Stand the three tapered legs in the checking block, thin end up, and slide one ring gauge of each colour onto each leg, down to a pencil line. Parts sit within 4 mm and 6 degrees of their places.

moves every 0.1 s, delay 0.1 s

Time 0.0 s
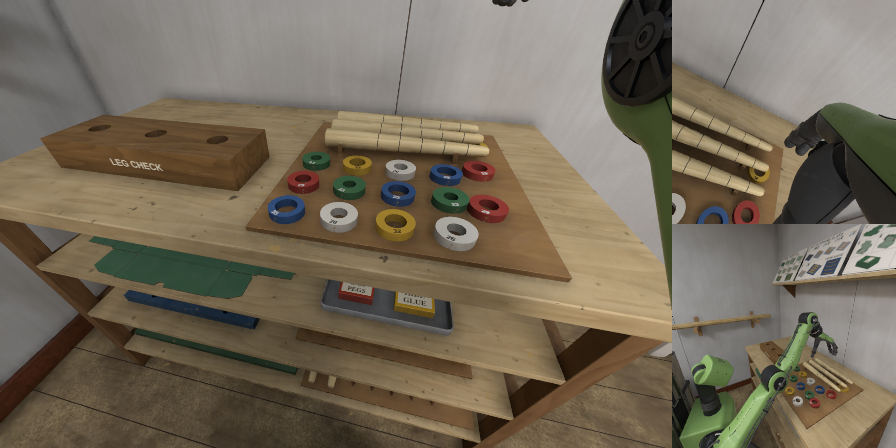C540 R553497357500600500542500591096t515488623i521606624m504606625r487607622e544499282 E525540

hold
B498500504
B494500515
B489500530
R498499500 B483499545
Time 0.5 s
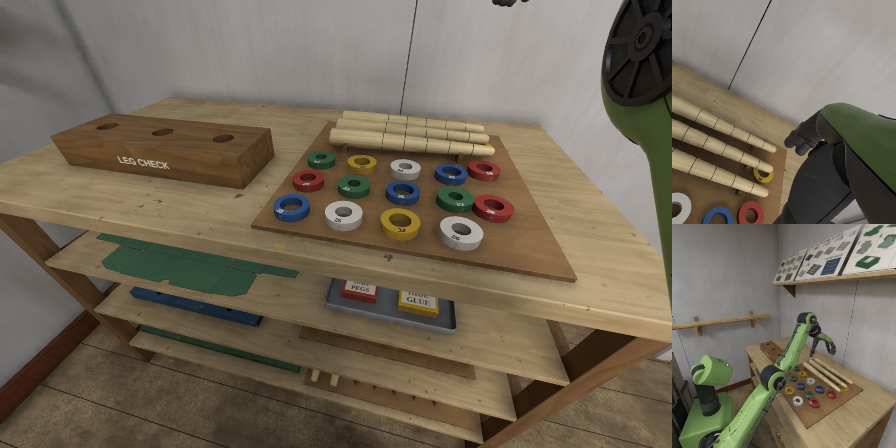C540 R553497357500600500542500591096t515488623i521606624m504606625r487607622e544500282 E525540

R498500500 B478499558
B474498567
R498499499 B472498573
B470498576
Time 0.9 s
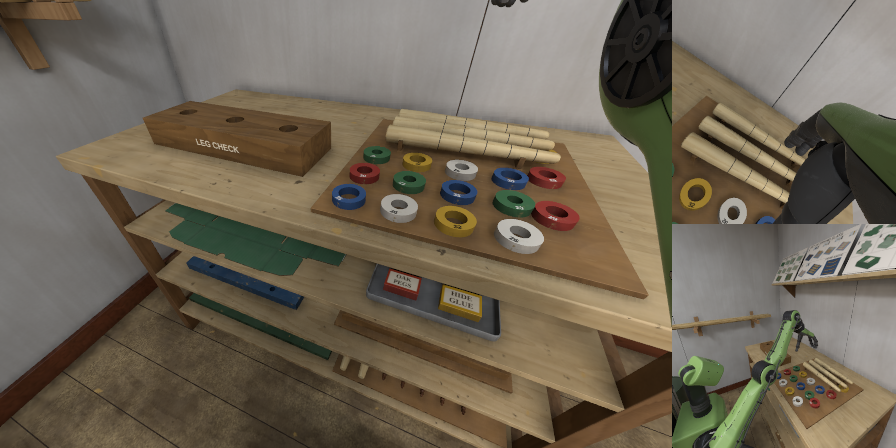C540 R552497357500600500542500591096t515488623i521606624m504606625r487607622e544500282 E525540

B470498575
B471498572
B475498566
B478499556
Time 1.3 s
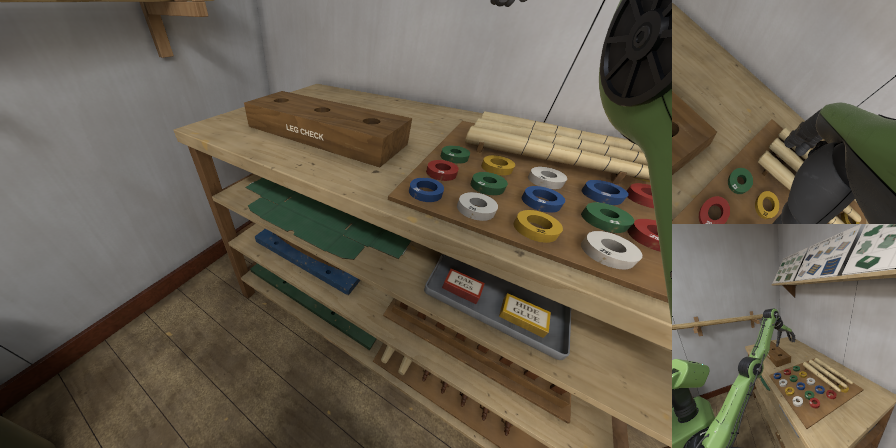C539 R552497357500600500542500591096t515488623i521606624m504606625r487607622e544499282 E525540

R501500501 B483499544
R502500500 B488499530
R502500500 B494500516
R503501501
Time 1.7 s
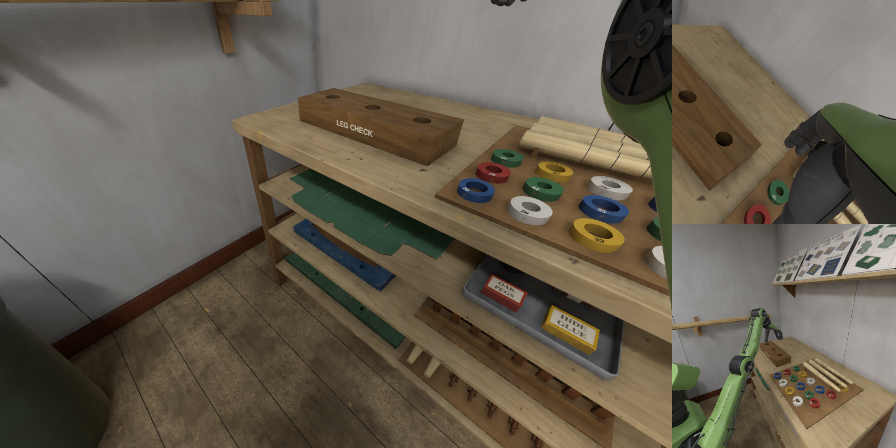C539 R552497357500600500542500591096t515488623i521606624m504606625r487607622e544499282 E525540

hold
hold
hold
hold
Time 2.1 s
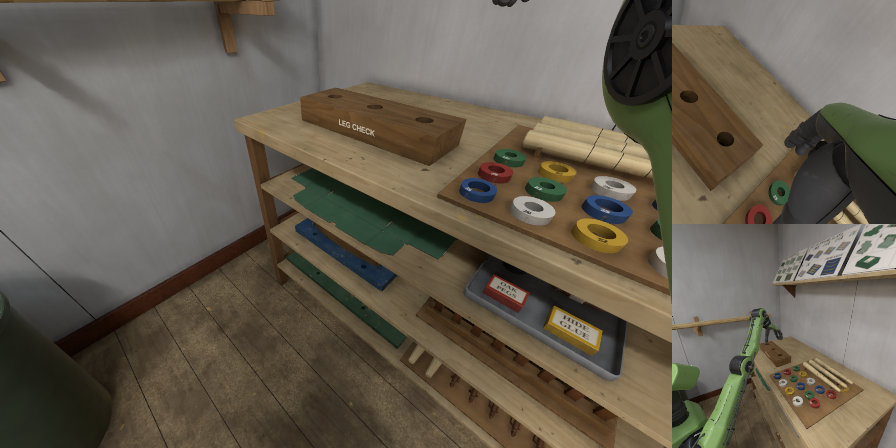C540 R553497357500600500542500591096t515488623i521606624m504606625r487607622e544499282 E525540

R500499500
R500496500e500496500
R500492500e500492500
R500489500e500489500
R500487500e500486500
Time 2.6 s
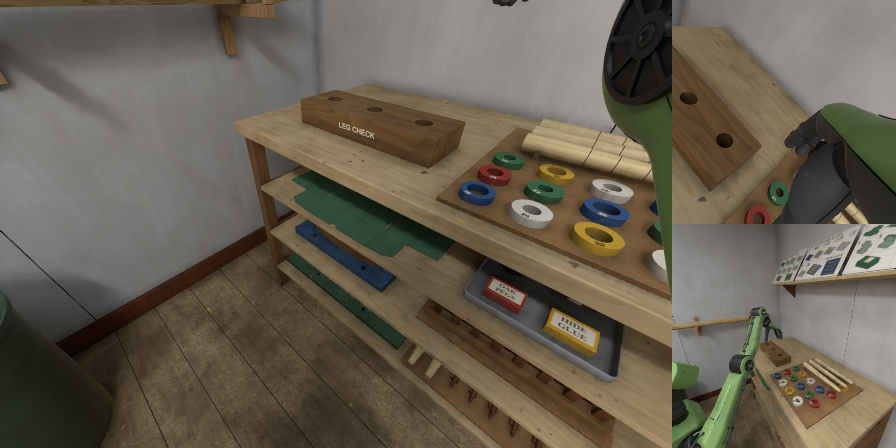C540 R553497357500600500542500591096t515488623i521606624m504606625r487607622e544499282 E525540

R500483500e500483500
R500479500e500479500
R500476501e499476499
R500474501e499474498
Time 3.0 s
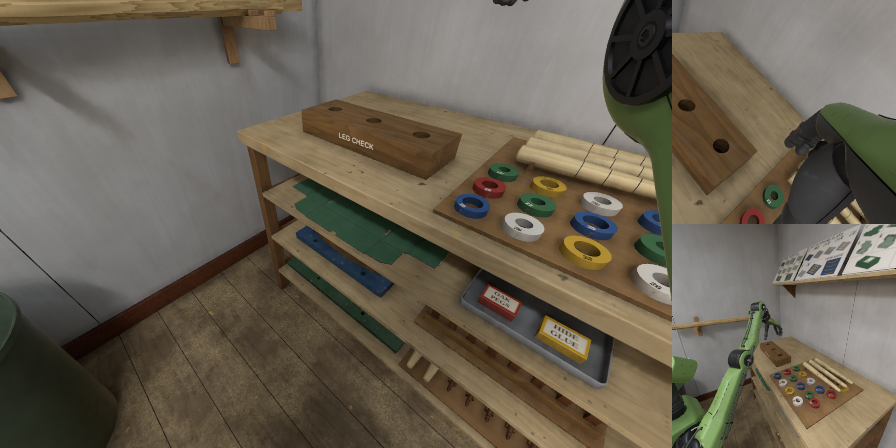C540 R553497357500600500542500591096t515488623i521606624m504606625r487607622e544499281 E525540

R500471500e499473497
R500472500e499474498
R500474501e499476499
R500476502e500477500
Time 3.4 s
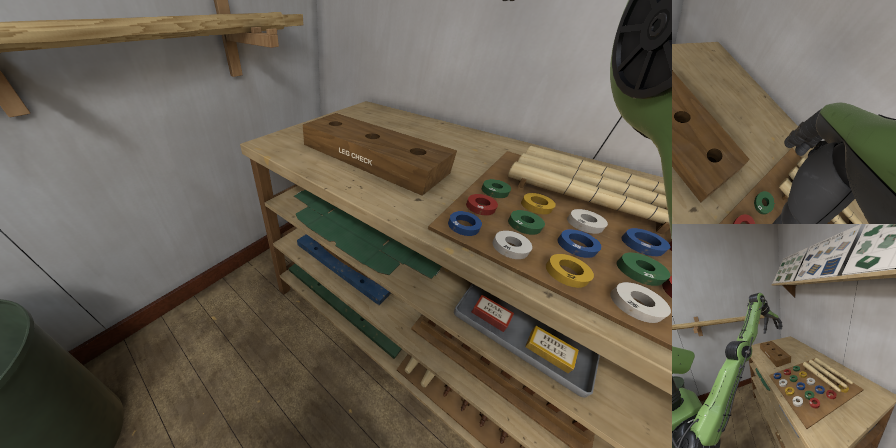C539 R553496357501600501542499591096t515488623i521606624m504606625r487607622e544498281 E525540

R500475502e499476499
R500475501e499476499
R499475501e500477500
R500476501e500477500
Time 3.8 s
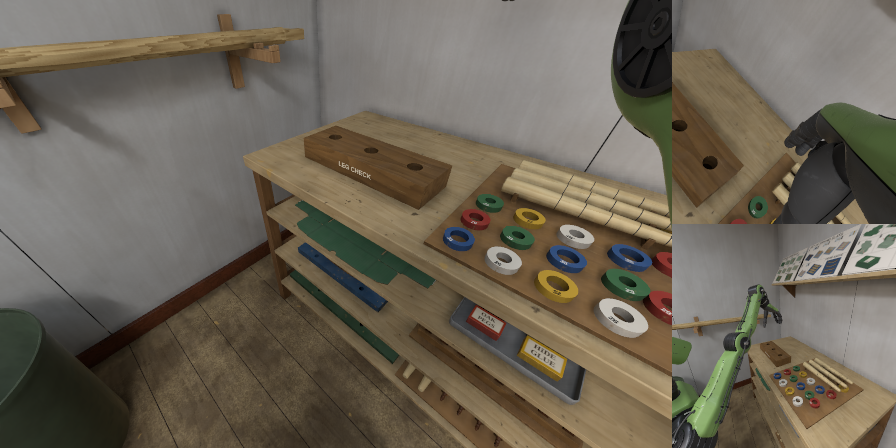C539 R553496357501600501542499591096t515488623i521606624m504606625r487607622e544498281 E525540

R500476501e500477500
R500475501e500476499
R500475501e500476499
R500474501e500476499
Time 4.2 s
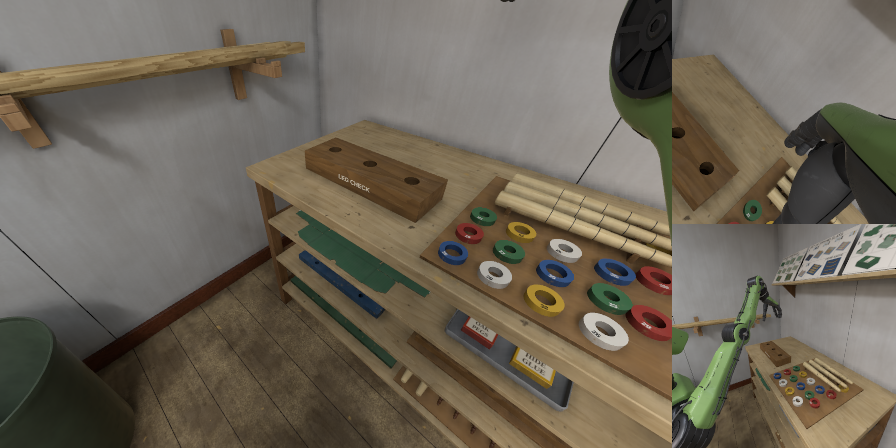C540 R553496357501600501542499591096t515488623i521606624m504606625r487607622e544498281 E525540

R500474501e500476499
R500476501e500477500
R500476501e500477500
R500475501e500476499
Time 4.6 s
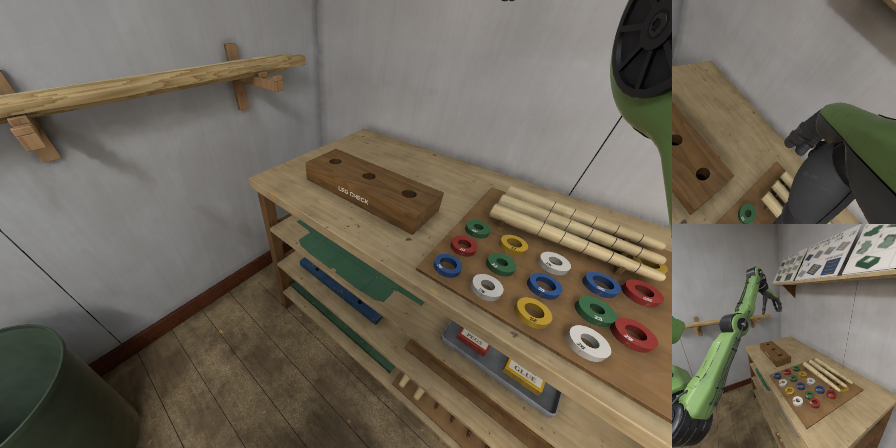C540 R553496357501600501542499591096t515488623i521606624m504606625r487607622e544498281 E525540

R500474501e499476499
R500474501e500476499
R500474501e500476499
R500475501e500476499
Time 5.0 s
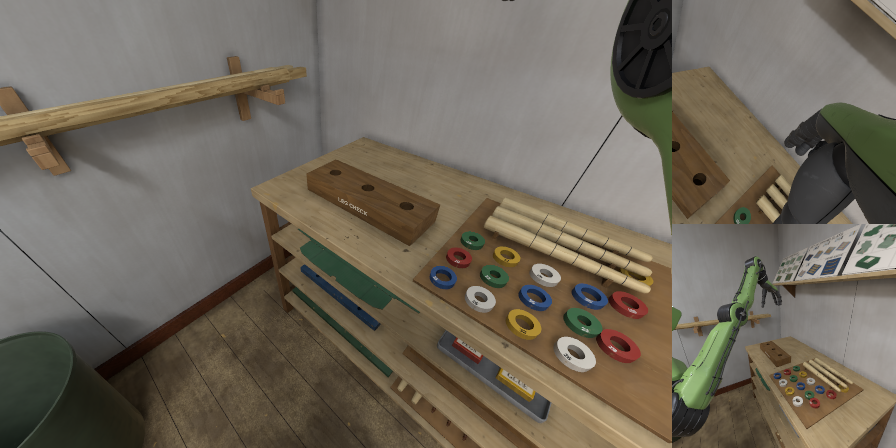C540 R553496357501600501542499591096t515488623i521606624m504606625r487607622e544498281 E525540

R500476501e500477500
R500476501e500477500
R500475501e500476499
R500475501e500476499
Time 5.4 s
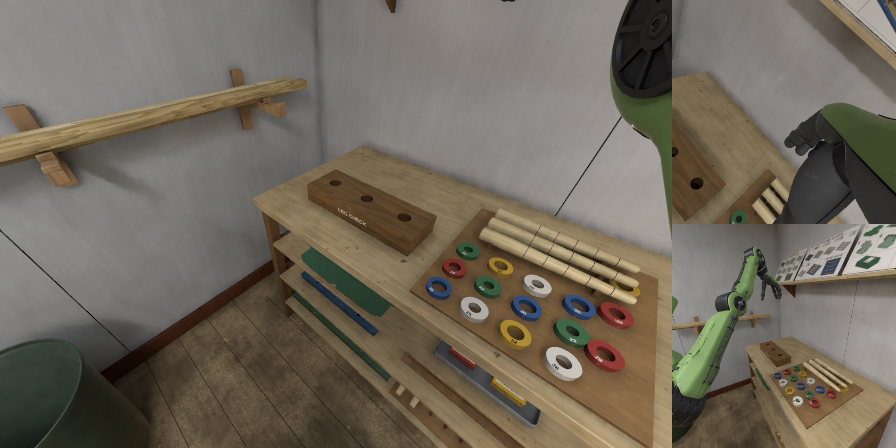C540 R553496357501600501542499591096t515488623i521606624m504606625r487607622e544498281 E525540

R499475501e500477500
R499475501e500477500
R500475501e499476499
R500475501e500476499
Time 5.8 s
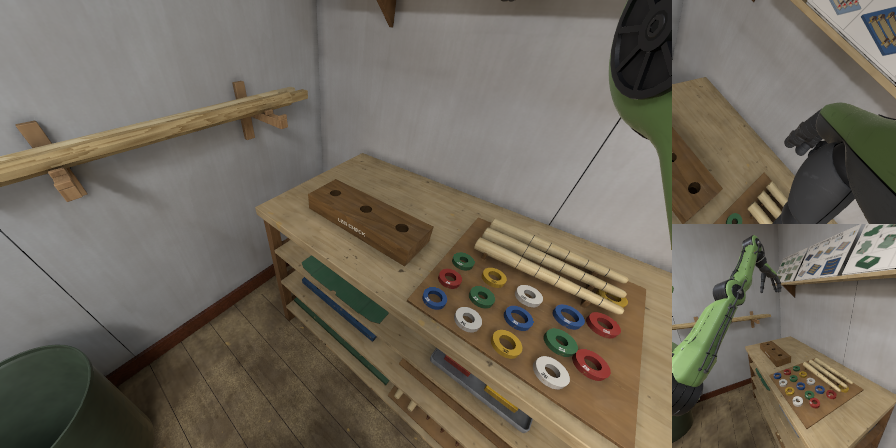C540 R553496357501600501542499591096t515488623i521606624m504606625r487607622e544498281 E525540

R500475501e500477500
R500475501e500477500
R500476501e500477500
R500478501e500477500
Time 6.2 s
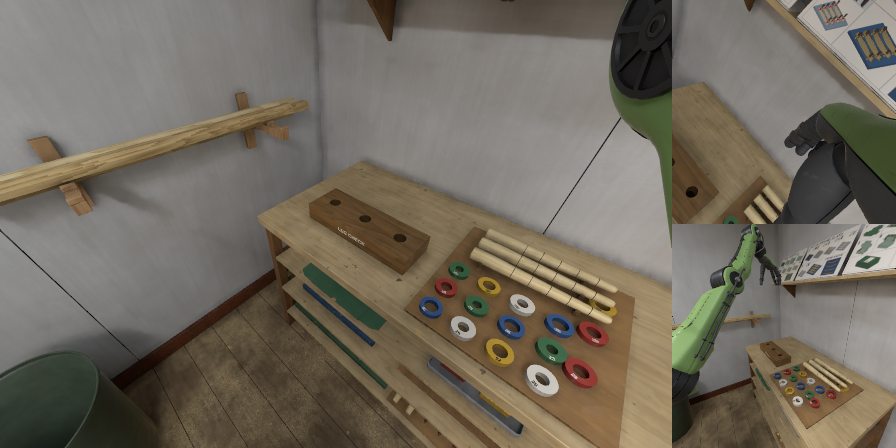C540 R553496357501600501542499591096t515488623i521606624m504606625r487607622e544500281 E525540

R500480501e501479502
R500484501e501484503
R500488501e500488501
R500492500e500492500
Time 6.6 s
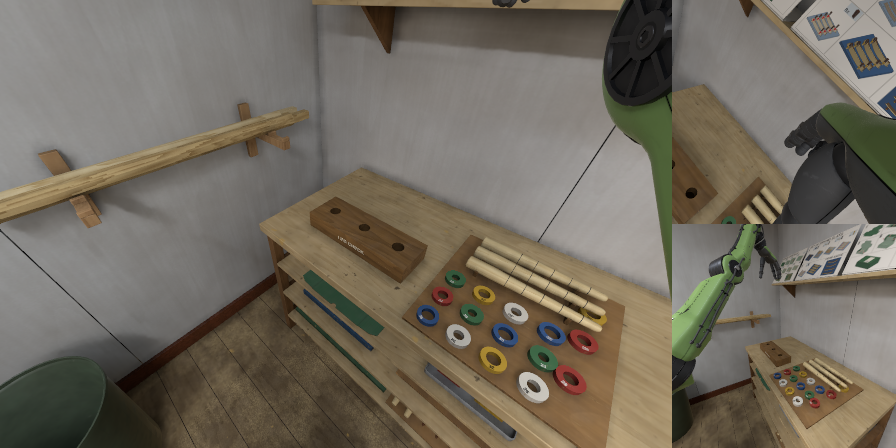C540 R553498357500600500542500591096t515488623i521606624m504606625r487607622e544499282 E525540

R500495499
hold
R500499500
hold
hold
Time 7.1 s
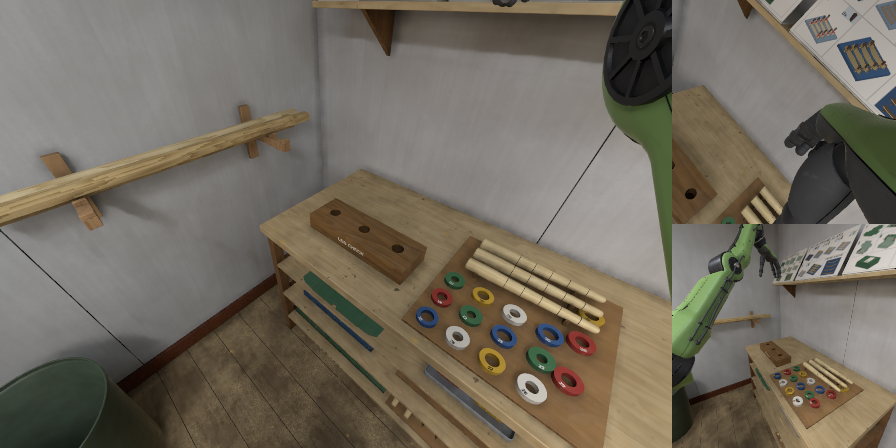C540 R553497357500600500542500591096t515488623i521606624m504606625r487607622e544499281 E525540

hold
R504505502499500501500t500507501i500493501m500492500r500493500
R509513505499499503500t500512501i500488501m500488500r500488500
R515521509498499504500t500512501i500487501m500488500r500488500
R520528512498500504500t500512500i500489500m500488500r500488500
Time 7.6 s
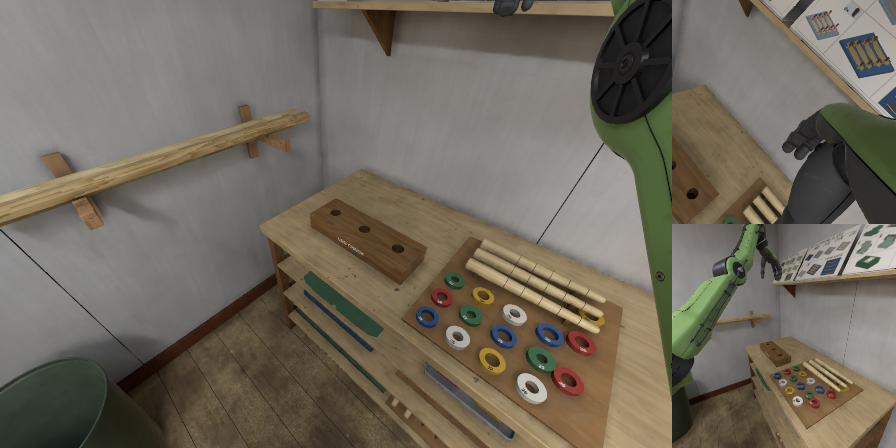C539 R556502359497600499541502591081t515499624i521594626m504596625r488596622e548505286 E525540

R523532513497500504500t500512500i500489500m500488500r500488500
R525536512497500504500t500513500i500489500m500488500r500488500
R527540513497501504500t500513500i500489500m500488500r500488500
R529544514497501504500t500505500i500498500m500499500r500495500
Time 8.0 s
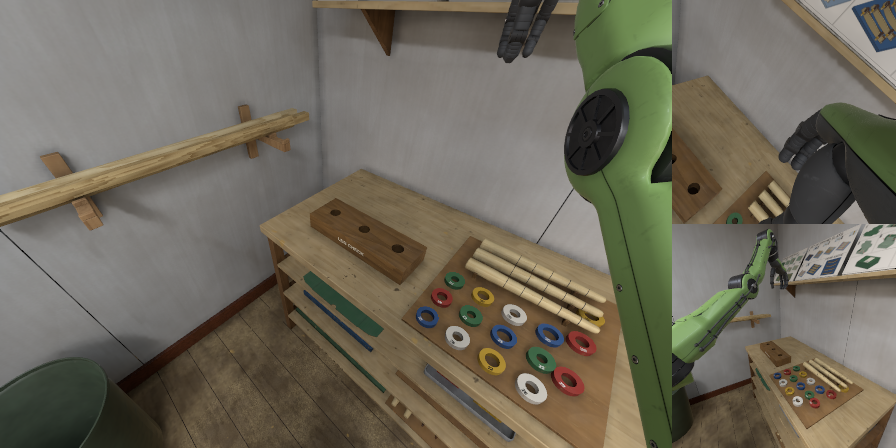C539 R566517364492600495542508591053t515513624i521581626m504581625r488581622e556518292 E525540

R531547514498502504500t501518497i500491499m500495499r500495500
R530548512498502503500t500502500i500497500m500497500
R530549511498503503500t501512498i500490499m500493499
R529549510499503502500t499494501i500501500m500498500
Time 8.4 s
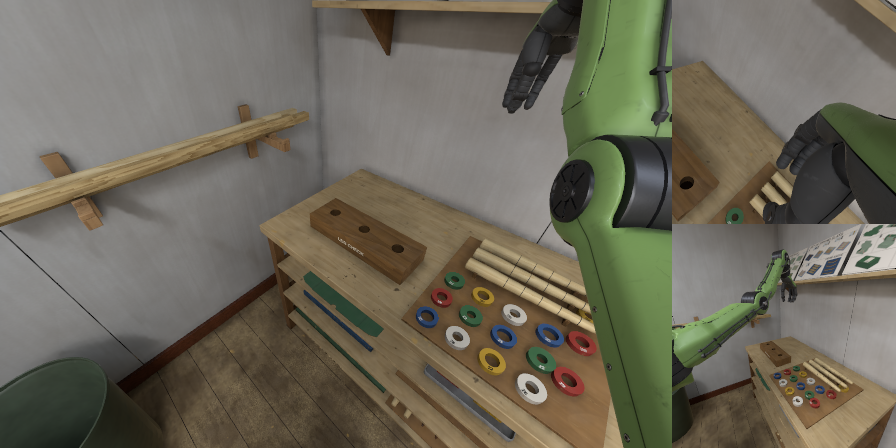C540 R576534368487599493543512589038t515523624i521575625m504577625r488577622e561529295 E525540

R529549509500503502500
R529549508501503501500
R529551507502504501500
R528551505503504500500t500499500
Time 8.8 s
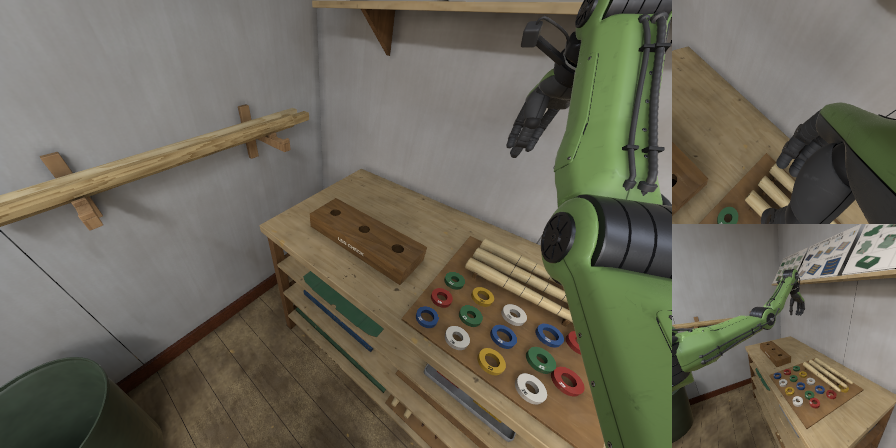C540 R588555372484599494547513587042t515519624i521576625m504576625r488577622e568545297 E525540

R527551504503504500500
R526551502503504499500
R525552500504505499500
R525553499505505498500
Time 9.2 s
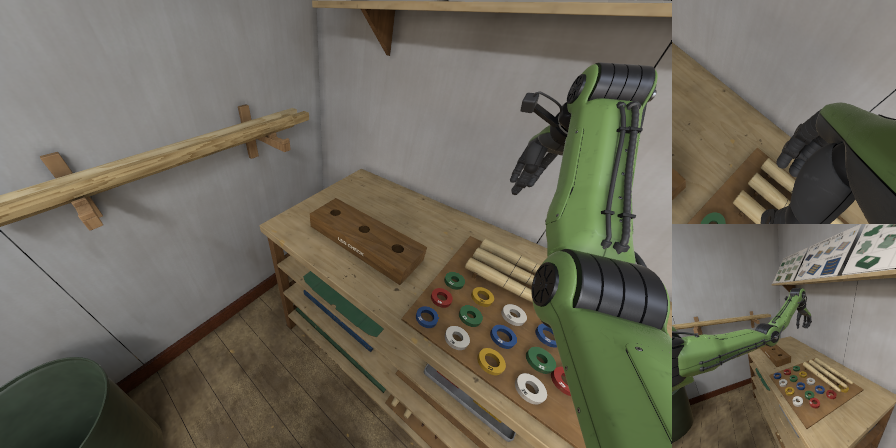C540 R601579373485599500553508584043t515518624i521576625m504576625r488577622e574568294 E525540

R525553498505505497500
R524553497505504497500
R523553495505505497500
R522553494506505497500
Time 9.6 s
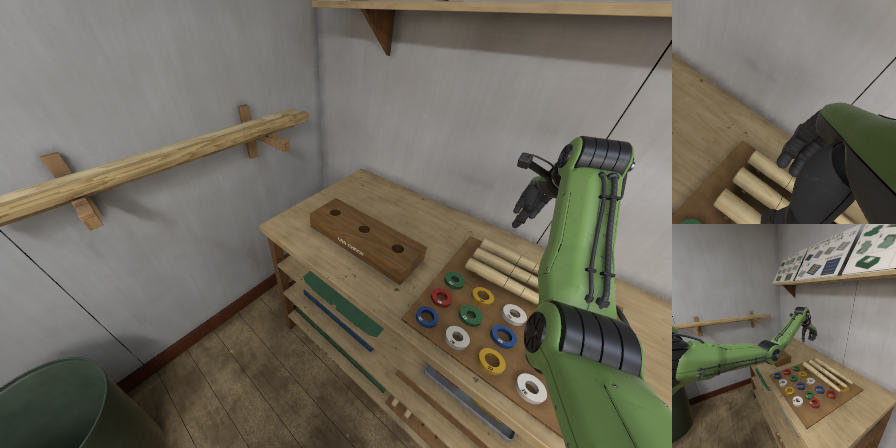C540 R611601373489599508559500581043t515518624i521576625m504576625r488577622e576585288 E525540

R521552492506505496500
R520550492505504496500
R519548491505504497500
R518545491505504497500
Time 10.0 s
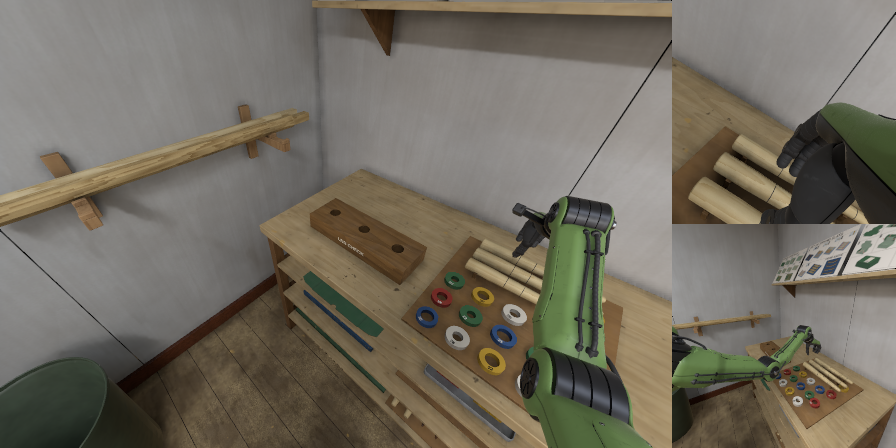C540 R619622370495599516564491576043t515518624i521576625m504576625r488577622e577599279 E525540

R515540491505503497500
R513534492504503497500
R510527494504502498500
R507520495503502499500
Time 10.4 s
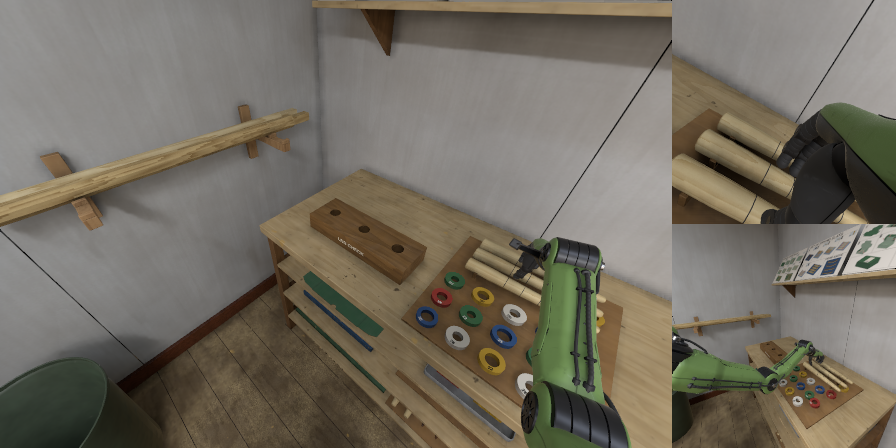C540 R624636367499598521567485573043t515518624i521576625m504576625r488577622e577606274 E525540

R504511497
hold
hold
hold
R503506501
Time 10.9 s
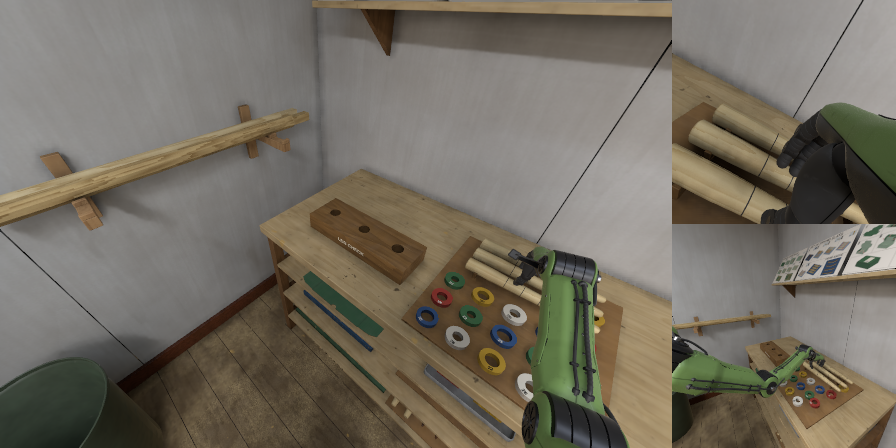C540 R626640366500597523567483572043t515518624i521576625m504576625r488577622e577608272 E525540

R506514502500500499500
R507522502
R506525503500501500500
R504525503
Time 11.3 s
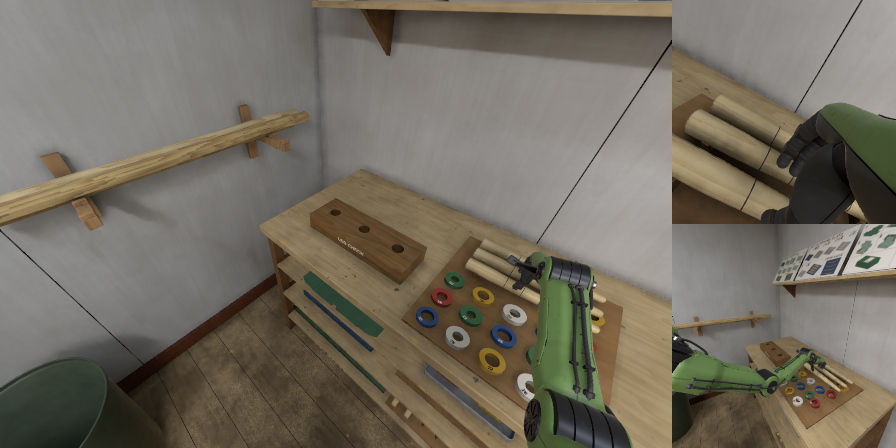C540 R628648367500597523568483572043t515518624i521576625m504576625r488577622e578607273 E525540

R503521503t500504500i500496500m500497500r500496500
R502516502500500500500t500505500m500496500r500495500
R502510501i500496500m500496500r500495500
R501505501t500504500i500496500m500496500r500495500
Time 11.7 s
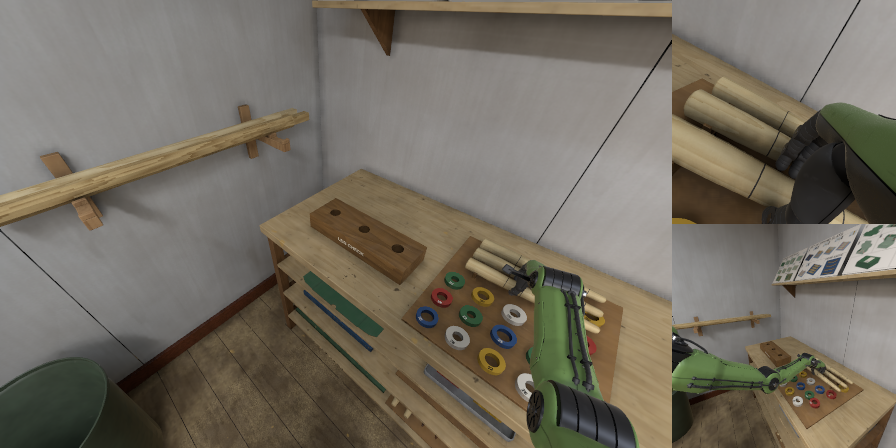C540 R629655368500597523568483571035t515522624i521572625m504572625r488572622e579604274 E525540

R500502500t500504500i500496500m500496500r500495500
Ri500496500m500496500r500495500
Rt500499500i500501500m500496500r500495500
Rt501506499i500498500m500499500r500499500
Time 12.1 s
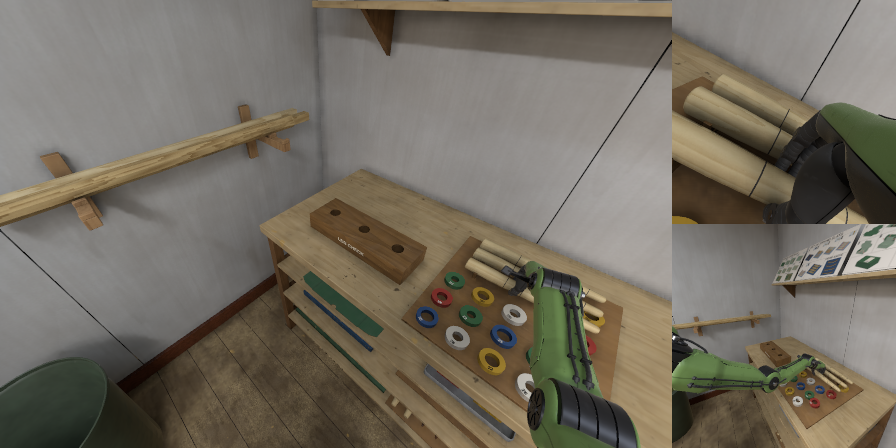C540 R629655368500597523568483571031t515523625i521569625m504569625r488567622e579604274 E525540

Rt502517496i500492498m500498499r500497499
Rt503528491i499486496m500495498r500496499
R500497500t503528490i499485495m500493497r500495498
R500493500i499484495m500492497
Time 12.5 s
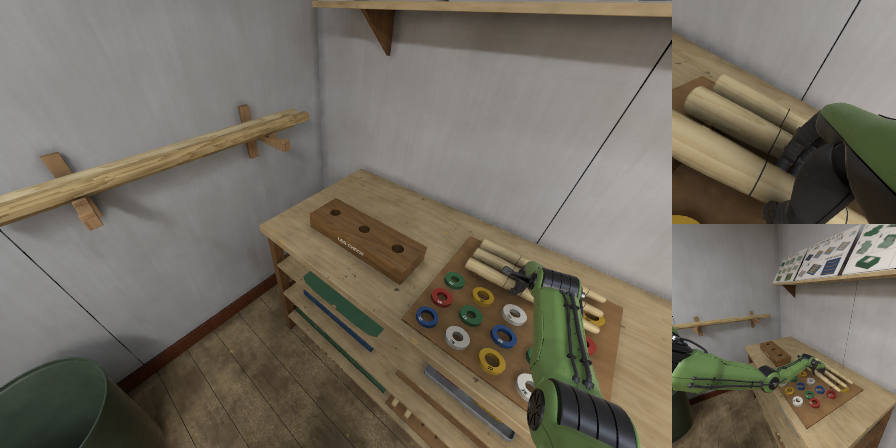C540 R629655368500597523568483572028t515526624i520569625m504569625r487568622e579604274 E525540

R500487500t502527491r501494498
R500482500r501495499
R501477500r501496499
R501475500500500499500
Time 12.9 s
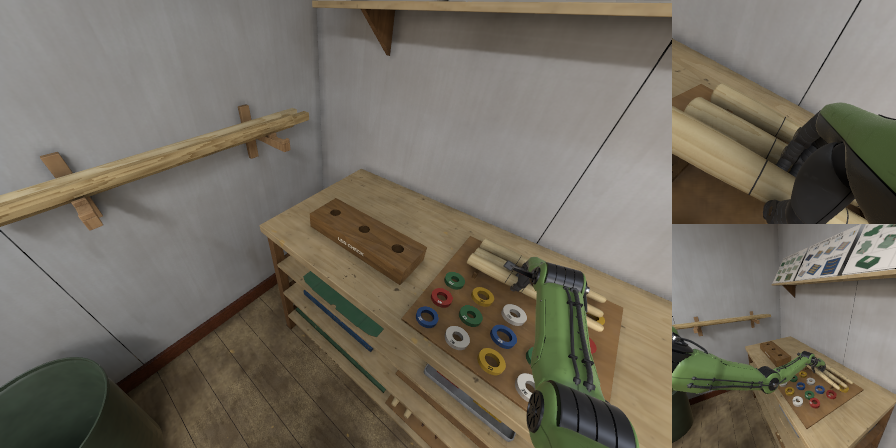C540 R629650368500597523568483571028t516526624i520569625m504568625r488567622e579605274 E525540

R501472501500497496500
R500469503500494493500
R500468505499491489500
R499468506499489487500
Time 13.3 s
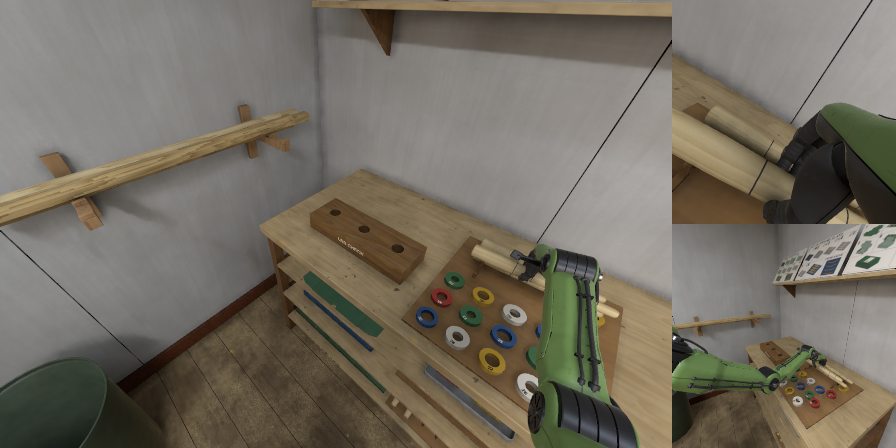C540 R630637369508597523560477576028t516526624i520569625m504568625r488567622e579605274 E525540

R499469506499488485500
R499472506499488484500
R500475506499488484500
R499477506499489485500
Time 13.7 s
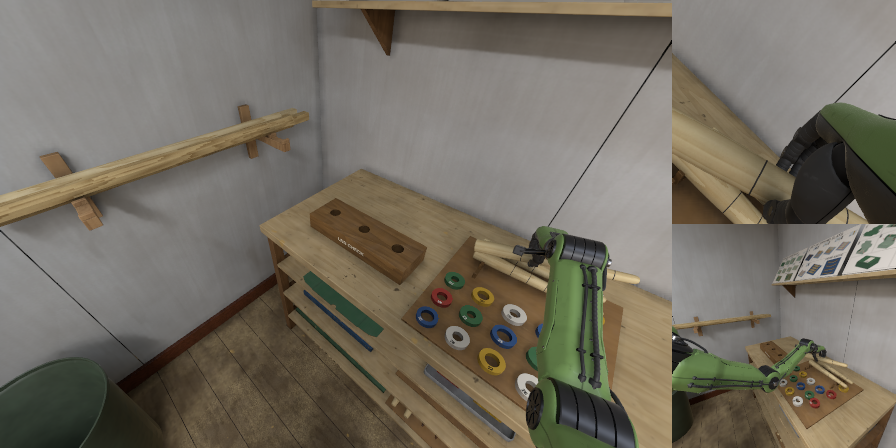C540 R631625372525594524540467586028t516526624i520569625m504568625r488567622e578604275 E525540

R499482505499491487500t500527491
R499486504499493490500
R499492503499496494500
hold
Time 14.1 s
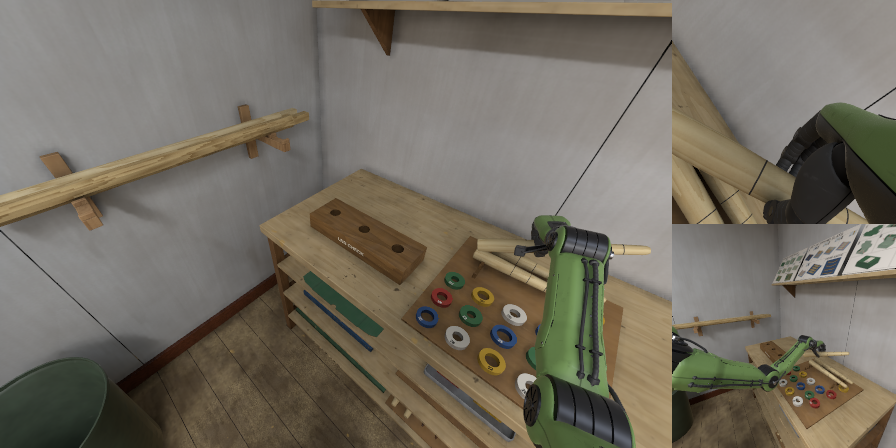C540 R631619373536590525526464590028t515526624i520568625m504568625r488567622e578603276 E525540

hold
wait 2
B502500507
B504500519
R499500501 B507500534
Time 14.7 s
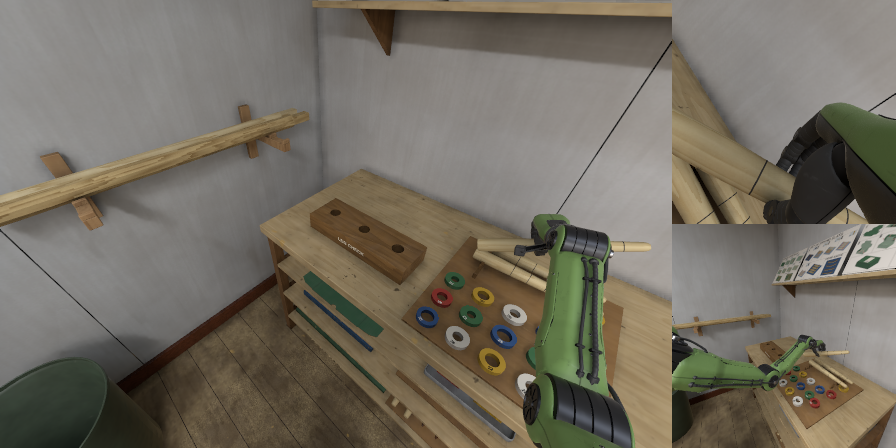C539 R631619374536590526526464590028t515526624i520568625m504568625r488567622e578603276 E525540

R498500502500500500500 B510500546
B513501558
R499500501t499527491r500496499 B515501566
R499500501 B517501573
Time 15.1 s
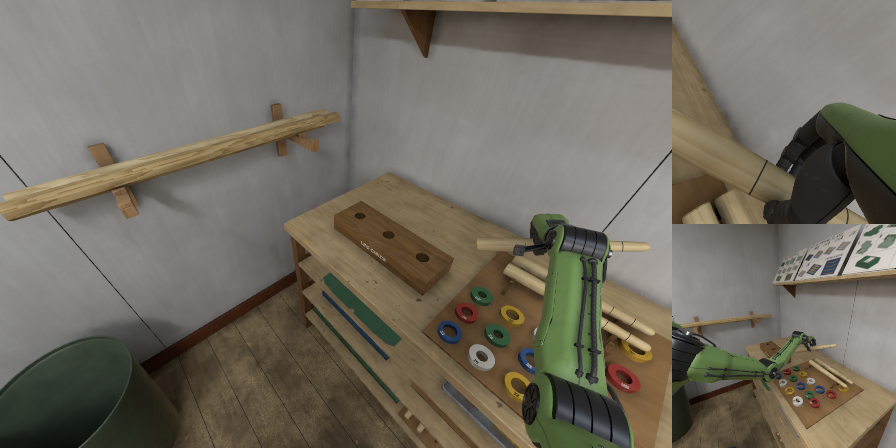C539 R630619374536590526526464590028t515526624i520568625m504568625r488567622e576603279 E525540

B518501576
B518501579
R499499500 B517501578
B516501573
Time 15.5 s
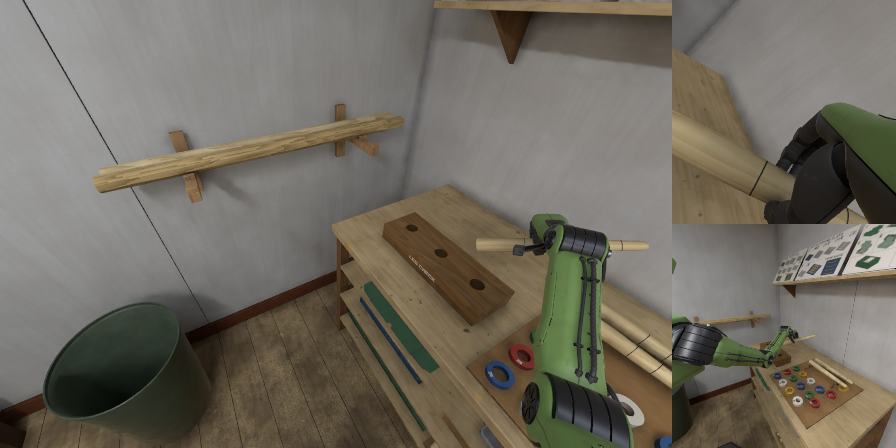C540 R630619374536590526526464590028t515526624i520568625m504568625r487567622e576603279 E525540

B515501567
B513501558
R500499499 B511501547
B508501535
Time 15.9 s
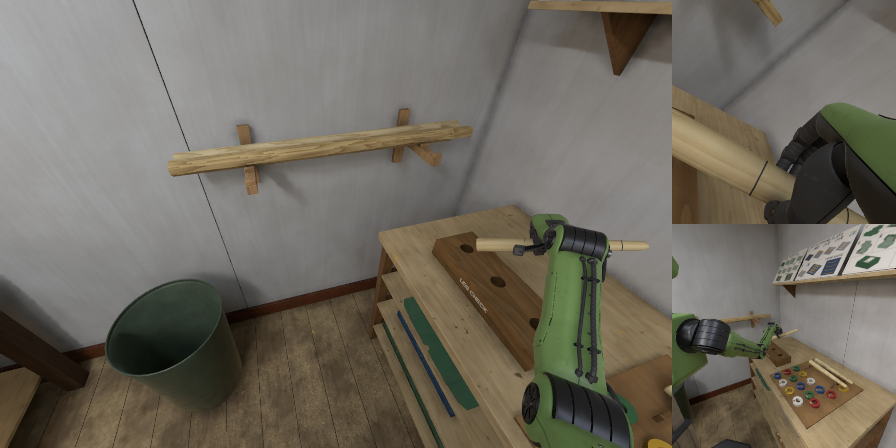C540 R630619374536590526526464590028t515526624i520568625m504568625r487567622e577603277 E525540

R500498498 B505500521
hold
R501498498
hold
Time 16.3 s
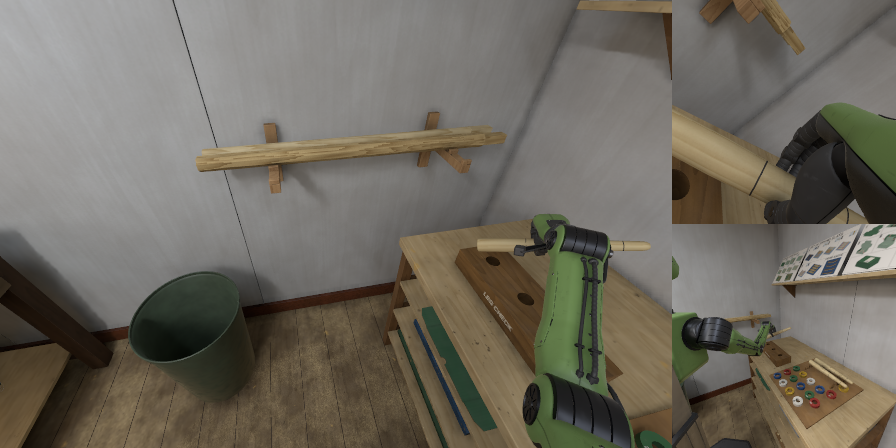C540 R631619373536590525526464590028t515526624i520568625m504568625r487567622e578603275 E525540

hold
hold
R500499500 E496501
R500499499 E477503
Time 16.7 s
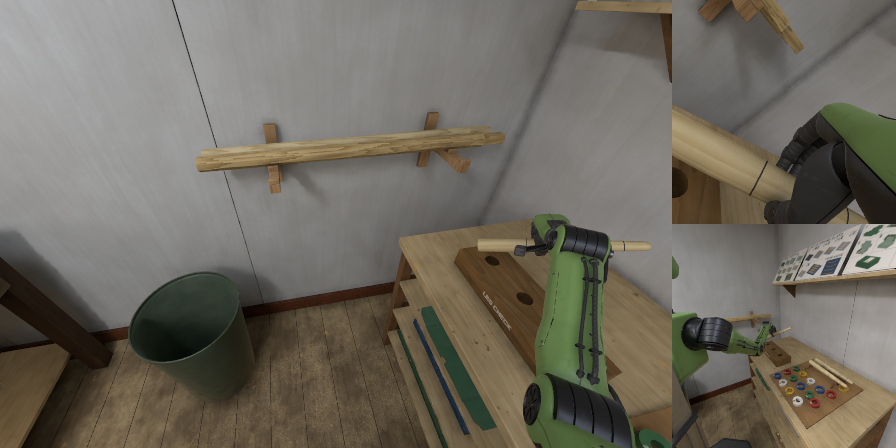C540 R631619373536590526526464590028t515526624i520568625m504568625r487567622e578603276 E525540

E446507
E412512
E386516
E377517
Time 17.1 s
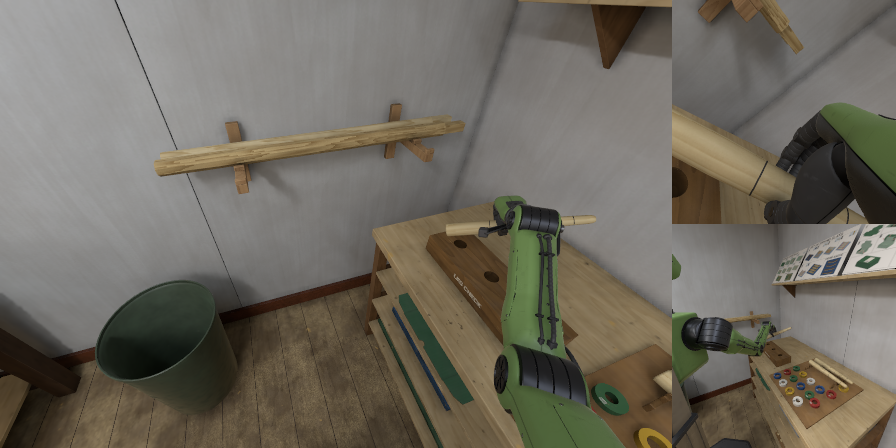C541 R595619399530590533505464593028t515526624i520568625m504568625r487567622e565603292 E511542

E387516
E414512
hold
hold
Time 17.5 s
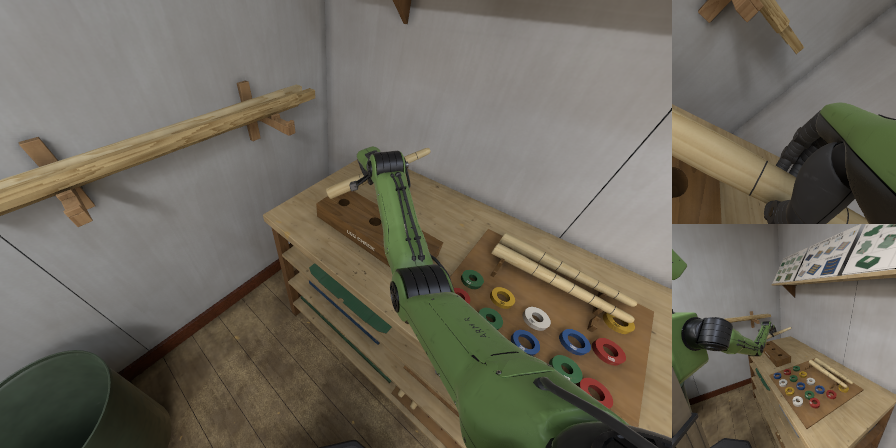C545 R512617424512590543464464586028t515526624i520568625m504568625r487567622e532602315 E486545

hold
hold
hold
Rt498527491i501484496
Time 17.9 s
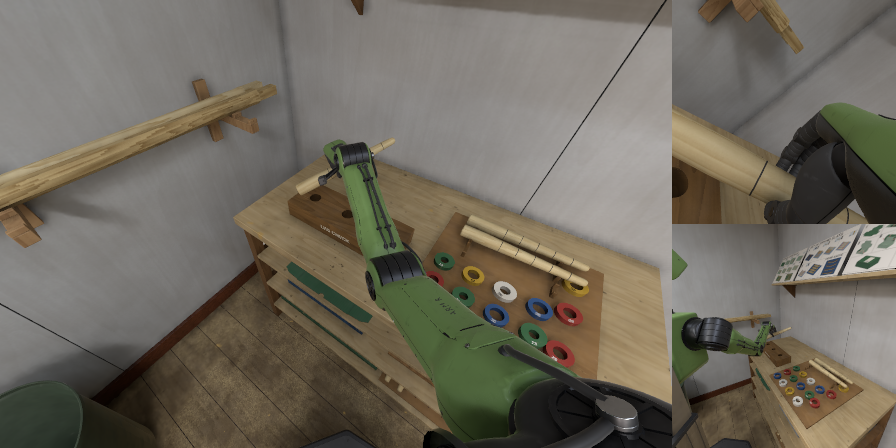C545 R503617425510590543460464584028t515526624i520568625m504568625r487567622e528602316 E483546

hold
R499499500501499499500
R498498501502497496500
R498497502503494492500t501528491i499486496
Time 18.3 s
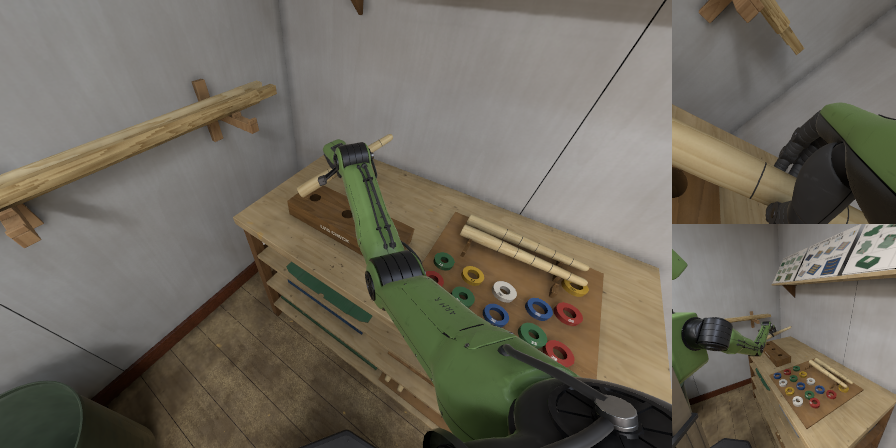C545 R502617425511589545457464583028t513525624i522567625m504568625r487568622e528602316 E483546

R497494504505492488500
R496493506506491486500
R496493507507490485500
R496493507507490484500
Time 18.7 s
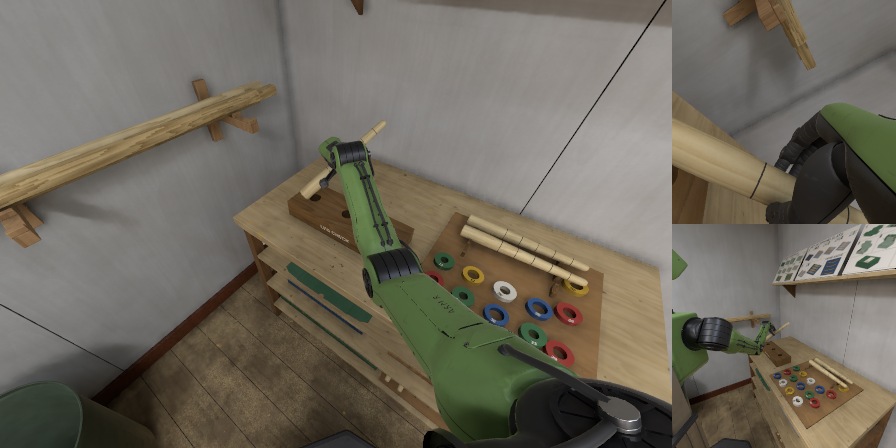C545 R501615428522582553441467574028t513525624i521567625m504568625r487568622e526600317 E483546

R495493507507490484500
R494492507507490484500t502528491m501493498
R494493507506490484500
R494494507507491484500
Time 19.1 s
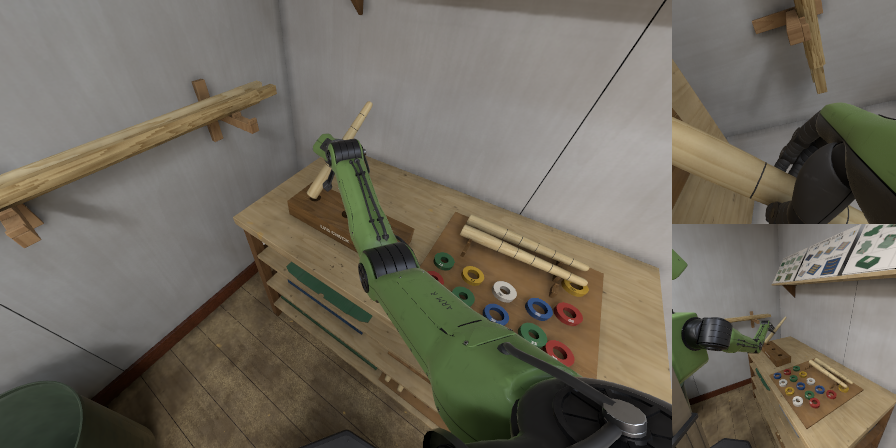C545 R500612431531570564425477561028t513525624i521567625m504568625r487568622e524597318 E483546

R495495507507491484500
R495496506507491484500
R495496506507491484500
R496498504506492485500t503528491
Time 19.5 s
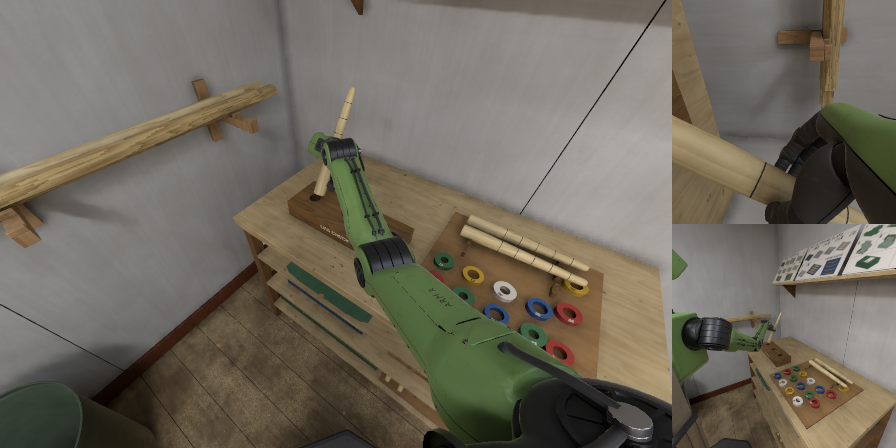C545 R498610435537555575413491549028t513525624i521568625m505568625r487568622e522595319 E483546

R497498503505494488500
R497499502503496491500
hold
R499499500501499499500
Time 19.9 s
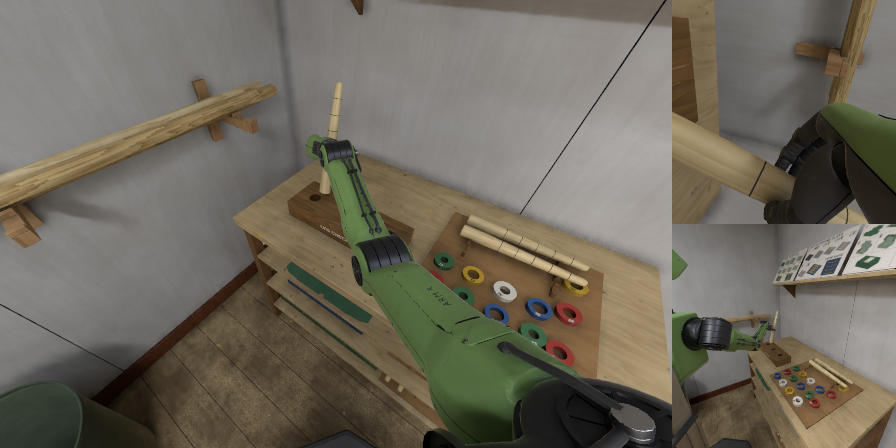C545 R497609436538546580410500543028t515525624i521568625m505568625r487567622e521594320 E483546

R500500499
R500500499500500500500
R498499499
R493499499500499500500
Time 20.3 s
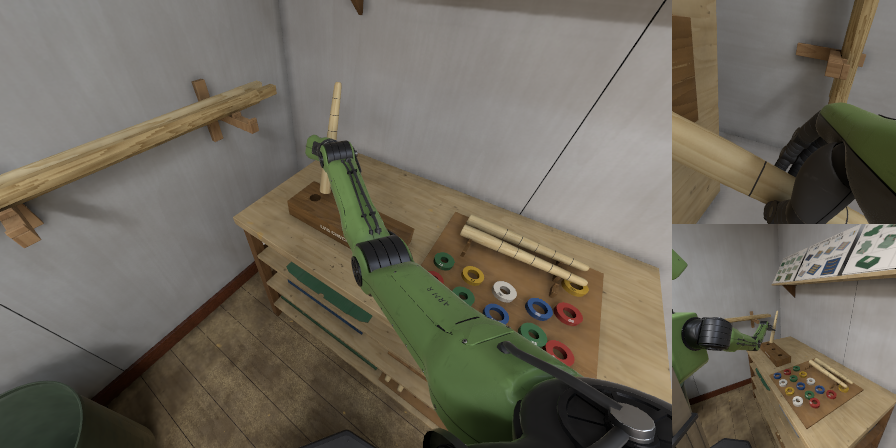C545 R497609436538546580410500543028t515525624i521568625m505568625r487567622e521595319 E483546

R488500499499498500500
R484501498499498500500
R483502498499498500500
R486505498500498500500
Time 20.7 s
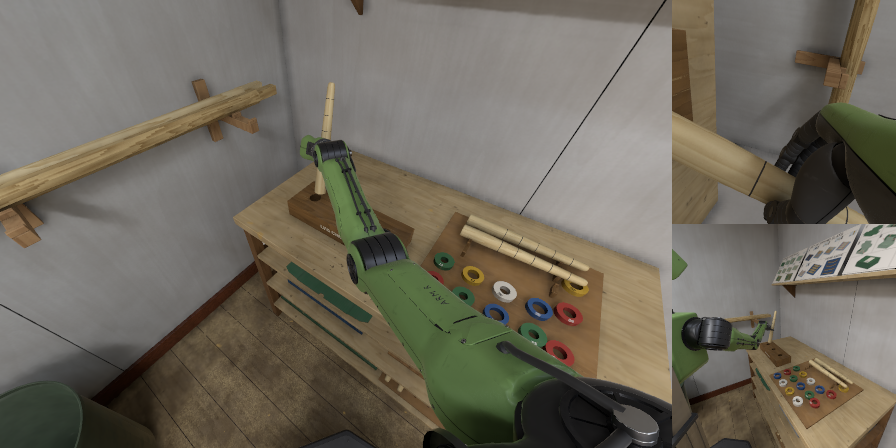C545 R491610435536547581408501540028t515525624i521568625m505568625r487567622e519593320 E483546

R490506498500498500500
R494507498
R498505499
R500504500
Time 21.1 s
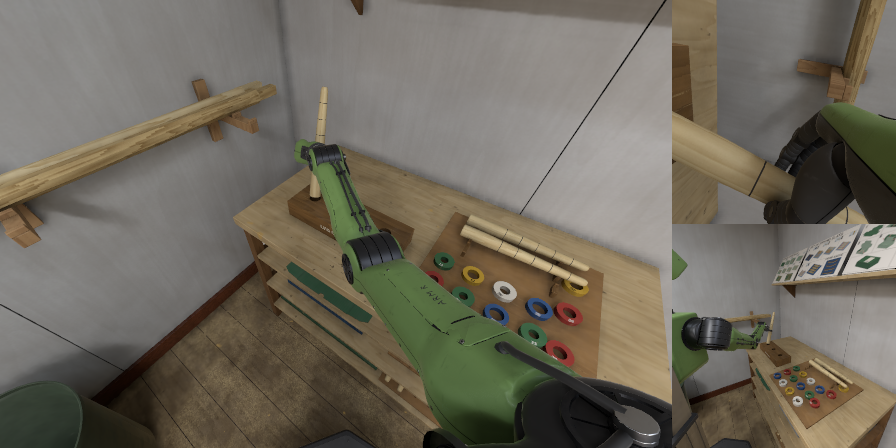C545 R488612435534547581408501539028t515525624i521568625m505568625r487567622e517593319 E483546

R500504500
R500504500
R500503500
R501502501501500500500
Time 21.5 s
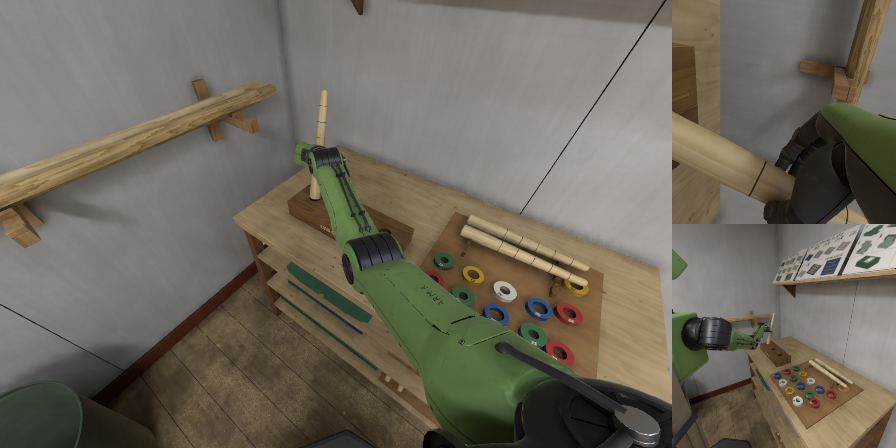C545 R488614435534547581408501539028t515525624i521568625m505568625r487567622e517593319 E483546

R500501498504499499500
R497501492509497497500
R493502485513495495500
R493502481515495494500
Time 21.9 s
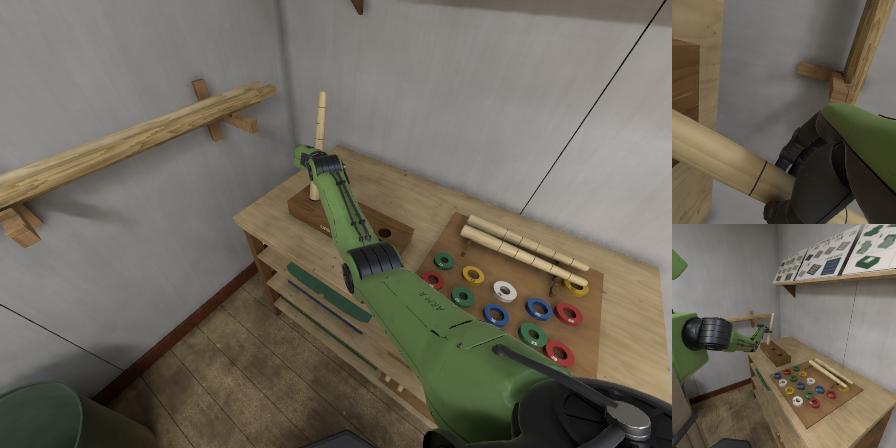C545 R487615433533537587406500535028t515525624i521568625m505568625r487567622e518600315 E483546

R494503481515496494500
R495504483512497496500
R496504487509498497500
hold
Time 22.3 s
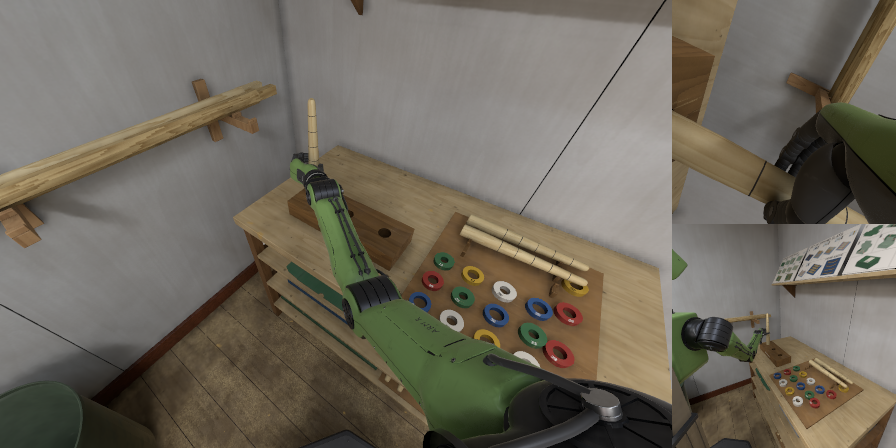C545 R485616426531519593405500531028t515525624i521568625m505568625r487567622e517610306 E483546

hold
hold
hold
R500504500
R499508500500500499500
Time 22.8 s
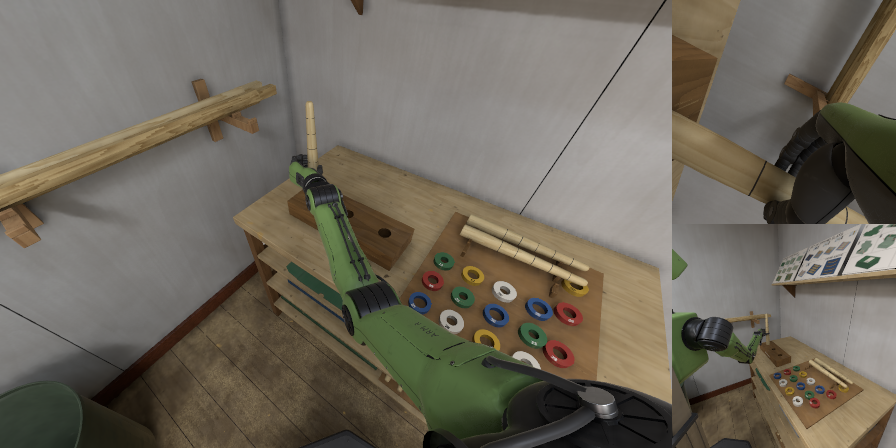C545 R484616426530518594405501531028t515525624i521568625m505568625r487567622e517611306 E483546

R499515500
R500518500
R500518499
R500515499t501521494i499488497m500495499r500496499
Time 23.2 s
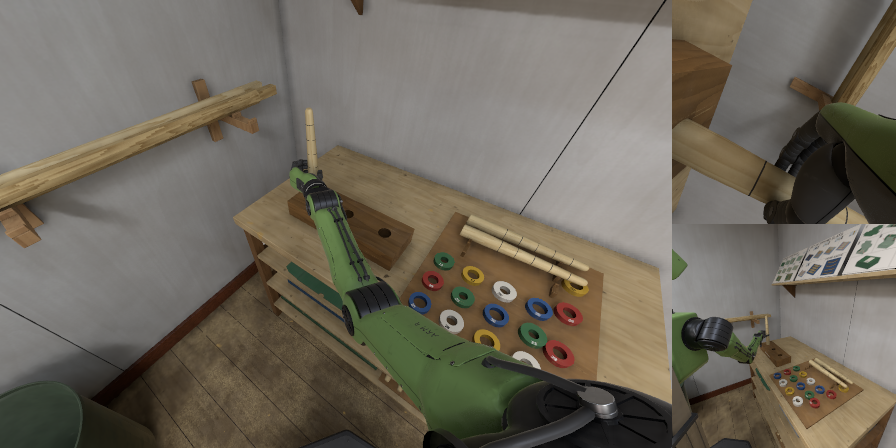C545 R484622426531518594405501531028t515525624i521568625m505568625r487567622e518611305 E483546

R500511499t500507498i500496499m500498499r500499500
R500506500t500499500i500501500m500501500r500501500
R500502500t500498500i500502500m500502500r500502500
R500502500499500500500t500497500i500503500m500503500r500504500
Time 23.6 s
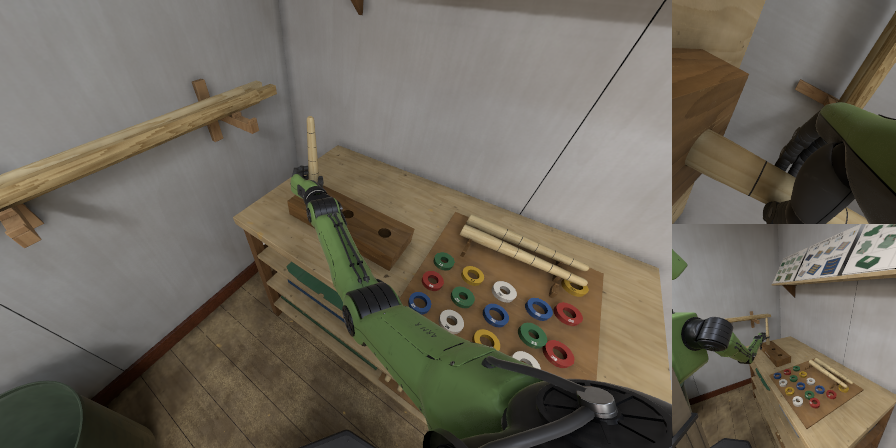C545 R484626426531517594405501531031t515523624i521569626m504569625r487568622e518611306 E483546

Rt500496500i500504500m500504500r500505500
Rt500489500i500511500m500512500r500513500
Rm500510500
Rt500493500
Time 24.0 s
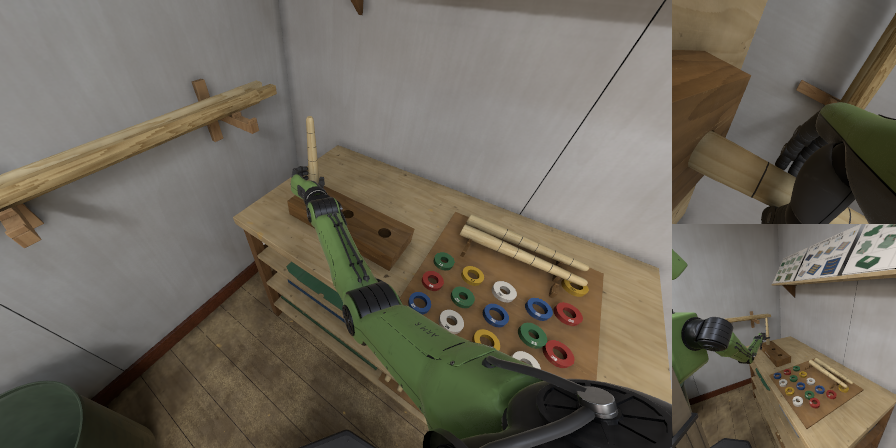C545 R484627426531518593405502531046t515516624i521577626m504577625r487577622e518611306 E483546

R500499498t500498500
R499499495501500501500
R497498491502500502500
R495497487504499503500
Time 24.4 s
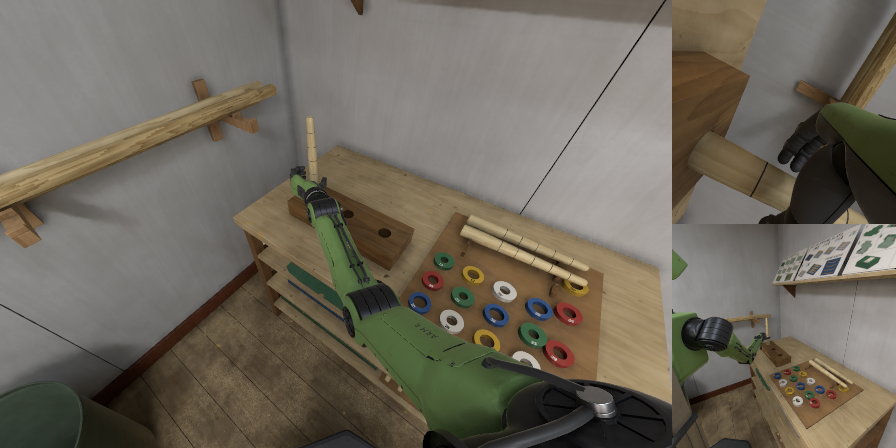C545 R484626424530518594405500531054t515512624i521581626m504581625r487582622e518613304 E483546

R494496483504499504500
R494495480504499504500
R498494479503500505500t500506500i500495500m500495500r500495500
R505495480501501507500
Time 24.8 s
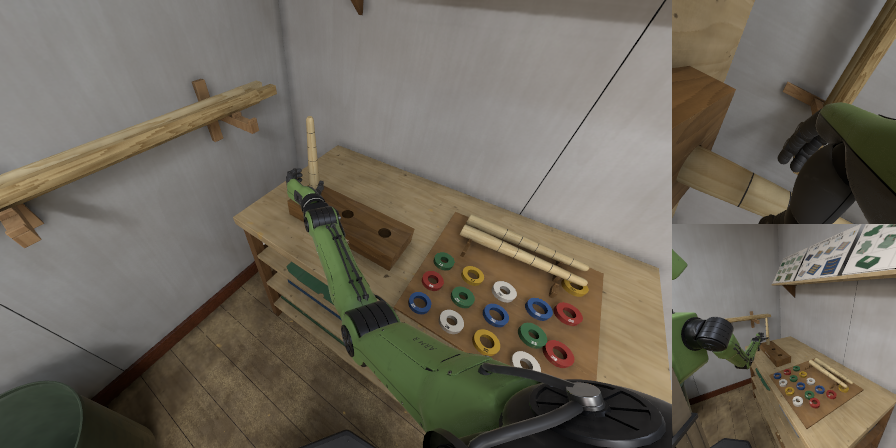C545 R482624417529514595405494530054t515512624i521581626m504581625r487582622e517619296 E483546

R514496482499502510500i500495500r500495500
R523496484496503512500t500506500i500497500
R532497486494504513500t500501500i500499500
R539497487492505515500
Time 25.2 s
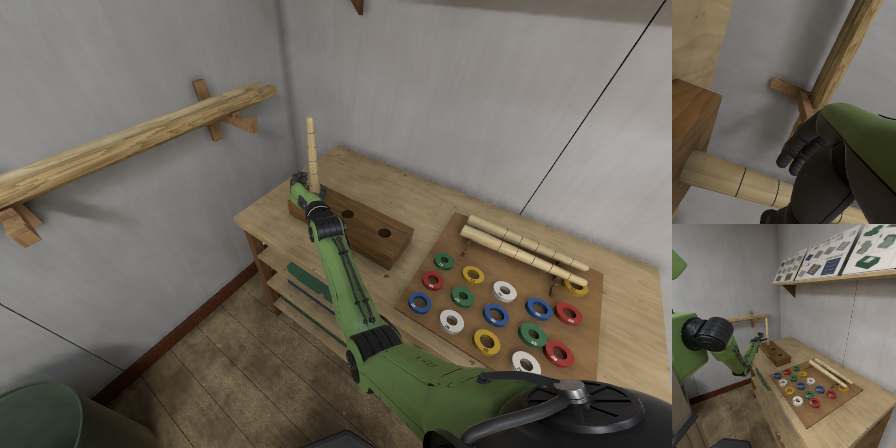C545 R488623410529521593408481533042t515519624i521576626m504577625r487577622e522625289 E483546

R546498488491506515500t500498500
R550498490490507515500
R554499491490508515500
R556500491490509515500
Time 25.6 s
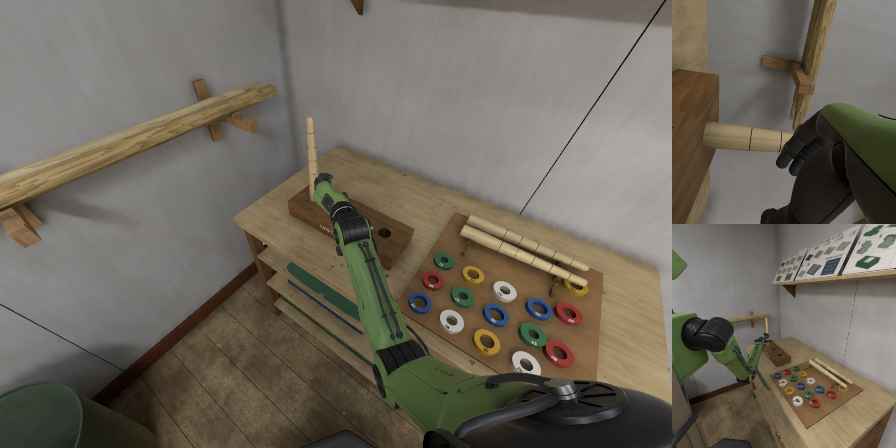C545 R507623404530540587417467545043t515518624i521576626m504576625r487577622e537629286 E483546

R558500491490510514500
R558500491491511514500
R558501492491512513500
R558502491491514513500
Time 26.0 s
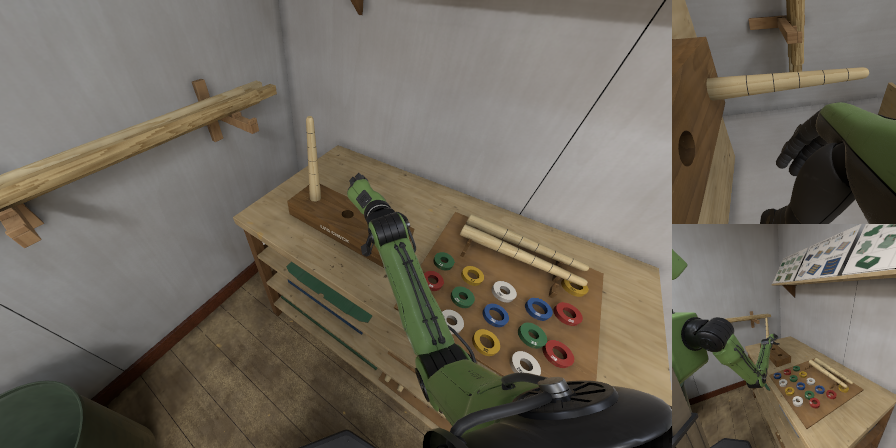C545 R530624400533557575433458561043t515518624i521576626m504576625r487577622e557627284 E483546

R558502491492515512500
R558503491493515511500
R558504490493516510500
R557505489494517510500
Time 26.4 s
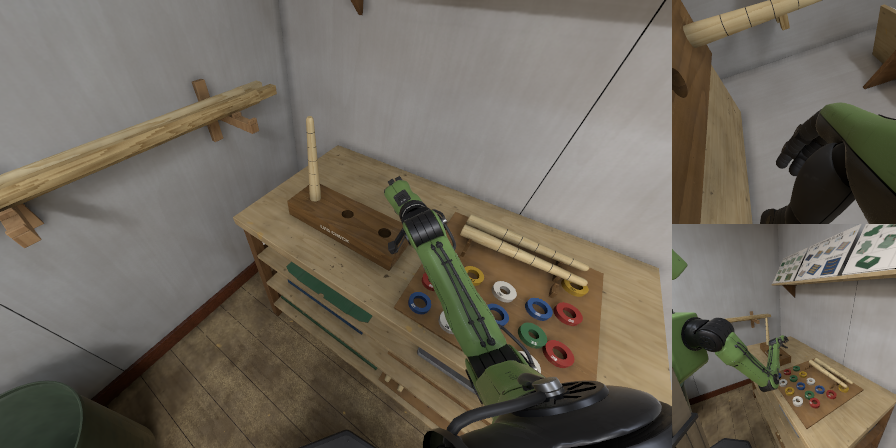C545 R554626395536571561455456578043t515518624i521576626m504576625r487577622e577621282 E483546

R556506489494517509500
R556507488495518509500
R555508488496518508500
R555509487496519507500
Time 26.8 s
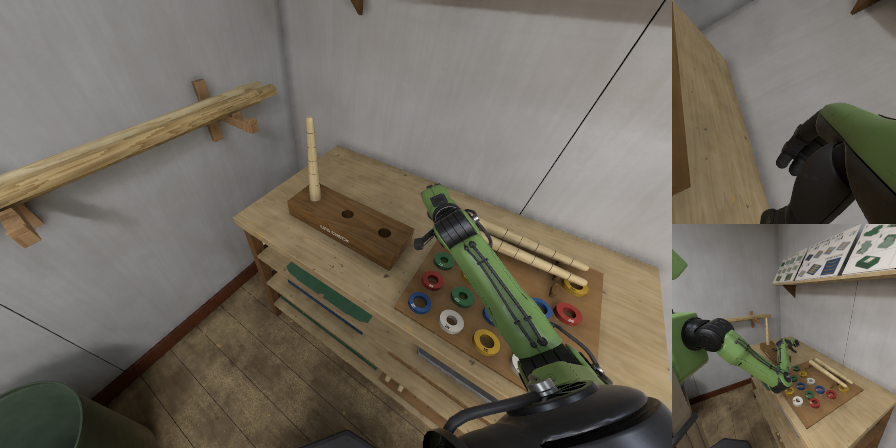C545 R574629390539579547478458588043t515518624i521576626m504576625r487577622e590614279 E483546

R553510487497519507500
R551510486498519506500
R549510486498519506500
R546510486499520505500
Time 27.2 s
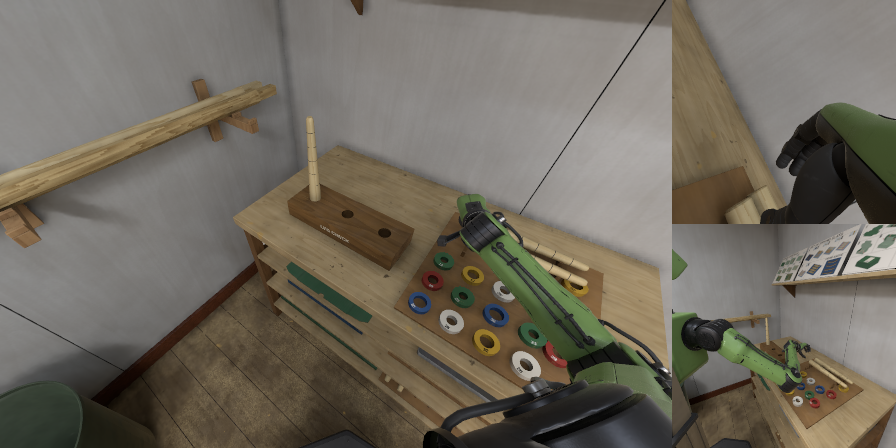C545 R599634383541585532510461592043t515518624i521576626m504576625r487577622e604602275 E483546

R543510486499520505500
R540510486500520505500
R536510487500519504500
R531508488500518504500
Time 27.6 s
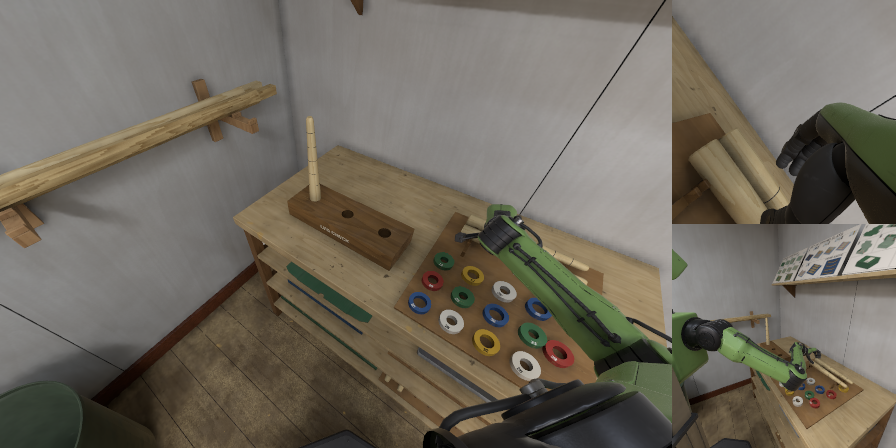C545 R617639376541589519538464585043t515518624i521576626m504576625r487577622e607599274 E483546

R525506490500516503500
R519505492500512503500
R513503495500508502500
R506500497500504501500
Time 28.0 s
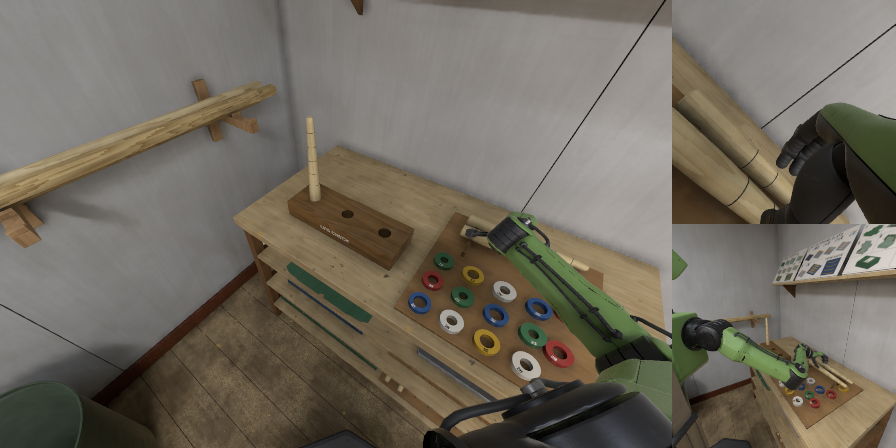C545 R626642372540591511556466575043t515518624i521576626m504576625r487577622e606599275 E483546

R501499499
hold
hold
R500505501501499501500
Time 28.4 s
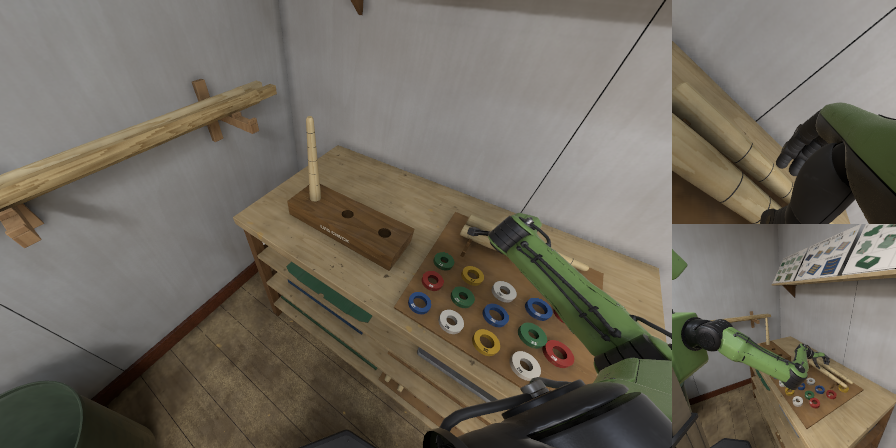C545 R627642372540591510558466574043t515518624i521576626m504576625r487577622e606599275 E483546

R500511502502498503500
R501517503503497504500
R503518504503497504500
R504518504503497504500
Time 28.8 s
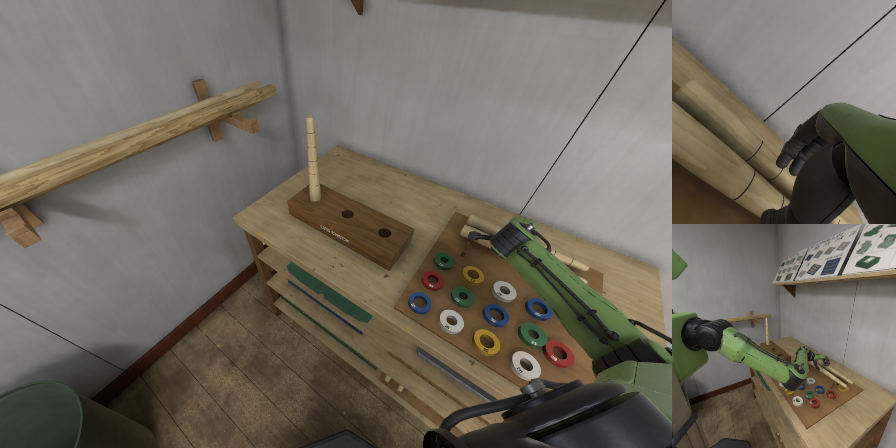C545 R627647373536592514557466575043t515518624i521576626m504576625r487577622e606600274 E483546

R504516504503497504500t500504500i500495500m500496500r500495500
R503512503503498503500t500505500i500494500m500495500r500494500
R502507502502499502500t500505500i500494500
Rt500504500i500494500m500495500r500494500
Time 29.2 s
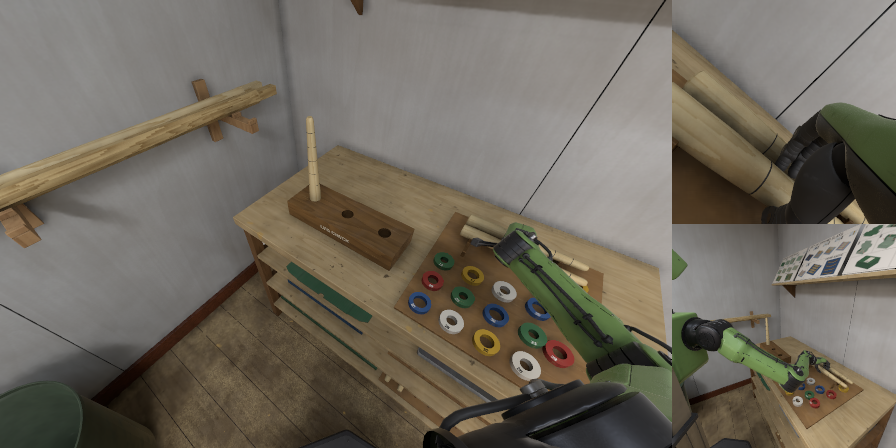C545 R629653375531593519556466575034t515522624i521570626m504572625r487571622e604602274 E483546

R500501500t500504500i500494500m500495500r500494500
Rt500499500i500499500r500494500
Rm500495500r500494500
Rt501507499i499494499m500499500r500498499
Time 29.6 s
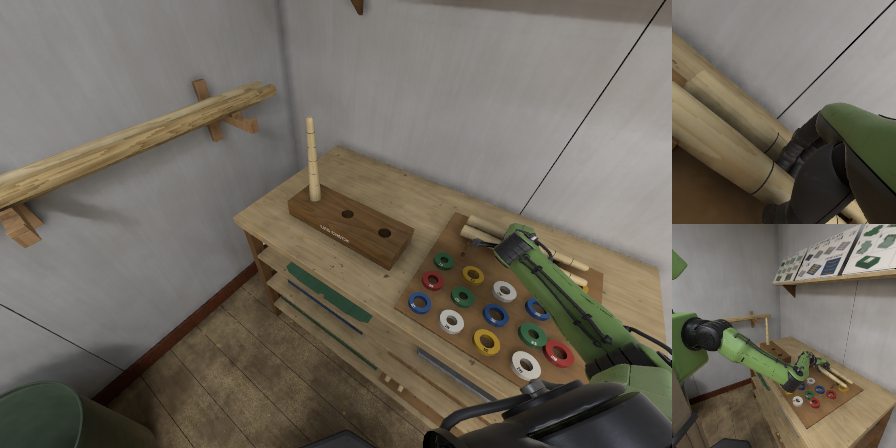C545 R629653375531593519556466575032t515521625i521569626m504568625r487566622e604602274 E483546

Rt502520496i499488497m500497499r500497499
R499500500t503530491i499483495m500495498r501496499
R499497500t503531490i500482494m500493497r501496499
R499493500499501498500i499481494m500492497r501495498
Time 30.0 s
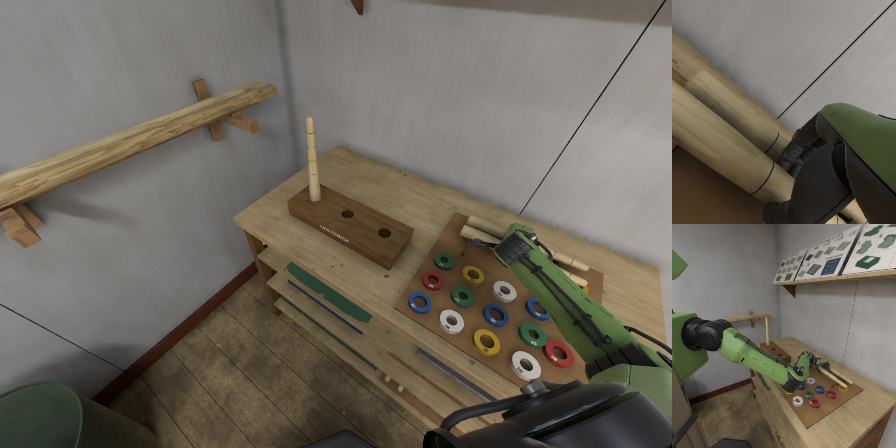C545 R629653375531593519556466575028t515524625i521567626m504567625r488566622e604602274 E483546

R500487500498502497500i499481494
R499483501497502496500
R498478501496502495500r500497499
R497475501496502494500
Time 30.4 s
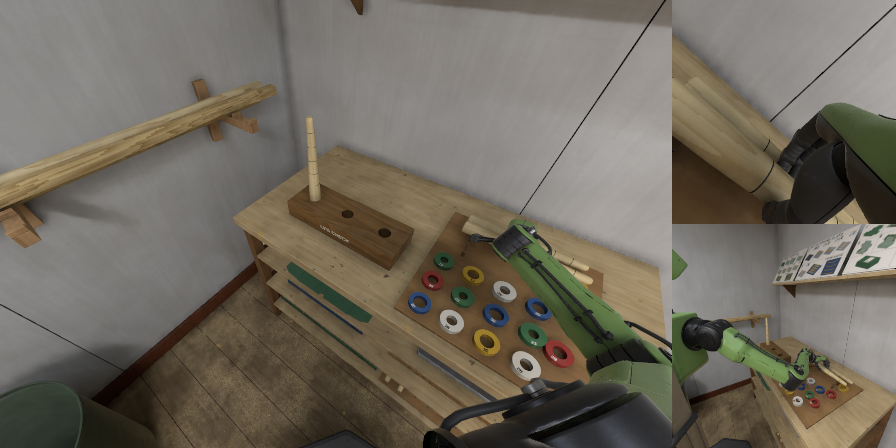C545 R629647375536592514557466575028t516524625i521567626m504567625r488564621e605600276 E483546

R494473502496499493500
R490474504496494493500t501530490
R484475506496490492500
R479476508496487491500
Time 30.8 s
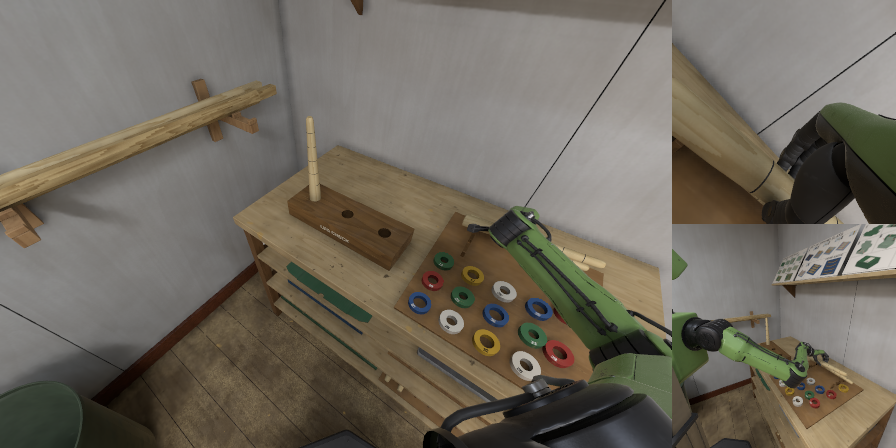C545 R625636376545589512548465581028t516524625i521567626m504567625r487565621e606598277 E483546

R474476510497484491500
R470478510497482491500
R466480511498482491500
R463481511498482492500
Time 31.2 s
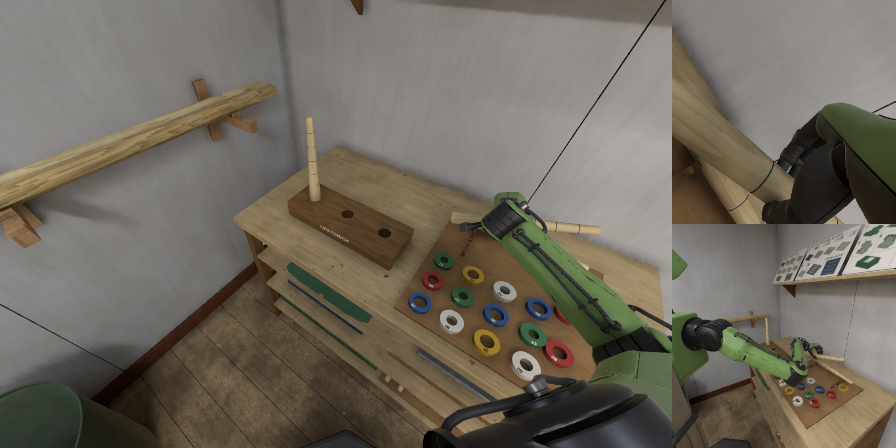C545 R614627381553583520522464591028t516524625i521567626m504567625r487565621e606598278 E483546

R460482512499482492500
R458483512499482492500t500530490r500498500
R456485512500481492500
R454486512500481492500
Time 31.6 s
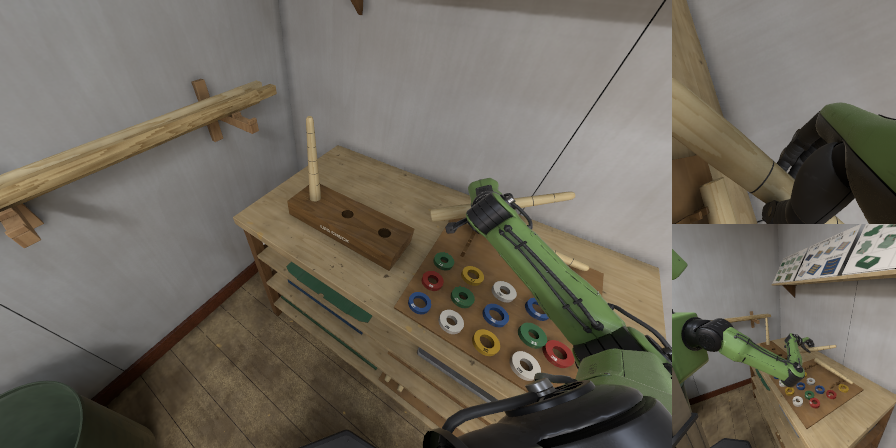C545 R597620387555577533493464593028t515524625i521567626m504567625r487565622e601602280 E483546

R452487511501482491500r500496499
R450488511501482491500
R449490510502482491500
R447492510502482490500
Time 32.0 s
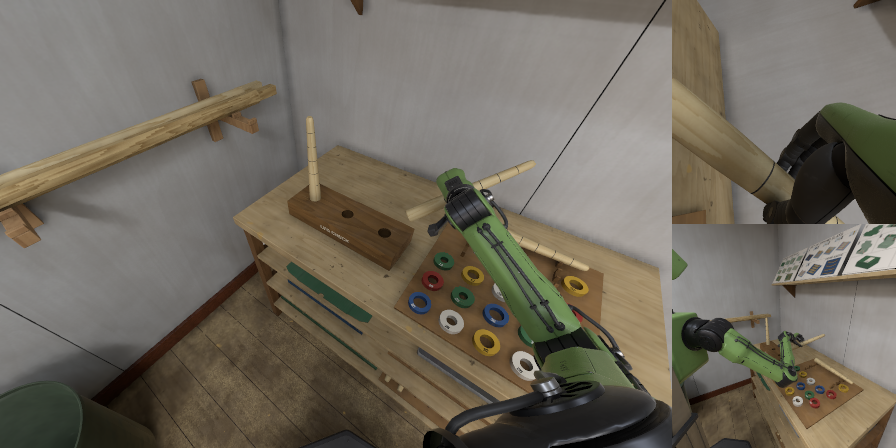C545 R577614392554569548465466587028t515524625i521567626m504567625r487565622e590611284 E483546

R447494510502483489500
R446494509503483489500
R446495508504484489500
R445497507504484488500
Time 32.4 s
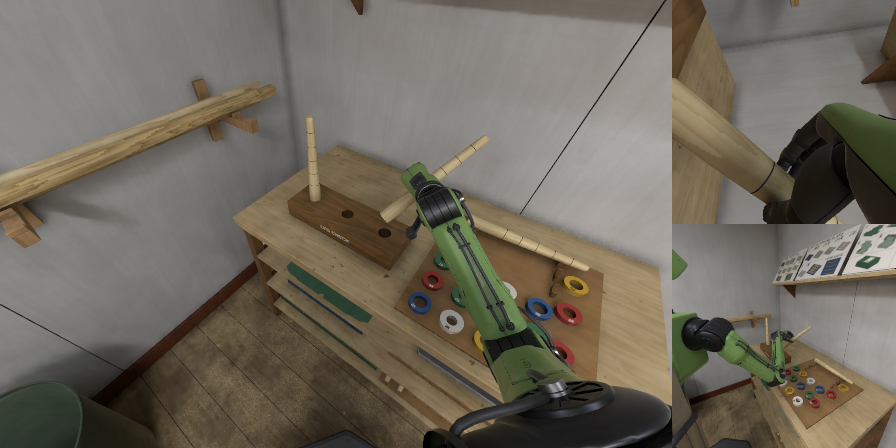C545 R555611397551558564440470575028t515524625i521567626m504567625r487565622e573620288 E483546

R446498507504485487500
R447500506505485487500
R449500505506486487500
R451501503506487486500
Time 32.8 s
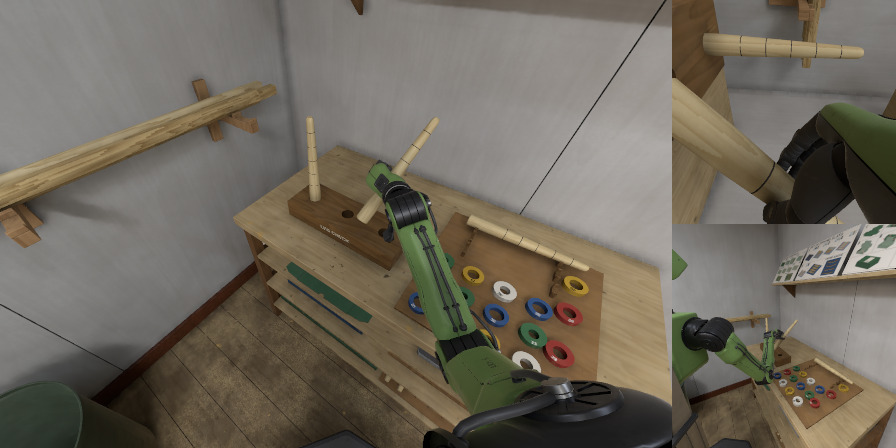C545 R533611400545545577422479558028t515524625i521567626m504567625r487565622e554625289 E483546

R453501502506488485500
R456502502506489485500
R461502501506491487500
R467502501506492488500
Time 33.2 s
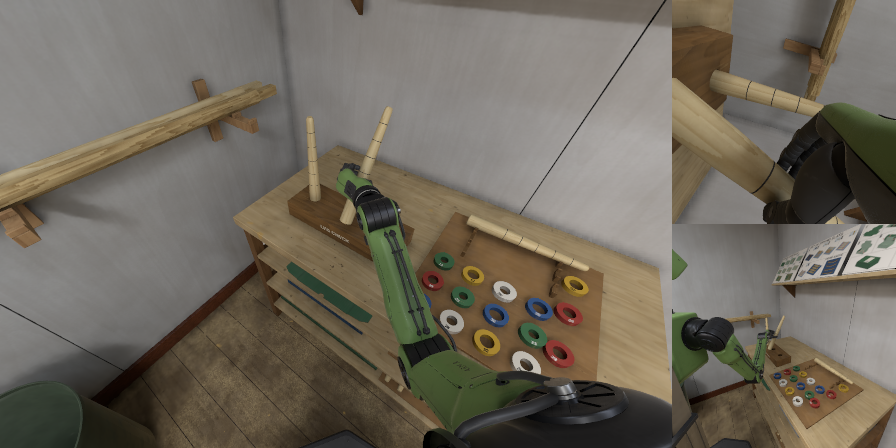C545 R516611402540529587411492544028t515524625i521567626m504567625r487565622e539627288 E483546

R474501500505494490500
R480501500504496492500t500530490i500481494
R489500499503498496500
R495500499501499499500
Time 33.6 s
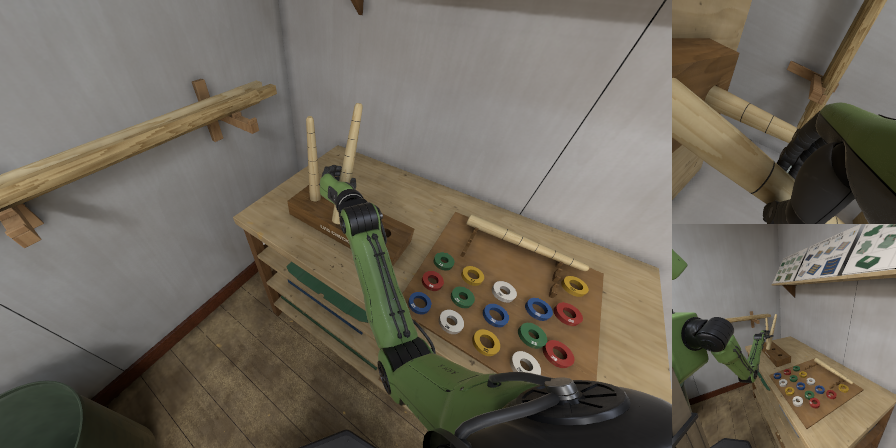C545 R507611403537519591407500538028t515524625i521567626m504567625r487565622e533627287 E483546

hold
hold
R504499506500501499500
R509499513
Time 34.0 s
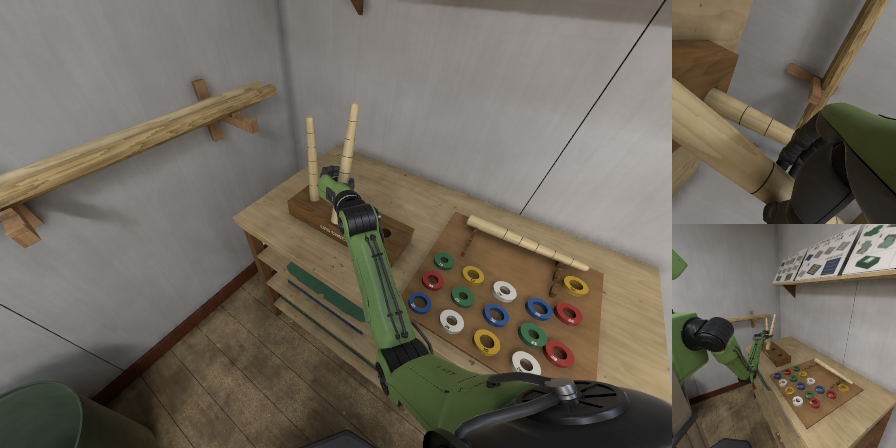C545 R507611403537519591407500538028t515524625i522567626m504567625r487565622e533627288 E483546

R513500519501502499500
R513501521501502500500
R513501520501502500500
R511502517500502500500
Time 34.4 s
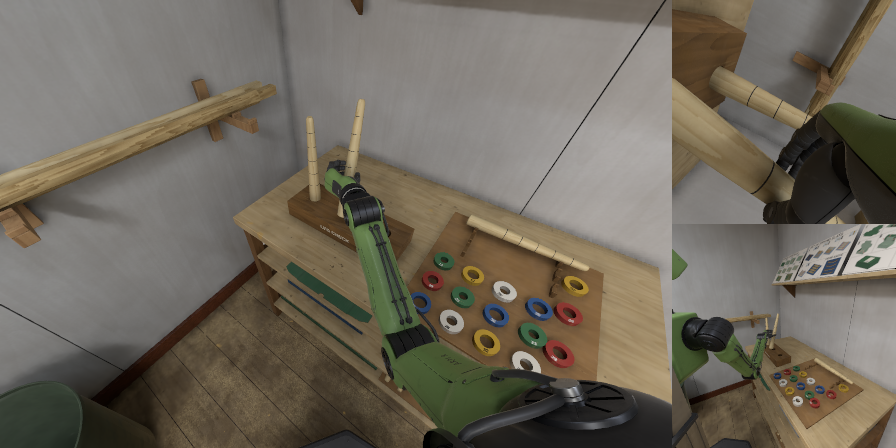C545 R513611411540517590409500541028t515524625i522567626m504567625r487565622e536624293 E483546

R508504511
R504504506
R501505502500500500500
R500504500
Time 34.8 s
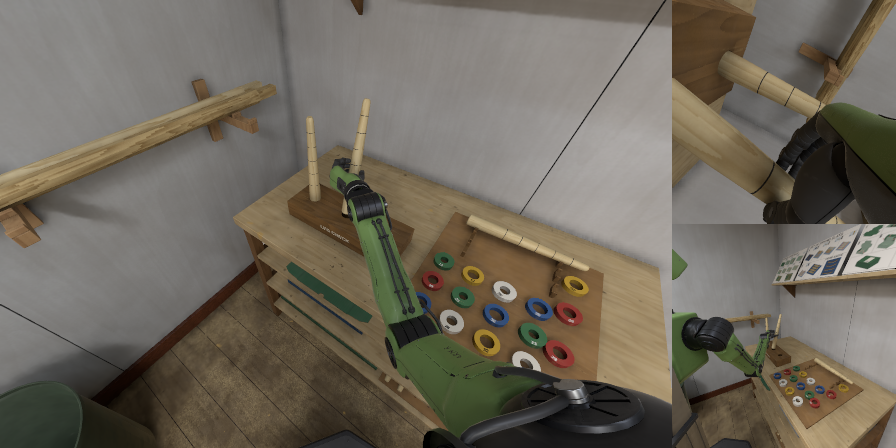C545 R515613415542518589409501542028t515524625i522567626m504567625r487565622e537623296 E483546

R500505500
R500504500
R500503501501500499500
R500502500503499498500
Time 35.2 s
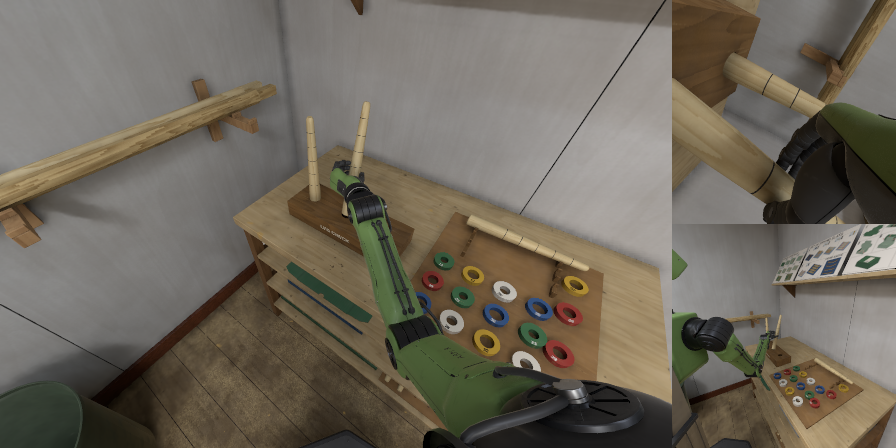C545 R515615415542517589409501542028t515524625i522567626m504567625r487565622e537623295 E483546

R497501494507498497500
R495501488511497495500
R493502483514497494500
R493502482515497494500
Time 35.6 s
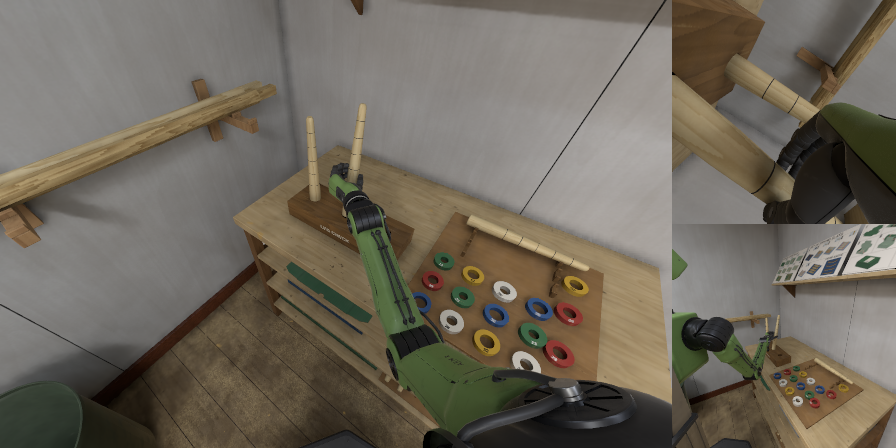C545 R514615412539505592408501539028t515524625i522567626m504567625r487565622e537625292 E483546

R493504483513498495500
R494504487510499496500
R497503492506499498500
R499501497502500499500
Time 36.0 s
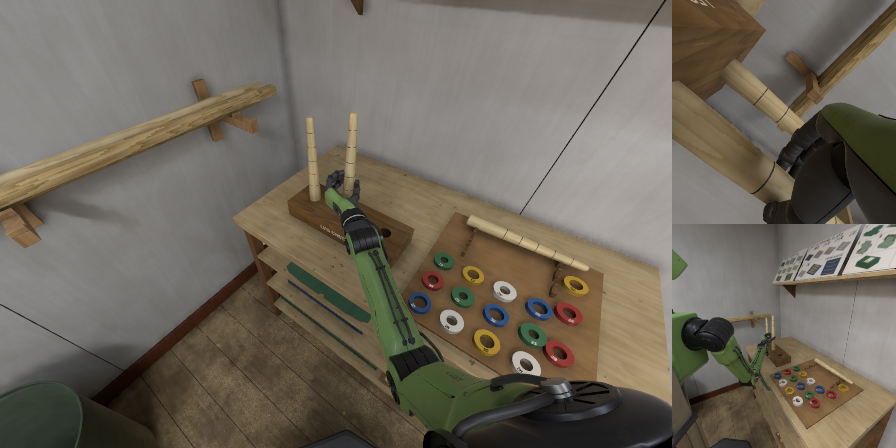C545 R511616406536486592407501537028t515524625i522567626m504567625r487565622e537630283 E483546

hold
R500499500
R500500500
R500504499501500500500
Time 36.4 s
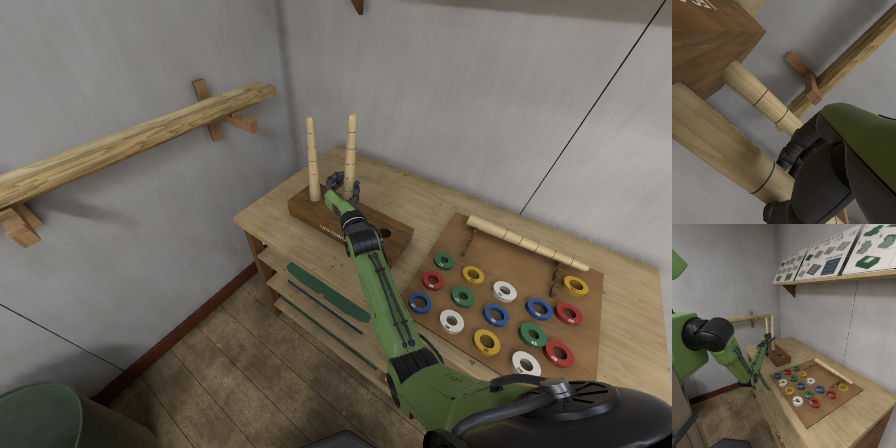C545 R511616406536486592407501537028t515524625i522567626m504567625r487565622e537630283 E483546

R500509498
R500515498
R500518500
R500519500
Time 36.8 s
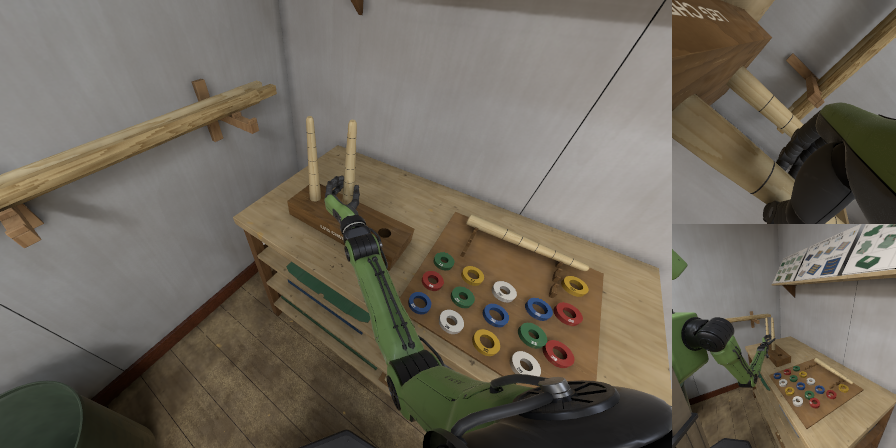C545 R511622405536485592407500537028t515524625i522567626m504567625r487565622e537630282 E483546

R500516500t499523493i499486496m500495498r501497499
R500511500t500508498i500495499m500498499r500499500
R500506500t500499500i500501500m500501500r500501500
Rt500498500i500502500m500502500r500502500
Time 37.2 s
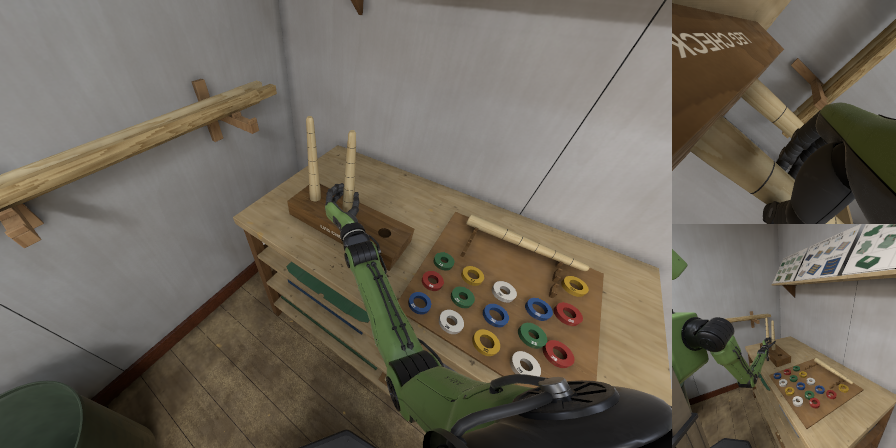C545 R511627406536485592407500537030t515523625i522568626m504568625r487566622e537630282 E483546

R500501499500500499500t500497500i500503500m500503500r500504500
R500501500t500496500i500504500m500504500r500504500
R500501500500500500500t500490499i500512499m500511500r500512500
Rm500511500r500513500
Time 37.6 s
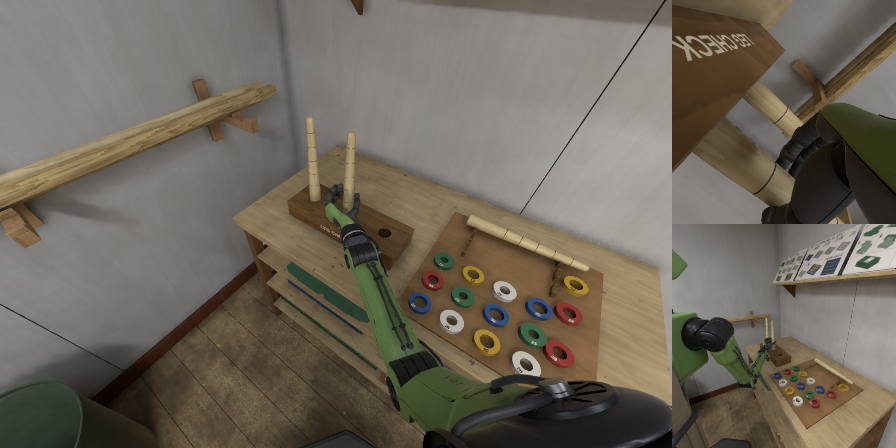C545 R511627405536485592407501537041t515518625i522573626m504573625r487572622e537630282 E483546

Rt500494500
hold
R499499499
R498498496501500501500i499500500
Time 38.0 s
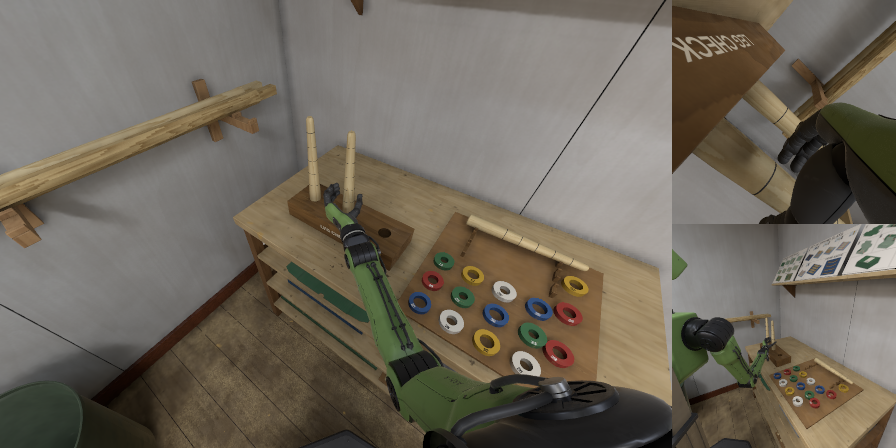C545 R511627405536485592407501537055t514512624i522581625m504581625r487582622e537630282 E483546

R497498491
R495497487502499502500
R493495484502499503500
R492495481503499504500
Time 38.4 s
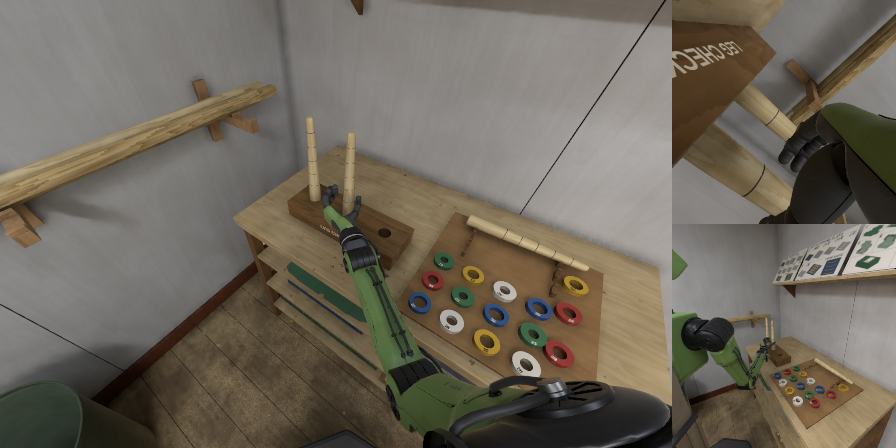C545 R509626401535484592407497535055t514512625i521581625m504581625r487582622e536632277 E483546

R495494480502499505500t501505500i500495500m500495500r501495500
R500494482499499507500
R506494486495498509500t500505500i500495500m500495500
R513495490492498510500t500503500i500498500m500499500
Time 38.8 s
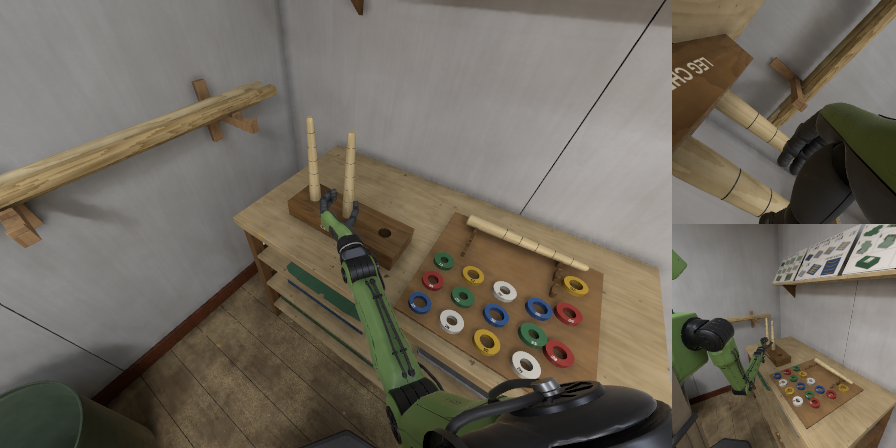C545 R509623393535488593407489534046t515516625i521577625m504577625r488577622e537634271 E483546

R520496493490498512500t500511498i500494499m500497499
R525496497489499513500t500502500i500499500m500499500
R530496500488500514500t500499500i500501500
R534496502487501514500m500501501
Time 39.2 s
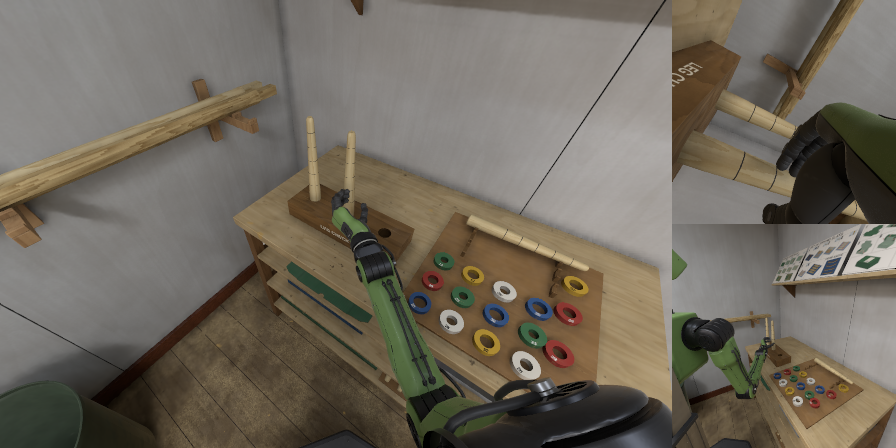C545 R518623391534509594409477535039t515521624i521574625m504575625r488577622e547634270 E483546

R538497503487503515500
R541498504487505515500
R543498506487507514500
R545498506488508514500
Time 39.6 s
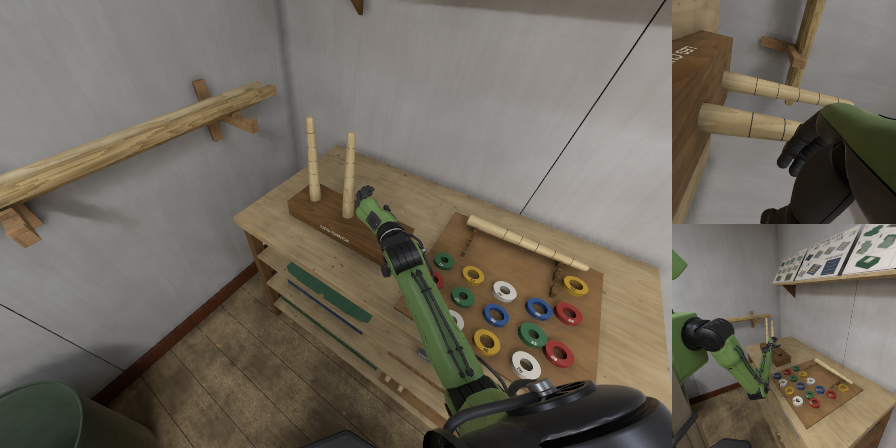C545 R535623392535534587418466546043t515518624i521576625m504576626r488577622e564630273 E483546

R547499506489510514500
R548501505489511513500
R549501505490513513500
R550502505491514513500
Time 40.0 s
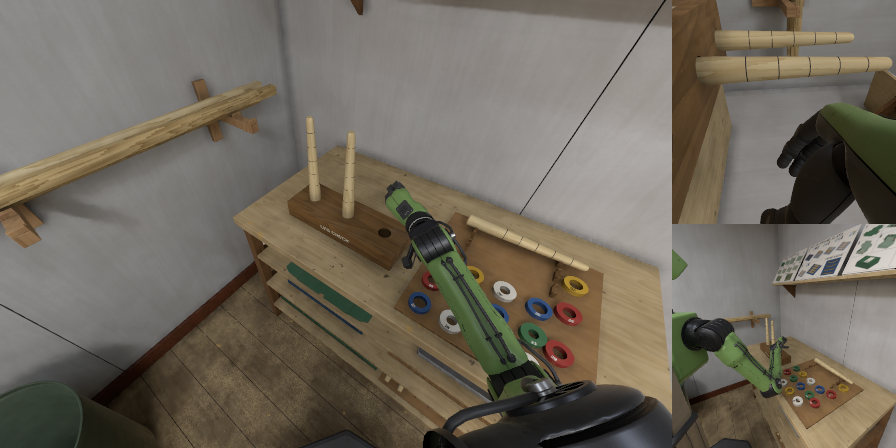C545 R555624393539553575433460563043t515518624i521576625m504576626r488577622e581621276 E483546

R551503504492514512500
R551505502493515511500
R550506501494516511500
R549506500495516511500
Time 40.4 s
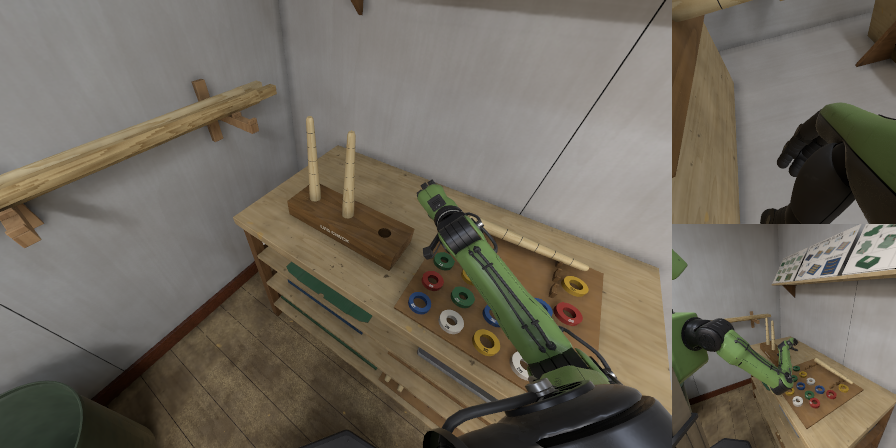C545 R576627393543567560456458579043t515518624i521576625m504576626r488577622e593612277 E483546

R549507499496517510500
R549508498496517510500
R548508497497518509500
R546509496497518509500
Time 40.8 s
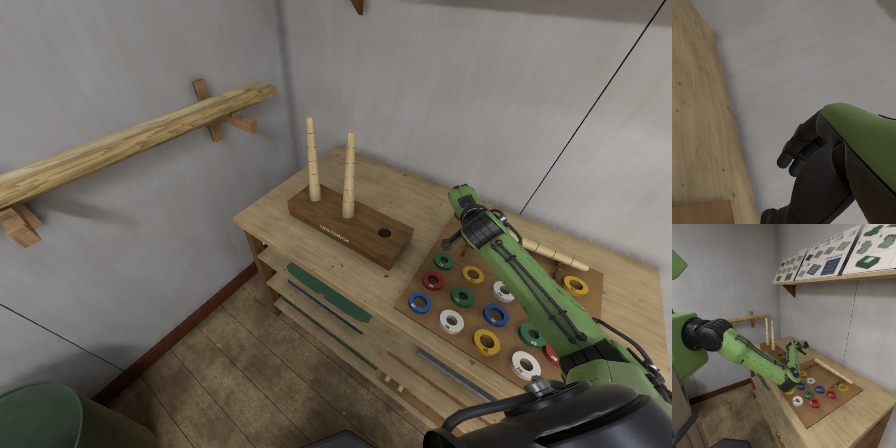C545 R597631392545577545483458589043t515518624i521576625m504576626r488577622e600605277 E483546

R544509495498518509500
R542510494499518508500
R540509494499518508500
R538509494499519508500
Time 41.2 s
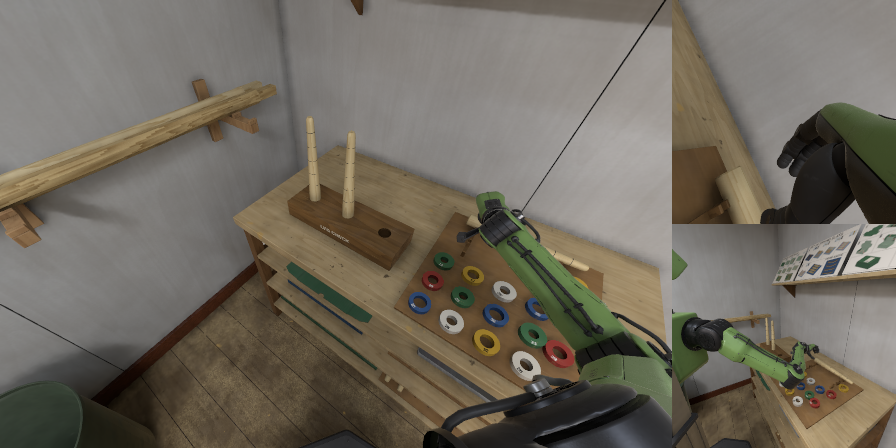C545 R614635389545583532511459591043t515518624i521576625m504576626r488577622e603601278 E483546

R536509493499519508500
R532509493500518507500
R529507493500517507500
R525506493500517507500
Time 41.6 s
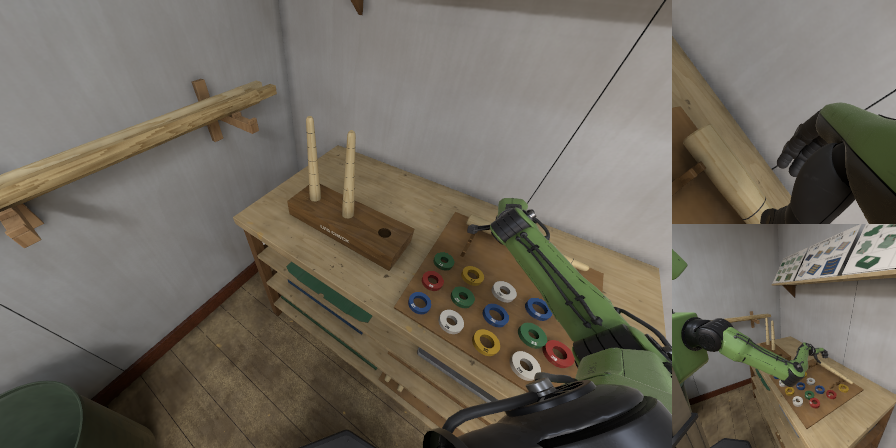C545 R628640385542588520539463584043t515518624i521576625m504576626r488577622e602601281 E483546

R520505494500515506500
R515504495500512505500
R510502496500508503500
hold
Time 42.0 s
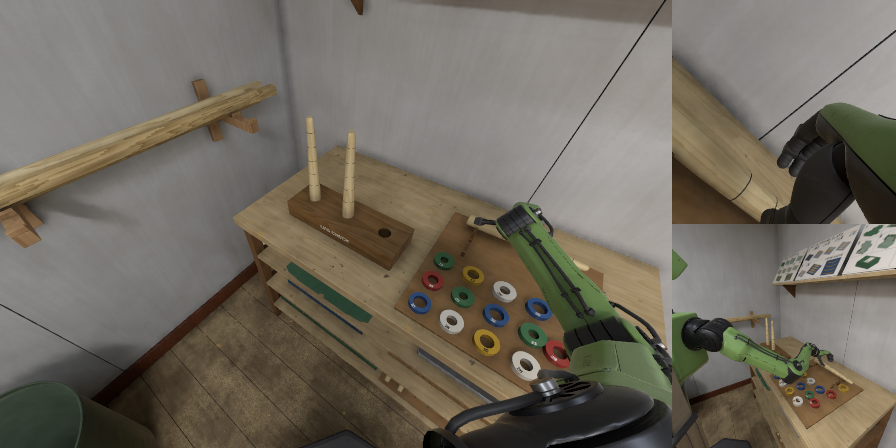C545 R634642383538591513556466575043t515518624i521576625m504576626r488577622e600601284 E483546

hold
hold
hold
R503505502501500501500
R506510504502499502500
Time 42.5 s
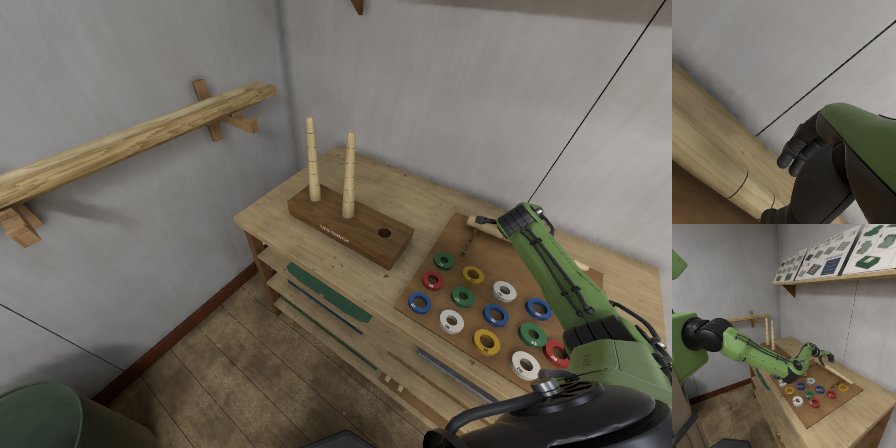C545 R635642383538592513557466575043t515518624i521576625m504576626r488577622e600601284 E483546

R507516506502499503500
R506518506502498503500
R504518505503498503500
R504515504503499503500t500504500i500497501m500495500r500495500
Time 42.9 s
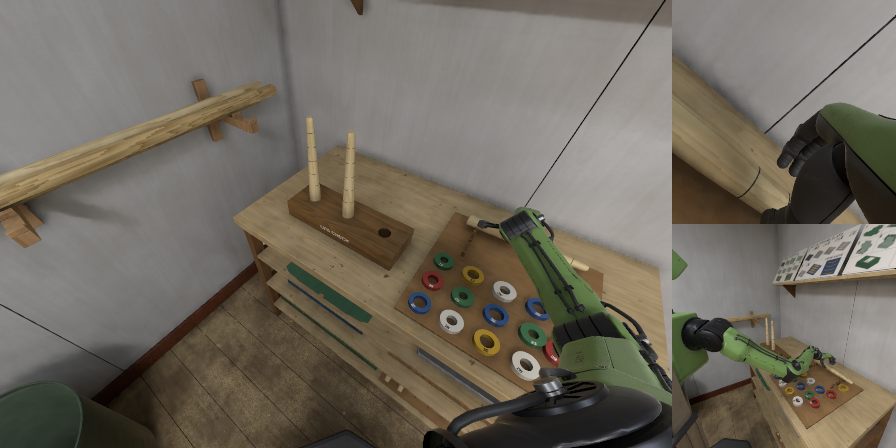C545 R637650386534593517556466575043t515518624i521576625m504576626r488577622e598602286 E483546

R503511503502499502500t500505500i500496501r500494500
R502508502501499501500t500505500i500496500m500494500
Rt500504500i500493500m500494500r500494500
Rt500504500i500494500m500494500r500494500
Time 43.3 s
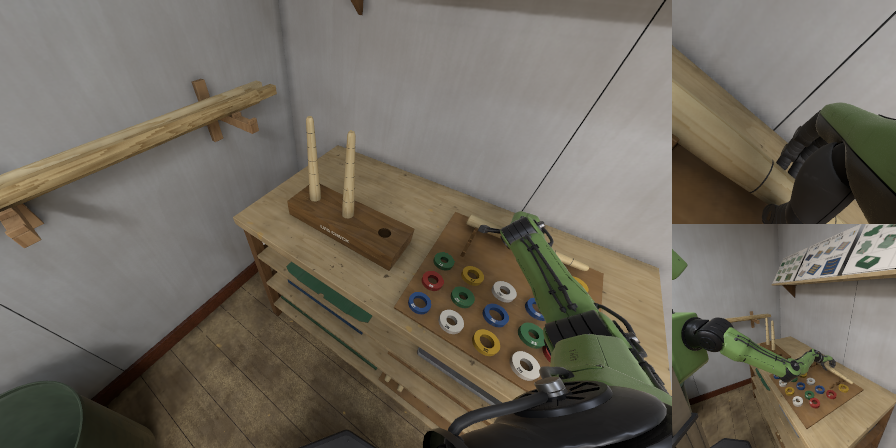C545 R638653387531593519556466575032t515523624i521571626m504570626r488571622e596603287 E483546

R500499500t500499500i500494500m500499500r500494500
Rt500505499i500497499m500498499r500495500
Rt501517496i500492498m500496498
Rt502528492i500487496m500492497r500496499
Rt503530490i500486495m500492497r500495498
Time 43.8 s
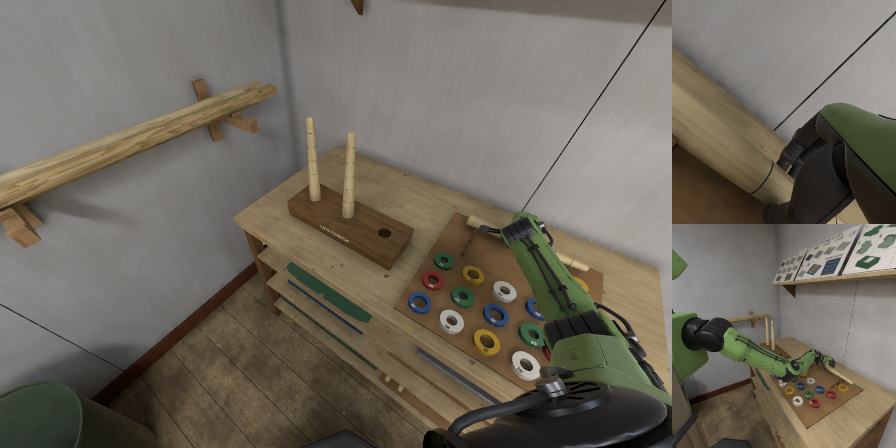C545 R638653387531593519556466575029t515524624i521568626m504567625r488566622e596603287 E483546

R500497500i499484495m500490497r500494498
R500493500499501499500t503529490
R499487500499502498500r500495498
R498482501498502498500
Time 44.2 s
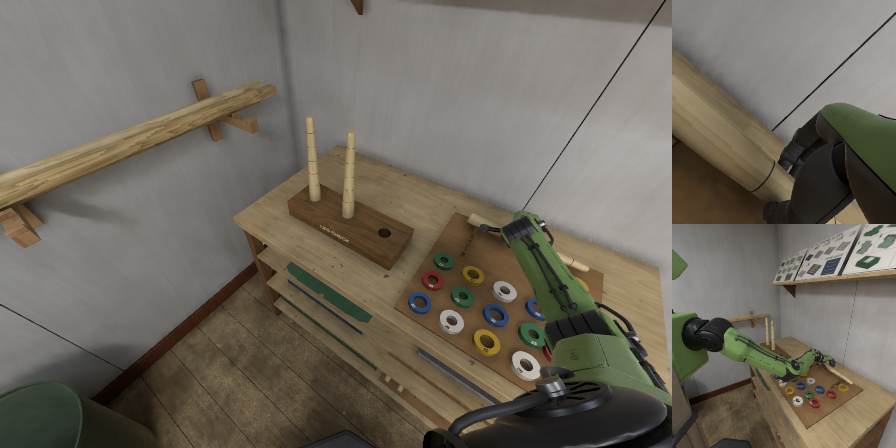C545 R638651387533593517557466575028t516525624i520568625m504567626r487565622e596602287 E483546

R499478500498502497500
R498474501497501496500
R495474501497498494500t500529490i500483495r501499500
R489474501497495493500
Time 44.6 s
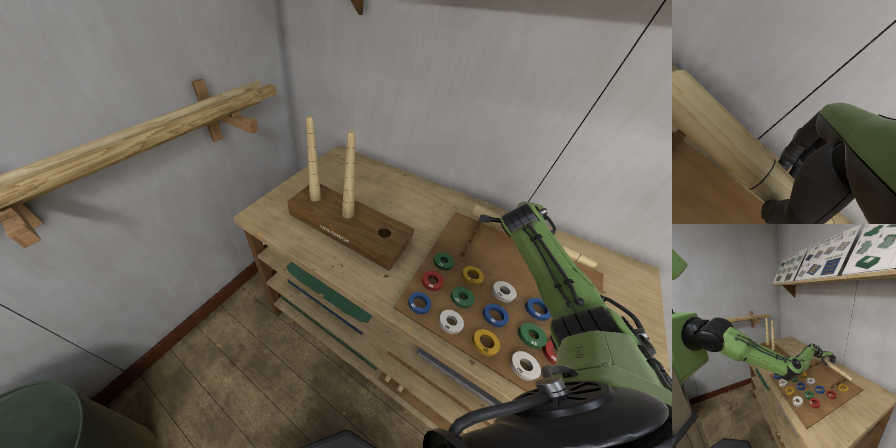C545 R638641387538591514555465576027t517525624i520568625m504567626r487563621e598600288 E483546

R484476501497491492500
R479477502497489491500
R474479502496486490500
R470480502496485489500t499529490
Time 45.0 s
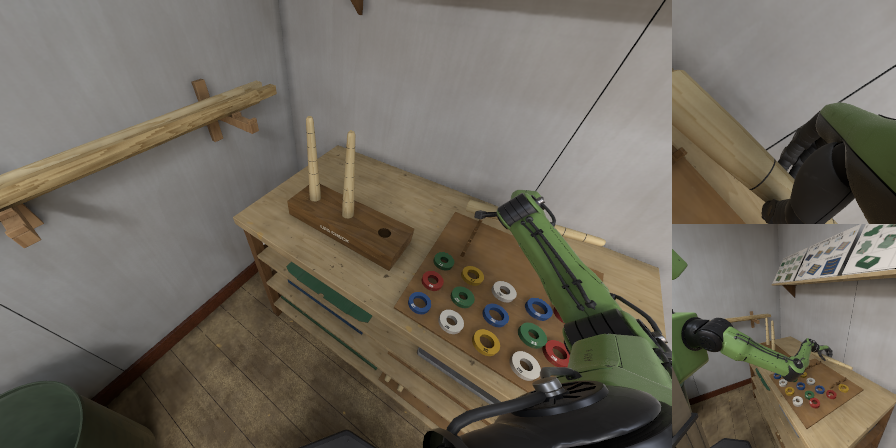C545 R630632388548586516538463585027t517525624i520568625m504567626r488564621e601599285 E483546

R467481502497483489500
R464482501498483490500
R461484501498483490500
R458485500498483490500
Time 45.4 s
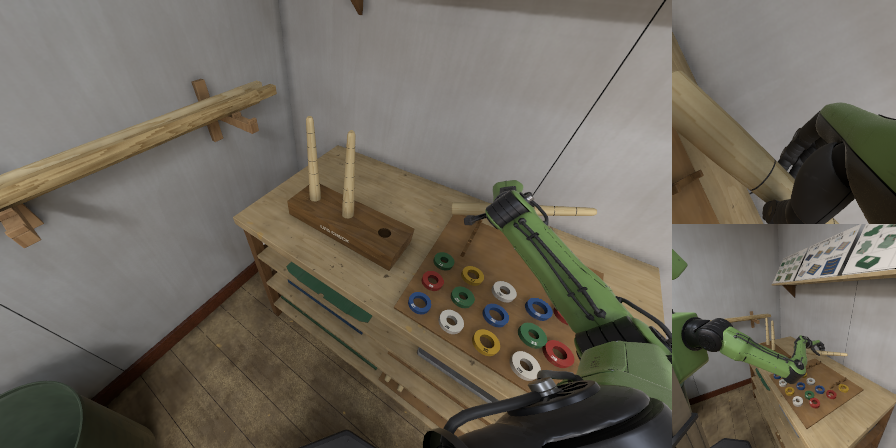C545 R616624389556579525511463592028t516525624i520568625m504567626r488564621e603599282 E483546

R456486500498483490500
R455487498498483490500
R455488497499483490500
R454489497499483490500
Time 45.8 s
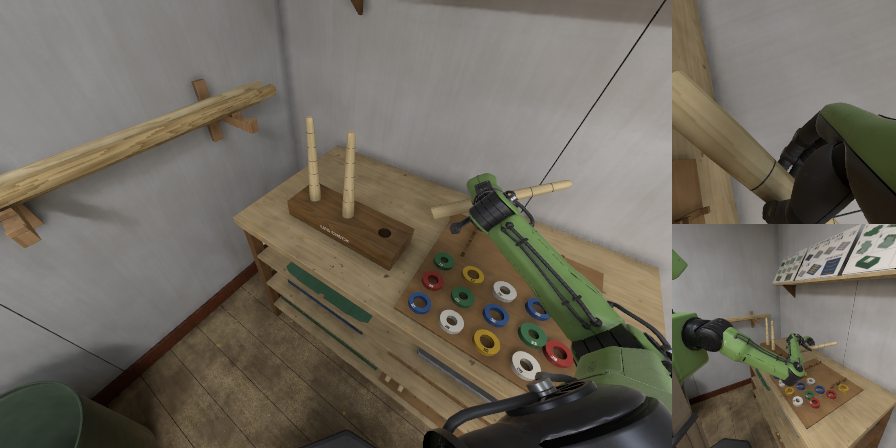C545 R600619389559572536486466593027t516525624i520568625m504567626r488564621e602601281 E483546

R453490496500483490500
R452491495500483489500t499528490
R453492494501483489500
R453493494501483489500
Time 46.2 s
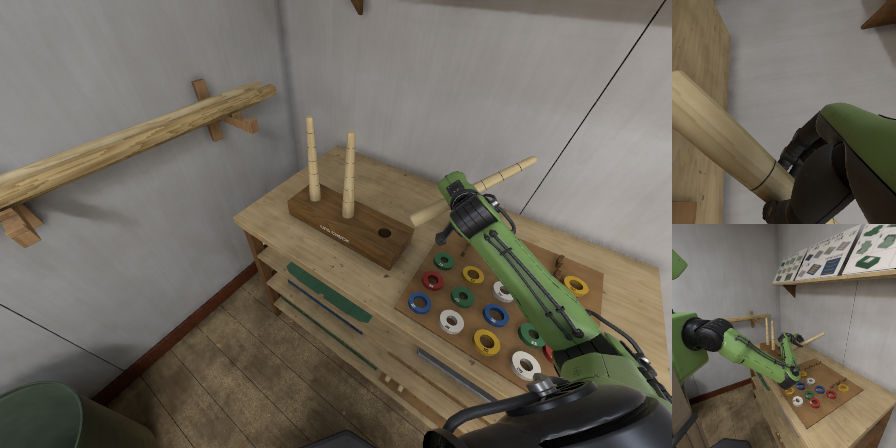C545 R579614388559562552456471585028t516525624i520568625m504567626r488565621e596608280 E483546

R454495492502484489500
R454496491502484488500
R456497491503484487500
R457498491504485487500
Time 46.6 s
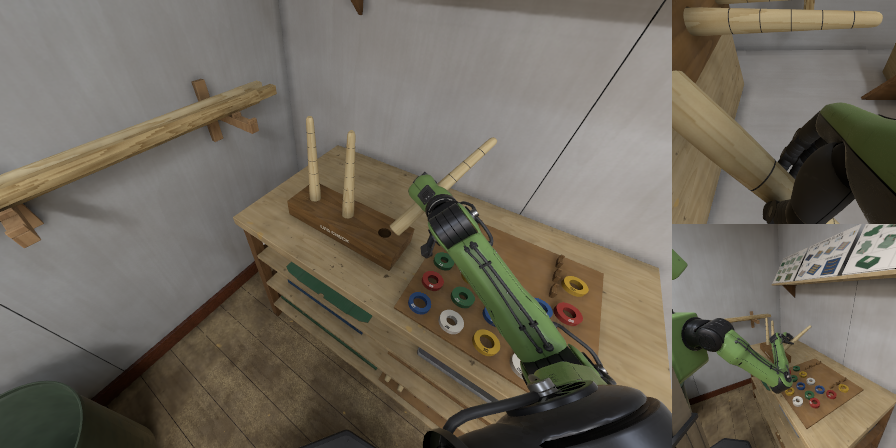C545 R560611385555550567433478571028t515525624i520568625m504567626r488565621e586617279 E483546

R459500490504486487500
R461500489505486487500
R465501489506487487500
R467501489507488487500
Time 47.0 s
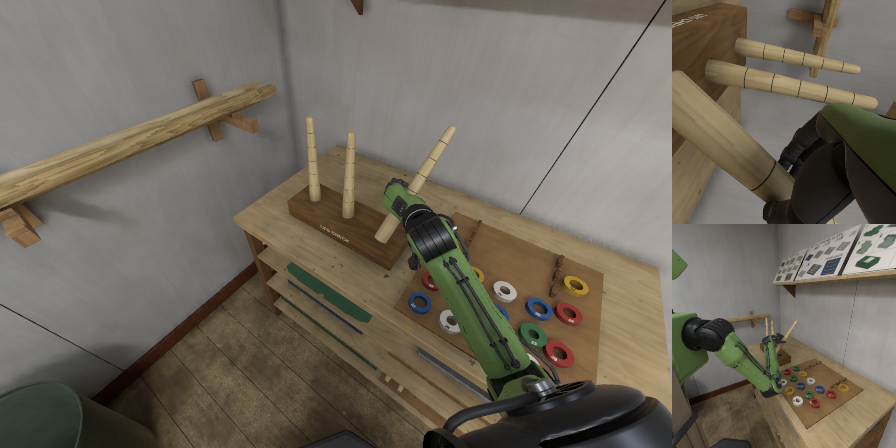C545 R544610382548535580417488555028t516525624i520568625m504567626r488565621e574626274 E483546

R471502490506490488500
R475502491506492489500t498528490m501490496
R481502493505494491500
R486502494504496493500
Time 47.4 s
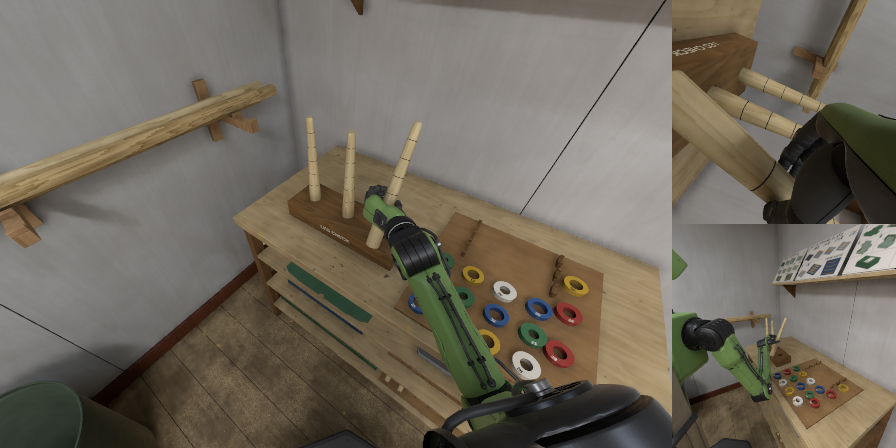C545 R533610379543521588410498544028t515525624i520568625m504567626r488565621e565631269 E483546

R492501496
R497500498501499499500
hold
hold
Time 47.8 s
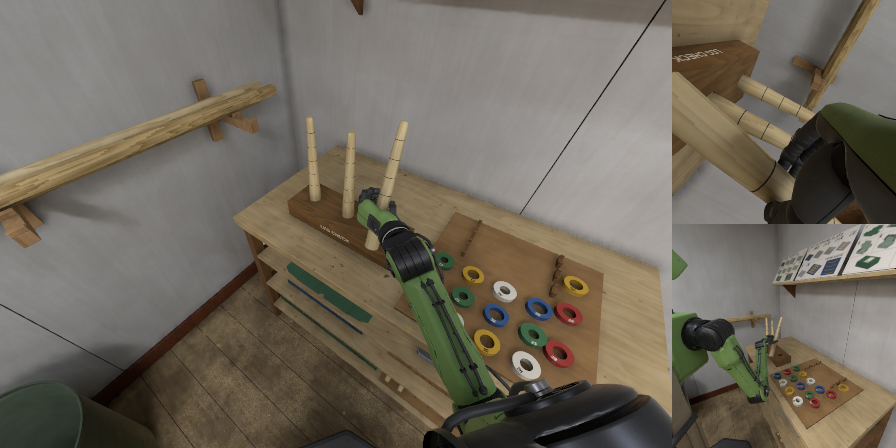C545 R531610378541518589409500542028t514525624i520567625m504567626r488565622e563632268 E483546

R505500508501501499500
R511500517502501498500
R516500524502502498500
R517500526502502498500
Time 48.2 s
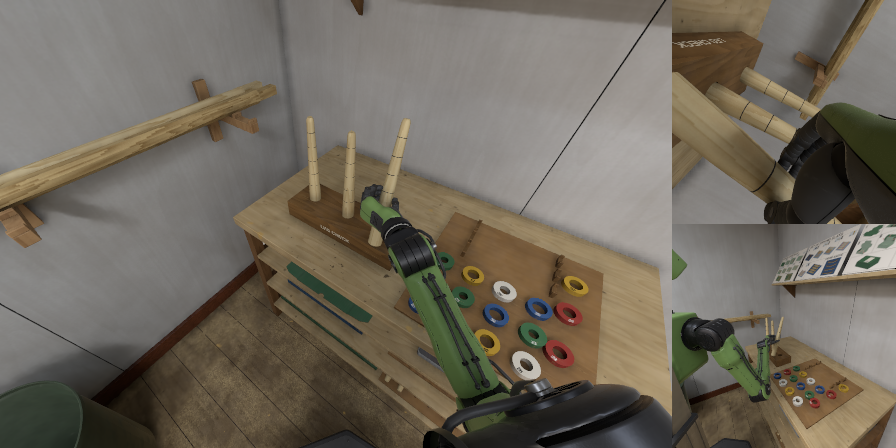C545 R535611384543515589410501543028t514525624i520567625m504567626r488565622e566630272 E483546

R517501526502502498500
R516502524502502499500
R511504517
R506506509500501500500
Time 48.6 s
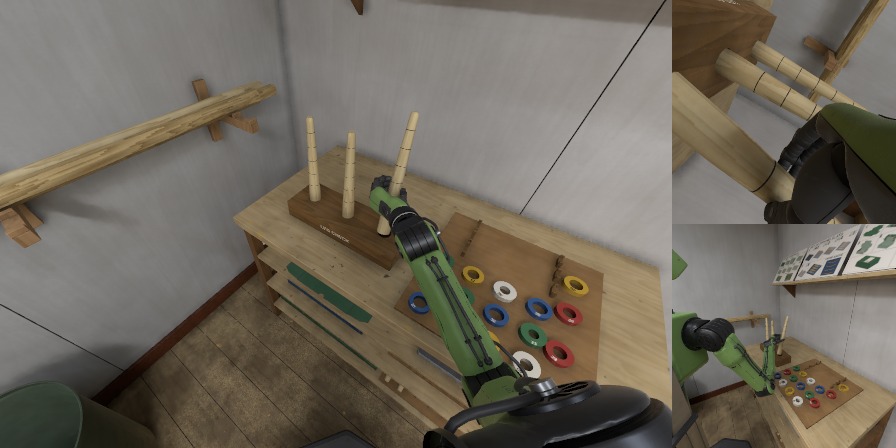C545 R542612393546512588411501546028t514525624i520567625m504567626r488565622e568627277 E483546

R502506503
R501504500
R500504500
R500504500
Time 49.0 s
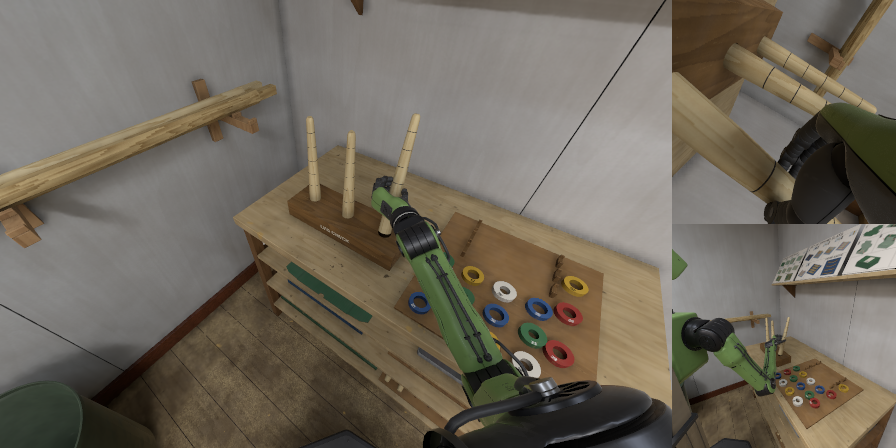C545 R543614394546513588411502546028t514525624i520567625m504567626r488565622e568627277 E483546

R500503501501499499500
R499502500502498498500t500528490i500484495
R497502494507495497500
R494501488511492495500
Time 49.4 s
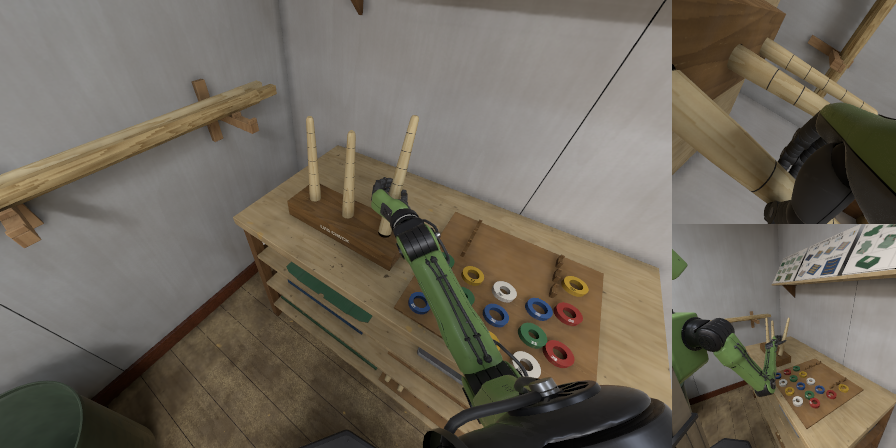C545 R542615394543508590410502543028t514525624i521567625m504567626r488565622e569628275 E483546

R493502483514490494500
R493502482515490494500
R495504483513492495500
R496504486510494497500
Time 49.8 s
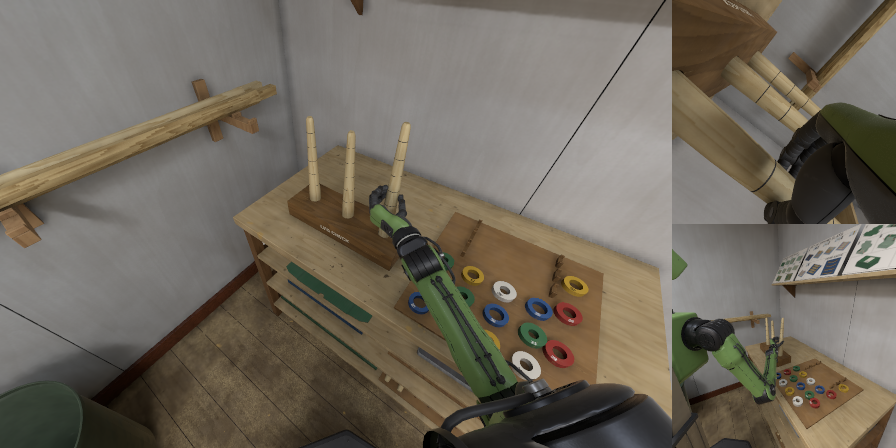C545 R539615387531487594405502531028t514525624i521567625m504567626r488565622e573629267 E483546

R498503492506496498500
R499501497
hold
Rt501529490r500497499
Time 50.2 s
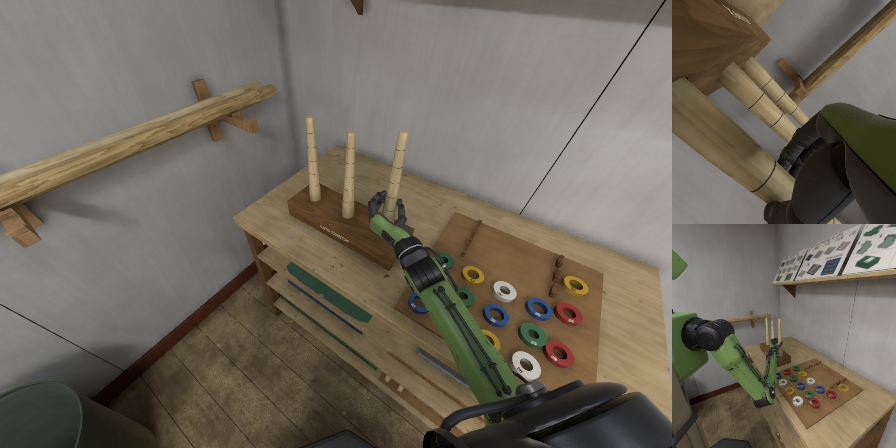C545 R538616385528481594404502528028t514525624i521567625m504567626r488565622e574629265 E483546

hold
hold
R500504499
R500509499501499501500
R500515499
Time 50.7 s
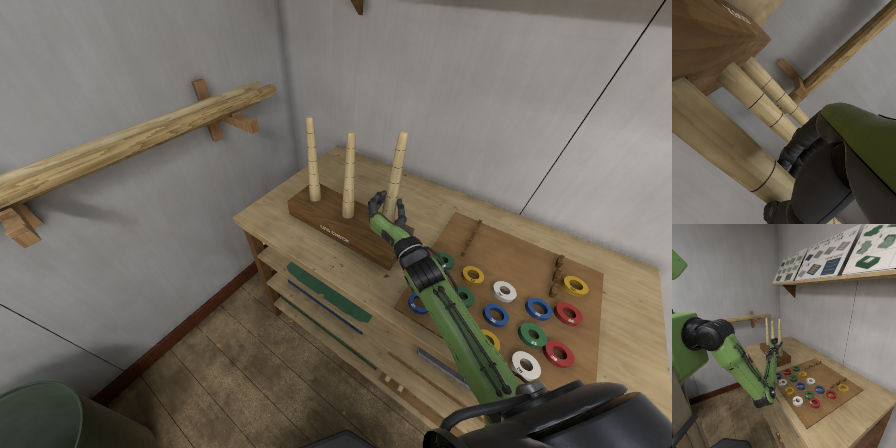C545 R538617385528481594404502528028t515525624i521567625m504567626r488565621e574629265 E483546

R500518500501500500500
R499519500
R499516500500501500500t501522494i500488497m500492497r500498500
R499511500t500508498i500496499m500497499r500499500
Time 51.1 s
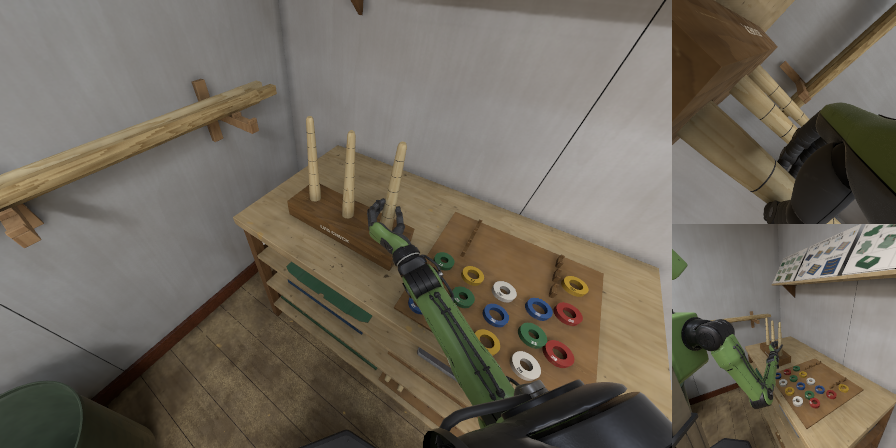C545 R538624385528480594404501528028t515525624i521567625m504567626r488565621e571630263 E483546

R500506500t500499500i500501500m500501500r500501500
Rt500498500i500502500m500502500r500502500
Rt500497500i500503500m500503500r500504500
Rt500497500i500504500m500504500r500505500
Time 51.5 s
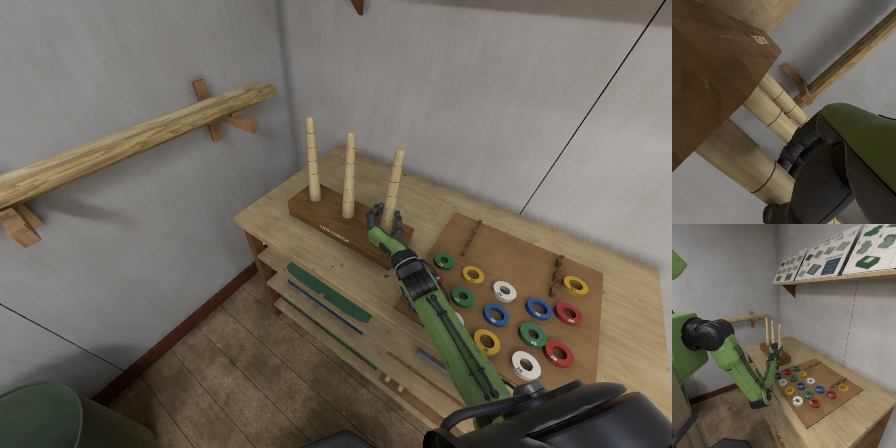C545 R538627385528480594404501529032t515522624i521569626m504569626r488567622e569631263 E483546

Rt500490500i500511500m500512500r500512500
Ri500510500r500513500
Rm500508499
R499500498
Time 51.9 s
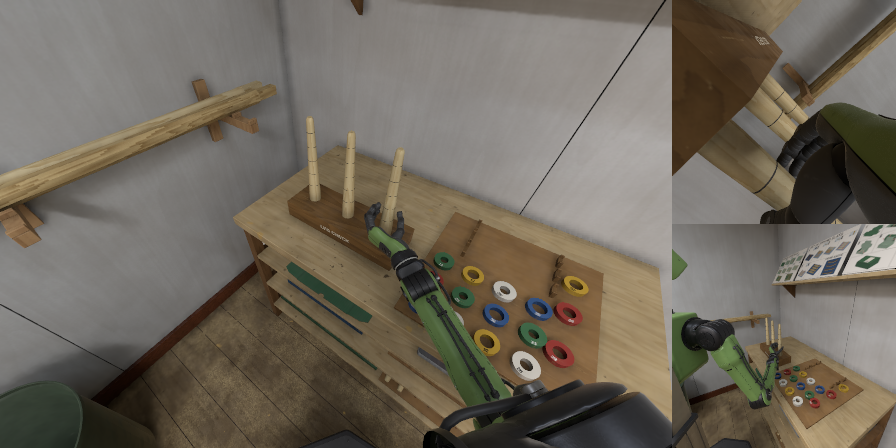C545 R538627385528480594404501529052t515513624i521580626m504580626r488579622e569631263 E483546

R499499495500499500500
R498498491501498500500
R497496486
R495495482501497499500
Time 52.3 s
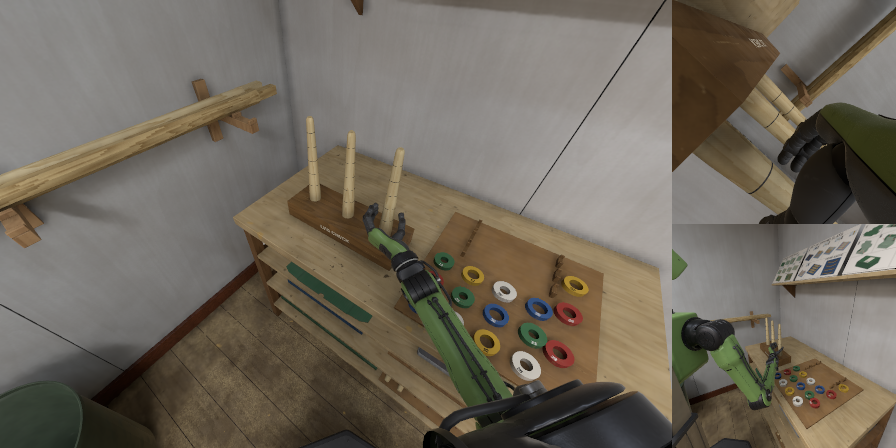C545 R537626383527479594404501527054t515512624i521581626m504582625r488582622e571631260 E483546

R494495480502497499500
R494495480501496501500t500492500i500508500m500508500r500508500
R493494482498497505500
R492493484494497508500i500507500
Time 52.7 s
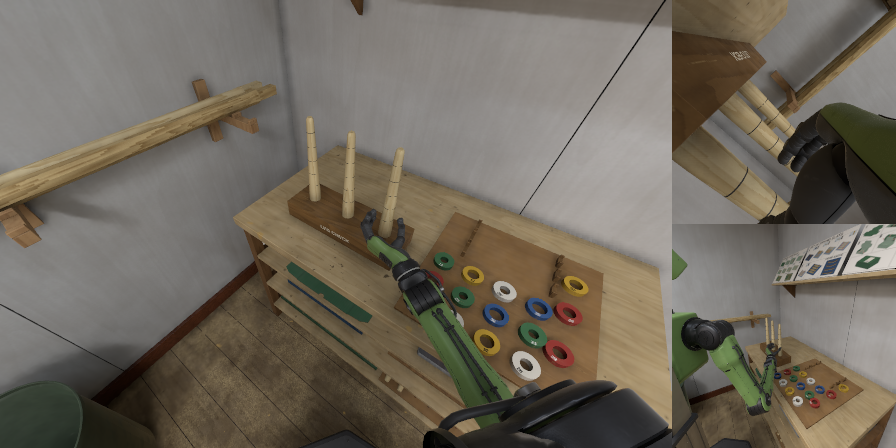C545 R535624375522479595403500523062t515508624i521585626m504585625r488586622e574630254 E483546

R491493488491498511500
R492494491489499513500
R493493493487500514500
R494493495487501514500
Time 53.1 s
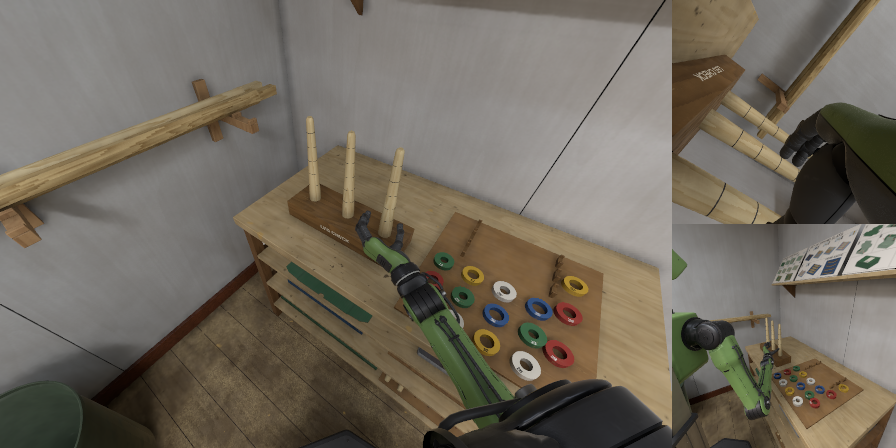C545 R532622370522493597403489521070t515504624i521589626m504589625r488590622e574630252 E483546

R495493496487502515500
R496493497487502515500
R498492498487503515500
R500492499487503515500
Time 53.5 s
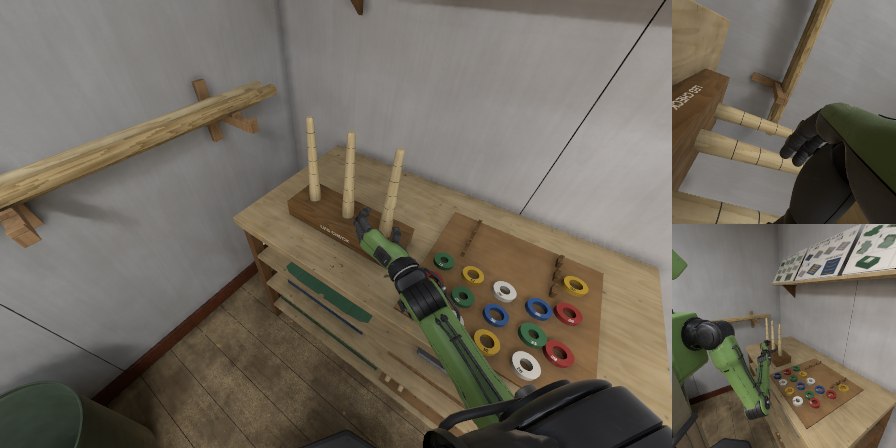C545 R530620368523519595408471528071t515504624i521589626m504589625r488590622e574630253 E483546

R501493499487504515500
R502494499488505515500
R503494499488505515500
R504494499488506515500
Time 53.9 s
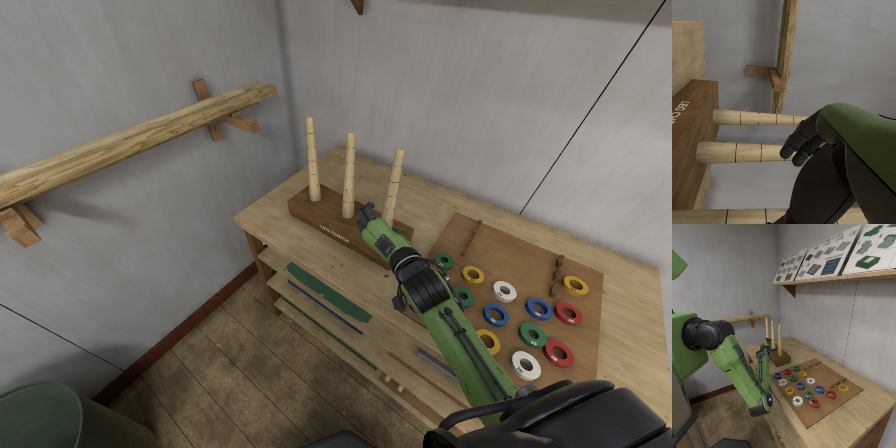C545 R530618368522541589418458540071t515504624i521589626m504589625r488590622e576629257 E483546

R506495499489507515500
R506496499489507515500
R507497499490508516500
R506498499492506512500
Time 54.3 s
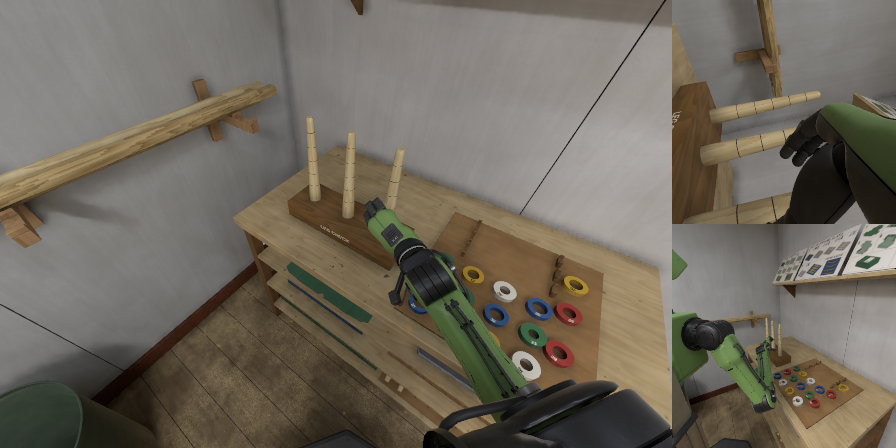C545 R532617367519559578433449555071t515504624i521589626m504589625r488590622e579627261 E483546

R503499500496503506500
hold
hold
R500500500
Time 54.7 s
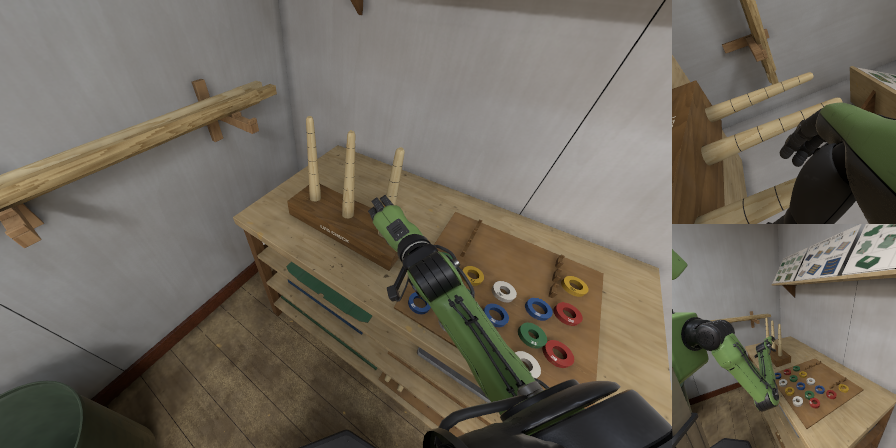C545 R534617366517565574440447560071t515504624i521589626m504589625r488590622e580626261 E483546

R502499500498502503500
R506499499494505509500
R509500498492508514500
R510501498491510515500
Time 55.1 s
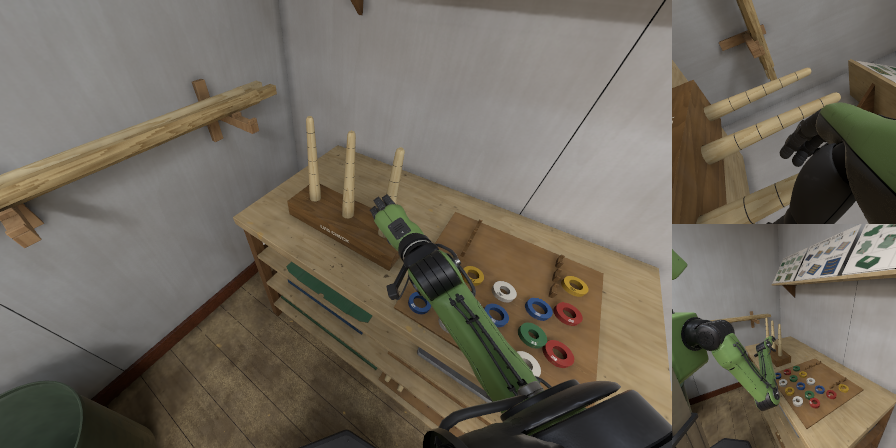C545 R535617366516568571445446564071t515504624i521589626m504589625r488590622e581626262 E483546

R510501499491510515500
R510502500492511515500
R511504500492511515500
R511505499493511515500
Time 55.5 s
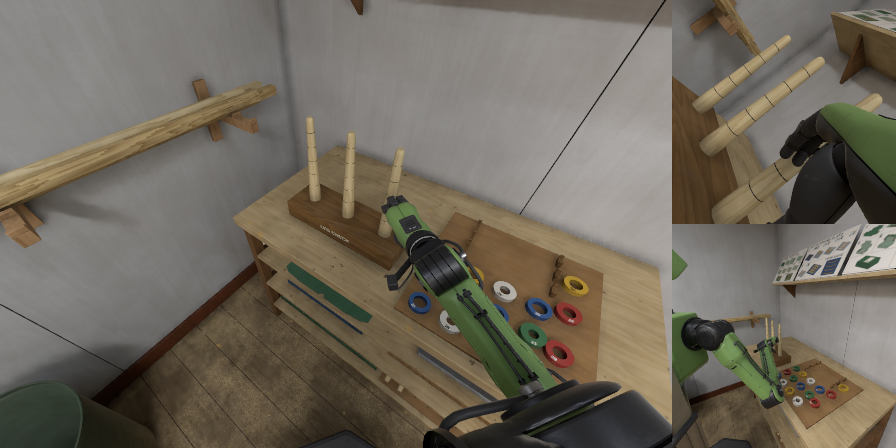C545 R539618365509579561468445577071t515504624i521589626m504589625r488590622e585623264 E483546

R511506499493512514500
R511507499493512514500
R510507499494513514500
R510508499494513514500
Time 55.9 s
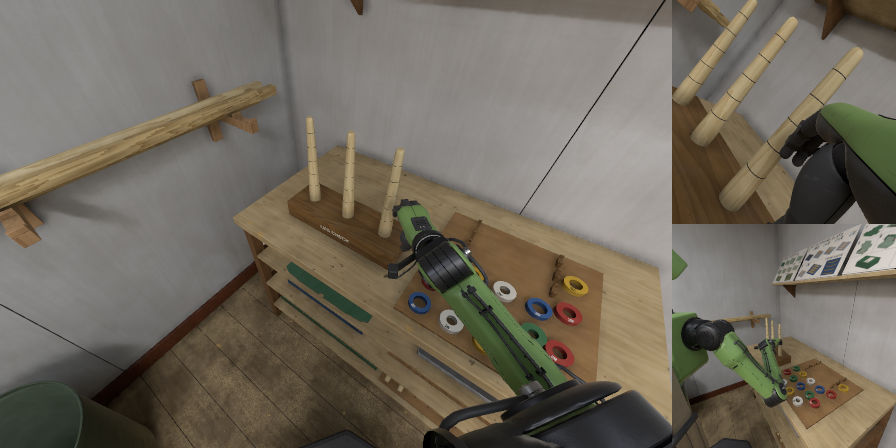C545 R543622364500586550497450586071t515504624i521589626m504589625r488590622e589620265 E483546

R510509499495513514500
R510510499495513514500
R509511498495513514500
R508511498495514514500
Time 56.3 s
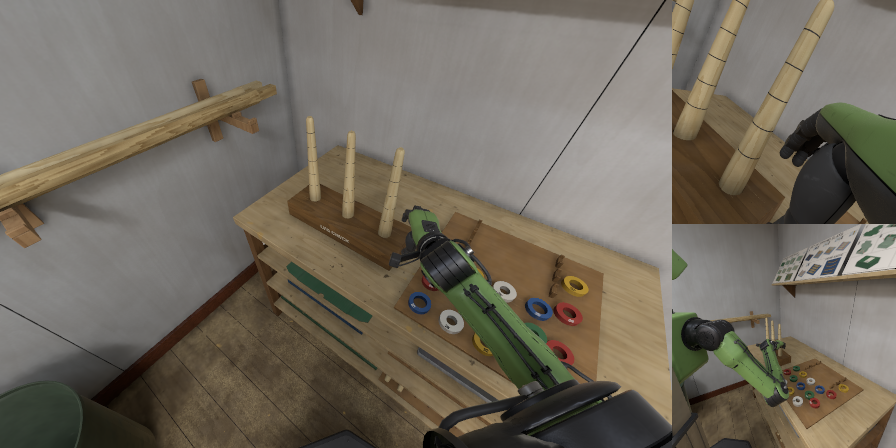C545 R547626363491589544523459588071t515504624i521589626m504589625r488590622e590619265 E483546

R508511498495514514500
R507511497496514514500
R506512497496514513500
R506512497496514513500
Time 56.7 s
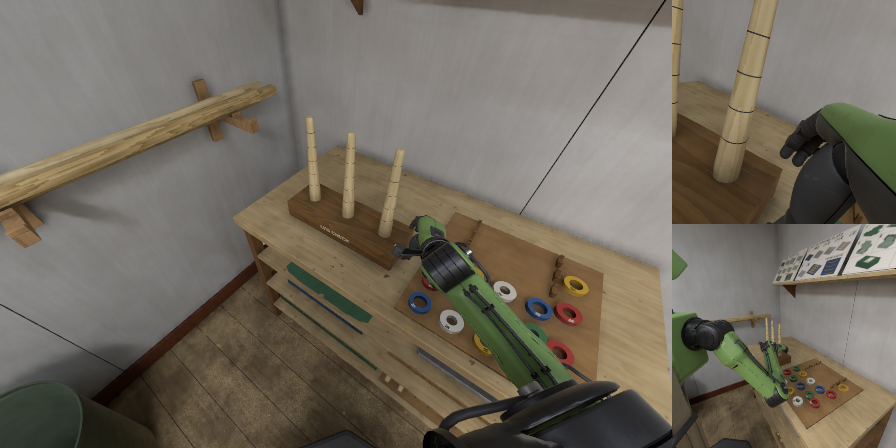C545 R550630362481589542547471583071t515504624i521589626m504589625r488590622e590620264 E483546

R505511498496515513500
R504511497496515513500
R502509498497514512500
R502509498497514512500
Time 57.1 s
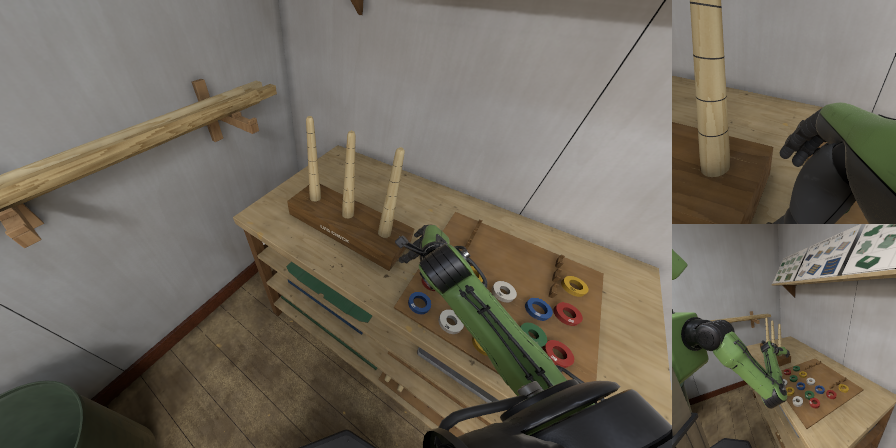C545 R551635361473587542568487572071t515504624i521589626m504589625r488590622e587621264 E483546

R502507498497512510500
R501506498498510508500
R500503499499507505500
hold
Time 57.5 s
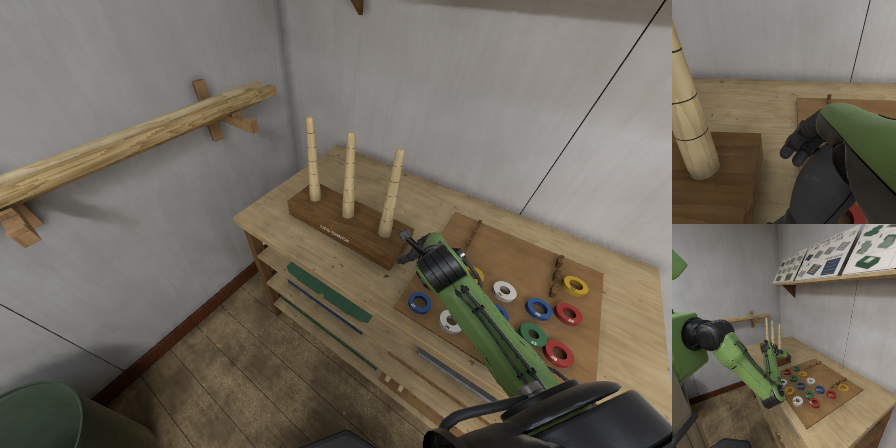C545 R552638360468584544580499560071t515504624i521589626m504589625r488590622e585623264 E483546

R500500500
R500500500500500500500
hold
B499500496
B497500485
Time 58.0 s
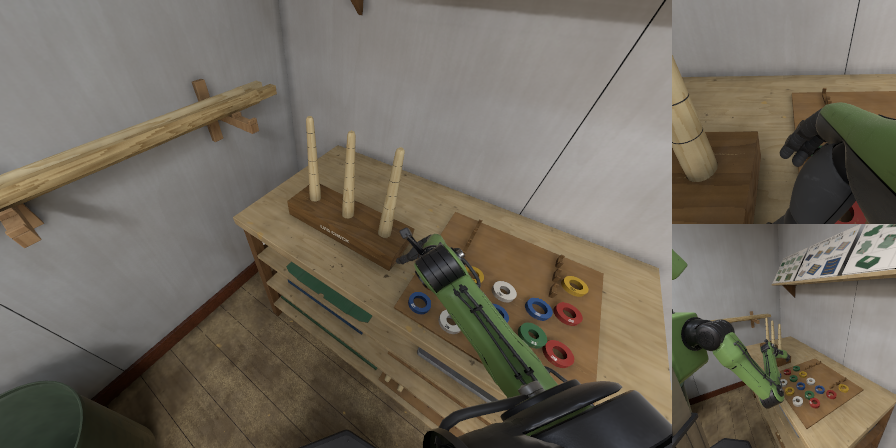C545 R552638360468584544581500559071t515504624i521589626m504589625r488590622e585623264 E483546

B494500468
R501500499 B490500451
R502500498 B488501438
B486501430
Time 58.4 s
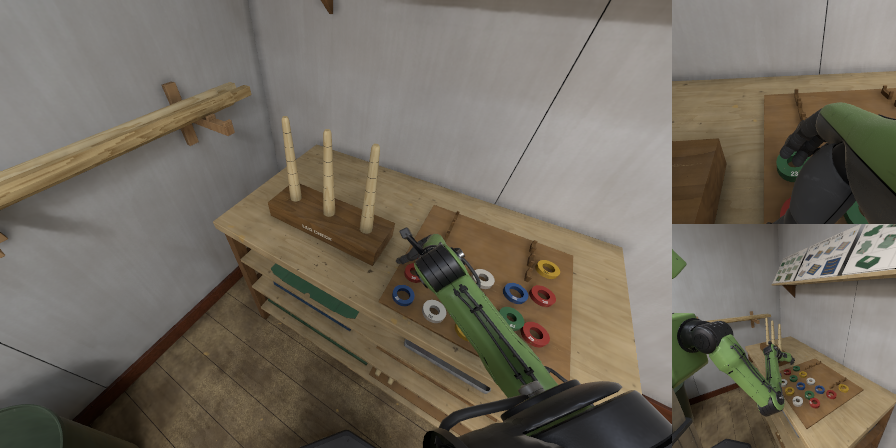C545 R552638360468584544581500559071t515504624i521589626m504589625r488590622e585623264 E483546

B485501426
B485501428
B487501432
B489501442
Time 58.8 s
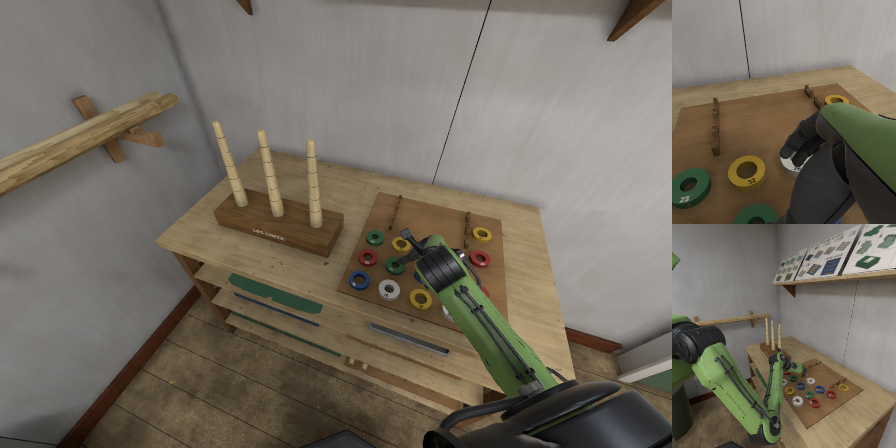C545 R552638360468584544581500559071t515504624i521589626m504589625r488590622e585623264 E483546

B491501456
R499500501 B494500473
hold
R498500502
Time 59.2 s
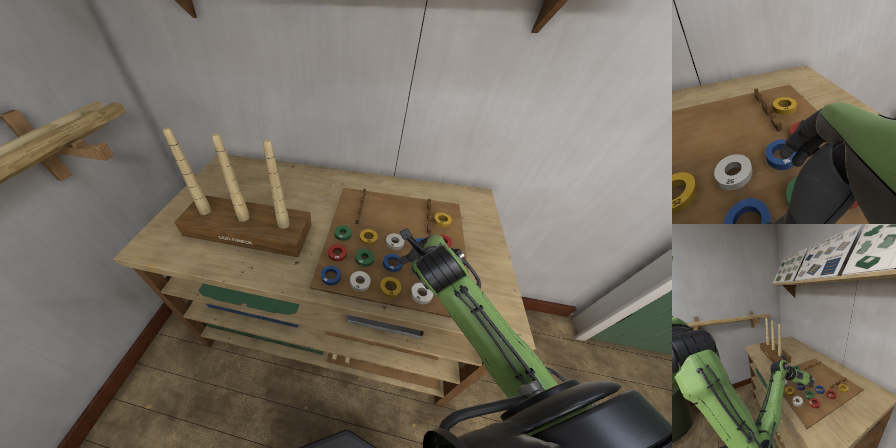C545 R552638360468584544581500559071t515504624i521589626m504589625r488590622e585623265 E483546

hold
hold
hold
hold
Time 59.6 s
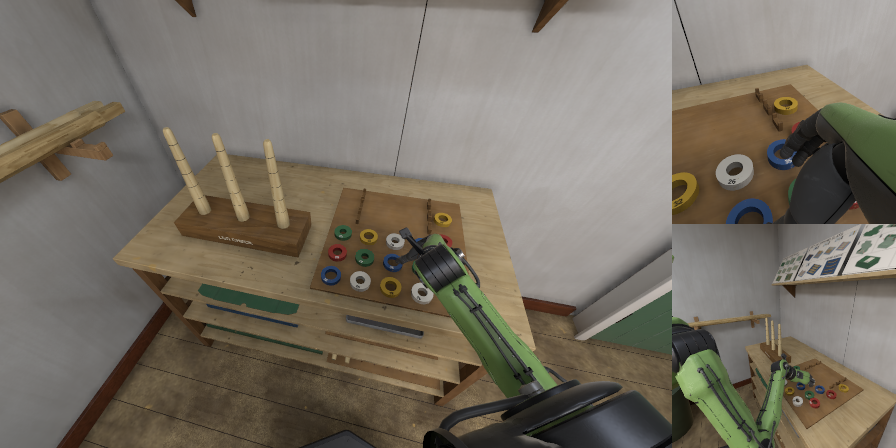C545 R552638360468584544581500559071t515504624i521589626m504589625r488590622e584623265 E483546

Ri499501500m500499500
Rt500496500i498506500m500486496r500492499
Rt500490500i496511500m501466481r500467488
Rt500486499i495514498m501460462r502452464
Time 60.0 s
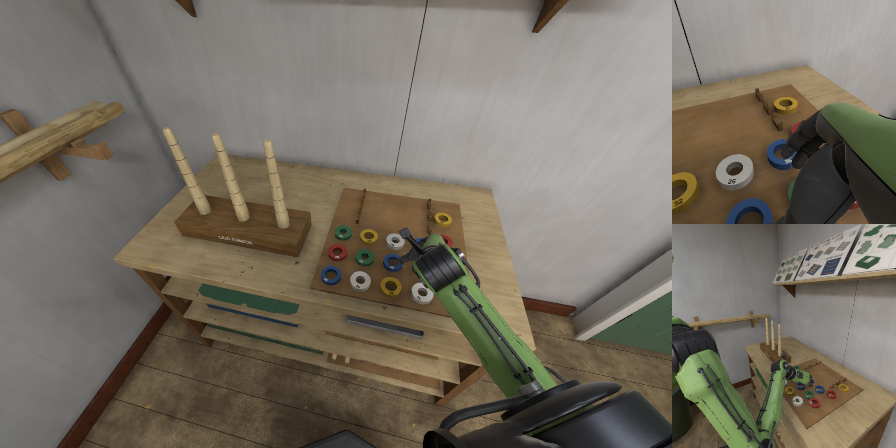C545 R552638360468584544581500559070t514500624i519596626m504573620r488578620e584623264 E483546

Rt501488499i496510498m502470460r503462449
Rm501487473r502483462
Rr501497482
Rm500498493r500499494
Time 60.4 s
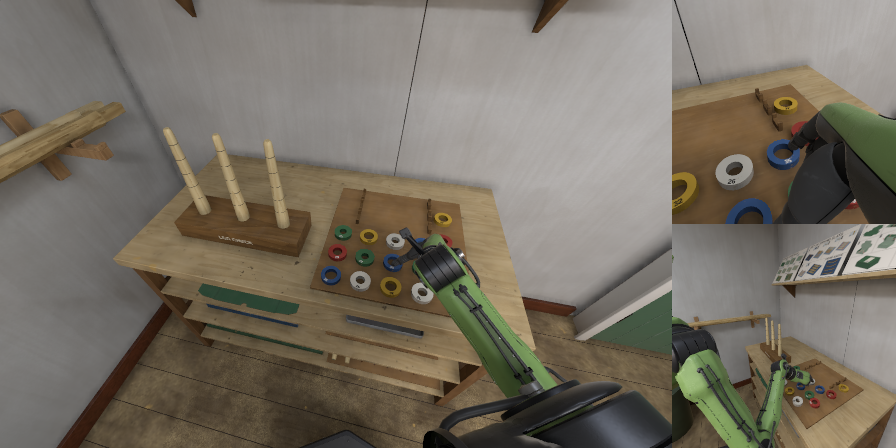C545 R552638360468584544581500559072t515488623i515606624m506544580r490540571e584623264 E483546

Rt500502500i500499500m500500495r500500495
R498501502500499500500t500513501i500491501m500500496
R494502505500498500500t500516501i500489501
R491504507500496500500t500507501i500492501
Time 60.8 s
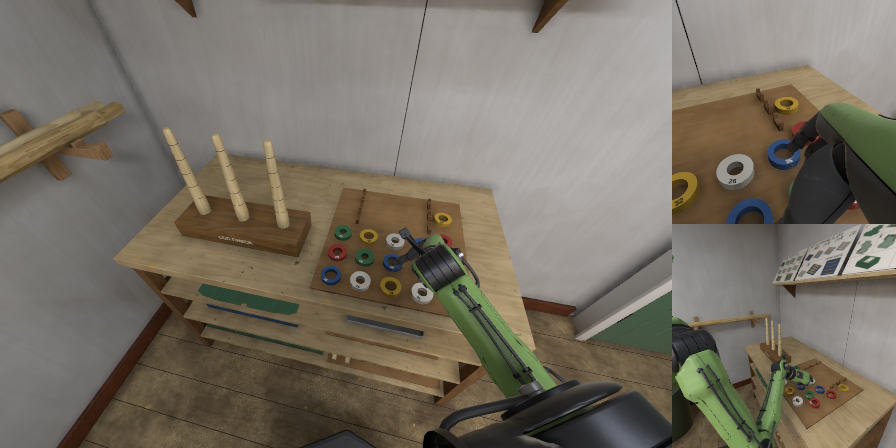C545 R551639361467584543580500560057t516499624i515597625m506543575r490540566e583624265 E483546

R489506509500495500500t500507501i500490501m500500498r500500499
R489509510500495500500t500502500i500494500m500500499r500501500
R490513509500495500500t500507500i500494501r500500499
R492517507500495500500t500513500i500490501m500500498r500500497
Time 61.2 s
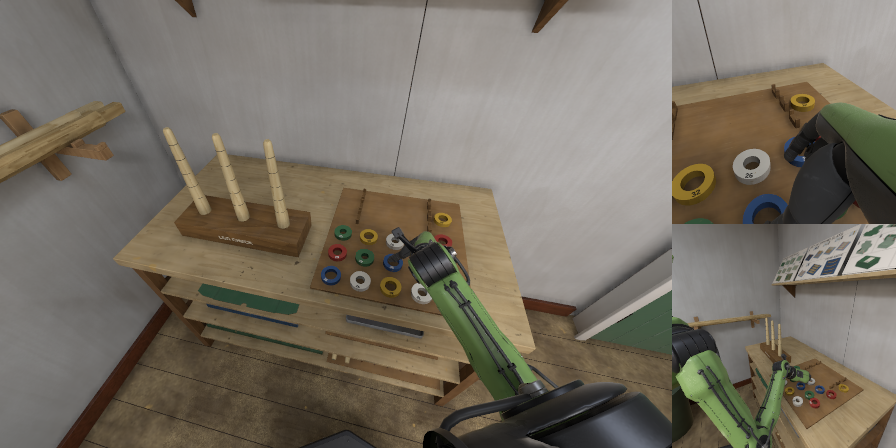C545 R547642365465584541576500565047t516504625i515589625m506544573r490540566e579626266 E483546

R494518505500495500500t499499500i499501500m500500501r500500501
R496519503500496500500r500500501
R498518502500497500500
R499517501500497500500
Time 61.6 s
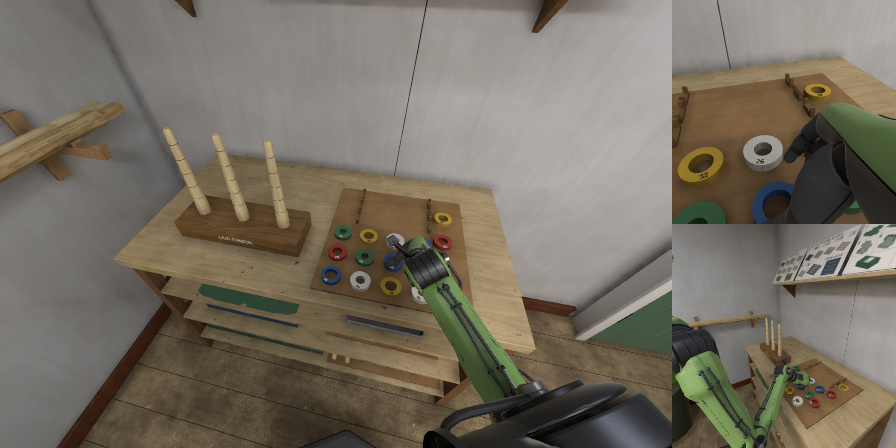C545 R544650367462584539571500570047t515505625i515589626m506543574r490540566e575628264 E483546

R500515500
R500513500500498500500
R500511500t500499500
R500508500500499500500t500503500i500496500
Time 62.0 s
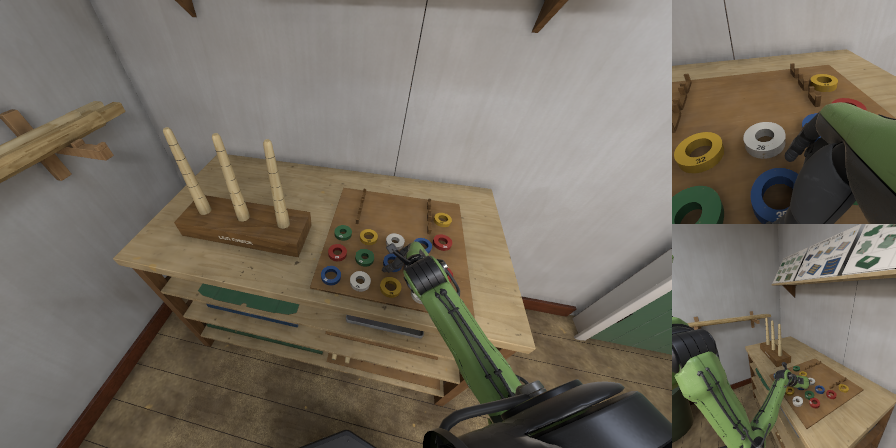C545 R544656367461584537569500572048t515504625i515590625m506543574r490540566e574629263 E483546

R500505500
R500503500i500496500
Rt500503500i500496500
Ri500496500
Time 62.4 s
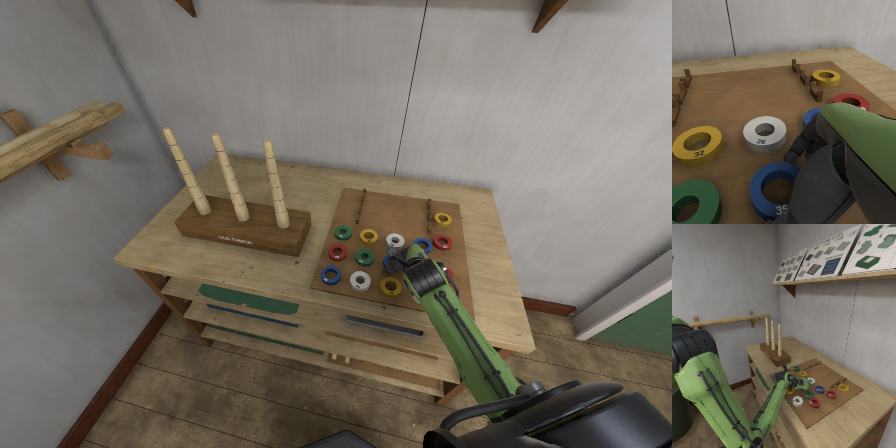C545 R544657367461584537569500572043t515506625i515585625m506543574r490540566e574629262 E483546

Rt500503500i500495500
Rt500503500i500495500
Rt500503500i500495500
Rt500503500i500495500
R500498500t500503500i500495500
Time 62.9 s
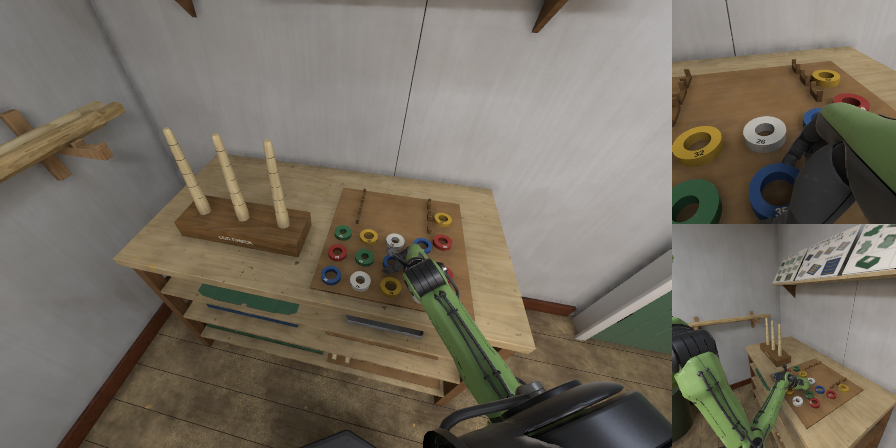C545 R544657367461584537569500572037t515509625i515580626m506543574r490540566e574629262 E483546

R500496500t500503500i500495500
R500490500500501500500t500504500m500500499
R500485500500502500500t500511499i501490498m500500497r500500497
R497480501t501517498i502483497
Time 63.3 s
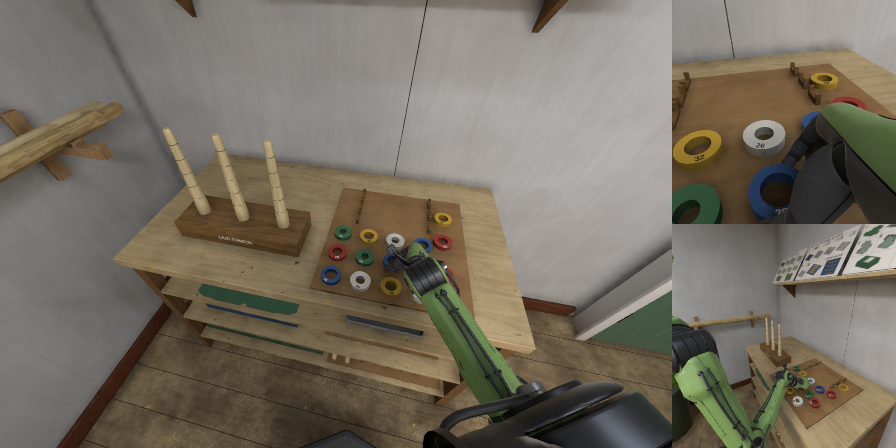C545 R544655366461584538570500572036t515510625i515578626m506543574r490540566e575629263 E483546

R492477503t501517498m500500497r500500497
R486473506t501519498i502482497m500500497r500500497
R481469508501498500500i502481497m500500497
R477466510501497500500m500500497r500500497
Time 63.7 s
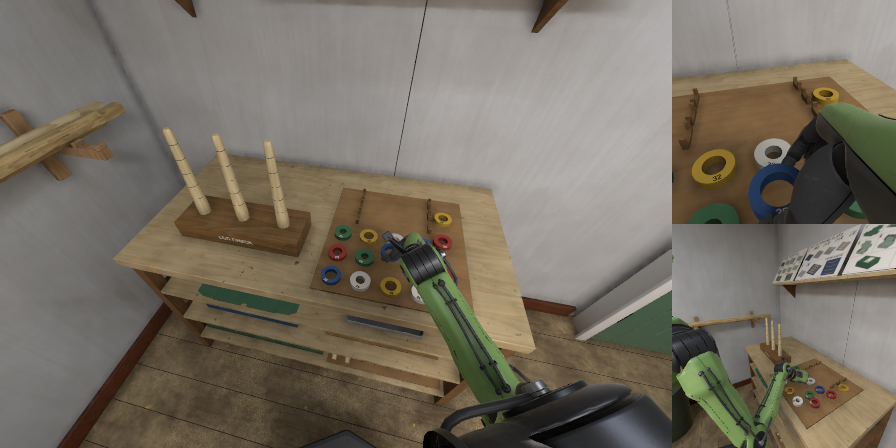C545 R539643369461584538570499572034t515512625i515577625m506544569r490540561e571629269 E483546

R474465511500495500500m500500497r500501497
R470463513500494500500
R468461514500493500500t502519497i502482496m500500497r500501497
R466460515501492500500
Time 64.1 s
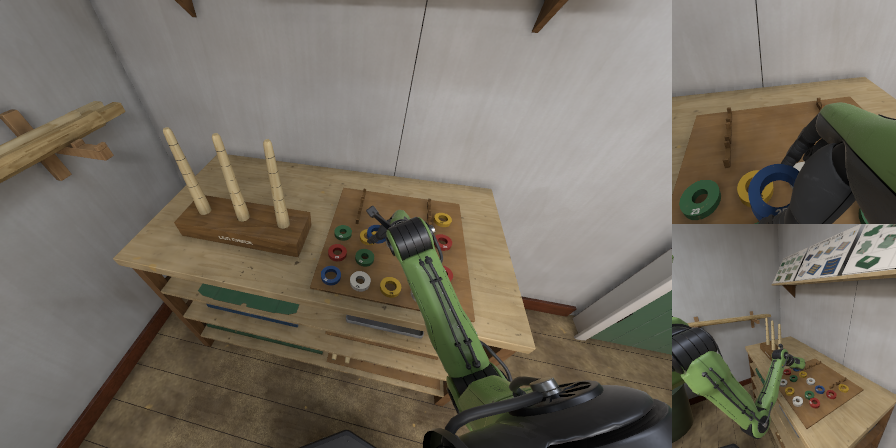C545 R528628374459584536564499577034t515511625i515576626m506544566r490541558e558629281 E483546

R464459515500491501500m500500497r500501498
R463459516500491501500
R463458516500491501500m500501498r500502499
R463458516500490501500
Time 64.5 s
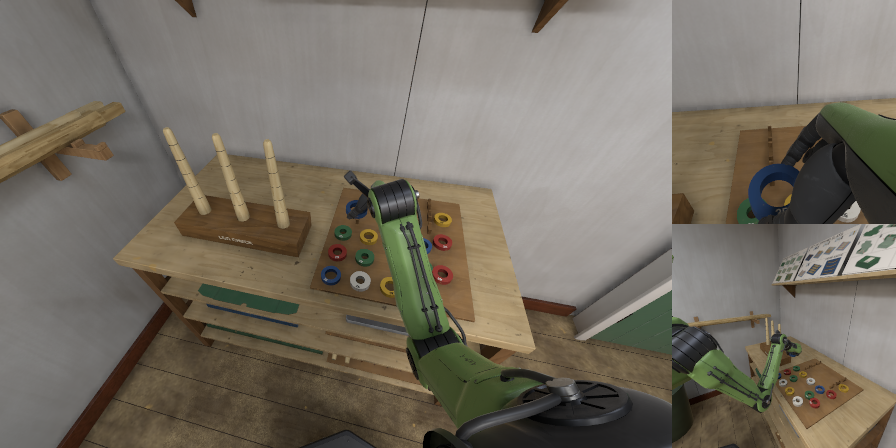C545 R513610380454583530554499584034t515512624i515576625m506544563r490543556e542623295 E483546

R463458516500490501500
R462458516500490501500
R463460515500490500500
R464462513500490500500
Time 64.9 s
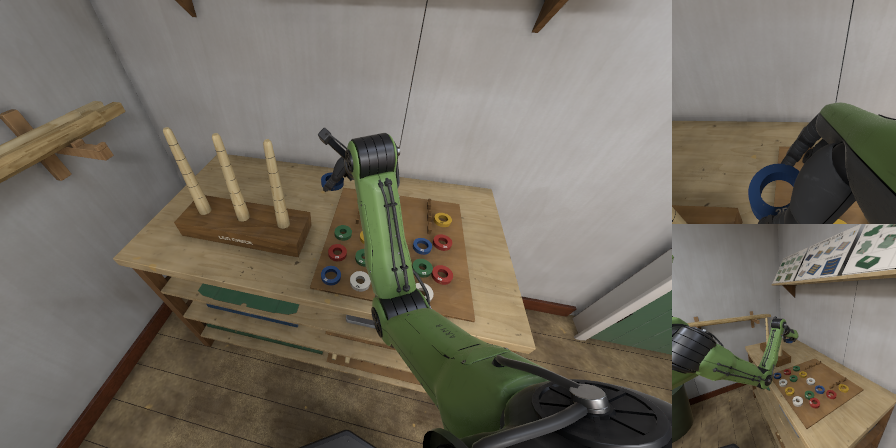C545 R497593387449583523541500591034t515512624i515576625m506545563r490544555e528611308 E483546

R466463512500491500500
R468465511500492500500
R470468511500492500500
R473472509500493500500
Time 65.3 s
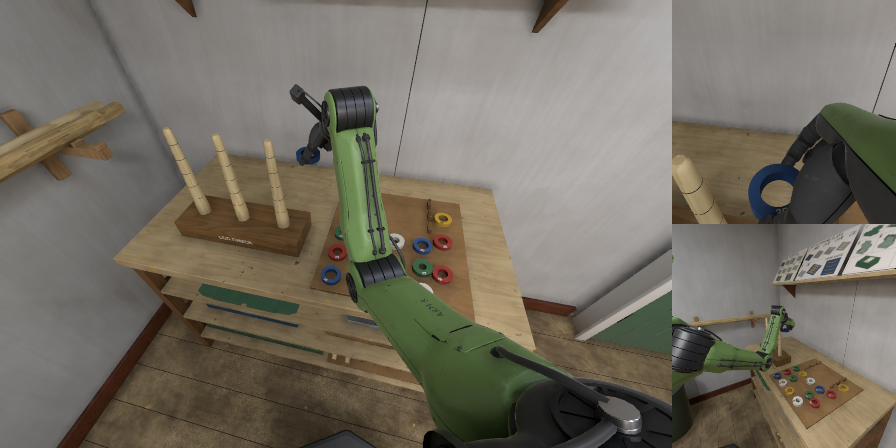C545 R484579391447584516530500595034t515512624i515576625m506545563r490544555e517597317 E483546

R476475508500494500500
R481480506500496500500
R486485504500497500500
R491491502500498500500
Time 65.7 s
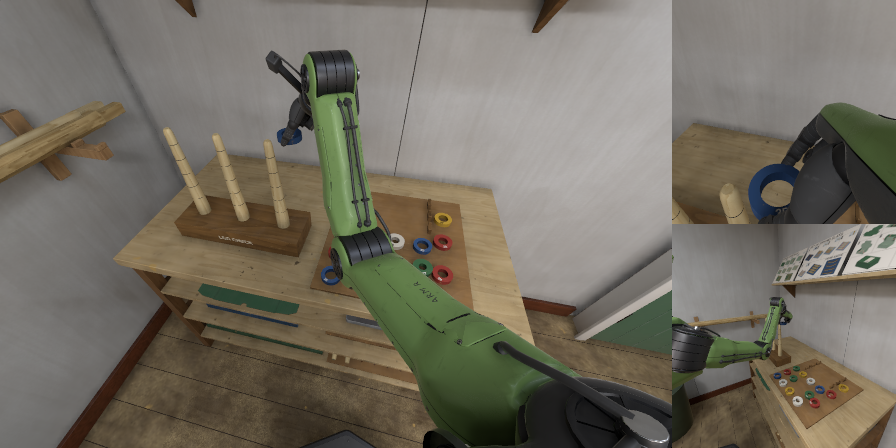C545 R476570394447584512523500597034t515512624i515576625m506545563r490544555e512587320 E483546

R496496501
hold
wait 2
R499500500
R495500501500499500500
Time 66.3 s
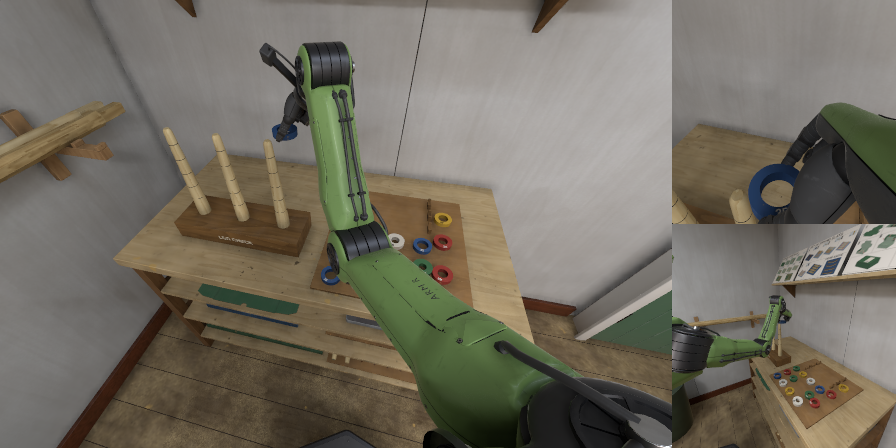C545 R475569394447584512523500597034t515512624i515576625m506545563r490544555e511586320 E483546

R490500502500498500500
R485500503500497500500
R481500504500497501500
R480501504500497501500
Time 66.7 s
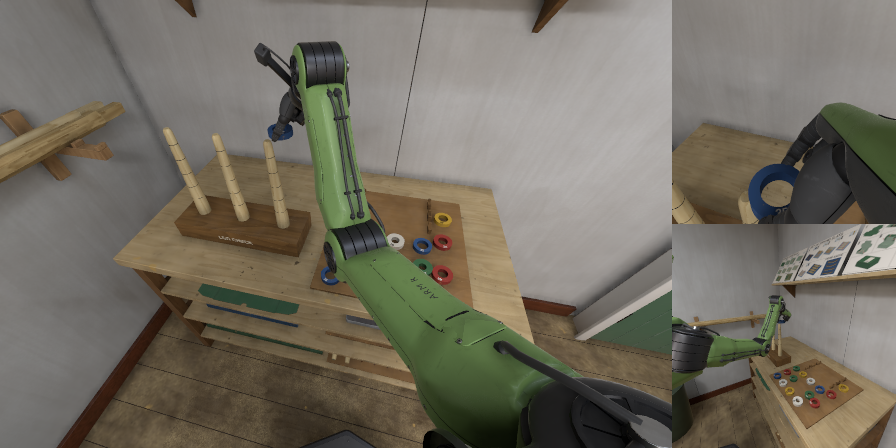C545 R470569395447584510519501598034t515512624i515576625m506545563r490544555e508584320 E483546

R482502503500497500500
R488506502
R492509501500499500500
R497516501
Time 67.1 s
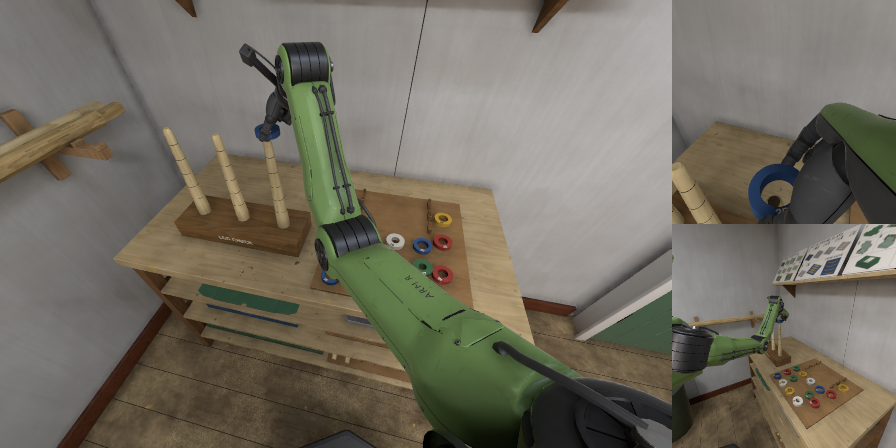C545 R464571397446584508516501599034t515512624i515576625m506545563r490544555e506583320 E483546

R499520500500500500500
R500527500500500500500
R500532500
R500537500
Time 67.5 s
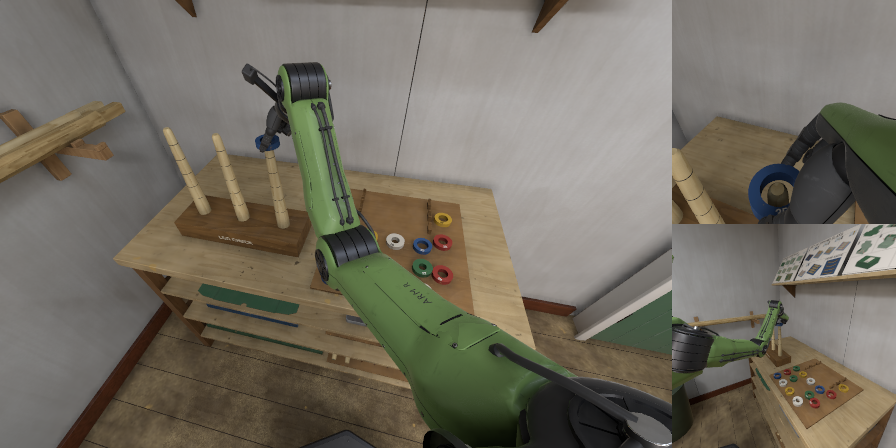C545 R463581397446584507515501599034t515512624i515576625m506545563r490544555e507590316 E483546

R500539500
R500540500
R500540500
R500541500
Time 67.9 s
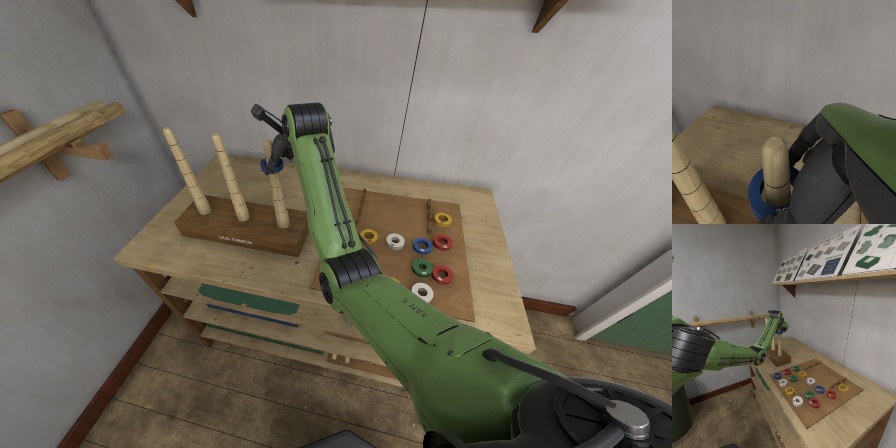C545 R463595397445583507515501599034t515512624i515576625m506545563r490544555e508598313 E483546

R500541500
R501540500
R501538500
R500534500
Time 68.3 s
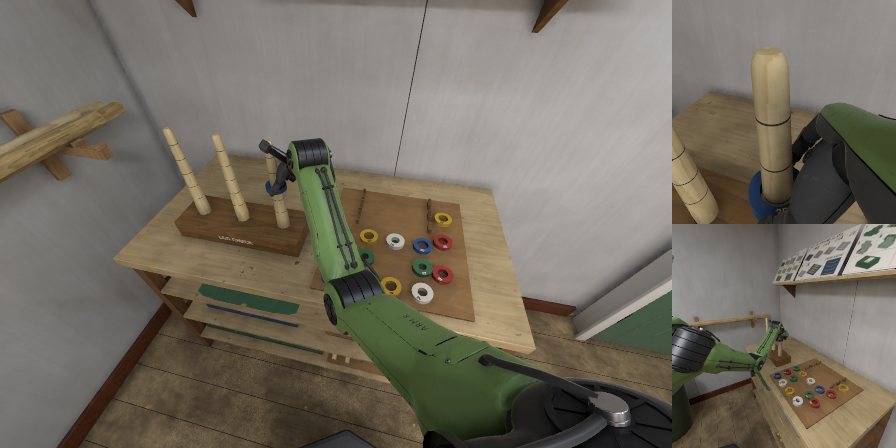C545 R463612397446584507515501599034t515512624i515576625m506545563r490544555e510605307 E483546

R500529500
R500522500
R500518500
R500511500
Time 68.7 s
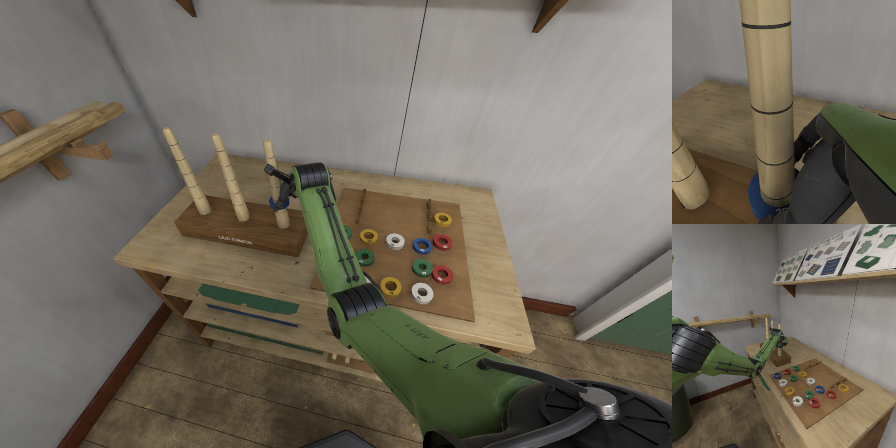C545 R463625397446584508516501599034t515512624i515576625m506545563r490544555e511610303 E483546

R501506500t502514499i501486498
R501503500t500505500i500495500
Rt500499500i500501500
Rt499498500i500502500
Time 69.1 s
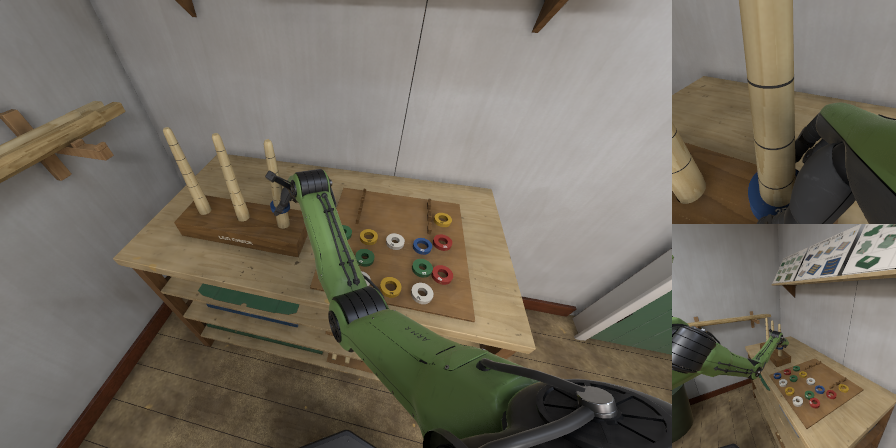C545 R463628397446584508516501599035t516511624i515577626m506545563r490544555e512611303 E483546

Rt500497500i501503500
Rt500496500i500504500
Rt500492500i500510500m500499505r500498504
Rt500496500m500498507r500497506
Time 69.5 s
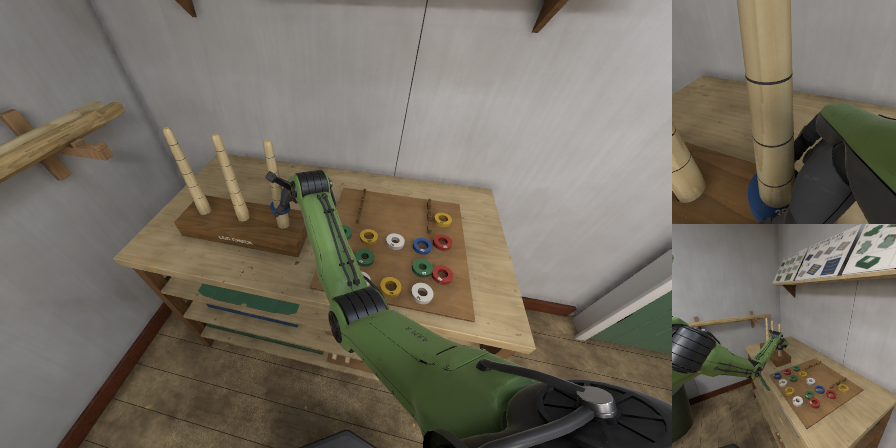C545 R463628397446584508516501599041t515507624i515581626m506545563r490544556e512611303 E483546

Rm500499509r500498507
R501499500m500500506r500499506
R504498498501501500500m500501504r500499505
R508496496502501501500m500501503
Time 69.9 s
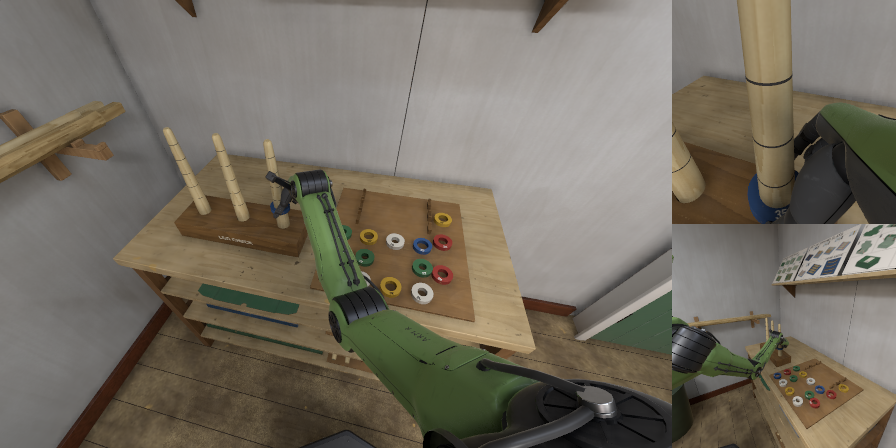C545 R463627397446584508516501599047t516504624i515589626m506543572r490541564e512611303 E483546

R511494493503501501500m500500502
R517493493503502500500
R524495494503504500500
R532497496502506500500
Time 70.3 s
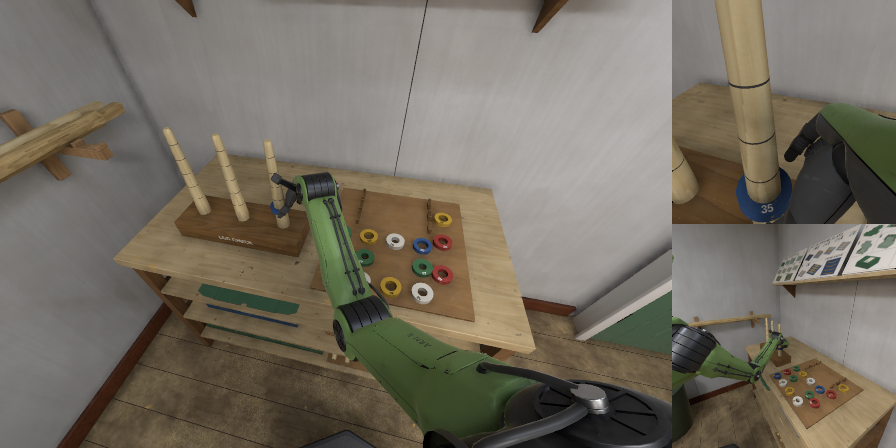C545 R469625394446583513519497598048t516504624i515589626m506543574r490540566e516616299 E483546

R538500498502508500500
R544502500501510500500
R548505501501512500500
R551506503500512500500
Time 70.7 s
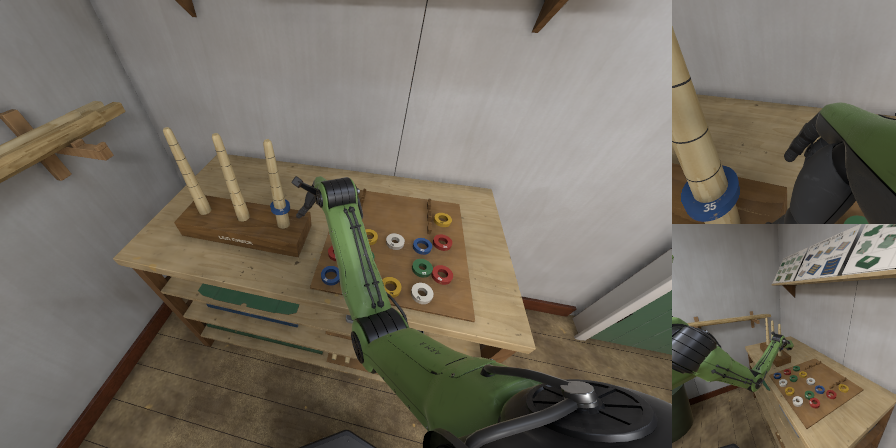C545 R486625394448582522531495595048t516504624i515589626m506543574r490540566e526621296 E483546

R554508504500513500500
R557509505500514500500
R558510505499515500500
R557510506499515500500
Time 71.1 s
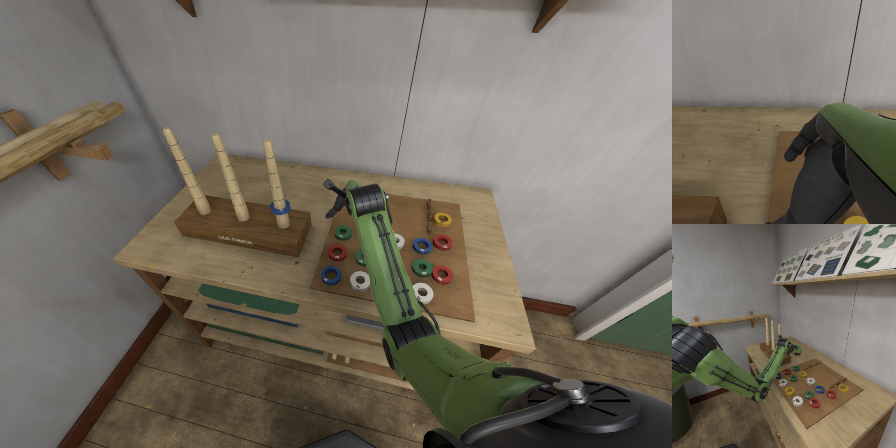C545 R508628396453582531548494587048t516504624i515589626m506543574r490540566e542623295 E483546

R557510506499515500500
R557511506499515500500
R558511506499515500500
R557511506499515500500
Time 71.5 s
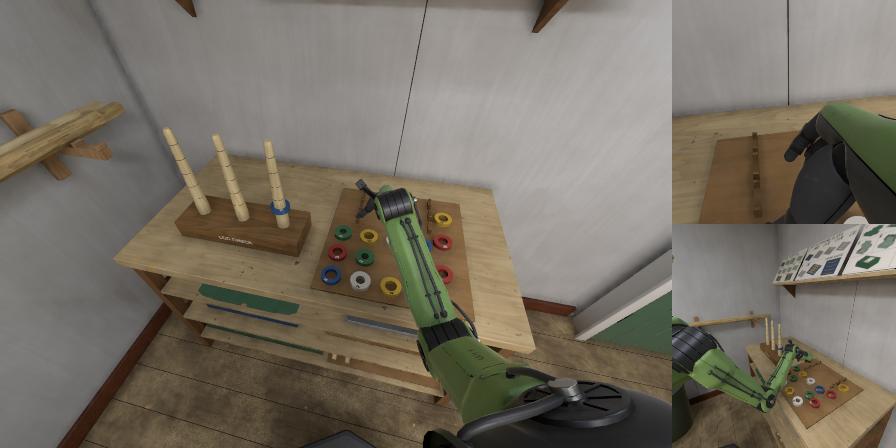C545 R532633398460583539566496575048t516504624i515589626m506543574r490540566e556622294 E483546

R557511506499515500500
R557511505499515500500
R557511505499515500500
R556511505499515500500
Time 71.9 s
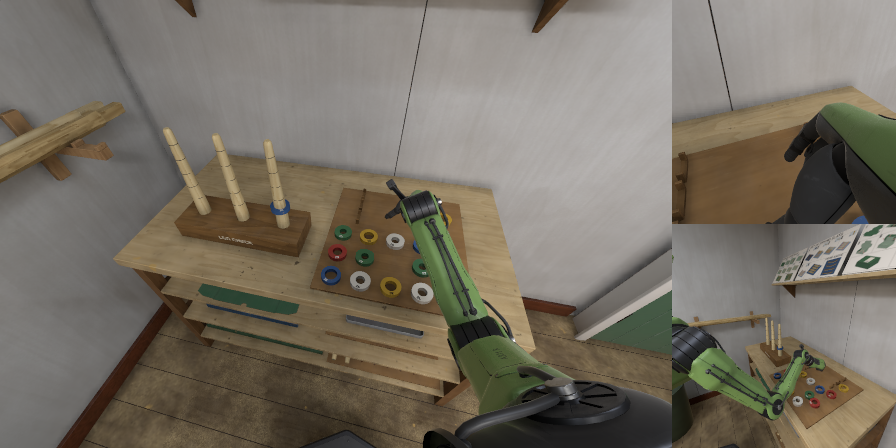C545 R556638401469583546580498559048t516504624i515589626m506543574r490540566e568618294 E483546

R555510505499514500500
R553509504499514500500
R550509503499513500500
R546509502499511500500
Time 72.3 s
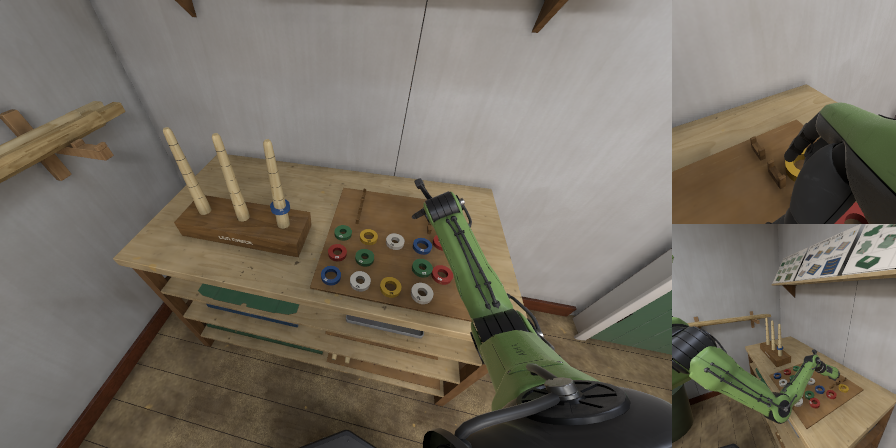C545 R578643403478584550591499542048t516504624i515589626m506543574r490540566e576614295 E483546

R541507502500510500500
R535505501500508500500
R527504501500506500500
R518502500500504500500
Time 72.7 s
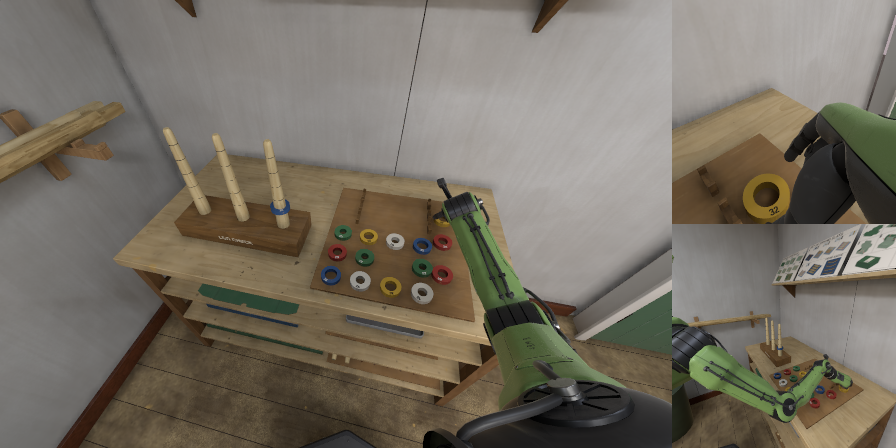C545 R592645404483584552595500531048t516504624i515589626m506543574r490540566e579611296 E483546

hold
R502500499500501500500
hold
hold
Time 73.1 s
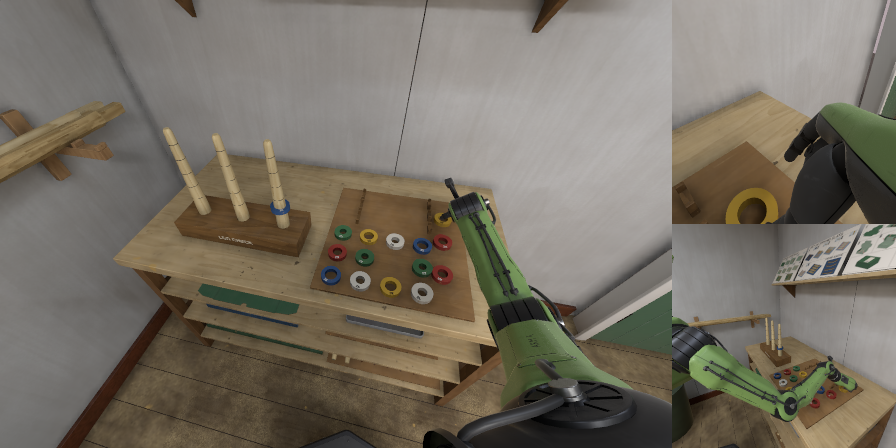C545 R597646404485584553596500527048t516504624i515589626m506543574r490540566e580610297 E483546

R496502505500497500500
R492506511500495500500
R489512514500494500500
R490516513500494500500
R494519509500494500500
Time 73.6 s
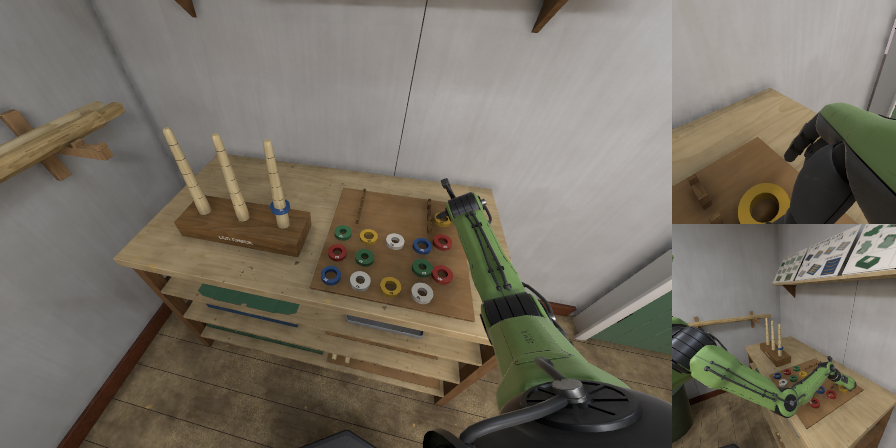C545 R594650408481584551594500534048t516504624i515589626m506543574r490540566e575609301 E483546

R498519504500496500500t499504500i500497500
R499515501500497500500t499505500i500496500
R500510500i500496500
Rt500504500i500496500
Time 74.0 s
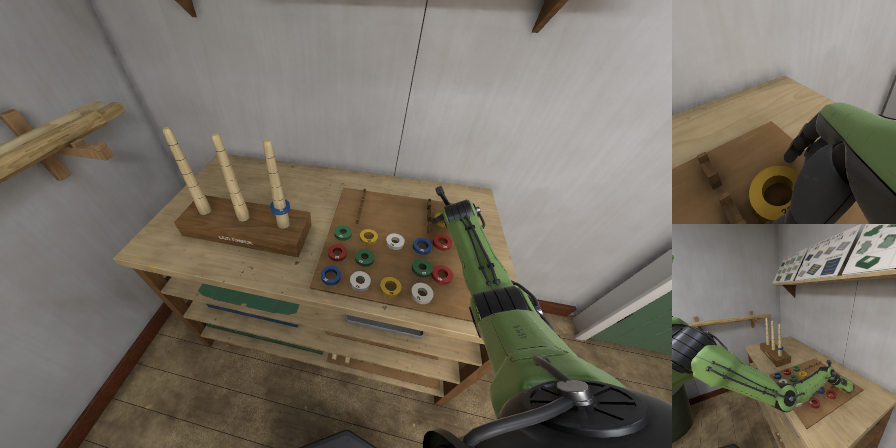C545 R593657410479584550592500539043t515507624i515586626m506543574r490540566e573609302 E483546

Rt500504500i500496500
R500500499i500496500
Rt500504500i500495500
Rt500504500i500495500
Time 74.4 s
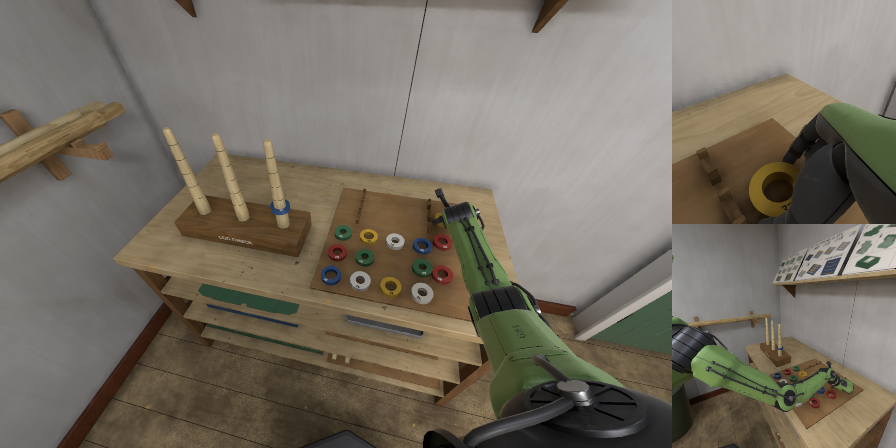C545 R593657410479584550592500539037t515511624i515581626m506543574r490540566e573609302 E483546

Ri500495500
Ri500497500
Rt500509499i501491499m500500498r500501498
R500499500t501516498i502484497m500500497r500500497
R501496500500501500500t501517498i502483497m500500497
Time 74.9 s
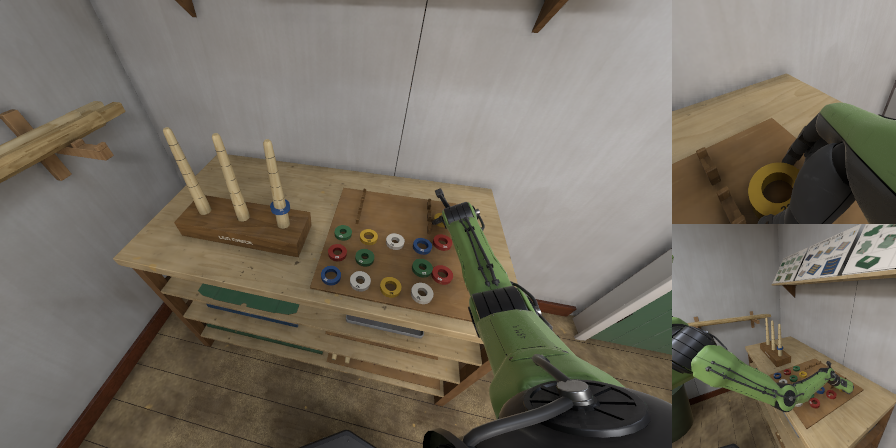C545 R593657410479584550592500539033t515513624i515578625m506543573r490540564e573609302 E483546

R502491500500502500500t501519497i502482497m500500497r500500497
R503485499500503500500i501482497m500500497r500500497
R504481498500503500500m500500497
R505477498500504500500m500500497r500500497
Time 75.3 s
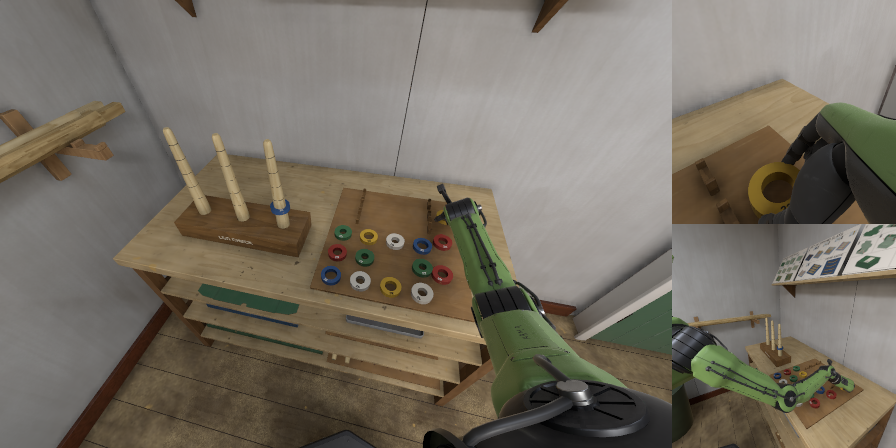C545 R594653410480584551593500536032t515514624i515578625m506543569r490540561e574609302 E483546

R502474499500504500500
R495470501m500500497r500501497
R486468503
R479466504500498500500m500500497r500501498
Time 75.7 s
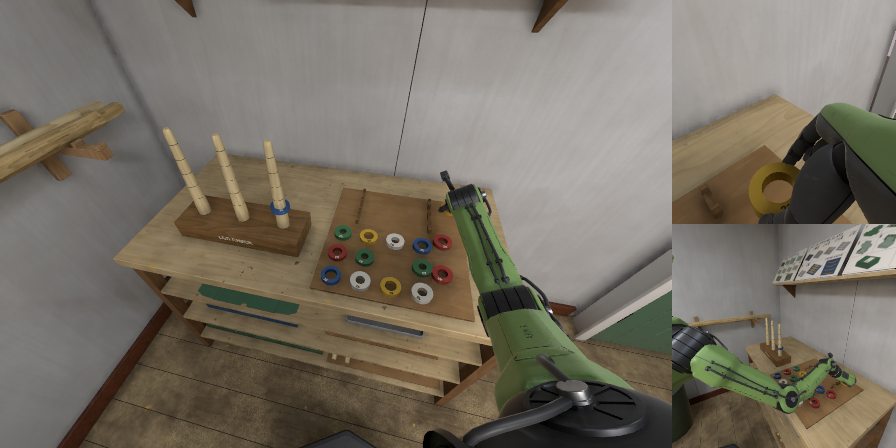C545 R593640410483584552595500532032t515514624i515578625m506544566r490541558e576607302 E483546

R472466505500496500500
R466465506500494500500
R461463507500493500500m500501499r500501499
R458463507500491500500
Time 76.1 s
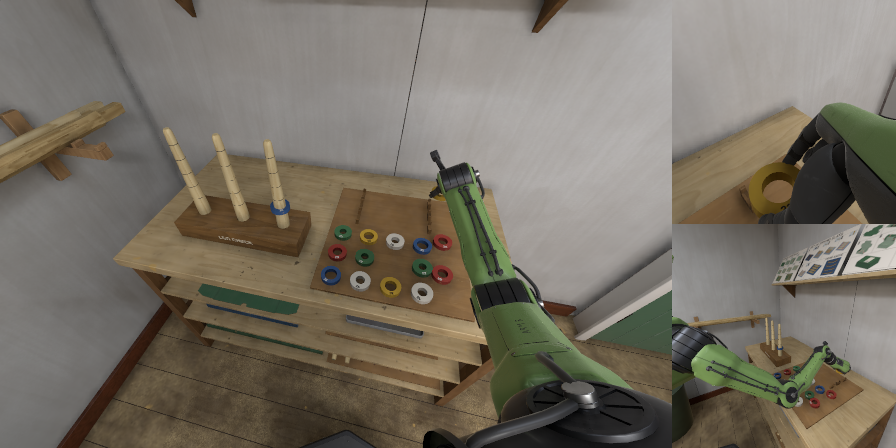C545 R580625412479584550592500539032t515514624i515578625m506544564r490542556e572606306 E483546

R456464508500490500500
R455465508500489500500
R453465508500489500500
R452466507500488500500
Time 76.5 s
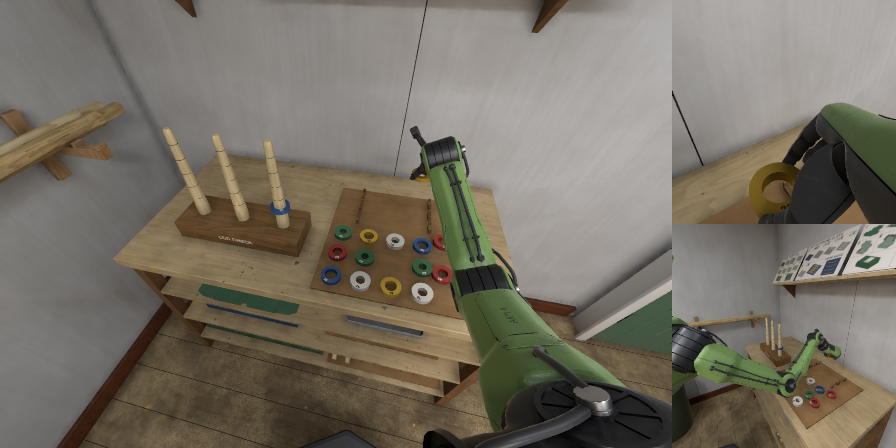C545 R564613415473584547586500551033t515514624i515578625m506544563r490542556e565604311 E483546

R452466507500488500500
R452467508500488500500
R451467508500487500500
R451469507500487500500
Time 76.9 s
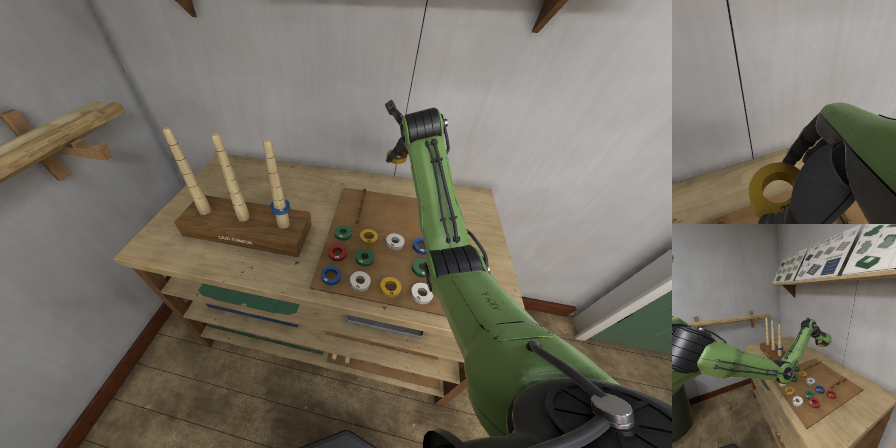C545 R541597418464584541575500567033t515514624i515578625m506544563r490542556e551597319 E483546

R451468507500487501500
R451468507500487501500
R451468506500487500500
R452470505500488500500
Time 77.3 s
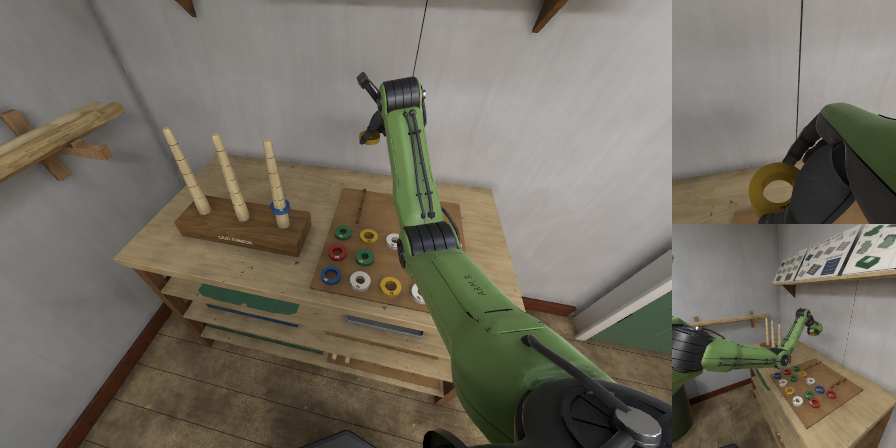C545 R521584420457584533561500579033t515514624i515578625m506544563r490542556e538588325 E483546

R454471505500489501500
R456473505500490501500t500518497m500501499r500501500
R460475504500490500500
R464477502500492500500
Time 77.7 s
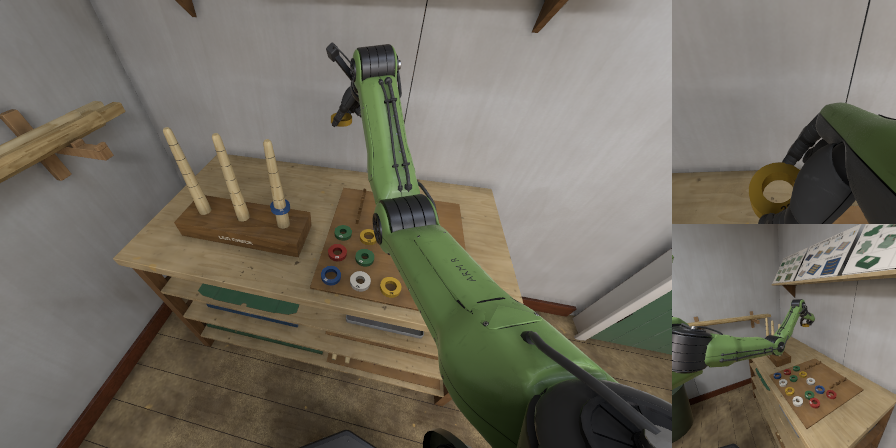C545 R503573422452584526548500588033t515514624i515578625m506545562r490543556e528576329 E483546

R471481502500493500500
R478486501501495500500
R486491501501497500500
R493496500
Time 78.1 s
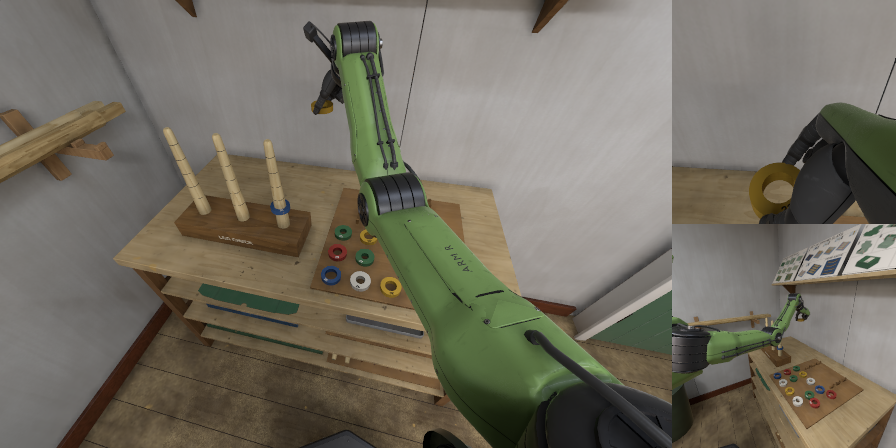C545 R493567423451584523542500591033t515514624i515578625m506545562r490543556e523568330 E483546

R498499500
hold
hold
B497500495
B487500481
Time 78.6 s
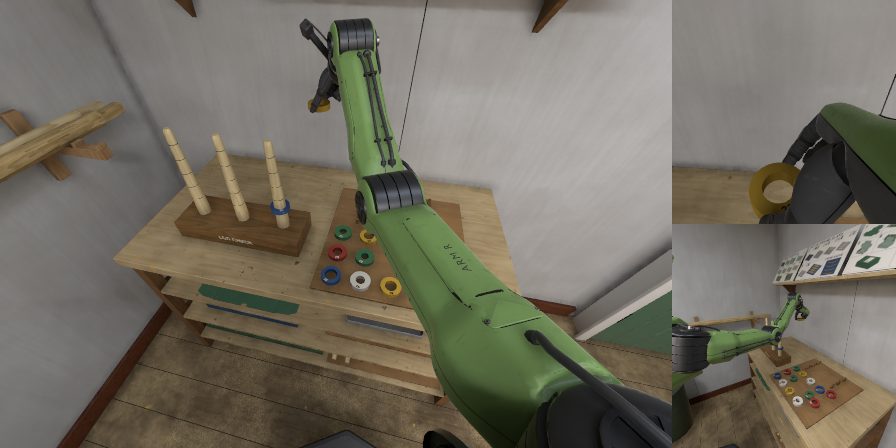C545 R493566423450584523541500591033t515514624i515578625m506545562r490543556e523568329 E483546

R502499499 B473501462
B460502444
R506495495 B453503434
B454503435
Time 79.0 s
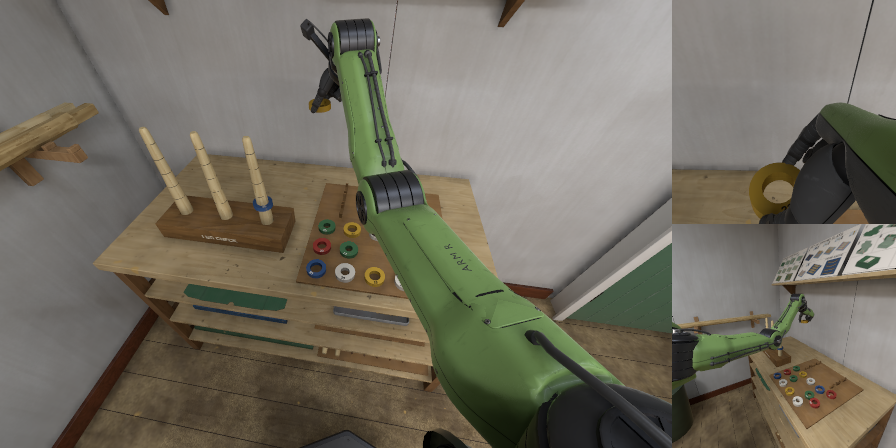C545 R493567423451584522541500591033t515514624i515578625m506545562r490543556e526568326 E483546

B460502443
B471502460
R496503503 B485501480
R497502502 B497501502
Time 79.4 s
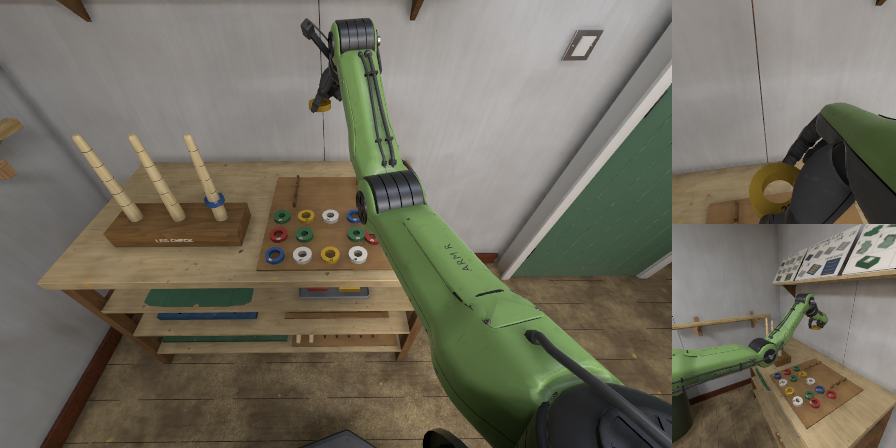C545 R493566423450584523541500591033t515514624i515578625m506545562r490543556e522568331 E483546

B501501523
R496503503 B501501542
R497500499 B500501556
B500501566
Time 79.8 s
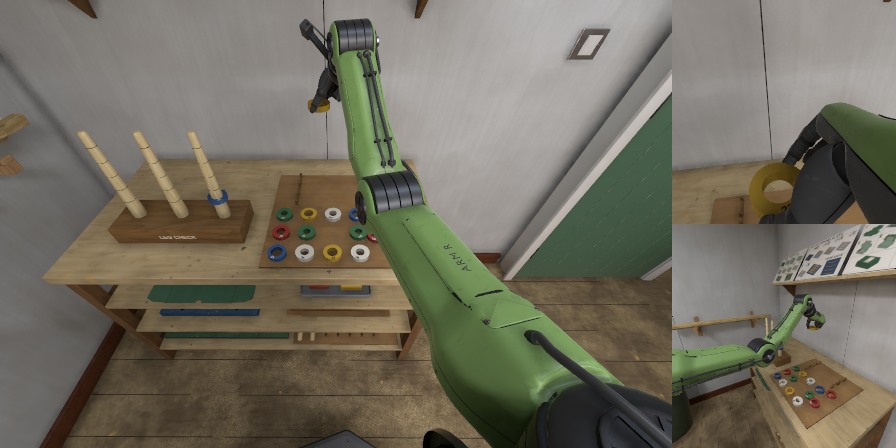C545 R492567423450584522541500591033t515514624i515578625m506545562r490543556e519568330 E483546

R499499499 B500501570
B500501569
B500501563
R501499500500500500500 B500501553
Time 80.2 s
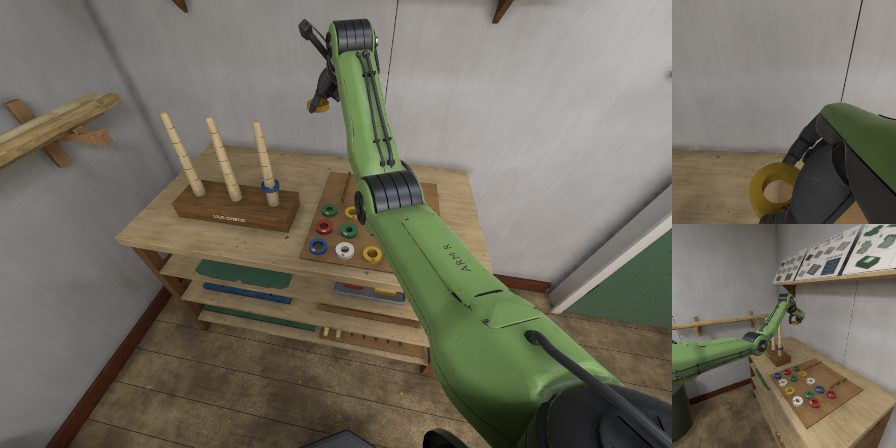C545 R492567423450584522541500591033t515514624i515578625m506545562r490543556e520568330 E483546

B500501538
B500501520
R502500500
R503500500
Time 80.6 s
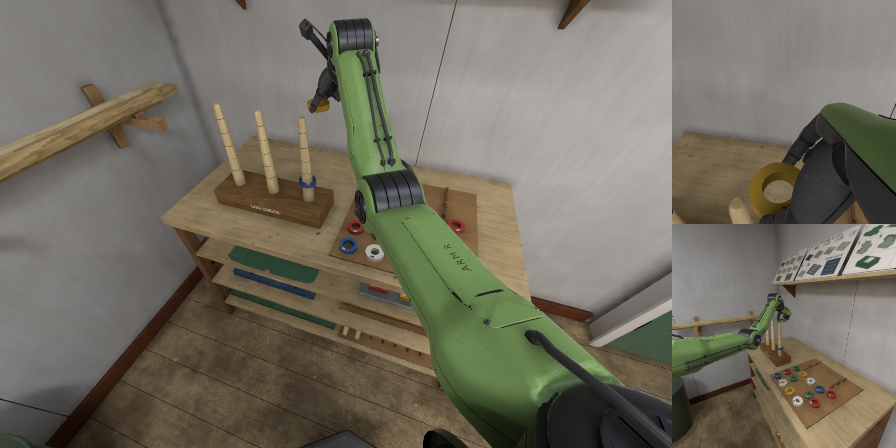C545 R492566423450584522541500591033t515514624i515578625m506545562r490543556e523568330 E483546

hold
hold
hold
R494500502 B500500500
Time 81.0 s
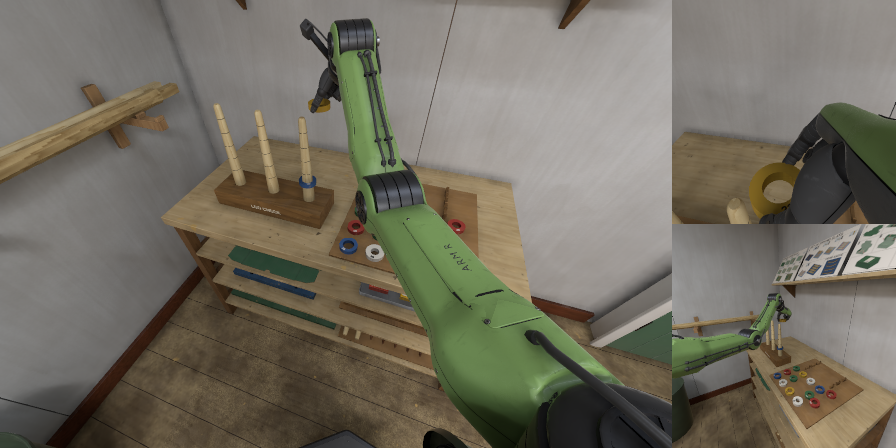C545 R493566423451584523541500591033t515514624i515578625m506545562r490543556e522568330 E483546

R487500504500498501500
R481500505500497501500
R478501505500497501500
R478505505500497501500
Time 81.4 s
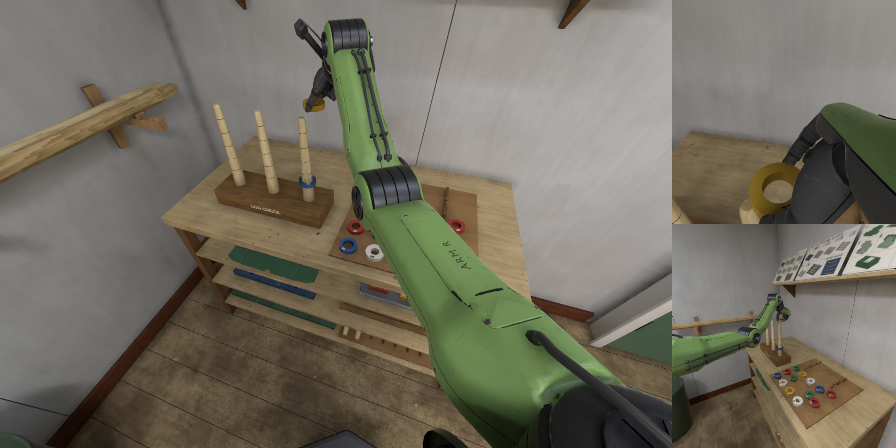C545 R487567425449583521539501592033t515514624i515578625m506545562r490543556e519564330 E483546

R482508505500498501500
R489513504
R495515502500499500500
R499518500
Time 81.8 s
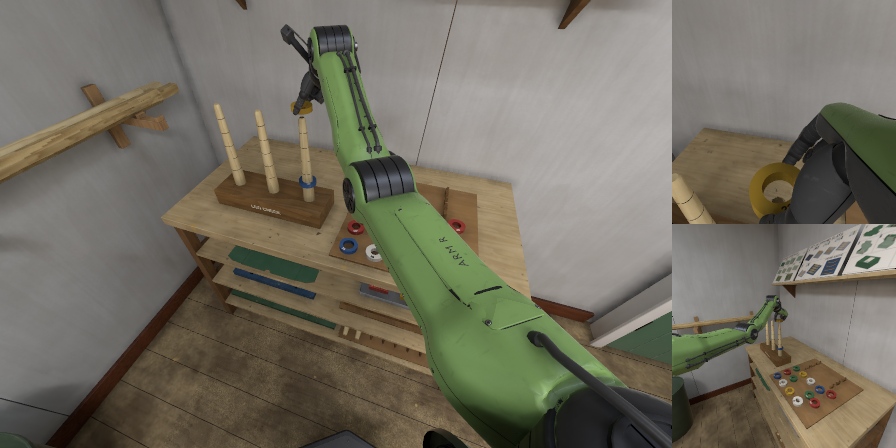C545 R481571426448583519536501593033t515514624i515578625m506545562r490543556e517563329 E483546

R500520500
R500525500
R500530500
R500536500
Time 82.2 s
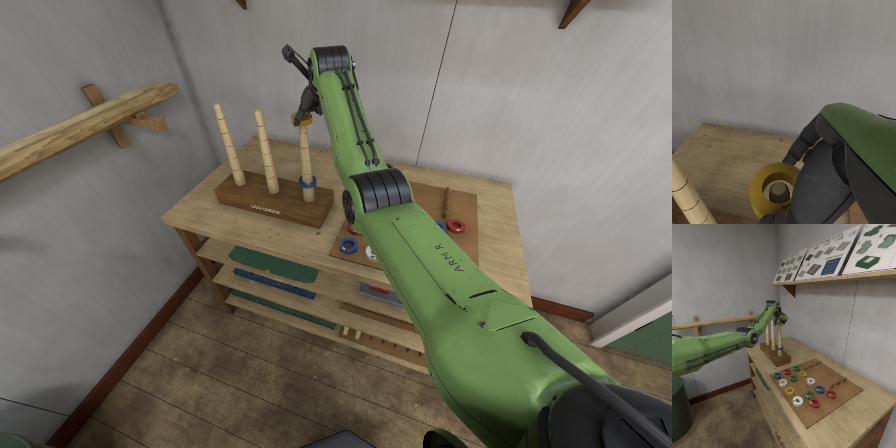C545 R481580426448583519536501593033t515514624i515578625m506545562r490543556e518570328 E483546

R500537500
R500538500
R500538500
R500538500
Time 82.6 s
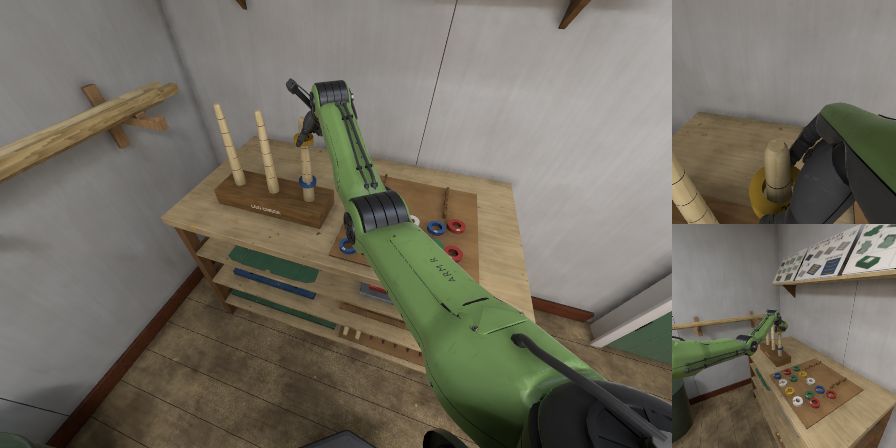C545 R481595427448583519536501593033t515514624i515578625m506545562r490543556e518579326 E483546

R500536500
R500532500
R500528499
R500522500
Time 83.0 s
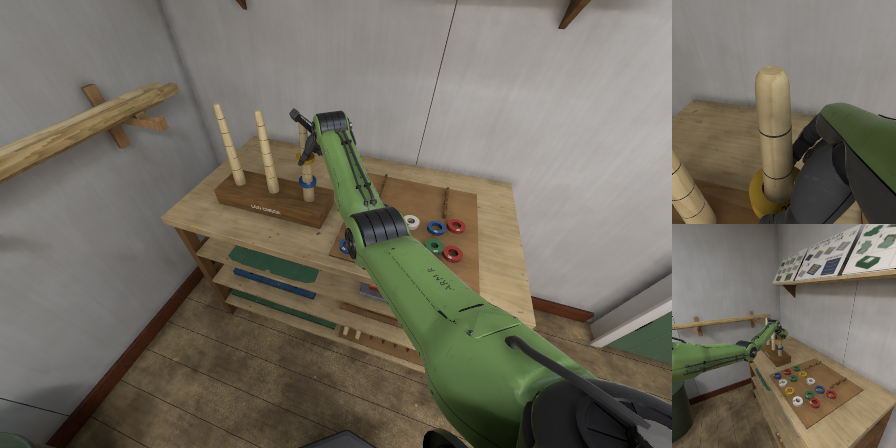C545 R481610426448583519536501593033t515514624i515578625m506545562r490543556e519584324 E483546

R500517500
R500510500
R500506500t501514498i502486498
Rt500505500i500495500
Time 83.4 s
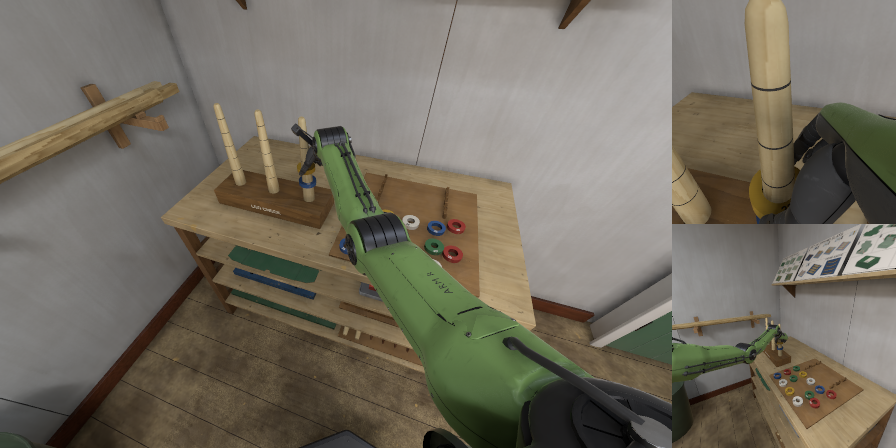C545 R480616426448583519536501593033t515514624i515578625m506545562r490543556e519585323 E483546

R500501500t500499500i500501500
Rt500498500i500502500
Rt500497500i500503500
Rt500496500i500504500
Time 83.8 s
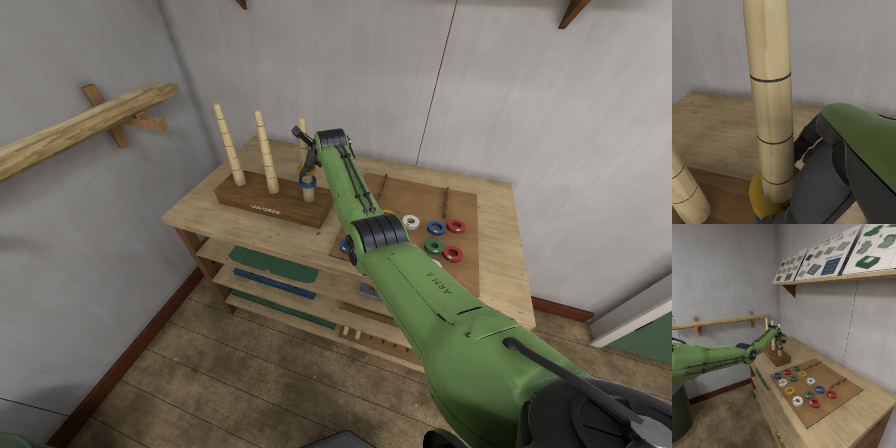C545 R480617426448583519536501593037t514511624i515580625m506545562r490543556e519585323 E483546

Rt500492500i500509500m500499505r500498504
Rt500494500m500499506r500499505
Rm500500506r500499505
R502499499m500500506r500499506
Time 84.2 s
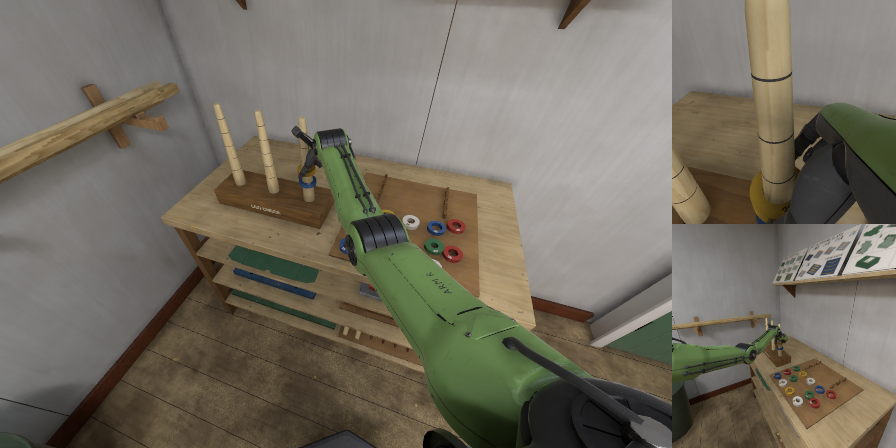C545 R480617426448583519536501593047t514505624i515589626m506544567r490542560e519585323 E483546

R504497498499501499500m500500505
R508495497498501499500m500499505r500499504
R512493496497501498500
R518494493497502498500
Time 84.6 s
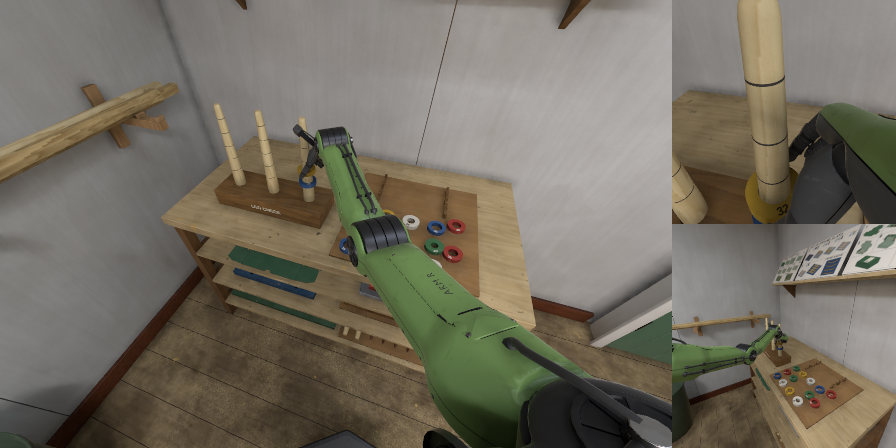C545 R483615426449584518537502593048t514504624i515590625m506544573r490541565e520587323 E483546

R523495490497504499500
R529499487498506499500
R534502485498507499500
R538506482498508500500
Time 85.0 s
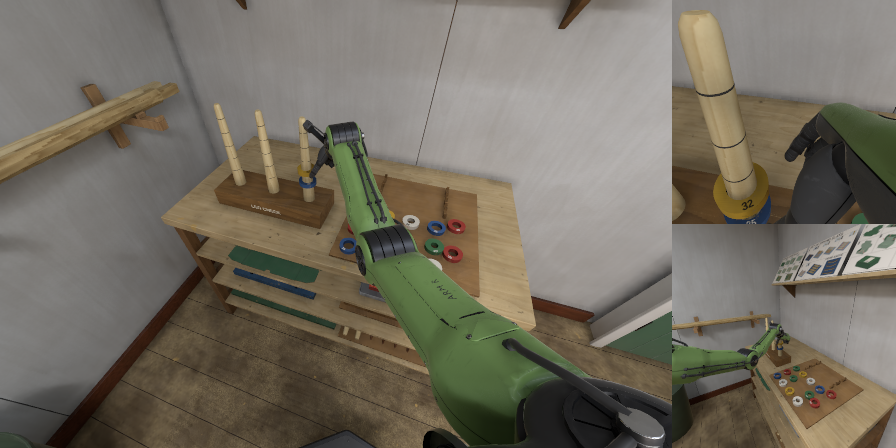C545 R493614421452585519543505590048t514504624i515590625m506544574r490540566e526595320 E483546

R541508481498510500500
R544511478499511500500
R546512476499512500500
R547514474500513500500
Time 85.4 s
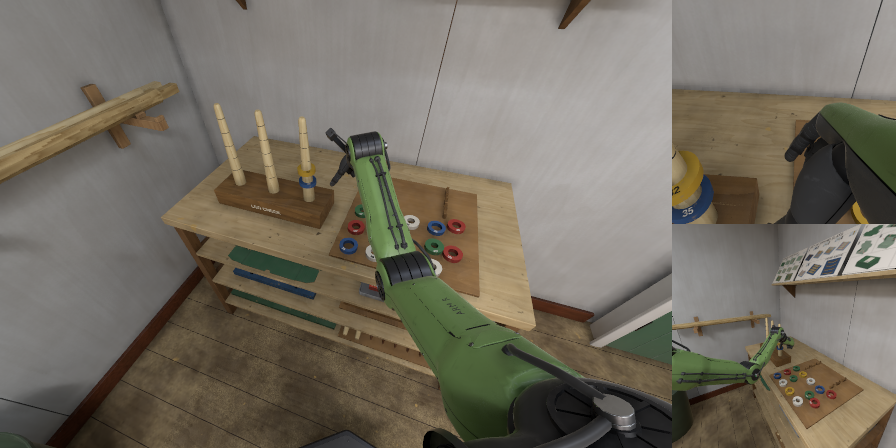C545 R511618413455586524556506583048t514504624i515590625m506544574r490540566e537607313 E483546

R548515473500514500500
R548516473500514500500
R548516472500515500500
R548517471500515500500
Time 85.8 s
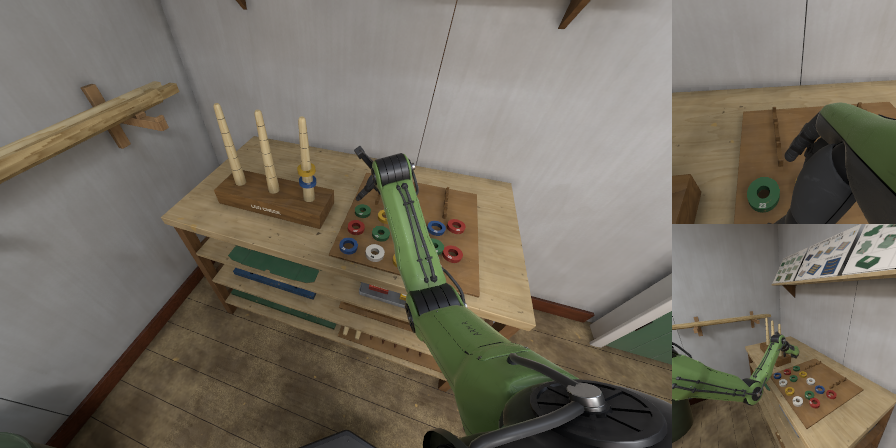C545 R529623403459586532569506572048t514504624i515590625m506544574r490540566e548614305 E483546

R548517471501515500500
R548517471501515500500
R547517471501515499500
R546517472501515499500
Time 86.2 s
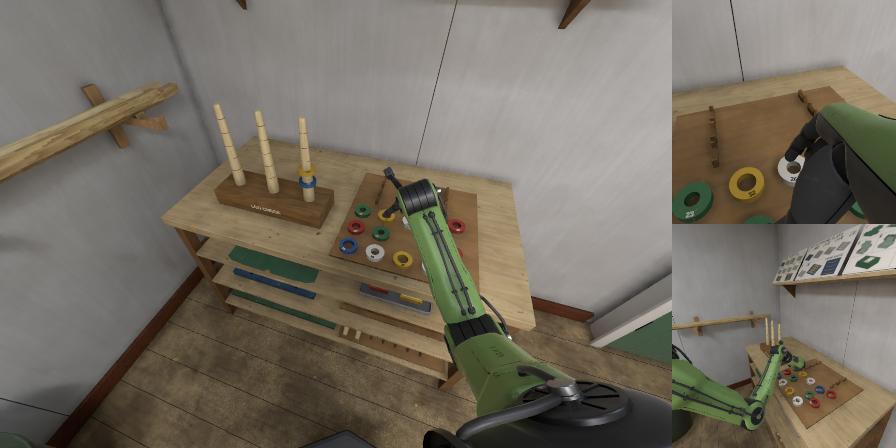C545 R551631390468585542585505553048t514504624i515590625m506544574r490540566e569620290 E483546

R545518471501515499500
R544517472501515499500
R542517473501514499500
R539515474501513498500
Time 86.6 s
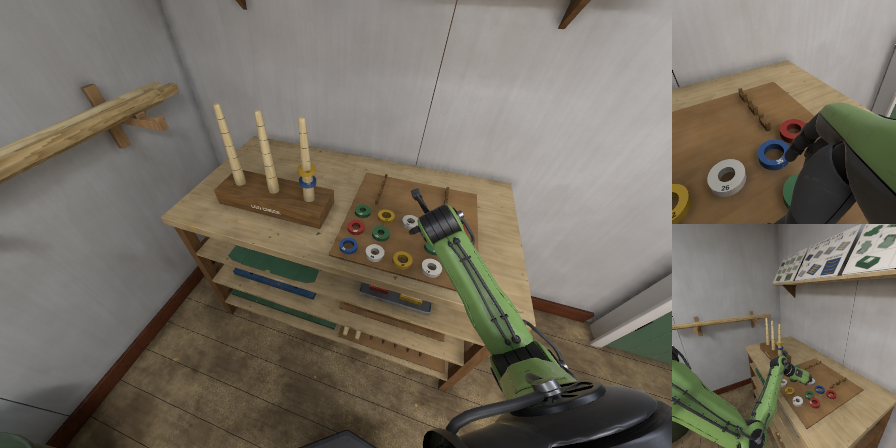C545 R570638378479584549594503534048t514504624i515590625m506544574r490540566e585618278 E483546

R536514476501512498500
R533513478500511498500
R528512481500510499500
R523509485501508499500
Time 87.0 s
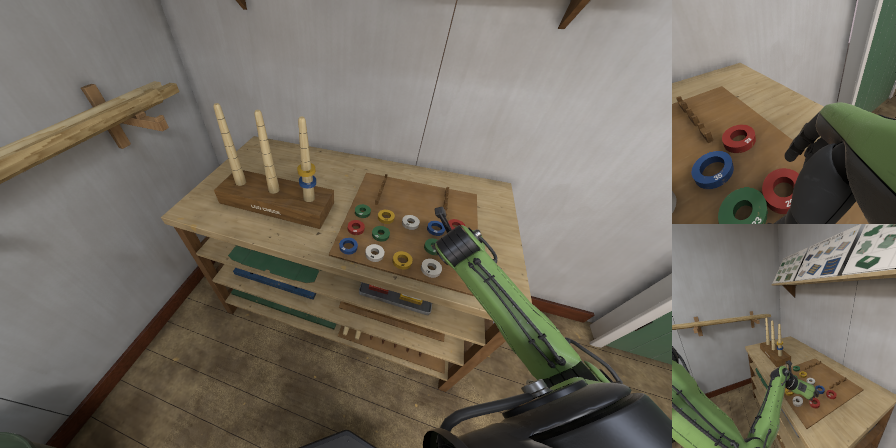C545 R585644369489584553598501518048t514504624i515590625m506544574r490540566e595613270 E483546

R518506489501506499500
R511504493500504499500
R505502497
hold
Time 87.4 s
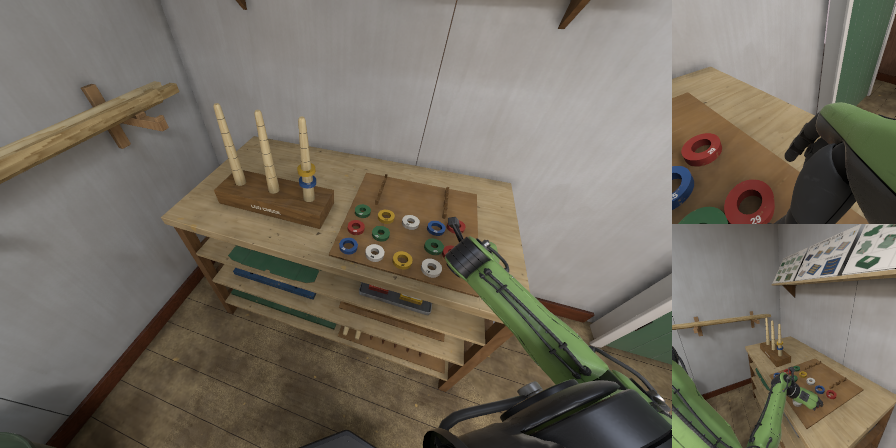C545 R591646365494584554599500510048t514504624i515590625m506544574r490540566e599611268 E483546

hold
hold
R498502507500497500500
R497505515500494500500
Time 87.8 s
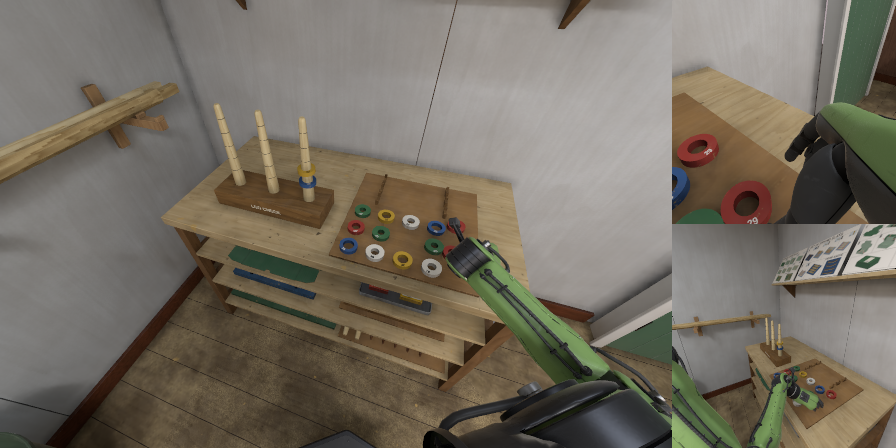C545 R591647365494584554599500511048t514504624i515590625m506544574r490540566e598611268 E483546

R496510521500492500500
R496514521500491500500
R497518514500491500500
R499519507500491500500t500505500i500496500
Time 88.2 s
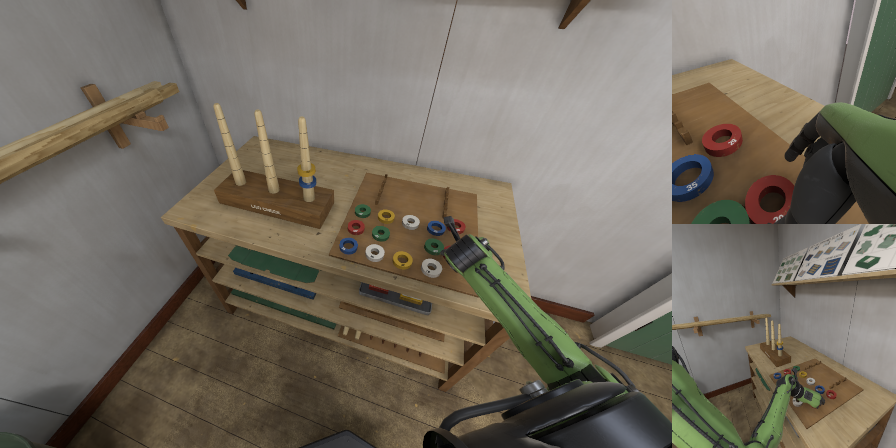C545 R590652373487584553597500524048t514504624i515590625m506544574r490540566e594614270 E483546

R500516502501494500500
R501511501501496500500t500505500i500496500
R501505500t500505500i500495500
hold
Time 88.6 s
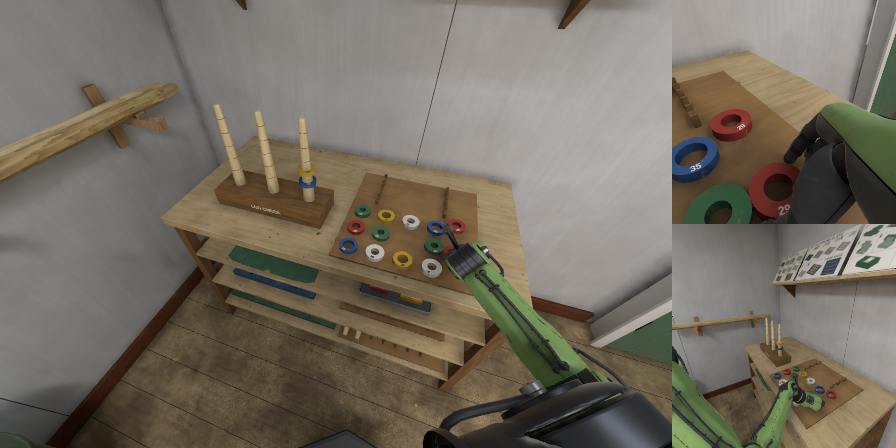C545 R590657374483584552595500530041t515509624i515585625m506544574r490540566e594615269 E483546

Rt500504500i500495500
R500500500t500504500i500495500
Ri500495500
Rt500504500i500495500
hold
R500497500500501500500t500510499i501490499m500500497r500500498
R500494500500502500500t501517498i502483497r500500497
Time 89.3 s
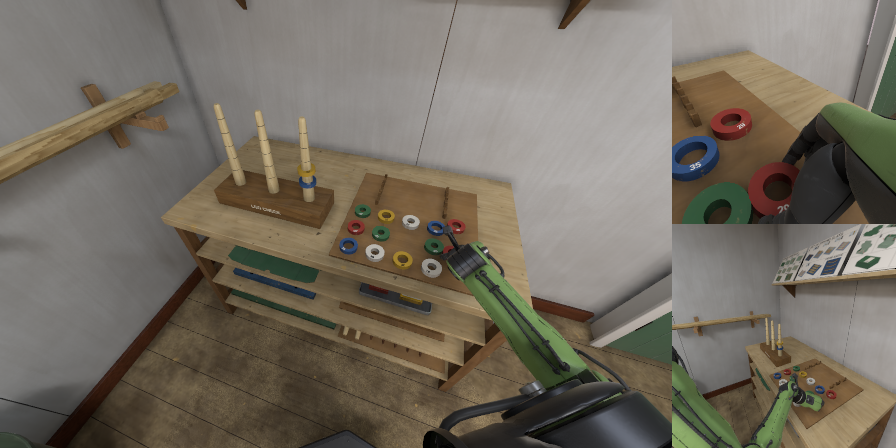C545 R590657374484584552595500530034t515513624i515579626m506544574r490540566e594615269 E483546

R499488501500504500500t501517498m500500497
R498483501500505500500t501519497i502482497m500500497r500500497
R494479501500504500500m500500497r500500497
R490477503501502500500m500500497
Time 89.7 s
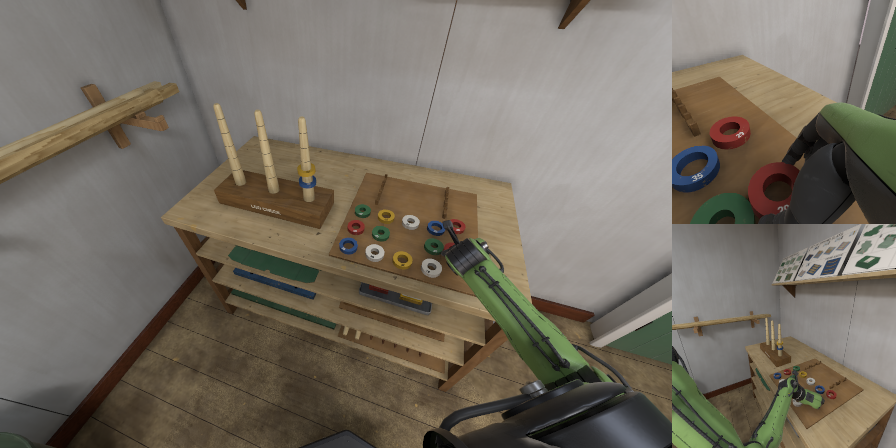C545 R589652374487584553597500524033t515514624i515578625m506544570r490541562e594614271 E483546

R485474505502500500500m500500497r500500497
R480473507503498501500
R474471510503495501500m500500497r500501497
R471469511503493501500
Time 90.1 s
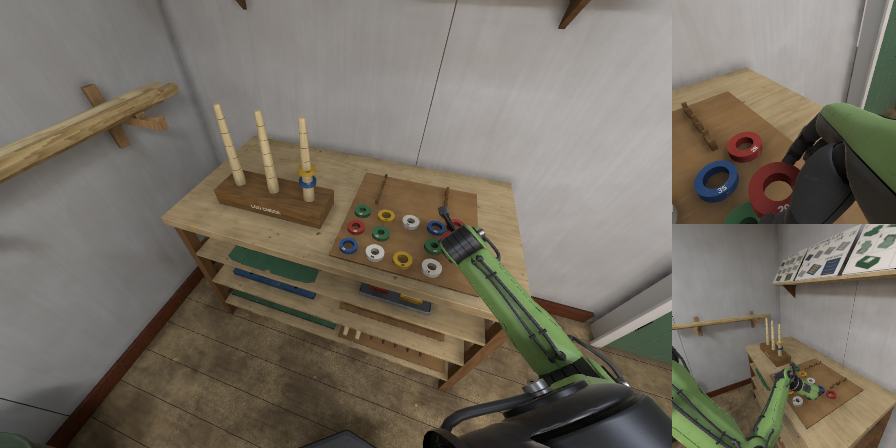C545 R584643376486582555597500525032t515514624i515578625m506544567r490541559e592614274 E483546

R468467513504492501500t502518497m500500497r500501498
R465467514504491501500
R462467516503490501500
R460466517503489501500m500501499r500501499
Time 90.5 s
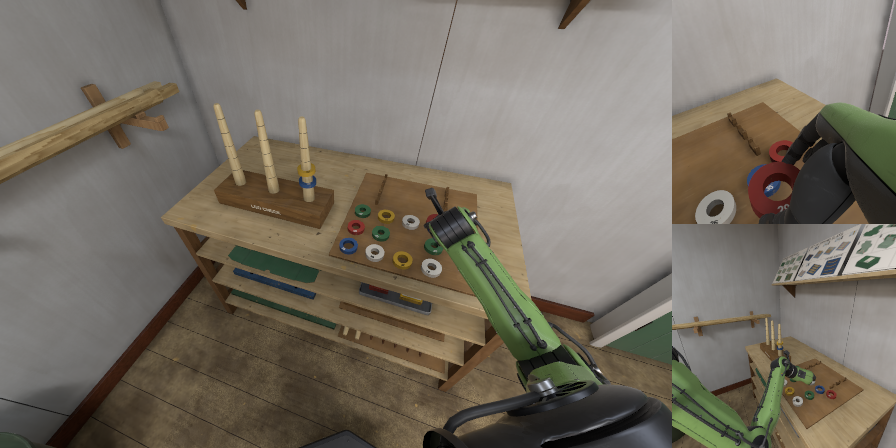C545 R571629381479579557594500535032t515514624i515578625m506544564r490542557e586616280 E483546

R458466518503488501500
R458466519503488500500
R458466520502488500500
R457466521501488500500
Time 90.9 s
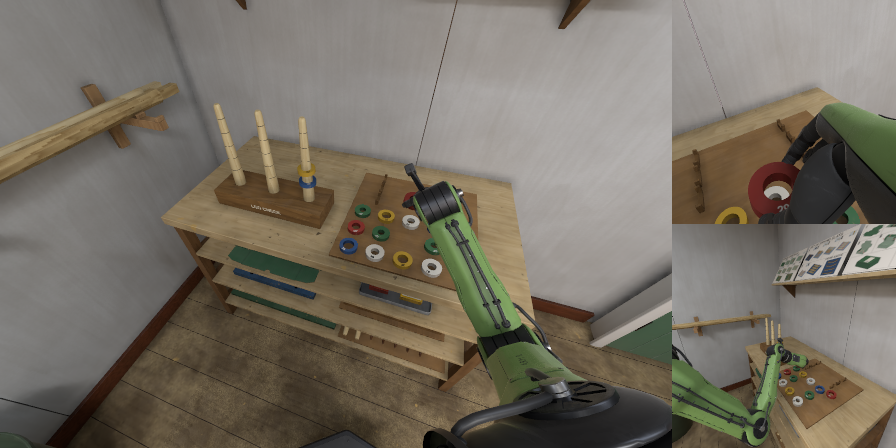C545 R552613390468577556586498552033t516514624i515578625m506545563r490543556e570617294 E483546

R457467521501487500500
R457467522500487499500
R457468523500487499500
R457468524499487499500
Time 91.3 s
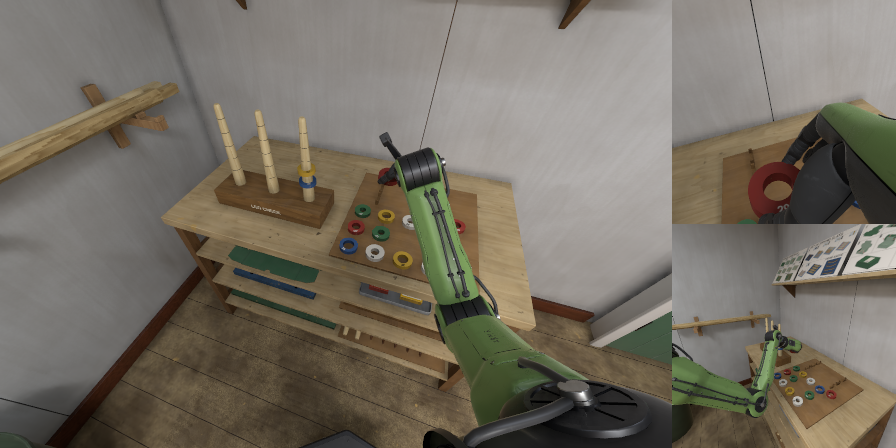C545 R534599399459577549575497566033t516514624i515578625m506545563r490543556e553612307 E483546

R458469524499487499500
R458468524498487498500
R459469524498488498500
R460470524498488498500
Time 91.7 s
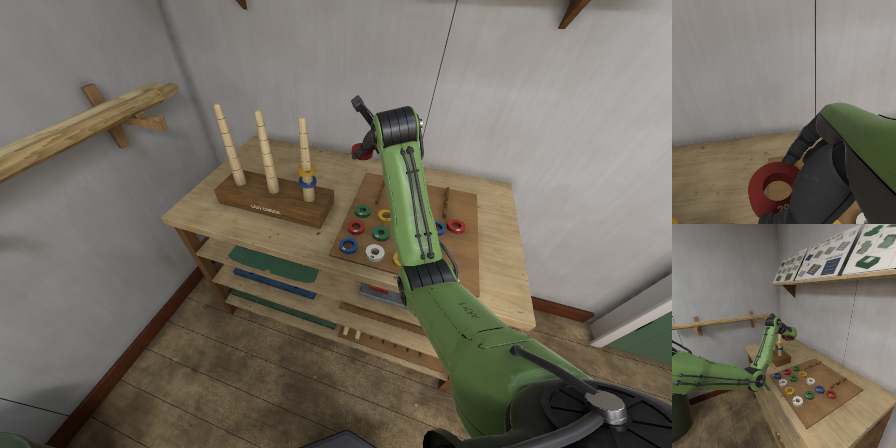C545 R516586408453579539561498579033t516514624i515578625m506545563r490543556e537599319 E483546

R462472522497489498500
R465473521497490498500
R469476518498491498500
R474480515499492498500
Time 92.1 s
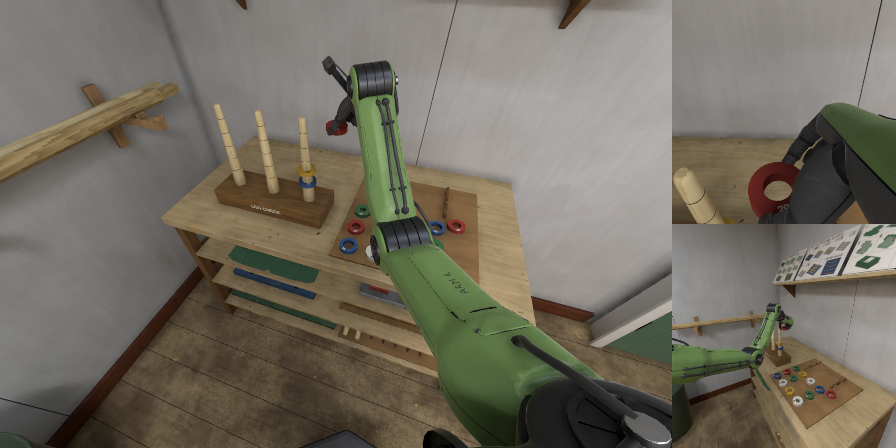C545 R502577416450582529550499587033t516514624i515578625m506545563r490543556e528585325 E483546

R480485512499494498500
R485489509499496499500
R492494505
hold
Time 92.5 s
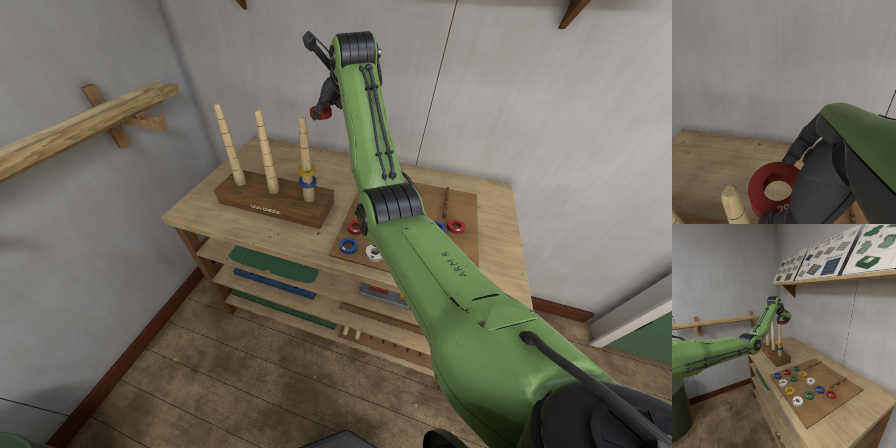C545 R493570422450584522541500591033t516514624i515578625m506545563r490543556e522571329 E483546

hold
hold
R500500500
R497499501500499500500
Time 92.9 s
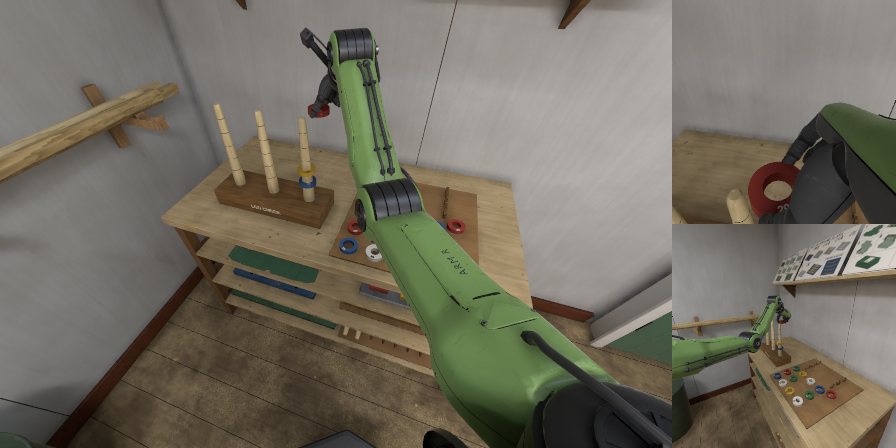C545 R493569422450584523542500591033t516514624i515578625m506545563r490543556e522571329 E483546

R492499503
R487500504500498500500
R483501506499498501500
R481500507500497501500
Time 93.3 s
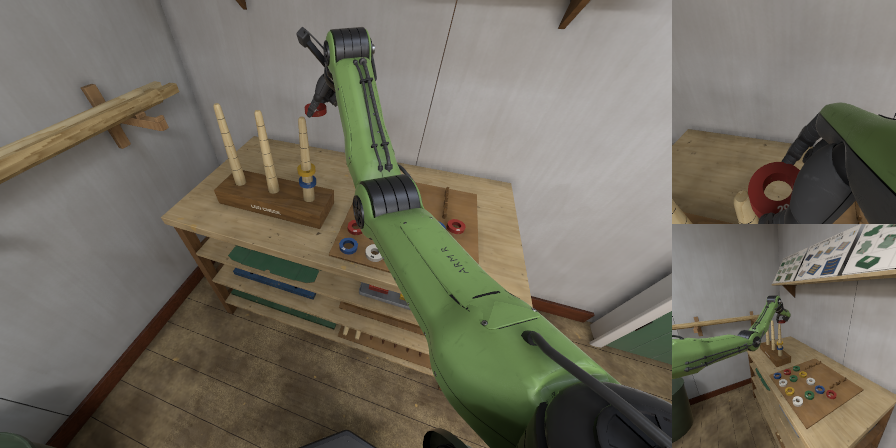C545 R489569423450584521539500592033t516514624i515578625m506545563r490543556e520568329 E483546

R481501507500497501500
R485504505
R490508503500499500500
R494512502500499500500
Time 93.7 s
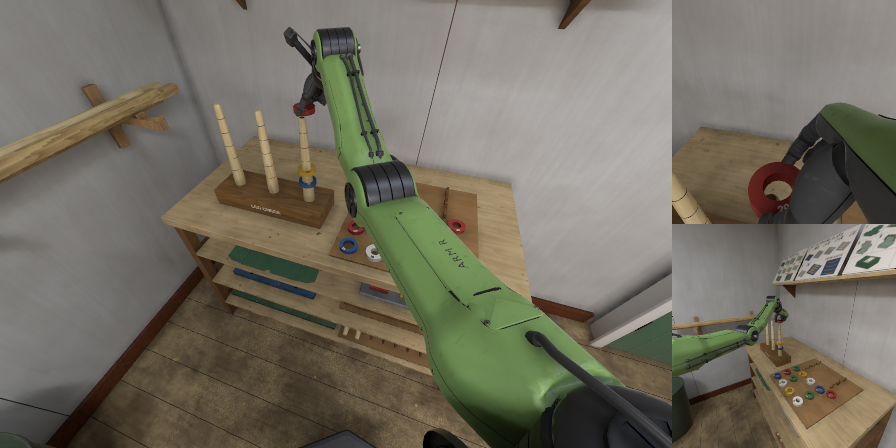C545 R482571426448583519537501593033t516514624i515578625m506545563r490543556e518563329 E483546

R498515501
R500519500
R500524500
R500530500
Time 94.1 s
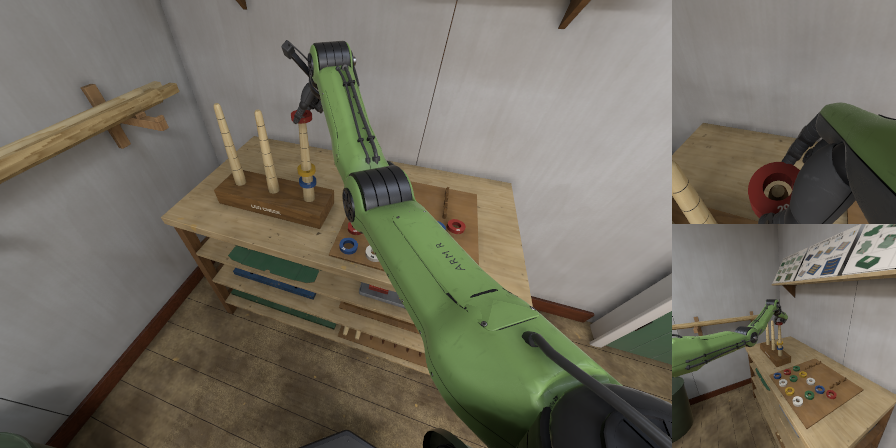C545 R481578426448583519536501593033t516514624i515578625m506545563r490543556e518568329 E483546

R500533500
R500534500
R500535500
R500532500
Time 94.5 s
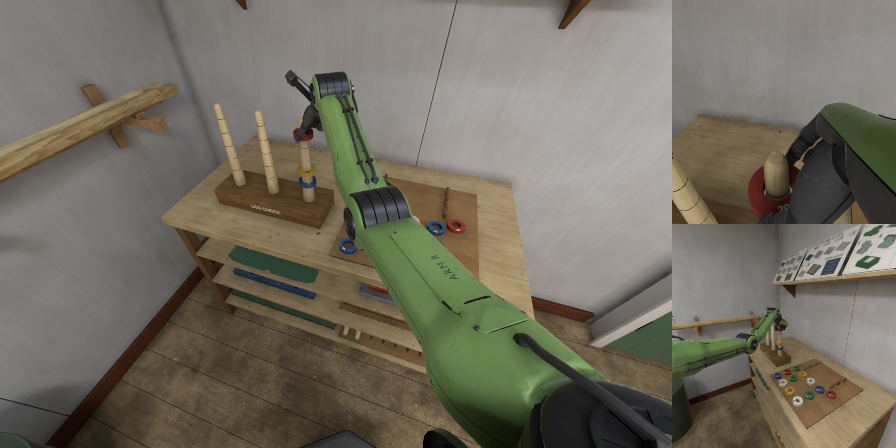C545 R481591426448583519536501593033t516514624i515578625m506545563r490543556e518577326 E483546

R500529500
R500523500
R500519500
R500512500
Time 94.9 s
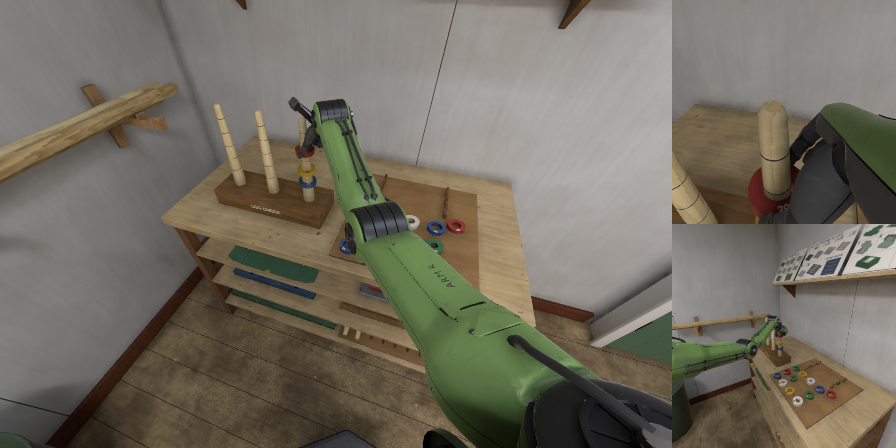C545 R481602426448583519536501593033t516514624i515578625m506545563r490543556e519581325 E483546

R500508500
R500503500t501509499i501491499
Rt501500500i500499500
R500501499t500499500i500502500
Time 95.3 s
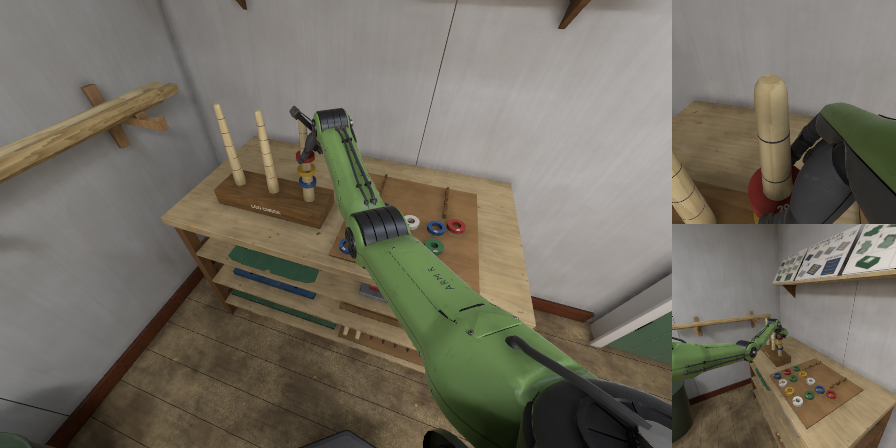C545 R481606426448583519536501593034t516513624i515578625m506545563r490543556e519582325 E483546

Rt500498500i500503500
R500500500t500497500i500503500
Rt499492500i500508500m500499503r500499502
Ri500508500m500499507r500499505
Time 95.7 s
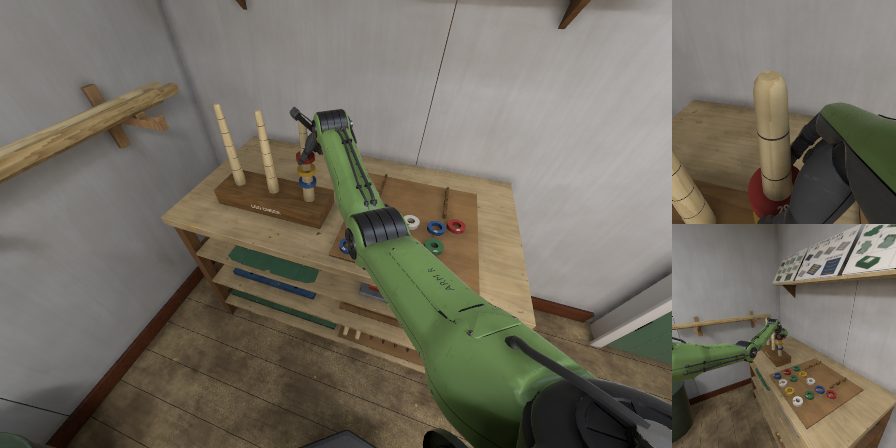C545 R481606426448583519536501593038t516510624i515582625m506545563r490543556e519582325 E483546

Rm500498507r500499505
Rm500499507r500499506
R503499499m500500505r500499505
R506497498499501499500r500499505
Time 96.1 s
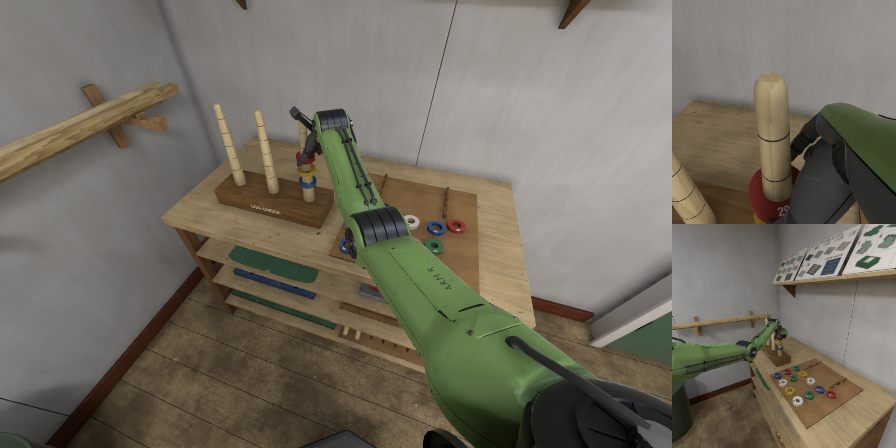C545 R481606426448583519536501593047t515504624i515589625m506543571r490541562e519583325 E483546

R510495496498501499500m500501502
R513492495498501499500
R519495491498502498500
R525499487498504499500
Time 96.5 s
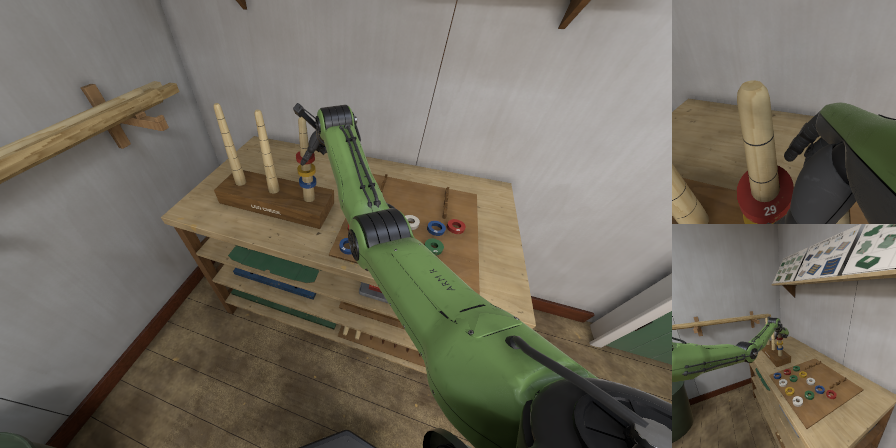C545 R486603425450585518538502593048t515504624i515589625m506544574r490540566e521585324 E483546

R531505482499506499500
R535509479499507500500
R538513475499508500500
R540515472500509500500
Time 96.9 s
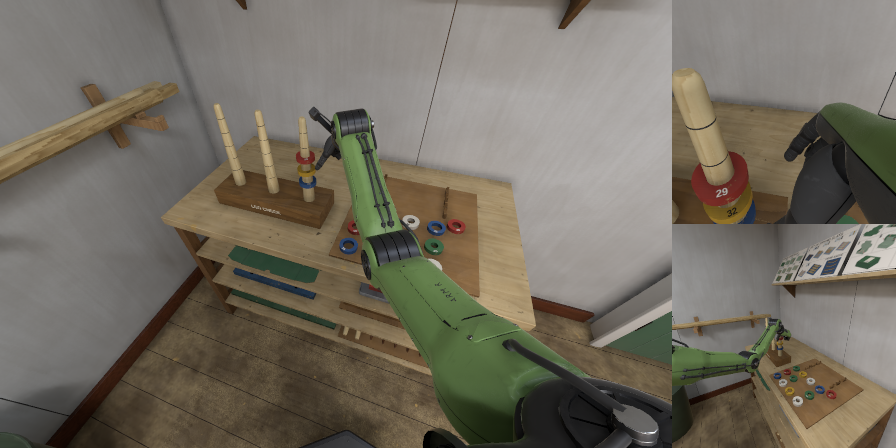C545 R499606417453585521546503589048t515504624i515589625m506544574r490540566e529598319 E483546

R542518469500510500500
R543520468500511500500
R543521467501511500500
R542522466501512500500
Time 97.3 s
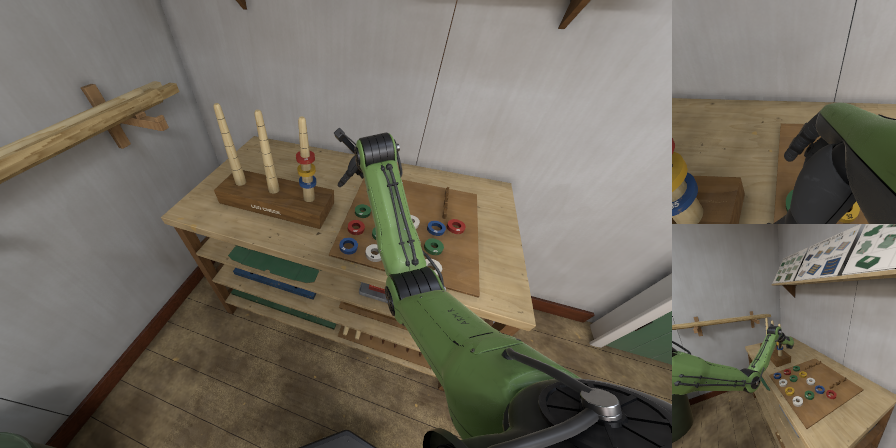C545 R517613404456585529559503581048t515504624i515589625m506544574r490540566e542613308 E483546

R542523465501512500500
R542523465501513500500
R541523466501513500500
R541523466501512500500
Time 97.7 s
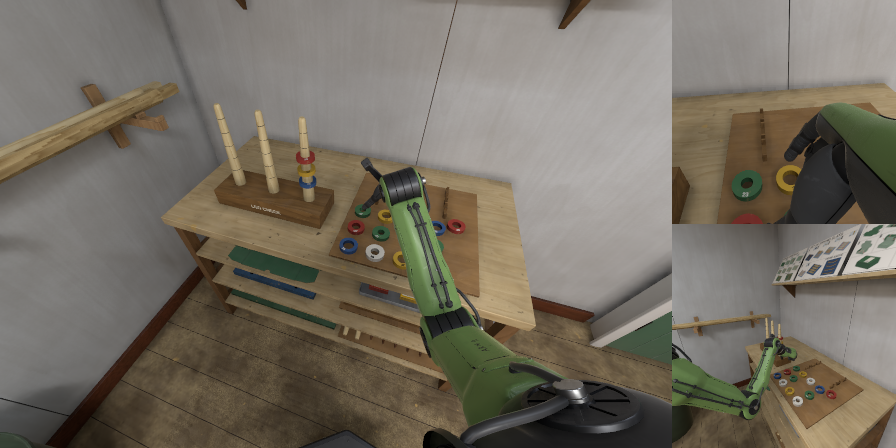C545 R534622390462584538572502569048t515504624i515589625m506544574r490540566e559622293 E483546

R540524465501512500500
R540524464501512500500
R540523465501512500500
R539523466500511500500
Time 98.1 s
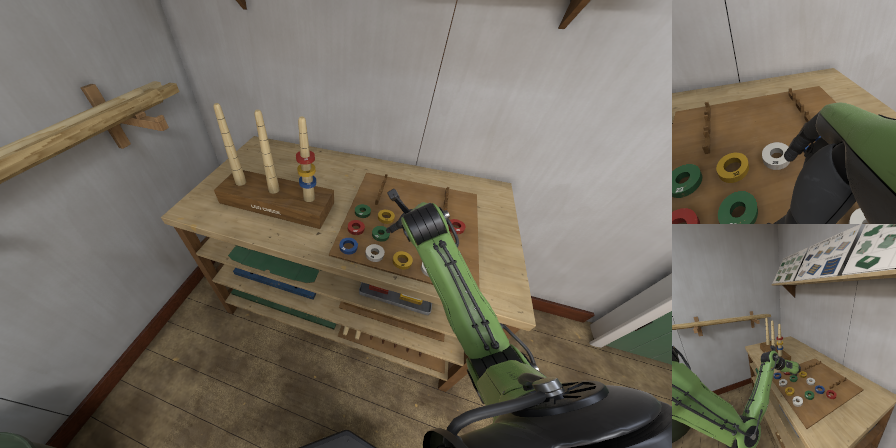C545 R551632375469583546583501556048t515504624i515589625m506544574r490540566e578623277 E483546

R537522467500510499500
R535521469500509499500
R532518472500509500500
R528516475499508500500
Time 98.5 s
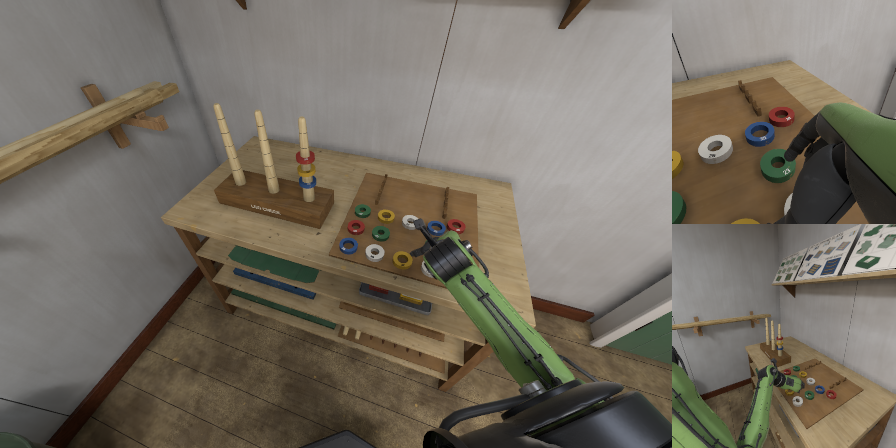C545 R567641362476583550590500544048t515504624i515589625m506544574r490540566e595615263 E483546

R522513480499506499500
R516510485499504499500
R509506491
R504503496500501500500
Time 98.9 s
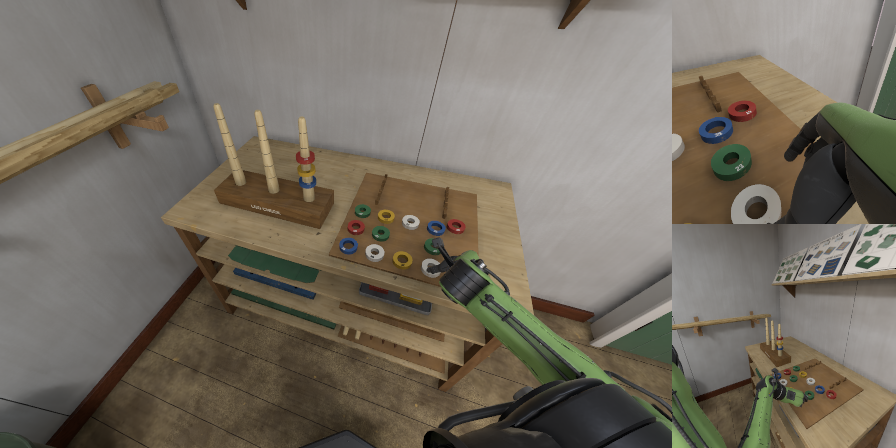C545 R575646354480584551593500537048t515504624i515589625m506544574r490540566e602609258 E483546

hold
hold
R495502507500497500500
R491505513500494500500
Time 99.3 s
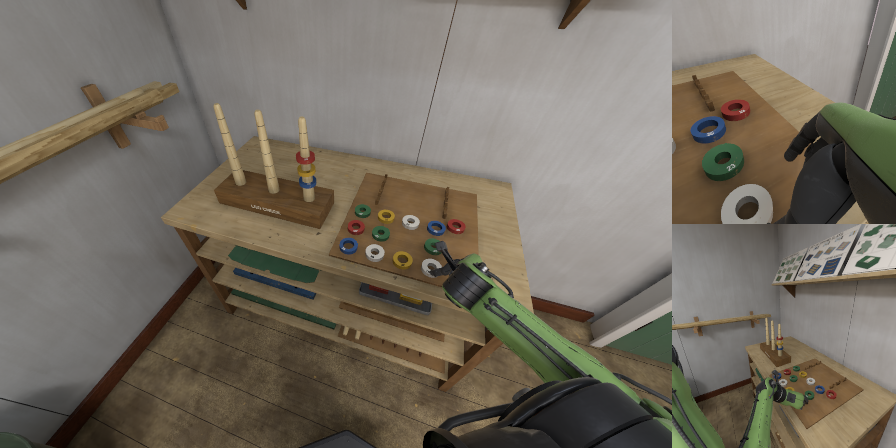C545 R576646354480584551593500536048t515504624i515589625m506544574r490540566e602610258 E483546

R489510517500492500500
R490515517500491500500
R493519512500492500500
R497520506500493500500t500505500i500496500
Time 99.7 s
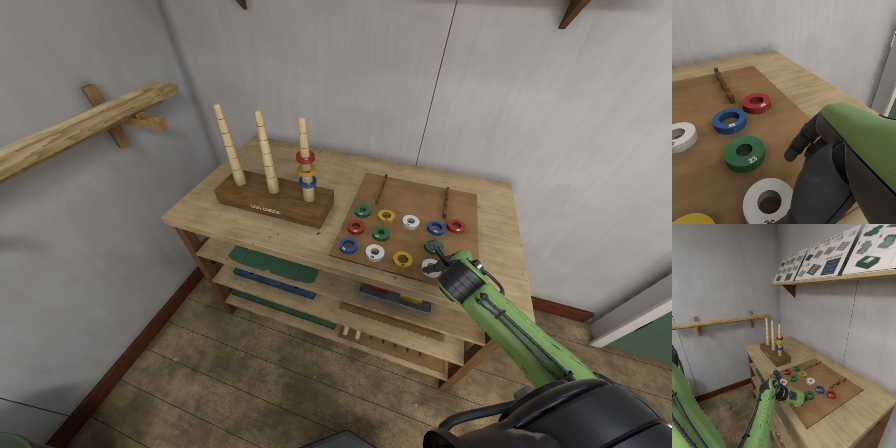C545 R572651361474584548588500547048t515504624i515589625m506544574r490540566e596615260 E483546

R499515502500494500500t500506500i500495500
R500510500500496500500t500506500i500495500
R500505500t500505500i500495500
Rt500505500i500495500
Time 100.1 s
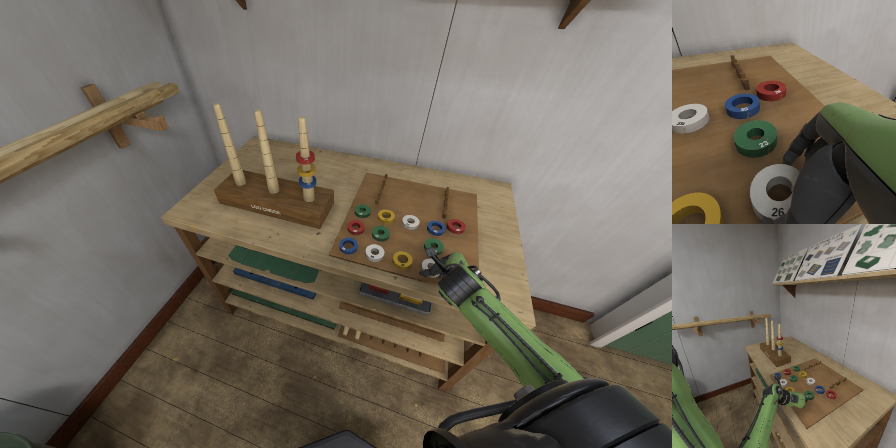C545 R571657362471584546585500553040t515509624i515584625m506544574r490540566e595616258 E483546

Rt500504500i500495500
Rt500504500i500495500
Rt500499500i500499500
Rt500506500i500494500m500500499r500500499
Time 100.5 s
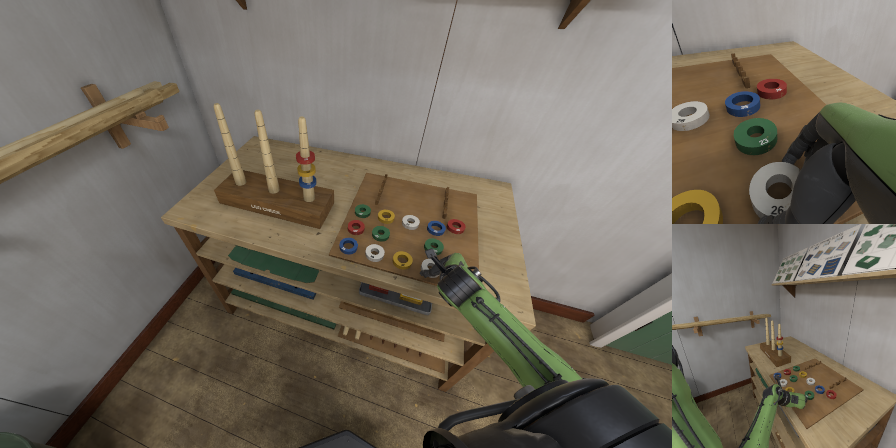C545 R571657362471584546585500553035t515512624i515580625m506544574r490540566e595616258 E483546

Rt500513499i501488499m500500497r500500497
R500497500500501500500t501518498i502483498
R500494500500502500500m500500497r500500497
R499488500500503500500t501519497i502482497m500500497r500500497
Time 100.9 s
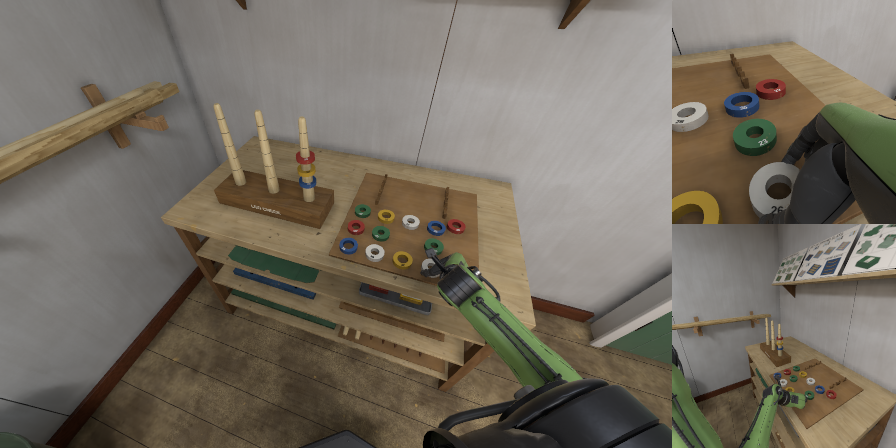C545 R571656362472584546586500552033t515514624i516578626m506544571r490540563e595616259 E483546

R498483501500504500500m500500497
R494478504501504500500m500500497r500500497
R490475508501503500500m500500497r500500497
R484473512
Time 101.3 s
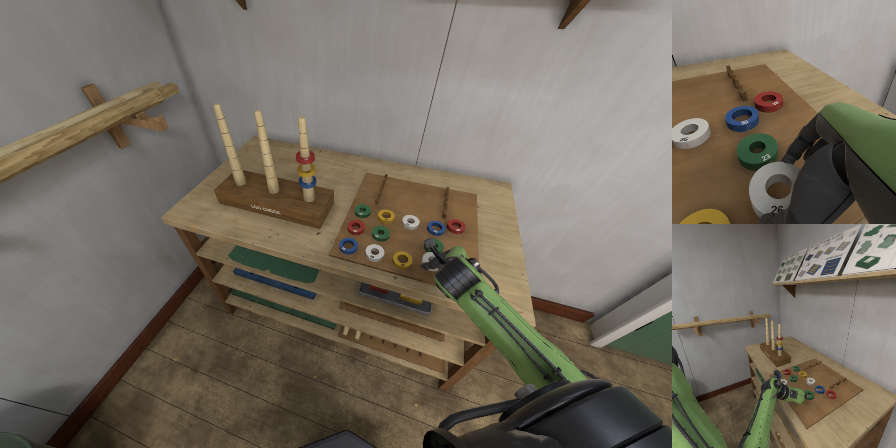C545 R569648363474583549588500547032t515514624i516579626m506544567r490540559e594616262 E483546

R479470516501499500500m500500497r500501497
R475468520501497500500
R472466523501495500500
R470465526501494500500m500501498r500501499
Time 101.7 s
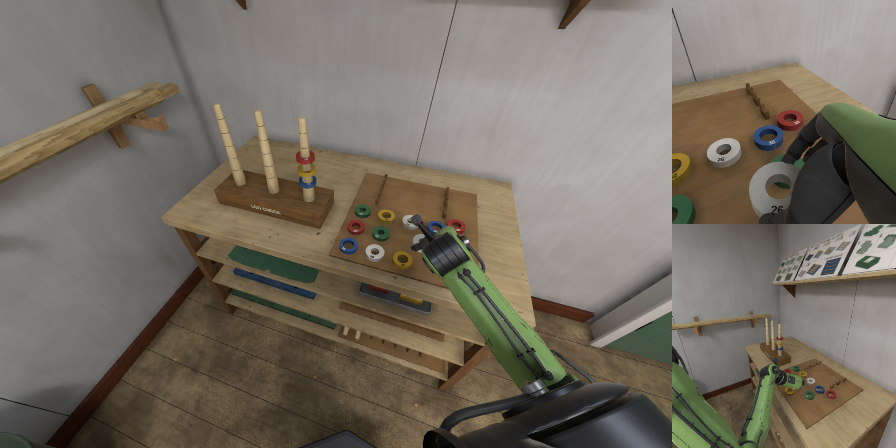C545 R559635371473583549587499550032t515514624i516579626m506544564r490541557e584621273 E483546

R468464527501493500500
R466464528500492501500
R465463529500491501500
R465463529500490500500
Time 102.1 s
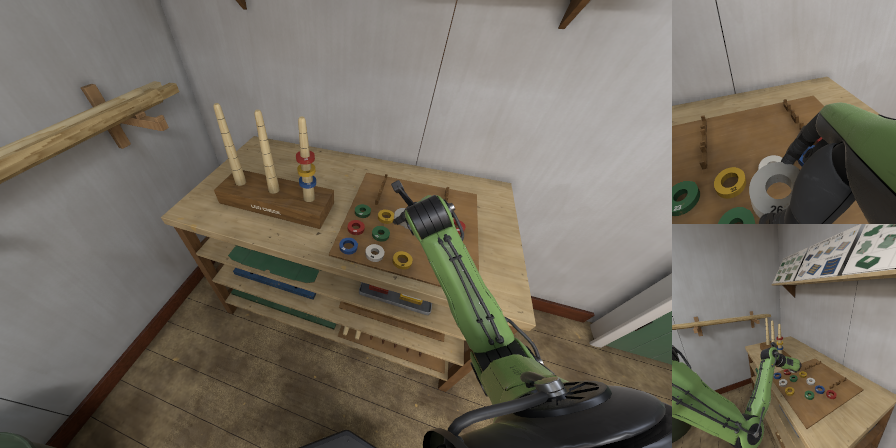C545 R545620383467583546581499559033t515514624i516579626m506545563r490542556e568621289 E483546

R465464529500490500500
R465465529500490501500
R464464529500489501500
R463464529500489500500
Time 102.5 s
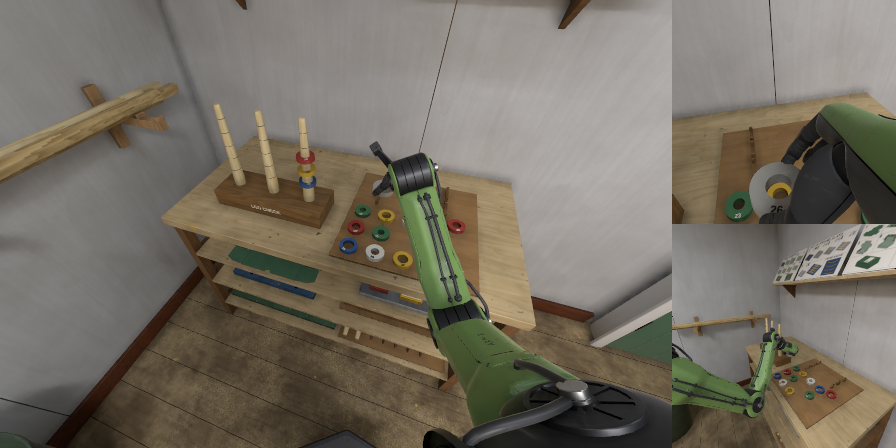C545 R531605395460583540571500571033t515514624i516579626m506545563r490542556e552614305 E483546

R463465529500489500500
R464465528500489500500
R464464528500490500500t503518497r500501500
R464465527500490500500
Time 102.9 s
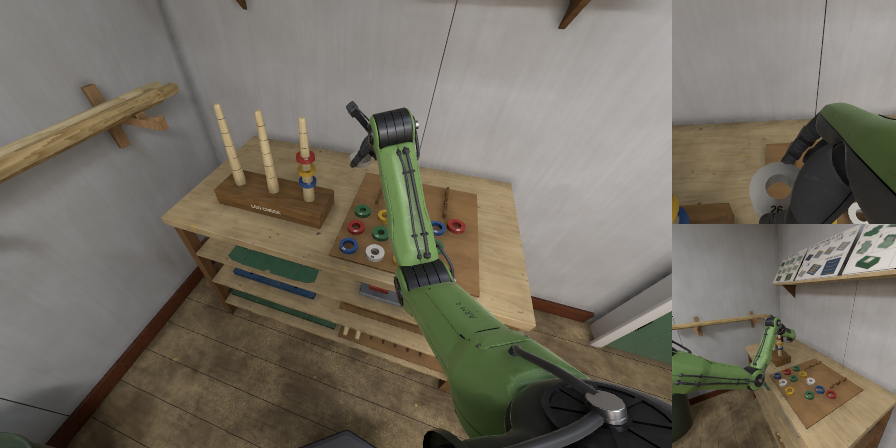C545 R515590407455583533559500581033t515514624i516579626m506545563r490542556e538601318 E483546

R465467526500490500500
R467469523500491500500
R469471521500492500500
R473474518500493500500
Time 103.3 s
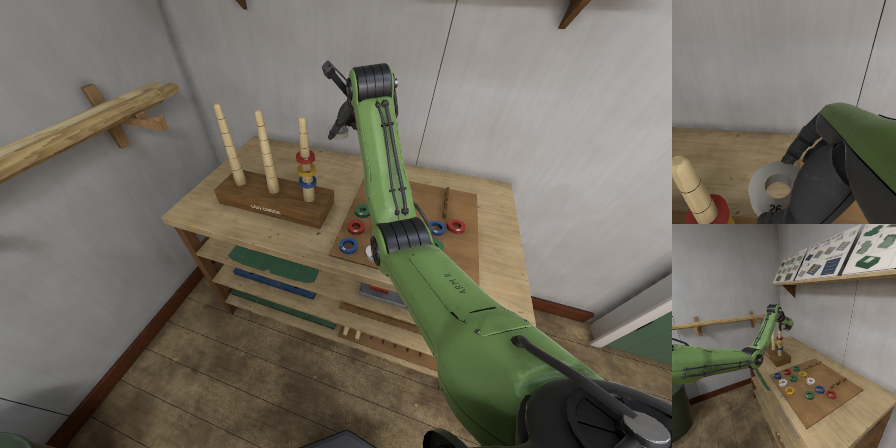C545 R501578416452584526548501588033t517514624i516579626m506545563r490543556e528584326 E483546

R477477515501494500500
R483483512501496500500
R487488508500497500500
R493493504
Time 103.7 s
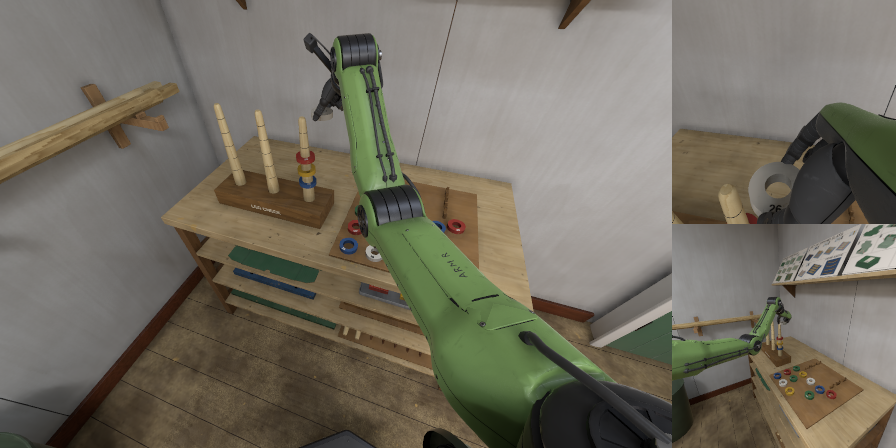C545 R493570422451584523542500591033t517514624i516579626m506545563r490543556e523572329 E483546

Rt500518497
hold
hold
R500500500
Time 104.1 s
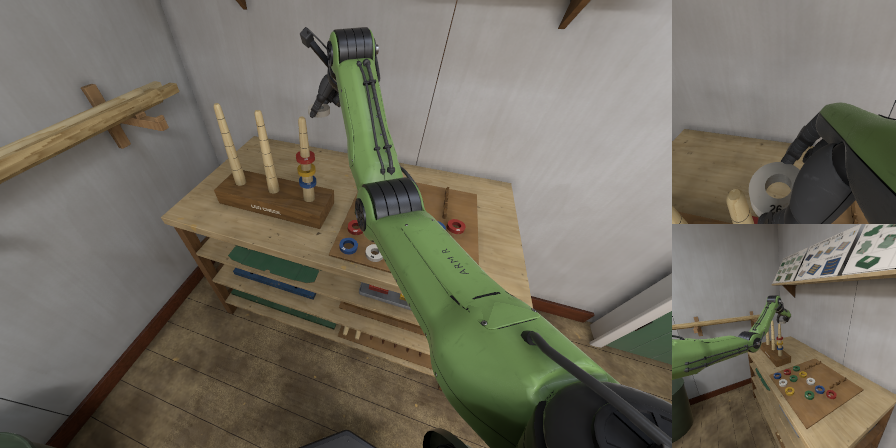C545 R493569422450584522542500591033t516514624i516579626m506545563r490543556e522571329 E483546

R499500500
R494500502500499500500
R489500504501497499500
R484500506501496499500
R481500506501496499500
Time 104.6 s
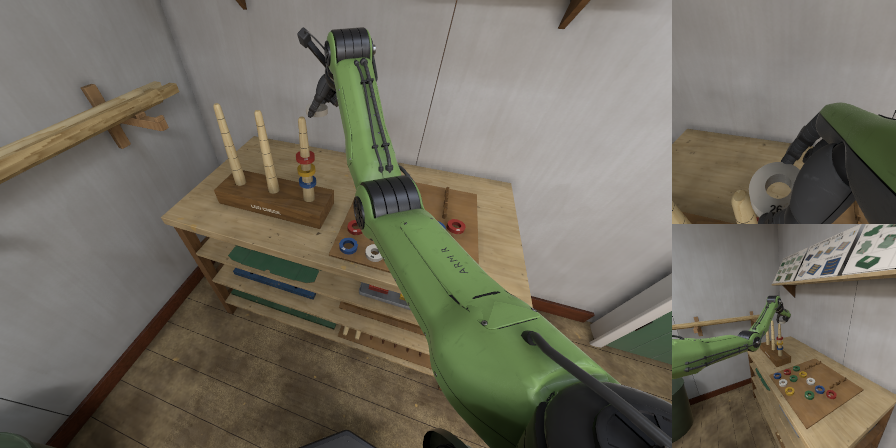C545 R490570423450584522539499592033t516514624i516579626m506545563r490543556e521569329 E483546

R480500506500496500500
R482502506500497500500
R487505505500498500500
R492509503
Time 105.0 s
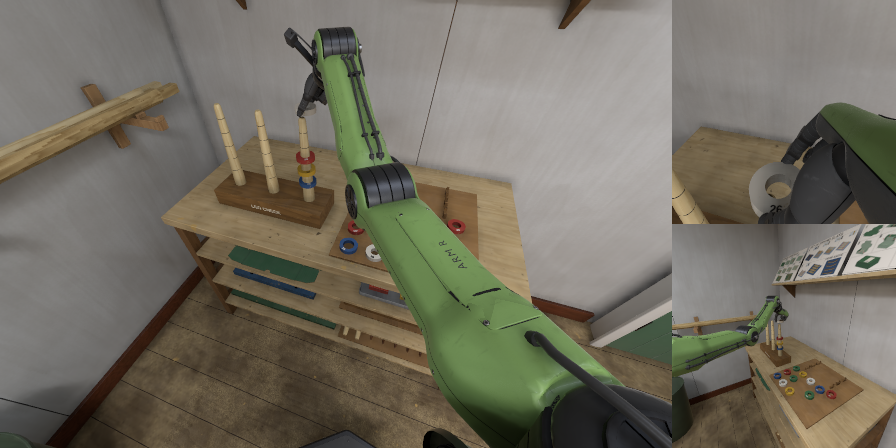C545 R482570426450584519534499594033t516514624i516579626m506545563r490543556e518563329 E483546

R497512501
R499514500
R500517500501500500500
R500521500
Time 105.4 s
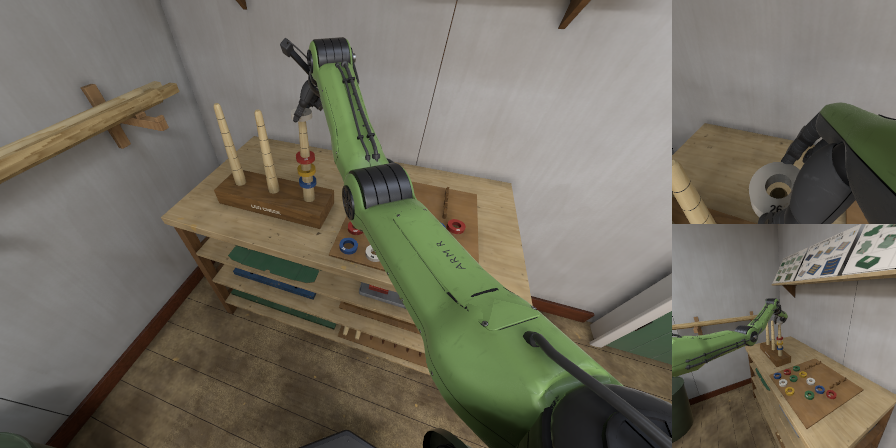C545 R481575426449584519534499594033t516514624i516579626m506545563r490543556e517567329 E483546

R500527500
R500529500
R500528500
R500524500
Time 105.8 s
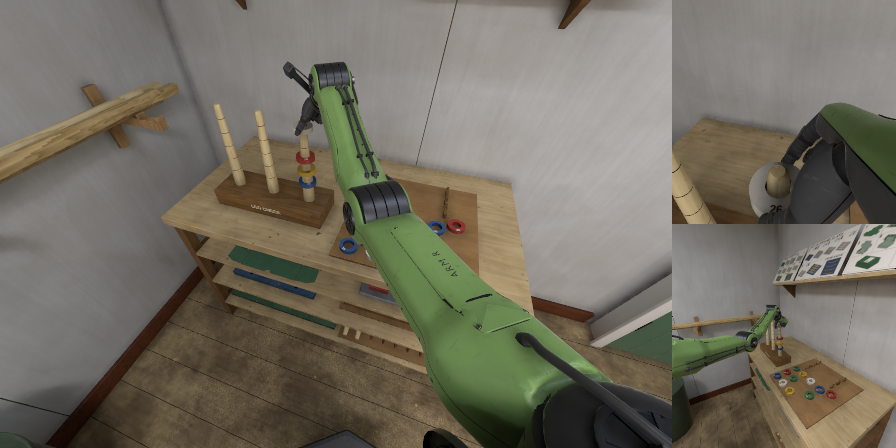C545 R481586426449584519534499594033t516514624i516579626m506545563r490543556e518574327 E483546

R500518500
R500514500
R500509500
R500505500t501513499i500486498
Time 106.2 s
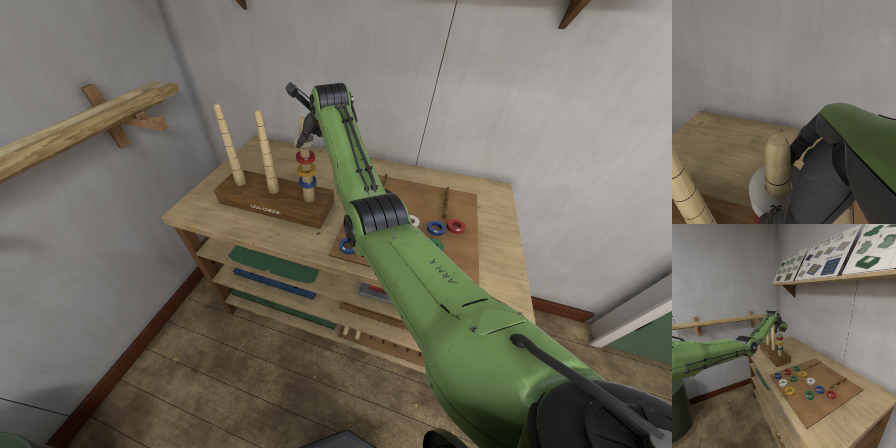C545 R481594426449584519534499594033t516514624i516579626m506545563r490543556e518578326 E483546

R500502500t500505500i500495500
Rt500499500i500501500
Rt500498500i501502500
R500500500t500497500i501503500
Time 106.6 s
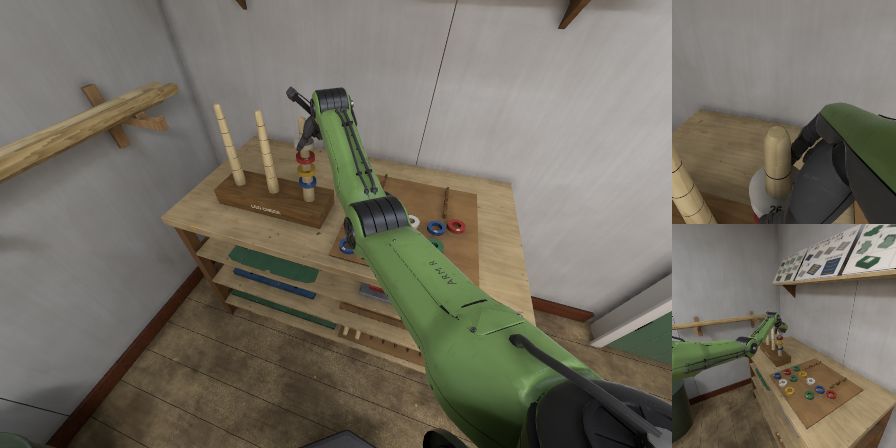C545 R481595426449584519534499594035t516513624i516580626m506545563r490543556e518578326 E483546

Rt500496500i500504500
Rt500492500i500508500m500499505r500498504
Ri499507500m500500506r500499505
Rt499496500m500500506r500499505
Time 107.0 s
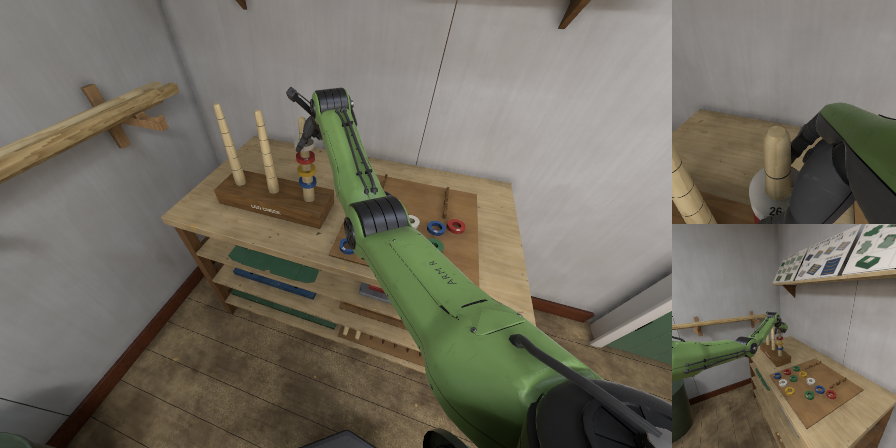C545 R481595426449584519534499594044t516507625i516586626m506544565r490542558e518578326 E483546

R501499499m500500506r500499506
R504498498499500499500m500499505
R507496497498501499500m500499504r500499504
R512493496498502499500
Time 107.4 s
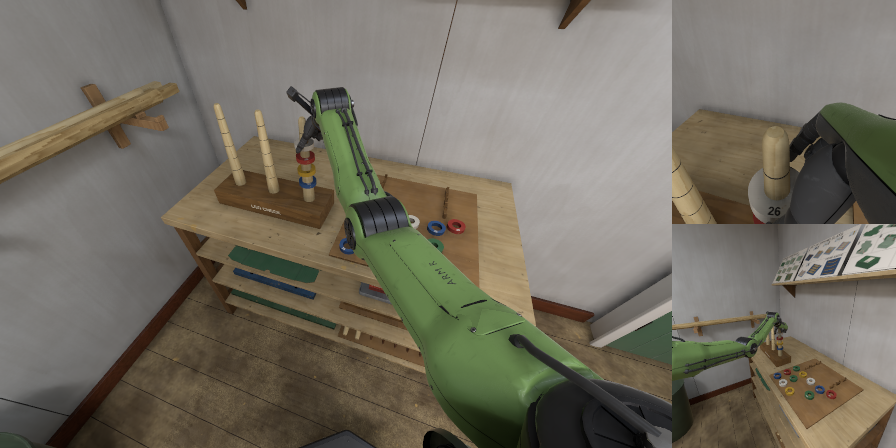C545 R482594426450585519534499594047t515504625i515589626m506544573r490541565e519578326 E483546

R517493494498502499500m500500501
R523498491499503499500
R528504489499505499500
R534510486498507500500
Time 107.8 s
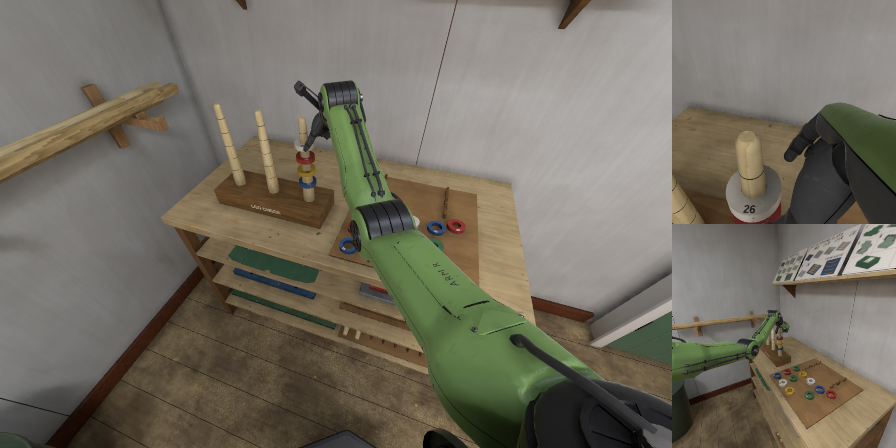C545 R490593423452586519538500593047t515504625i515589626m506543574r490540566e523584325 E483546

R538514483498509500500
R542518480499510500500
R544521479500511500500
R545524477500512500500
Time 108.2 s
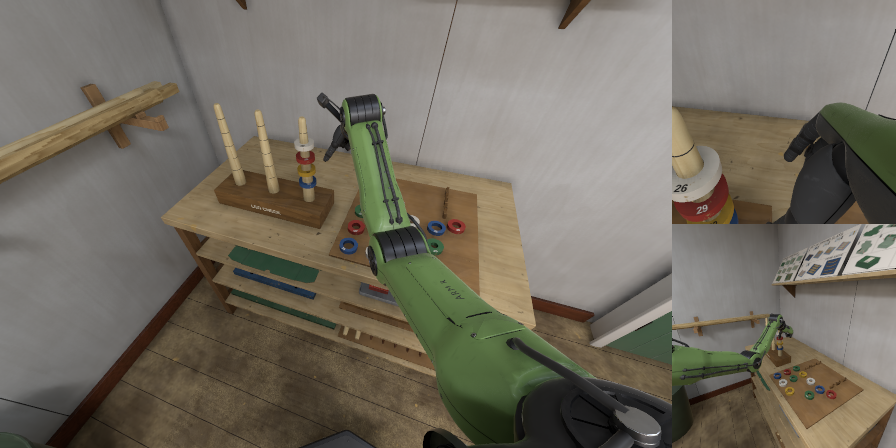C545 R506599416455586524550502587047t515504625i515589626m506543574r490540566e533598320 E483546

R546526476500512500500
R546527476500513500500
R545527475501513500500
R544527475501514501500
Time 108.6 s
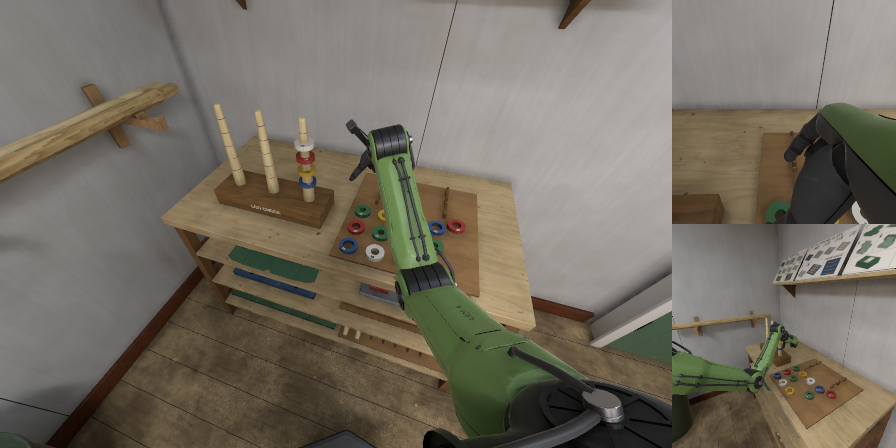C545 R525609406460585533565501576047t515504625i515589626m506543574r490540566e547611310 E483546

R544528475501514501500
R544528475501514500500
R544529474501513500500
R544529474500513500500
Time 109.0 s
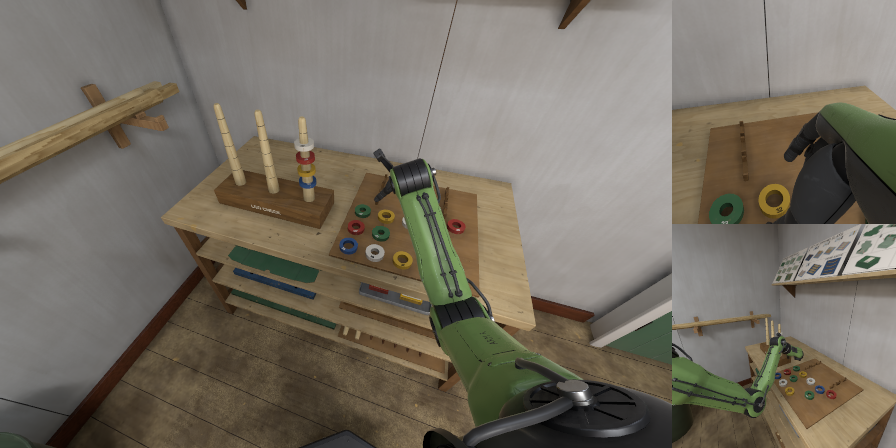C545 R544621396466584542578501562047t515504625i515589626m506543574r490540566e563618296 E483546

R543529474500513500500
R542528475501513500500
R541528475501512500500
R540526476500511500500
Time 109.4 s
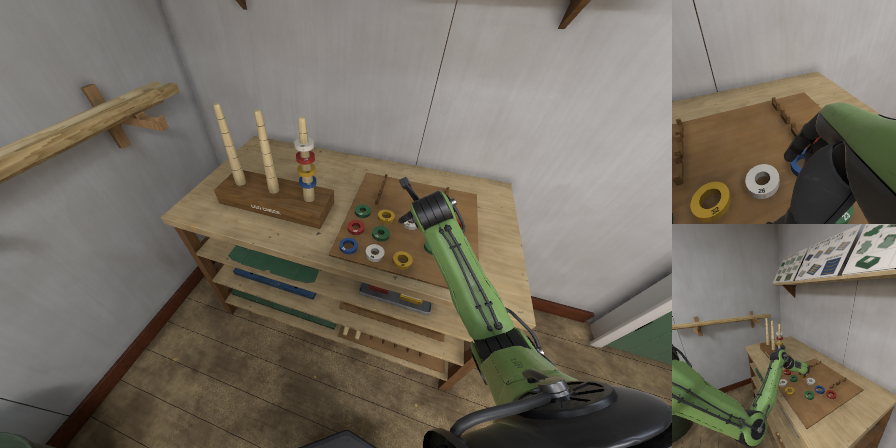C545 R562633385474584548588501547047t515504625i515589626m506544574r490540566e579619283 E483546

R537524478500510500500
R532521481500509500500
R528519483499508500500
R522514487499506499500
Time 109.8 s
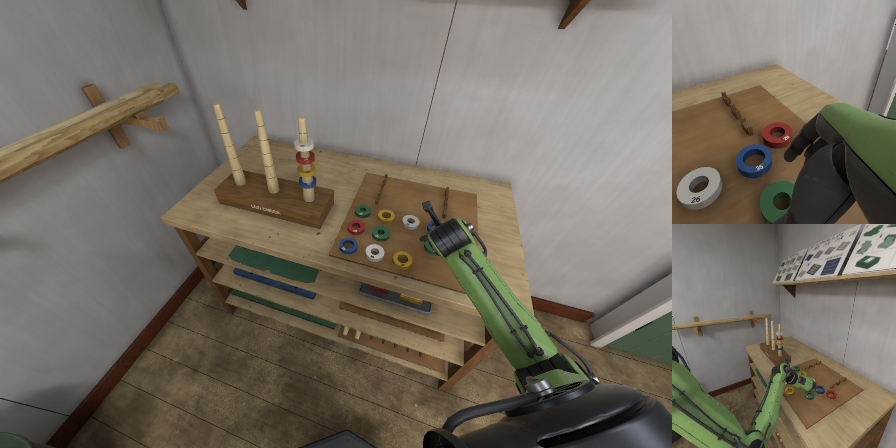C545 R576643376481583552594500534047t515504625i515589626m506544574r490540566e589617274 E483546

R515510491500504499500
R507504496500502500500
hold
hold
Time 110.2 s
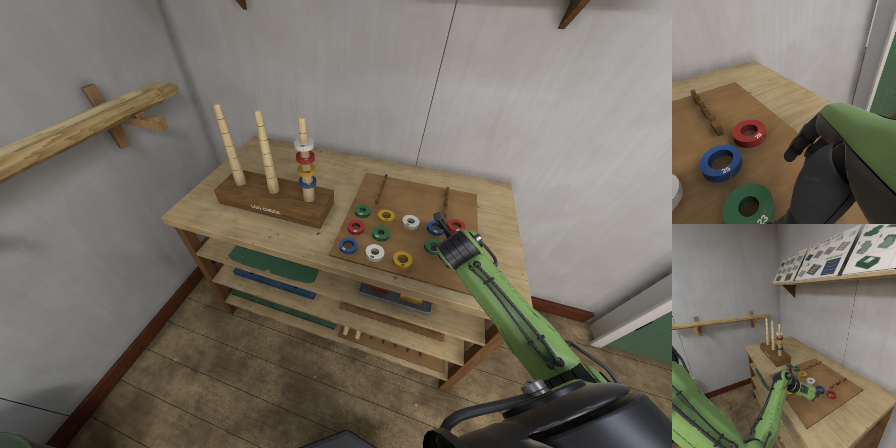C545 R582646373484584552596500529047t515504625i515589626m506544574r490540566e592615272 E483546

hold
R497503506500497500500
R493506513500494500500
R491511517500493500500
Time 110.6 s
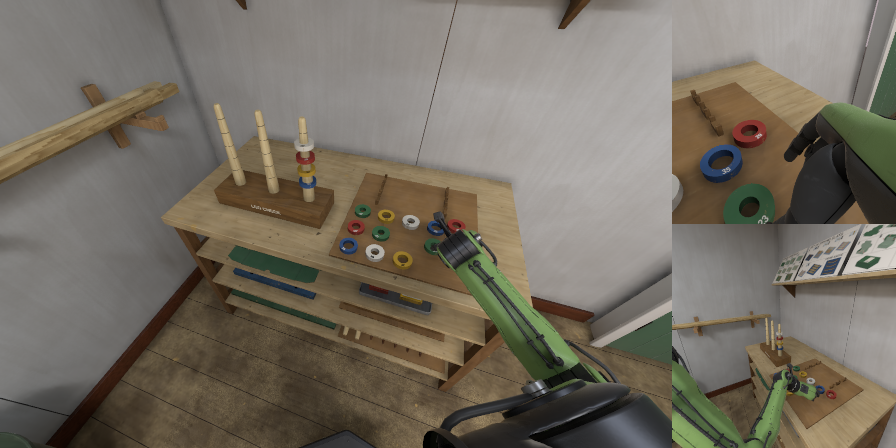C545 R581647375483584552595500531047t515504625i515589626m506544574r490540566e590616273 E483546

R491515517500492500500
R494519512500493500500
R498519506500494500500t500503500i500498500
R500516502500496500500t500504500i500497500
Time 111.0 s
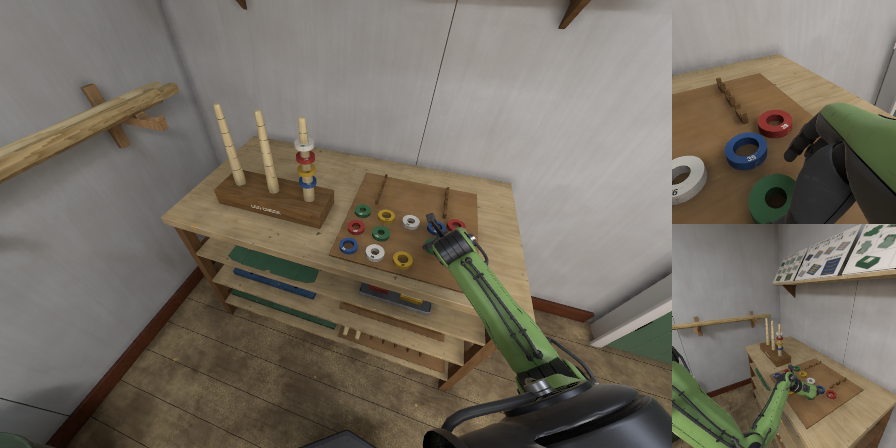C545 R578654381478584549591500541047t515504625i515589626m506544574r490540566e586619275 E483546

R500511500500497500500
Rt500504500i500497500
Rt500504500i500497500
Ri500497500
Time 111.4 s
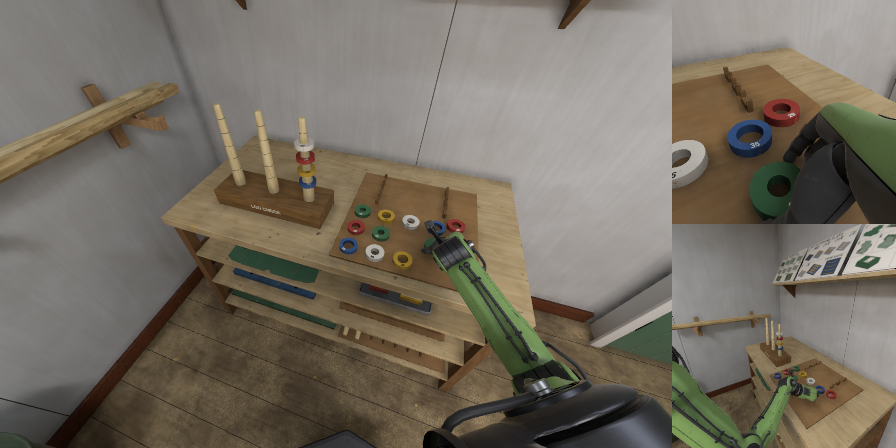C545 R578657381476584549590500544041t515508625i515586626m506544574r490540566e585620274 E483546

R501501500t500504500i500497500
Ri500496500
Rt499504500
R501500500t499504500
R501498500500501500500i499496500
R501494500t499504500i499496500
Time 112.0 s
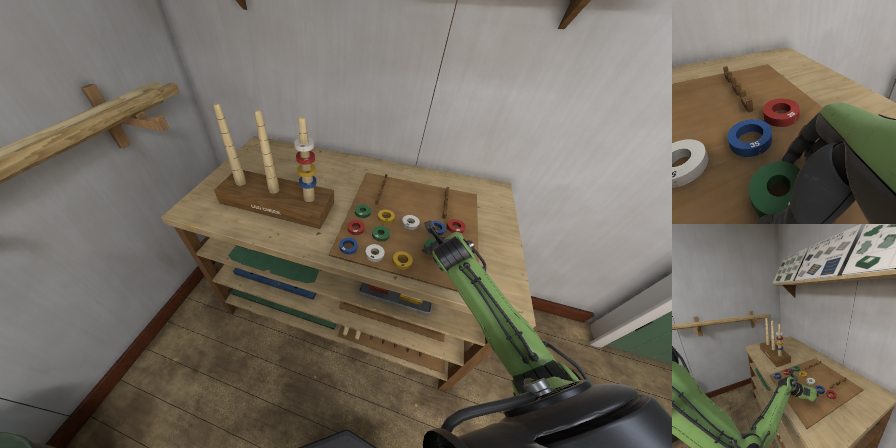C545 R578657381476584549590500544035t515513625i515581626m506544574r490540566e585620274 E483546

R500488500500502500500t500501500i500498500
R499483501500503500500t501508499i501492499m500500498r500500498
R494478503500503500500t501515498i502485498m500500497r500500497
R489475506t501517497i502483497m500500497
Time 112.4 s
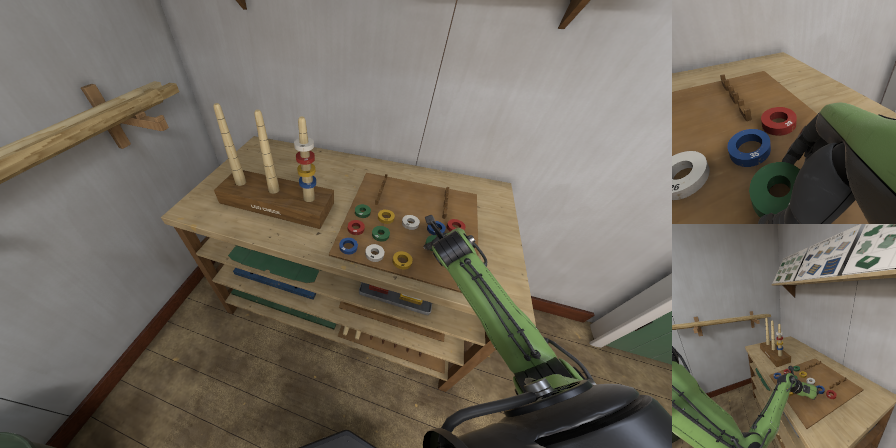C545 R577651381478584550591500540033t515514624i515579626m506544572r490540564e586619276 E483546

R483472509500499500500t501519497i502482497m500500497r500500497
R478470512500497500500m500500497r500500497
R473467514500495500500m500500497
R470466516500494500500i501482497m500500497r500500497
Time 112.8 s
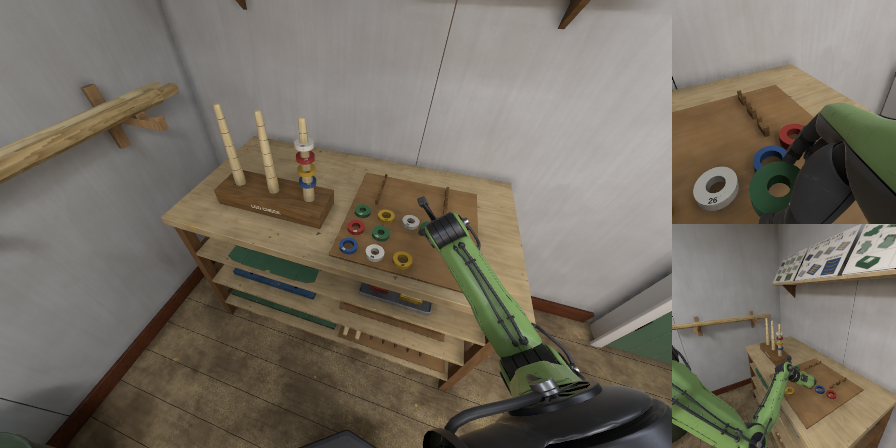C545 R569639386477584549590500543032t515515624i516579625m506544569r490540561e580619283 E483546

R467465518500493500500
R464464520501492501500m500500497r500501497
R462463520501491501500
R461462521500490501500m500500497r500501498
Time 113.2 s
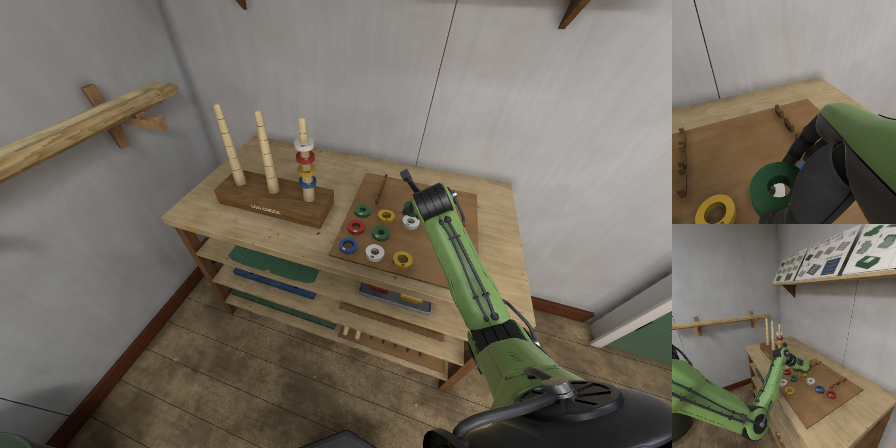C545 R554624394470583547585500553032t515514624i515579625m506544565r490541558e569618294 E483546

R461462521500489500500
R460463521500488500500
R460464520500488500500m500501499r499501499
R459463521500488501500
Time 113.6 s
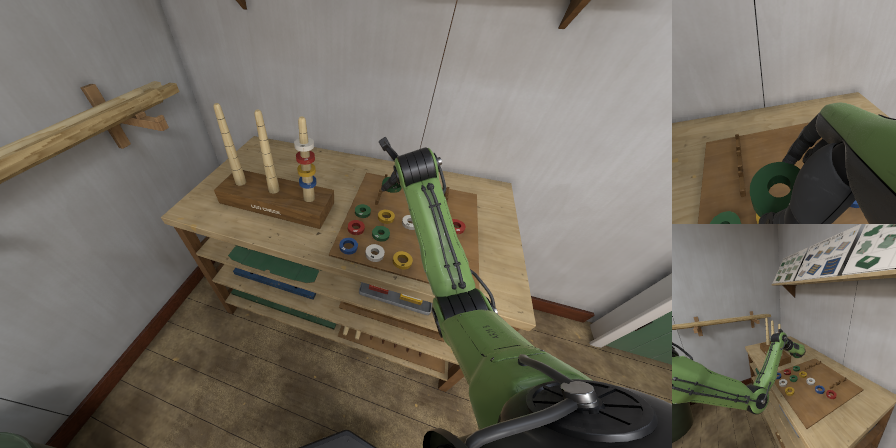C545 R538608402463584541575500566032t515514624i515579625m506544563r490542556e554611307 E483546

R459463521500488501500
R459464520500488501500
R459464519500489500500
R460465518500489500500
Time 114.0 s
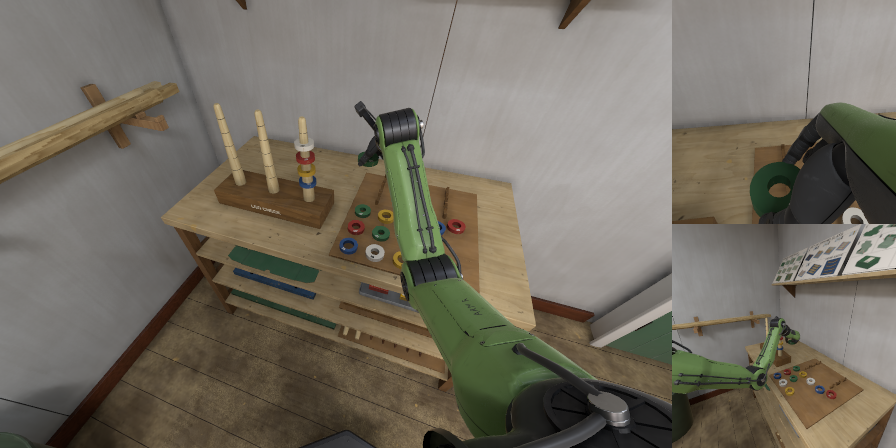C545 R521593411457584534563501578032t515514624i515579625m506545563r489543556e541600319 E483546

R461465517500489500500
R462467516501490500500
R465469515501491500500
R468472513501492500500
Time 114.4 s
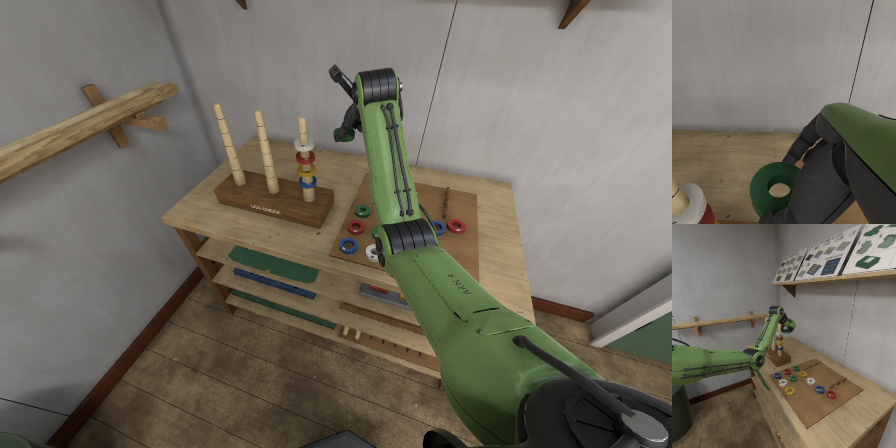C545 R507581417453584528552501585032t515514624i515579625m506545563r489543556e532589324 E483546

R471476511500493500500
R475480509500494500500
R481484507501495500500
R487488505501497500500
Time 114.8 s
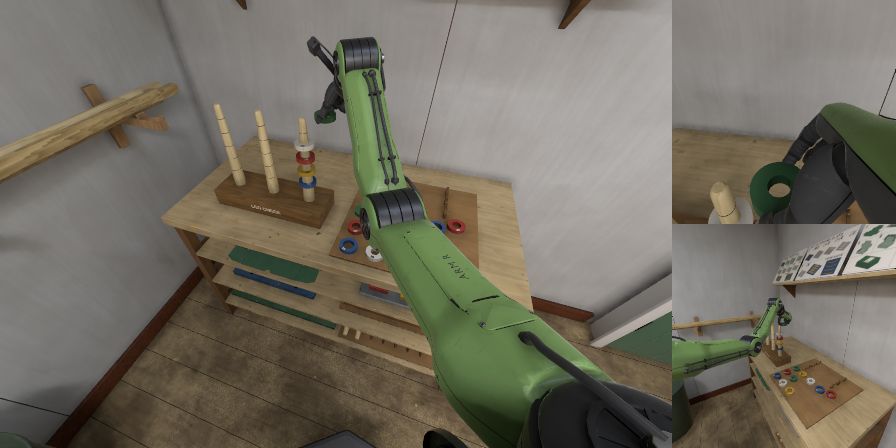C545 R495571421451584523543500590032t515514624i515579625m506545563r489543556e524574329 E483546

R493493503500498500500
hold
hold
hold
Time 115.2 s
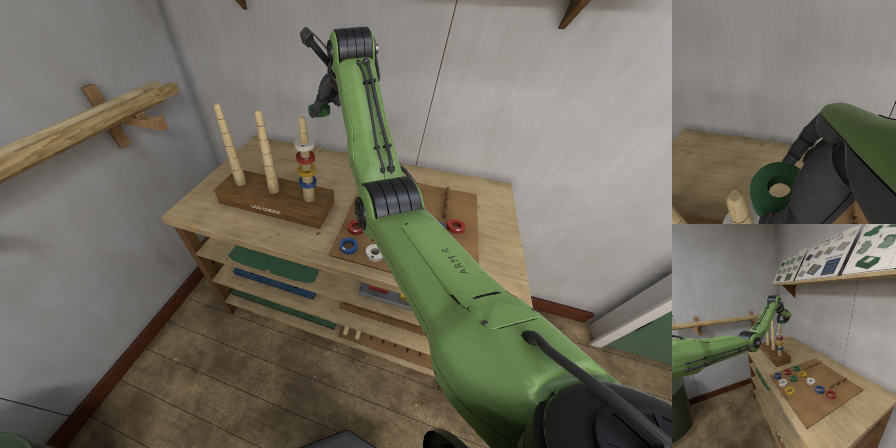C545 R493569422451584522541500591032t515514624i515579625m506545563r489543556e522571329 E483546

R495500501
R489500503500498501500
R483500505
R481500506500497501500
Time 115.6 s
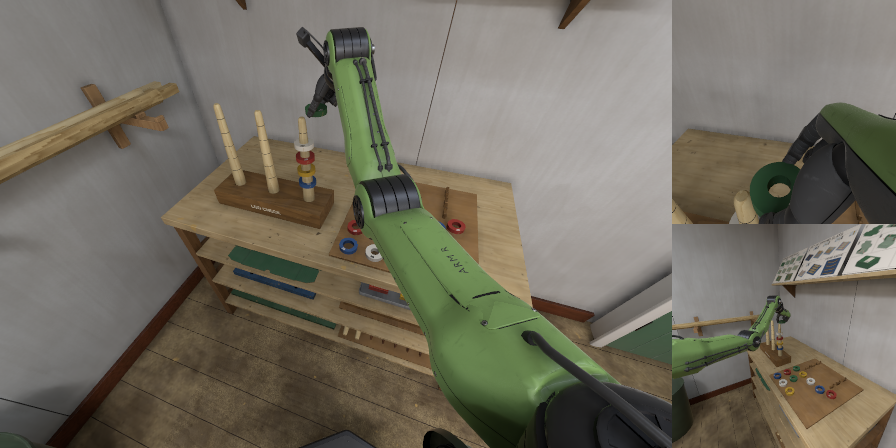C545 R489569423449584521540501592032t515514624i515579625m506545563r489543556e521568329 E483546

R480501506500497501500
R482502506500497501500
R487506505
R492509503
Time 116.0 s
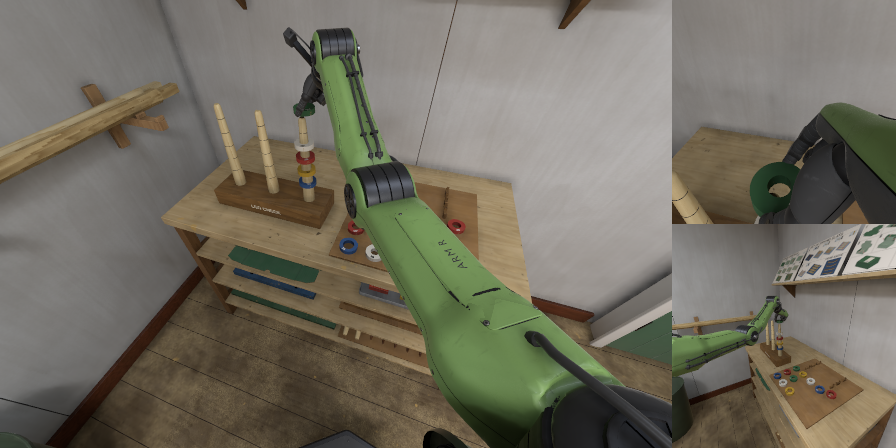C545 R481571426448583519536501593032t515514624i515579625m506545563r489543556e518563329 E483546

R497512501
R499513500
R500516500
R500520500
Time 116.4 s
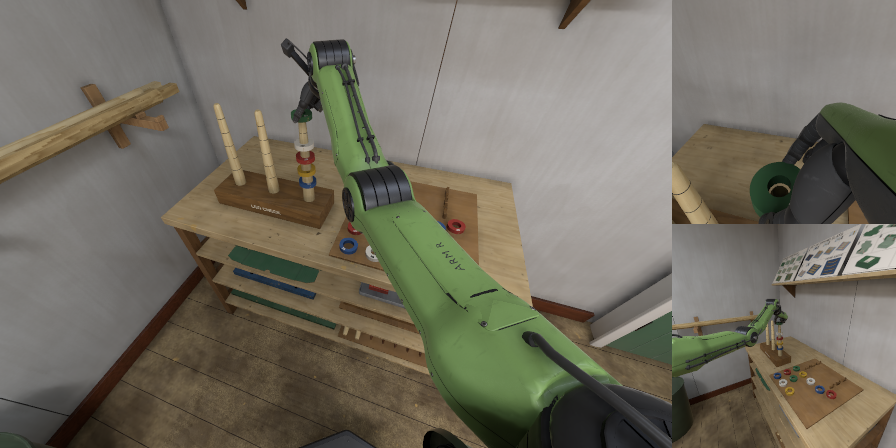C545 R481576426448583519536501593032t515514624i515579625m506545563r489543556e517567329 E483546

R500520500
R500516500
R500510500
R500505500t500514498i502486498
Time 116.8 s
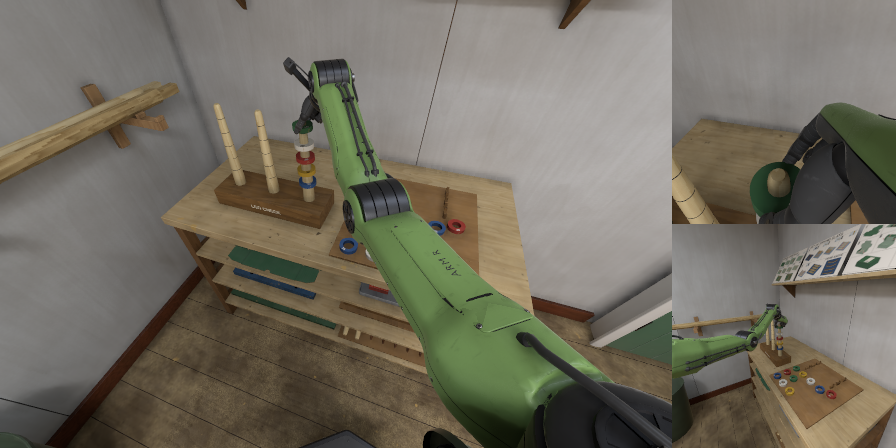C545 R481583426448583519536501593032t515514624i515579625m506545563r489543556e518571328 E483546

R500503500t500505500i501495500
Rt500499500i500501500
Rt500498500i499502500
Rt500497500i499503500
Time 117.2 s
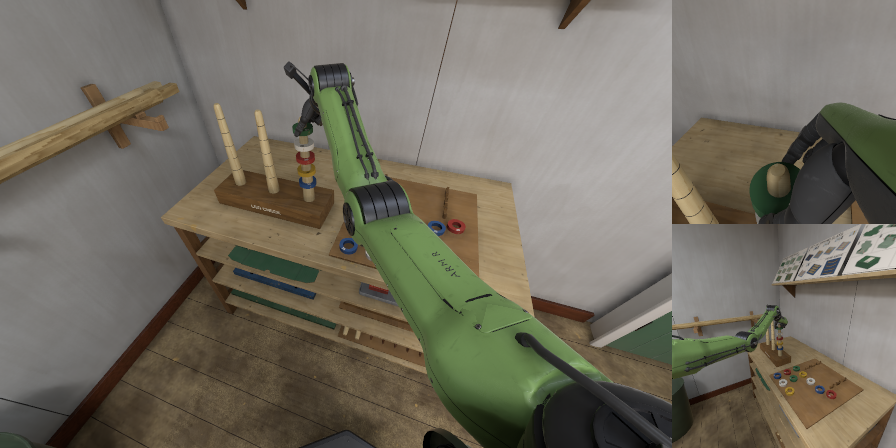C545 R481584426448583519536501593035t515513624i515581626m506545563r489543556e518572328 E483546

Rt500496500i500504500
Rt500492500i500508500m500499505r500499504
Rm500498507r501499505
Rm500499509r501499505
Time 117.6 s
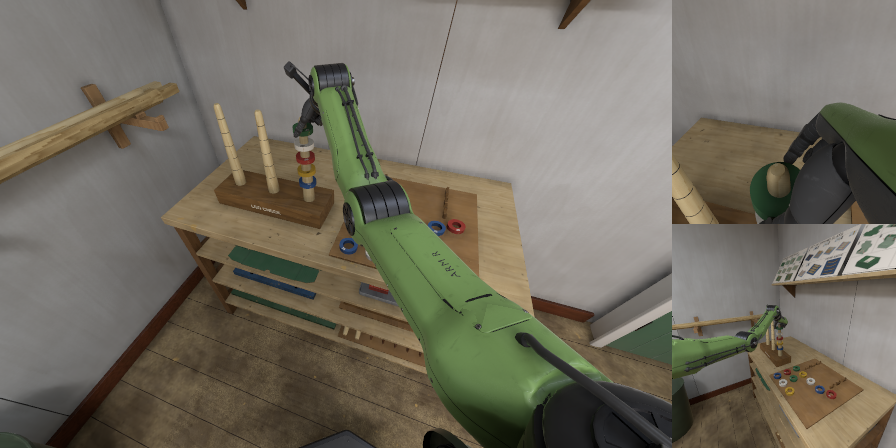C545 R481584426448583519536501593045t515506624i514588626m506543567r490542559e518572328 E483546

R501498500m500500506r500499506
R502495501501500500500i501500500m500501504r500499505
R504491502502500500500r500499504
R506487503502501500500
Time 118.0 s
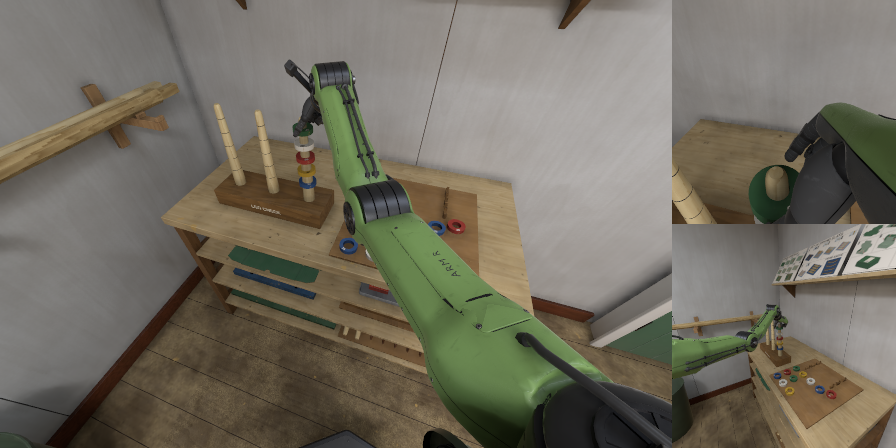C545 R481582427448583521536500593048t515504624i515589626m506544573r490540565e518571328 E483546

R508487501502501500500m500500501
R509491498502501500500
R511499494502502500500
R514506490501503500500
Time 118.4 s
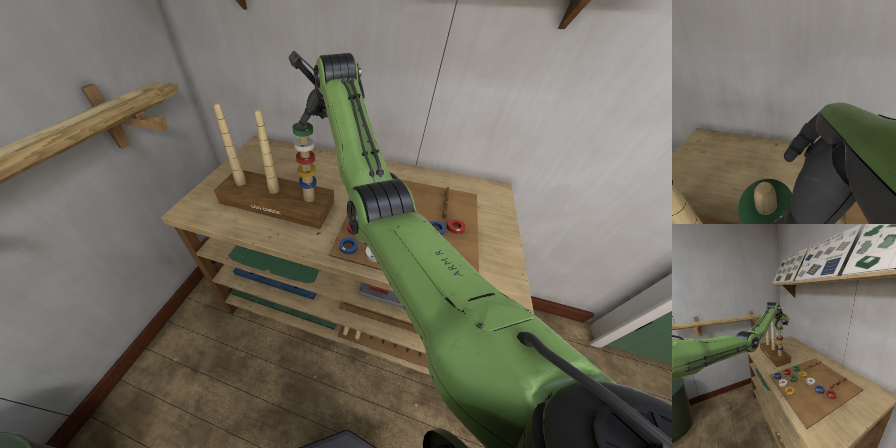C545 R485578427448582523538497593048t515504624i515589626m506544574r490540566e519571328 E483546

R516514486501503500500
R517521482500503500500
R518528479500503500500
R518532477500503500500
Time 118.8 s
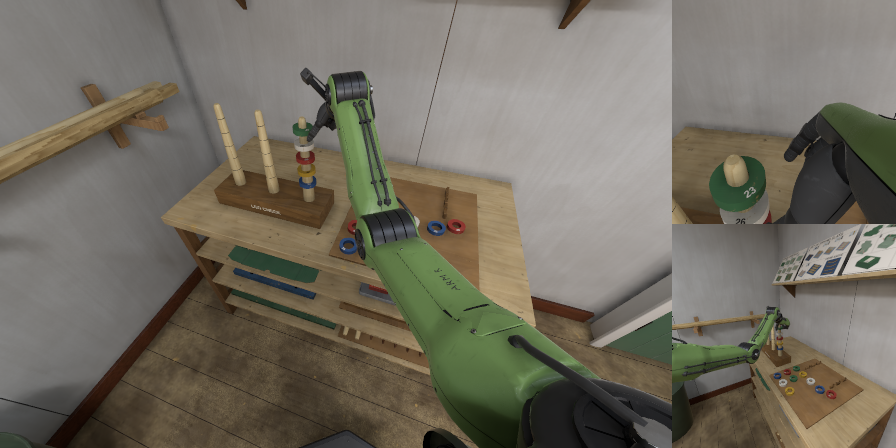C545 R493586419449582527542497591048t515504624i515589626m506544574r490540566e524588323 E483546

R519537474499503500500
R520540472499504500500
R520542471499504500500
R520545470499503499500
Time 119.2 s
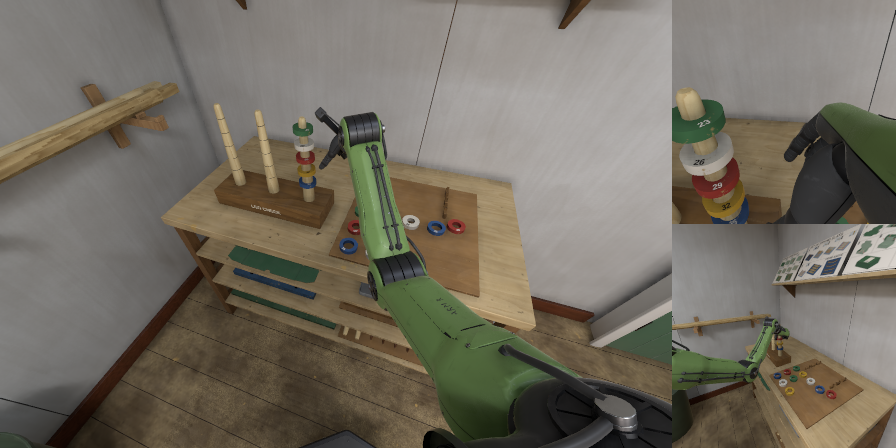C545 R501602408451582529547497588048t515504624i515589626m506544574r490540566e531606313 E483546

R520545470499503499500
R519545470499503499500
R519545470499503500500
R519544471498503500500
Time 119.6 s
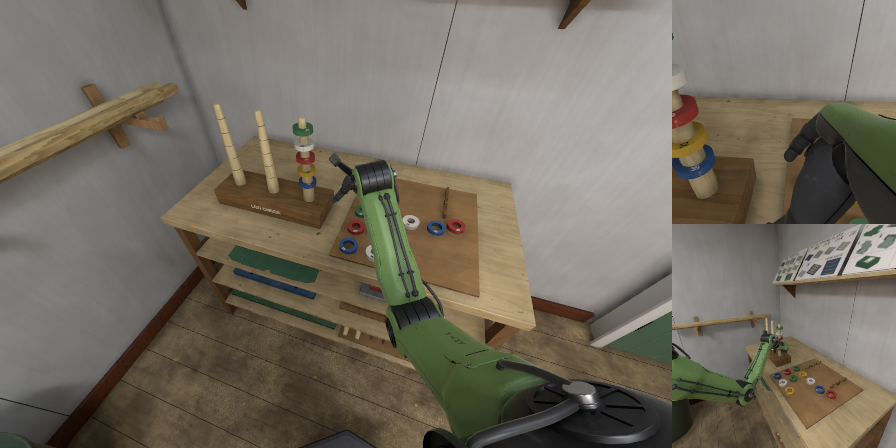C545 R508619397453583530550497586048t515504624i515589626m506544574r490540566e537618302 E483546

R518542472498503500500
R517538473499502500500
R515535476499502500500
R513530479499502500500
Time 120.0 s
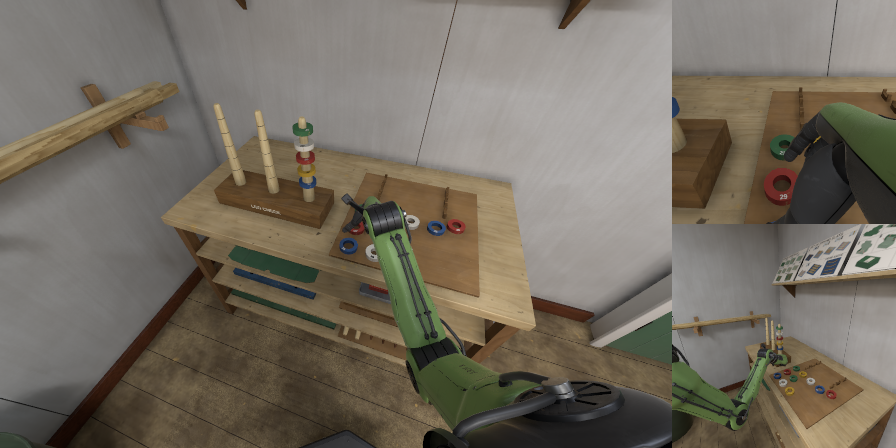C545 R516637384454583531554499584048t515504624i515589626m506544574r490540566e548629284 E483546

R511525483
R508519487499501500500
R505512491
R502505496
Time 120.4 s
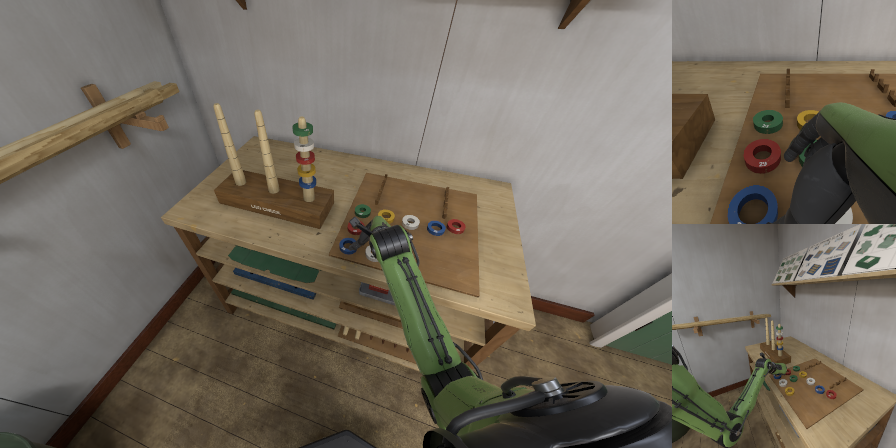C545 R520646378454584531556500583048t515504624i515589626m506544574r490540566e552631277 E483546

hold
hold
R494503504500498500500
R487506508500497500500
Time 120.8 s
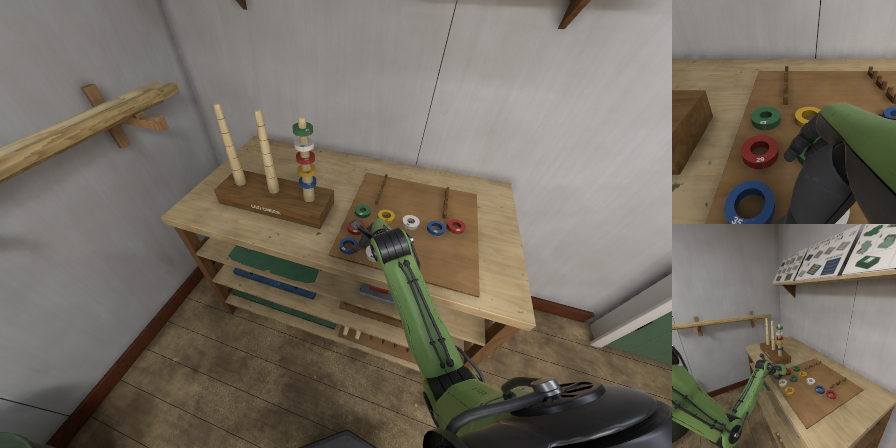C545 R519646379454584530555500583048t515504624i515589626m506544574r490540566e551632277 E483546

R483511511500496500500
R483515511500495500500
R488519507
R494520503500498500500t500504500i500497500
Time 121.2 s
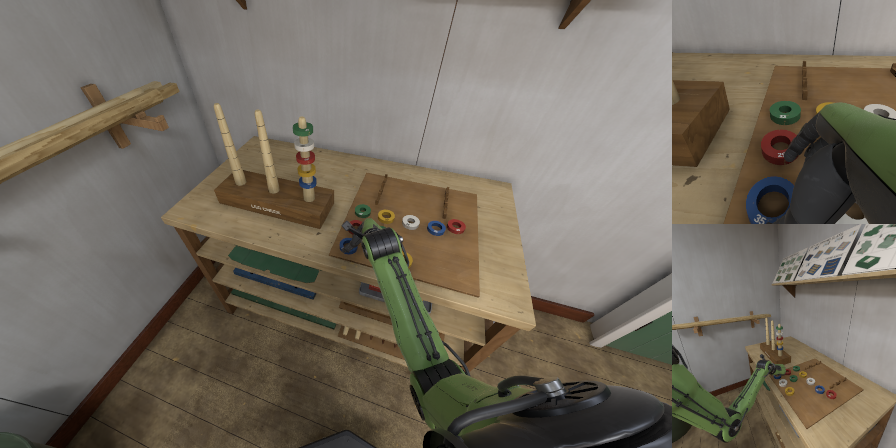C545 R513652383453584528550500586048t515504624i515589626m506544574r490540566e546631279 E483546

R499517501t500505500i500496500
R500511500i500496500
R500505500t500504500i500496500
Rt500504500i500496500
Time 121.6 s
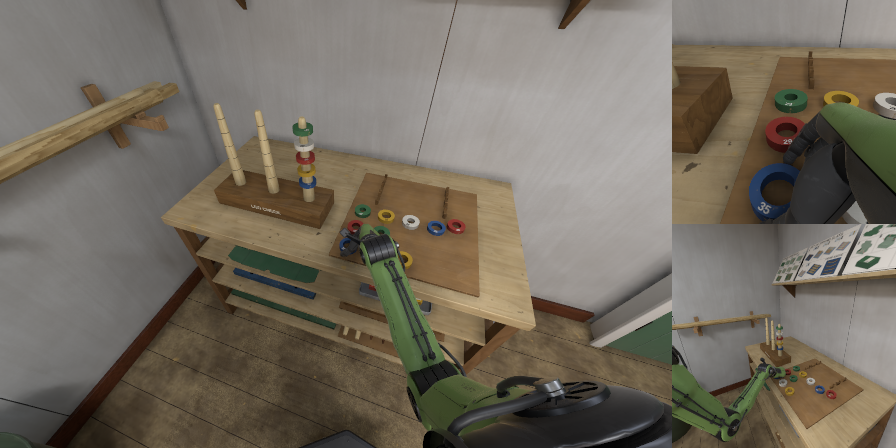C545 R513657383452584527549500587041t515508624i515585626m506544574r490540566e545632278 E483546

Rt500504500i500496500
Rt500504500i500495500
Rt500504500i500495500
Rt499504500i499495500
Rt500502500i500497500
R500497500t500509499i501491499m500500498r500500498
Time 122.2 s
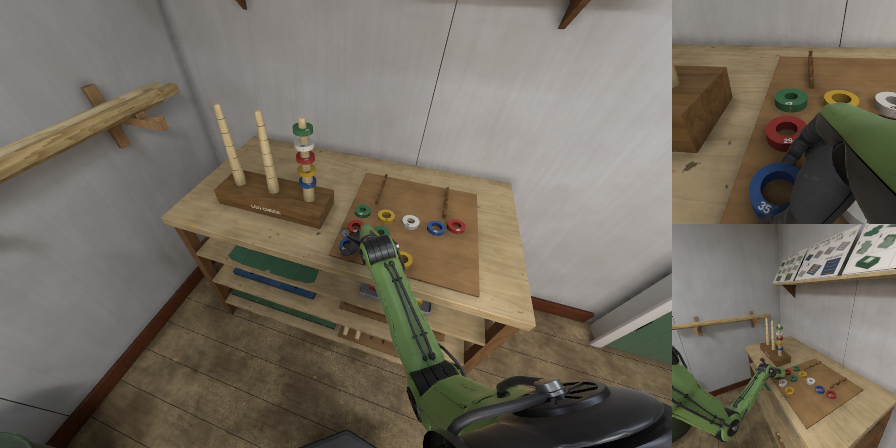C545 R513657383452584527549500587035t515512624i515579626m506544574r490540566e545632278 E483546

R500494500t501516498i502485497m500500497r500500497
R500488500t501517498i502483497m500500497
R500483499t501519498i501482497m500500497r500500497
R499477495500500499500t501519497m500500497r500500497
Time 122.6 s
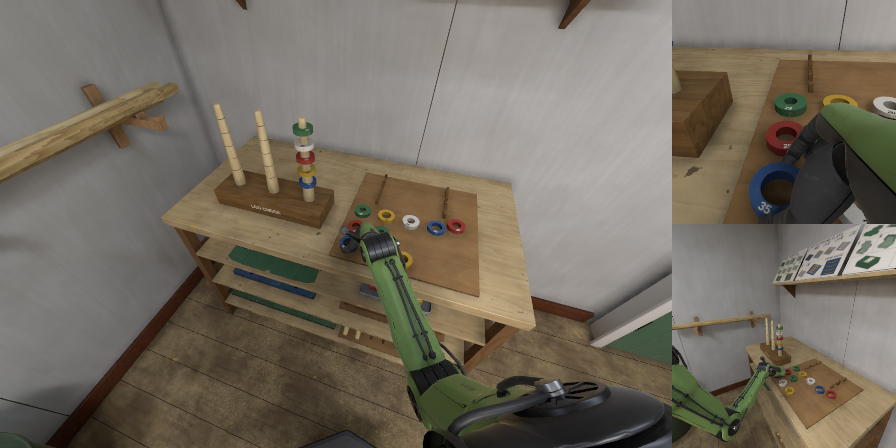C545 R513653383453584527550500587033t515513624i516578625m506544571r490540563e545631279 E483546

R499472491m500500497
R498468485500499499500m500500497r500500497
R497464481500498498500
R496462477500497498500i502481497m500500497r500501497
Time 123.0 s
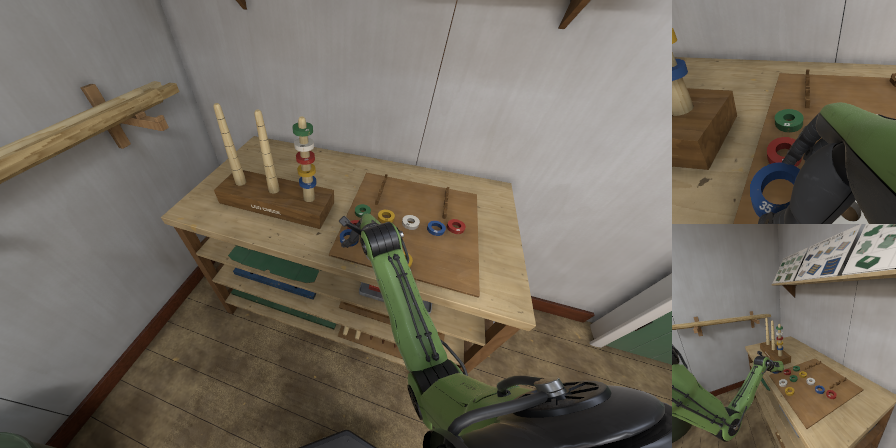C545 R512642378454584527549499587032t516514624i515578625m506544567r490540559e546631279 E483546

R496460474500497498500
R496460472500497498500m500500497
R496460472501496498500m500501498r500501499
R496461472501496498500
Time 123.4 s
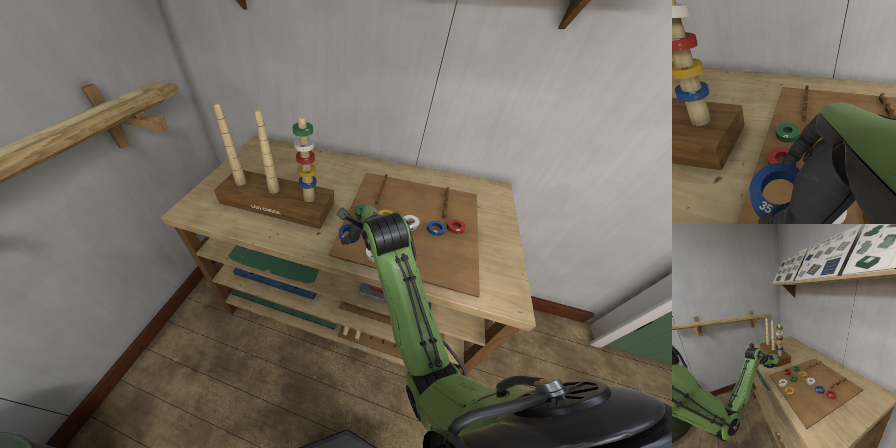C545 R511623366455586526544496589032t516514624i515578625m506544564r490541557e544631279 E483546

R496464472500496498500
R496468475500496499500t500518497m500501499r500501499
R497472478500497499500
R498478482500497499500
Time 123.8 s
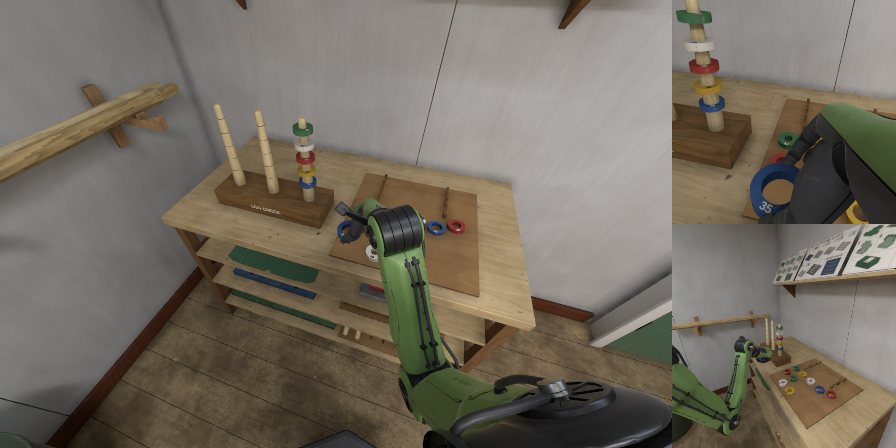C545 R510611357456586524540495591033t515514624i515578625m506545563r490542556e542631281 E483546

R498483487
R498491493
R499497498
hold
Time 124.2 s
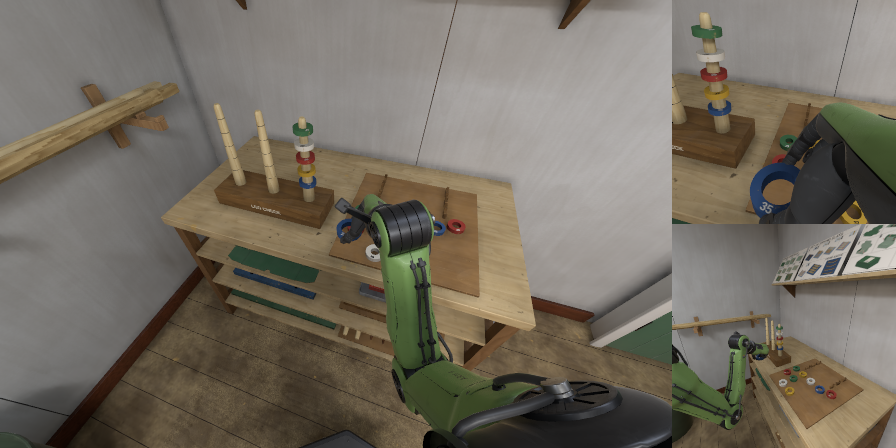C545 R510605352456587524538495592033t515514624i515578625m506546563r490543556e539629285 E483546

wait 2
B500500501
B500500507
B500500519
R499500500 B500500533
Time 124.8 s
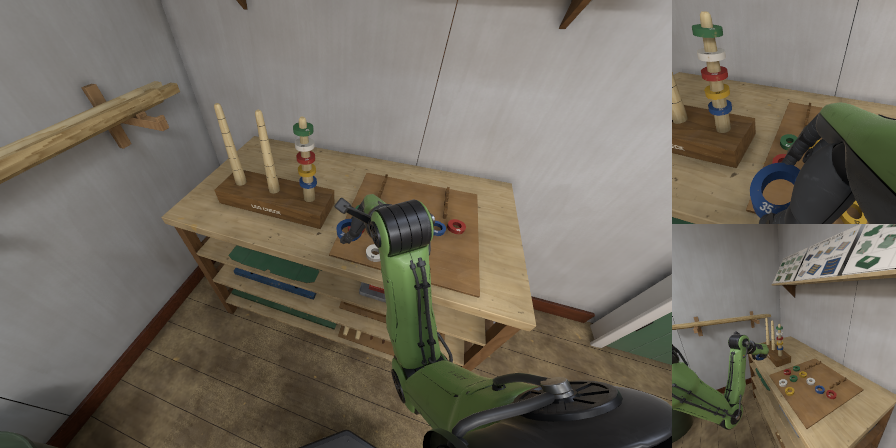C545 R510606352456587523538495592033t515514624i515578625m506546563r490543556e538629285 E483546

B500500546
B500500557
R499500500 B500500566
B500500573
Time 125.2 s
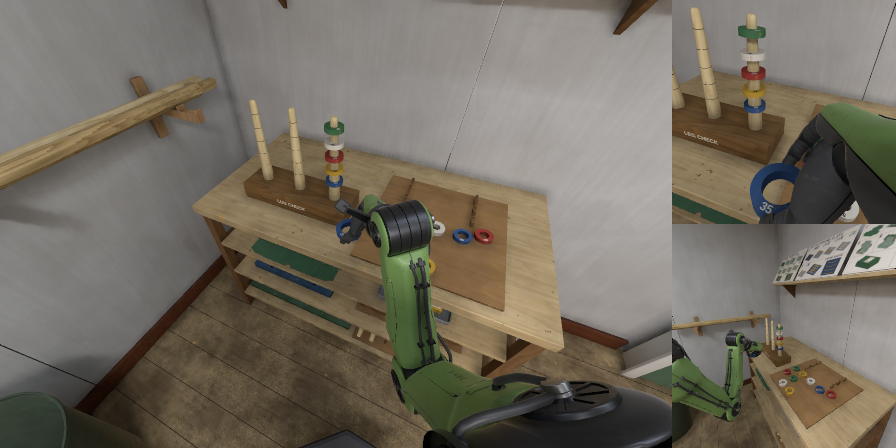C545 R510606352456587523538495592033t515514624i515578625m506546563r490543556e539629284 E483546

B500500577
B500500580
R499499500501499500500 B500500578
B500500575
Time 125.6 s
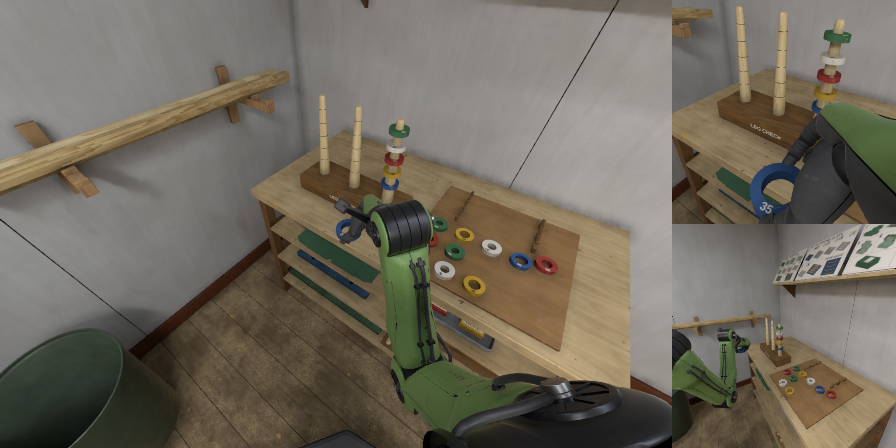C545 R510606352456587523538495592033t515514624i515578625m506546563r490543556e537629285 E483546

R500500499500500500500 B500500568
B500500561
B500500550
B500500538
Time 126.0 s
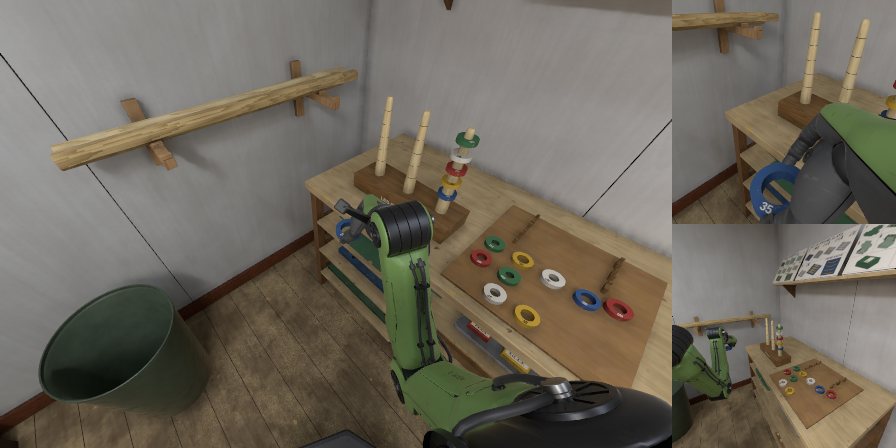C545 R510606352456587523538494592033t515514624i515578625m506546563r490543556e538629285 E483546

B500500525
R501500500
B505500502
B514500499
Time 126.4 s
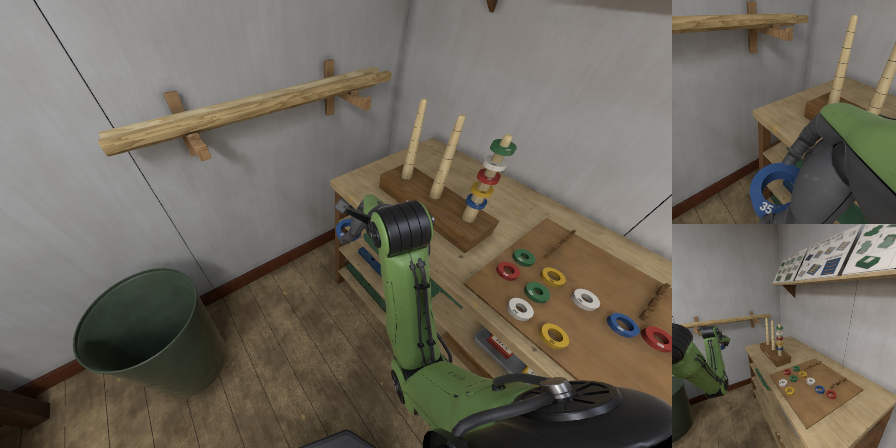C545 R510606352456587524538494592033t515514624i515578625m506546563r490543556e539629285 E483546

R500500501 B525500499
B535500500
B544500500
B553500501
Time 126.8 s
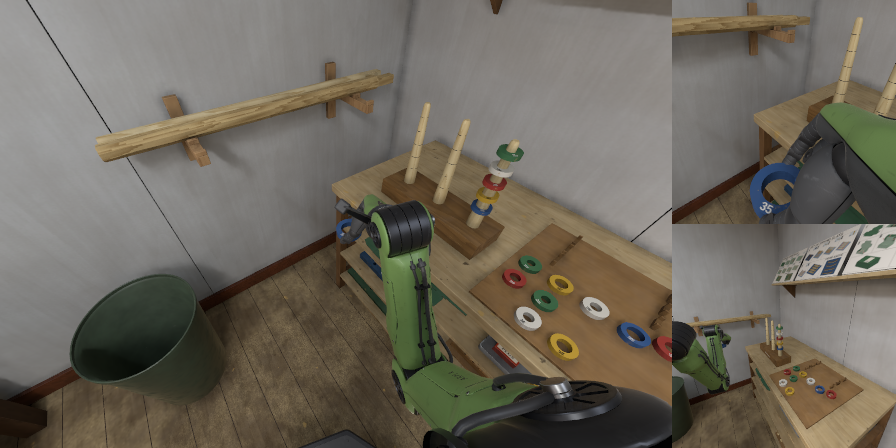C545 R510605352456587524538494592033t515514624i515578625m506546563r490543556e538629287 E483546

B560500501
B565500501
B568500500
B570500500
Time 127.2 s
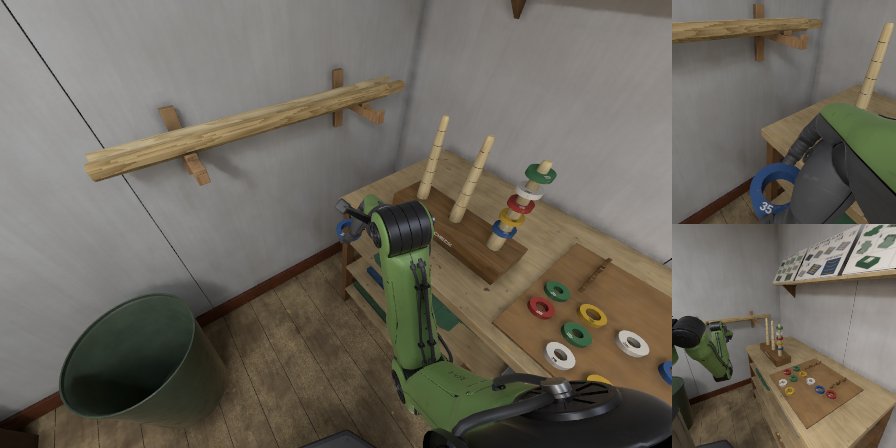C545 R510606352456587524538494592033t515514624i515578625m506546563r490543556e538629288 E483546

R500500500500500500500 B571500501
R500500500 B570500501
B566500501
B560500500
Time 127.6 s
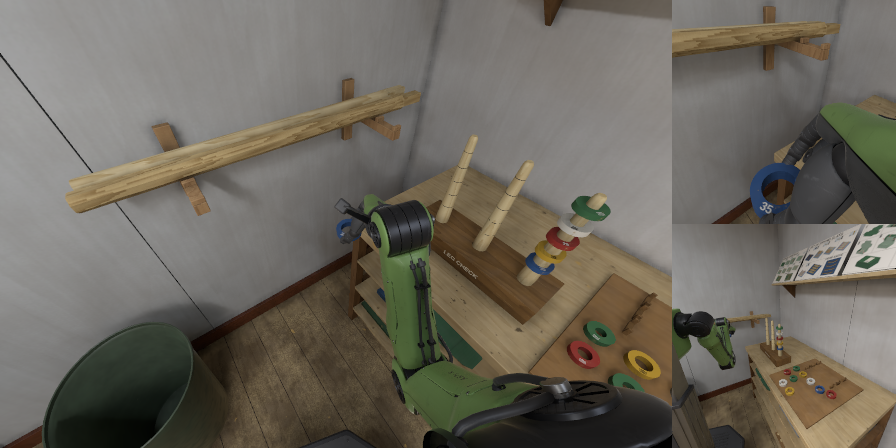C545 R510606352456587524538494592033t515514624i515578625m506546563r490543556e538629287 E483546

B553500500
B546500500
B537500501
B527500501
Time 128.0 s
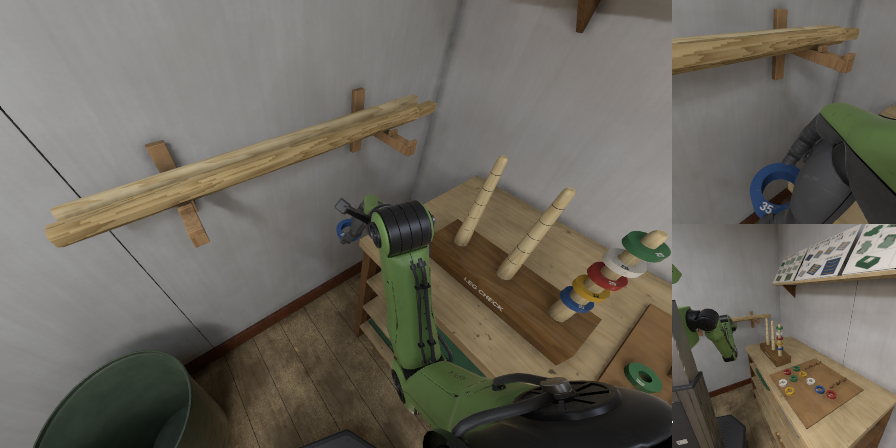C545 R510606352456587523538494592033t515514624i515578625m506546563r490543556e539629286 E483546

B517500500
B507500498
B501500492
B499500480
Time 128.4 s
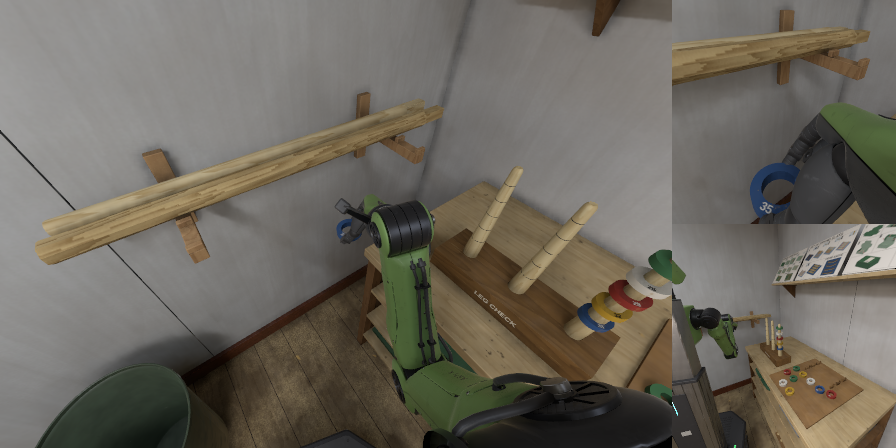C545 R510606352456587523538494592033t515514624i515578625m506546563r490543556e540629284 E483546

B499500466
B500500454
R501500500 B500500444
B500500435
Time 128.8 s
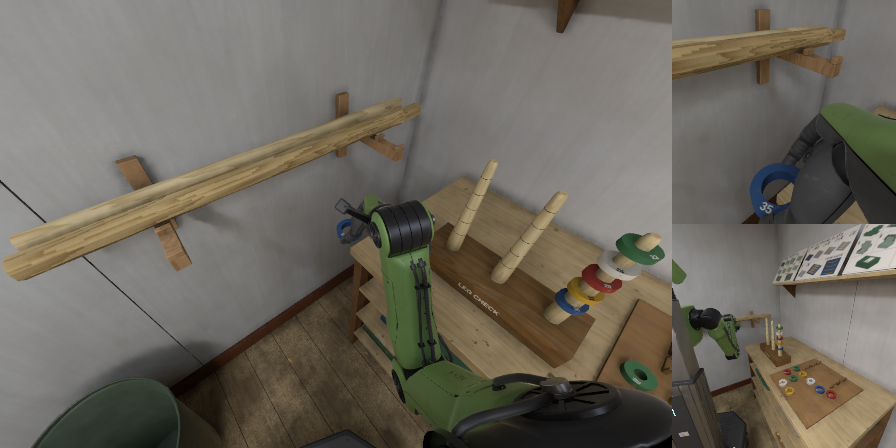C545 R510606352456587524538494592033t515514624i515578625m506546563r490543556e541629284 E483546

R501500500 B500500428
B500500423
B500500420
B500500419
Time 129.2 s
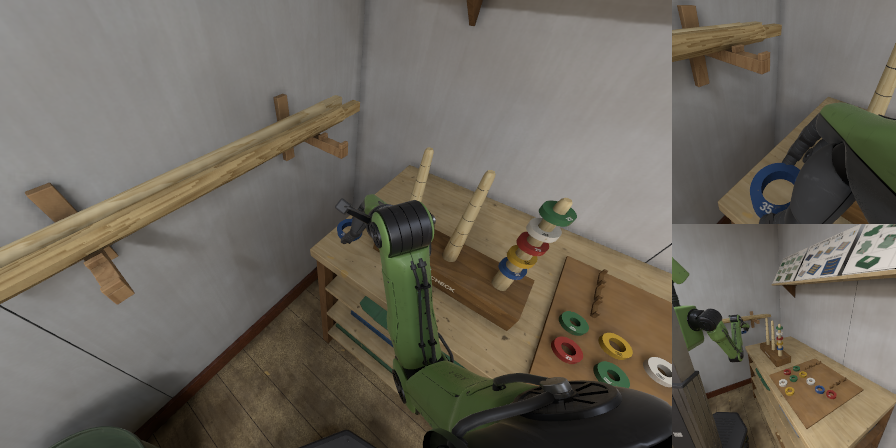C545 R510606352456587524538494592033t515514624i515578625m506546563r490543556e542629283 E483546

B500500421
R500500499500500500500 B500500424
B500500429
B500500437
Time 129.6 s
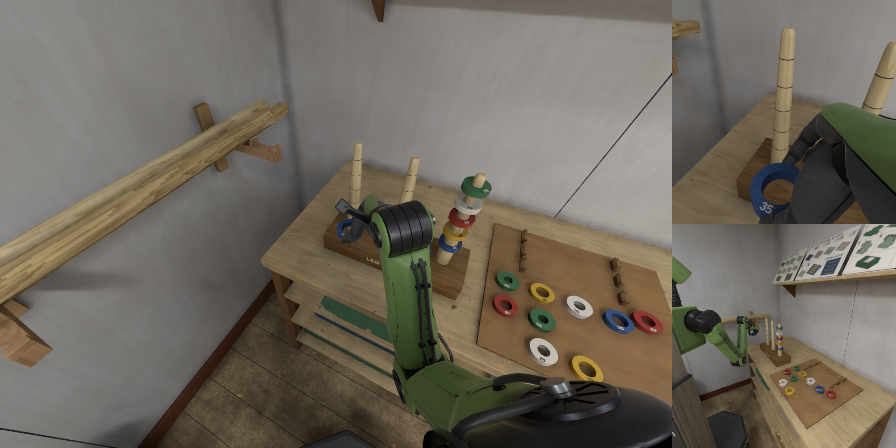C545 R510606352456587524538494592033t515514624i515578625m506546563r490543556e541629283 E483546

B500500446
B500500457
B500500470
R499500501 B500500482
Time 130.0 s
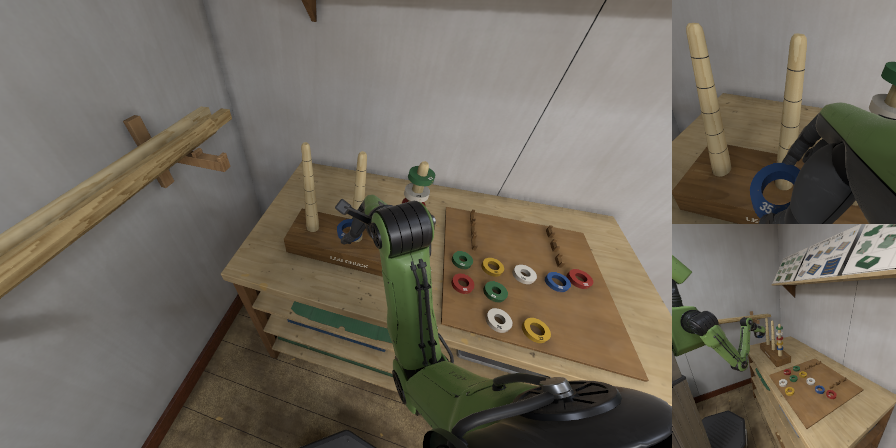C545 R510606352456587524538494592033t515514624i515578625m506546563r490543556e540629284 E483546

hold
hold
R499499500
hold
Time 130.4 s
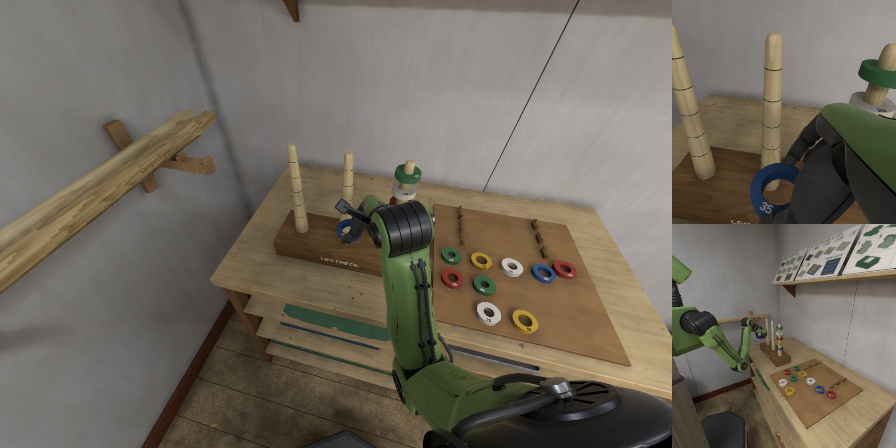C545 R510606352456587524538494592033t515514624i515578625m506546563r490543556e539629284 E483546

hold
hold
R497494502501499501500
R493487505502499501500
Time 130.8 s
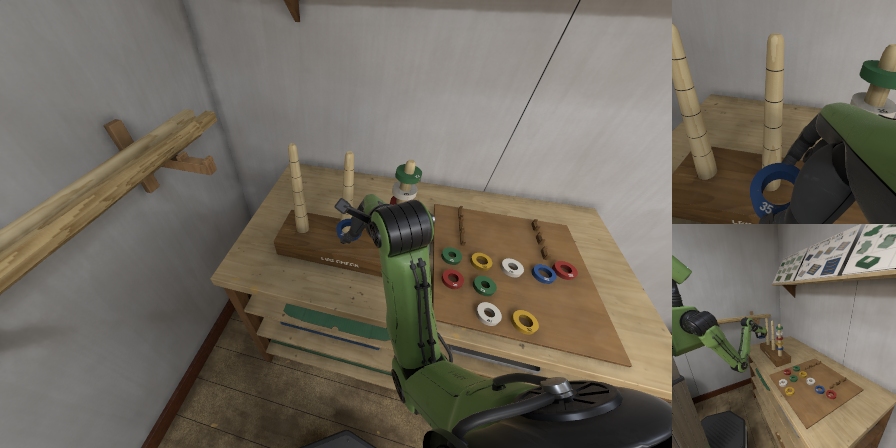C545 R509605352456586524538494592033t515514624i515578625m506546563r490543556e539629285 E483546

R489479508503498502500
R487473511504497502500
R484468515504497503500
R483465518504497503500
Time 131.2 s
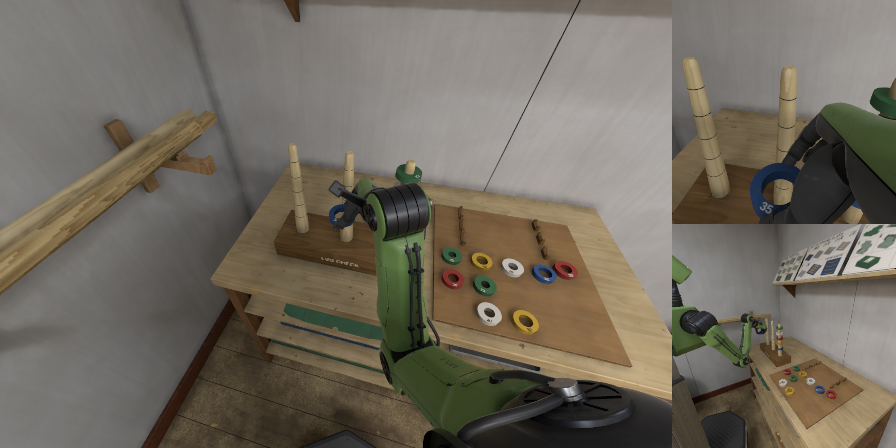C545 R504594357452584527535490593033t515514624i515578625m506546563r490543556e532624294 E483546

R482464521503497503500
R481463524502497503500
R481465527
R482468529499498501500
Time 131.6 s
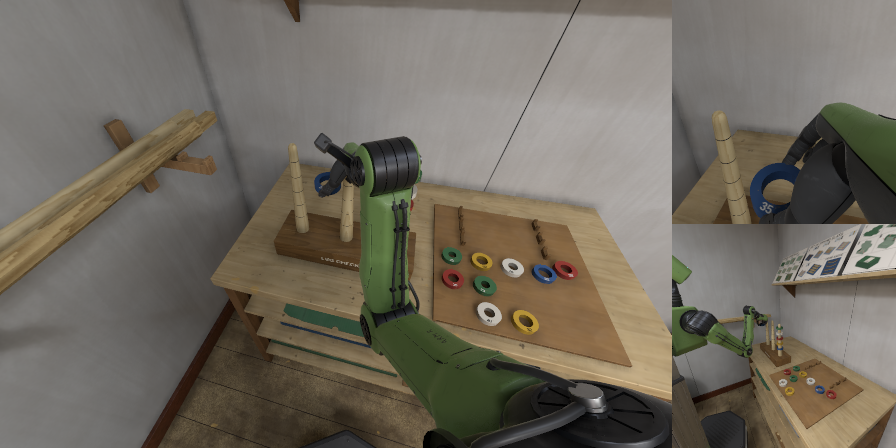C545 R497581365448581527532489594033t515514624i515578625m506546563r490543556e525615303 E483546

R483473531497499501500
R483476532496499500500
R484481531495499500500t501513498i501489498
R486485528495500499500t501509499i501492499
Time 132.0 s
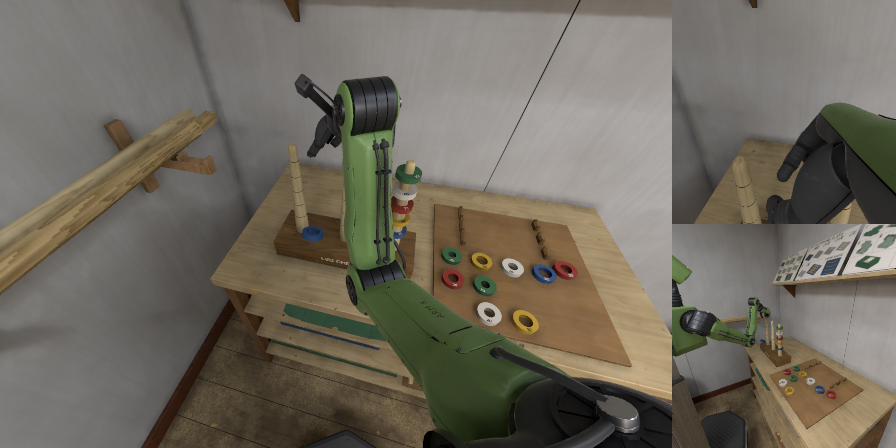C545 R490570378447582522530494595007t516531622i517560623m506545563r490543556e519601314 E483546

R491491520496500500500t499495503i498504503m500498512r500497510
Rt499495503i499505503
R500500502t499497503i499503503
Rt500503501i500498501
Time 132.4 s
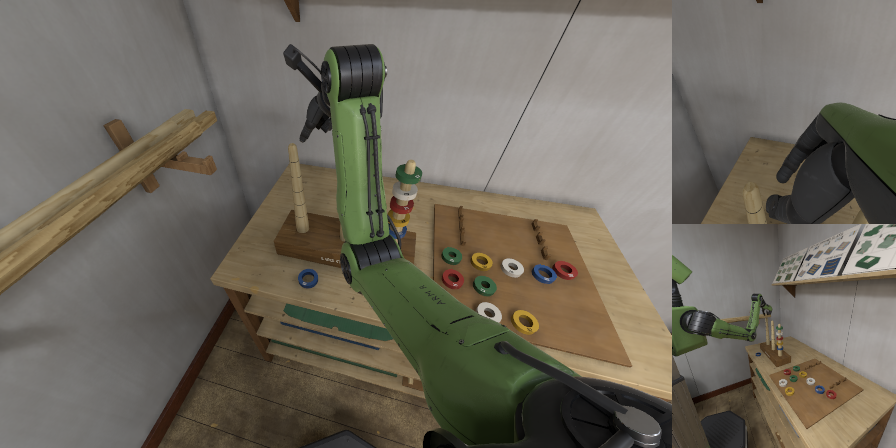C545 R487567385448583518530498595007t515531624i516561625m506543574r490540565e517592319 E483546

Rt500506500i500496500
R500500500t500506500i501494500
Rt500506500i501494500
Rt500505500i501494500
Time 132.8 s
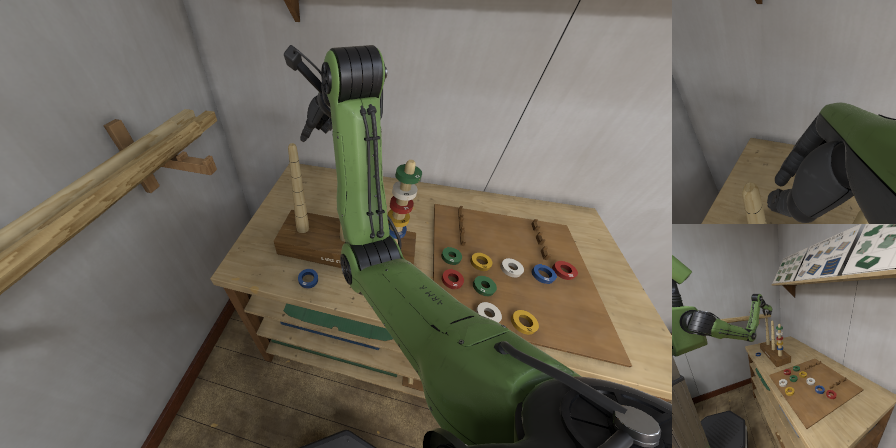C545 R487567385448583518530498595000t515537625i516555626m506543574r490540566e517593319 E483546

Rt500505500i500495500
Rt500503499i500496499 B493500504
Rt501510496i502489496m500500498r500501499 B479500511
Rt500505498i501494498m500500497r500500497 B463499519
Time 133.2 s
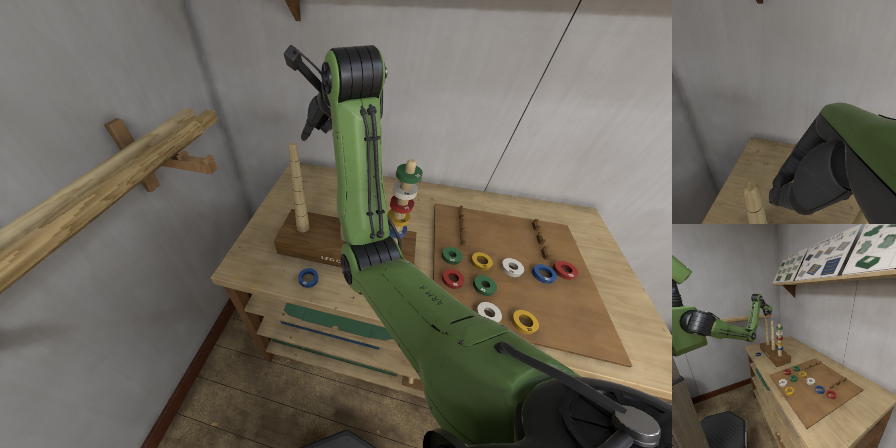C546 R487568384448583517530499595000t515541624i517552626m506543574r490540565e517592317 E483546

Rm500500497r500500497 B451499525
R500496495m500500497r500500497 B447499527
R500499499m500500497r500501498 B450499525
Ri501496499m500500497r500501498 B460499521
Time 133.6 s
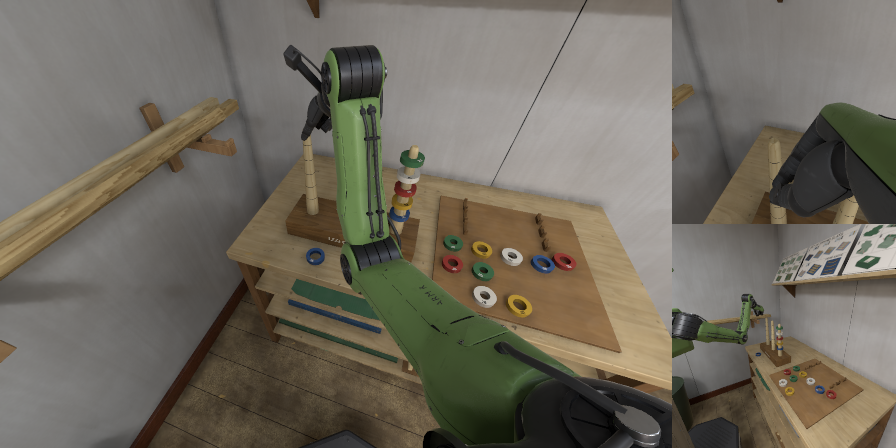C545 R487566385447583518530498595000t515540624i517551625m506544570r490540562e517593320 E483546

Rt500504499 B476500513
R500502503
hold
hold
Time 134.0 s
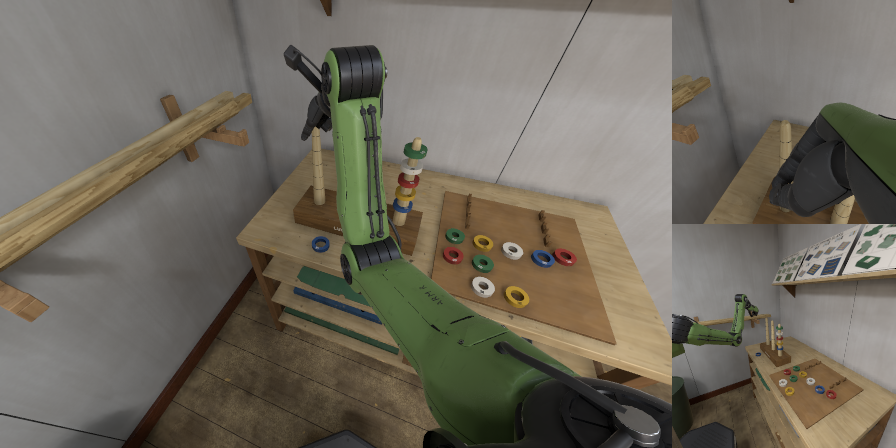C545 R487567385448583518530498595000t515540624i517551626m506544568r490541561e517593320 E483546

hold
hold
hold
hold
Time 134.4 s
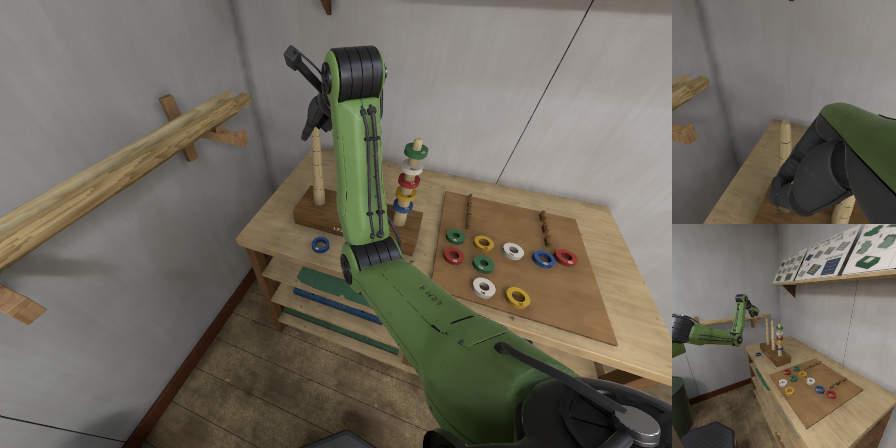C545 R487567385448583518530498595000t515540624i517551626m506544568r490541560e517593320 E483546

hold
Rt500504498
hold
R500501500t500503499i500497499
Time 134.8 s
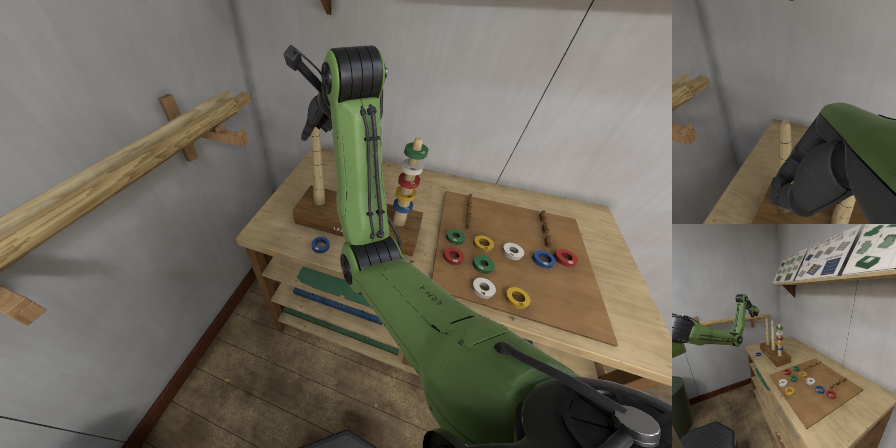C545 R487567385448583518530498595000t515540624i517551626m506544568r490541560e517593319 E483546

R501507501t500495500i499506501m500500501r500500501
R502515501499501500500t500478502i498524503m500500504r500500503
R503525500t500466500i498535501m500500506r500499505
R504533500500501500500t500469500i499533499
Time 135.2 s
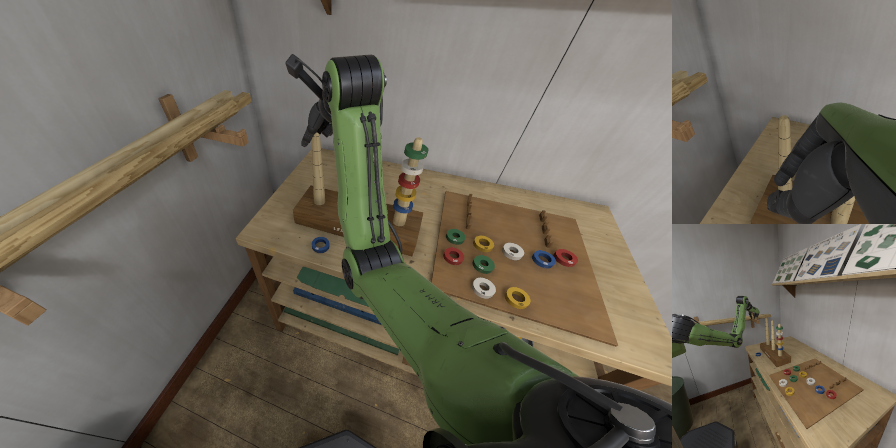C545 R488573385448583518531499595021t515522626i515571628m506543572r490541563e518597317 E483546

R506541501500501500500
R507546501499502500500i500508498r500500501
R508551500499502500500
R508554499500502500500
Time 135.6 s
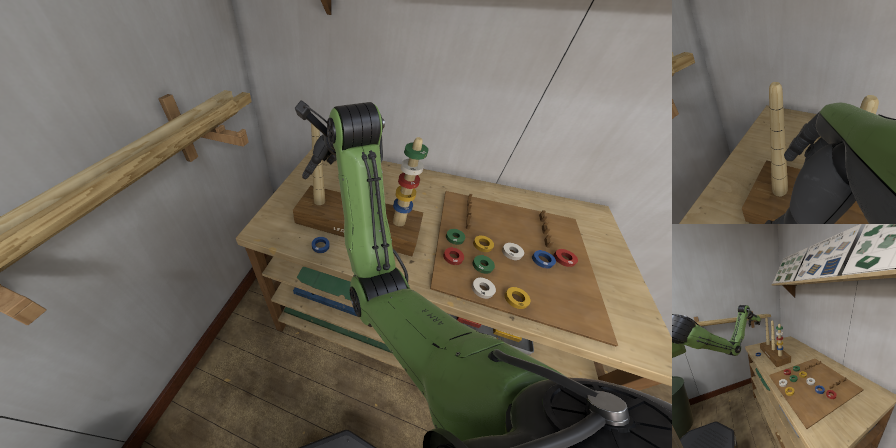C545 R490591385449584519533499594049t515503625i515590626m506544574r490540566e522609309 E483546

R508556499500502500500t500501500i500499500
R508557499500502500500
R509557499500502500500
R509556498500502500500
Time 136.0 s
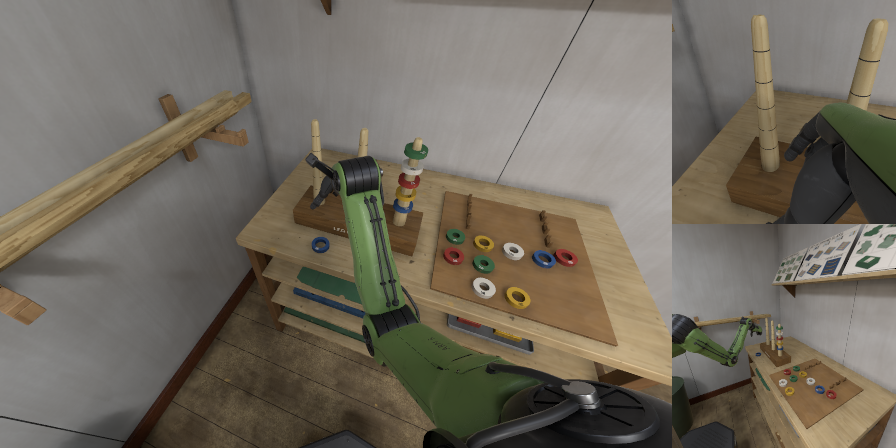C545 R494615385449584520536499593048t515504625i515590626m506544574r490540566e528621297 E483546

R509552498499502500500
R509549498499502500500
R508544498500502500500
R507539498
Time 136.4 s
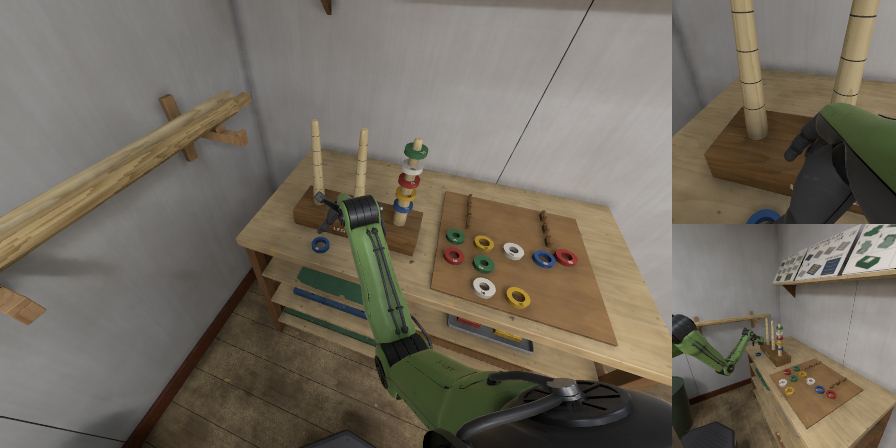C545 R497635384450584521538500592048t515504625i515590626m506544574r490540566e533628287 E483546

R506530499500501500500
R504522499
R502512499
hold
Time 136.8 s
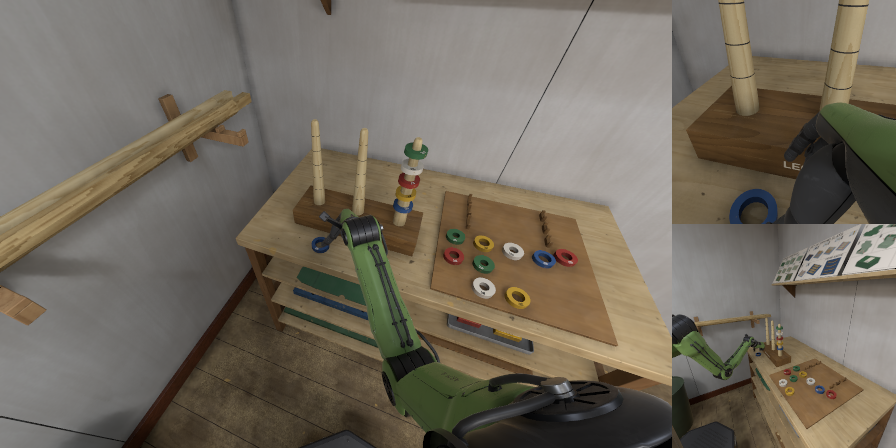C545 R499645383450584521539500592048t515504625i515590626m506544574r490540566e535630283 E483546

hold
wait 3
R500499501
hold
hold
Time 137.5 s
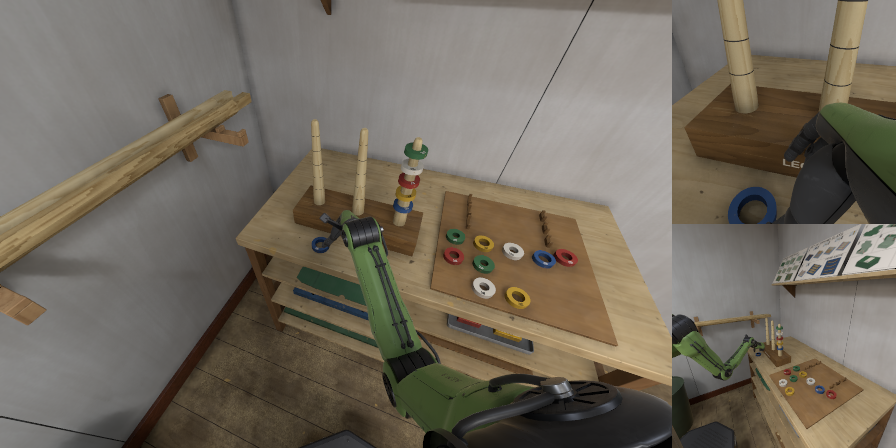C545 R499645384450584521539500592048t515504625i515590626m506544574r490540566e535629283 E483546

hold
R492503502500498500500
R485508505500497500500
R481516506500496500500
R484523506500496500500
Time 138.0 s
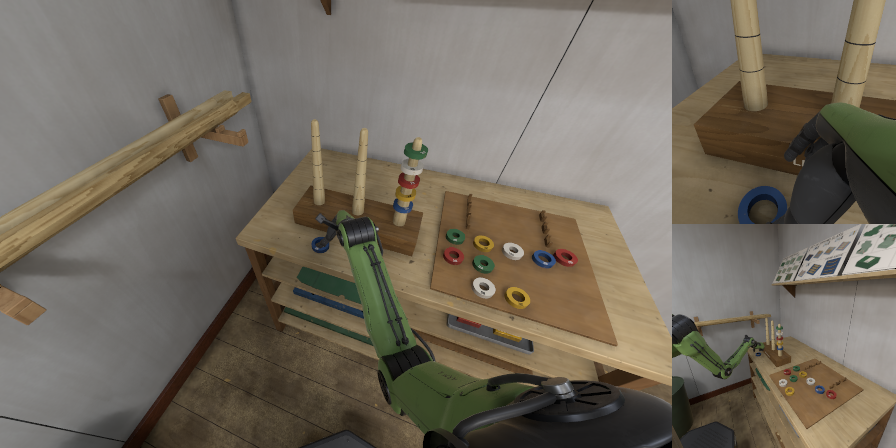C545 R494649385449584519536500593048t515504625i515590626m506544574r490540566e532629284 E483546

R490525503
R496524501t500503500i500497500
R499519500t500504500i500496500
R500512500i500496500
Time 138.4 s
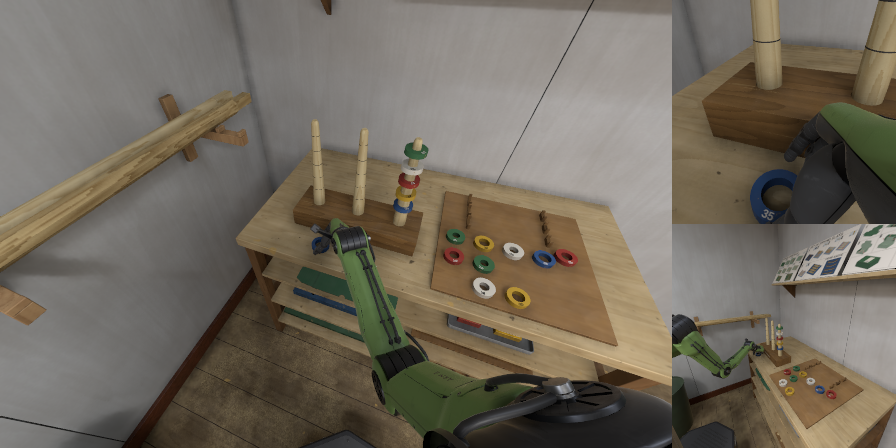C545 R491658386449584518534500594045t515506625i515587626m506544574r490540566e530629284 E483546

R500505500t500503500i500496500
Rt500503500i500496500
Rt500503500i500496500
Rt500503500i500496500
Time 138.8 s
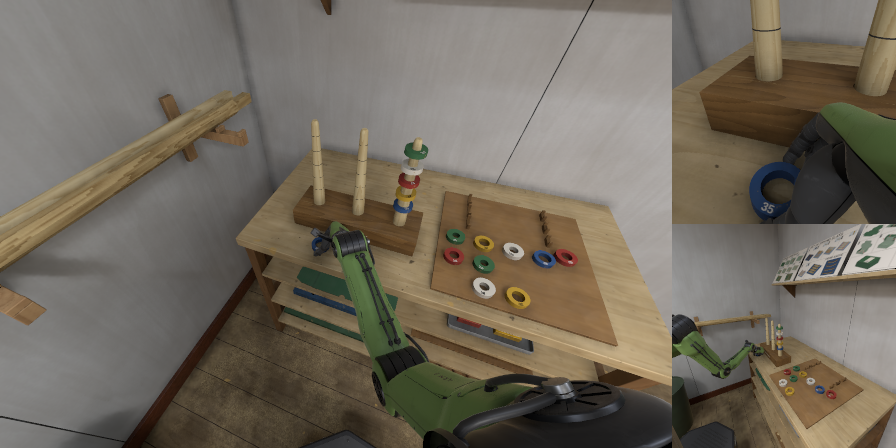C545 R491660386449584518534500594039t515509625i515582626m506544574r490540566e530629284 E483546

Rt500503500i500495500
Rt500503500i500495500
Rt500503500i500495500
Rt500504500
R500497500t501511499i501490498m500500497r500500498
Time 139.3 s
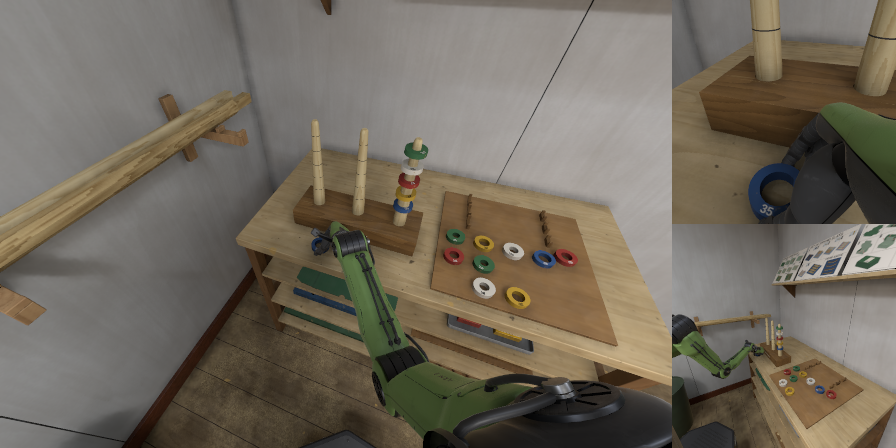C545 R491659386449584518534500594035t515511625i515578626m506544574r490540566e530629284 E483546

R500492500t501517498i502484497r500500497
R500486500t501517498i502484497m500500497
R499481500t501519497i502482497m500500497r500500497
R498474499m500500497r500500497
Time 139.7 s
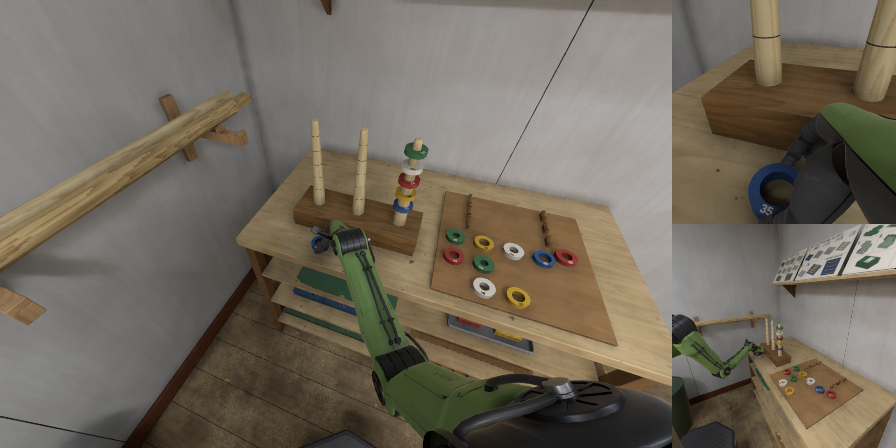C545 R491656386449584518534500594033t515513624i516577625m506544571r490540563e530629284 E483546

R497467499500500501500m500500497
R496460500m500500497r500500497
R496455503
R497450507m500500497r500501497
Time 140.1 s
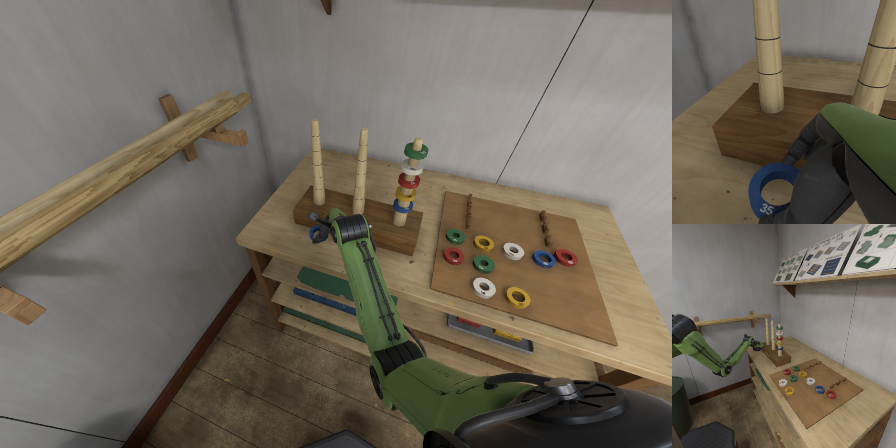C545 R490641386448583518534500594033t515513624i516577625m506544567r490540559e528626288 E483546

R498447511500501500500
R500445513m500500497r500501498
R501444515499501500500
R502443517499502500500
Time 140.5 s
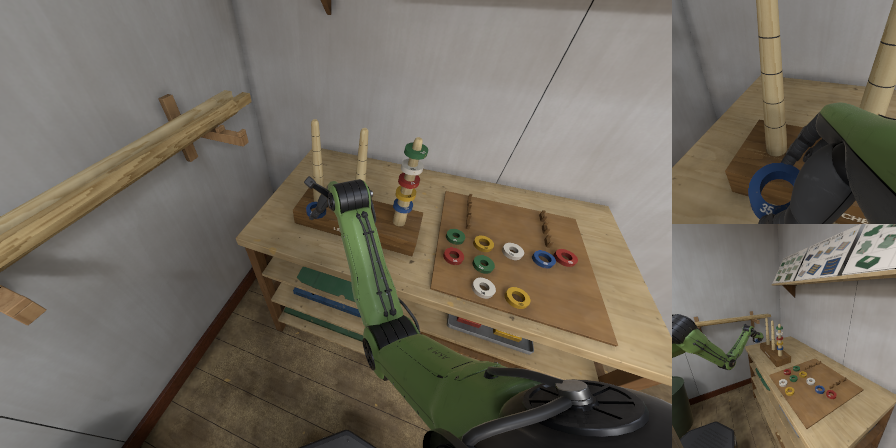C545 R490619390448583519535500594033t515513624i516577625m506544564r490541557e526618300 E483546

R503444519500502500500m500501499r500502499
R505446520500502499500
R507447521500502499500
R509449522500503499500
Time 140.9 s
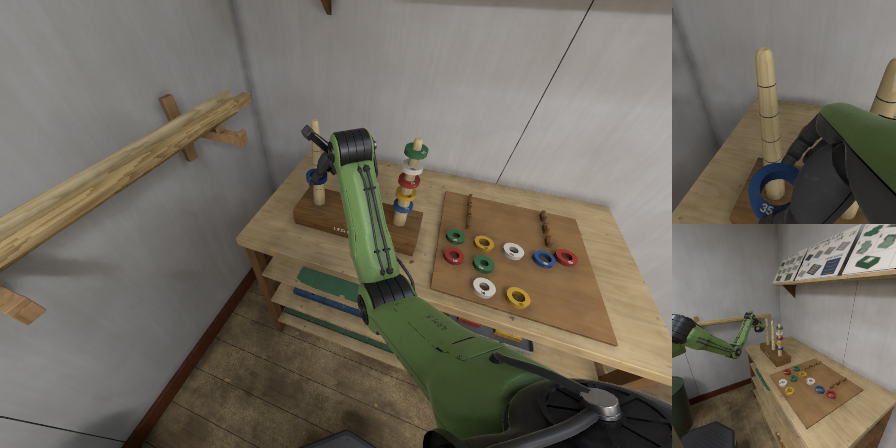C545 R491596398449584520538501593033t515513624i516577625m506545563r490543556e524603314 E483546

R511453523501504500500
R512458524501504500500
R513465524500504500500
R513472523500504500500
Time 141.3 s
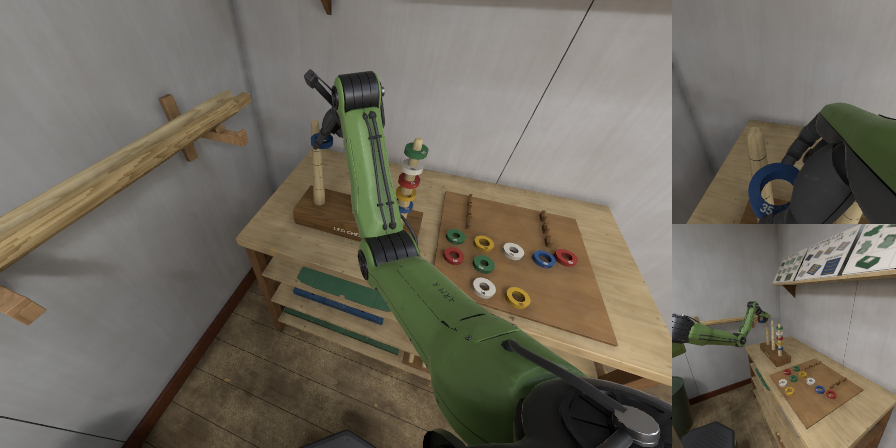C545 R496577408451584523543500591033t515513624i516577625m506545563r490543556e525587324 E483546

R512479521501503500500
R510485518501502500500
R507491514
R504496507500501500500
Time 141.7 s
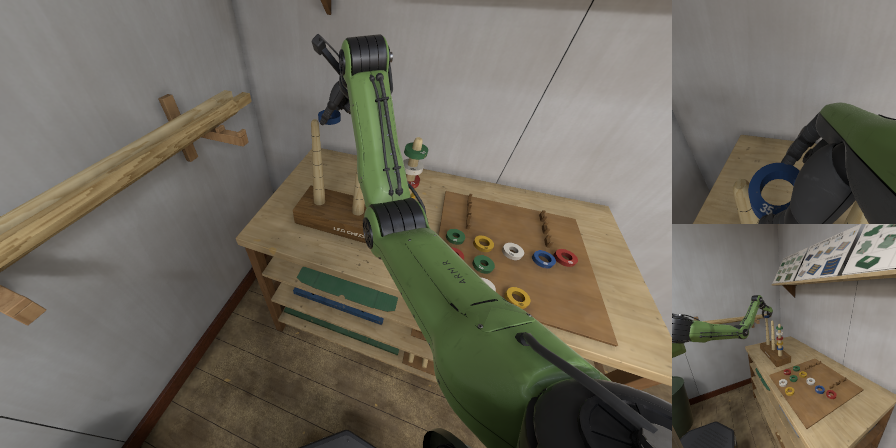C545 R500570416452584525546500589033t515513624i516577625m506545563r490543556e526579328 E483546

hold
hold
hold
hold
hold
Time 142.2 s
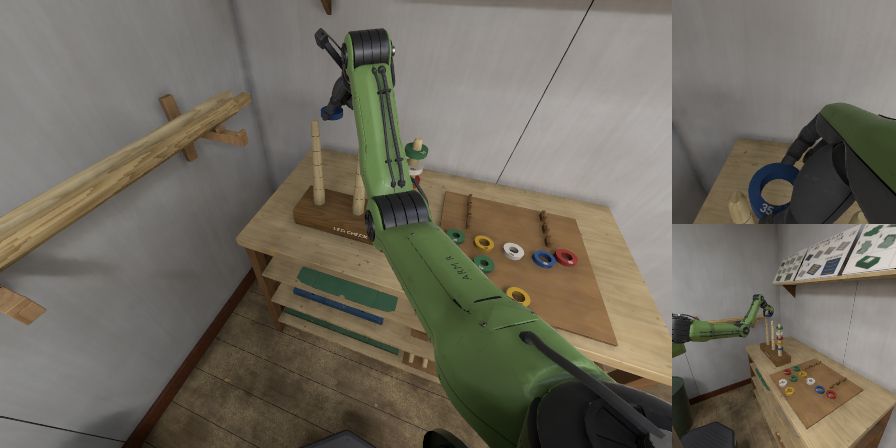C545 R501569418452584525547500588033t515513624i516577625m506545563r490543556e527577328 E483546

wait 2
R494500502500499500500
R489500504500498500500
R484500506500497501500
R482501507499497501500
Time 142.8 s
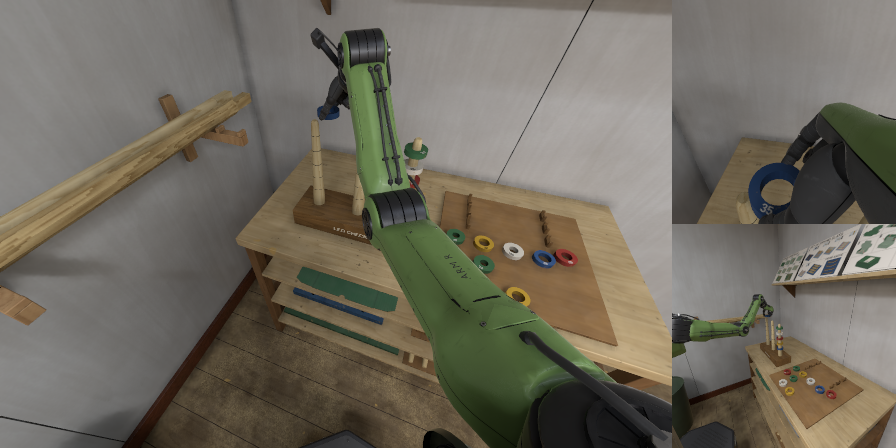C545 R497569419451584524544500590033t515513624i516577625m506545563r490543556e525575329 E483546

R482501507499497501500
R483502507500497500500
R488506505500498500500
R493510503500499500500
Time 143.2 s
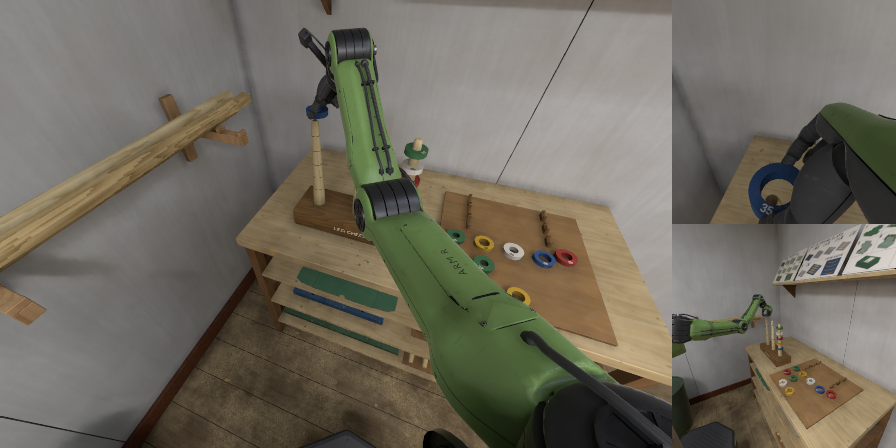C545 R491570422450584521541502591033t515513624i516577625m506545563r490543556e522571329 E483546

R497516501
R499521500
R499527500
R500532500
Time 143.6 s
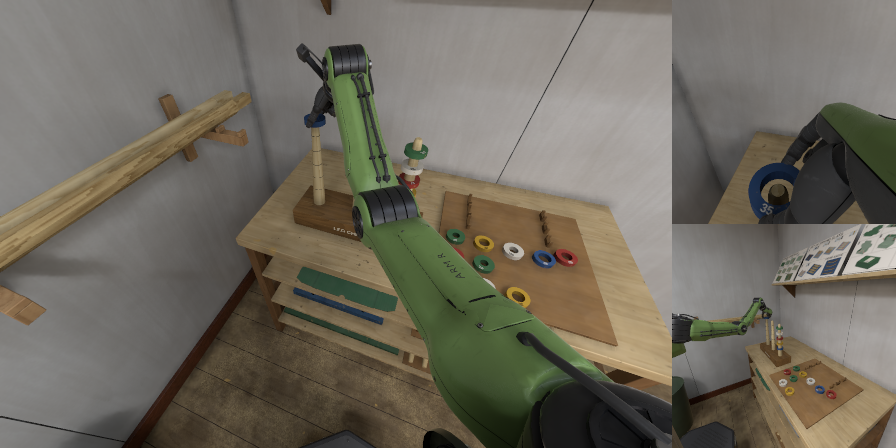C545 R490577422450584521541501591033t515513624i516577625m506545563r490543556e521574328 E483546

R500537500
R500539500
R500540500
R500540500
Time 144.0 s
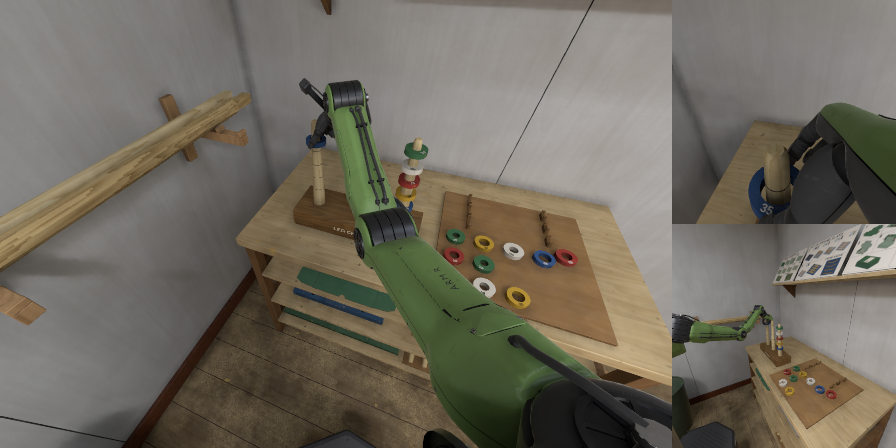C545 R490595422450584521541501591033t515513624i516577625m506545563r490543556e522586324 E483546

R500541500
R500541500
R500540500
R500538500
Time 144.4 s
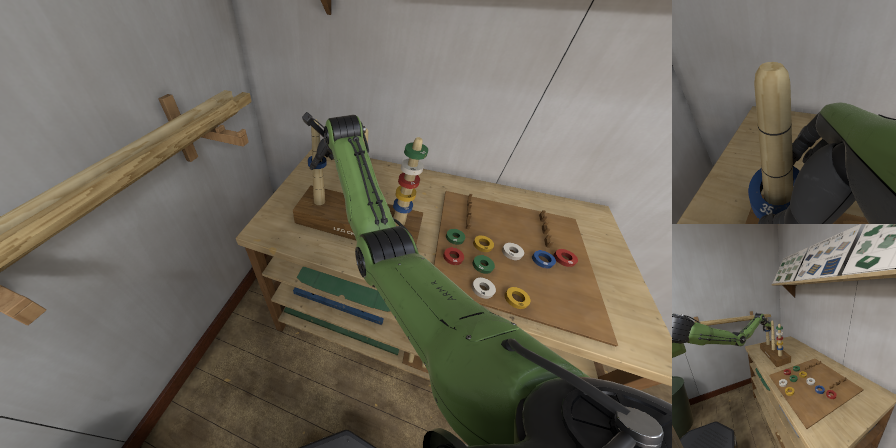C545 R490612422450584521541501591033t515513624i516577625m506545563r490543556e523593321 E483546

R500534500
R500529499
R500523500
R501518500
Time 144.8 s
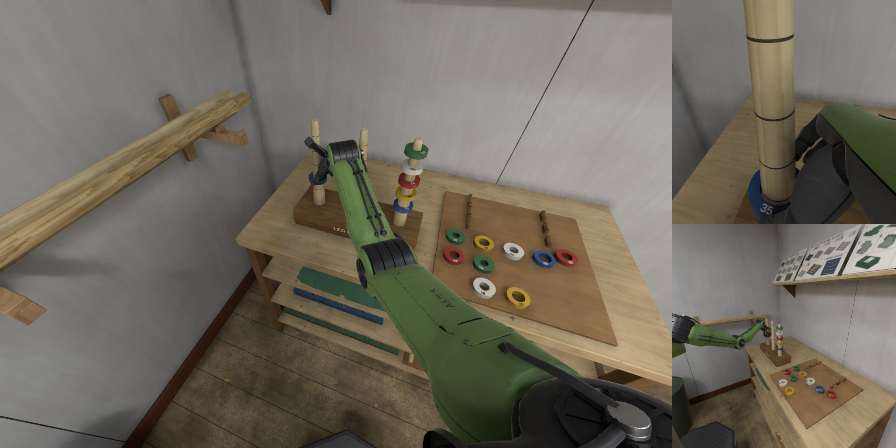C545 R490624422450584521541502591033t515513624i516577625m506545563r490543556e524597319 E483546

R501511500
R500506500t502513499i501486498
R500502500t500505500i500495500
R500501500t500499500i500501500
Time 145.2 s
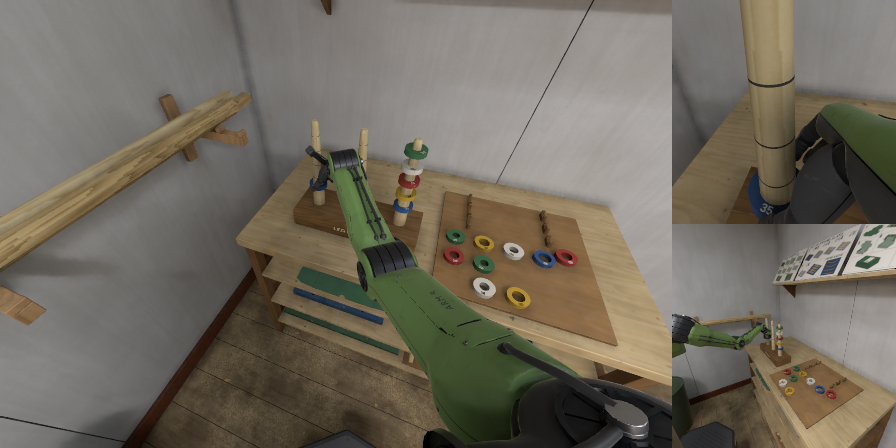C545 R490628422450584521541502591034t516513624i515578625m506545563r490543556e524597318 E483546

Rt499498500i500502500
Rt500497500i501503500
Rt500496500i500504500
Rt500492500i500509500m500499505r500498504
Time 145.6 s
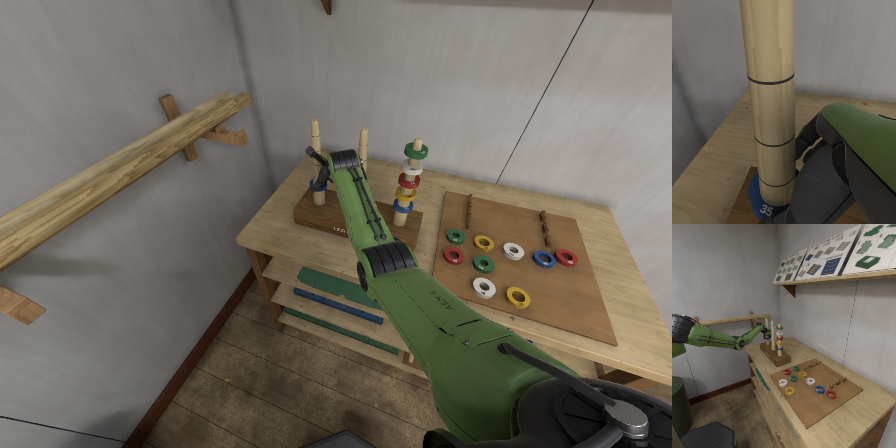C545 R490628422450584521541501591038t515510624i516581626m506545563r490543556e524597318 E483546

Rt500495500m500498507r500499505
Rm500498508r500499505
R500498500m500500506r500499506
R501495499m500501504
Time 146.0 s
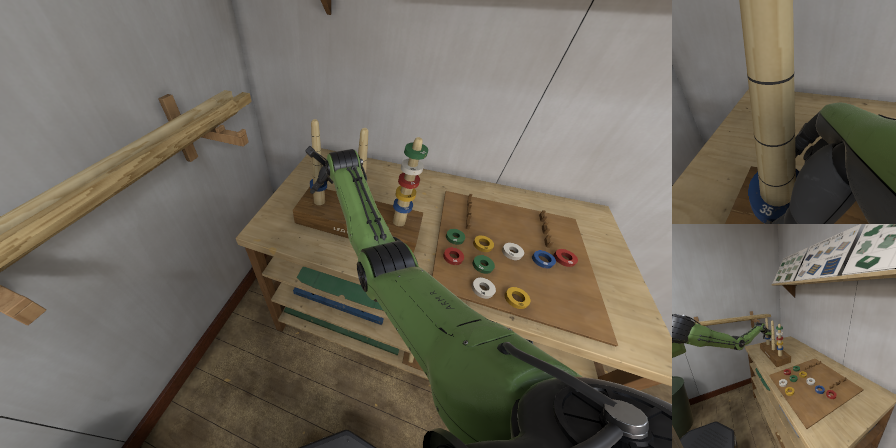C545 R490628422450584521541502591047t515504624i515589626m506542571r490542562e524597318 E483546

R501491498m500501503r500499504
R502487497500501500500
R503481498499500499500
R504474499497499497500
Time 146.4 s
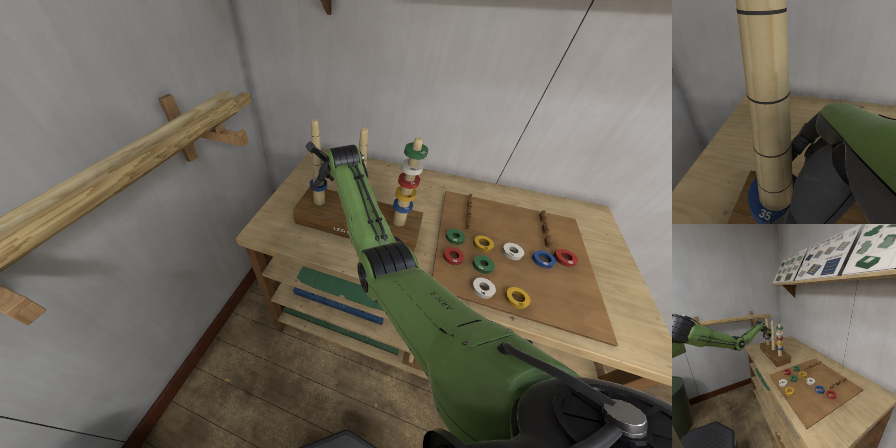C545 R491622421450584521541502591047t515504624i515589626m506543574r490541566e524597318 E483546

R504466500496497495500
R504460501495496494500
R504455500495496494500
R503452498496496495500
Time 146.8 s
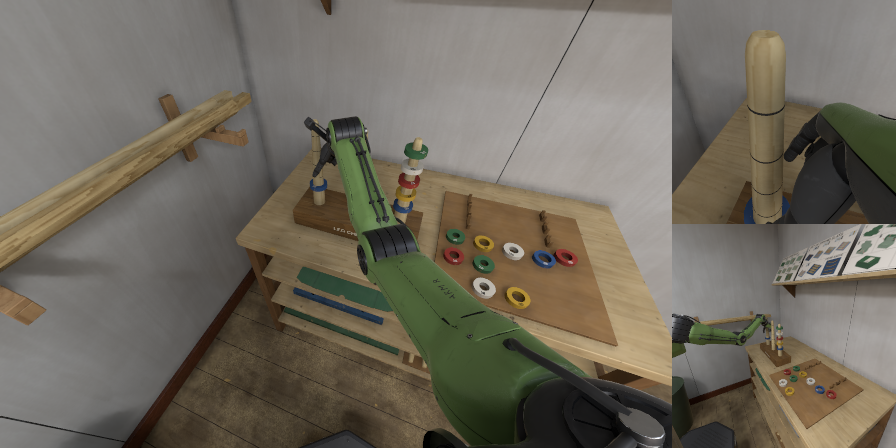C545 R492609421455588514538504593047t515504624i515589626m506543574r490541566e524591322 E483546

R504452494497497496500
R506453489498498497500
R508456483
R510460478501500499500
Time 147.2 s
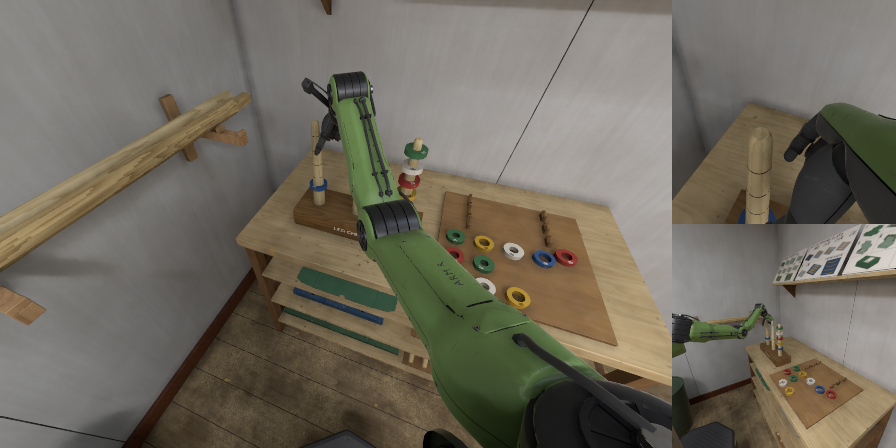C545 R495588417459591509534506594047t515504624i515589626m506543574r490541566e524580327 E483546

R512466475502502500500
R514473471502503501500
R517480468502505502500
R520488467502507502500
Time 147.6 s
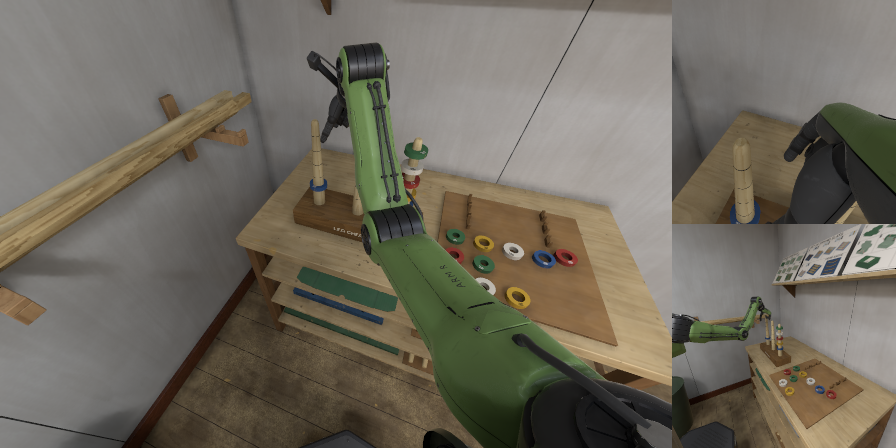C545 R501575405459590515538503592047t515504624i515589626m506543574r490541566e526584326 E483546

R524497467503508503500
R528505467503510503500
R531512468503511502500
R535518470503512502500
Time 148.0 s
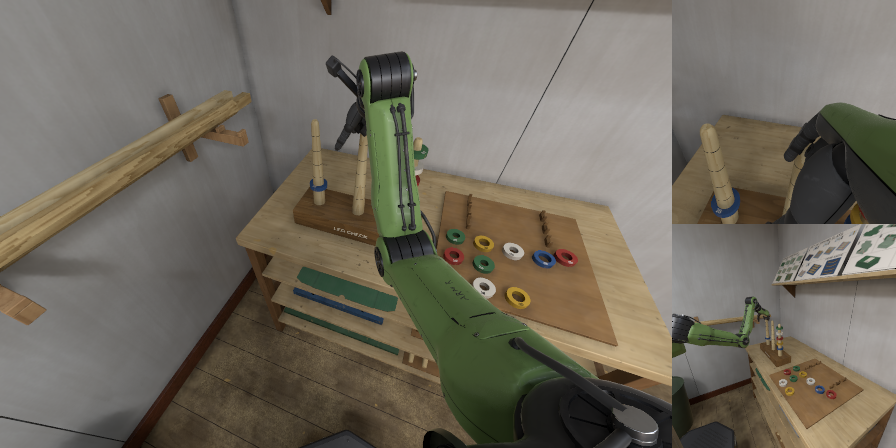C545 R512576392458587525551500586047t515504624i515589626m506543574r490541566e534596321 E483546

R538523473503514502500
R541527475502515501500
R542530477502516501500
R543532480501517501500
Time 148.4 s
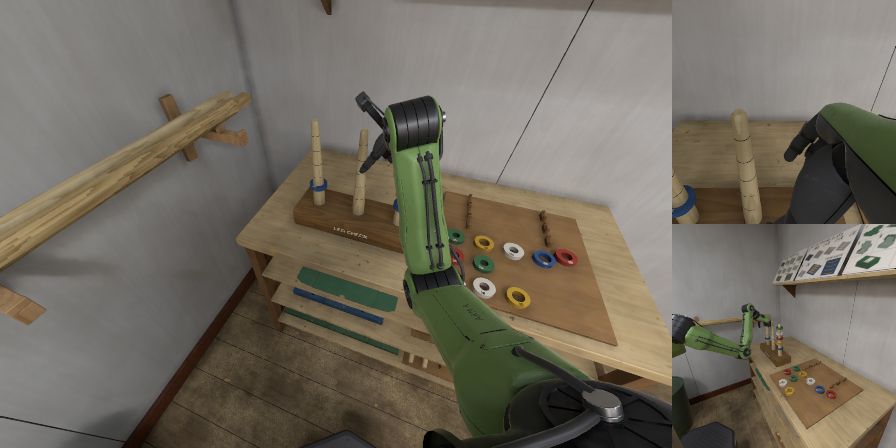C545 R529586382463585537568498574047t515504624i515589626m506543574r490541566e550609311 E483546

R545533483501517500500
R546533486501518500500
R546533489500518500500
R546533492500518500500
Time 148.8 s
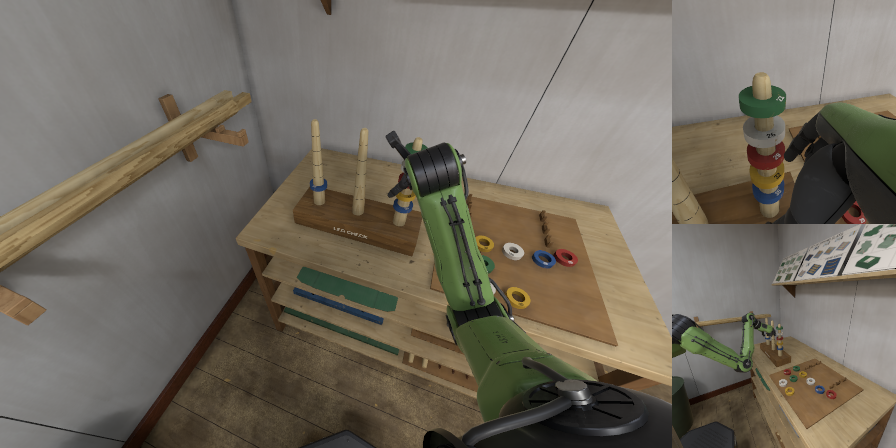C545 R548600376473584546584497554047t515504624i515589626m506543574r490541566e568615298 E483546

R547533495500518500500
R547533497500518500500
R548533498500518500500
R548533499500517500500
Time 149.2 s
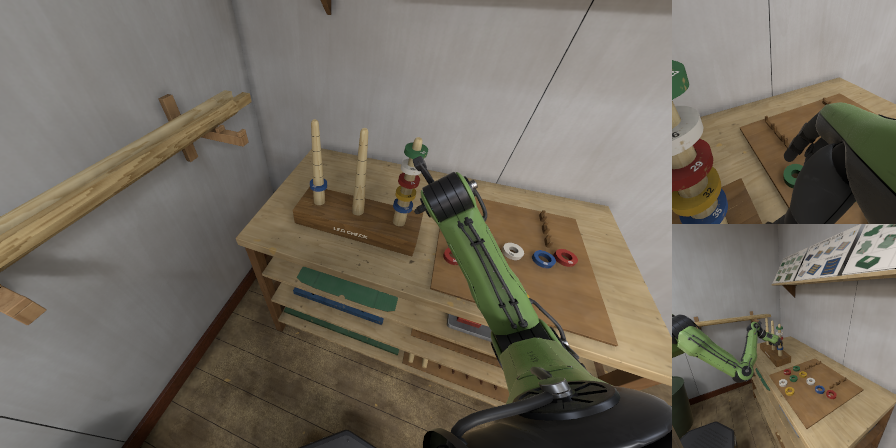C545 R568614375485584552595498531047t515504624i515589626m506543574r490541566e584614288 E483546

R548532500500517500500
R547532500500517500500
R547532500500516500500
R547531501500515500500
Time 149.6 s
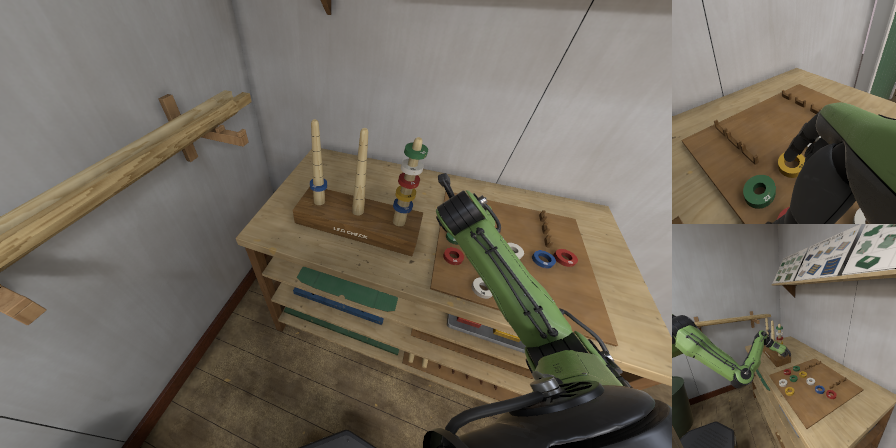C545 R588628375497584554600498508047t515504624i515589626m506543574r490541566e592610282 E483546

R546529501500514500500
R544528501500513500500
R540526500501512501500
R536523500501511501500
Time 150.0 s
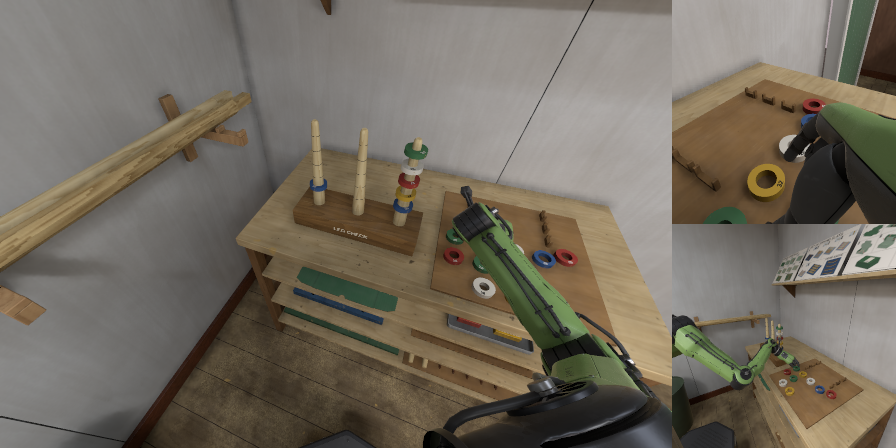C545 R606640375507584554599499489047t515504624i515589626m506543574r490541566e595609280 E483546

R530519499500509501500
R524513500500506500500
R516509499500504500500
R508504499
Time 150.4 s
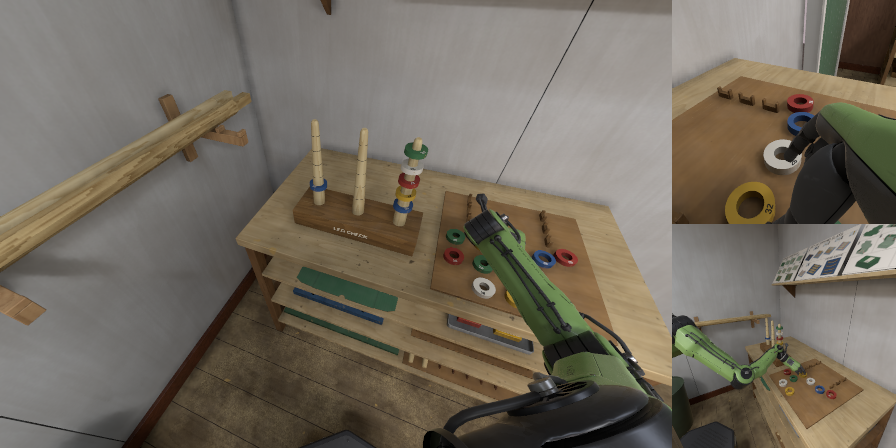C545 R617646375511584553598500479047t515504624i515589626m506543574r490541566e595608281 E483546

hold
hold
hold
R499502507500496500500
R499505515500492500500
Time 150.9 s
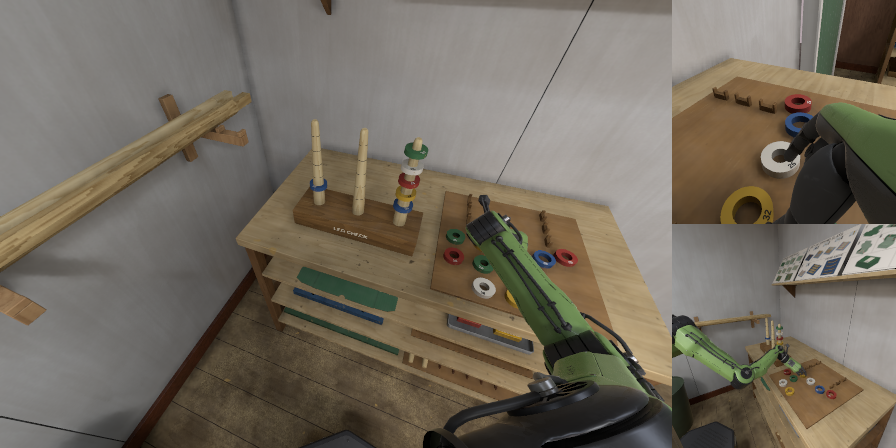C545 R617647376511584553598500481047t515504624i515589626m506543574r490541566e595608281 E483546

R499510519500489500500
R499515518500488500500
R499518513501489500500
R500519507501491500500t500504500i500496500
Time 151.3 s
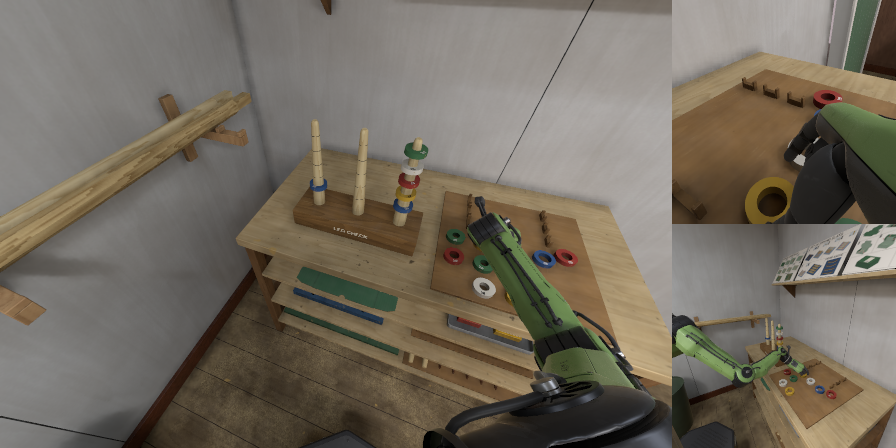C545 R617652383502584554600500496047t515504624i515589626m506543574r490541566e593609283 E483546

R500516502500494500500
R500511500500497500500t500504500i500495500
Rt500504500i500495500
R500501500500499500500t500504500i500495500
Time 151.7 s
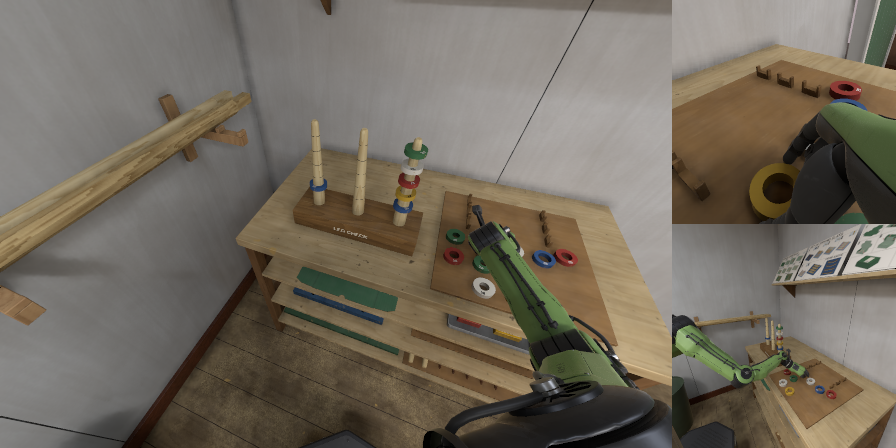C545 R617657384499584554600500502040t515509624i516584626m506543574r490541566e592610283 E483546

Rt500504500i500495500
Rt500504500i500495500
Ri500495500
Rt500502500i500497500
Rt500509499i500492499m500500498r500500499
R500497500500501500500t501516498i501485497m500500497r500500497
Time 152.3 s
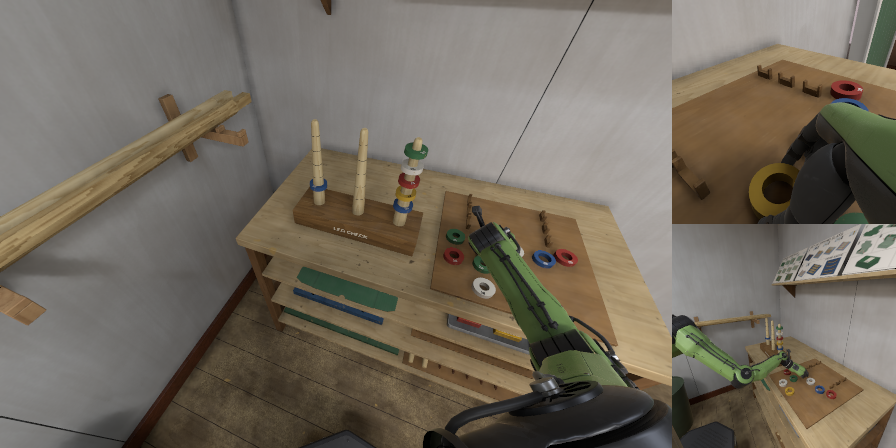C545 R617657384499584554600500503035t515512625i515579626m506543574r490541566e592610283 E483546

R499493500500502500500t501517498i501483497m500500497
R499488500500504500500t501519498i502481497m500500497r500500497
R499483500500505500500t501519497i502482497m500500497r500500497
R497478502500504500500m500500497
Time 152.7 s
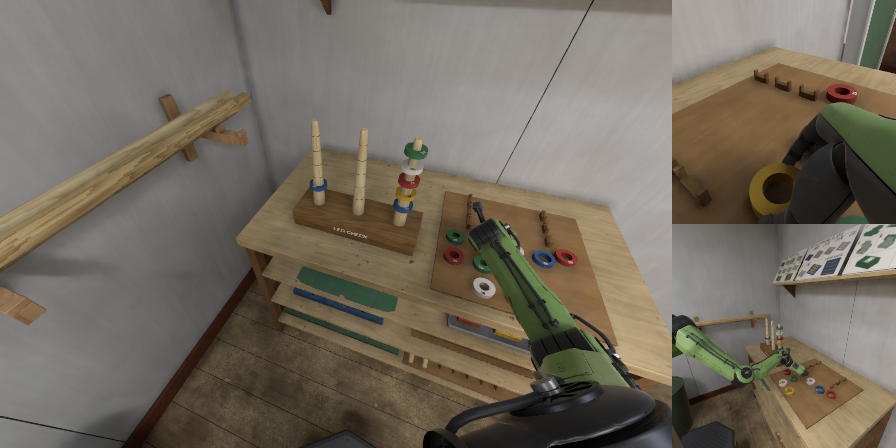C545 R617653384501584554600500498033t515513624i515577625m506544570r490541562e592609284 E483546

R494473505500503499500m500500497r500500497
R490468509499501499500
R487464512499499499500m500500497r500501497
R484461515499497499500
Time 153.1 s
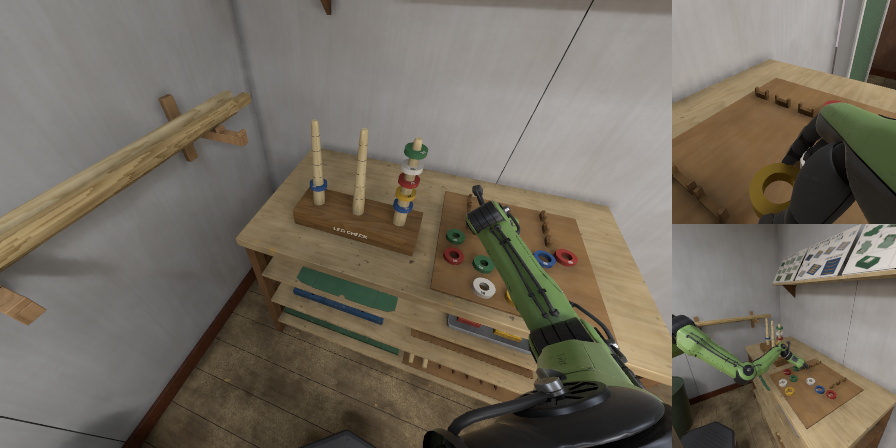C545 R613640387503584554600499496032t515513624i515578625m506544566r490541558e592607288 E483546

R482458516499496499500m500500497r500501498
R480456517499494499500
R477455518499493499500m500501498r500501499
R475454519499491500500
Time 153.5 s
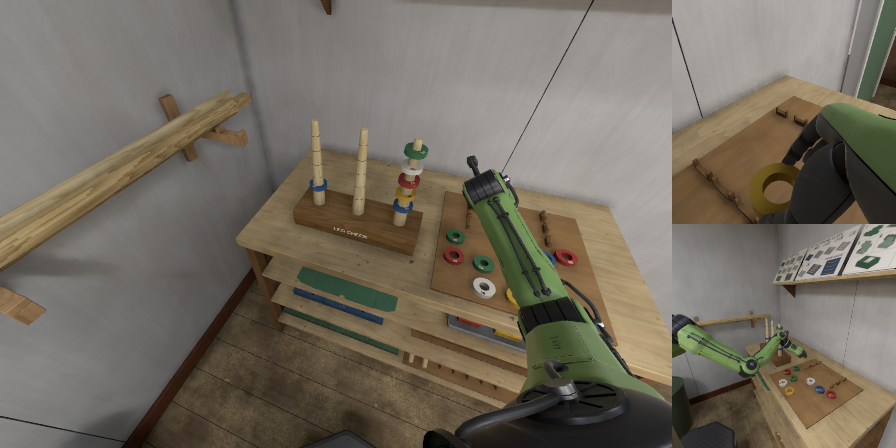C545 R605622394500585553600498504033t515513624i515578625m506544563r490542556e588603296 E483546

R472454519500490500500
R471454519500489500500
R469454519500489501500
R467455519500488501500
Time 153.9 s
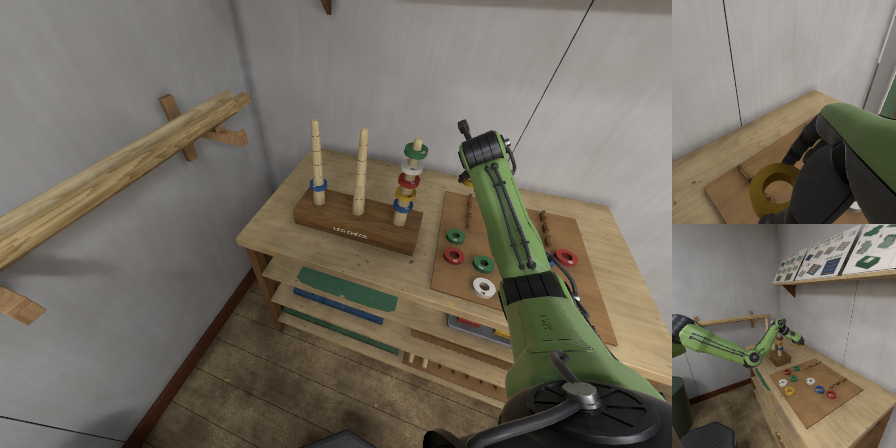C545 R593603402492585551598498519033t515513624i515578625m506545563r490543556e581598307 E483546

R464456518500487501500
R462459517500486501500
R459461516500485501500
R456466515500485501500
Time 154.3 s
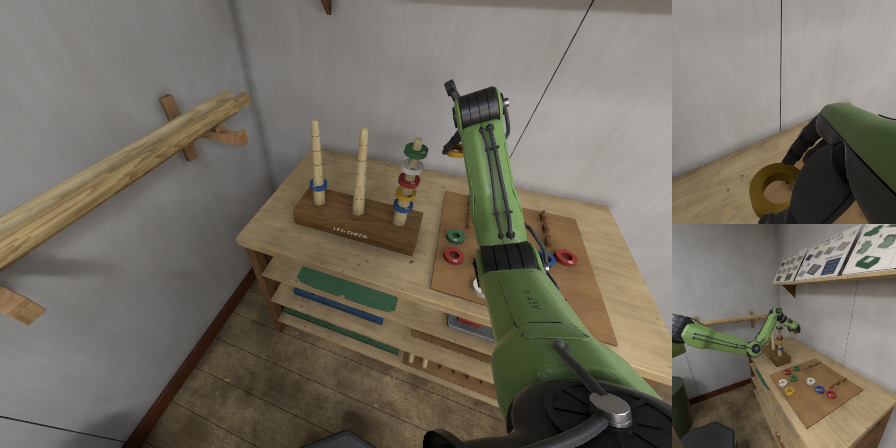C545 R577586409481585548593500538033t515513624i515578625m506545563r490543556e570591317 E483546

R453469514501485501500
R451473512501485501500
R449477510501485501500
R447480509500485501500
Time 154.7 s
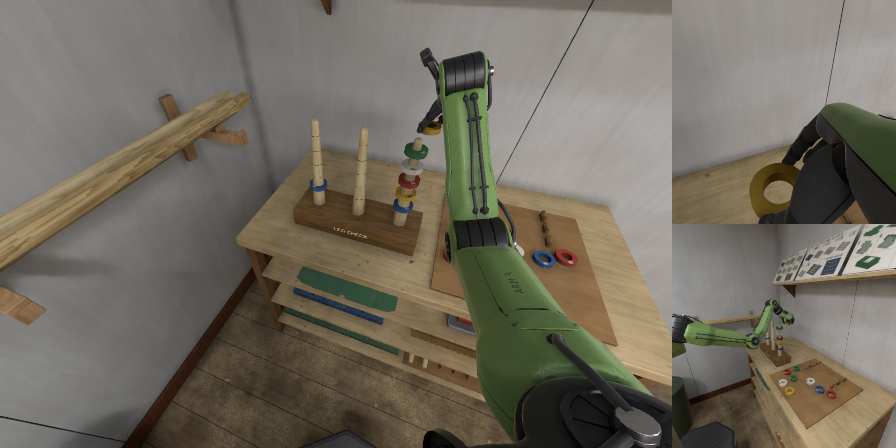C545 R557574414470585544582500557033t515513624i515578625m506545563r490543556e558585325 E483546

R446484508500485501500
R445487506501486501500
R445491505501486501500
R446493504501486500500t500518498
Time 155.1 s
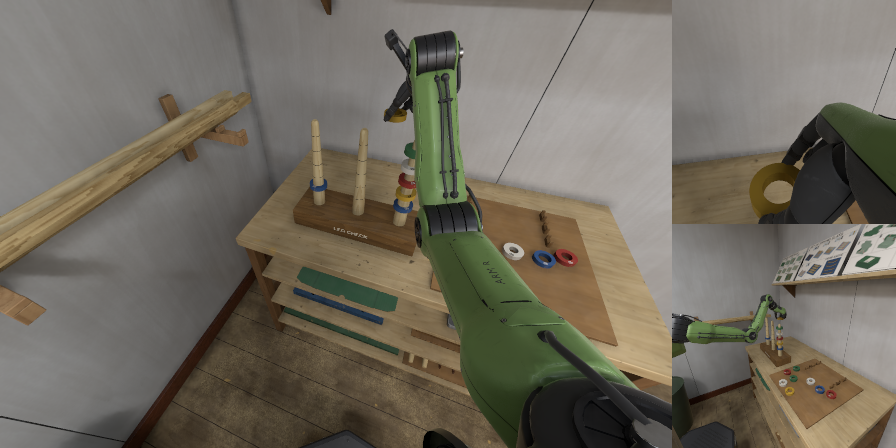C545 R534569416461584537569501572033t515513624i515578625m506545563r490543556e545581328 E483546

R448496503500487500500
R451499502500488501500
R455500502501490501500
R460501501501491501500
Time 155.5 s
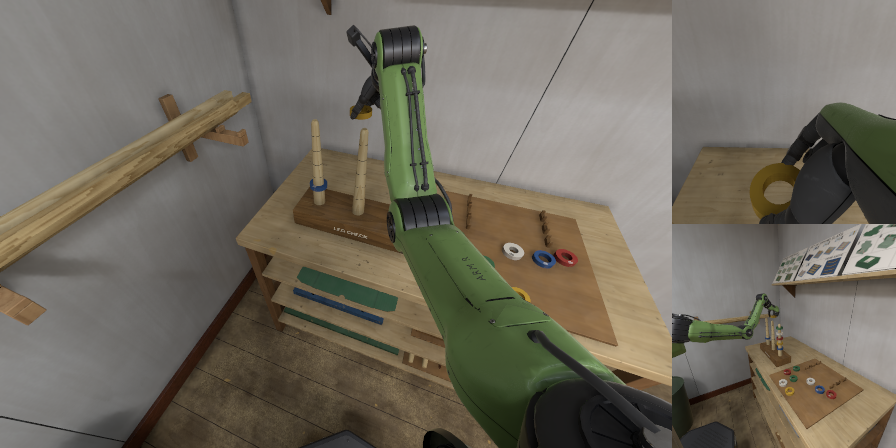C545 R514568417455584530556500583033t514513625i515577625m506545563r490543556e534578329 E483546

R465502500500492500500
R472502500500493500500
R480502500500495500500
R489501500
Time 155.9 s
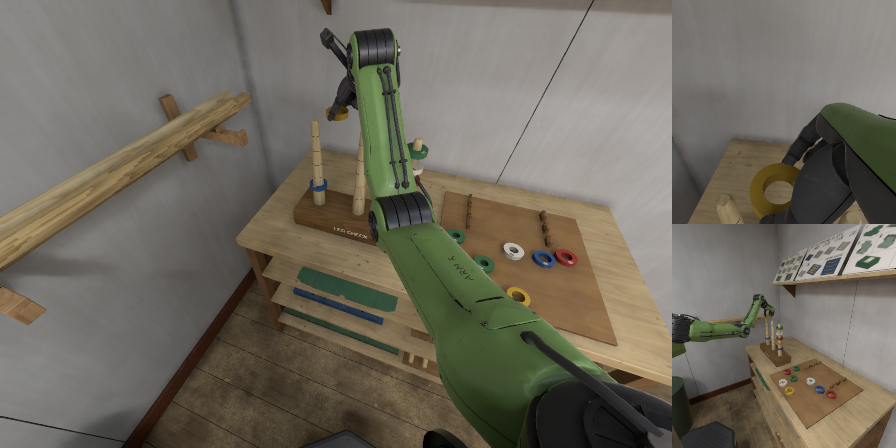C545 R502569417452584525547500588033t514513625i515577625m506545563r490543556e527577328 E483546

hold
hold
hold
R494499501500499501500
R489500504
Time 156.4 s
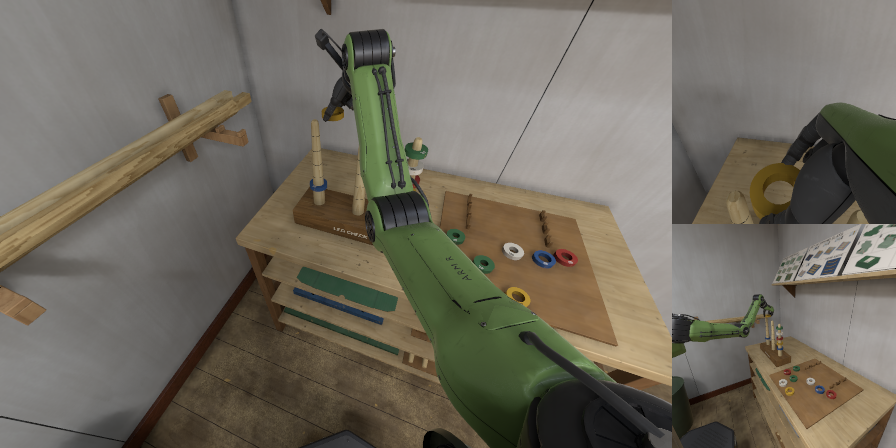C545 R501569417452584525547500588033t514513625i515577625m506545563r490543556e526577328 E483546

R485500506500498501500
R483501507499498501500
R481501507499497501500
R482501507
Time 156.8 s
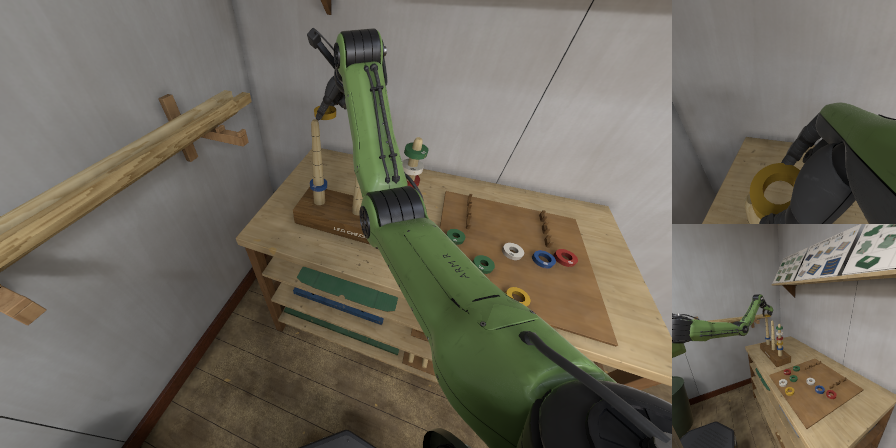C545 R495569420450583523544502590033t514513625i515577625m506545563r490543556e523573329 E483546

R487505506500498501500
R492509504
R496515501
R499520500t502519497
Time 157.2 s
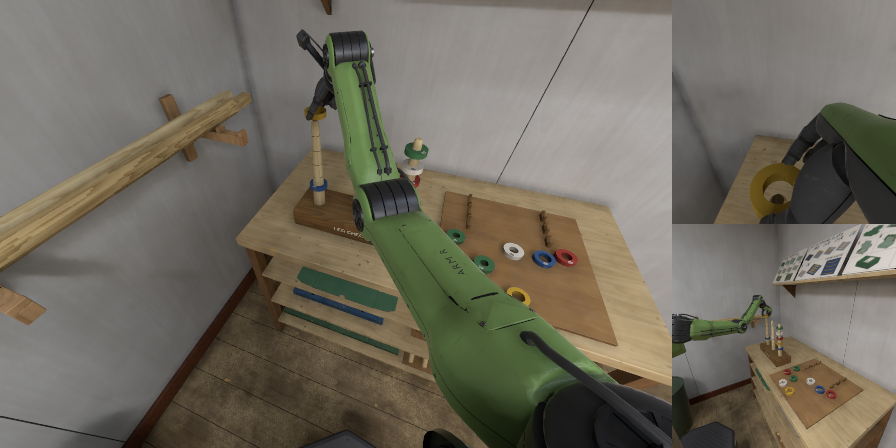C545 R490572422449583521542502591033t514513625i515577625m506545563r490543556e521573328 E483546

R500525500
R500530500
R500535500
R500537500
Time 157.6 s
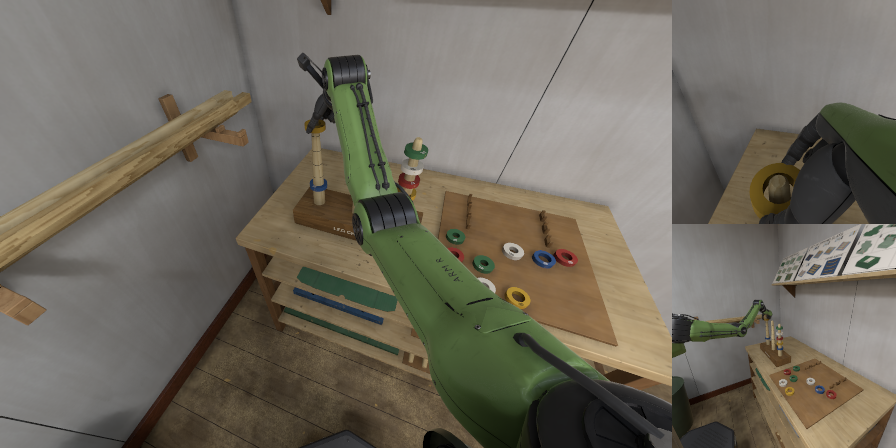C545 R489583422449583522542502591033t515513624i515578625m506545563r490543556e522581326 E483546

R500538500
R500538500
R500538500
R500537500
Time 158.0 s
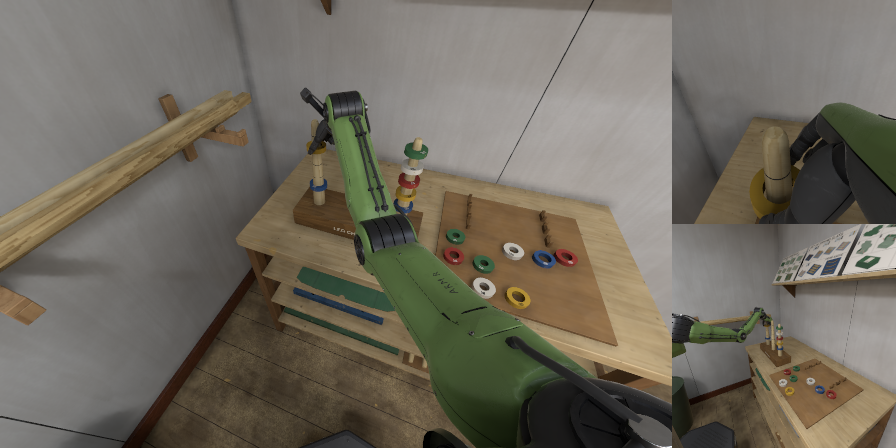C545 R489597422449583522542502591033t515513624i515578625m506545563r490543556e523587324 E483546

R500533500
R500527500
R500521499
R500517499
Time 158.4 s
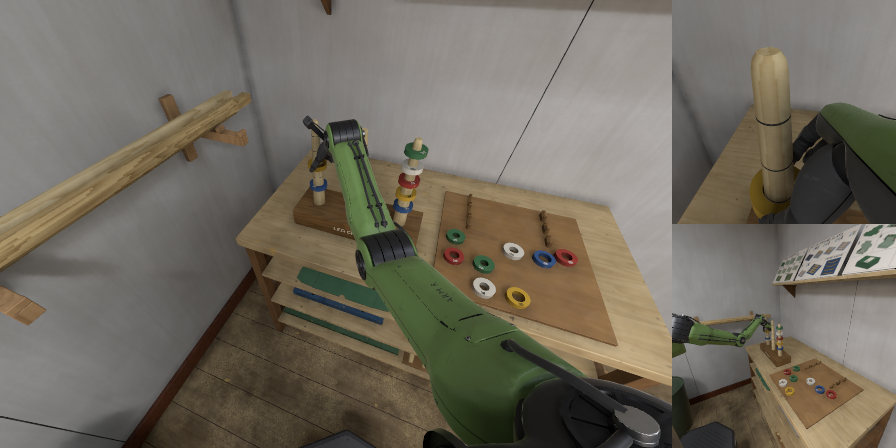C545 R489612422449583522542502591033t515513624i515578625m506545563r490543556e523594320 E483546

R500511500
R500505500t501514498i501486498
R500502500t500505500i500495500
Rt500499500i500501500
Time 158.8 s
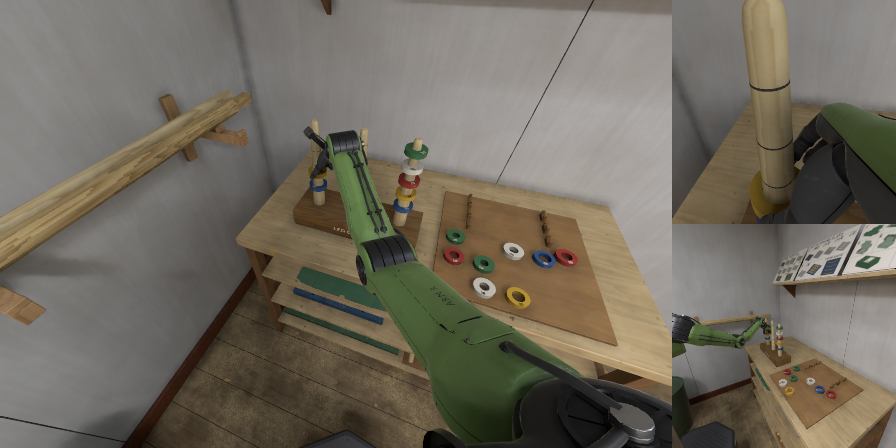C545 R489616422449583522542502591033t515513624i515578625m506545563r490543556e524595320 E483546

Rt500498500i500502500
R500500500t500497500i500503500
Rt500496500i500504500
Rt500492500i500509500m500499505r500499504
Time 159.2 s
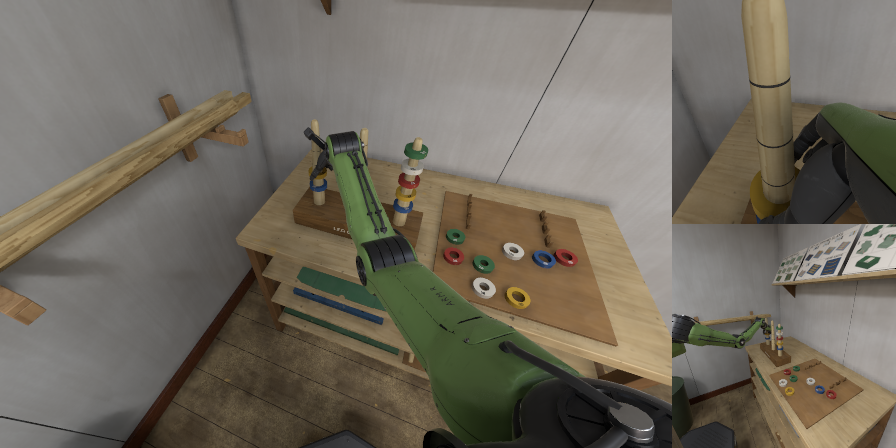C545 R489616422449583522542502591038t515510624i515581626m506545563r490543556e524595320 E483546

Rt500494500m500498507r500498506
Rm500499509r500498508
R501499500m500500506
R501495499501500500500m500501504r500500504
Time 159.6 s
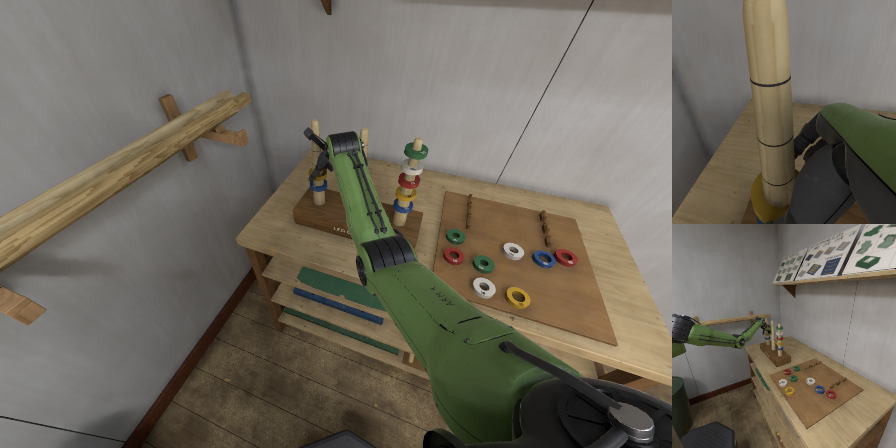C545 R489616422449583522542502591047t515504625i515589625m506543571r490540563e524595320 E483546

R502491498502500500500r500500502
R503486497503500500500
R503479497503500500500m500500501
R503470498502499498500
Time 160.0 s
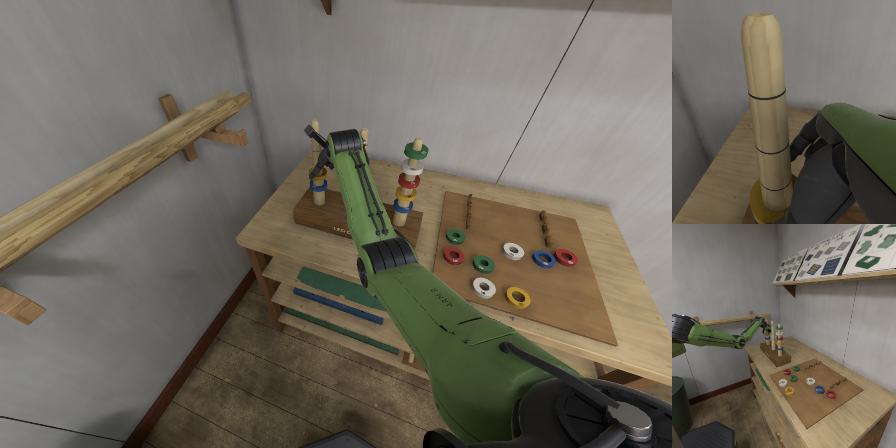C545 R490612421449582524542500591048t515504624i515589625m506544574r490540566e524596319 E483546

R503462499501498497500
R504456498500497496500
R505453494500497496500
R509453488500498496500
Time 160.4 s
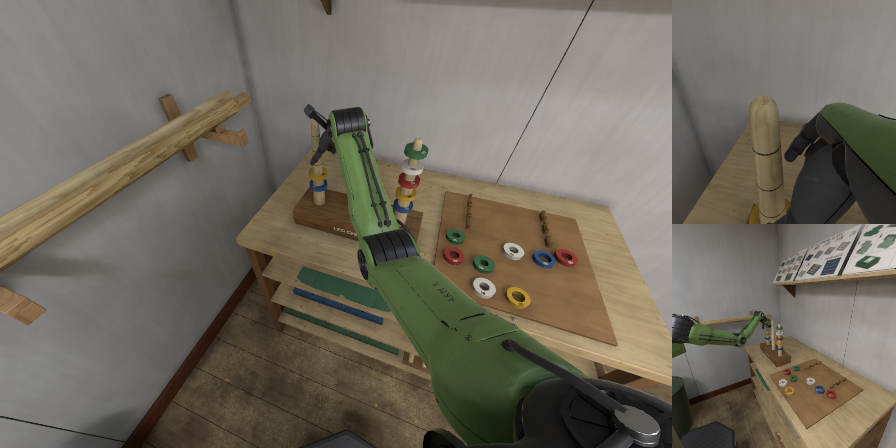C545 R492596421452584524539496592048t514504624i515589625m506544574r490540566e524590323 E483546

R513457482501500497500
R516461476501501498500
R519469472501502499500
R523475468501504499500
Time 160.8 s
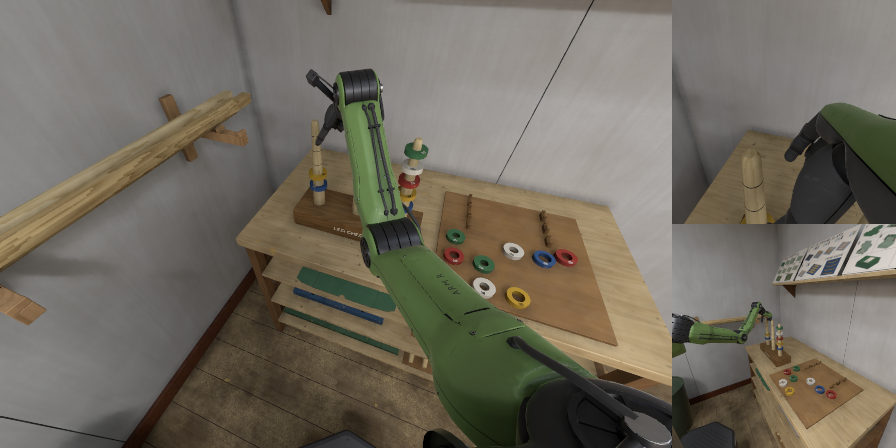C545 R498578412455585525539494592048t514504624i515589625m506544574r490540566e527589324 E483546

R526484465501506500500
R529492463501507501500
R532501463500509501500
R535508465500510500500
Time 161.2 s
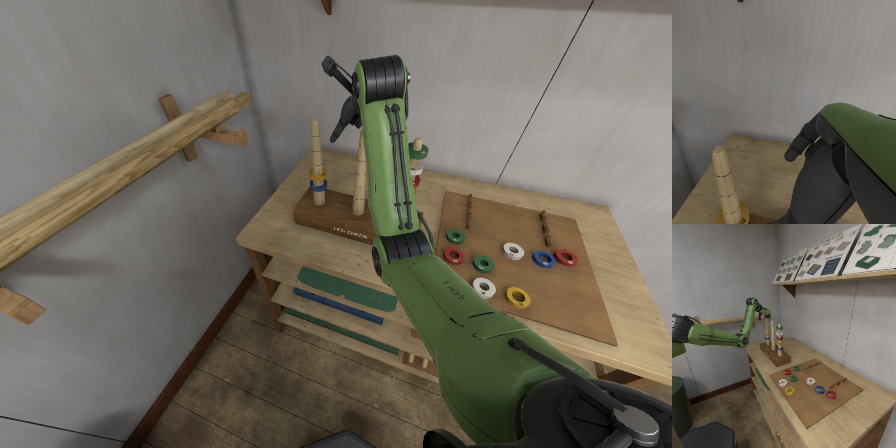C545 R509572398457585531547492588048t514504624i515589625m506544574r490540566e534596321 E483546

R538516467500512500500
R540523470500513500500
R540528473499514500500
R541532476499515500500
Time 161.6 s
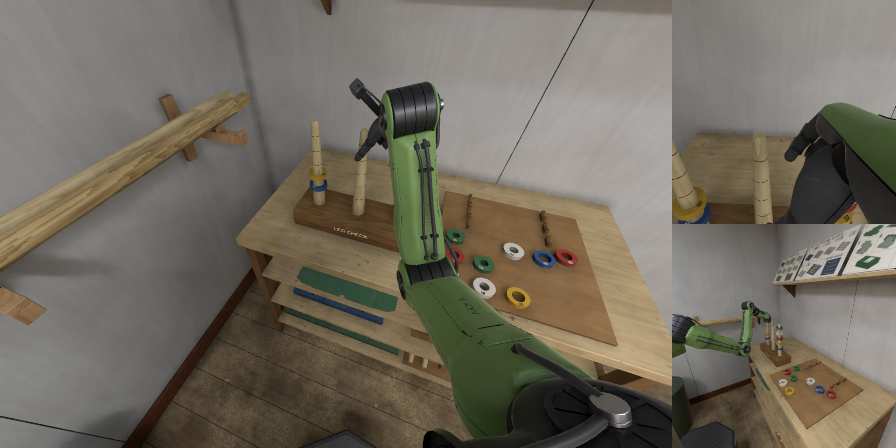C545 R525579385462584539561491578048t514504624i515589625m506544574r490540566e548607313 E483546

R541535479499515500500
R540537481499516501500
R540538483499516501500
R540539485499516501500
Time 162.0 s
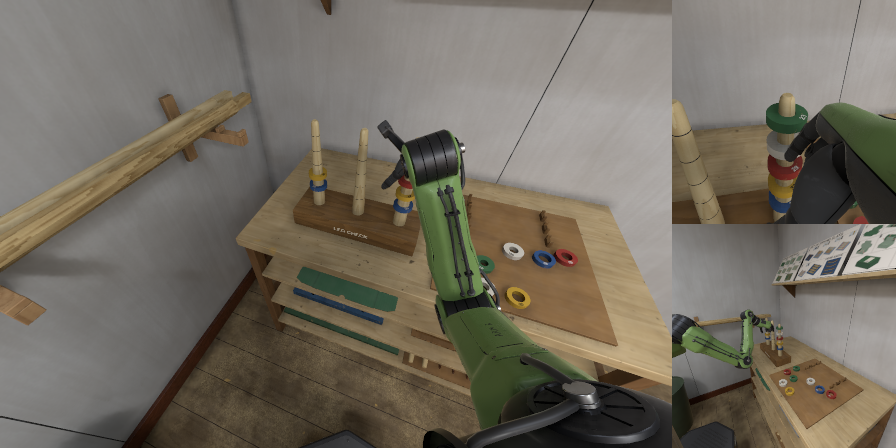C545 R542594376471584545577493563048t514504624i515589625m506544574r490540566e566615300 E483546

R540541487499516501500
R540541488499515501500
R539541489499515501500
R539541490499514501500
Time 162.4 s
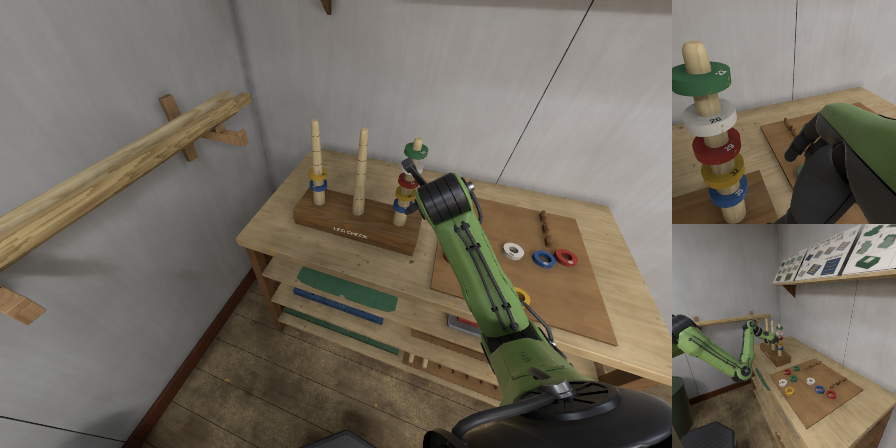C545 R559611371480584550590495544048t514504624i515589625m506544574r490540566e583616285 E483546

R539541491499514501500
R538541492500514502500
R537540492500513502500
R535537492500512501500
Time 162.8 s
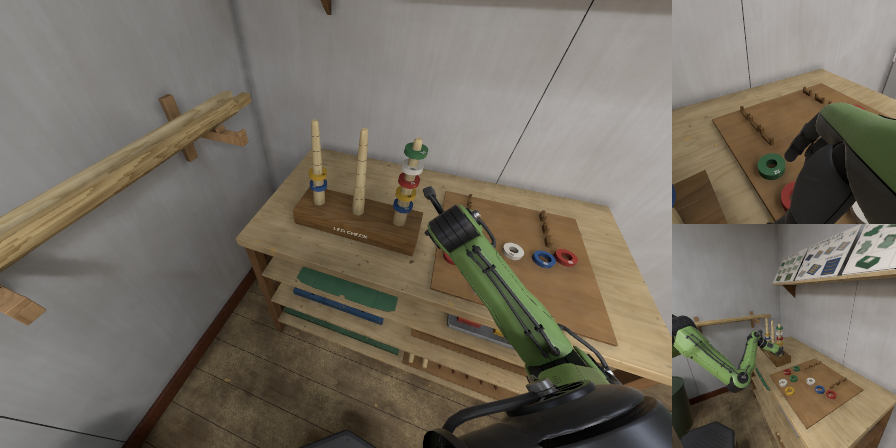C545 R575628368488584553597497525048t514504624i515589625m506544574r490540566e593613274 E483546

R532533492500510501500
R528529493500509501500
R524525494500508501500
R519519496500506501500
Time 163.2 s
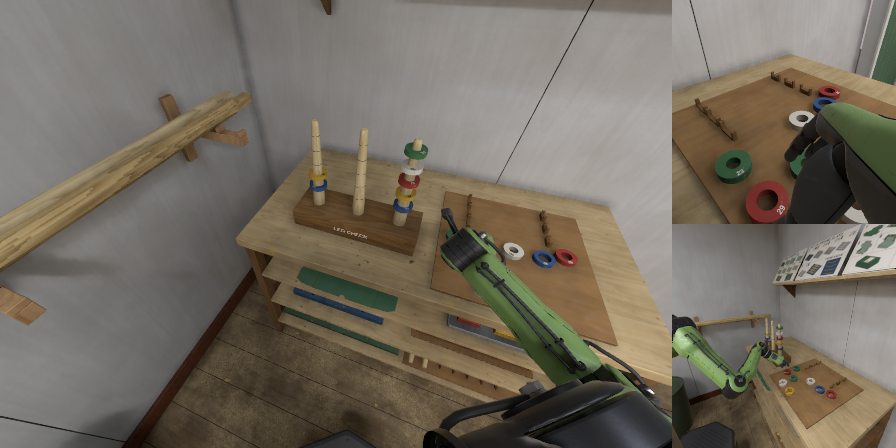C545 R588642365494584554599499512048t514504624i515589625m506544574r490540566e598611269 E483546

R512513497500504501500
R506506499
hold
hold
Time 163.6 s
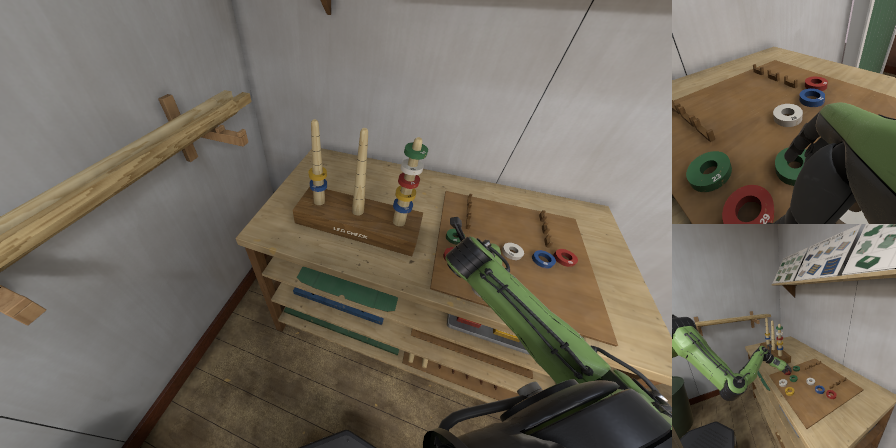C545 R593646364496584554600500507048t514504624i515589625m506544574r490540566e599611268 E483546

hold
R497502507500496500500
R495505514500493500500
R494510518500490500500
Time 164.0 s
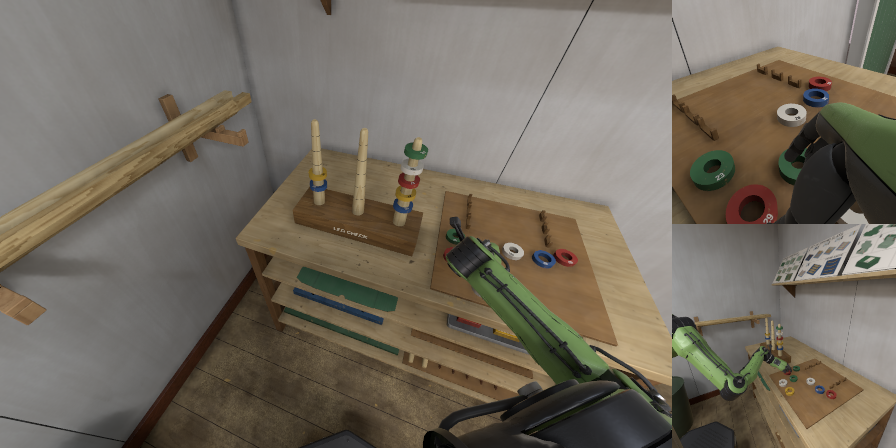C545 R592647366494584554599500512048t514504624i515589625m506544574r490540566e598612269 E483546

R495515518500489500500
R497519512500489500500
R498519506500491500500t500503500i500496500
R500515502500494500500t500504500
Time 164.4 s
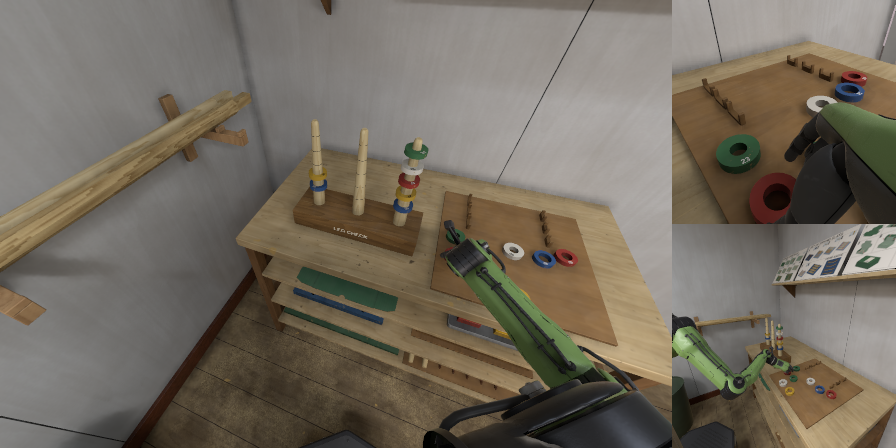C545 R590654372486584552597500526047t515504624i515589625m506544574r490540566e595614269 E483546

R500511500500496500500i500496500
Rt500504500i500496500
Rt500504500i500495500
R500500500i500495500
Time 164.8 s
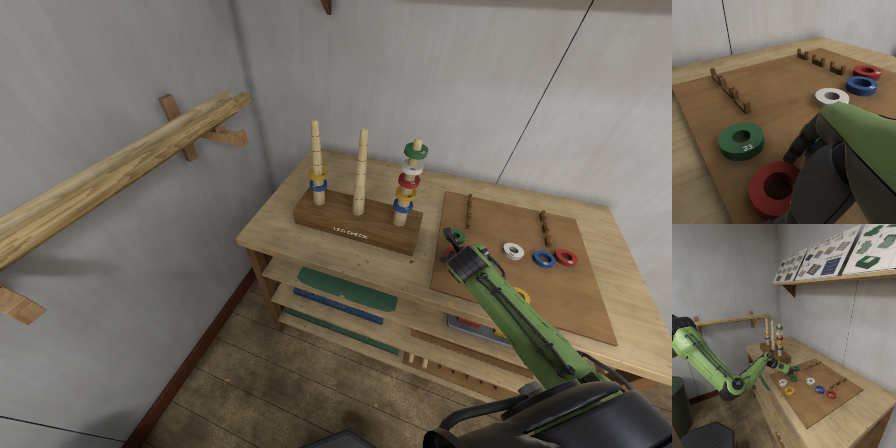C545 R590657372484584552596500529040t515509624i515583625m506544574r490540566e595614268 E483546

Rt500504500i500495500
Ri500495500
Rt500504500i500495500
Rt500502500i500497500
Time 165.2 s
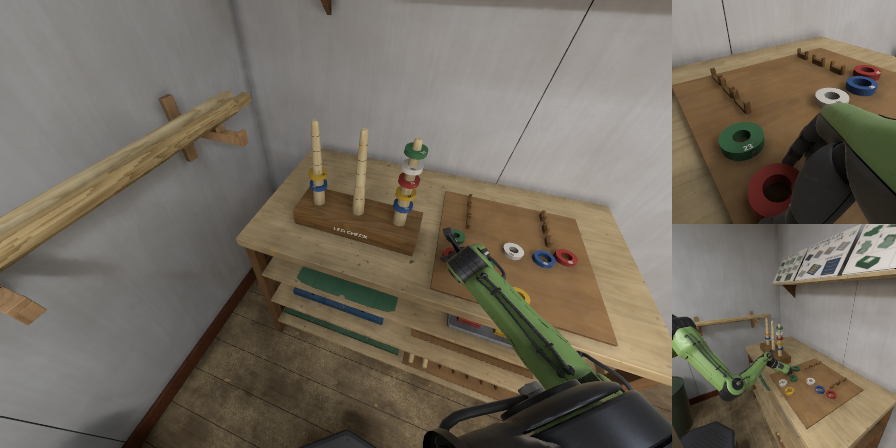C545 R590657372484584552596500529036t515511625i515578626m506544574r490540566e595614268 E483546

R500497500500501500500t500509499i501492499m500500498r500500498
R500493500500502500500t501515498i502485497m500500497r500500497
R500487501500504500500t501517498i502483497m500500497
R499483500500505500500t501519498i502481497m500500497r500500497
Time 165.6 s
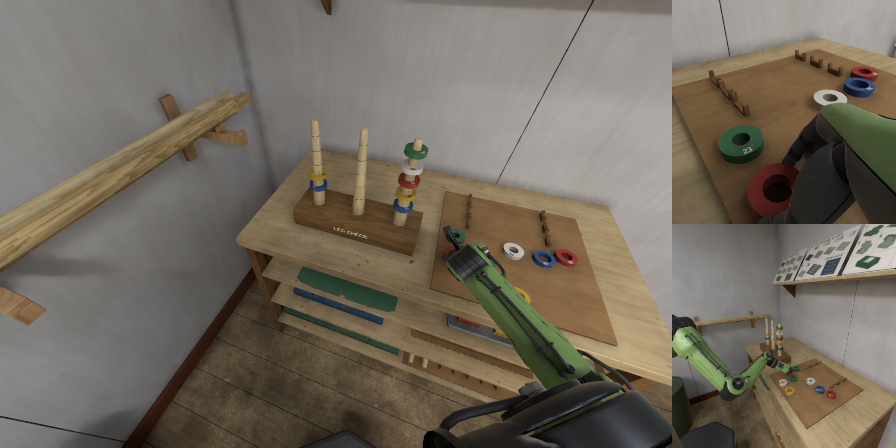C545 R590655372486584552596500526033t515512624i515577625m506544572r490540563e595614269 E483546

R494478500500505500500m500500497r500500497
R488473501m500500497
R480468501m500500497r500500497
R475465501500498500500
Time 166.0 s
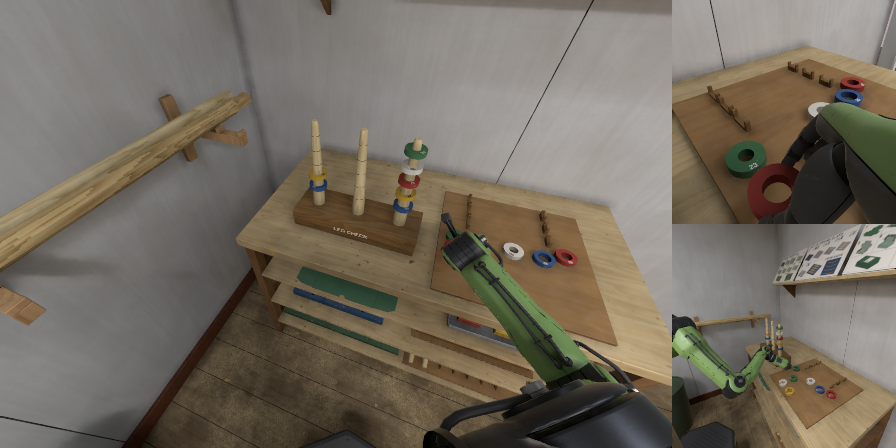C545 R585644372488584553598500522033t515512624i515577626m506544568r490540560e594614272 E483546

R470461502501496500500m500500497r500501497
R467459503501494500500
R464458503501493500500m500500497r500501498
R463458503500492500500
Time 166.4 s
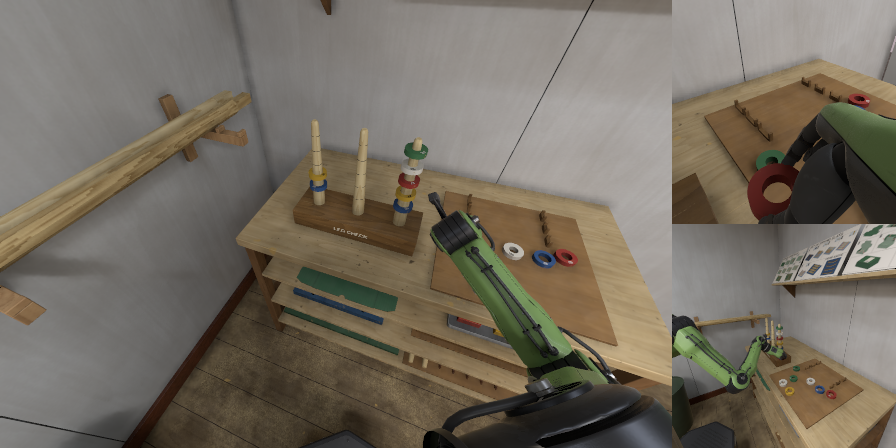C545 R574630373486583553596499528033t515512624i515577626m506544565r490541557e590615277 E483546

R461457503500490500500
R460457504501489501500m500501499r500501499
R460458506501488501500
R460459507501487501500
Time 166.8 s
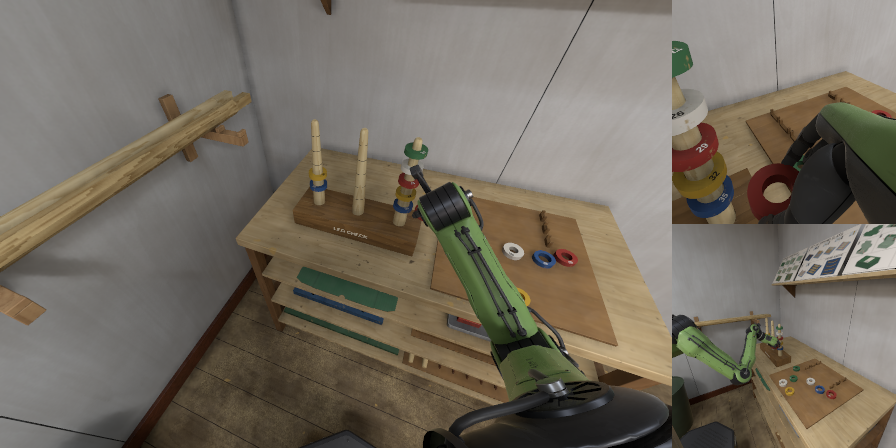C545 R556610375476583551590499543034t515512624i515577626m506545563r490542556e577616290 E483546

R460459509501487501500
R460460511501487501500
R460460514500486501500
R460461516500486501500
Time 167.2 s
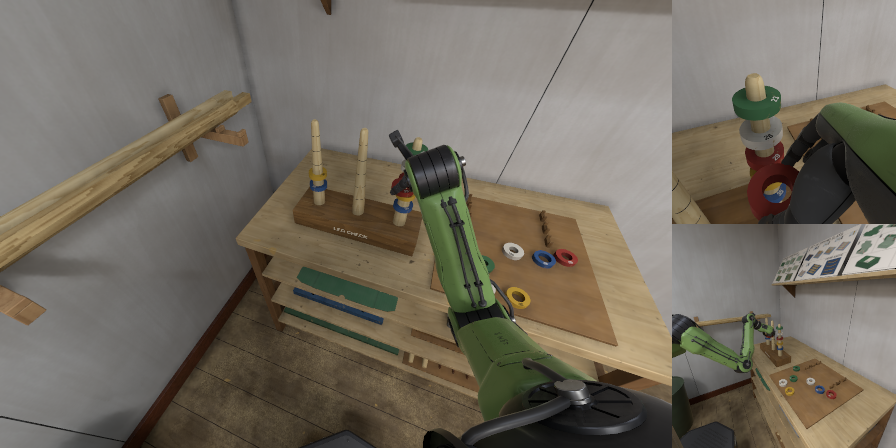C545 R539593379466582546580500560034t515512624i515577626m506545563r490542556e560613304 E483546

R460463520500486501500
R461465523500486501500
R462468526501487501500
R464471528501488500500
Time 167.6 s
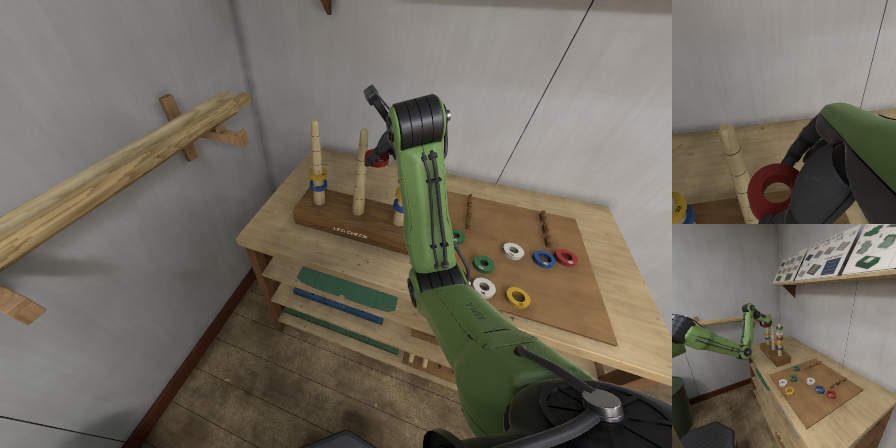C545 R525580387458582539569501573034t515512624i515577626m506545563r490542556e547605314 E483546

R466477531500489500500
R468481534500490499500
R472487536500491499500
R475491536500492499500
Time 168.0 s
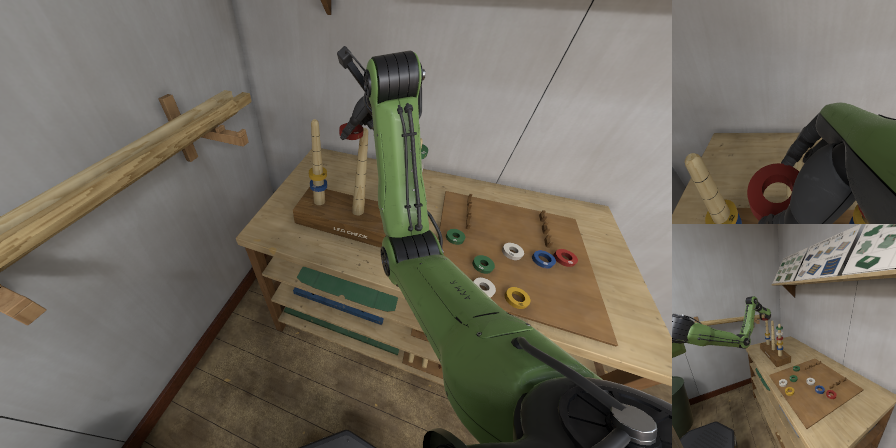C545 R510570402452583530555501584034t515512624i515577626m506545563r490542556e532590324 E483546

R480496534500494499500
R483499532500495499500
R488501526500496499500
R492501519
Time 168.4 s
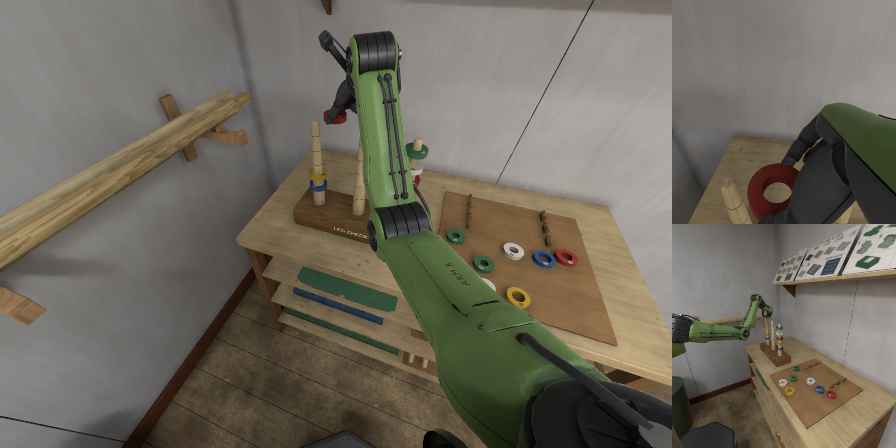C545 R502569414452584525548501588034t515512624i515577626m506545563r490542556e527579328 E483546

R497502511501499500500
hold
hold
hold
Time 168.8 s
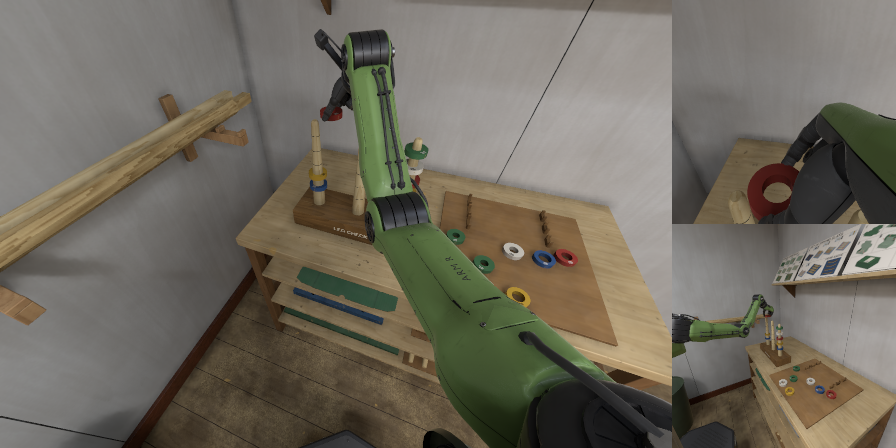C545 R501569417452584526547500588034t515512624i515577626m506545563r490542556e527578328 E483546

hold
hold
R495500502500499500500
R490500504499498500500
R485499506499498501500
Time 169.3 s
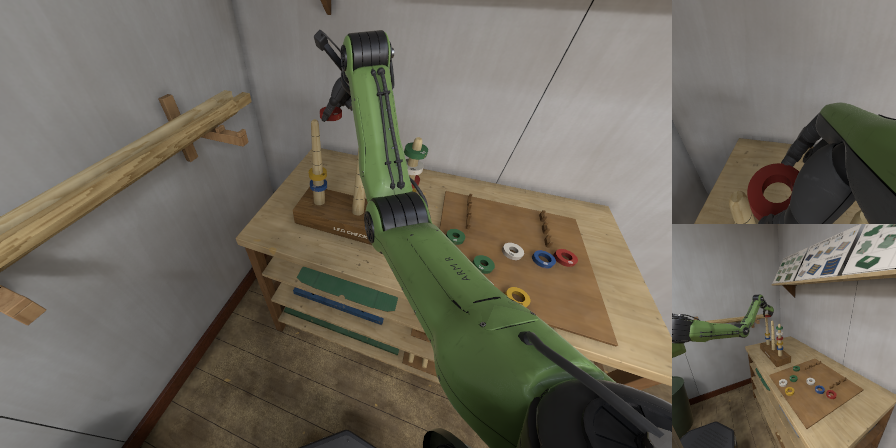C545 R499569418451584525546500589034t515512624i515577626m506545563r490542556e526576328 E483546

R483499508500498501500
R482501508500497501500t502519497r500501500
R483502507500497500500
R488506505500498500500
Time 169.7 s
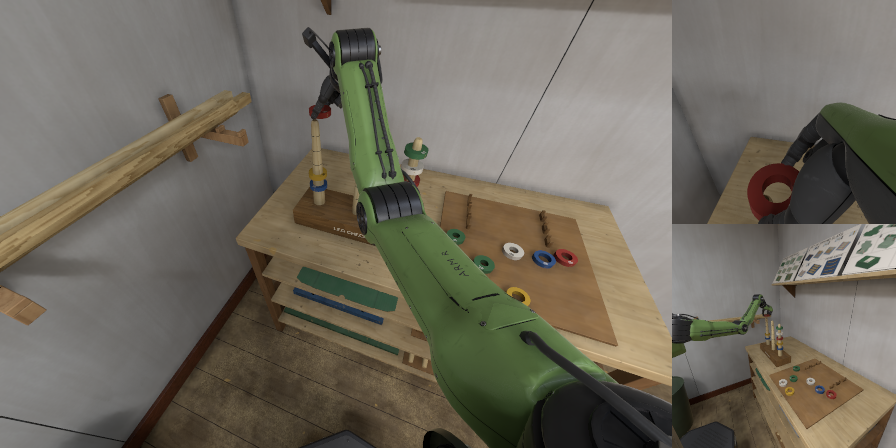C545 R493570421450583522543501590034t515512624i515577626m506545563r490543556e523573329 E483546

R493509503
R497514502
R499517501
R500522500
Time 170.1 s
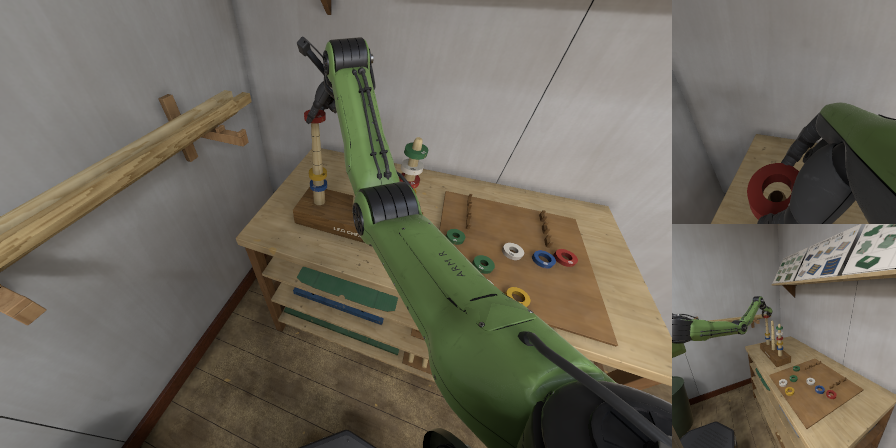C545 R490575422449583522541501591034t516512624i515577626m506545563r490543556e522574328 E483546

R500527499
R500531500
R500534500
R500535500
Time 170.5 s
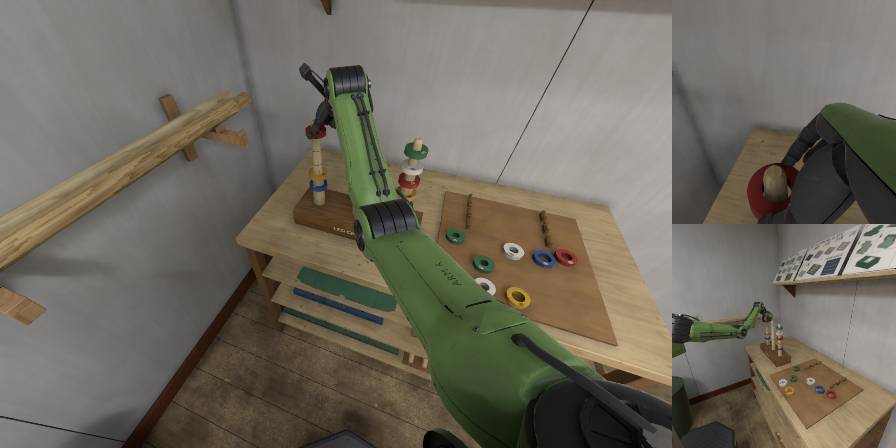C545 R490587422449583522541501591034t516512624i515577626m506545563r490543556e522582326 E483546

R500534500
R499530500
R499526500
R500521500
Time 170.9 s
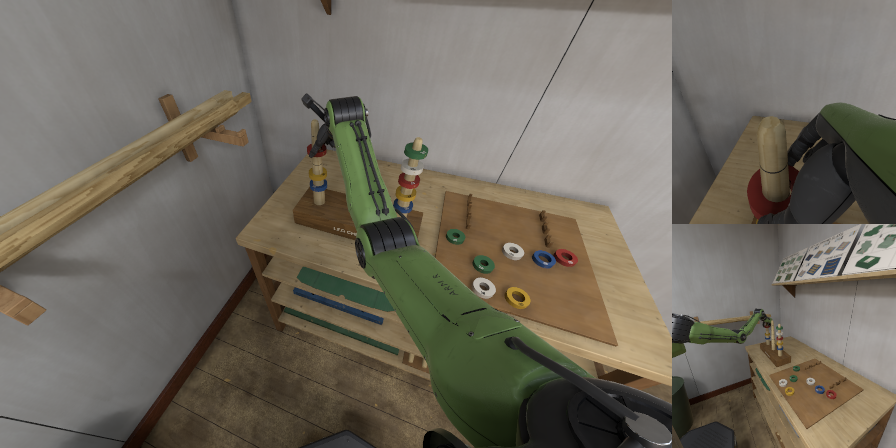C545 R490600422449583522541501591034t516512624i515577626m506545563r490543556e523589323 E483546

R500516499
R500510500
R500505500t500514499i501486498
R500503500t500505500i500495500
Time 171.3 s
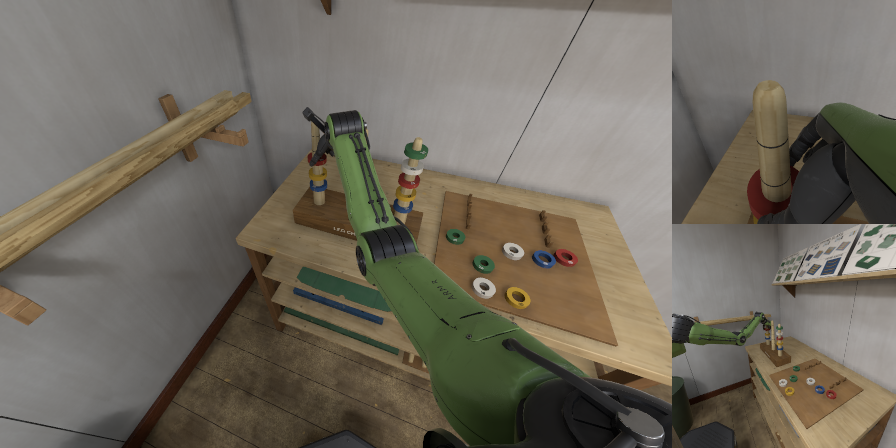C545 R490605422449583522541501591034t516512624i515577626m506545563r490543556e523591322 E483546

Rt500499500i500501500
Rt500498500i500502500
Rt500497500i500503500
Rt500496500i500504500
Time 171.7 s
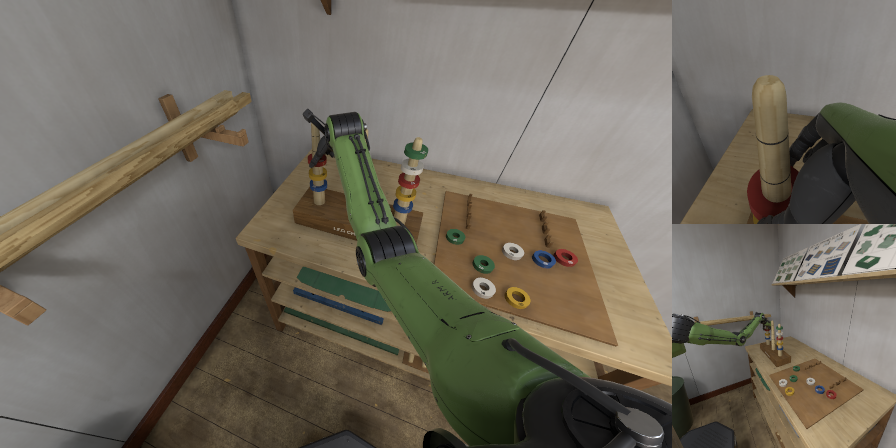C545 R490605422449583522541501591038t516510625i515580626m506545563r490543556e523591322 E483546

Rt500492500i501510500m500499505r500498504
Rt499495500i500509500m500498507r500497506
Rm500498508r500498507
R500498499m500500506r500499506
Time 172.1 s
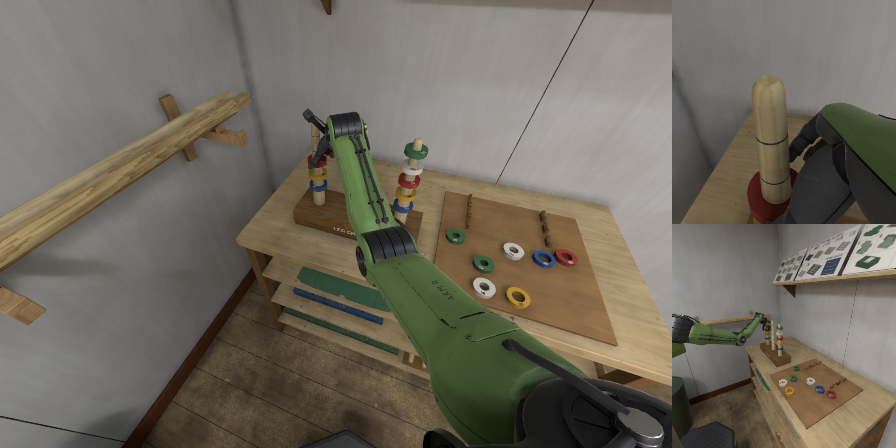C545 R490605422449583522541501591047t515504625i515589626m506543568r490541560e523591322 E483546

R501495499501500500500m500501504
R502491498502500500500r500500503
R503486497503500500500
R503478496503500500500m500500501r500500501
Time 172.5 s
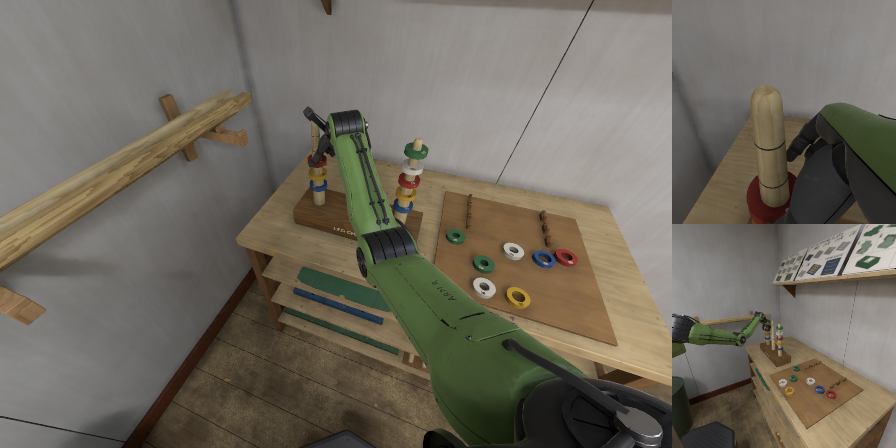C545 R491602422449583524541499591048t515504625i515590626m506544573r490541566e524592321 E483546

R503470496503500500500
R504464494503500500500
R506462491502500500500
R510461487502501500500
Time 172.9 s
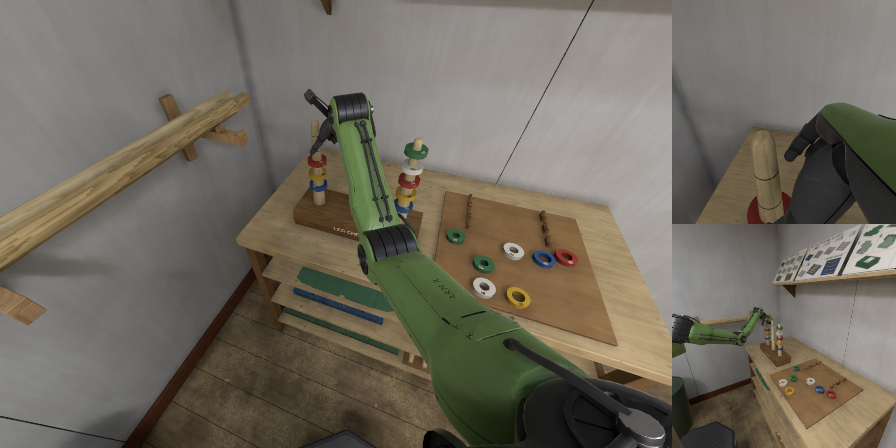C545 R493588419449582527542495591048t515504625i515590626m506544574r490540566e524590323 E483546

R515463482502502500500
R521467476502504501500
R525474471502505501500
R529480467502507502500
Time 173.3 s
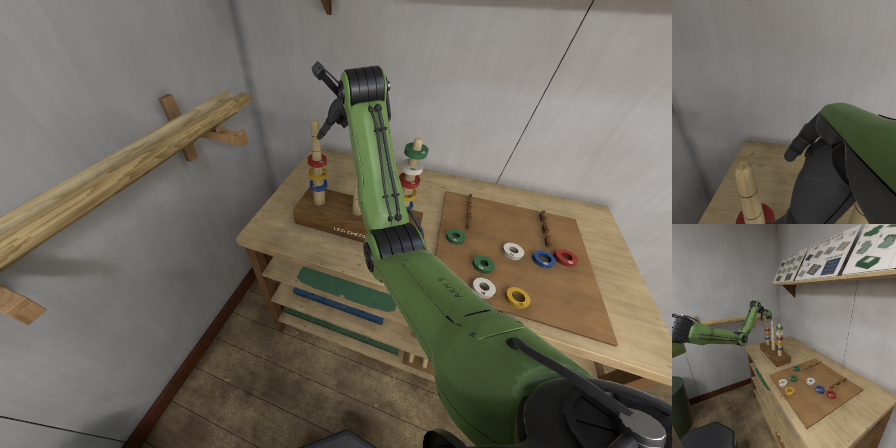C545 R501574410450580533546492588048t515504625i515590626m506544574r490540566e528591323 E483546

R533488465501509502500
R537495463501510502500
R539502463501511501500
R541508463501513501500
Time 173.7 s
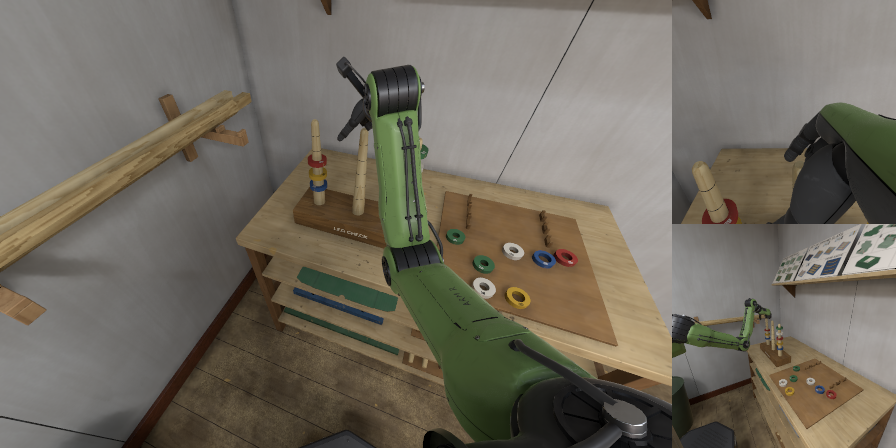C545 R516571395454578542559491581048t515504625i515590626m506544574r490540566e538599319 E483546

R543513465500514502500
R544518467499516501500
R545522470499516501500
R546526473499517501500
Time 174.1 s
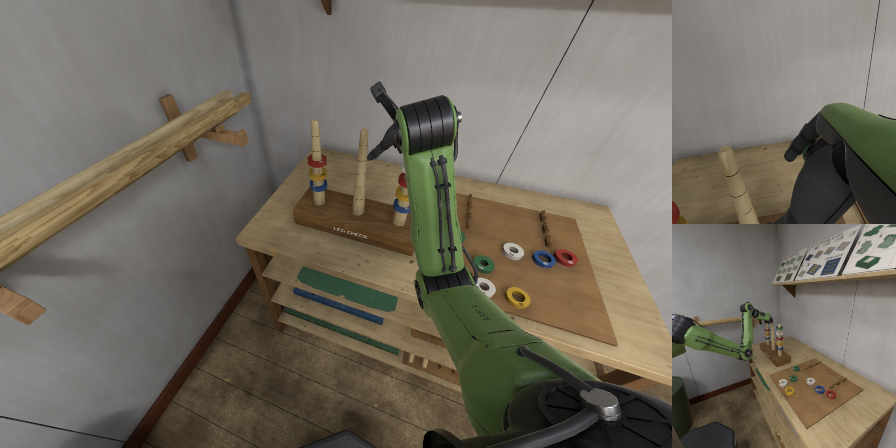C545 R534578382462577551575493566048t515504625i515590626m506544574r490540566e555607311 E483546

R546528477499518501500
R546530481498518500500
R546531485498518500500
R546531489497519500500
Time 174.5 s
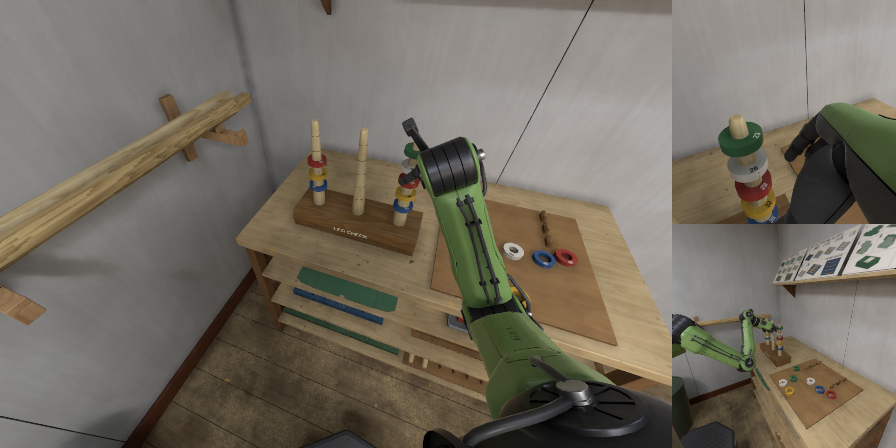C545 R553590374476578558589494545048t515504625i515590626m506544574r490540566e575611299 E483546

R547532492497519500500
R547533494497519500500
R546533495497519500500
R546533497497519500500
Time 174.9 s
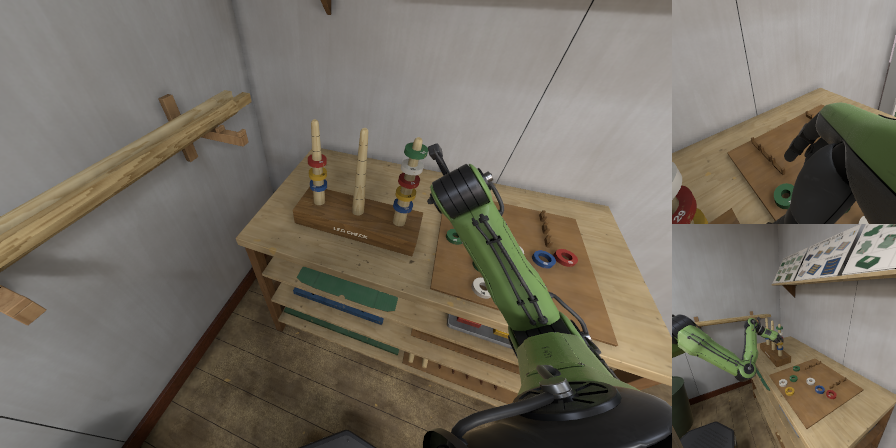C545 R573603371492580560598496519048t515504625i515590626m506544574r490540566e589609289 E483546

R546533498497519500500
R547533499498518500500
R547533499498518500500
R546533499498518501500
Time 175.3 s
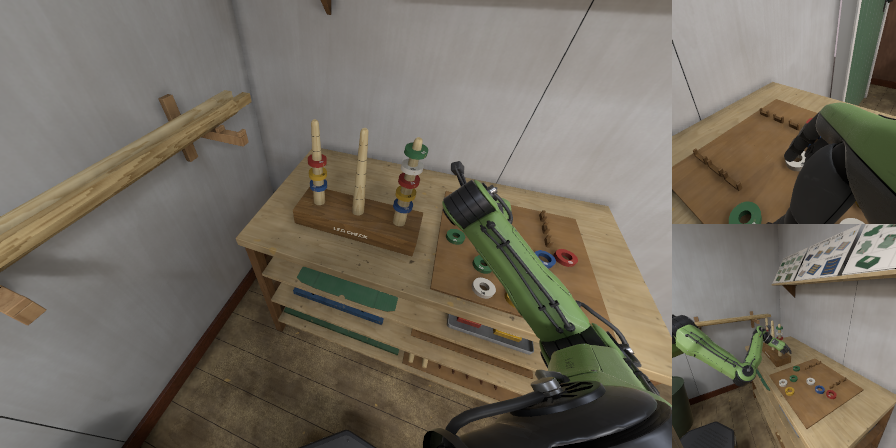C545 R593618370507582557600496493048t515504625i515590626m506544574r490540566e596606283 E483546

R546534499498517501500
R545533500499516501500
R545532499499515501500
R542529498500514501500
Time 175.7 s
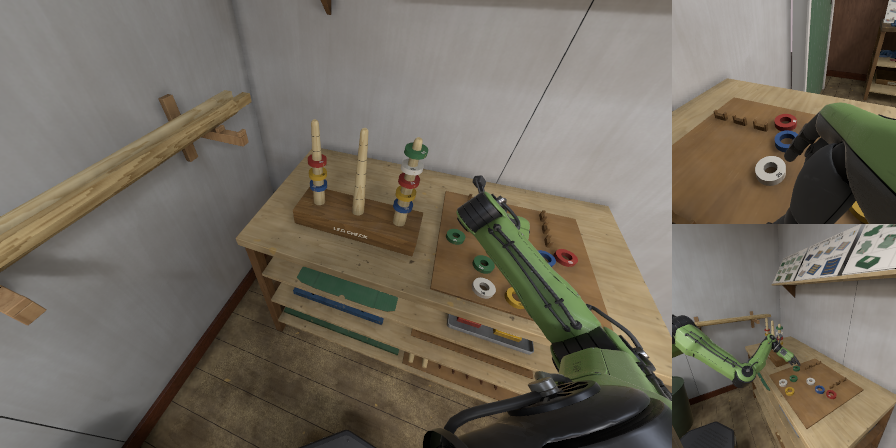C545 R612632370519583552595498470048t515504625i515590626m506544574r490540566e598605282 E483546

R540527498500513501500
R536524497500512501500
R531521497500510501500
R525517497500508501500
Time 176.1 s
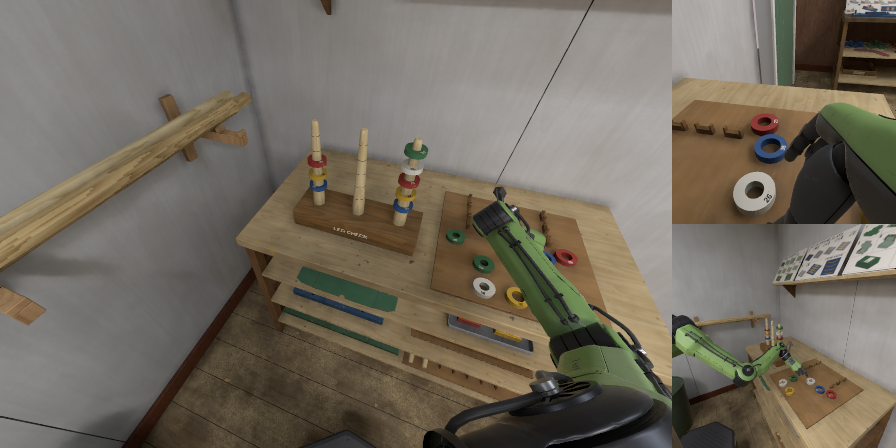C545 R628642369526584548589499454048t515504625i515590626m506544574r490540566e597605283 E483546

R520513498500506501500
R513508498500504501500
hold
hold
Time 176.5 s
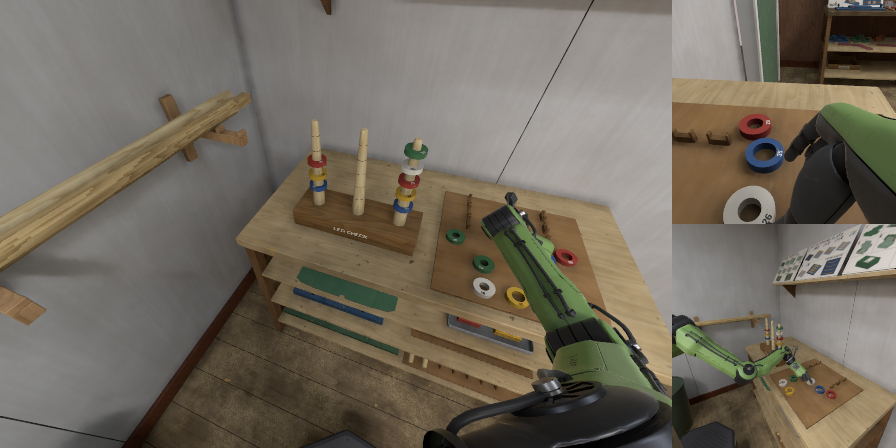C545 R634646368528584547586500448048t515504625i515590626m506544574r490540566e596605285 E483546

hold
hold
R502502505500496500500
R503504510500493500500
R504506514500490500500
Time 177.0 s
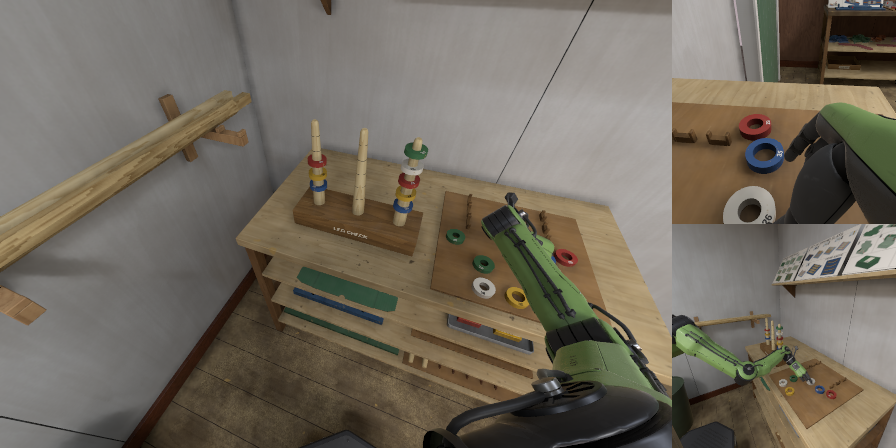C545 R634647369526584548587500451048t515504625i515590626m506544574r490540566e596604285 E483546

R504509516500488500500
R504514513500488500500
R503516509500489500500
R501516505500492500500
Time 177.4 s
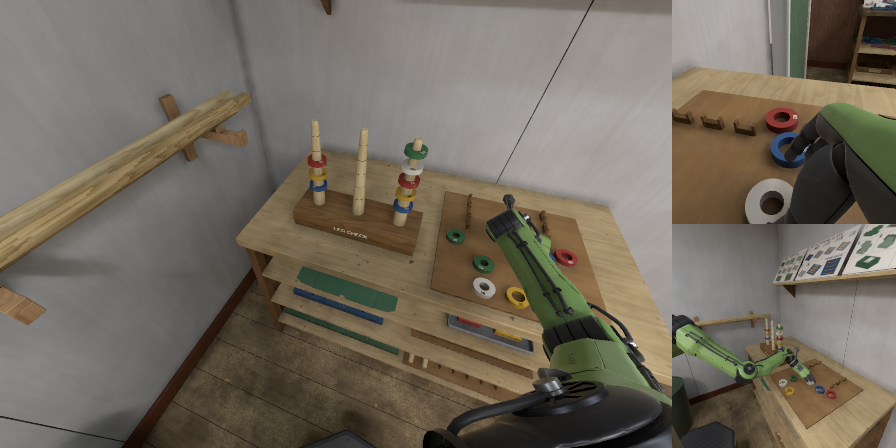C545 R636651375519584551594500466048t515504625i515590626m506544574r490540566e595605285 E483546

R500514502500494500500t500503500i500498500
R500511500500496500500t500504500
R500507500501497500500t500504500i500497500
R500503500t500504500
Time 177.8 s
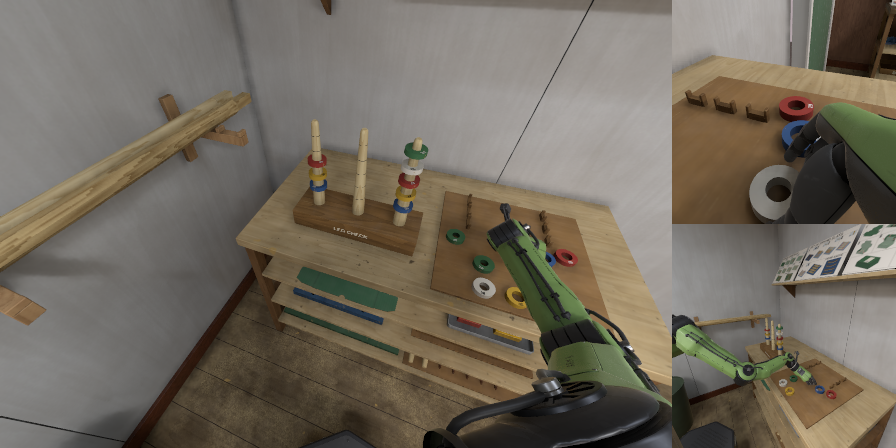C545 R636657376514584552596500474045t515506625i515588626m506544574r490540566e595606284 E483546

Rt500504500i500497500
hold
Rt500504500i500497500
Ri500497500
Rt500503500
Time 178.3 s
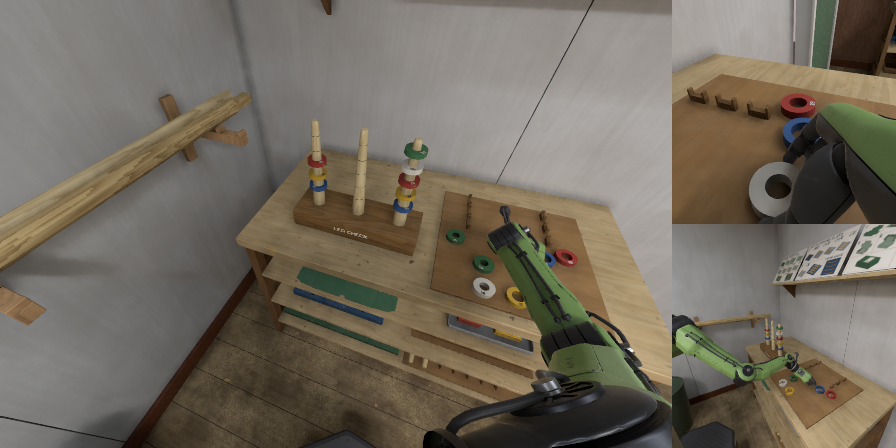C545 R636657376514584553597500474037t515512625i515584626m506544574r490540566e595606284 E483546

Rt500503500i500497500
R500497500500501500500t500503500i500497500
R500493500500502500500t500503500i500496500
R499488500500504500500t500502500i500498500
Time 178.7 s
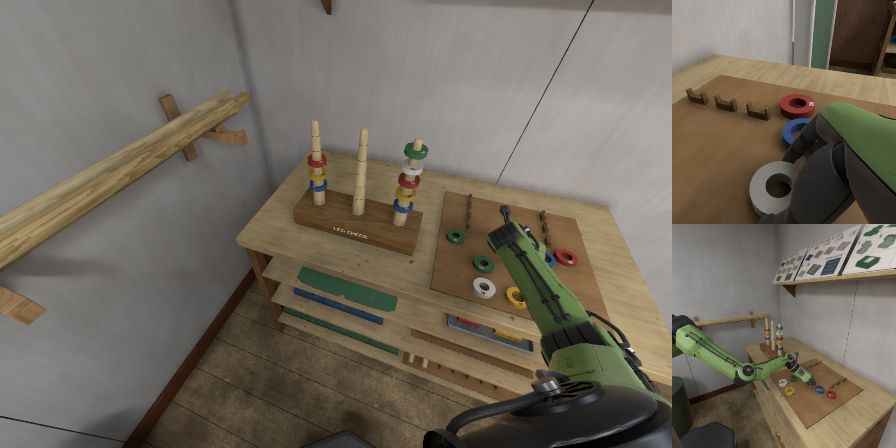C545 R636656376515584553596500473034t515513625i515582626m506544574r490540566e595606284 E483546

R498483501500505500500t501508499i501492499m500500498r500500498
R496479503499505500500t501515498i501485498m500500497r500500497
R494476505499504500500t501517497i501484497m500500497
R489472509500501500500t501519497i501482497m500500497r500500497
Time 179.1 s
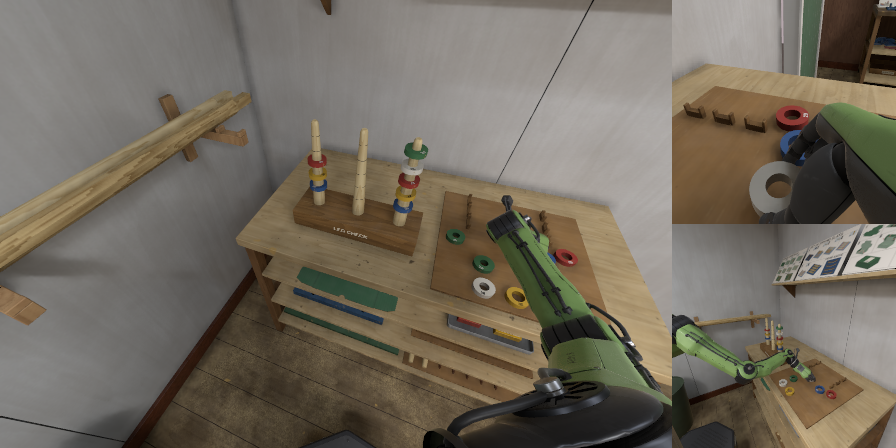C545 R634648377518584551594500467032t515515624i515580625m506544572r490541563e595604287 E483546

R486469512500499500500i502482497m500500497r500500497
R482466514499497500500m500500497
R479463516499495500500m500500497r500500497
R476462518499493501500
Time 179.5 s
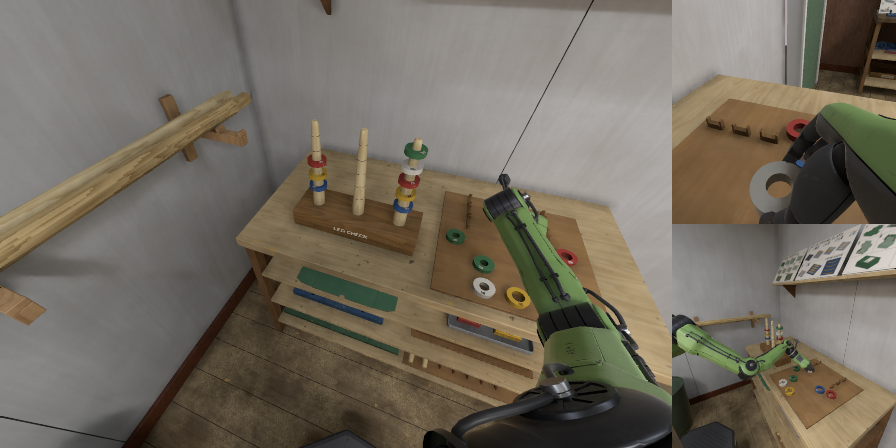C545 R627634383516584551595500470032t515515624i515580625m506544568r490541560e594602292 E483546

R474460519500492501500m500500497r500501497
R471459519500491501500
R468458520500489501500m500500497r500501498
R466458520500488502500
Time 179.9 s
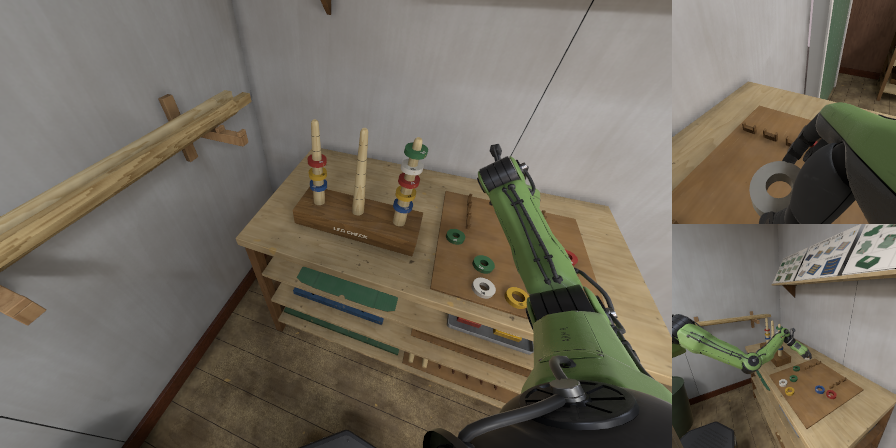C545 R617620390509585552598501481032t515515624i515580625m506544565r490541557e592599297 E483546

R465458520500487502500m500501498r500501499
R464459520500486502500
R462460519500486502500
R461462518500485502500
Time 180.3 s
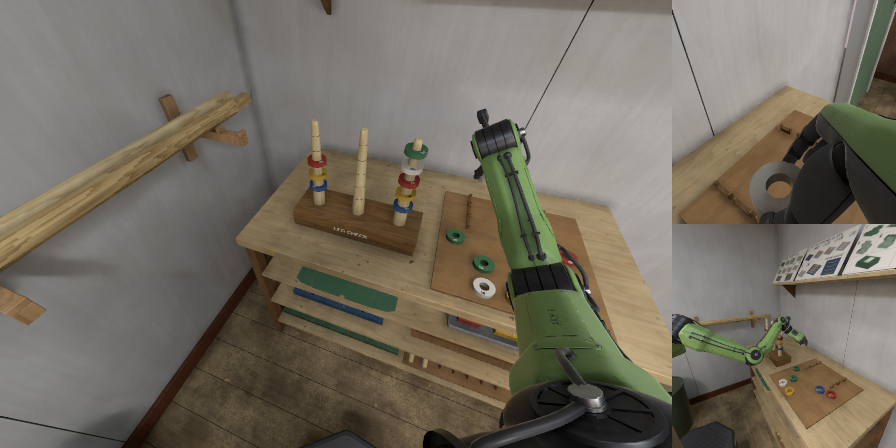C545 R600600399495585552600504502032t515515624i515580625m506545563r490542556e583595308 E483546

R459463517501485501500
R458466516501484501500
R456468516500484501500
R454471515500484501500
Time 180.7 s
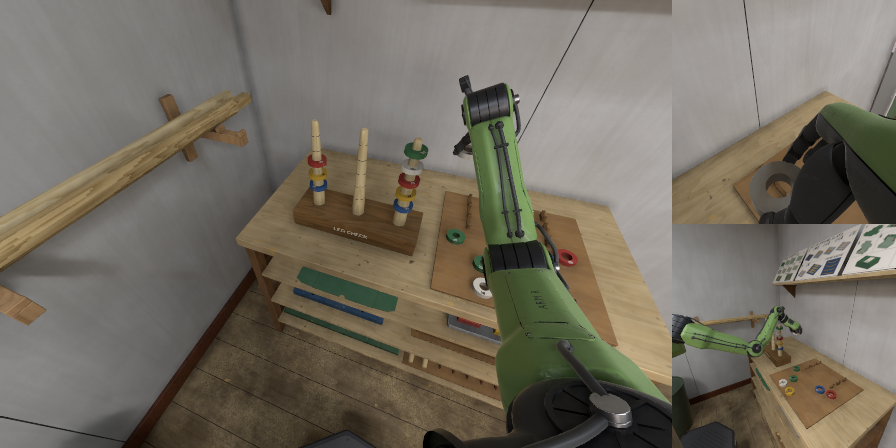C545 R583586406482585550597506524032t515515624i515580625m506545563r490543556e573590317 E483546

R452473513501484501500
R450476511501484501500
R448478510501483500500
R445481510501483500500
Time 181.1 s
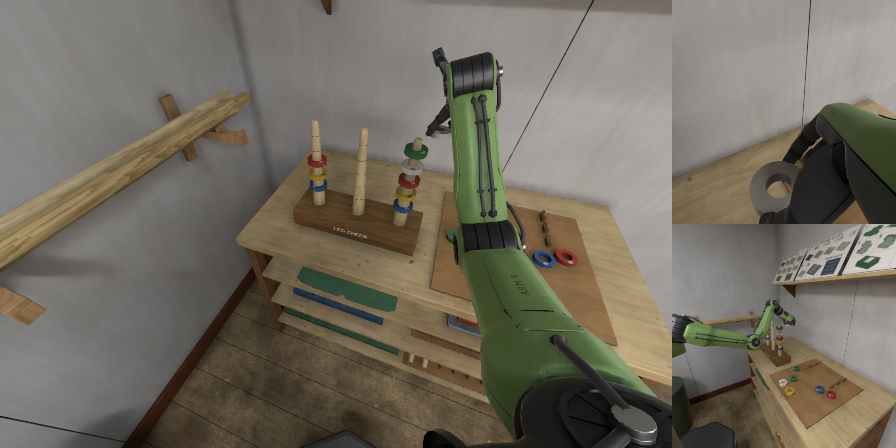C545 R562576410471584545588506546032t515515624i515580625m506545563r490543556e561586323 E483546

R443484509501483500500
R442486509501483500500
R442488508501483499500
R443490508501483499500
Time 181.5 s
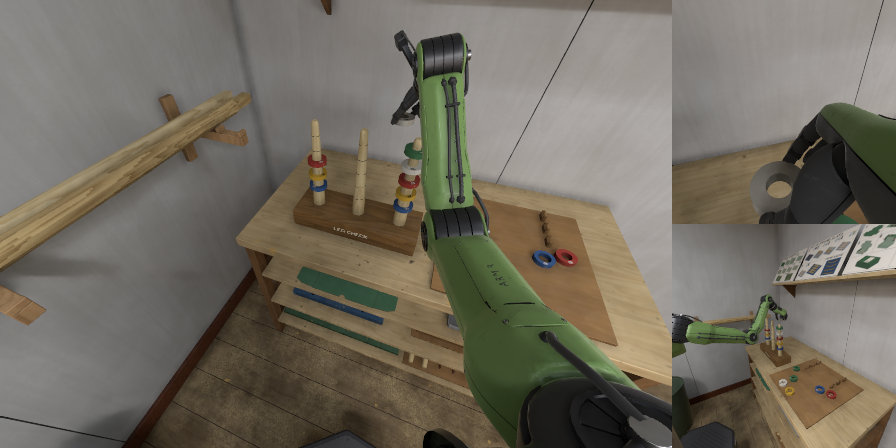C545 R539570414461584538574505567032t515515624i515580625m506545563r490543556e547582327 E483546

R444493507502484499500
R445496506502485499500
R448498505502486500500
R454500505501488500500
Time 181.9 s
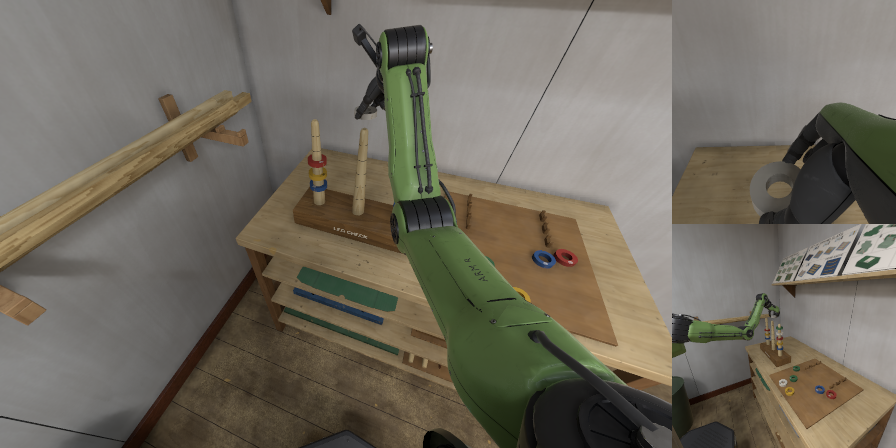C545 R519568416455584531560502580032t515515624i515580625m506545563r490543556e538580329 E483546

R460502504501490499500
R468503502501492499500
R476502501501494500500
R487501500501497500500
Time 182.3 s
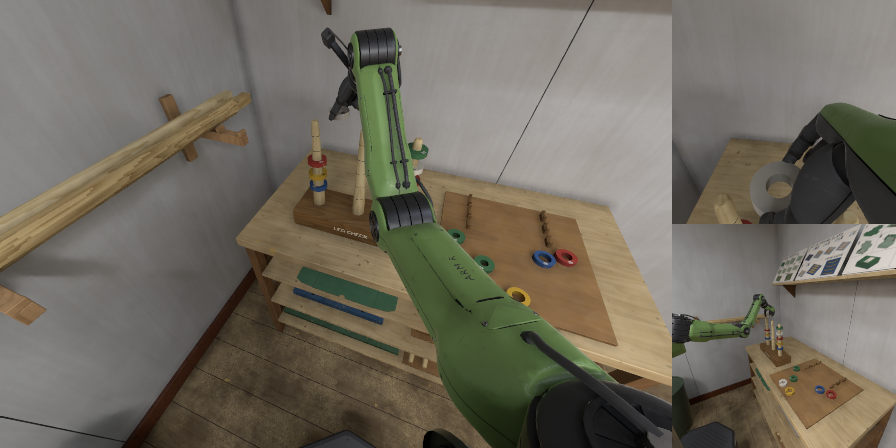C545 R502569417452584525548501588032t515515624i515580625m506545563r490543556e527577328 E483546

R495500500
hold
hold
R495500502500499501500
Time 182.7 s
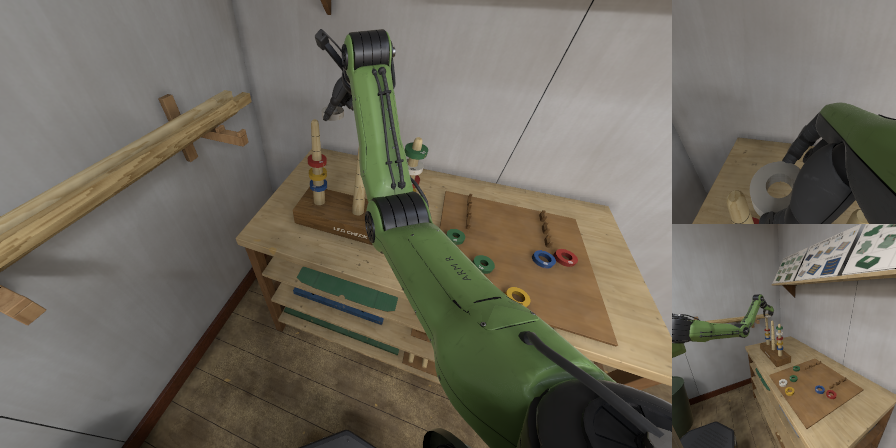C545 R501569417452584525547500588032t515515624i515580625m506545563r490543556e527577328 E483546

R489500504
R484500506500497501500
R482500507501497501500
R481501507501497501500
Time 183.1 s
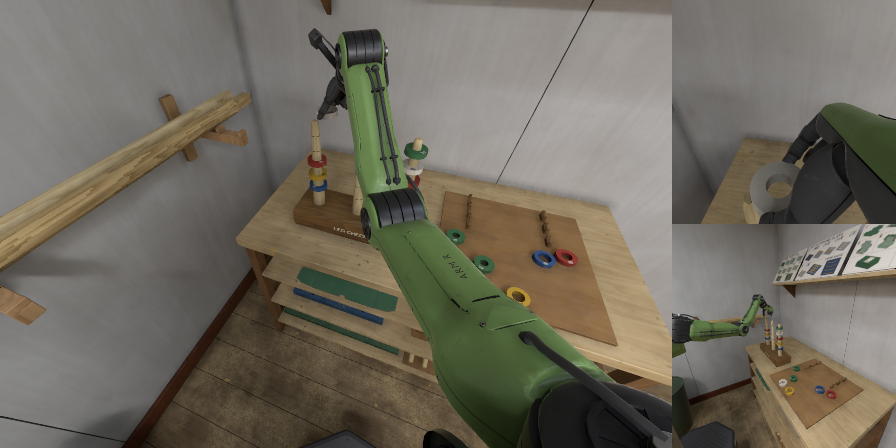C545 R495569420450583524544500590032t515515624i515580625m506545563r490543556e524575328 E483546

R482502506500497501500
R487506505
R493510503500499500500
R497512501
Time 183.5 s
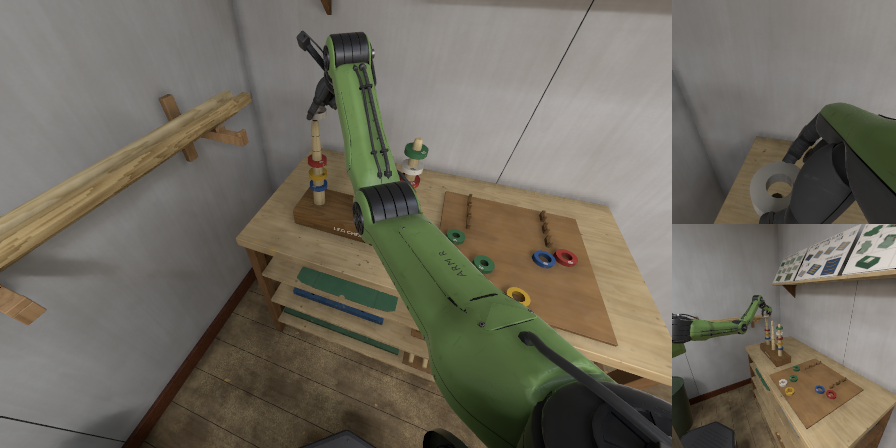C545 R490572422449583522541501591032t515515624i515580625m506545563r490543556e521573328 E483546

R499513500
R499517500
R499521500
R500527500
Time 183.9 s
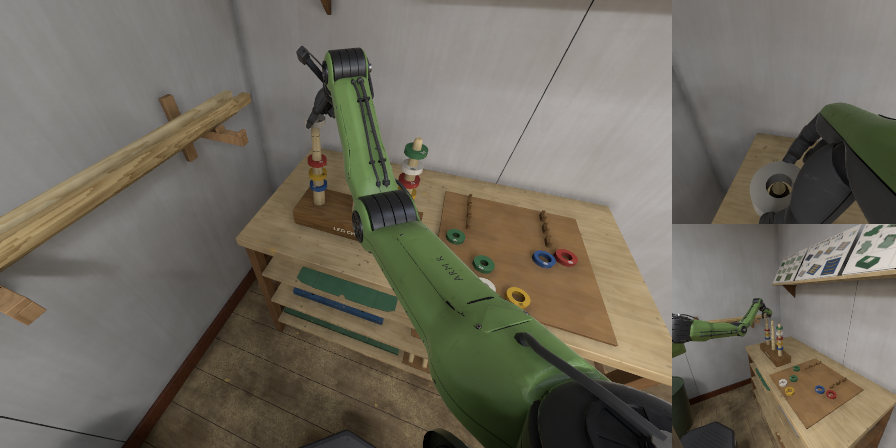C545 R489579422449583522541501591032t515515624i515580625m506545563r490543556e522578327 E483546

R500529500
R500528500
R500523500
R500518499
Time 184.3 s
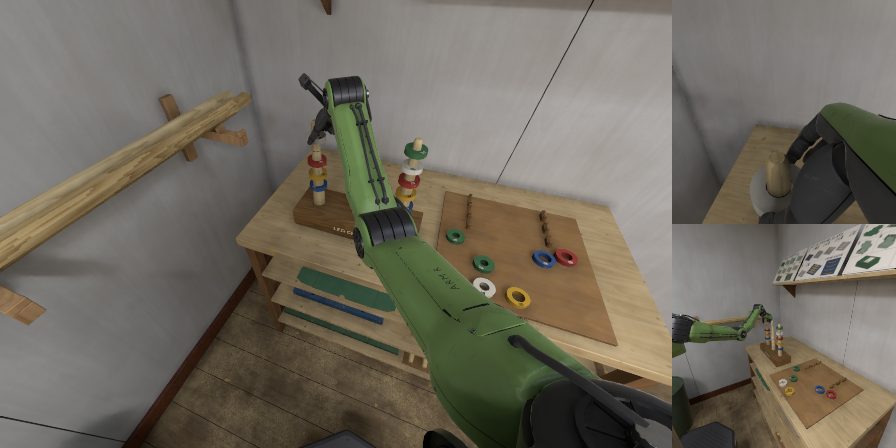C545 R489590422449583522541501591032t515515624i515580625m506545563r490543556e522584325 E483546

R500514499
R500509500
R500505500t500514498i501487499
R500502500t500505500i500496500
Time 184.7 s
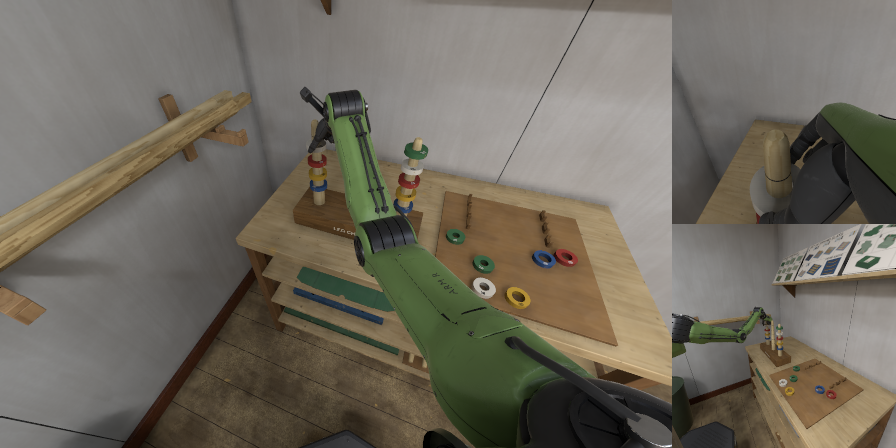C545 R489594422449583523541501591032t515515624i515580625m506545563r490543556e523587324 E483546

R500501500t500499500i500501500
Rt500498500i500502500
Rt500497500i500503500
Rt500496500i500504500
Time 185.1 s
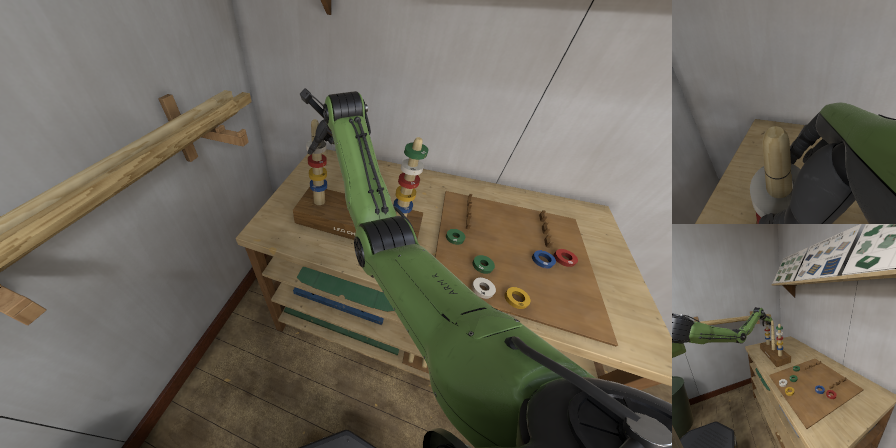C545 R489595422449583523541501591036t515513624i515583625m506545563r490543556e523587324 E483546

Rt500491500i500508500m500499505r500499504
Ri500506500m500498507r500498506
Rm500498508r500498507
R501498500m500500506r500499505
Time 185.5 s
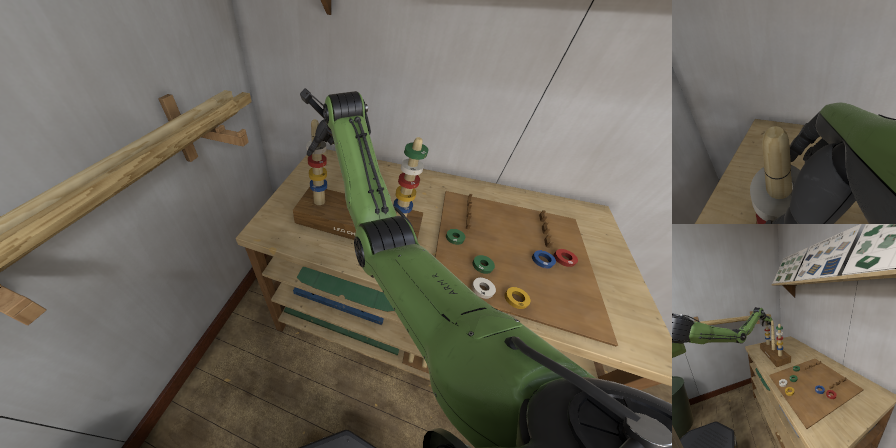C545 R489595422449583523541501591047t515505624i515589625m506543570r490541562e523587324 E483546

R502495499501500500500m500501504r500500504
R505491499502501500500
R507487498503501500500
R509482496503501500500m500500501
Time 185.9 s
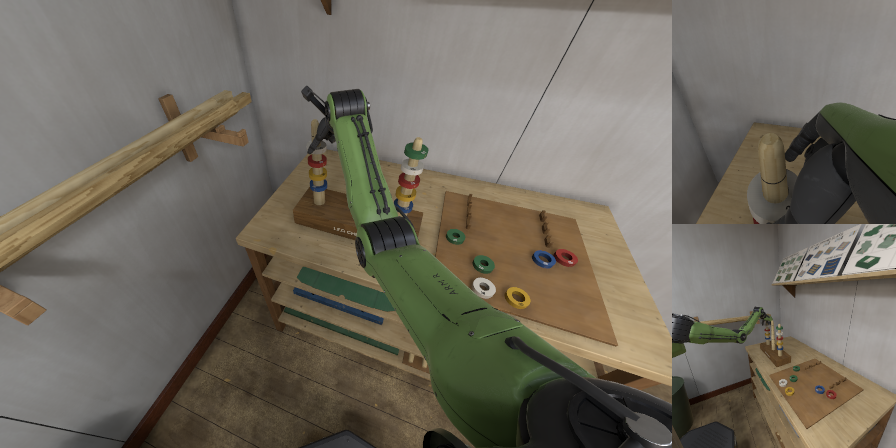C545 R491591421449582525542498591048t515504624i515589625m506544573r490540566e524588324 E483546

R509478491503501500500
R510474485503501500500
R511472480503502500500
R513473475503502501500
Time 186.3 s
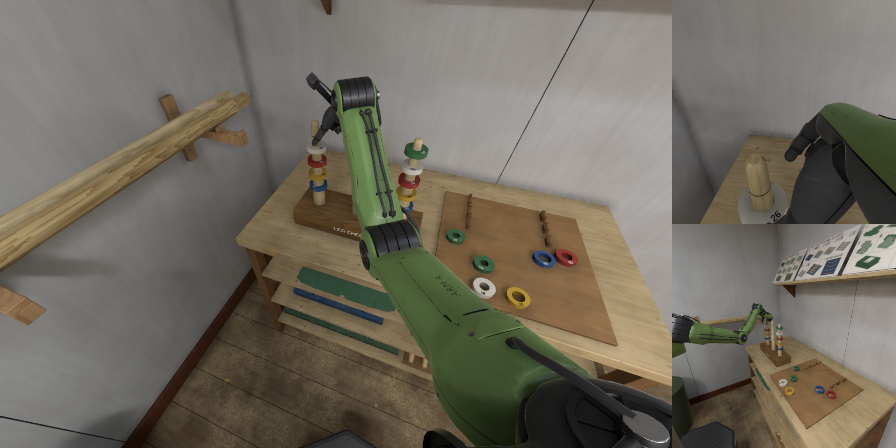C545 R496581416449581530544494590048t515504624i515589625m506543574r490541566e526590323 E483546

R515477471502503501500
R519482468502504501500
R523488466501505501500
R527496465501506500500
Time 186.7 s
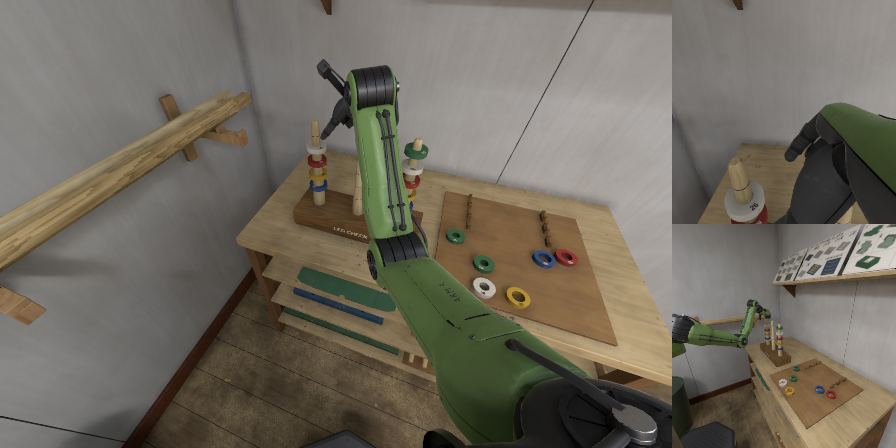C545 R504573403450579535549492587048t515504624i515589625m506543574r490541566e530595321 E483546

R530504465500508500500
R534511467499510501500
R538517468499511500500
R540523470499512500500
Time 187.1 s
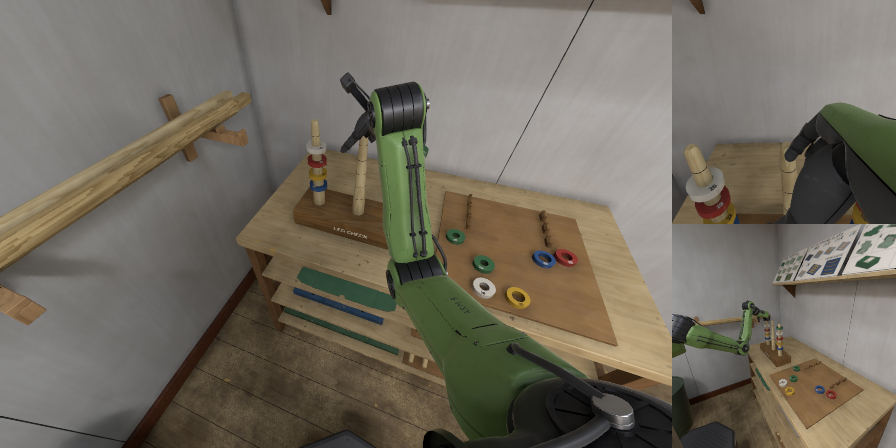C545 R517576390455579542560492580048t515504624i515589625m506543574r490541566e541605315 E483546

R542528472498513500500
R543531476498514499500
R543533480498514499500
R543535484498515499500
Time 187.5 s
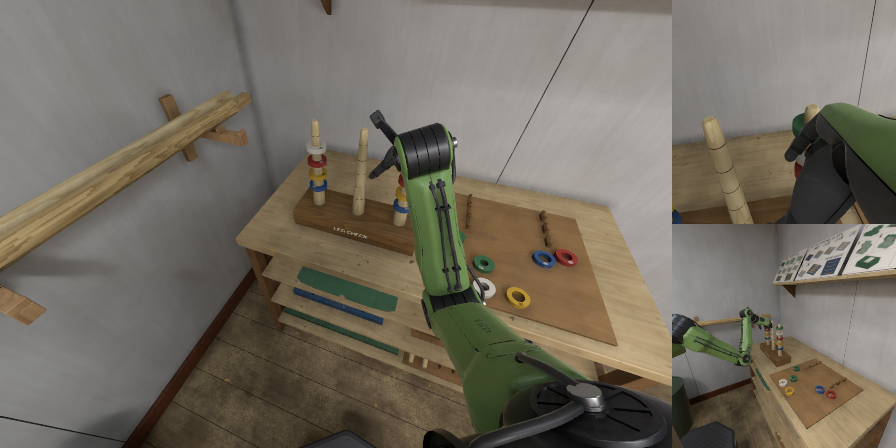C545 R535589379464580549574493567048t515504624i515589625m506543574r490541566e558613304 E483546

R543536488498515499500
R543537492498515499500
R543538496497515499500
R543539500497514500500
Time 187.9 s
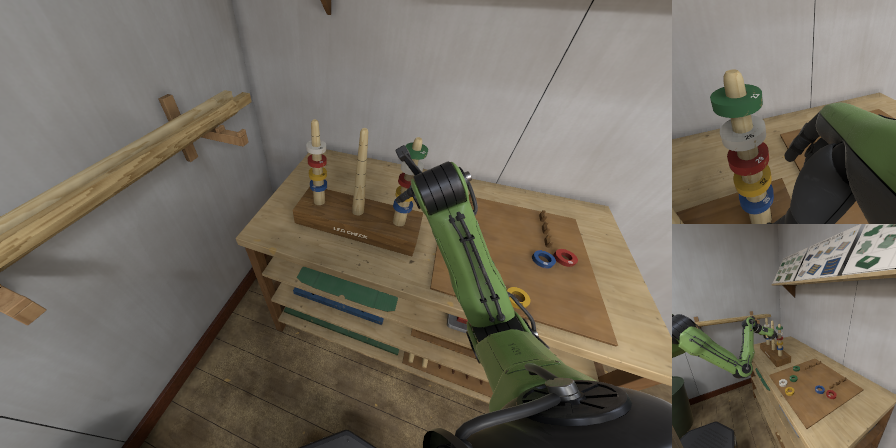C545 R553604376475581553587494550048t515504624i515589625m506543574r490541566e576616292 E483546

R543539503498513500500
R543538505498513500500
R543538507498512500500
R542537508498512501500
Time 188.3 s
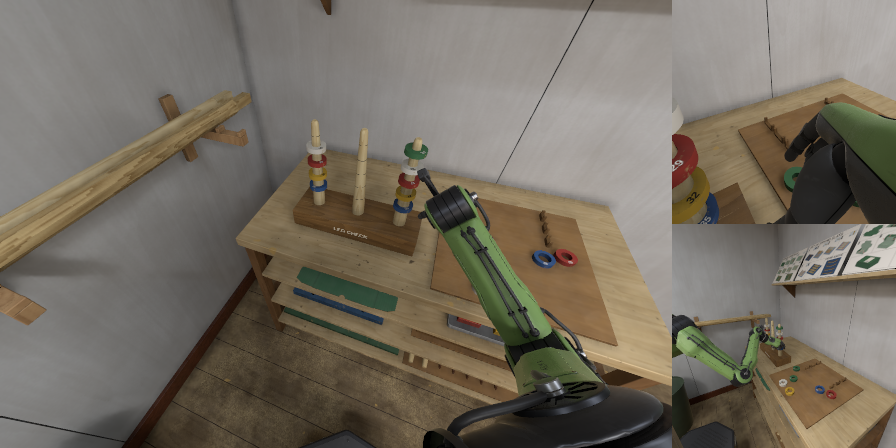C545 R569618377484583554594495535048t515504624i515589625m506543574r490541566e585614285 E483546

R541537509499511501500
R540535509499510501500
R539533509499509501500
R535529508499508501500
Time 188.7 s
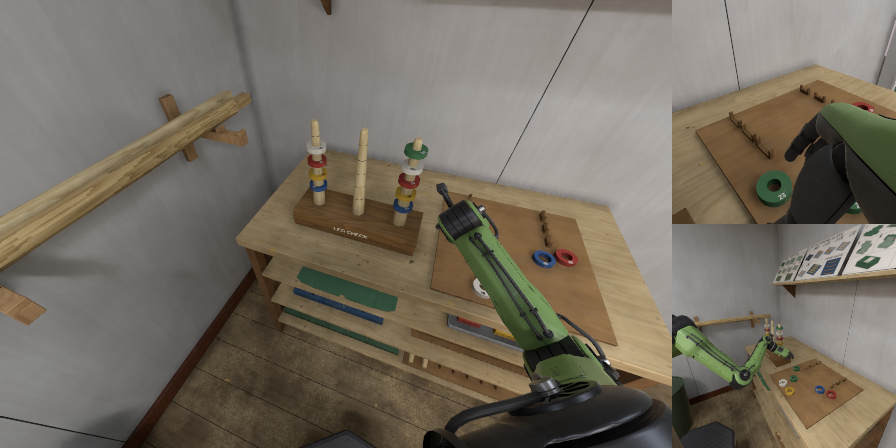C545 R588635382491584554598498519048t515504624i515589625m506543574r490541566e590612282 E483546

R531526507500507501500
R526521505500505501500
R520516504500504501500
R513510502500503501500
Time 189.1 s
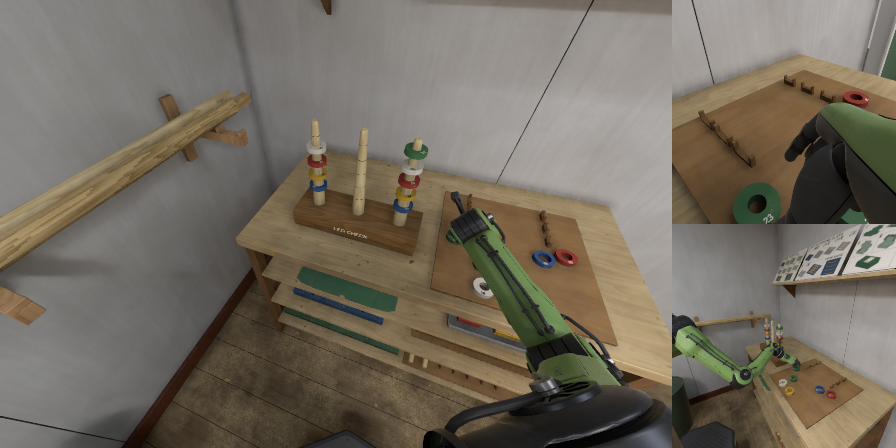C545 R599645384494584554599500511048t515504624i515589625m506544574r490541566e591612282 E483546

R505504501
hold
R500499500
hold
R499501503500498500500
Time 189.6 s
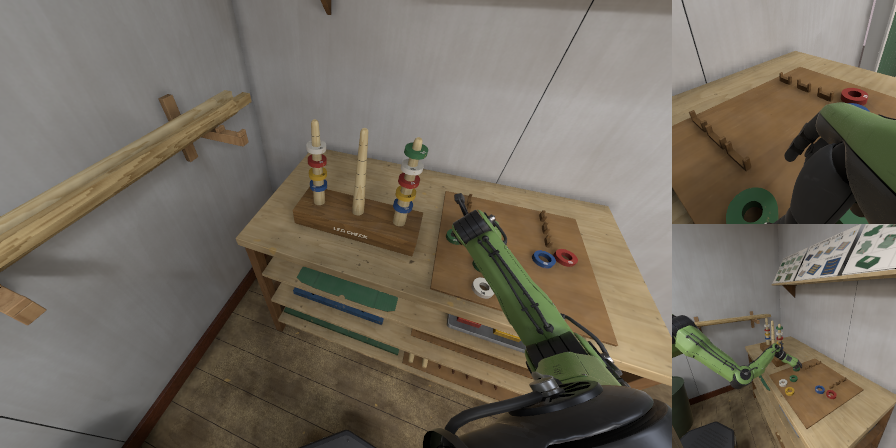C545 R601646384494584554600500510048t515504624i515589625m506544574r490541566e591612282 E483546

R496504509500495500500
R493509514500493500500
R493514515500491500500
R495518513500492500500
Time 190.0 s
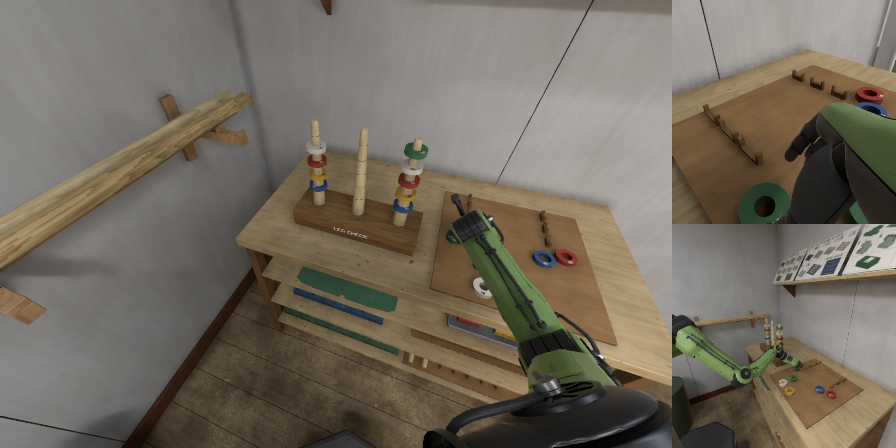C545 R599649389490584554598500519048t515504624i515589625m506544574r490541566e588613284 E483546

R497520507500493500500
R499517503500495500500t500505500i500495500
R500512500500497500500
R500507499
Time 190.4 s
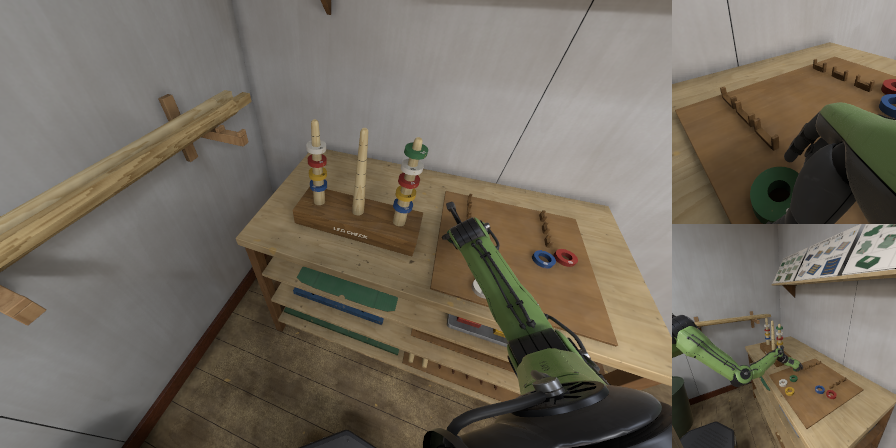C545 R598657391486584553597500526043t515507624i515586625m506544574r490541566e585614285 E483546

R500503499500499500500t500504500i500495500
Rt500504500i500495500
R500500500t500504500i500495500
Rt500504500i500495500
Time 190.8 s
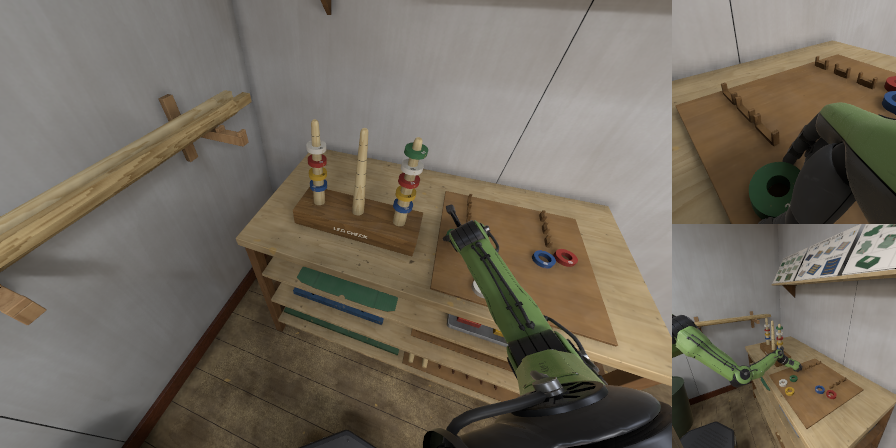C545 R598657391485584553596500527036t515511624i515580625m506544574r490541566e585615285 E483546

Ri500495500
Rt500502500i500497500
R500498500t500509499i501491499m500500498r500500498
R500496500500501500500t501516499i502485498m500500497r500500497
R500491500500502500500t501517498i502483497m500500497
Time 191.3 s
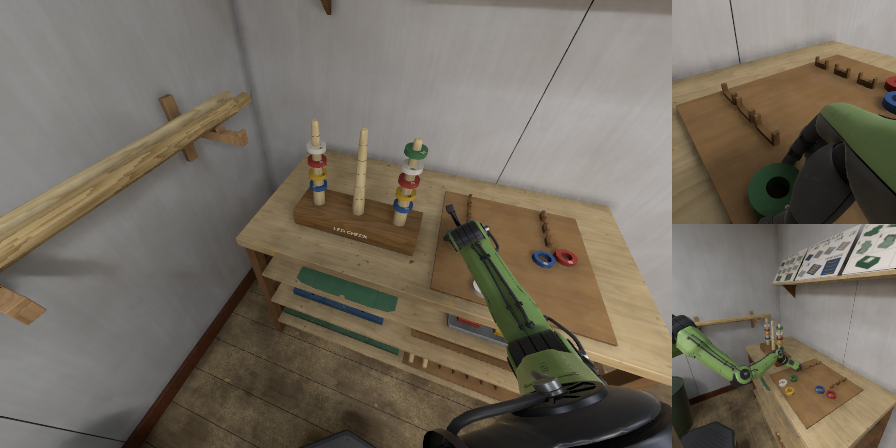C545 R598657391486584553596500527034t515512624i515578625m506544572r490541564e585614285 E483546

R500485500500503500500t501519498i502481497m500500497r500500497
R499479502500504500500m500500497r500500497
R497474505500503500500m500500497
R495469509500502499500m500500497r500500497
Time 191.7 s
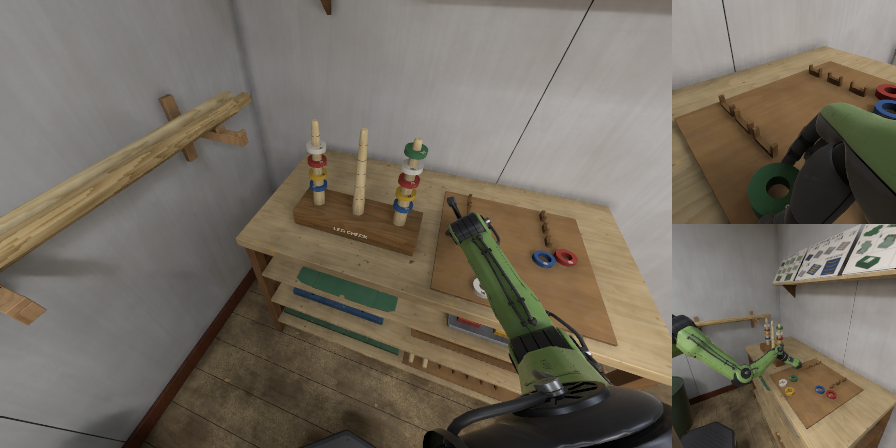C545 R597649392488584553598500522033t515513625i515578625m506544569r490541561e586613287 E483546

R494465512
R492461515500500499500t502519497m500500497r500501497
R490457518501498499500
R487455520501497499500m500500497r500501498
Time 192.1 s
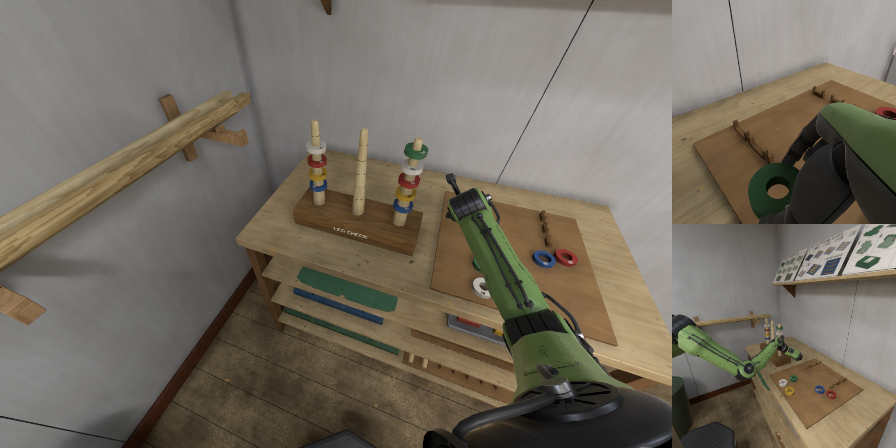C545 R594633398489584554598498522033t515513624i515578626m506544565r490541557e584609294 E483546

R485454521500495499500
R482454521500494499500
R480454522500493500500m500501499r499501499
R477454522500492500500
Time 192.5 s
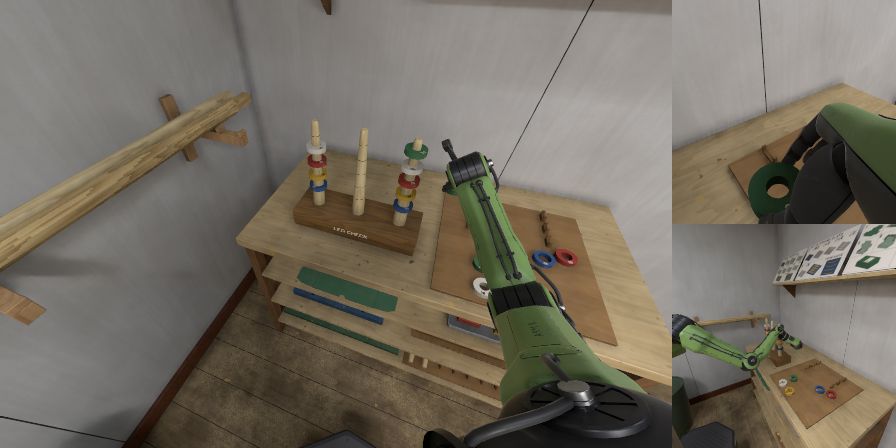C545 R588617406487584553596497528033t515513624i515578626m506544564r490542556e580605302 E483546

R473454522500491500500
R470457520500490501500
R467458519501489501500
R463461517500489501500
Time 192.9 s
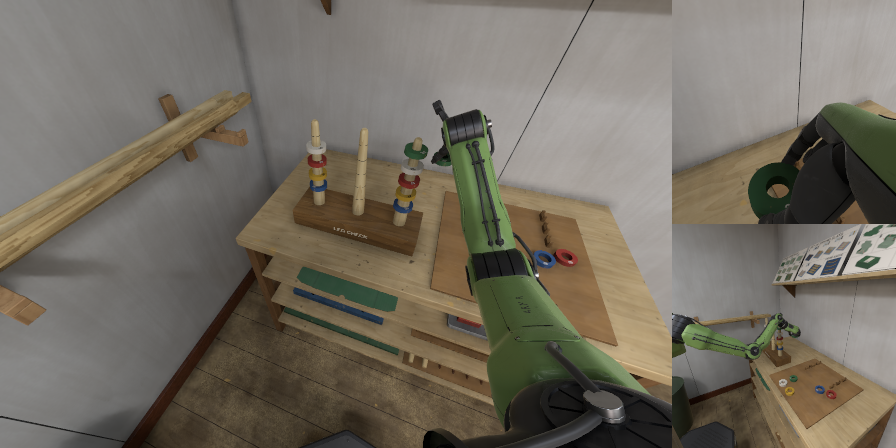C545 R575596415478584550590498543033t515513624i515578626m506545563r489543556e568595316 E483546

R459463515500488501500
R456466512500487501500
R453469509500487501500
R451472507500487501500
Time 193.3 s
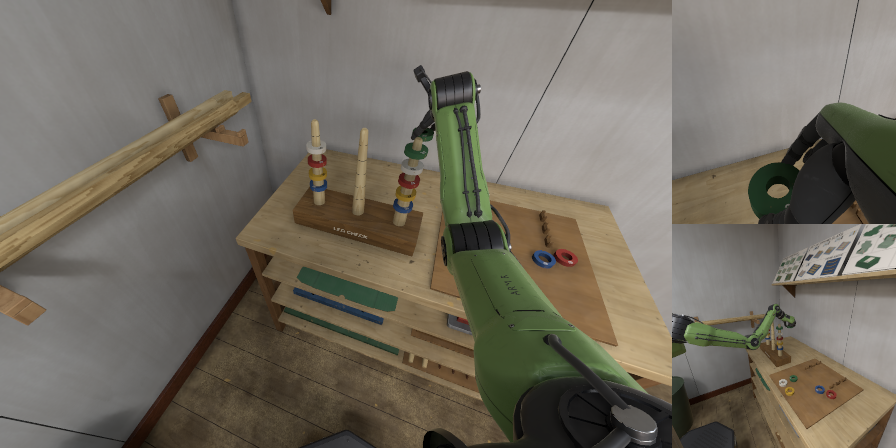C545 R557582421469584545581499558033t515513624i515578626m506545563r489543556e557586324 E483546

R448475505500487501500
R447479502500487500500
R447482500500487500500
R448485499500487500500
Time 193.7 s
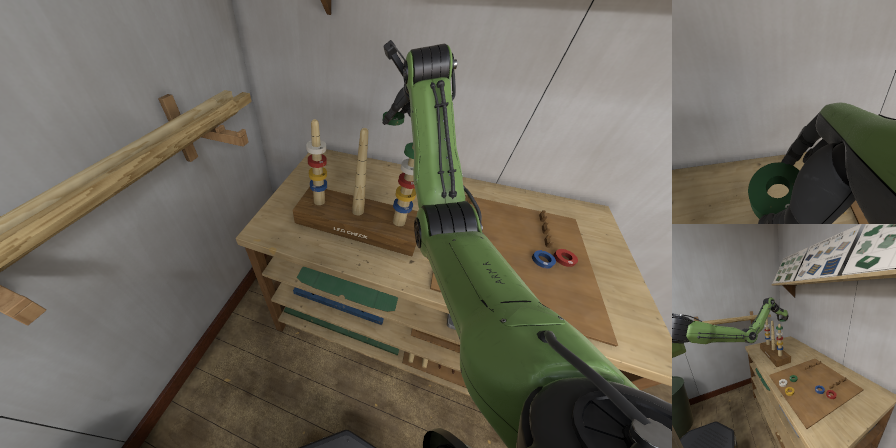C545 R536573422461584538569499572033t515513624i515578626m506545563r489543556e545581328 E483546

R449488497499488500500
R452492496500489501500
R454494495500490501500
R458497494500490500500
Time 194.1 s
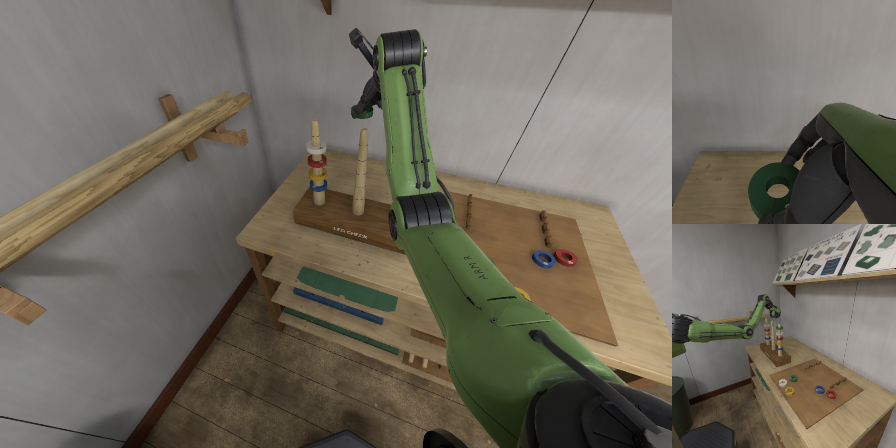C545 R516569420455584531557500582033t515513624i515578626m506545563r489543556e534578329 E483546

R463499494500491500500
R471500495500493500500
R478500496500495500500
R485501497500497500500
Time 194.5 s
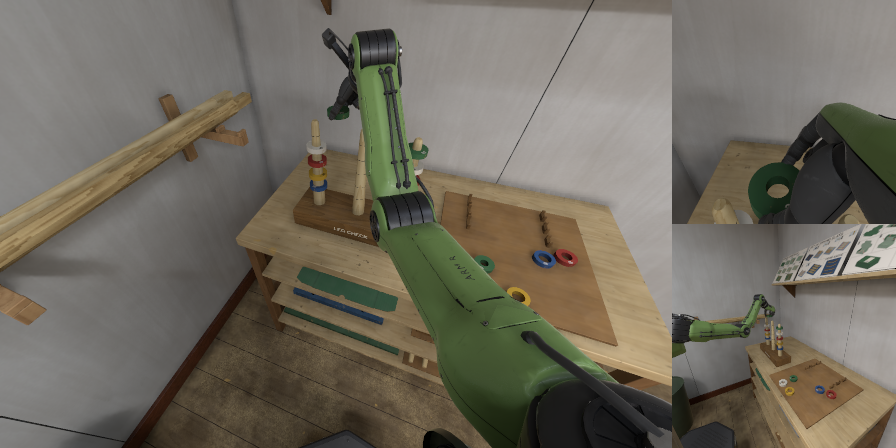C545 R503569418452584526548500588033t515513624i515578626m506545563r489543556e528577328 E483546

R493501498
hold
R500499500500500500500
hold
R497500501
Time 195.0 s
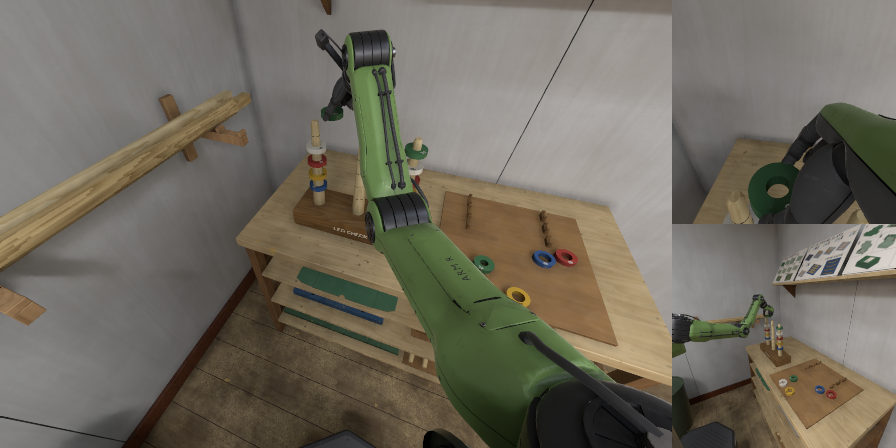C545 R501569417452584526547500588033t515513624i515578626m506545563r489543556e527577328 E483546

R492500503500499500500
R487500505500498501500
R483500507500497501500
R482501507499497500500
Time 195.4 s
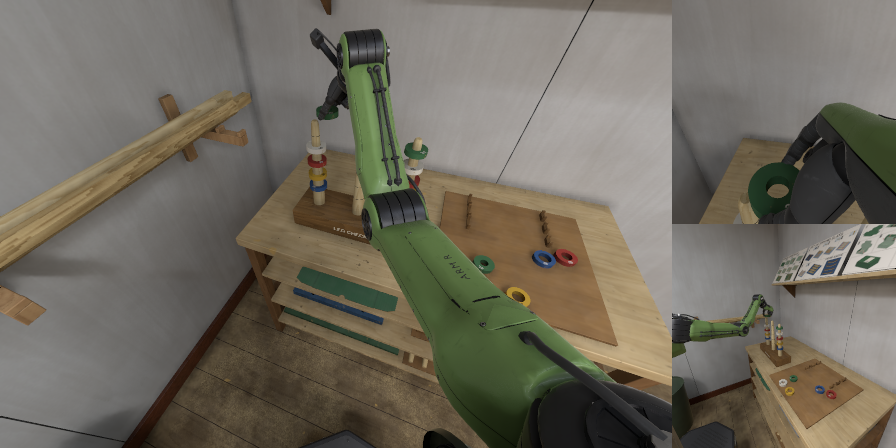C545 R496569419451584524544501590033t515513624i515578626m506545563r489543556e524575329 E483546

R481501508500497500500
R485504506500497500500
R490508504
R495510502
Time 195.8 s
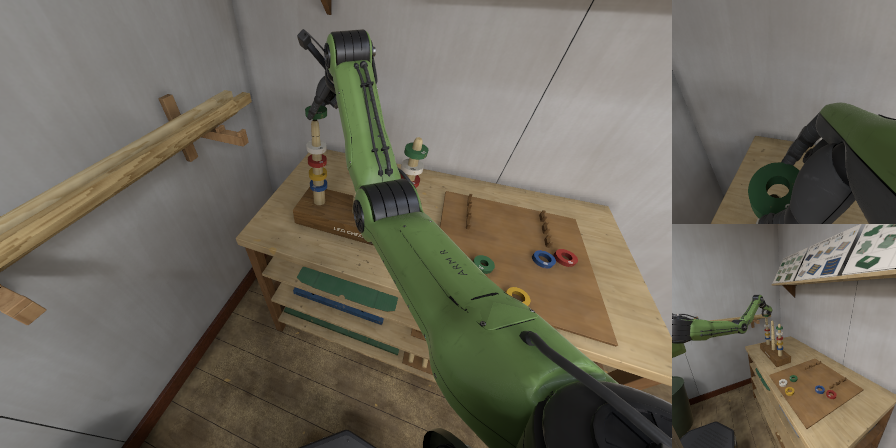C545 R490571422450584521541501591033t515513624i515578626m506545563r489543556e522572329 E483546

R498512501
R499514500
R500518500
R500521499
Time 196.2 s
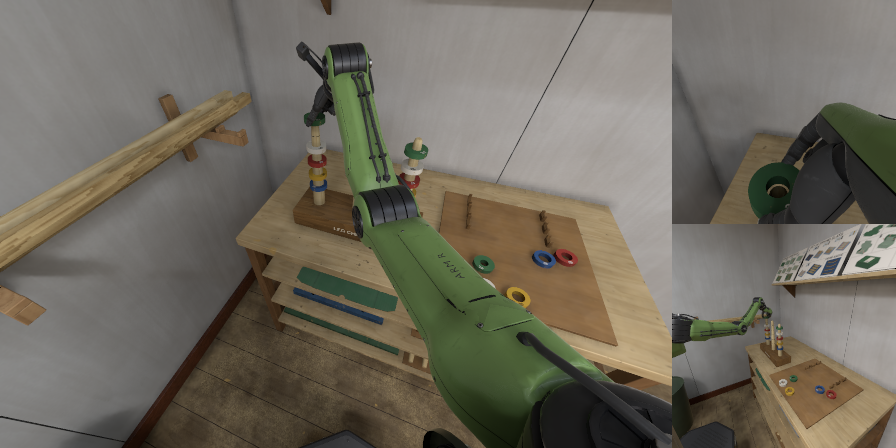C545 R490577422449584521541501591033t515513624i515578626m506545563r489543556e521576328 E483546

R500518500
R500513500
R500507500
R500504499t501509499i500490499
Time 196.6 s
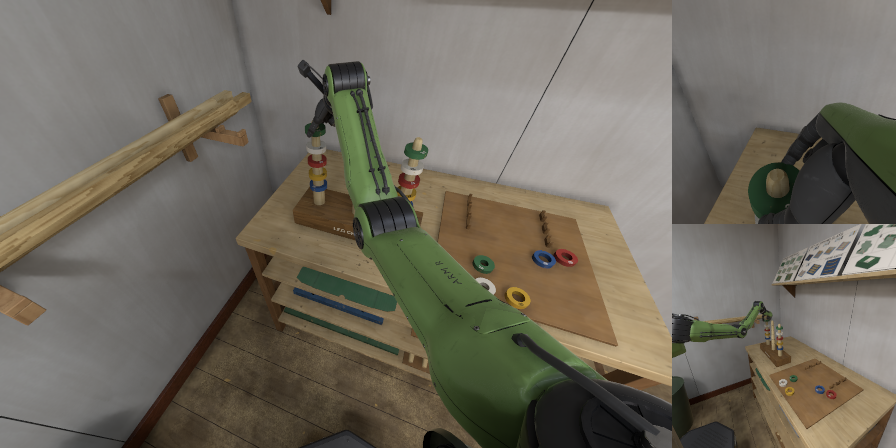C545 R490583422450584521541501591033t515513624i515578626m506545563r489543556e522579327 E483546

R500502500t499500500i500499500
Rt500499500i500501500
Rt500498500i501503500
Rt500497500i500504500
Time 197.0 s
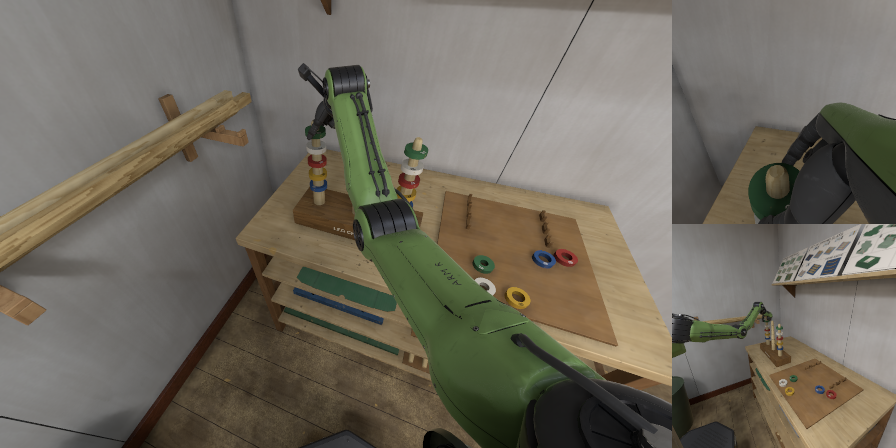C545 R490584422450584521541501591037t515511624i515580626m506545563r489543556e522580326 E483546

Rt500493500i500508500m500499503r500499502
Rt500493500i500508500m500500506r500499505
Rm500500506
Rt500498500m500500506r501499505
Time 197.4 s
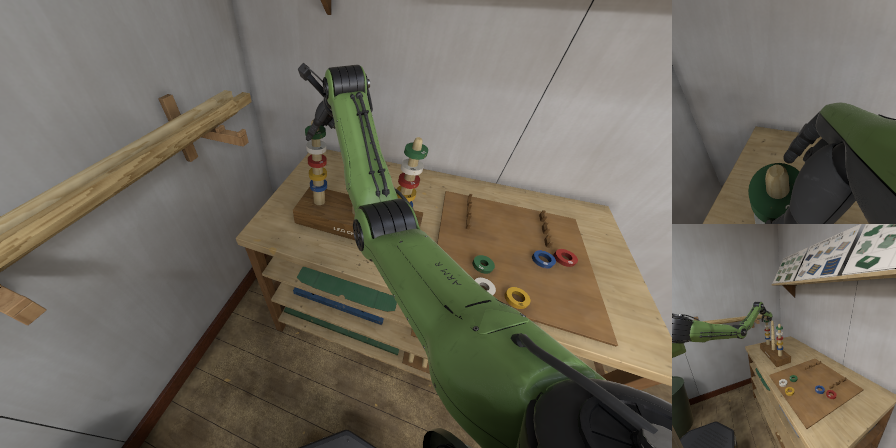C545 R490584422450584522541501591047t515504624i515589626m506544568r489542560e522580326 E483546

R502497499m500499505r501499505
R504495499501501500500t500501500m500499504r501499505
R508491499502501500500m500500503
R511488498502502500500
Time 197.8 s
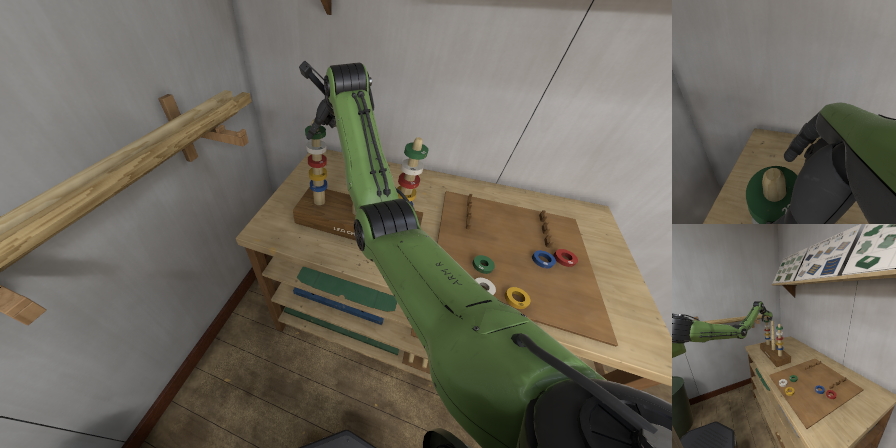C545 R491582422450583523542500591047t515504624i515589626m506543573r490540565e523580327 E483546

R516485494503502500500
R521485489504503500500
R528486482504505500500
R532486477504506500500
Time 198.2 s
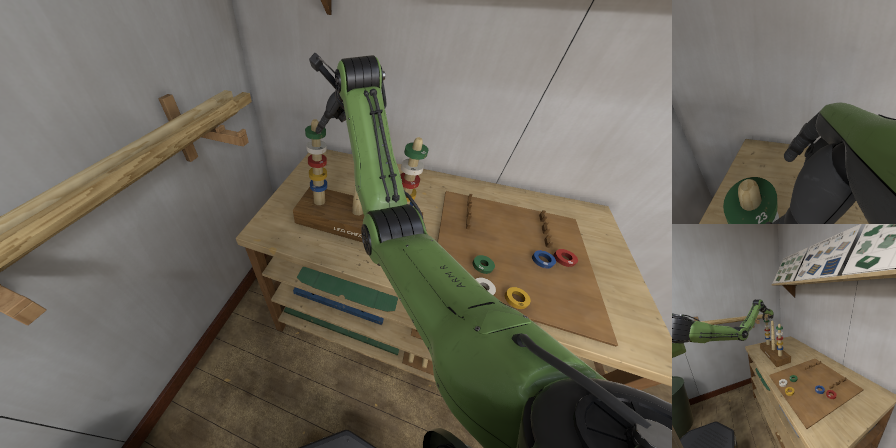C545 R500575418451582530546495589047t515504624i515589626m506544574r490540566e527585326 E483546

R536488472505507499500
R538490469505508499500
R541494465505509499500
R543496463505511500500
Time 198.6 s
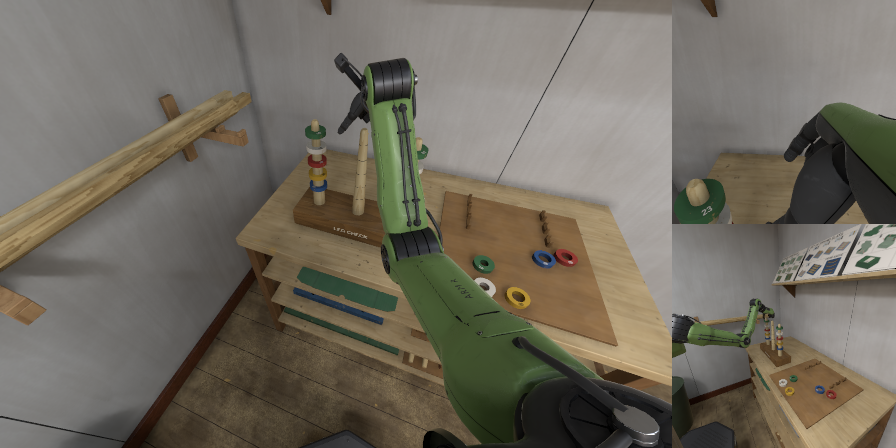C545 R516571406456580541556488582047t515504624i515589626m506544574r490540566e538595322 E483546

R544500462504512500500
R544503462504513500500
R544506463503514500500
R545510464503515500500
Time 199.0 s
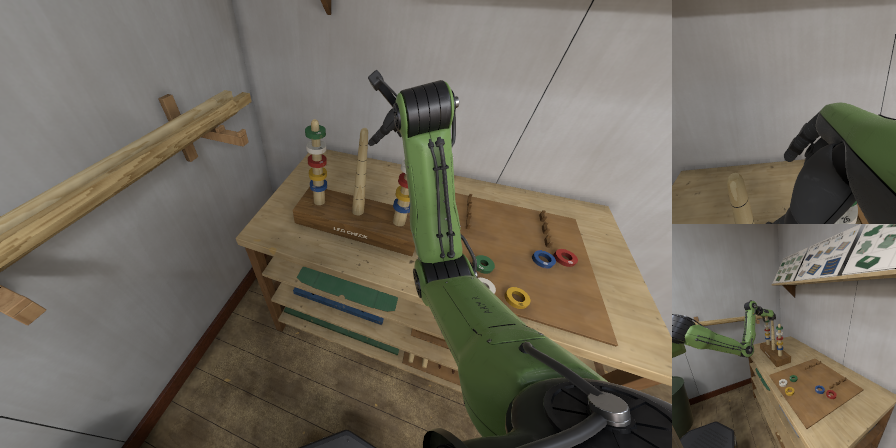C545 R534572390464576554570483570047t515504624i515589626m506544574r490540566e554603315 E483546

R546514467502516501500
R546517470501517501500
R547520473500518501500
R547523476500519501500
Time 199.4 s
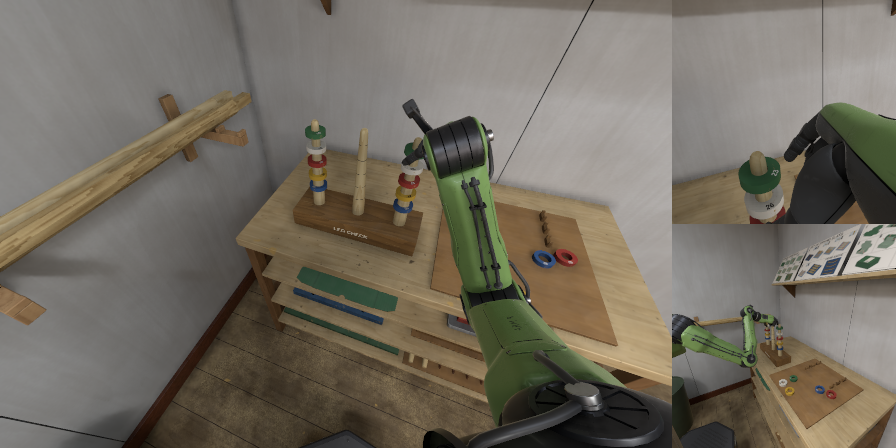C545 R554578378478574563585482550047t515504624i515589626m506544574r490540566e575607303 E483546

R546525479499519501500
R546527481498520501500
R545528484498520501500
R545529487498520500500
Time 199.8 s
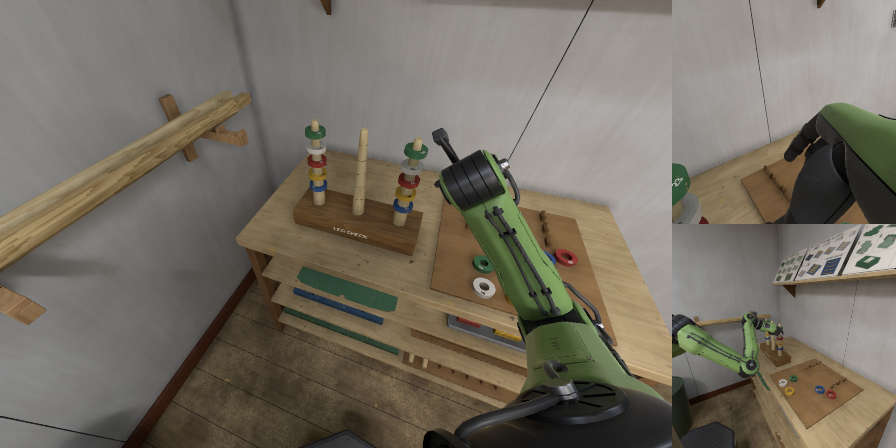C545 R573589370495575566596484525047t515504624i515589626m506544574r490540566e593603291 E483546

R544531489498520500500
R544532491497520501500
R543533493497520501500
R543533494498520501500
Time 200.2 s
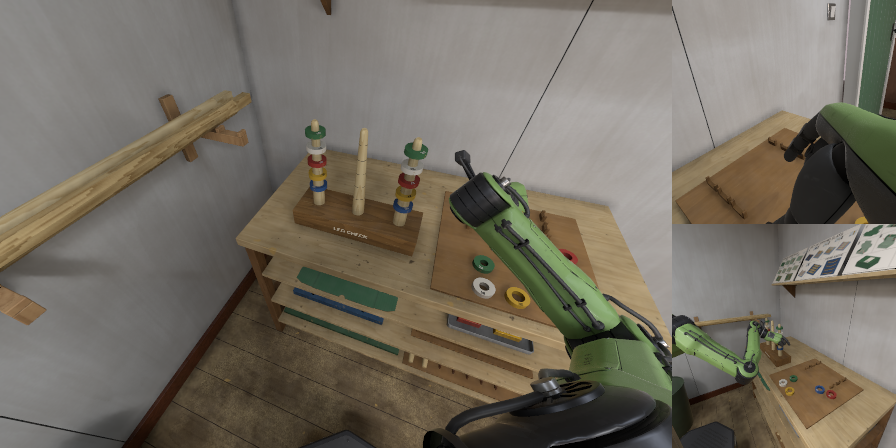C545 R592603366512577562599486498047t515504624i515589626m506544574r490540566e602599283 E483546

R543533495498520502500
R544534496498520502500
R544534497498520502500
R544534497498520503500
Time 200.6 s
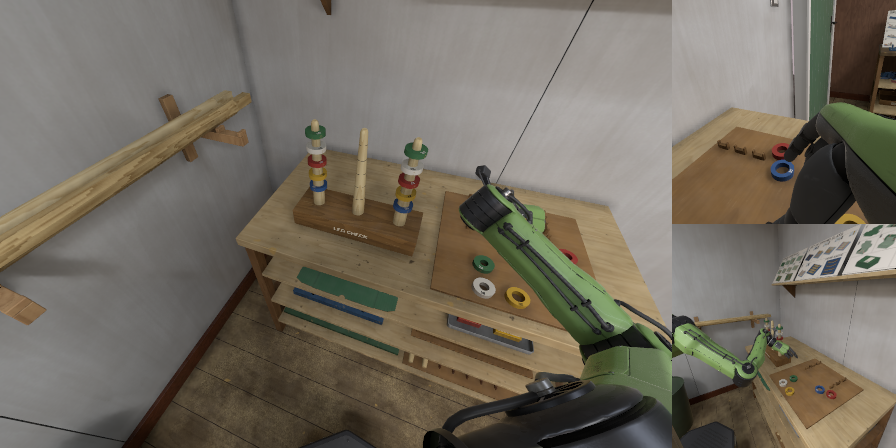C545 R611617364527579555595488470047t515504624i515589626m506544574r490540566e604599280 E483546

R543533497499519503500
R542533498499518503500
R541531498500517503500
R539529498500516504500
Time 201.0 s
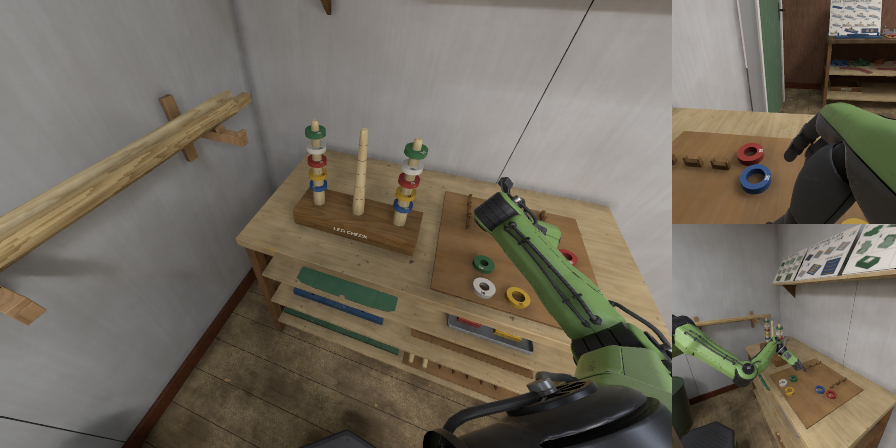C545 R629631362536582545584492446047t515504624i515589626m506544574r490540566e601601282 E483546

R536527498501515504500
R533525497501513504500
R529521497501511503500
R526518497501509503500
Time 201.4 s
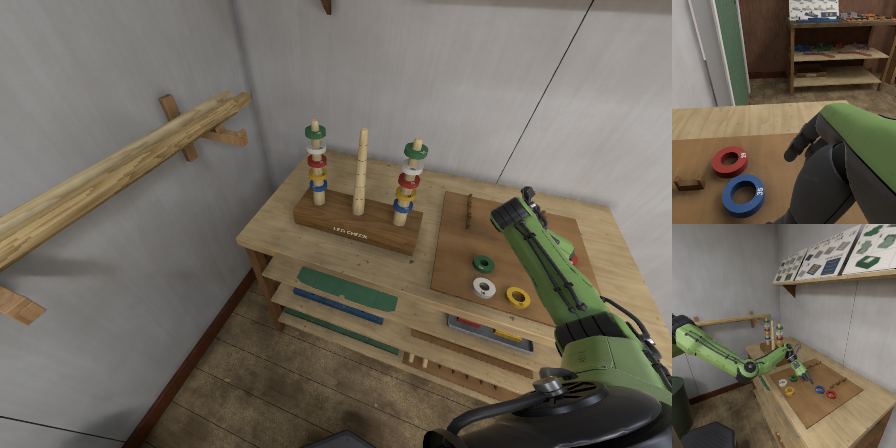C545 R643642361540583539573497431047t515504624i515589626m506544574r490540566e598601287 E483546

R520514497501507502500
R514510497501505502500
R508505498
hold
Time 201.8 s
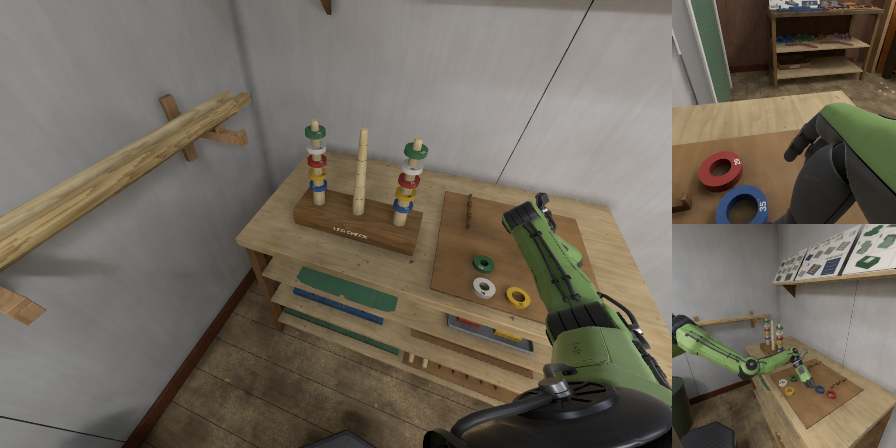C545 R650647360540584536567500426047t515504624i515589626m506544574r490540566e596600290 E483546

R500499500500500500500
hold
hold
R502501503500497500500
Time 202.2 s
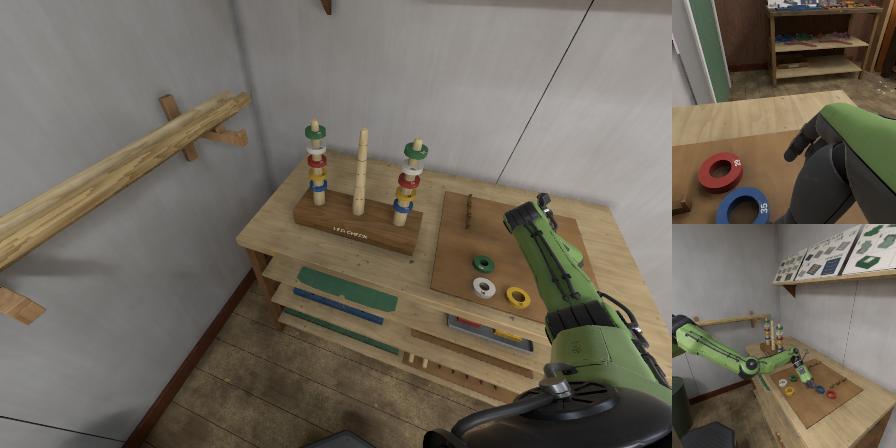C545 R650646360540584536567500426047t515504624i515589626m506544574r490540566e597600290 E483546

R504502507500494500500
R507504511500490500500
R508505513500488500500
R509508514500487500500
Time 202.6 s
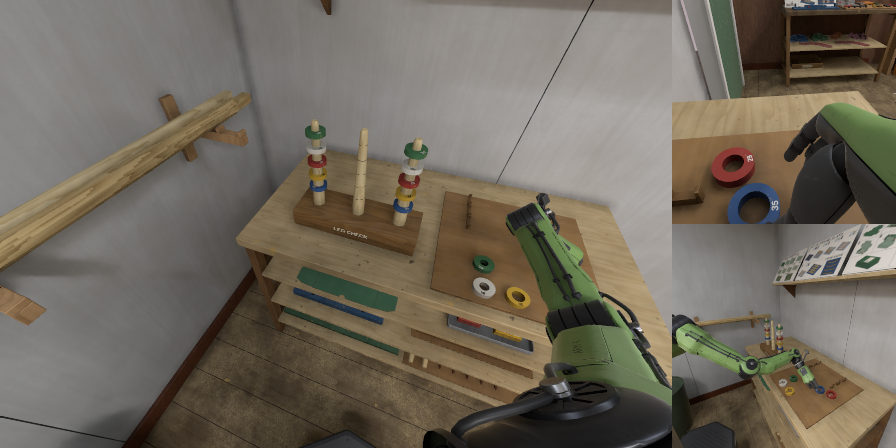C545 R652648364535584541576500435047t515504624i515589626m506544574r490540566e597600290 E483546

R508510513500487500500
R505513509500489500500
R503514505501491500500
R502514502501493500500
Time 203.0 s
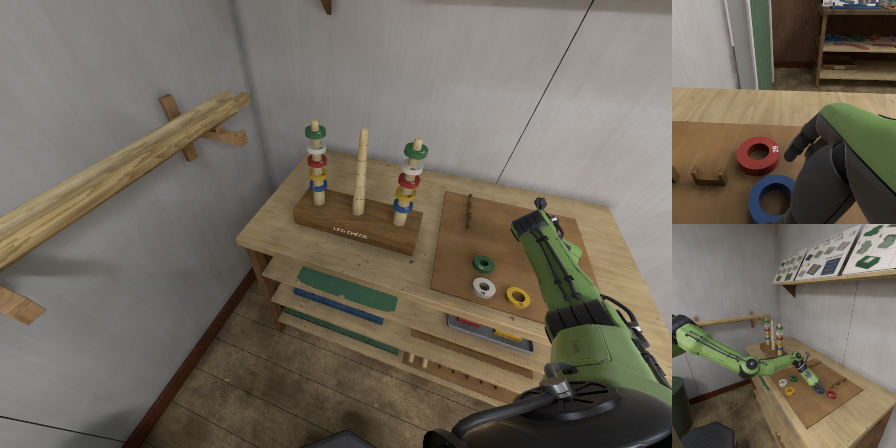C545 R654653368528584546585500447047t515504624i515589626m506544574r490540566e596600290 E483546

R501512501500495500500t500503500i500498500
R500508500500497500500t500504500i500496500
R500505500500498500500t500504500
R500503500t500504500i500496500
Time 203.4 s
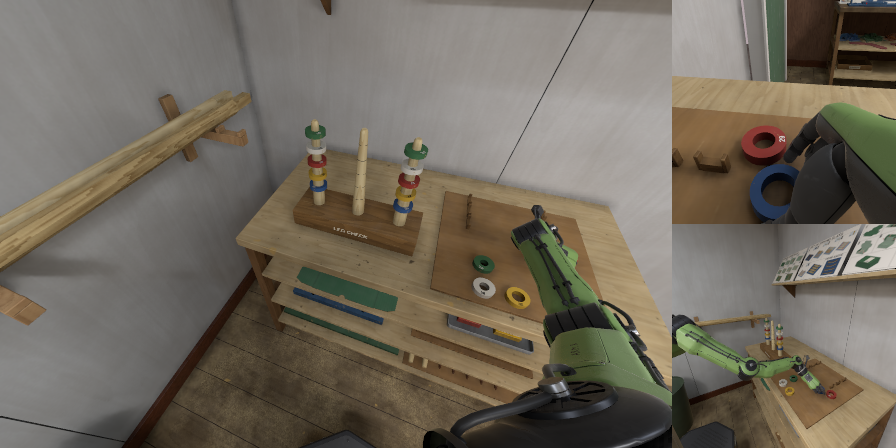C545 R655657369526584548588500452042t515508624i515586626m506544574r490540566e596601289 E483546

Rt500504500i500496500
R499500500i500496500
Rt500504500i500496500
Ri500496500
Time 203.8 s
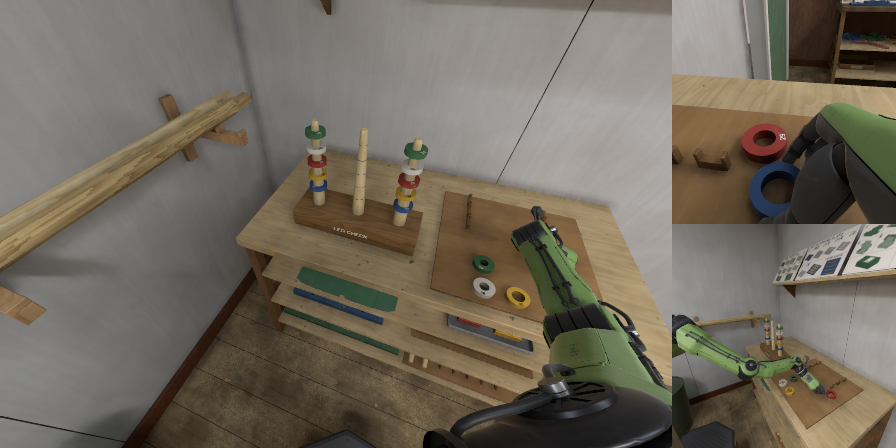C545 R655657369526584548588500452036t515512624i515581626m506544574r490540566e596602289 E483546

Rt500503500i500495500
Ri500496500
R500497500t501509499i501491499m500500497r500500498
R500494500500502500500t501516498i501485498r500500497
R500488500500504500500t501517498i501484498m500500497
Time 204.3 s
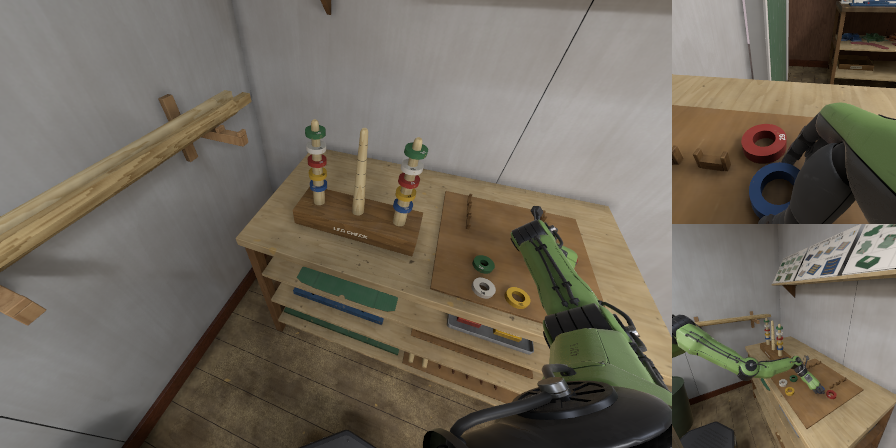C545 R655656369526584547587500451033t515513624i515579626m506544572r490541564e596601289 E483546

R498483501500505500500t501519497i501481497m500500497r500500497
R495478503500505499500m500500497r500500497
R490474505m500500497
R485470508499501499500m500500497r500500497
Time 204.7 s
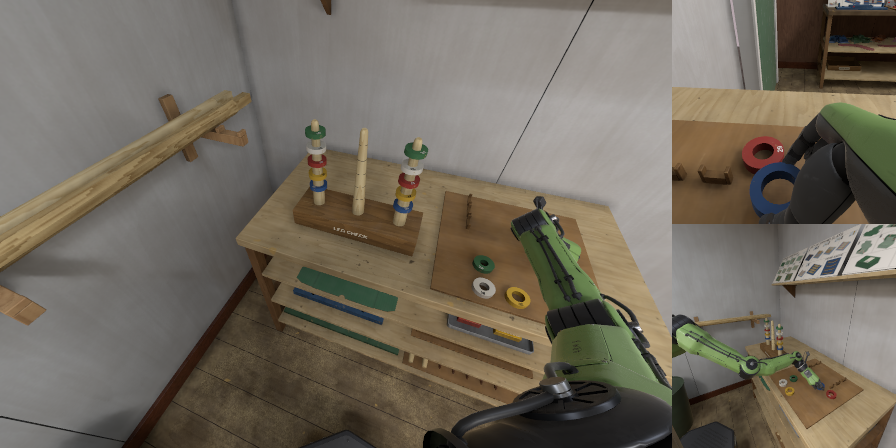C545 R653648370530584546584500446033t515514624i514579625m506544569r490541561e597599290 E483546

R480467510499498499500
R475464512499496499500m500500497r500501497
R471463513499494499500
R467461514499492499500m500500497
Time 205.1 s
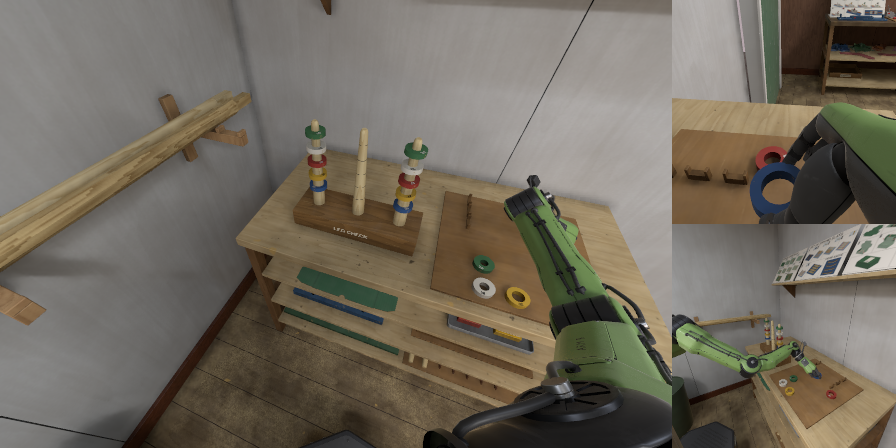C545 R643633374529584546587498450033t515514624i514579625m506544565r490541557e598598291 E483546

R465460514499490499500m500501498r499501499
R463459513499489499500
R462459513499488500500
R461459513499487500500
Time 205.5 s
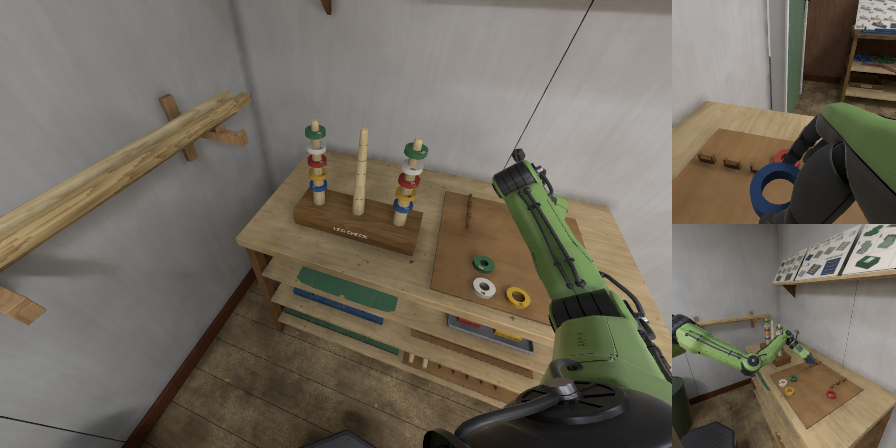C545 R628617380522584549593496464033t515514624i514579625m506545563r490542557e597596294 E483546

R460460513500486500500
R459461512500485500500
R458462512500484500500
R458463511500484500500
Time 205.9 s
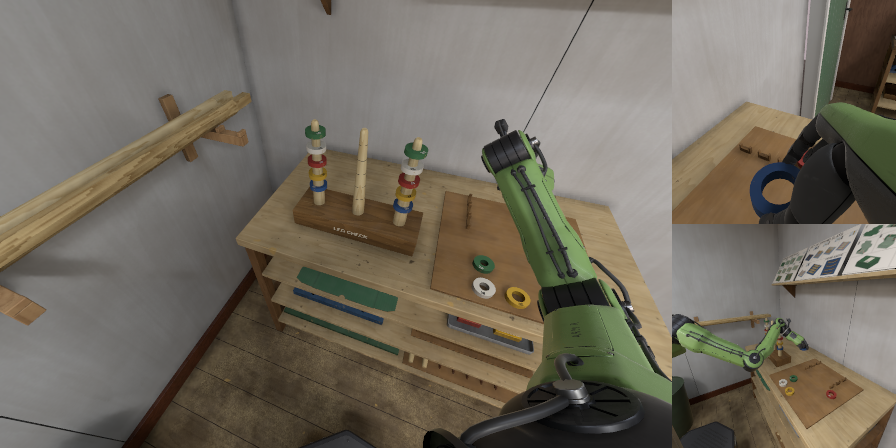C545 R611600385512585552599496485033t515514624i514579625m506545563r489542556e593595299 E483546

R457464511500483501500t500518498i503481497m500500499r500501499
R456465511500483501500
R454465511501483501500
R453467510501482501500
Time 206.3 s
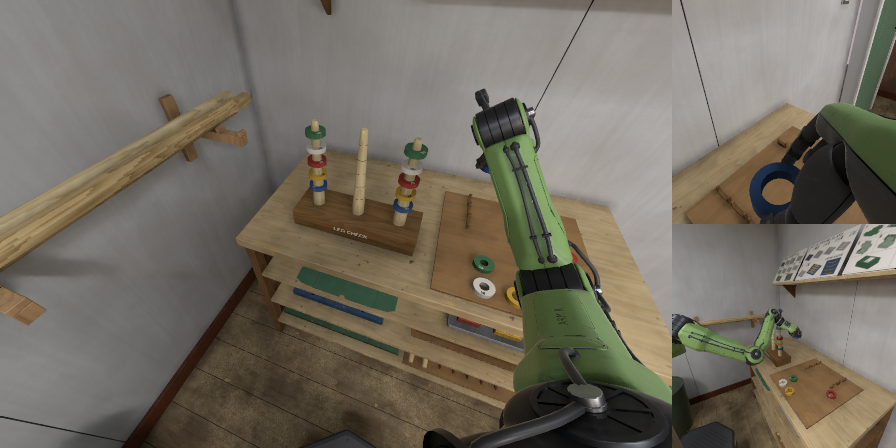C545 R592585389498584554600497509033t514514624i516579626m506545562r489543556e585594307 E483546

R453469510501482501500
R452470511501482502500
R451473510500483502500
R450478510500483502500
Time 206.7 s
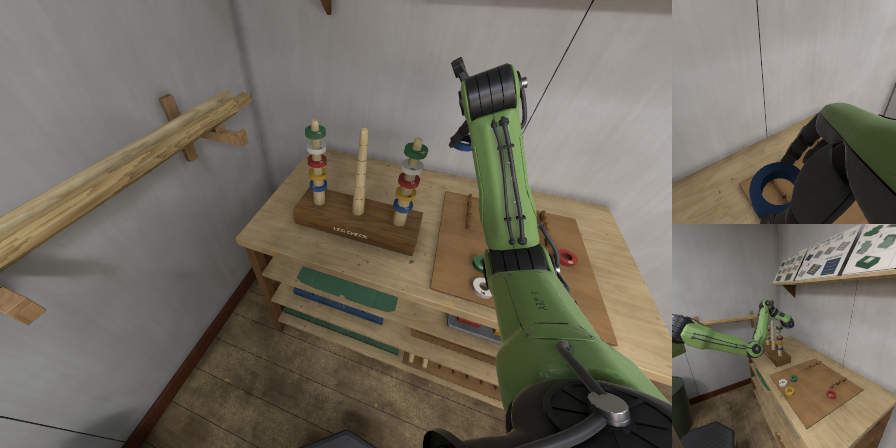C545 R572573394483584552594499534033t514514625i516579626m506545562r489543556e573591316 E483546

R451482510501483501500
R452487510501484501500t503518497
R454491510500485501500
R456496510499486501500
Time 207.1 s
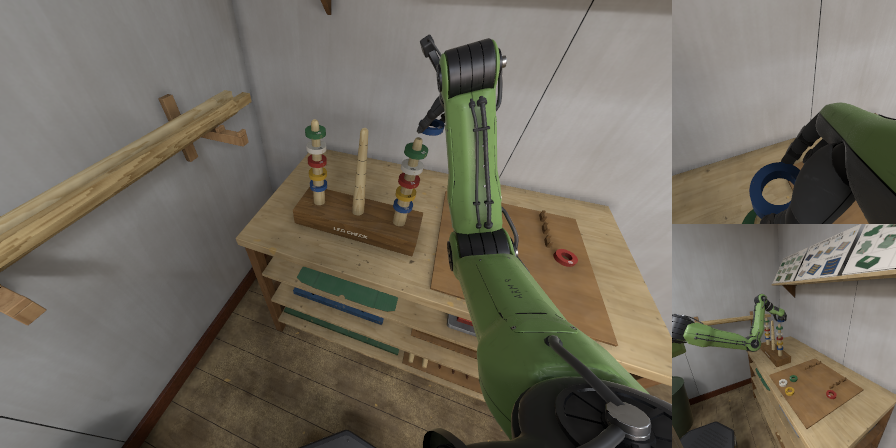C545 R552567398470583546584500554033t515514624i516579626m506545562r489543556e559589322 E483546

R459500509500487500500
R463502508500488500500
R468504507500490500500
R475504506500492500500
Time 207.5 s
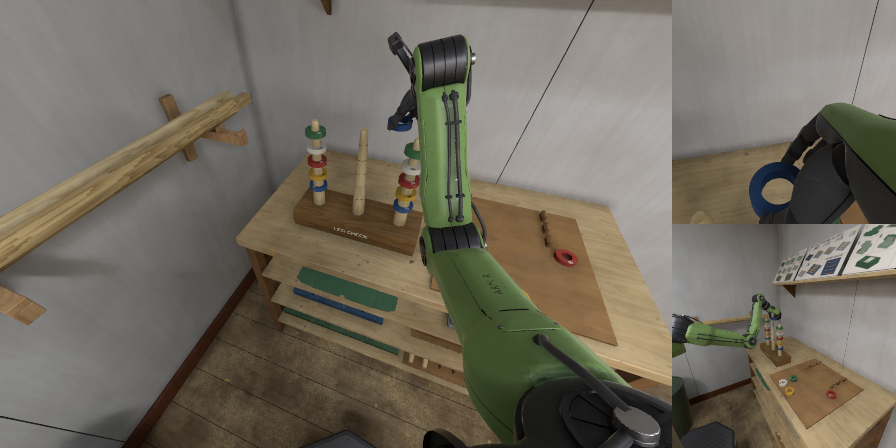C545 R537568401463584540573500568033t515514624i516579626m506545562r489543556e549589324 E483546

R481504505500494500500
R489502502
hold
hold
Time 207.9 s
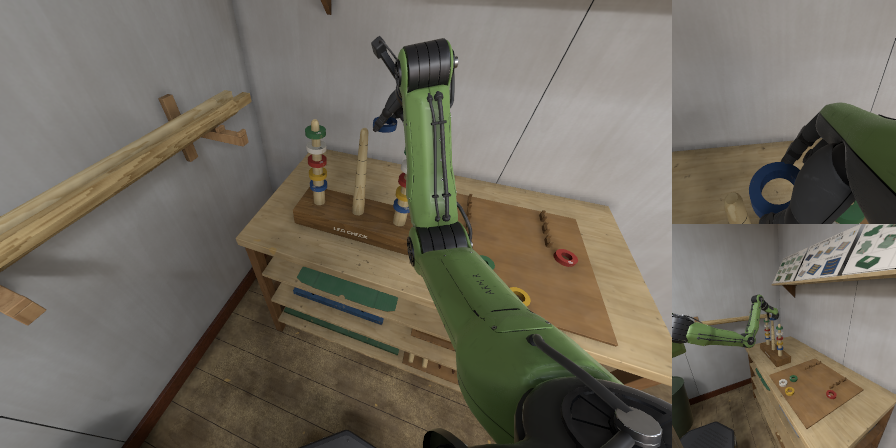C545 R532569402461584538570500572033t515514624i516579626m506545562r489543556e546590324 E483546

hold
R495500504500499500500
R490500507499497501500
R486500510499496501500
R484500511500496501500
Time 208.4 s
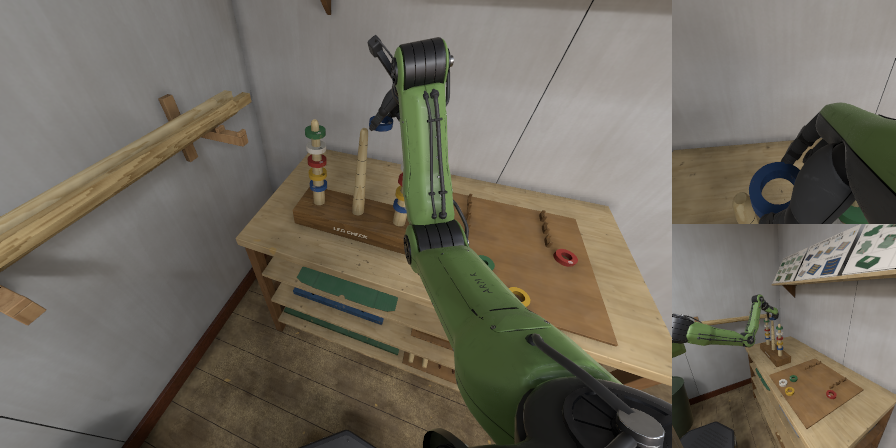C545 R528569404459584536567501574033t515514624i516579626m506545562r489543556e543588325 E483546

R483500512500495501500
R484502511500496500500
R488506508500497500500
R493510505500498500500
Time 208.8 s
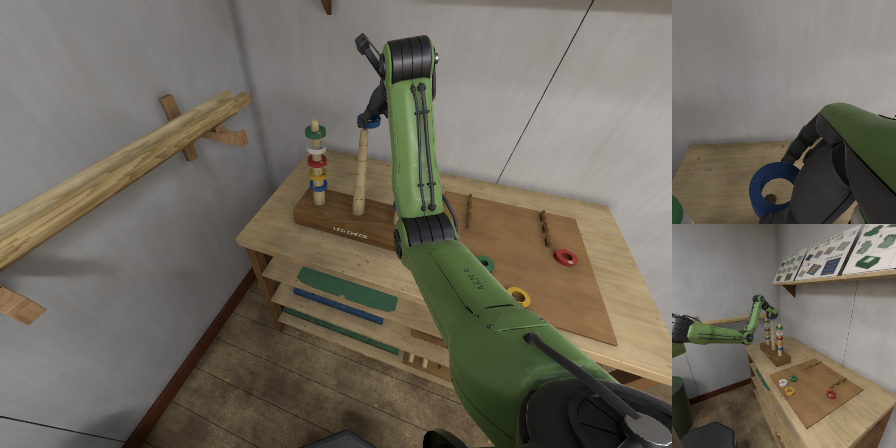C545 R522570409457584533563502578033t515514624i516579626m506545562r489543556e539586326 E483546

R496515502
R498520501
R500526500500501500500
R500532500
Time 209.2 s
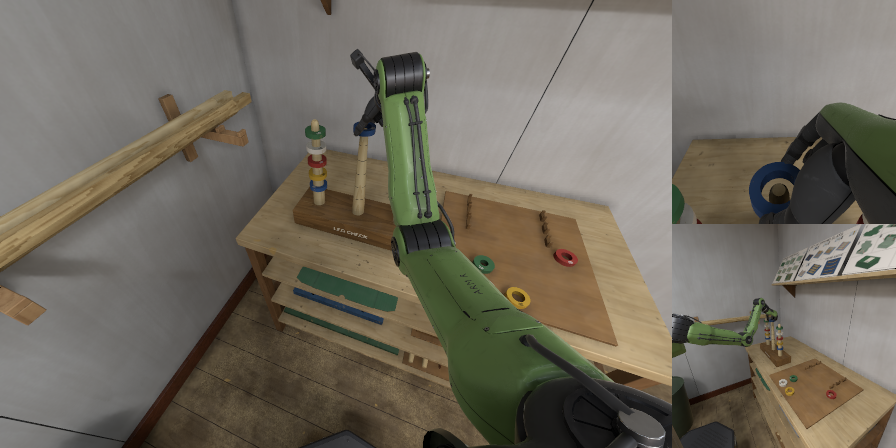C545 R521578409457584533563502578033t515514624i516579626m506545562r489543556e539591324 E483546

R500537500
R500539500
R500540500
R500541500t503518497i501482496
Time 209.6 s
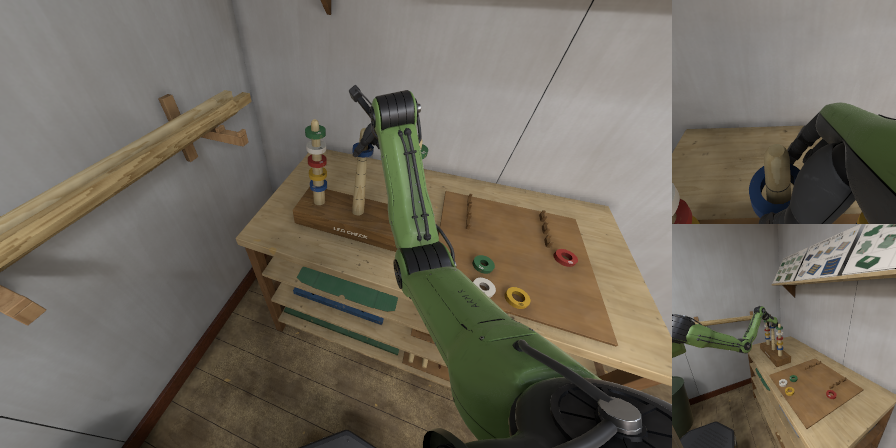C545 R521594409457584533563502578033t515514624i516579626m506545562r489543556e541601318 E483546

R500541500
R500540500
R500539500
R500539500
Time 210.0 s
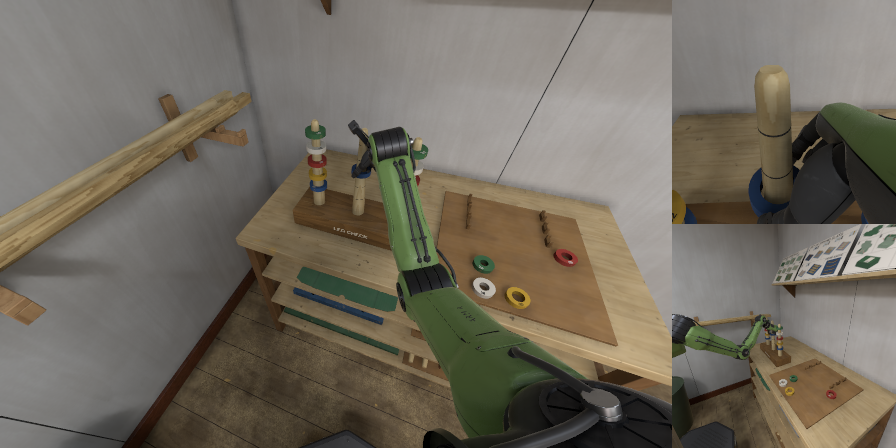C545 R521611410457584533563502578033t517514624i515578625m506545562r489543556e543609312 E483546

R500534500500499500500
R500529500
R500523500
R500518500
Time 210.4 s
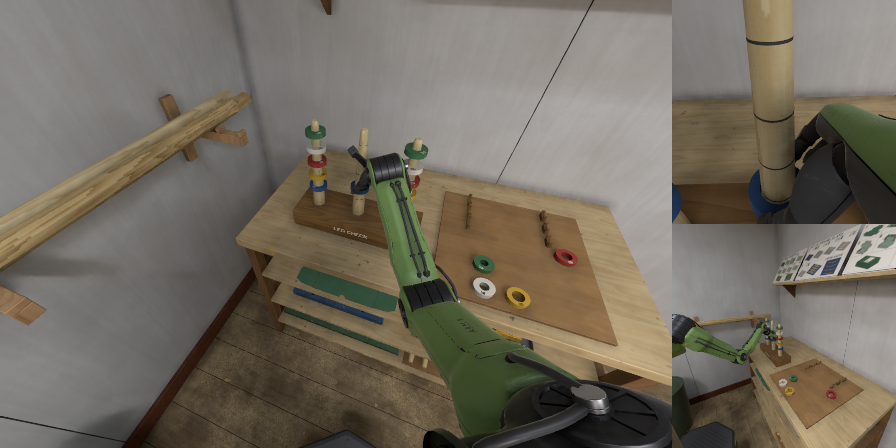C545 R521624410456584533562502578033t517514624i515578625m506545562r489543556e543613308 E483546

R500511500t500519497i501482497
R500505500t500514498i501487498
R500503500t500505500i500495500
Rt501499500i501501500
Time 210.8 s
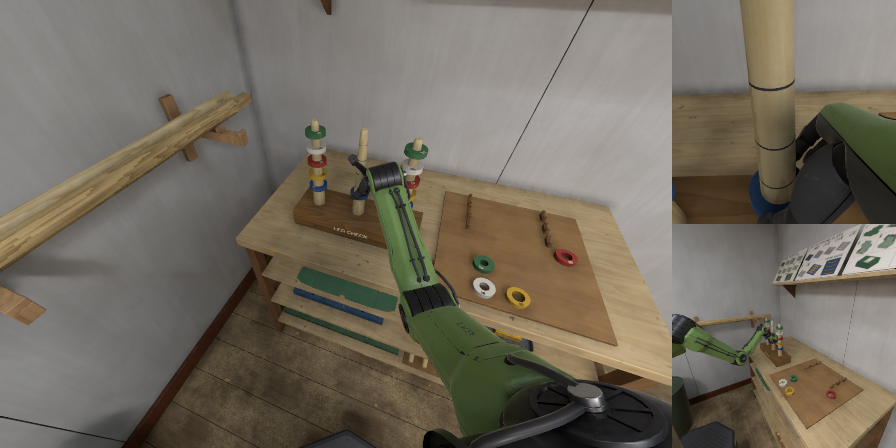C545 R521627410456584533562502578034t516513624i515579625m506545562r489543556e543614307 E483546

Rt501498500i501502500
Rt500497500i500503500
Rt500496500i500504500
Rt499492500i499508500m500499505r500498504
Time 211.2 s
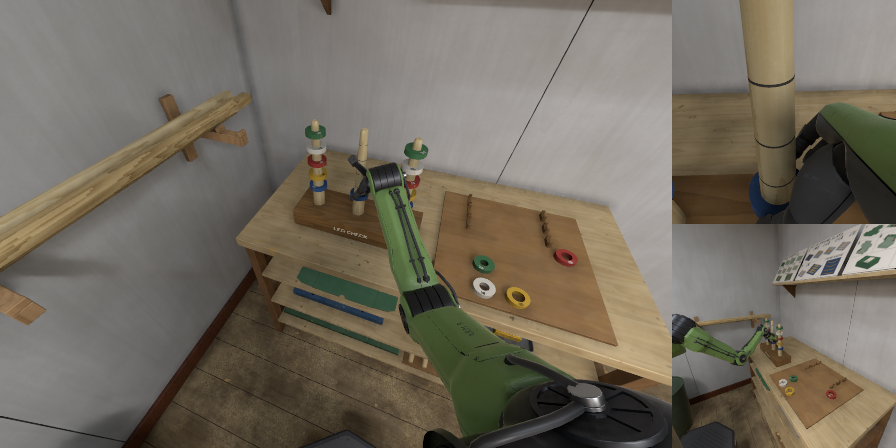C545 R521627410456584533562502578038t517511624i515582625m506545562r489543556e543614307 E483546

Rt499494500i500507500m500499506r501497506
Rm500500506r500498507
R500498500t499499500m500500506r500499506
R500495500m500500506r500500504
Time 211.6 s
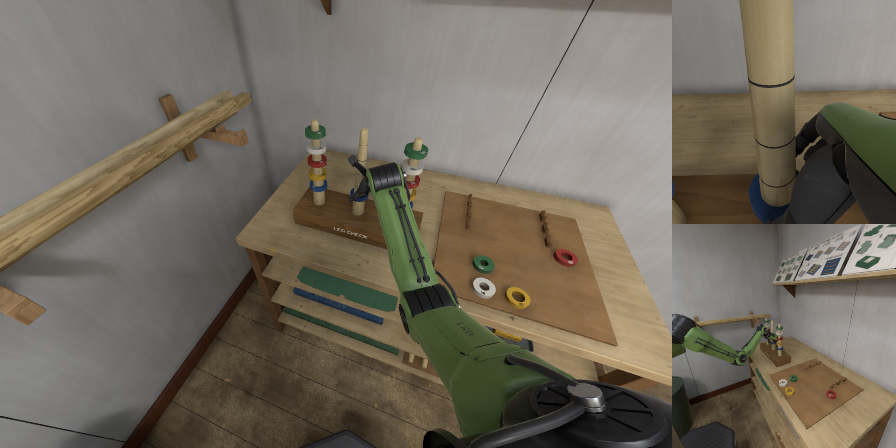C545 R521627410456584532562502578048t516504624i515589625m506544569r490540563e543614307 E483546

R500491500r500500503
R500486500
R501480500
R501474500500501500500
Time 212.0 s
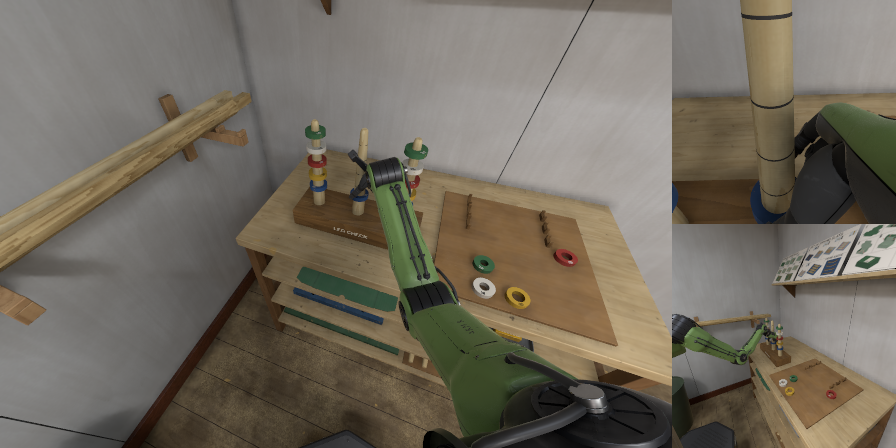C545 R521622410457584533562502578048t515504624i515589625m506544574r490540566e543612308 E483546

R501470500
R500465500500501500500
R500461500500501500500
R501456500
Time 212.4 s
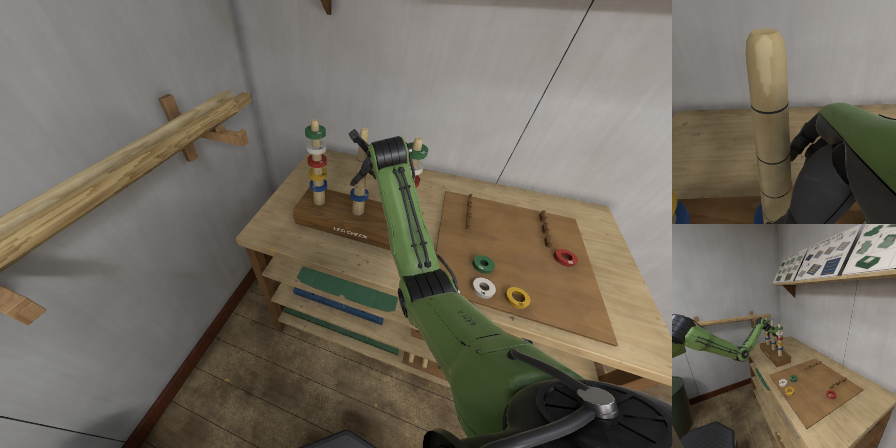C545 R522608410457584534564502577048t515504624i515589625m506544574r490540566e543607313 E483546

R502454499500501500500
R502454496
R503458491500500499500
R504464486501500499500
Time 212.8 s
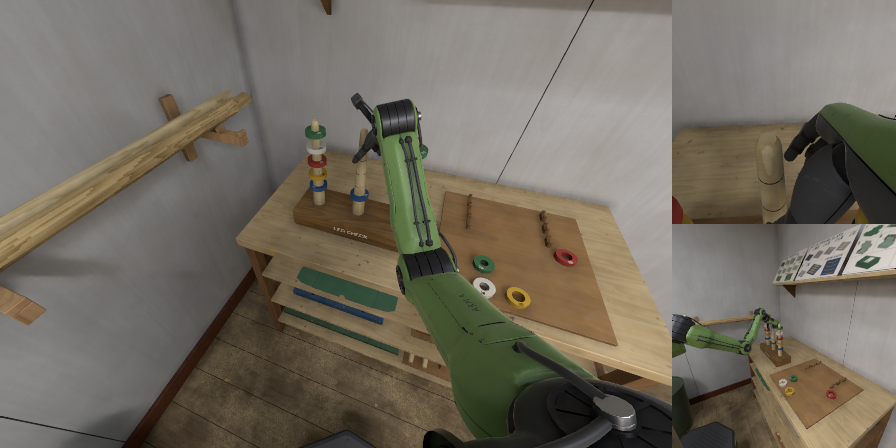C545 R523589408458584534564501577048t515504624i515589625m506544574r490540566e542599319 E483546

R506472480501502500500
R507480475501503500500
R509488470502504501500
R510497467502505501500
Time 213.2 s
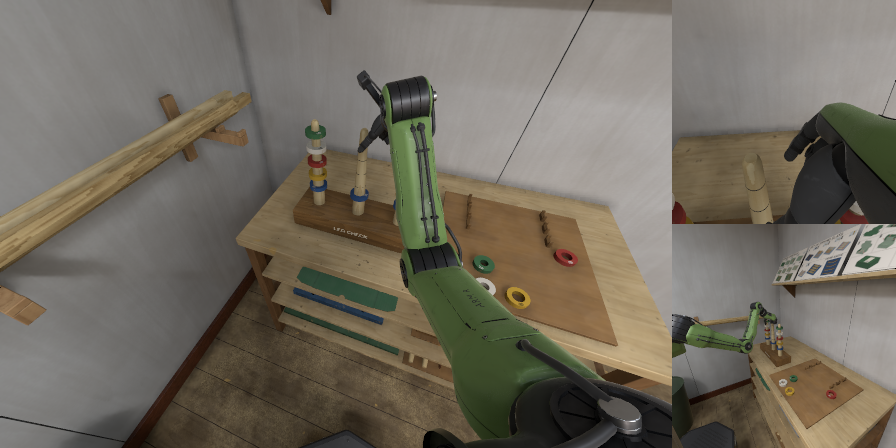C545 R526580398459583538567500574048t515504624i515589625m506544574r490540566e544599319 E483546

R512505465502506501500
R515512464501507501500
R518519465501508501500
R521524467500509501500
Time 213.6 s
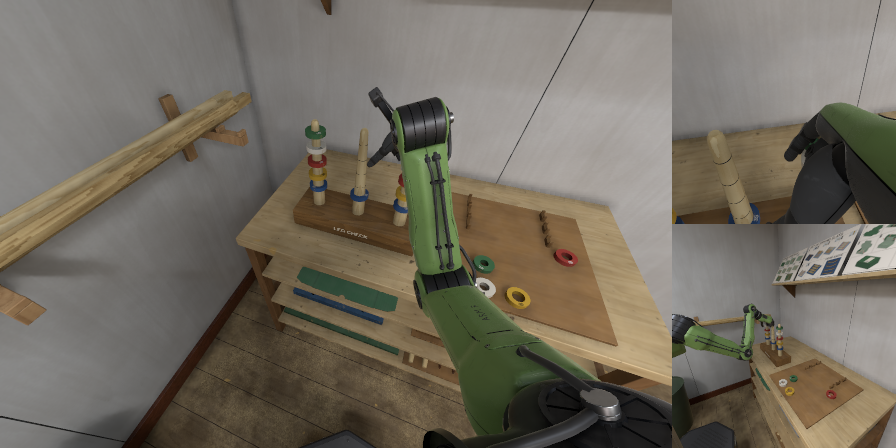C545 R532584384461581544574499567048t515504624i515589625m506544574r490540566e553608311 E483546

R525529468500510501500
R528532470499511500500
R530534472499512500500
R532537474499513500500
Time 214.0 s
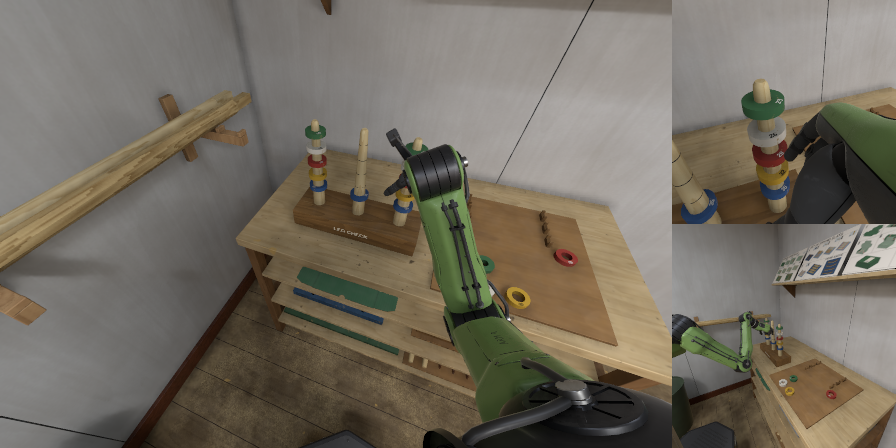C545 R542595373467581549583499556048t515504624i515589625m506544574r490540566e563615301 E483546

R534539476498513500500
R536540478498514499500
R536539479498514499500
R536539480498513499500
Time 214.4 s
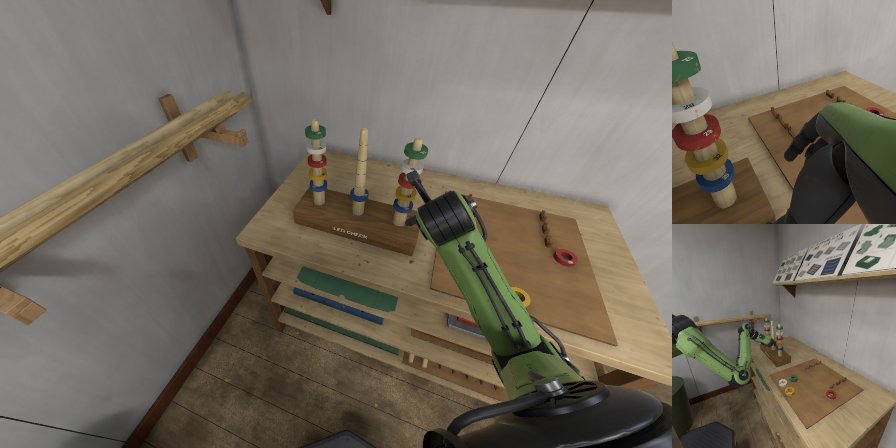C545 R558613362479582553593500537048t515504624i515589625m506544574r490540566e584617281 E483546

R536539481498513499500
R535538483498513500500
R534536484498512500500
R532534485499511500500
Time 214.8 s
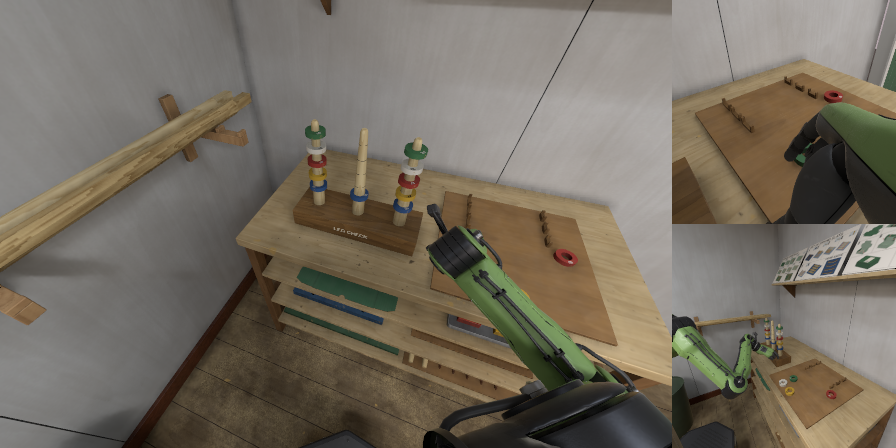C545 R573629354489583554598500520048t515504624i515589625m506544574r490540566e597612268 E483546

R529530486499510500500
R526526488499508500500
R522522491500507500500
R517517493500505500500
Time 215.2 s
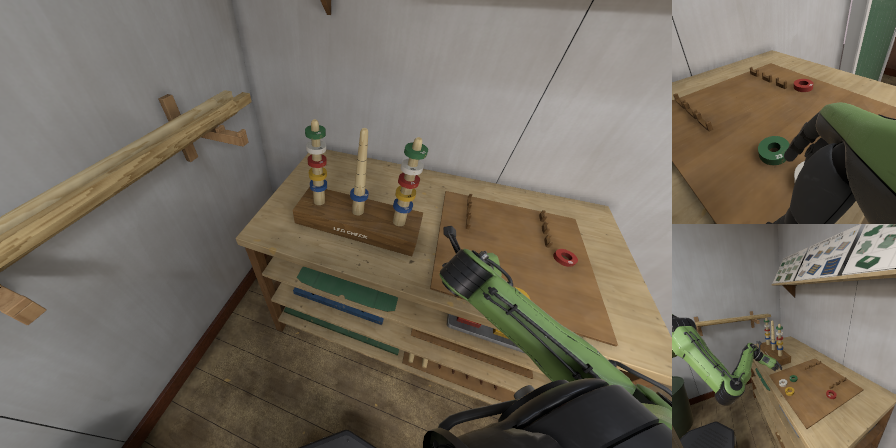C545 R585641349496584555600500507048t515504624i515589625m506544574r490540566e604607261 E483546

R511511495500504500500
hold
R501501499
hold
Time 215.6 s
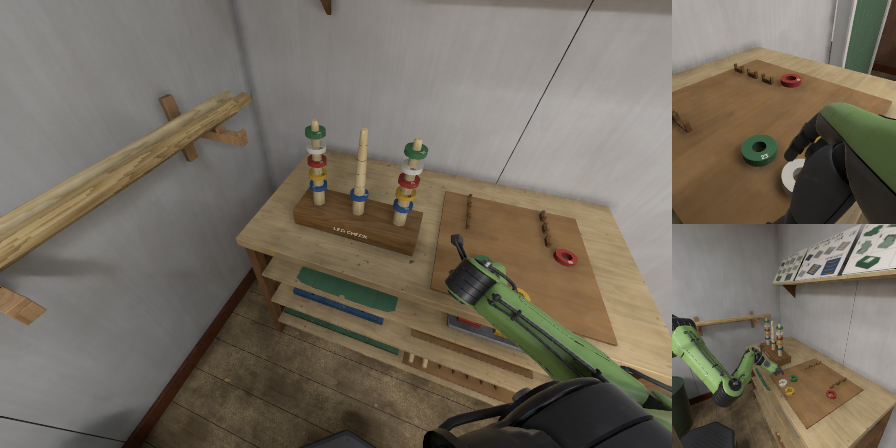C545 R588644348498584555600500504048t515504624i515589625m506544574r490540566e605606260 E483546

hold
B501500496
B505500484
B510500466
R500501500 B515499447
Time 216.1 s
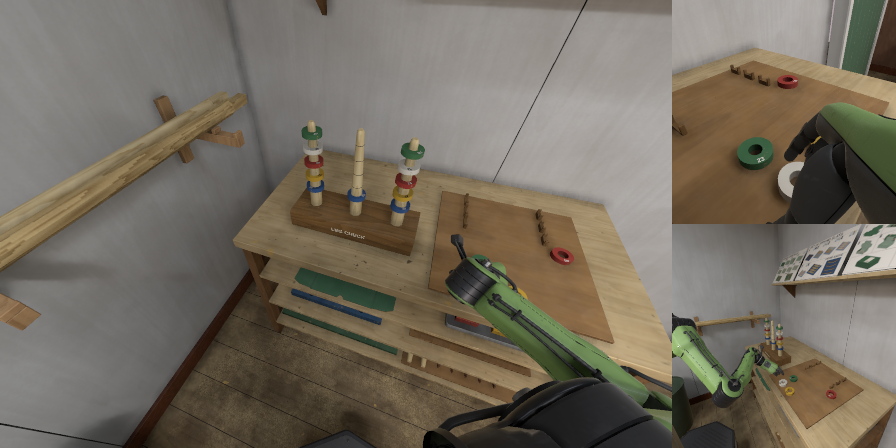C545 R588643348498584555600500504048t515504624i515589625m506544574r490540566e605606260 E483546

R501501500 B519499434
B520499429
B520499431
B517499439
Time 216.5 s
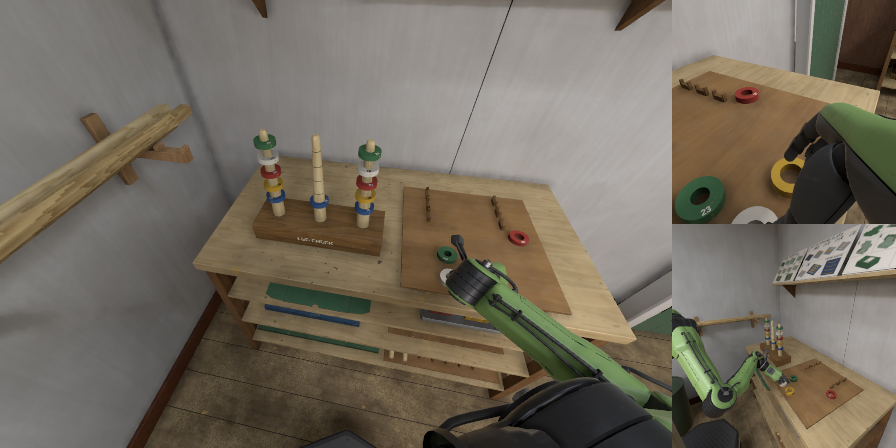C545 R588644348498584555600500504048t515504624i515589625m506544574r490540566e605606259 E483546

B513499453
B507499473
R499499499
R498499500
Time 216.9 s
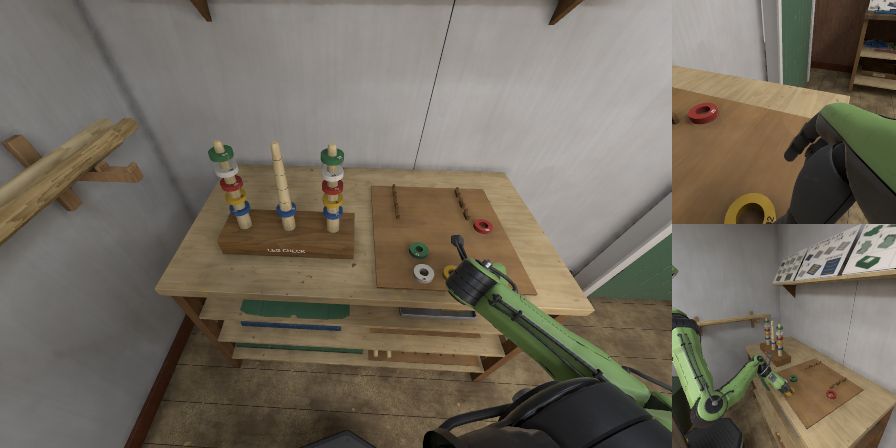C545 R588644348498584555600500504048t515504624i515589625m506544574r490540566e605606259 E483546

hold
hold
hold
hold
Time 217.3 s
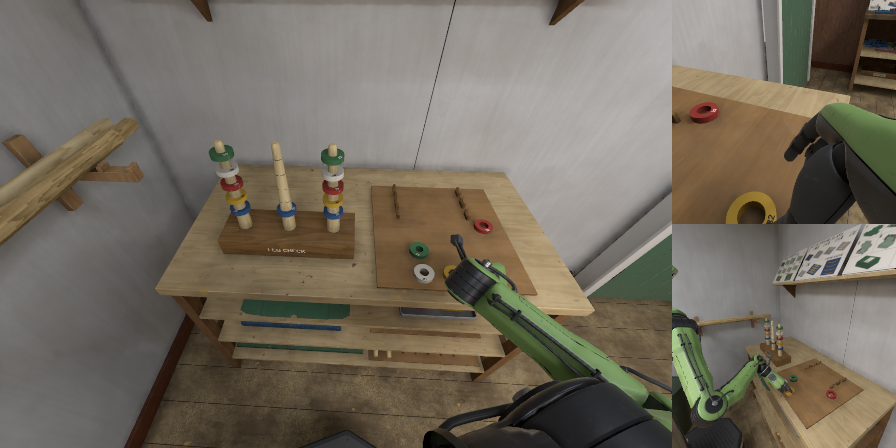C545 R588644348498584555600500504048t515504624i515589625m506544574r490540566e605606260 E483546

hold
R498502505500496500500 B500500500
R496505511500493500500
R495510515500489500500
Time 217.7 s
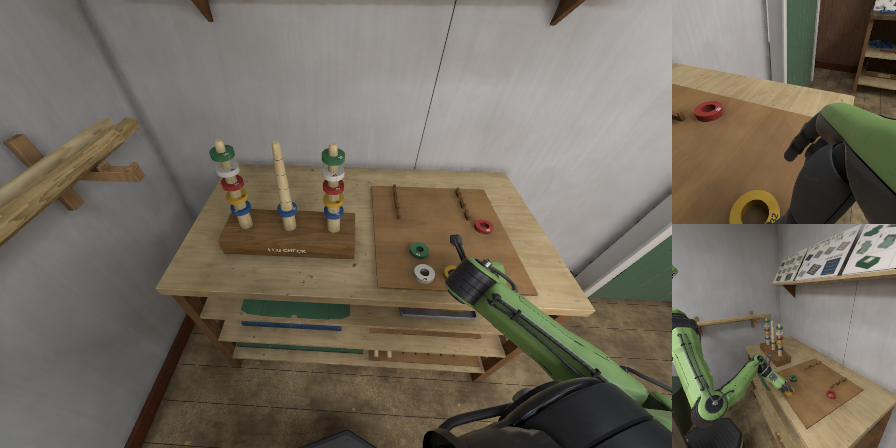C545 R587645350495584554600500509048t515504624i515589625m506544574r490540566e605607260 E483546

R495514516500487500500
R497518512500486500500
R499520507500487500500
R500519503500488500500
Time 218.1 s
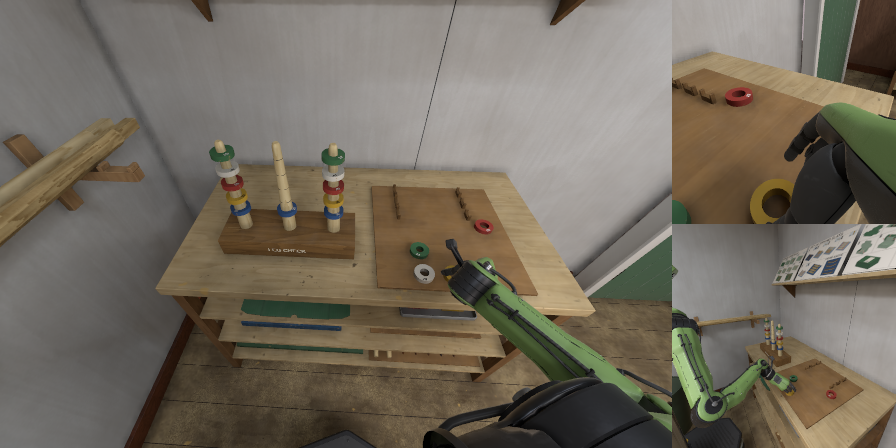C545 R585652355485584552596500527048t515504624i515589625m506544574r490540566e604607258 E483546

R500516501500490500500t500504500i500495500
R500512500500492500500i500494500
R500508500500495500500t500504500i500494500
Rt500504500i500494500
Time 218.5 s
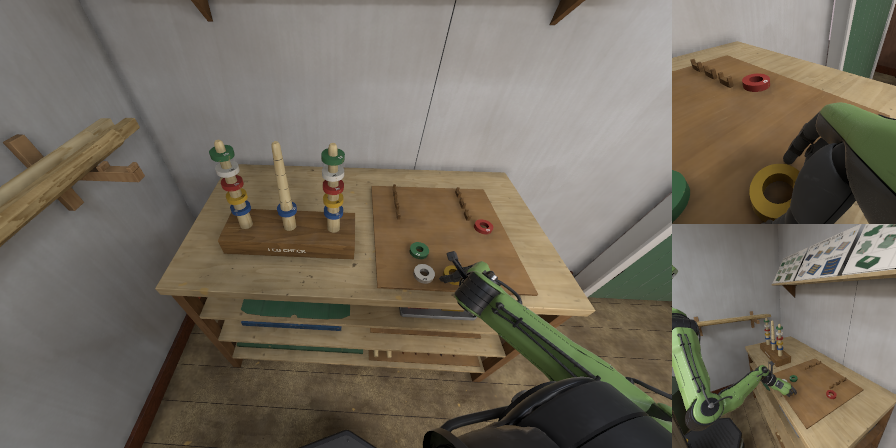C545 R585657355479584550592500539042t515507624i515584625m506544574r490540566e605606256 E483546

R500501500t500504500i500495500
Ri500495500
Rt500504500i500495500
Ri499500500
R500500500t500505500i500495500
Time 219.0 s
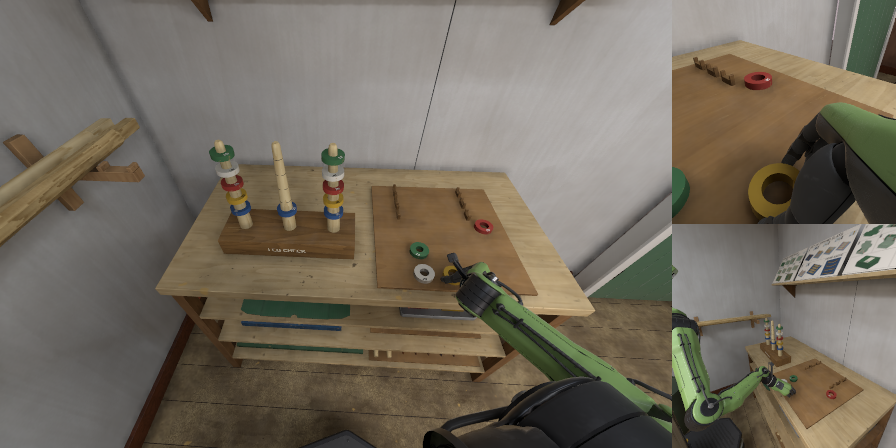C545 R585657355479584550592500539035t515511625i515579625m506544574r490540566e605606256 E483546

Rt500512499i501488499m500500497r500500497
R500497500500501500500t501517498i502482497
R500494500500504500500m500500497r500500497
R499488500500507500500t501519497i502481496m500500497r500500497
R498484500500509500500i502482497m500500497
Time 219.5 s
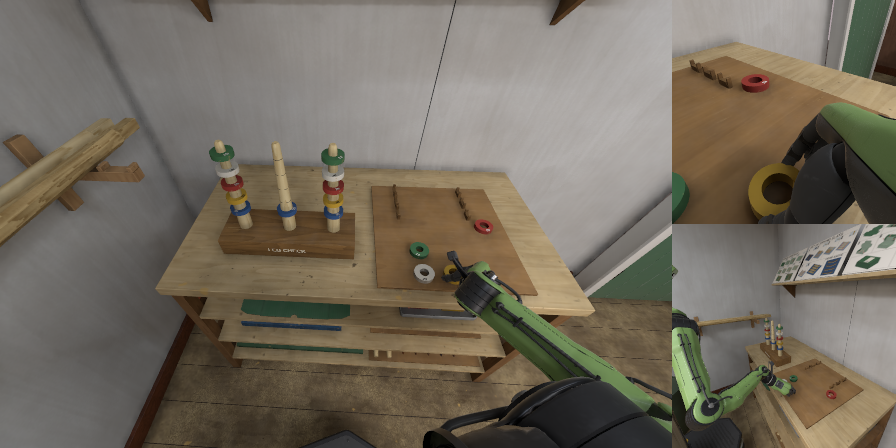C545 R585655355481584551594500534033t515512624i515577625m506544570r490541562e605607257 E483546

R494478501501508500500m500500497r500500497
R491475501501506500500m500500497r500501497
R486472503502503500500
R482470504502501500500t501518498m500500497r500501497
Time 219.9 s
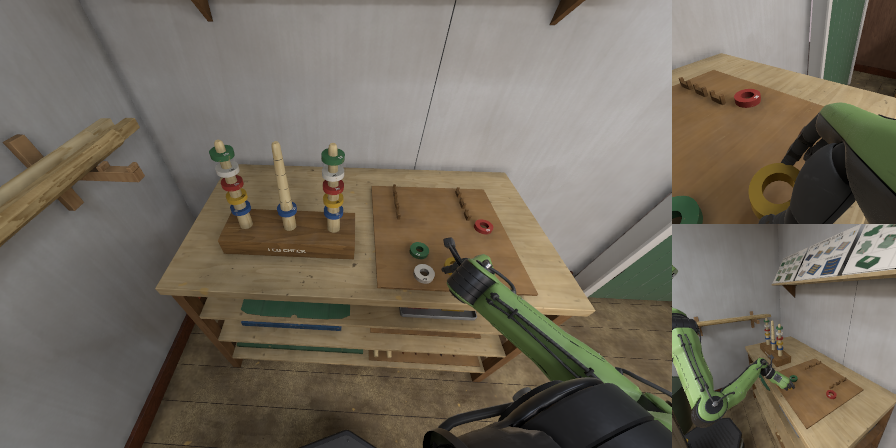C545 R582645356486583554597500525033t515513624i515577625m506544566r490541559e603608261 E483546

R477467505503498500500
R474465506503495500500
R471464506504493500500m500501498r500501499
R469463507504492500500
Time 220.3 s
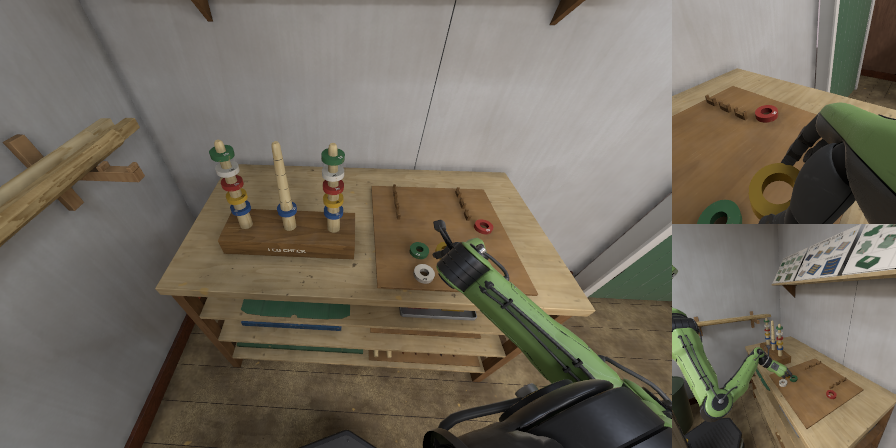C545 R571631358483581557595498531033t515513624i515577625m506544564r490542556e599611266 E483546

R466461508504491500500
R463460509504490500500
R462460509504488500500
R461460509503487500500
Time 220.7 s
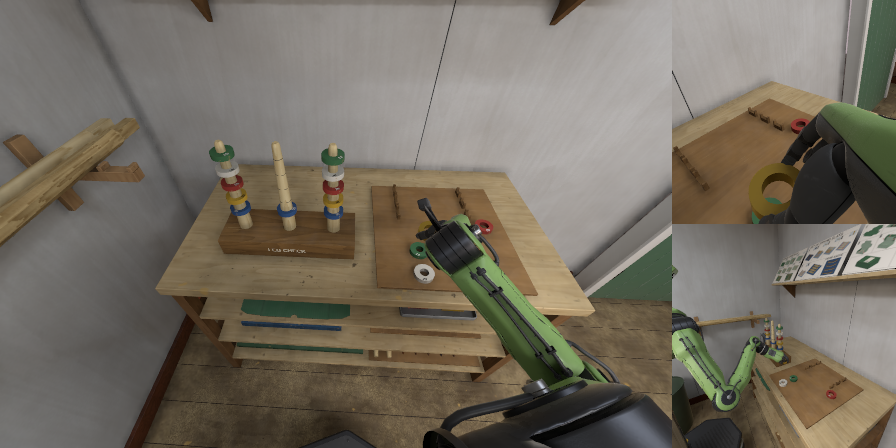C545 R557614362475578558590497544034t515513624i515577625m506545563r490543556e589617275 E483546

R460460509503487500500
R459461510503486500500
R458462511502486499500
R458462511501485499500
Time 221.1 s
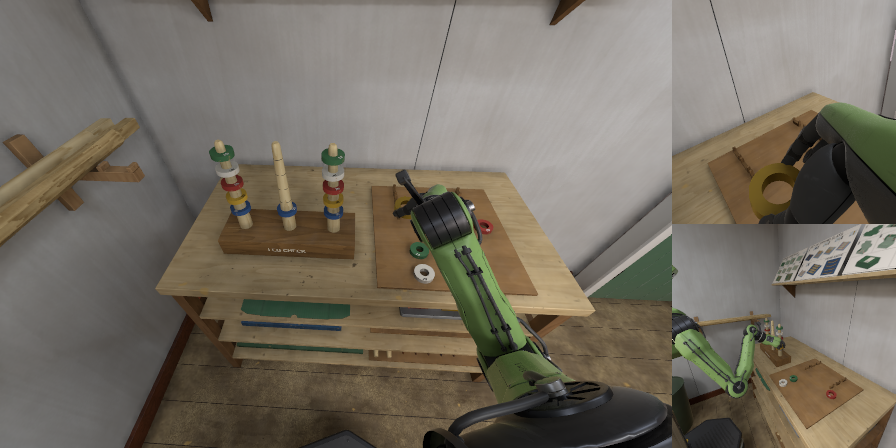C545 R539598366464576555580494560034t515513624i515577625m506545563r490543556e570620290 E483546

R457463512501485499500
R457464513501485499500
R456465514500485499500
R456467515499485499500
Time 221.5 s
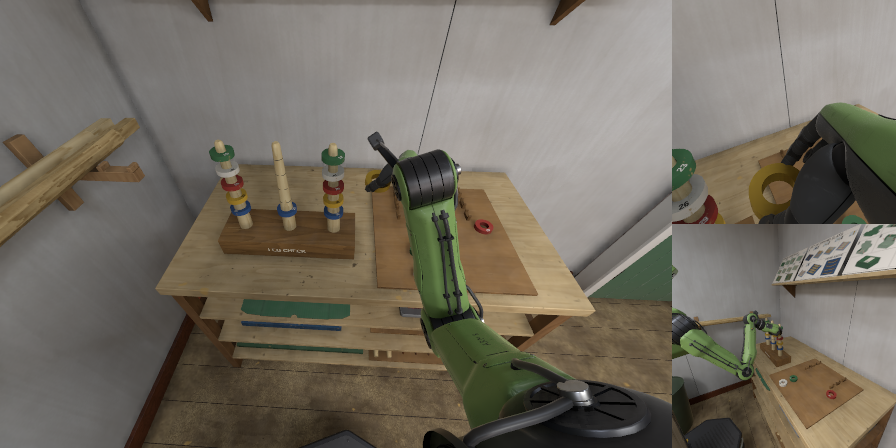C545 R521583371454576546564493576034t515513624i515577625m506545563r490543556e547615305 E483546

R456471517498485499500
R456474518497485498500
R457479519497486498500
R458484520497487498500
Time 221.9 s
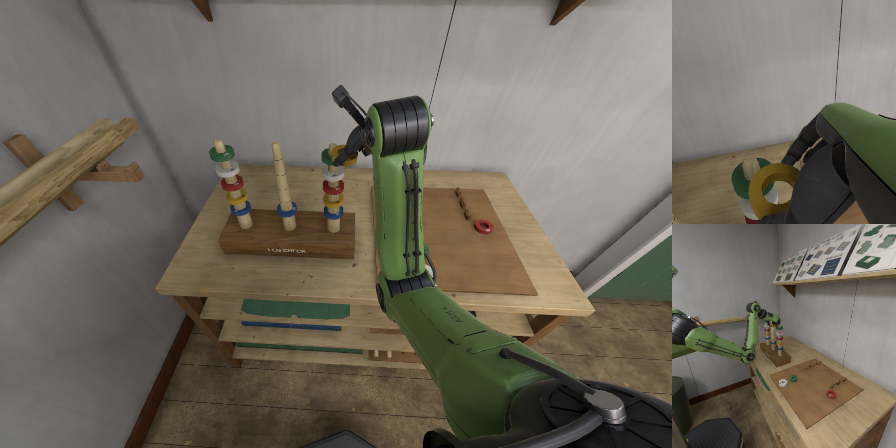C545 R503572378448579532547495588034t515513624i515577625m506545563r490543556e529604315 E483546

R460489521497488498500
R462493521497489498500
R467497520497491498500
R471499519497493498500
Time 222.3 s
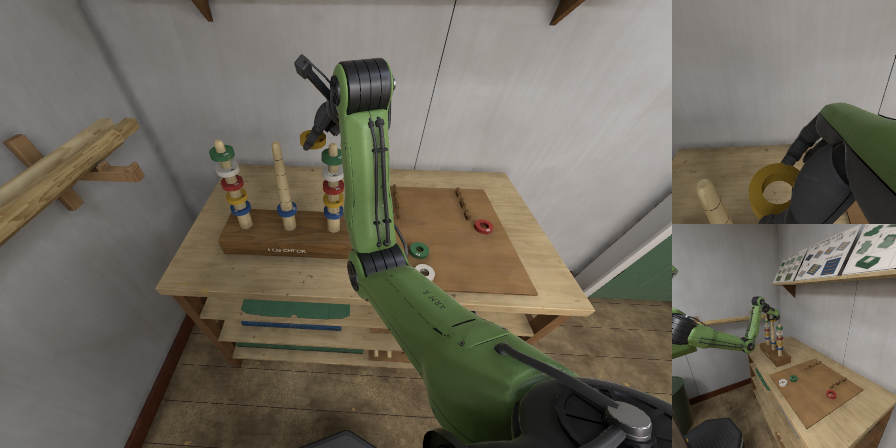C545 R488569387447582520532498595034t515513624i515577625m506545563r490543556e518594319 E483546

R477501516498495498500
R483502511498496499500
R491502506
hold
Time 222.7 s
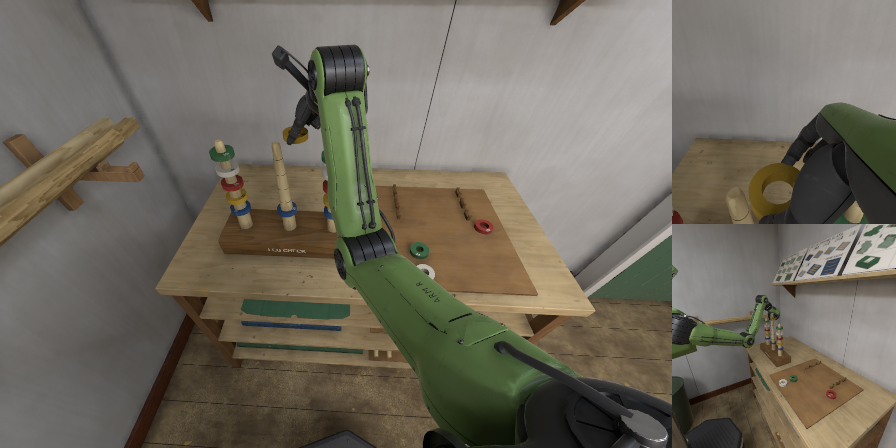C545 R480569391447584514526501597034t515513624i515577625m506545563r490543556e514589320 E483546

R501500500501500500500
Rt502518498
hold
R499500500
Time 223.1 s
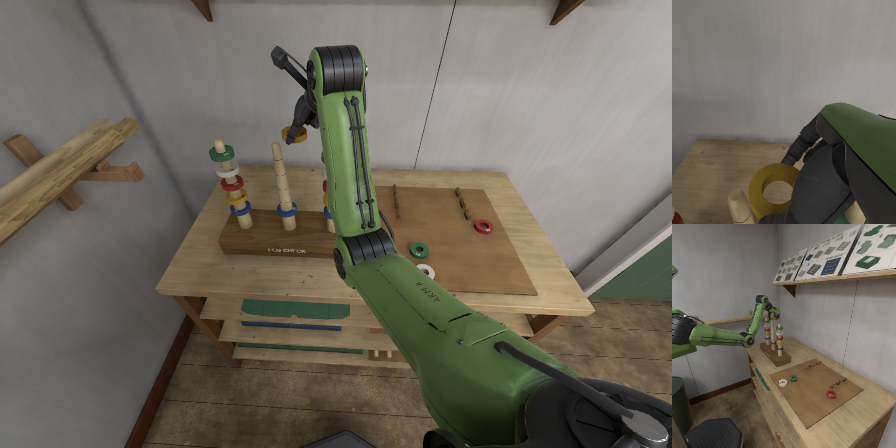C545 R480569391447584514526500597034t515513624i515577625m506545563r490543556e514589320 E483546

R494500501500499500500
R489500502499498500500
R484499503499497500500
R481500504500496500500
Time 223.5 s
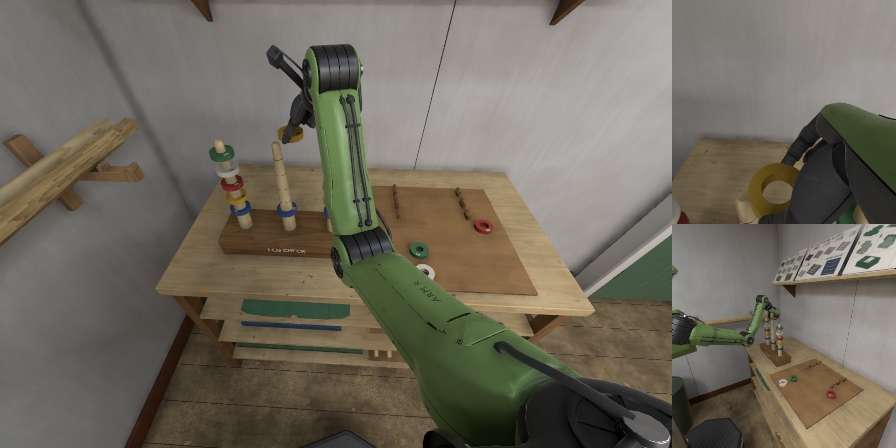C545 R476569392447584512523501597034t515513624i515577625m506545563r490543556e512588320 E483546

R481501504500496500500
R482502504500497501500
R486505502500498501500
R492509501500498500500
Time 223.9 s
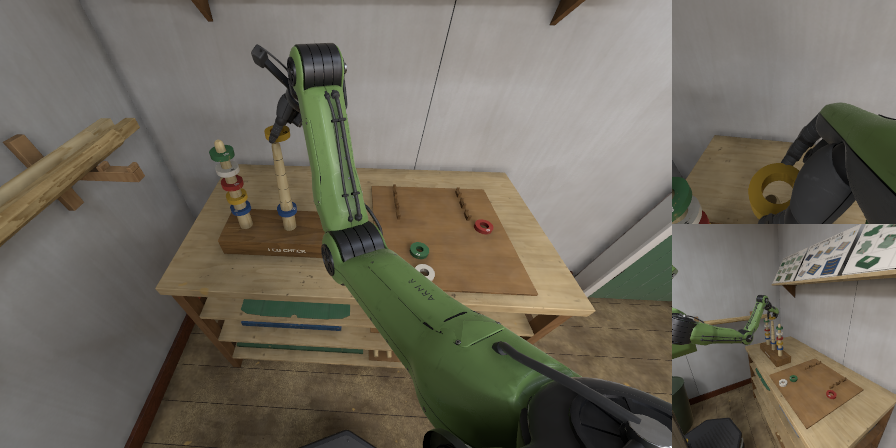C545 R470570394446584510519501598034t515513624i515577625m506545563r490543556e509586320 E483546

R497515501
R499519501
R500525500
R500531499
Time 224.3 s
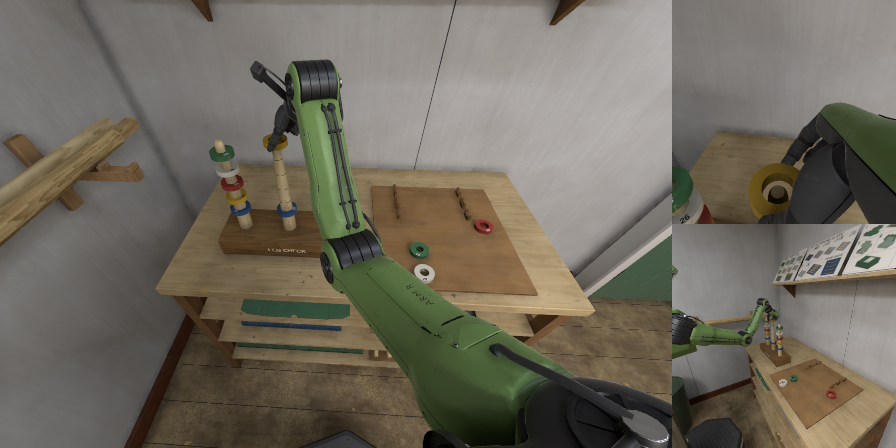C545 R468578394446584509518501598034t515513624i515577625m506545563r490543556e509591317 E483546

R500535500
R500537500
R500538500
R500538500
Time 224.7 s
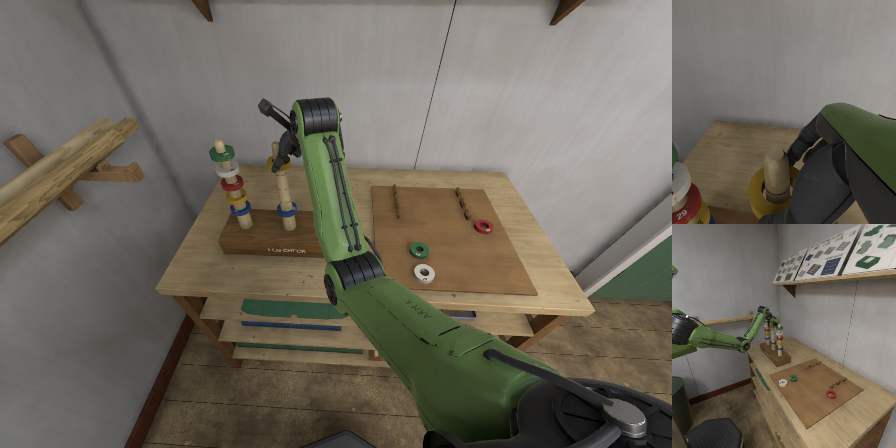C545 R468593394446584509518501598034t515513624i515577625m506545563r490543556e510600312 E483546

R500538500
R500537500
R500532500
R500527500
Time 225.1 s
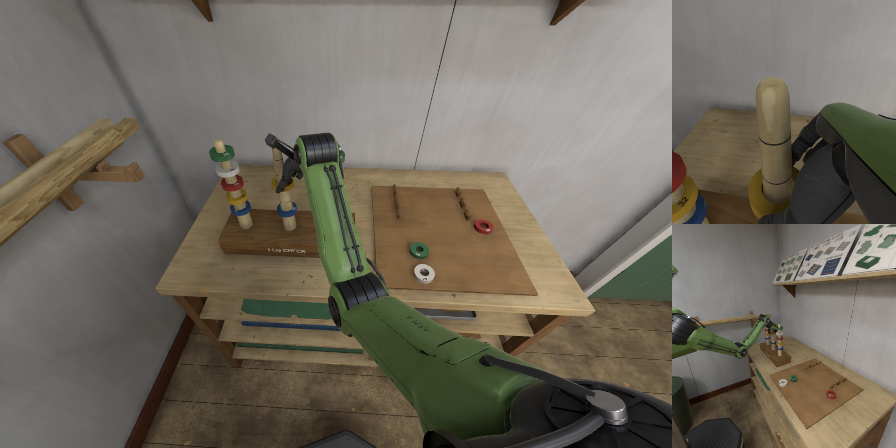C545 R468608394446584509518501598034t515513624i515577625m506545563r490543556e512607306 E483546

R500522500
R500517500
R500510500
R500505500t501514499i501486498
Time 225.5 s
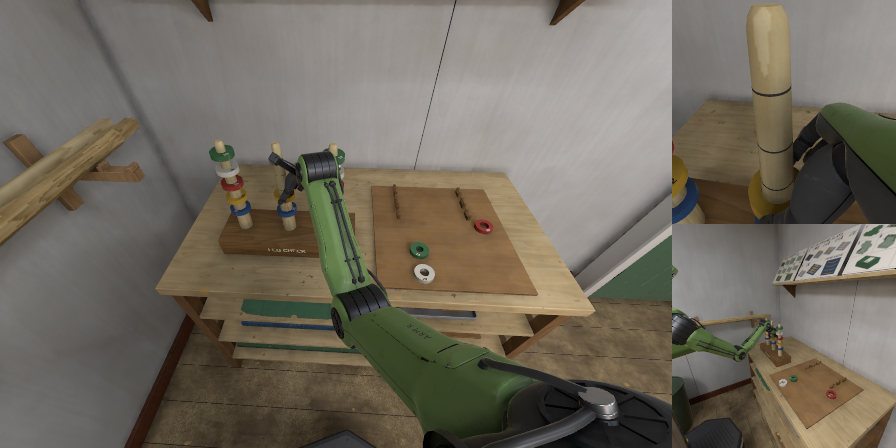C545 R468615394446584509518501598034t515513624i515577625m506545563r490543556e513610304 E483546

R501503500t500505500i500495500
R501502500t500499500i500501500
R500501500t500498500i500502500
Rt500497500i500503500
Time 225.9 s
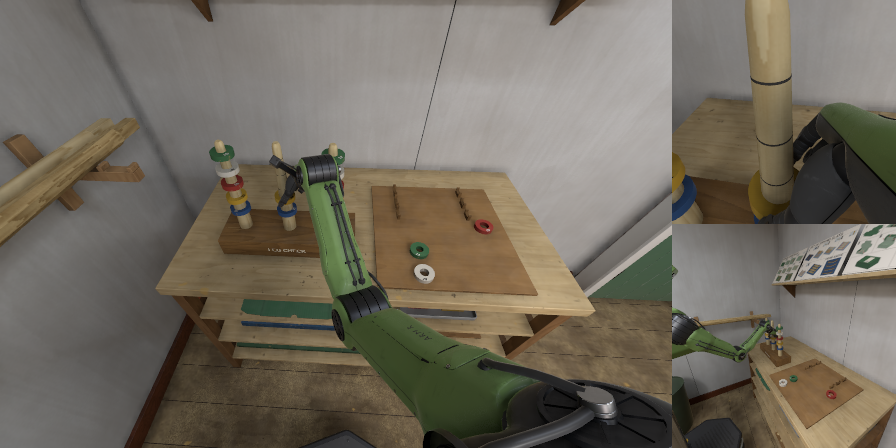C545 R468616394446584509518501598037t515511625i515579626m506545563r490543556e513611304 E483546

Rt500496500i500504500
Rt500492500i500510500m500499505r500498504
Rt500495500i500508500m500500506r500498506
Rm500500506r500498508
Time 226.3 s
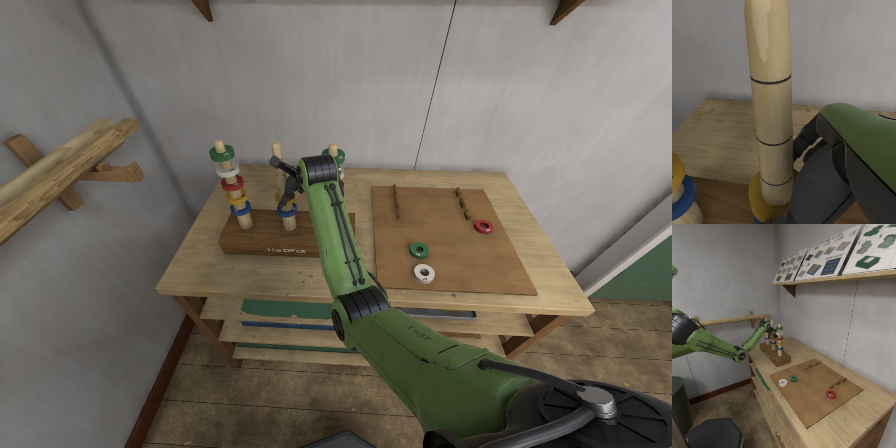C545 R468616394446584509518501598047t515504625i515588626m506544567r490541559e513611304 E483546

R500498500m500500506
R500495499501500501500m500499505r500500504
R500491499502500501500m500499504
R500486498503500502500
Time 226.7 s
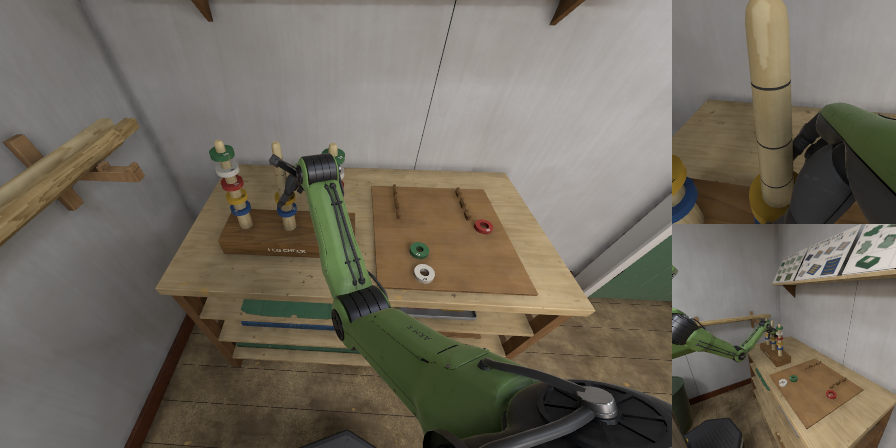C545 R468615394446583510518500598048t515504625i515589626m506544573r490540565e513611304 E483546

R500480497504500502500
R500476496506500503500
R500471495507500504500
R500467495507500504500
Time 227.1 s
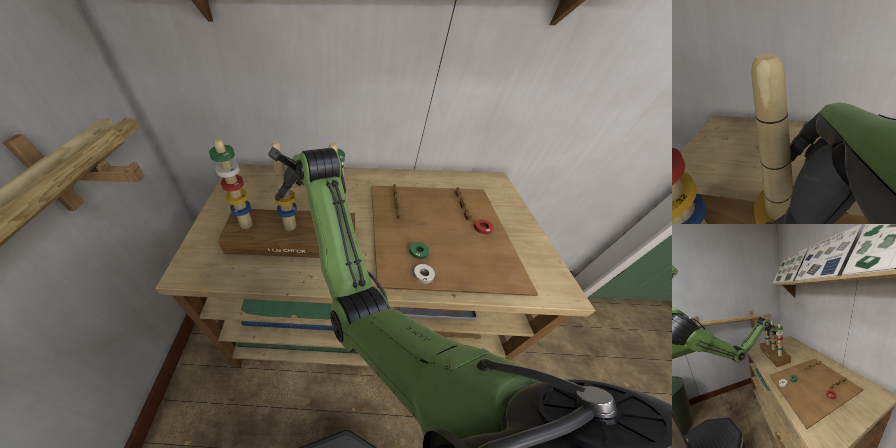C545 R468605393442580517518493598047t515504625i515589626m506543574r490541566e512611303 E483546

R499462495508500504500
R499457494509500504500
R502456494508500504500
R509459496507502504500
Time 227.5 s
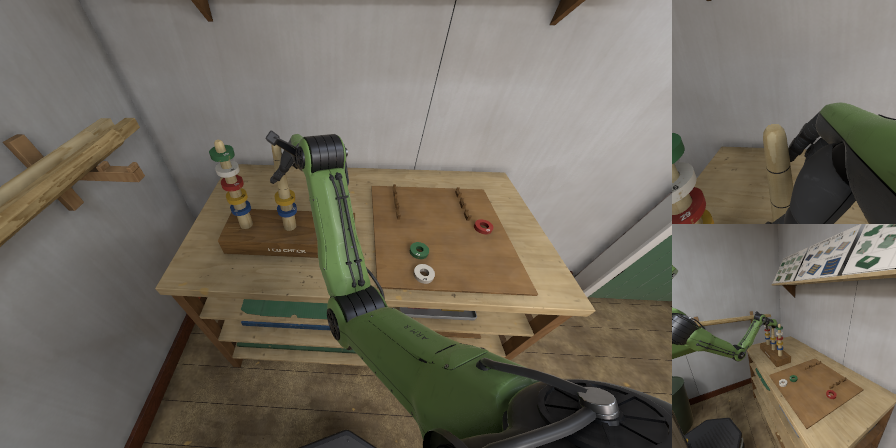C545 R468588391438574526519482597047t515504625i515589626m506543574r490541566e511609304 E483546

R517465497506504503500
R524472498504505502500
R530478499501507502500
R535483499500509502500
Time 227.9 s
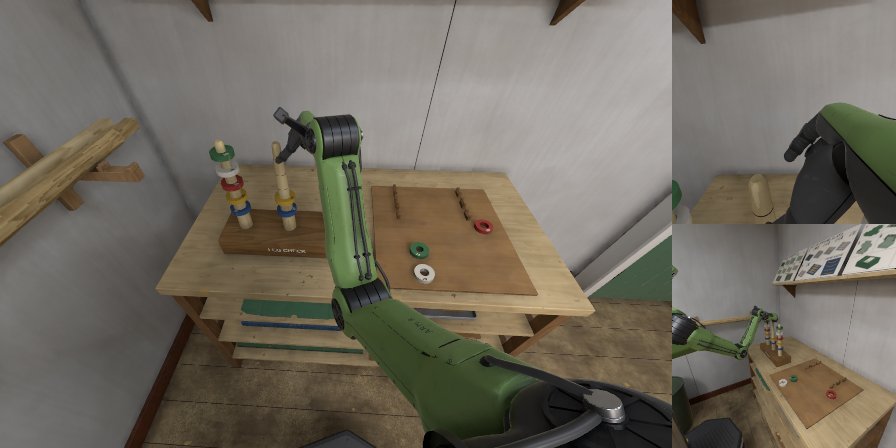C545 R478575390438570535527477594047t515504625i515589626m506543574r490541566e515607308 E483546

R540489499499510501500
R544495499498511500500
R547499500497512500500
R549504500496513500500
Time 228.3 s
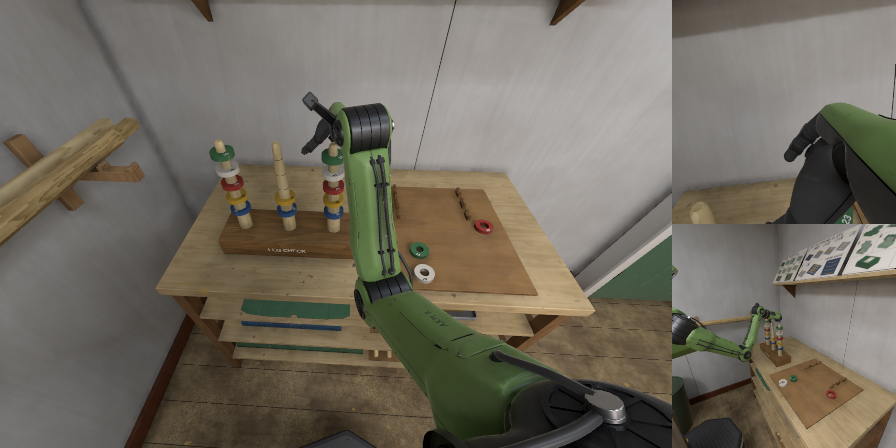C545 R495572390443570543542480589047t515504625i515589626m506543574r490541566e526607311 E483546

R551508501496514499500
R552512501496514499500
R552516501495515499500
R553519502495515499500
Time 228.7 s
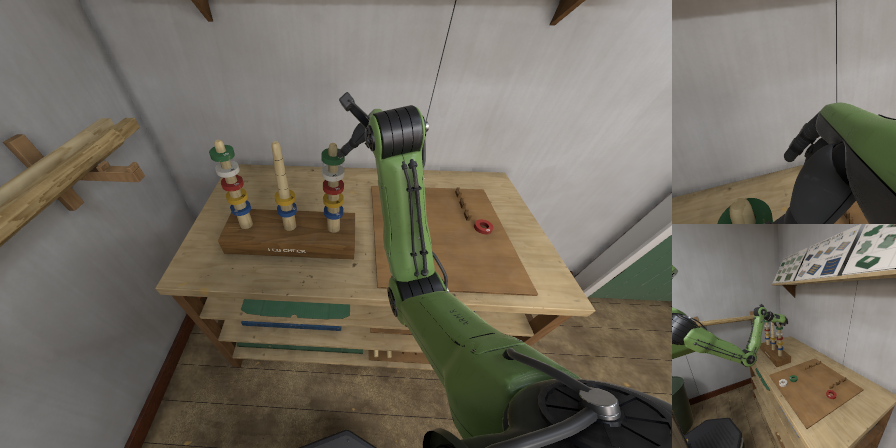C545 R517577390453573549559485579047t515504625i515589626m506543574r490541566e542609312 E483546

R553522503495516499500
R552525503495516499500
R551527503495515499500
R550528503496515499500
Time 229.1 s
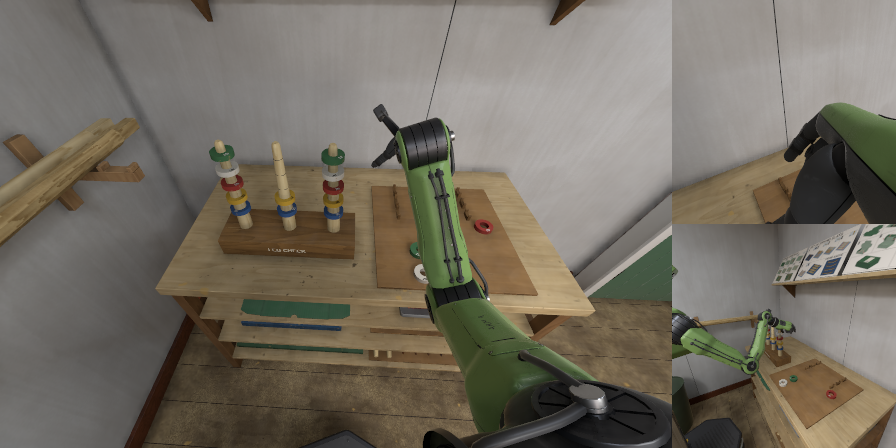C545 R538587392465577553575489565047t515504625i515589626m506543574r490541566e559610308 E483546

R550529504496515499500
R550530504496515500500
R549530503496515500500
R548531503496514500500
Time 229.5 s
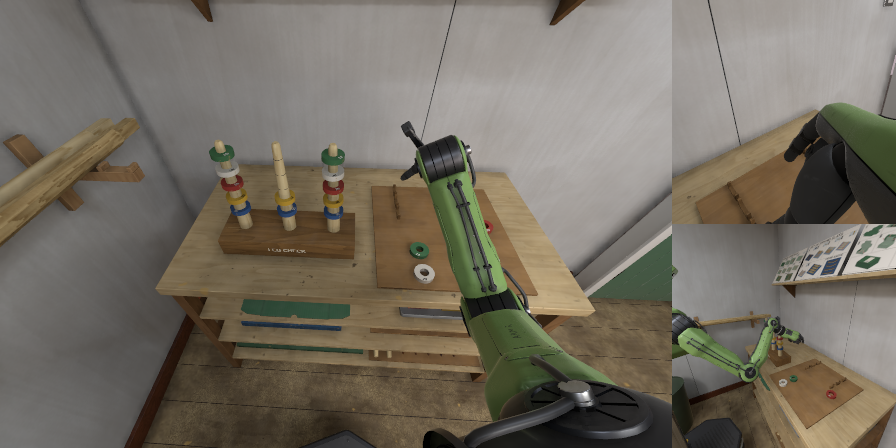C545 R559600393477581555587492548047t515504625i515589626m506543574r490541566e572610302 E483546

R548532503497514500500
R548533502497514500500
R547533502498513500500
R547533502498513501500
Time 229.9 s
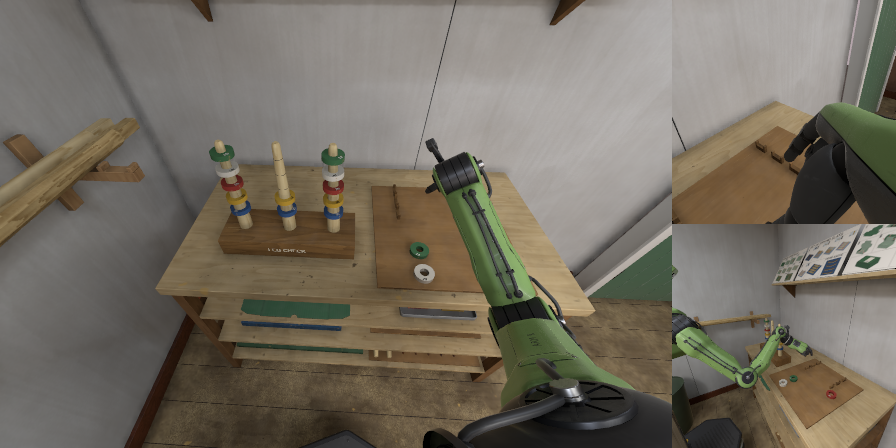C545 R579614394487583555595495531047t515504625i515589626m506543574r490541566e582609296 E483546

R547533501498512501500
R546533500499512501500
R546533499499511501500
R545532499499510501500
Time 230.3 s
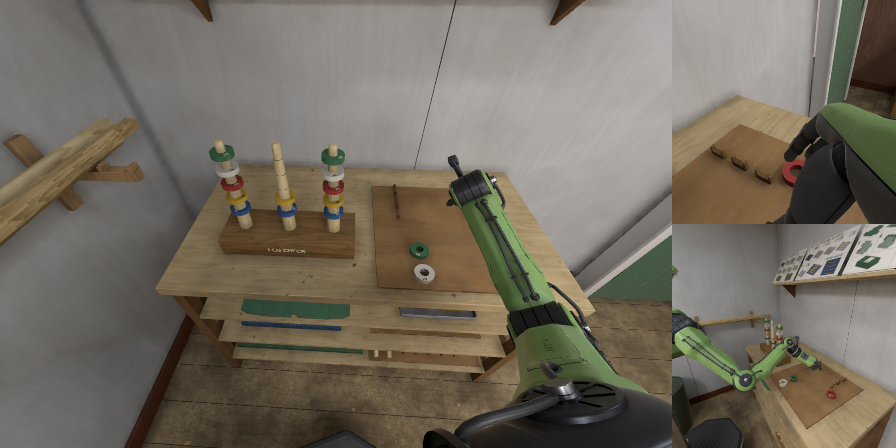C545 R599628395495584554599497514047t515504625i515589626m506543574r490541566e587607293 E483546

R543531498499509501500
R540529498500508501500
R537525497500507501500
R532522497500506501500
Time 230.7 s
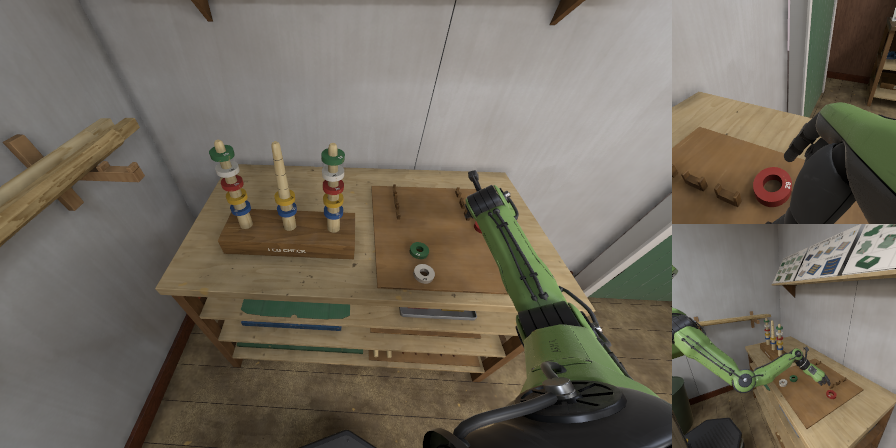C545 R616640394500584554600498503047t515504625i515589626m506543574r490541566e589606293 E483546

R526518497500505501500
R520514497501504501500
R513508497501503501500
R506503498
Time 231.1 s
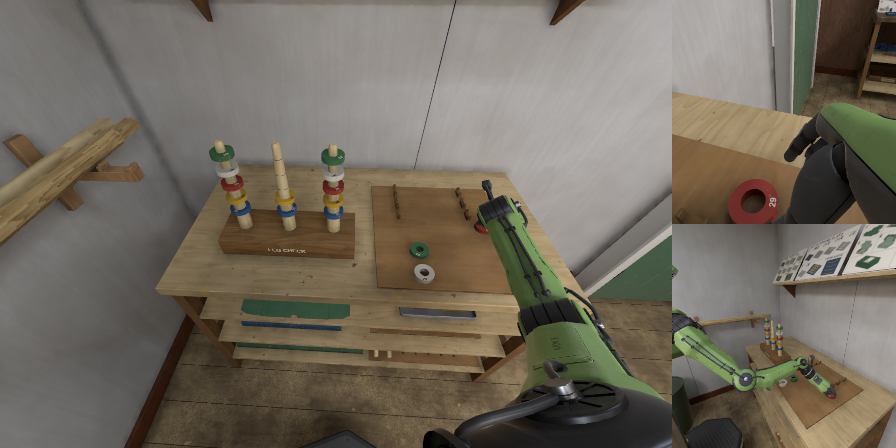C545 R624647393502584555600500497047t515504625i515589626m506543574r490541566e589605294 E483546

R502500499
hold
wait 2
R499502507499497500500
R498505515499493500500
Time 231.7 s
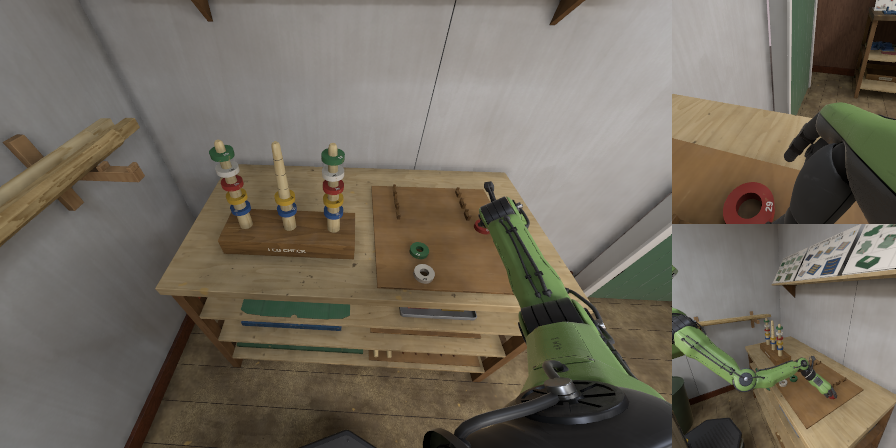C545 R625647393502584555600500497047t515504625i515589626m506543574r490541566e589604295 E483546

R498510519500491500500
R498515518500490500500
R499518513500492500500
R499518506501494500500t500503500i500497500
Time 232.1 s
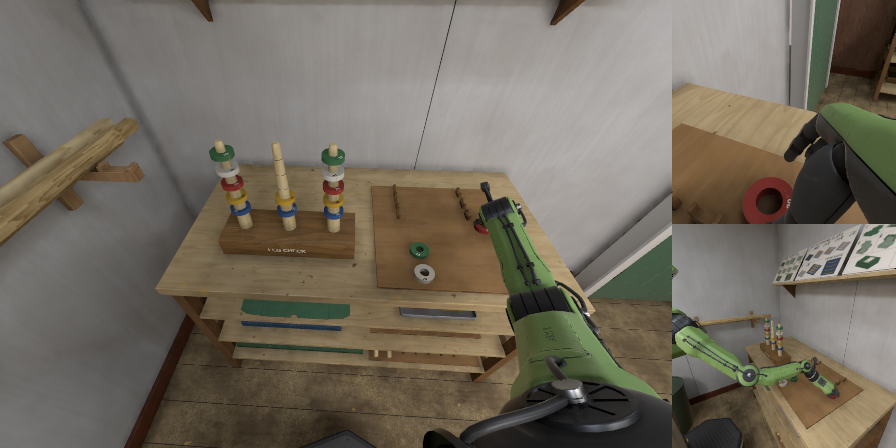C545 R624652401495584554600500509047t515504625i515589626m506543574r490541566e584603301 E483546

R500514502501496500500t500504500
R500510500i500496500
R500505500500499500500t500504500i500497500
Ri500496500
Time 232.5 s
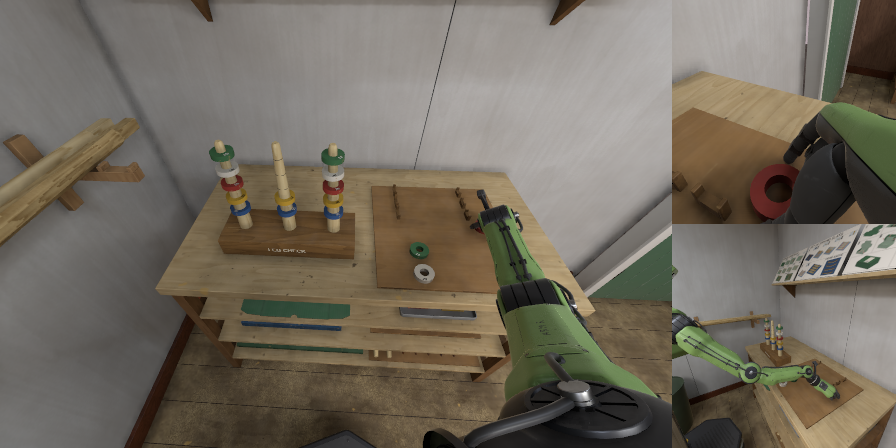C545 R624657402492584554599500514042t515507625i515585626m506543574r490541566e582603302 E483546

Rt500503500i500496500
Rt500503500i500496500
Rt499504500i500496500
Ri500496500
Rt500504500i500495500
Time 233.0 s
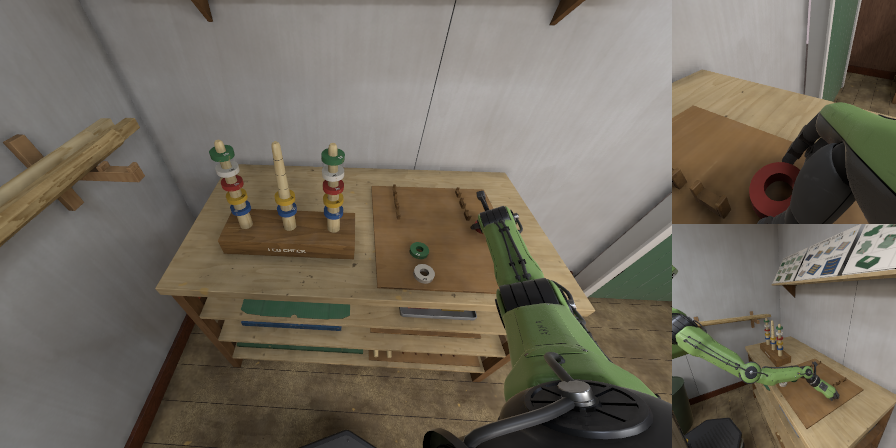C545 R624657402492584554599500515036t515511625i515580626m506543574r490541566e582603302 E483546

R501497499500501500500t500502500i500497500
R501493498500502500500t500509499i501491499m500500498r500500498
R502488498500503500500t500516498i501485497m500500497r500500497
R502484497500504500500t501517498i502483497m500500497
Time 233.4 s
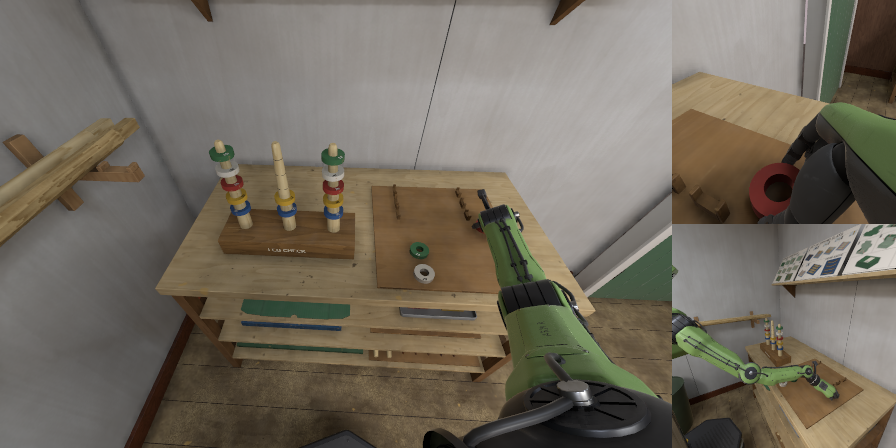C545 R624655401493584554599500512034t515512624i515578625m506543572r490541564e583603301 E483546

R503478497500506500500t501519498i501482497m500500497r500500497
R503475496500506500500t501519497m500500497r500500497
R499473497500505499500m500500497
R493472497500504499500i502482497m500500497r500501497
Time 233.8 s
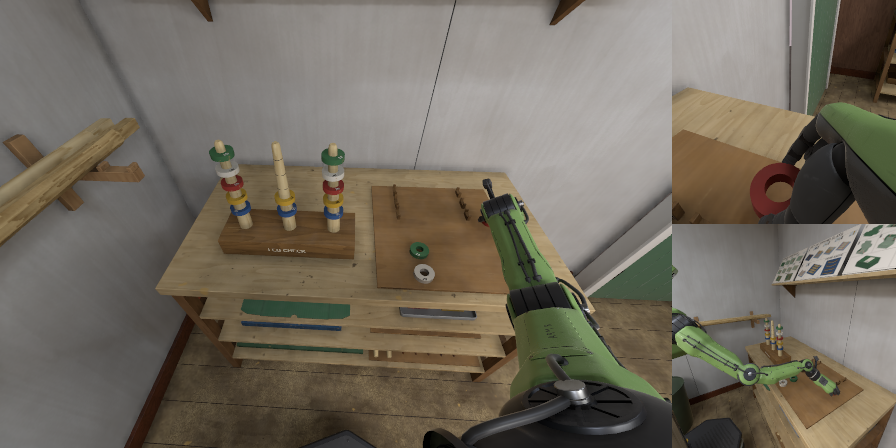C545 R625645400498584554600500504033t515513624i514578625m506544568r490541561e586602299 E483546

R486469499500502499500
R480468500500499498500m500500497r500501497
R475467500501497498500
R471466500501495498500
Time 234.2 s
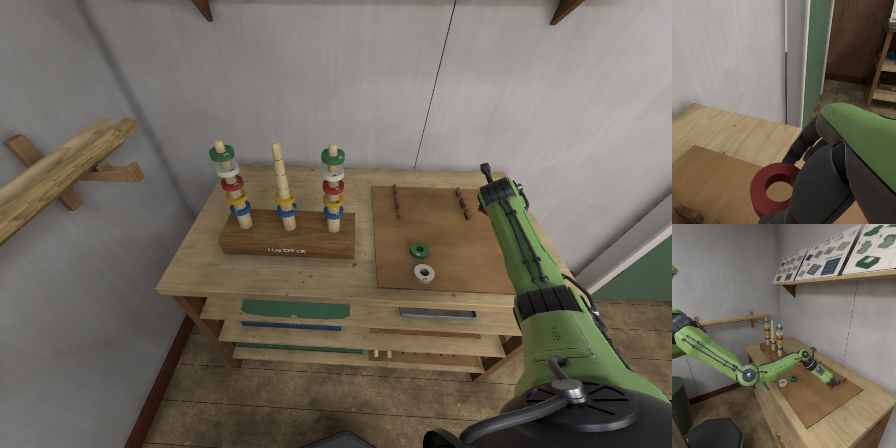C545 R618632399500583555600497504033t515513624i515578625m506544565r490542557e588602298 E483546

R466466501501494498500m500501498r500501498
R462465501501492498500
R458465500501491498500
R457465499501490498500
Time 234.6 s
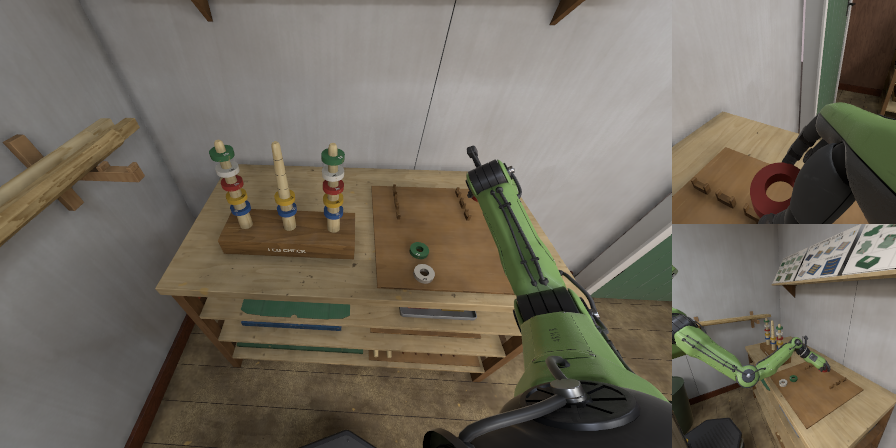C545 R603617399497583556599494514033t515513624i515578625m506545563r490543555e587602298 E483546

R455466499501489498500
R454466499501488498500
R452467499501488499500
R452467499500487499500
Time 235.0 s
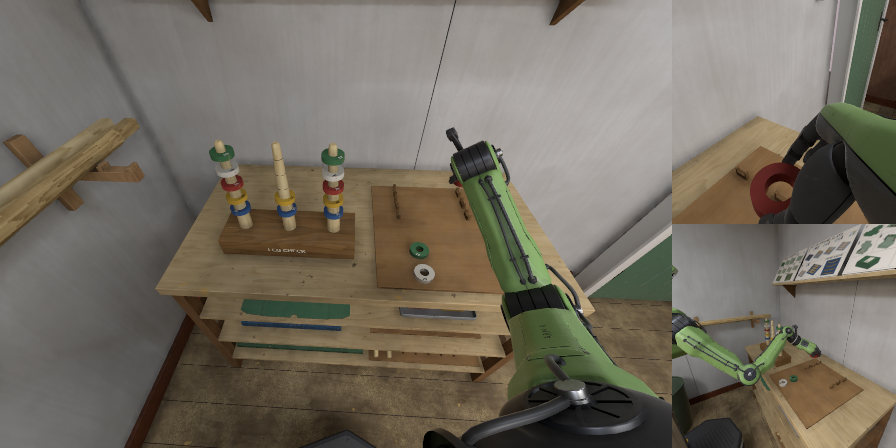C545 R584603399490582556595491530033t515513624i515578625m506545563r490543555e582604301 E483546

R451468498500486499500
R451469498500486499500
R450470497501486500500
R449471497500486500500
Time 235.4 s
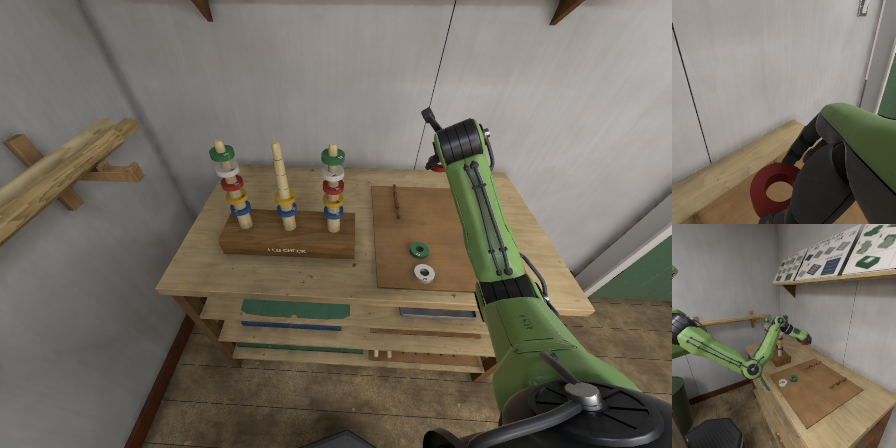C545 R563590398480582554587489548033t515513624i515578625m506545563r490543555e572604308 E483546

R449473497500485500500
R448473497499485500500
R448475497499485501500
R447476497499485501500
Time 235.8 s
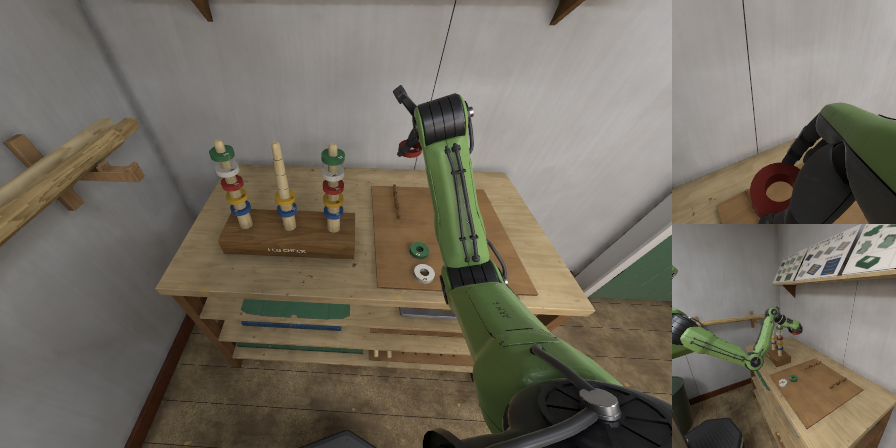C545 R542579396469582548575490566033t515513624i515578625m506545563r490543555e557601315 E483546

R446478496499484501500
R445480496498484501500
R445482496498484501500
R446486496498485501500
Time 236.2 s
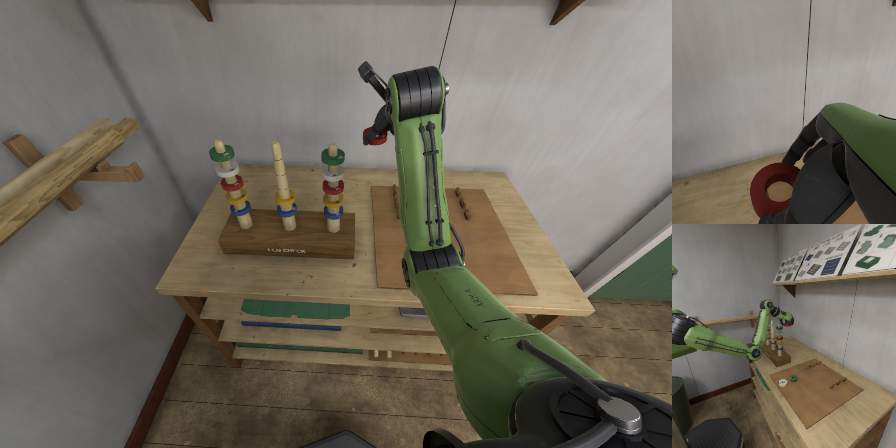C545 R520571394458583537558493581033t515513624i515578625m506545563r490543555e540597321 E483546

R446489496498485501500
R447493497497486501500
R451496497497487501500
R454499497497488501500
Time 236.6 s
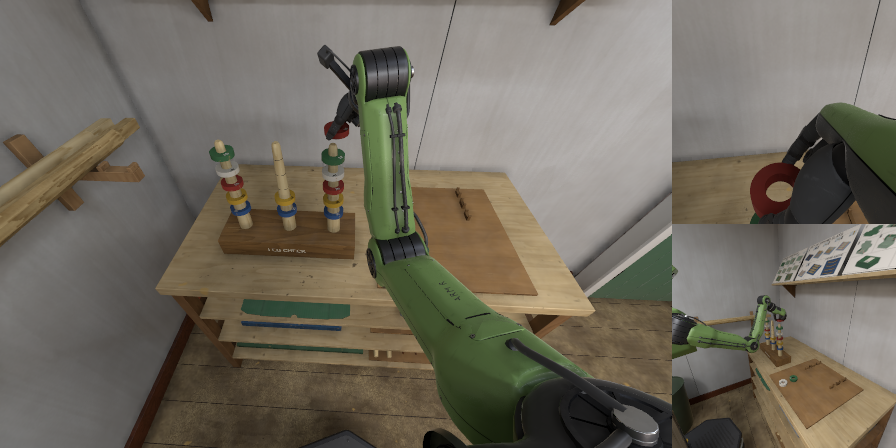C545 R501568393452584526543496590033t515513624i515578625m506545563r490543555e528593322 E483546

R459502498498490501500
R465504498498491501500
R472504498499493500500
R480502499499495500500
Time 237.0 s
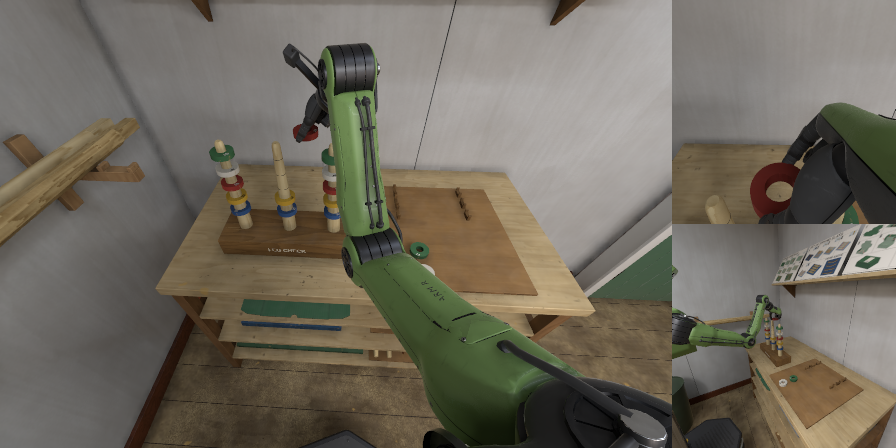C545 R483569392448584516528500596033t515513624i515578625m506545563r490543555e516590320 E483546

R489501499
hold
hold
R500500500
R499500500500500500500
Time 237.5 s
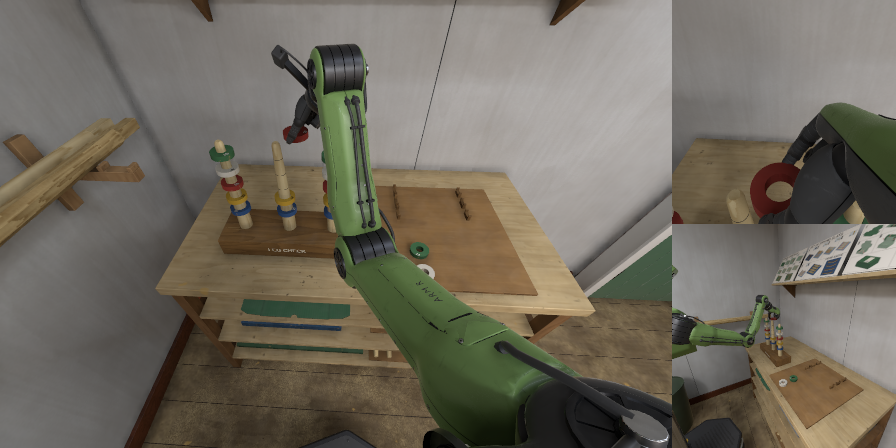C545 R481569391448584514526500596033t515513624i515578625m506545563r490543555e514589320 E483546

R494500501500499500500
R489500502500498501500
R483500503500497501500
R480501504500497501500
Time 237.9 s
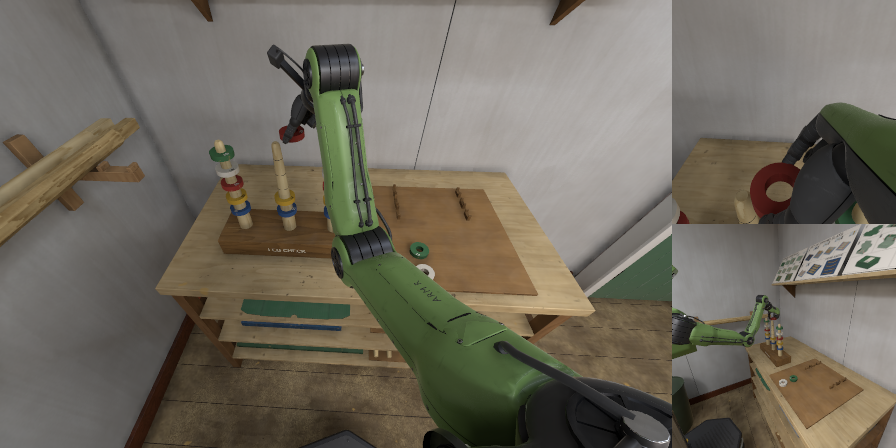C545 R476569392447584513524500597033t515513624i515578625m506545563r490543555e512588320 E483546

R479501504499496501500
R481502504500497501500
R486505503500497500500
R491510502500498500500
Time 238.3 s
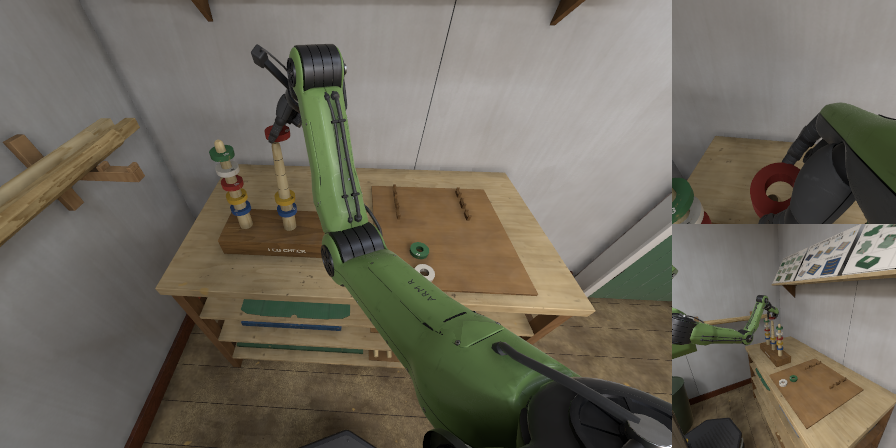C545 R469570394445583510519501598033t515513624i515578625m506545563r490543555e508586319 E483546

R496514501
R499517500
R500521500
R500527500
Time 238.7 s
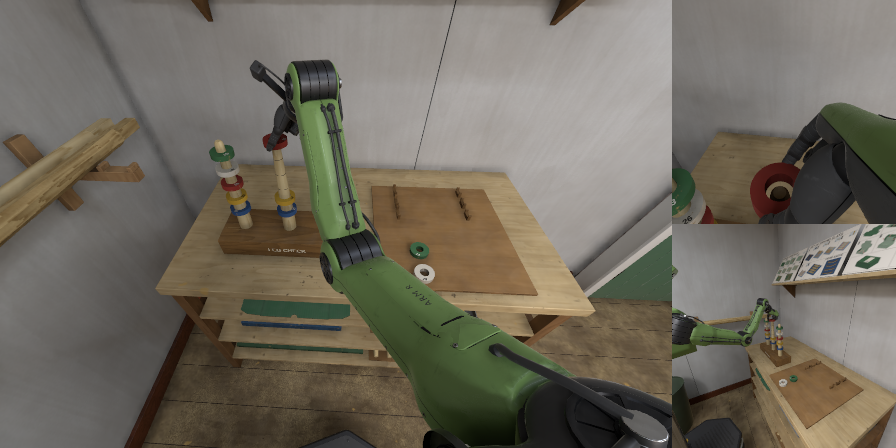C545 R468577394445583509518501598033t515513624i515578625m506545563r490543555e508591317 E483546

R500532500
R500534500
R500535500
R500534500
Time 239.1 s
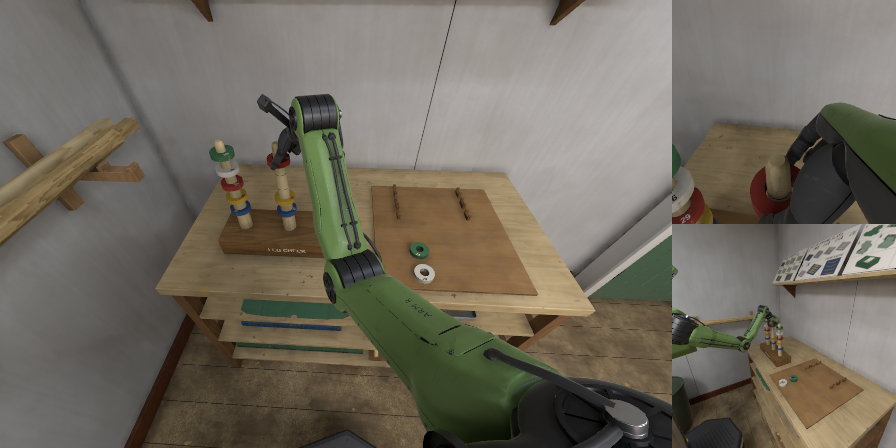C545 R468591394445583509518501598033t515513624i515578625m506545563r490543555e510599312 E483546

R500531499
R500526500
R500521500
R500516500
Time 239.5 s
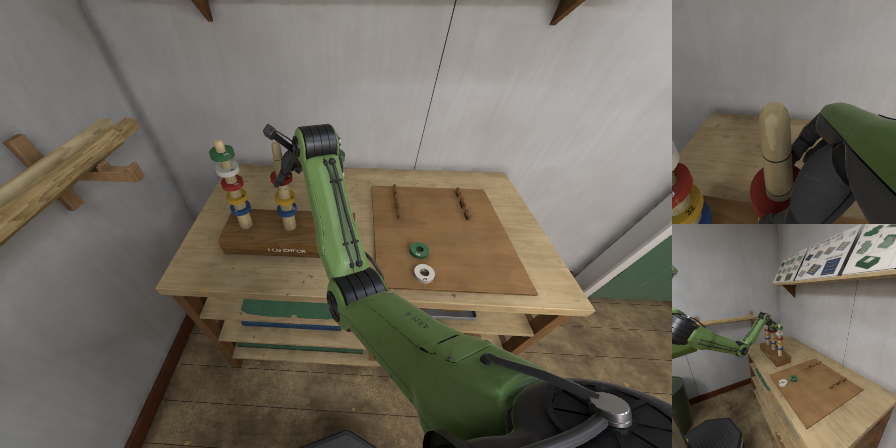C545 R468603394445583509518501598033t515513624i515578625m506545563r490543555e511605308 E483546

R500510500
R500505500t501514498i501486498
Rt500505500i500495500
R500501500t500499500i500501500
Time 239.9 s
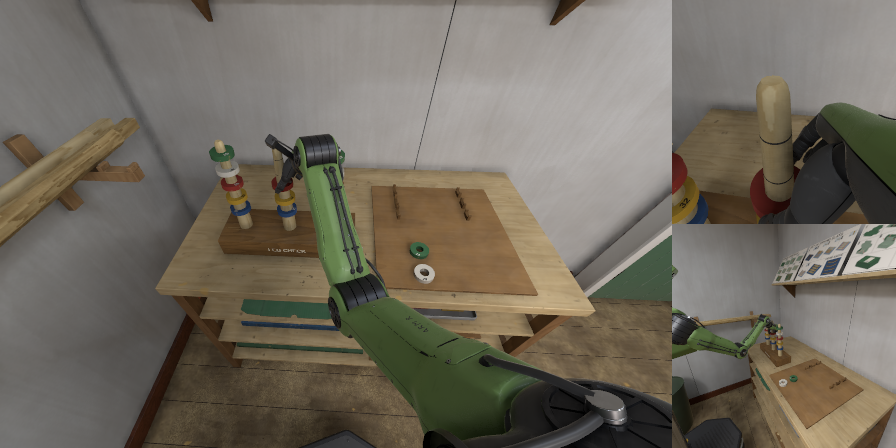C545 R468606394445583509518501598034t515513624i515579625m506545563r490543555e512606307 E483546

Rt500498500i500502500
Rt500497500i500503500
Rt500496500i500504500
Rt500493500i500508500m500499505r500498505
Rm500500506r500497506
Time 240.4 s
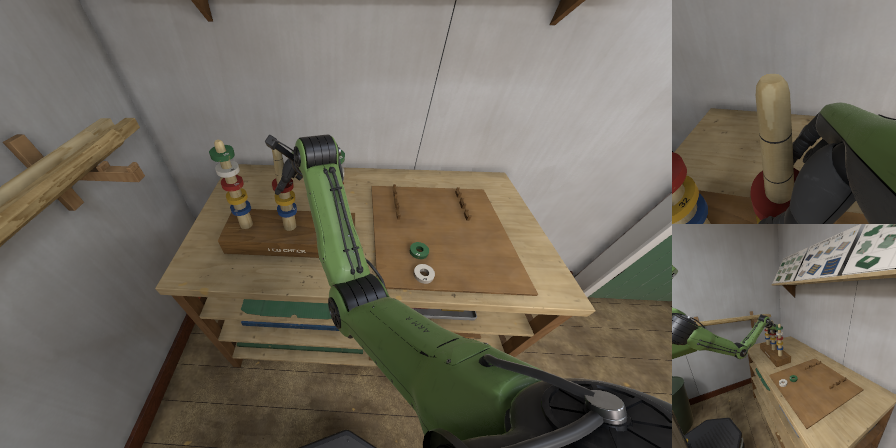C545 R468606394445583509518501598040t515509624i515583626m506545563r490543555e512606307 E483546

Rm500500506r500497507
R500498499t500499500m500500506r500500506
R501495499501500500500m500499505
R501490499503500501500r500501503
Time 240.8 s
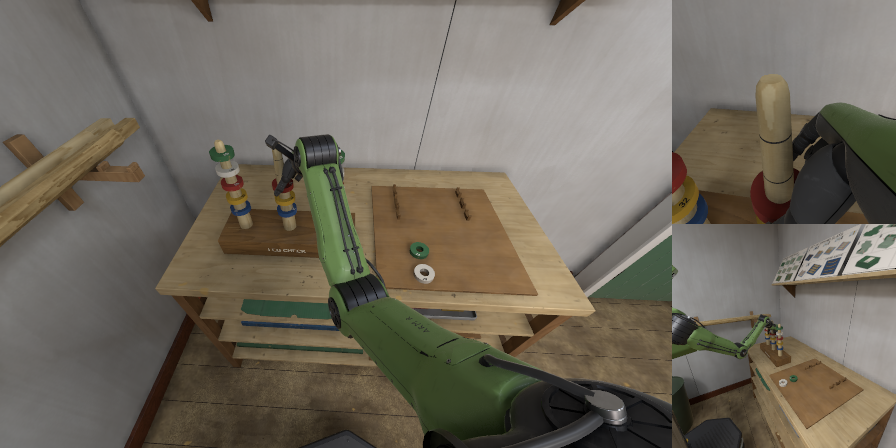C545 R468605394445583509518501598048t515504624i515589625m506544571r490540564e512606307 E483546

R501486499504500501500
R502481498505500502500
R503475498506501502500
R504471496506501502500
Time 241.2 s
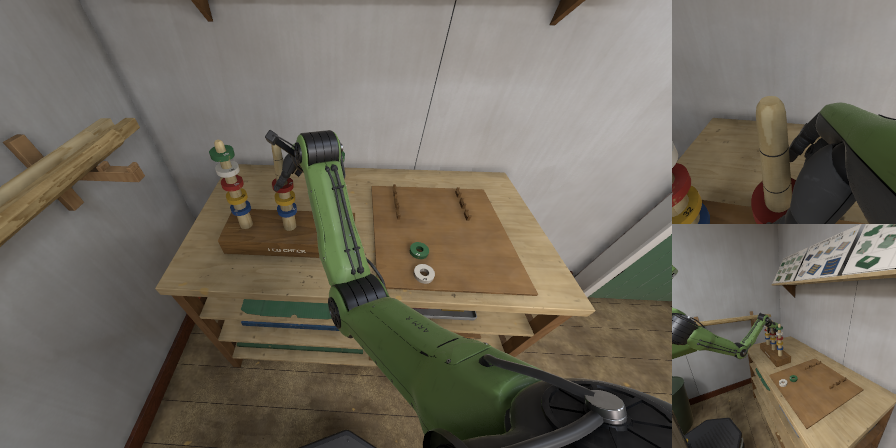C545 R469598394443581514518495598047t515504624i515589625m506543574r490541566e512606307 E483546

R506467495506501502500
R510465492506501502500
R515466487506502501500
R521469482505502501500
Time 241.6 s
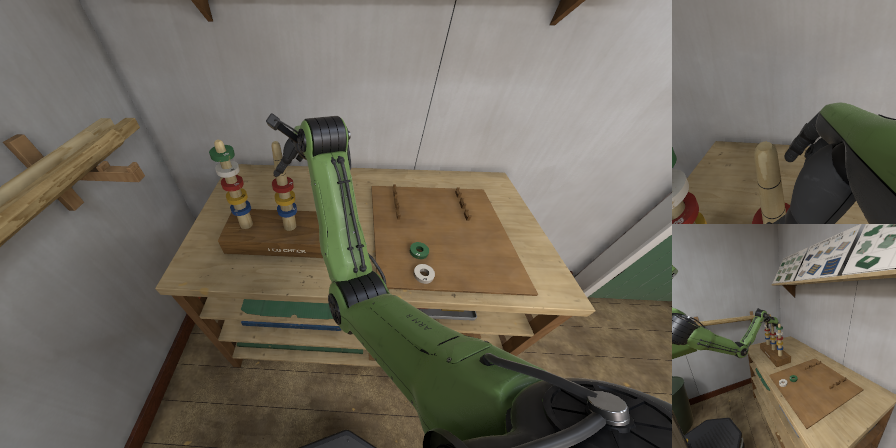C545 R472585391441578522520487597047t515504624i515589625m506543574r490541566e512605309 E483546

R525474479504503500500
R529481476503505501500
R532488474503506501500
R536497474502507501500
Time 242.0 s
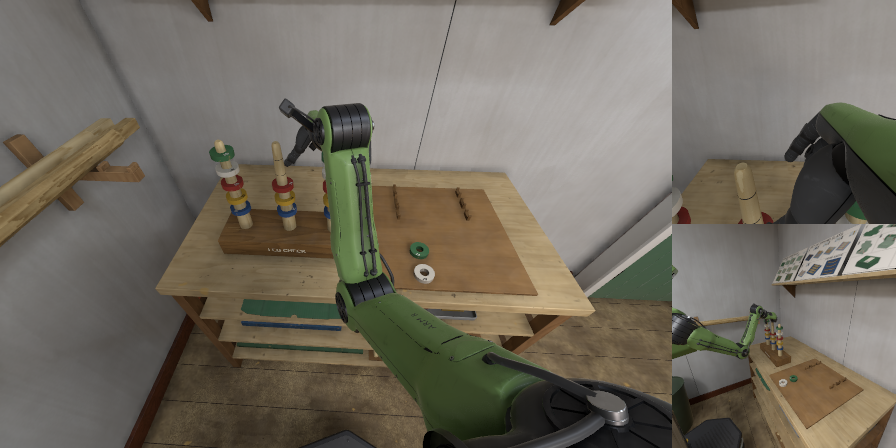C545 R481575384442576529525482595047t515504624i515589625m506543574r490541566e516606309 E483546

R538505474501508500500
R540514476500510500500
R541520477499511501500
R542526479498512500500
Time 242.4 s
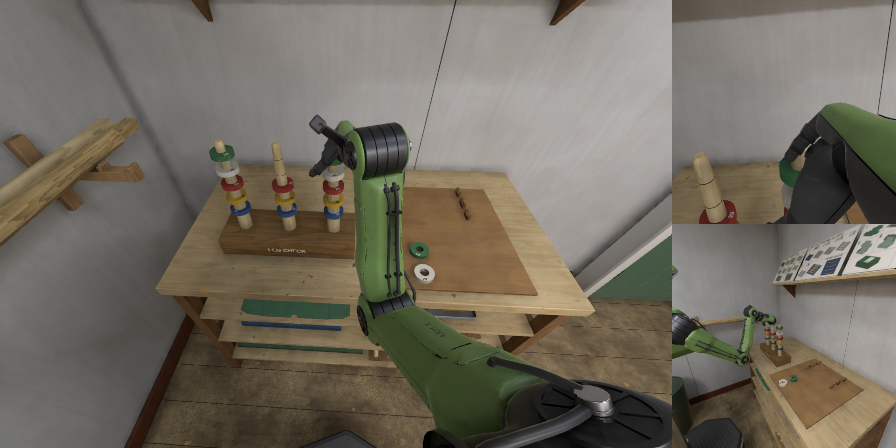C545 R499577372446574539538480590047t515504624i515589625m506543574r490541566e530616303 E483546

R542530480498512500500
R542534482497513500500
R542537484496513500500
R541538486496513500500
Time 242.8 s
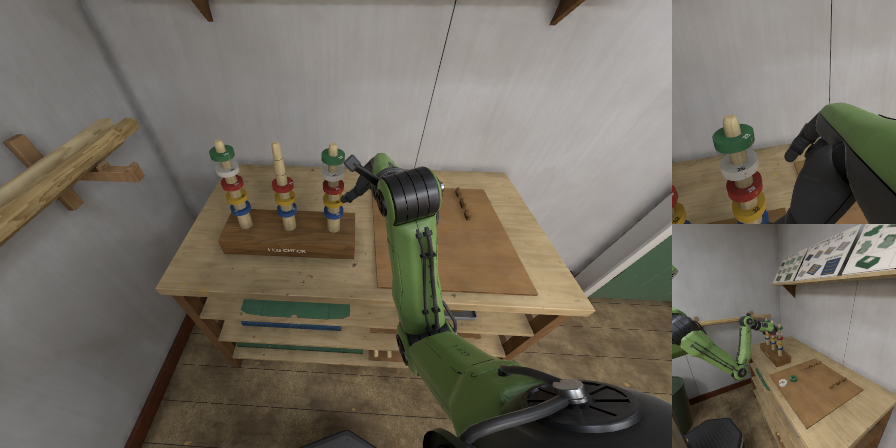C545 R517590364453575546554483583047t515504624i515589625m506543574r490541566e550625292 E483546

R540539487496513500500
R540540488496513501500
R540540489496513501500
R539541489495512500500
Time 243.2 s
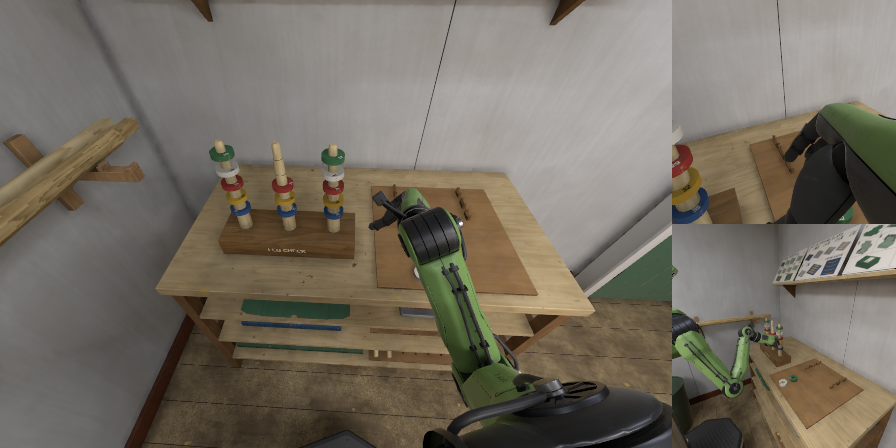C545 R534607359461578549568488572047t515504624i515589625m506543574r490541566e573625276 E483546

R539541489495512500500
R538541490495511501500
R537541491495511501500
R536539492496510501500
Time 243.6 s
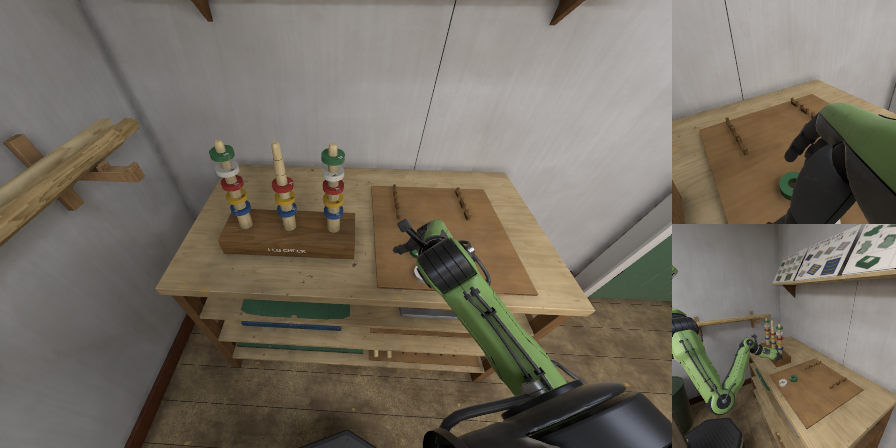C545 R550624355468581550579494561047t515504624i515589625m506543574r490541566e592618263 E483546

R534536492496509501500
R531533492496508501500
R528530493497507501500
R523525494497505501500
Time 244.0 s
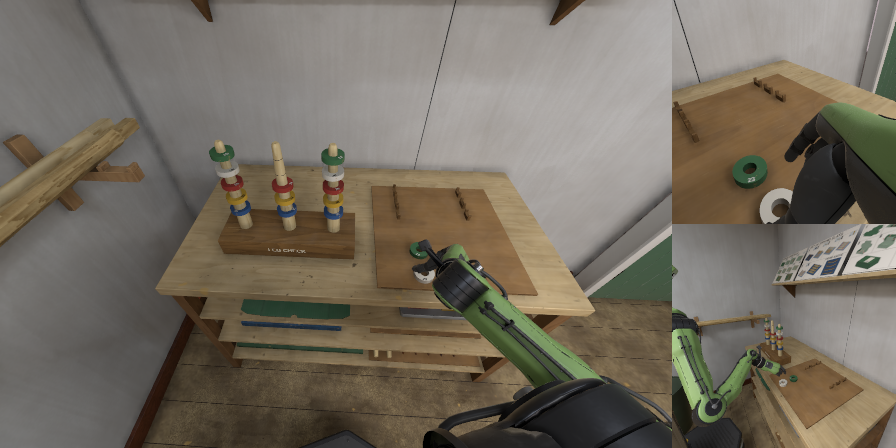C545 R564639351473583549586498551047t515504624i515589625m506543574r490541566e602610257 E483546

R517519495498504500500
R511511497499503500500
R505505499
hold
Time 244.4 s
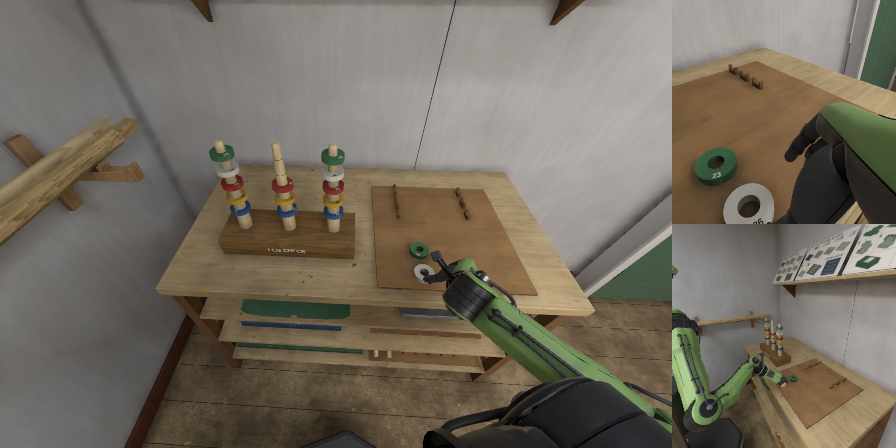C545 R570646349475584549589500546047t515504624i515589625m506543574r490541566e605607255 E483546

hold
hold
R494502506500498500500
R490505512500495500500
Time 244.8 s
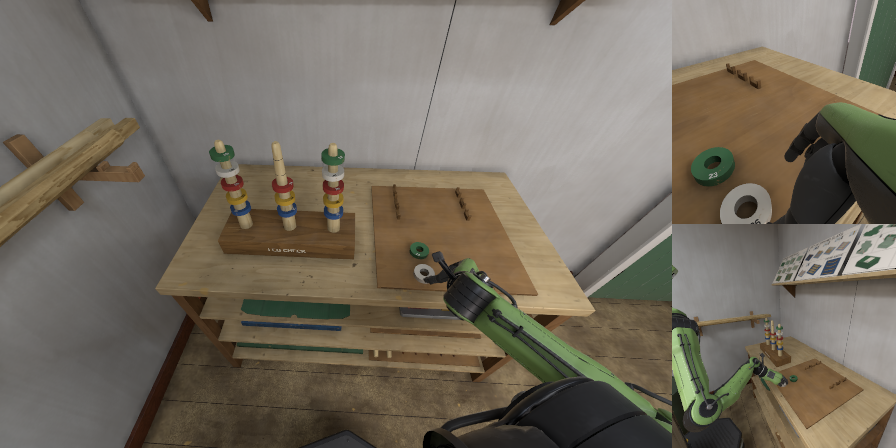C545 R570646350474584548588500547047t515504624i515589625m506543574r490541566e604608255 E483546

R487510517500493500500
R487514517500492500500
R491518512500492500500
R496520506500493500500t500504500i500496500
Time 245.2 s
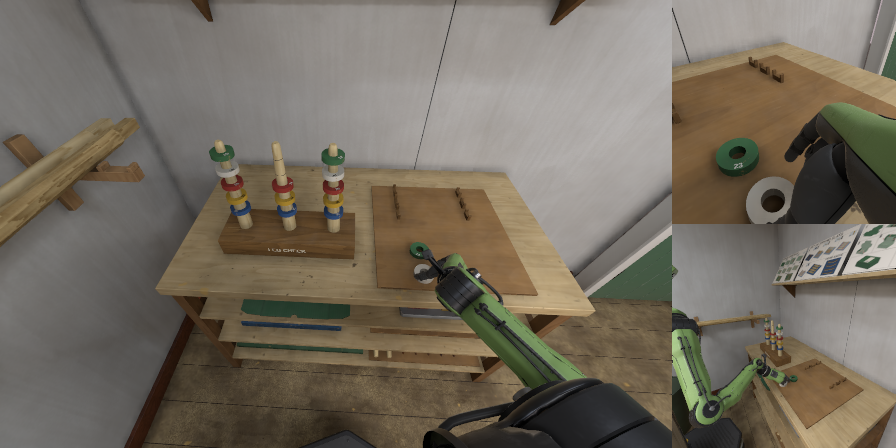C545 R565652356469584545583500556047t515504624i515589625m506543574r490541566e596616256 E483546

R500517501500495500500t500505500
R500511500500497500500i500496500
R500505500500498500500t500504500i500496500
Rt500504500i500495500
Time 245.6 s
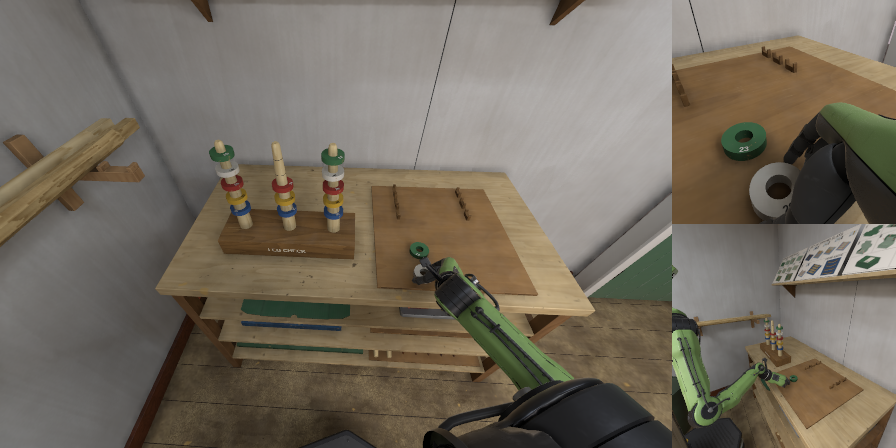C545 R564657357467584543580500561040t515509624i515584625m506543574r490541566e595617255 E483546

Rt500504500i500495500
Rt500504500i500495500
Rt500503500i500495500
Rt500502500i501497500
R500499500t500509499i501491499m500500498r500500498
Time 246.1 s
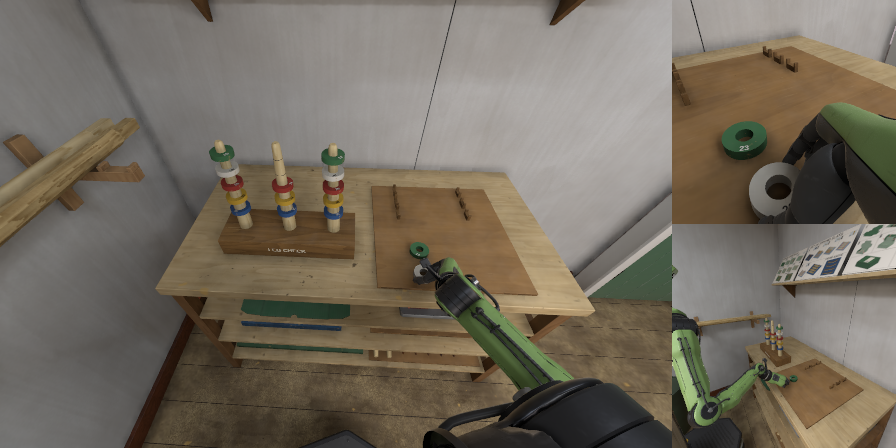C545 R565657357467584543579500561035t515512624i515580626m506543574r490541566e595617255 E483546

R500497500500501500500t501515498i502485498m500500497r500500497
R500493500500502500500t501517498i501483497m500500497
R499488500500503500500t501519498i502481497m500500497r500500497
R498484500500504500500m500500497r500500497
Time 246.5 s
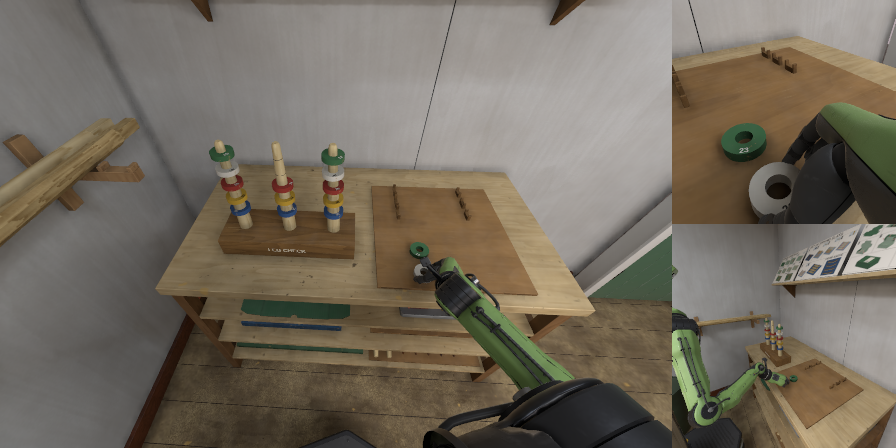C545 R565656357467584544580500560033t515513624i515579625m506543571r490541563e595617255 E483546

R494478500501504500500m500500497
R489473500t501518497m500500497r500501497
R483469501502500500500
R477466502502499500500m500500497r500501497
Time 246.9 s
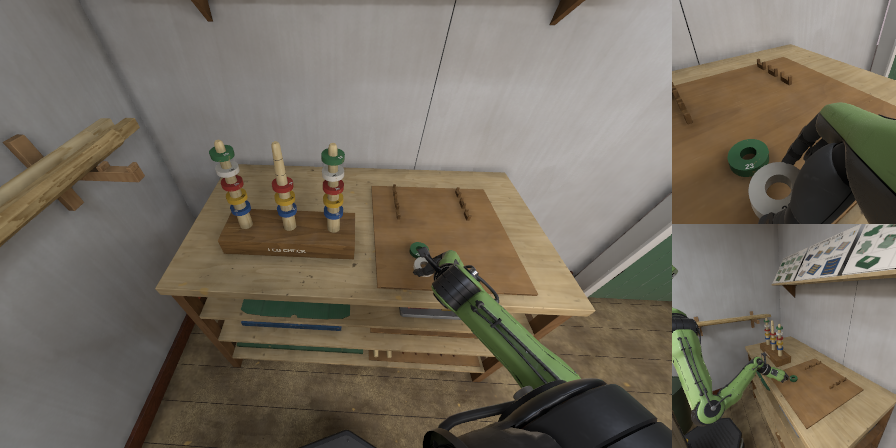C545 R561646357470583546583499556032t515514625i515578625m506543567r490541560e594617259 E483546

R473462503503497500500
R469460503503495500500
R466458503503494500500m500501498r500501498
R464457503503493501500
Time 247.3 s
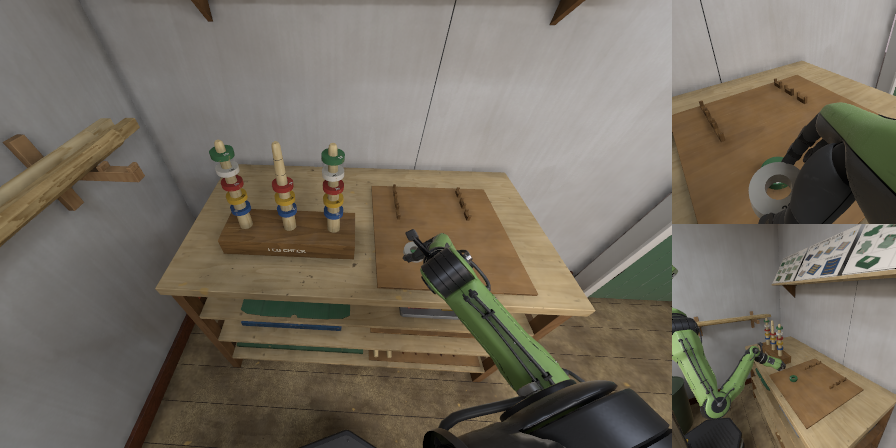C545 R550630358467581548580497560032t515514624i515578625m506543565r490542557e585622266 E483546

R463457505503491501500
R462458506503490500500
R461457507502489500500
R461457508502489501500
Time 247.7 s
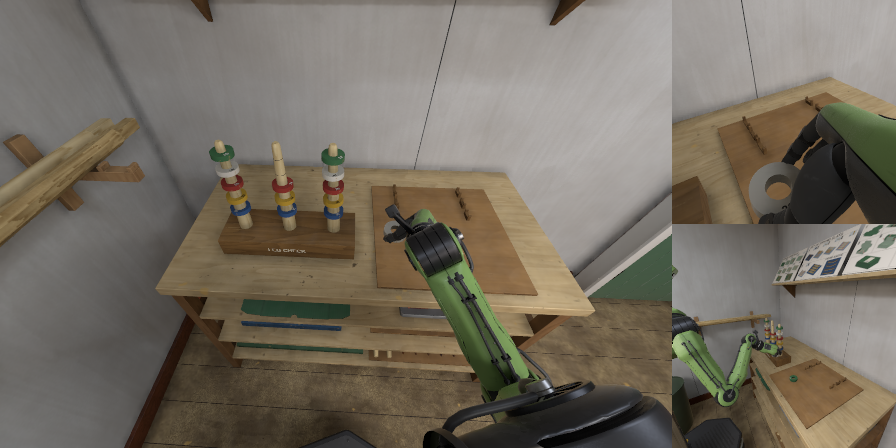C545 R535612360461579547572495569033t515514624i515578625m506544563r490543556e567627280 E483546

R460458509502488501500
R460459511501488501500
R460460513500487500500
R460461516499487500500
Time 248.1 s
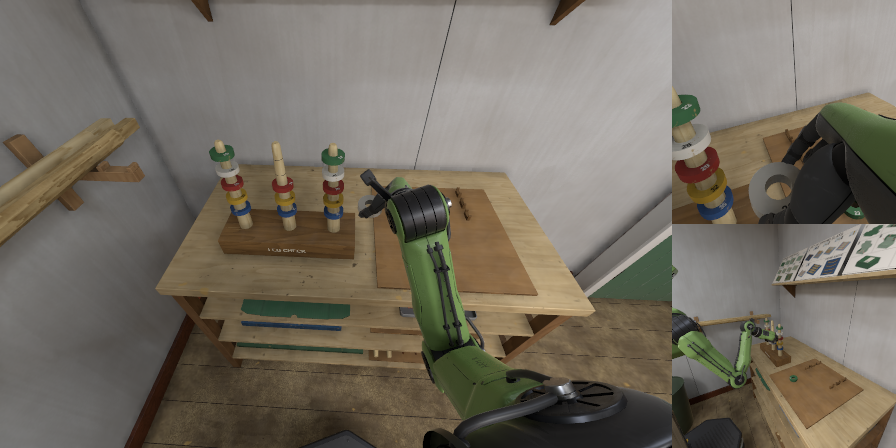C545 R518594364453578541559494580033t515514624i515578625m506544563r490543556e545622297 E483546

R460463518499487500500
R459465521499488500500
R461470523498488499500
R462474526498489499500t502518497i501482497m500501499
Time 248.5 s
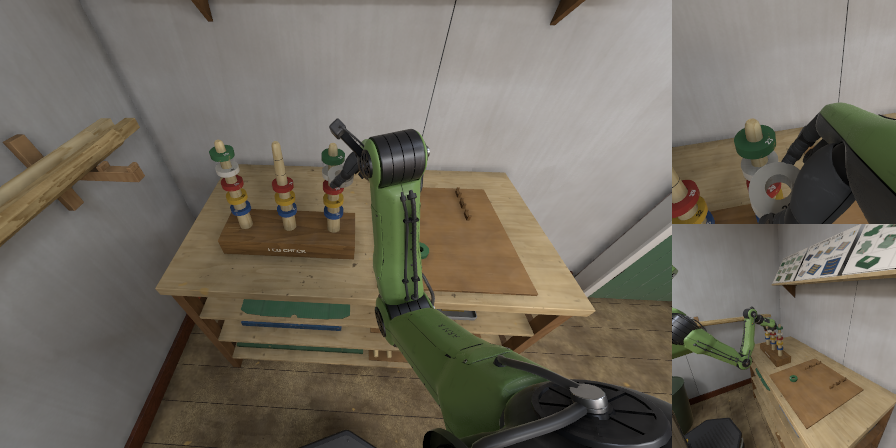C545 R501579372447579530544496590033t515514624i515578625m506544563r490543556e527609310 E483546

R465479528497491498500
R468483529497492498500
R473488528498493498500
R477492526499495498500
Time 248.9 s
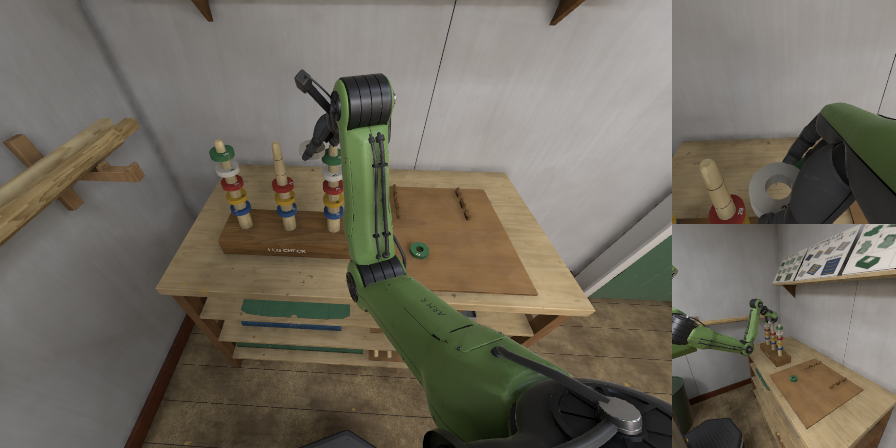C545 R487571383446582519531499595033t516514624i514578625m506545562r490543556e517596317 E483546

R483495521499496499500
R488497516499498499500
R494499509
R499500504500500500500
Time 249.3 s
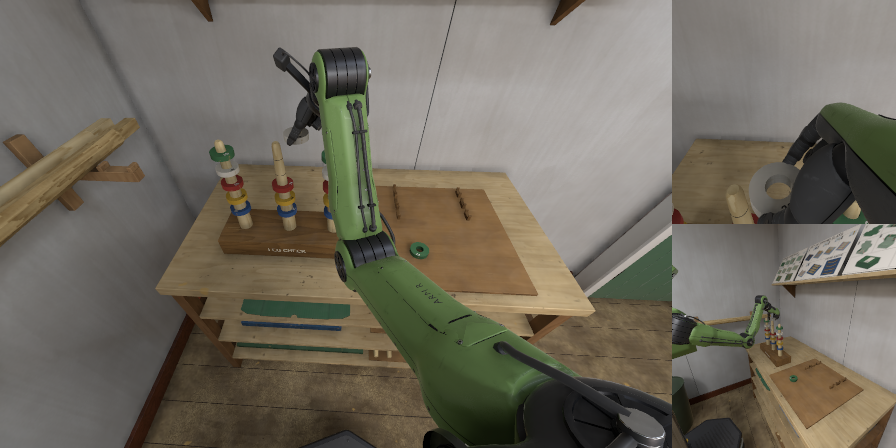C545 R480569391447584514526500597033t516514624i514578625m506545562r490543556e514589320 E483546

hold
R501500500
R499500500
R495500501500499500500
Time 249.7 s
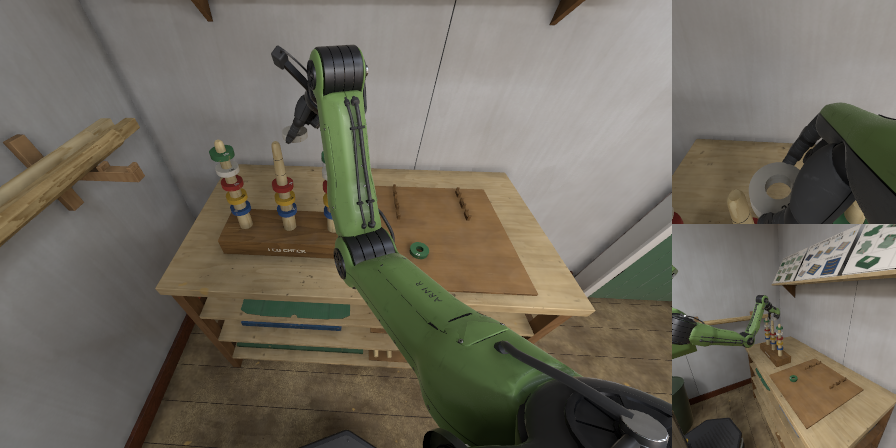C545 R480569392447584514526500596033t516514624i514578625m506545562r490543556e514589320 E483546

R489500502500497500500
R484500503500496500500t500518497
R481500503500496500500
R480501503500496500500
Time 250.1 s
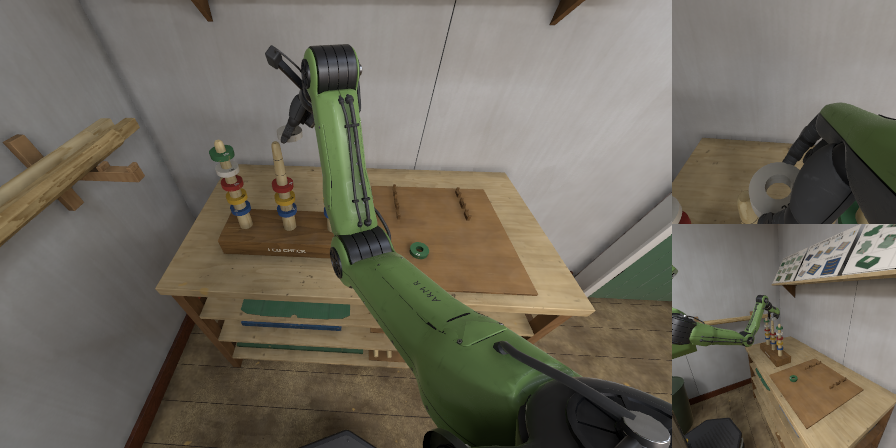C545 R475569392447584512522500597033t516514624i514578625m506545562r490543556e511587320 E483546

R482502503501496500500
R486506502500497500500
R492509502
R497512501500499500500
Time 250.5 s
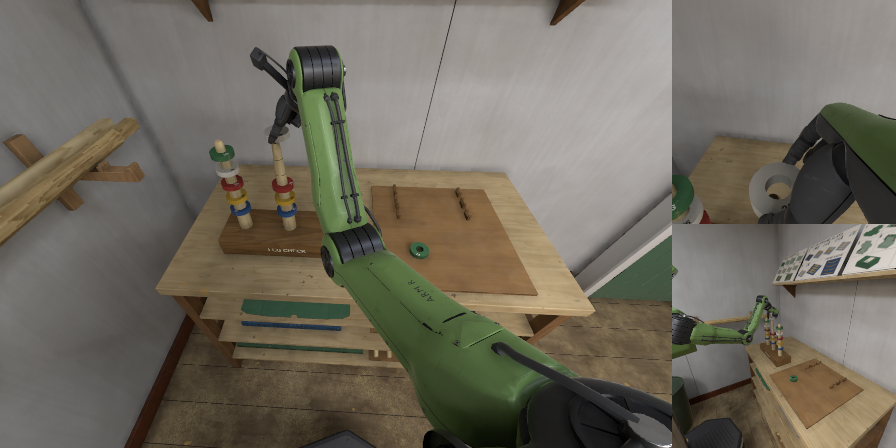C545 R469571394447584510517500598033t516514624i514578625m506545562r490543556e508587319 E483546

R499513500
R500516499
R500521499
R500526500
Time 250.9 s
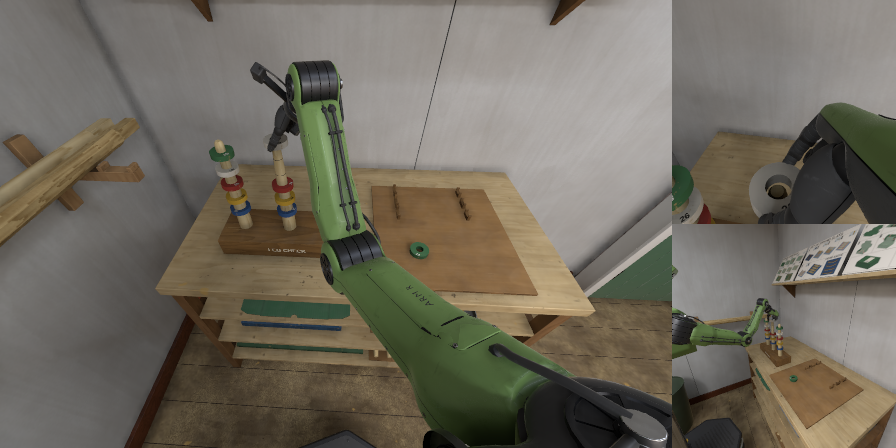C545 R468577394446584509517500599033t516514624i514578625m506545562r490543556e509592317 E483546

R500530500t499518497
R500528500
R500524500
R500518500
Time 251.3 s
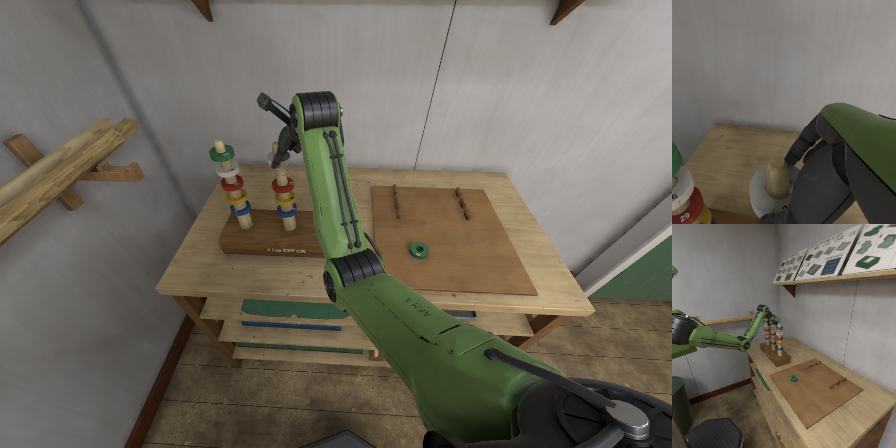C545 R468589394446584509517500599033t515514624i514578625m506545562r490543556e510599313 E483546

R500514500
R500509500
R500505500t501514498i502486498
R500502500t500505500i501495500
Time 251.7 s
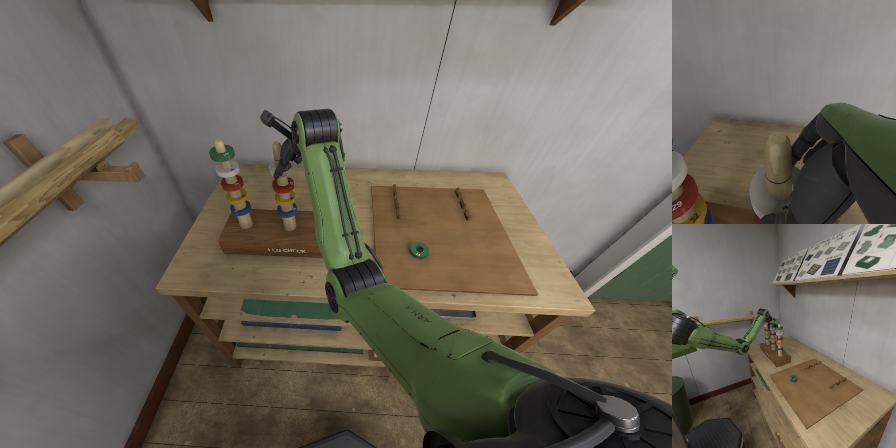C545 R468594394446584509517500599033t514514624i514578625m506545562r490543556e510601311 E483546

R500501500t500499500i500501500
R500501500t500498500i499502500
Rt500497500i499503500
Rt500496500i500504500
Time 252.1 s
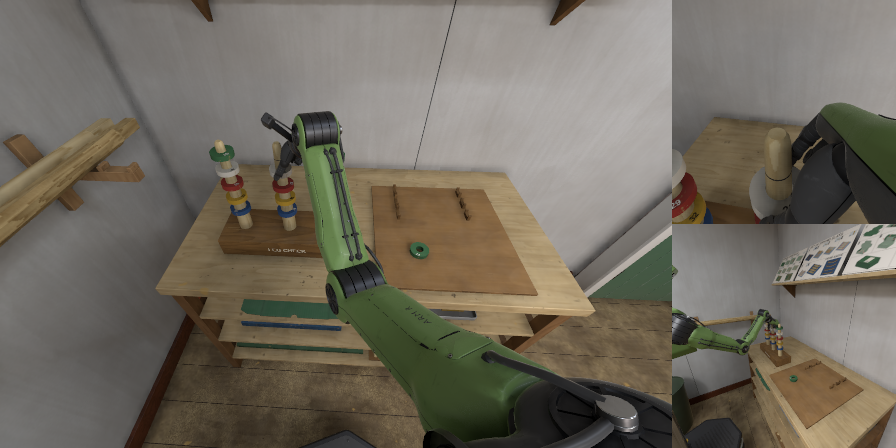C545 R468595394446584509517500599037t514511624i514581625m506545562r490543556e510601311 E483546

Rt500492500i500509500m500499505r500498504
Rt501494500i501507500m500498507r500497506
Rm500499508r500497507
R500498500m500500507r500499506
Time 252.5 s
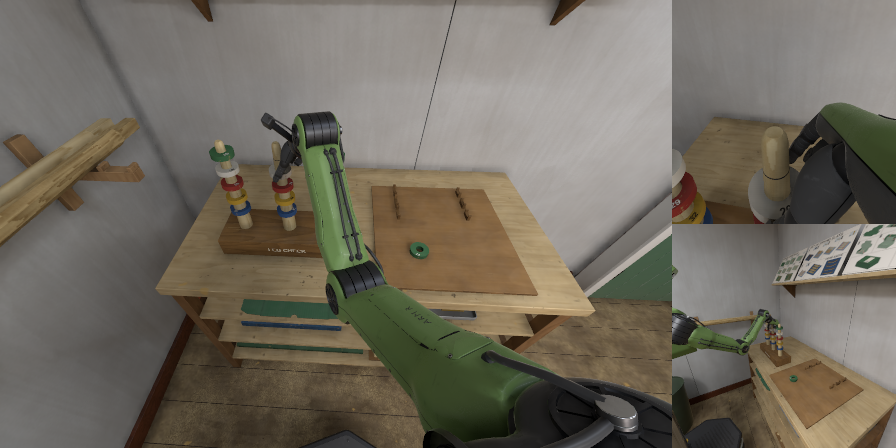C545 R468595394446584509517500599047t515504624i515589625m506544568r490540560e510601311 E483546

R502496499501500500500m500500505
R504492497502501501500r500501503
R506488496504501501500
R508483494505501501500m500500501
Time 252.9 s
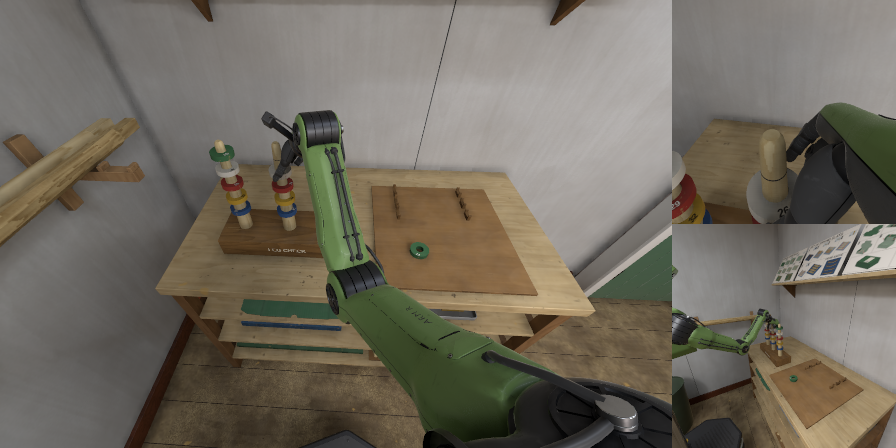C545 R469592393446583511517498598048t515504624i515589625m506543574r490540565e511602311 E483546

R511480491505501501500
R512478486504502502500
R513478481503502502500
R513481477503501502500
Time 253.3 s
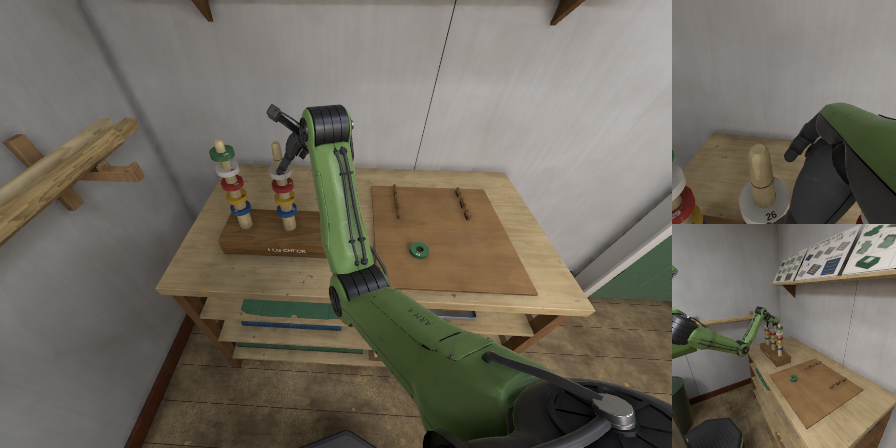C545 R473585390444581517519492598048t515504624i515589625m506543574r490540566e512603310 E483546

R515485473503502502500
R517492472502503503500
R521498472500504503500
R525506473500505502500
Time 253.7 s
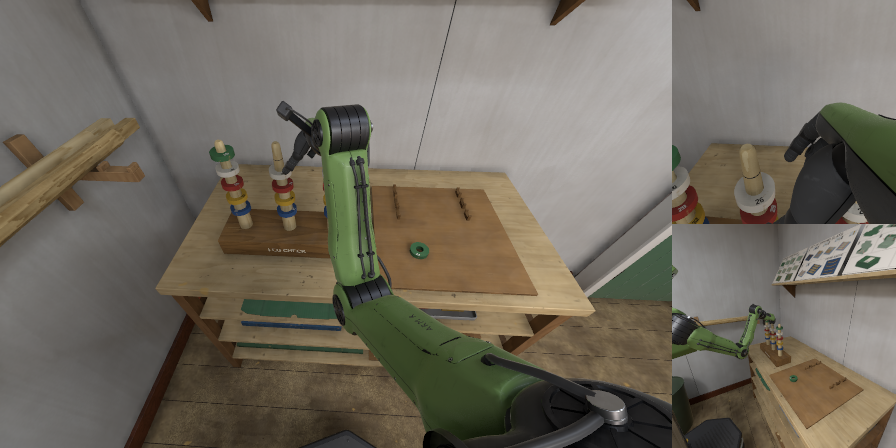C545 R481579378442578523523489597048t515504624i515589625m506543574r490540566e515609307 E483546

R530512476500507501500
R533518479499509501500
R536523482498511501500
R538527485498512501500
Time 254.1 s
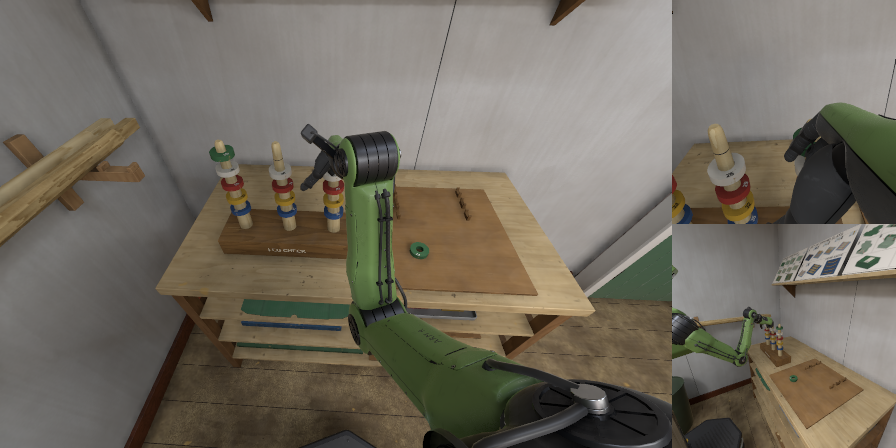C545 R493584369443577529534490593048t515504624i515589625m506543574r490540566e525618300 E483546

R540530489498513500500
R542532493498513499500
R543534496497514499500
R544536498497514499500
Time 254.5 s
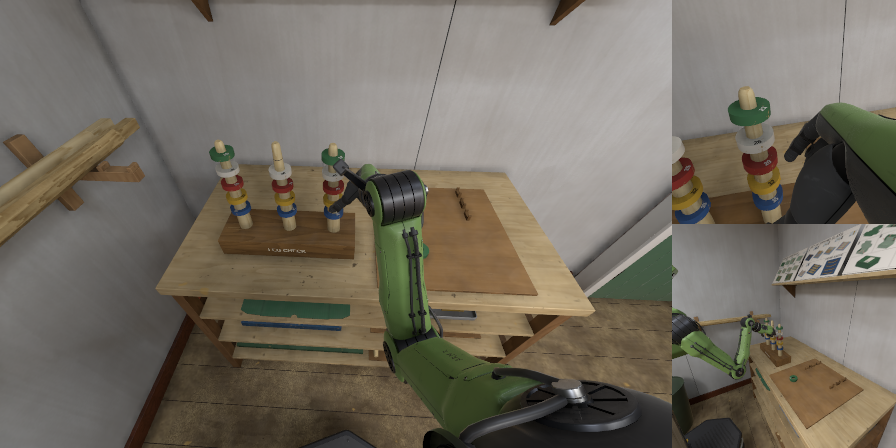C545 R510597365449578537551492586048t515504624i515589625m506543574r490540566e544626291 E483546

R544537500497514499500
R544537501497514499500
R544537503497514499500
R545537505497513499500
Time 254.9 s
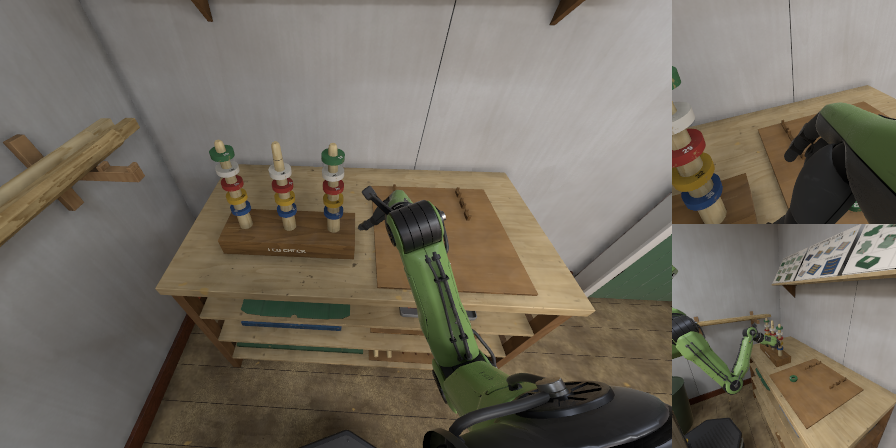C545 R529612365458580543567495574048t515504624i515589625m506543574r490540566e564627280 E483546

R544536505497513499500
R544536505497513499500
R543535506498512500500
R541533506498511500500
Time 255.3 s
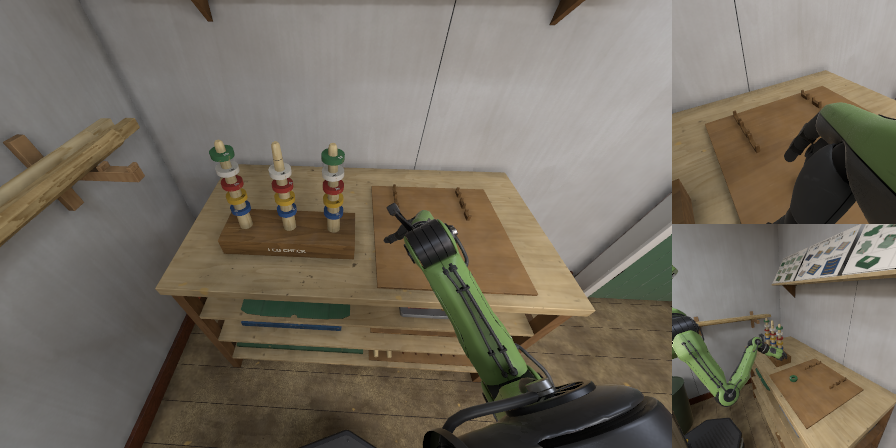C545 R547628367467582547579498561048t515504624i515589625m506543574r490540566e580623272 E483546

R539531506498510500500
R535528505498509500500
R531524505498508500500
R527520504498507500500
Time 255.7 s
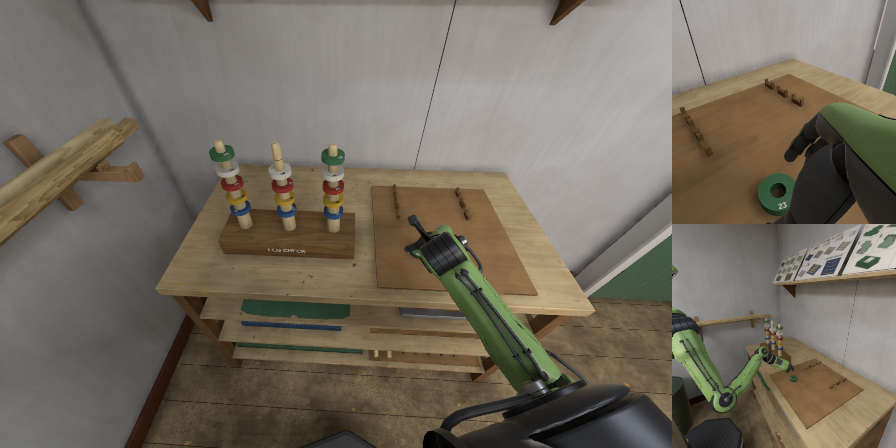C545 R563641369473583549587499549048t515504624i515589625m506543574r490540566e588620269 E483546

R521515503499505500500
R514511501499503500500
R507505500500502500500
hold
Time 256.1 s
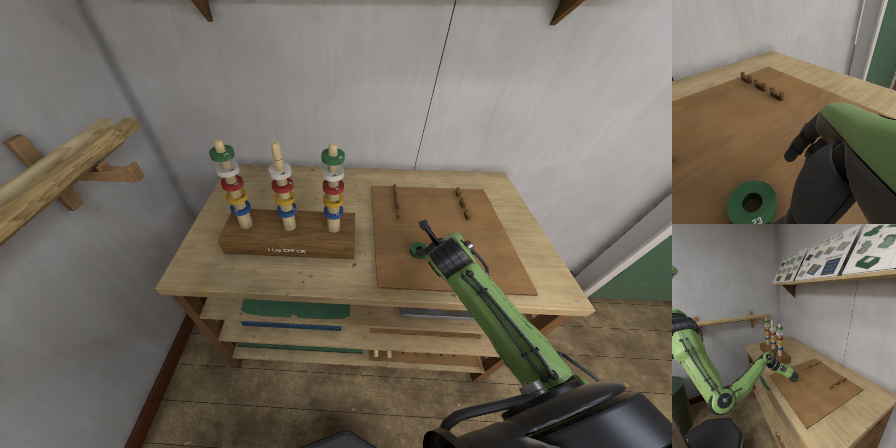C545 R570647370476584549590500543048t515504624i515589625m506543574r490540566e590618268 E483546

hold
R500499500
hold
R499500501
R496502505500498500500
R493504511500496500500
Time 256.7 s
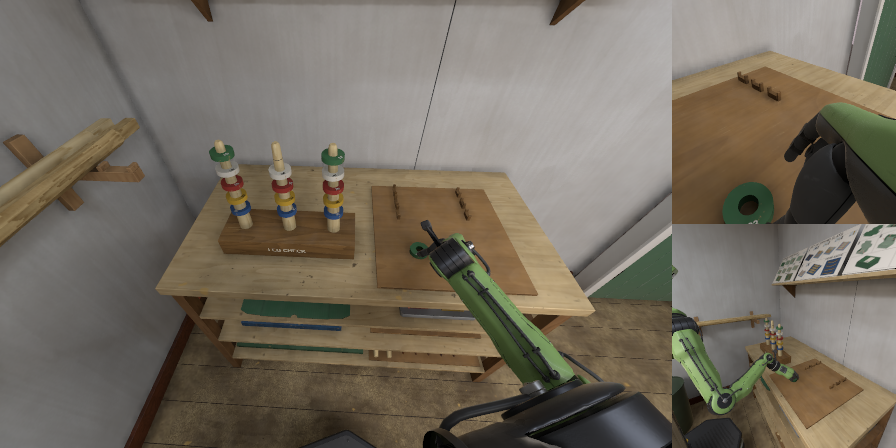C545 R571646370477584549590500543048t515504624i515589625m506543574r490540566e590618269 E483546

R490509516500494500500
R489513517500493500500
R492518513500493500500
R496519507500495500500t500503500i500498500
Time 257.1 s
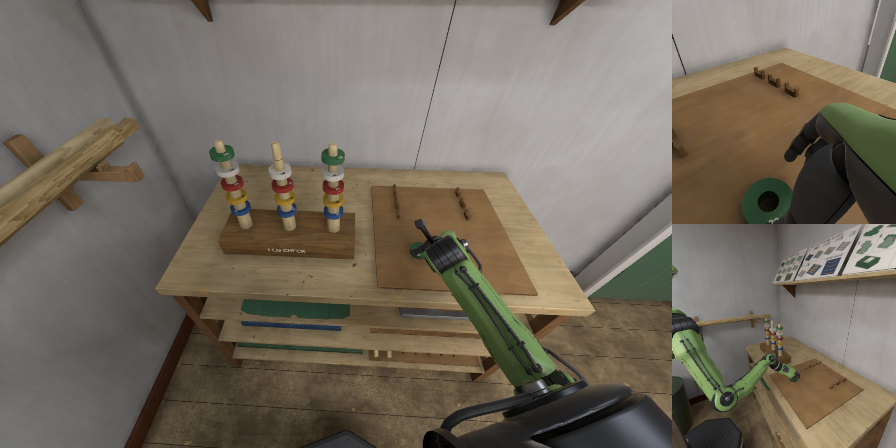C545 R566651377472584547586500551048t515504624i515589625m506543574r490540566e583622272 E483546

R499517502500496500500t500505500i500495500
R500511500t500505500
R500506500t500505500i500495500
Rt500504500i500495500
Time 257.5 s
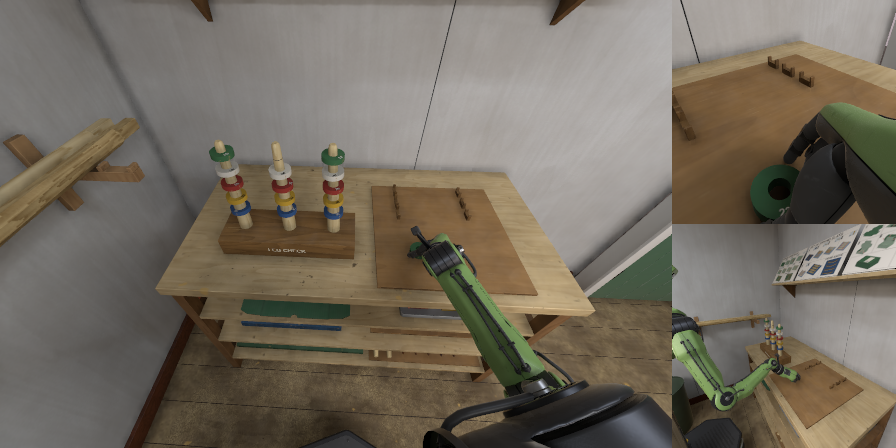C545 R566657378470584546584500555041t515508624i515584625m506543574r490540566e582623271 E483546

R500500500t500504500i500495500
Rt500504500i500495500
Rt500504500i500495500
Rt500501500i500498500
Rt500508499i501491499m500500498r500500498
R500498500t501515499i502485498m500500497r500500497
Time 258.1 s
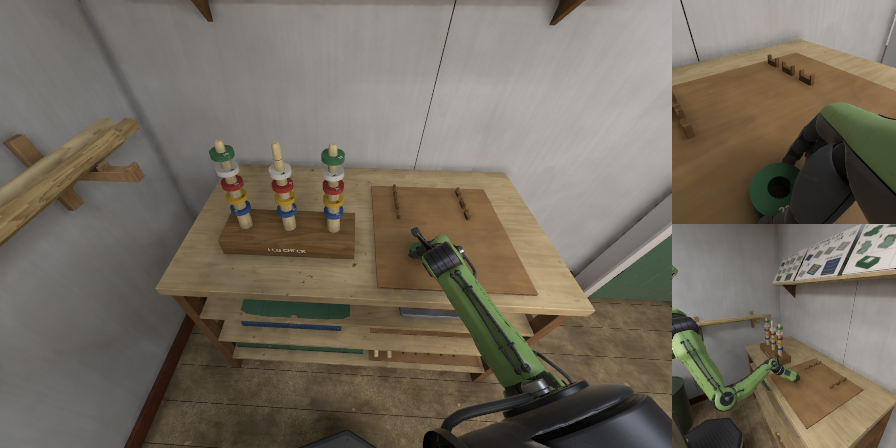C545 R566657378470584546584500555035t515512624i515579626m506543574r490540566e582623271 E483546

R500494500t501517498i502483497m500500497
R500489500500502500500t501519498i501482497m500500497r500500497
R499484499500503500500t501519497m500500497r500500497
R495477500m500500497
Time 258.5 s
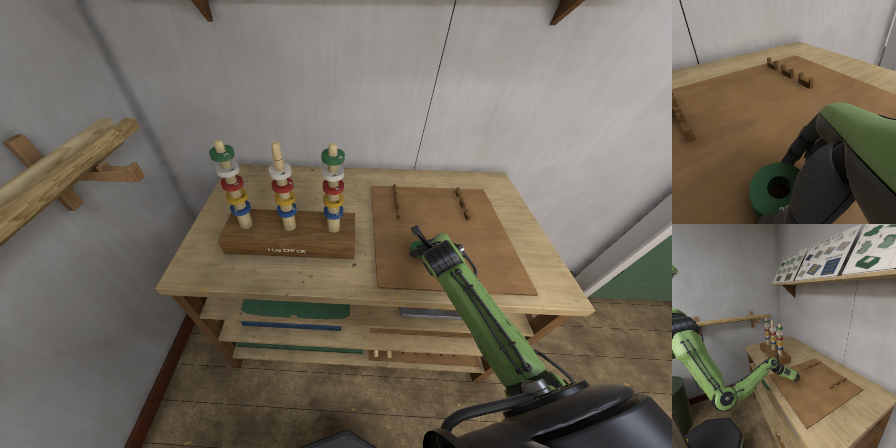C545 R566655378471584546584500554033t515513624i515578625m506544571r490540563e582622271 E483546

R491471500501501500500i502482497m500500497r500501497
R485464500502500499500
R481460499502498499500m500500497r500501497
R476456499502497499500
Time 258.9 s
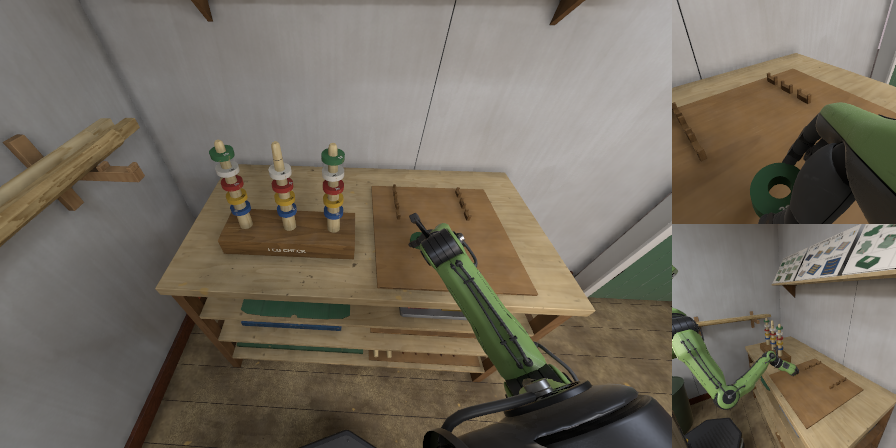C545 R562641378472583548585498552032t515514624i515578625m506544567r490541559e582621275 E483546

R473453499502496499500m500500497r500501498
R471451499502494499500
R469450500503493499500
R468451500503492499500m500501499r500501499
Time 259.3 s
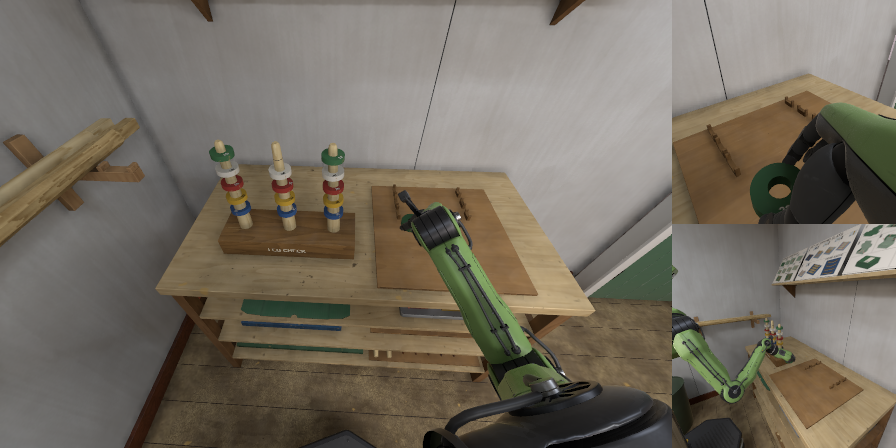C545 R551622377471582549582495558032t515514624i515578625m506544564r490542557e575621284 E483546

R468452500502491499500
R467452500502491499500
R466453500501490499500
R464454501501489500500
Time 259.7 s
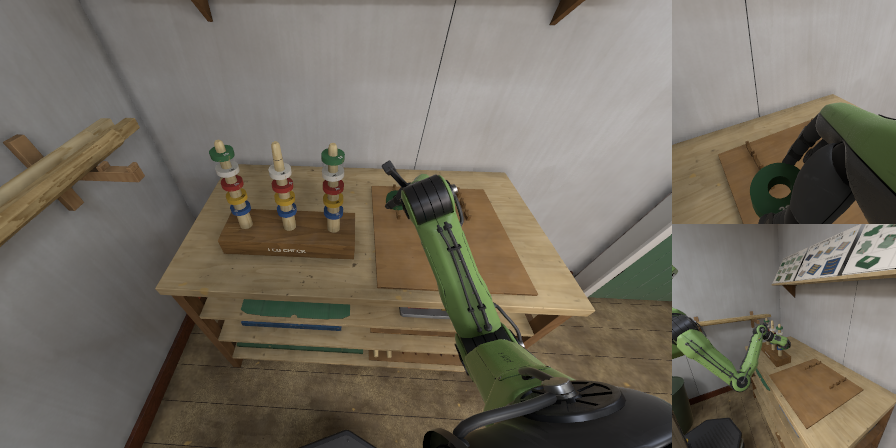C545 R537601377466581548574492567033t515514624i515578625m506545563r490543556e561619297 E483546

R463455502501488500500
R461456504500487500500
R460458505500487500500
R459462507499487501500
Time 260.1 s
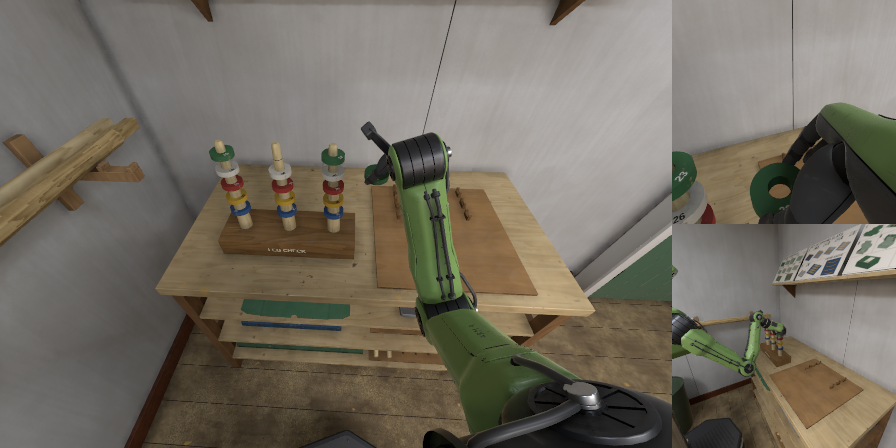C545 R522583378458581541561491579033t515514624i515578625m506545563r490543556e544610310 E483546

R458466508499487501500
R457473511498487501500
R457479513498487500500
R457487515497488500500
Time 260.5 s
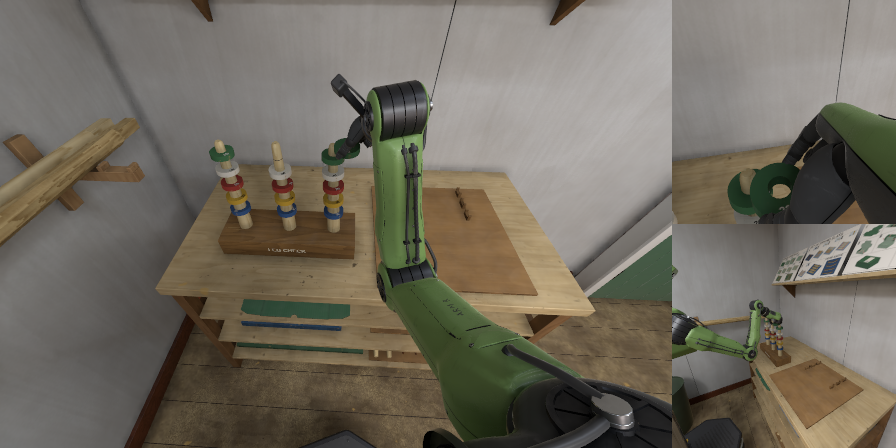C545 R504570382451581531545494589033t515514624i515578625m506545563r490543556e527599318 E483546

R459493516497489500500
R463499516497491500500
R467502515497492500500
R473504512497494500500
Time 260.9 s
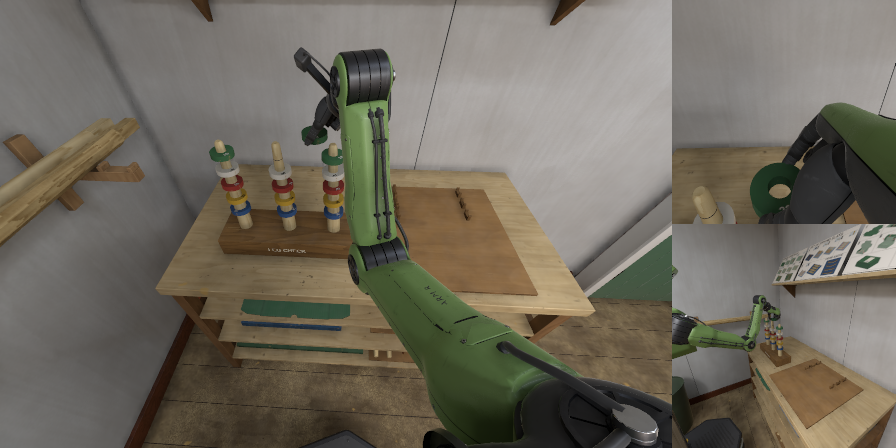C545 R488568388448583519532498595033t515514624i515578625m506545563r490543556e517591320 E483546

R479504509498496500500
R488504506499497500500
hold
R500500500
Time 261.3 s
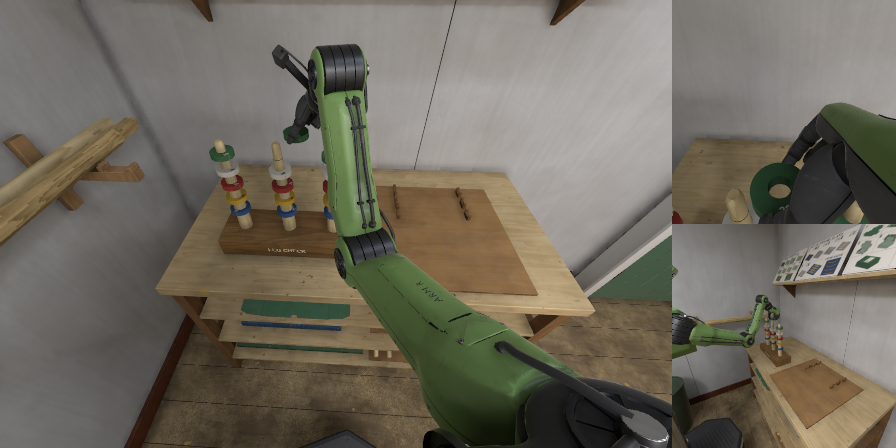C545 R480569391448584514526500597033t515514624i515578625m506545563r490543556e514589320 E483546

hold
hold
R496500501
R490500502500498500500
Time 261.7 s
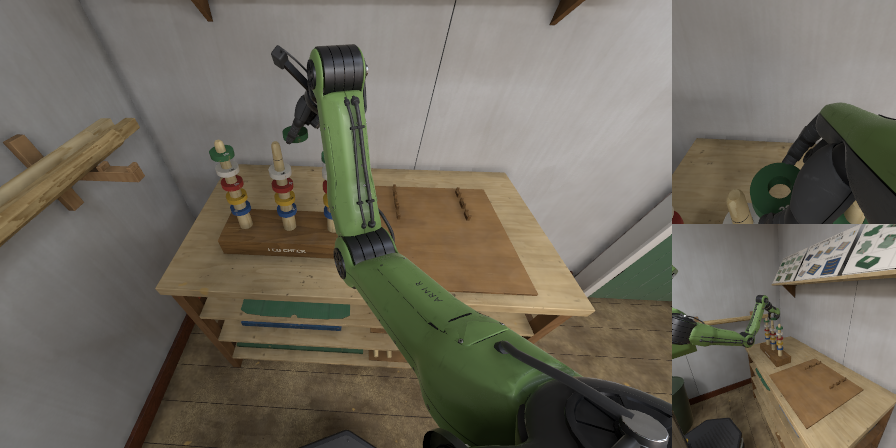C545 R480569391447584514526500597033t515514624i515578625m506545563r490543556e514589320 E483546

R484500503500497500500
R481500503500496500500
R480500503499496501500
R481501503499497501500
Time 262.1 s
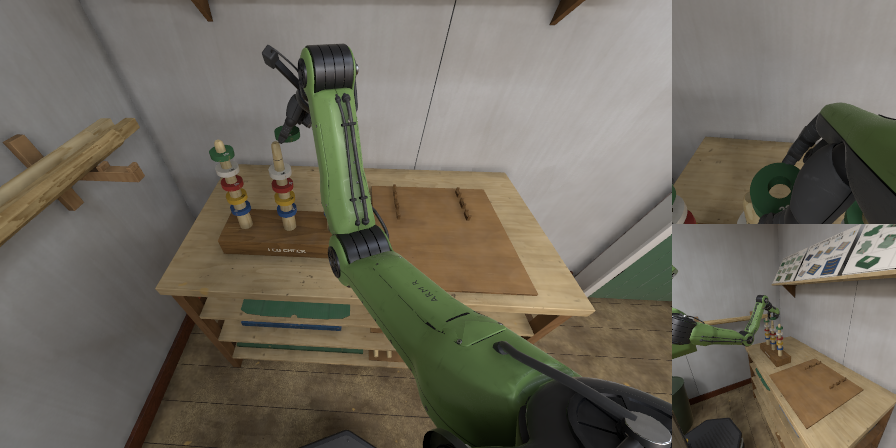C545 R474570393447584511522501598033t515514624i515578625m506545563r490543556e510587320 E483546

R484504503500497501500
R490508502
R495511501500499500500
R498512500
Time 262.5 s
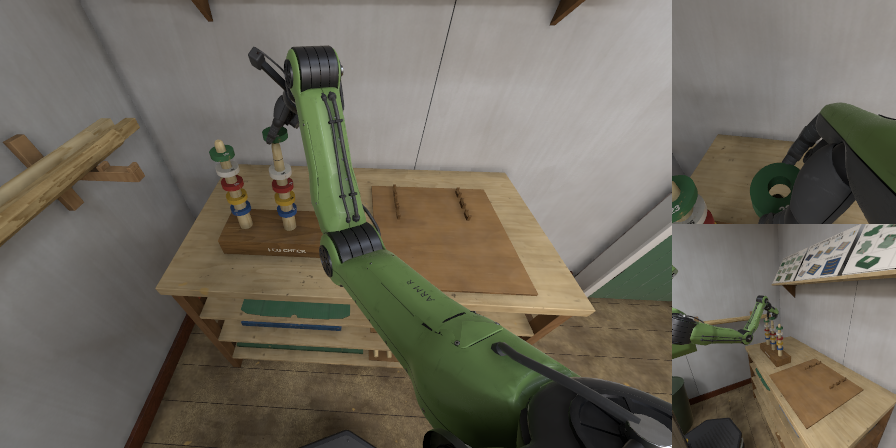C545 R468572394446583509518501598033t515514624i515578625m506545563r490543556e508587319 E483546

R500515500t500518497
R500519500
R500521500
R500517500
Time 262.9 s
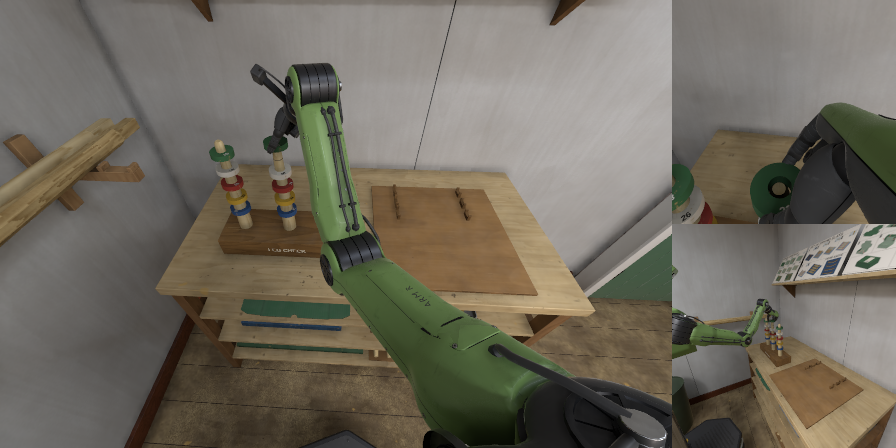C545 R468579394446584509518502598033t515514624i515578625m506545563r490543556e509592316 E483546

R500511499
R500506499t501515498i502484498
R500503500t500506499i501493499
Rt500499500i500501500
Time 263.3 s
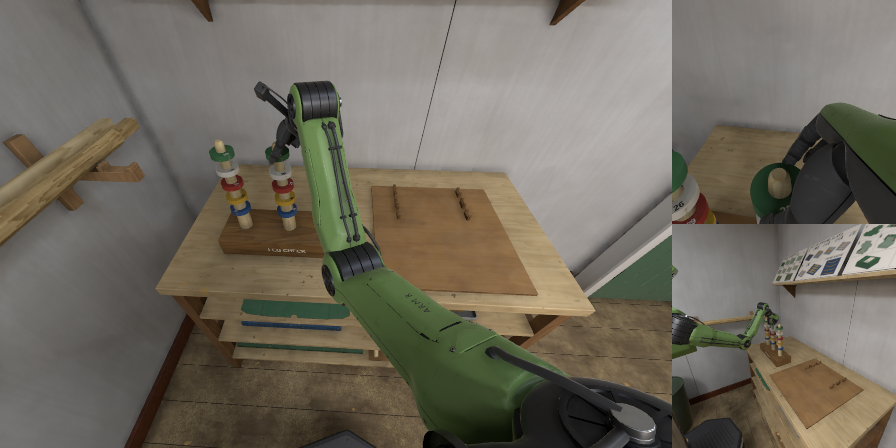C545 R468583394446583509518502598033t514514624i515578625m506545563r490543556e509594315 E483546

R500501500t500498500i500502500
Rt500497500i499503500
Rt500496500i500504500
Rt500492500i500509500m500499504r500498504
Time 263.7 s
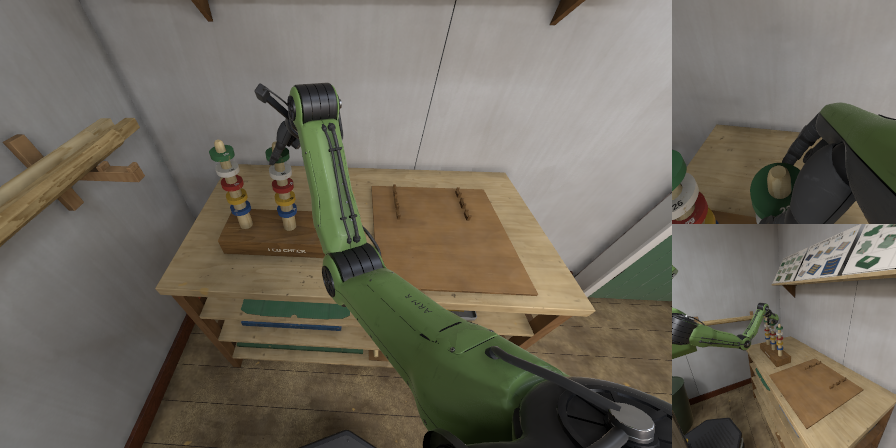C545 R468583394446583509518502598037t514511624i515581625m506545563r490543556e509594315 E483546

Rt500494500m500500506r500499505
Rm500500506r500499505
R501498500t501499500m500500506r500499505
R503496499501500500500m500499505r500499505
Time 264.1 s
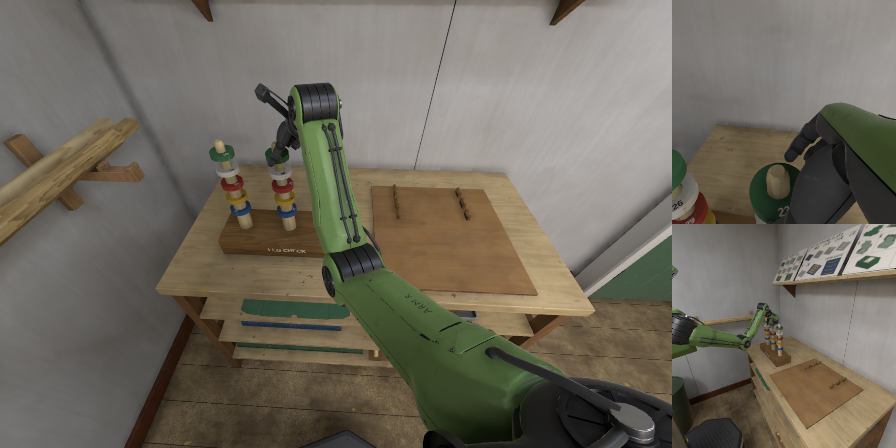C545 R468583394446583509518502598048t514504624i515589625m506544569r490542561e509594315 E483546

R506493498502500500500r500499504
R509489498504501500500m500500502
R513486495505502501500
R517487490505502500500
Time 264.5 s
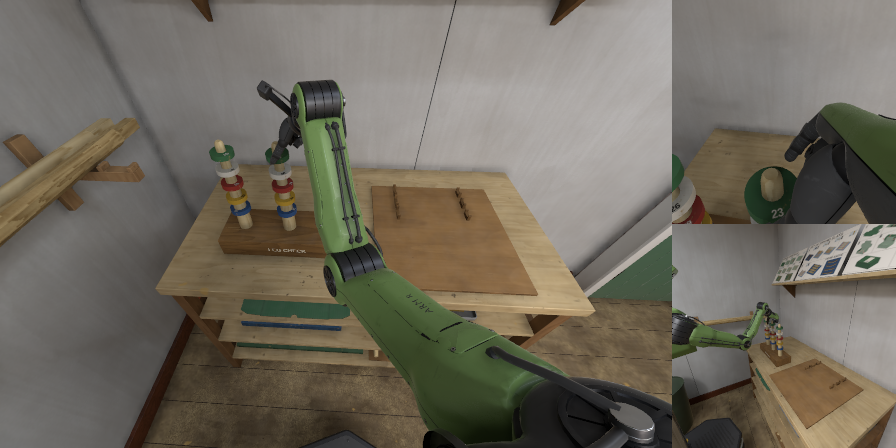C545 R471580393446583513519498598048t515504624i515589625m506543574r490541565e511595315 E483546

R521489484504501499500
R525490479504501498500
R528493475505501497500
R531497472505501496500
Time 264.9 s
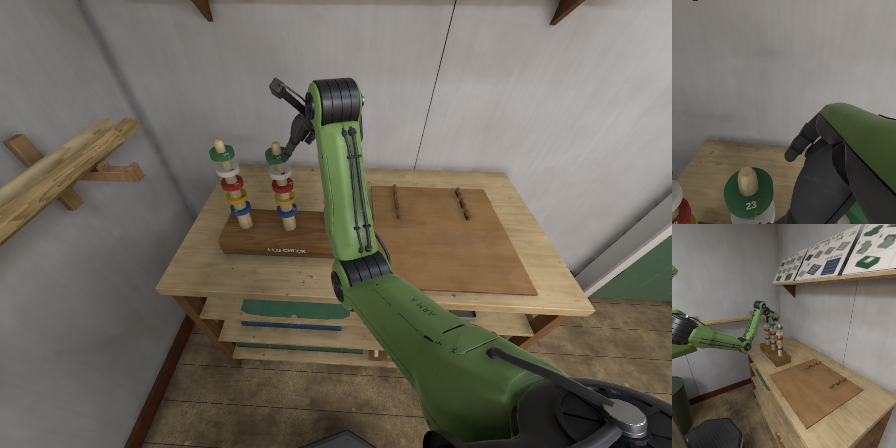C545 R480575386447583519521491597048t515504624i515589625m506544574r490541566e515600314 E483546

R534501471504502495500
R536504472504503494500
R538509473503504493500
R539513476503505492500
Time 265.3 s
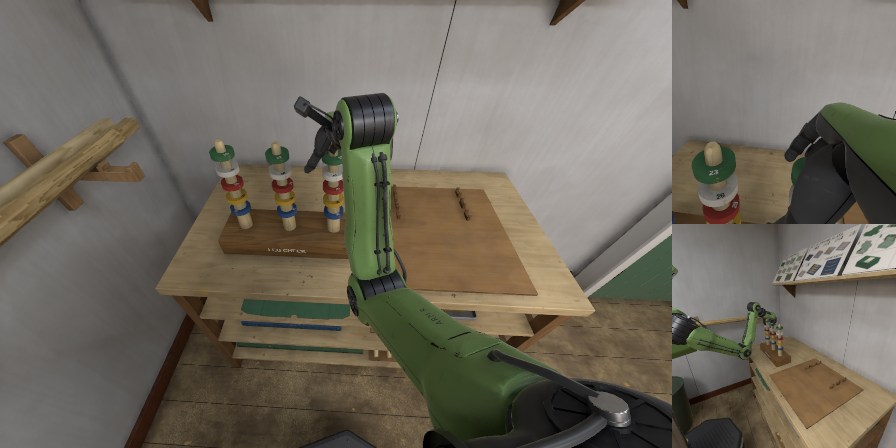C545 R493575376453584526523483596048t515504624i515589625m506544574r490541566e521606311 E483546

R540516479503505492500
R539518482502506491500
R538520485501506491500
R536520488501506492500
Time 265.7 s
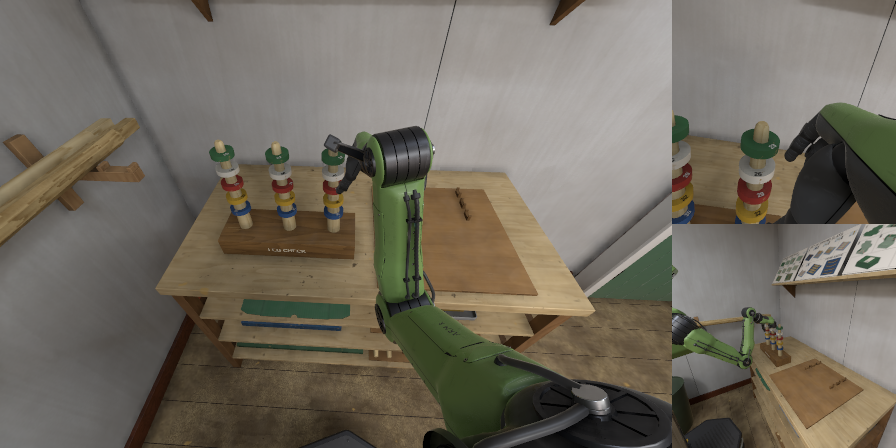C545 R511583366466588533528476593048t515504624i515589625m506544574r490541566e538616305 E483546

R533519490501506492500
R530517492501505493500
R525515494501504494500
R519512495501503495500
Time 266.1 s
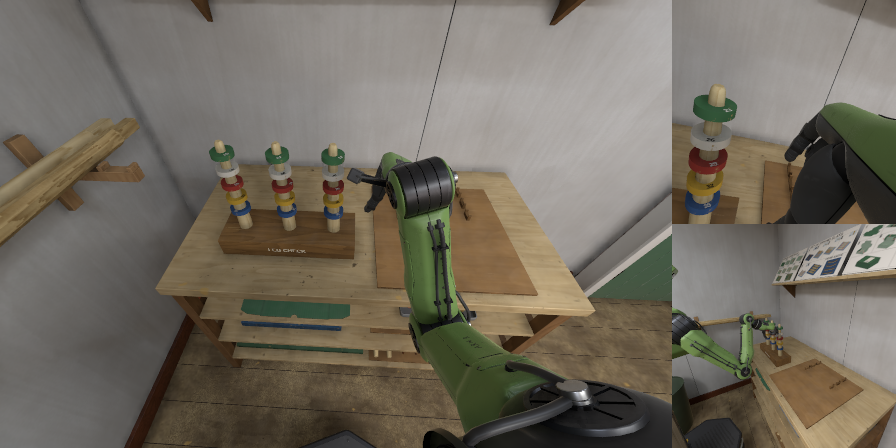C545 R525590362478590537533471590048t515504624i515589625m506544574r490541566e553620298 E483546

R513508497500502497500
hold
R502501500
R500500500500500500500
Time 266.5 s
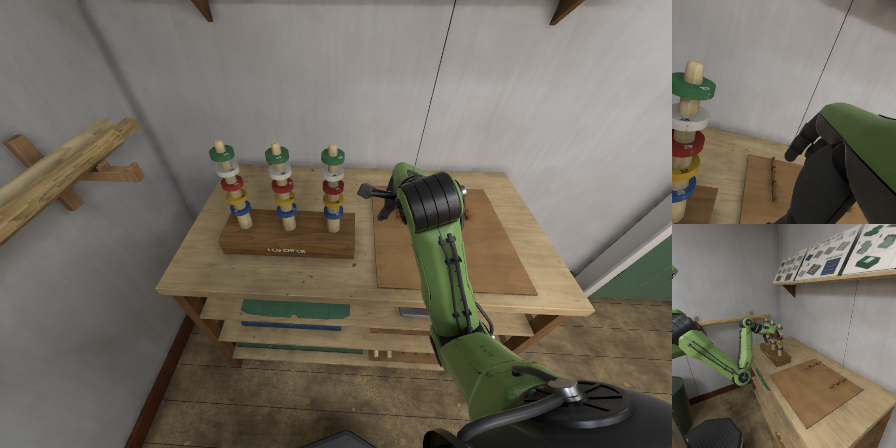C545 R530593361483591538534469589048t515504624i515589625m506544574r490541566e557621296 E483546

hold
hold
hold
hold
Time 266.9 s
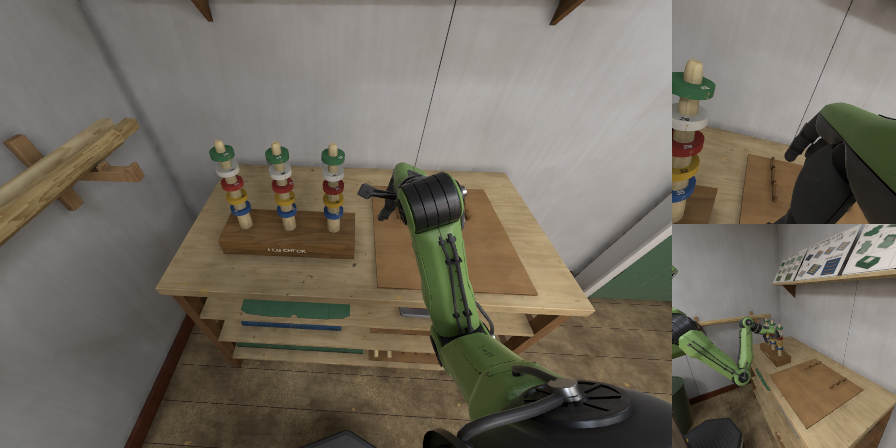C545 R530593361483591538534469589048t515504624i515589625m506544574r490541566e557621295 E483546

hold
hold
hold
hold
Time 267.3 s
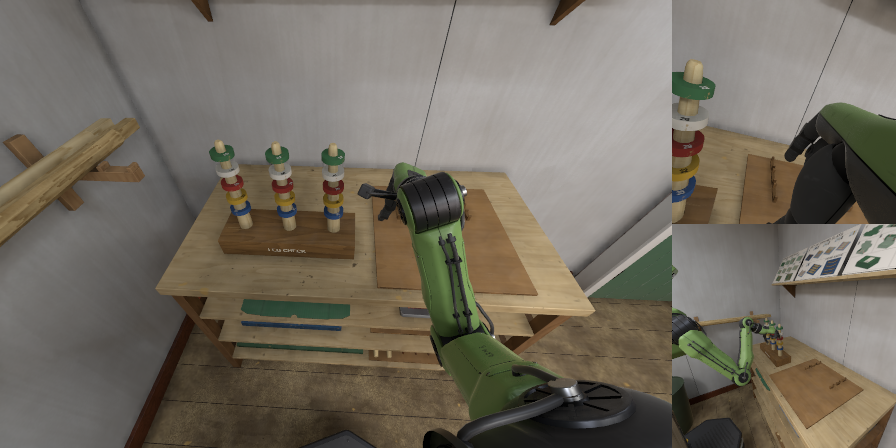C545 R530593361483591538534469589048t515504624i515589625m506544574r490541566e557621295 E483546

done
